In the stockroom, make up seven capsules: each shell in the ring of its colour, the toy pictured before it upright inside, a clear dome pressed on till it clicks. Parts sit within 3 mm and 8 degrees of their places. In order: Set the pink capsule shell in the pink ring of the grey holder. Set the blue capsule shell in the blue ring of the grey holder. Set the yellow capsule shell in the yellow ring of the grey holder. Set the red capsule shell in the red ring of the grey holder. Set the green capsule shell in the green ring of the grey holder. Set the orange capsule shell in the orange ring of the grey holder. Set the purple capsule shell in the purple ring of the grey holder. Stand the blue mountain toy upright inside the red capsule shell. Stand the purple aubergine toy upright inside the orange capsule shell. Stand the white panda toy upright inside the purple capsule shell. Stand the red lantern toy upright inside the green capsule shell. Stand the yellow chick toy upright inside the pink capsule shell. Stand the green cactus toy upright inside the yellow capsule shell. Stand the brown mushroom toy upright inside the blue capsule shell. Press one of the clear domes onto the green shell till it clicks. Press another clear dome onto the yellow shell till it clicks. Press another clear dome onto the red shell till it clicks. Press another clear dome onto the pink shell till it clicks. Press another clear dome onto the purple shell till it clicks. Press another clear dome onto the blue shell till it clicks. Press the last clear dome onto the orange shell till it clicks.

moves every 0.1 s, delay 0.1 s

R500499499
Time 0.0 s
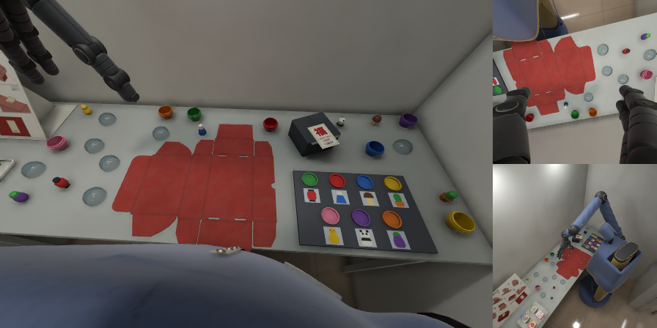C556 R433545322500600500405500533152t500408677i515590678m485590678e541433294 E519557

B499502501
B496508503
B492516505
B489525508
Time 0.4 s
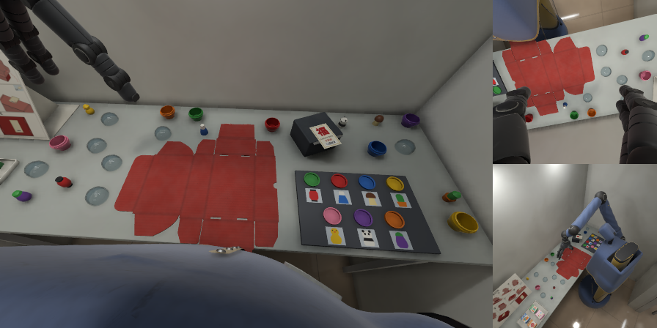C556 R433545322499600500405500533152t500408677i515590678m485590678e540433294 E519557

B486532511
B482539514
B478545516
B476550517
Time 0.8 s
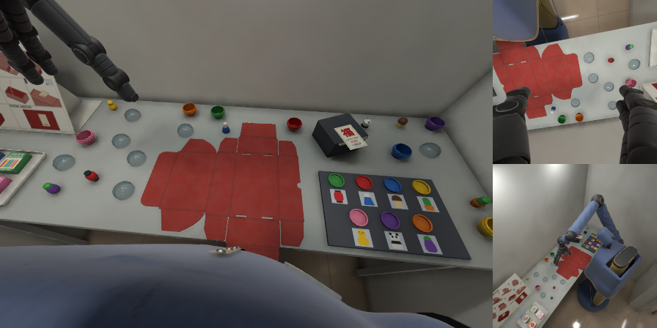C556 R432545322500600500405500533152t500408677i515590678m485590678e543433294 E519557

B474554519
B472558521
B471561521
B471561521
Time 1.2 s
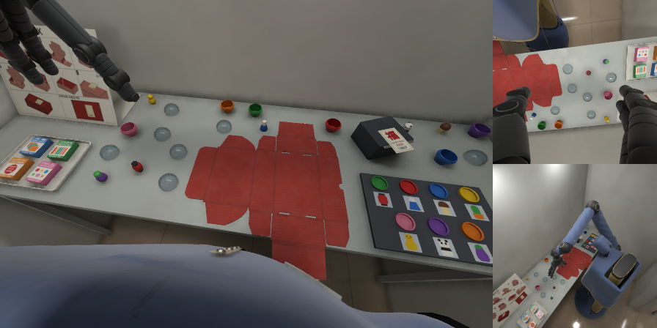C556 R433545322500600500405500533152t500408677i515590678m485590678e545433294 E519557

B470562522
B471561521
B472559520
B473556520
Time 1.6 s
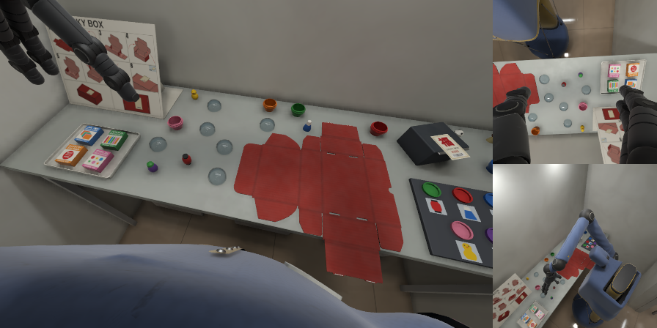C556 R433545322500600500405500533152t500408677i515590678m485590678e545433294 E519557

B475552519
B478546516
B481540514
B484535512
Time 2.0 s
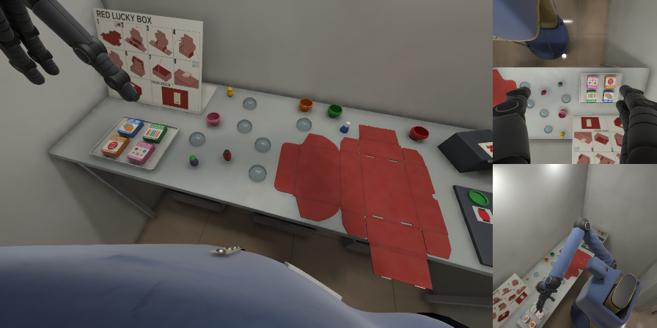C556 R433545323500600500405500533152t500408677i515590678m485590678e545433294 E519557

B487527509
B491519506
B495511504
hold
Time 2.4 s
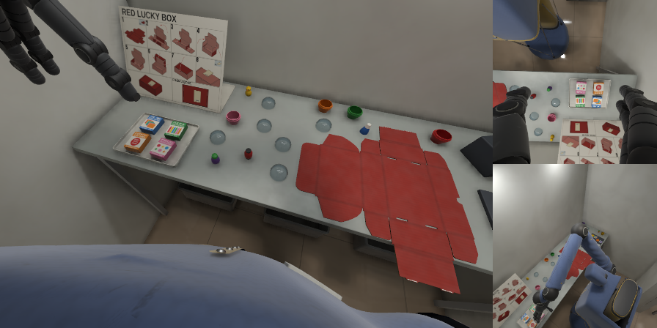C556 R433545323500600500405500533152t500408677i515590678m485590678e543433294 E519557

hold
hold
hold
hold
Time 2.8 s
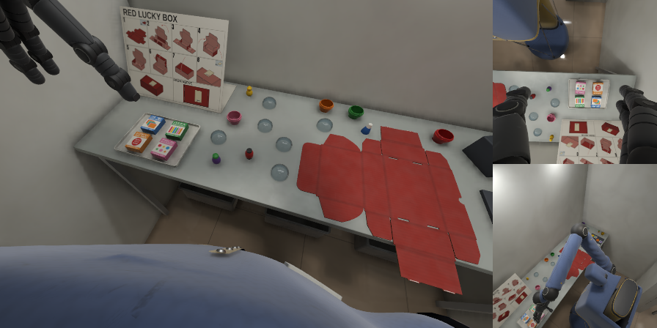C556 R433545323500600500405500533152t500408677i515590678m485590678e541433294 E519557

hold
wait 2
R500500499
Re500497505
Re499493507
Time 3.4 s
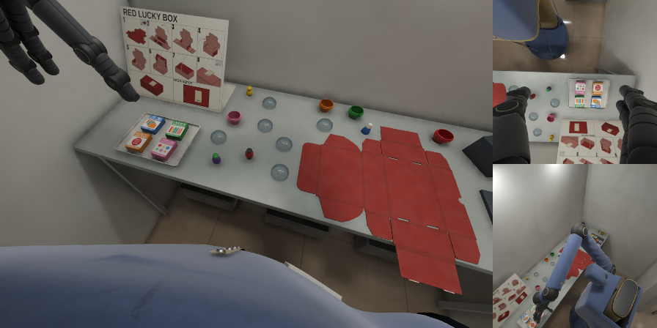C556 R433545323500600500405500533152t500408677i515590678m485590678e541433294 E519557

R499499499e499492508
Re500495506
R500499499
hold
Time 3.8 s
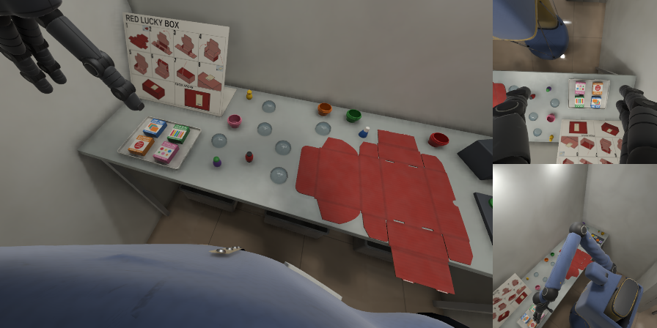C556 R433550322500600500405500533152t500408677i515590678m485590678e540435297 E519557

hold
hold
hold
hold
R500497499
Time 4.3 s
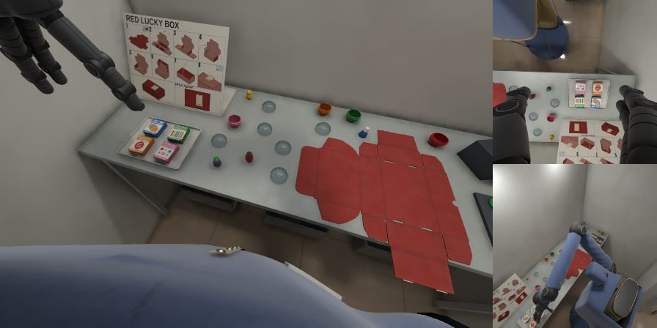C556 R433550323500600500405500533152t500408677i515590678m485590678e540435296 E519557

R500494499e501495502
R500490498e500490502
R499486498e500486502
R499483499e500484501
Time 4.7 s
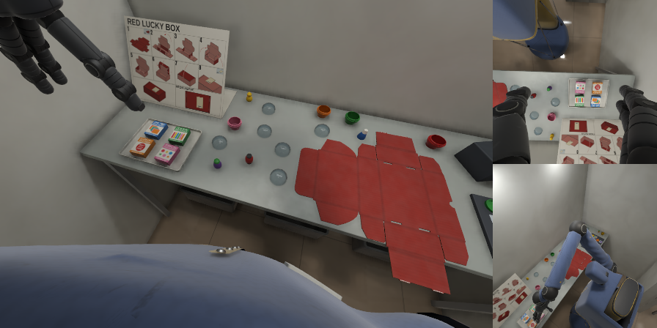C556 R433550322500600500405500533152t500408677i515590678m485590678e541435297 E519557

R500479499e501481501
R500476499e501479500
R500473499e501478498
R500476499e501479499
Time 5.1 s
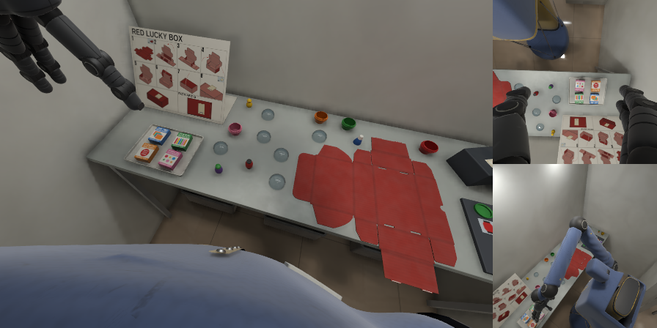C556 R433549322500600500405500533152t500408677i515590678m485590678e541436296 E519557

R500478498e500480501
R499479499e500480502
R499479499e500479501
R500480499e500480501
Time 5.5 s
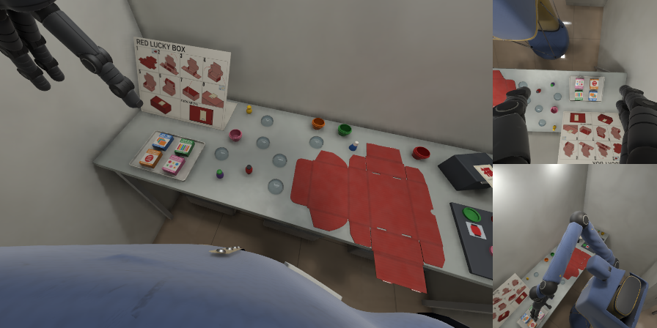C556 R433548322500600500405500533152t500408677i515590678m485590678e541434296 E519557

R500478499e501480501
R500479498e500480501
R499478498e500480501
R499479499e500480501
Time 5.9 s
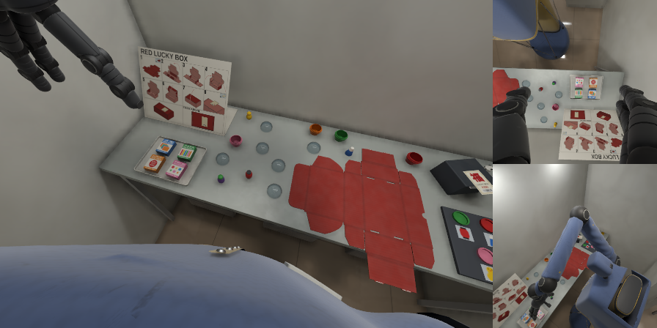C556 R433549322500600500405500533152t500408677i515590678m485590678e541435296 E519557

R500478499e501480501
R500479499e501480501
R499478499e500480500
R499479498e500481500
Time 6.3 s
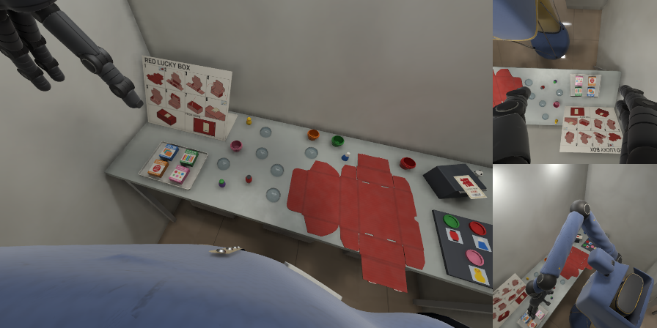C556 R433548322500600500405500533152t500408677i515590678m485590678e541435296 E519557

R500481498e501481501
R500480499e501480501
R500479499e500480501
R500479499e500480501
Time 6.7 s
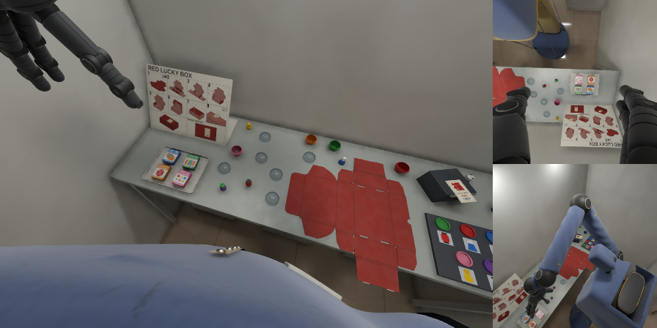C556 R433548322500600500405500533152t500408677i515590678m485590678e541435296 E519557

R499479499e500480501
R499478499e500480501
R500479498e501481501
R500480498e501481501
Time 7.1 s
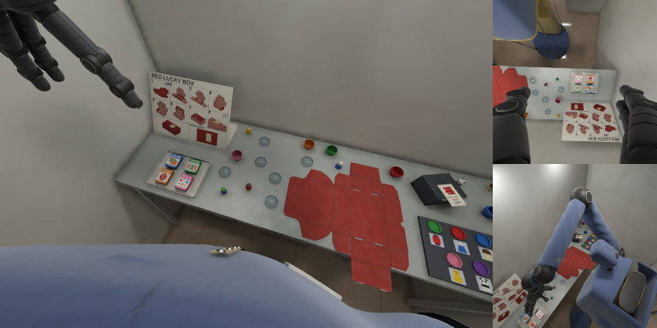C556 R433548322500600500405500533152t500408677i515590678m485590678e541435296 E519557

R500479499e500480501
R499480499e500480501
R499479499e500480501
R500479498e501480501
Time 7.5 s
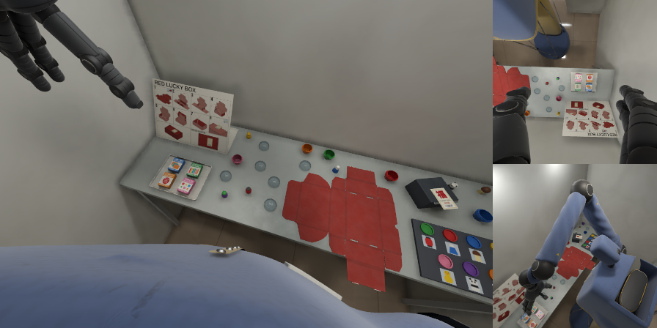C556 R433549322500600500405500533152t500408677i515590678m485590678e541435296 E519557

R500478498e501480501
R500480499e500481502
R499484499e500482503
R499489499e500486503
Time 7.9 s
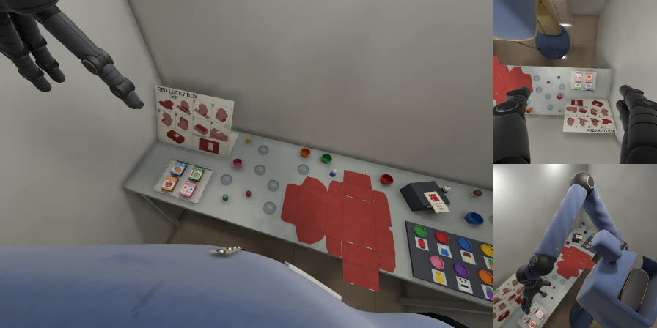C556 R433549322500600500405500533152t500408677i515590678m485590678e541435296 E519557

R500493499e500492502
R500496499
hold
hold
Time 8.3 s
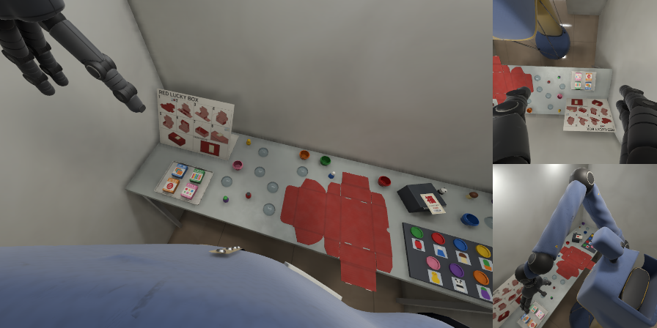C556 R433550322500600500405500533152t500408677i515590678m485590678e540435297 E519557

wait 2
E499500
E484498
E456493
E421488
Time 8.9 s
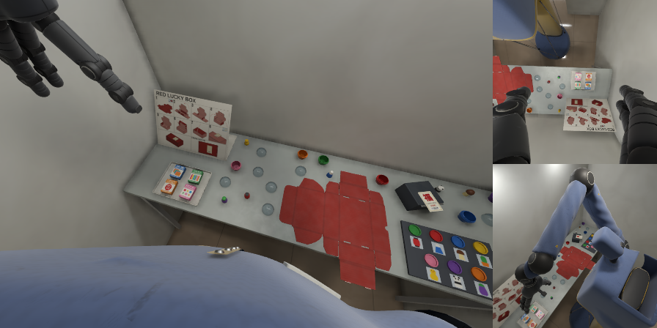C556 R431550321500600500405500531152t500408677i515590678m485590678e540435297 E518557

E393484
E379482
E381482
E402485
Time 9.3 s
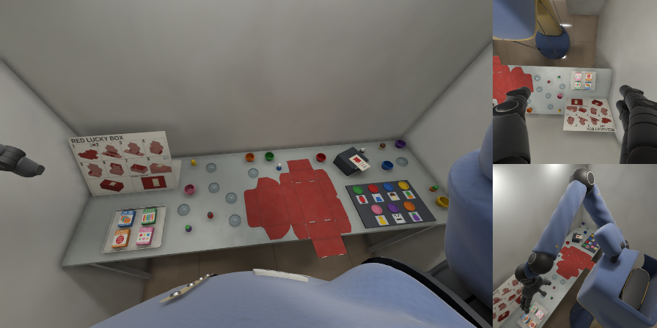C552 R399551280500600500401500485152t500408677i515590678m485590678e506436307 E491553

E436490
hold
hold
hold
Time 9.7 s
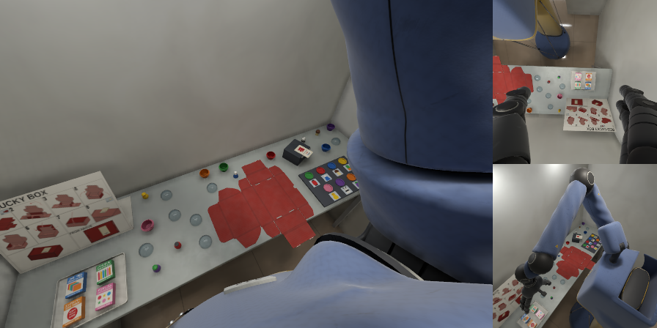C550 R390552249500600500409500458152t500408677i515590678m485590678e485437305 E475550

hold
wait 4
R500500500
R498500502
R496501504499500501500
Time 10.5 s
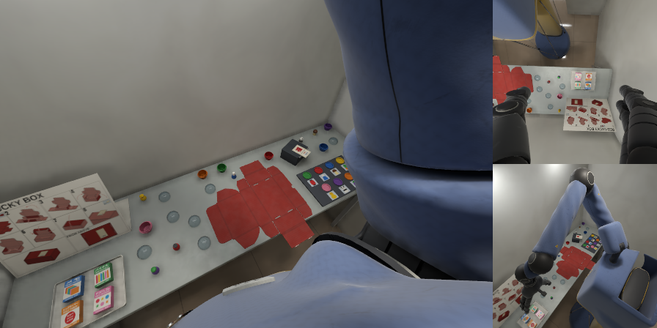C550 R389552248500600500409500458152t500408677i515590678m485590678e485437305 E475550

R495503506e497507513
R495504509499499501500e496508514
R493505510499499502500e497508514
R492505512499499502500e497509516
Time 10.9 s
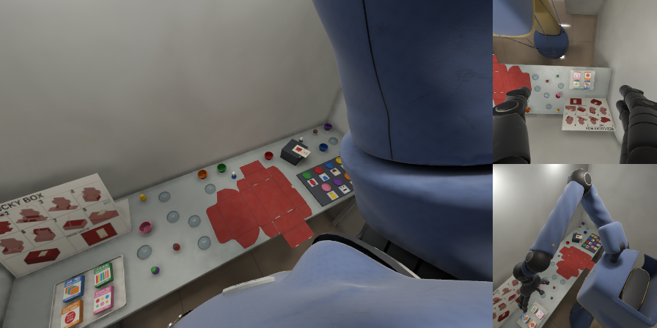C550 R387554252499600498410498457152t500408677i515590678m485590678e484439309 E475550

R491507513499499502500e495512518
R490509516499499502500e495513520
R489510518499499502500e495515522
R489512520499499503500e495517524
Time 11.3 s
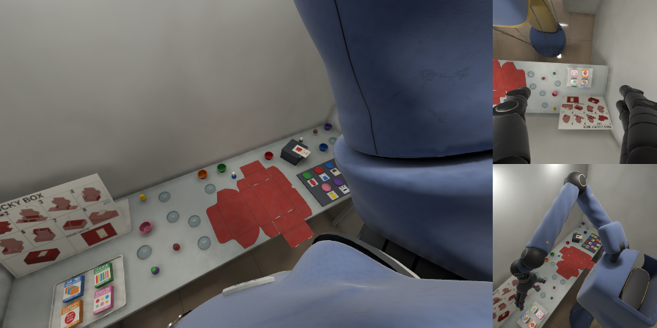C550 R383557257496600496410495456152t500408677i515590678m485590678e482444316 E475550

R488514522499499503500e495518525
R488515524499499503500e495520526
R488517525499499502500e495522527
R489521526499499502500e494524527
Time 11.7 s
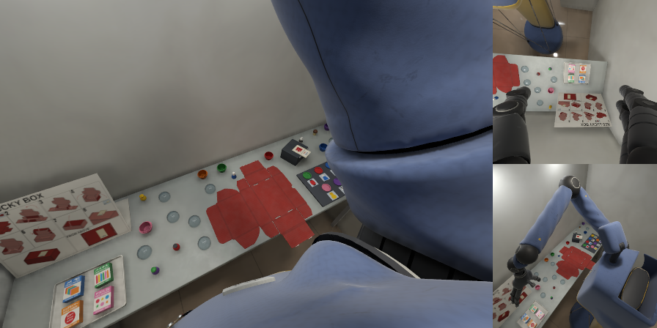C550 R377564268492600494412490454152t500408677i515590678m485590678e479452326 E475550

R489523527499499503500e494526528
R489525528e495528529
R491527528500499502500e494529527
R492529528500499502500e495531527
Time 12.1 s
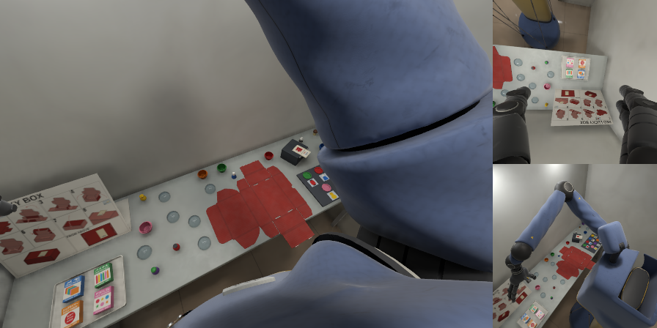C550 R372574281490599491412487453152t500408677i515590678m485590678e476463338 E475550

R493532529501499502500e495533528
R494534529501499502500e496534526
R496536529501499501500e496536526
R498538528501498501500e496537525
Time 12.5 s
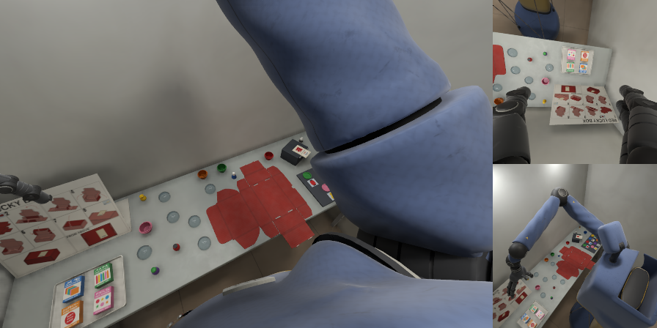C550 R369589294488599491414485452152t500408677i515590678m485590678e474477350 E475550

R499539527502498501500e497537523
R500540526502499500500e497538521
R502542524502499500500e497539520
R504542523502498500500e499538519
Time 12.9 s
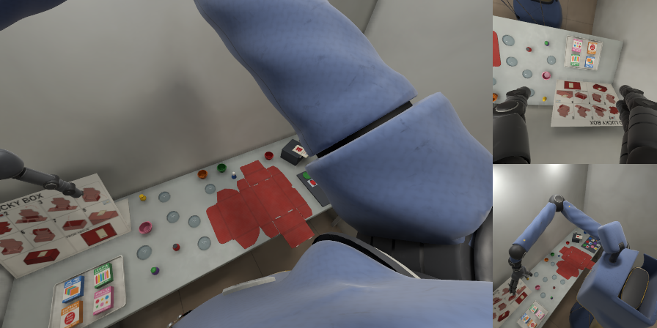C550 R368607307488599492415485450152t500408677i515590678m485590678e473493360 E475550

R506543521502498499500e499539518
R508543520502498499500e499539516
R508542518502498499500e500537514
R510542516502497498500e500539513
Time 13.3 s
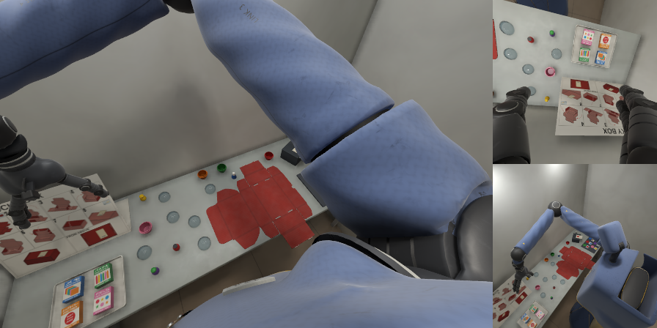C550 R370627317489599494416488446152t500408677i515590678m485590678e473510368 E475550

R511541515502497498500e501537512
R511540513502498498500e501535510
R512538511503498498500e502534509
R512536508503497498500e501533507
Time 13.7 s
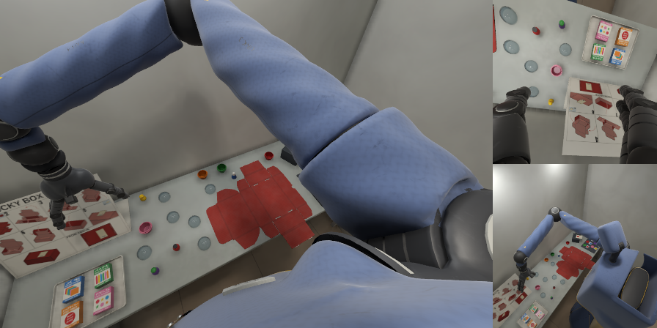C550 R375646324493600495418491443152t500408677i515590678m485590678e473526373 E475550

R512534507502497498500e502529506
R512532506501498498500e502528505
R511528505501498498500e503526505
R511525504502498498500e501523503
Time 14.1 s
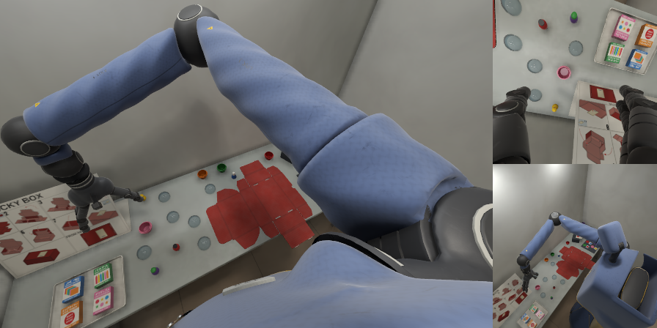C550 R380659328496600498420495440152t500408677i515590678m485590678e474539375 E475550

R510523503502498498500e503521504
R508520502501498499500e503517503
R508516501501498499500e501515503
R506511501501499499500e500512502
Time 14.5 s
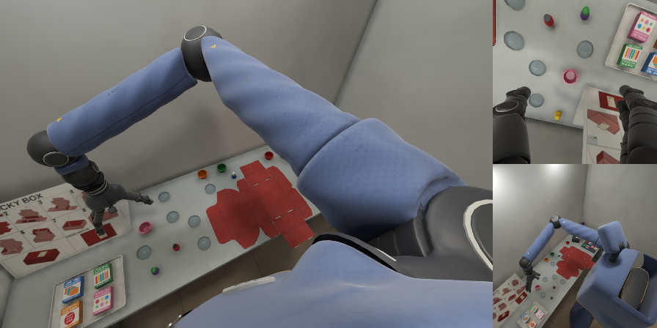C550 R385672330499600499423498437152t500408677i515590678m485590678e475548377 E475550

R504510500e501510502
R503506499500499499500e500507501
R502502499e500506501
Re500505501
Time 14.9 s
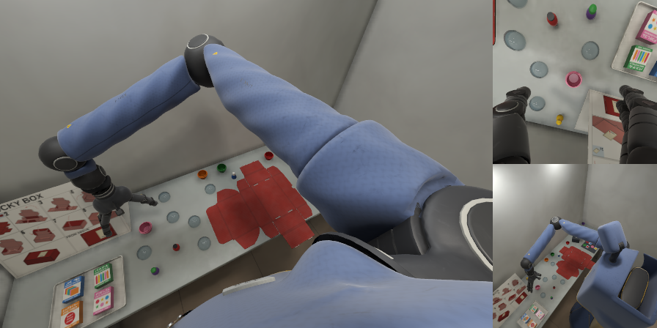C550 R388677331500600500424500436152t500408677i515590678m485590678e476551377 E475550

hold
hold
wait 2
R499499498
R499498498
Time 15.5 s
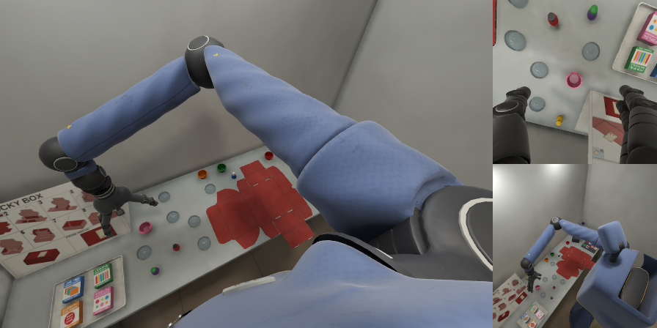C550 R388677331500600500424500435152t500408677i515590678m485590678e476552377 E475550

hold
hold
R500504498501500500500t500501500i500499500m500499500
R500509498t500510500i500490500m500490500
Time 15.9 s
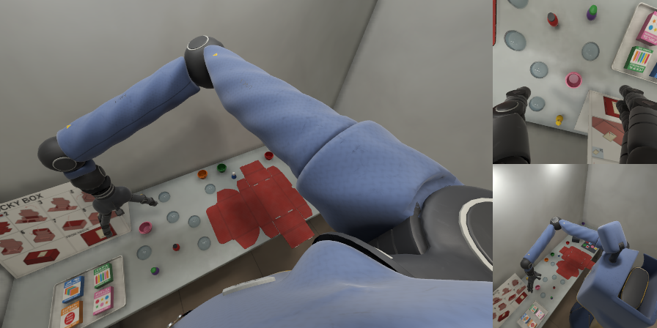C550 R388677330500600500424500435152t500408677i515590678m485590678e476552377 E475550

R500510498t500512500i500488500m500488500
R499508499t500511499i500489499m500489499
R500507499t500508499i500490499m500490499
R500505498t500507500i500489500m500489500
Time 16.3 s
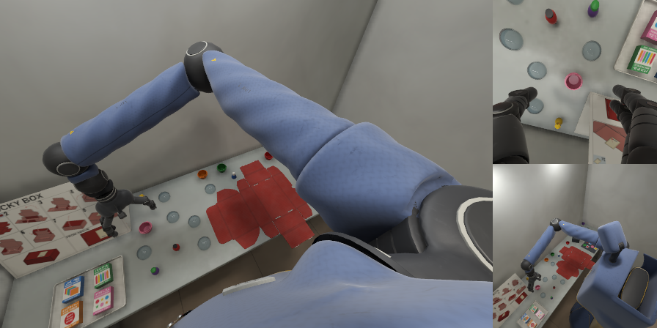C550 R388681330500600500424500435133t500421677i515577678m485577678e475555377 E475550

R500503498t500506500i500488500m500488500
Rt500506500i500488500m500488500
R500500499t500507500i500488500m500488500
Rt500508500i500488500m500488500
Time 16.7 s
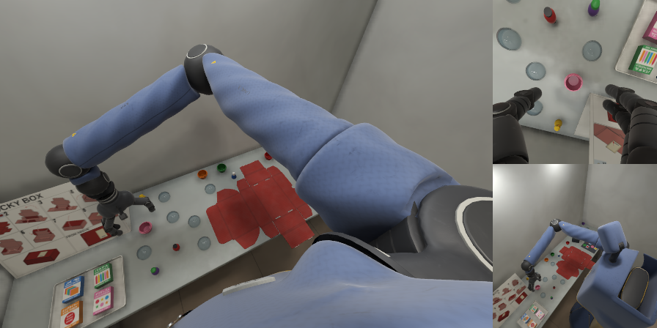C550 R388683330500600500424500435110t500429677i515562678m485562678e475556377 E475550

Rt500508500i500488500m500488500
Rt500509500i500488500m500488500
Rt500509500i500495500m500495500
Rt500510500i500495500m500495500
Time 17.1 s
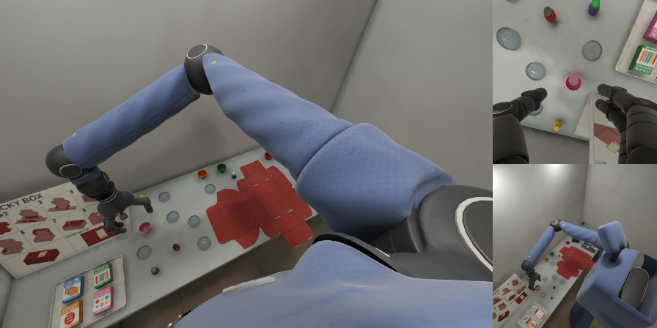C550 R388683330500600500424500435086t500440677i515548678m485548678e475556377 E475550

Rt500510500i500497500m500497500
Rt500510500i500497500m500497500
Rt500503500i500496500m500496500
Rt500513498i500487498m500487498
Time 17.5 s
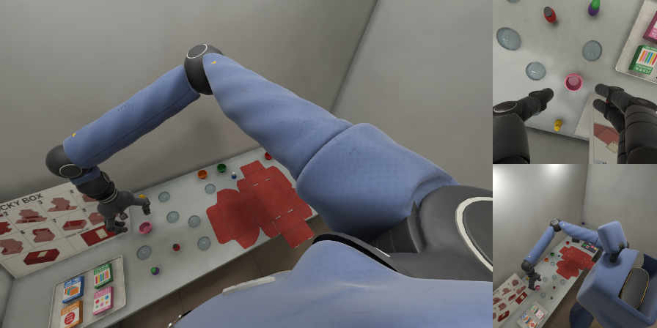C550 R388683330500600500424500435071t500451677i515545678m485545678e475556377 E475550

R500501499t500504500i500497500m500497500
R500507501t500501500i500503500m500503500
R500514504
R500520503e502512500
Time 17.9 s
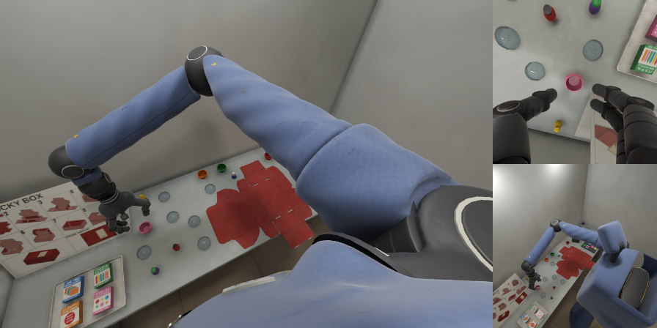C550 R388685331500600500424500435063t500456676i515541678m485541678e475557377 E475550

R500524502500501501500e500514499
R500523500
R500520499
R500514499
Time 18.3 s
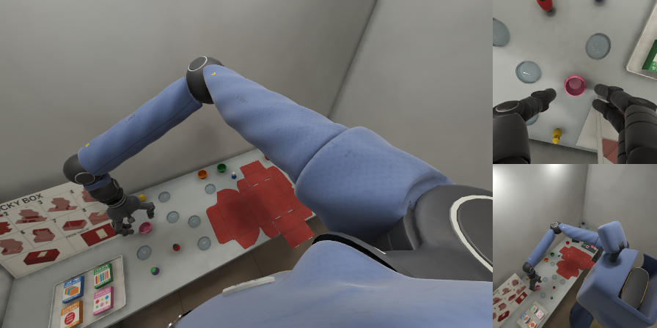C550 R388694332500600500423500436066t500455676i515544678m485544678e475563376 E475550

R500510499
R500506499
R500503498
hold
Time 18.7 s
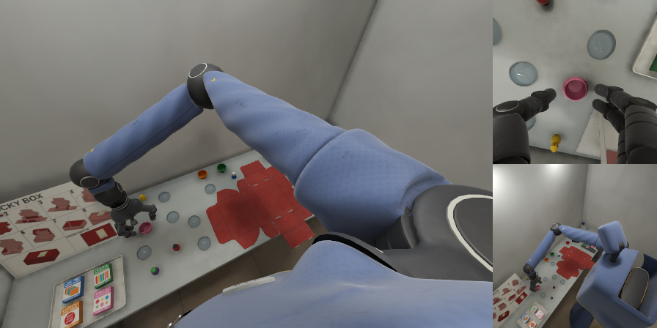C550 R388700332500600500423500436066t500455676i515544678m485544678e474567375 E475550

hold
R500499499
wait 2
R500505499
R501511500
R501512499
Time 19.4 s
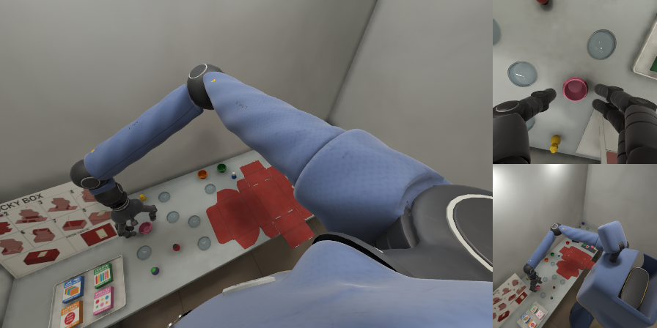C550 R388701332499600500423500436067t500455676i515544678m485544678e474568375 E475550

R500510499
R499508499
R500506499
R500503499
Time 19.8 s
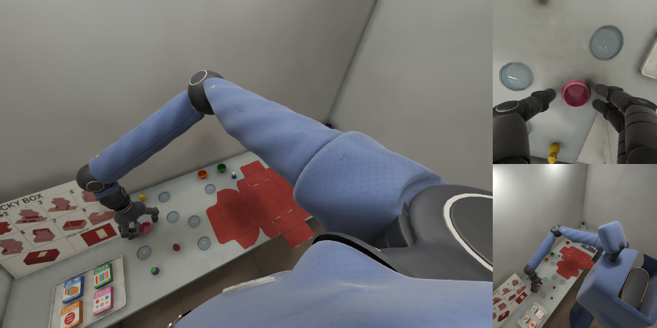C550 R388706332500600500423500436067t500455676i515544678m485544678e474572374 E475550

R500502499
hold
hold
hold
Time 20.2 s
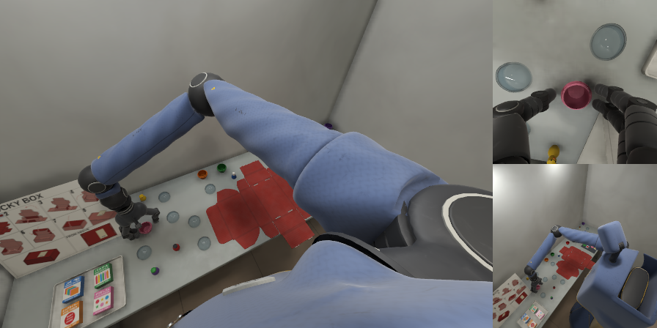C550 R388708332500600500423500436067t500455676i515544678m485544678e474573374 E475550

Rt500508500i500492500m500492500
Rt500512500i500488500m500488500
Rt500512500i500488500m500488500
Rt500511500i500489500m500489500
Rt500501499i500500499m500501500
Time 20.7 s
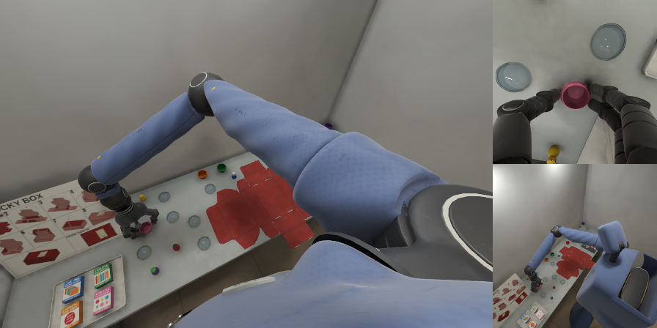C550 R388708332499600500423500436048t500464677i515535678m485534678e474573374 E475550

Rt500504498i500498499m500499499
hold
Rt500507499i500495499m500495499
Rt500506499
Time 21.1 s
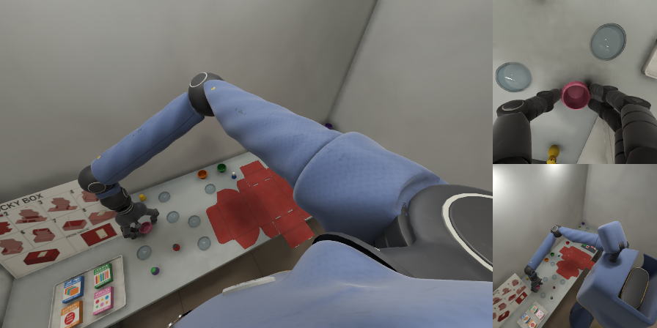C550 R388708332500600500423500436048t500465676i515535678m485535678e474573374 E475550

hold
hold
R500492499
R501484499
R510480501e507484507
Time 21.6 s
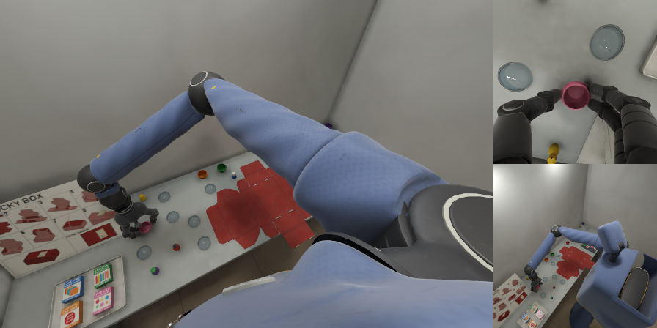C550 R388706332499600500423500436047t500465676i515535678m485534678e474572375 E475550

R521480505e517484513
R535482508e529488519
R546486510e537489522
R552489512
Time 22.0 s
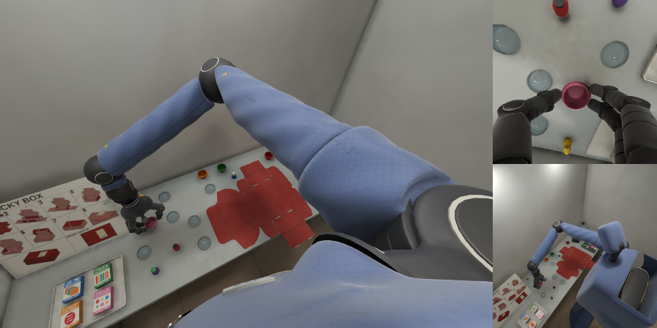C550 R400698335499600501423500436047t500465676i515535678m485534678e482565380 E475550

R553491512
R552493512e544491519
R553494512
R553494511
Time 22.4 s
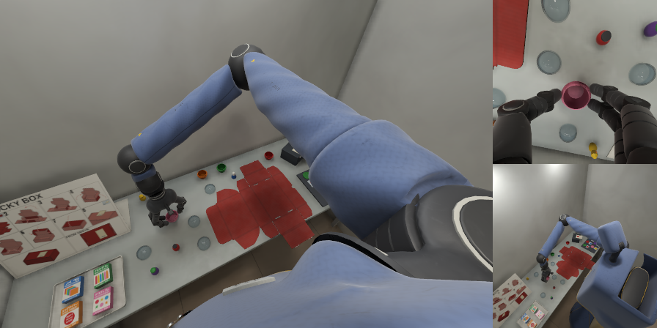C550 R423694340499600500423499436047t500465676i515535678m485534678e502560390 E475550

R552495512
R552496512e550492512
R553496512
R552496512
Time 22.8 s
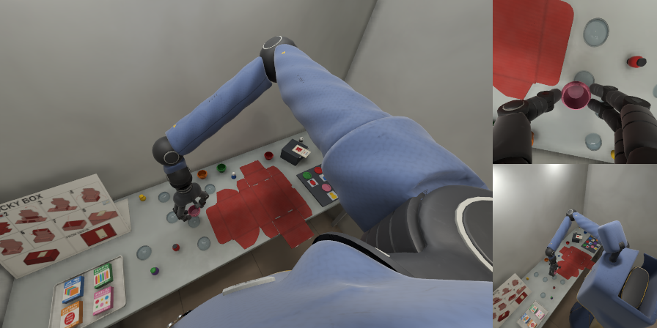C550 R446693346499600500423499436047t500465676i515535678m485534678e524558396 E475550

R554497512e555494505
R553496512
R553497512
R552497512e560494498
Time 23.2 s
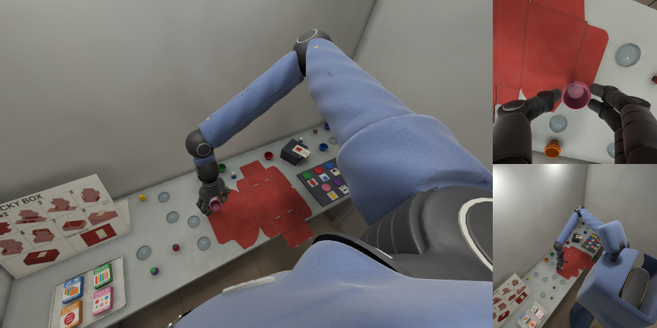C550 R470691351499600500423499436047t500465676i515535678m485534678e548554399 E475550

R552498512501500499500
R552498512
R554498512
R554497512500500499500e565495485
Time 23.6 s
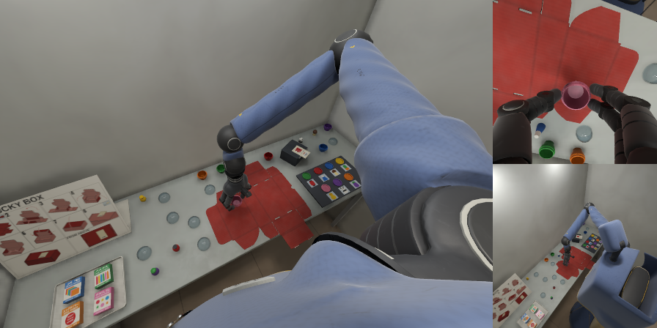C550 R493692357499600501423500436047t500465676i515535678m485534678e574554397 E475550

R554498512e564494481
R552498512e563496478
R553498512e564497474
R553499511e562498471
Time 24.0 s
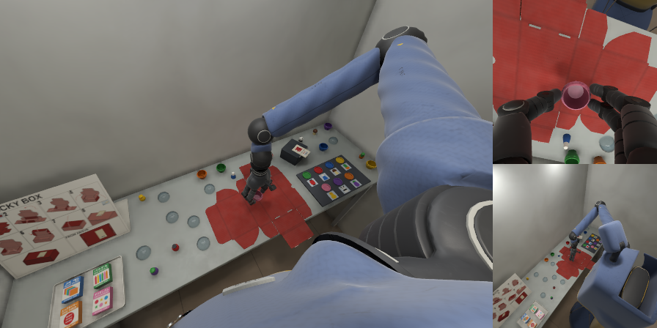C550 R516690363499600500423500436047t500465676i515535678m485534678e602550389 E475550

R553499512e563501466
R553499512e560500463
R553499512e557501461
R553500512e554504459
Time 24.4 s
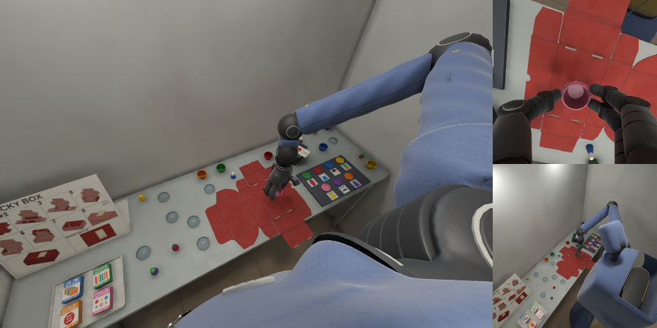C550 R540691369499600500423499436047t500465676i515535678m485534678e629550375 E475550

R553500512e551504456
R553500513e550509451
R553500512
R553501511
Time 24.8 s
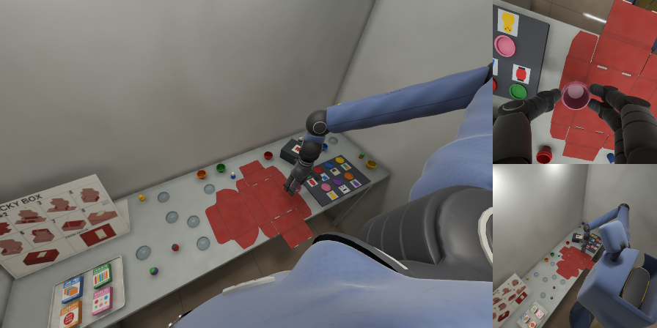C550 R563691374499600500423499436047t500465676i515535678m485534678e652551355 E475550

R552500512
R553502513
R553503512
R549503511
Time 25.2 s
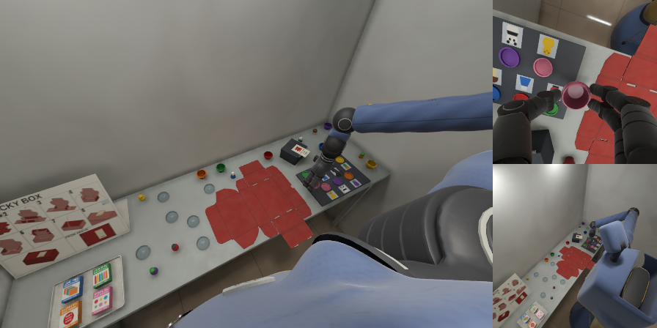C550 R586692380499600500423499436047t500465676i515535678m485534678e668555334 E475550

R546505510501500498500
R533508507
R521511504
R509511502e499497502
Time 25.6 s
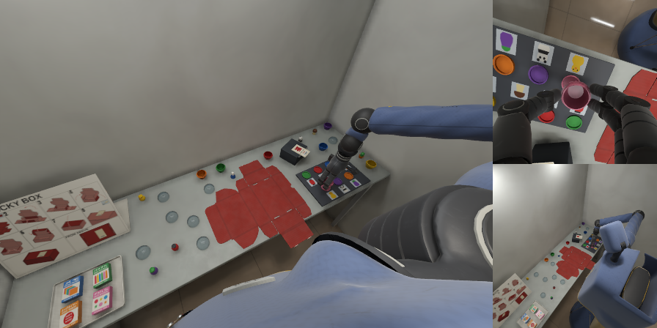C550 R604696385500600500423500436047t500465676i515535678m485534678e674557322 E475550

R502510499
R499505499
R499502499
hold
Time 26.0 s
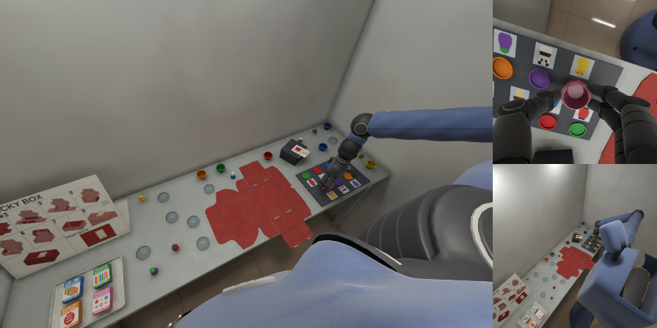C550 R606700385500600500424500436047t500465676i515535678m485534678e674558324 E475550

hold
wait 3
R499498499
hold
hold
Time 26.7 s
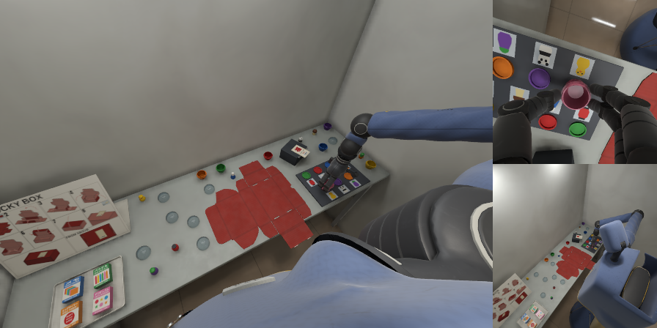C550 R605701385500600500423501436047t500465676i515535678m485534678e674558324 E475550

R499500500
R498502500
R499505500
R499506500
R499505499500500501500
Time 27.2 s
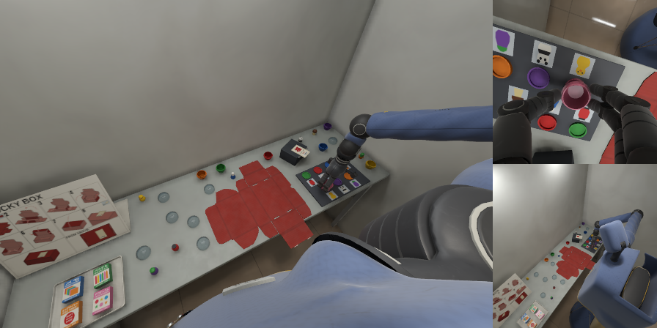C550 R605702386500600500423501436047t500465676i515535678m485534678e673557325 E475550

R499504498
R499502498
R499501499
hold
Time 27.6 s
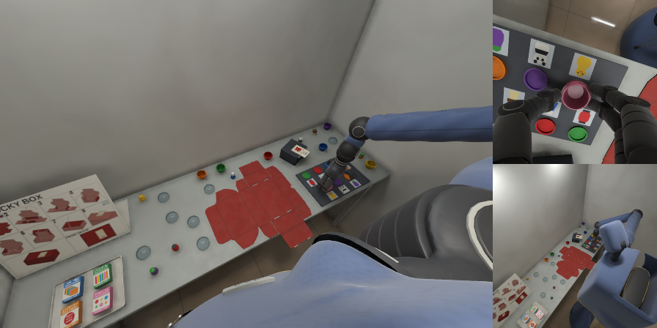C550 R605705385500600500423500436047t500465676i515535678m485534678e672558326 E475550

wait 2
Rt500503500i500498500m500498500
Rt500499500i500499500m500499500
Rt500498500i500502500m500501500
Rt500497500i500503500m500503500
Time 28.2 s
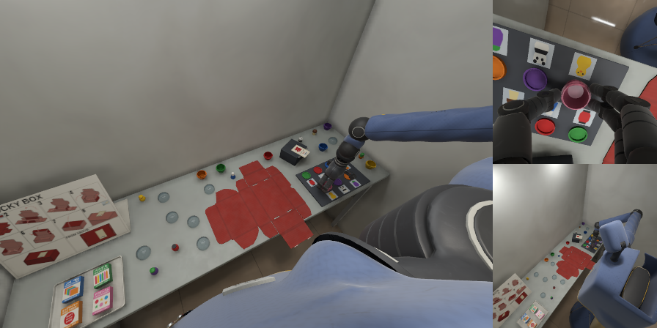C550 R605705385500600500423500436048t500464677i515535678m485535678e672558327 E475550

Rt500497500i500504500m500505500
Rt500492500i500508500m500508500
Rt500493500i500506500
hold
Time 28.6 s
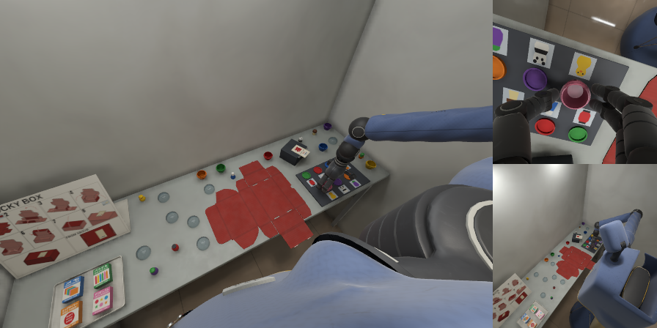C550 R605705385500600500423500436057t500460677i515539678m485539678e672558326 E475550

Ri500502500
hold
R499495499m500501500
R499488499
R500481503
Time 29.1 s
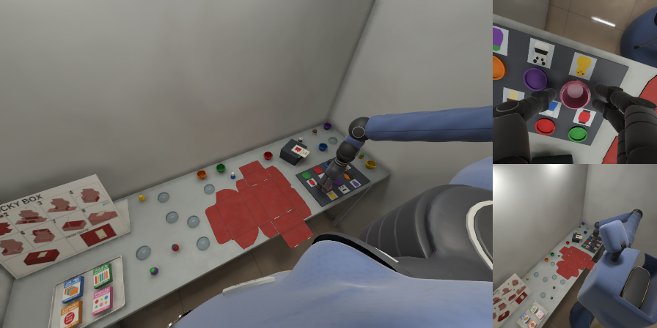C550 R605705386500600500423500436066t500455677i515544678m485543678e673558326 E475550

R502477509
R505477522500499500500
R508481535500498499500
R509485545500497499500
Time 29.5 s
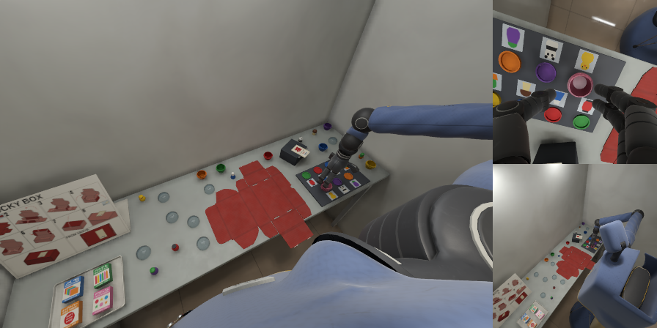C550 R606696391499600501424500435066t500455677i515544678m485544678e674557325 E475550

R510489550500497499500
R510492550500498500500
R510493550500498500500
R511495551501497499500
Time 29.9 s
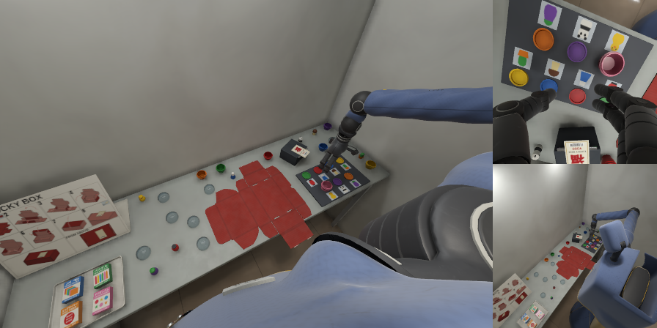C550 R611692412499600500426499432066t500455677i515544678m485544678e668555335 E475550

R511498549501497499500
R511500550501497499500
R510501550501497499500
R509504547501498499500
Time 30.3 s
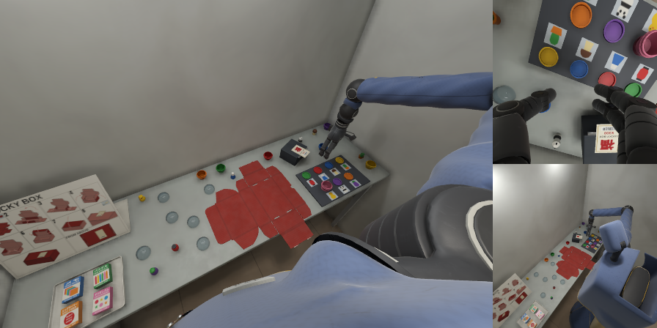C550 R616691435499600499430499429066t500455677i515544678m485544678e658554348 E475550

R509506543501498499500
R508509537e468505531
R506511526501499500500
R503510515
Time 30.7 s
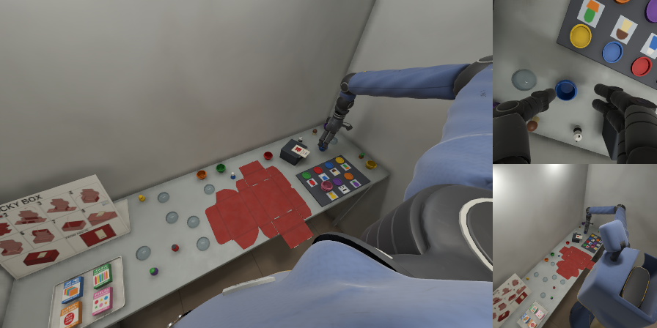C550 R620695454499600499432499427067t500455677i515544678m485544678e645556362 E475550

R502510505
R501507499
R500503498
hold
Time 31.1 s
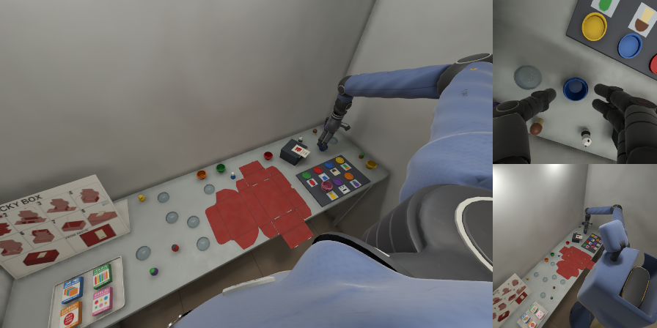C550 R621700459499600499432499427067t500455677i515544678m485544678e640558365 E475550

hold
hold
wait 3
R500498498
hold
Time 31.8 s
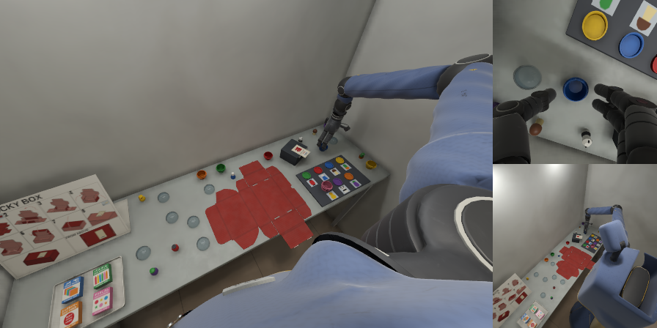C550 R621700459499600500432499427067t500455677i515544678m485544678e640558365 E475550

hold
hold
R499504498
R499510498
R499511498
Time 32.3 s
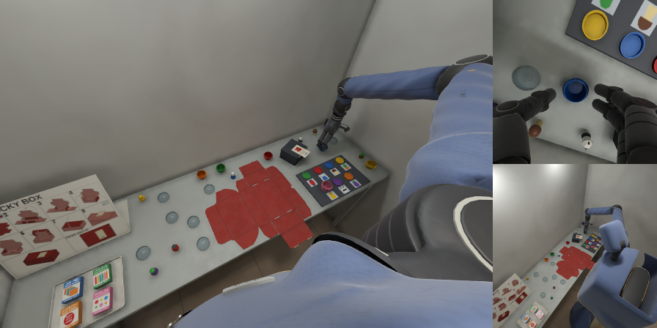C550 R621702459499600500432499427067t500455677i515544678m485544678e640558366 E475550

R500510498
R499507499
R499505498
R500502498
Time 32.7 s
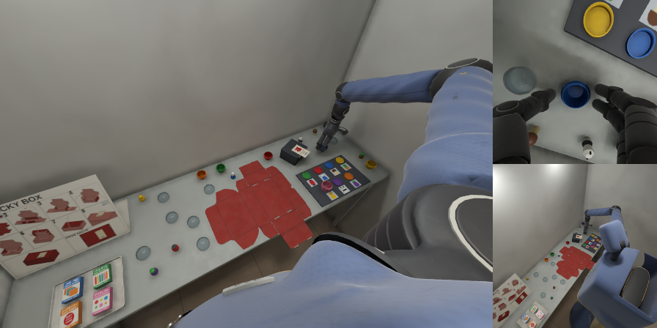C550 R621707459499600500432499427067t500455677i515544678m485544678e638561367 E475550

R500500498
hold
hold
R500498499
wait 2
Rt500504500i500496500m500496500
Rt500512500i500488500m500488500
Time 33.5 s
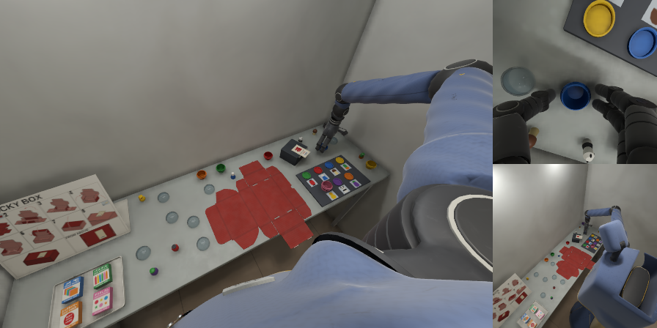C550 R621708459499600500432499427067t500455677i515544678m485544678e638562367 E475550

Rt500512500m500488500
Rt500512500i500488500m500488500
Rt500501500i500500499m500499500
Rt500504498i500500499m500498499
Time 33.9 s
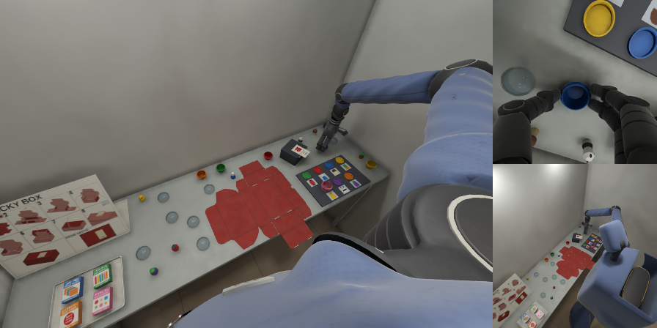C550 R621707459499600500432499427047t500464677i515534678m485535678e638562367 E475550

R499498498t500505498i500499499m500497498
R499492497t500507498i500496499m500494498
R500485494i500495500
R500483483m500494499
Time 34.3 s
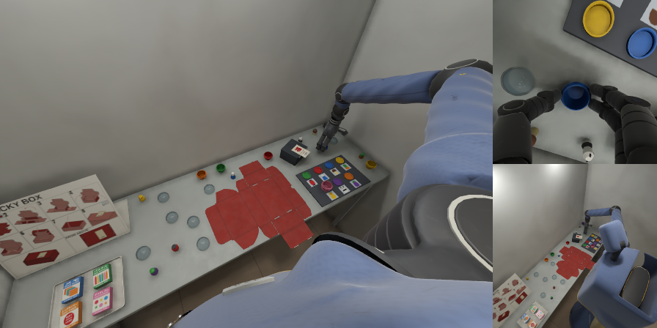C550 R621707458499600500432500427047t500465676i515534677m485535678e639561366 E475550

R499484471
R500486459e526492476
R500488452500500500500
R499491449
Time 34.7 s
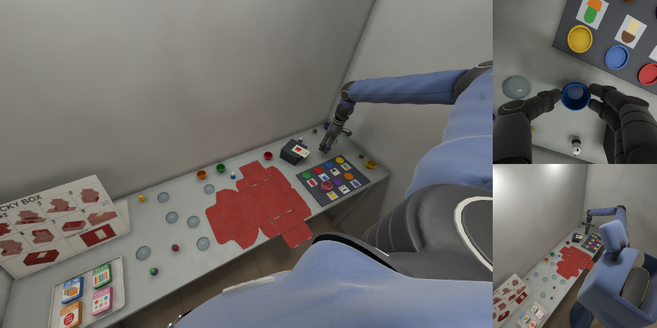C550 R621701447500600500432500427046t500465676i515533678m485535678e649557357 E475550

R499494452
R499497460
R499500470499500500500
R499504483
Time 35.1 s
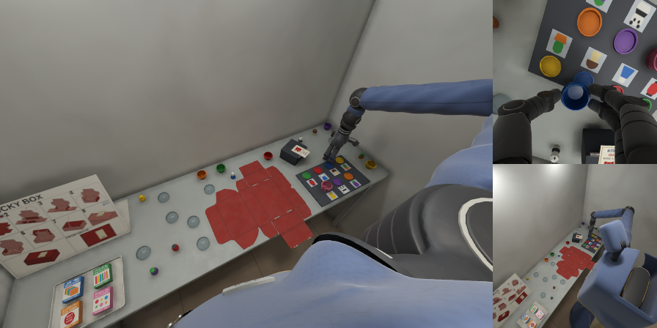C550 R621698428500600501432501427046t500465676i515533678m485535678e662556343 E475550

R499506493
R499505497
R500502498
hold
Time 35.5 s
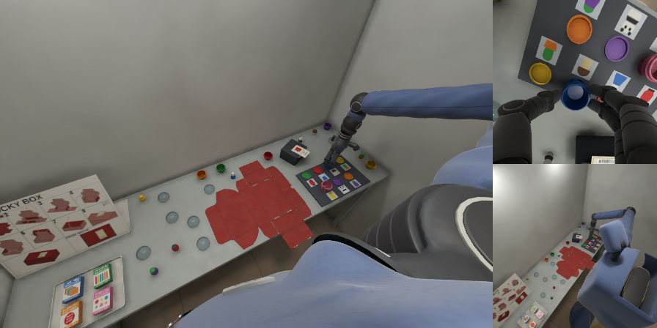C550 R621701423500600500432500426046t500465676i515533678m485535678e663557341 E475550

hold
R499498499
hold
hold
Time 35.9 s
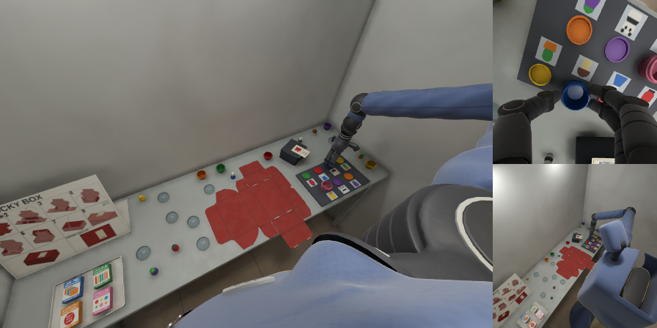C550 R621701423500600500432500426046t500465676i515533678m485535678e663557341 E475550

hold
hold
R500500499
R500502499
R500504499
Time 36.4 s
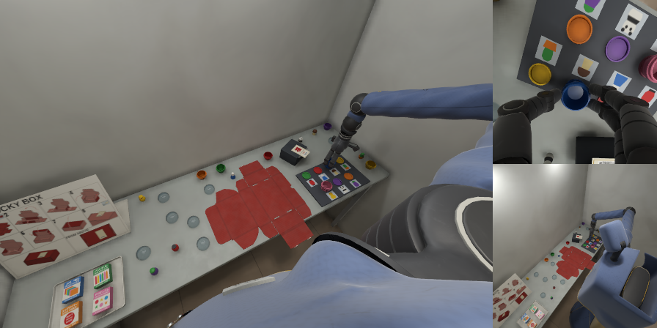C550 R621702423500600500432500426046t500465676i515533678m485535678e663557342 E475550

R500504499
R500503498
R500503498
hold
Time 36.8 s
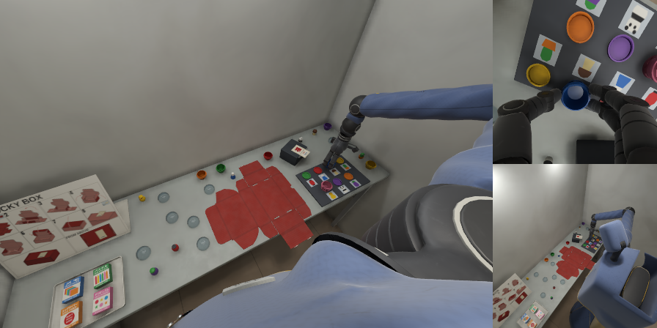C550 R621704423500600500432500426046t500465676i515533678m485535678e662558342 E475550

R499500499
hold
R499499498
hold
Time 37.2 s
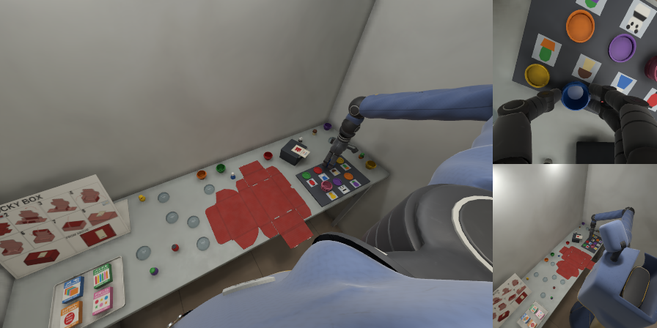C550 R621705423500600500432500426046t500465676i515533678m485535678e662558343 E475550

hold
hold
Rt500503500i500498500m500497500
Rt500499500i500499500m500499500
Rt500498500i500502500m500501500
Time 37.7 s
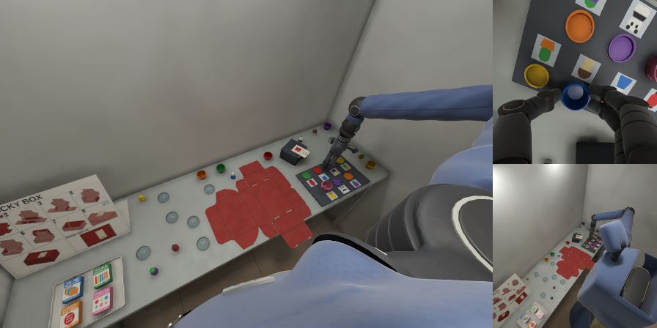C550 R621705423500600500432500426046t500465676i515533678m485535678e662558343 E475550

Rt500497500i500503500m500503500
Rt500497500i500505500m500504500
Rt500493500i500509500m500508500
Rt500493500
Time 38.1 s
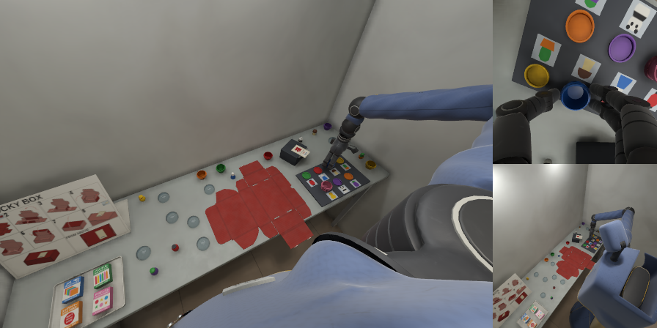C550 R621705423500600500432500426052t500462677i515536678m485537678e662558343 E475550

hold
Rt500497500
hold
R500495499i500501500
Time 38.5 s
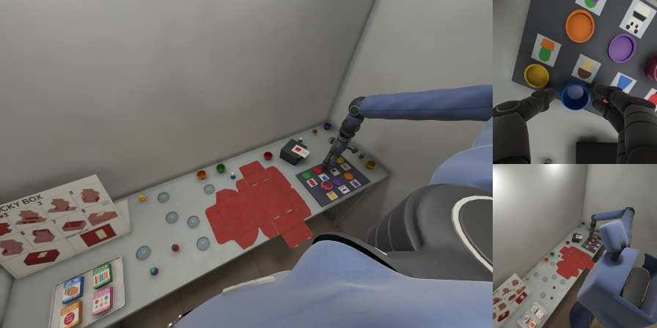C550 R621705423500600500432500426065t500455676i515543678m485543678e662558343 E475550

R500488499
R504483499500502500500
R512480498500508500500
R519482498500513500500
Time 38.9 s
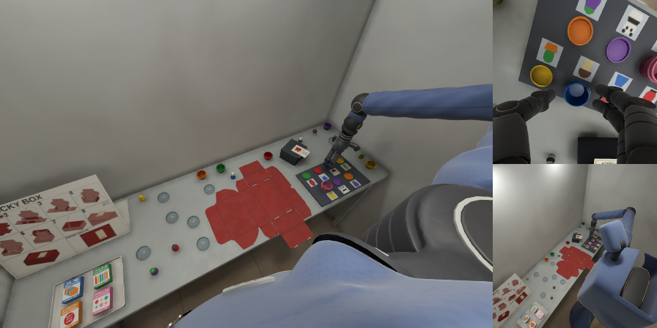C550 R623701423500600500430500428067t500455676i515544678m485544678e663557341 E475550

R525486498500516500500
R527491498500517500500
R528493498500518500500
R527493499500518500500
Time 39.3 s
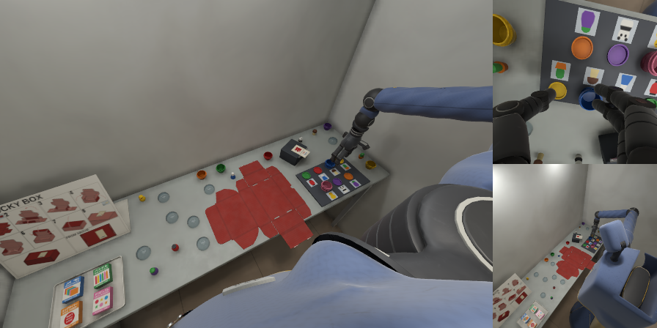C550 R634696423500600500415500448067t500455676i515544678m485544678e667557335 E475550

R526494499500517499500
R527496498500517499500
R528497497500518500500
R527497497500518500500
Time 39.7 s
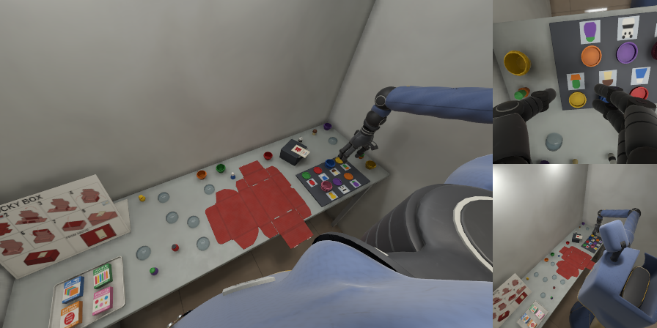C550 R646694423500600500404500472067t500455676i515544678m485544678e670557330 E475550

R528497498500518500500
R527498498500517500500
R527499498500517499500
R527499498500518499500
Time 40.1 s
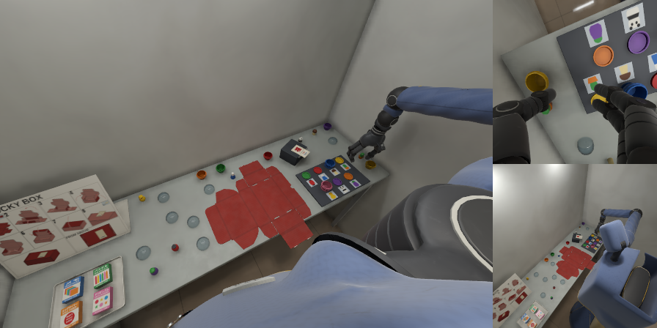C550 R658694423500600500400500499067t500455676i515544678m485544678e672557327 E475550

R526500498500517500500
R527501498501518500500
R527502498501518499500
R525504498500516499500
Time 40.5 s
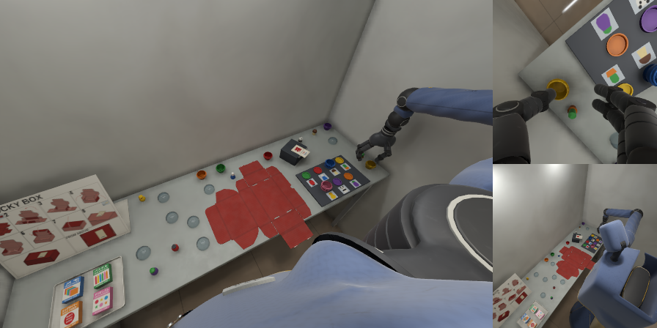C550 R670695422500600500404500527067t500455676i515544678m485544678e672557326 E475550

R523506498500515500500
R517507499500511500500
R509506499500506500500
R502505498
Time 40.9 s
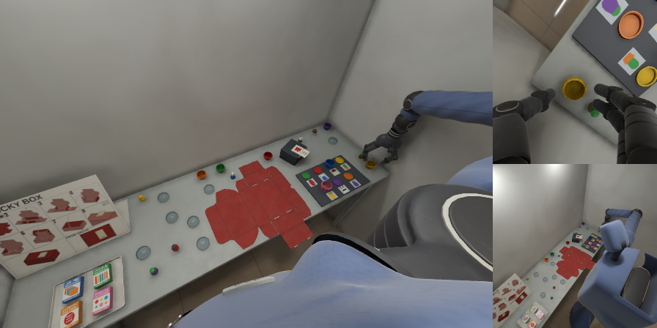C550 R679699422500600499411500545067t500455676i515544678m485544678e672557327 E475550

R501502497
R500500498501500499500
hold
hold
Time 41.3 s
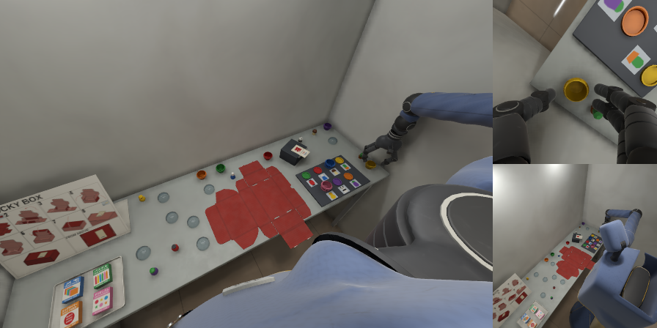C550 R680700422500600500411500546067t500455676i515544678m485544678e671558328 E475550

hold
hold
R499498499
R498498499
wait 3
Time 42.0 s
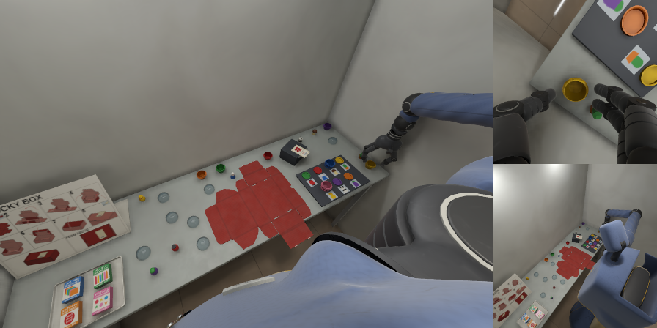C550 R680700422500600500411500546067t500455676i515544678m485544678e671558328 E475550

R499504499
R499510499
R499511499
R500510499
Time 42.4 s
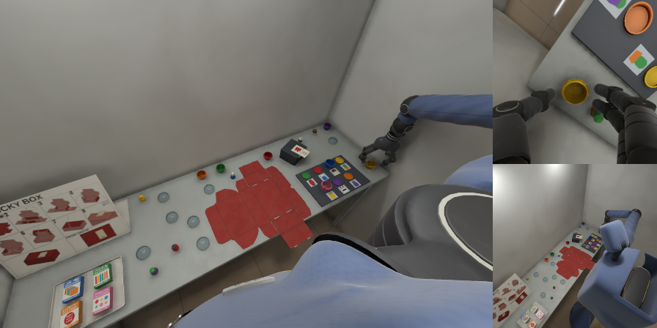C550 R680704422500600500411500546067t500455676i515544678m485544678e670558329 E475550

R499507499
R499505498
R499502498
R500500498
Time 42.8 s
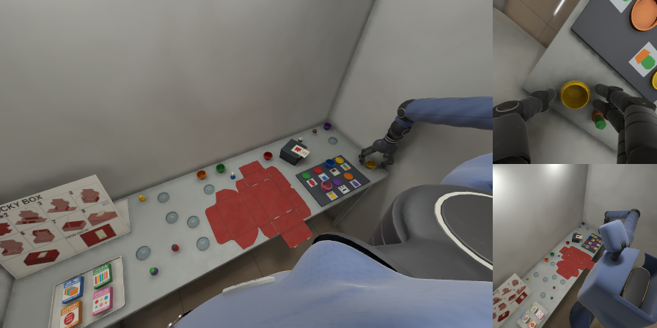C550 R680708422500600500411500546067t500455676i515544678m485544678e669559331 E475550

R500499498
R499499498
hold
R499498499
hold
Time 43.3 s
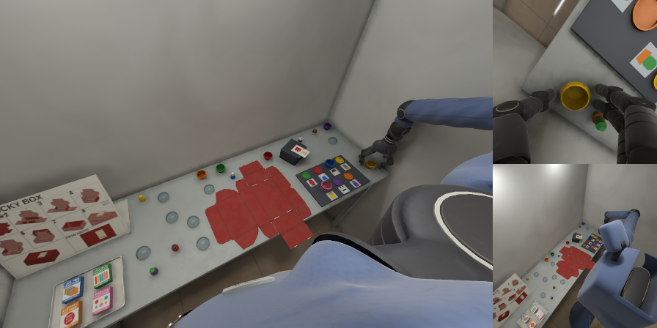C550 R679708422500600500411500546067t500455676i515544678m485544678e669559331 E475550

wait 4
R500497498
hold
R500498499
hold
hold
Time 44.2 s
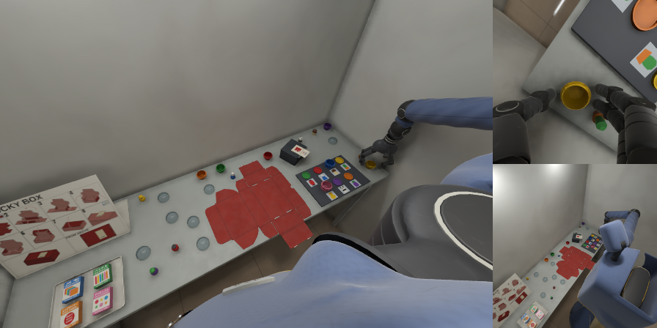C550 R680708422500600500411500546067t500455676i515544678m485544678e669559331 E475550

Rt500508500i500492500m500492500
Rt500512500i500488500m500488500
Rt500512500i500488500m500488500
Ri500493500m500493500
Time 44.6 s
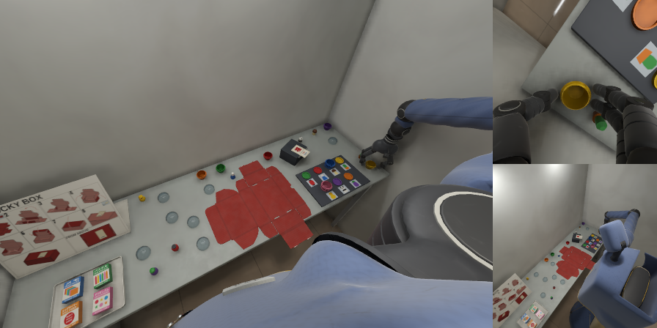C550 R680708422500600500411500546055t500461677i515538678m485538678e669559331 E475550

Rt500502499i500499499m500499499
Rt500505498i500497499m500497499
R499494498
R498487499500501500500t500506499i500495499m500495499
R490483501500505500500
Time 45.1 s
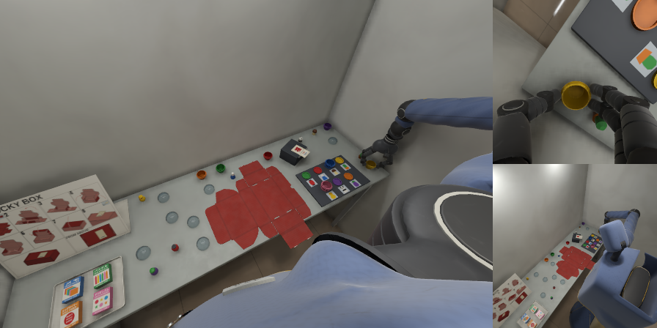C550 R680707422501600500411500546047t500465676i515534678m485535678e669559331 E475550

R478484504500510500500
R467487506500514500500
R460489509500517501500
R458491509500518501500
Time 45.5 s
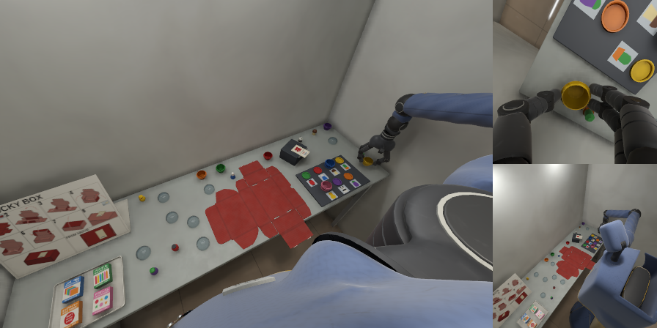C550 R671701424501600500418500558047t500465676i515534678m485534678e670558330 E475550

R458492509500519500500
R458494508500519500500
R458495508500519501500
R462497508500517501500
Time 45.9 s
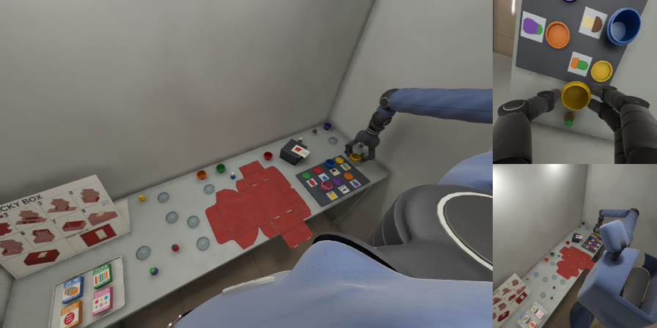C550 R653699429501600500438500579046t500465676i515534678m485534678e667558334 E475550

R468499506499514501500
R477502504500510501500e489501518
R489505501500505500500e491501513
R497505499
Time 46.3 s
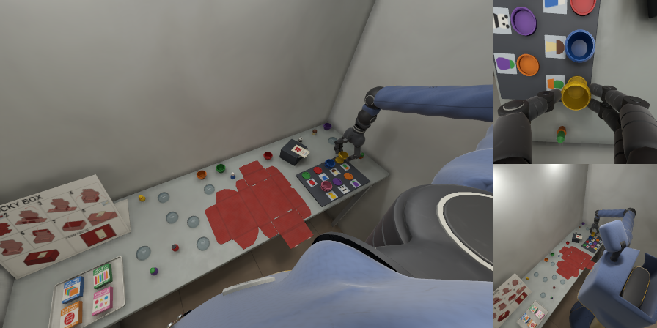C550 R639699432500600500457500590046t500465676i515534678m485534678e663559340 E475550

R499504498
R499500499
hold
hold
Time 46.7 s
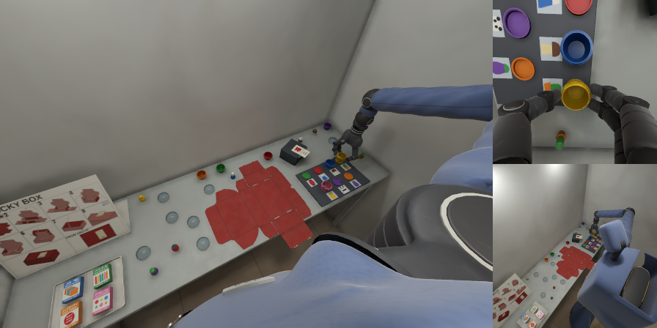C550 R638702432500600500458500591046t500465676i515534678m485534678e662559342 E475550

hold
R500500498
R501503498
R501505498
R500505499
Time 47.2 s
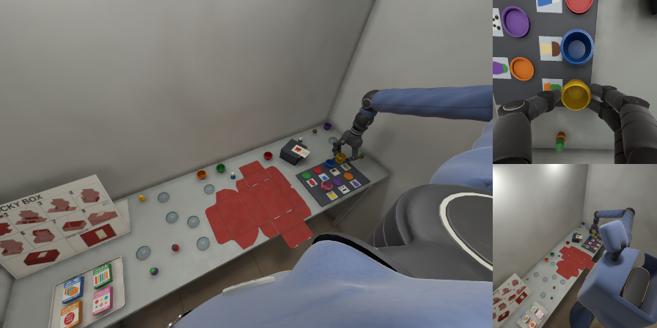C550 R639703432500600500458500591046t500465676i515534678m485534678e662560342 E475550

R500504499
R500503498
R500501498
R499500498
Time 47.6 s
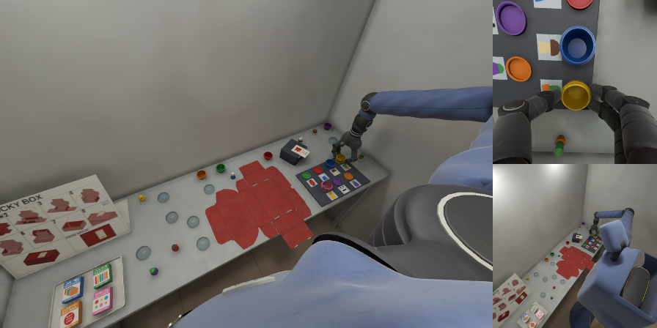C550 R639705432500600499458500591046t500465676i515534678m485534678e662560343 E475550

R499499499
hold
hold
hold
Rt500503500i500498500m500498500
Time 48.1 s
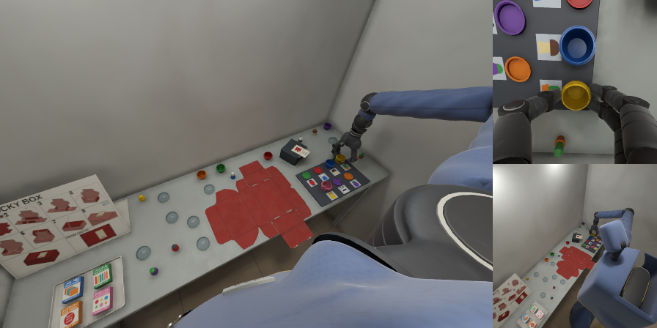C550 R639706432500600500458500591046t500465677i515534678m485534678e661561343 E475550

Rt500499500i500499500m500499500
Rt500498500i500502500m500502500
Rt500497500i500503500m500503500
R500499498t500497500i500504500m500504500
Rt500493500i500508500m500508500
Rt500493500i500508500
Rt500494500i500506500
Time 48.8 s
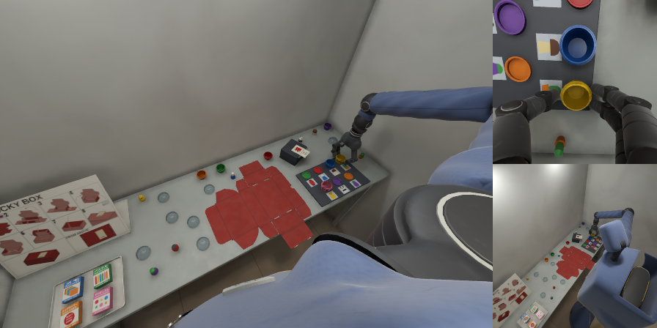C550 R639706432500600500458500591055t500460677i515538678m485538678e661561343 E475550

R499498499m500503500
hold
R499494499
R500487499
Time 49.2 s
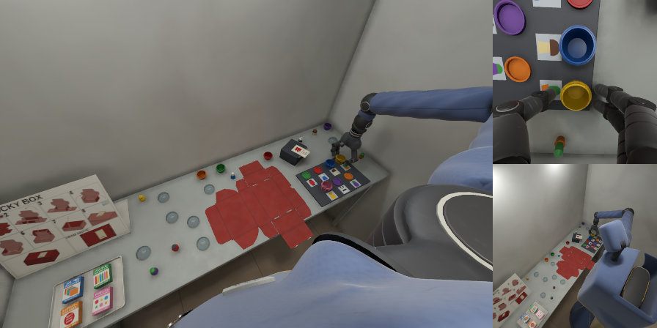C550 R639706432500600500458500591066t500455677i515544678m485544678e661561343 E475550

R498478499
R495471499
R484469499
R468471501
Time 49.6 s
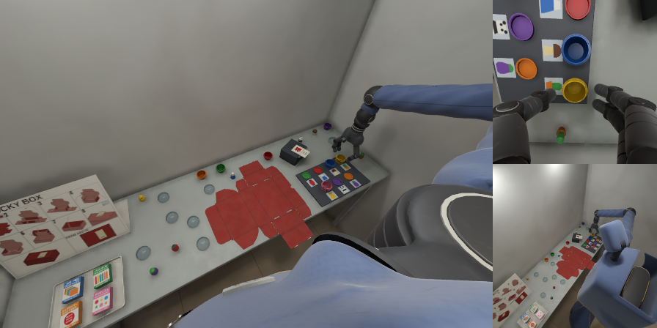C550 R637696432500600500458500591067t500455677i515544678m485544678e663559340 E475550

R456477502
R450482504
R446486504e483498523
R447489503
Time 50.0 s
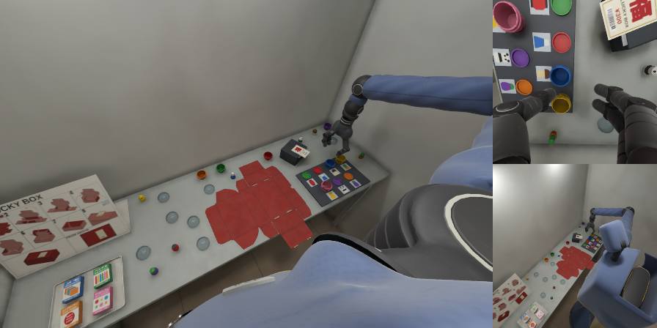C550 R618687434500600500458500591067t500455677i515544678m485544678e661558343 E475550

R446491503
R445494502
R446495503
R445496503e473501528
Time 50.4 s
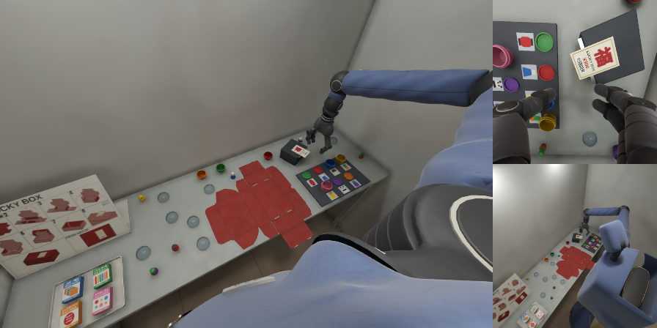C550 R594684436500600500458500591067t500455677i515544678m485544678e653557353 E475550

R446498502
R445499503
R446501503
R445502503e467505526
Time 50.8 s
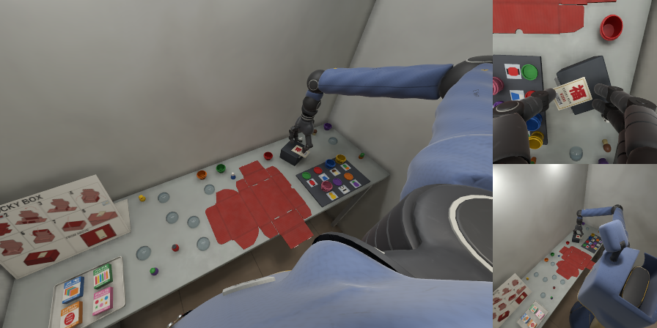C550 R571685438500600500458501591067t500455677i515544678m485544678e642558365 E475550

R446504503e465505526
R446507503e462507526
R449510502e465509522
R452513502e464510521
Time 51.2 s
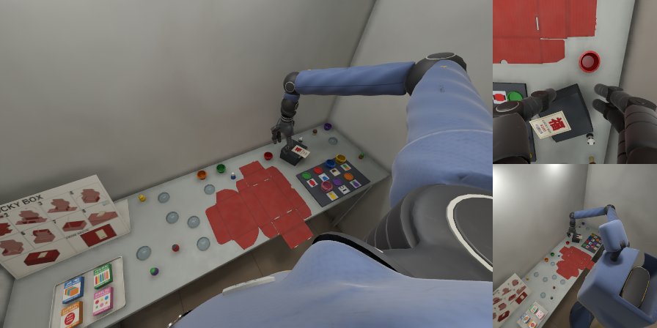C550 R547688440500600499458501591067t500455677i515544678m485544678e626561376 E475550

R464518501
R480520501
R492520498
R498512499
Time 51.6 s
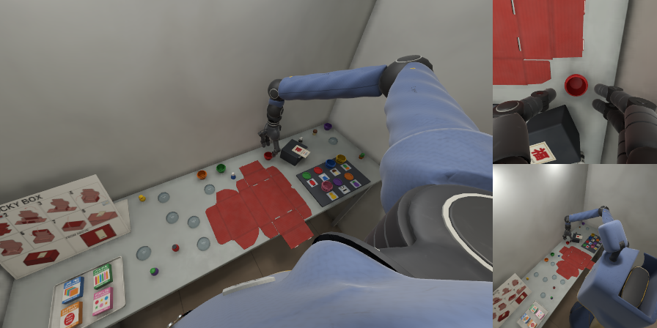C550 R535697440501600499458501591067t500455677i515544678m485544678e614565383 E475550

R499507498
R499503498
hold
R500499499
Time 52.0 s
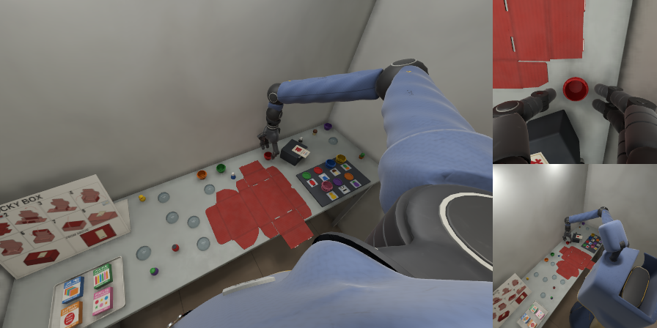C550 R534700440500600500458500591067t500455677i515544678m485544678e612567383 E475550

R500499499
hold
hold
R500504498
R500510498
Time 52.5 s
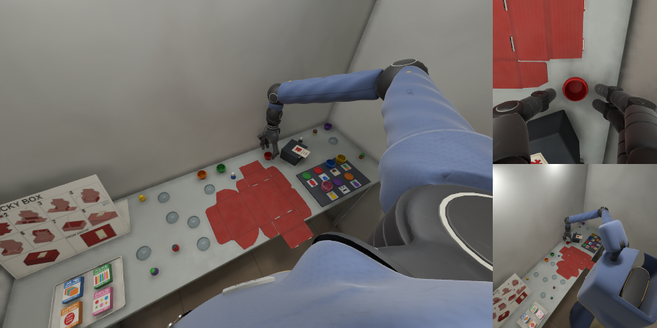C550 R534701441500600500458500591067t500455677i515544678m485544678e613568383 E475550

R500511499
R500510499
R499507499
R499505498
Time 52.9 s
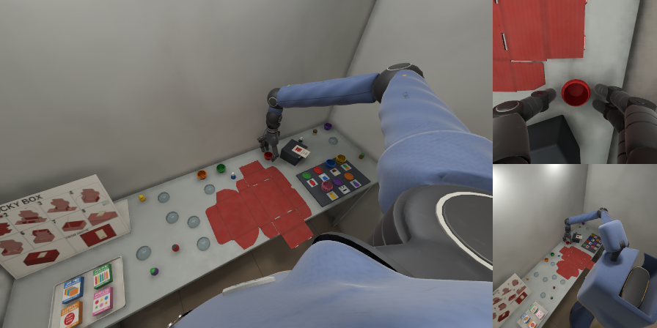C550 R534706440500600499458501591067t500455677i515544678m485544678e612570383 E475550

R499502498
R500501499
hold
hold
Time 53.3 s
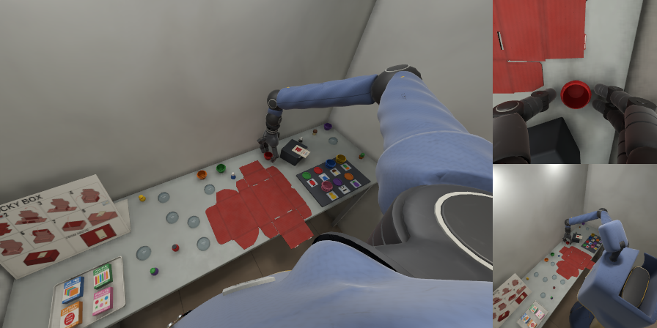C550 R535708441500600500458500591067t500455677i515544678m485544678e611571384 E475550

hold
Rt500508500i500492500m500492500
Rt500512500i500488500m500488500
Rt500512500i500488500m500488500
Rt500511500i500489500m500489500
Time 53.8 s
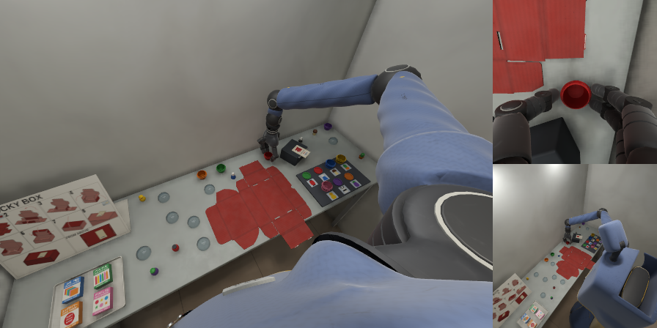C550 R534708441500600500458500591051t500463677i515536678m485536678e611571384 E475550

Rt500502499i500499499m500500499
R499499498t500505498i500498499m500498499
R499495498
R500488499t500507498i500495499m500495499e500494501
R500479499t500506499i500494499e504489499
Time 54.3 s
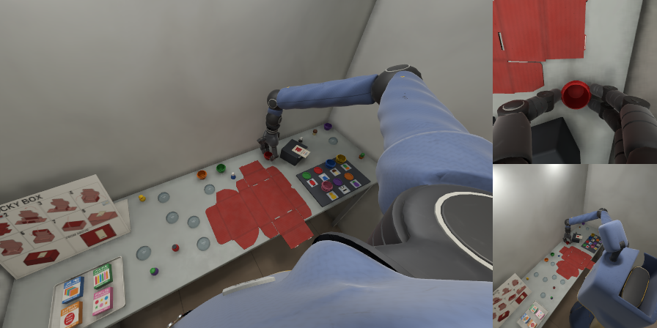C550 R534707440500600500458500591048t500465676i515535678m485535678e611571383 E475550

R500471498e505487499
R505464497
R512459494500501500500
R523460490
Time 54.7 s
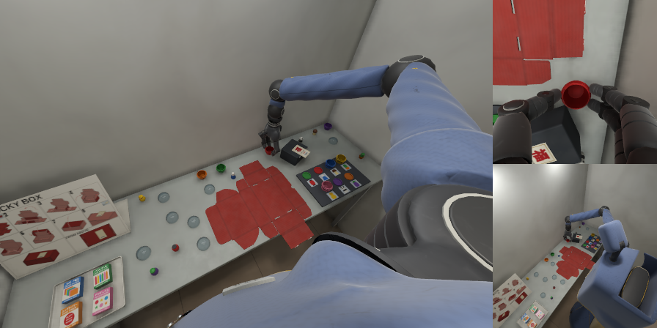C550 R536694440500600500458500591047t500465676i515534678m485534678e615565382 E475550

R534464486500502500500
R542473482
R546480481499503499500e536490475
R548486481499503499500e535492474
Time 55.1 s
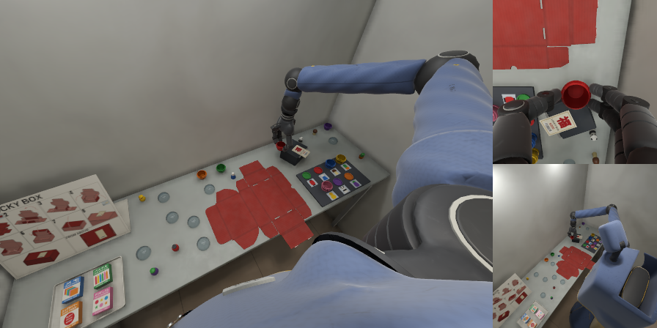C550 R551680434500600501460499592047t500465676i515534678m485534678e630559374 E475550

R548491481499503500500e537496469
R548495480500503500500e536500468
R549497480500503500500e534498467
R549503479499502499500
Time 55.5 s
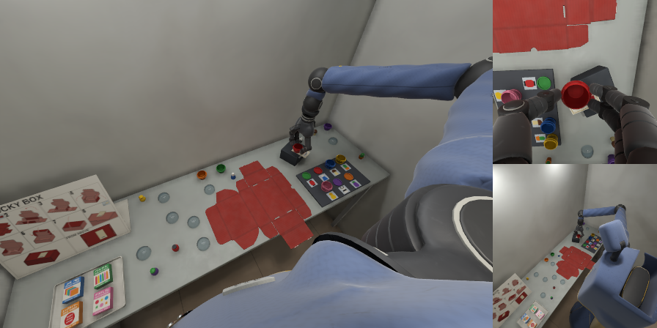C550 R573678426500600501465499594047t500465676i515534678m485534678e647556360 E475550

R548505480500502499500
R546511481500503500500
R545517482500503500500
R536525485
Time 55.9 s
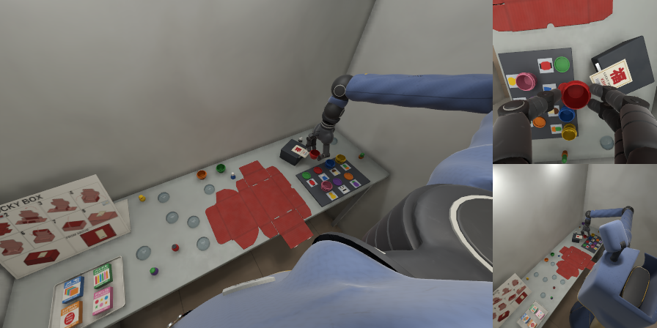C550 R594682418500600500468500595047t500465676i515534678m485534678e660556345 E475550

R522532490500501500500
R510533495
R503528497
R500519498
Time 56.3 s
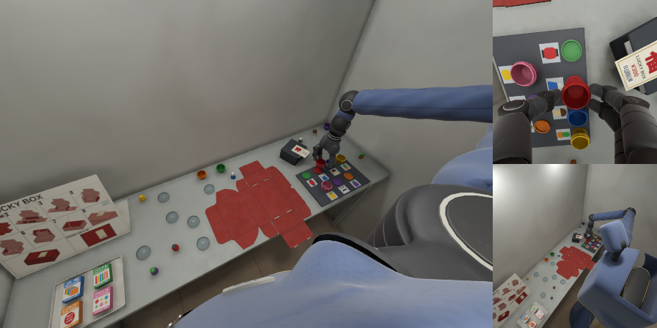C550 R603696414500600500470500595047t500465676i515534678m485534678e663559341 E475550

R499511498
R499505499
R500502499
hold
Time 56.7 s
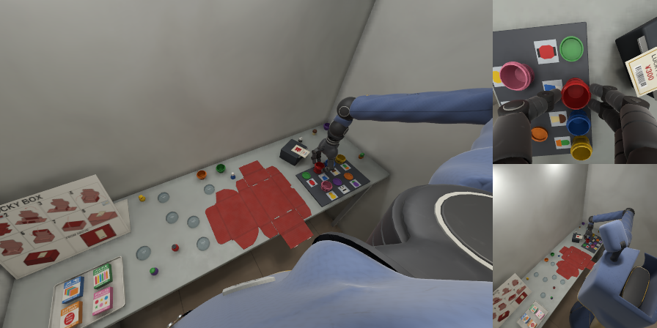C550 R603701414500600500470500595047t500465676i515534678m485534678e662560342 E475550

R500499499
hold
hold
R499498498
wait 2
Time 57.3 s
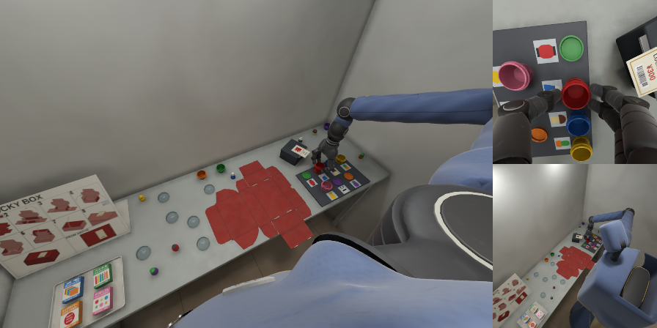C550 R603702414500600500470500595047t500465676i515534678m485534678e662560342 E475550

R499500499
R499502499
R499504498
R499504498e496498506
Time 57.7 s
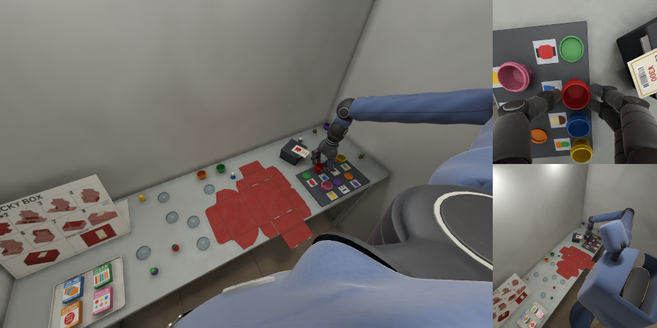C550 R603702414500600500470500595047t500465676i515534678m485534678e662561343 E475550

R499503499e497499504
R500502499
R500502497
R499500499
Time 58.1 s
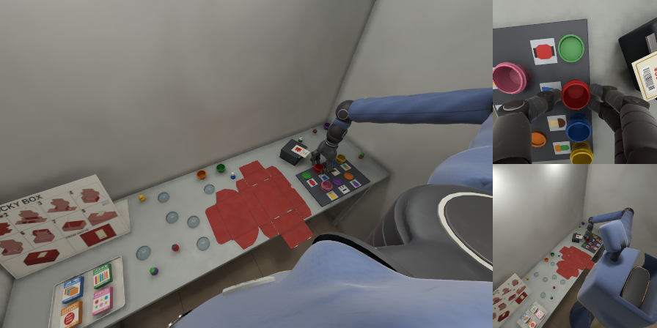C550 R603705414500600500470500595047t500465676i515534678m485534678e661560343 E475550

hold
R499499499
hold
hold
Rt500504499i500496499m500497499
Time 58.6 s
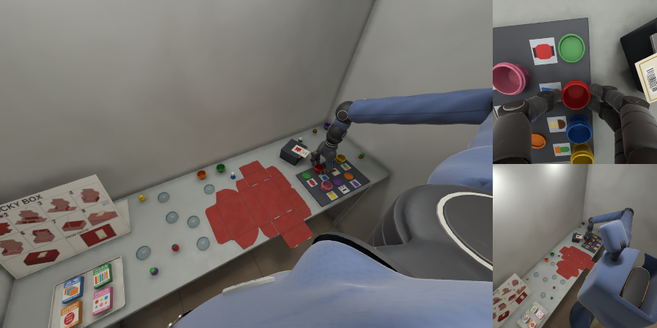C550 R602705414500600500470500595047t500465676i515534678m485534678e661561344 E475550

Rt500501500i500499500m500499500
Rt500499500i500501500m500501500
Rt500498500i500502500m500502500
Rt500497500i500504500m500504500
Rt500496500i500505500m500505500
Rt500492500i500508500m500508500
Ri500506500m500506500
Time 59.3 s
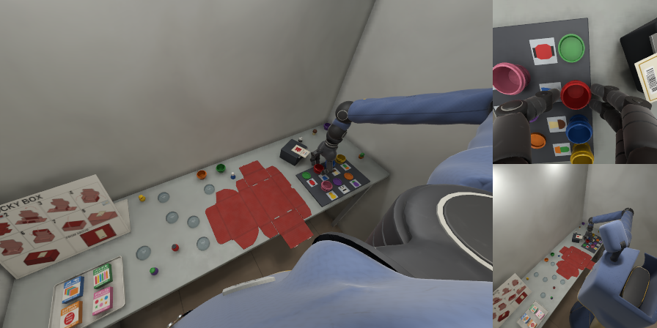C550 R602705414500600500470500595054t500461677i515538678m485538678e661561344 E475550

hold
hold
R500497499
R500491499
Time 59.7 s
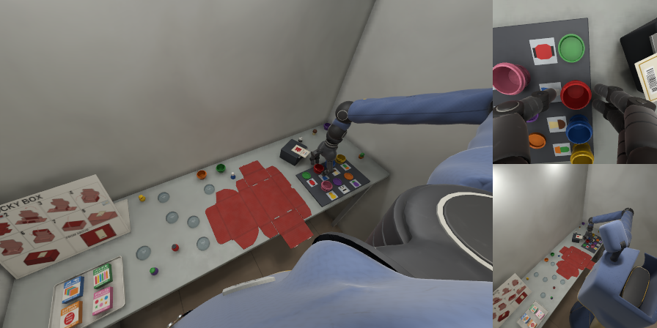C550 R602705414500600500470500595066t500455677i515544678m485544678e661561344 E475550

R499483499
R499474498
R496468498500499499500
R481467499500496499500
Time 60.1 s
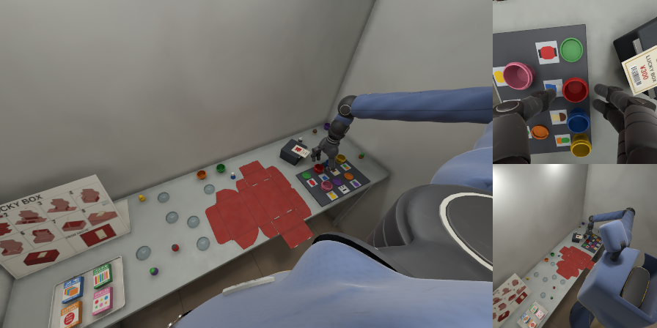C550 R602697414500600501469499595066t500455677i515544678m485544678e663559341 E475550

R465469500500492499500
R453475500499489499500
R448481500499487499500e478498528
R446486500500487500500e475498530
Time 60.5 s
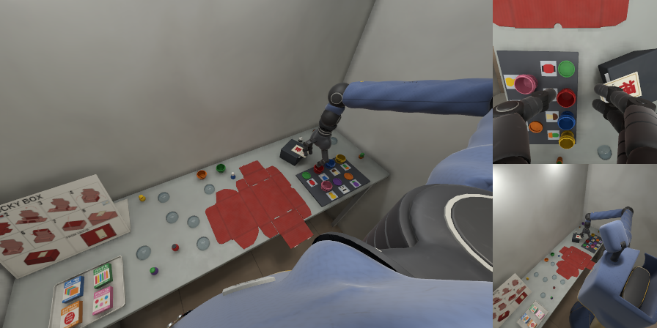C550 R586686415501600501457500590067t500455677i515544678m485544678e660558346 E475550

R445488500500487500500e473497531
R446490500500487499500
R445490500500486499500
R446494499500487500500
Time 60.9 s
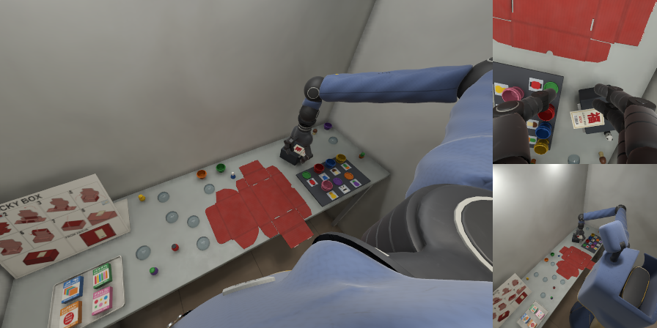C550 R563680415502600501440500580067t500455677i515544678m485544678e648556359 E475550

R445495499501487500500
R445496500501487500500
R445497500500487500500e460499529
R445498500500487500500
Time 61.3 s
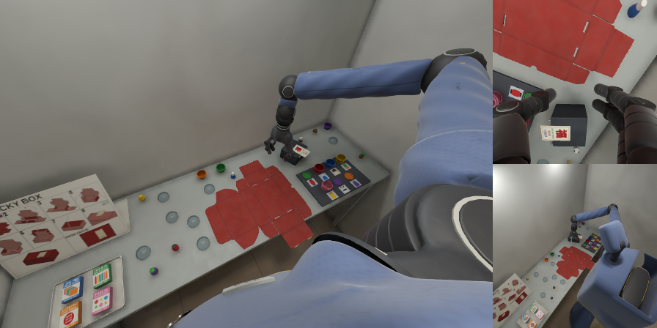C550 R539679416502600502425500566067t500455677i515544678m485544678e632557372 E475550

R445498500501486500500
R445499499501486500500
R446500499501487500500
R445502500501487500500e452503521
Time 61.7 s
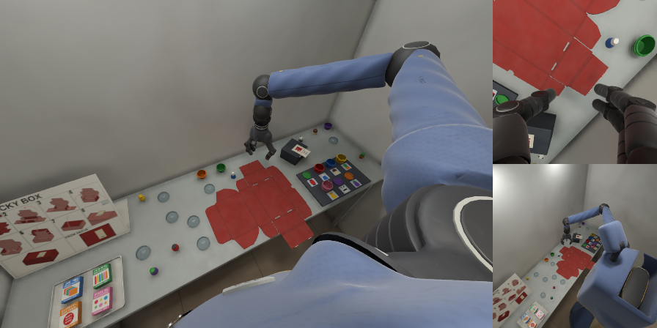C550 R515679416502600503413500549067t500455677i515544678m485544678e613557384 E475550

R445504500501487500500e451503519
R444505500501487500500e451503517
R447507499501487500500
R446508499501486500500
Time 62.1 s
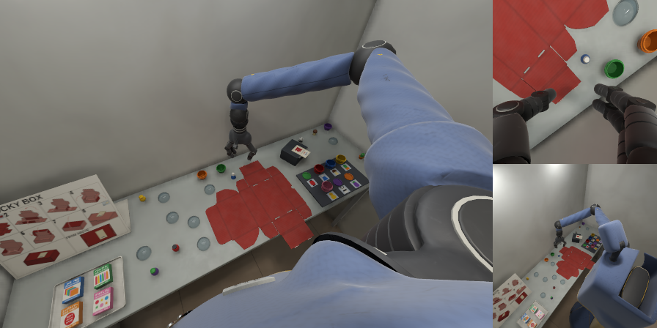C550 R491683417502600504405500530067t500455677i515544678m485544678e591559393 E475550

R449511500501487500500
R453517500501489501500
R461522499501491501500e463514504
R477525498501494501500e474513502
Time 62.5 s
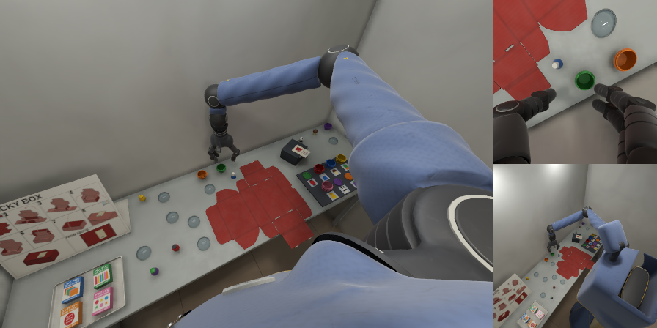C550 R472688417501600504401500514067t500455677i515544678m485544678e570563397 E475550

R490524499e487514500
R499518499e496513499
R501511499e499509499
R500505498e500507499
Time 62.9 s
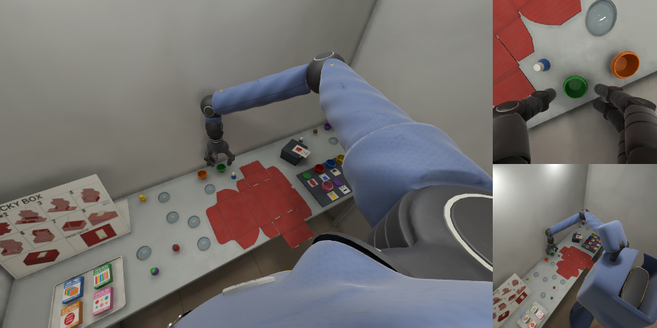C550 R466699417501600505400500509067t500455677i515544678m485544678e562568398 E475550

R500501498e501507499
R500500499e499502500
Re499502500
hold
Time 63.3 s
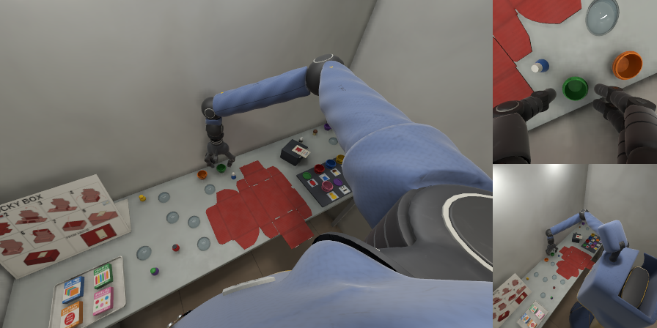C550 R466701417500600505400500509067t500455677i515544678m485544678e562569397 E475550

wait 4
R500499499
hold
hold
hold
R500504498
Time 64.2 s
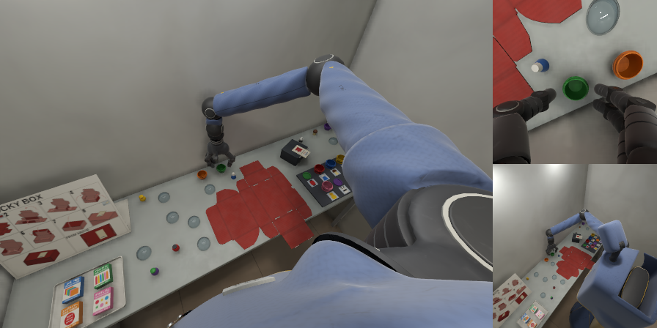C550 R466701417500600505400499509067t500455677i515544678m485544678e562570397 E475550

R500510498
R500512498
R500510499
R499507499
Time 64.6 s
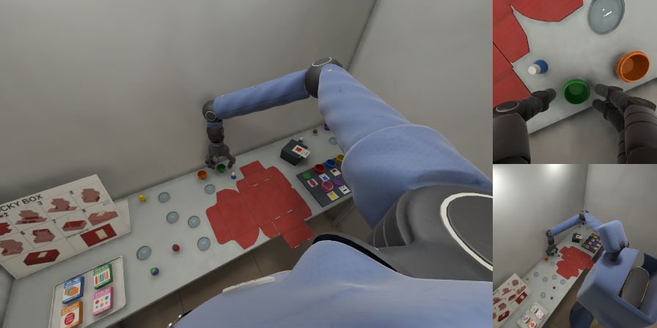C550 R466705417500600505400500509067t500455677i515544678m485544678e562572397 E475550

R499505499
R500503498
R500501498
hold
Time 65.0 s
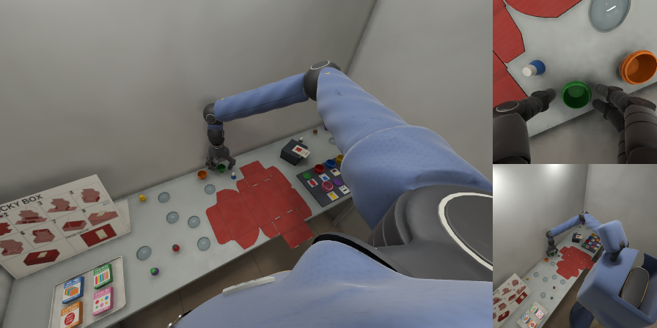C550 R466708417500600505400499509067t500455677i515544678m485544678e561574397 E475550

R500499499
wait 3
Rt500508500i500492500m500492500
Rt500512500i500488500m500488500
Rt500512500i500488500m500488500
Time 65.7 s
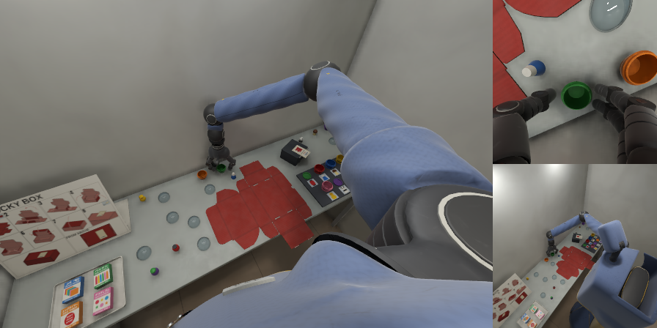C550 R466708417500600505400499509064t500456677i515543678m485543678e561574397 E475550

Rt500511500i500489500m500489500
Rt500502499i500499499m500499500
Rt500505498i500498499m500498499
R499495499
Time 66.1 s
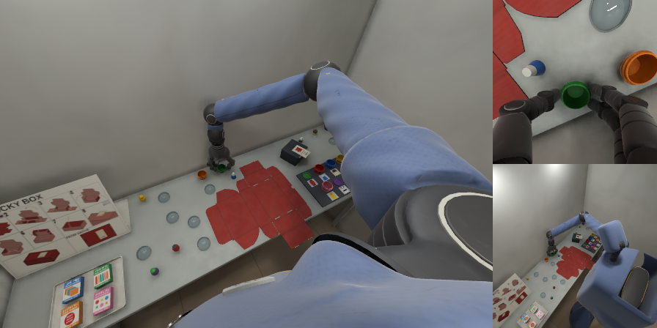C550 R466708417500600505400499509047t500464677i515534679m485534679e561574397 E475550

R499488499t500507499i500494499m500495499
R502480498
R507473498t500506499m500494499
R518470497m500495499e521482500
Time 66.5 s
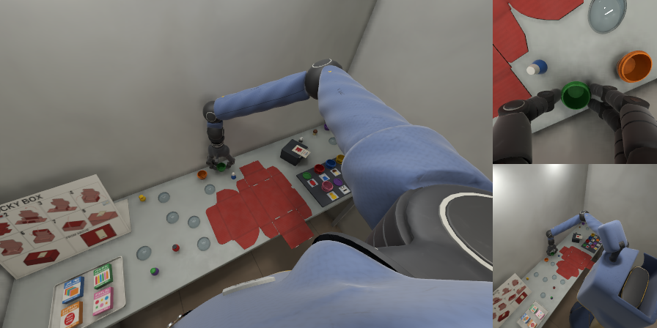C550 R467704417500600505400499509047t500465677i515534678m485534678e563572397 E475550

R533473495e532481498
R545479495
R551484494
R553487494500500499500
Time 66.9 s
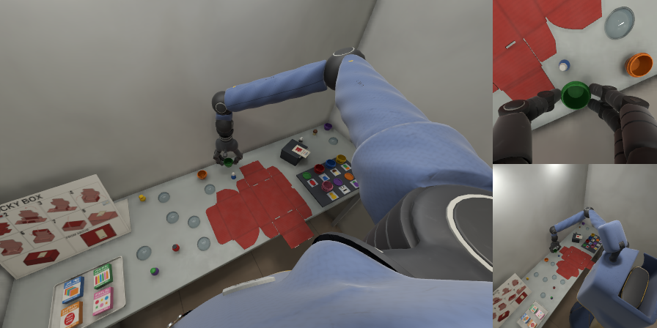C550 R480693416500600506400499509046t500465677i515534678m485534678e578564396 E475550

R553489494
R552492493e549492484
R552494493e548493482
R553495493e546495480
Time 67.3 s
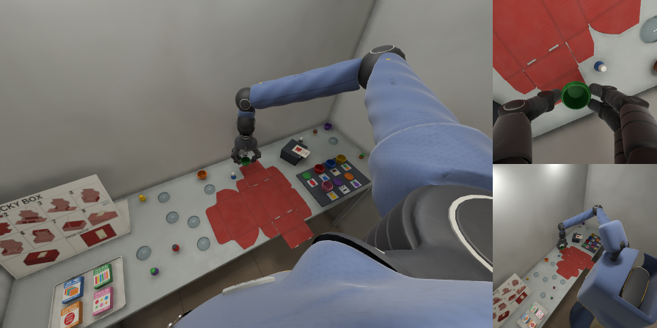C550 R503689413500600506400499509046t500465677i515534678m485534678e600561390 E475550

R553495494
R554496494
R554498493
R554499493e544498471
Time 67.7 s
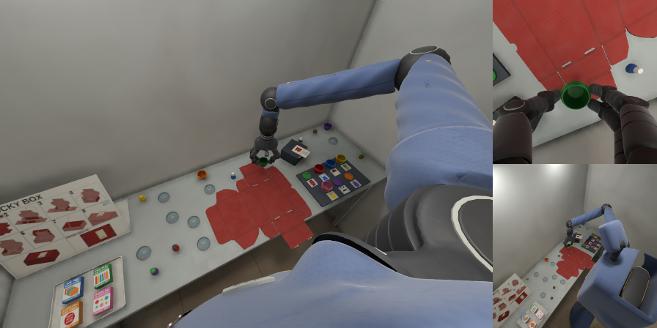C550 R524687411500600506400499509046t500465677i515534678m485534678e621559379 E475550

R554499494e542495470
R553500493
R553502493
R553504493500500499500
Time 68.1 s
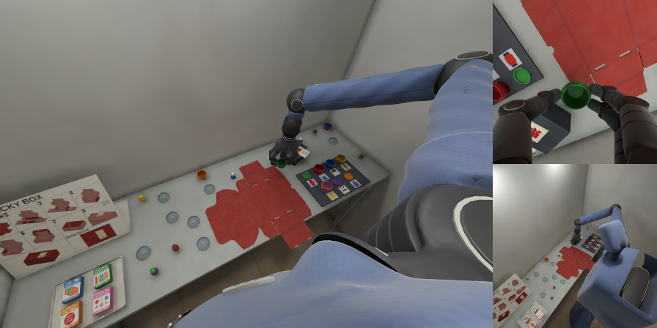C550 R550688408500600506400499509046t500465677i515534678m485534678e640557366 E475550

R553505494
R551507494
R547510494
R536515495
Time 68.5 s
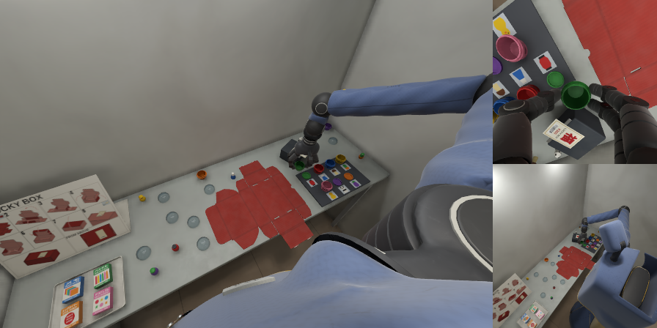C550 R574691406500600505400500509046t500465677i515534678m485534678e656558351 E475550

R519519497
R508519498
R502515499e497502504
R500508499e498500503
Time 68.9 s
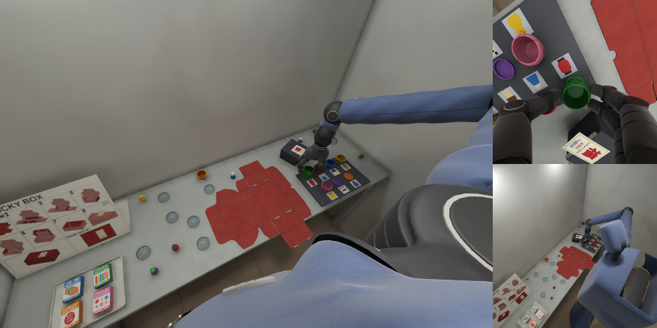C550 R584698405500600505400500509046t500465677i515534678m485534678e659560346 E475550

R500502499e498501502
Re499501501
R499499498
hold
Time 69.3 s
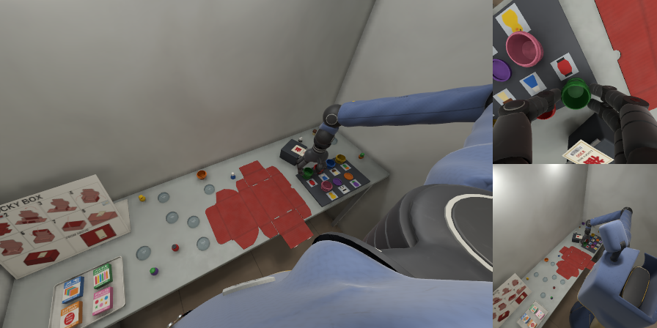C550 R585702405501600505400500509046t500465677i515534678m485534678e659559347 E475550

hold
hold
hold
R499500500
R499502500
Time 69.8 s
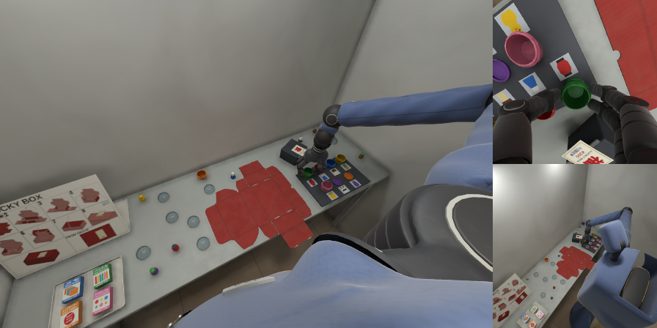C550 R585702405501600505400500509046t500465677i515534678m485534678e659559347 E475550

R499504500
R499505499
R499504499
R499503499
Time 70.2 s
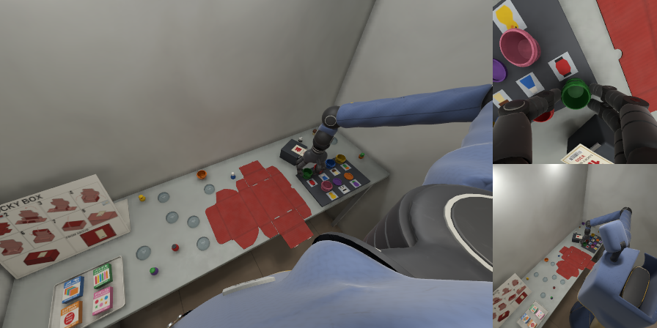C550 R584704405501600505400500509046t500465677i515534678m485534678e658560348 E475550

hold
R499500498
hold
R500499499
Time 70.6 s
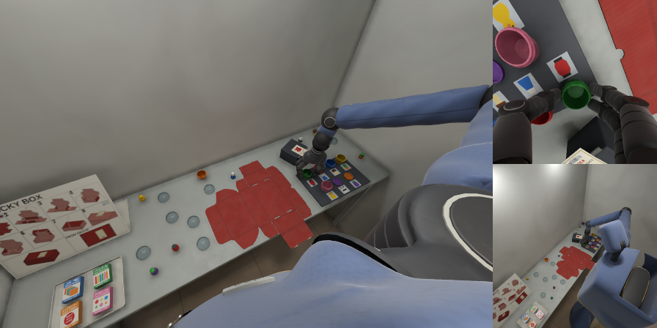C550 R584705405501600505400500509046t500465677i515534678m485534678e657560348 E475550

R500499499
hold
hold
Rt500505499i500496499m500496499
Rt500502500i500499500m500499500
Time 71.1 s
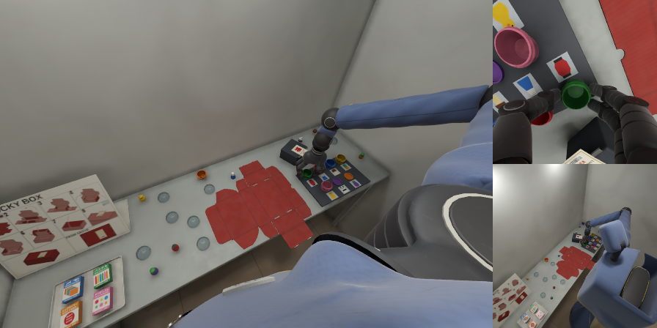C550 R584706406501600505400500509046t500465677i515534678m485534678e658560348 E475550

Rt500499500i500501500m500501500
Rt500498500i500502500m500502500
Rt500497500i500503500m500504500
Rt500496500i500504500m500505500
Rt500491500i500508500m500508500
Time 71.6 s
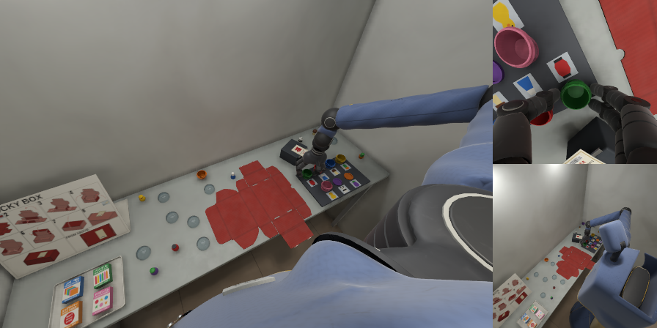C550 R584706405501600505400500509052t500462677i515536678m485537678e658560348 E475550

Rt500493500
hold
hold
R499497499
R499491499
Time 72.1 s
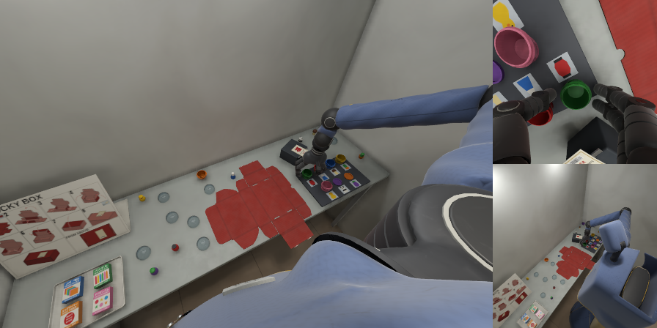C550 R584706405501600505400500509066t500455677i515543678m485544678e658560348 E475550

R498485499
R491481499
R481479499
R467482499500499500500
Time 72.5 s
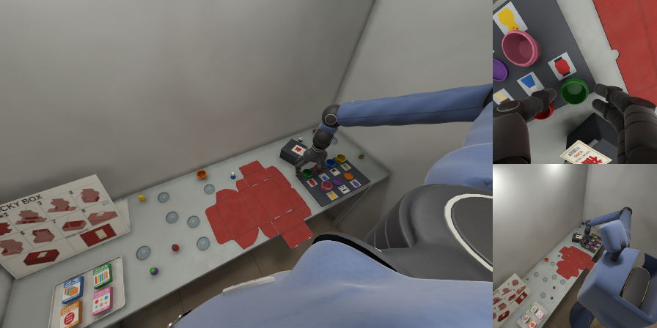C550 R583701405500600506400500509066t500455677i515543678m485544678e658559347 E475550

R456486499e477498526
R450489499500498500500
R448491499
R448493498499499500500
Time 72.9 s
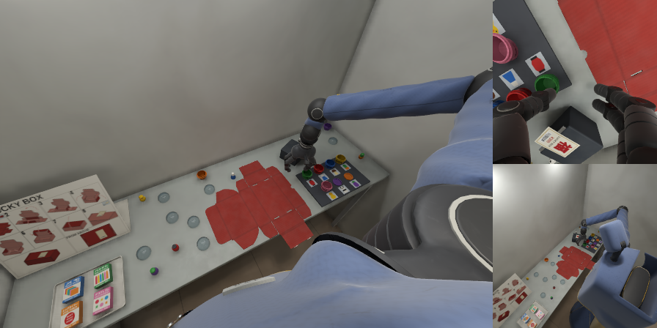C550 R565695406500600506400500507066t500455677i515543678m485544678e650559357 E475550

R448493499500499500500e463501532
R447494499500498500500
R447495498
R447496498500499500500
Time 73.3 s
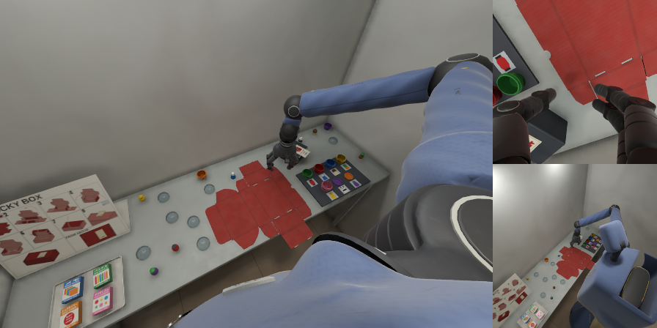C550 R543692406501600506400500505066t500455677i515543678m485544678e634559371 E475550

R447497499500499500500e459504526
R447497499500498500500e456503525
R447497498e456502523
R448498498500499501500e456504520
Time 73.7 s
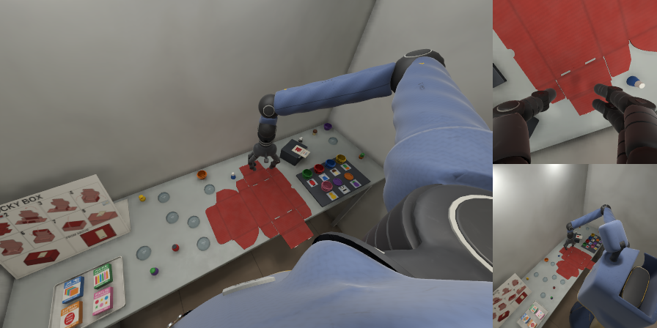C550 R520692406501600505400501503066t500455677i515543678m485544678e614561383 E475550

R448498499500499501500e456505518
R447498499500498500500e454506517
R447499499e453506515
R448500498501499500500e453504513
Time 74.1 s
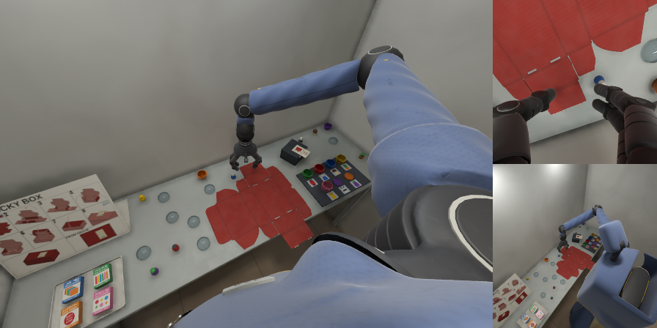C550 R497691406500600505400500501066t500455677i515543678m485544678e594562392 E475550

R447500498501498501500
R447500499
R447501499500499500500
R447503498500499500500e450507505
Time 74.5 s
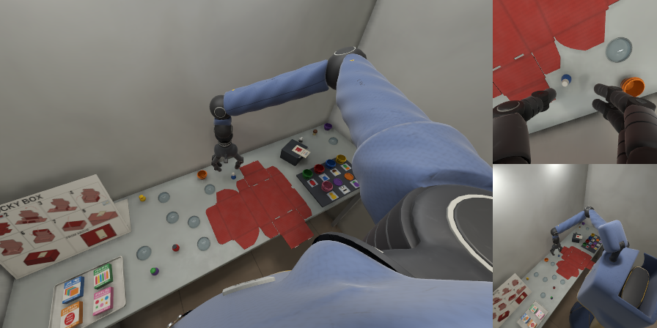C550 R474692406500600505400500499066t500455677i515543678m485544678e572565397 E475550

R447504498e450507503
R452504499501498501500e455507501
R457506499e459509499
R466507499e467509498
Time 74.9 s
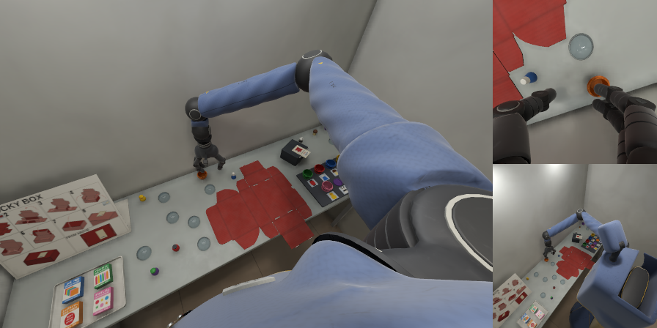C550 R452695406500600505400500497066t500455677i515543678m485544678e550567398 E475550

R476508498
R488508499
R495507499500499500500
R499505499
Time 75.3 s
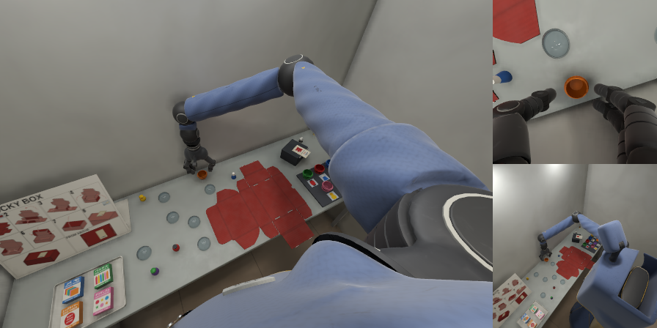C550 R441699406500600505400500496066t500455677i515543678m485544678e540570397 E475550

R500502498
R500500498
hold
hold
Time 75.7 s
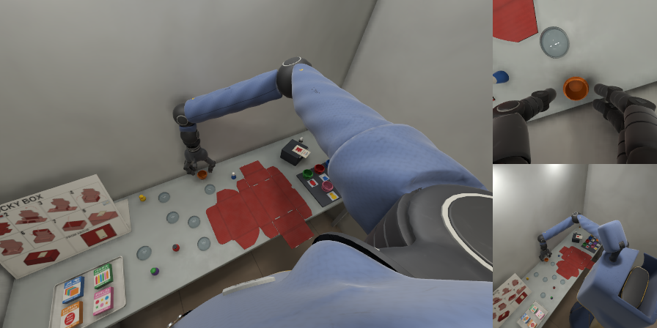C550 R441701406500600505400500495066t500455677i515543678m485544678e539571397 E475550

R500505499
R500511499
R499512498
R499510499
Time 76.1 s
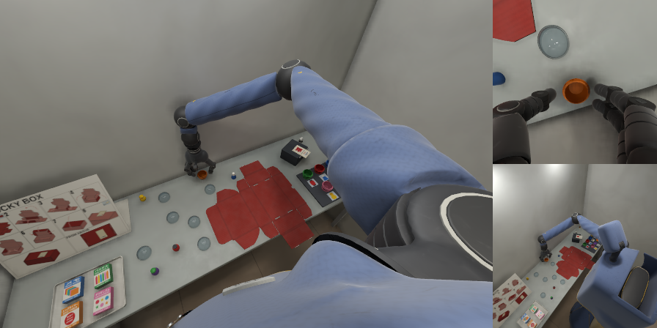C550 R441704406500600505400500495066t500455677i515543678m485544678e539573397 E475550

R500508499
R500506499
R500503498
R500501498
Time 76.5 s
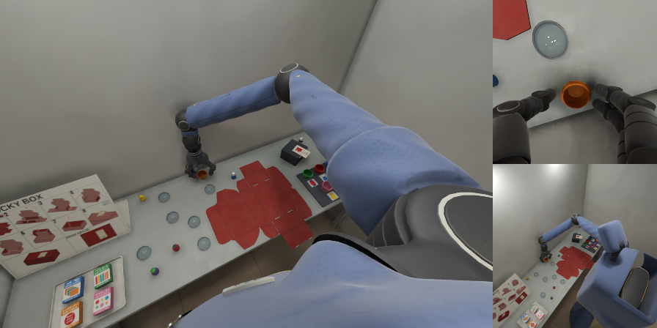C550 R441708406500600505400500495066t500455677i515543678m485544678e538576396 E475550

hold
R499499499
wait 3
Rt500509500i500491500m500492500
Rt500512500i500488500m500488500
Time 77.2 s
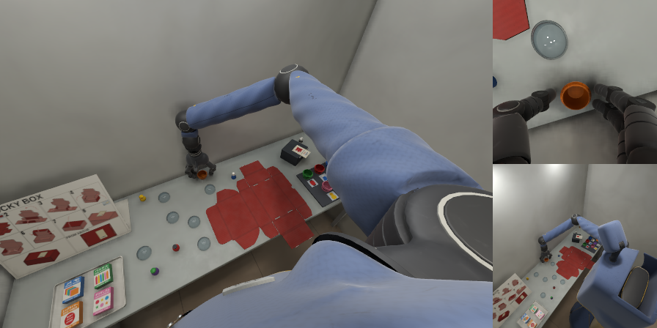C550 R441708406500600505400500495066t500455677i515543678m485544678e538576396 E475550

Rt500513500i500488500m500488500
Rt500506500i500494500m500489500
Rt500502499i500499500m500499500
Rt500506498i500497499m500498499
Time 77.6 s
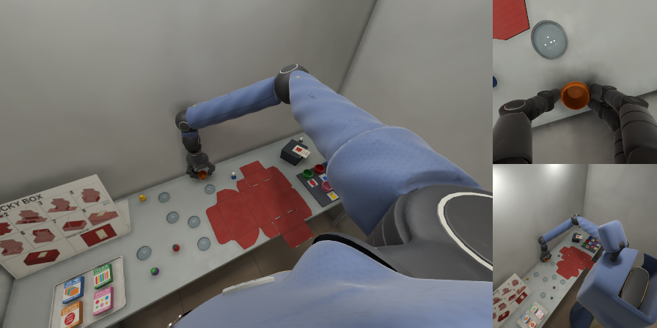C550 R441708406500600505400500495047t500464678i515534679m485534679e538576396 E475550

R500499499t500508497i500496498m500497498
hold
R500495499i500494499m500494499
R500488499t500506499
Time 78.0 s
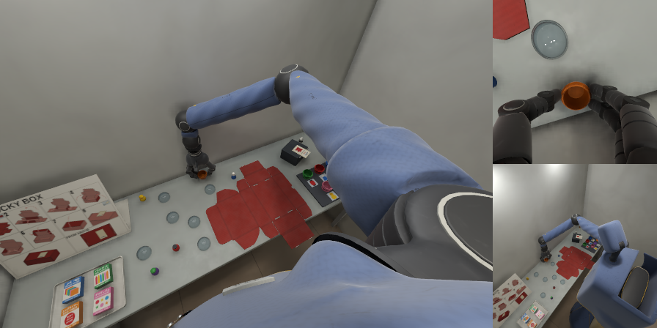C550 R441708406500600505400500495046t500466676i515534678m485535678e538576396 E475550

R504482498e506490502
R513479498e514487503
R525480499e526488503
R538483499e538488503
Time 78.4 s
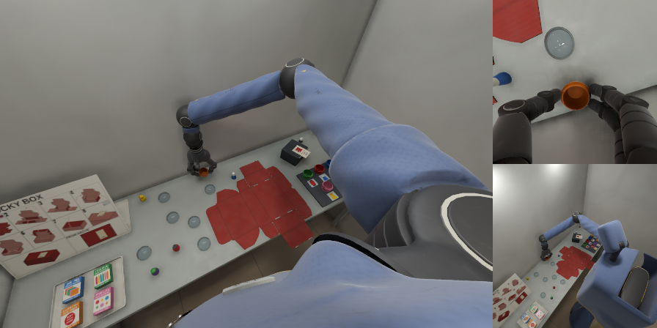C550 R444702406500600505400500495046t500465677i515533678m485534678e542572397 E475550

R547487498
R551490499
R551491499
R552493497e551494494
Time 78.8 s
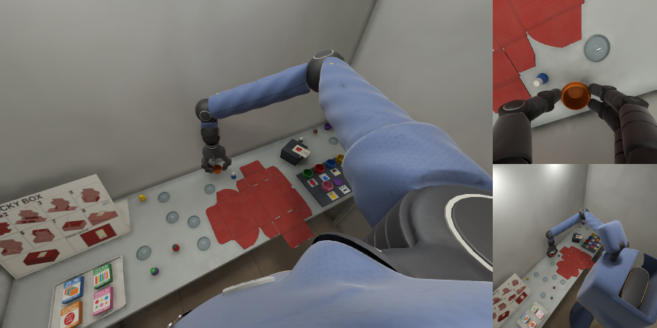C550 R466696406499600505400500495046t500465677i515533678m485534678e561567398 E475550

R551493498e548491493
R552494499
R552495498
R553495498
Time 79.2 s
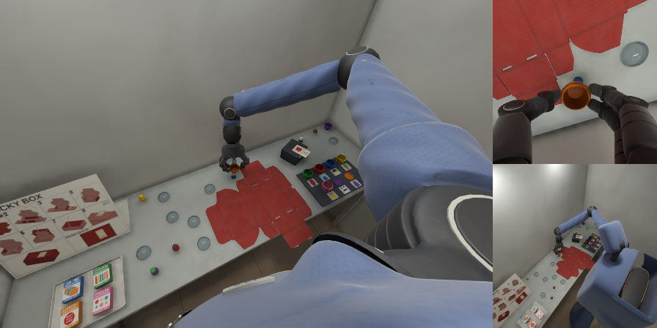C550 R488693405499600505400500495046t500465677i515533678m485534678e583563395 E475550

R553496498e548494484
R552496498e547494482
R552496498e549495479
R553497498e548495477
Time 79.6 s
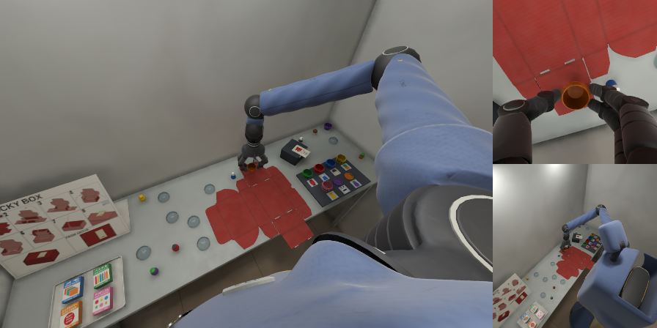C550 R509692405499600505400500495046t500465677i515533678m485534678e605561387 E475550

R552497499
R552497498
R552497499
R552498499501500499500
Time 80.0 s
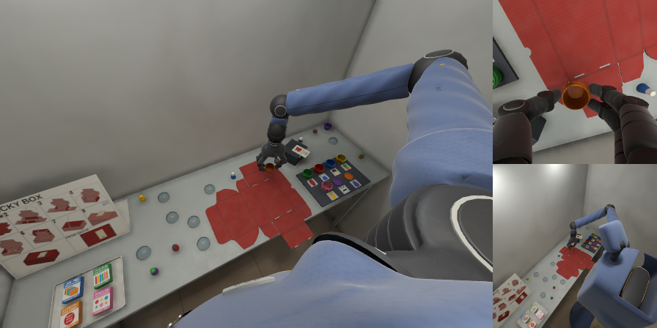C550 R535691404499600505400500495046t500465677i515533678m485534678e626559376 E475550

R553498498e542496468
R552498498e538495468
R552498498e537498466
R552499498e534498466
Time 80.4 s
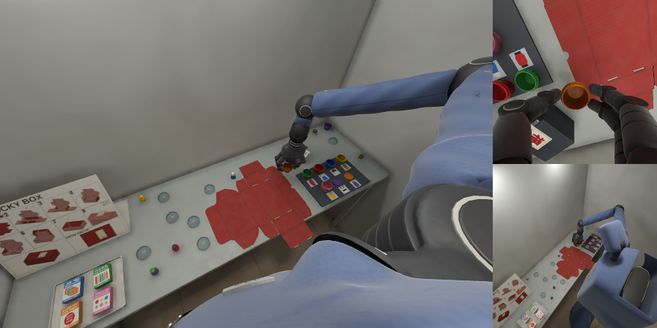C550 R558691404500600506400500495046t500465677i515533678m485534678e644558362 E475550

R552499498
R552498499
R552499498
R552500498
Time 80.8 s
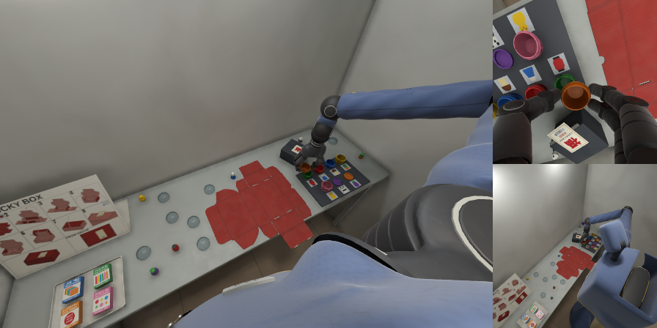C550 R581692404500600505400500495046t500465677i515533678m485534678e659557347 E475550

R553500498
R552500498
R553500499
R552501498
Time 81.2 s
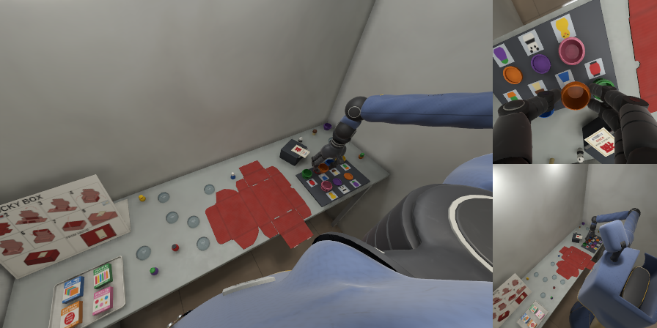C550 R605692404500600505400500495046t500465677i515533678m485534678e670557331 E475550

R551502498
R553502498
R549503498e509500478
R546505498e507503482
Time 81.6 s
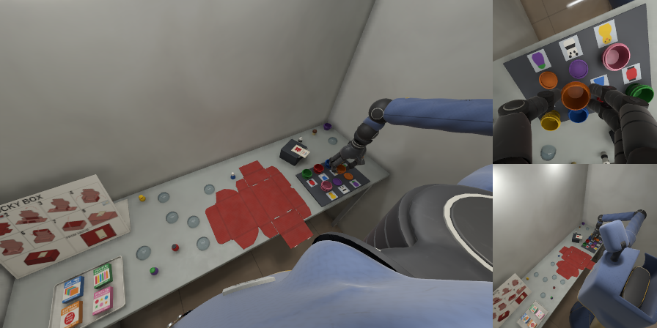C550 R628694403500600505400500495046t500465677i515533678m485534678e676556319 E475550

R537507499
R526511499
R513512498
R504510498
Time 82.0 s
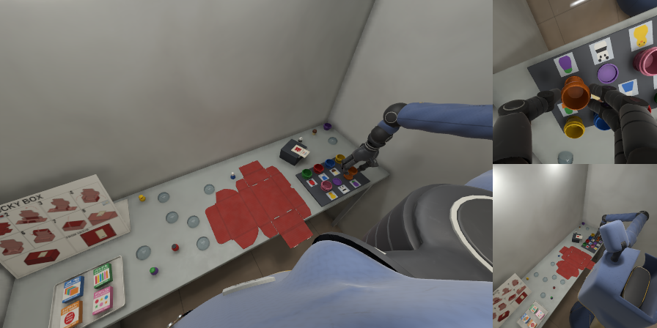C550 R642699404499600505400500495046t500465677i515533678m485534678e678556313 E475550

R500507499
R499502499
R499500499
hold
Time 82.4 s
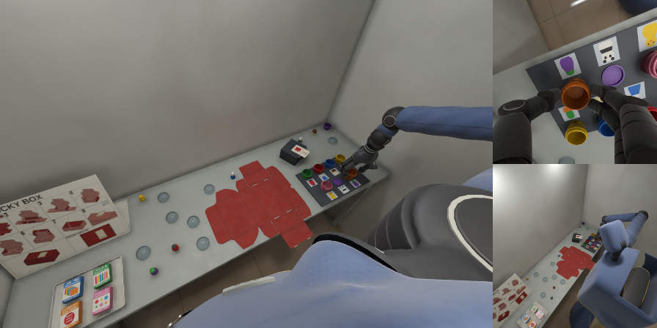C550 R643702403500600505400500495046t500465677i515533678m485534678e678556314 E475550

hold
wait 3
R498498499
hold
hold
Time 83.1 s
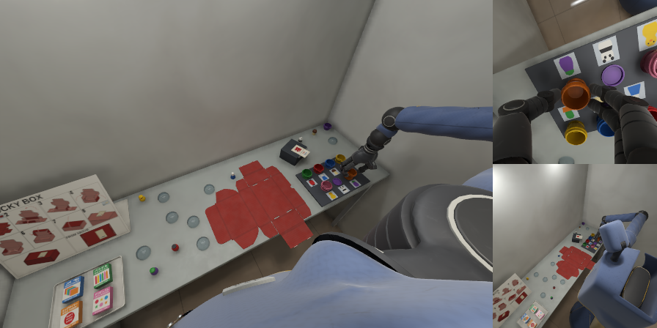C550 R642702403500600505400500495046t500465677i515533678m485534678e678556315 E475550

hold
R499499499
R498501499
R498504499
R498505499
R499504498
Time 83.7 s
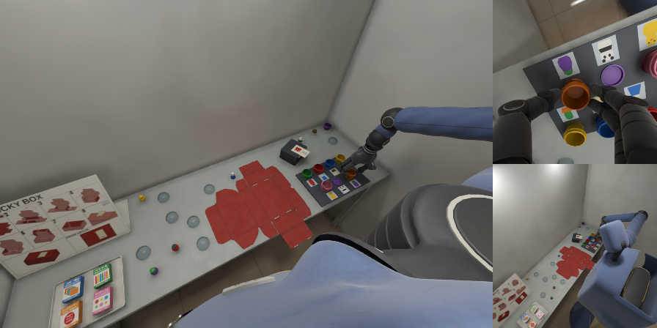C550 R642703404500600505400500495046t500465677i515533678m485534678e677556316 E475550

R500503498
R500502498
hold
R499499499
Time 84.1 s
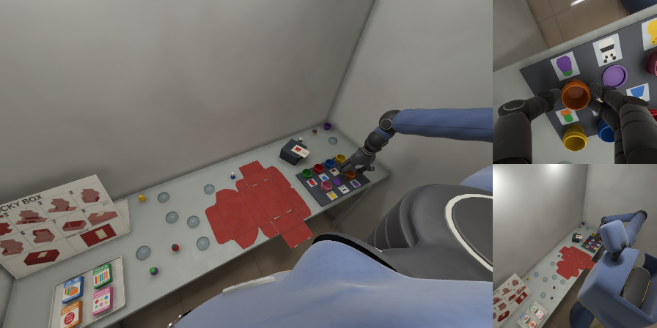C550 R642705404500600505400500495046t500465677i515533678m485534678e677556317 E475550

R499499499
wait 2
Rt500505499i500496499m500496499
Rt500502500i500499500m500499500
Rt500499500i500501500m500501500
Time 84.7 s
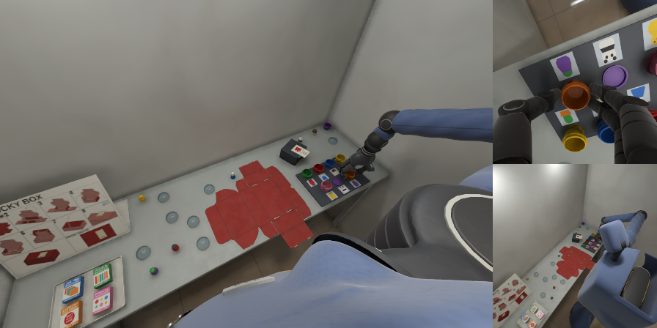C550 R642706404500600505400500495046t500465677i515533678m485534678e677557317 E475550

Rt500498500i500502500m500502500
Rt500497500i500504500m500504500
Rt500496500i500505500m500505500
Rt500491500i500509500m500508500
Rt500493500m500506500
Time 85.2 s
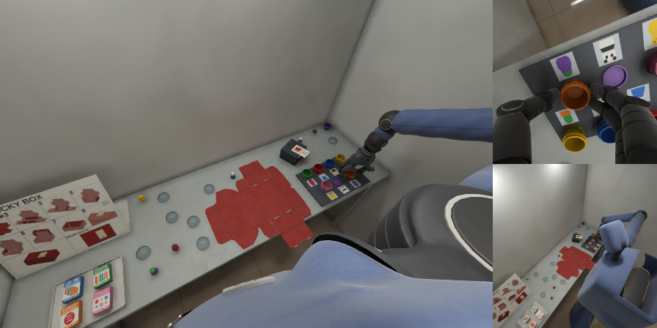C550 R642706404500600505400500495054t500461677i515537678m485538678e677557317 E475550

hold
hold
R500497499
R499491499
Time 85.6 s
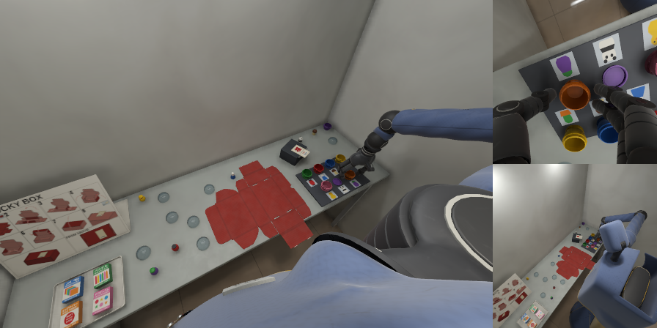C550 R642706404500600505400500495066t500455677i515544678m485544678e677557317 E475550

R497484500
R491479506500499500500
R483477514500498500500
R473477522500496500500
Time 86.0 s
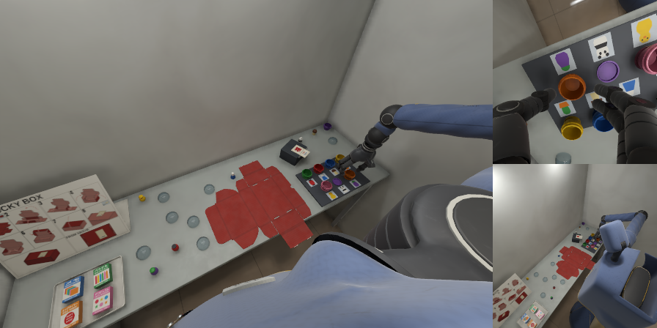C550 R639699406500600506400500494066t500455677i515544678m485544678e677556316 E475550

R466476528500495500500
R462476532500494500500
R462477532500494500500
R462479532500494499500
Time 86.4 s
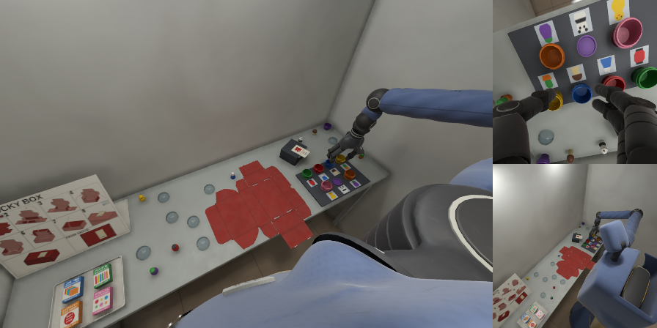C550 R624689419499600506401500486067t500455677i515544678m485544678e672556326 E475550

R461480532500494499500e476497539
R463482530500495500500e476494537
R465483529500495500500e475496533
R471487524500495500500e478499529
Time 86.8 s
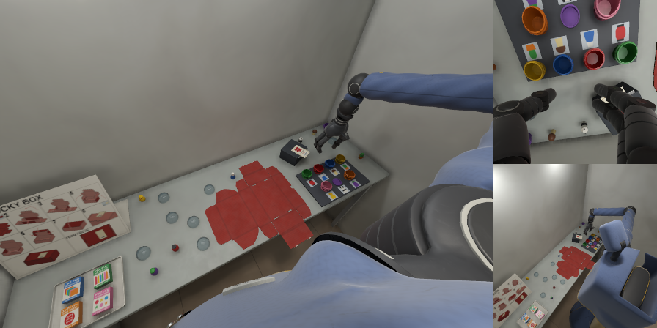C550 R608682433499600505402500478067t500455677i515544678m485544678e663555341 E475550

R478491517500497500500
R485494511500498500500
R491497506
R496499502501499500500
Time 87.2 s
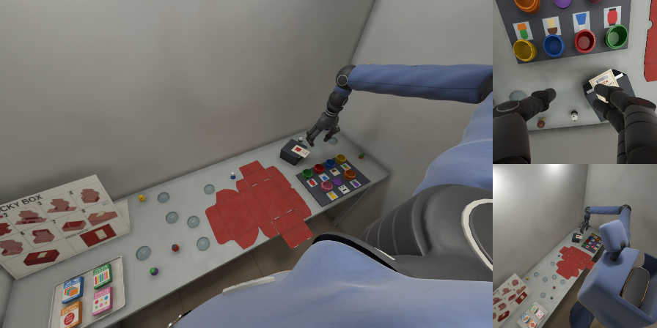C550 R600679440499600505404500473067t500455677i515544678m485544678e656554351 E475550

hold
hold
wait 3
R500498498
hold
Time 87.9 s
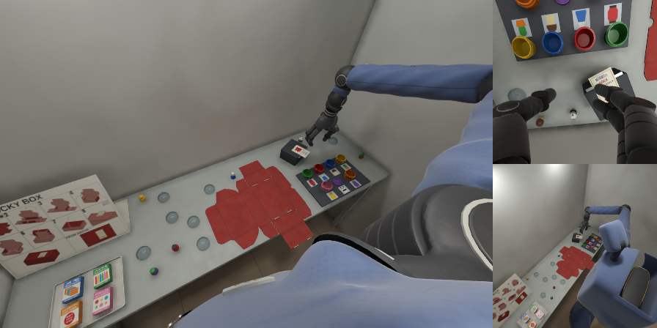C550 R599679441498600506404500473067t500455677i515544678m485544678e655554351 E475550

hold
hold
B500499500
B502494500
B504488501
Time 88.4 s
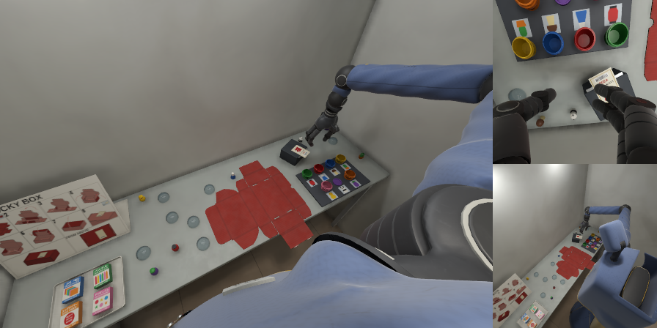C550 R599679441498600506404500473067t500455677i515544678m485544678e655554351 E475550

B506482502
B508476502
B510471502
B512467502
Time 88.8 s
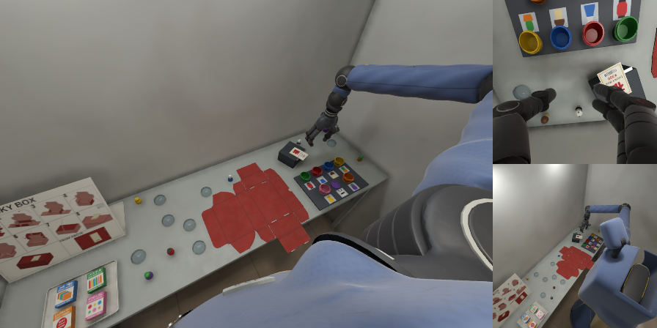C550 R600679442499600506404500473067t500455677i515544678m485544678e656554352 E475550

B512465502
B513463502
B513462502
B513462502
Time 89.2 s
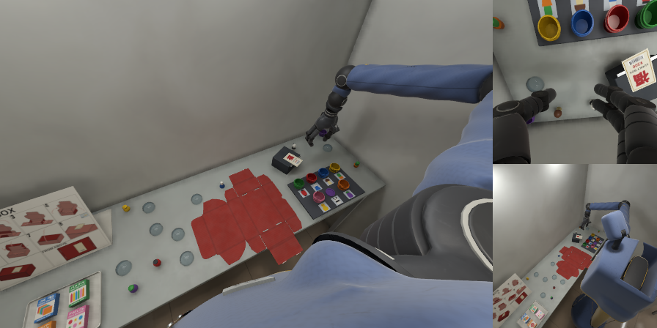C550 R599680441498600505404500473067t500455677i515544678m485544678e655554351 E475550

B512464503
B512466503
B510471502
B509475501
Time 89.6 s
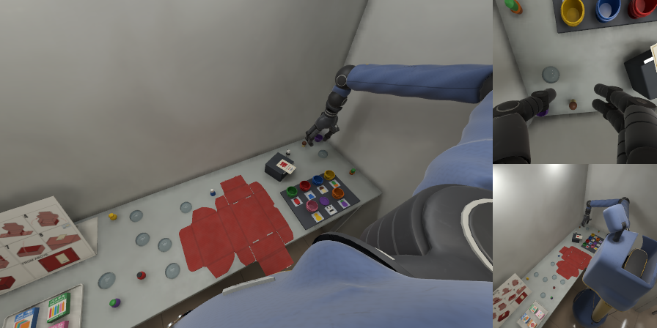C550 R599680441498600505404500473067t500455677i515544678m485544678e655554351 E475550

B507481501
B505487501
R499498498 B502493501
hold
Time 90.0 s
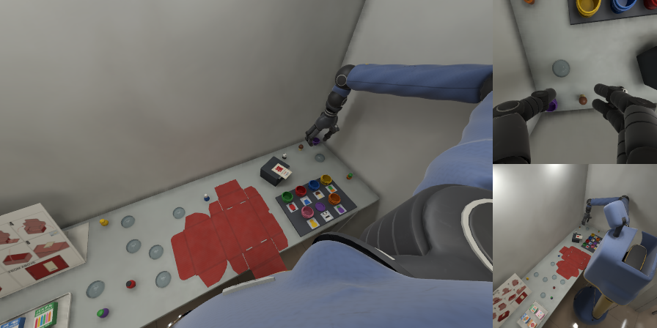C550 R599679440498600505404500473067t500455677i515544678m485544678e654554350 E475550

hold
hold
hold
R501500500500499500500i500501500m500501500
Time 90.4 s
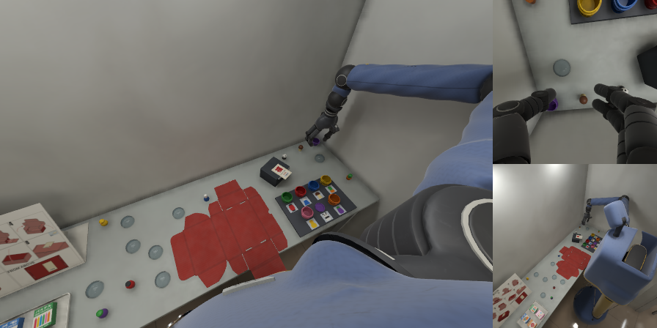C550 R599679441499600506404500473067t500455677i515544678m485544678e655554351 E475550

R502503504500494500500t500491500i500509500m500509500
R503506509500489499500t500483500i500517500m500517500
R504509513499485499500t500476500i500524500m500524500
R505511515499483499500t500472500i500527500m500527500
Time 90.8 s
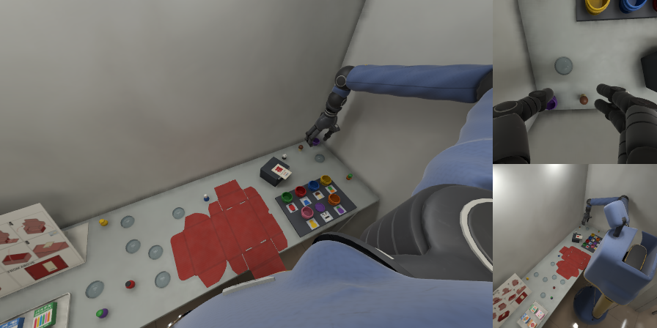C550 R600681443498600505407500464082t500447677i515551679m485551678e653554353 E475550

R506512516499482499500t500482500m500520500
R506512516500482499500t500488499i500511499
R506512515500482498500
R506512515500482498500
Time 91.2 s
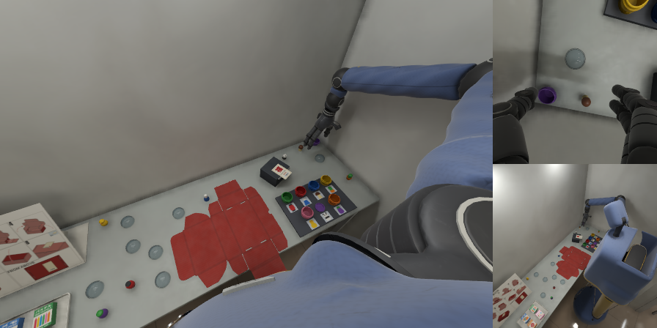C550 R603687451498600502420500440134t500421677i515577679m485578679e648556359 E475550

R505513516500482499500t500501500e479502519
R505514516500482499500t500501500e478504519
R505513516501482498500
R505514513501484498500
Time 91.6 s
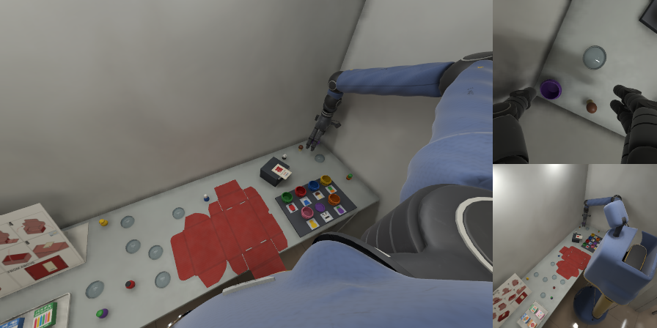C550 R605694458499600501439500420137t500420677i515579678m485579679e640557366 E475550

R503511508501489499500
R502508503501495499500
R501503500
R500500499500500500500
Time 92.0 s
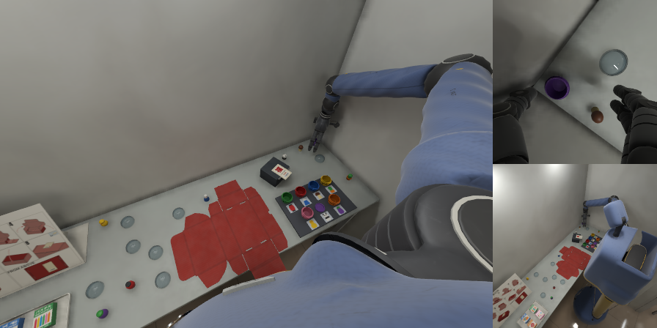C550 R607700462500600501454501411137t500420677i515579678m485579679e635560369 E475550

hold
R499499499
hold
hold
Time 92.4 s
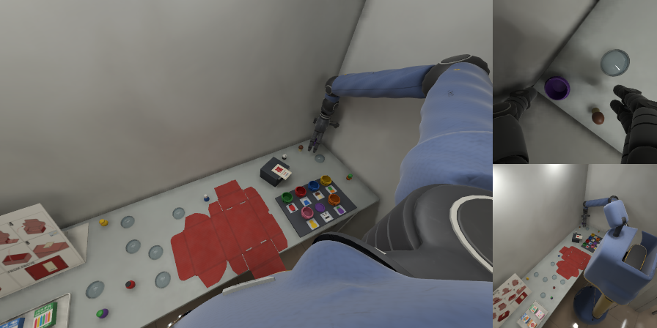C550 R608701463501600501454501411137t500420677i515579678m485579679e634560370 E475550

hold
R501503499501499498500
R501509500501498496500
R500511500
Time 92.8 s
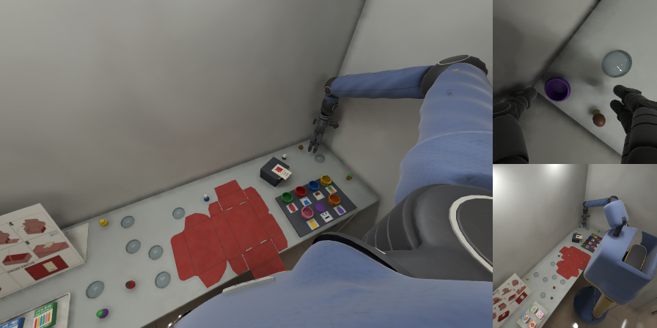C550 R608702463503600502455503411137t500420677i515579678m485579679e634560370 E475550

R499510500500499498500
R499507499500500499500
R499504499
R500502498
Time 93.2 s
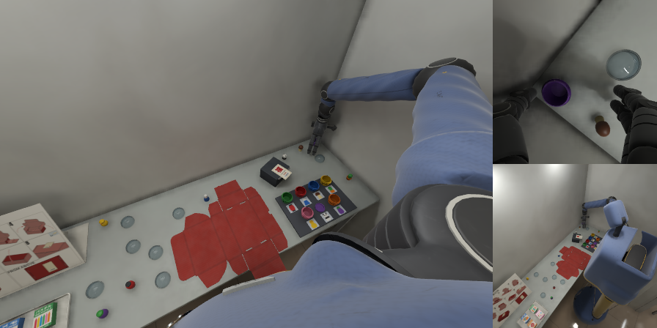C550 R608707463505600502456504410137t500420677i515579678m485579679e631563372 E475550

R500501498
hold
hold
hold
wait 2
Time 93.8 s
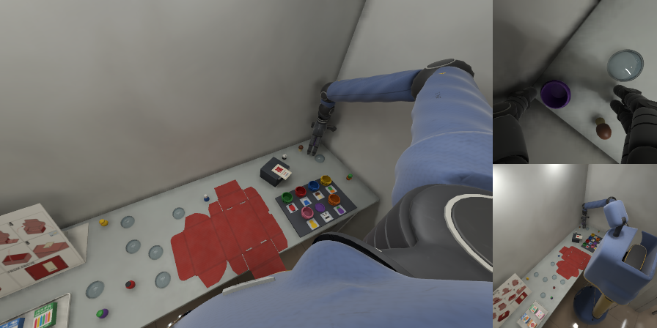C550 R608708463505600502456504410137t500420677i515579678m485579679e631563373 E475550

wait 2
Rt500508500i500491500m500493499
R500498499t500512500i500488500m500489499
Ri500488500m500489500
Rt500507500i500488500m500488500
Rt500504500i500488500m500487500
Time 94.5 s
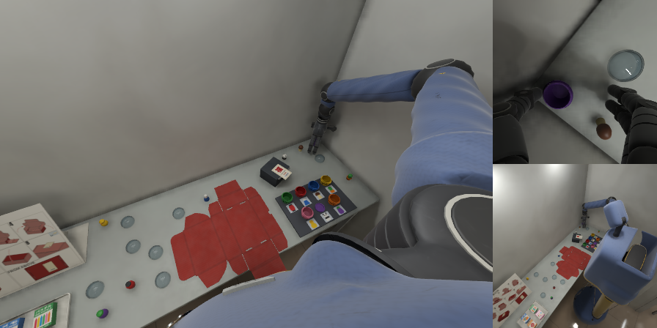C550 R608708464505600502456504410114t500431677i515567678m485568678e631563373 E475550

Rt500505500i500488500m500488500
Rt500507500i500488500m500488500
Rt500508500i500489500m500489500
Rt500509500i500495500m500495500
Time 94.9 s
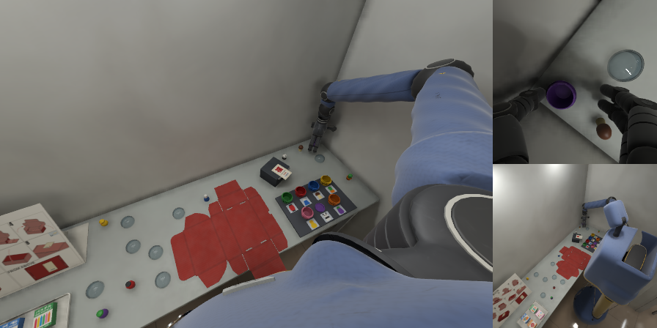C550 R608708463505600502456504410093t500437677i515552678m485553678e631563373 E475550

Rt500509500i500496500m500496500
Rt500509500
Rt500498500i500499500m500499500
Rt500501500i500496500m500495500
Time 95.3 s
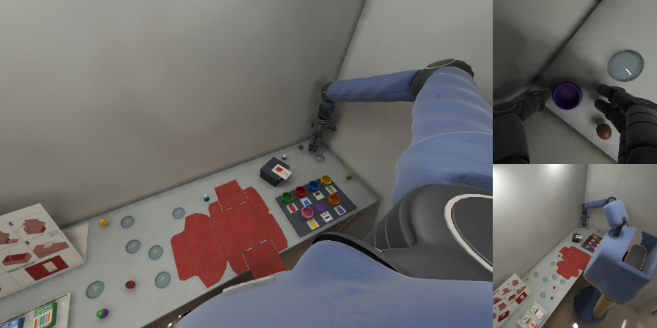C550 R608708463505600502456504410077t500448677i515547678m485548678e631563373 E475550

Rt500503500i500499500m500499500
hold
Rt500505500
Rt500502500i500499500m500498500
Rt500502500i500501500m500501500
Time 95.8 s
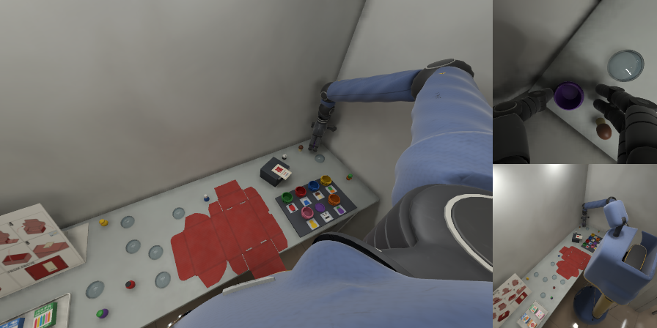C550 R608708463505600502456504410073t500450677i515546678m485546678e631563373 E475550

hold
Rm500501500
hold
Rt500508500i500491500m500491500
Rt500512500i500488500m500488500
Rt500512500i500488500m500488500
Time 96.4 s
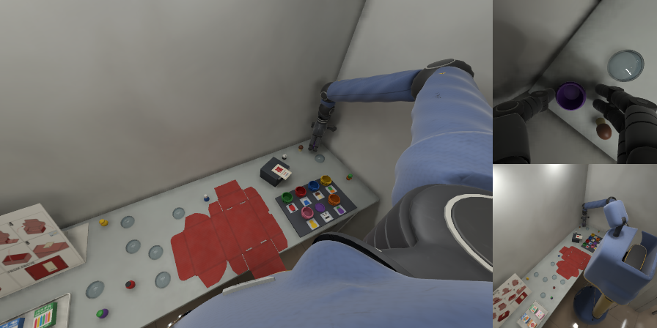C550 R608708463505600502456504410065t500456677i515543678m485543678e631563373 E475550

Rt500512500i500488500m500488500
Rt500503500i500498500m500498500
Rt500504498i500498499m500497499
Rt500505498i500498499m500496499
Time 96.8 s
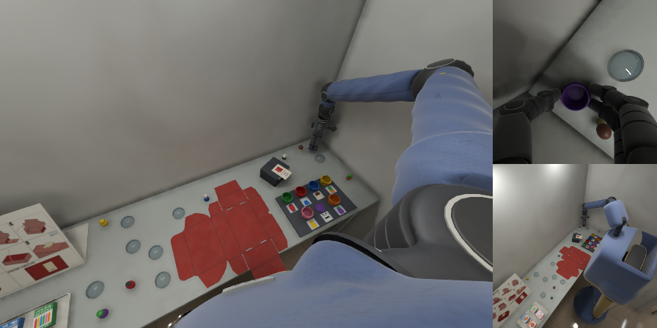C550 R608708464505600502456504410048t500464677i515534678m485535679e631563373 E475550

Rt500507498i500495499m500493499
R499494498
R499488498m500494499
R499482496
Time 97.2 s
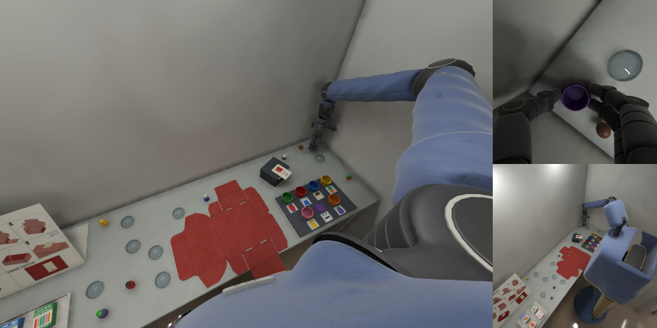C550 R608707463505600502456504410046t500465676i515533678m485534678e631563372 E475550

R498477492500499500500
R494471487500498500500e509486494
R493466482500497500500
R491463480500497500500
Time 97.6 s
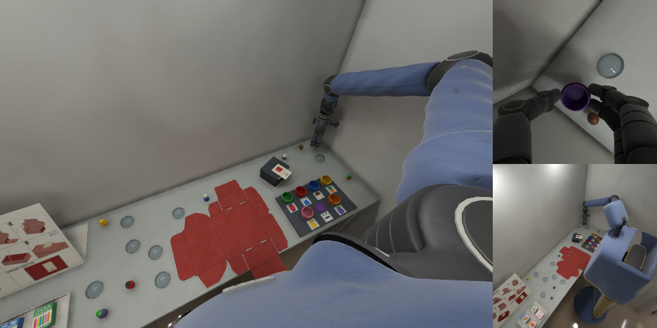C550 R606696459505600502458504409046t500465676i515533678m485534678e636557369 E475550

R492464479499497500500
R492469481
R494476485499498500500
R495483488
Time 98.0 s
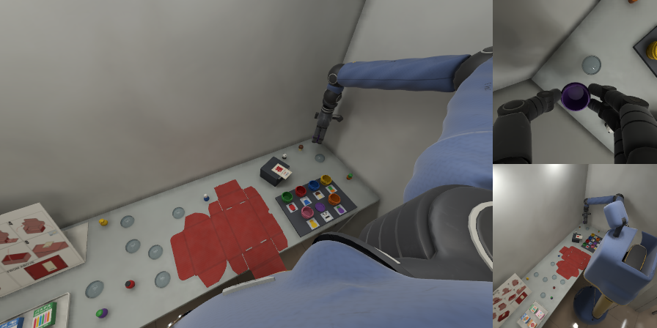C550 R603682452504600503462504408046t500465676i515533678m485534678e644552362 E475550

R496490491499499500500
R497494495
hold
hold
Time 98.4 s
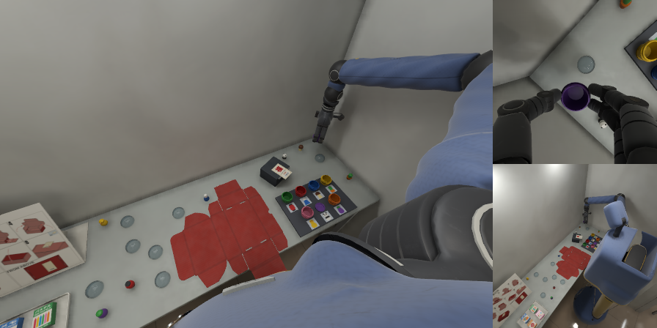C550 R602679449504600502463503407046t500465676i515533678m485534678e647550360 E475550

hold
B499503500
B496512499
B491526499
R497494496 B487538498
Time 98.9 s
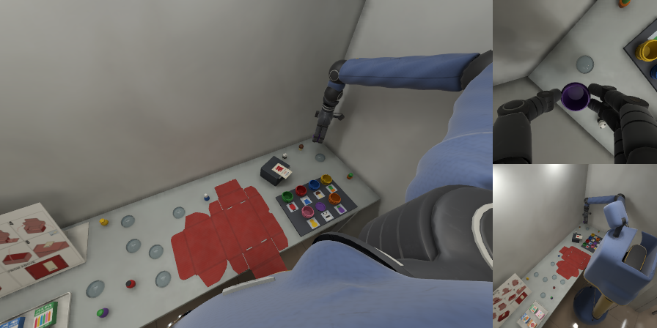C550 R601680448504600501463503407046t500465676i515533678m485534678e645550359 E475550

B484547497
B482555496
B481557497
B482555498
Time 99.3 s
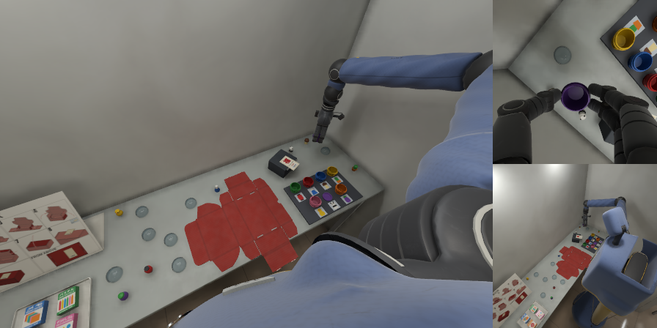C550 R601678448504600502463503407046t500465676i515533678m485534678e646550359 E475550

B483550498
R502502501 B485541498
B489530499
B494517499
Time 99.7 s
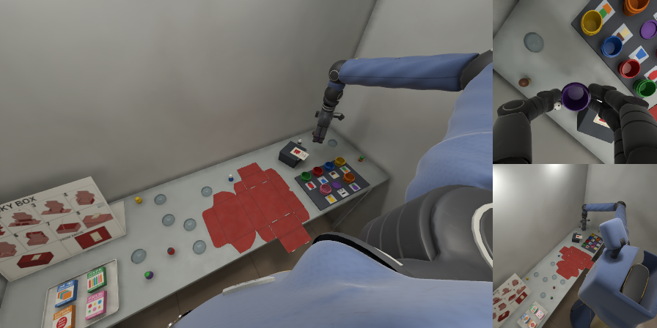C550 R603678450505600502463503407046t500465676i515533678m485534678e648551361 E475550

hold
hold
hold
hold
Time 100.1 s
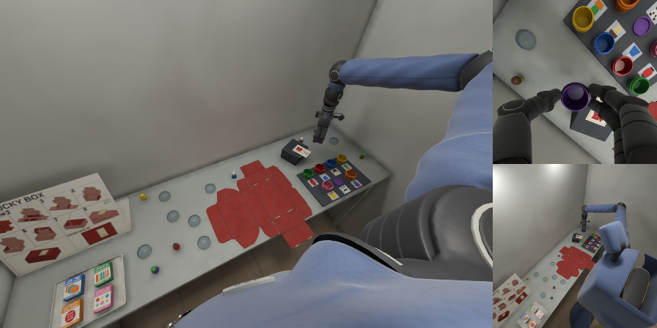C550 R603679450504600502463503407046t500465676i515533678m485534678e647551361 E475550

hold
hold
hold
hold
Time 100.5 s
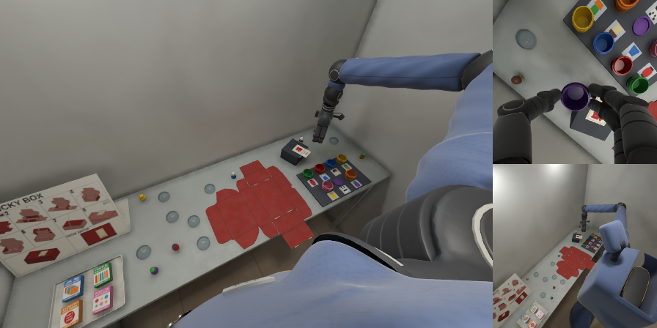C550 R602678449504600502463503407046t500465676i515533678m485534678e647550360 E475550

R501494498
R501490494
R504495485500499500500
R509502476500498500500
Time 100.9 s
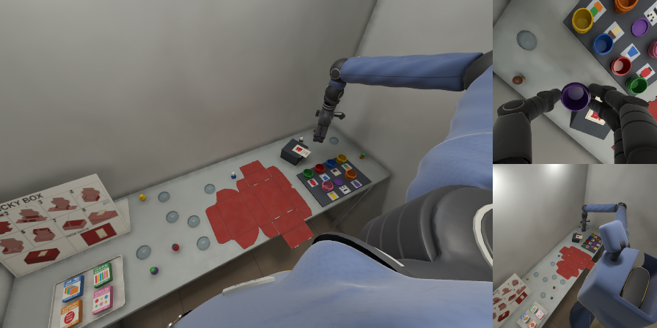C550 R602677448504600502463503407046t500465676i515533678m485534678e648550359 E475550

R513507467500498500500
R515510461500498500500
R517513457500497500500
R517513455500497500500
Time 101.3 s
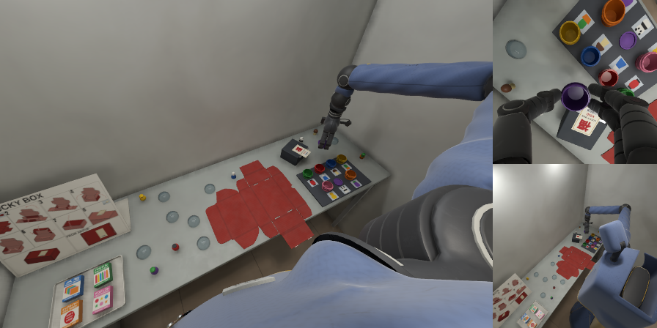C550 R608680435505600502466503406046t500465676i515533678m485534678e657552349 E475550

R516513455500497500500
R517514454500497500500
R517515456500497501500
R517516457499497501500
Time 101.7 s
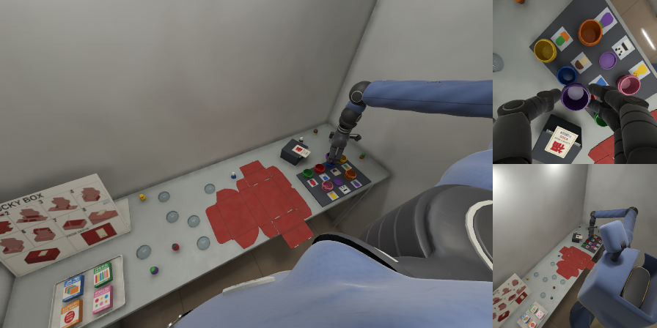C550 R615687416505600503471504405046t500465676i515533678m485534678e668555334 E475550

R516515461499498500500
R513515465500498500500
R509515474500498500500
R506514482
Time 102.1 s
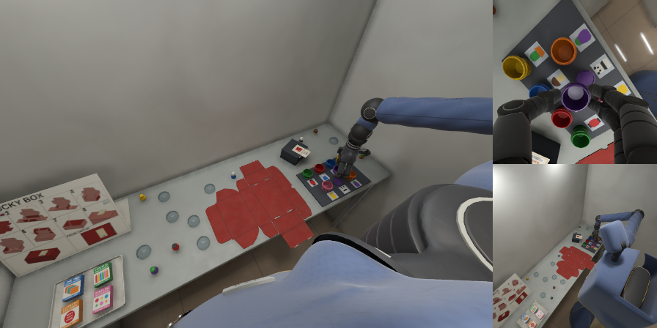C550 R622694399505600503474504403046t500465676i515533678m485534678e675557321 E475550

R503511490t500506499m500494498
R501508496
R500504499
R500501499
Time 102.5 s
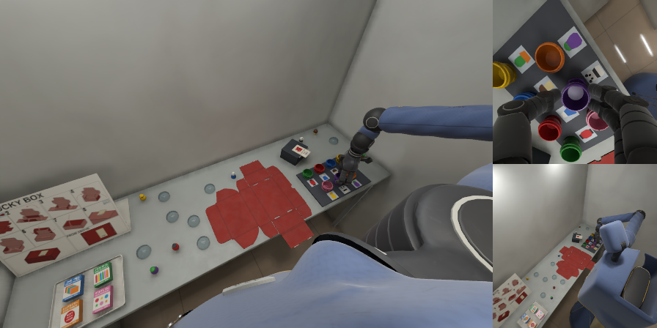C550 R624700395505600502475503403046t500465676i515532678m485534678e676557320 E475550

hold
R499499499
hold
hold
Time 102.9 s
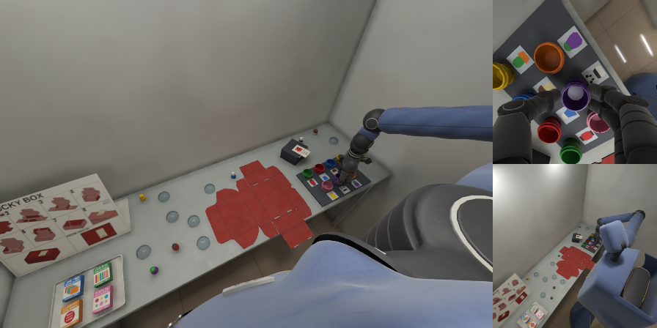C550 R624701395504600502475503403046t500465676i515532678m485534678e675557320 E475550

hold
hold
hold
R499498498
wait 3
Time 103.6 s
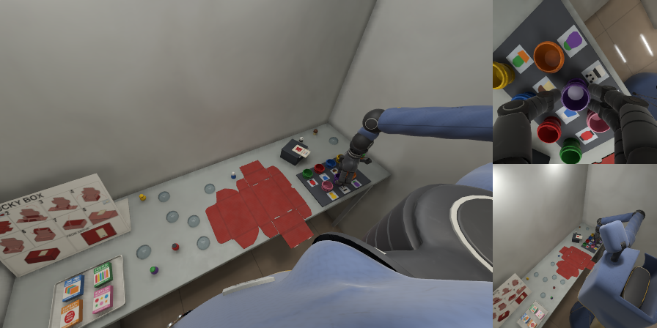C550 R624701395504600502475503403046t500465676i515532678m485534678e675557320 E475550

R501500497
R502500496
R502501497
R501501498
R500501499
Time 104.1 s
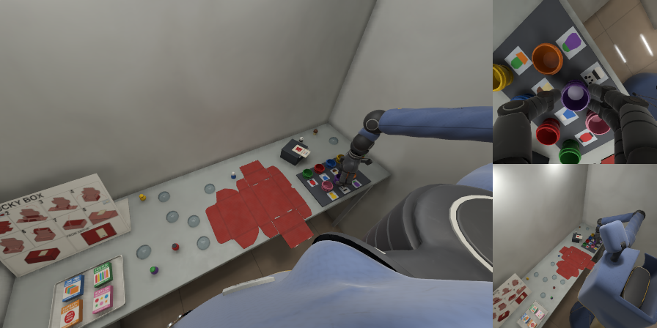C550 R624702394504600502475503403046t500465676i515532678m485534678e676557320 E475550

R499500499
R499500499
hold
hold
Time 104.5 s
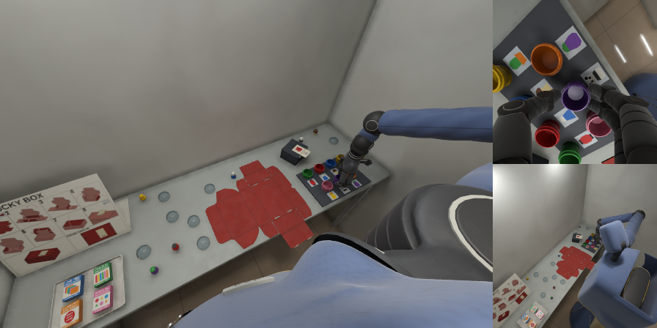C550 R625703394504600502475503403046t500465676i515532678m485534678e675557320 E475550

hold
R500500499
R500502499
R499502499
R499502499
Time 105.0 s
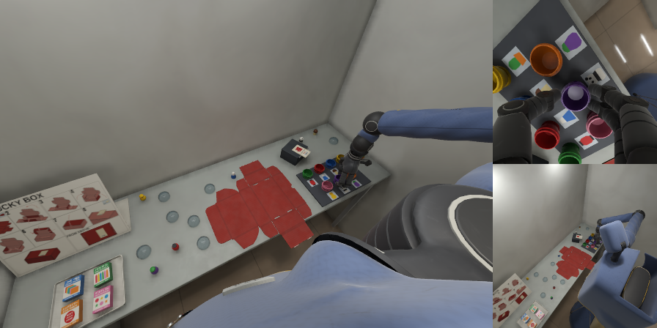C550 R625704394504600502475503403046t500465676i515532678m485534678e675557321 E475550

hold
R500500498
R499500498
hold
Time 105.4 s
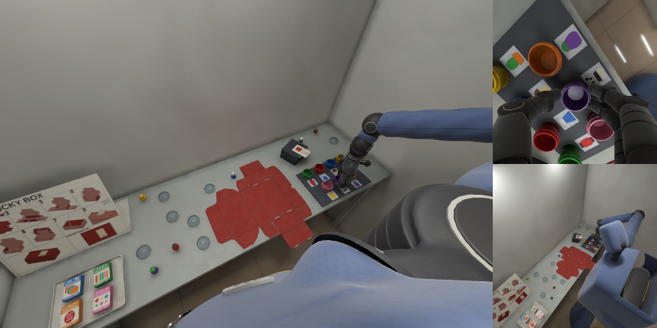C550 R625705394504600502475503403046t500465676i515532678m485534678e675557321 E475550

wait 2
Rt500503500i500499500m500497500
R500499499t500499500i500499500m500499500
Rt500499500i500502500m500502500
Rt500497500i500503500m500503500
Ri500503500m500503500
Rt500498500
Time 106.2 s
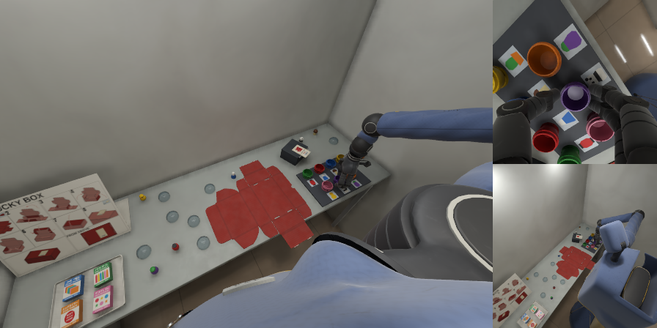C550 R625705394504600502475503403051t500462677i515534678m485536678e675557322 E475550

Ri500503500
hold
R499494499
R499487499m500501500
R496481499
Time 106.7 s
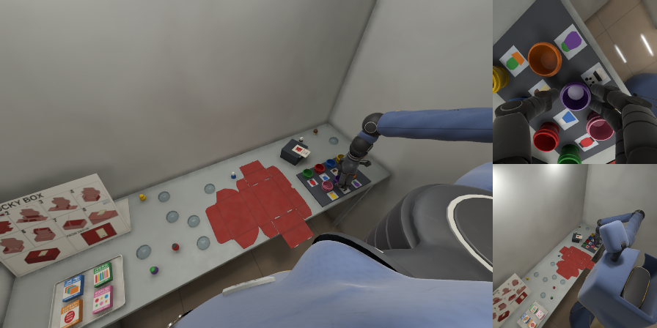C550 R625704394504600502475503403054t500461677i515537678m485537678e675557321 E475550

R491476499
R479476500500500501500
R464479502499500502500
R453484503499500502500
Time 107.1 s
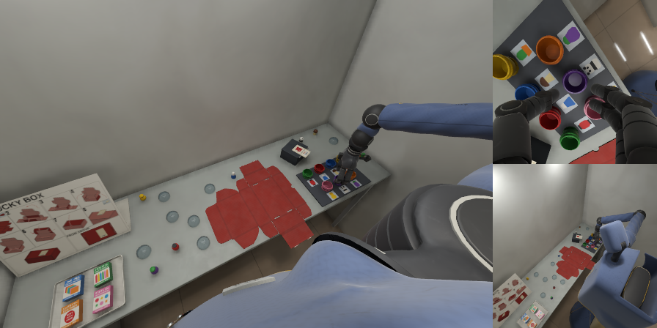C550 R618695395503600503475503403054t500461677i515538678m485538678e676556320 E475550

R449488504499500502500
R448490504499500503500
R447491503499499503500
R448493502499500503500e480498533
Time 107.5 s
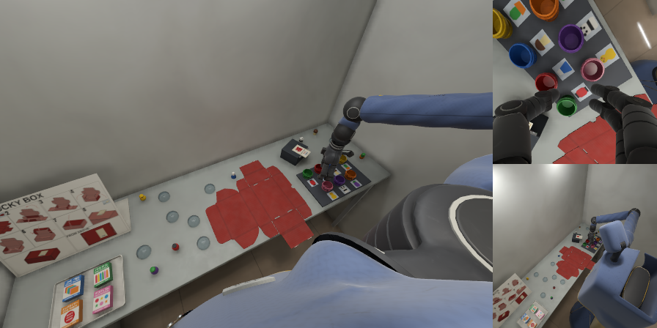C550 R596690397500600501475501403054t500461677i515538678m485538678e670557331 E475550

R448494502499500503500e477497534
R447494503499500503500e475498534
R447496503499500503500e475501532
R447496503499500503500e475499531
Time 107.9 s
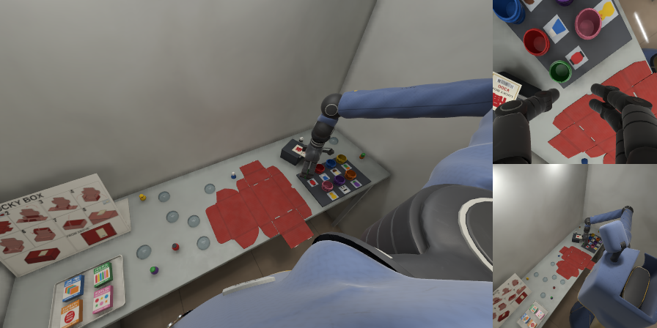C550 R573688398496600500475499403054t500461677i515538678m485538678e660556346 E475550

R447497503499500503500e471500532
R446497503500500503500e470501531
R447498502500500503500e471503528
R447498503499499504500e468504528
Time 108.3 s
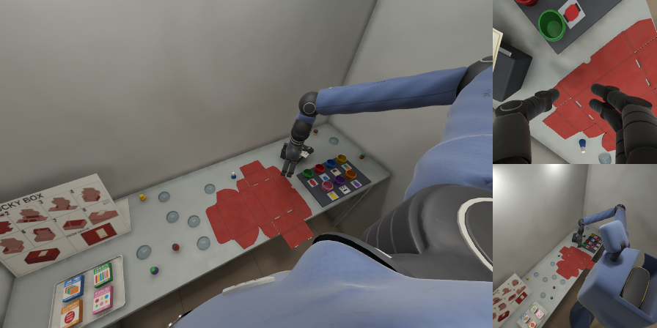C550 R549688400492600499475497403054t500461677i515538678m485538678e647556360 E475550

R447498503499500504500e467503527
R446499503499500503500e465504527
R447500503500500503500e465504525
R448500503500500503500
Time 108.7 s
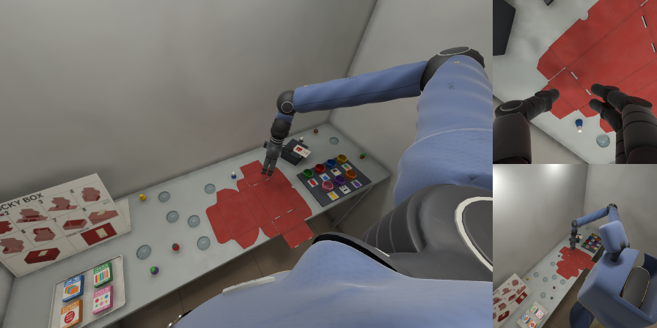C550 R526688402488599497475494403054t500461677i515538678m485538678e631557373 E475550

R447501503500500503500
R447502503499500503500
R448503503499500503500e462509519
R449505503500500503500e463508517
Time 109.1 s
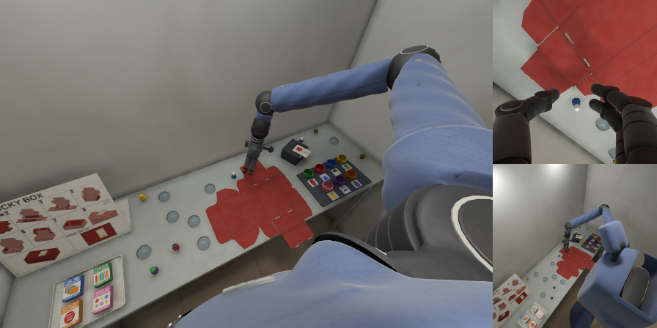C550 R503689404484599496476492403054t500461677i515538678m485538678e614559383 E475550

R453506503500500503500e466510514
R462508501500500503500e473511510
R473511500e479510507
R485512500
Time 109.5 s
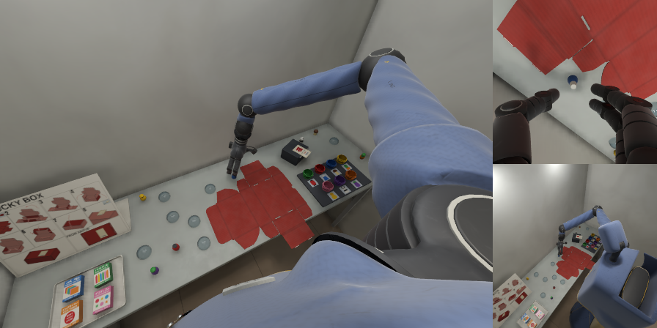C550 R485693405481598495476491403054t500461677i515538678m485538678e598563390 E475550

R494510499500500501500
R499507499
R500503499
hold
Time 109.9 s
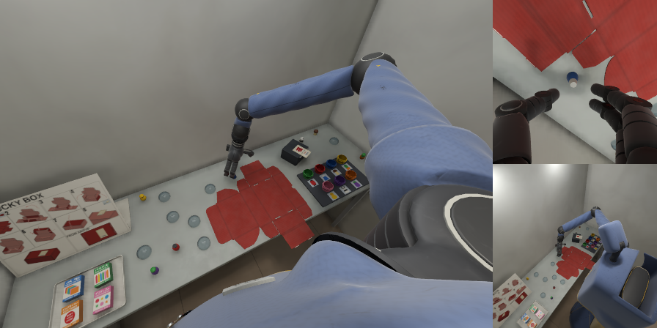C550 R482698406480598495476490403054t500461677i515538678m485538678e594566391 E475550

R499499498
hold
R500499499
R500499499
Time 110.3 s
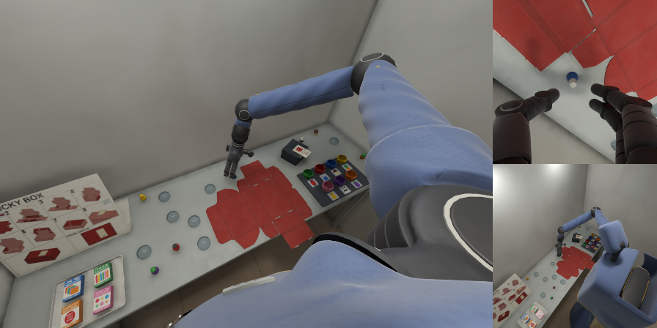C550 R482698406480598495476490403054t500461677i515538678m485538678e594566391 E475550

hold
hold
R500504499t500509500i500492500m500492500
R501510500t500512500i500488500m500488500
R501511500t500512500i500488500m500488500
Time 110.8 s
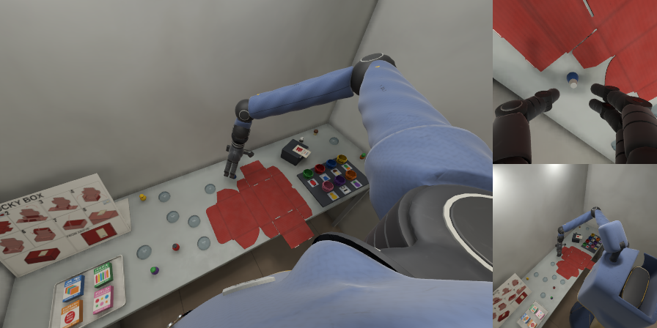C550 R482699406480598495476490403051t500462677i515536678m485537678e594567391 E475550

R500508499t500501500i500498500m500498500
R499504498t500504499i500498500m500498500
R499501499t500504500i500497500m500497500
Ri500495500m500495500
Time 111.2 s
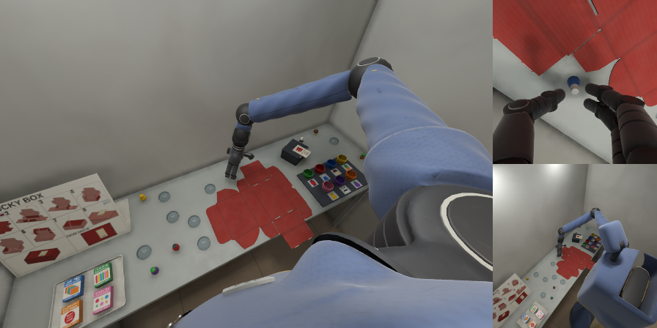C550 R482704406480598495476490403034t500471677i515528678m485528678e594569391 E475550

R500499499t500503500i500495500m500495500
Rt500502499i500498499m500498499
Rt500501500i500498500m500498500
Rt500503500i500498500
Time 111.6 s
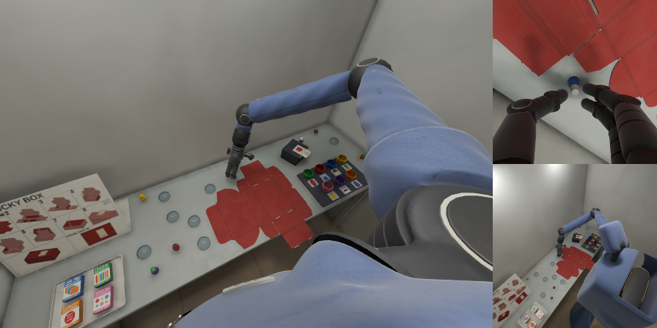C550 R482704406480598495476490403022t500477676i515522678m485522678e594570391 E475550

Rt500505498i500496499m500497499
Rt500503500i500497500m500497500
R499498498t500501500i500499500m500499500
R498498498t500502500i500498500m500498500
Rt500499500i500500501m500501500
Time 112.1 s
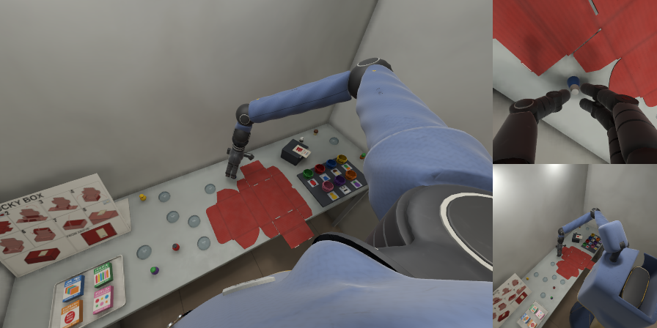C550 R482704406480598495476490403016t500480676i515519678m485520678e594570391 E475550

Rt500502500i500498500m500498500
Rt500499500i500501500m500500501
Rt500503500i500498499m500498500
Rt500502501i500496500m500497500
Rt500503501m500495500
Rt500503501
Rt500505500i500496500m500496500
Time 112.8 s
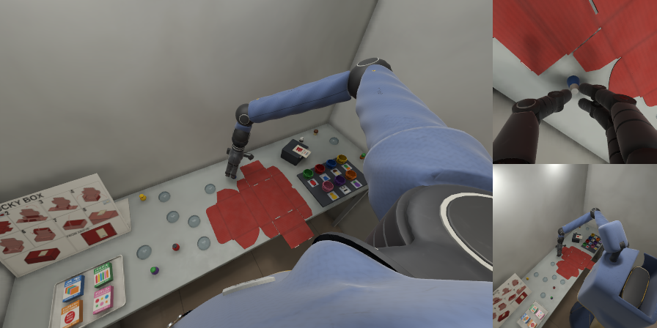C550 R482704406480598495476490403010t500483676i515515678m485517678e593570391 E475550

Rt500502500i500495500m500495500
Rt500499500i500501500m500495500
Rm500495500
Rt500502499i500498499m500500499
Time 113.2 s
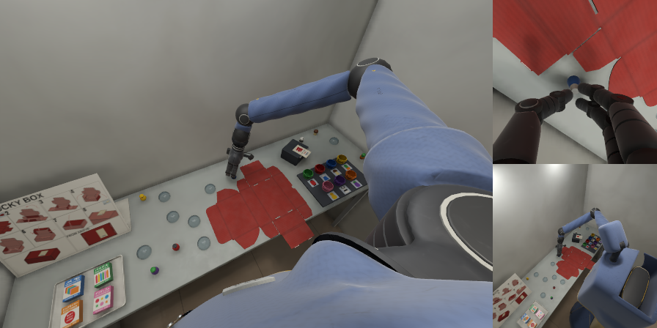C550 R482704406480598495476490403005t500485677i515514679m485511678e593570391 E475550

Rt500506498i500495499m500499499
hold
Ri500495499
R500498499
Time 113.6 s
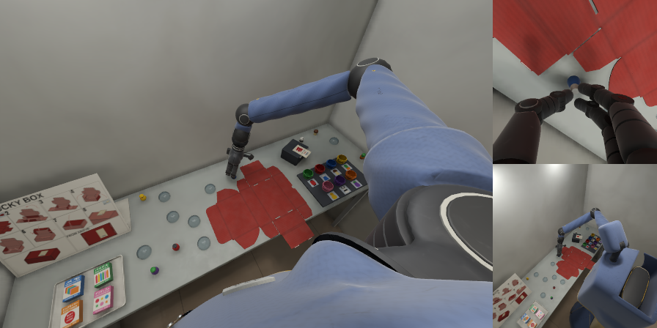C550 R482704406480598495476490403003t500486677i515514678m485509677e593570391 E475550

R500496499
R500491499
R503487499
R513484499
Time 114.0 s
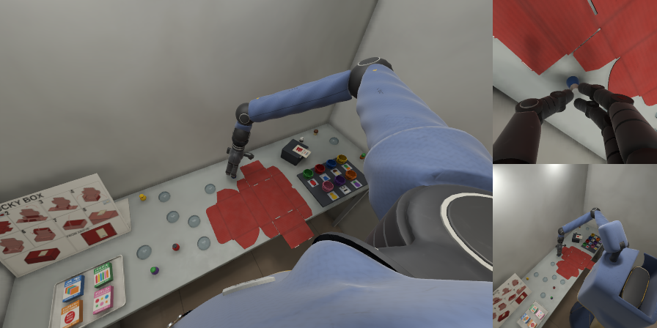C550 R482702406480598495476490403003t500487676i515514679m485509677e594569391 E475550

R525484500e523488493
R537486501
R545487503
R551489503
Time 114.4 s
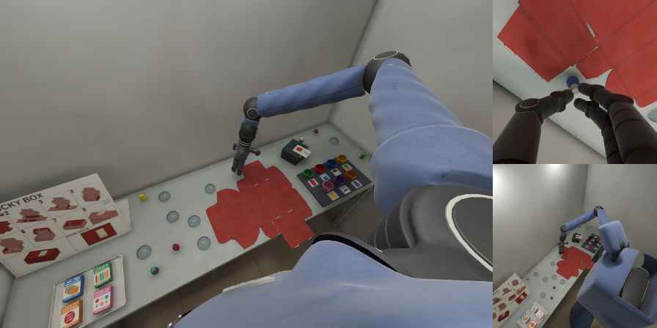C550 R492696407480598496476491403003t500487676i515514679m485509677e604564388 E475550

R552490503e543493478
R552492502e540491478
R552493503e541492475
R552494503e539495474
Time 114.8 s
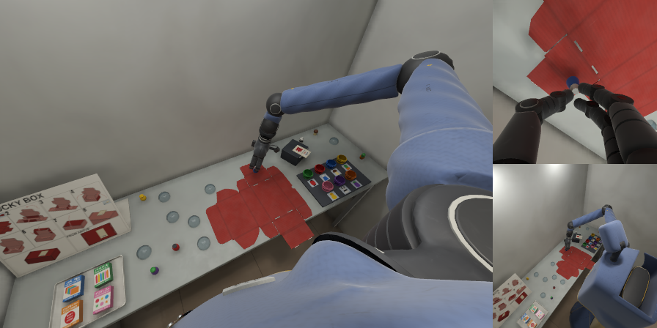C550 R515692408479598495476490403003t500487676i515514679m485509677e623560378 E475550

R553493503e536495474
R553495502t500503499i500494498e535498472
R553495503e533497472
R554496503e531497472
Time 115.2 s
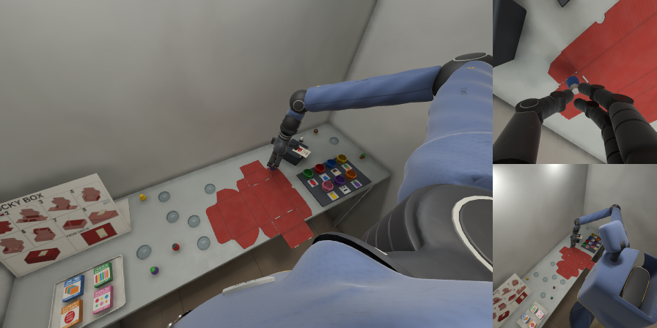C550 R538691410479598495476490403003t500487676i515514679m485509677e640558366 E475550

R552496503e528498473
R552496503501501499500e527498472
R553496503e526499471
R553497502e523499473
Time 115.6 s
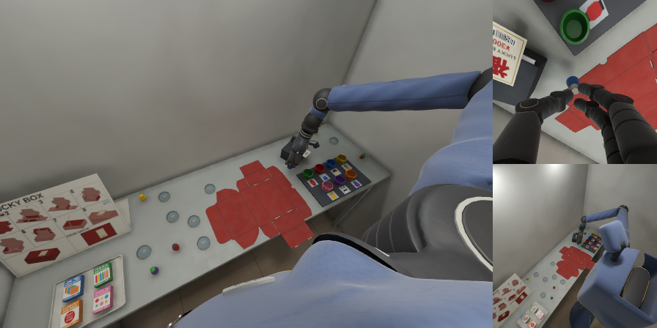C550 R562689412479598496475491404003t500486677i515514679m485509677e654556353 E475550

R552498502
R551498503
R549498503
R542499502
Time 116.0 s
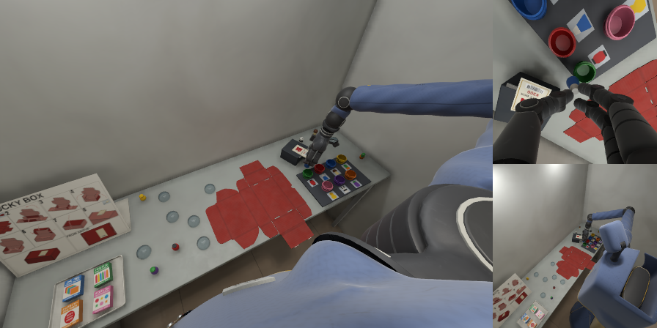C550 R585689413479598496475491404003t500486677i515514679m485509677e663556341 E475550

R534501501
R522503501
R512506500
R504510499
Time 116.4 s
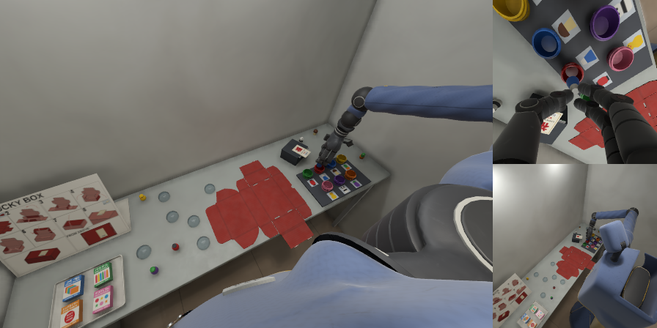C550 R600690415479598496475491404003t500486677i515514679m485509677e667556335 E475550

R500513499
R499513499
R500510498
R500506498
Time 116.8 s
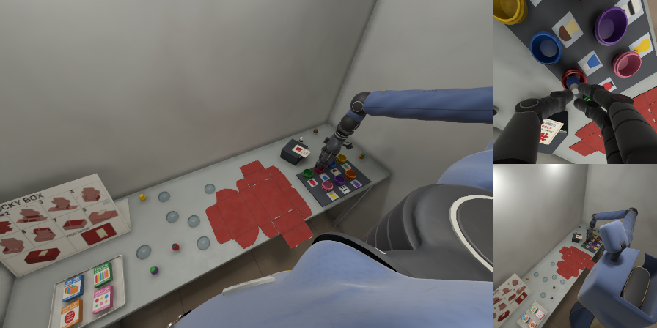C550 R601695415479598496475491404003t500486677i515514679m485509677e666557336 E475550

R499502498
hold
R499499499
hold
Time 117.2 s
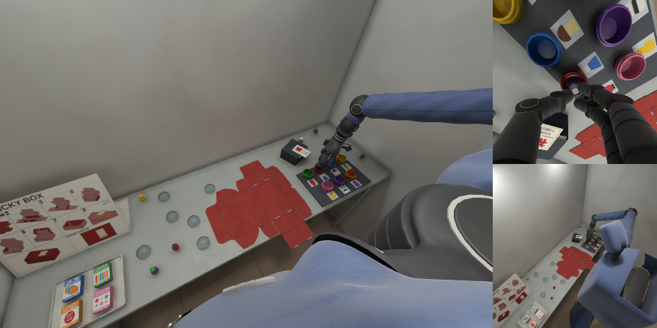C550 R601698415480598496475491404003t500486677i515514679m485509677e666558337 E475550

hold
hold
R499499498
R499501498
R500502498
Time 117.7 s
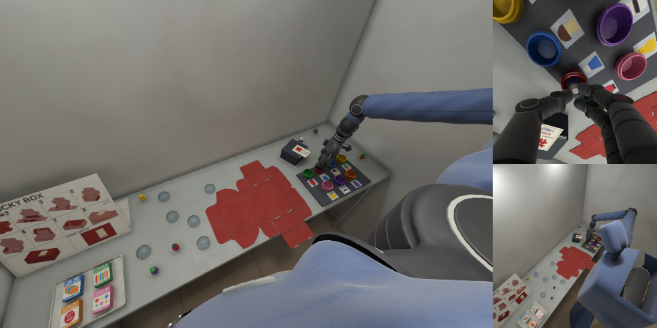C550 R601698415480598496475491404003t500486677i515514679m485509677e666558337 E475550

R500502499
R499502499
R499501499
hold
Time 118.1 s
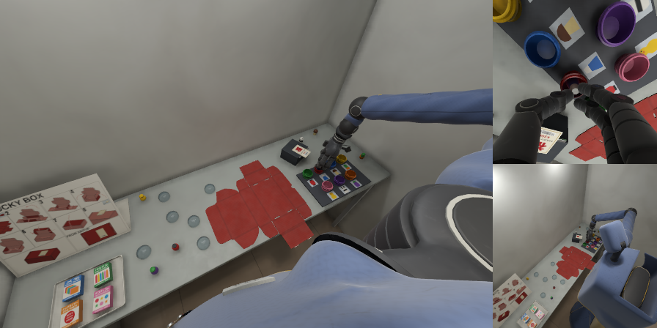C550 R601700415480598496475491404003t500486677i515514679m485509677e665558338 E475550

R500499498
hold
hold
Rt500502499i500495498
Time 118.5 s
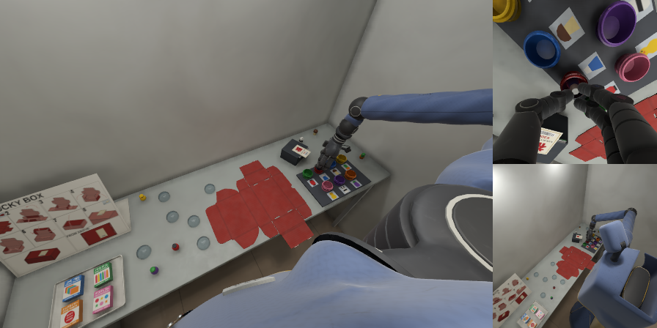C550 R601700415480598496475491404003t500486677i515514679m485509677e666558338 E475550

Rt500501500i500498499
Rt500499500i500501500m500501500
Rt500498500i500502500m500503500
Rt500496500i500504500m500504500
Rt500496500i500504500m500505500
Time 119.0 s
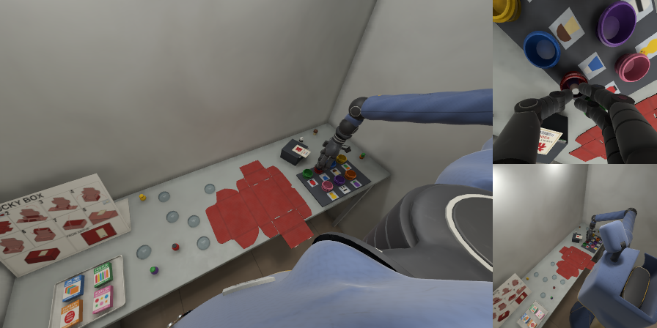C550 R601700415480598496475491404005t500485677i515515679m485511677e666558338 E475550

Rt500496500i500505500
Rt500496500
R499498499i500504501
R499492499t500497501i500504501
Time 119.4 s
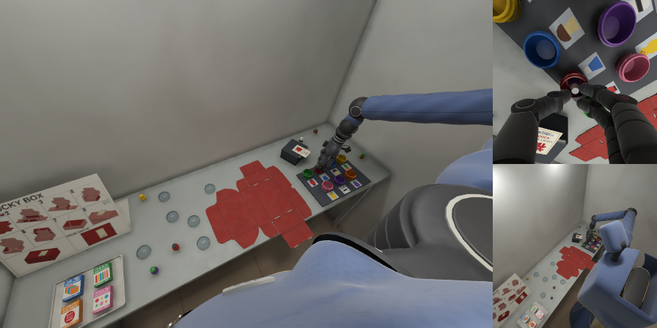C550 R601700415480598496475491404012t500482676i515518678m485515677e666558338 E475550

R500485499t500497501i500504501
R500481498t500500501i500499500m500501500
R499482498t500501500i500497500m500502501
R499488499
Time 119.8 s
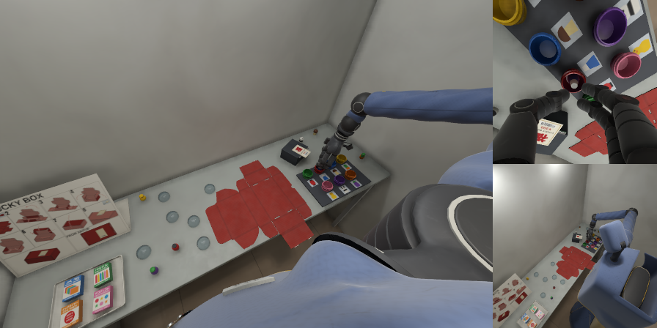C550 R601694414480598496475491404016t500480677i515521679m485515677e667557335 E475550

Rm500502501
hold
hold
Rm500501500
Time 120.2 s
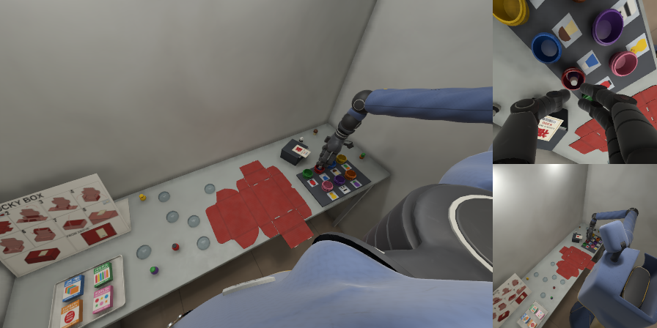C550 R601693415480598496475491404015t500480677i515518679m485517678e667557335 E475550

Rt500490504i500510503m500511503
Rt500472506i500533506m500533506
Rt500444504i500554503m500557503
Rt500439497i500555498m500560497
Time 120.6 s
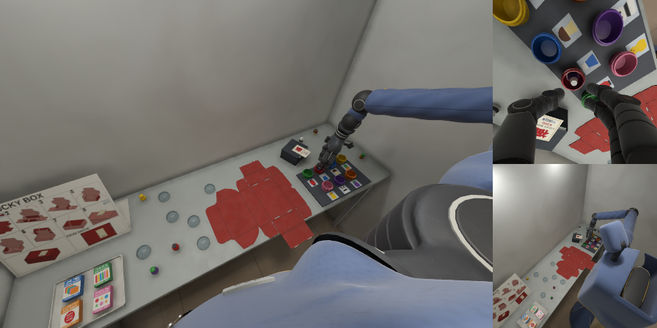C550 R601693414480598496475491404037t500470681i515529682m485529682e667557335 E475550

Rt500457494i500540494m500542494
Rt500479493i500523494m500521494
Rt500493497
Rm500503499
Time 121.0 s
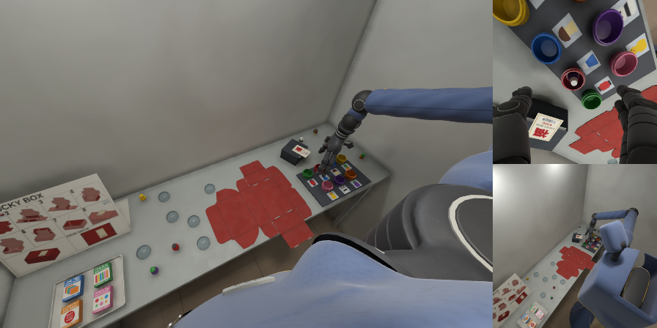C550 R601693414480598496475491404152t500410677i515587679m485589679e667557335 E475550

R499497499t500503500i500497500m500496500
R499491499t500512500i500488500m500488500
R500486499m500488500
R500489498t500510499i500490499m500489499
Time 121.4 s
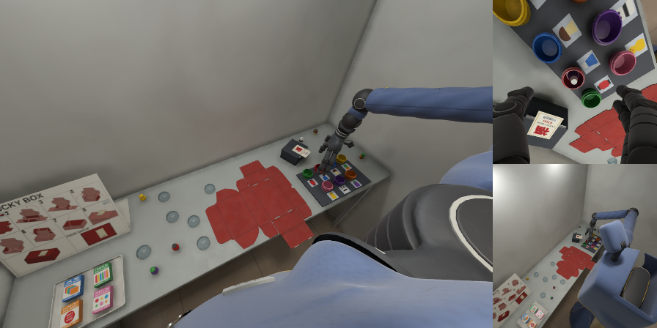C550 R601691415480598496475491404142t500416677i515581679m485581679e668557334 E475550

R499495498t500507499i500490499m500489499
Rt500507500i500489500m500488500
Rt500506500i500488500m500487500
Rt500507500i500488500m500487500
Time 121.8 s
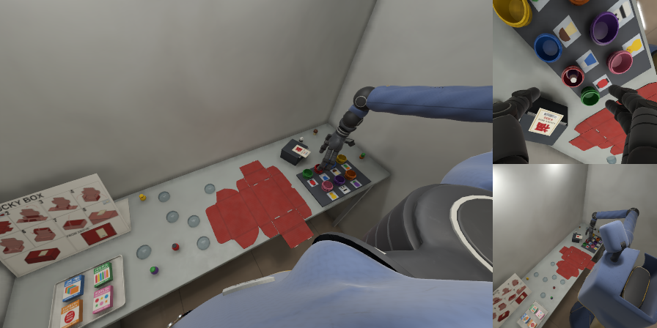C550 R601689415480598496475491404119t500426677i515568678m485567678e668557334 E475550

Rt500507500i500488500m500488500
Rt500508500i500488500m500488500
Rt500509500i500488500m500487498
R495496496t500509500i500488495m500488493
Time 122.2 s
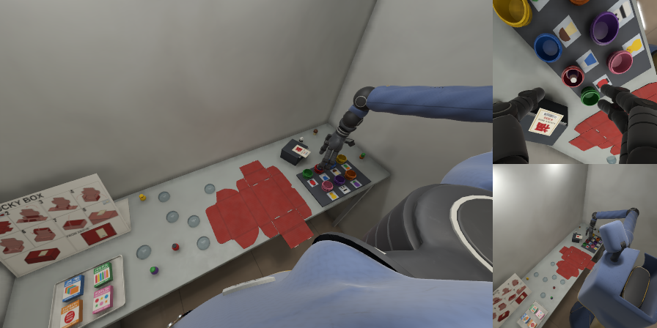C550 R601689414480598496475491404095t500435677i515554678m485552678e668557334 E475550

R486493491t500510500i500488490m500488488
R475491484500499499500t500510500i500487483m500488485
R465493476t500509500i500489487m500489489
R458496471500499499500t500511493i500489492m500490494
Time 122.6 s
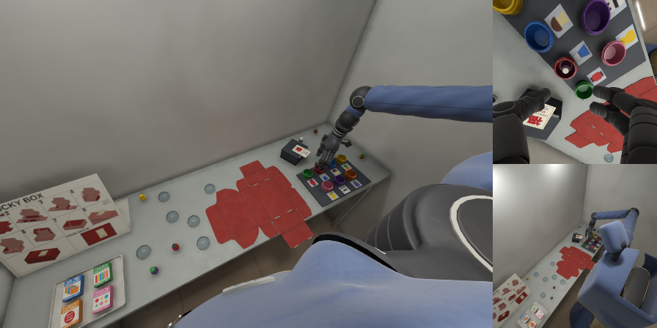C550 R593687410480598496476491403066t500447677i515536665m485535664e668556334 E475550

R456498470500499499500t500512487i500490497m500491498e493499512
R454498470500499499500t500512484i500494499m500494499e491498516
R454498470500499499500t500512488i500495500m500496500
R455498470500500499500t500509493m500498500
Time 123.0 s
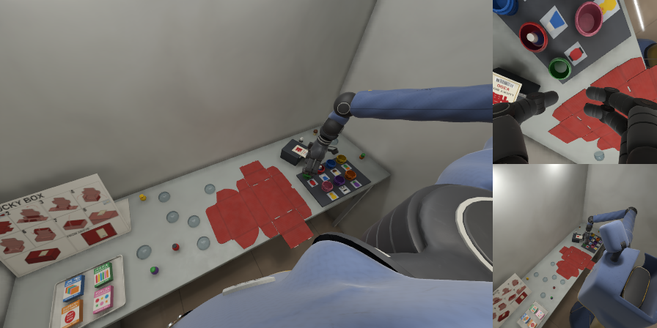C550 R574687397483598496477492403041t500463663i515526660m485525660e665556338 E475550

R455498469500500499500t500507498
R454499469500499499500t500506500m500499500
R454499470500499499500t500505500e477500528
R454499470500499499500i500499500
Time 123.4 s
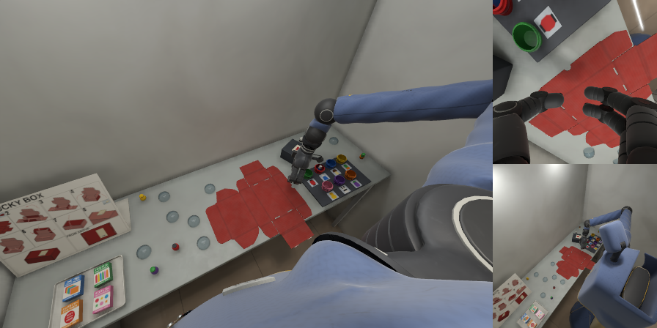C550 R554686384485599497477493403029t500472659i515524660m485524660e659557347 E475550

R454498469500499499500t500502500
R455499468m500499500
R455499470500499499500m500500501e467504532
R455499470m500500501e459502534
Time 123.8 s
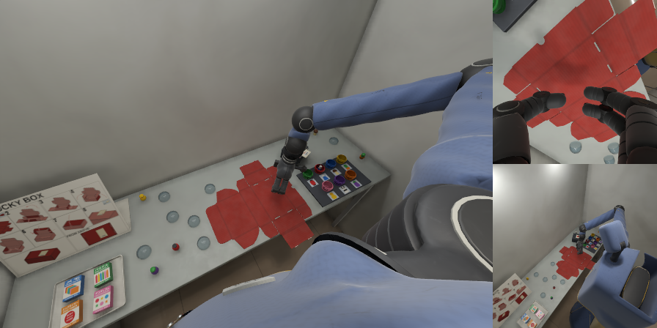C550 R535687371487599497478494403026t500475659i515523660m485523660e646558361 E475550

R454499470500499499500m500501500
R455500469m500500499
R455500470500499499500
R455500470500498499500e444508530
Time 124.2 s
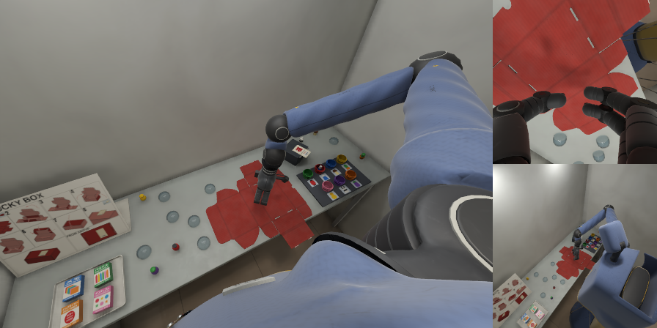C550 R515687358489599498479495402026t500475659i515523660m485524660e625561378 E475550

R454500469500499499500e438506529
R455500469500499499500e438507525
R455500469500499499500e436509521
R454500469500499499500e434510518
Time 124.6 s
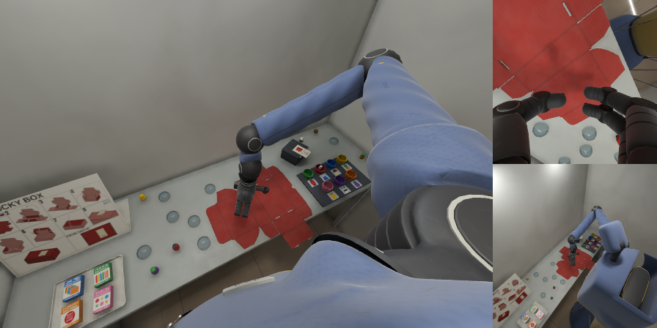C550 R496688346491600498481496402026t500475659i515523660m485523660e596564391 E475550

R454501470500499499500e432509514
R455501469500499499500e432508510
R455501469500499499500
R454501469500499499500
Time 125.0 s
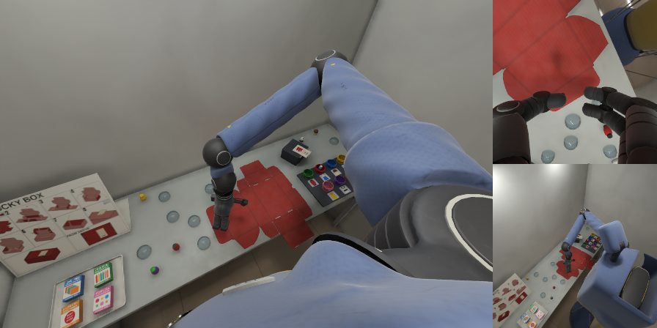C550 R478688335493600498482497402026t500475659i515523660m485523660e564567398 E475550

R455502470501499499500
R455502470501499499500e433506494
R455502470
R455502469500499499500
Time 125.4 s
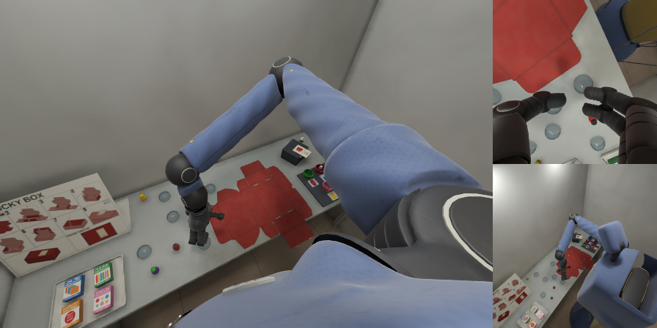C550 R456690320495600499483498401026t500475659i515523660m485523660e532571397 E475550

R455503469500499498500
R455504469e442507481
R455504469501499499500
R455505470e443498476
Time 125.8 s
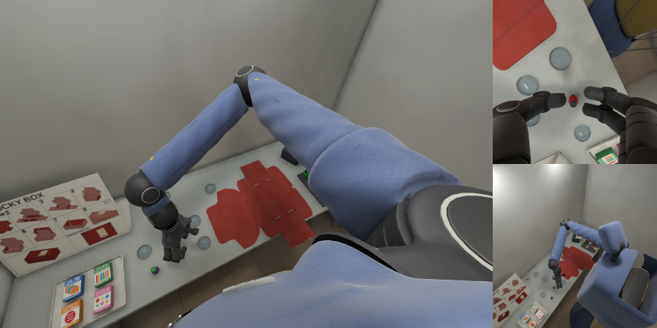C550 R437692307498600499484499401026t500475659i515523660m485523660e504574390 E475550

R457506471500499499500e444486475
R458506472e447484473
R460508473501499500500e449483471
R466511477501499500500e460494474
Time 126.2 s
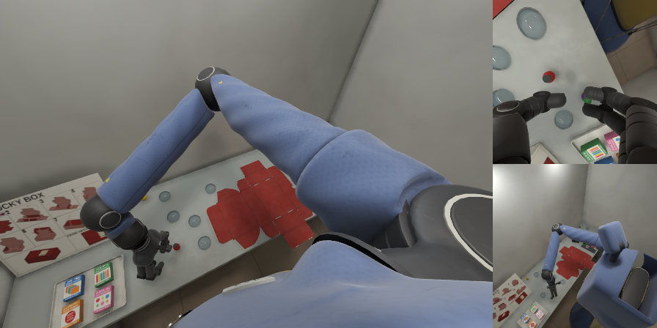C550 R418695295500600500486500401026t500475659i515523660m485523660e478570378 E475550

R475513482e475506481
R485514489e489512490
R494512496
R499509499
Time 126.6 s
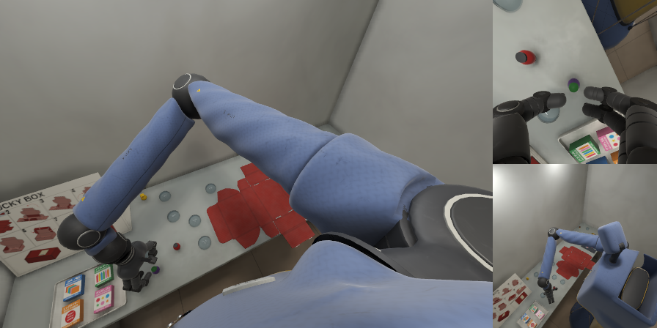C550 R409701289500600500486500401026t500475659i515523660m485523660e465571369 E475550

R501504499500500500500
R501501499
R500500499
hold
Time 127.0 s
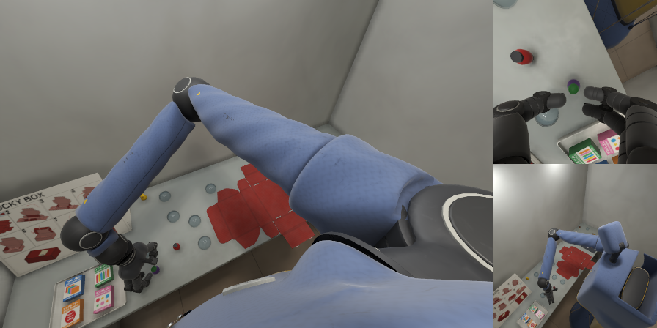C550 R409703289500600500486500401026t500475659i515523660m485523660e465573368 E475550

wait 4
R501500499
hold
hold
hold
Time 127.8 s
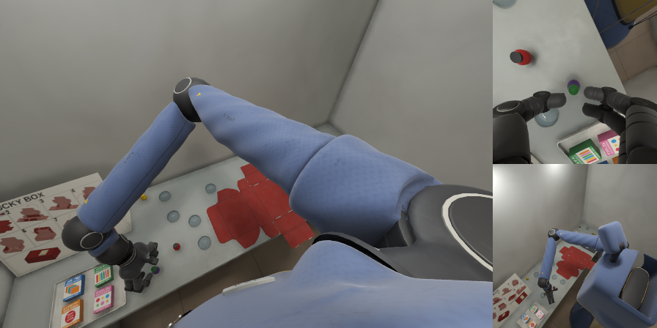C550 R409704289500600500486500401026t500475659i515523660m485523660e465573368 E475550

R501505501
R501511502
R501511501
R500508499
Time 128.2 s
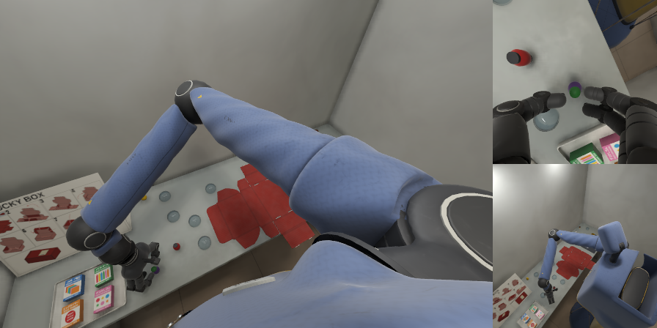C550 R409707290500600500486500401026t500475659i515523660m485523660e466575368 E475550

R500505499
hold
R500500499
hold
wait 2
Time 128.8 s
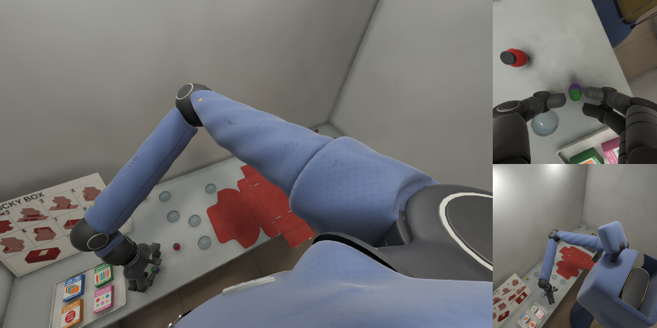C550 R409709290500600500486500401026t500475659i515523660m485523660e466577368 E475550

Rt500508500i500492500m500492500
Rt500501500i500499500m500499500
Rt500502499i500498499m500498500
Rt500503500i500495500m500495500
Rt500504500i500495500m500495500
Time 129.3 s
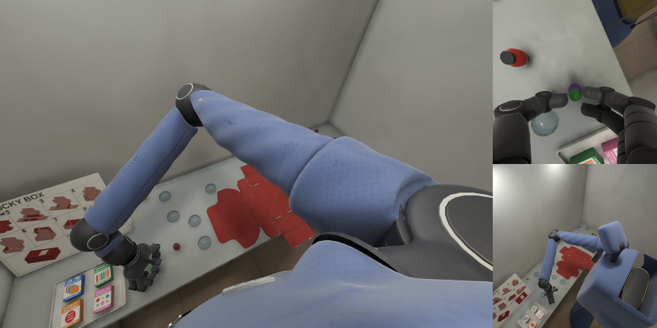C550 R409709290500600500486500401020t500478658i515520660m485520660e466577368 E475550

Rt500504500m500495500
Rt500499500i500499500m500501500
R500500499t500501499i500498499m500500499
Rt500503498i500497498m500499499
hold
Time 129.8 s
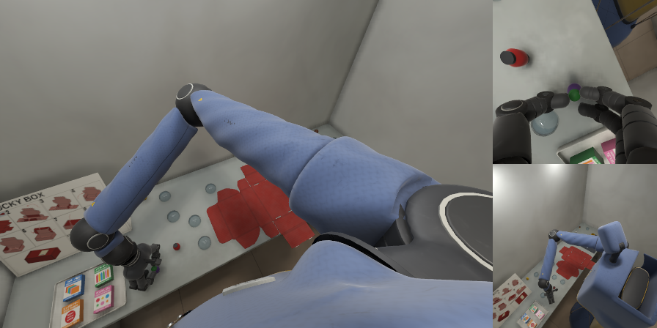C550 R409709290500600500486500401013t500480658i515517660m485516659e466577368 E475550

R500499499i500496499m500498500
R500498499m500498500
R500494499t500503499
R500489499i500495498
R505485501t500503499m500499500
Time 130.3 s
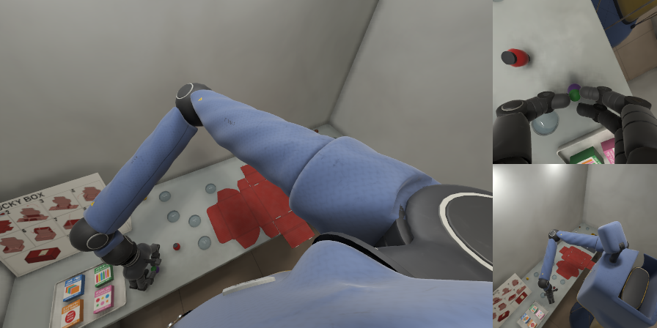C550 R409708290500600500486500401010t500482658i515516660m485514659e466576368 E475550

R514482506m500499500
R525481511i500496498e520482518
R536485516t500503499m500499500
R543488521i500495498
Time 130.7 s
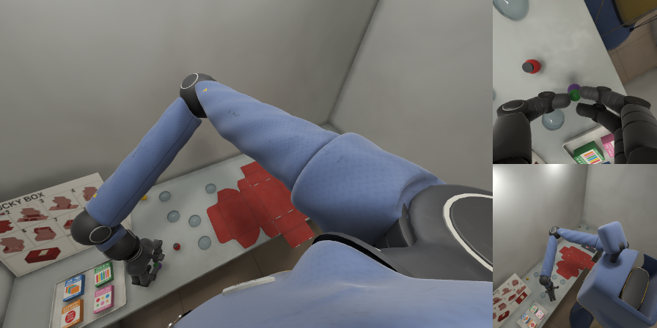C550 R415701293500600500486500401010t500482658i515515660m485513659e471570373 E475550

R547491523
R548492523e545491526
R548494522e546489525
R547494522e548489523
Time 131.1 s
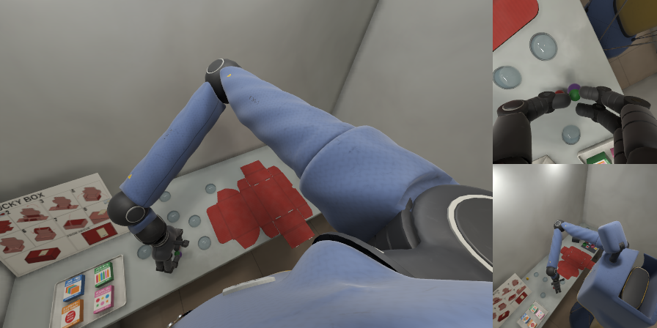C550 R435697303499600500486500401009t500482658i515515661m485512659e488566384 E475550

R547495522e551493521
R548496522e554493520
R549496522e558492519
R547495523e559492515
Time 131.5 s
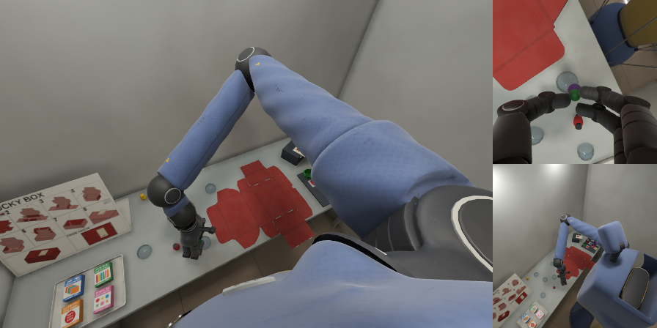C550 R456695313500600500486500401009t500482658i515515661m485512659e510562393 E475550

R547496522e562493513
R548496523e566492510
R548496522e568491507
R547497522e570491504
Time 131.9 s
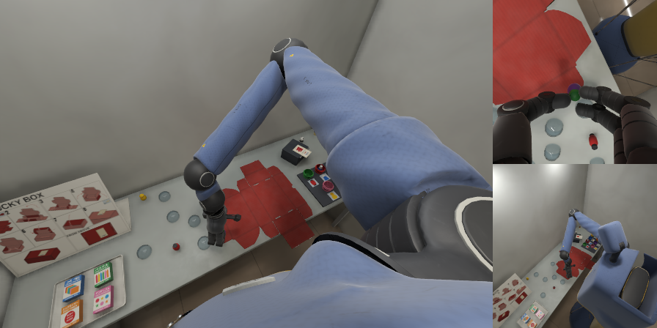C550 R477693323500600500486500401009t500482658i515515661m485512659e536558398 E475550

R547498522e573492500
R547497522e575492495
R547496523e578492490
R547497522e578493485
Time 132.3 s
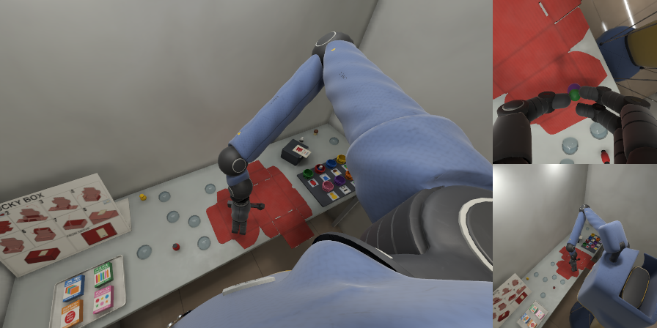C550 R498693333500600500486500401009t500482658i515515661m485512659e567555398 E475550

R547498522e577492481
R548497523e579493475
R547497522e576494470
R548498522e574493464
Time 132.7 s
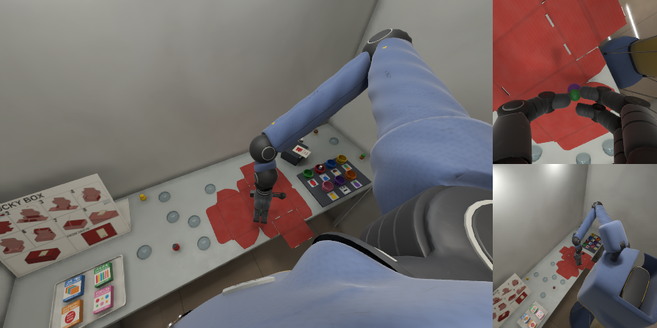C550 R519692344500600499486499401009t500482658i515515661m485512659e600552390 E475550

R547497523e569495463
R547498523501500499500e565498459
R548498523e563500455
R548498522e558502454
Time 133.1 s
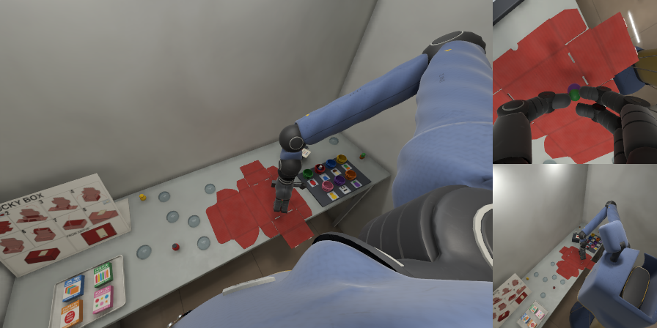C550 R538691353500600499486499401009t500482658i515515661m485512659e630549374 E475550

R548497523e553502452
R548499522e551510449
R547499522e548518447
R547498522e539518449
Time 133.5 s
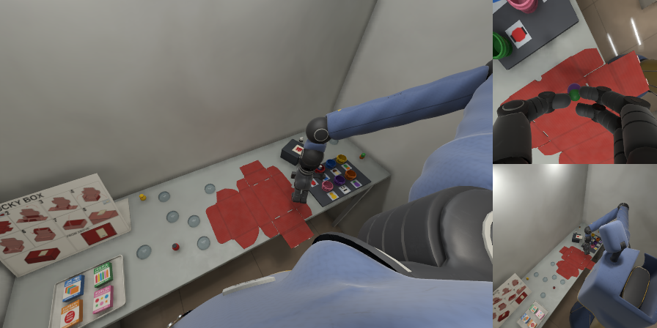C550 R562691365499600499486499401009t500482659i515515661m485512659e654551353 E475550

R548498523e532512454
R548498523
R547499523
R547499522
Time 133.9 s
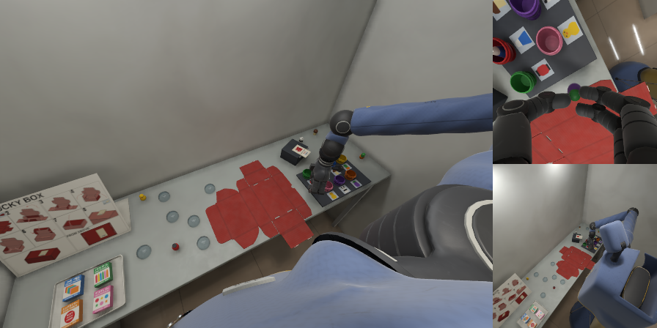C550 R583691375499600499486499401009t500482659i515515661m485512659e669556333 E475550

R548498522
R547499522
R547499523
R547499523i500494497m500499500
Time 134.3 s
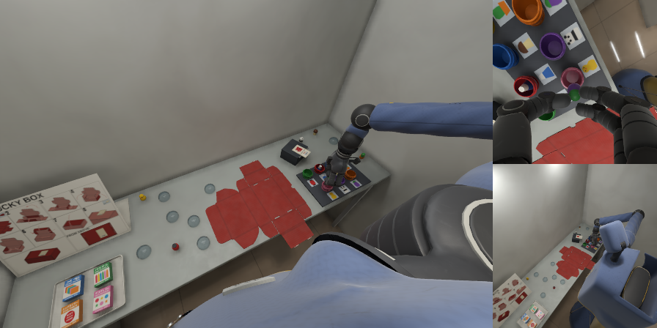C550 R604691385499600499486499401009t500482659i515515661m485512659e675557321 E475550

R548499522e505503486
R537499516
R517498507
R502498501
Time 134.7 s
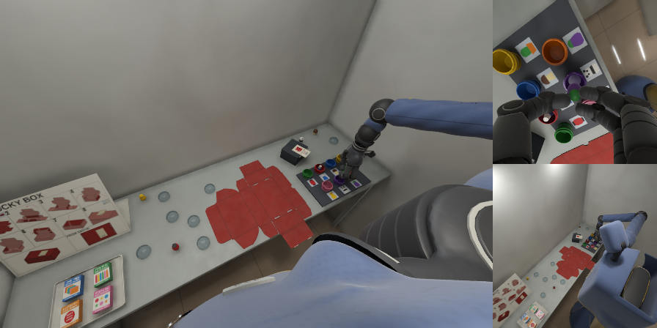C550 R623691395499600499486499401009t500482659i515515661m485511659e678557315 E475550

hold
hold
hold
hold
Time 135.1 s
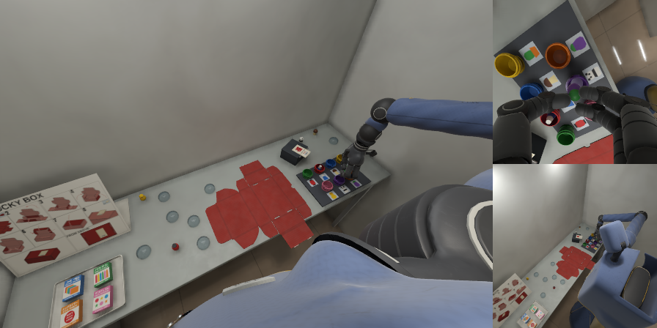C550 R624691395500600500486500401009t500482659i515515661m485511659e678557315 E475550

R499498498
R498498498
hold
hold
hold
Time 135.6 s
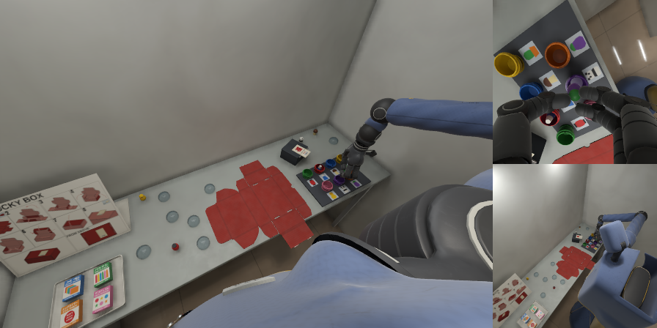C550 R624691395500600500486500401009t500482659i515515661m485511659e678557315 E475550

R519499509
R538500517
R540501517
R530503514
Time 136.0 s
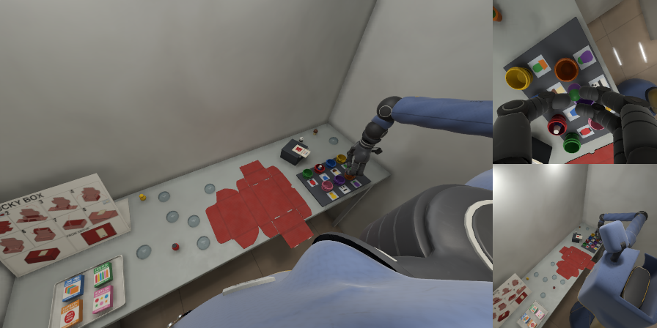C550 R634692400499600499486499401009t500482659i515515660m485511659e678557314 E475550

R517507508
R504511501
R499514498
R499514498
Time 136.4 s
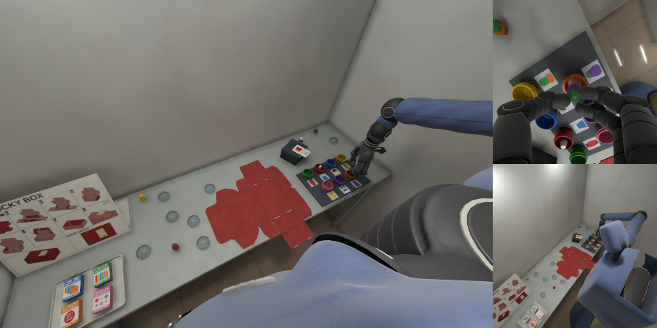C550 R640697403500600499486499401009t500482659i515515660m485511659e677557316 E475550

R500512499
R500509498
R499505498
R499502499
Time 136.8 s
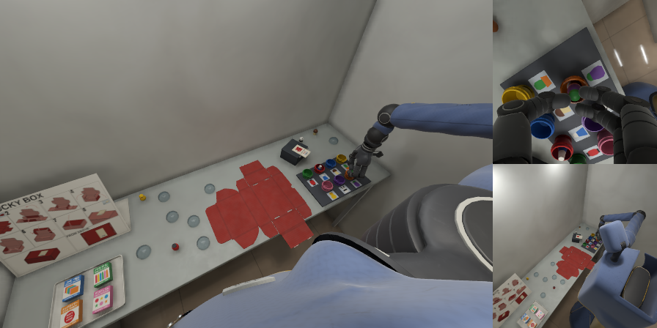C550 R641702403500600499486499401009t500482659i515515660m485511659e676557319 E475550

hold
R499499499
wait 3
R500499499
R500501499
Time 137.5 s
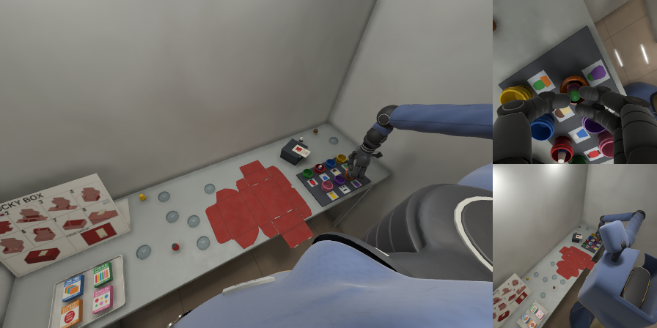C550 R640703403500600500486500401009t500482659i515515660m485511659e676557320 E475550

R499502498
R499502498
R499501498
R500501498
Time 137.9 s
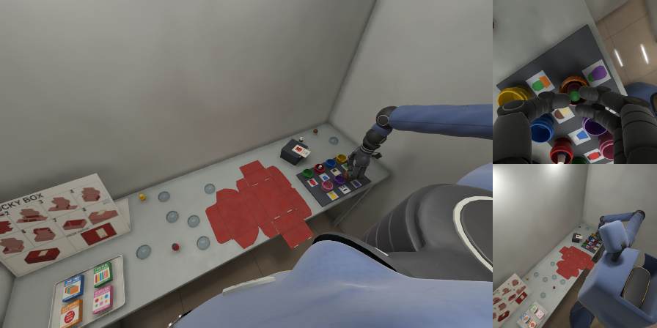C550 R640704403500600500486500401009t500482659i515515660m485511659e675557320 E475550

hold
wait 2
Rt500502500i500497499
Rt500500501i500499500
Rt500498500i500501500m500502500
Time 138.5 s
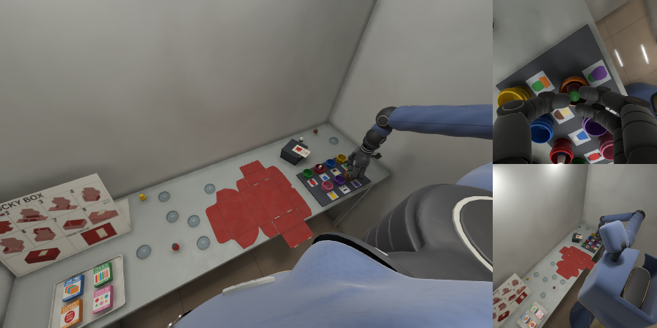C550 R641705403500600500486500401009t500482659i515515660m485511659e676557321 E475550

Rt500497500i500503500m500503500
Rt500496500i500505500m500505500
Rt500491501i500509500m500511500
Rt500489502i500511501m500511501
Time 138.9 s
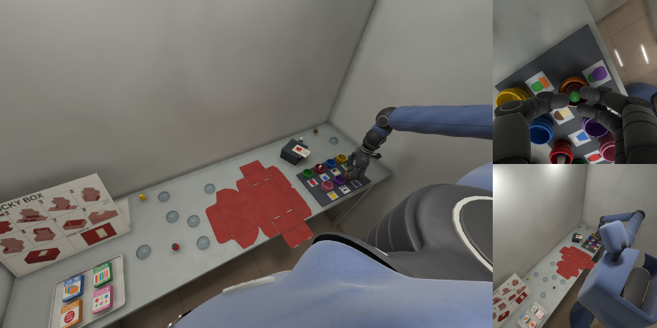C550 R641705403500600500486500401015t500479658i515518660m485515659e675557321 E475550

R499499499t500490501i500510500
Rt500493501i500508500
hold
R499495499t500493500i500501501
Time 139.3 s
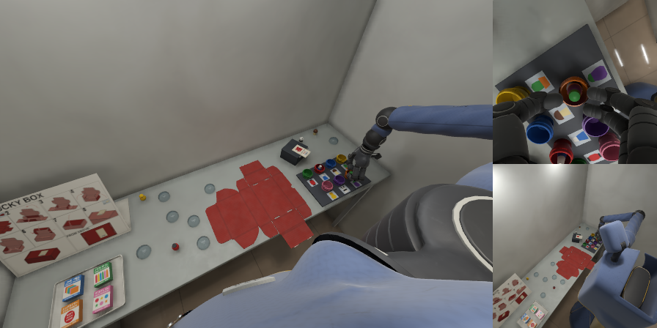C550 R641705403500600500486500401035t500469659i515529660m485524660e675557321 E475550

R499488499t500504500i500497500m500501500
R495482504500497500500t500498501i500499500m500499500
R489481513500493500500t500501500i500498499m500498499
R481484524500488500500t500502499i500497500m500501500
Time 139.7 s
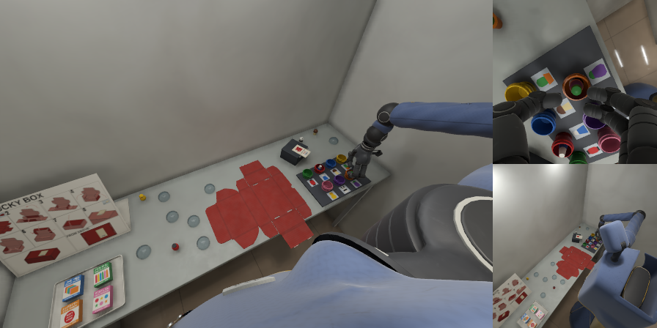C550 R639700405500600500490500401036t500468659i515528660m485525660e676557319 E475550

R474487534500484499500t500504499i500499500m500501500
R470490538500482499500t500505499i500499500m500499500
R470492538500481500500t500501500m500500501
R471494537500481500500t500502499i500498500m500499500e473498542
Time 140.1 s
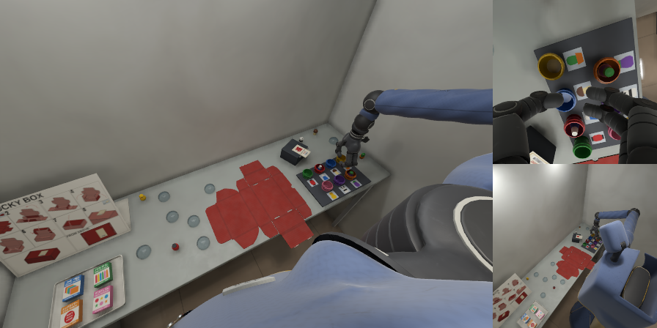C550 R628695420500600500514500401032t500471658i515527660m485524659e669557332 E475550

R471495537500482500500t500501500i500499500m500501500
R470495538501481500500t500503499i500498499m500499499
R470497538501481499500t500501501i500500501m500501501
R471498538501482499500m500501501
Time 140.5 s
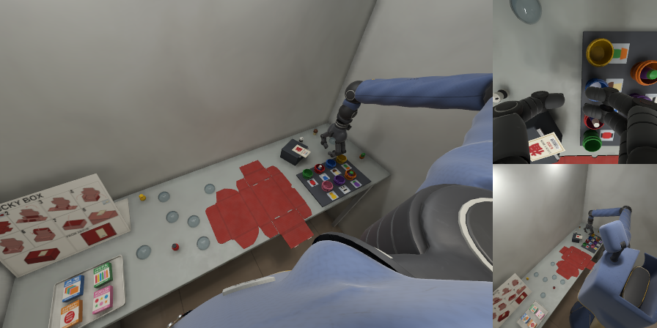C550 R616694437500600499542500409029t500473658i515525659m485524659e657556349 E475550

R470499538501481500500e462500540
R470501537501481500500
R470501538501481500500
R472503536500482500500
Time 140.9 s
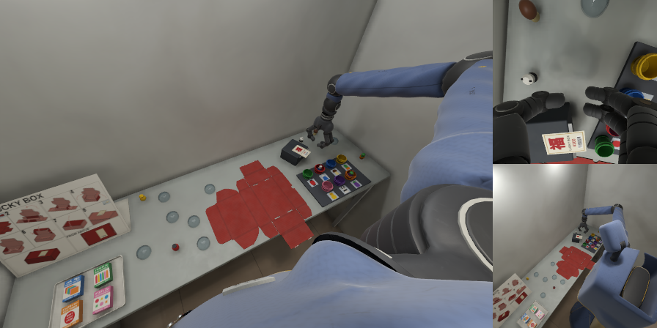C550 R603696455500600500566500425030t500473659i515526661m485525660e642556364 E475550

R472505536501482500500
R476507530501484499500
R480508524501488500500
R487508515501492500500
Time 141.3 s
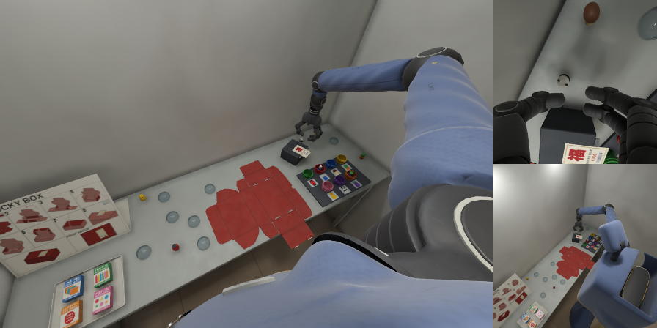C550 R592699470500600499583500445030t500473659i515526661m485525660e624558377 E475550

R494508506501496500500
R498506501
R499503500
R499500499
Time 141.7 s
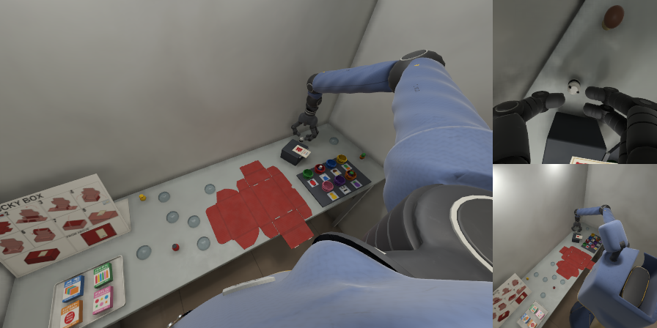C550 R590703473500600499586500449030t500473659i515526661m485525660e617561381 E475550

hold
hold
hold
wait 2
R501498498
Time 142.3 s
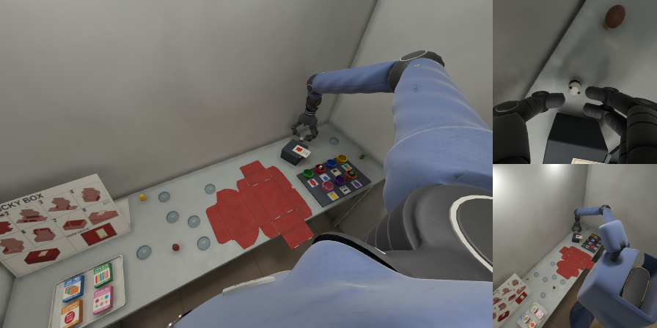C550 R589703473500600500586500449030t500473659i515526661m485525660e617562381 E475550

hold
hold
hold
R500504498
R500510498
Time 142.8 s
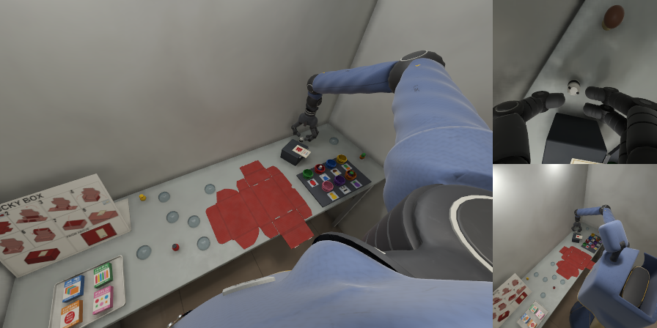C550 R590703473500600500586500449030t500473659i515526661m485525660e617562381 E475550

R500510498
R499506499
R499502499
R499500498
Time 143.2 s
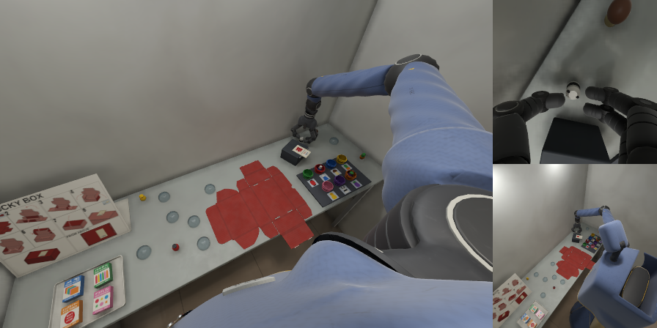C550 R590708473500600500586500449030t500473659i515526661m485525660e616564382 E475550

R500499498
R500499499e492502503
hold
hold
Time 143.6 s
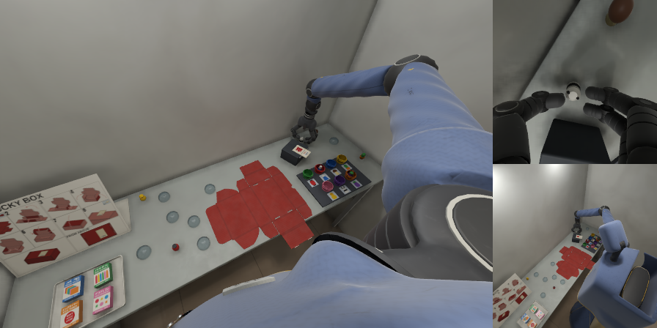C550 R590708473500600500586500449030t500473659i515526661m485525660e615564382 E475550

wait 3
R499498498m500499500
R498498498t500502499i500498499m500498499
Rt500502500m500498500
R499498499t500502499m500499499
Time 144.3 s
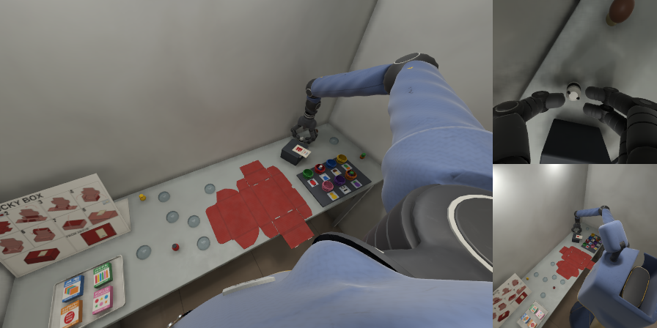C550 R590708473500600500586500449029t500473659i515525660m485524660e615563382 E475550

Rt500503499i500497499m500498499
Rt500499500i500501500m500500501
Rt500501500i500499500m500499500
Rt500504501i500496501m500496501
Rm500495500
Rt500504500i500495500m500495500
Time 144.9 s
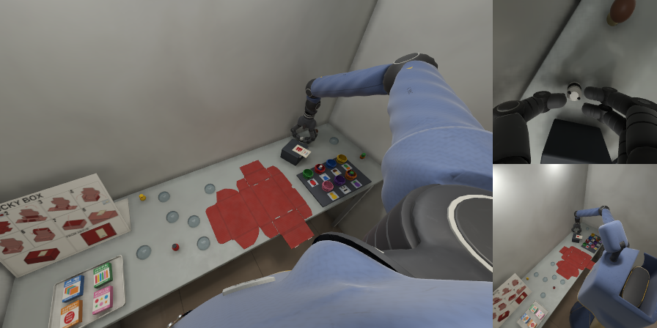C550 R590708473500600500586500449023t500476658i515523660m485522660e615563382 E475550

Rt500503500i500495500m500496500
Rt500498500i500499500m500499500
Rt500500499i500499499m500499499
Rt500502498i500497498m500499499
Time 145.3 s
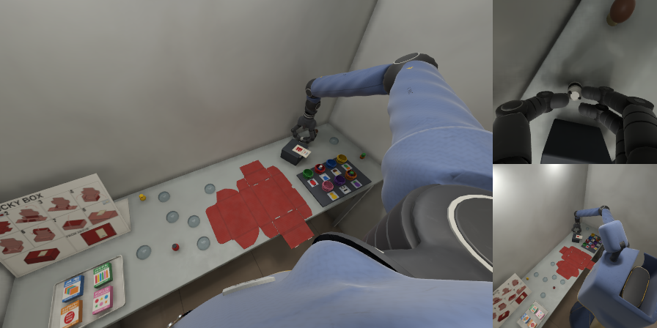C550 R590708473500600500586500449016t500479659i515519661m485517660e615563382 E475550

Rt500504498i500496498m500497499
R500497498
R500495498
R499490499
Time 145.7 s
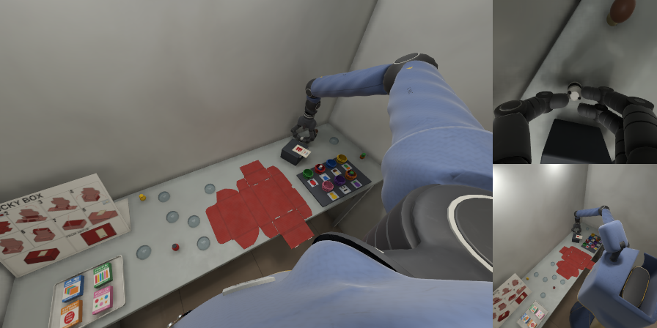C550 R590708473500600500586500449015t500479658i515519660m485515659e615563382 E475550

R500485498t500504499
R502479492
R506475485
R511475473
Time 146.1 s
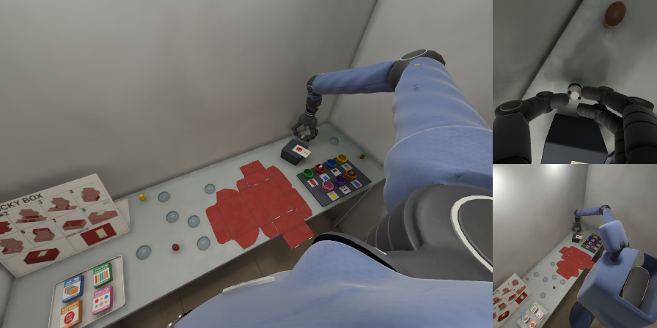C550 R590703472500600500586500449014t500479659i515519660m485514659e618560380 E475550

R516478461
R519483454
R519487453
R520490451
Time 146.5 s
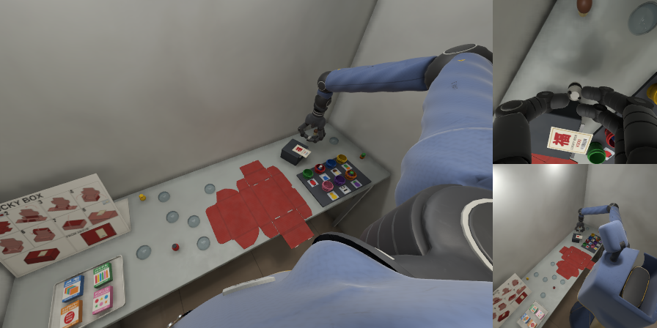C550 R596694457500600501586500449014t500480659i515519660m485514659e636554369 E475550

R519492451e535497469
R520494451e532497467
R520494450
R520495450
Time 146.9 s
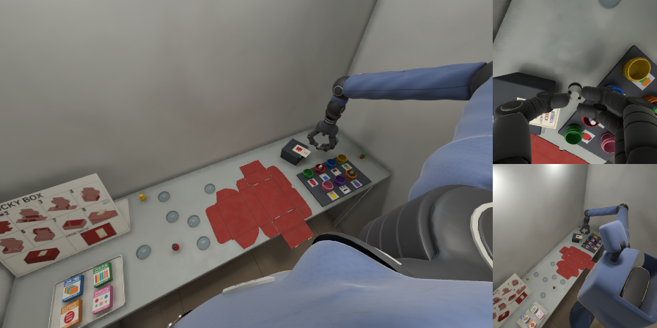C550 R605691436500600501586501449014t500480659i515519660m485514659e653552353 E475550

R521497449
R521498450
R520499451500500499500
R519500452
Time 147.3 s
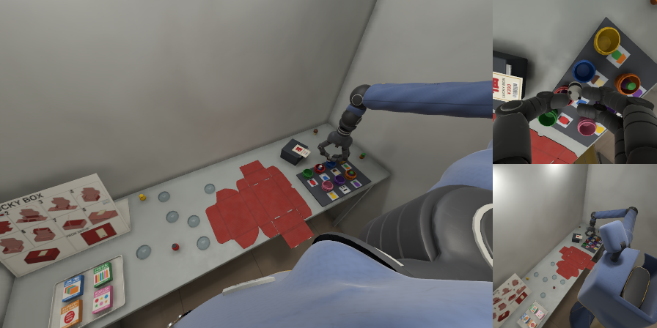C550 R614690415500600500586501449014t500480659i515519660m485514659e668555334 E475550

R518501455
R515503461
R512505469
R506509483
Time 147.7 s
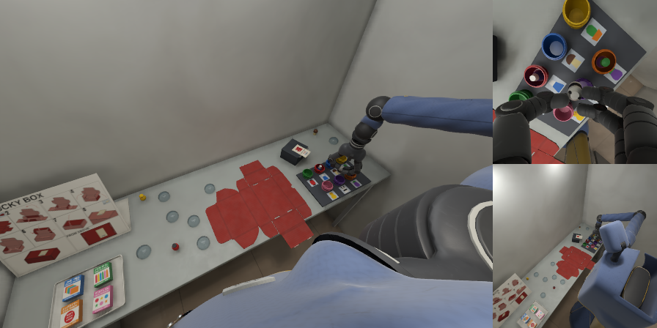C550 R621691396501600501586500449014t500480659i515519660m485514659e677557317 E475550

R501513494
R499515499499500500500
R499514500
R499512499
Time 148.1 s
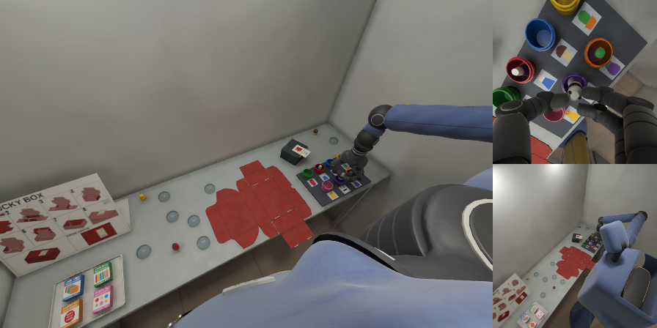C550 R623697392501600500586499449014t500480659i515519660m485514659e677557316 E475550

R500510497
R500505498
R499502499
hold
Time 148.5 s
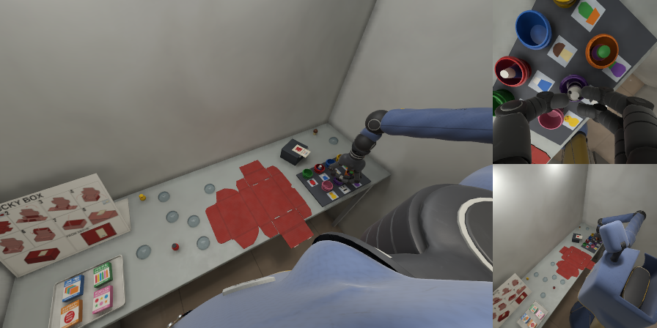C550 R623702392500600500586499449014t500480659i515519660m485514659e676557318 E475550

R499499499
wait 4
R499498499
hold
hold
R499499499
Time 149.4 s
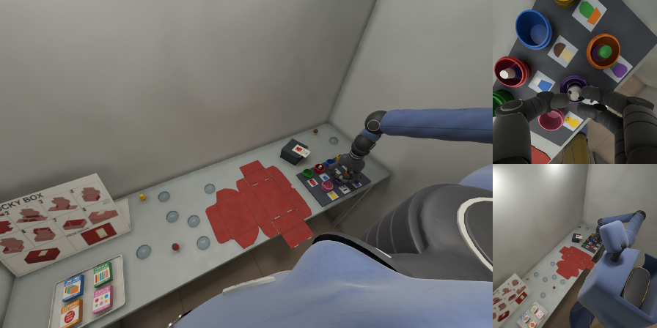C550 R623702392500600500586500449014t500480659i515519660m485514659e676557319 E475550

hold
R499498499
R499499499
R499501498
R499502498
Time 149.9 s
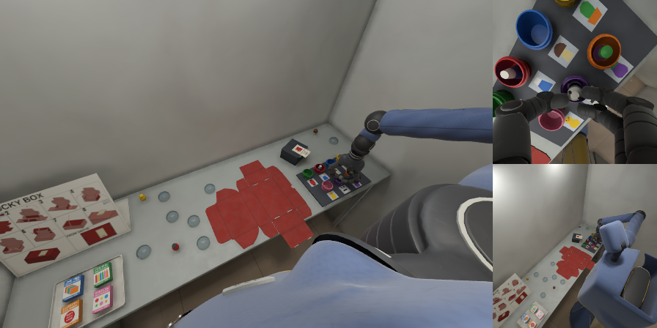C550 R623702392500600500586500449014t500480659i515519660m485514659e676557319 E475550

R499502499
R499502499
R500502499
hold
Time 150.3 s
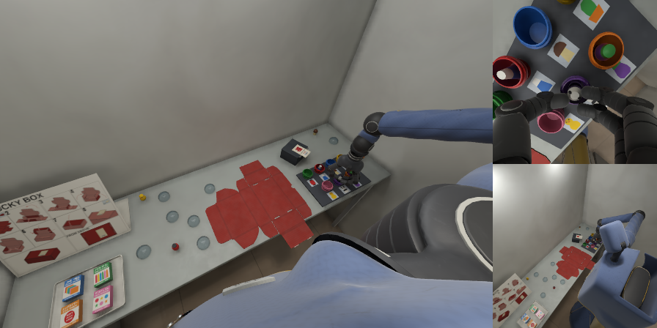C550 R623704392500600500586499449014t500480659i515519660m485514659e676557320 E475550

R500499498
hold
hold
hold
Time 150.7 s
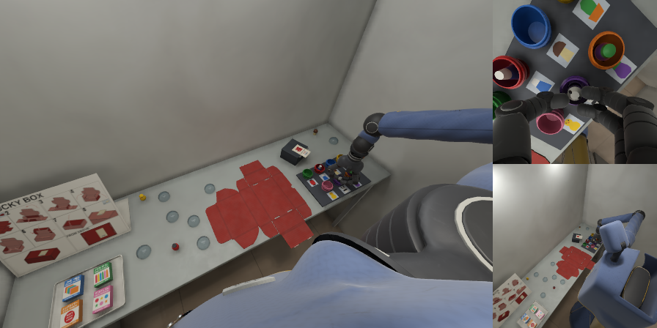C550 R623705392500600500586500449014t500480659i515519660m485514659e676557320 E475550

Rt500502499i500497499
Rt500500501i500499500
Rt500498500i500502500m500502500
R499499499t500497500i500503500m500503500
Rt500495500i500505500m500505500
hold
Ri500504500
Rt500498500
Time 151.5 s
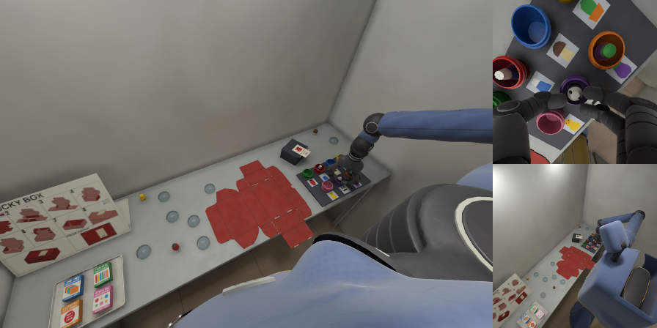C550 R623705392500600500586500449023t500475658i515523660m485519659e676557320 E475550

R499495499t500498500
R499488499
R492484495t500501500i500499500m500503500
R480484490i500498500m500503501
R469487486t500502500
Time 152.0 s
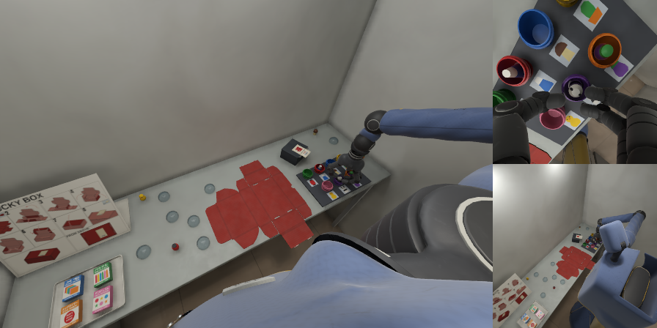C550 R621701391500600500586500449026t500474658i515525660m485520659e676557318 E475550

R458489483
R453492480
R451493478m500501500
R450494478
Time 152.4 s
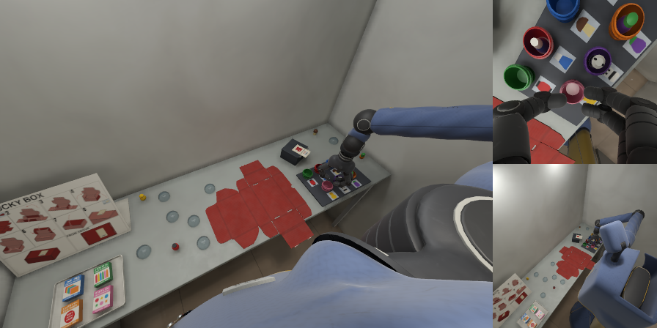C550 R605697385501600500586499449024t500476658i515523660m485522660e674557323 E475550

R450495478500500501500
R449495477e482500530
R449496477e479499533
R448495478e476499536
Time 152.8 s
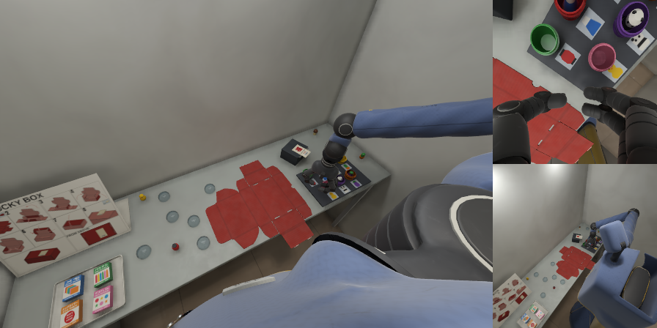C550 R583695375501600500586500449024t500476658i515523660m485523660e668557335 E475550

R450497477e472501537
R450496478e468502538
R450497477e465503539
R450498478e462503540
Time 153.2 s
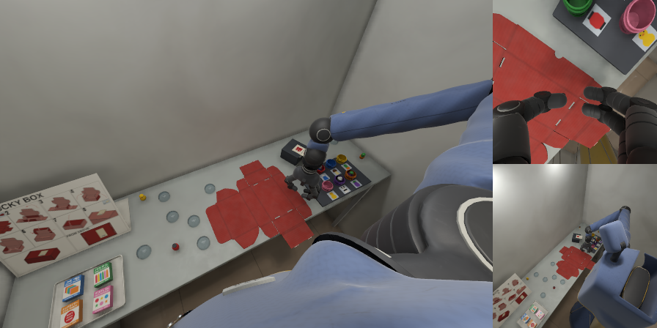C550 R561694366501600501586500449024t500476658i515523660m485523660e654557353 E475550

R449498478e455506540
R448497477e452506540
R449498477e448506538
R449498477e447508535
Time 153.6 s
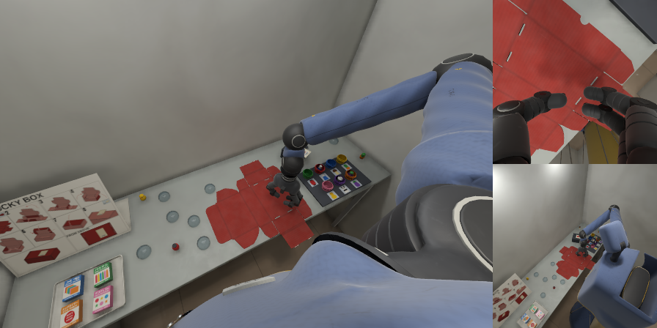C550 R539693357501600501586500449024t500476658i515523660m485523660e633559372 E475550

R449498477e444508533
R449498478e441508530
R450499477e439509526
R450499477e438509522
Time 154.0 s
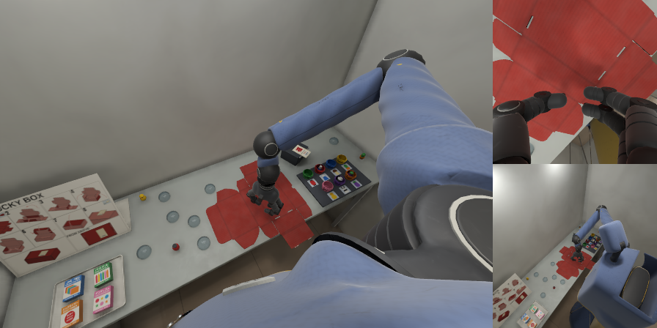C550 R517693348501600501586500449024t500476658i515523660m485523660e604563388 E475550

R450499478e438507519
R449499477e437508515
R449500477e437509511
R449500477e437508507
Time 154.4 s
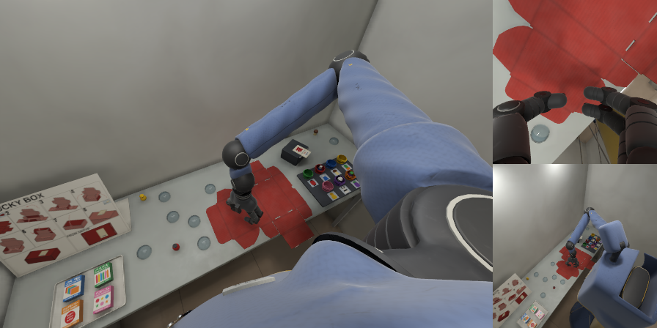C550 R495694338501600501586500449024t500476658i515523660m485523660e573567397 E475550

R450500477e439507504
R450500478500500501500e443507500
R450501478e444507497
R450500478
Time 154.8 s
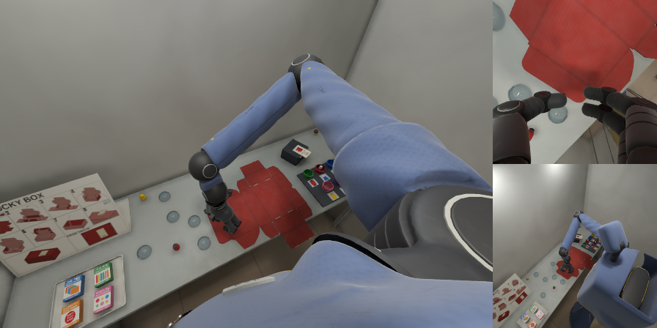C550 R474694329500600500586500449024t500476658i515523660m485523660e544570398 E475550

R450501477
R450502477
R449503478
R452504479e448494486
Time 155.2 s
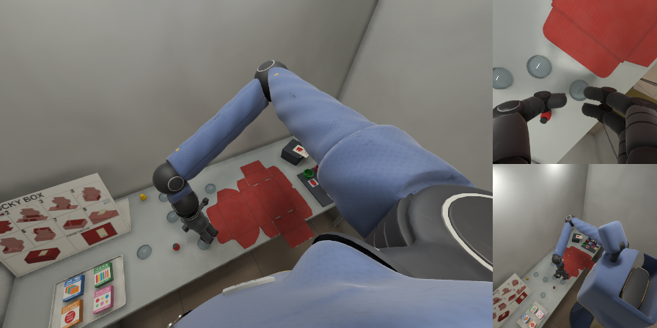C550 R451695320500600501586500449024t500476658i515523660m485523660e517573394 E475550

R455504480e446482484
R460504482e458491485
R469505486e475504489
R480506490
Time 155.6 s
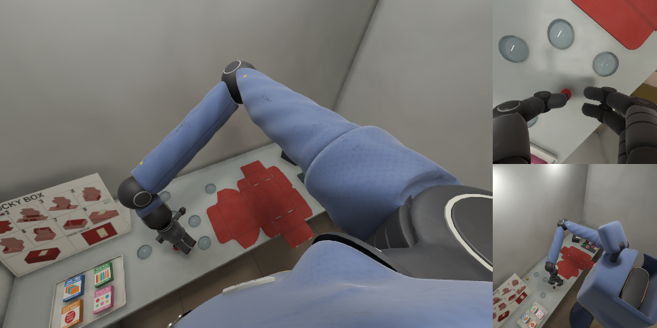C550 R432698312501600501586500449024t500476658i515523660m485523660e495570386 E475550

R489506494
R495505497
R498504498
hold
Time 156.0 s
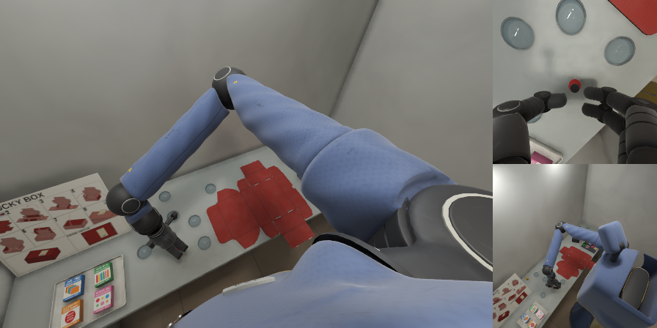C550 R426701309500600501586500449024t500476658i515523660m485523660e489573383 E475550

R500500499
hold
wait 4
R500500499
hold
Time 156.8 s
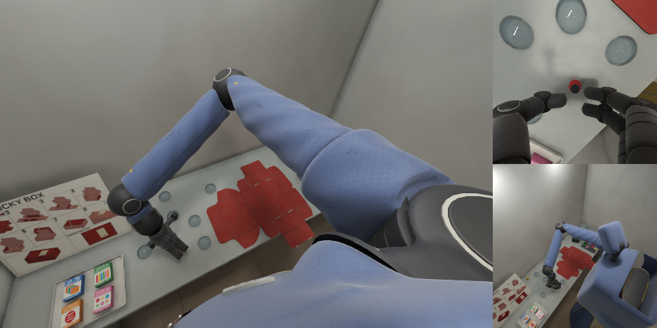C550 R426701309500600501586500449024t500476658i515523660m485523660e489574383 E475550

hold
hold
R500506498
R501511498
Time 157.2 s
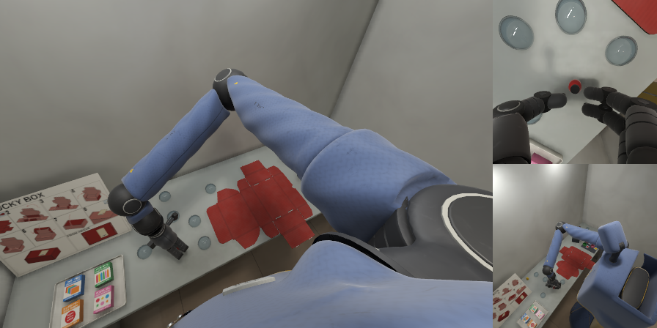C550 R426702309500600501586501449024t500476658i515523660m485523660e490574383 E475550

R501511499
R500508499
R500505499
hold
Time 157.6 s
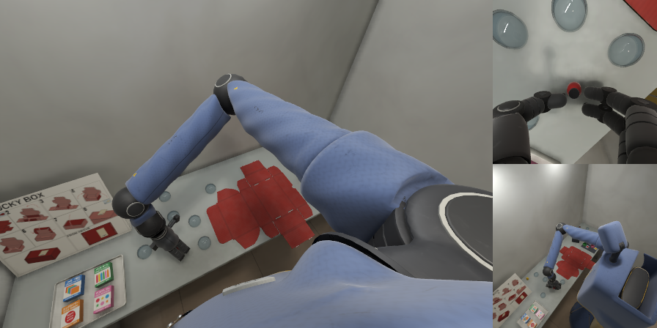C550 R427707309500600501586500449024t500476658i515523660m485523660e490577383 E475550

hold
R499500498
hold
hold
R500499499
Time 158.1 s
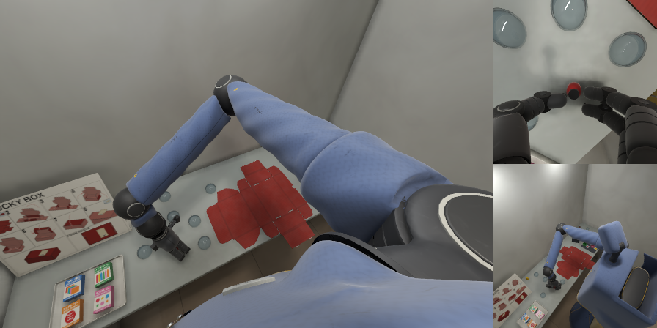C550 R427707309500600501586500449024t500476658i515523660m485523660e490578383 E475550

hold
Rt500504500i500496500m500496500
Rt500507500i500493500m500493500
Rt500502499i500499499m500499499
Rt500501500i500498500m500498500
Rt500502500i500495500m500495500
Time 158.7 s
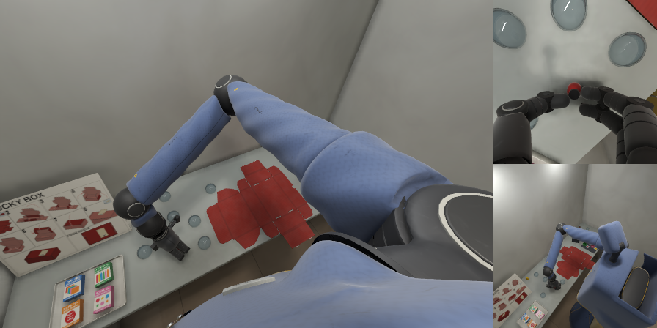C550 R427707309500600501586500449016t500480658i515519659m485519659e490578383 E475550

Ri500496501m500496501
Rt500504500i500495500m500495500
Rt500499500i500499500m500501500
Rt500501499i500498499m500499499
Rt500502498i500497498
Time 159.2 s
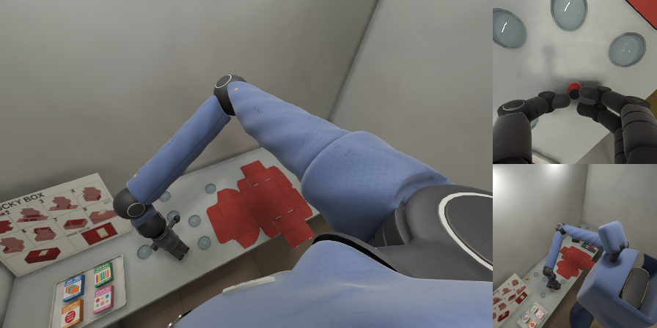C550 R427707309500600501586500449011t500481659i515516661m485515660e490578383 E475550

Rm500498499
R499498499t500503499
R500497499i500497499
R500492499t500503499m500498500
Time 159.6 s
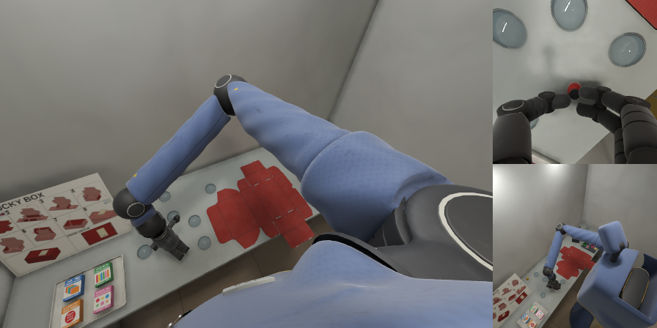C550 R427707309500600501586500449009t500482658i515515660m485513659e490578383 E475550

R502486500i500496499
R511483506t500503499
R523484512
R534486519t500504499i500495498m500499500e537485518
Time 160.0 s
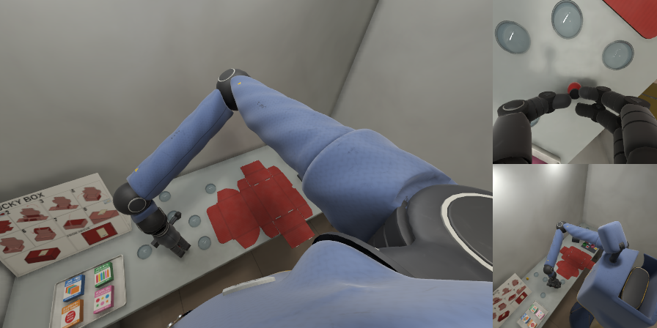C550 R430701311500600501586501449008t500483658i515515660m485512659e493574385 E475550

R542488524e547485520
R545490527e554487520
R546492527e557488518
R546493526e560489516
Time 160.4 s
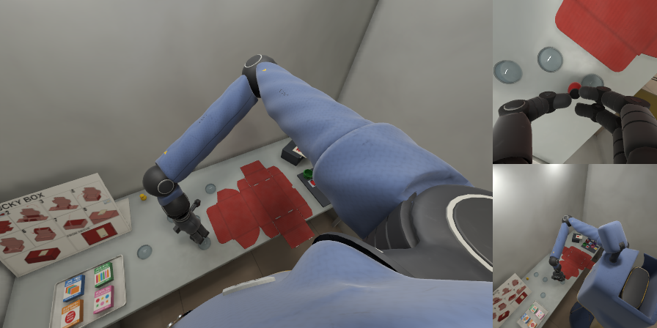C550 R446697321499600501586501449007t500483659i515515661m485511659e511568393 E475550

R546493526e561488513
R546495526e563490510
R546495527e565491506
R547495528e567489503
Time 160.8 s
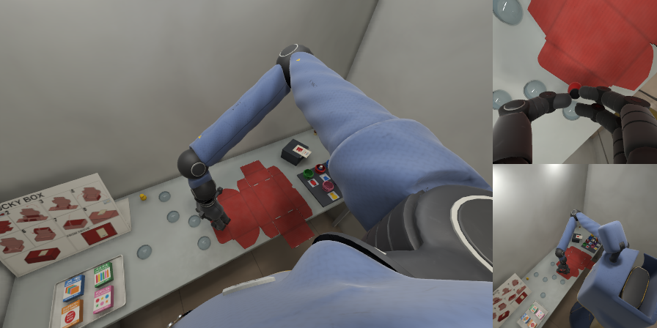C550 R469694334499600500586501449007t500483659i515515661m485511659e537563398 E475550

R546496527e566490499
R546496527e568492495
R547496527500500499500e569491492
R546496526e569491489
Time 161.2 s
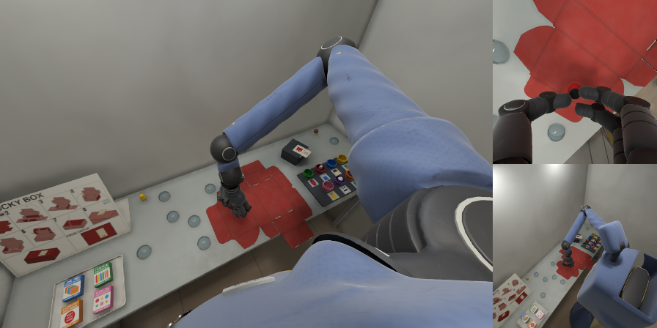C550 R490693347500600500586500449007t500483659i515515661m485511659e567558398 E475550

R547496527e568491484
R548497528e568491481
R546498527e565493479
R546497527e562493476
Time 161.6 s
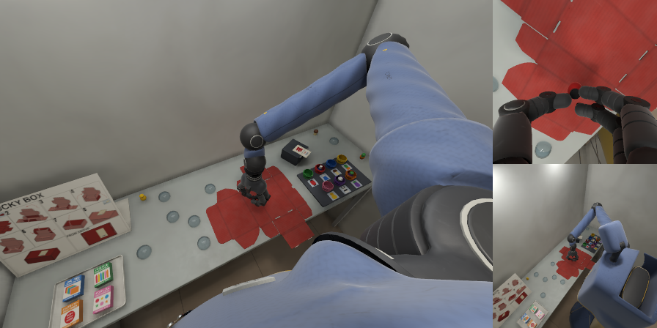C550 R510692359500600500586500449007t500483659i515515661m485511659e595554392 E475550

R547497526
R546497527
R546497527e556503467
R546498527e553509464
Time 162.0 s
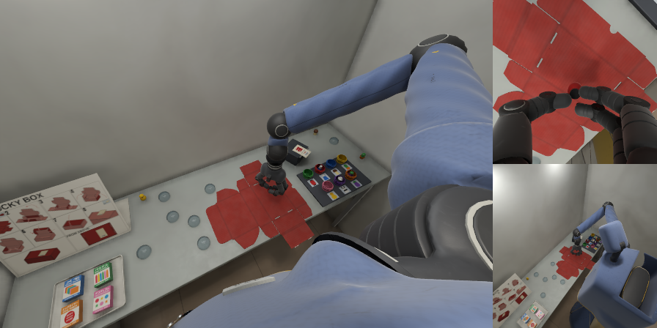C550 R531691371500600500586500449007t500483659i515515661m485511659e621552380 E475550

R548498528e549506464
R548498527e542501466
R546498527e535499469
R546498527e532498471
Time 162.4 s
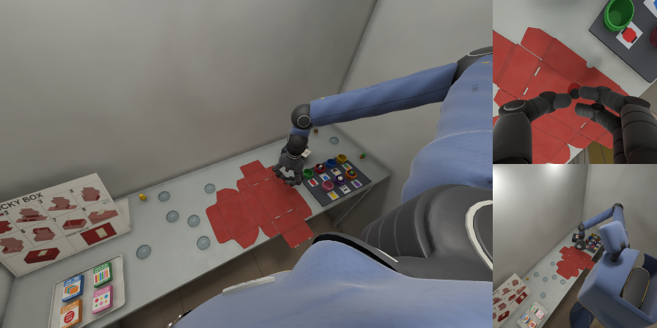C550 R549690382499600499586500449007t500483659i515515661m485511659e642553365 E475550

R546498527
R546499527
R544500525
R539500521
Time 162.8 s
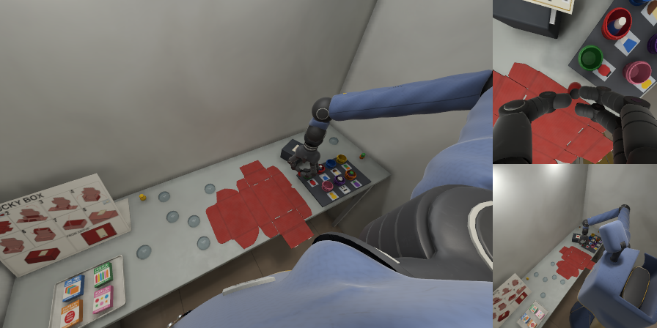C550 R572691396499600499586500449007t500483659i515515661m485511659e654554352 E475550

R530501517
R518504511
R508508505
R503512501
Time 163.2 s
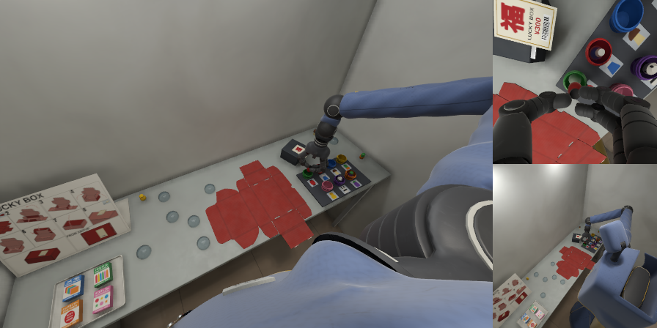C550 R584693403499600499586500449007t500483659i515515661m485511659e659555347 E475550

R500514499
R499512498
R499509498
R499506498
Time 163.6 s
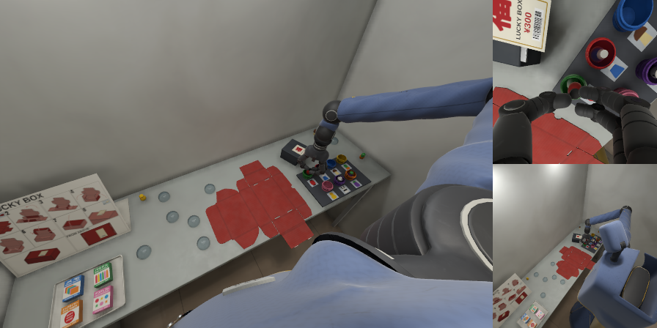C550 R584699403500600500586500449007t500483659i515515661m485511659e658556348 E475550

R499502499
R499500499
hold
hold
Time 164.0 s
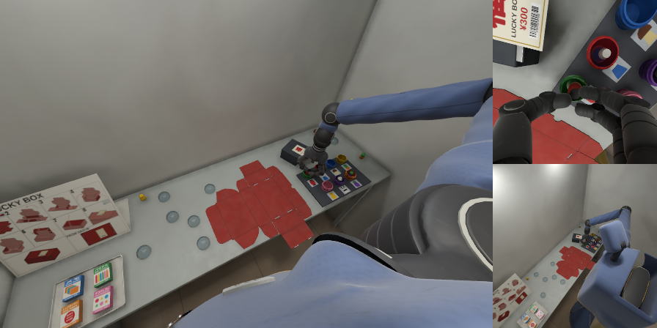C550 R584701403500600500586500449007t500483659i515515661m485511659e657557349 E475550

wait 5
R499499499
R498501499
R498503499
R499503499
R499502498
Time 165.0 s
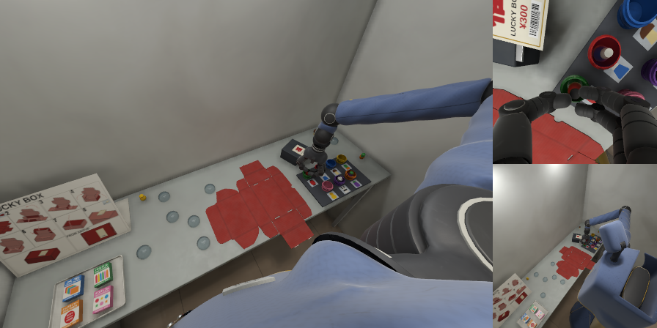C550 R584702403500600500586500449007t500483659i515515661m485511659e656557350 E475550

R499501498
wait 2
Rt500502499i500497499
Rt500500499i500499500
Rt500498500i500502500m500502500
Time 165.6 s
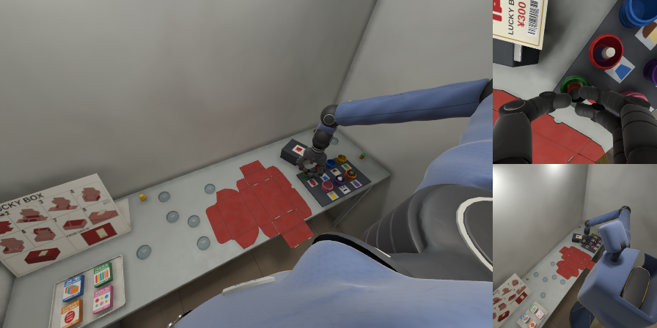C550 R584703403500600500586500449007t500483659i515515661m485511659e656557350 E475550

Rt500497500i500503500m500503500
Rt500496500i500505500m500505500
Rt500492500i500508500m500510500
Rt500494500i500506500m500509501
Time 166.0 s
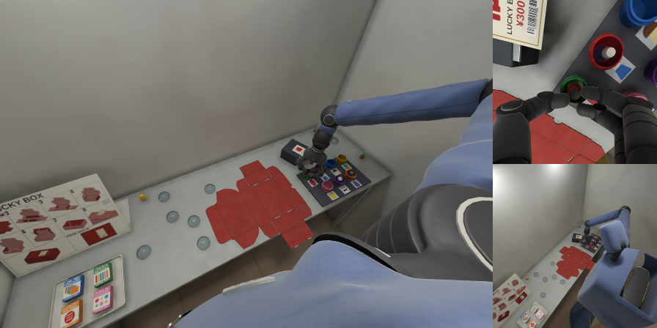C550 R584704403500600500586500449015t500479659i515519660m485515659e656557350 E475550

Rt500497500m500507501
hold
hold
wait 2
R500495499
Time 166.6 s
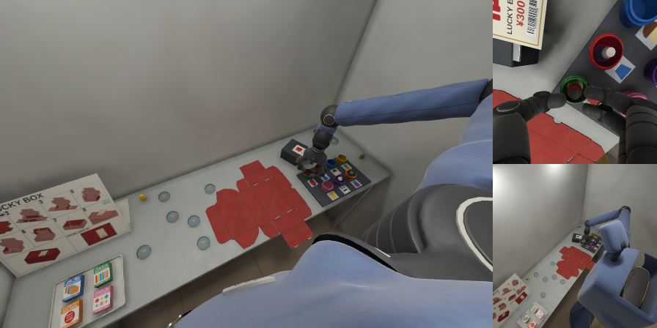C550 R584703403500600500586500449026t500475659i515524661m485523660e656557350 E475550

R499488498
R491484497
R478485495
R465488494500499500500
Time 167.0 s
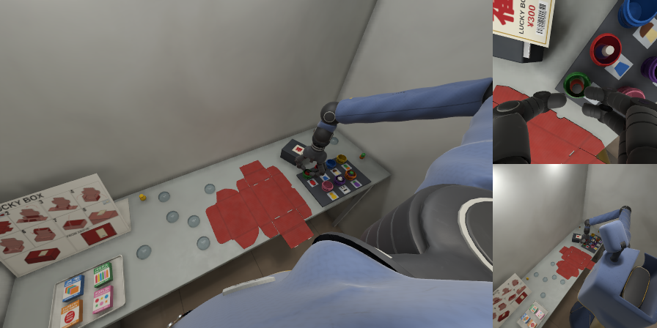C550 R581699403500600500586500449026t500475659i515524661m485523660e657557349 E475550

R454491492
R449493491
R446494490501500500500
R446495490501499500500e466500531
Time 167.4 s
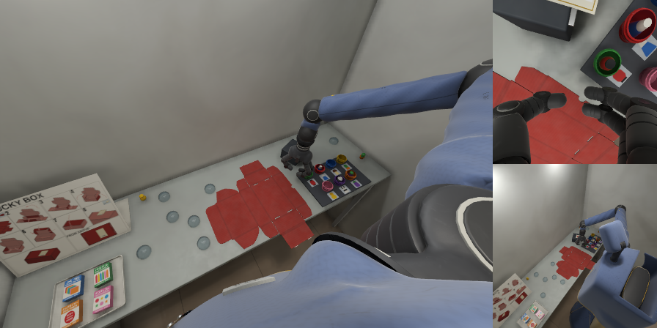C550 R561696400500600500586500450026t500475659i515524661m485523660e648557359 E475550

R446494490
R445494490
R446496489
R445497489501499501500e458503527
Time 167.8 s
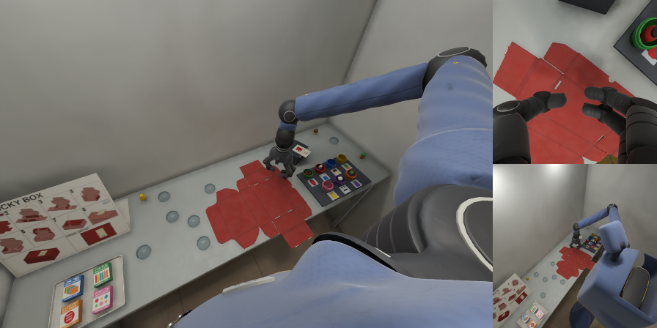C550 R537694396500600501587500451026t500475659i515524661m485523660e632557373 E475550

R445497490e455502526
R446497490e455504524
R446497490e455505522
R446497490e453506520
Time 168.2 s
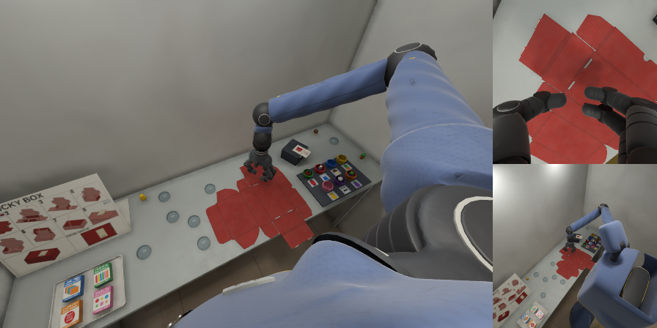C550 R514694392500600502587501451026t500475659i515524661m485523660e612558385 E475550

R446498490501499500500e451504519
R446499489
R445498490
R446498490
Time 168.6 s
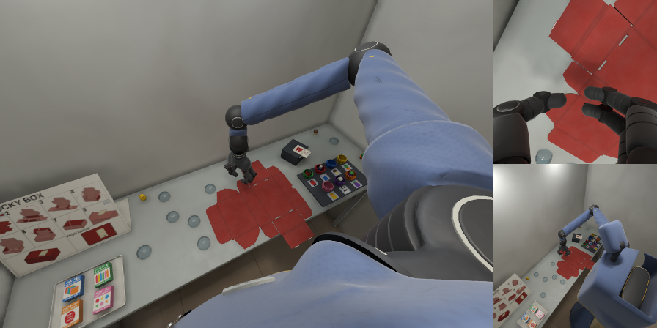C550 R490694388500600503588501452026t500475659i515524661m485523660e588560394 E475550

R446498490501499501500e449505509
R446498490e448505507
R445499489e448506505
R446500489e451505503
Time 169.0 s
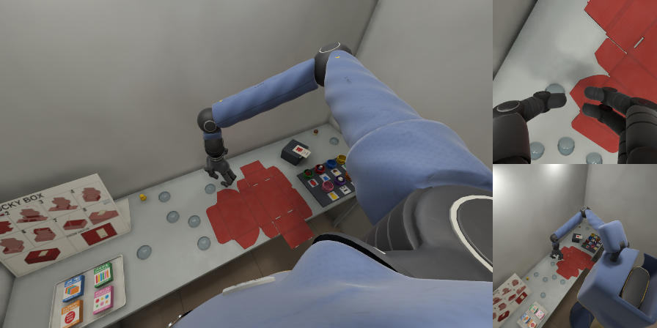C550 R466693384500600503588502453026t500475659i515524661m485523660e565562398 E475550

R445499490501499501500
R447500490
R446500490
R445500490501500501500
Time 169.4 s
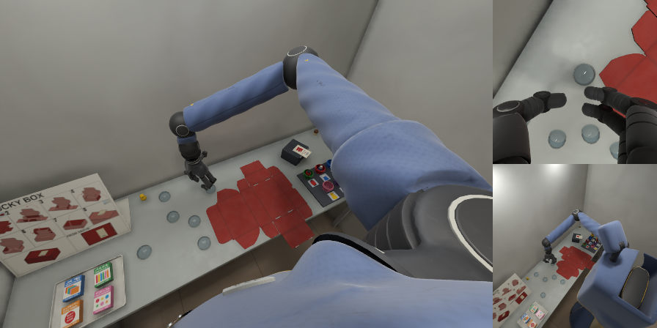C550 R443694381499600504588502453026t500475659i515524661m485523660e542564398 E475550

R445500490
R446500490501499501500e449503490
R446501490
R446501489502499500500
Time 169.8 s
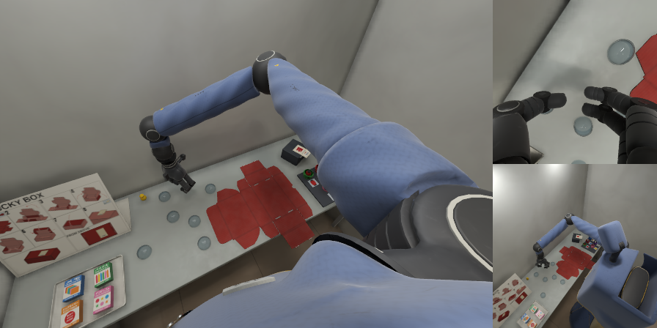C550 R419694377499600504589503454026t500475659i515524661m485523660e519566395 E475550

R445501489
R446502490
R447504490
R448505490501499502500
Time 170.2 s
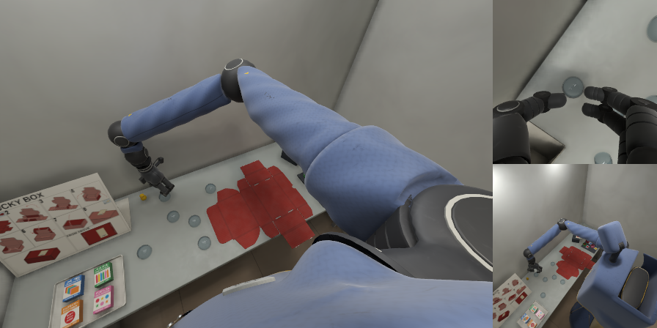C550 R395696373499600505589503455026t500475659i515524661m485523660e496569387 E475550

R451505491
R458506492
R467507493
R478507495
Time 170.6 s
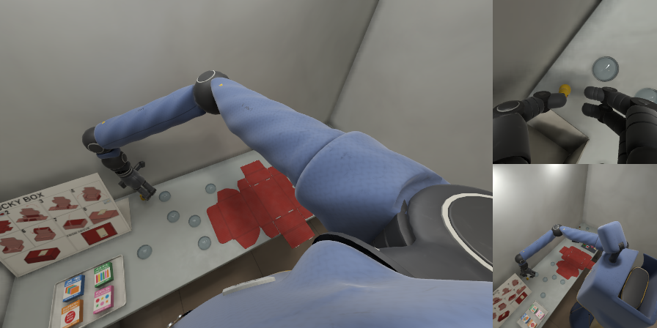C550 R375699370498600506589504455026t500475659i515524661m485523660e478572377 E475550

R489507498
R496506499
R499503499501500500500
hold
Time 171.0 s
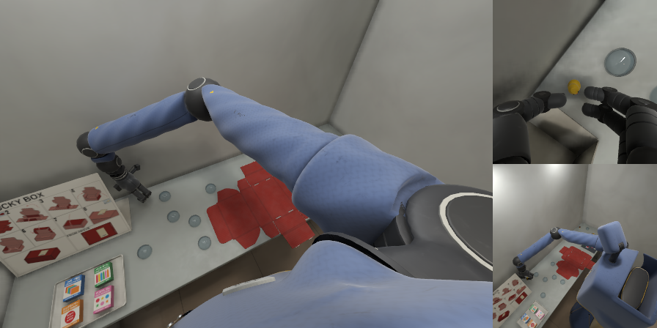C550 R371702369498600506589505455026t500475659i515524661m485523660e472575372 E475550

R500500499
hold
hold
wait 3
R501499499
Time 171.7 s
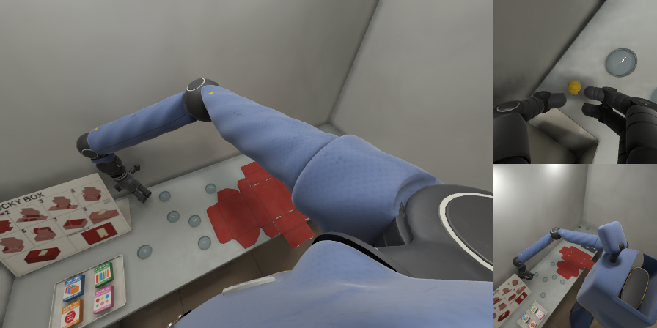C550 R371703369498600507589505455026t500475659i515524661m485523660e471576372 E475550

hold
hold
hold
R499505500
R498511500
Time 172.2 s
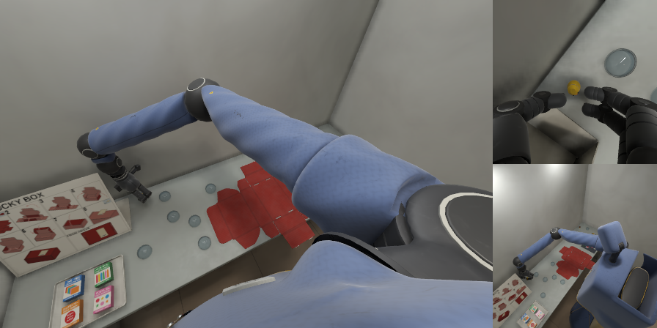C550 R371703369498600507589505455026t500475659i515524661m485523660e471576372 E475550

R499511499
R499508499
R500504499
R500501499
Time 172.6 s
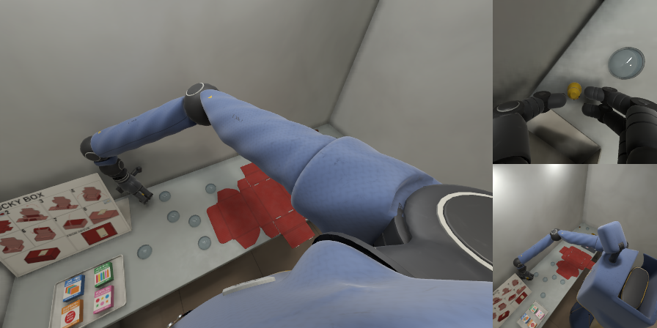C550 R370708370498600507589504455026t500475659i515524661m485523660e470579370 E475550

R500500499
hold
hold
hold
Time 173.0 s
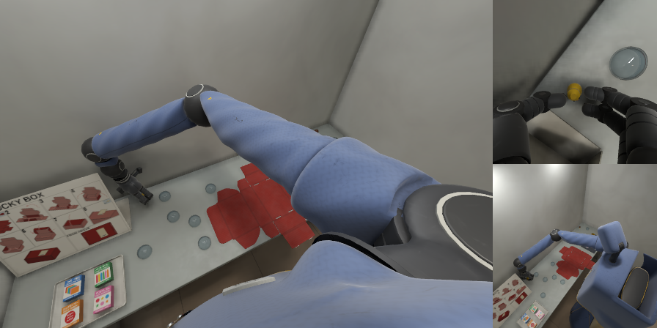C550 R370708370498600507589505455026t500475659i515524661m485523660e470579370 E475550

Rt500506500i500491500m500492501
Ri500489500m500490501
Ri500494500m500495500
Rt500503500i500495499m500496499
Rt500499499i500498499m500499499
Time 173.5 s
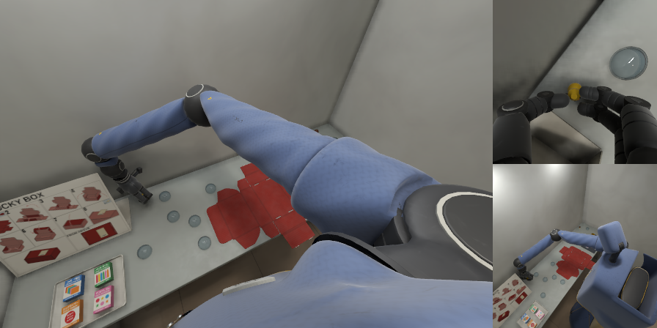C550 R370708370498600507589505455013t500480659i515516661m485515661e470579370 E475550

Rt500500498i500497498m500497499
Rt500502498i500496498m500497499
hold
Rt500504499i500496499m500497499
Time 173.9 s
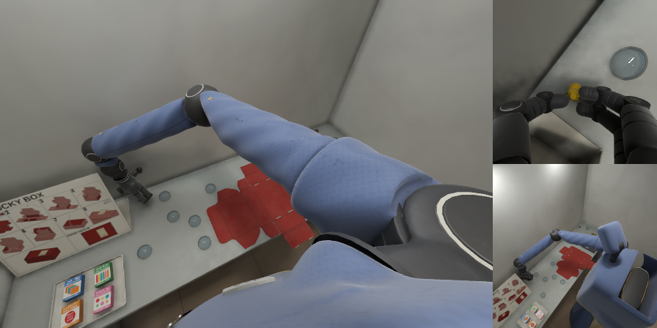C550 R370708370498600507589505455012t500480658i515515660m485513660e470579370 E475550

R500497498
R500494499i500495498
R500489499t500504499i500494498m500498500
R505484499
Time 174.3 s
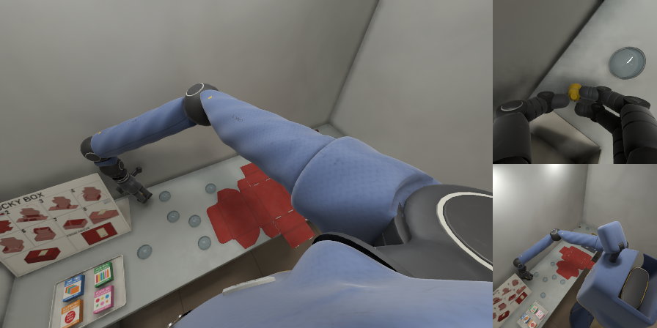C550 R370707370498600507589505455010t500480658i515516661m485510659e471578370 E475550

R515480500
R529480501e524485519
R541484502
R549487503
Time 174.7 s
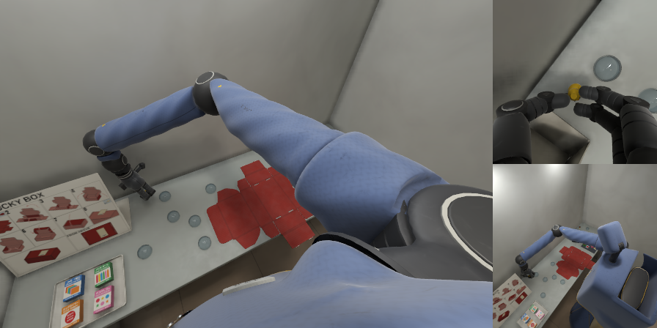C550 R379699370498600507589505456009t500481659i515515662m485509659e477573376 E475550

R552491502
R554492502
R553493502
R554494502
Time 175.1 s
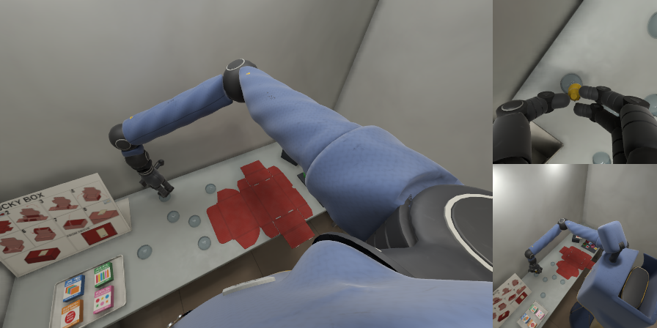C550 R399696371497600507589506456009t500481659i515515662m485509659e497569387 E475550

R553495502
R554495502e548493514
R554495502e549493512
R553496502e550494510
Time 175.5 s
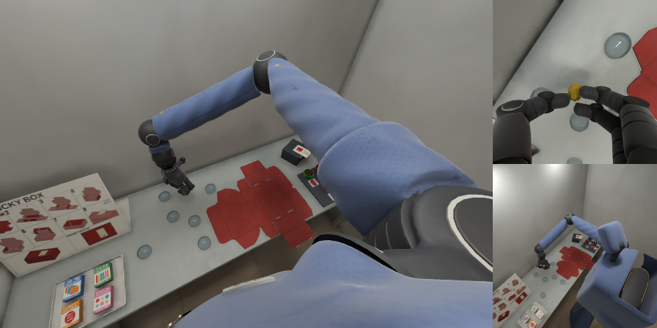C550 R423694372497600507589506456009t500481659i515515662m485509659e519566395 E475550

R554497503
R554496503
R554496502
R552497502500500500500
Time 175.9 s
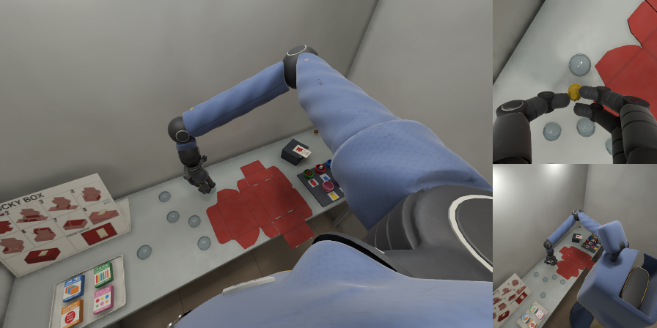C550 R449692374497600507589505455009t500481659i515515662m485509659e542564398 E475550

R553497502e555496499
R554497502e554495496
R553497502e554494494
R554497502i500493496
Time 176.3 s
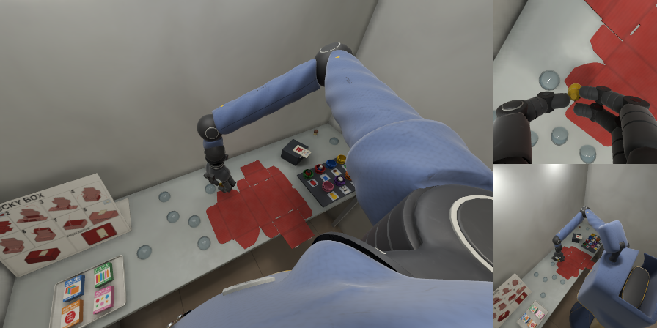C550 R470692375497600507589506456009t500481659i515515662m485509659e565562398 E475550

R554498502
R554498502
R552498502e555495483
R553497502
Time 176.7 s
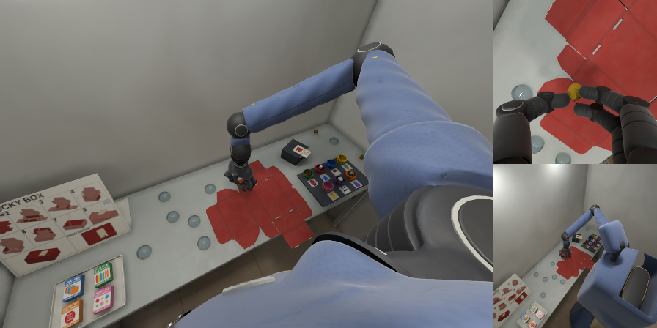C550 R497691376497600507589506456009t500481659i515515661m485509659e590560393 E475550

R553497502500500499500
R553498502
R553499502e556497470
R553499502e556496467
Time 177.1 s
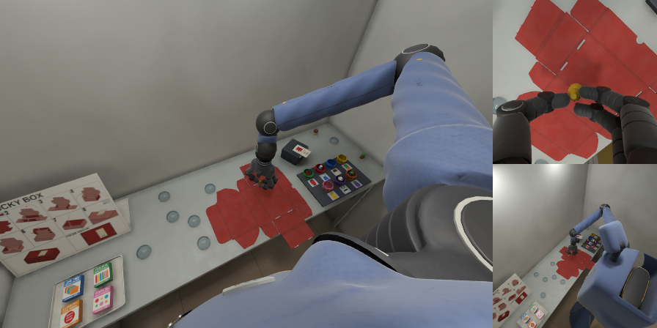C550 R520690378497600507589506456009t500481659i515515661m485509659e616558383 E475550

R553498502e555497463
R553498502e553498460
R554498503e552498457
R553499502e548498456
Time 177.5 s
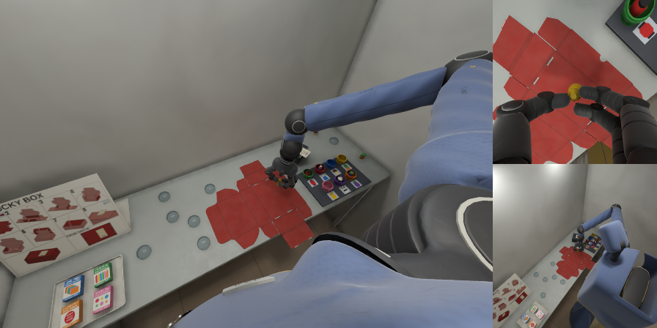C550 R544690379497600507589506456009t500481659i515515661m485509659e639557367 E475550

R552499502
R554499503
R553499502501500499500
R554499502
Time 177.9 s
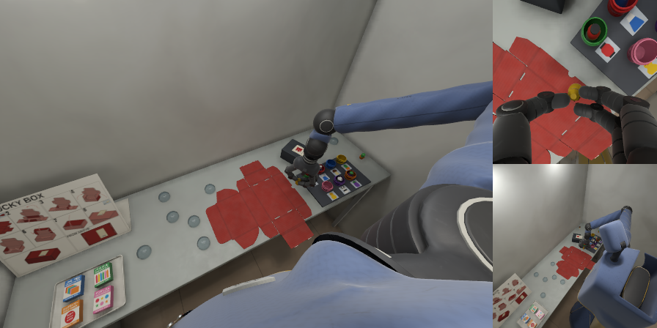C550 R567691381497600507589506456009t500481659i515515661m485509659e659557347 E475550

R554500502
R553500502
R552500502
R546501502e518502462
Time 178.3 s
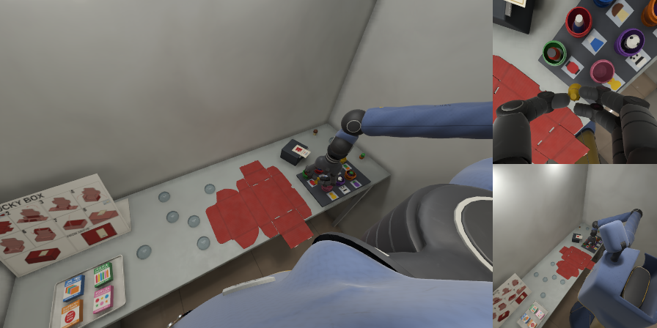C550 R591691382497600507589506456009t500481659i515515661m485509659e672557327 E475550

R539502502e514504469
R526501501
R511500499
hold
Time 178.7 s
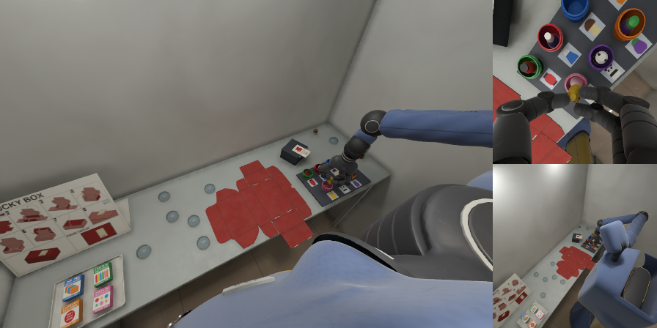C550 R605692383497600507589506456009t500481659i515515661m485509659e679557313 E475550

R499498499
hold
hold
hold
R499498498
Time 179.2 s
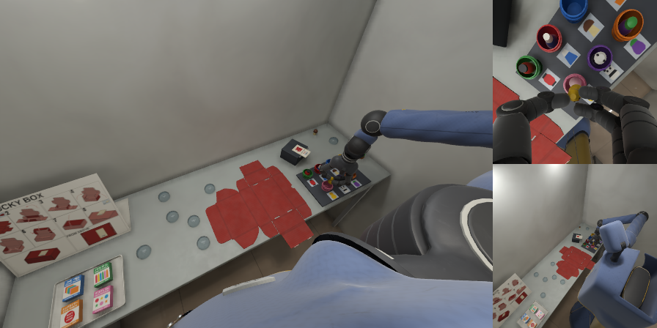C550 R606692383498600507589505456009t500481659i515515661m485509659e679557313 E475550

R498498498
hold
hold
hold
R500506499
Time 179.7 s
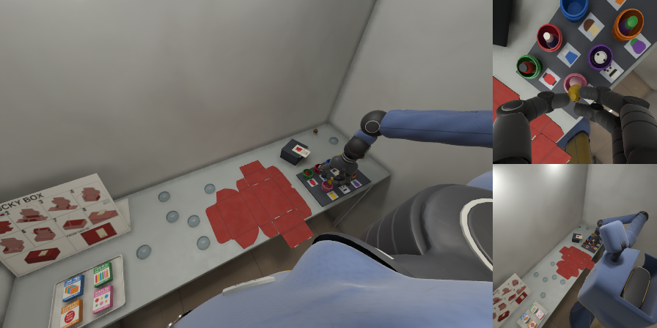C550 R605692383498600507589505456009t500481659i515515661m485509659e679557313 E475550

R500513499
R500515499
R499513499
R499512498
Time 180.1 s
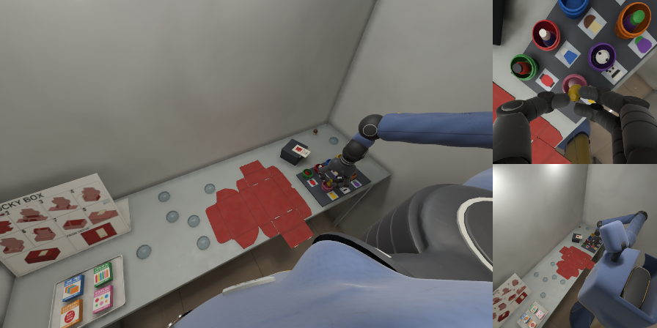C550 R605697383498600507589505456009t500481659i515515661m485509659e678557316 E475550

R499509498
R500505498
R500502499
hold
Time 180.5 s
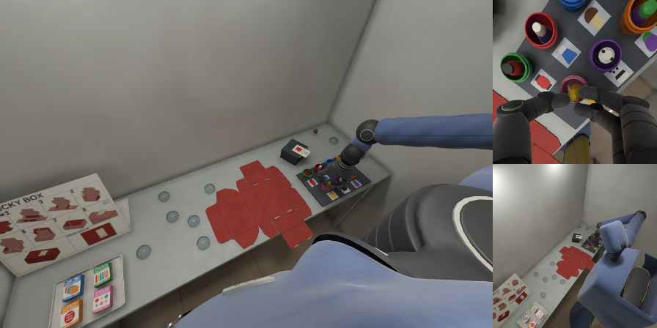C550 R605702383498600507589505456009t500481659i515515661m485509659e677557318 E475550

R499500499
R499499499
hold
hold
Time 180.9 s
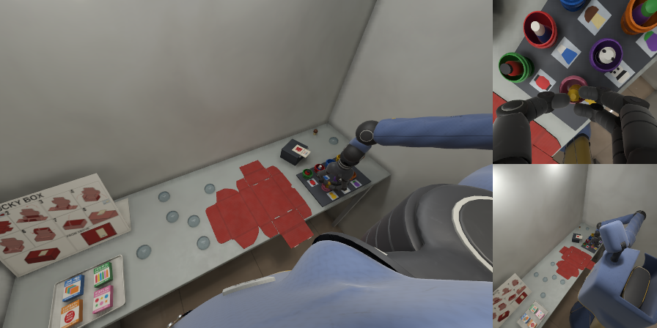C550 R605703383498600507589505456009t500481659i515515661m485509659e677557318 E475550

hold
R500500499
R500501500
R500502500
R499501500
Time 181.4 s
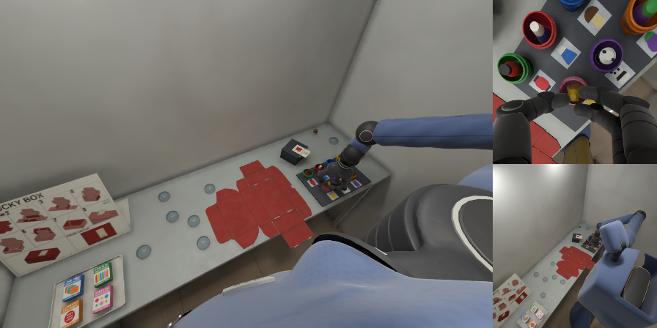C550 R606703383498600507589505456009t500481659i515515661m485509659e676557319 E475550

R499501499
hold
R500500498
hold
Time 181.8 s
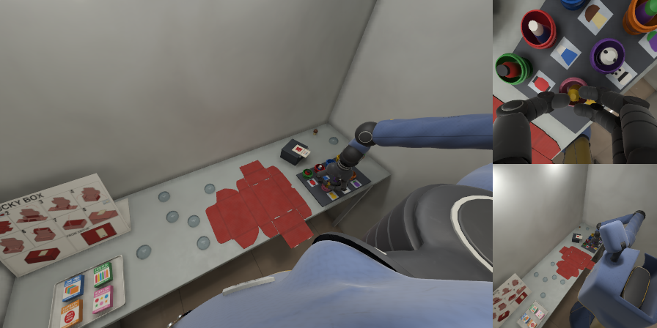C550 R606704383498600507589505456009t500481659i515515661m485509659e676557319 E475550

hold
R499498499
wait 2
Rt500502499i500497499
Rt500501500i500499500
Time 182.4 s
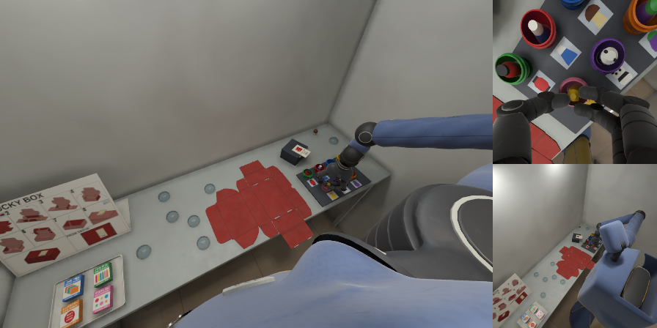C550 R605705383498600507589505456009t500481659i515515661m485509659e676557320 E475550

Rt500498500i500502500m500502500
Rt500497500i500503500m500503500
Rt500495500i500505500m500505500
Rt500493500i500508500m500512501
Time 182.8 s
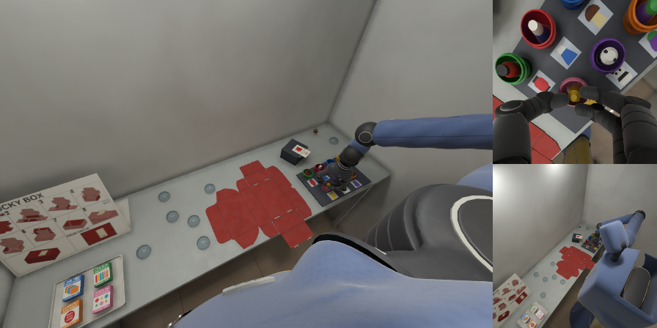C550 R606704383498600507589505456013t500479659i515517661m485511659e676557320 E475550

Rt500496500i500506499m500511501
Rt500499500
Rt500501499m500504500
Rm500502500
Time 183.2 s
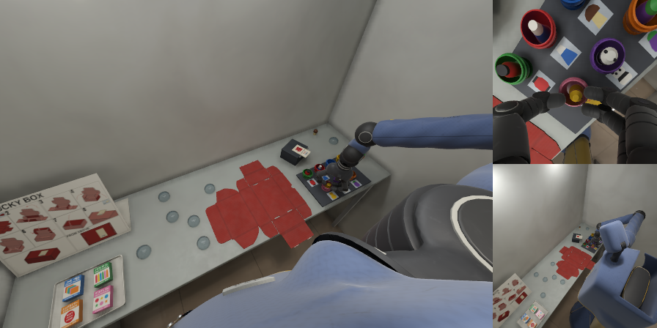C550 R606705383498600507589505456026t500474659i515524660m485522660e676557320 E475550

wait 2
R500495499
R500488499
R504483502
R512482509
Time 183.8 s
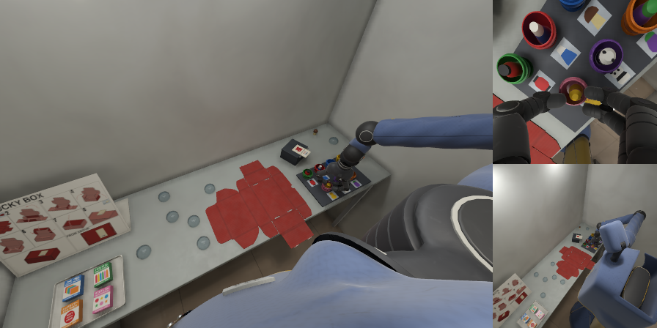C550 R606703383498600507589505456026t500475658i515524660m485523660e677557318 E475550

R522484516499500498500
R530487524499500497500
R535490529500500497500
R539492530500500497500
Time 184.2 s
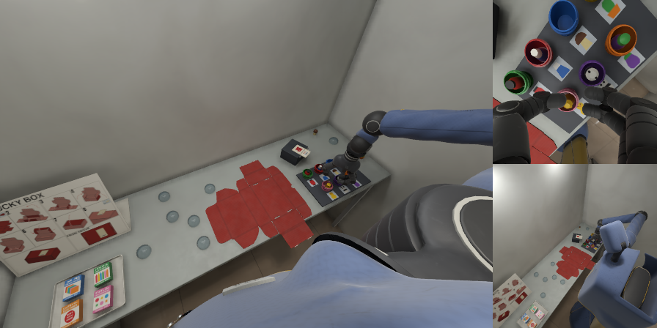C550 R615696391500600507590503456026t500475658i515524660m485523660e678557316 E475550

R539494530500500497500
R540495531500501496500
R539496531500501496500
R540497530500500497500
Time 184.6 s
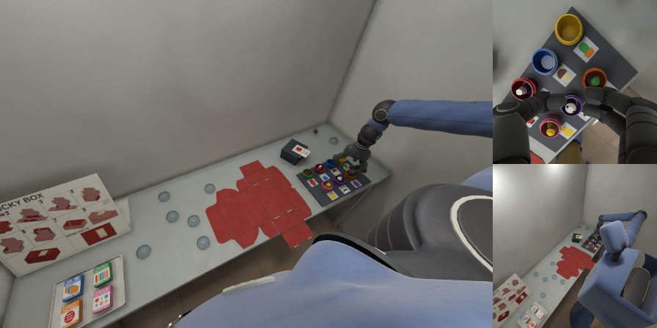C550 R632694405503600506589500455026t500475658i515524660m485523660e677556317 E475550

R540499531500500496500
R539500530500500496500
R539501531500500496500
R540502531501500496500
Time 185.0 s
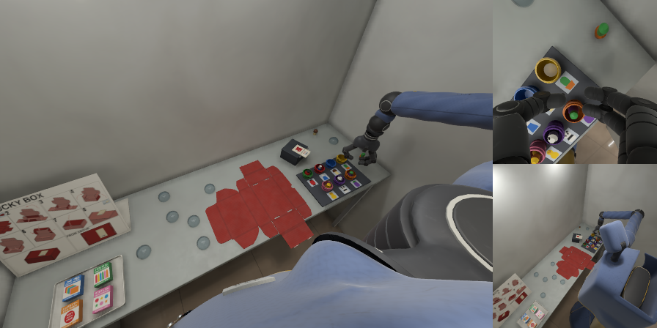C550 R650694418507600505589495455026t500475658i515524660m485523660e674556324 E475550

R537504529501500496500
R534506526
R528508521500500497500
R522509516e483499528
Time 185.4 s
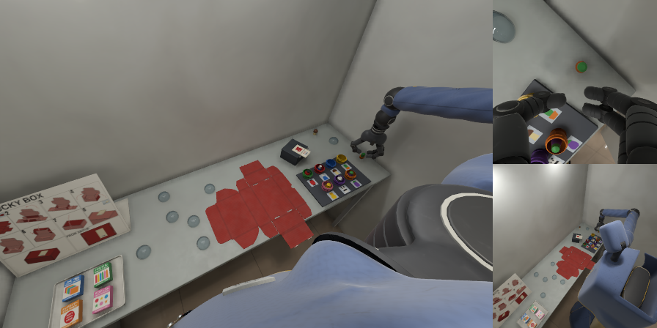C550 R667697432511599504589492455026t500475658i515524660m485523660e668558333 E475550

R512509510501500498500
R508508507
R503506502
R501503498
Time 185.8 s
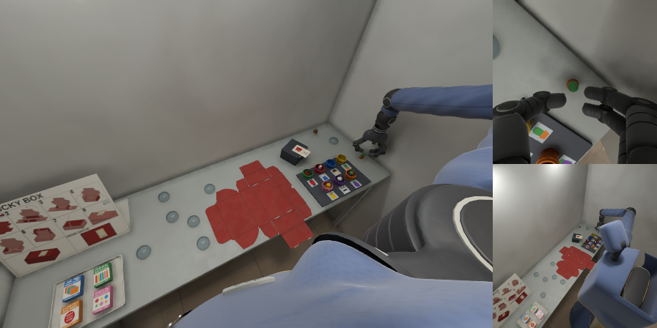C550 R674702437513599504589490455026t500475658i515524660m485523660e663558340 E475550

R500500498
hold
hold
R498498499
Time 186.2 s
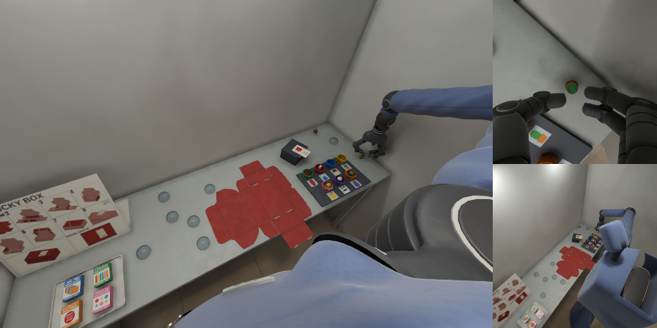C550 R674703437513599505589490455026t500475658i515524660m485523660e663558340 E475550

hold
hold
hold
R500502500
R500506502
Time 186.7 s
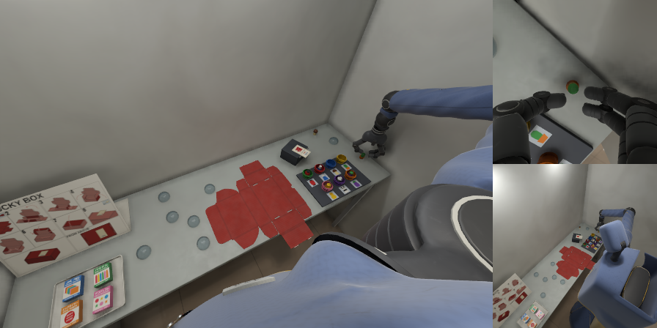C550 R674703437513599505589490455026t500475658i515524660m485523660e663558340 E475550

R499507501
R499506499
R500504498
R500503498
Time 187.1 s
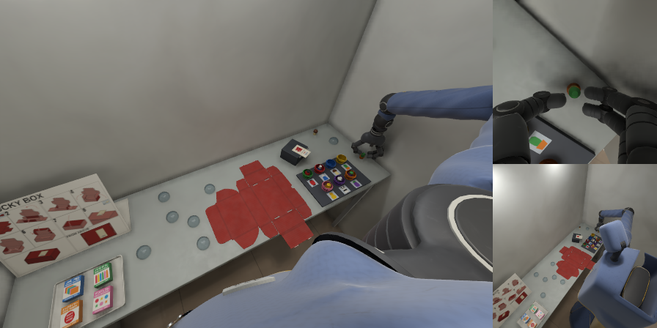C550 R674707438514599504589490455026t500475658i515524660m485523660e661559343 E475550

R499502498
R499500499
R499499499
hold
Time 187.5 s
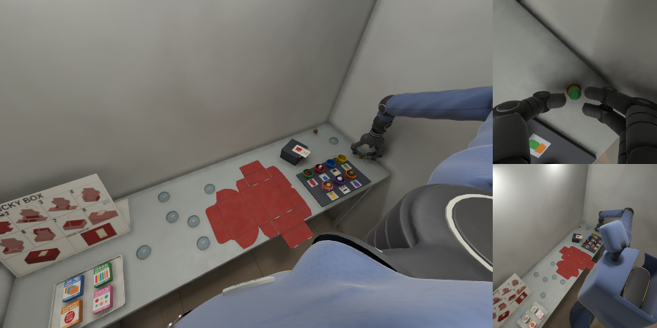C550 R674708438513599505589490455026t500475658i515524660m485523660e661560344 E475550

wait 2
Rt500509500i500491499m500492500
Rt500501500i500499499m500499500
Rt500502499i500498499m500498499
Rt500502500i500495500m500495500
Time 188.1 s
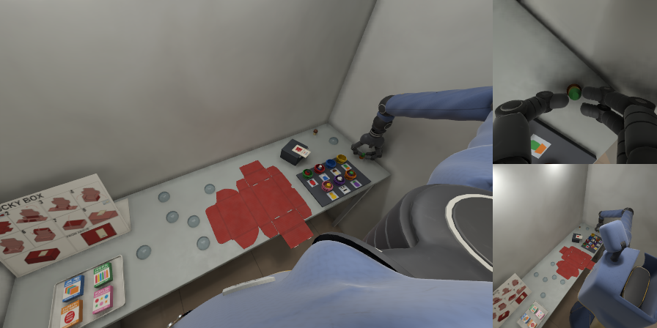C550 R674709438513599505589490455017t500480658i515519660m485519660e661560344 E475550

Ri500496500m500495500
Rt500503501i500496501
Rt500499500i500500501m500499500
Rt500500499i500498499
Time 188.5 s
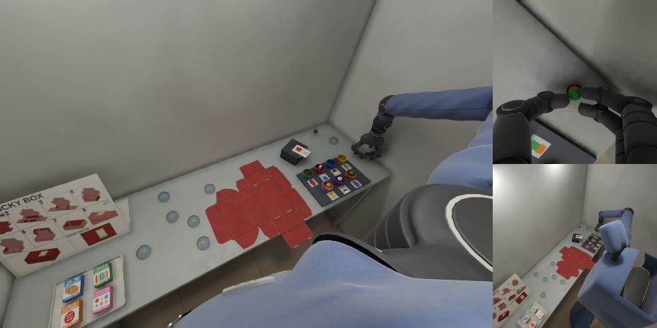C550 R674709438514599505589490455013t500481659i515517660m485516660e661560344 E475550

Rt500502498i500497498m500498499
Rt500503498
Rt500504499i500497499
R500497498m500498500
R500493498i500496499
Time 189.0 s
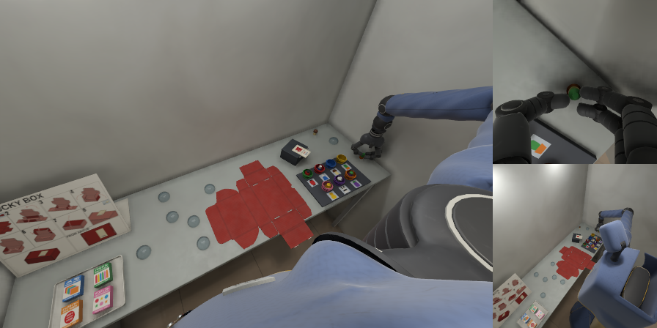C550 R674709438514599505589490455012t500481658i515517660m485514659e661560343 E475550

R499487499i500495498
R493482498m500499500
R484477495
R473476492
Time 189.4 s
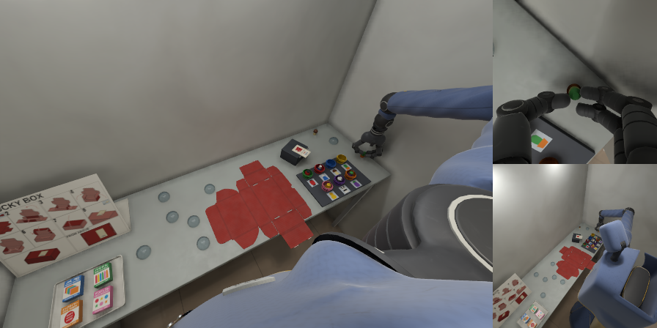C550 R674705438514599505589490455011t500481658i515517661m485513659e662559341 E475550

R462479490
R454483488
R451487487
R454491488
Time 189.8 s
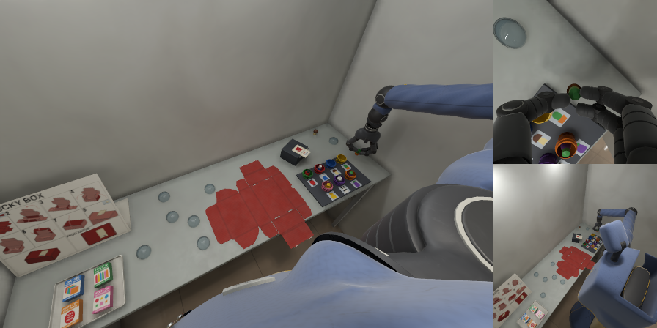C550 R661697435514599505589490455011t500481658i515517661m485512659e666557337 E475550

R462495490499500500500
R471500492
R482505495
R491509497e493501511
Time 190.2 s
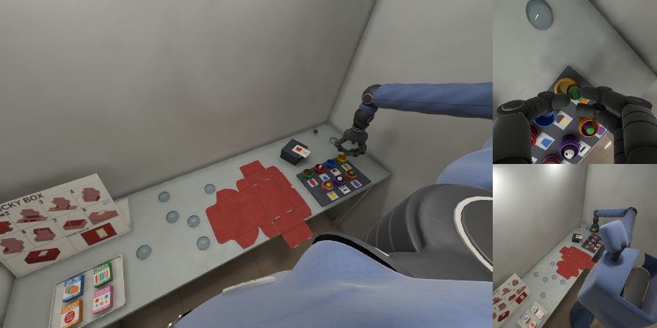C550 R641694430514599505589489455011t500481659i515517661m485512659e665557338 E475550

R497512498e493500510
R499512499
R500511498
R499508498
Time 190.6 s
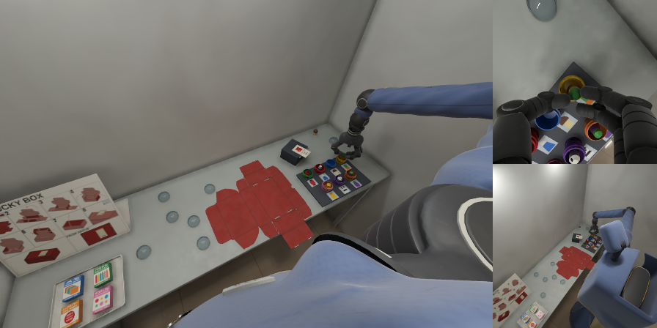C550 R639700430514599504589489455011t500481659i515517661m485512659e663557341 E475550

R499503499
R499500499
R500499498
hold
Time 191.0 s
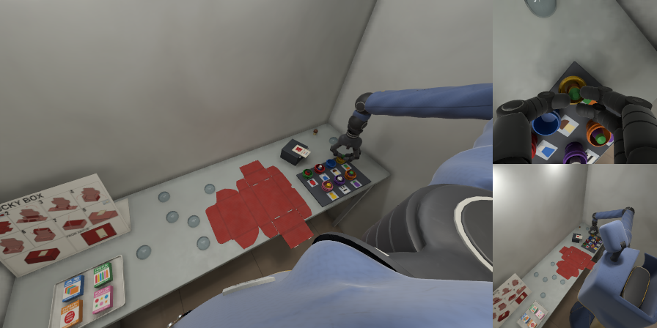C550 R639703430514599504589489455011t500481659i515517661m485512659e662557342 E475550

hold
hold
R499500500
R499501501
R499501501
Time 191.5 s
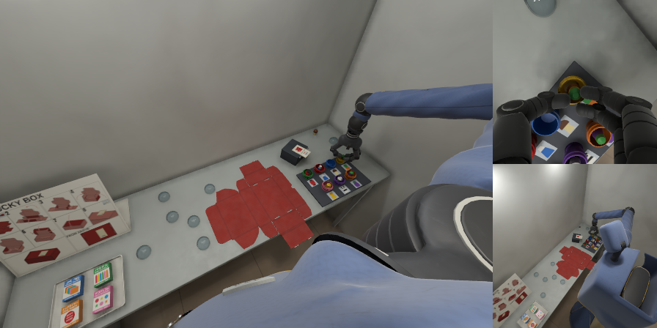C550 R639703430514599504589489455011t500481659i515517661m485512659e662558343 E475550

R500501500
R500500499
hold
hold
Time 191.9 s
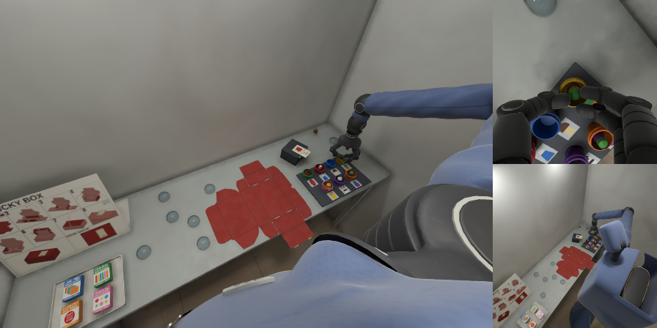C550 R639704431514599504589489455011t500481659i515517661m485512659e661558343 E475550

Rt500502499i500497499
Rt500499500i500499500
Rt500498500i500502500m500502500
Rt500497500i500503500m500503500
Rt500492500i500509500m500511501
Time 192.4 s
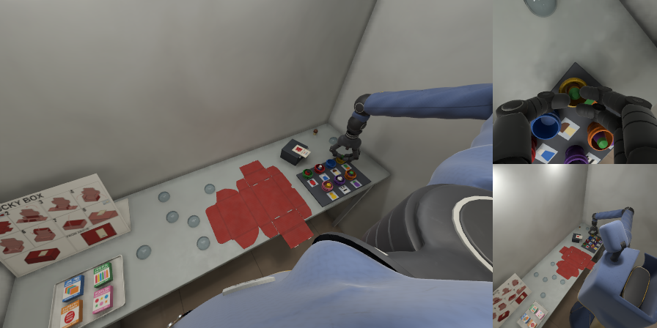C550 R639704431514599504589489455012t500481659i515517661m485513659e661558343 E475550

Rt500492500i500509500m500513501
Ri500507499
Rt500497500
hold
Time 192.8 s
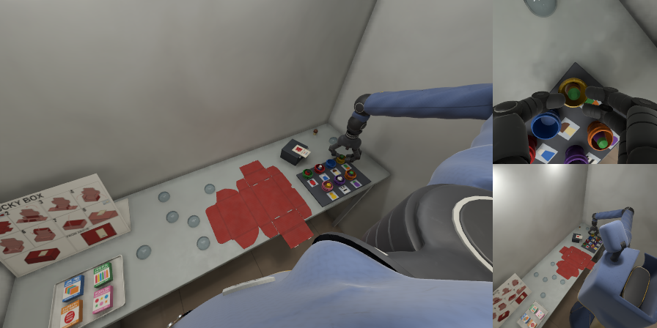C550 R639704431514599504589489455030t500473658i515526661m485525660e661558343 E475550

Rm500501500
hold
hold
R499495499
R499488499
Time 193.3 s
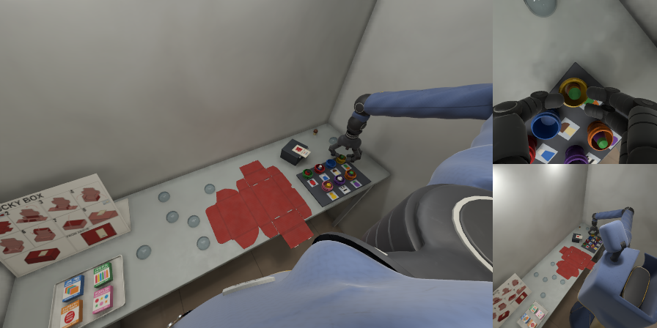C550 R639704431514599504589489455033t500471658i515527660m485527660e661558343 E475550

R498484504500504500500
R495484512500511501500
R492488519499516502500
R491492522498518502500
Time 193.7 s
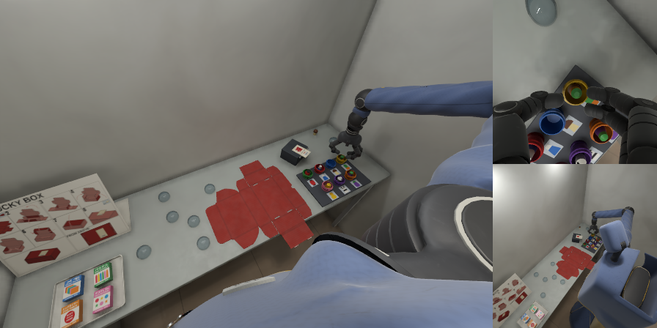C550 R638699434514599504585490449033t500471658i515527660m485527660e661557344 E475550

R491494523499518502500
R492494521499518502500e477501526
R492495521500519502500
R492495521500518502500
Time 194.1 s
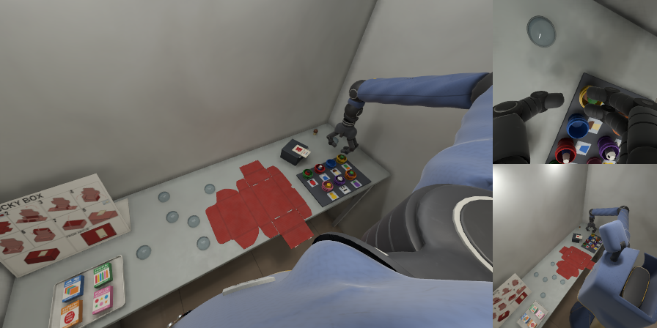C550 R635697443510599498568492427033t500471658i515527660m485527660e652557354 E475550

R492496521500518502500
R492497521500518502500
R492498521500518502500
R491497522500518502500
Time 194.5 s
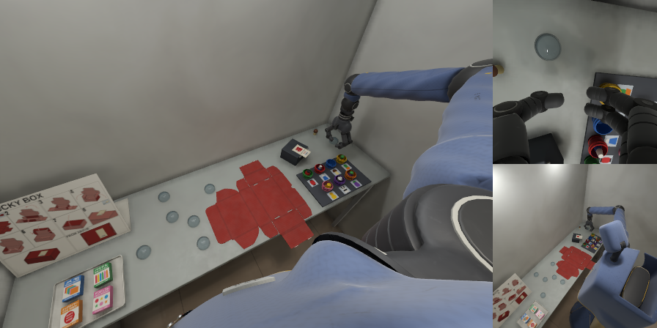C550 R631696453506600495545493411033t500471658i515527660m485527660e644559362 E475550

R492498521501518502500
R492497521501519502500
R492498520501518502500
R491499520501518502500
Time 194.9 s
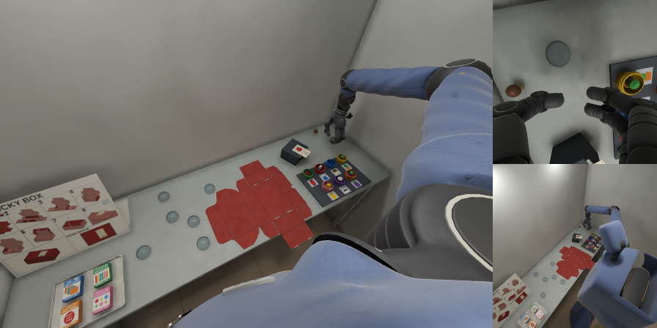C550 R628696463501600494519494402033t500471658i515527660m485527660e636562369 E475550

R492499520502518502500
R492499520502518502500
R492499521502518502500
R491500520502518501500
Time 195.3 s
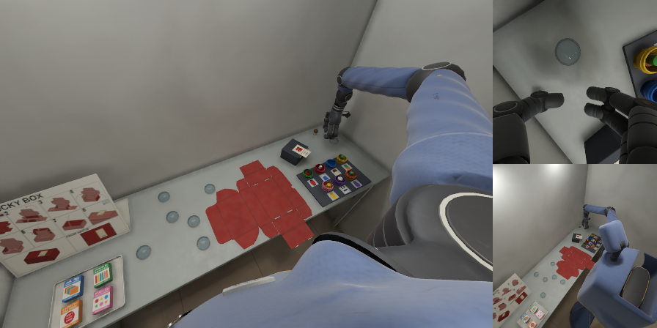C550 R625696473496600496491496401033t500471658i515527660m485527660e627566374 E475550

R492500520502518501500
R492500520502518502500
R491502520502518501500
R491502519502518501500
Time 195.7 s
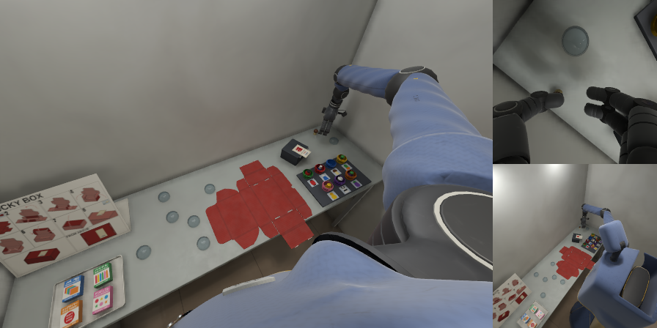C550 R621697484493600500464497407033t500471658i515527660m485527660e617572380 E475550

R491504518502518501500
R492506517502517500500e450522516
R493507512502513500500e453522514
R496506505502507500500e465520509
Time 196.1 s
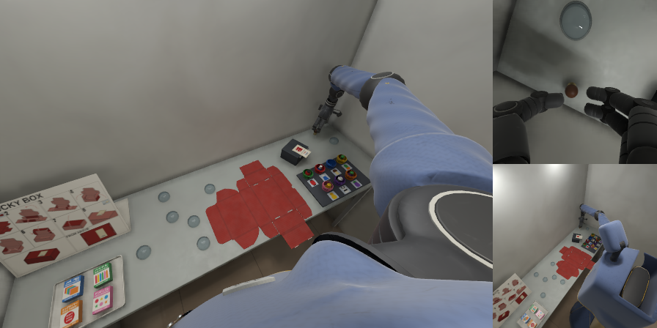C550 R618700493492600504440498420033t500471658i515527660m485527660e602578386 E475550

R498505499e477516503
R498502495501501500500
R499499494
hold
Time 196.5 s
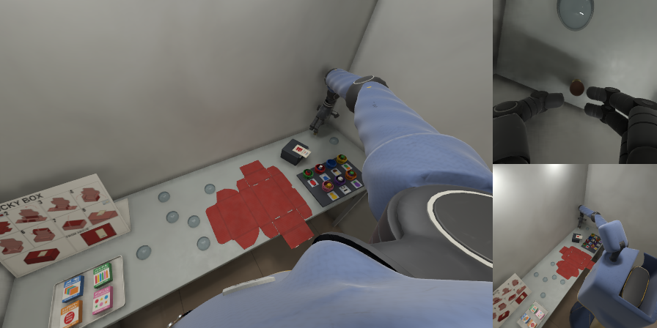C550 R617703496492599506435499424033t500471658i515527660m485527660e596581388 E475550

hold
hold
hold
R498498493
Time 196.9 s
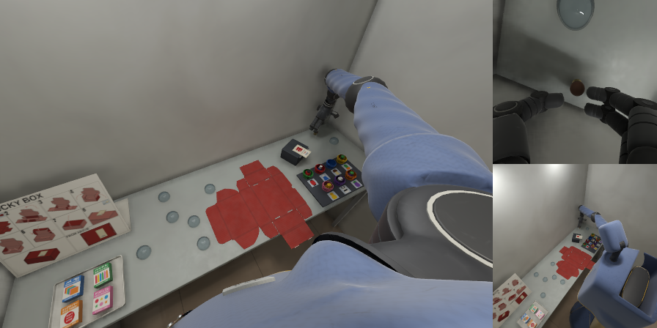C550 R617703496492599506434499424033t500471658i515527660m485527660e595582388 E475550

hold
R497500493
R495503492
R495505491
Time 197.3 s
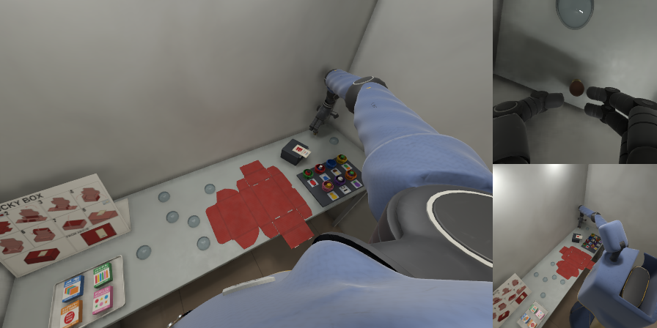C550 R617704496492599506434499424033t500471658i515527660m485527660e595582388 E475550

R497506492
R498505493
R498504493
R498502493
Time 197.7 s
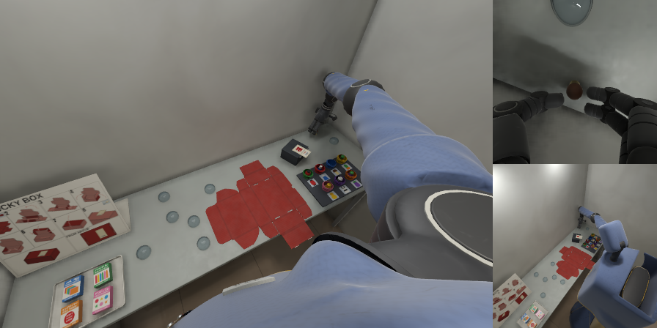C550 R616707496492599506434499424033t500471658i515527660m485527660e594584388 E475550

R498500493
hold
R499498494e495505500
Re496504500
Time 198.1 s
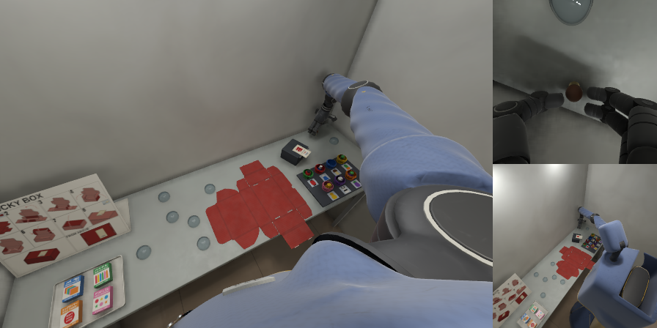C550 R616709496492599506434499424033t500471658i515527660m485527660e593585388 E475550

hold
hold
hold
Rt500506500i500492500m500495500
Ri500490500
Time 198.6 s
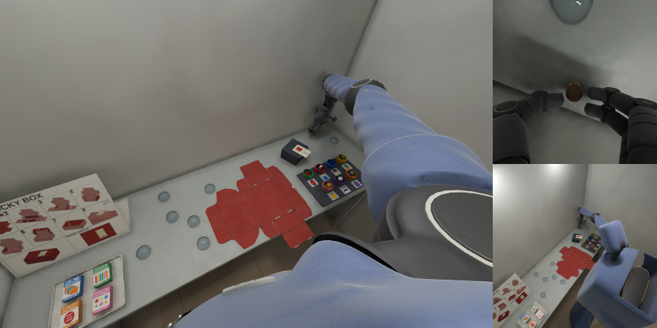C550 R616709496492599506434499424033t500472658i515527660m485527660e595584387 E475550

Ri500495500m500495500
Rt500503500i500495500m500495500
Rt500497500i500501500m500495500
Rt500499499i500498499m500500499
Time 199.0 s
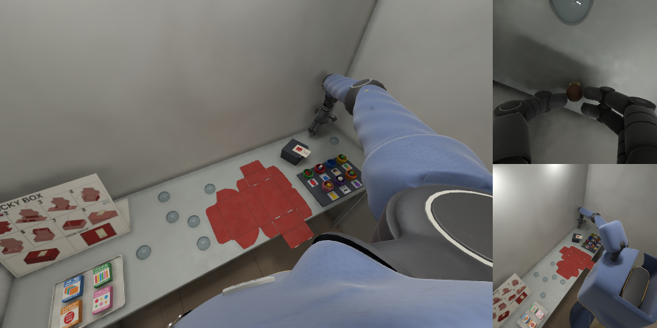C550 R616709496492599506434499424021t500477659i515520660m485520660e595584387 E475550

Rt500501498i500497498m500500499
Rt500504499i500495499m500498499
R499497493t500504499
R499496493
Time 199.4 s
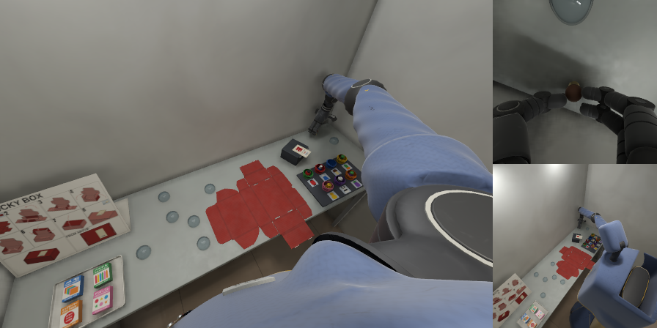C550 R616709496492599506435499424020t500476658i515519660m485518659e595584387 E475550

R499493493t500504499
R499488493i500494498m500499500
R500485489
R500485482500499500500e526492490
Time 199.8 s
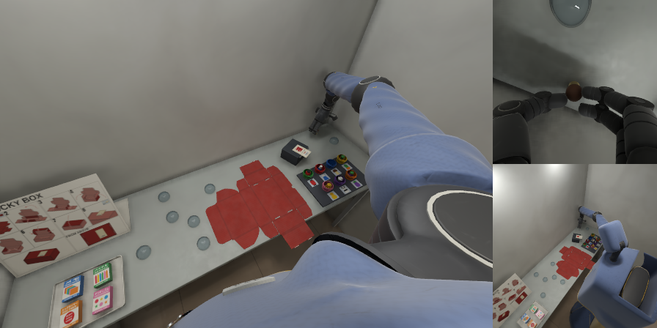C550 R616706495492599506434500424019t500476659i515519661m485517659e599581386 E475550

R501486476500498500500e533495485
R502488470500497500500e538496481
R502488464500496500500e543494476
R501487459500496501500e544491473
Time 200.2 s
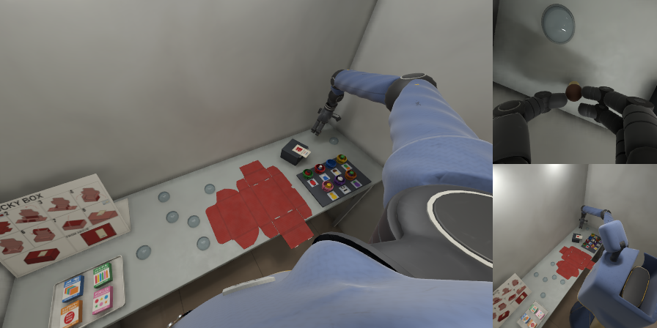C550 R617701485493600507437501422019t500476659i515519661m485516659e620575378 E475550

R501487453500495501500
R502489448499494501500
R503490446499494501500
R503492446499495501500
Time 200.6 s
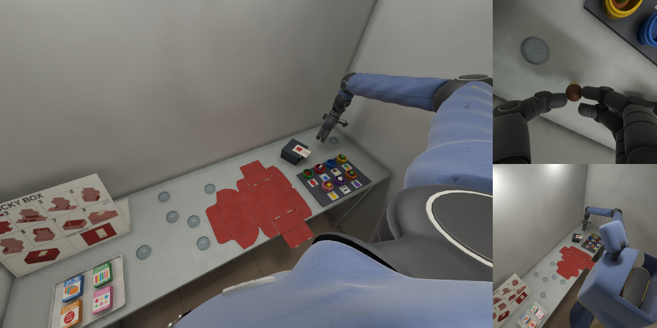C550 R617696464493600507443501418019t500476659i515519661m485516659e643568362 E475550

R503493446499495501500
R503494446499494501500
R502495448499494501500
R503497450499495501500
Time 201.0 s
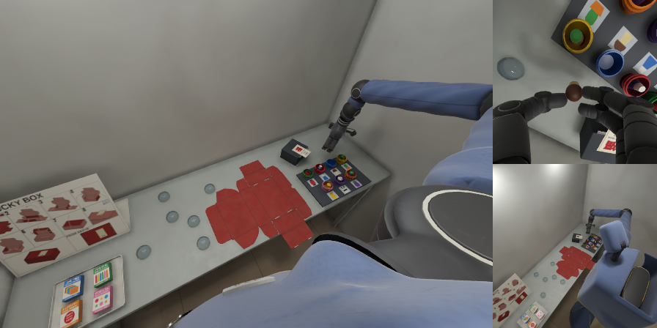C550 R618694441492600506450501413019t500476659i515519661m485516659e659563346 E475550

R502498458499496501500
R502500468500496501500
R501505479
R500508488499499501500
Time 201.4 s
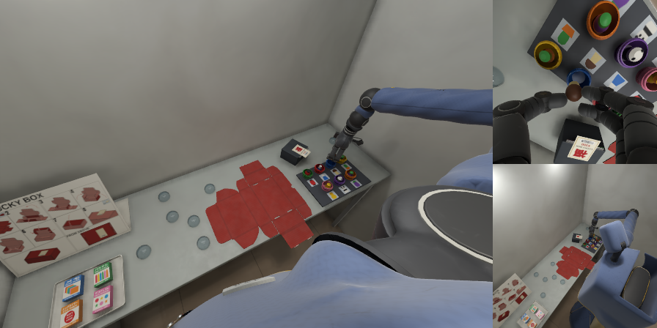C550 R620694425491599506456501410019t500476659i515519661m485516659e668559334 E475550

R499511496
R500513498
R500512498
R499508499
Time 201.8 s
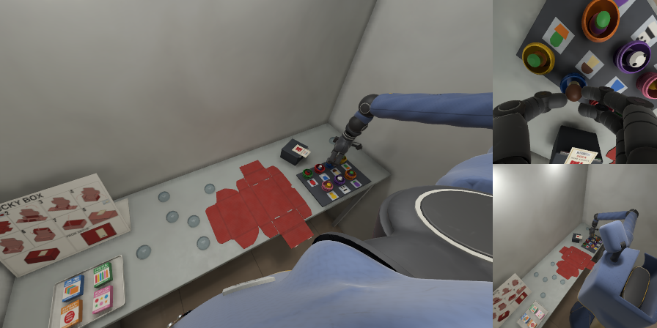C550 R620700423491599505456500410019t500476659i515519661m485516659e668560333 E475550

R499504499
R499502498
R500500498
R500499499
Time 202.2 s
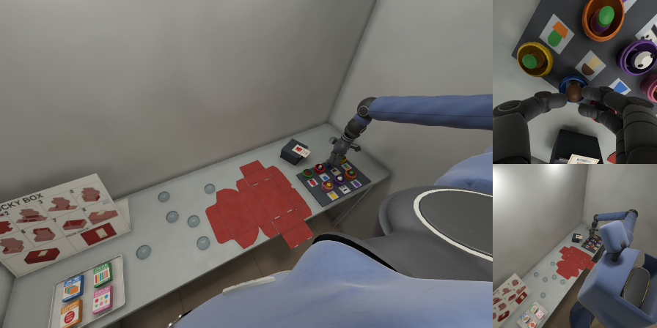C550 R619703423491599505456500410019t500476659i515519661m485516659e667561334 E475550

hold
hold
R498499500
R497501501
R498502500
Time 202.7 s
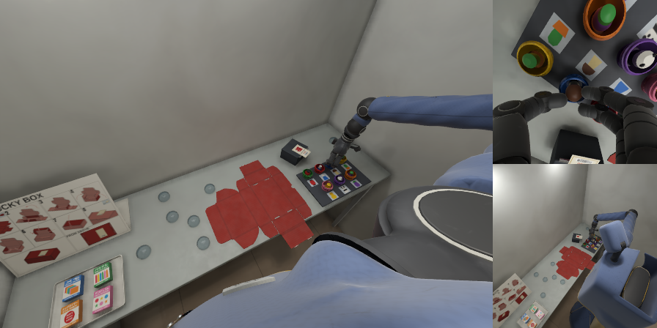C550 R619703424490599505456500410019t500476659i515519661m485516659e667561335 E475550

R499501499
R499500499
hold
Rt500504498
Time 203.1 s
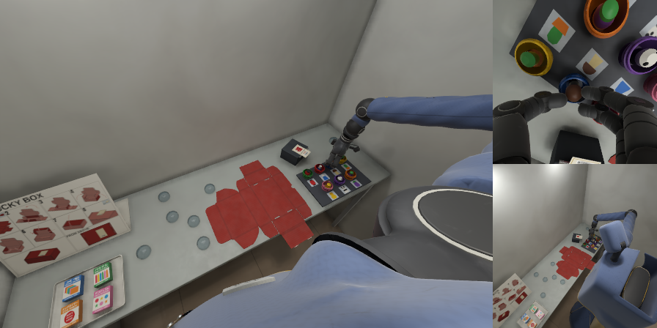C550 R619704424491599505456500410019t500476659i515519661m485516659e667562336 E475550

Rm500499500
Ri500495498
Rt500501499i500498499m500499500
Rt500499500i500501500m500501500
Rt500498500i500502500m500503500
Rt500496500i500504500m500505500
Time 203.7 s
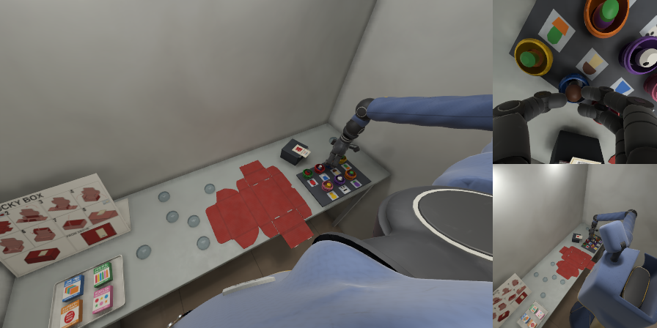C550 R619704424491599505456500410019t500476659i515519660m485516659e667562336 E475550

Rt500495500i500506501m500506500
Ri500508501m500507501
Rt500499500i500508501m500506501
hold
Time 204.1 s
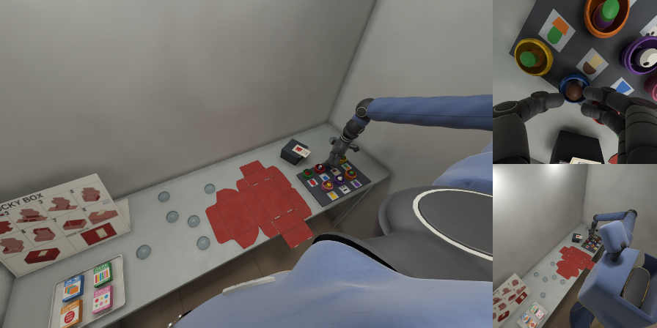C550 R619704424491599505456500410029t500471659i515523660m485522659e667562336 E475550

Rt500500499i500505500
R500498498t500500499
R500492498t500501499i500500501
R500484499t500501500i500497500
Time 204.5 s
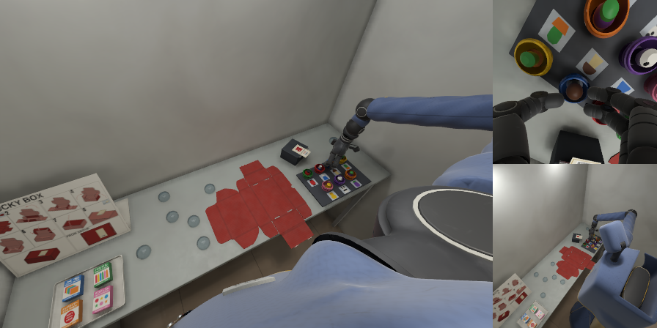C550 R619704424491599505456500410033t500471658i515529660m485525660e667562335 E475550

R499479499
R499476499
R499478499
R499483499
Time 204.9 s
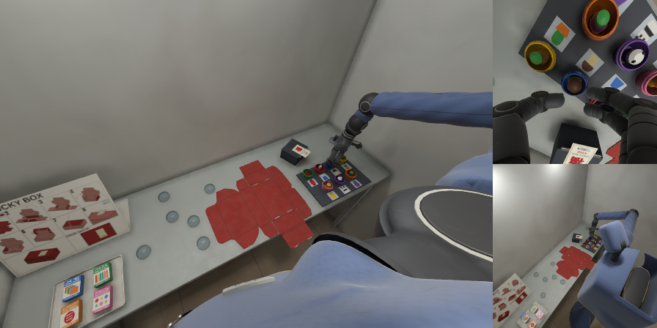C550 R619696424491599505456501410031t500472658i515527660m485526660e668559333 E475550

R499490499
hold
R500498498
hold
Rt500500501m500501501
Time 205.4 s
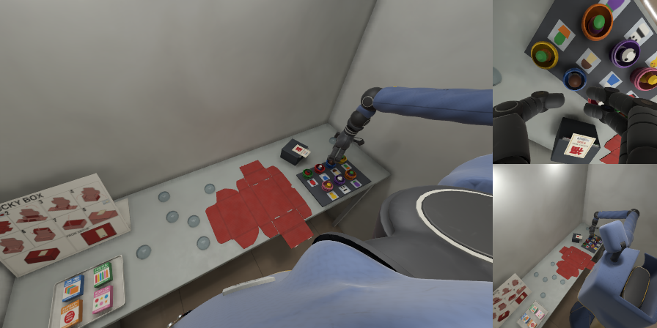C550 R619692424490599505456500410031t500472658i515527660m485526660e669559332 E475550

Rt500493508i500507507m500508508
Rt500473518i500527517m500528517
Rt500456519i500549518m500549518
Rt500450511i500554510m500554510
Rt500466502m500537501
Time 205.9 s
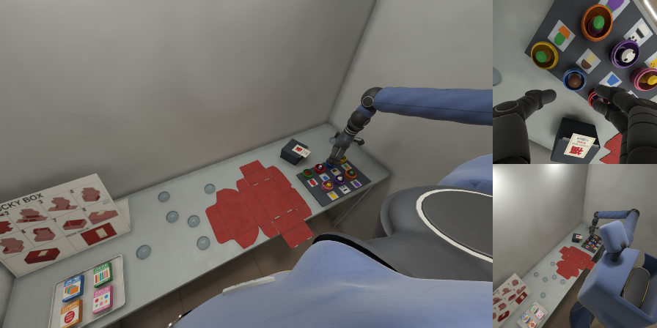C550 R619692424490599505456500410083t500447676i515553677m485553677e669558332 E475550

Rt500478497i500517498m500518498
hold
hold
R499491499t500504500i500497500m500495500
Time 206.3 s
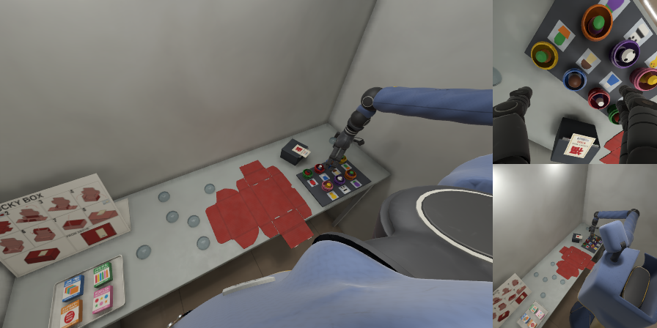C550 R619692424490599505456500410152t500409677i515590679m485591678e669558332 E475550

R497485498t500512500i500489500m500487500
R486487492
R476493487500500499500t500510499i500490499m500491499
R481497490t500507499i500491499m500490499
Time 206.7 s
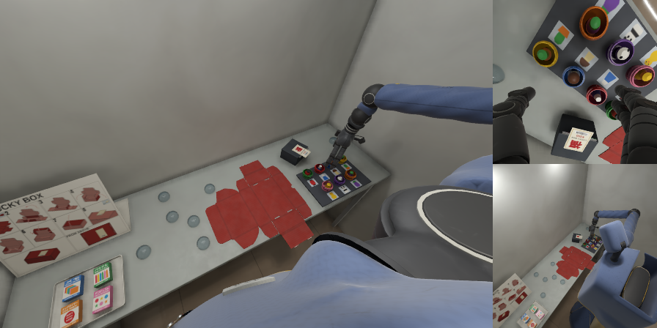C550 R617688423491599505456500410139t500418677i515580679m485579679e670558330 E475550

R493498496t500506499i500490499m500490499
Rt500506500i500489500m500489500
Rt500507500i500488500m500488500
Rt500508500i500488500m500487500
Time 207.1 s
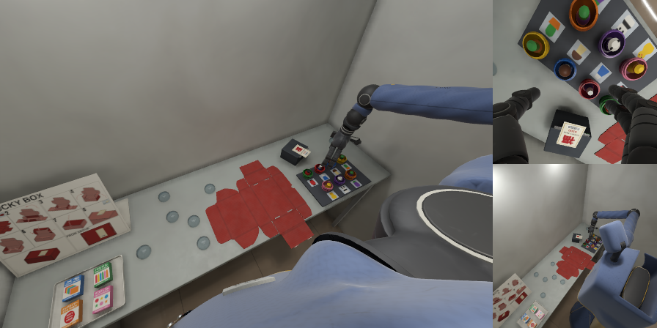C550 R612688420492600505456501410119t500427676i515568678m485568678e670558331 E475550

Rt500508500i500488500m500488500
Rt500508500i500488500m500488500
Rt500508500i500488500m500488500
R490498494t500509500i500495500m500495500
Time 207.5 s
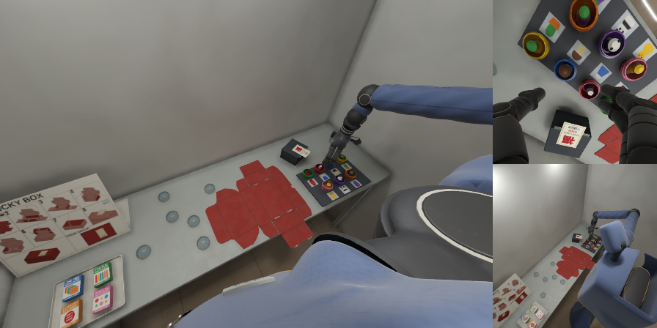C550 R612688420491600505456501410095t500436677i515553678m485553678e670558331 E475550

R471498484t500510500i500495500m500495500
R457498477t500510500m500498500
R451498474500500499500t500504500i500499500m500499500e493502513
R449498473t500502500i500496500m500496500
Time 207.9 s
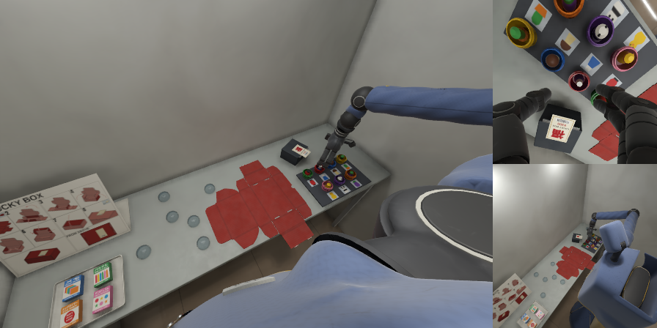C550 R601688415491600505456501410076t500448677i515546678m485545678e669559332 E475550

R450497474499500500500t500502500i500499500m500499500
R452499473i500499500m500499500
R451499474499499500500t500506500i500497500m500497500
R450499473t500501500i500499500m500501500
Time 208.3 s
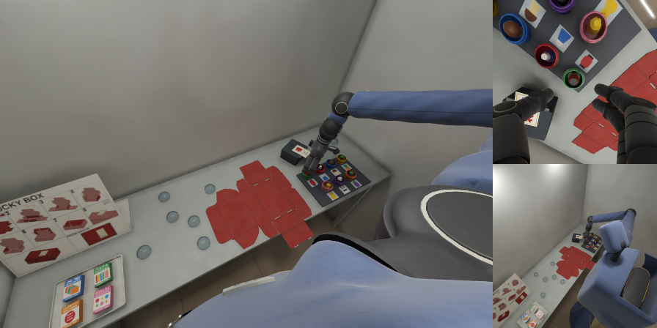C550 R580688404493600505456501410071t500451677i515544678m485544678e665561339 E475550

R450498473499500499500t500502500i500501500e481507525
R451498473
R450498474
R451500473
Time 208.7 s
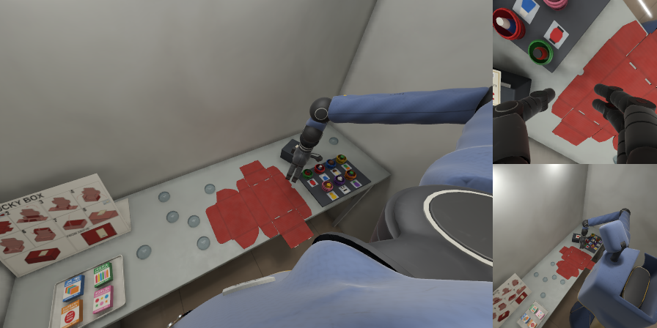C550 R558688392494600504456501410068t500453677i515544678m485544678e655565350 E475550

R450500473499500500500
R451499474e466512530
R449499473e461509532
R451499474499500499500e459512531
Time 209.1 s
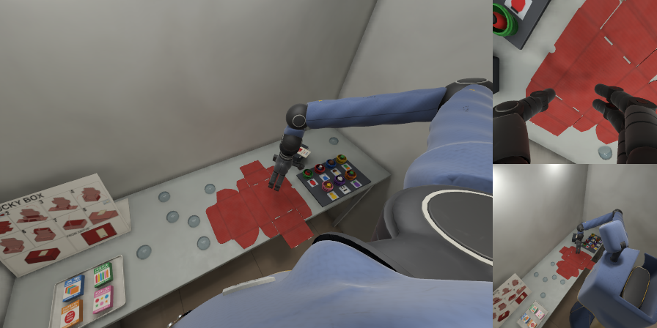C550 R539689383494600504456501410068t500453677i515544678m485544678e642571364 E475550

R450499473e456514530
R451500473e451504531
R450499473e444494533
R450499473e440489532
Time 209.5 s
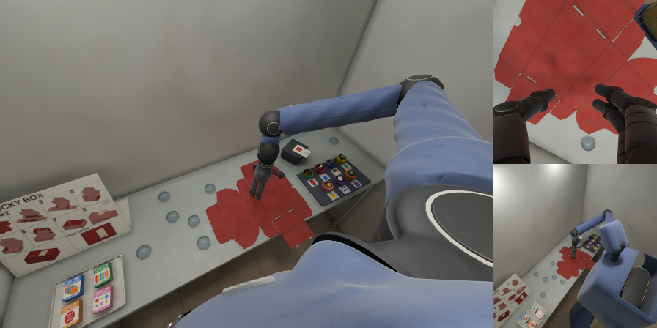C550 R515689370495600503456501410068t500453677i515544678m485544678e620574378 E475550

R451500473499500499500e441499527
R451500473e441506522
R451501473e441510517
R452500474e440509513
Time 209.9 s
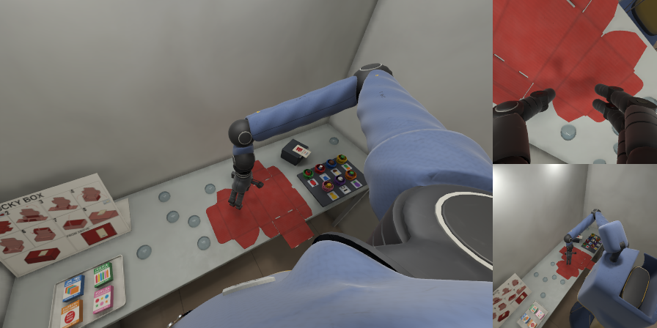C550 R493689359496600502456501410068t500453677i515544678m485544678e592573391 E475550

R452500473e435495513
R452500474499499499500e433491511
R451500474e436498506
R451501473e440506501
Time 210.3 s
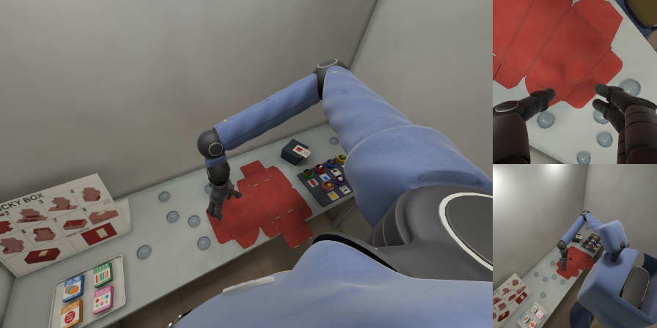C550 R473690348497600502456501410068t500453677i515544678m485544678e562573397 E475550

R452500474e440501498
R452501473500500500500e436489497
R452501474e439490494
R450502473499500500500e440496489
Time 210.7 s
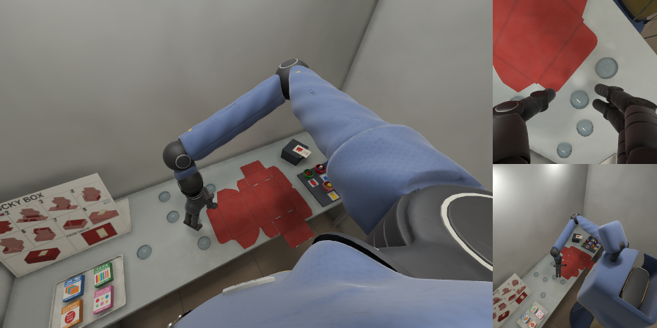C550 R452691337498600502456501410068t500453677i515544678m485544678e533572397 E475550

R452502473e440486487
R452502474500500500500e443489485
R451502474500500500500e449502482
R452503474e447493479
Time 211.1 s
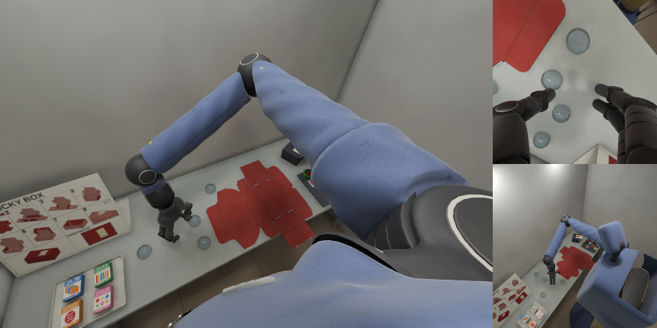C550 R430692326499600501456501410068t500453677i515545678m485544678e504567391 E475550

R452504474499500500500e446488476
R452505474e452498475
R454506475500500500500
R460507478500500500500
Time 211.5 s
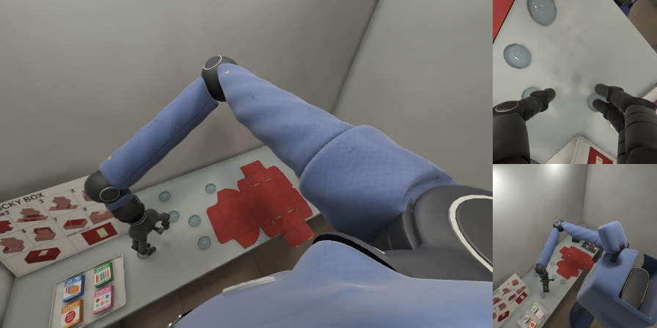C550 R409695315500600500456500410068t500454677i515545678m485544678e481565380 E475550

R468508482
R478509487
R488509493
R496508497
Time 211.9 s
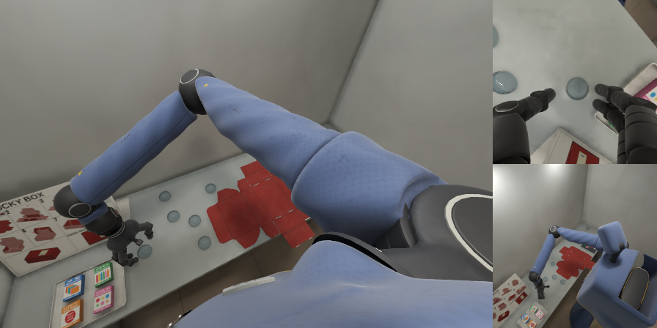C550 R395699308501600500456501410068t500454677i515545678m485544678e468570371 E475550

R500505499
R501502499
hold
hold
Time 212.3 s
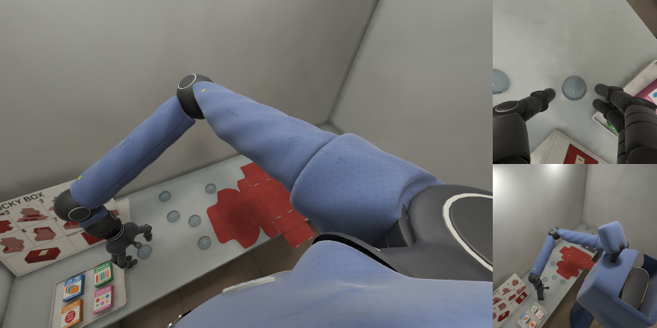C550 R394702307500600500456500410068t500454677i515545678m485544678e467572370 E475550

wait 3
R500500500
hold
hold
R500505500
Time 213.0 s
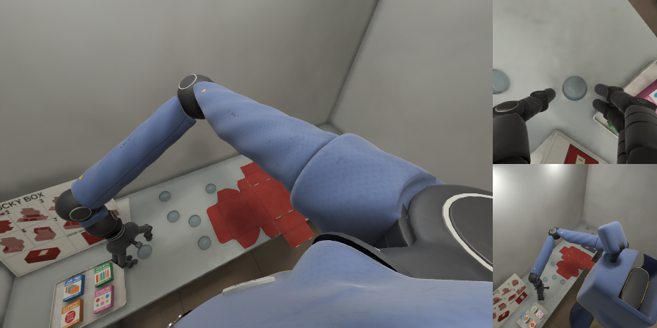C550 R394702307500600500456500410068t500454677i515545678m485544678e468572370 E475550

R500510501
R500512500
R500511499e499505498
R500509499
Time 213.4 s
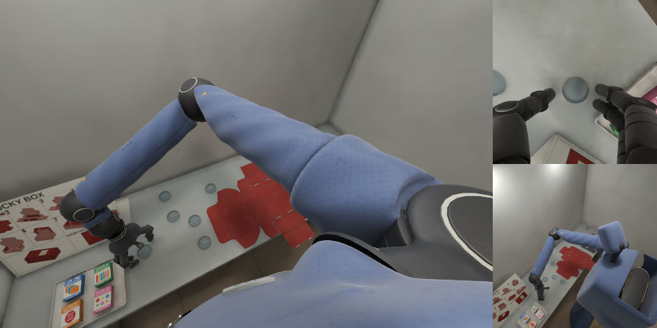C550 R394706308500600500456500410068t500454677i515545678m485544678e468575370 E475550

R500505499
R500503499
R500501499
R501501499
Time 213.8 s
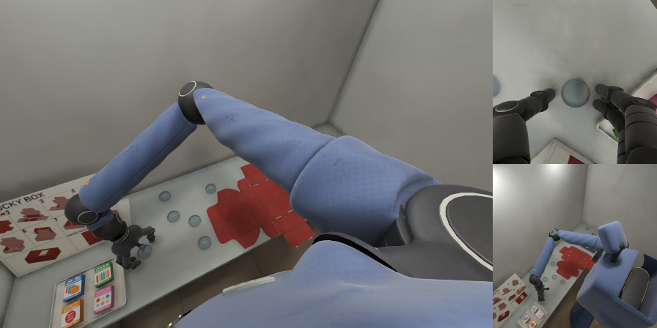C550 R394709308500600500456500410068t500454677i515545678m485544678e467576369 E475550

hold
hold
hold
Rt500508500i500492500m500492500
Rt500512500i500488500m500488500
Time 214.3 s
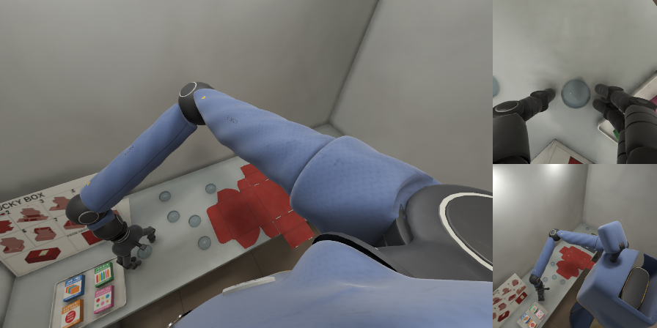C550 R394710308500600500456500410068t500454677i515544678m485544678e467576369 E475550

Rt500512500i500488500m500488500
Rt500512500i500488500m500488500
Rt500505499i500497499m500497499
Rt500514496i500490497m500490497
Rt500524491i500483494m500483494
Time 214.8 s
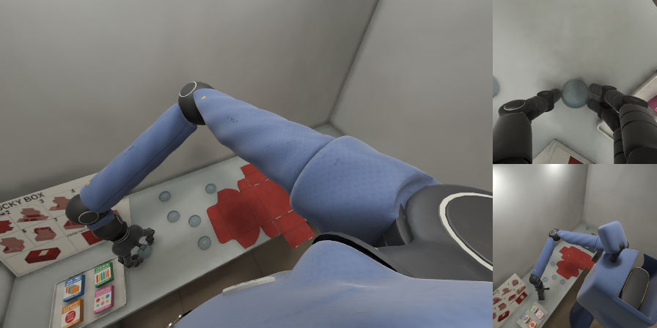C550 R394710308500600500456500410047t500464677i515534678m485534678e467576369 E475550

Rt500525491i500481494m500481494
R500495499t500526491i500479494m500479494
R501489500
R502488500
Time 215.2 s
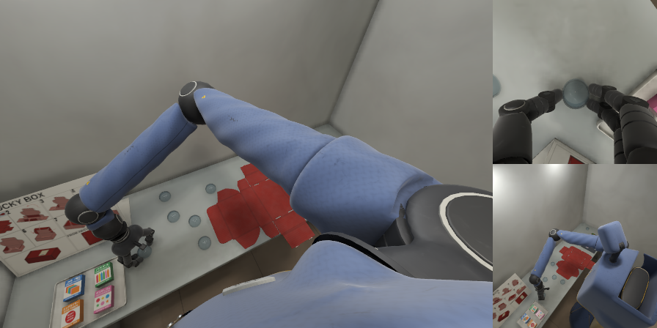C550 R394708308500600500456500410042t500468676i515532677m485532677e468576369 E475550

hold
hold
hold
R511494505
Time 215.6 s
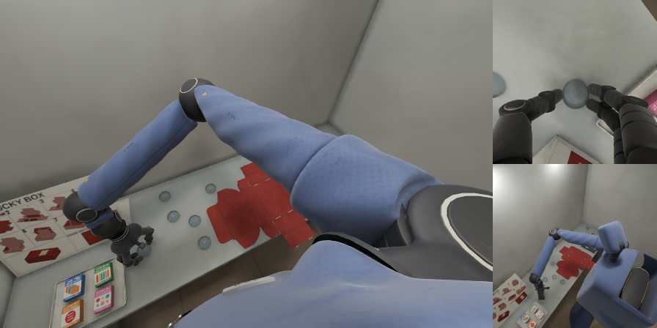C550 R394706308500600500456500410041t500468676i515531677m485531677e468574370 E475550

R524489512
R536488517
R543489520e537489525
R546491523e540487525
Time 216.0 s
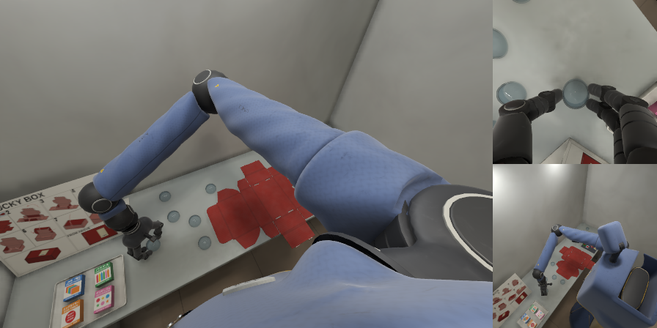C550 R406702314500600500456500410041t500468676i515531677m485531677e477572376 E475550

R546492524e543489524
R547494523e545492522
R546494523e547491521
R546494523e548490519
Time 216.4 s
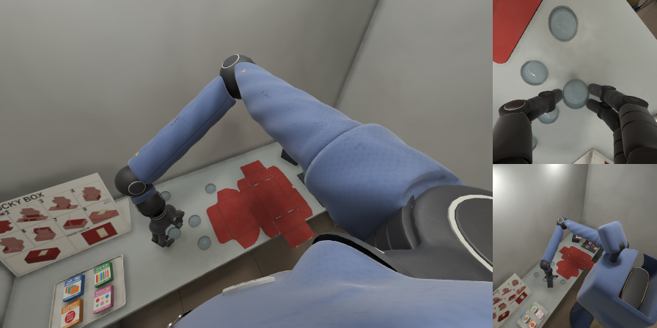C550 R427699325499600500456500410041t500468676i515531677m485531677e495566387 E475550

R547494523
R548495524
R546495523
R547495523e554489511
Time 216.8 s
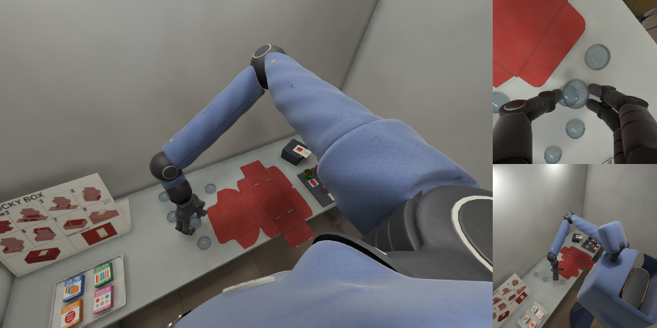C550 R448697335500600500456500410041t500468676i515531677m485531677e518562395 E475550

R547496523
R547496523
R547496523
R547496523e560490501
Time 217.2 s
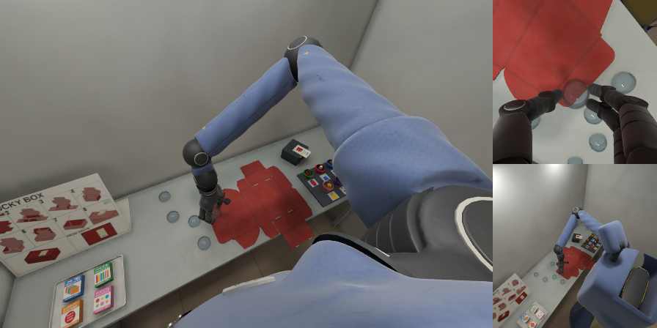C550 R468696346499600500456500410041t500468676i515531677m485531677e543558399 E475550

R547496524e558489498
R547496524
R547496524
R547495524e561490489
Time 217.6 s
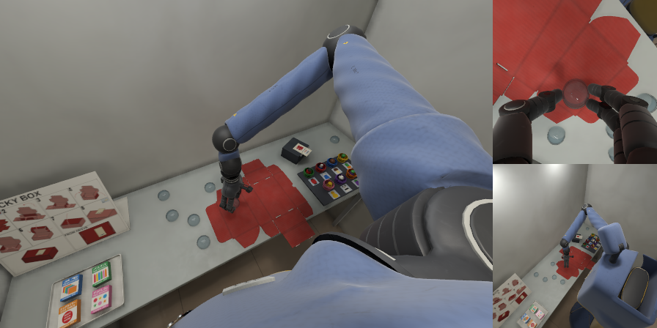C550 R489691356499600500456500410041t500468676i515531677m485531677e569552398 E475550

R548497523e559490486
R546497523e558493483
R548498523501500499500e558495480
R547496523
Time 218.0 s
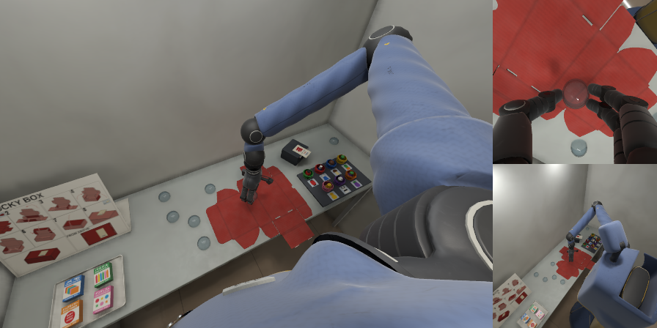C550 R508693366500600500456499410041t500468676i515531677m485531677e595550392 E475550

R547496524
R547497523e552497473
R546497523e552504470
R546496524e556517465
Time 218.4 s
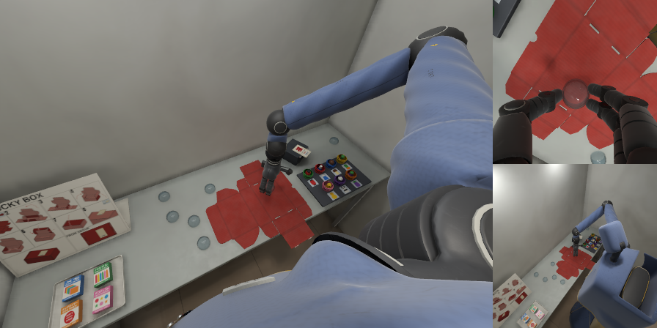C550 R529692377500600500456500410041t500468676i515531677m485531677e619548381 E475550

R548497523
R548498523
R547497524
R547498524
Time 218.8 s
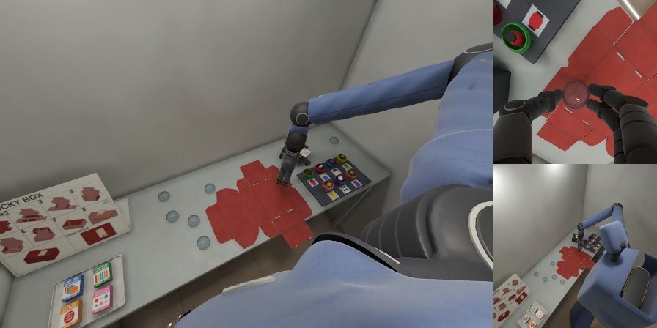C550 R552691389500600500456500410041t500468676i515531677m485531677e640552366 E475550

R546497523
R546498523
R543498521
R538499518
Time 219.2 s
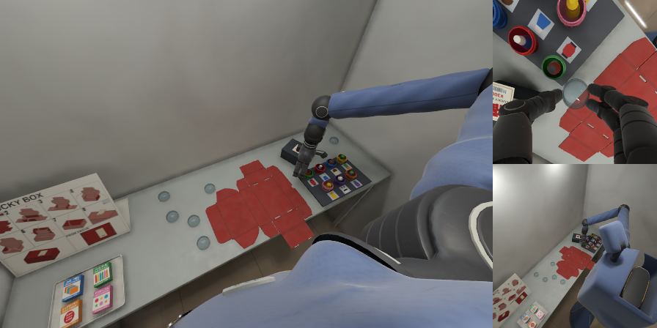C550 R572691400499600500456499410041t500468676i515531677m485531677e653553353 E475550

R530500514
R520503510e503500496
R510505505e499499501
R504507501
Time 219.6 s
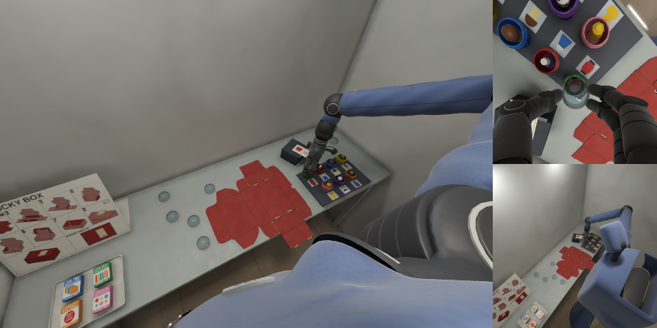C550 R584693406500600500456500410041t500468676i515531677m485531677e658554348 E475550

R501509499
R499506499
R499503499
R499501499
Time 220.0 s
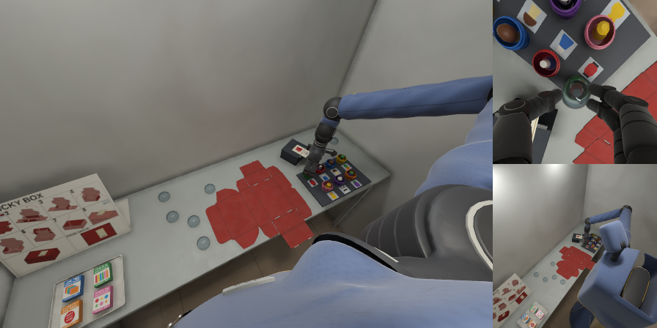C550 R585697406500600500456500410042t500467676i515532678m485532678e658555348 E475550

R499500498
hold
R500499499
hold
hold
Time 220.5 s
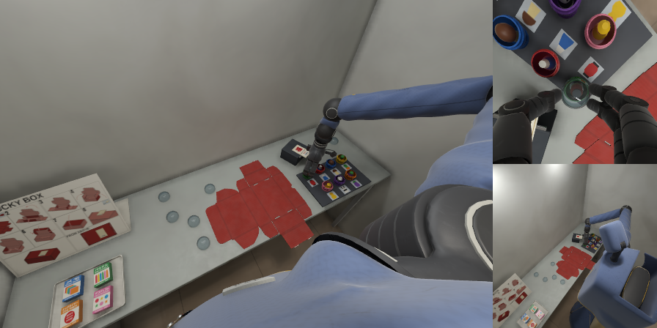C550 R585697406500600500456500410044t500466676i515533678m485533678e657555349 E475550

hold
hold
R499498498
R498498498
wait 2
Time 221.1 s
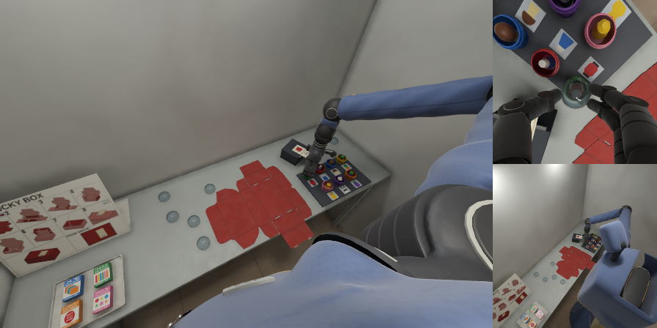C550 R585697406500600500456500410044t500466676i515533678m485533678e657555349 E475550

hold
R499499498
R499501497
R499502497
R499501498
R499501499
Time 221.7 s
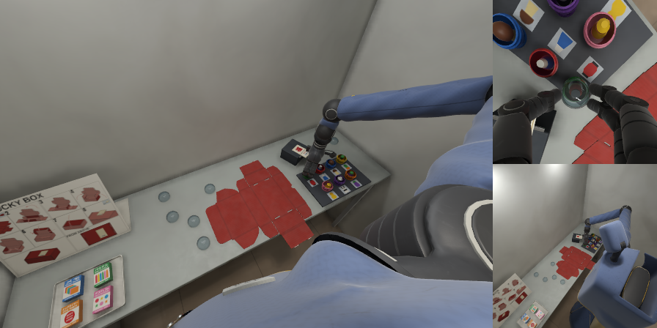C550 R585698405500600500456500410044t500466676i515533678m485533678e657555349 E475550

R499501499
R500501498e500506499
R500501498e500508499
R500503498
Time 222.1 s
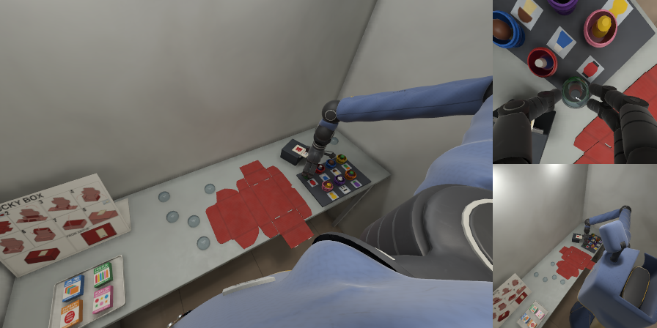C550 R584700405500600500456500410045t500466676i515533678m485533678e657556349 E475550

R499503499
R499503499
R499505499
R499507499
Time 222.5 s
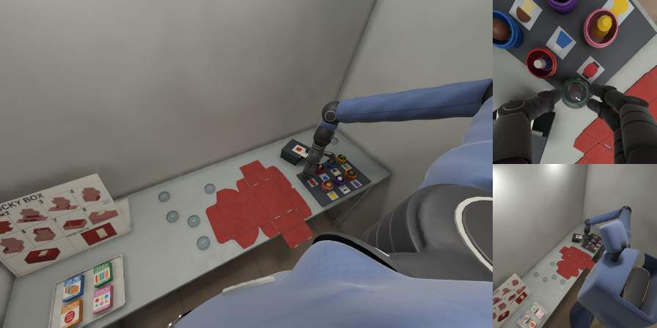C550 R585700406500600500456500410045t500466676i515533678m485533678e657557350 E475550

R499509499
R499511499
R499512498
R499513498
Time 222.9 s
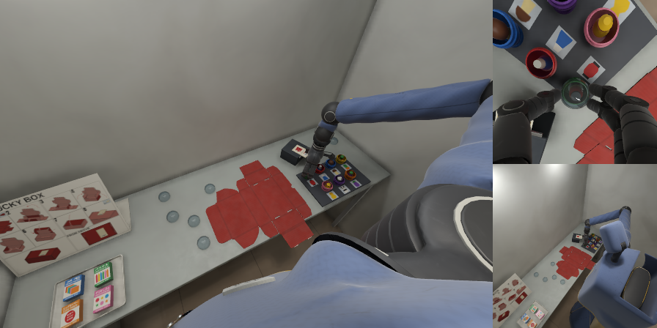C550 R585701406500600500456500410045t500465676i515533677m485533677e657558351 E475550

hold
hold
R500504499
R500498498
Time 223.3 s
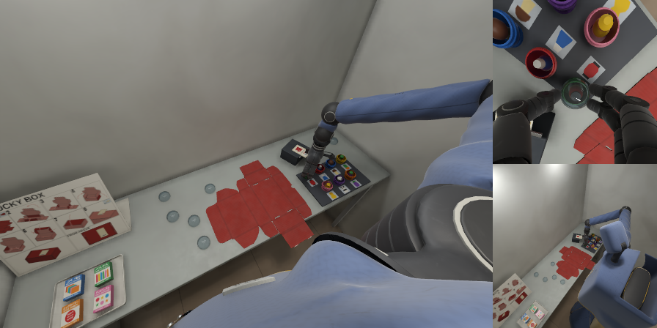C550 R585701407500600500456500410045t500465676i515532677m485532677e657558351 E475550

R499496498
R499495498
R499495498
R499495498
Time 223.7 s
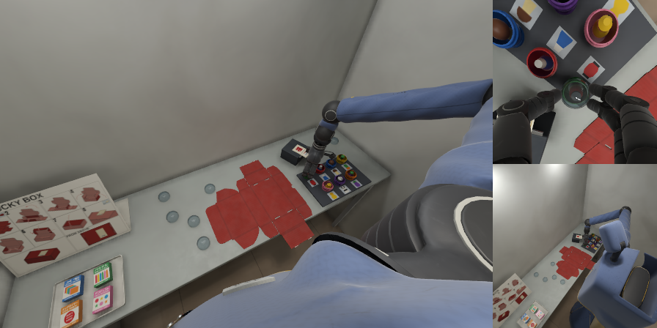C550 R585700405500600500456500410045t500466676i515533677m485533678e657557348 E475550

hold
R499498499
hold
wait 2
R500499499
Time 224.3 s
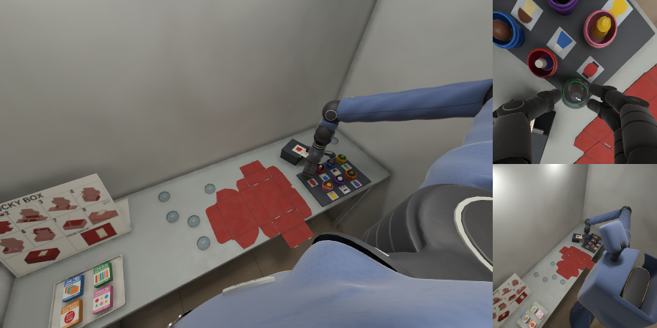C550 R585699405500600500456500410045t500466676i515533677m485533678e657557349 E475550

R500501499
R500501499
R500500499
hold
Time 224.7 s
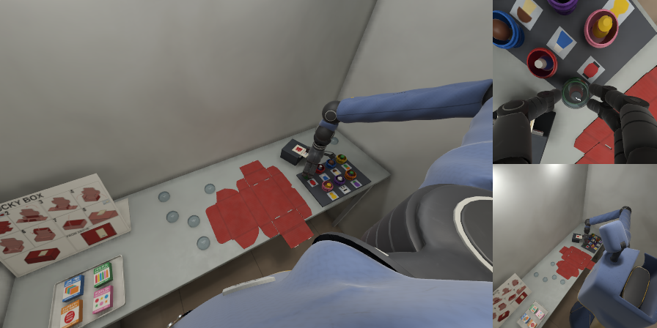C550 R585700406500600500456500410045t500466676i515533677m485533678e657558349 E475550

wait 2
Rt500514497i500489498m500489498
Rt500499500i500499500m500499500
Rt500499500i500501500m500501500
Rt500498500i500503500m500503500
Rt500497500i500504500m500504500
Rt500492500i500509500m500509500
Rt500492500i500508500m500508500
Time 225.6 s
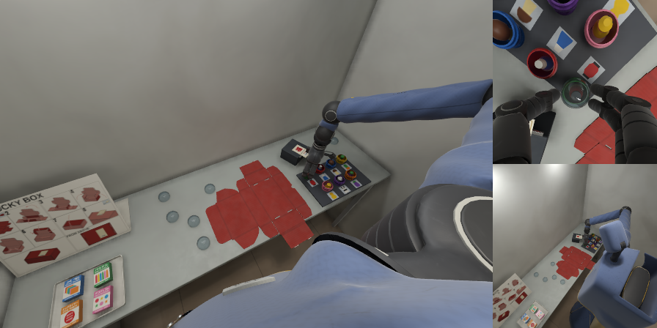C550 R585700405500600500456500410053t500462676i515537678m485537678e657558349 E475550

hold
Ri500503500m500503500
hold
R499495499
R499489499
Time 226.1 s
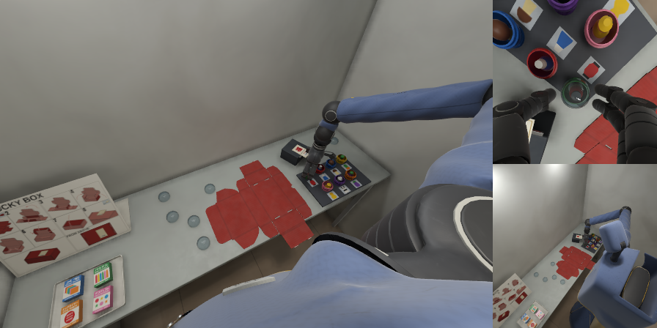C550 R585700405500600500456500410067t500455676i515544678m485544678e657558349 E475550

R502482501
R505476505500499500500
R512476514500498500500
R522481524500497499500
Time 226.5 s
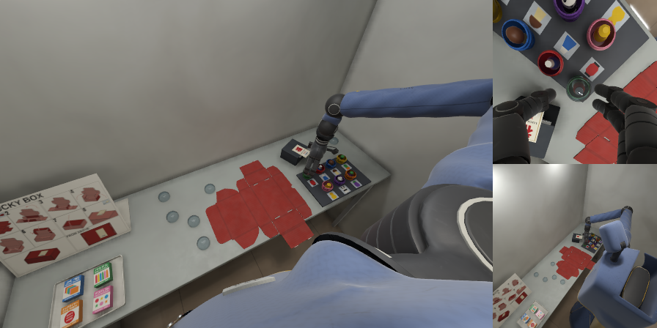C550 R586692408500600500457500410067t500455676i515544678m485544678e659556346 E475550

R528485533500497499500e498495504
R531489537500496500500e496495506
R532492539500496500500
R533494538500496499500
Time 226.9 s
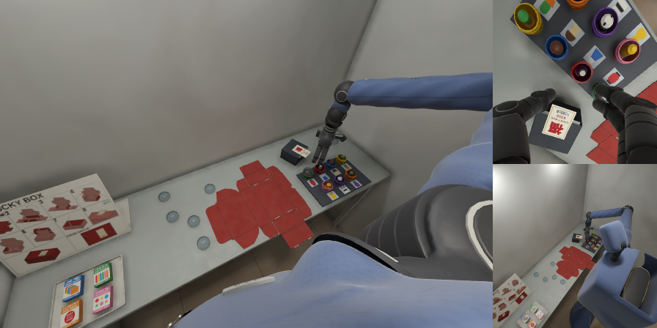C550 R599687423499600500462499407067t500455676i515544678m485544678e660554346 E475550

R533496538501496499500
R533497537501496499500
R533498538501496499500
R532500538501496499500e482500522
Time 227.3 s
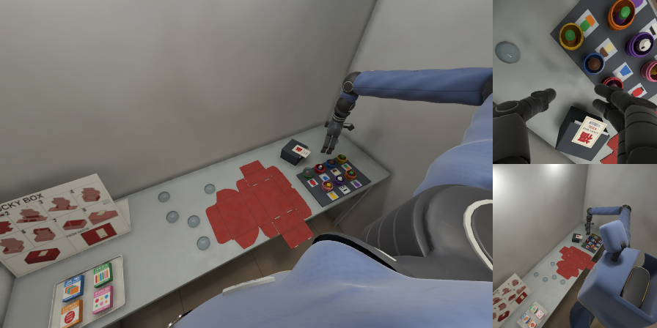C550 R614686440499600499468499405067t500455676i515544678m485544678e656554350 E475550

R532501539501495499500e477500524
R533502539501495499500e474502526
R532505537501496499500
R531507536501496499500
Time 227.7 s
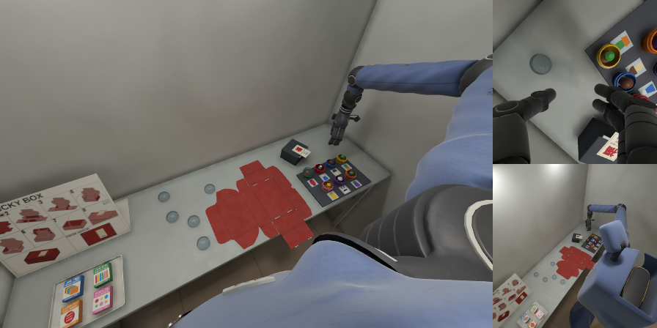C550 R629688457499600499475499403067t500455676i515544678m485544678e647554359 E475550

R530510535501496499500
R528514531501497499500
R521517523501498499500
R512518514502498499500
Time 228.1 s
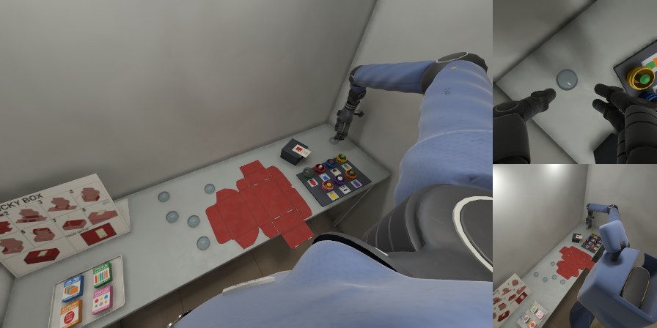C550 R642693472499600499480499402067t500455676i515544678m485544678e633559371 E475550

R506516506
R502512500
R500507497
R498503498
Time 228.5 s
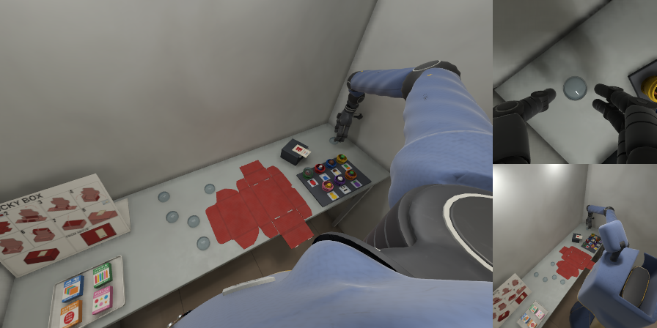C550 R644700475500600500481500402067t500455676i515544678m485544678e626565375 E475550

hold
R499499498
hold
hold
hold
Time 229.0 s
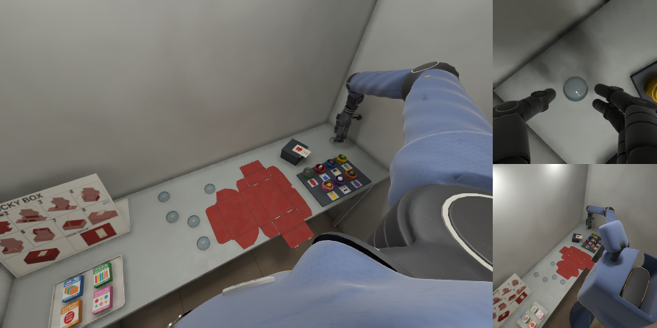C550 R644701476500600500481500402067t500455676i515544678m485544678e626566375 E475550

hold
hold
R499498497
hold
R499497497
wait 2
R498504498
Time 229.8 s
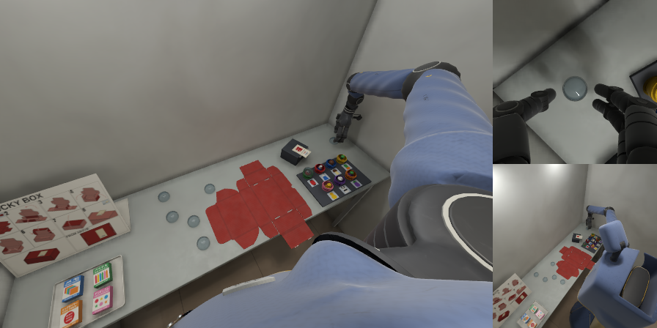C550 R644701475500600500481500402067t500455676i515544678m485544678e626566375 E475550

R497510498
R497511498
R498509498
R499507498
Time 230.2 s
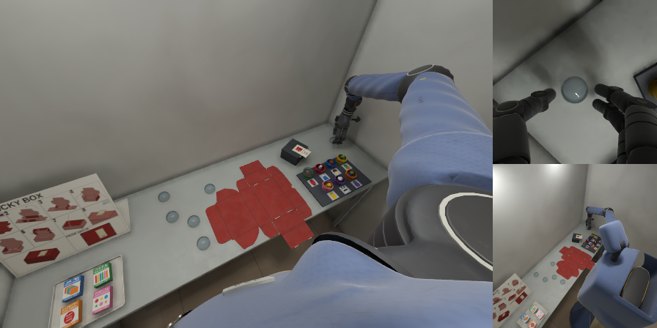C550 R643705475500600500481500402067t500455676i515544678m485544678e624569376 E475550

R500504498
R500502498
R499500497
R499499497
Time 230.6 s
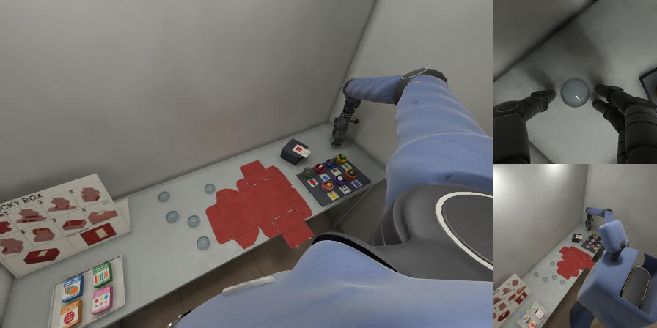C550 R644708476500600500481500402067t500455676i515544678m485544678e623571377 E475550

hold
hold
R500498498t500504500i500496500m500496500
R501497498t500503500i500497500m500497500
Rt500512498i500491499m500491499
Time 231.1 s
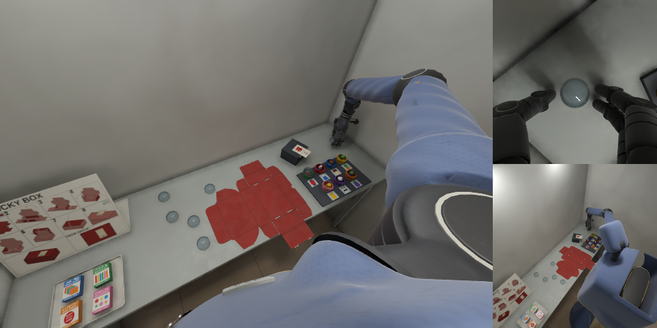C550 R643709475500600500481500402067t500455676i515544678m485544678e623571377 E475550

Rt500503500i500498500m500498500
Rt500511499i500491499m500491499
Rt500496501i500502500m500502500
Rt500502501i500497501m500497501
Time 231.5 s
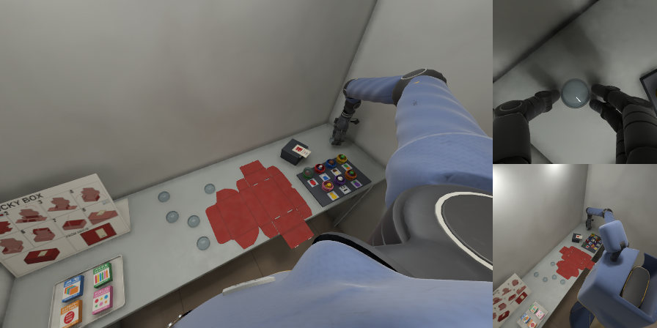C550 R644709476500600500481500402052t500463676i515538678m485538678e623571377 E475550

Rt500498501i500491501m500501501
Rt500505500i500496500m500496500
Rt500516496i500489497m500488497
Rt500526492i500485495m500480495
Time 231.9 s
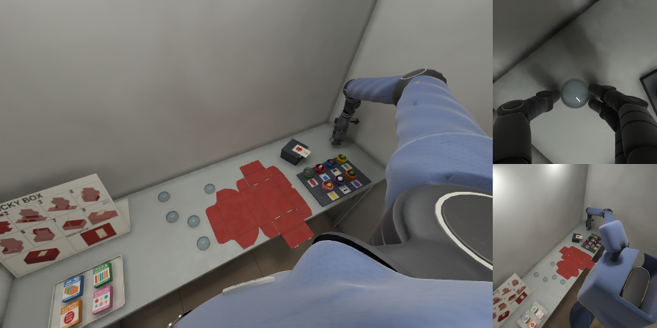C550 R644708476500600500481500402049t500463677i515532678m485536678e623571377 E475550

Rt500526491i500481494m500481495
R499497497t500526491i500479494m500479495
R499491497
R500483497
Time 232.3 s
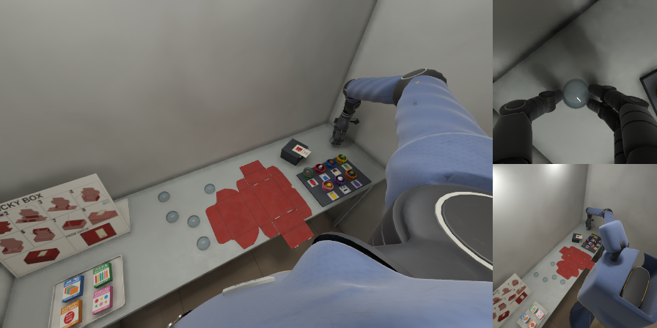C550 R644708475500600500481500402041t500469676i515532678m485533677e623571376 E475550

R499476491
R498473482
R498473469e531478480
R497476458
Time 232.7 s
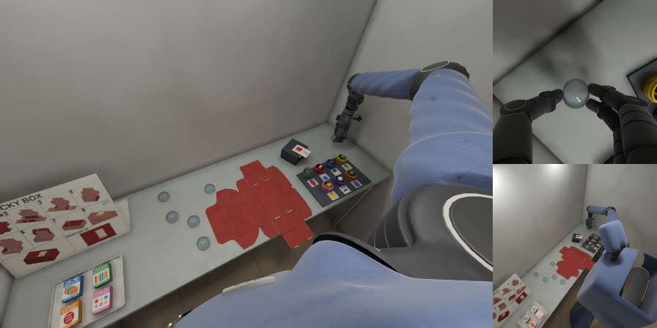C550 R643700472500600501481501402040t500469676i515531678m485531678e632564371 E475550

R496480451
R496484448
R495488449
R496492450
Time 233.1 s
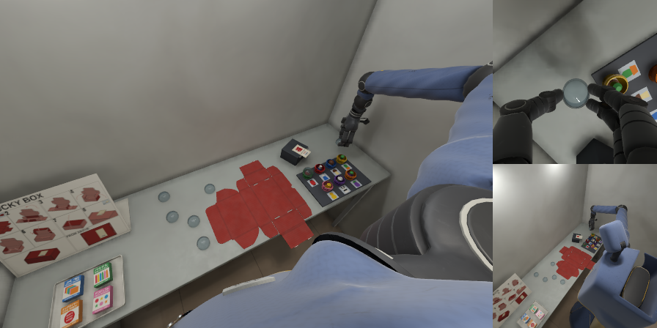C550 R642692453500600501481501402040t500469676i515531678m485531678e652555354 E475550

R496496458
R497499464
R497505478
R498509490
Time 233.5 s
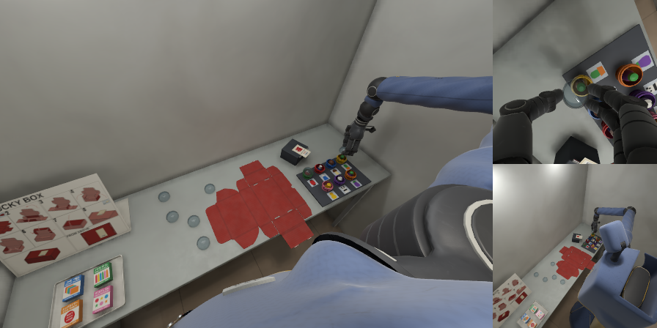C550 R640691434500600501481501402040t500469676i515531678m485531678e664555339 E475550

R499510496499500500500
R500509498499500500500
R500506498
R500503498
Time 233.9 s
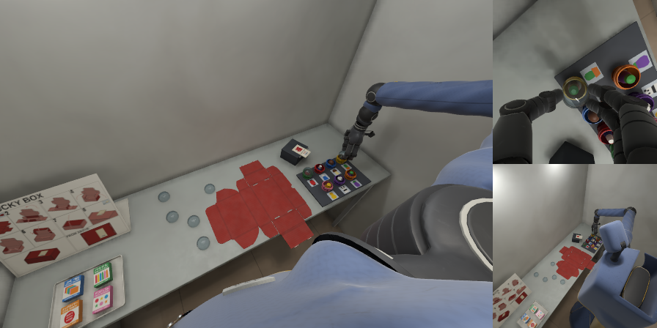C550 R640695432500600500481500402040t500469676i515532678m485532678e664556340 E475550

R499501498
hold
R499499499
hold
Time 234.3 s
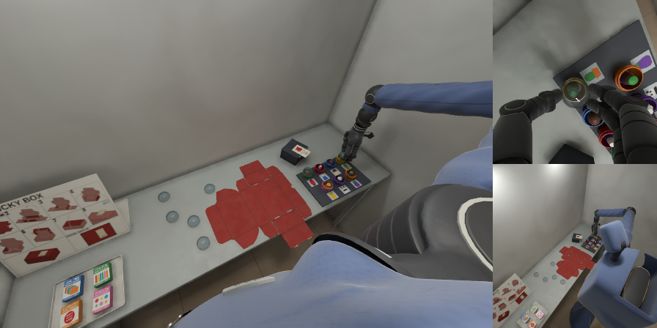C550 R640697432500600500481500402042t500468676i515532678m485533678e664557340 E475550

hold
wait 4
R500499499
hold
R499498499
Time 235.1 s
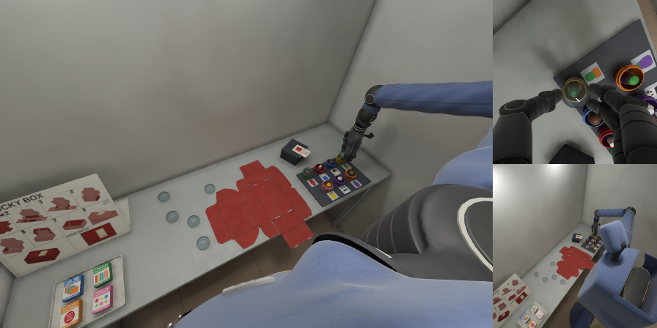C550 R640697432500600500481500402042t500468676i515532678m485533678e663557340 E475550

hold
hold
R499499499
R498500500
R498501500
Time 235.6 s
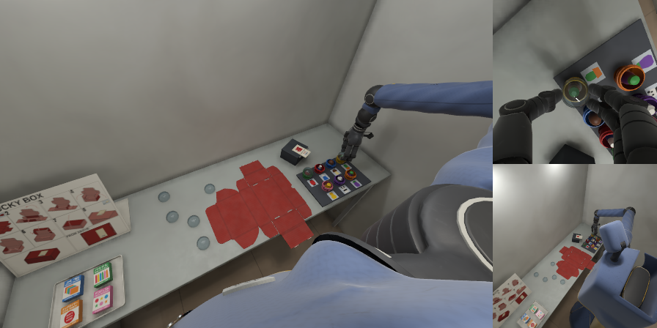C550 R640698432500600500481500402042t500468676i515532678m485533678e663557341 E475550

Rm500479493
R499501499
R499501499
R500501498
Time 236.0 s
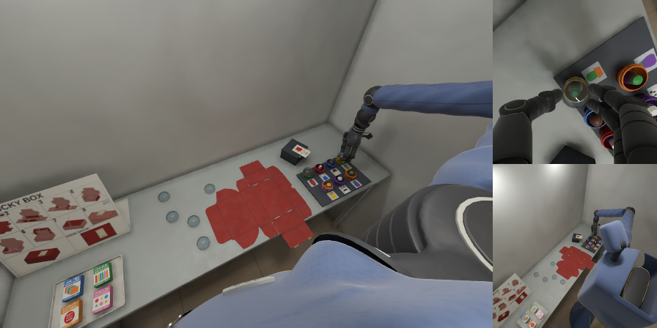C550 R639699433500600499481499402042t500468676i515532678m485533678e663557342 E475550

R500501498
R499502499
R499502499
R500504499
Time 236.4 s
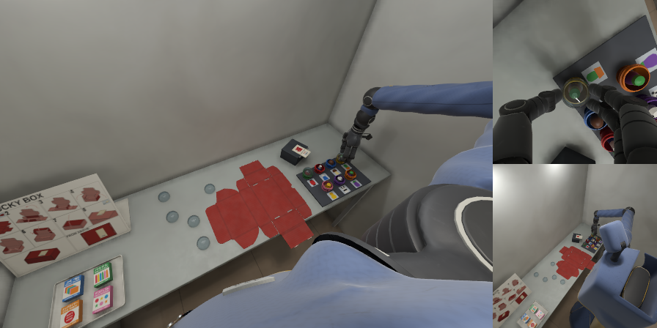C550 R639700433500600500481500402042t500468676i515532678m485533678e662557342 E475550

R500505498
R500507498
R500510498
R500511498e494501508
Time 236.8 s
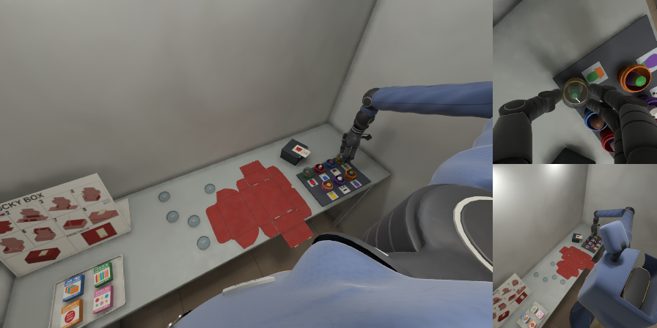C550 R640701433500600500481500402043t500468676i515532678m485533677e662558343 E475550

R499513498
hold
hold
R500505498
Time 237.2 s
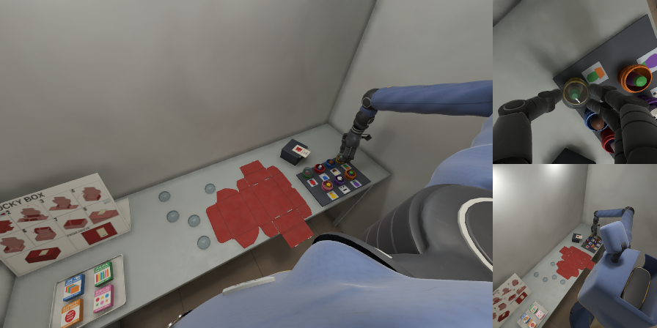C550 R640701434500600500481500402043t500468675i515533677m485533677e662557345 E475550

R500498498
R499496498
R499494498
hold
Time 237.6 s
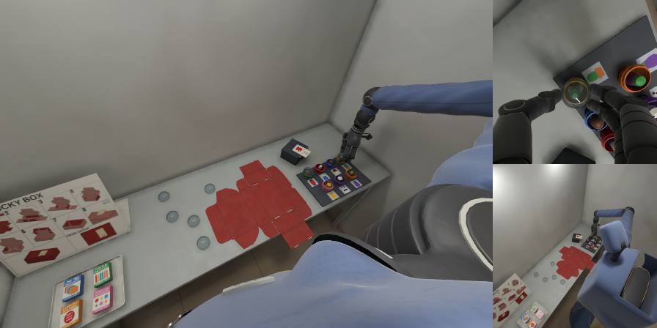C550 R639700433500600499481499402043t500468675i515533677m485533677e662557343 E475550

R499495498
R499496498
hold
hold
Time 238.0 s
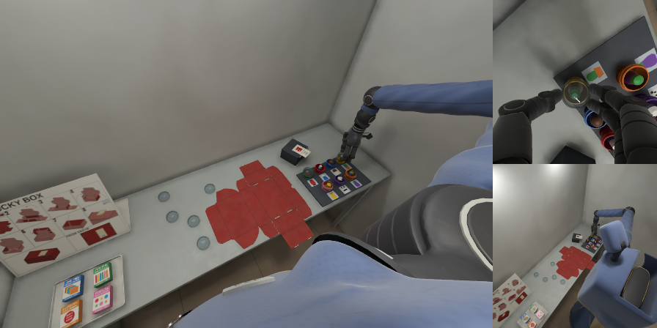C550 R639699433500600500481500402043t500468676i515532678m485533677e662556342 E475550

R500500498
R500501497
hold
R499499498
R499499499
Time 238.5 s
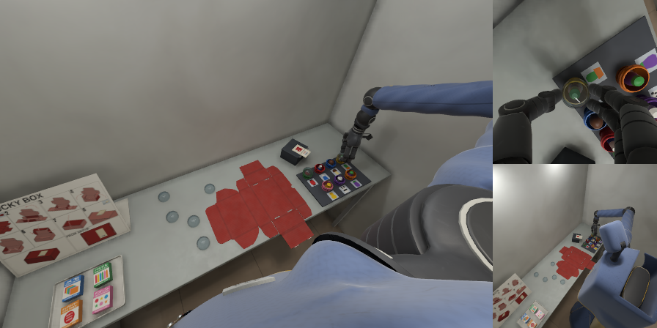C550 R640700432500600500481500402043t500468676i515532678m485533677e662557342 E475550

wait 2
Rt500520494i500485496m500485496
Rt500507498i500495499m500495499
Rt500499500i500501500m500501500
Rt500498500i500502500m500502500
Rt500497500i500503500m500503500
Rt500496500i500504500m500504500
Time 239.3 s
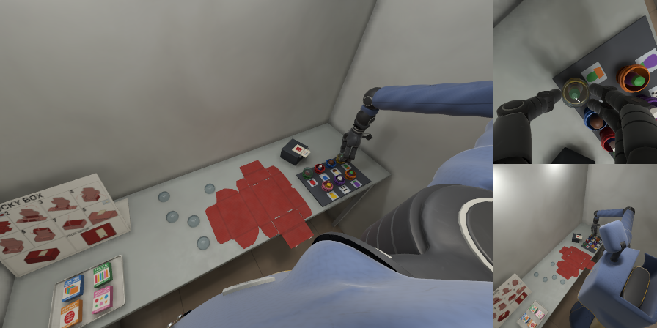C550 R639700432500600500481500402047t500465676i515535678m485535677e662557342 E475550

Rt500489500i500511500m500510500
Ri500509500m500508500
Ri500506500
hold
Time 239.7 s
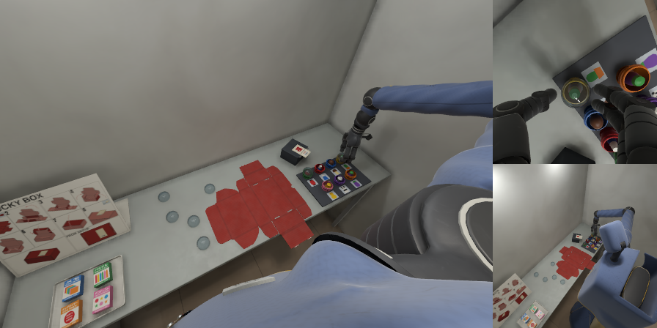C550 R639700432500600500481500402066t500455676i515544678m485543677e662557342 E475550

R500497498t500500501m500501501
R500491498t500500501
R498484498
R491480497
R482479494
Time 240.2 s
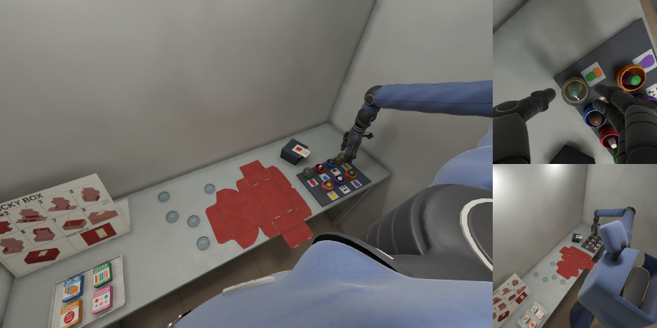C550 R639697432500600500481500402068t500454677i515544678m485545678e663556340 E475550

R468482491
R457487488
R450491487
R447492486e491497513
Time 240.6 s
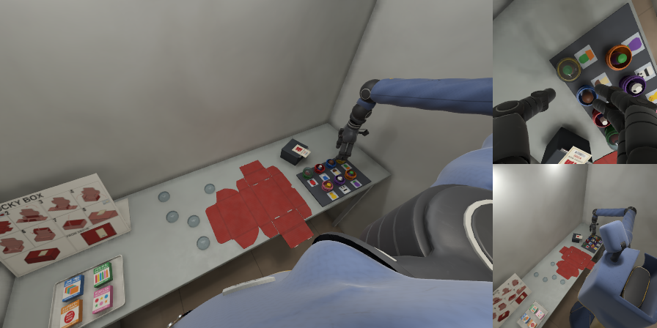C550 R627690429500600500481500402068t500454677i515544678m485545678e664555340 E475550

R447493486e489495515
R448494486
R448495486
R448496486
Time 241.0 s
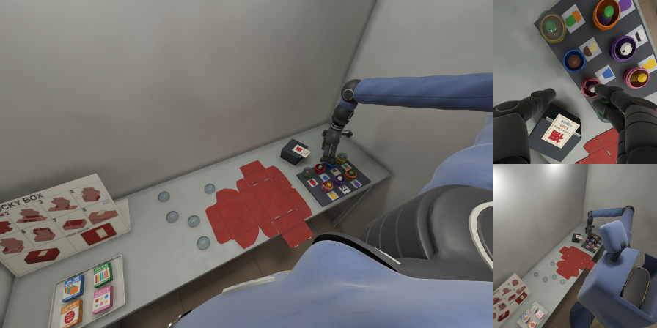C550 R604688424501600500481500402068t500454677i515544678m485545678e660554345 E475550

R447496486
R448497486e481498522
R447498485e478496524
R448497486
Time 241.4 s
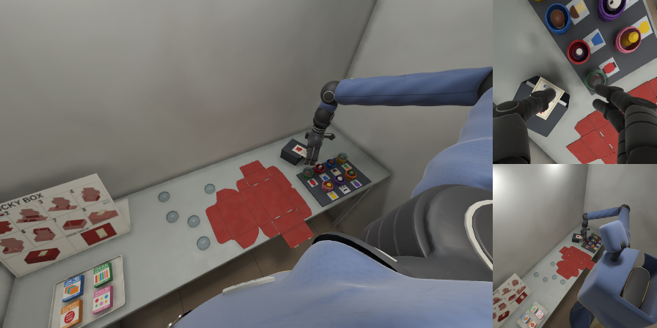C550 R581687418501600500481500402068t500454677i515544678m485545678e653553354 E475550

R447497486
R447498485
R448498486
R448499485e470499525
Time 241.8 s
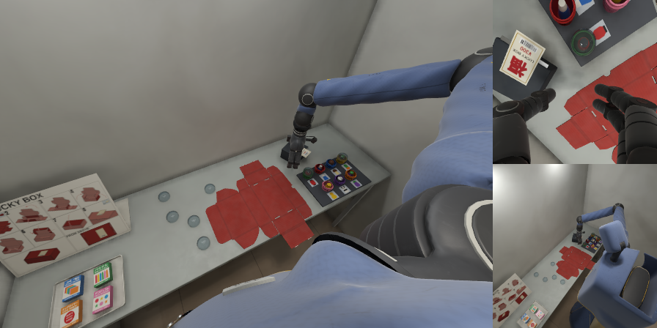C550 R558686412501600500481500402068t500454677i515544678m485545678e642553365 E475550

R448499486500500501500
R448499486
R448499485
R447499486e460502524
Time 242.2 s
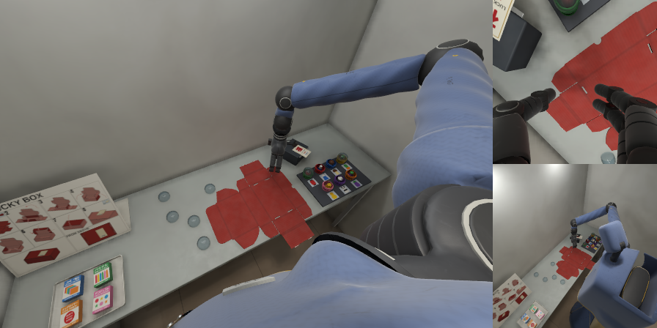C550 R536686406501600500481500402068t500454677i515544678m485545678e627553376 E475550

R448501486e458502523
R448501486e457506521
R448501485e457508519
R448501486e455505518
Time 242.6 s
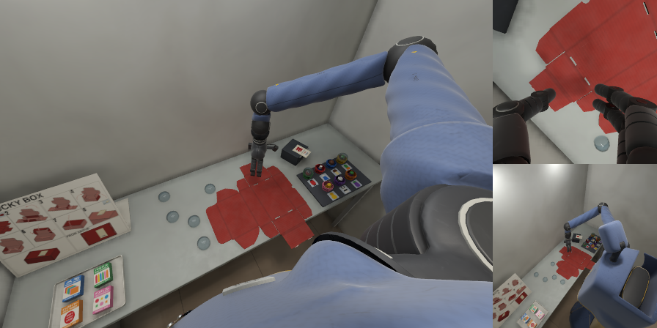C550 R513688401501600500481500402068t500454677i515544678m485545678e607555387 E475550

R449502485
R448502485
R448503486
R448505486e452509510
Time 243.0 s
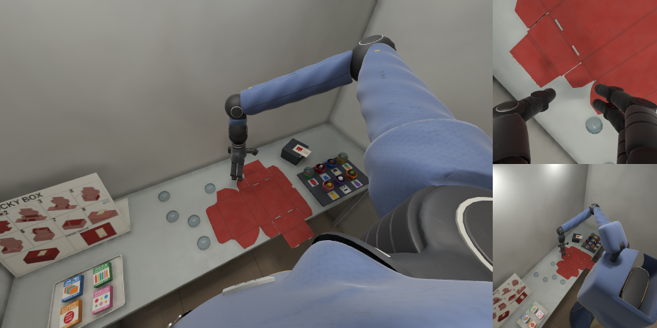C550 R490688395501600500481500402068t500454677i515544678m485545678e586557394 E475550

R448505486e452509508
R449507486e450510506
R453509486e456511504
R458509488e461510502
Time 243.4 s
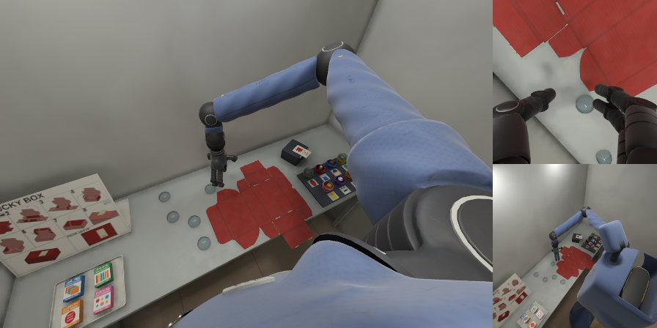C550 R468693389501600500481500402068t500454677i515544678m485545678e563562398 E475550

R469513491
R480514494
R490513496
R498509499
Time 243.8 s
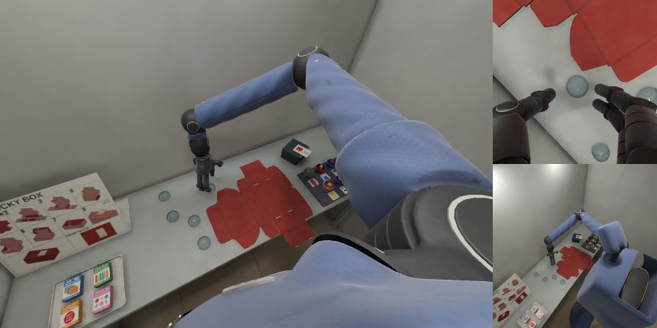C550 R454697386501600500481500402068t500454677i515544678m485545678e549565398 E475550

R500505499
R500502498
hold
hold
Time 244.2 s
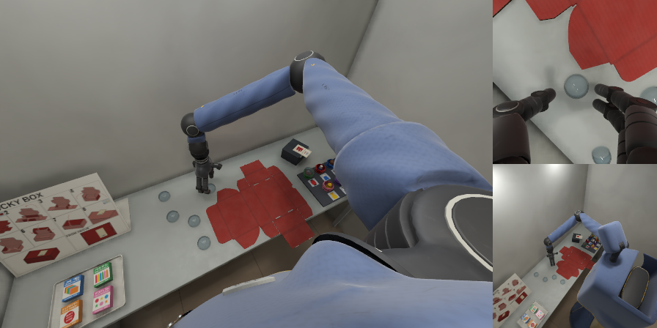C550 R453701386500600500481500402068t500454677i515544678m485545678e548568398 E475550

R500499499
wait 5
R499499499
hold
hold
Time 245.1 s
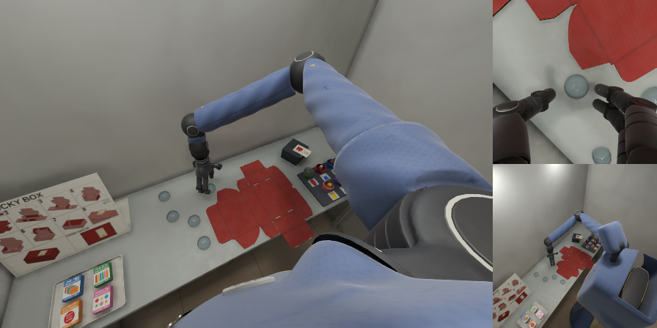C550 R453701386500600500481500402068t500454677i515544678m485545678e548568398 E475550

R501505497
R501510496
R501512497
R500510499
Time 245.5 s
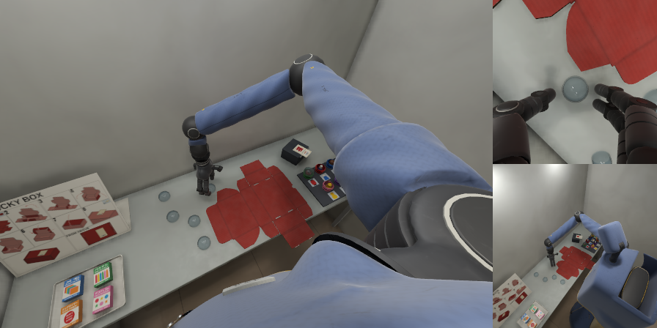C550 R453704385500600500481500402068t500454677i515544678m485545678e548570398 E475550

R500508499
R500506499
R499503499
R499501498
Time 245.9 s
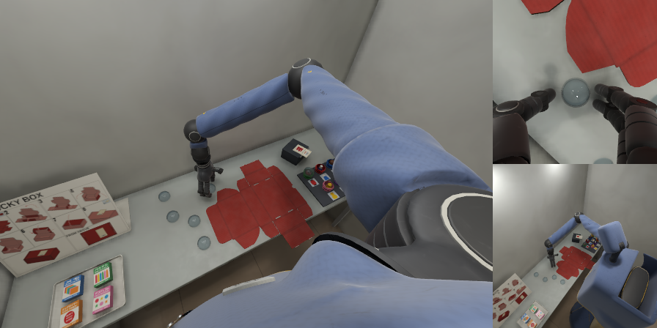C550 R453708385500600500481500402068t500454677i515544678m485545678e548573398 E475550

hold
hold
R500499499
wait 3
Rt500509500i500492500m500491500
Rt500512500i500488500m500488500
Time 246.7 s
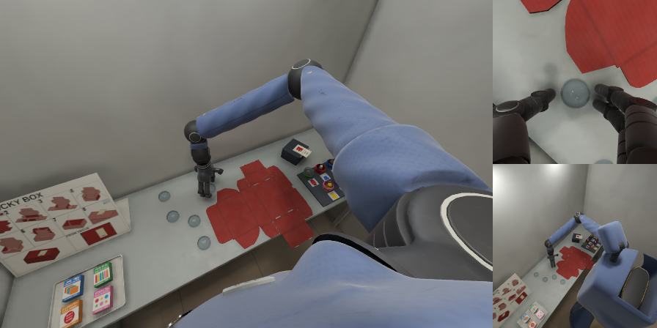C550 R453709385500600500481500402068t500454677i515544678m485545678e547573398 E475550

Rt500512500i500488501m500488500
Rt500512500i500488500m500488500
Rt500505499i500498500m500496499
R499499499t500515495i500491497m500490497
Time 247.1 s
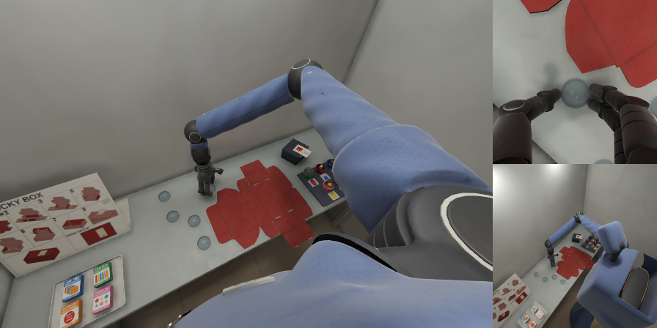C550 R453709385500600500481500402047t500464677i515534679m485534679e547573398 E475550

Rt500524491i500484495m500483494
Rt500526491i500481494m500480494
R500494499t500526491i500479494m500477494
R500487499i500479494m500478494
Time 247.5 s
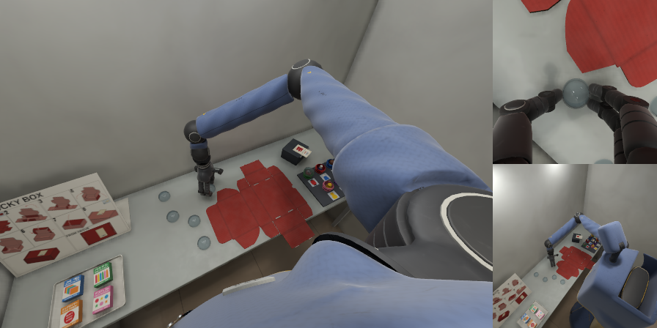C550 R453709385500600500481500402043t500468676i515533678m485533678e547573397 E475550

R503480499
R509474500e512483502
R521472503e525479502
R535475507
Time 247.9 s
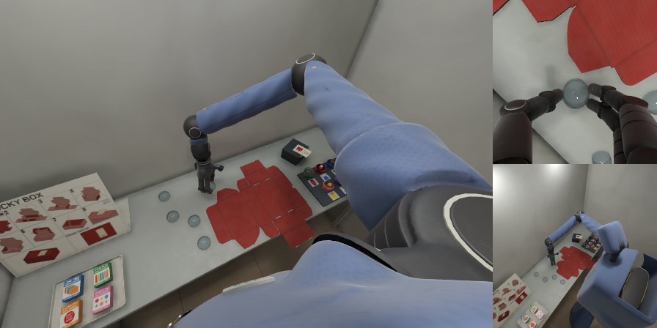C550 R455701385500600500481500402041t500468676i515532678m485532678e551568398 E475550

R547482508
R552484509
R552488509e552488493
R553490509
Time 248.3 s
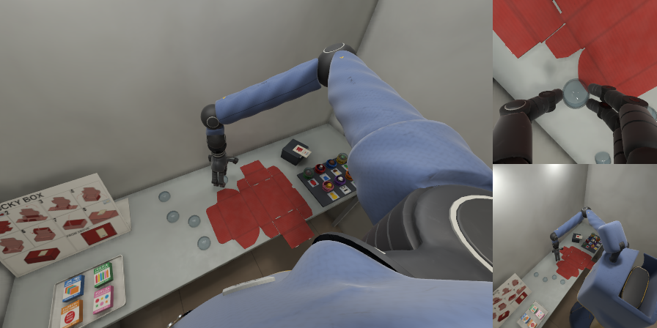C550 R474693389500600500481500402041t500468676i515532678m485532678e571562397 E475550

R553491510
R552493509
R553493509e551494483
R554493510e550492481
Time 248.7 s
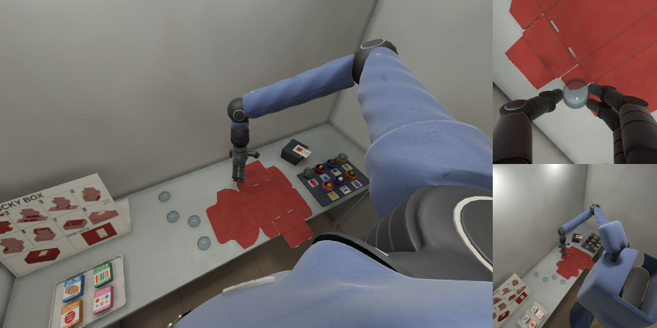C550 R497690394500600500481500402041t500468676i515532678m485532678e594558392 E475550

R553494510e549493479
R553495509e547495477
R553496509
R554496510
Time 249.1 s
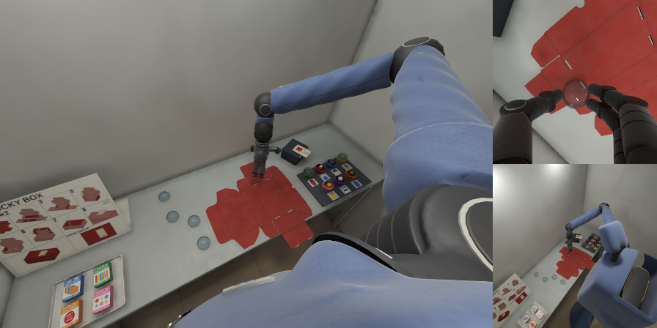C550 R521688398500600500481500402041t500468676i515532678m485532678e616554383 E475550

R555497510
R553496509e541498471
R553497509e537498471
R553497510e536499470
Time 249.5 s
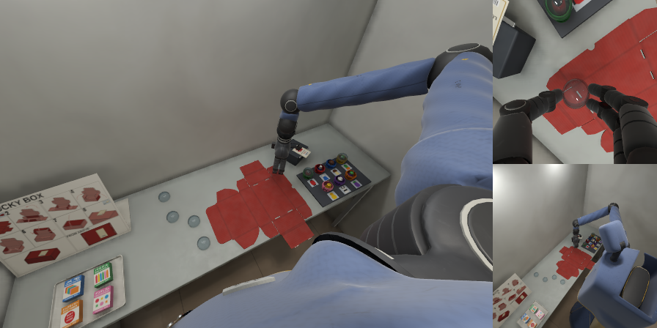C550 R545687403499600500481500402041t500468676i515532678m485532678e635554370 E475550

R554497510e533500470
R555498509e531501470
R554499509e528501471
R553499510
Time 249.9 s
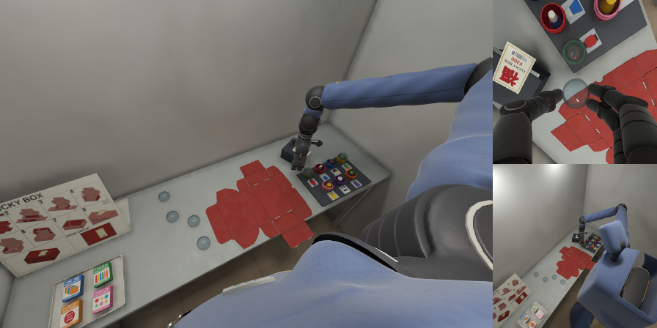C550 R568686408499600499481499402041t500468676i515532678m485532678e651553356 E475550

R552500509
R552501509
R546503508
R536506506
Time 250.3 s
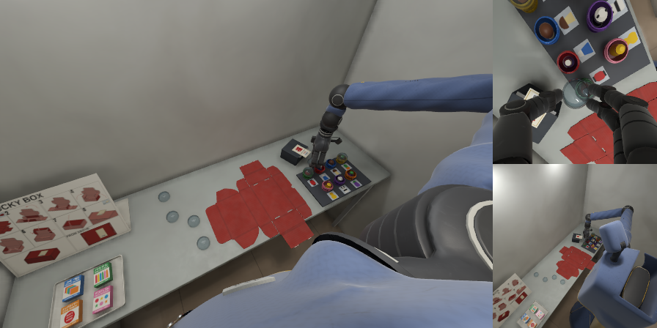C550 R589687412499600499481499402041t500468676i515532678m485532678e661554344 E475550

R522510503
R509514501
R501514499
R499512499
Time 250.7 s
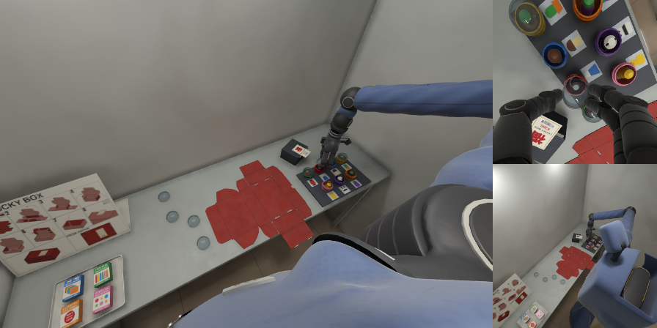C550 R602691415499600499481499402041t500468676i515532678m485532678e663556341 E475550

R499508498
R499504498
R499502498
hold
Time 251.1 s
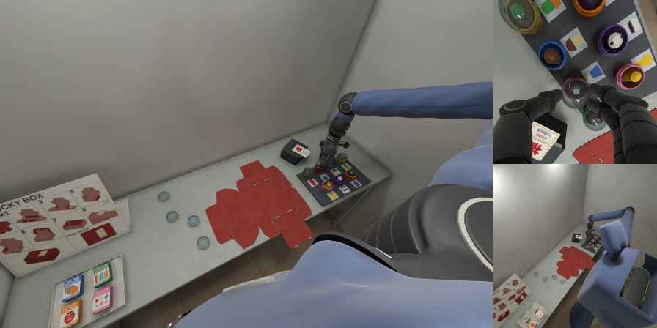C550 R603697414500600500481500402042t500468676i515532678m485533678e662556342 E475550

R499499499
R499499499
hold
hold
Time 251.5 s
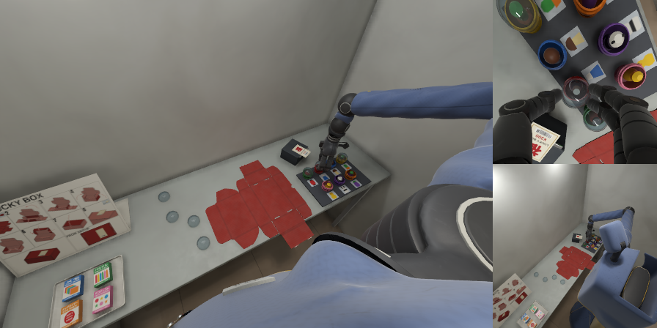C550 R603697415500600500481500402044t500467676i515533678m485533678e662557343 E475550

hold
R500501498
R501503498
R501503498e497498505
R500502499
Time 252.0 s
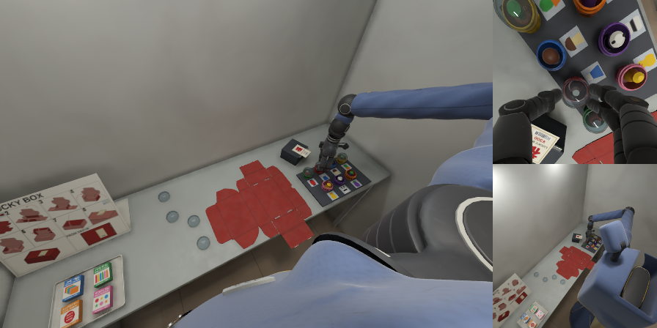C550 R603698414500600500481500402044t500466676i515533678m485533678e662557343 E475550

R499502499
R500502498
R500502499
R500504499
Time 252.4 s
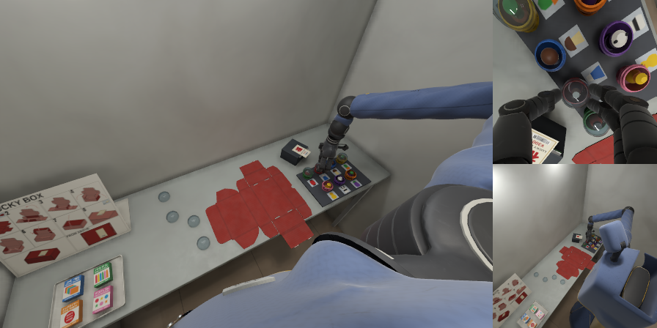C550 R603700414500600500481500402044t500466676i515533678m485533678e661556344 E475550

R500505498
R500507498
R500509498
R500510498
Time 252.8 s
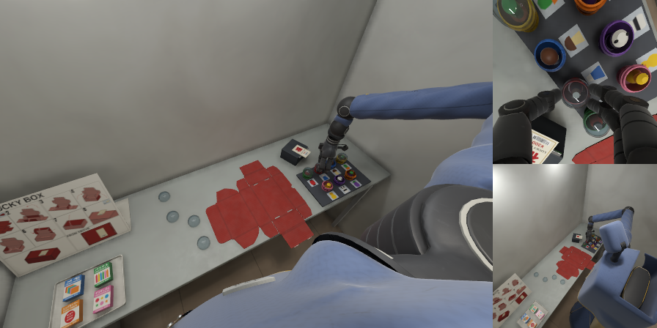C550 R603701415500600500481500402044t500466676i515533678m485533678e661557345 E475550

R500512498
R500514498
R500514498
hold
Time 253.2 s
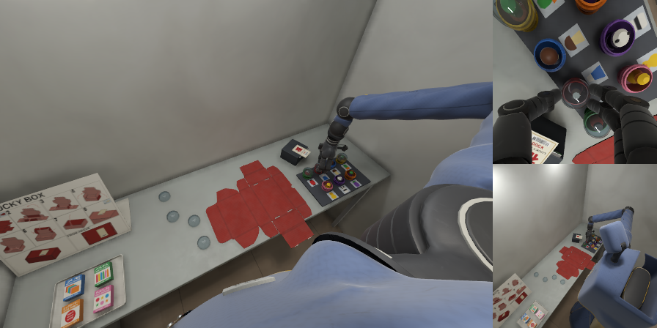C550 R603701416500600500481500402045t500466676i515533677m485534678e661557346 E475550

hold
R500506498
R500499498
R500496498
R500495497
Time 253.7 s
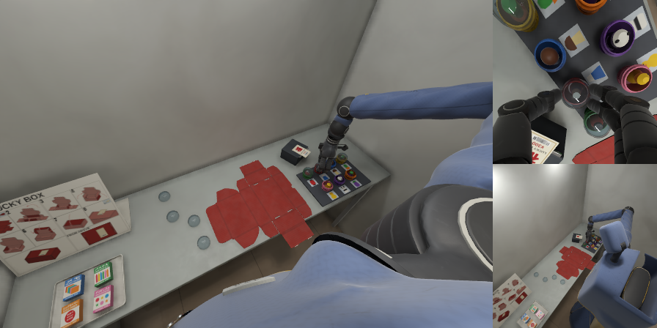C550 R603701415499600499481499402045t500466676i515533677m485534678e661557345 E475550

R499495497
hold
hold
hold
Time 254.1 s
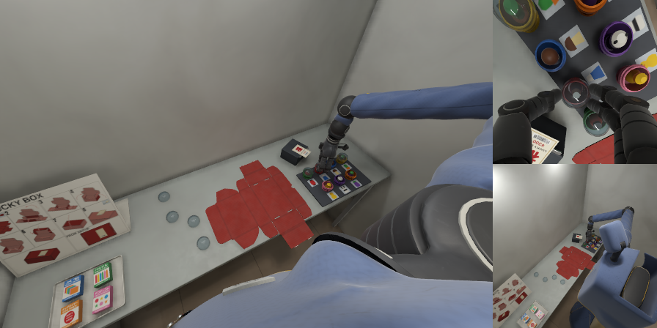C550 R603700414500600500481500402044t500466676i515533678m485534678e662556343 E475550

hold
hold
R499500500
R499501500
hold
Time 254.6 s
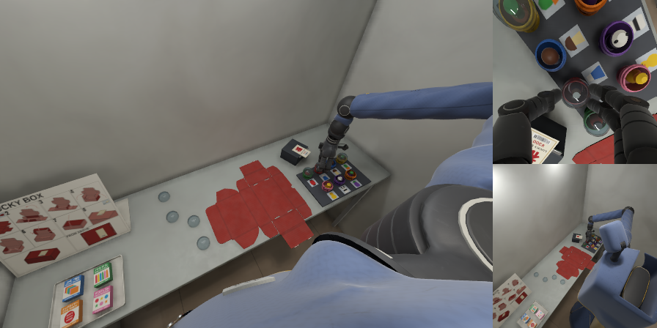C550 R603700415500600500481500402044t500466676i515533678m485534678e661557344 E475550

hold
R500499498
hold
hold
R499499499
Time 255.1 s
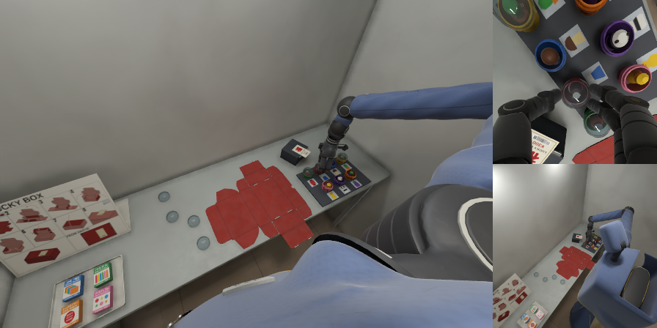C550 R603700415500600500481500402045t500466676i515533678m485534678e661557344 E475550

hold
Rt500521494i500484496m500483496
Rt500507498i500495499m500494499
Rt500499500i500501500m500501500
Rt500498500i500502500m500502500
Rt500497500i500503500m500503500
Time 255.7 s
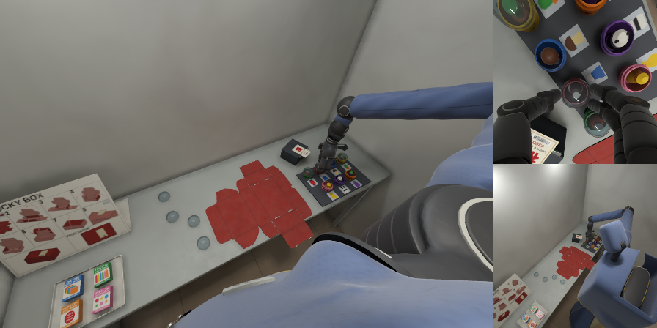C550 R603700415500600500481500402049t500464676i515535678m485535678e661557344 E475550

Rt500496500i500504500m500504500
Rt500490500i500510500m500510500
Ri500508500m500508500
Rt500494500m500505500
hold
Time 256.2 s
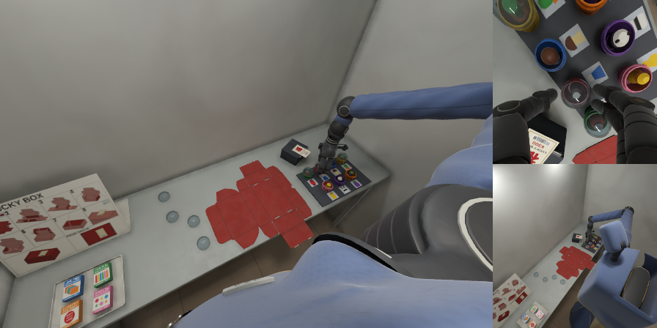C550 R603701415500600500481500402065t500456676i515543678m485543678e661557344 E475550

R500497498
R500491498
R498485498
R493480495
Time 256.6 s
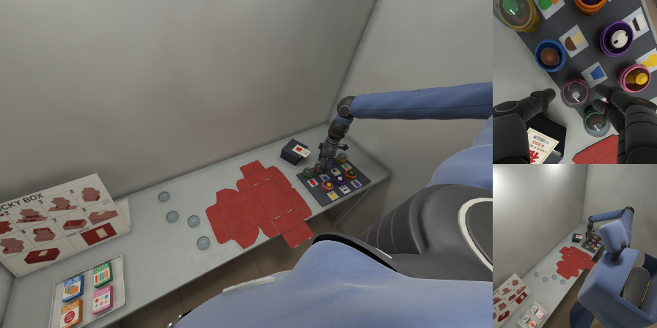C550 R603699414500600500481500402068t500454676i515544678m485544678e662556343 E475550

R485478490
R473482482
R463486475
R458490472
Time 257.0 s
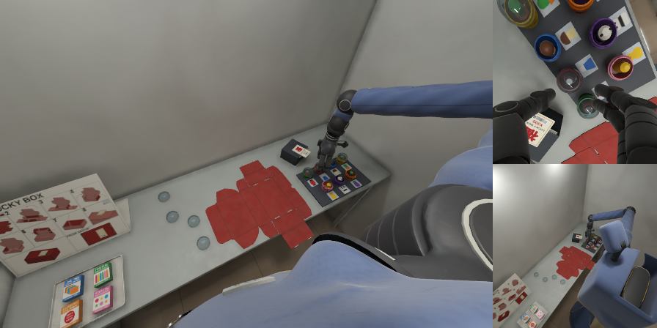C550 R596691410500600500481500402068t500454676i515544678m485544678e663556341 E475550

R456493470e490498514
R455494469e487497517
R455494470e485499518
R455495469e483500520
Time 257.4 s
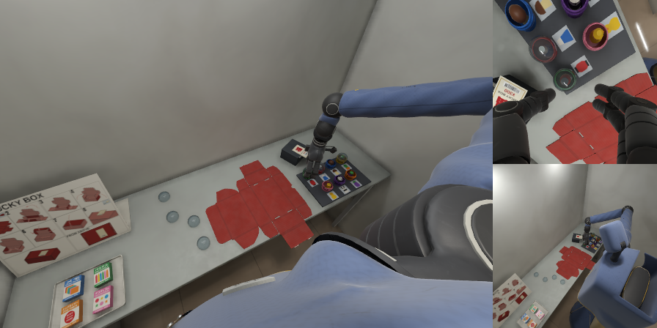C550 R578688398500600500481500402068t500454676i515544678m485544678e659555347 E475550

R455497469e481500522
R456497470e480500523
R456497469
R455497470
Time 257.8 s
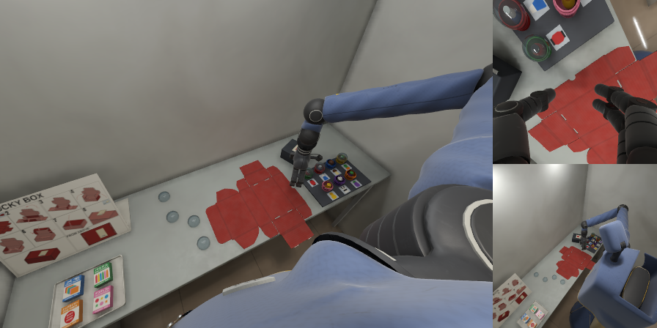C550 R558687385500600500481500402068t500454676i515544678m485544678e650554357 E475550

R454497469
R456498469e466503528
R456499469e463502529
R455499470e458504529
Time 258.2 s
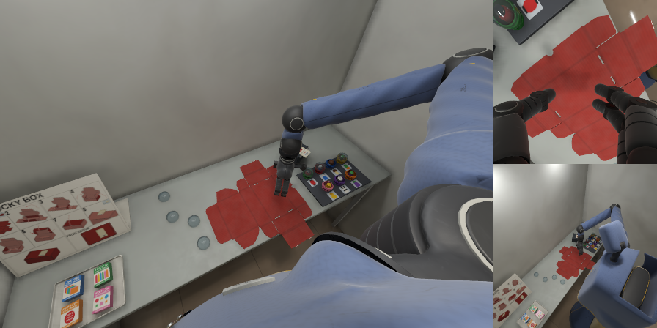C550 R539687372501600500481500402068t500454676i515544678m485544678e635556370 E475550

R455499469e454507528
R456499470e453505527
R455500469
R456500470
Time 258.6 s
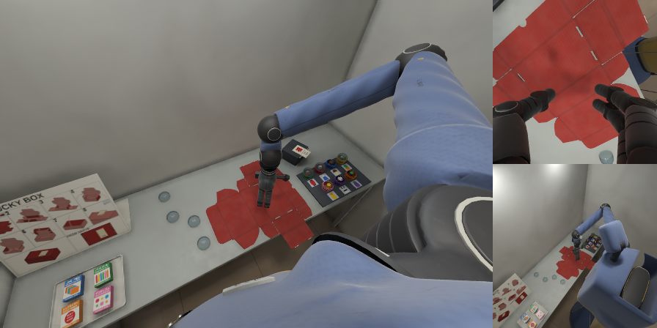C550 R520687359501600500481500402068t500454676i515544678m485544678e613558384 E475550

R456501469
R456501468e440510518
R455501469e438507516
R455502470e439509512
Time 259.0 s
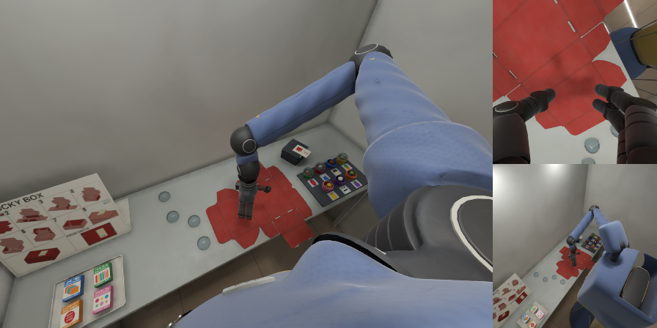C550 R500688346501600500481500402068t500454676i515544678m485544678e585562394 E475550

R455503469e441512509
R456504469e440512505
R457505470e442512502
R456506470e442514498
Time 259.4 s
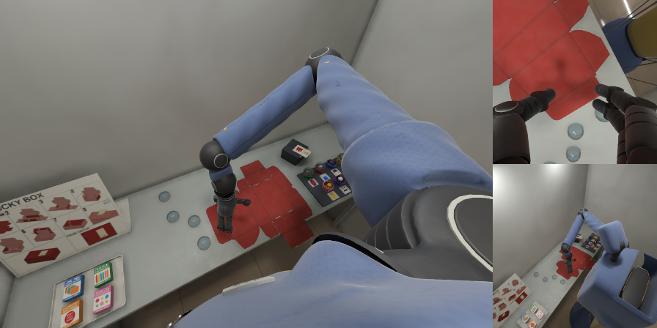C550 R484689335501600500481500402068t500454676i515544678m485544678e555566399 E475550

R456507469e442511496
R460509472e440496494
R465511475e447496492
R473513482e466507492
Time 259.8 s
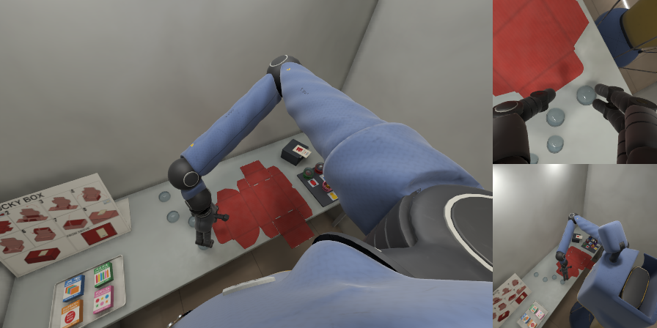C550 R463693321501600500481500402068t500454676i515544678m485544678e526569396 E475550

R483515487e484514495
R493513494
R498510498
R500506499
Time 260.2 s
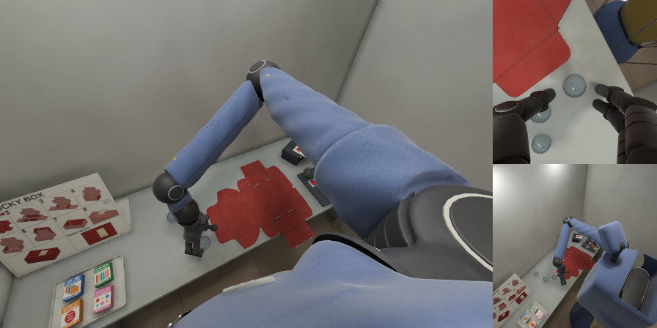C550 R455700316501600500481501402068t500454676i515544678m485544678e515573393 E475550

hold
R499500499
hold
hold
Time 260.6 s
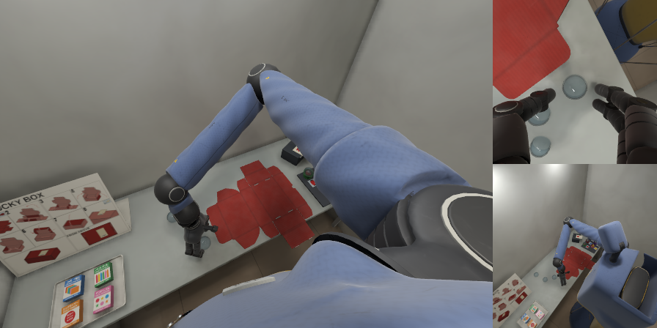C550 R455702316500600500481500402068t500454676i515544678m485544678e515574393 E475550

hold
R501505499
R502510500
R501512500
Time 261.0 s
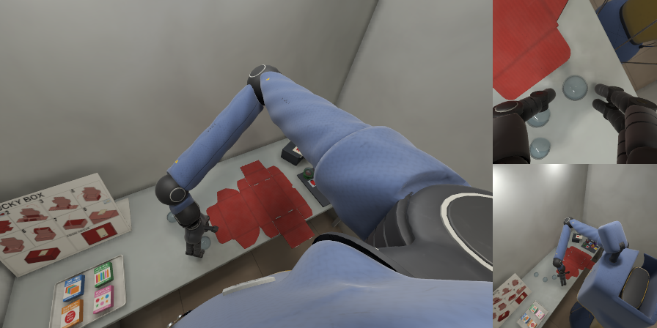C550 R455703316500600500481500402068t500454676i515544678m485544678e515575393 E475550

R500511499
R499509498
R499506499
R500503499
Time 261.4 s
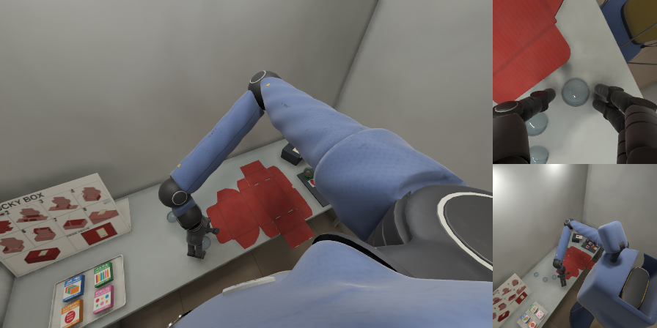C550 R455708316500600500481500402068t500454676i515544678m485544678e516579392 E475550

R500501499
hold
R499500499
hold
R500499499
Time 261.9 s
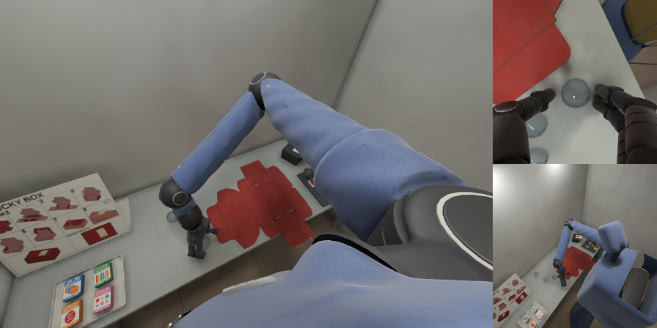C550 R455709316500600500481500402068t500454676i515544678m485544678e516580392 E475550

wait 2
Rt500504501i500496501m500496500
Rt500512501i500488501m500488500
Rt500512500i500488500m500488500
Rt500513500i500487500m500488500
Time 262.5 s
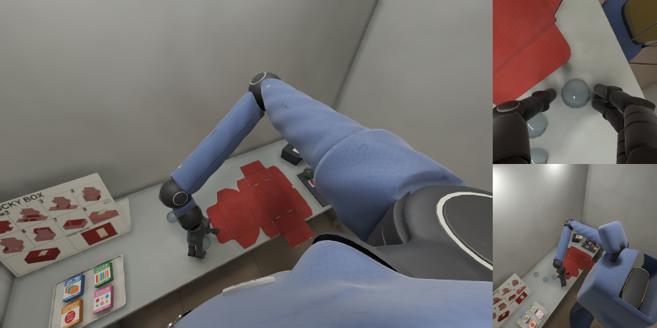C550 R455709316500600500481500402060t500458677i515540679m485540678e516580392 E475550

Rt500504499i500497499m500498499
Rt500512496i500491497m500492497
Rt500522492i500483494m500485495
Rt500526491i500479494m500481495
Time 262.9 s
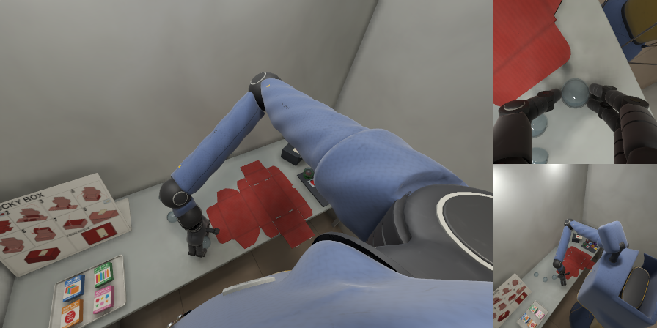C550 R455709316500600500481500402046t500465677i515534678m485533678e516580392 E475550

R500498499
R500492499t500525492i500479494m500480495
R503486500i500479494
R512485504e517485508
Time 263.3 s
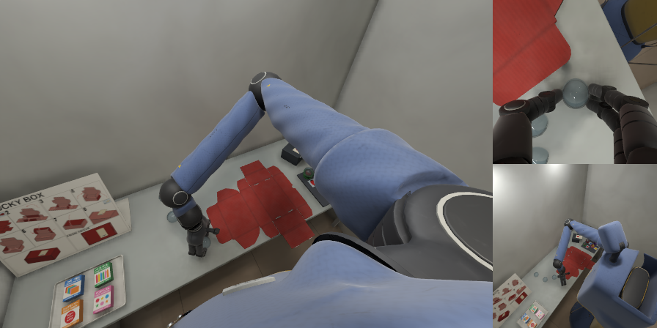C550 R455708316500600500481500402041t500468676i515532678m485531677e516579392 E475550

R523486509
R534487514
R542488518
R546490520e562486510
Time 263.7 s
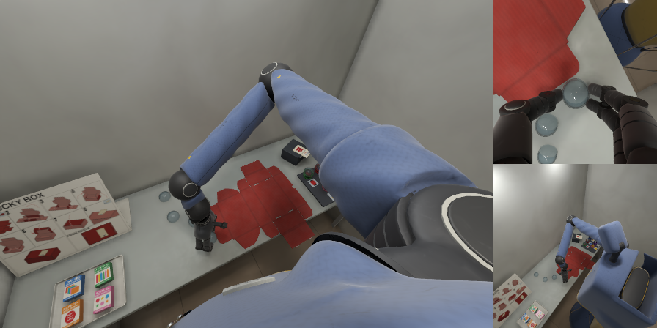C550 R465702321500600500481500402040t500469676i515532678m485531678e528574396 E475550

R546492520e564486507
R547492521e567488502
R548493521e572488499
R547494520e572488495
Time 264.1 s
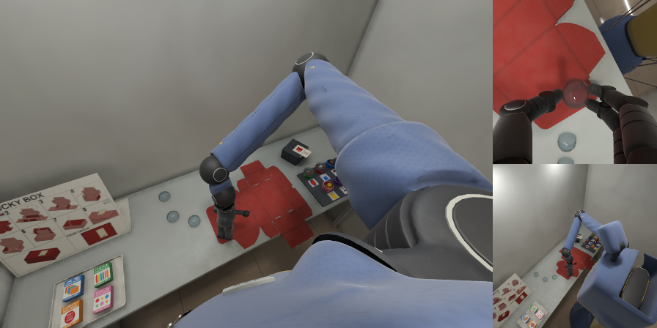C550 R485698330500600500481500402040t500469676i515532678m485531678e554568398 E475550

R547494521e573487491
R548494521e576488486
R547494521e575489481
R548495521e575488477
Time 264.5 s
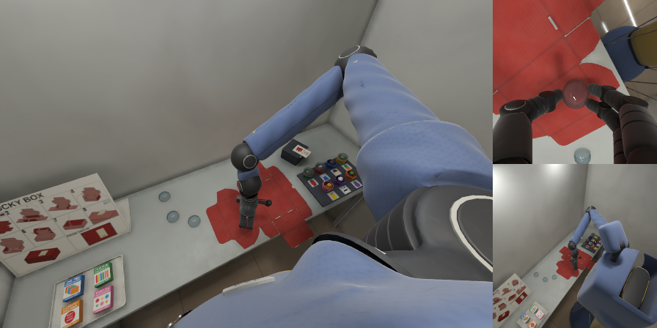C550 R506696340500600500481500402040t500469676i515532678m485531678e585563395 E475550

R547495521e571489472
R548495521e572490467
R548495521e569491463
R548496521e566493460
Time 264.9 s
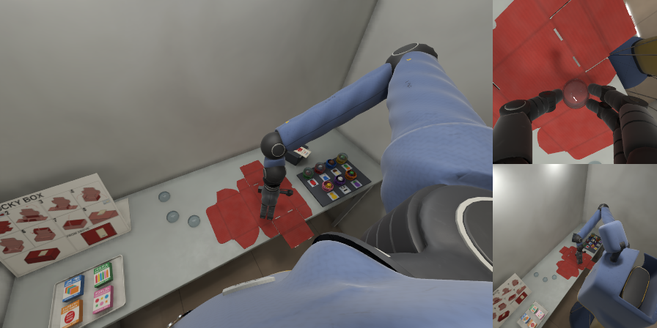C550 R527694349500600500481500402040t500469676i515532678m485531678e616558383 E475550

R547496521e560494458
R548496521e555495455
R548496521e554499453
R547497521e550505451
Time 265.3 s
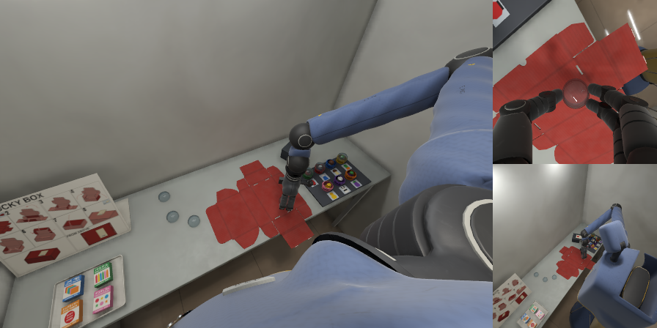C550 R549693359500600499481499402040t500469676i515532678m485531678e642555364 E475550

R548497521e545508450
R548496521e536502455
R548497521
R548497522
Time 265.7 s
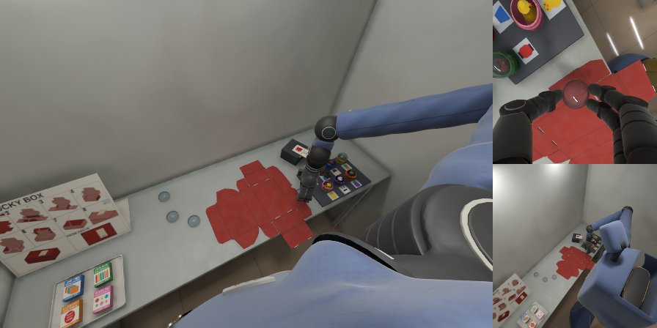C550 R569692369499600499481499402040t500469676i515532678m485531678e661556344 E475550

R547497521
R546498520
R544498520
R538499517
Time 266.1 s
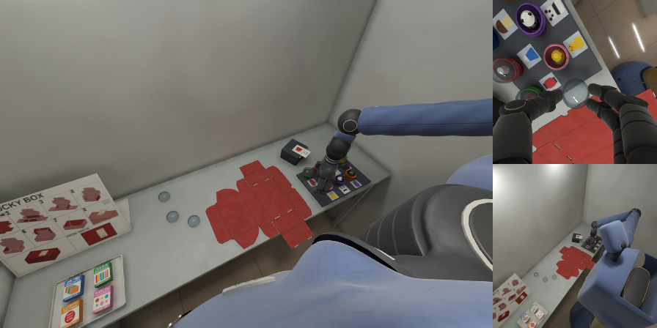C550 R590692379499600499481499402040t500469676i515532678m485531678e672557328 E475550

R530500513
R520503508
R510506504
R504508501
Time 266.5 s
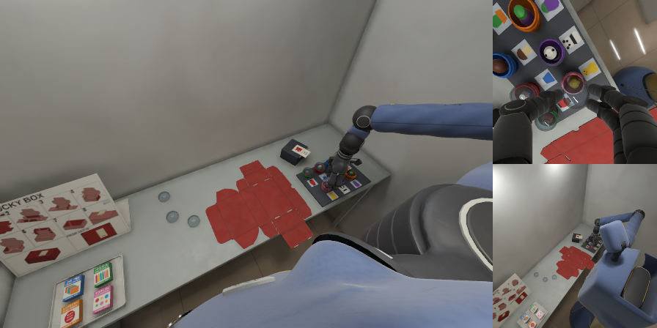C550 R604693385499600499481499402040t500469676i515532678m485531678e675557321 E475550

R500508499
R499506498
R499503499
R500501499
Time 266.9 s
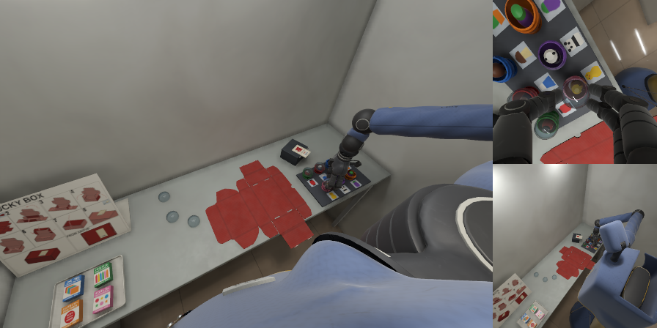C550 R605697385500600499481499402042t500468676i515532678m485532678e674557323 E475550

R500500499
hold
R499499499
hold
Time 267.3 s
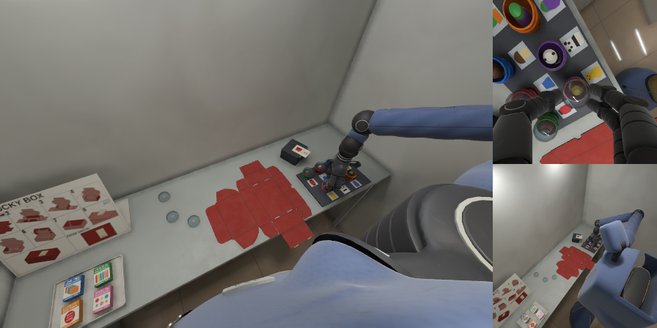C550 R606698385500600500481500402043t500467676i515533678m485532678e674557323 E475550

hold
hold
R500500498
R500502498
R499502499
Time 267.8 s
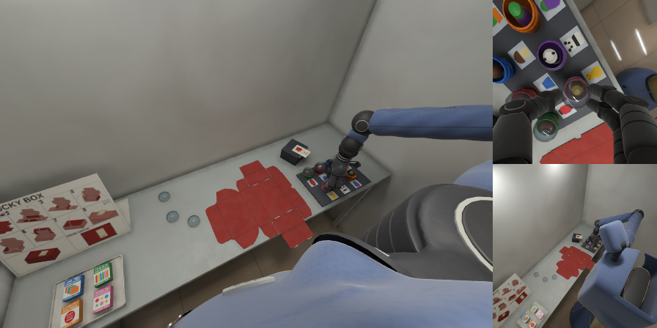C550 R606698385500600500481500402043t500467676i515533678m485532678e674557323 E475550

R499502499
R499502499
R499502498
R499502498
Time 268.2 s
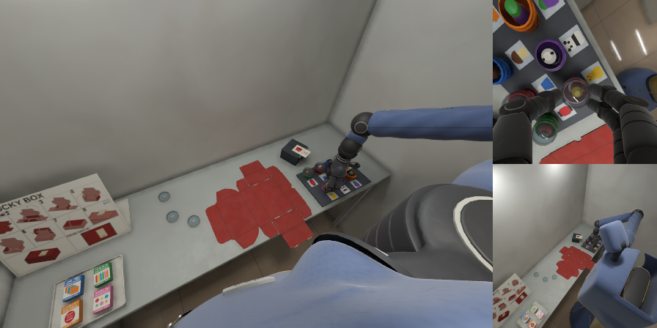C550 R606700385500600500481500402043t500467676i515533678m485532678e674557324 E475550

R500503498
R500505498
R500507498
R500508498
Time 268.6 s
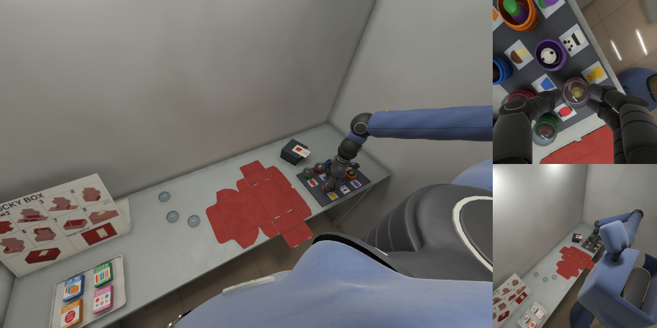C550 R606701386500600500481500402043t500467676i515533678m485532678e674557325 E475550

R499510498
R499512498
R499514498
hold
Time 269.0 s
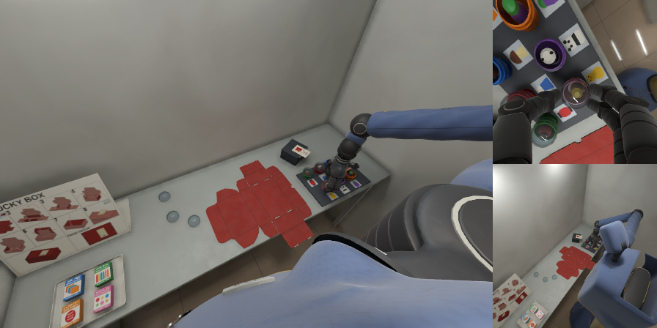C550 R606701387500600500481500402044t500466676i515533677m485532677e674557326 E475550

R500514498
hold
hold
R499506498
R499499498
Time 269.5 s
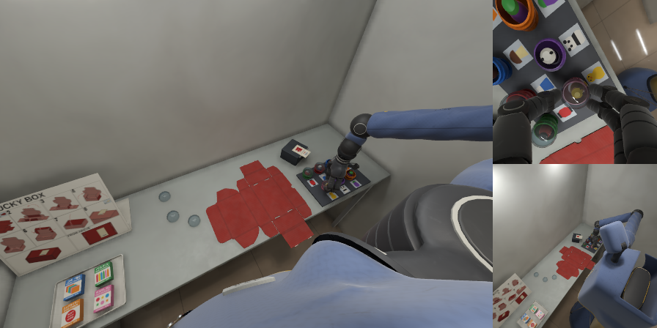C550 R606701387500600500481500402044t500466676i515533677m485532677e674557326 E475550

R499497498
R499495498
hold
R499496497
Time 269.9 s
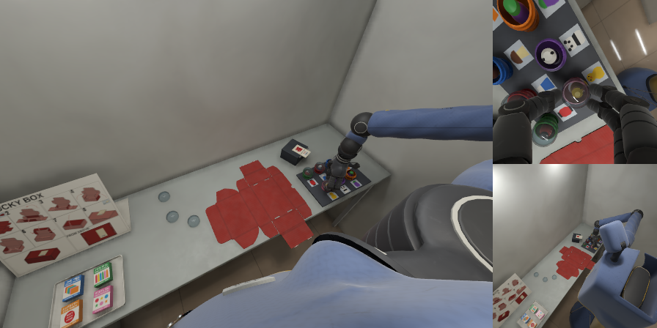C550 R605700385500600499481499402043t500467676i515533678m485532678e673557324 E475550

hold
hold
hold
R500500500
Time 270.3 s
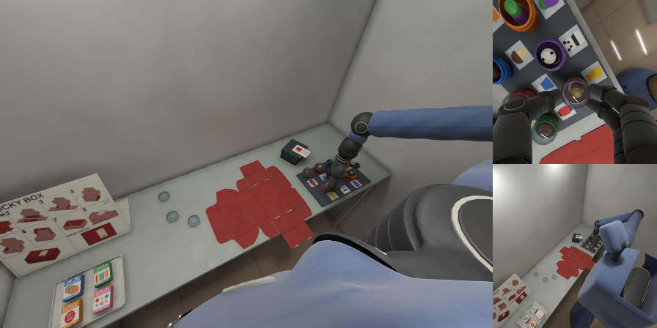C550 R606700385500600500481500402043t500467676i515533678m485532678e674557324 E475550

R500501500
hold
R499500499
hold
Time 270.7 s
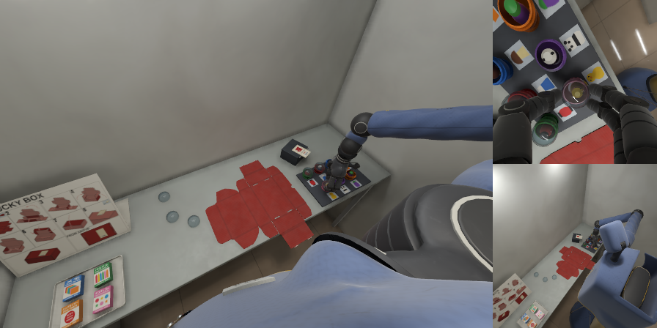C550 R606700386500600500481500402043t500467676i515533678m485532678e674557324 E475550

hold
hold
R500494498
R500488498
R499483499
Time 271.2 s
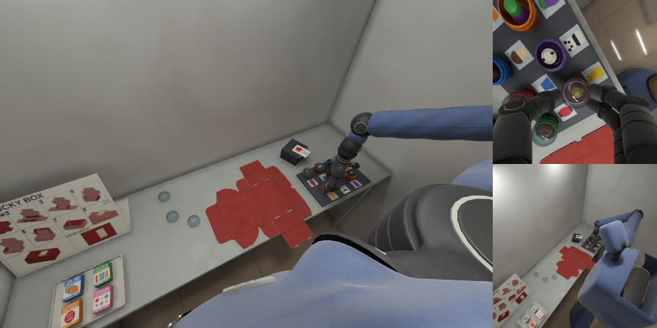C550 R606700386500600500481500402043t500467676i515533678m485532678e674557324 E475550

R498481500500500499500
R498483501496500497500
R497486502493500494500
R496492503494500494500
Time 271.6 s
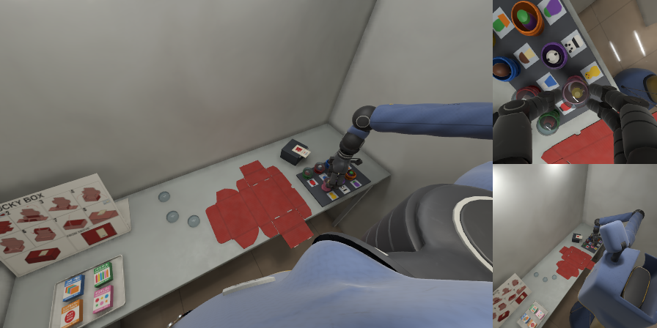C550 R605693386501600498481498402043t500467676i515533678m485532678e674557324 E475550

R496496502495500495500
R497499501494500495500
R497499501494500495500
R499499499499500499500
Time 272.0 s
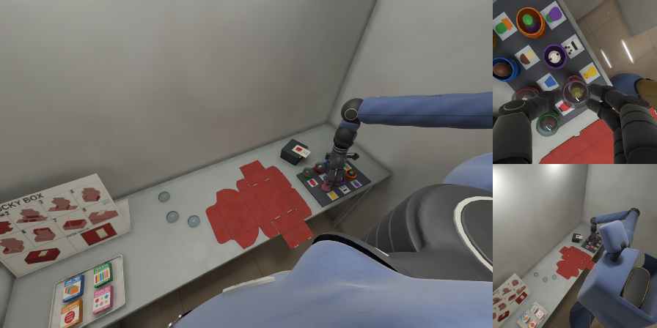C550 R604691387509599489481491402043t500467676i515533678m485532678e668557334 E475550

R501498496504500503500
R503497495504500503500
hold
hold
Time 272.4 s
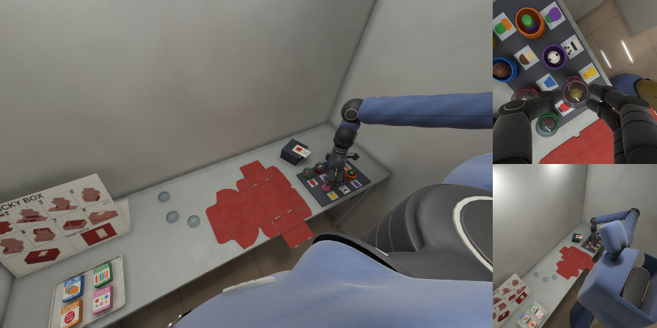C550 R605691386508599490481492402043t500467676i515533678m485532678e669557332 E475550

hold
hold
hold
R500498498501500501500
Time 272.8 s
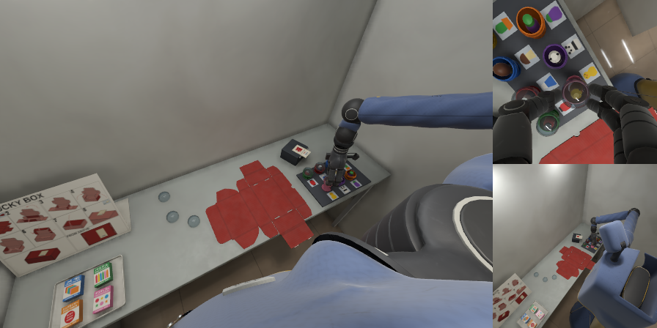C550 R605691387508599490481492402043t500467676i515533678m485532678e669557332 E475550

R500498499500500502500
R499499500496500499500
R498499502495500497500
R498499501499500499500
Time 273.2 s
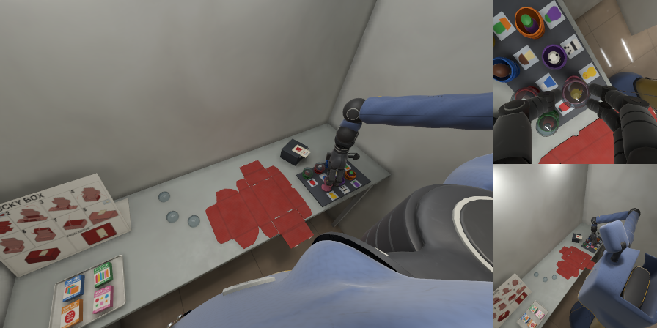C550 R605691387507599488481490402043t500467676i515533678m485532678e669557333 E475550

R500498497504500502500
R502497495504500503500
hold
R499498499501500500500
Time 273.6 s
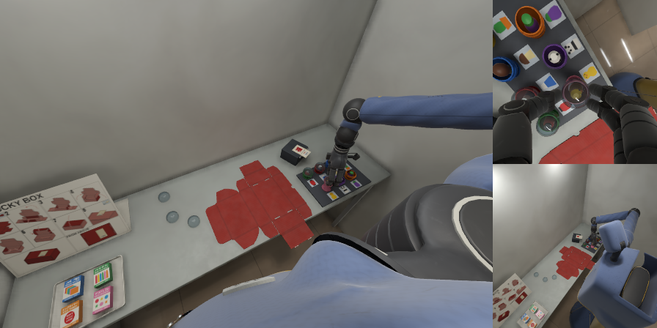C550 R605691386506599490481491402043t500467676i515533678m485532678e670557330 E475550

hold
hold
hold
hold
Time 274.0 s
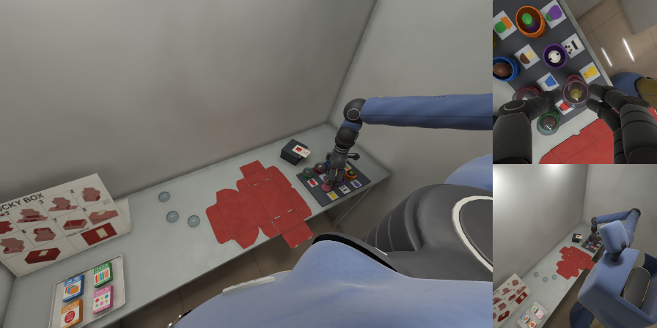C550 R605691387506599491481492402043t500467676i515533678m485532678e670557330 E475550

R500498497501500501500
R500499497503500502500
R502504496506500504500
R502509495507500505500
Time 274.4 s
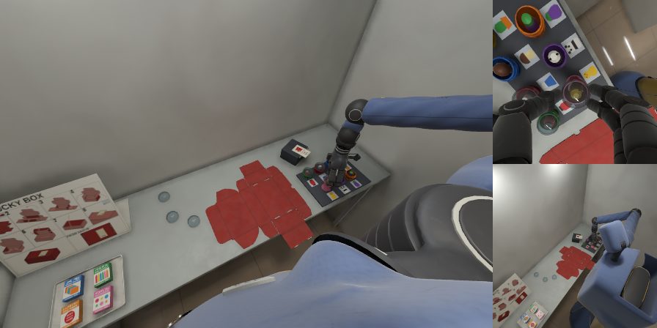C550 R605691386505600493481494402043t500467676i515533678m485532678e671557328 E475550

R502512496505500503500
R500512498
R499510499501500501500
R499507499
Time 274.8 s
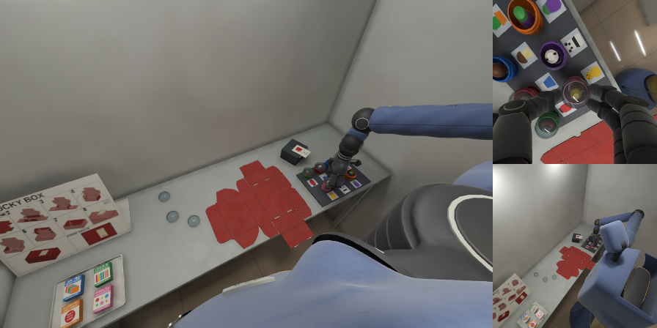C550 R605697386500600499481499402043t500467676i515533678m485532678e674557324 E475550

R500503498
hold
hold
hold
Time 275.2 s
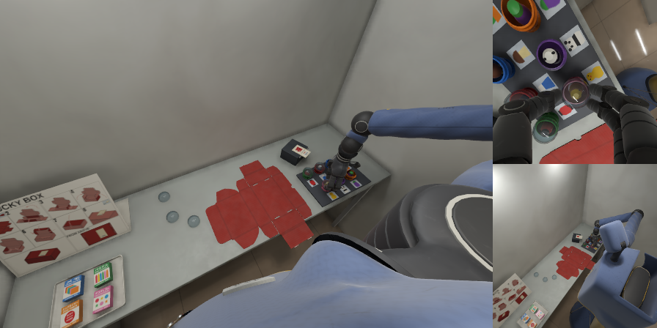C550 R606699386500600500481500402043t500467676i515533678m485532678e674557324 E475550

hold
R500499499
R501499498
R500500498
R499501498
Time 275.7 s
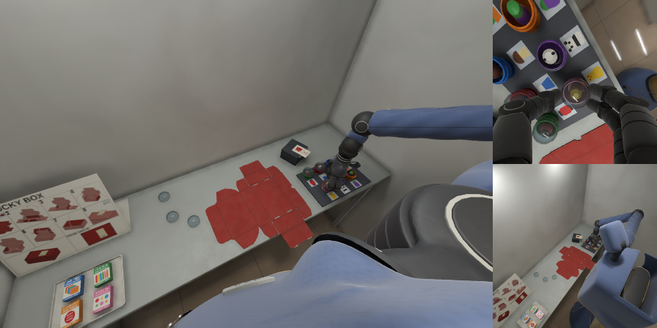C550 R606699386500600500481500402043t500467676i515533678m485532678e674557323 E475550

hold
R500499499
hold
hold
hold
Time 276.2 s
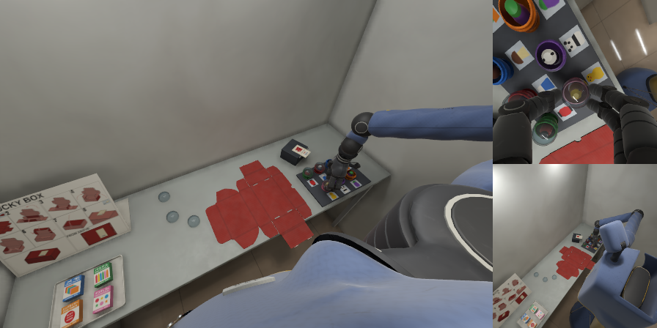C550 R606700385500600500481500402043t500467676i515533678m485532678e674557324 E475550

R499499499
R499500499
hold
R500500499
hold
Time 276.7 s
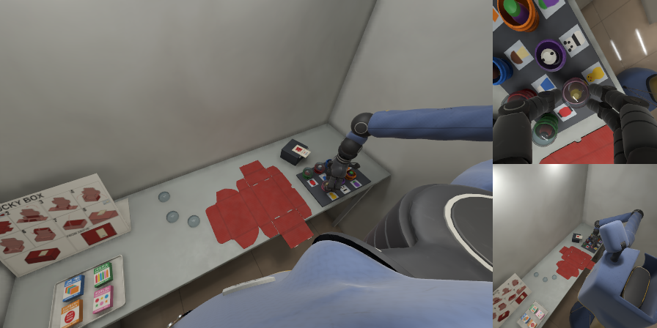C550 R606701386500600500481500402043t500467676i515533678m485532678e674557324 E475550

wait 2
Rt500513497i500489498m500489498
Rt500499500i500499500m500499500
Rt500499500i500501500m500501500
Rt500498500i500503500m500503500
Rt500497500i500504500m500504500
Rt500492500i500508500m500509500
Rt500489500i500511500m500510500
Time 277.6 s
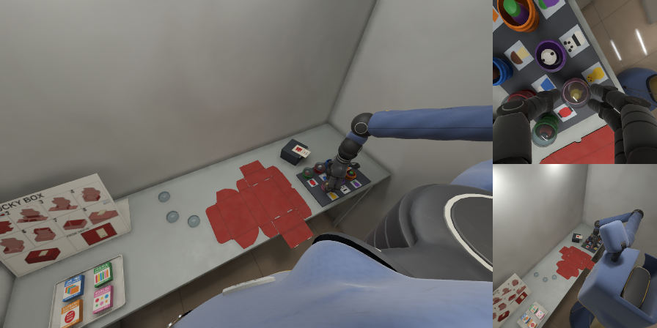C550 R606701386500600500481500402050t500463676i515536678m485535678e674557324 E475550

Rt500493500i500507500
Ri500503500m500504500
Rm500501500
R499495499
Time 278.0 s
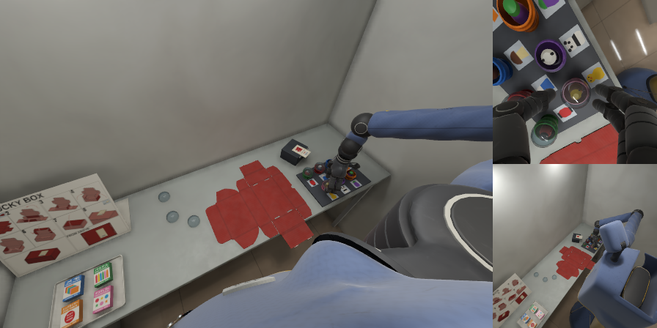C550 R606701386500600500481500402067t500454676i515545678m485544678e674557324 E475550

R499488499
R493485496
R481486493
R468489491
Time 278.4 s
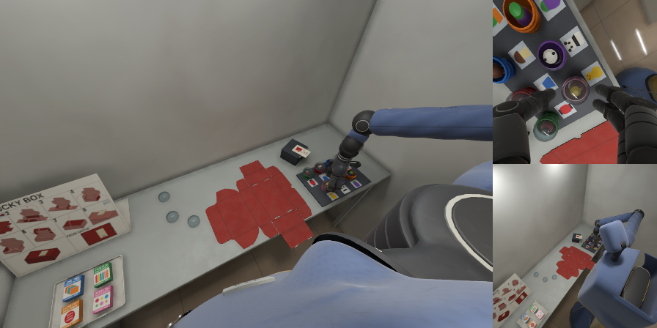C550 R606698385500600500481500402068t500454676i515545678m485544678e674557323 E475550

R458492489
R452494486
R450494486e480501533
R449495485e476499536
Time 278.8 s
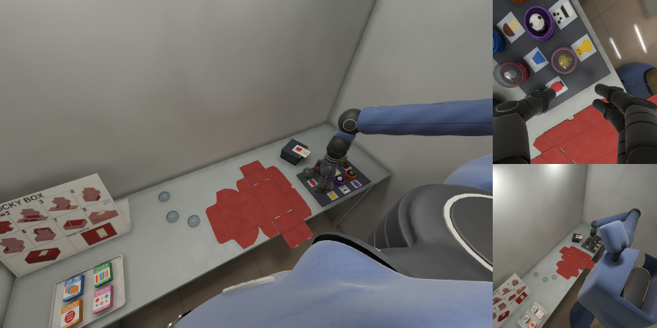C550 R588694381500600500481500402068t500454676i515545678m485544678e669558332 E475550

R448495486e472500538
R448497484e470502538
R448497484e468502538
R449497485e465502538
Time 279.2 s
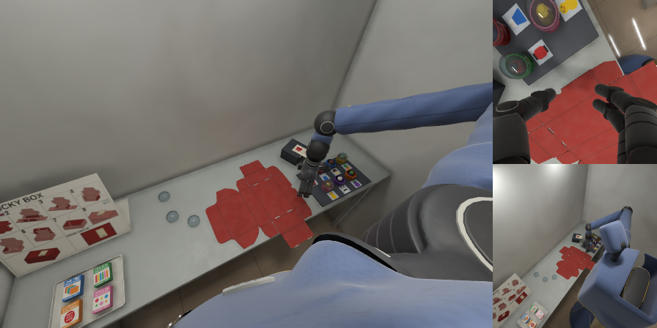C550 R565692375500600500481500402068t500454676i515545678m485544678e657557349 E475550

R448498485
R447498485
R447498485
R449498485e453505534
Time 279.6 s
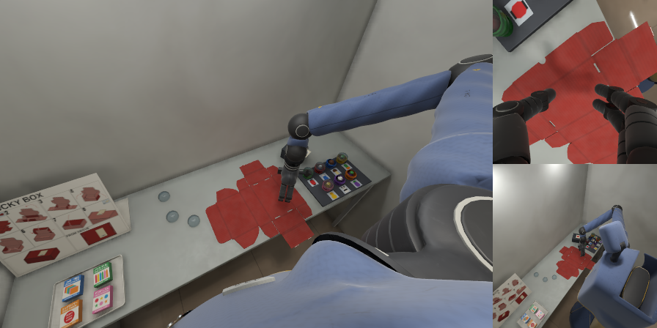C550 R546691369500600500481500402068t500454676i515545678m485544678e639558368 E475550

R449498484e452504532
R449499484e449505530
R449500485e447507527
R449499485e447507524
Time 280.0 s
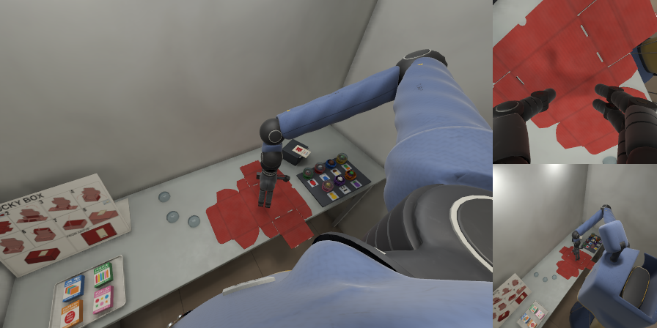C550 R521692363500600500481500402068t500454676i515545678m485544678e615561383 E475550

R449499485e445507521
R449501485e447509518
R449501485e445508515
R450500485e446507512
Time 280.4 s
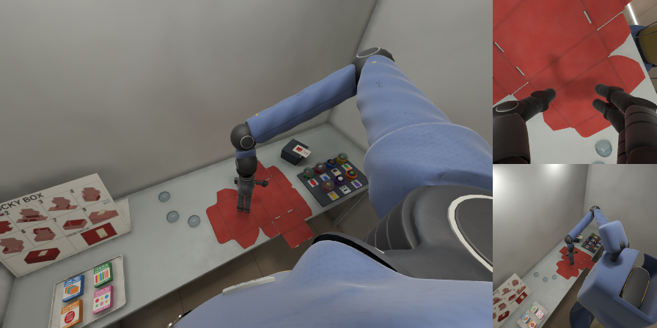C550 R498693357500600500481500402068t500454676i515545678m485544678e588564394 E475550

R448501485e445507510
R448502485e446508507
R450502485e448507504
R449503484
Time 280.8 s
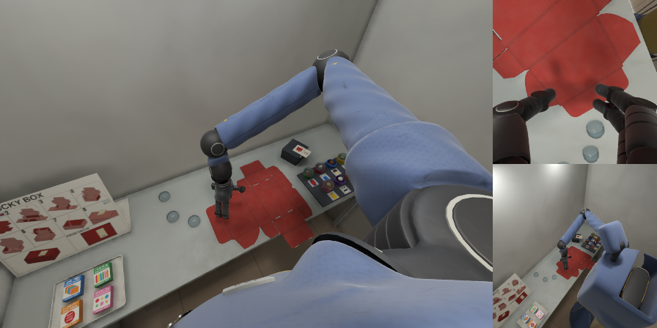C550 R476694351500600500481500402068t500454676i515545678m485544678e562567398 E475550

R449504485
R451504486
R455505487e456507495
R461507488
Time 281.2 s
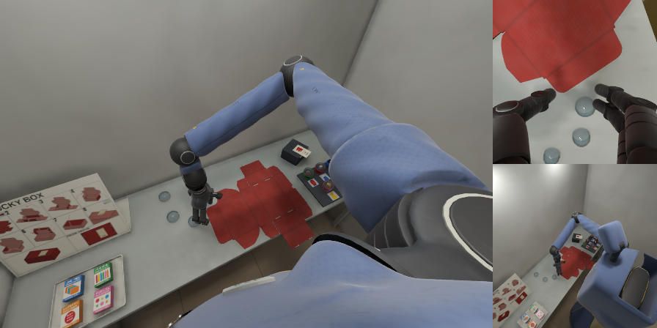C550 R454696345501600500481500402068t500454676i515545678m485544678e538571397 E475550

R470508490
R481508493
R490507497
R496505498
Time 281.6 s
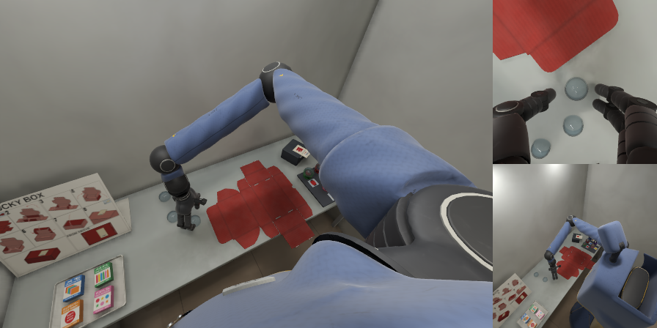C550 R441700341501600500481500402068t500454676i515545678m485544678e524575395 E475550

R499503499
R499501499
R499500499
hold
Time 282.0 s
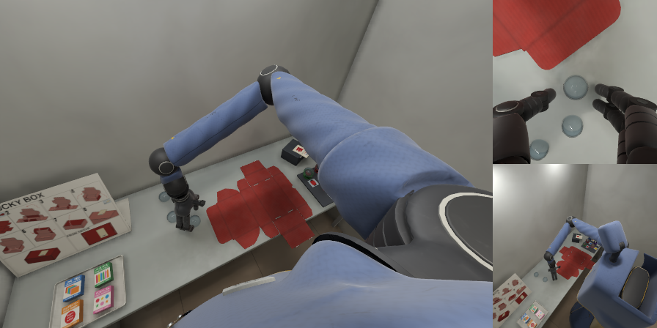C550 R440702341500600500481500402068t500454676i515545678m485544678e523576394 E475550

hold
hold
R500505498
R501511498
R500512498
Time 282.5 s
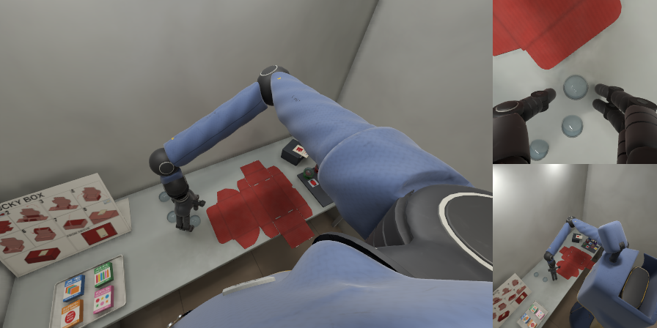C550 R440703341500600500481500402068t500454676i515545678m485544678e523577394 E475550

R500510499
R500508499
R500506499
R499503499
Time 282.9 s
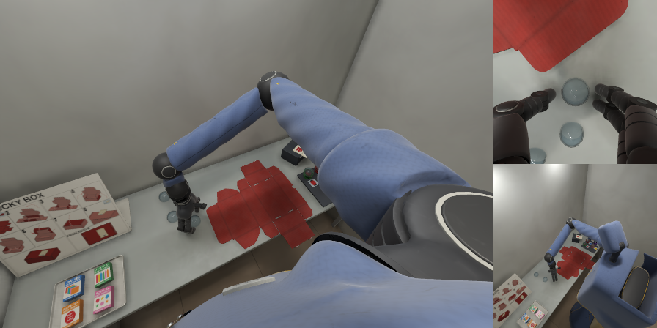C550 R440708341500600500481500402068t500454676i515545678m485544678e523581394 E475550

R499502498
hold
hold
R500499499
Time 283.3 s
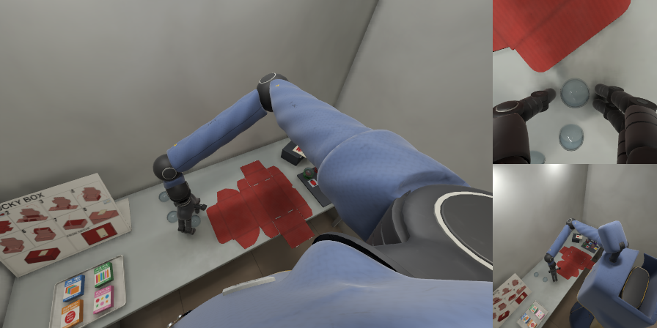C550 R440710341500600500481500402068t500454676i515545678m485544678e523582393 E475550

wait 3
Rt500508500i500492500m500492500
Rt500512500i500488500m500488500
Rt500512500i500488500m500488500
Rt500512500i500488500m500488500
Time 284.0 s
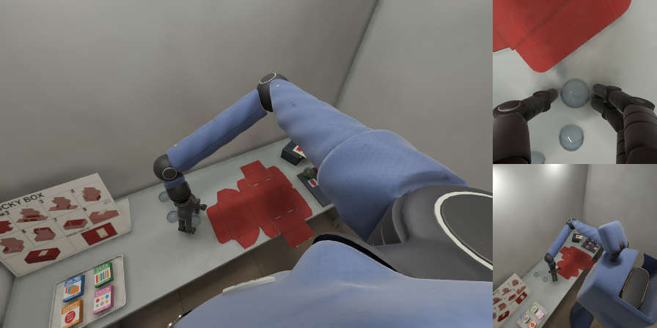C550 R440710341500600500481500402056t500461677i515539678m485539678e523582393 E475550

Rt500504499i500497499m500498499
Rt500513496i500490497m500491497
Rt500523492i500483495m500484495
Rt500525491i500481495m500482495
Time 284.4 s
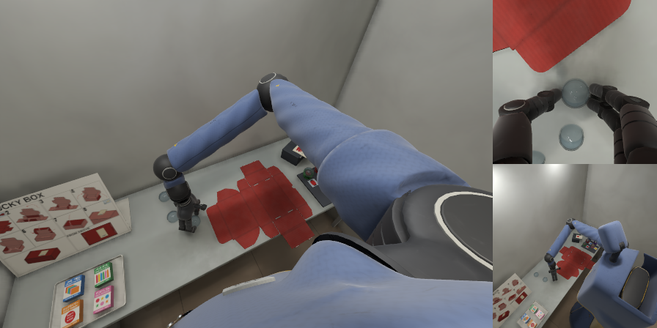C550 R440709341500600500481500402046t500466677i515534678m485533678e523582393 E475550

Rt500526491i500479494m500480494
Ri500478494m500479494
hold
hold
R500492499
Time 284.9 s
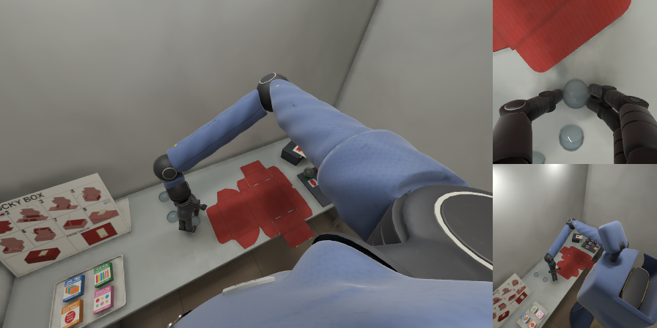C550 R440710341500600500481500402041t500469676i515532678m485531678e523582393 E475550

R501484499
R505477501e507482505
R511474503
R525475506
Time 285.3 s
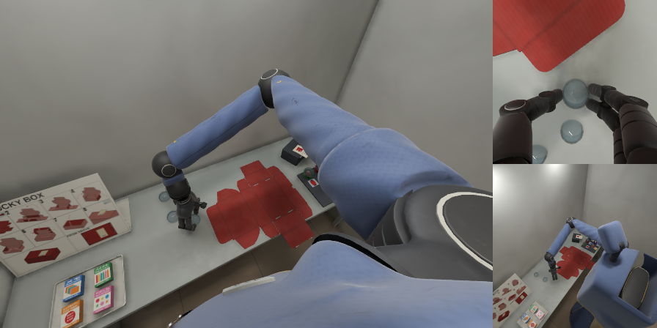C550 R441704341500600500481500402040t500469676i515532678m485531677e524577394 E475550

R538480509
R546484513
R550488514e555487505
R550490514e558488503
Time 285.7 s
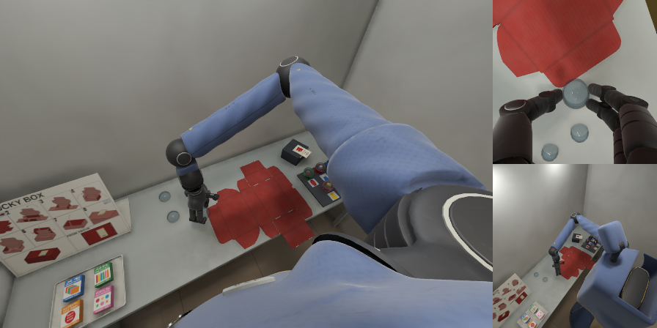C550 R456695345500600500481500402040t500469676i515532678m485531677e541570398 E475550

R548491513e558490500
R549493512e560491497
R550493513e562490494
R550494513e561492490
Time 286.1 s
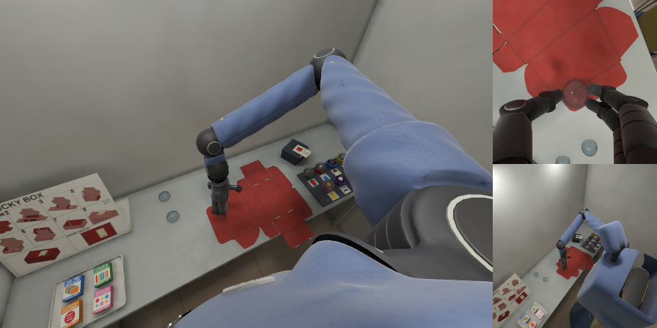C550 R478691352499600500481500402040t500469676i515532678m485531677e566565398 E475550

R550494514e563492487
R550495514e562493483
R550495513e563493480
R550495514e564494476
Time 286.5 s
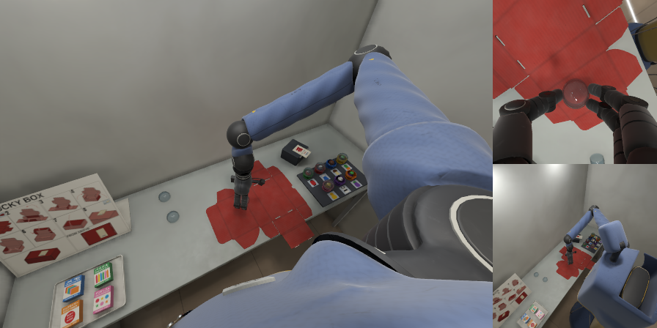C550 R500689358500600500481500402040t500469676i515532678m485531677e593562392 E475550

R551496514e562495472
R551496514e560494469
R549496513e558494467
R550497513e554495464
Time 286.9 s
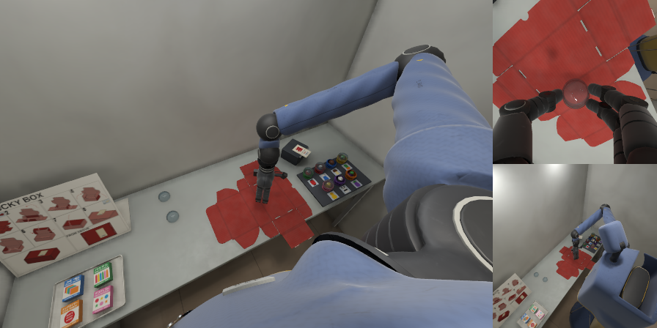C550 R523688365499600500481500402040t500469676i515532678m485531677e619558381 E475550

R550498513e551497462
R550497514e550496460
R550496514
R550497513
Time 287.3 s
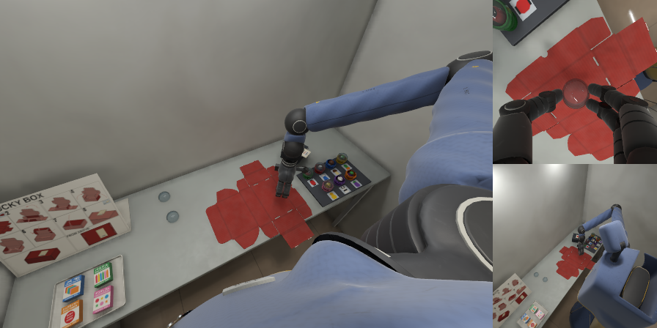C550 R545687371499600500481499402040t500469676i515532678m485531677e642556365 E475550

R551498514
R550498514
R550498514
R550498513
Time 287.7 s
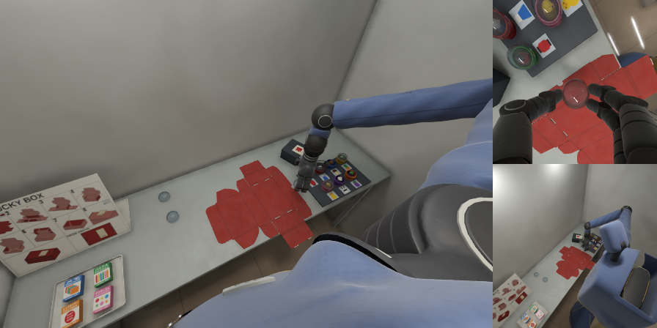C550 R564687377499600499481499402040t500469676i515532678m485531677e660556346 E475550

R551499513
R551499513
R550499514
R550499514
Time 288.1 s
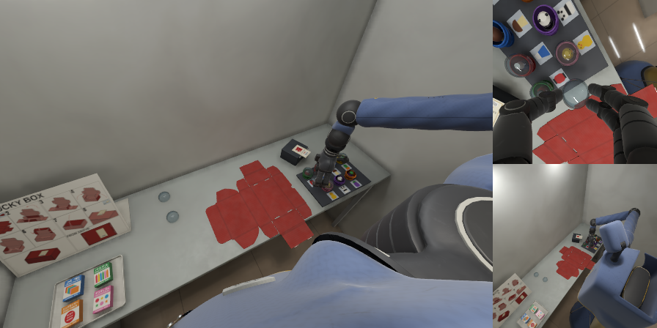C550 R590687384499600499481499402040t500469676i515532678m485531677e671556330 E475550

R549500513e512502474
R548501513e510503477
R546502512e508503481
R537505510e504503489
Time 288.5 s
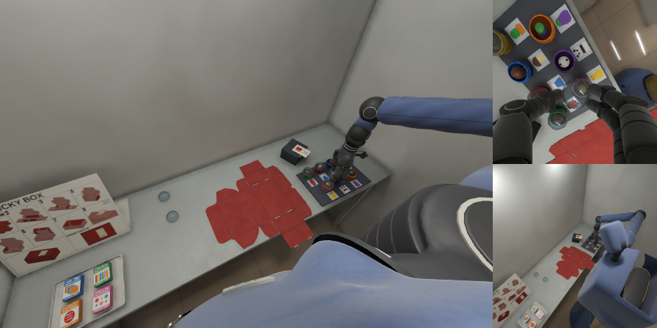C550 R612687391499600499481499402040t500469676i515532678m485531677e677556318 E475550

R526509506e502501496
R513511503
R503513500
R499512499
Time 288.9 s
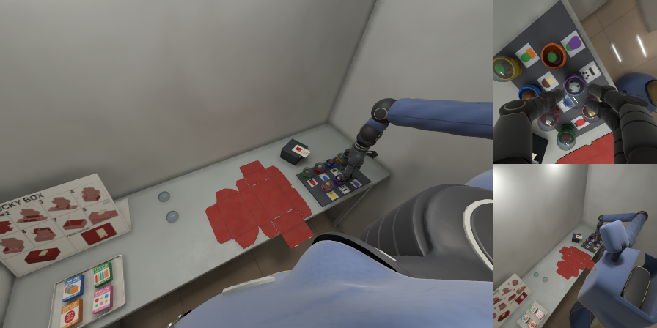C550 R624692394499600499481499402040t500469676i515532678m485531677e678557315 E475550

R499509498
R499506498
R499504498
hold
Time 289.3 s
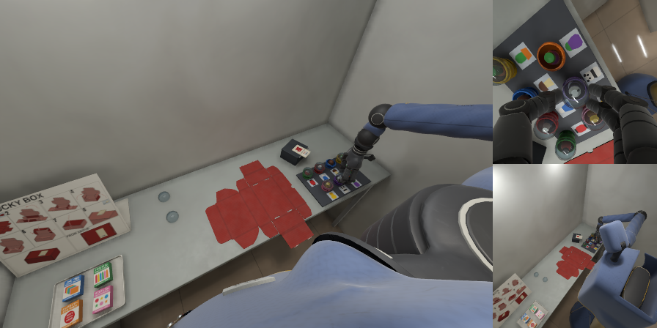C550 R624697394500600499481499402042t500468676i515532678m485532678e677557317 E475550

R500500499
hold
hold
hold
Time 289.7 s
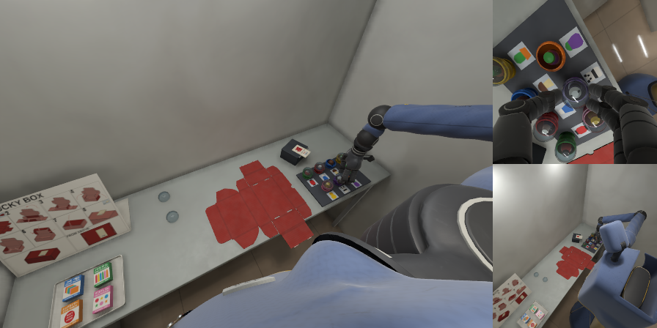C550 R624698394499600500481500402043t500467676i515533678m485532678e677557317 E475550

R499500499
R499502500
R500502500
R500502499
R499502498
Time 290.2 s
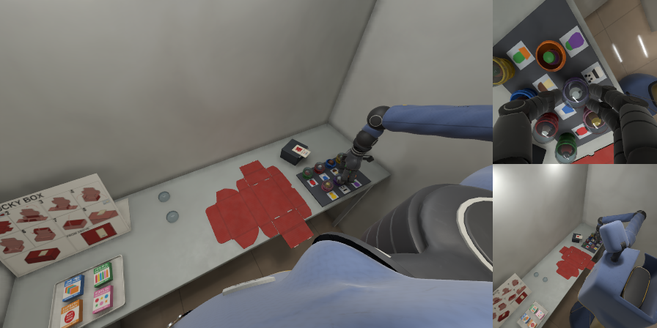C550 R624699394500600500481500402043t500467676i515533678m485532678e677557318 E475550

R499502499
R499502499
R500503499
R500504499
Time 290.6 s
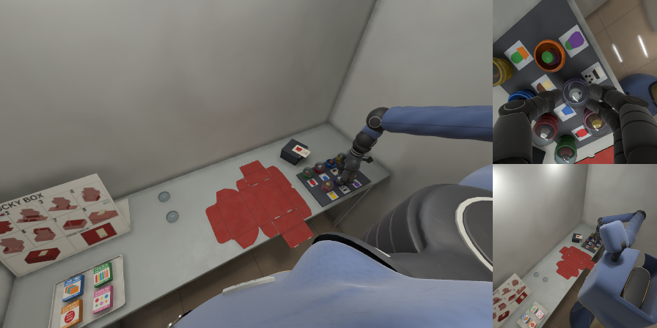C550 R624700394500600500481500402043t500467676i515533678m485532678e676557319 E475550

R500506499
R500508499
R500510499
R500512498
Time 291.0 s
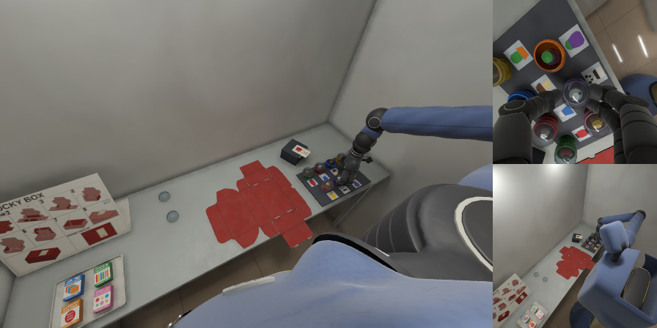C550 R624701395500600500481500402043t500467676i515533678m485532678e676557320 E475550

R500513498
R500514498
hold
hold
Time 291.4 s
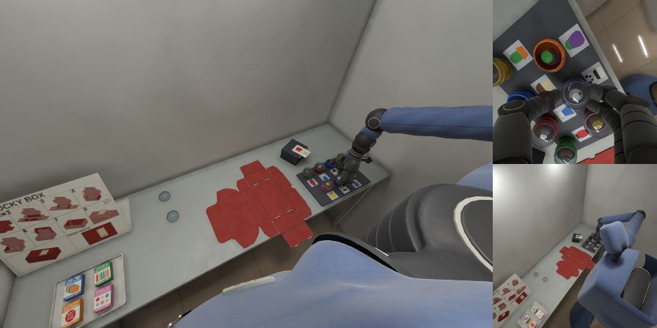C550 R625701396499600500481500402044t500467675i515533677m485532677e676557322 E475550

R500506498
R500499498
R500496498
R500495498
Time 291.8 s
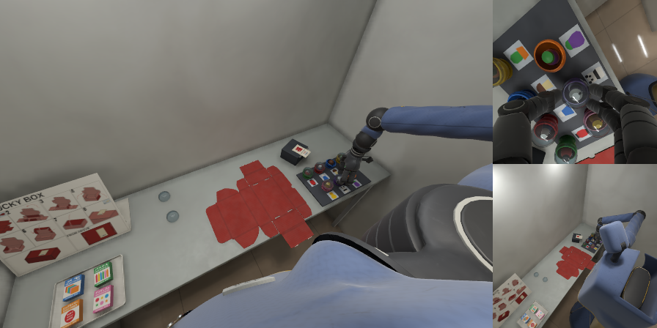C550 R625700395499600499481499402044t500467676i515533677m485533677e676557320 E475550

hold
R498495498
hold
hold
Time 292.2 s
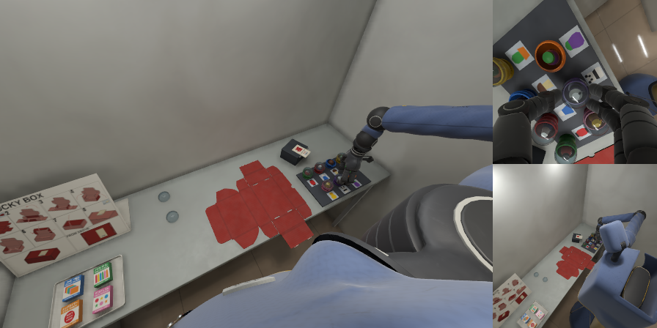C550 R624699394500600500481500402044t500467676i515533678m485532677e676557318 E475550

hold
R500500499
R500501499
R499501499
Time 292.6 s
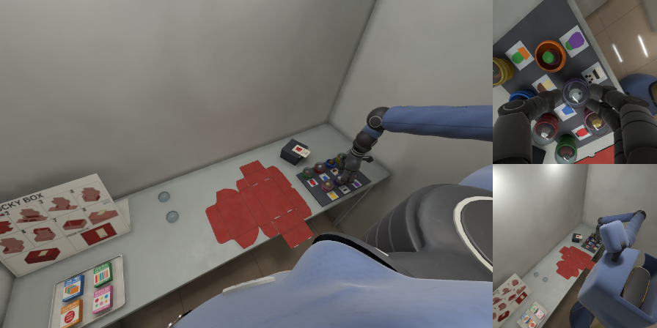C550 R624700394499600500481500402044t500467676i515533678m485532677e676557318 E475550

R499500498
hold
R500499498
hold
hold
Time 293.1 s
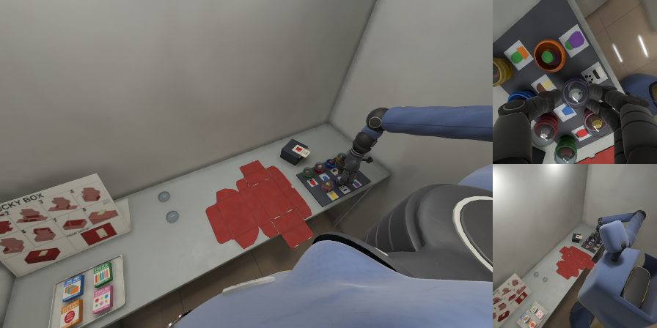C550 R624700394499600500481500402044t500467676i515533678m485532677e676557319 E475550

Rt500514497i500489498m500490498
Rt500499500i500499500m500499500
Rt500499500i500501500m500501500
Rt500498500i500503500m500503500
Rt500497500i500504500m500504500
Rt500492500i500508500m500509500
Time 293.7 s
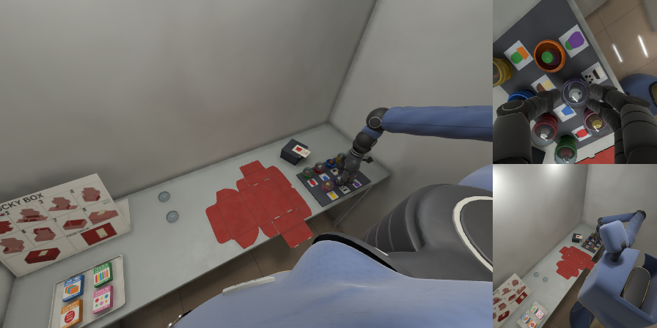C550 R624700394500600500481500402048t500464676i515535678m485534678e676557319 E475550

Rt500489500i500510500m500509500
Rt500493500i500507500
Ri500503500
hold
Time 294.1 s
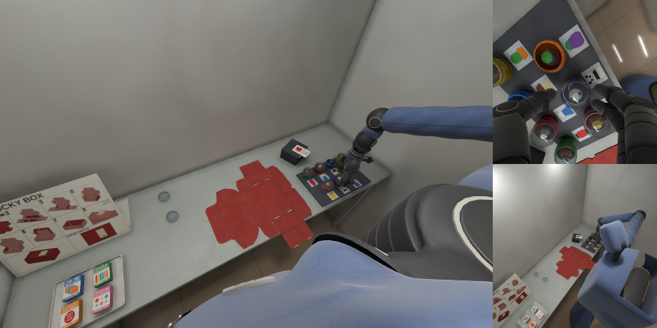C550 R624701394500600500481500402066t500455676i515544678m485543678e676557319 E475550

hold
hold
R500491499
R499483499
R494476498
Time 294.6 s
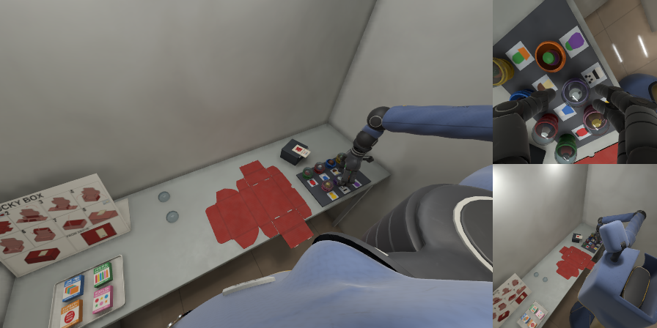C550 R624698394500600500481500402067t500454676i515544678m485544678e677557318 E475550

R486473495
R471477492
R457483490
R448487489
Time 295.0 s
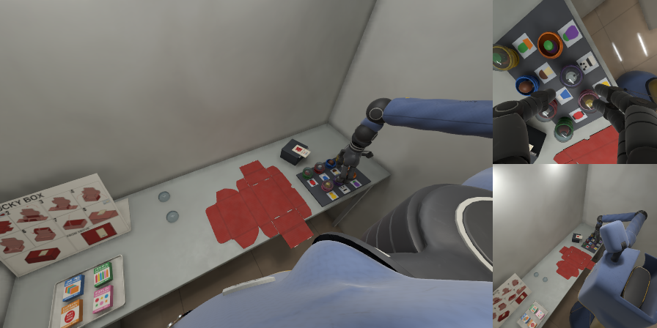C550 R615689393499600500481500402067t500454676i515544678m485544678e677556317 E475550

R447491487
R447492487
R447493486
R447494486e480498535
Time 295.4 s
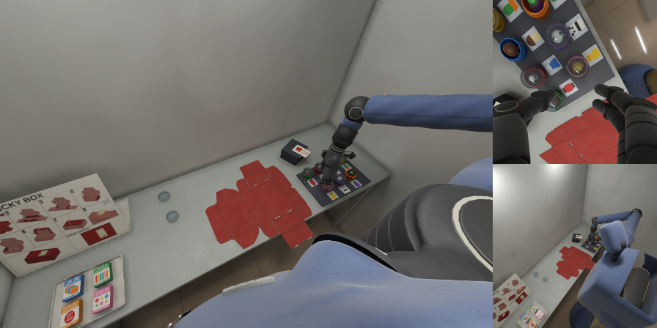C550 R592685387500600500481500402067t500454676i515544678m485544678e672556327 E475550

R446495487500500500500e477496538
R446495487e474497538
R447496486e472499537
R447496486e469499538
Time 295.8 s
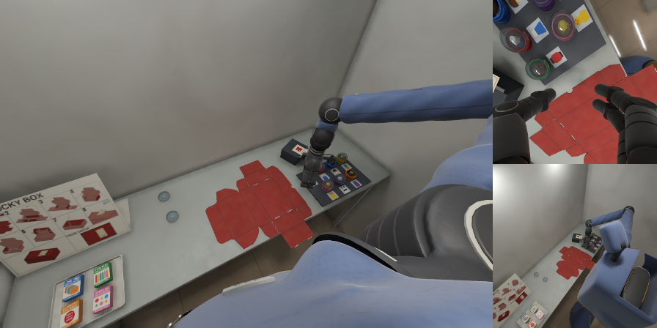C550 R569683382501600501481501402067t500454676i515544678m485544678e661555344 E475550

R447497486e466498539
R445497486
R447497487
R446498487
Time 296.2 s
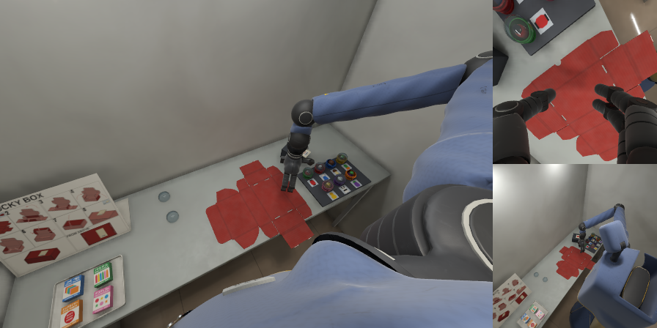C550 R546683377501600500481501402067t500454676i515544678m485544678e645554362 E475550

R447498486e454500535
R447498486
R446498487
R445499486
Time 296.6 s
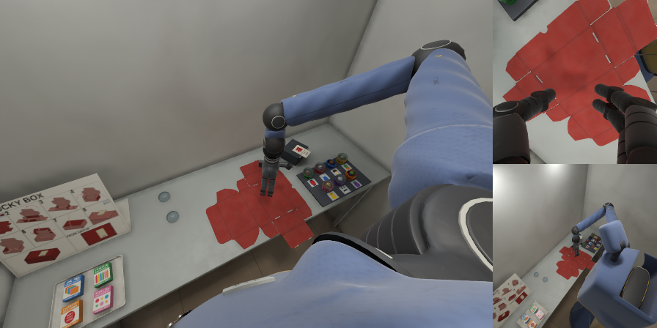C550 R526683372501600500481501402067t500454676i515544678m485544678e622555379 E475550

R446500486e446503526
R446500486e445503523
R446499487e446503520
R446500486e445505517
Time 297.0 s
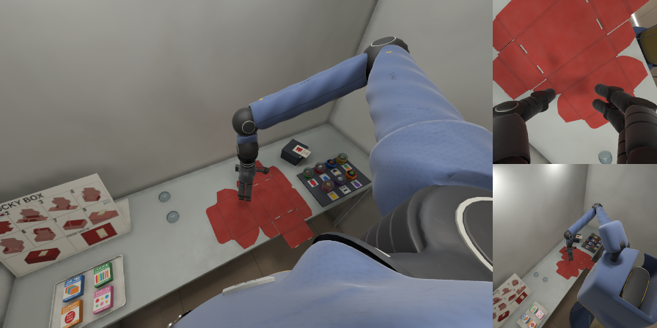C550 R499683366501600500481500402067t500454676i515544678m485544678e596557391 E475550

R448501487e447507513
R447501486e445508510
R447501487e448506508
R446503486500500501500e447507505
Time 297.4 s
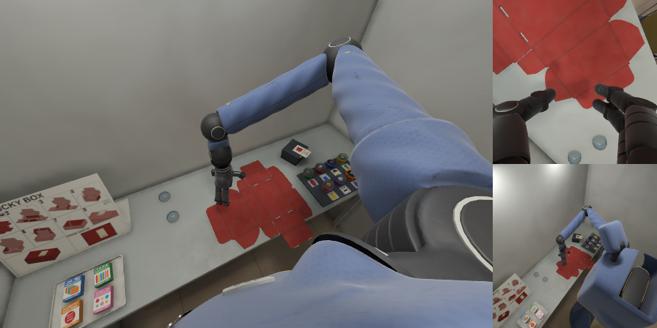C550 R476684361501600500481500402067t500454676i515544678m485544678e570559398 E475550

R448503486e449508502
R446503486e449509500
R446504486e447509497
R447504487e449508495
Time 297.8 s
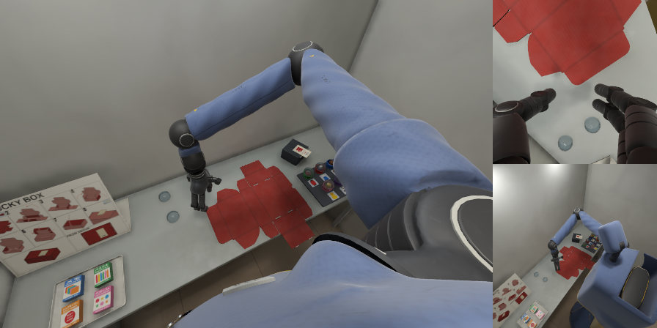C550 R453686355501600500481500402067t500454676i515544678m485544678e545562399 E475550

R447506487e446498493
R447508486e442491490
R448508487e447498488
R452510488e456510487
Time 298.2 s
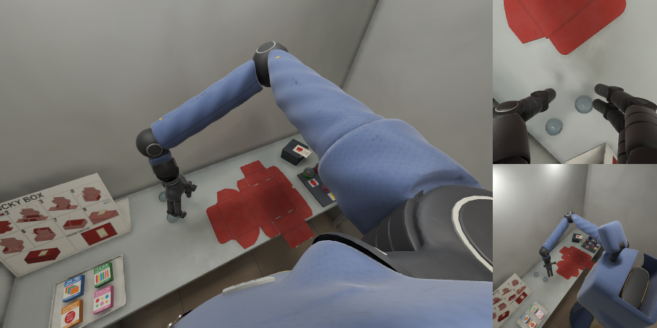C550 R430689350501600500481500402067t500454676i515544678m485544678e519561395 E475550

R459515489e463516487
R472518493500500501500e475515490
R485520496
R494516498
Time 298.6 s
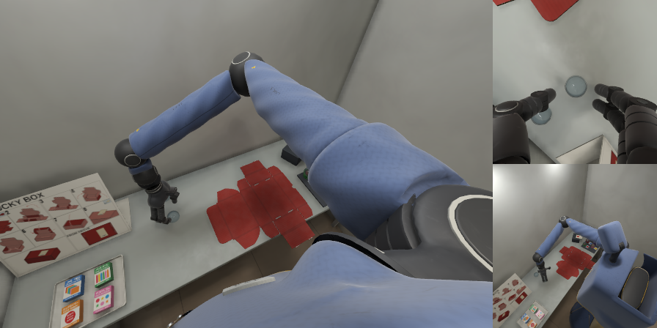C550 R415696347501600500481500402067t500454676i515544678m485544678e502565390 E475550

R498511499
R500506498
hold
R500500498
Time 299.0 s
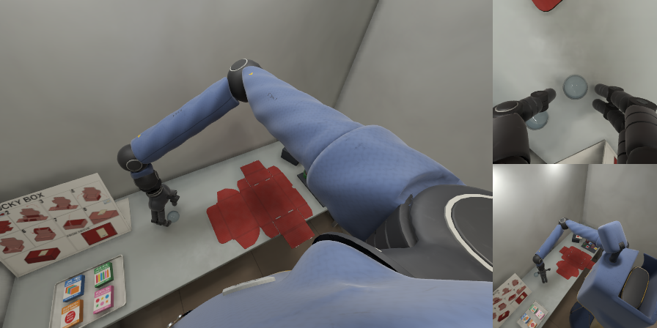C550 R414702346500600500481500402067t500454676i515544678m485544678e500569389 E475550

hold
hold
hold
R500505500
R500510500
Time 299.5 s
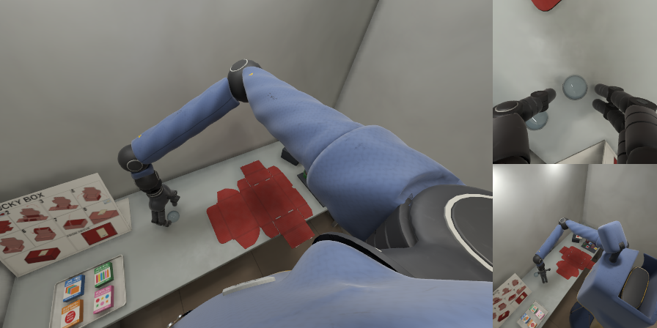C550 R414702347500600500481500402067t500454676i515544678m485544678e501570389 E475550

R500512499
R499511499
R500509499
R500506499
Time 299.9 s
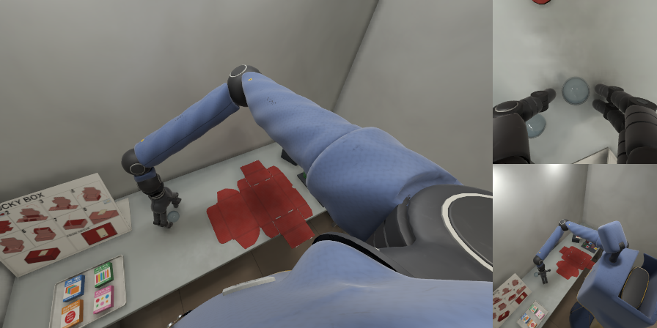C550 R414708347500600500481500402067t500454676i515544678m485544678e500573388 E475550

R500503499
R500501498
hold
R499500499
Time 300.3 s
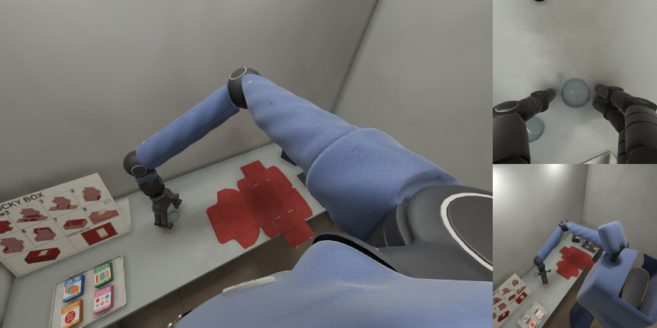C550 R414709347500600500481500402067t500454676i515544678m485544678e500575388 E475550

hold
R500499499
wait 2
Rt500504500i500496500m500496500
Rt500512500i500488500m500488500
hold
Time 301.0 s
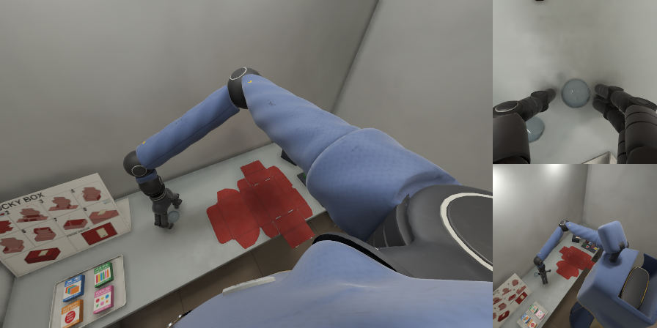C550 R414709347500600500481500402066t500455676i515544678m485544678e500575388 E475550

Rt500511500i500488500m500488500
Rt500501500i500499500m500499500
Rt500510497i500493498m500494498
Rt500520494i500486496m500487496
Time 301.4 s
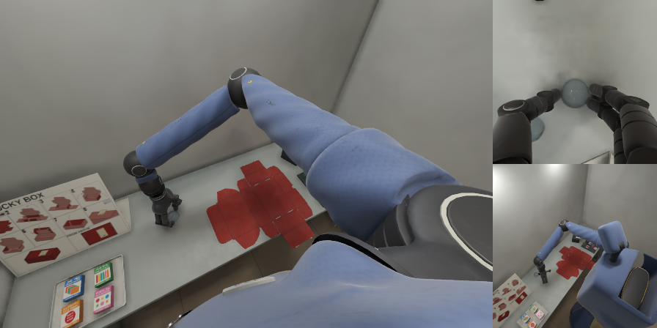C550 R414709347500600500481500402047t500464677i515534678m485533678e500575388 E475550

Rt500525491i500481494m500482495
R499498499
R500492499t500525492i500478494m500480495
R501484499t500524492
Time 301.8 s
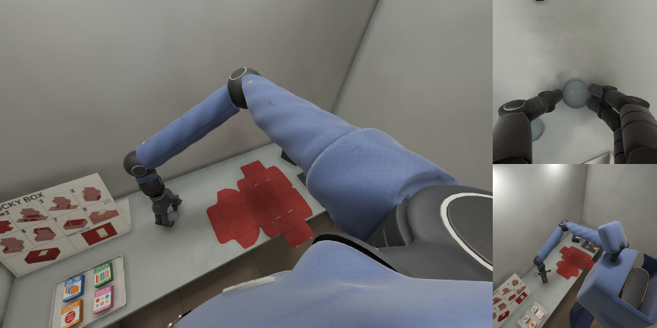C550 R414709347500600500481500402042t500468675i515533677m485532677e500575388 E475550

R506478500
R510476502e509481506
R507483502e506486504
Re502498501
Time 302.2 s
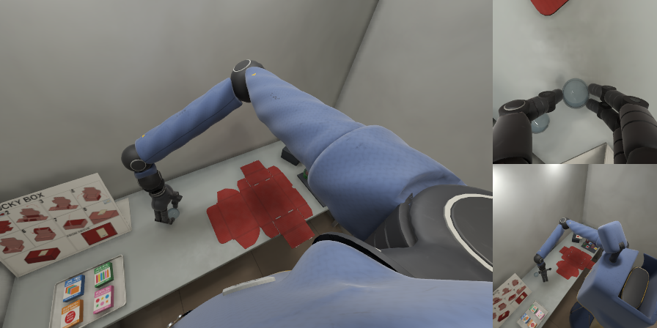C550 R416702347500600500481500402040t500469675i515532677m485531677e503569390 E475550

hold
hold
R519492506
R540485513
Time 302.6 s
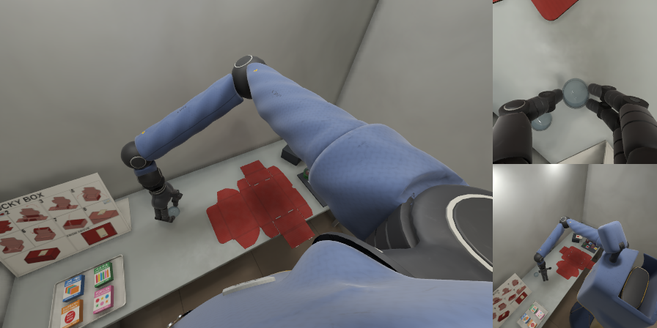C550 R417699348500600500481500402040t500469675i515532677m485531677e504568390 E475550

R550484518e552486516
R550488518e548487512
R549491517e549488510
R548492517
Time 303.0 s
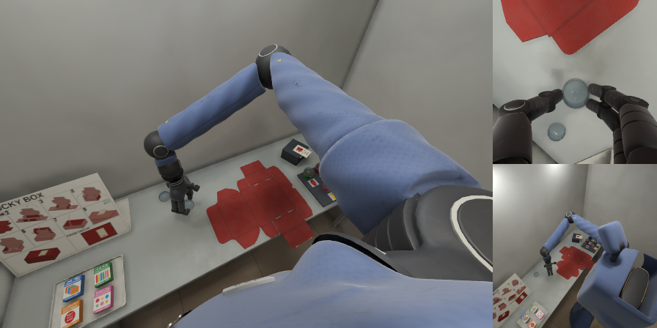C550 R434694354499600500481500402040t500469675i515532677m485531677e524562396 E475550

R549492517
R550493517
R551494518e556493501
R551495518e556490499
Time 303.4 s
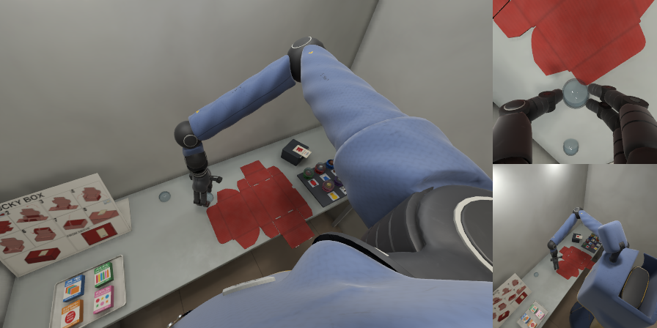C550 R458691363499600500481500402040t500469675i515532677m485531677e548558399 E475550

R551495518
R550495518
R550495518
R550495518e556493488
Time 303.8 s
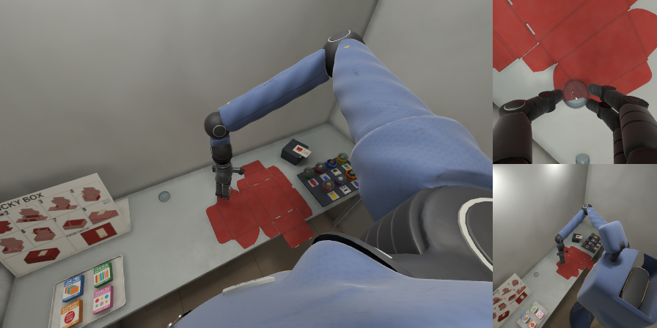C550 R480689371499600500481500402040t500469675i515532677m485531677e572554397 E475550

R550496517e554492487
R550497517e553494484
R550497518
R550496518501500499500
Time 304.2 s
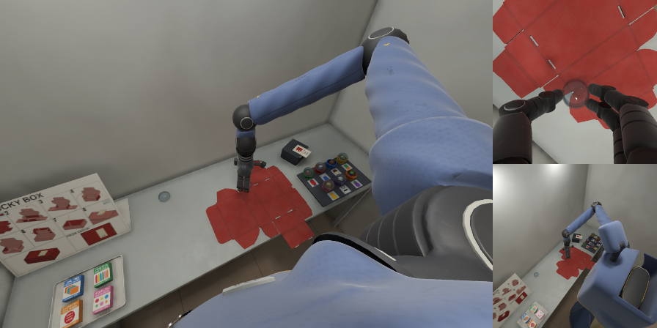C550 R503688379499600500481500402040t500469675i515532677m485531677e597551391 E475550

R550497517
R551497517e548496475
R550497518e547496473
R550497518e543499473
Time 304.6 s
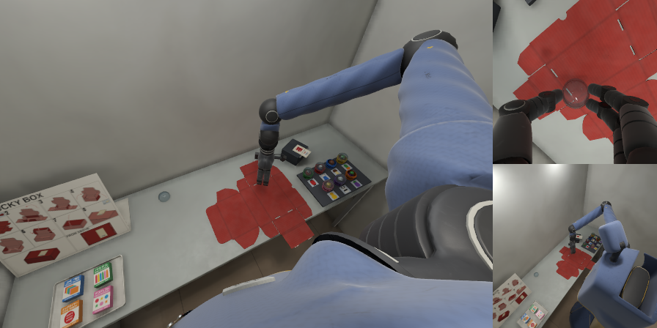C550 R525687387500600500481500402040t500469675i515532677m485531677e619550381 E475550

R550498517e542500471
R551497518e540501470
R550498518
R550498518e536510470
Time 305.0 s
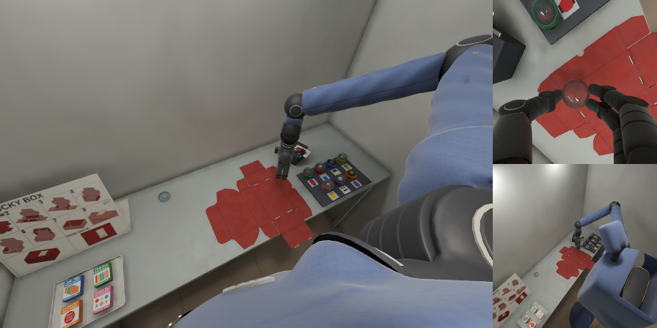C550 R547687396500600500481500402040t500469675i515532677m485531677e638549368 E475550

R550498517e532510471
R550498517
R550498518
R550499518
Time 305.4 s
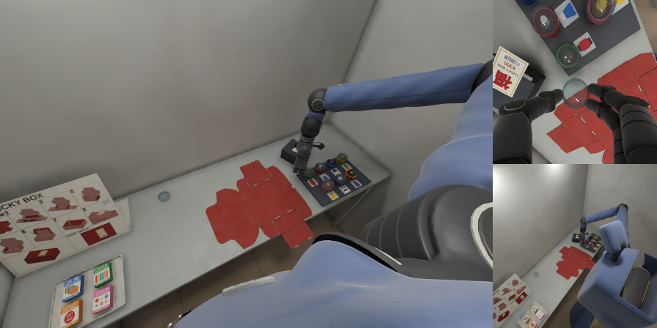C550 R570686404500600500481500402040t500469675i515532677m485531677e652552355 E475550

R551499518
R551499518
R550499517
R550500517
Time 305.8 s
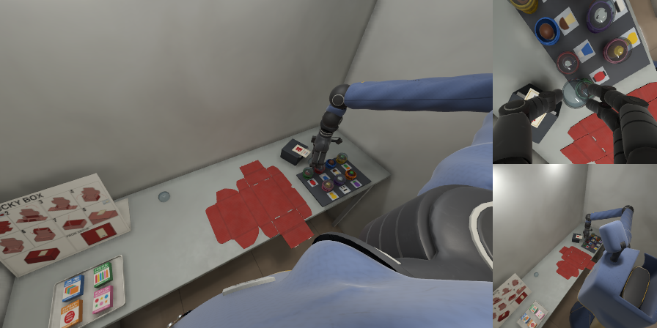C550 R592687413499600500481500402040t500469675i515532677m485531677e661554344 E475550

R548500517e508500490
R546501516e505500494
R537505513e503499498
R527509509e498503502
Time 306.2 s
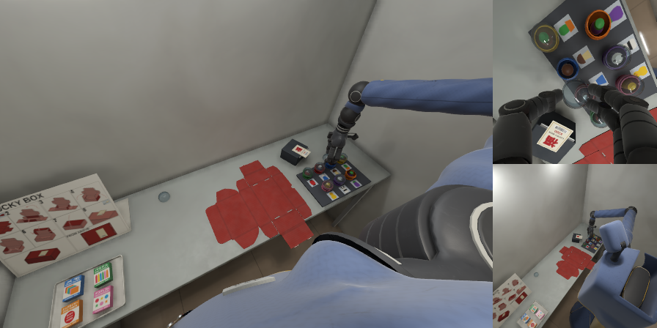C550 R614688421499600499481499402040t500469675i515532677m485531677e665555338 E475550

R513511504e497503505
R504514499
R499511499
R499509499
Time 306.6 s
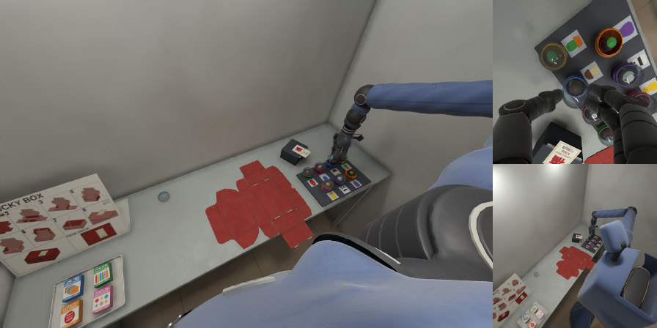C550 R621694423500600500481500402040t500468675i515532677m485531677e665555339 E475550

R499506499
R499503498
R499501498
R499500498
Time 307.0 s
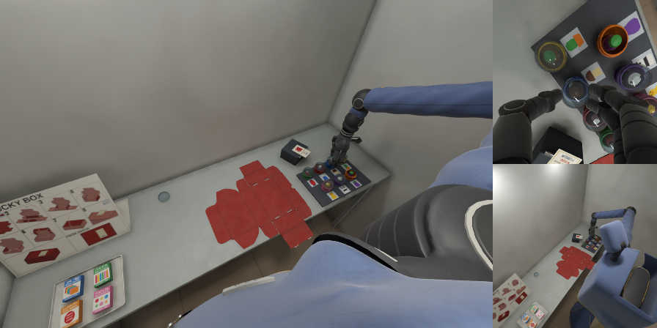C550 R621697423500600500481500402042t500468676i515533678m485532678e664556340 E475550

hold
R500499499
hold
hold
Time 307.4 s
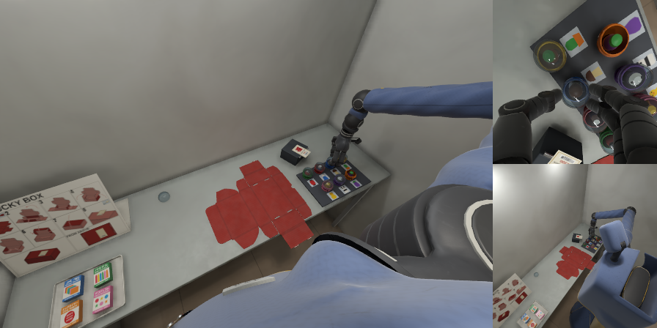C550 R621698423500600500481500402043t500467676i515533678m485532678e664556340 E475550

hold
R499499498t500525492m500480493
R499501498
R499502499
R499502499
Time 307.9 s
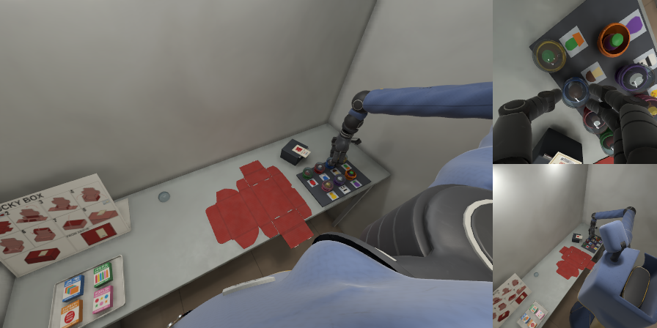C550 R621699423500600500481500402043t500467676i515533678m485532678e664556340 E475550

R499501499
R500501499
R500502498
R500503498
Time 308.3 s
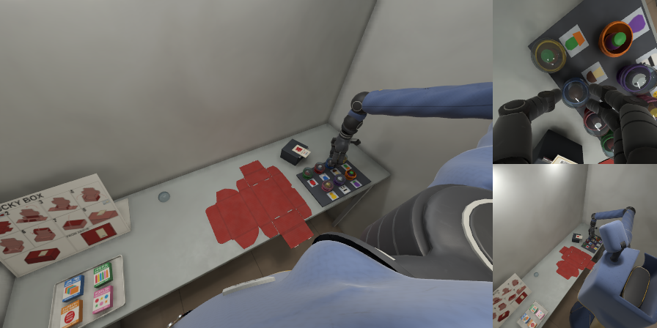C550 R621700423500600500481500402043t500467676i515533678m485532678e663556341 E475550

R499505498
R499506498
R500508498
R500511498
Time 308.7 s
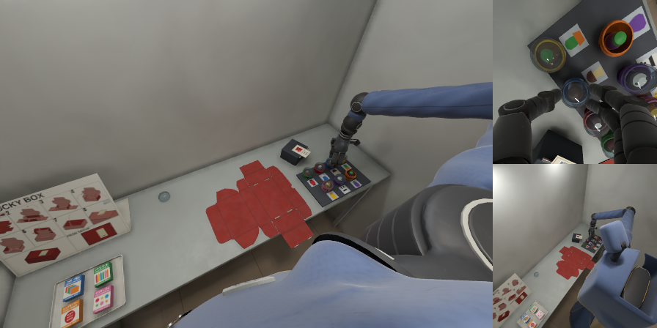C550 R621701424500600500481500402043t500466676i515533678m485532677e663556342 E475550

R500512498
R500514498
hold
Rt500526491i500479495m500481495
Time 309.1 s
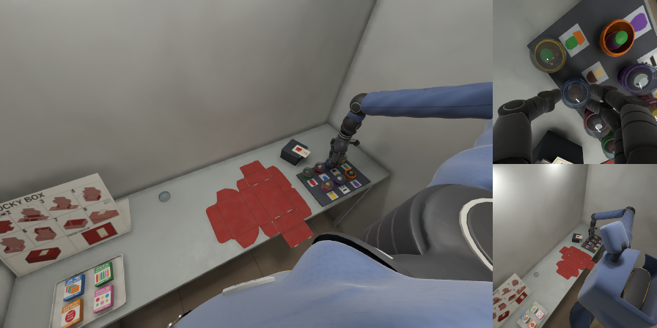C550 R622701425500600500481500402044t500467676i515533677m485532676e663557344 E475550

hold
hold
R500506498
R500498497
R500496497
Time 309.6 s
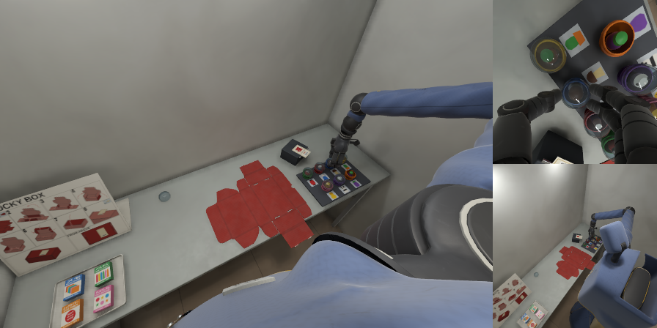C550 R622701425500600500481500402044t500467675i515534677m485532676e663557344 E475550

R499495498
R499494498
R499495497
hold
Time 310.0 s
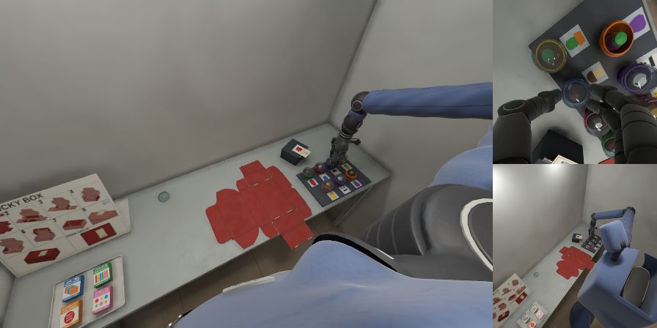C550 R621700423500600500481500402043t500467675i515534677m485533677e663556341 E475550

hold
hold
R500500499
R500501499
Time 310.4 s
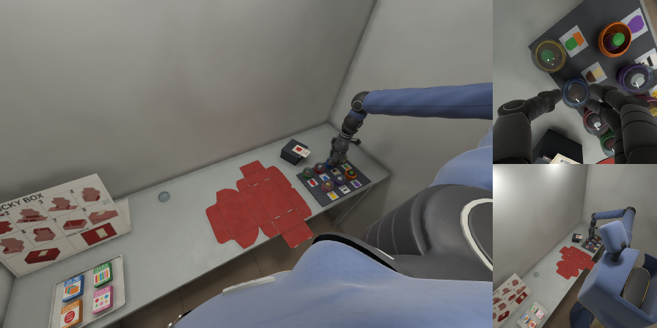C550 R621700423500600500481500402043t500467675i515534678m485533677e663556341 E475550

hold
R499499498
hold
R499499499
hold
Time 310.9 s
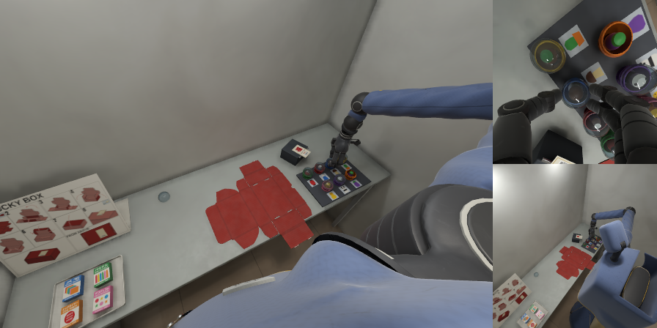C550 R621700423500600500481500402043t500467675i515534678m485533677e663556341 E475550

hold
hold
Rt500513497i500489498m500490498
Rt500499500i500499500m500499500
Rt500499500i500501500m500501500
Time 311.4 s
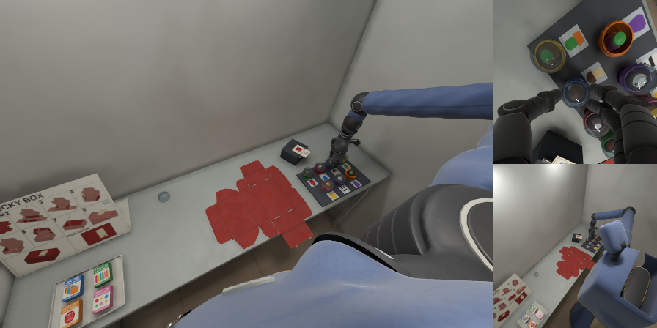C550 R621701423500600500481500402044t500466676i515534678m485533677e663556341 E475550

Rt500498500i500503500m500503500
Rt500498500i500504500m500504500
Rt500492500i500508500m500509500
Rt500489500i500509500m500509500
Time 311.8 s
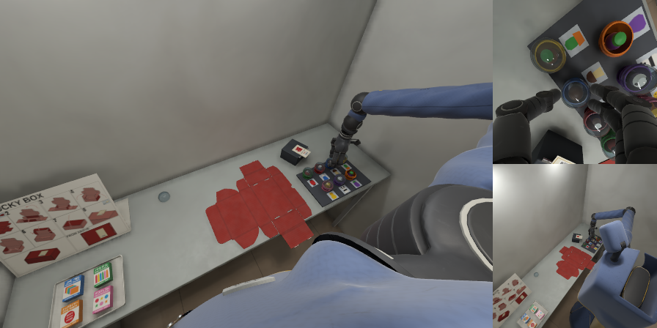C550 R621701423500600500481500402051t500463676i515537678m485536677e663556341 E475550

Rt500492500i500506500
Rt500496501m500503501
hold
R500494499
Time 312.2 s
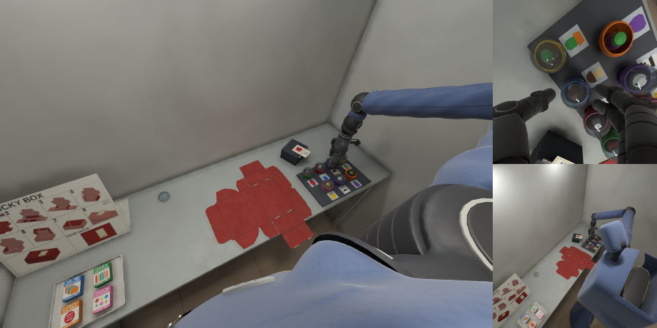C550 R621701423500600500481500402068t500454676i515544678m485544678e663556341 E475550

R500487499
R500486498
hold
hold
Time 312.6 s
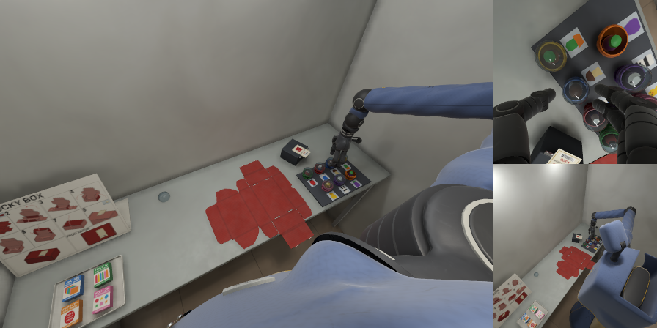C550 R621697423500600500481500402068t500454677i515544678m485544678e664556339 E475550

hold
R493486498
R485475496
R470475492
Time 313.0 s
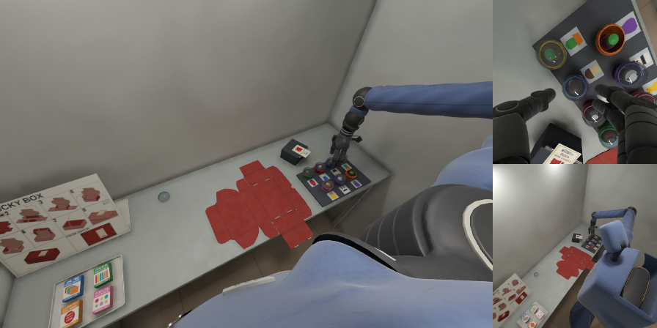C550 R619693423500600500481500402068t500454677i515544678m485544678e664556339 E475550

R456483488
R448488488
R446491487
R447492487
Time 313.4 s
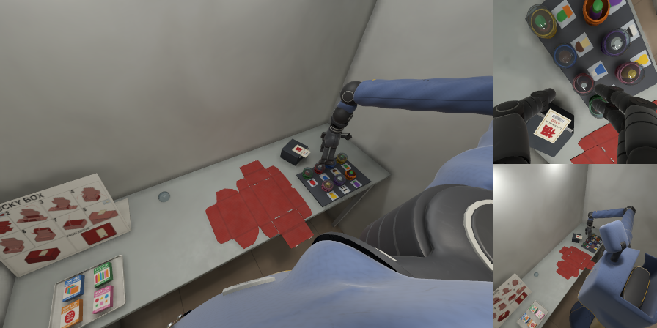C550 R600687419500600501481501402068t500454677i515544678m485544678e663555342 E475550

R447493487
R445494487e479497526
R447495487
R445494487
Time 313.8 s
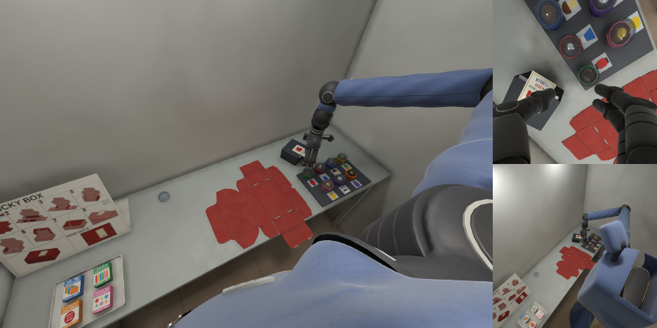C550 R577684414500600501481501402068t500454677i515544678m485544678e655554351 E475550

R446496486
R445496487e470498529
R446496487
R446496487
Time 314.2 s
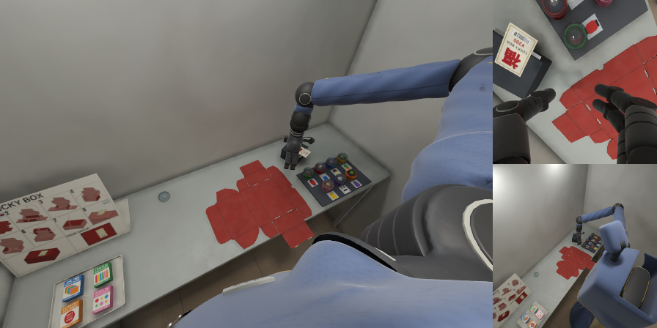C550 R553683408501600501481501402068t500454677i515544678m485544678e643553364 E475550

R447497486
R447497487e462500527
R446498486
R445498486
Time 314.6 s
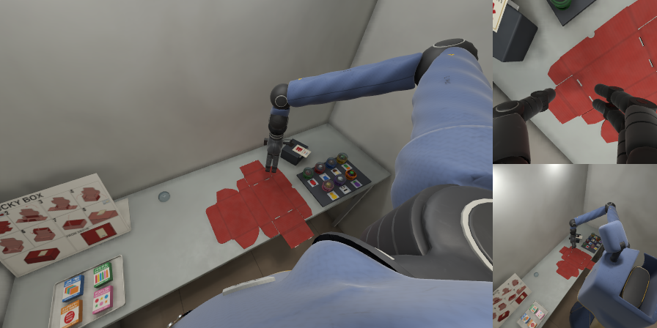C550 R530682403501600500481501402068t500454677i515544678m485544678e626553376 E475550

R447499487
R447499487e454503522
R446499487e455502520
R446499487e454504518
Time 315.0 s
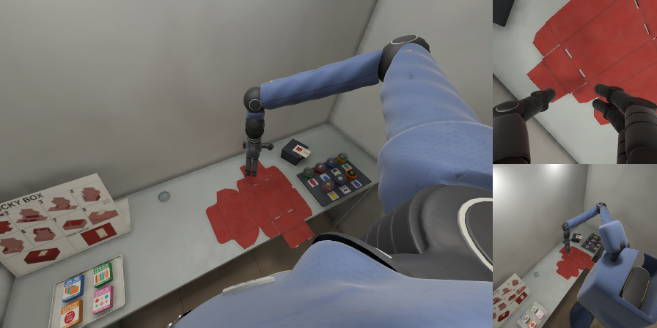C550 R507683398501600500481501402068t500454677i515544678m485544678e606555387 E475550

R446500486e452507516
R446499486e452507514
R446500487e451506512
R446501486e450507510
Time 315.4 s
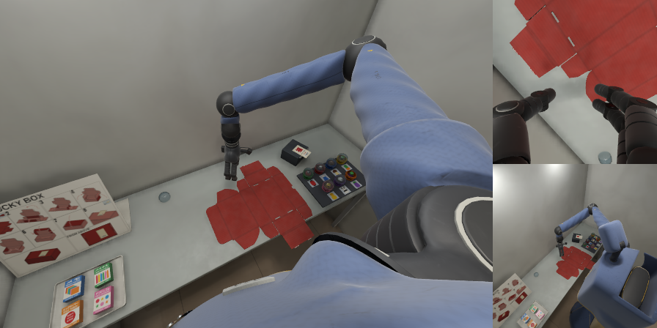C550 R483683393501600500481500402068t500454677i515544678m485544678e584556395 E475550

R446499487e448504508
R446501487e449506505
R446502487e448509503
R446502487500500501500e449508501
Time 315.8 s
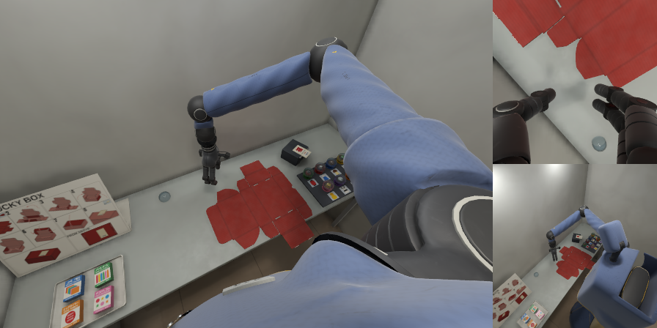C550 R460685388501600500481500402068t500454677i515544678m485544678e560560398 E475550

R446504486e449509499
R446501487e450507497
R447503486e449510494
R447504486e450510492
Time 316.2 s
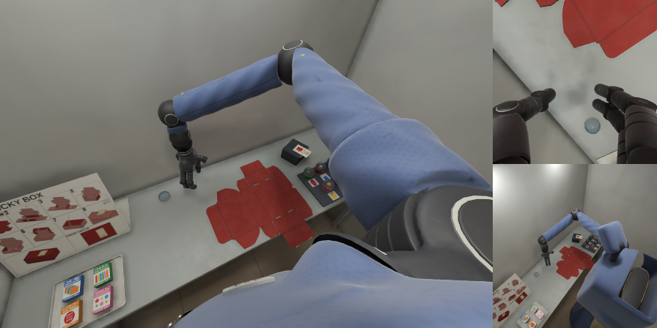C550 R439685383501600500481500402068t500454677i515544678m485544678e537561398 E475550

R447505487e450508490
R447509486e448512487
R447508488e449511485
R451511488
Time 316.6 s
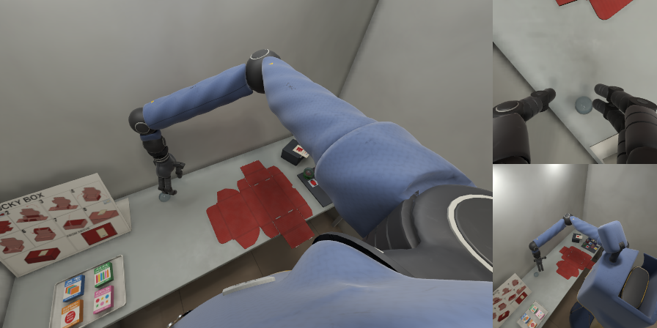C550 R413690377501600500481500402068t500454677i515544678m485544678e514565394 E475550

R458515489
R470517492
R484519495
R494516498
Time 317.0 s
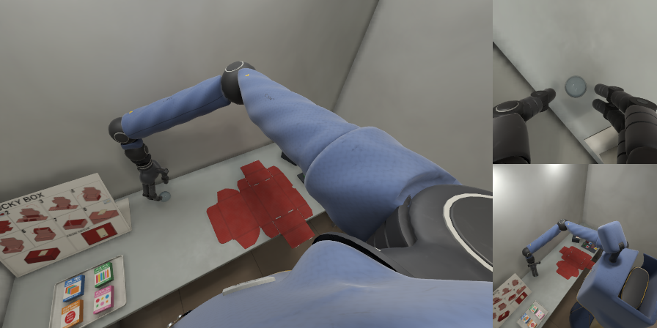C550 R397697374501600500481500402068t500454677i515544678m485544678e497570387 E475550

R499512498
R500506499
R500502499500500500500
hold
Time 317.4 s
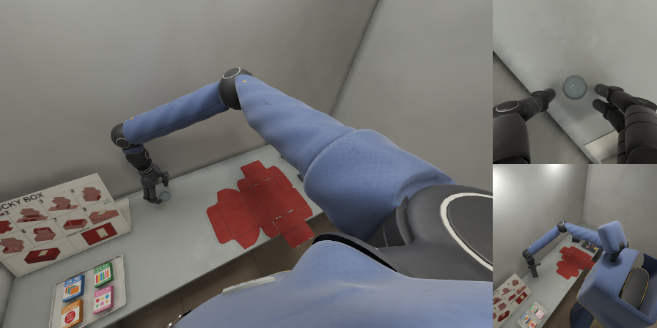C550 R396701373500600500481500402068t500454677i515544678m485544678e494574385 E475550

R500500499
hold
hold
hold
R499504499
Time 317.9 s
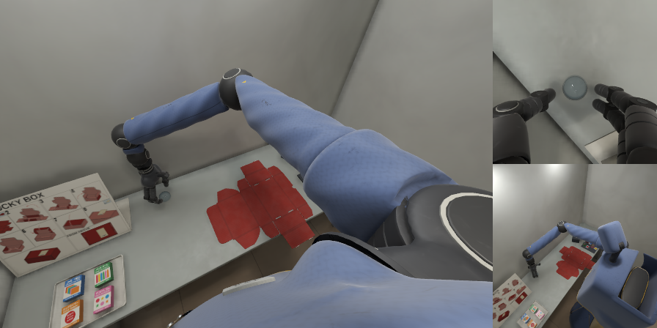C550 R396702374500600500481500402068t500454677i515544678m485544678e495575385 E475550

R500510500
R500512499
R500511499
R500508499
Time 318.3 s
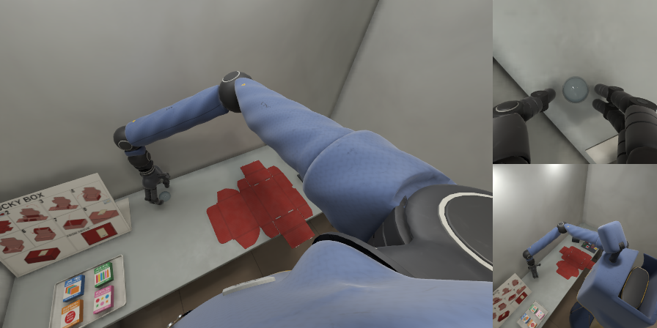C550 R396706374500600500481500402068t500454677i515544678m485544678e494577385 E475550

R500505499
R500503498
R500502498
hold
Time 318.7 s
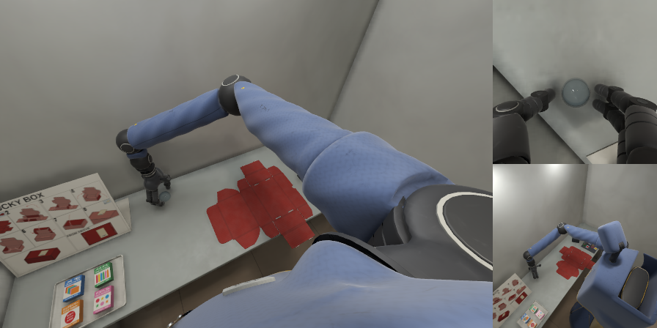C550 R397709374501600500481500402068t500454677i515544678m485544678e494579384 E475550

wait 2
Rt500509500i500492500m500492500
Rt500512500i500488500m500488500
Rt500512500i500488500m500488500
Rt500512500i500488500m500488500
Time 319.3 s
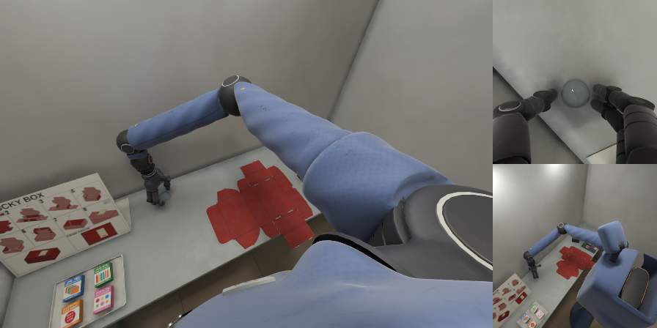C550 R397709374500600500481500402055t500461677i515538678m485538678e494579384 E475550

Rt500505498i500498499m500497499
Rt500515495i500491497m500491497
Rt500524491i500483495m500483494
Rt500525491i500481495m500481494
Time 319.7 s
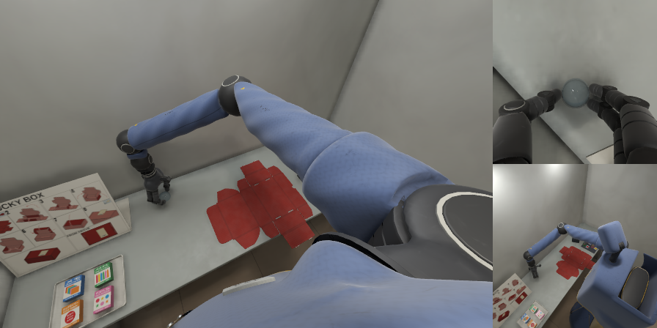C550 R397709374500600500481500402045t500466676i515534678m485533678e494579384 E475550

R499495499t500525491i500479494m500479494
R499488499e499492501
R504481499t500524492e503487504
R510475500
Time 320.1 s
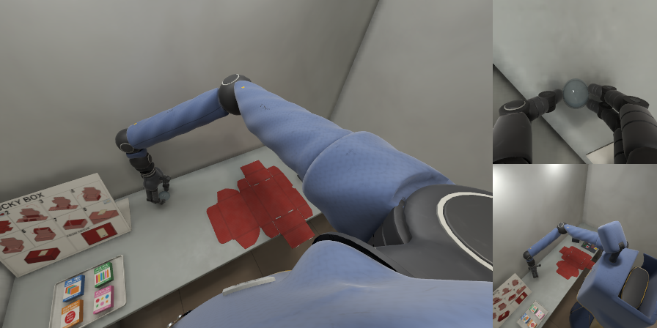C550 R396707374500600500481500402041t500468675i515532677m485532677e494578384 E475550

R523476502
R537479504
R548484505
R553487505
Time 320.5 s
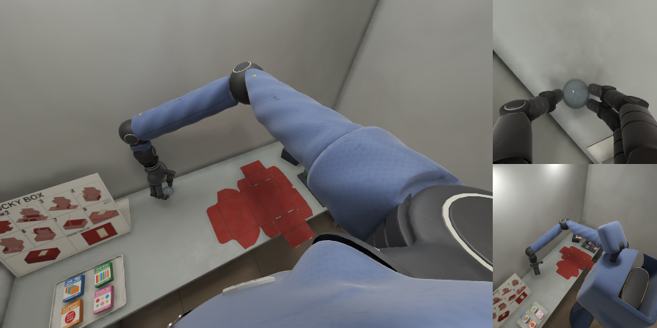C550 R406697375500600500481500402040t500469675i515532677m485531677e505571390 E475550

R552490505e550490514
R553491506e551489512
R554493505
R553494505
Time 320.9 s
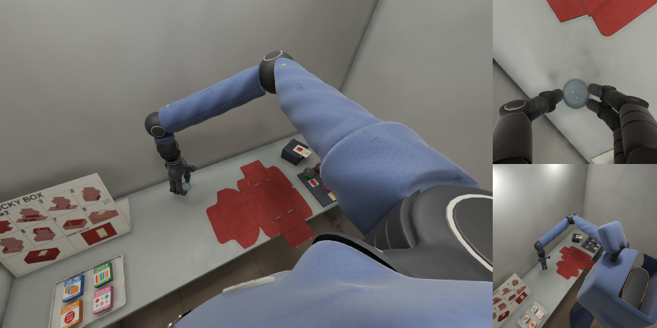C550 R429693378500600500481500402040t500469675i515532677m485531677e527566396 E475550

R554494506
R553494506e553492503
R555495505
R553495505
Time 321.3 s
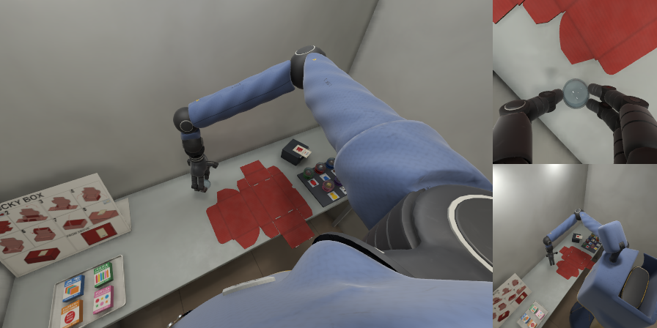C550 R453690381500600500481500402040t500469675i515532677m485531677e550563399 E475550

R554495505
R554495506e555494493
R553496506e553492491
R553496506e556495488
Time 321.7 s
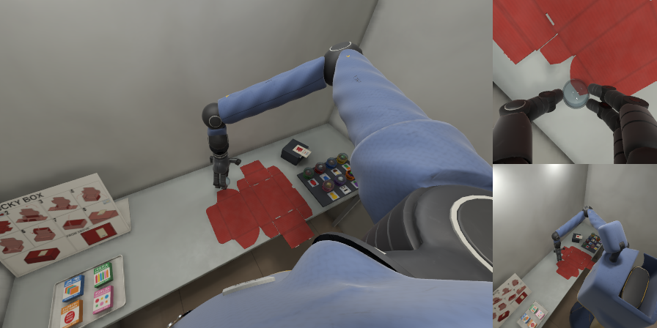C550 R477689383500600500481500402040t500469675i515532677m485531677e574561397 E475550

R554497505e557497485
R554497505e556494483
R554497505e555496480
R553496506e555498477
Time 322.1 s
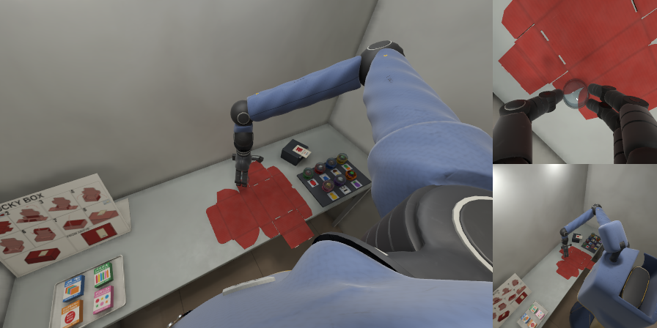C550 R501688386500600500481500402040t500469675i515532677m485531677e598558391 E475550

R553497506e553497475
R554497506e552494473
R554497505
R553497505
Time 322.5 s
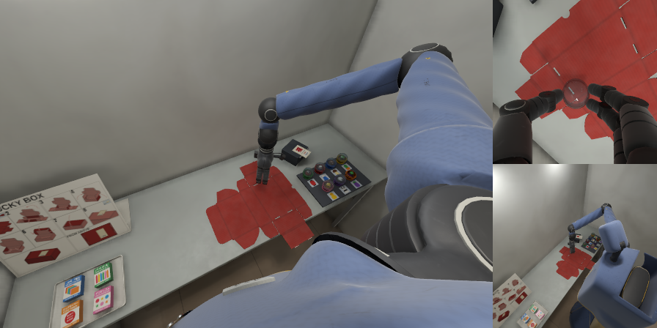C550 R525687389500600500481499402040t500469675i515532677m485531677e621557380 E475550

R554498505
R555498506
R553498506e541497465
R553498505e538497464
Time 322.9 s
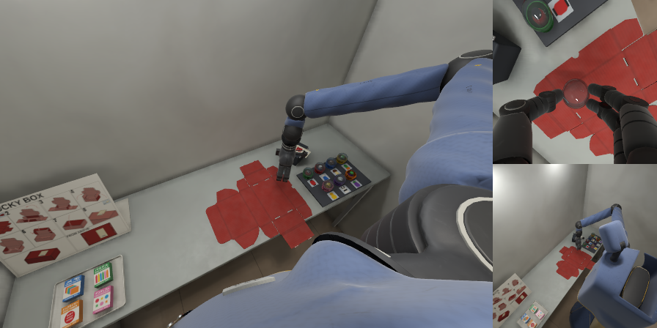C550 R548687392500600499481499402040t500469675i515532677m485531677e642556365 E475550

R554497505e537499462
R555497505e534500462
R553498506e530502463
R553499506501500499500e528502464
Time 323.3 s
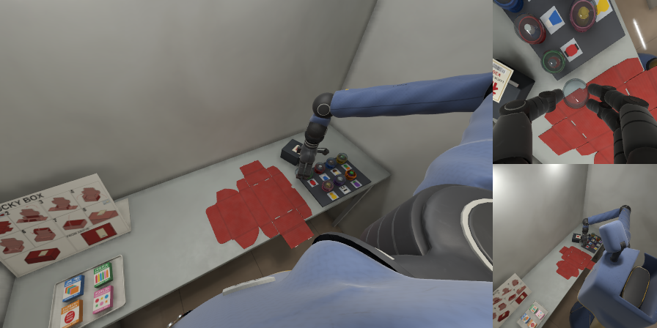C550 R572686395500600499481499402040t500469675i515532677m485531677e658555349 E475550

R554499506e525501465
R553499505e522501466
R554498506
R554499505
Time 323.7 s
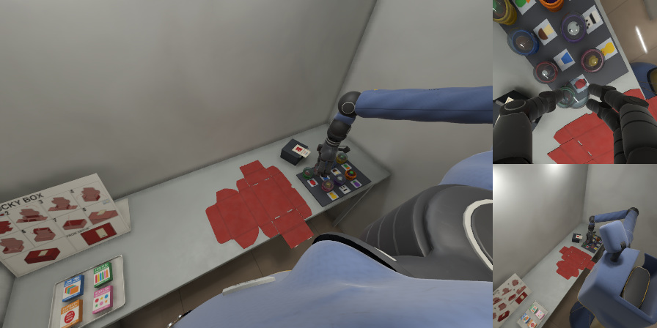C550 R596686398500600500481500402040t500469675i515532677m485531677e669556333 E475550

R554499505
R555499505
R553500505
R552501505
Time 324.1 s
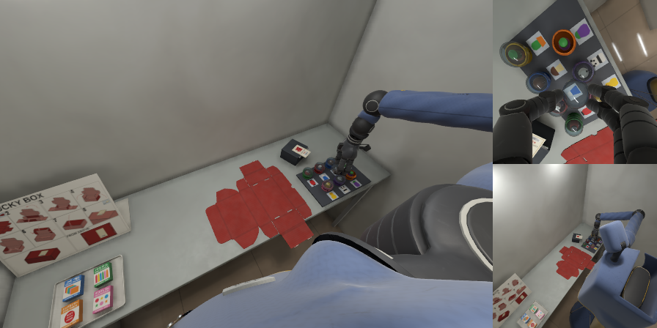C550 R620687401500600500481499402040t500469675i515532677m485531677e676556320 E475550

R545502505e505503486
R535506503e503504492
R522506502
R510502500
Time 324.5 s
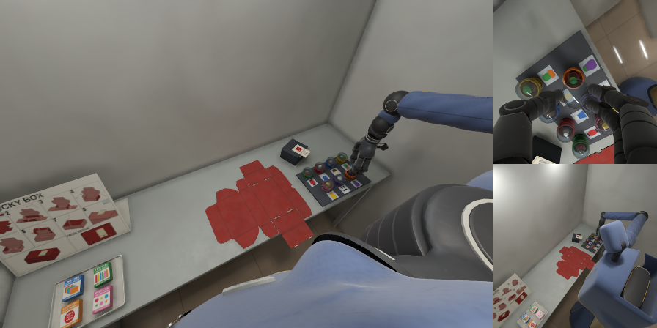C550 R640689403499600500481500402040t500469675i515532677m485531677e678557313 E475550

hold
hold
hold
hold
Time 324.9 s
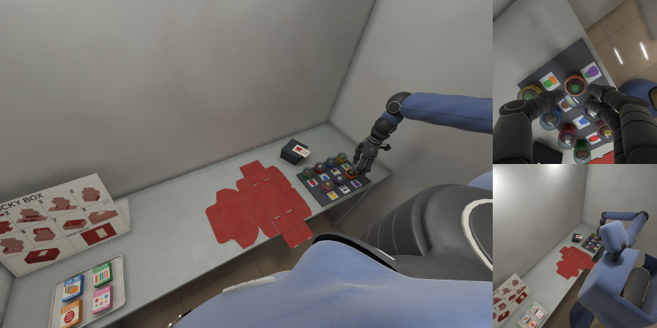C550 R642690403500600500481500402040t500469675i515532677m485531677e679557313 E475550

R499506498
R499513499
R499513499
R499509499
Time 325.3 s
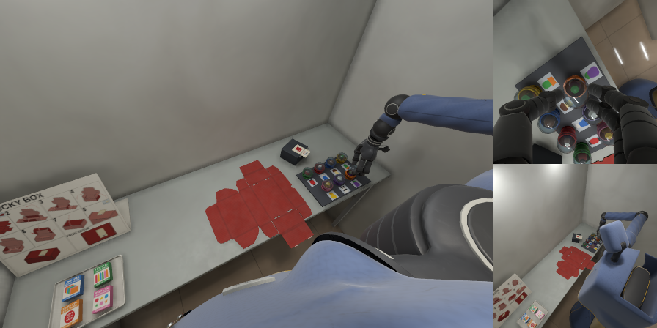C550 R643693403500600500481500402040t500469675i515532677m485531677e678557315 E475550

R499505498
R499503498
R499501498
R499500499
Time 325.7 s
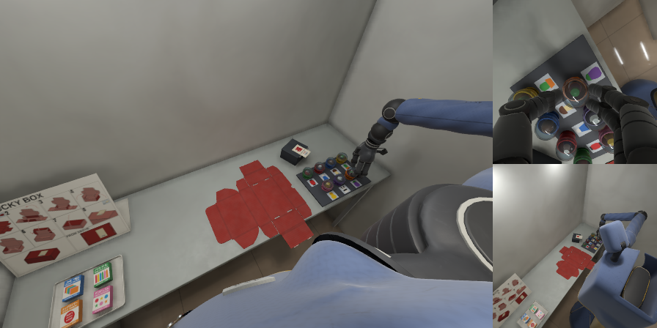C550 R642697403500600500481500402042t500468676i515532677m485532678e677557316 E475550

hold
R500499499
hold
hold
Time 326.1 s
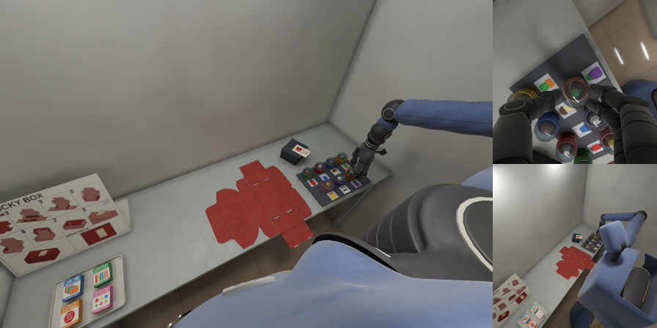C550 R642697403500600500481500402043t500467676i515533678m485532678e677557316 E475550

hold
R499500498
R499503499
R499503499
R499502499
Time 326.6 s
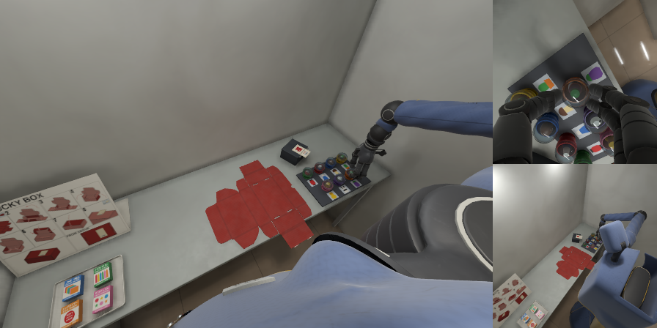C550 R642699403500600500481500402044t500467676i515533678m485532678e677557317 E475550

R499502499
R500502499i500478494
R500502499
R499503499
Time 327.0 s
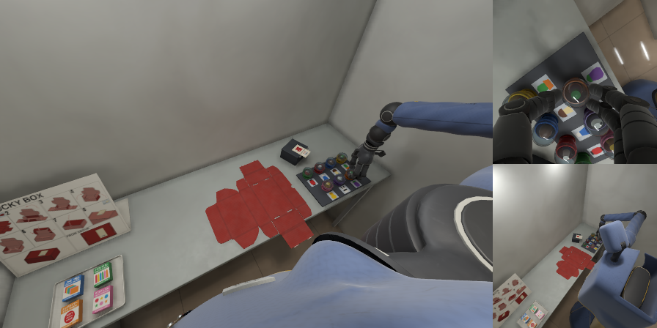C550 R642700404500600500481500402044t500467676i515533678m485533678e677557318 E475550

R499505499
R500506499
R500508499
R500510498t500527491i500479495
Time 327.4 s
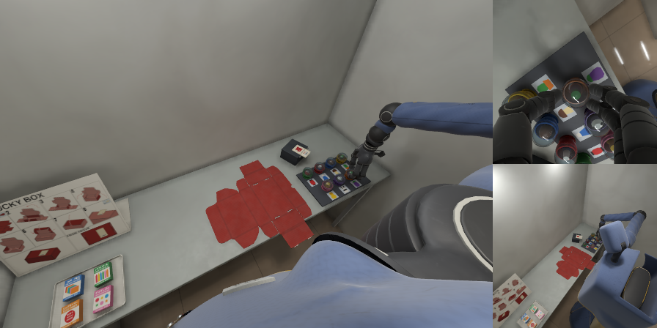C550 R643701404500600500481500402044t500467676i515533677m485533678e677557319 E475550

R500512498
R500514498
R500514498
hold
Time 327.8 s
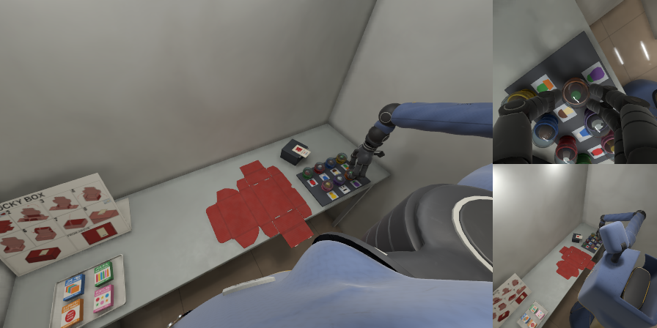C550 R643701405500600500481500402044t500467676i515534677m485533677e677557321 E475550

hold
R500505498
R500498498
R500496498
R499495498
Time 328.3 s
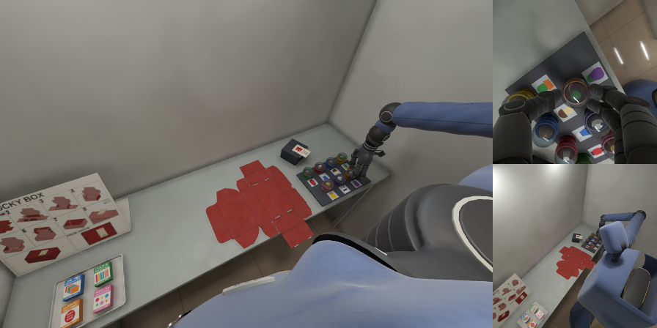C550 R643700404500600500481500402044t500467676i515534678m485533677e677557319 E475550

R498495497
hold
R499496498
hold
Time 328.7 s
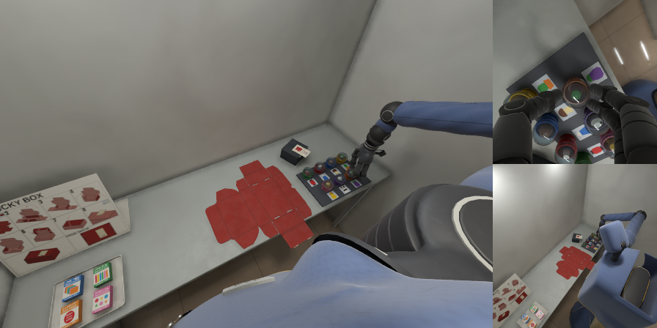C550 R642699403500600500481500402044t500467676i515534678m485533678e677557317 E475550

hold
hold
R500500499
R500501499
R500501499
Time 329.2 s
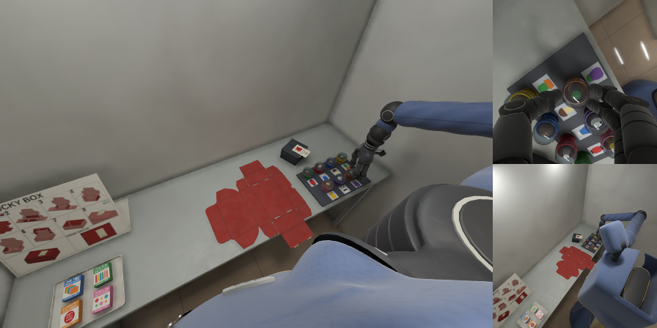C550 R642699404500600500481500402044t500467676i515534678m485533678e677557317 E475550

hold
R499499499
hold
hold
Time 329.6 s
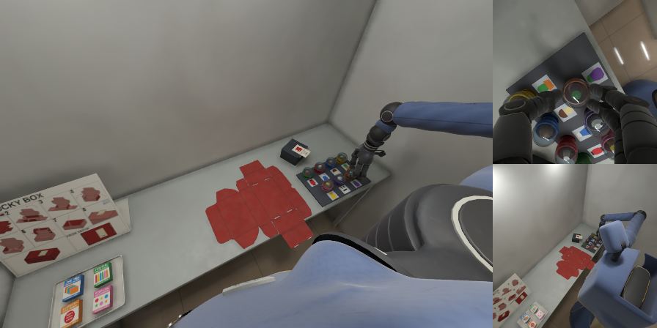C550 R643700404500600500481500402044t500467676i515534678m485533678e677557318 E475550

Rt500520494i500483496m500484496
Rt500507498i500494499m500494499
Rt500499500i500501500m500501500
Rt500498500i500502500m500502500
Rt500497500i500503500m500503500
Rt500497500i500504500m500504500
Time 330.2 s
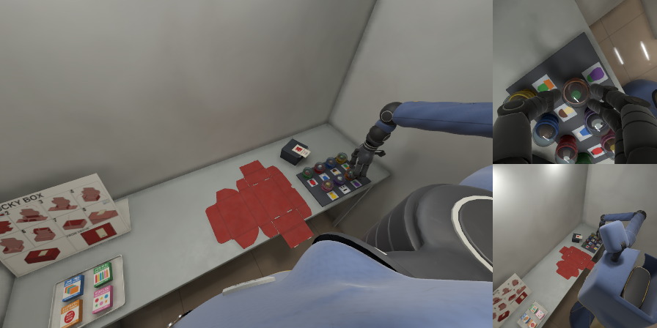C550 R642700404500600500481500402049t500465676i515536678m485535678e677557318 E475550

Rt500487500i500512500m500512500
Ri500510500m500510500
Rt500492500i500506500
hold
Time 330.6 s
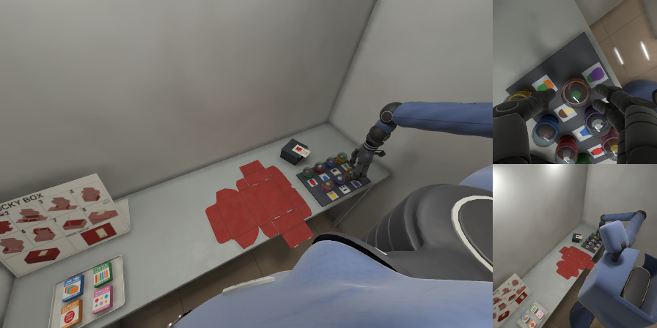C550 R642700404500600500481500402070t500453676i515546678m485545678e677557318 E475550

R500497498
R500492498
R499485499
R498478498
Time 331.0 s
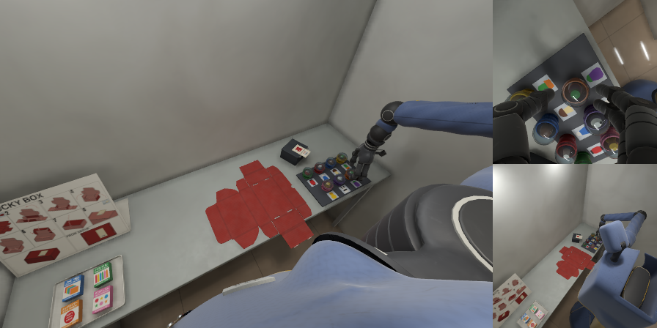C550 R643698403500600500481500402071t500453676i515546678m485546678e677556317 E475550

R498474495
R494469490e505503485
R491466485
R486466479
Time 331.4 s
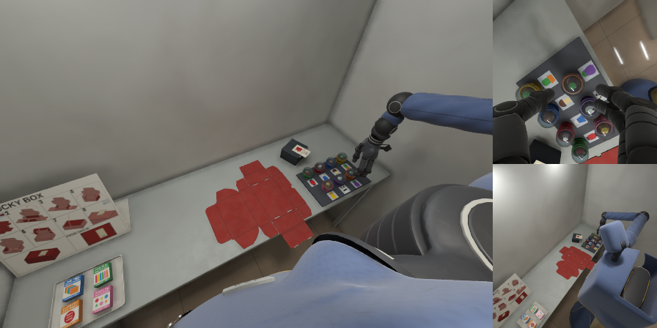C550 R641687401500600500481500402071t500452676i515546678m485546678e679557311 E475550

R484471474
R483477474
R486483477
R488488482e503495492
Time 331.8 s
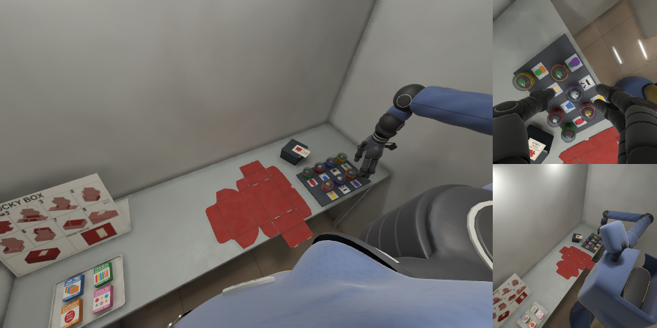C550 R634675391500600501481501402071t500452676i515546678m485546678e683557302 E475550

R491492486e502494494
R494495491
hold
hold
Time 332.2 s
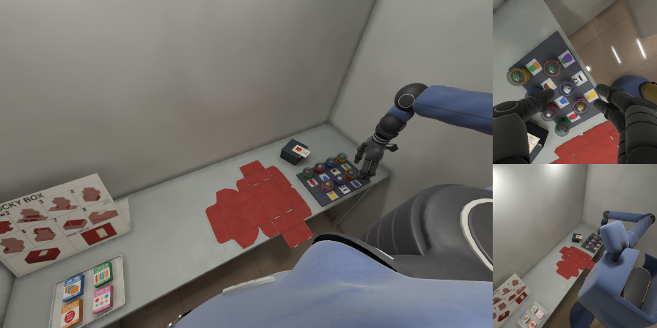C550 R631673386500600500481500402071t500452676i515546678m485546678e684556298 E475550

hold
hold
hold
hold
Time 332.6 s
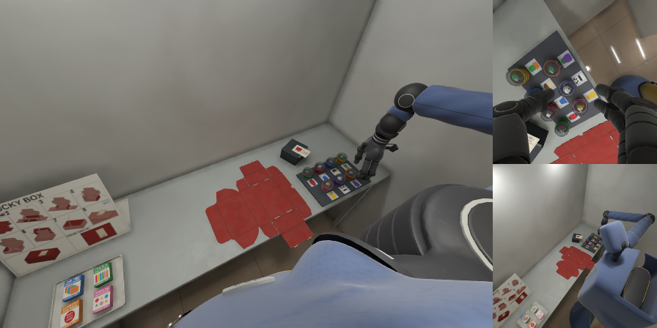C550 R631673386500600500481500402071t500452676i515546678m485546678e684556299 E475550

hold
hold
hold
hold
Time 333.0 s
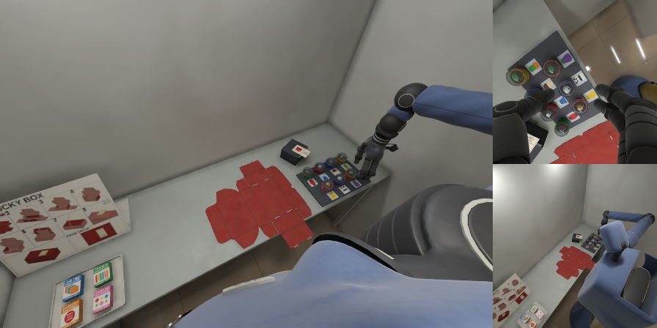C550 R631673386500600500481500402071t500452676i515546678m485546678e684556299 E475550

done
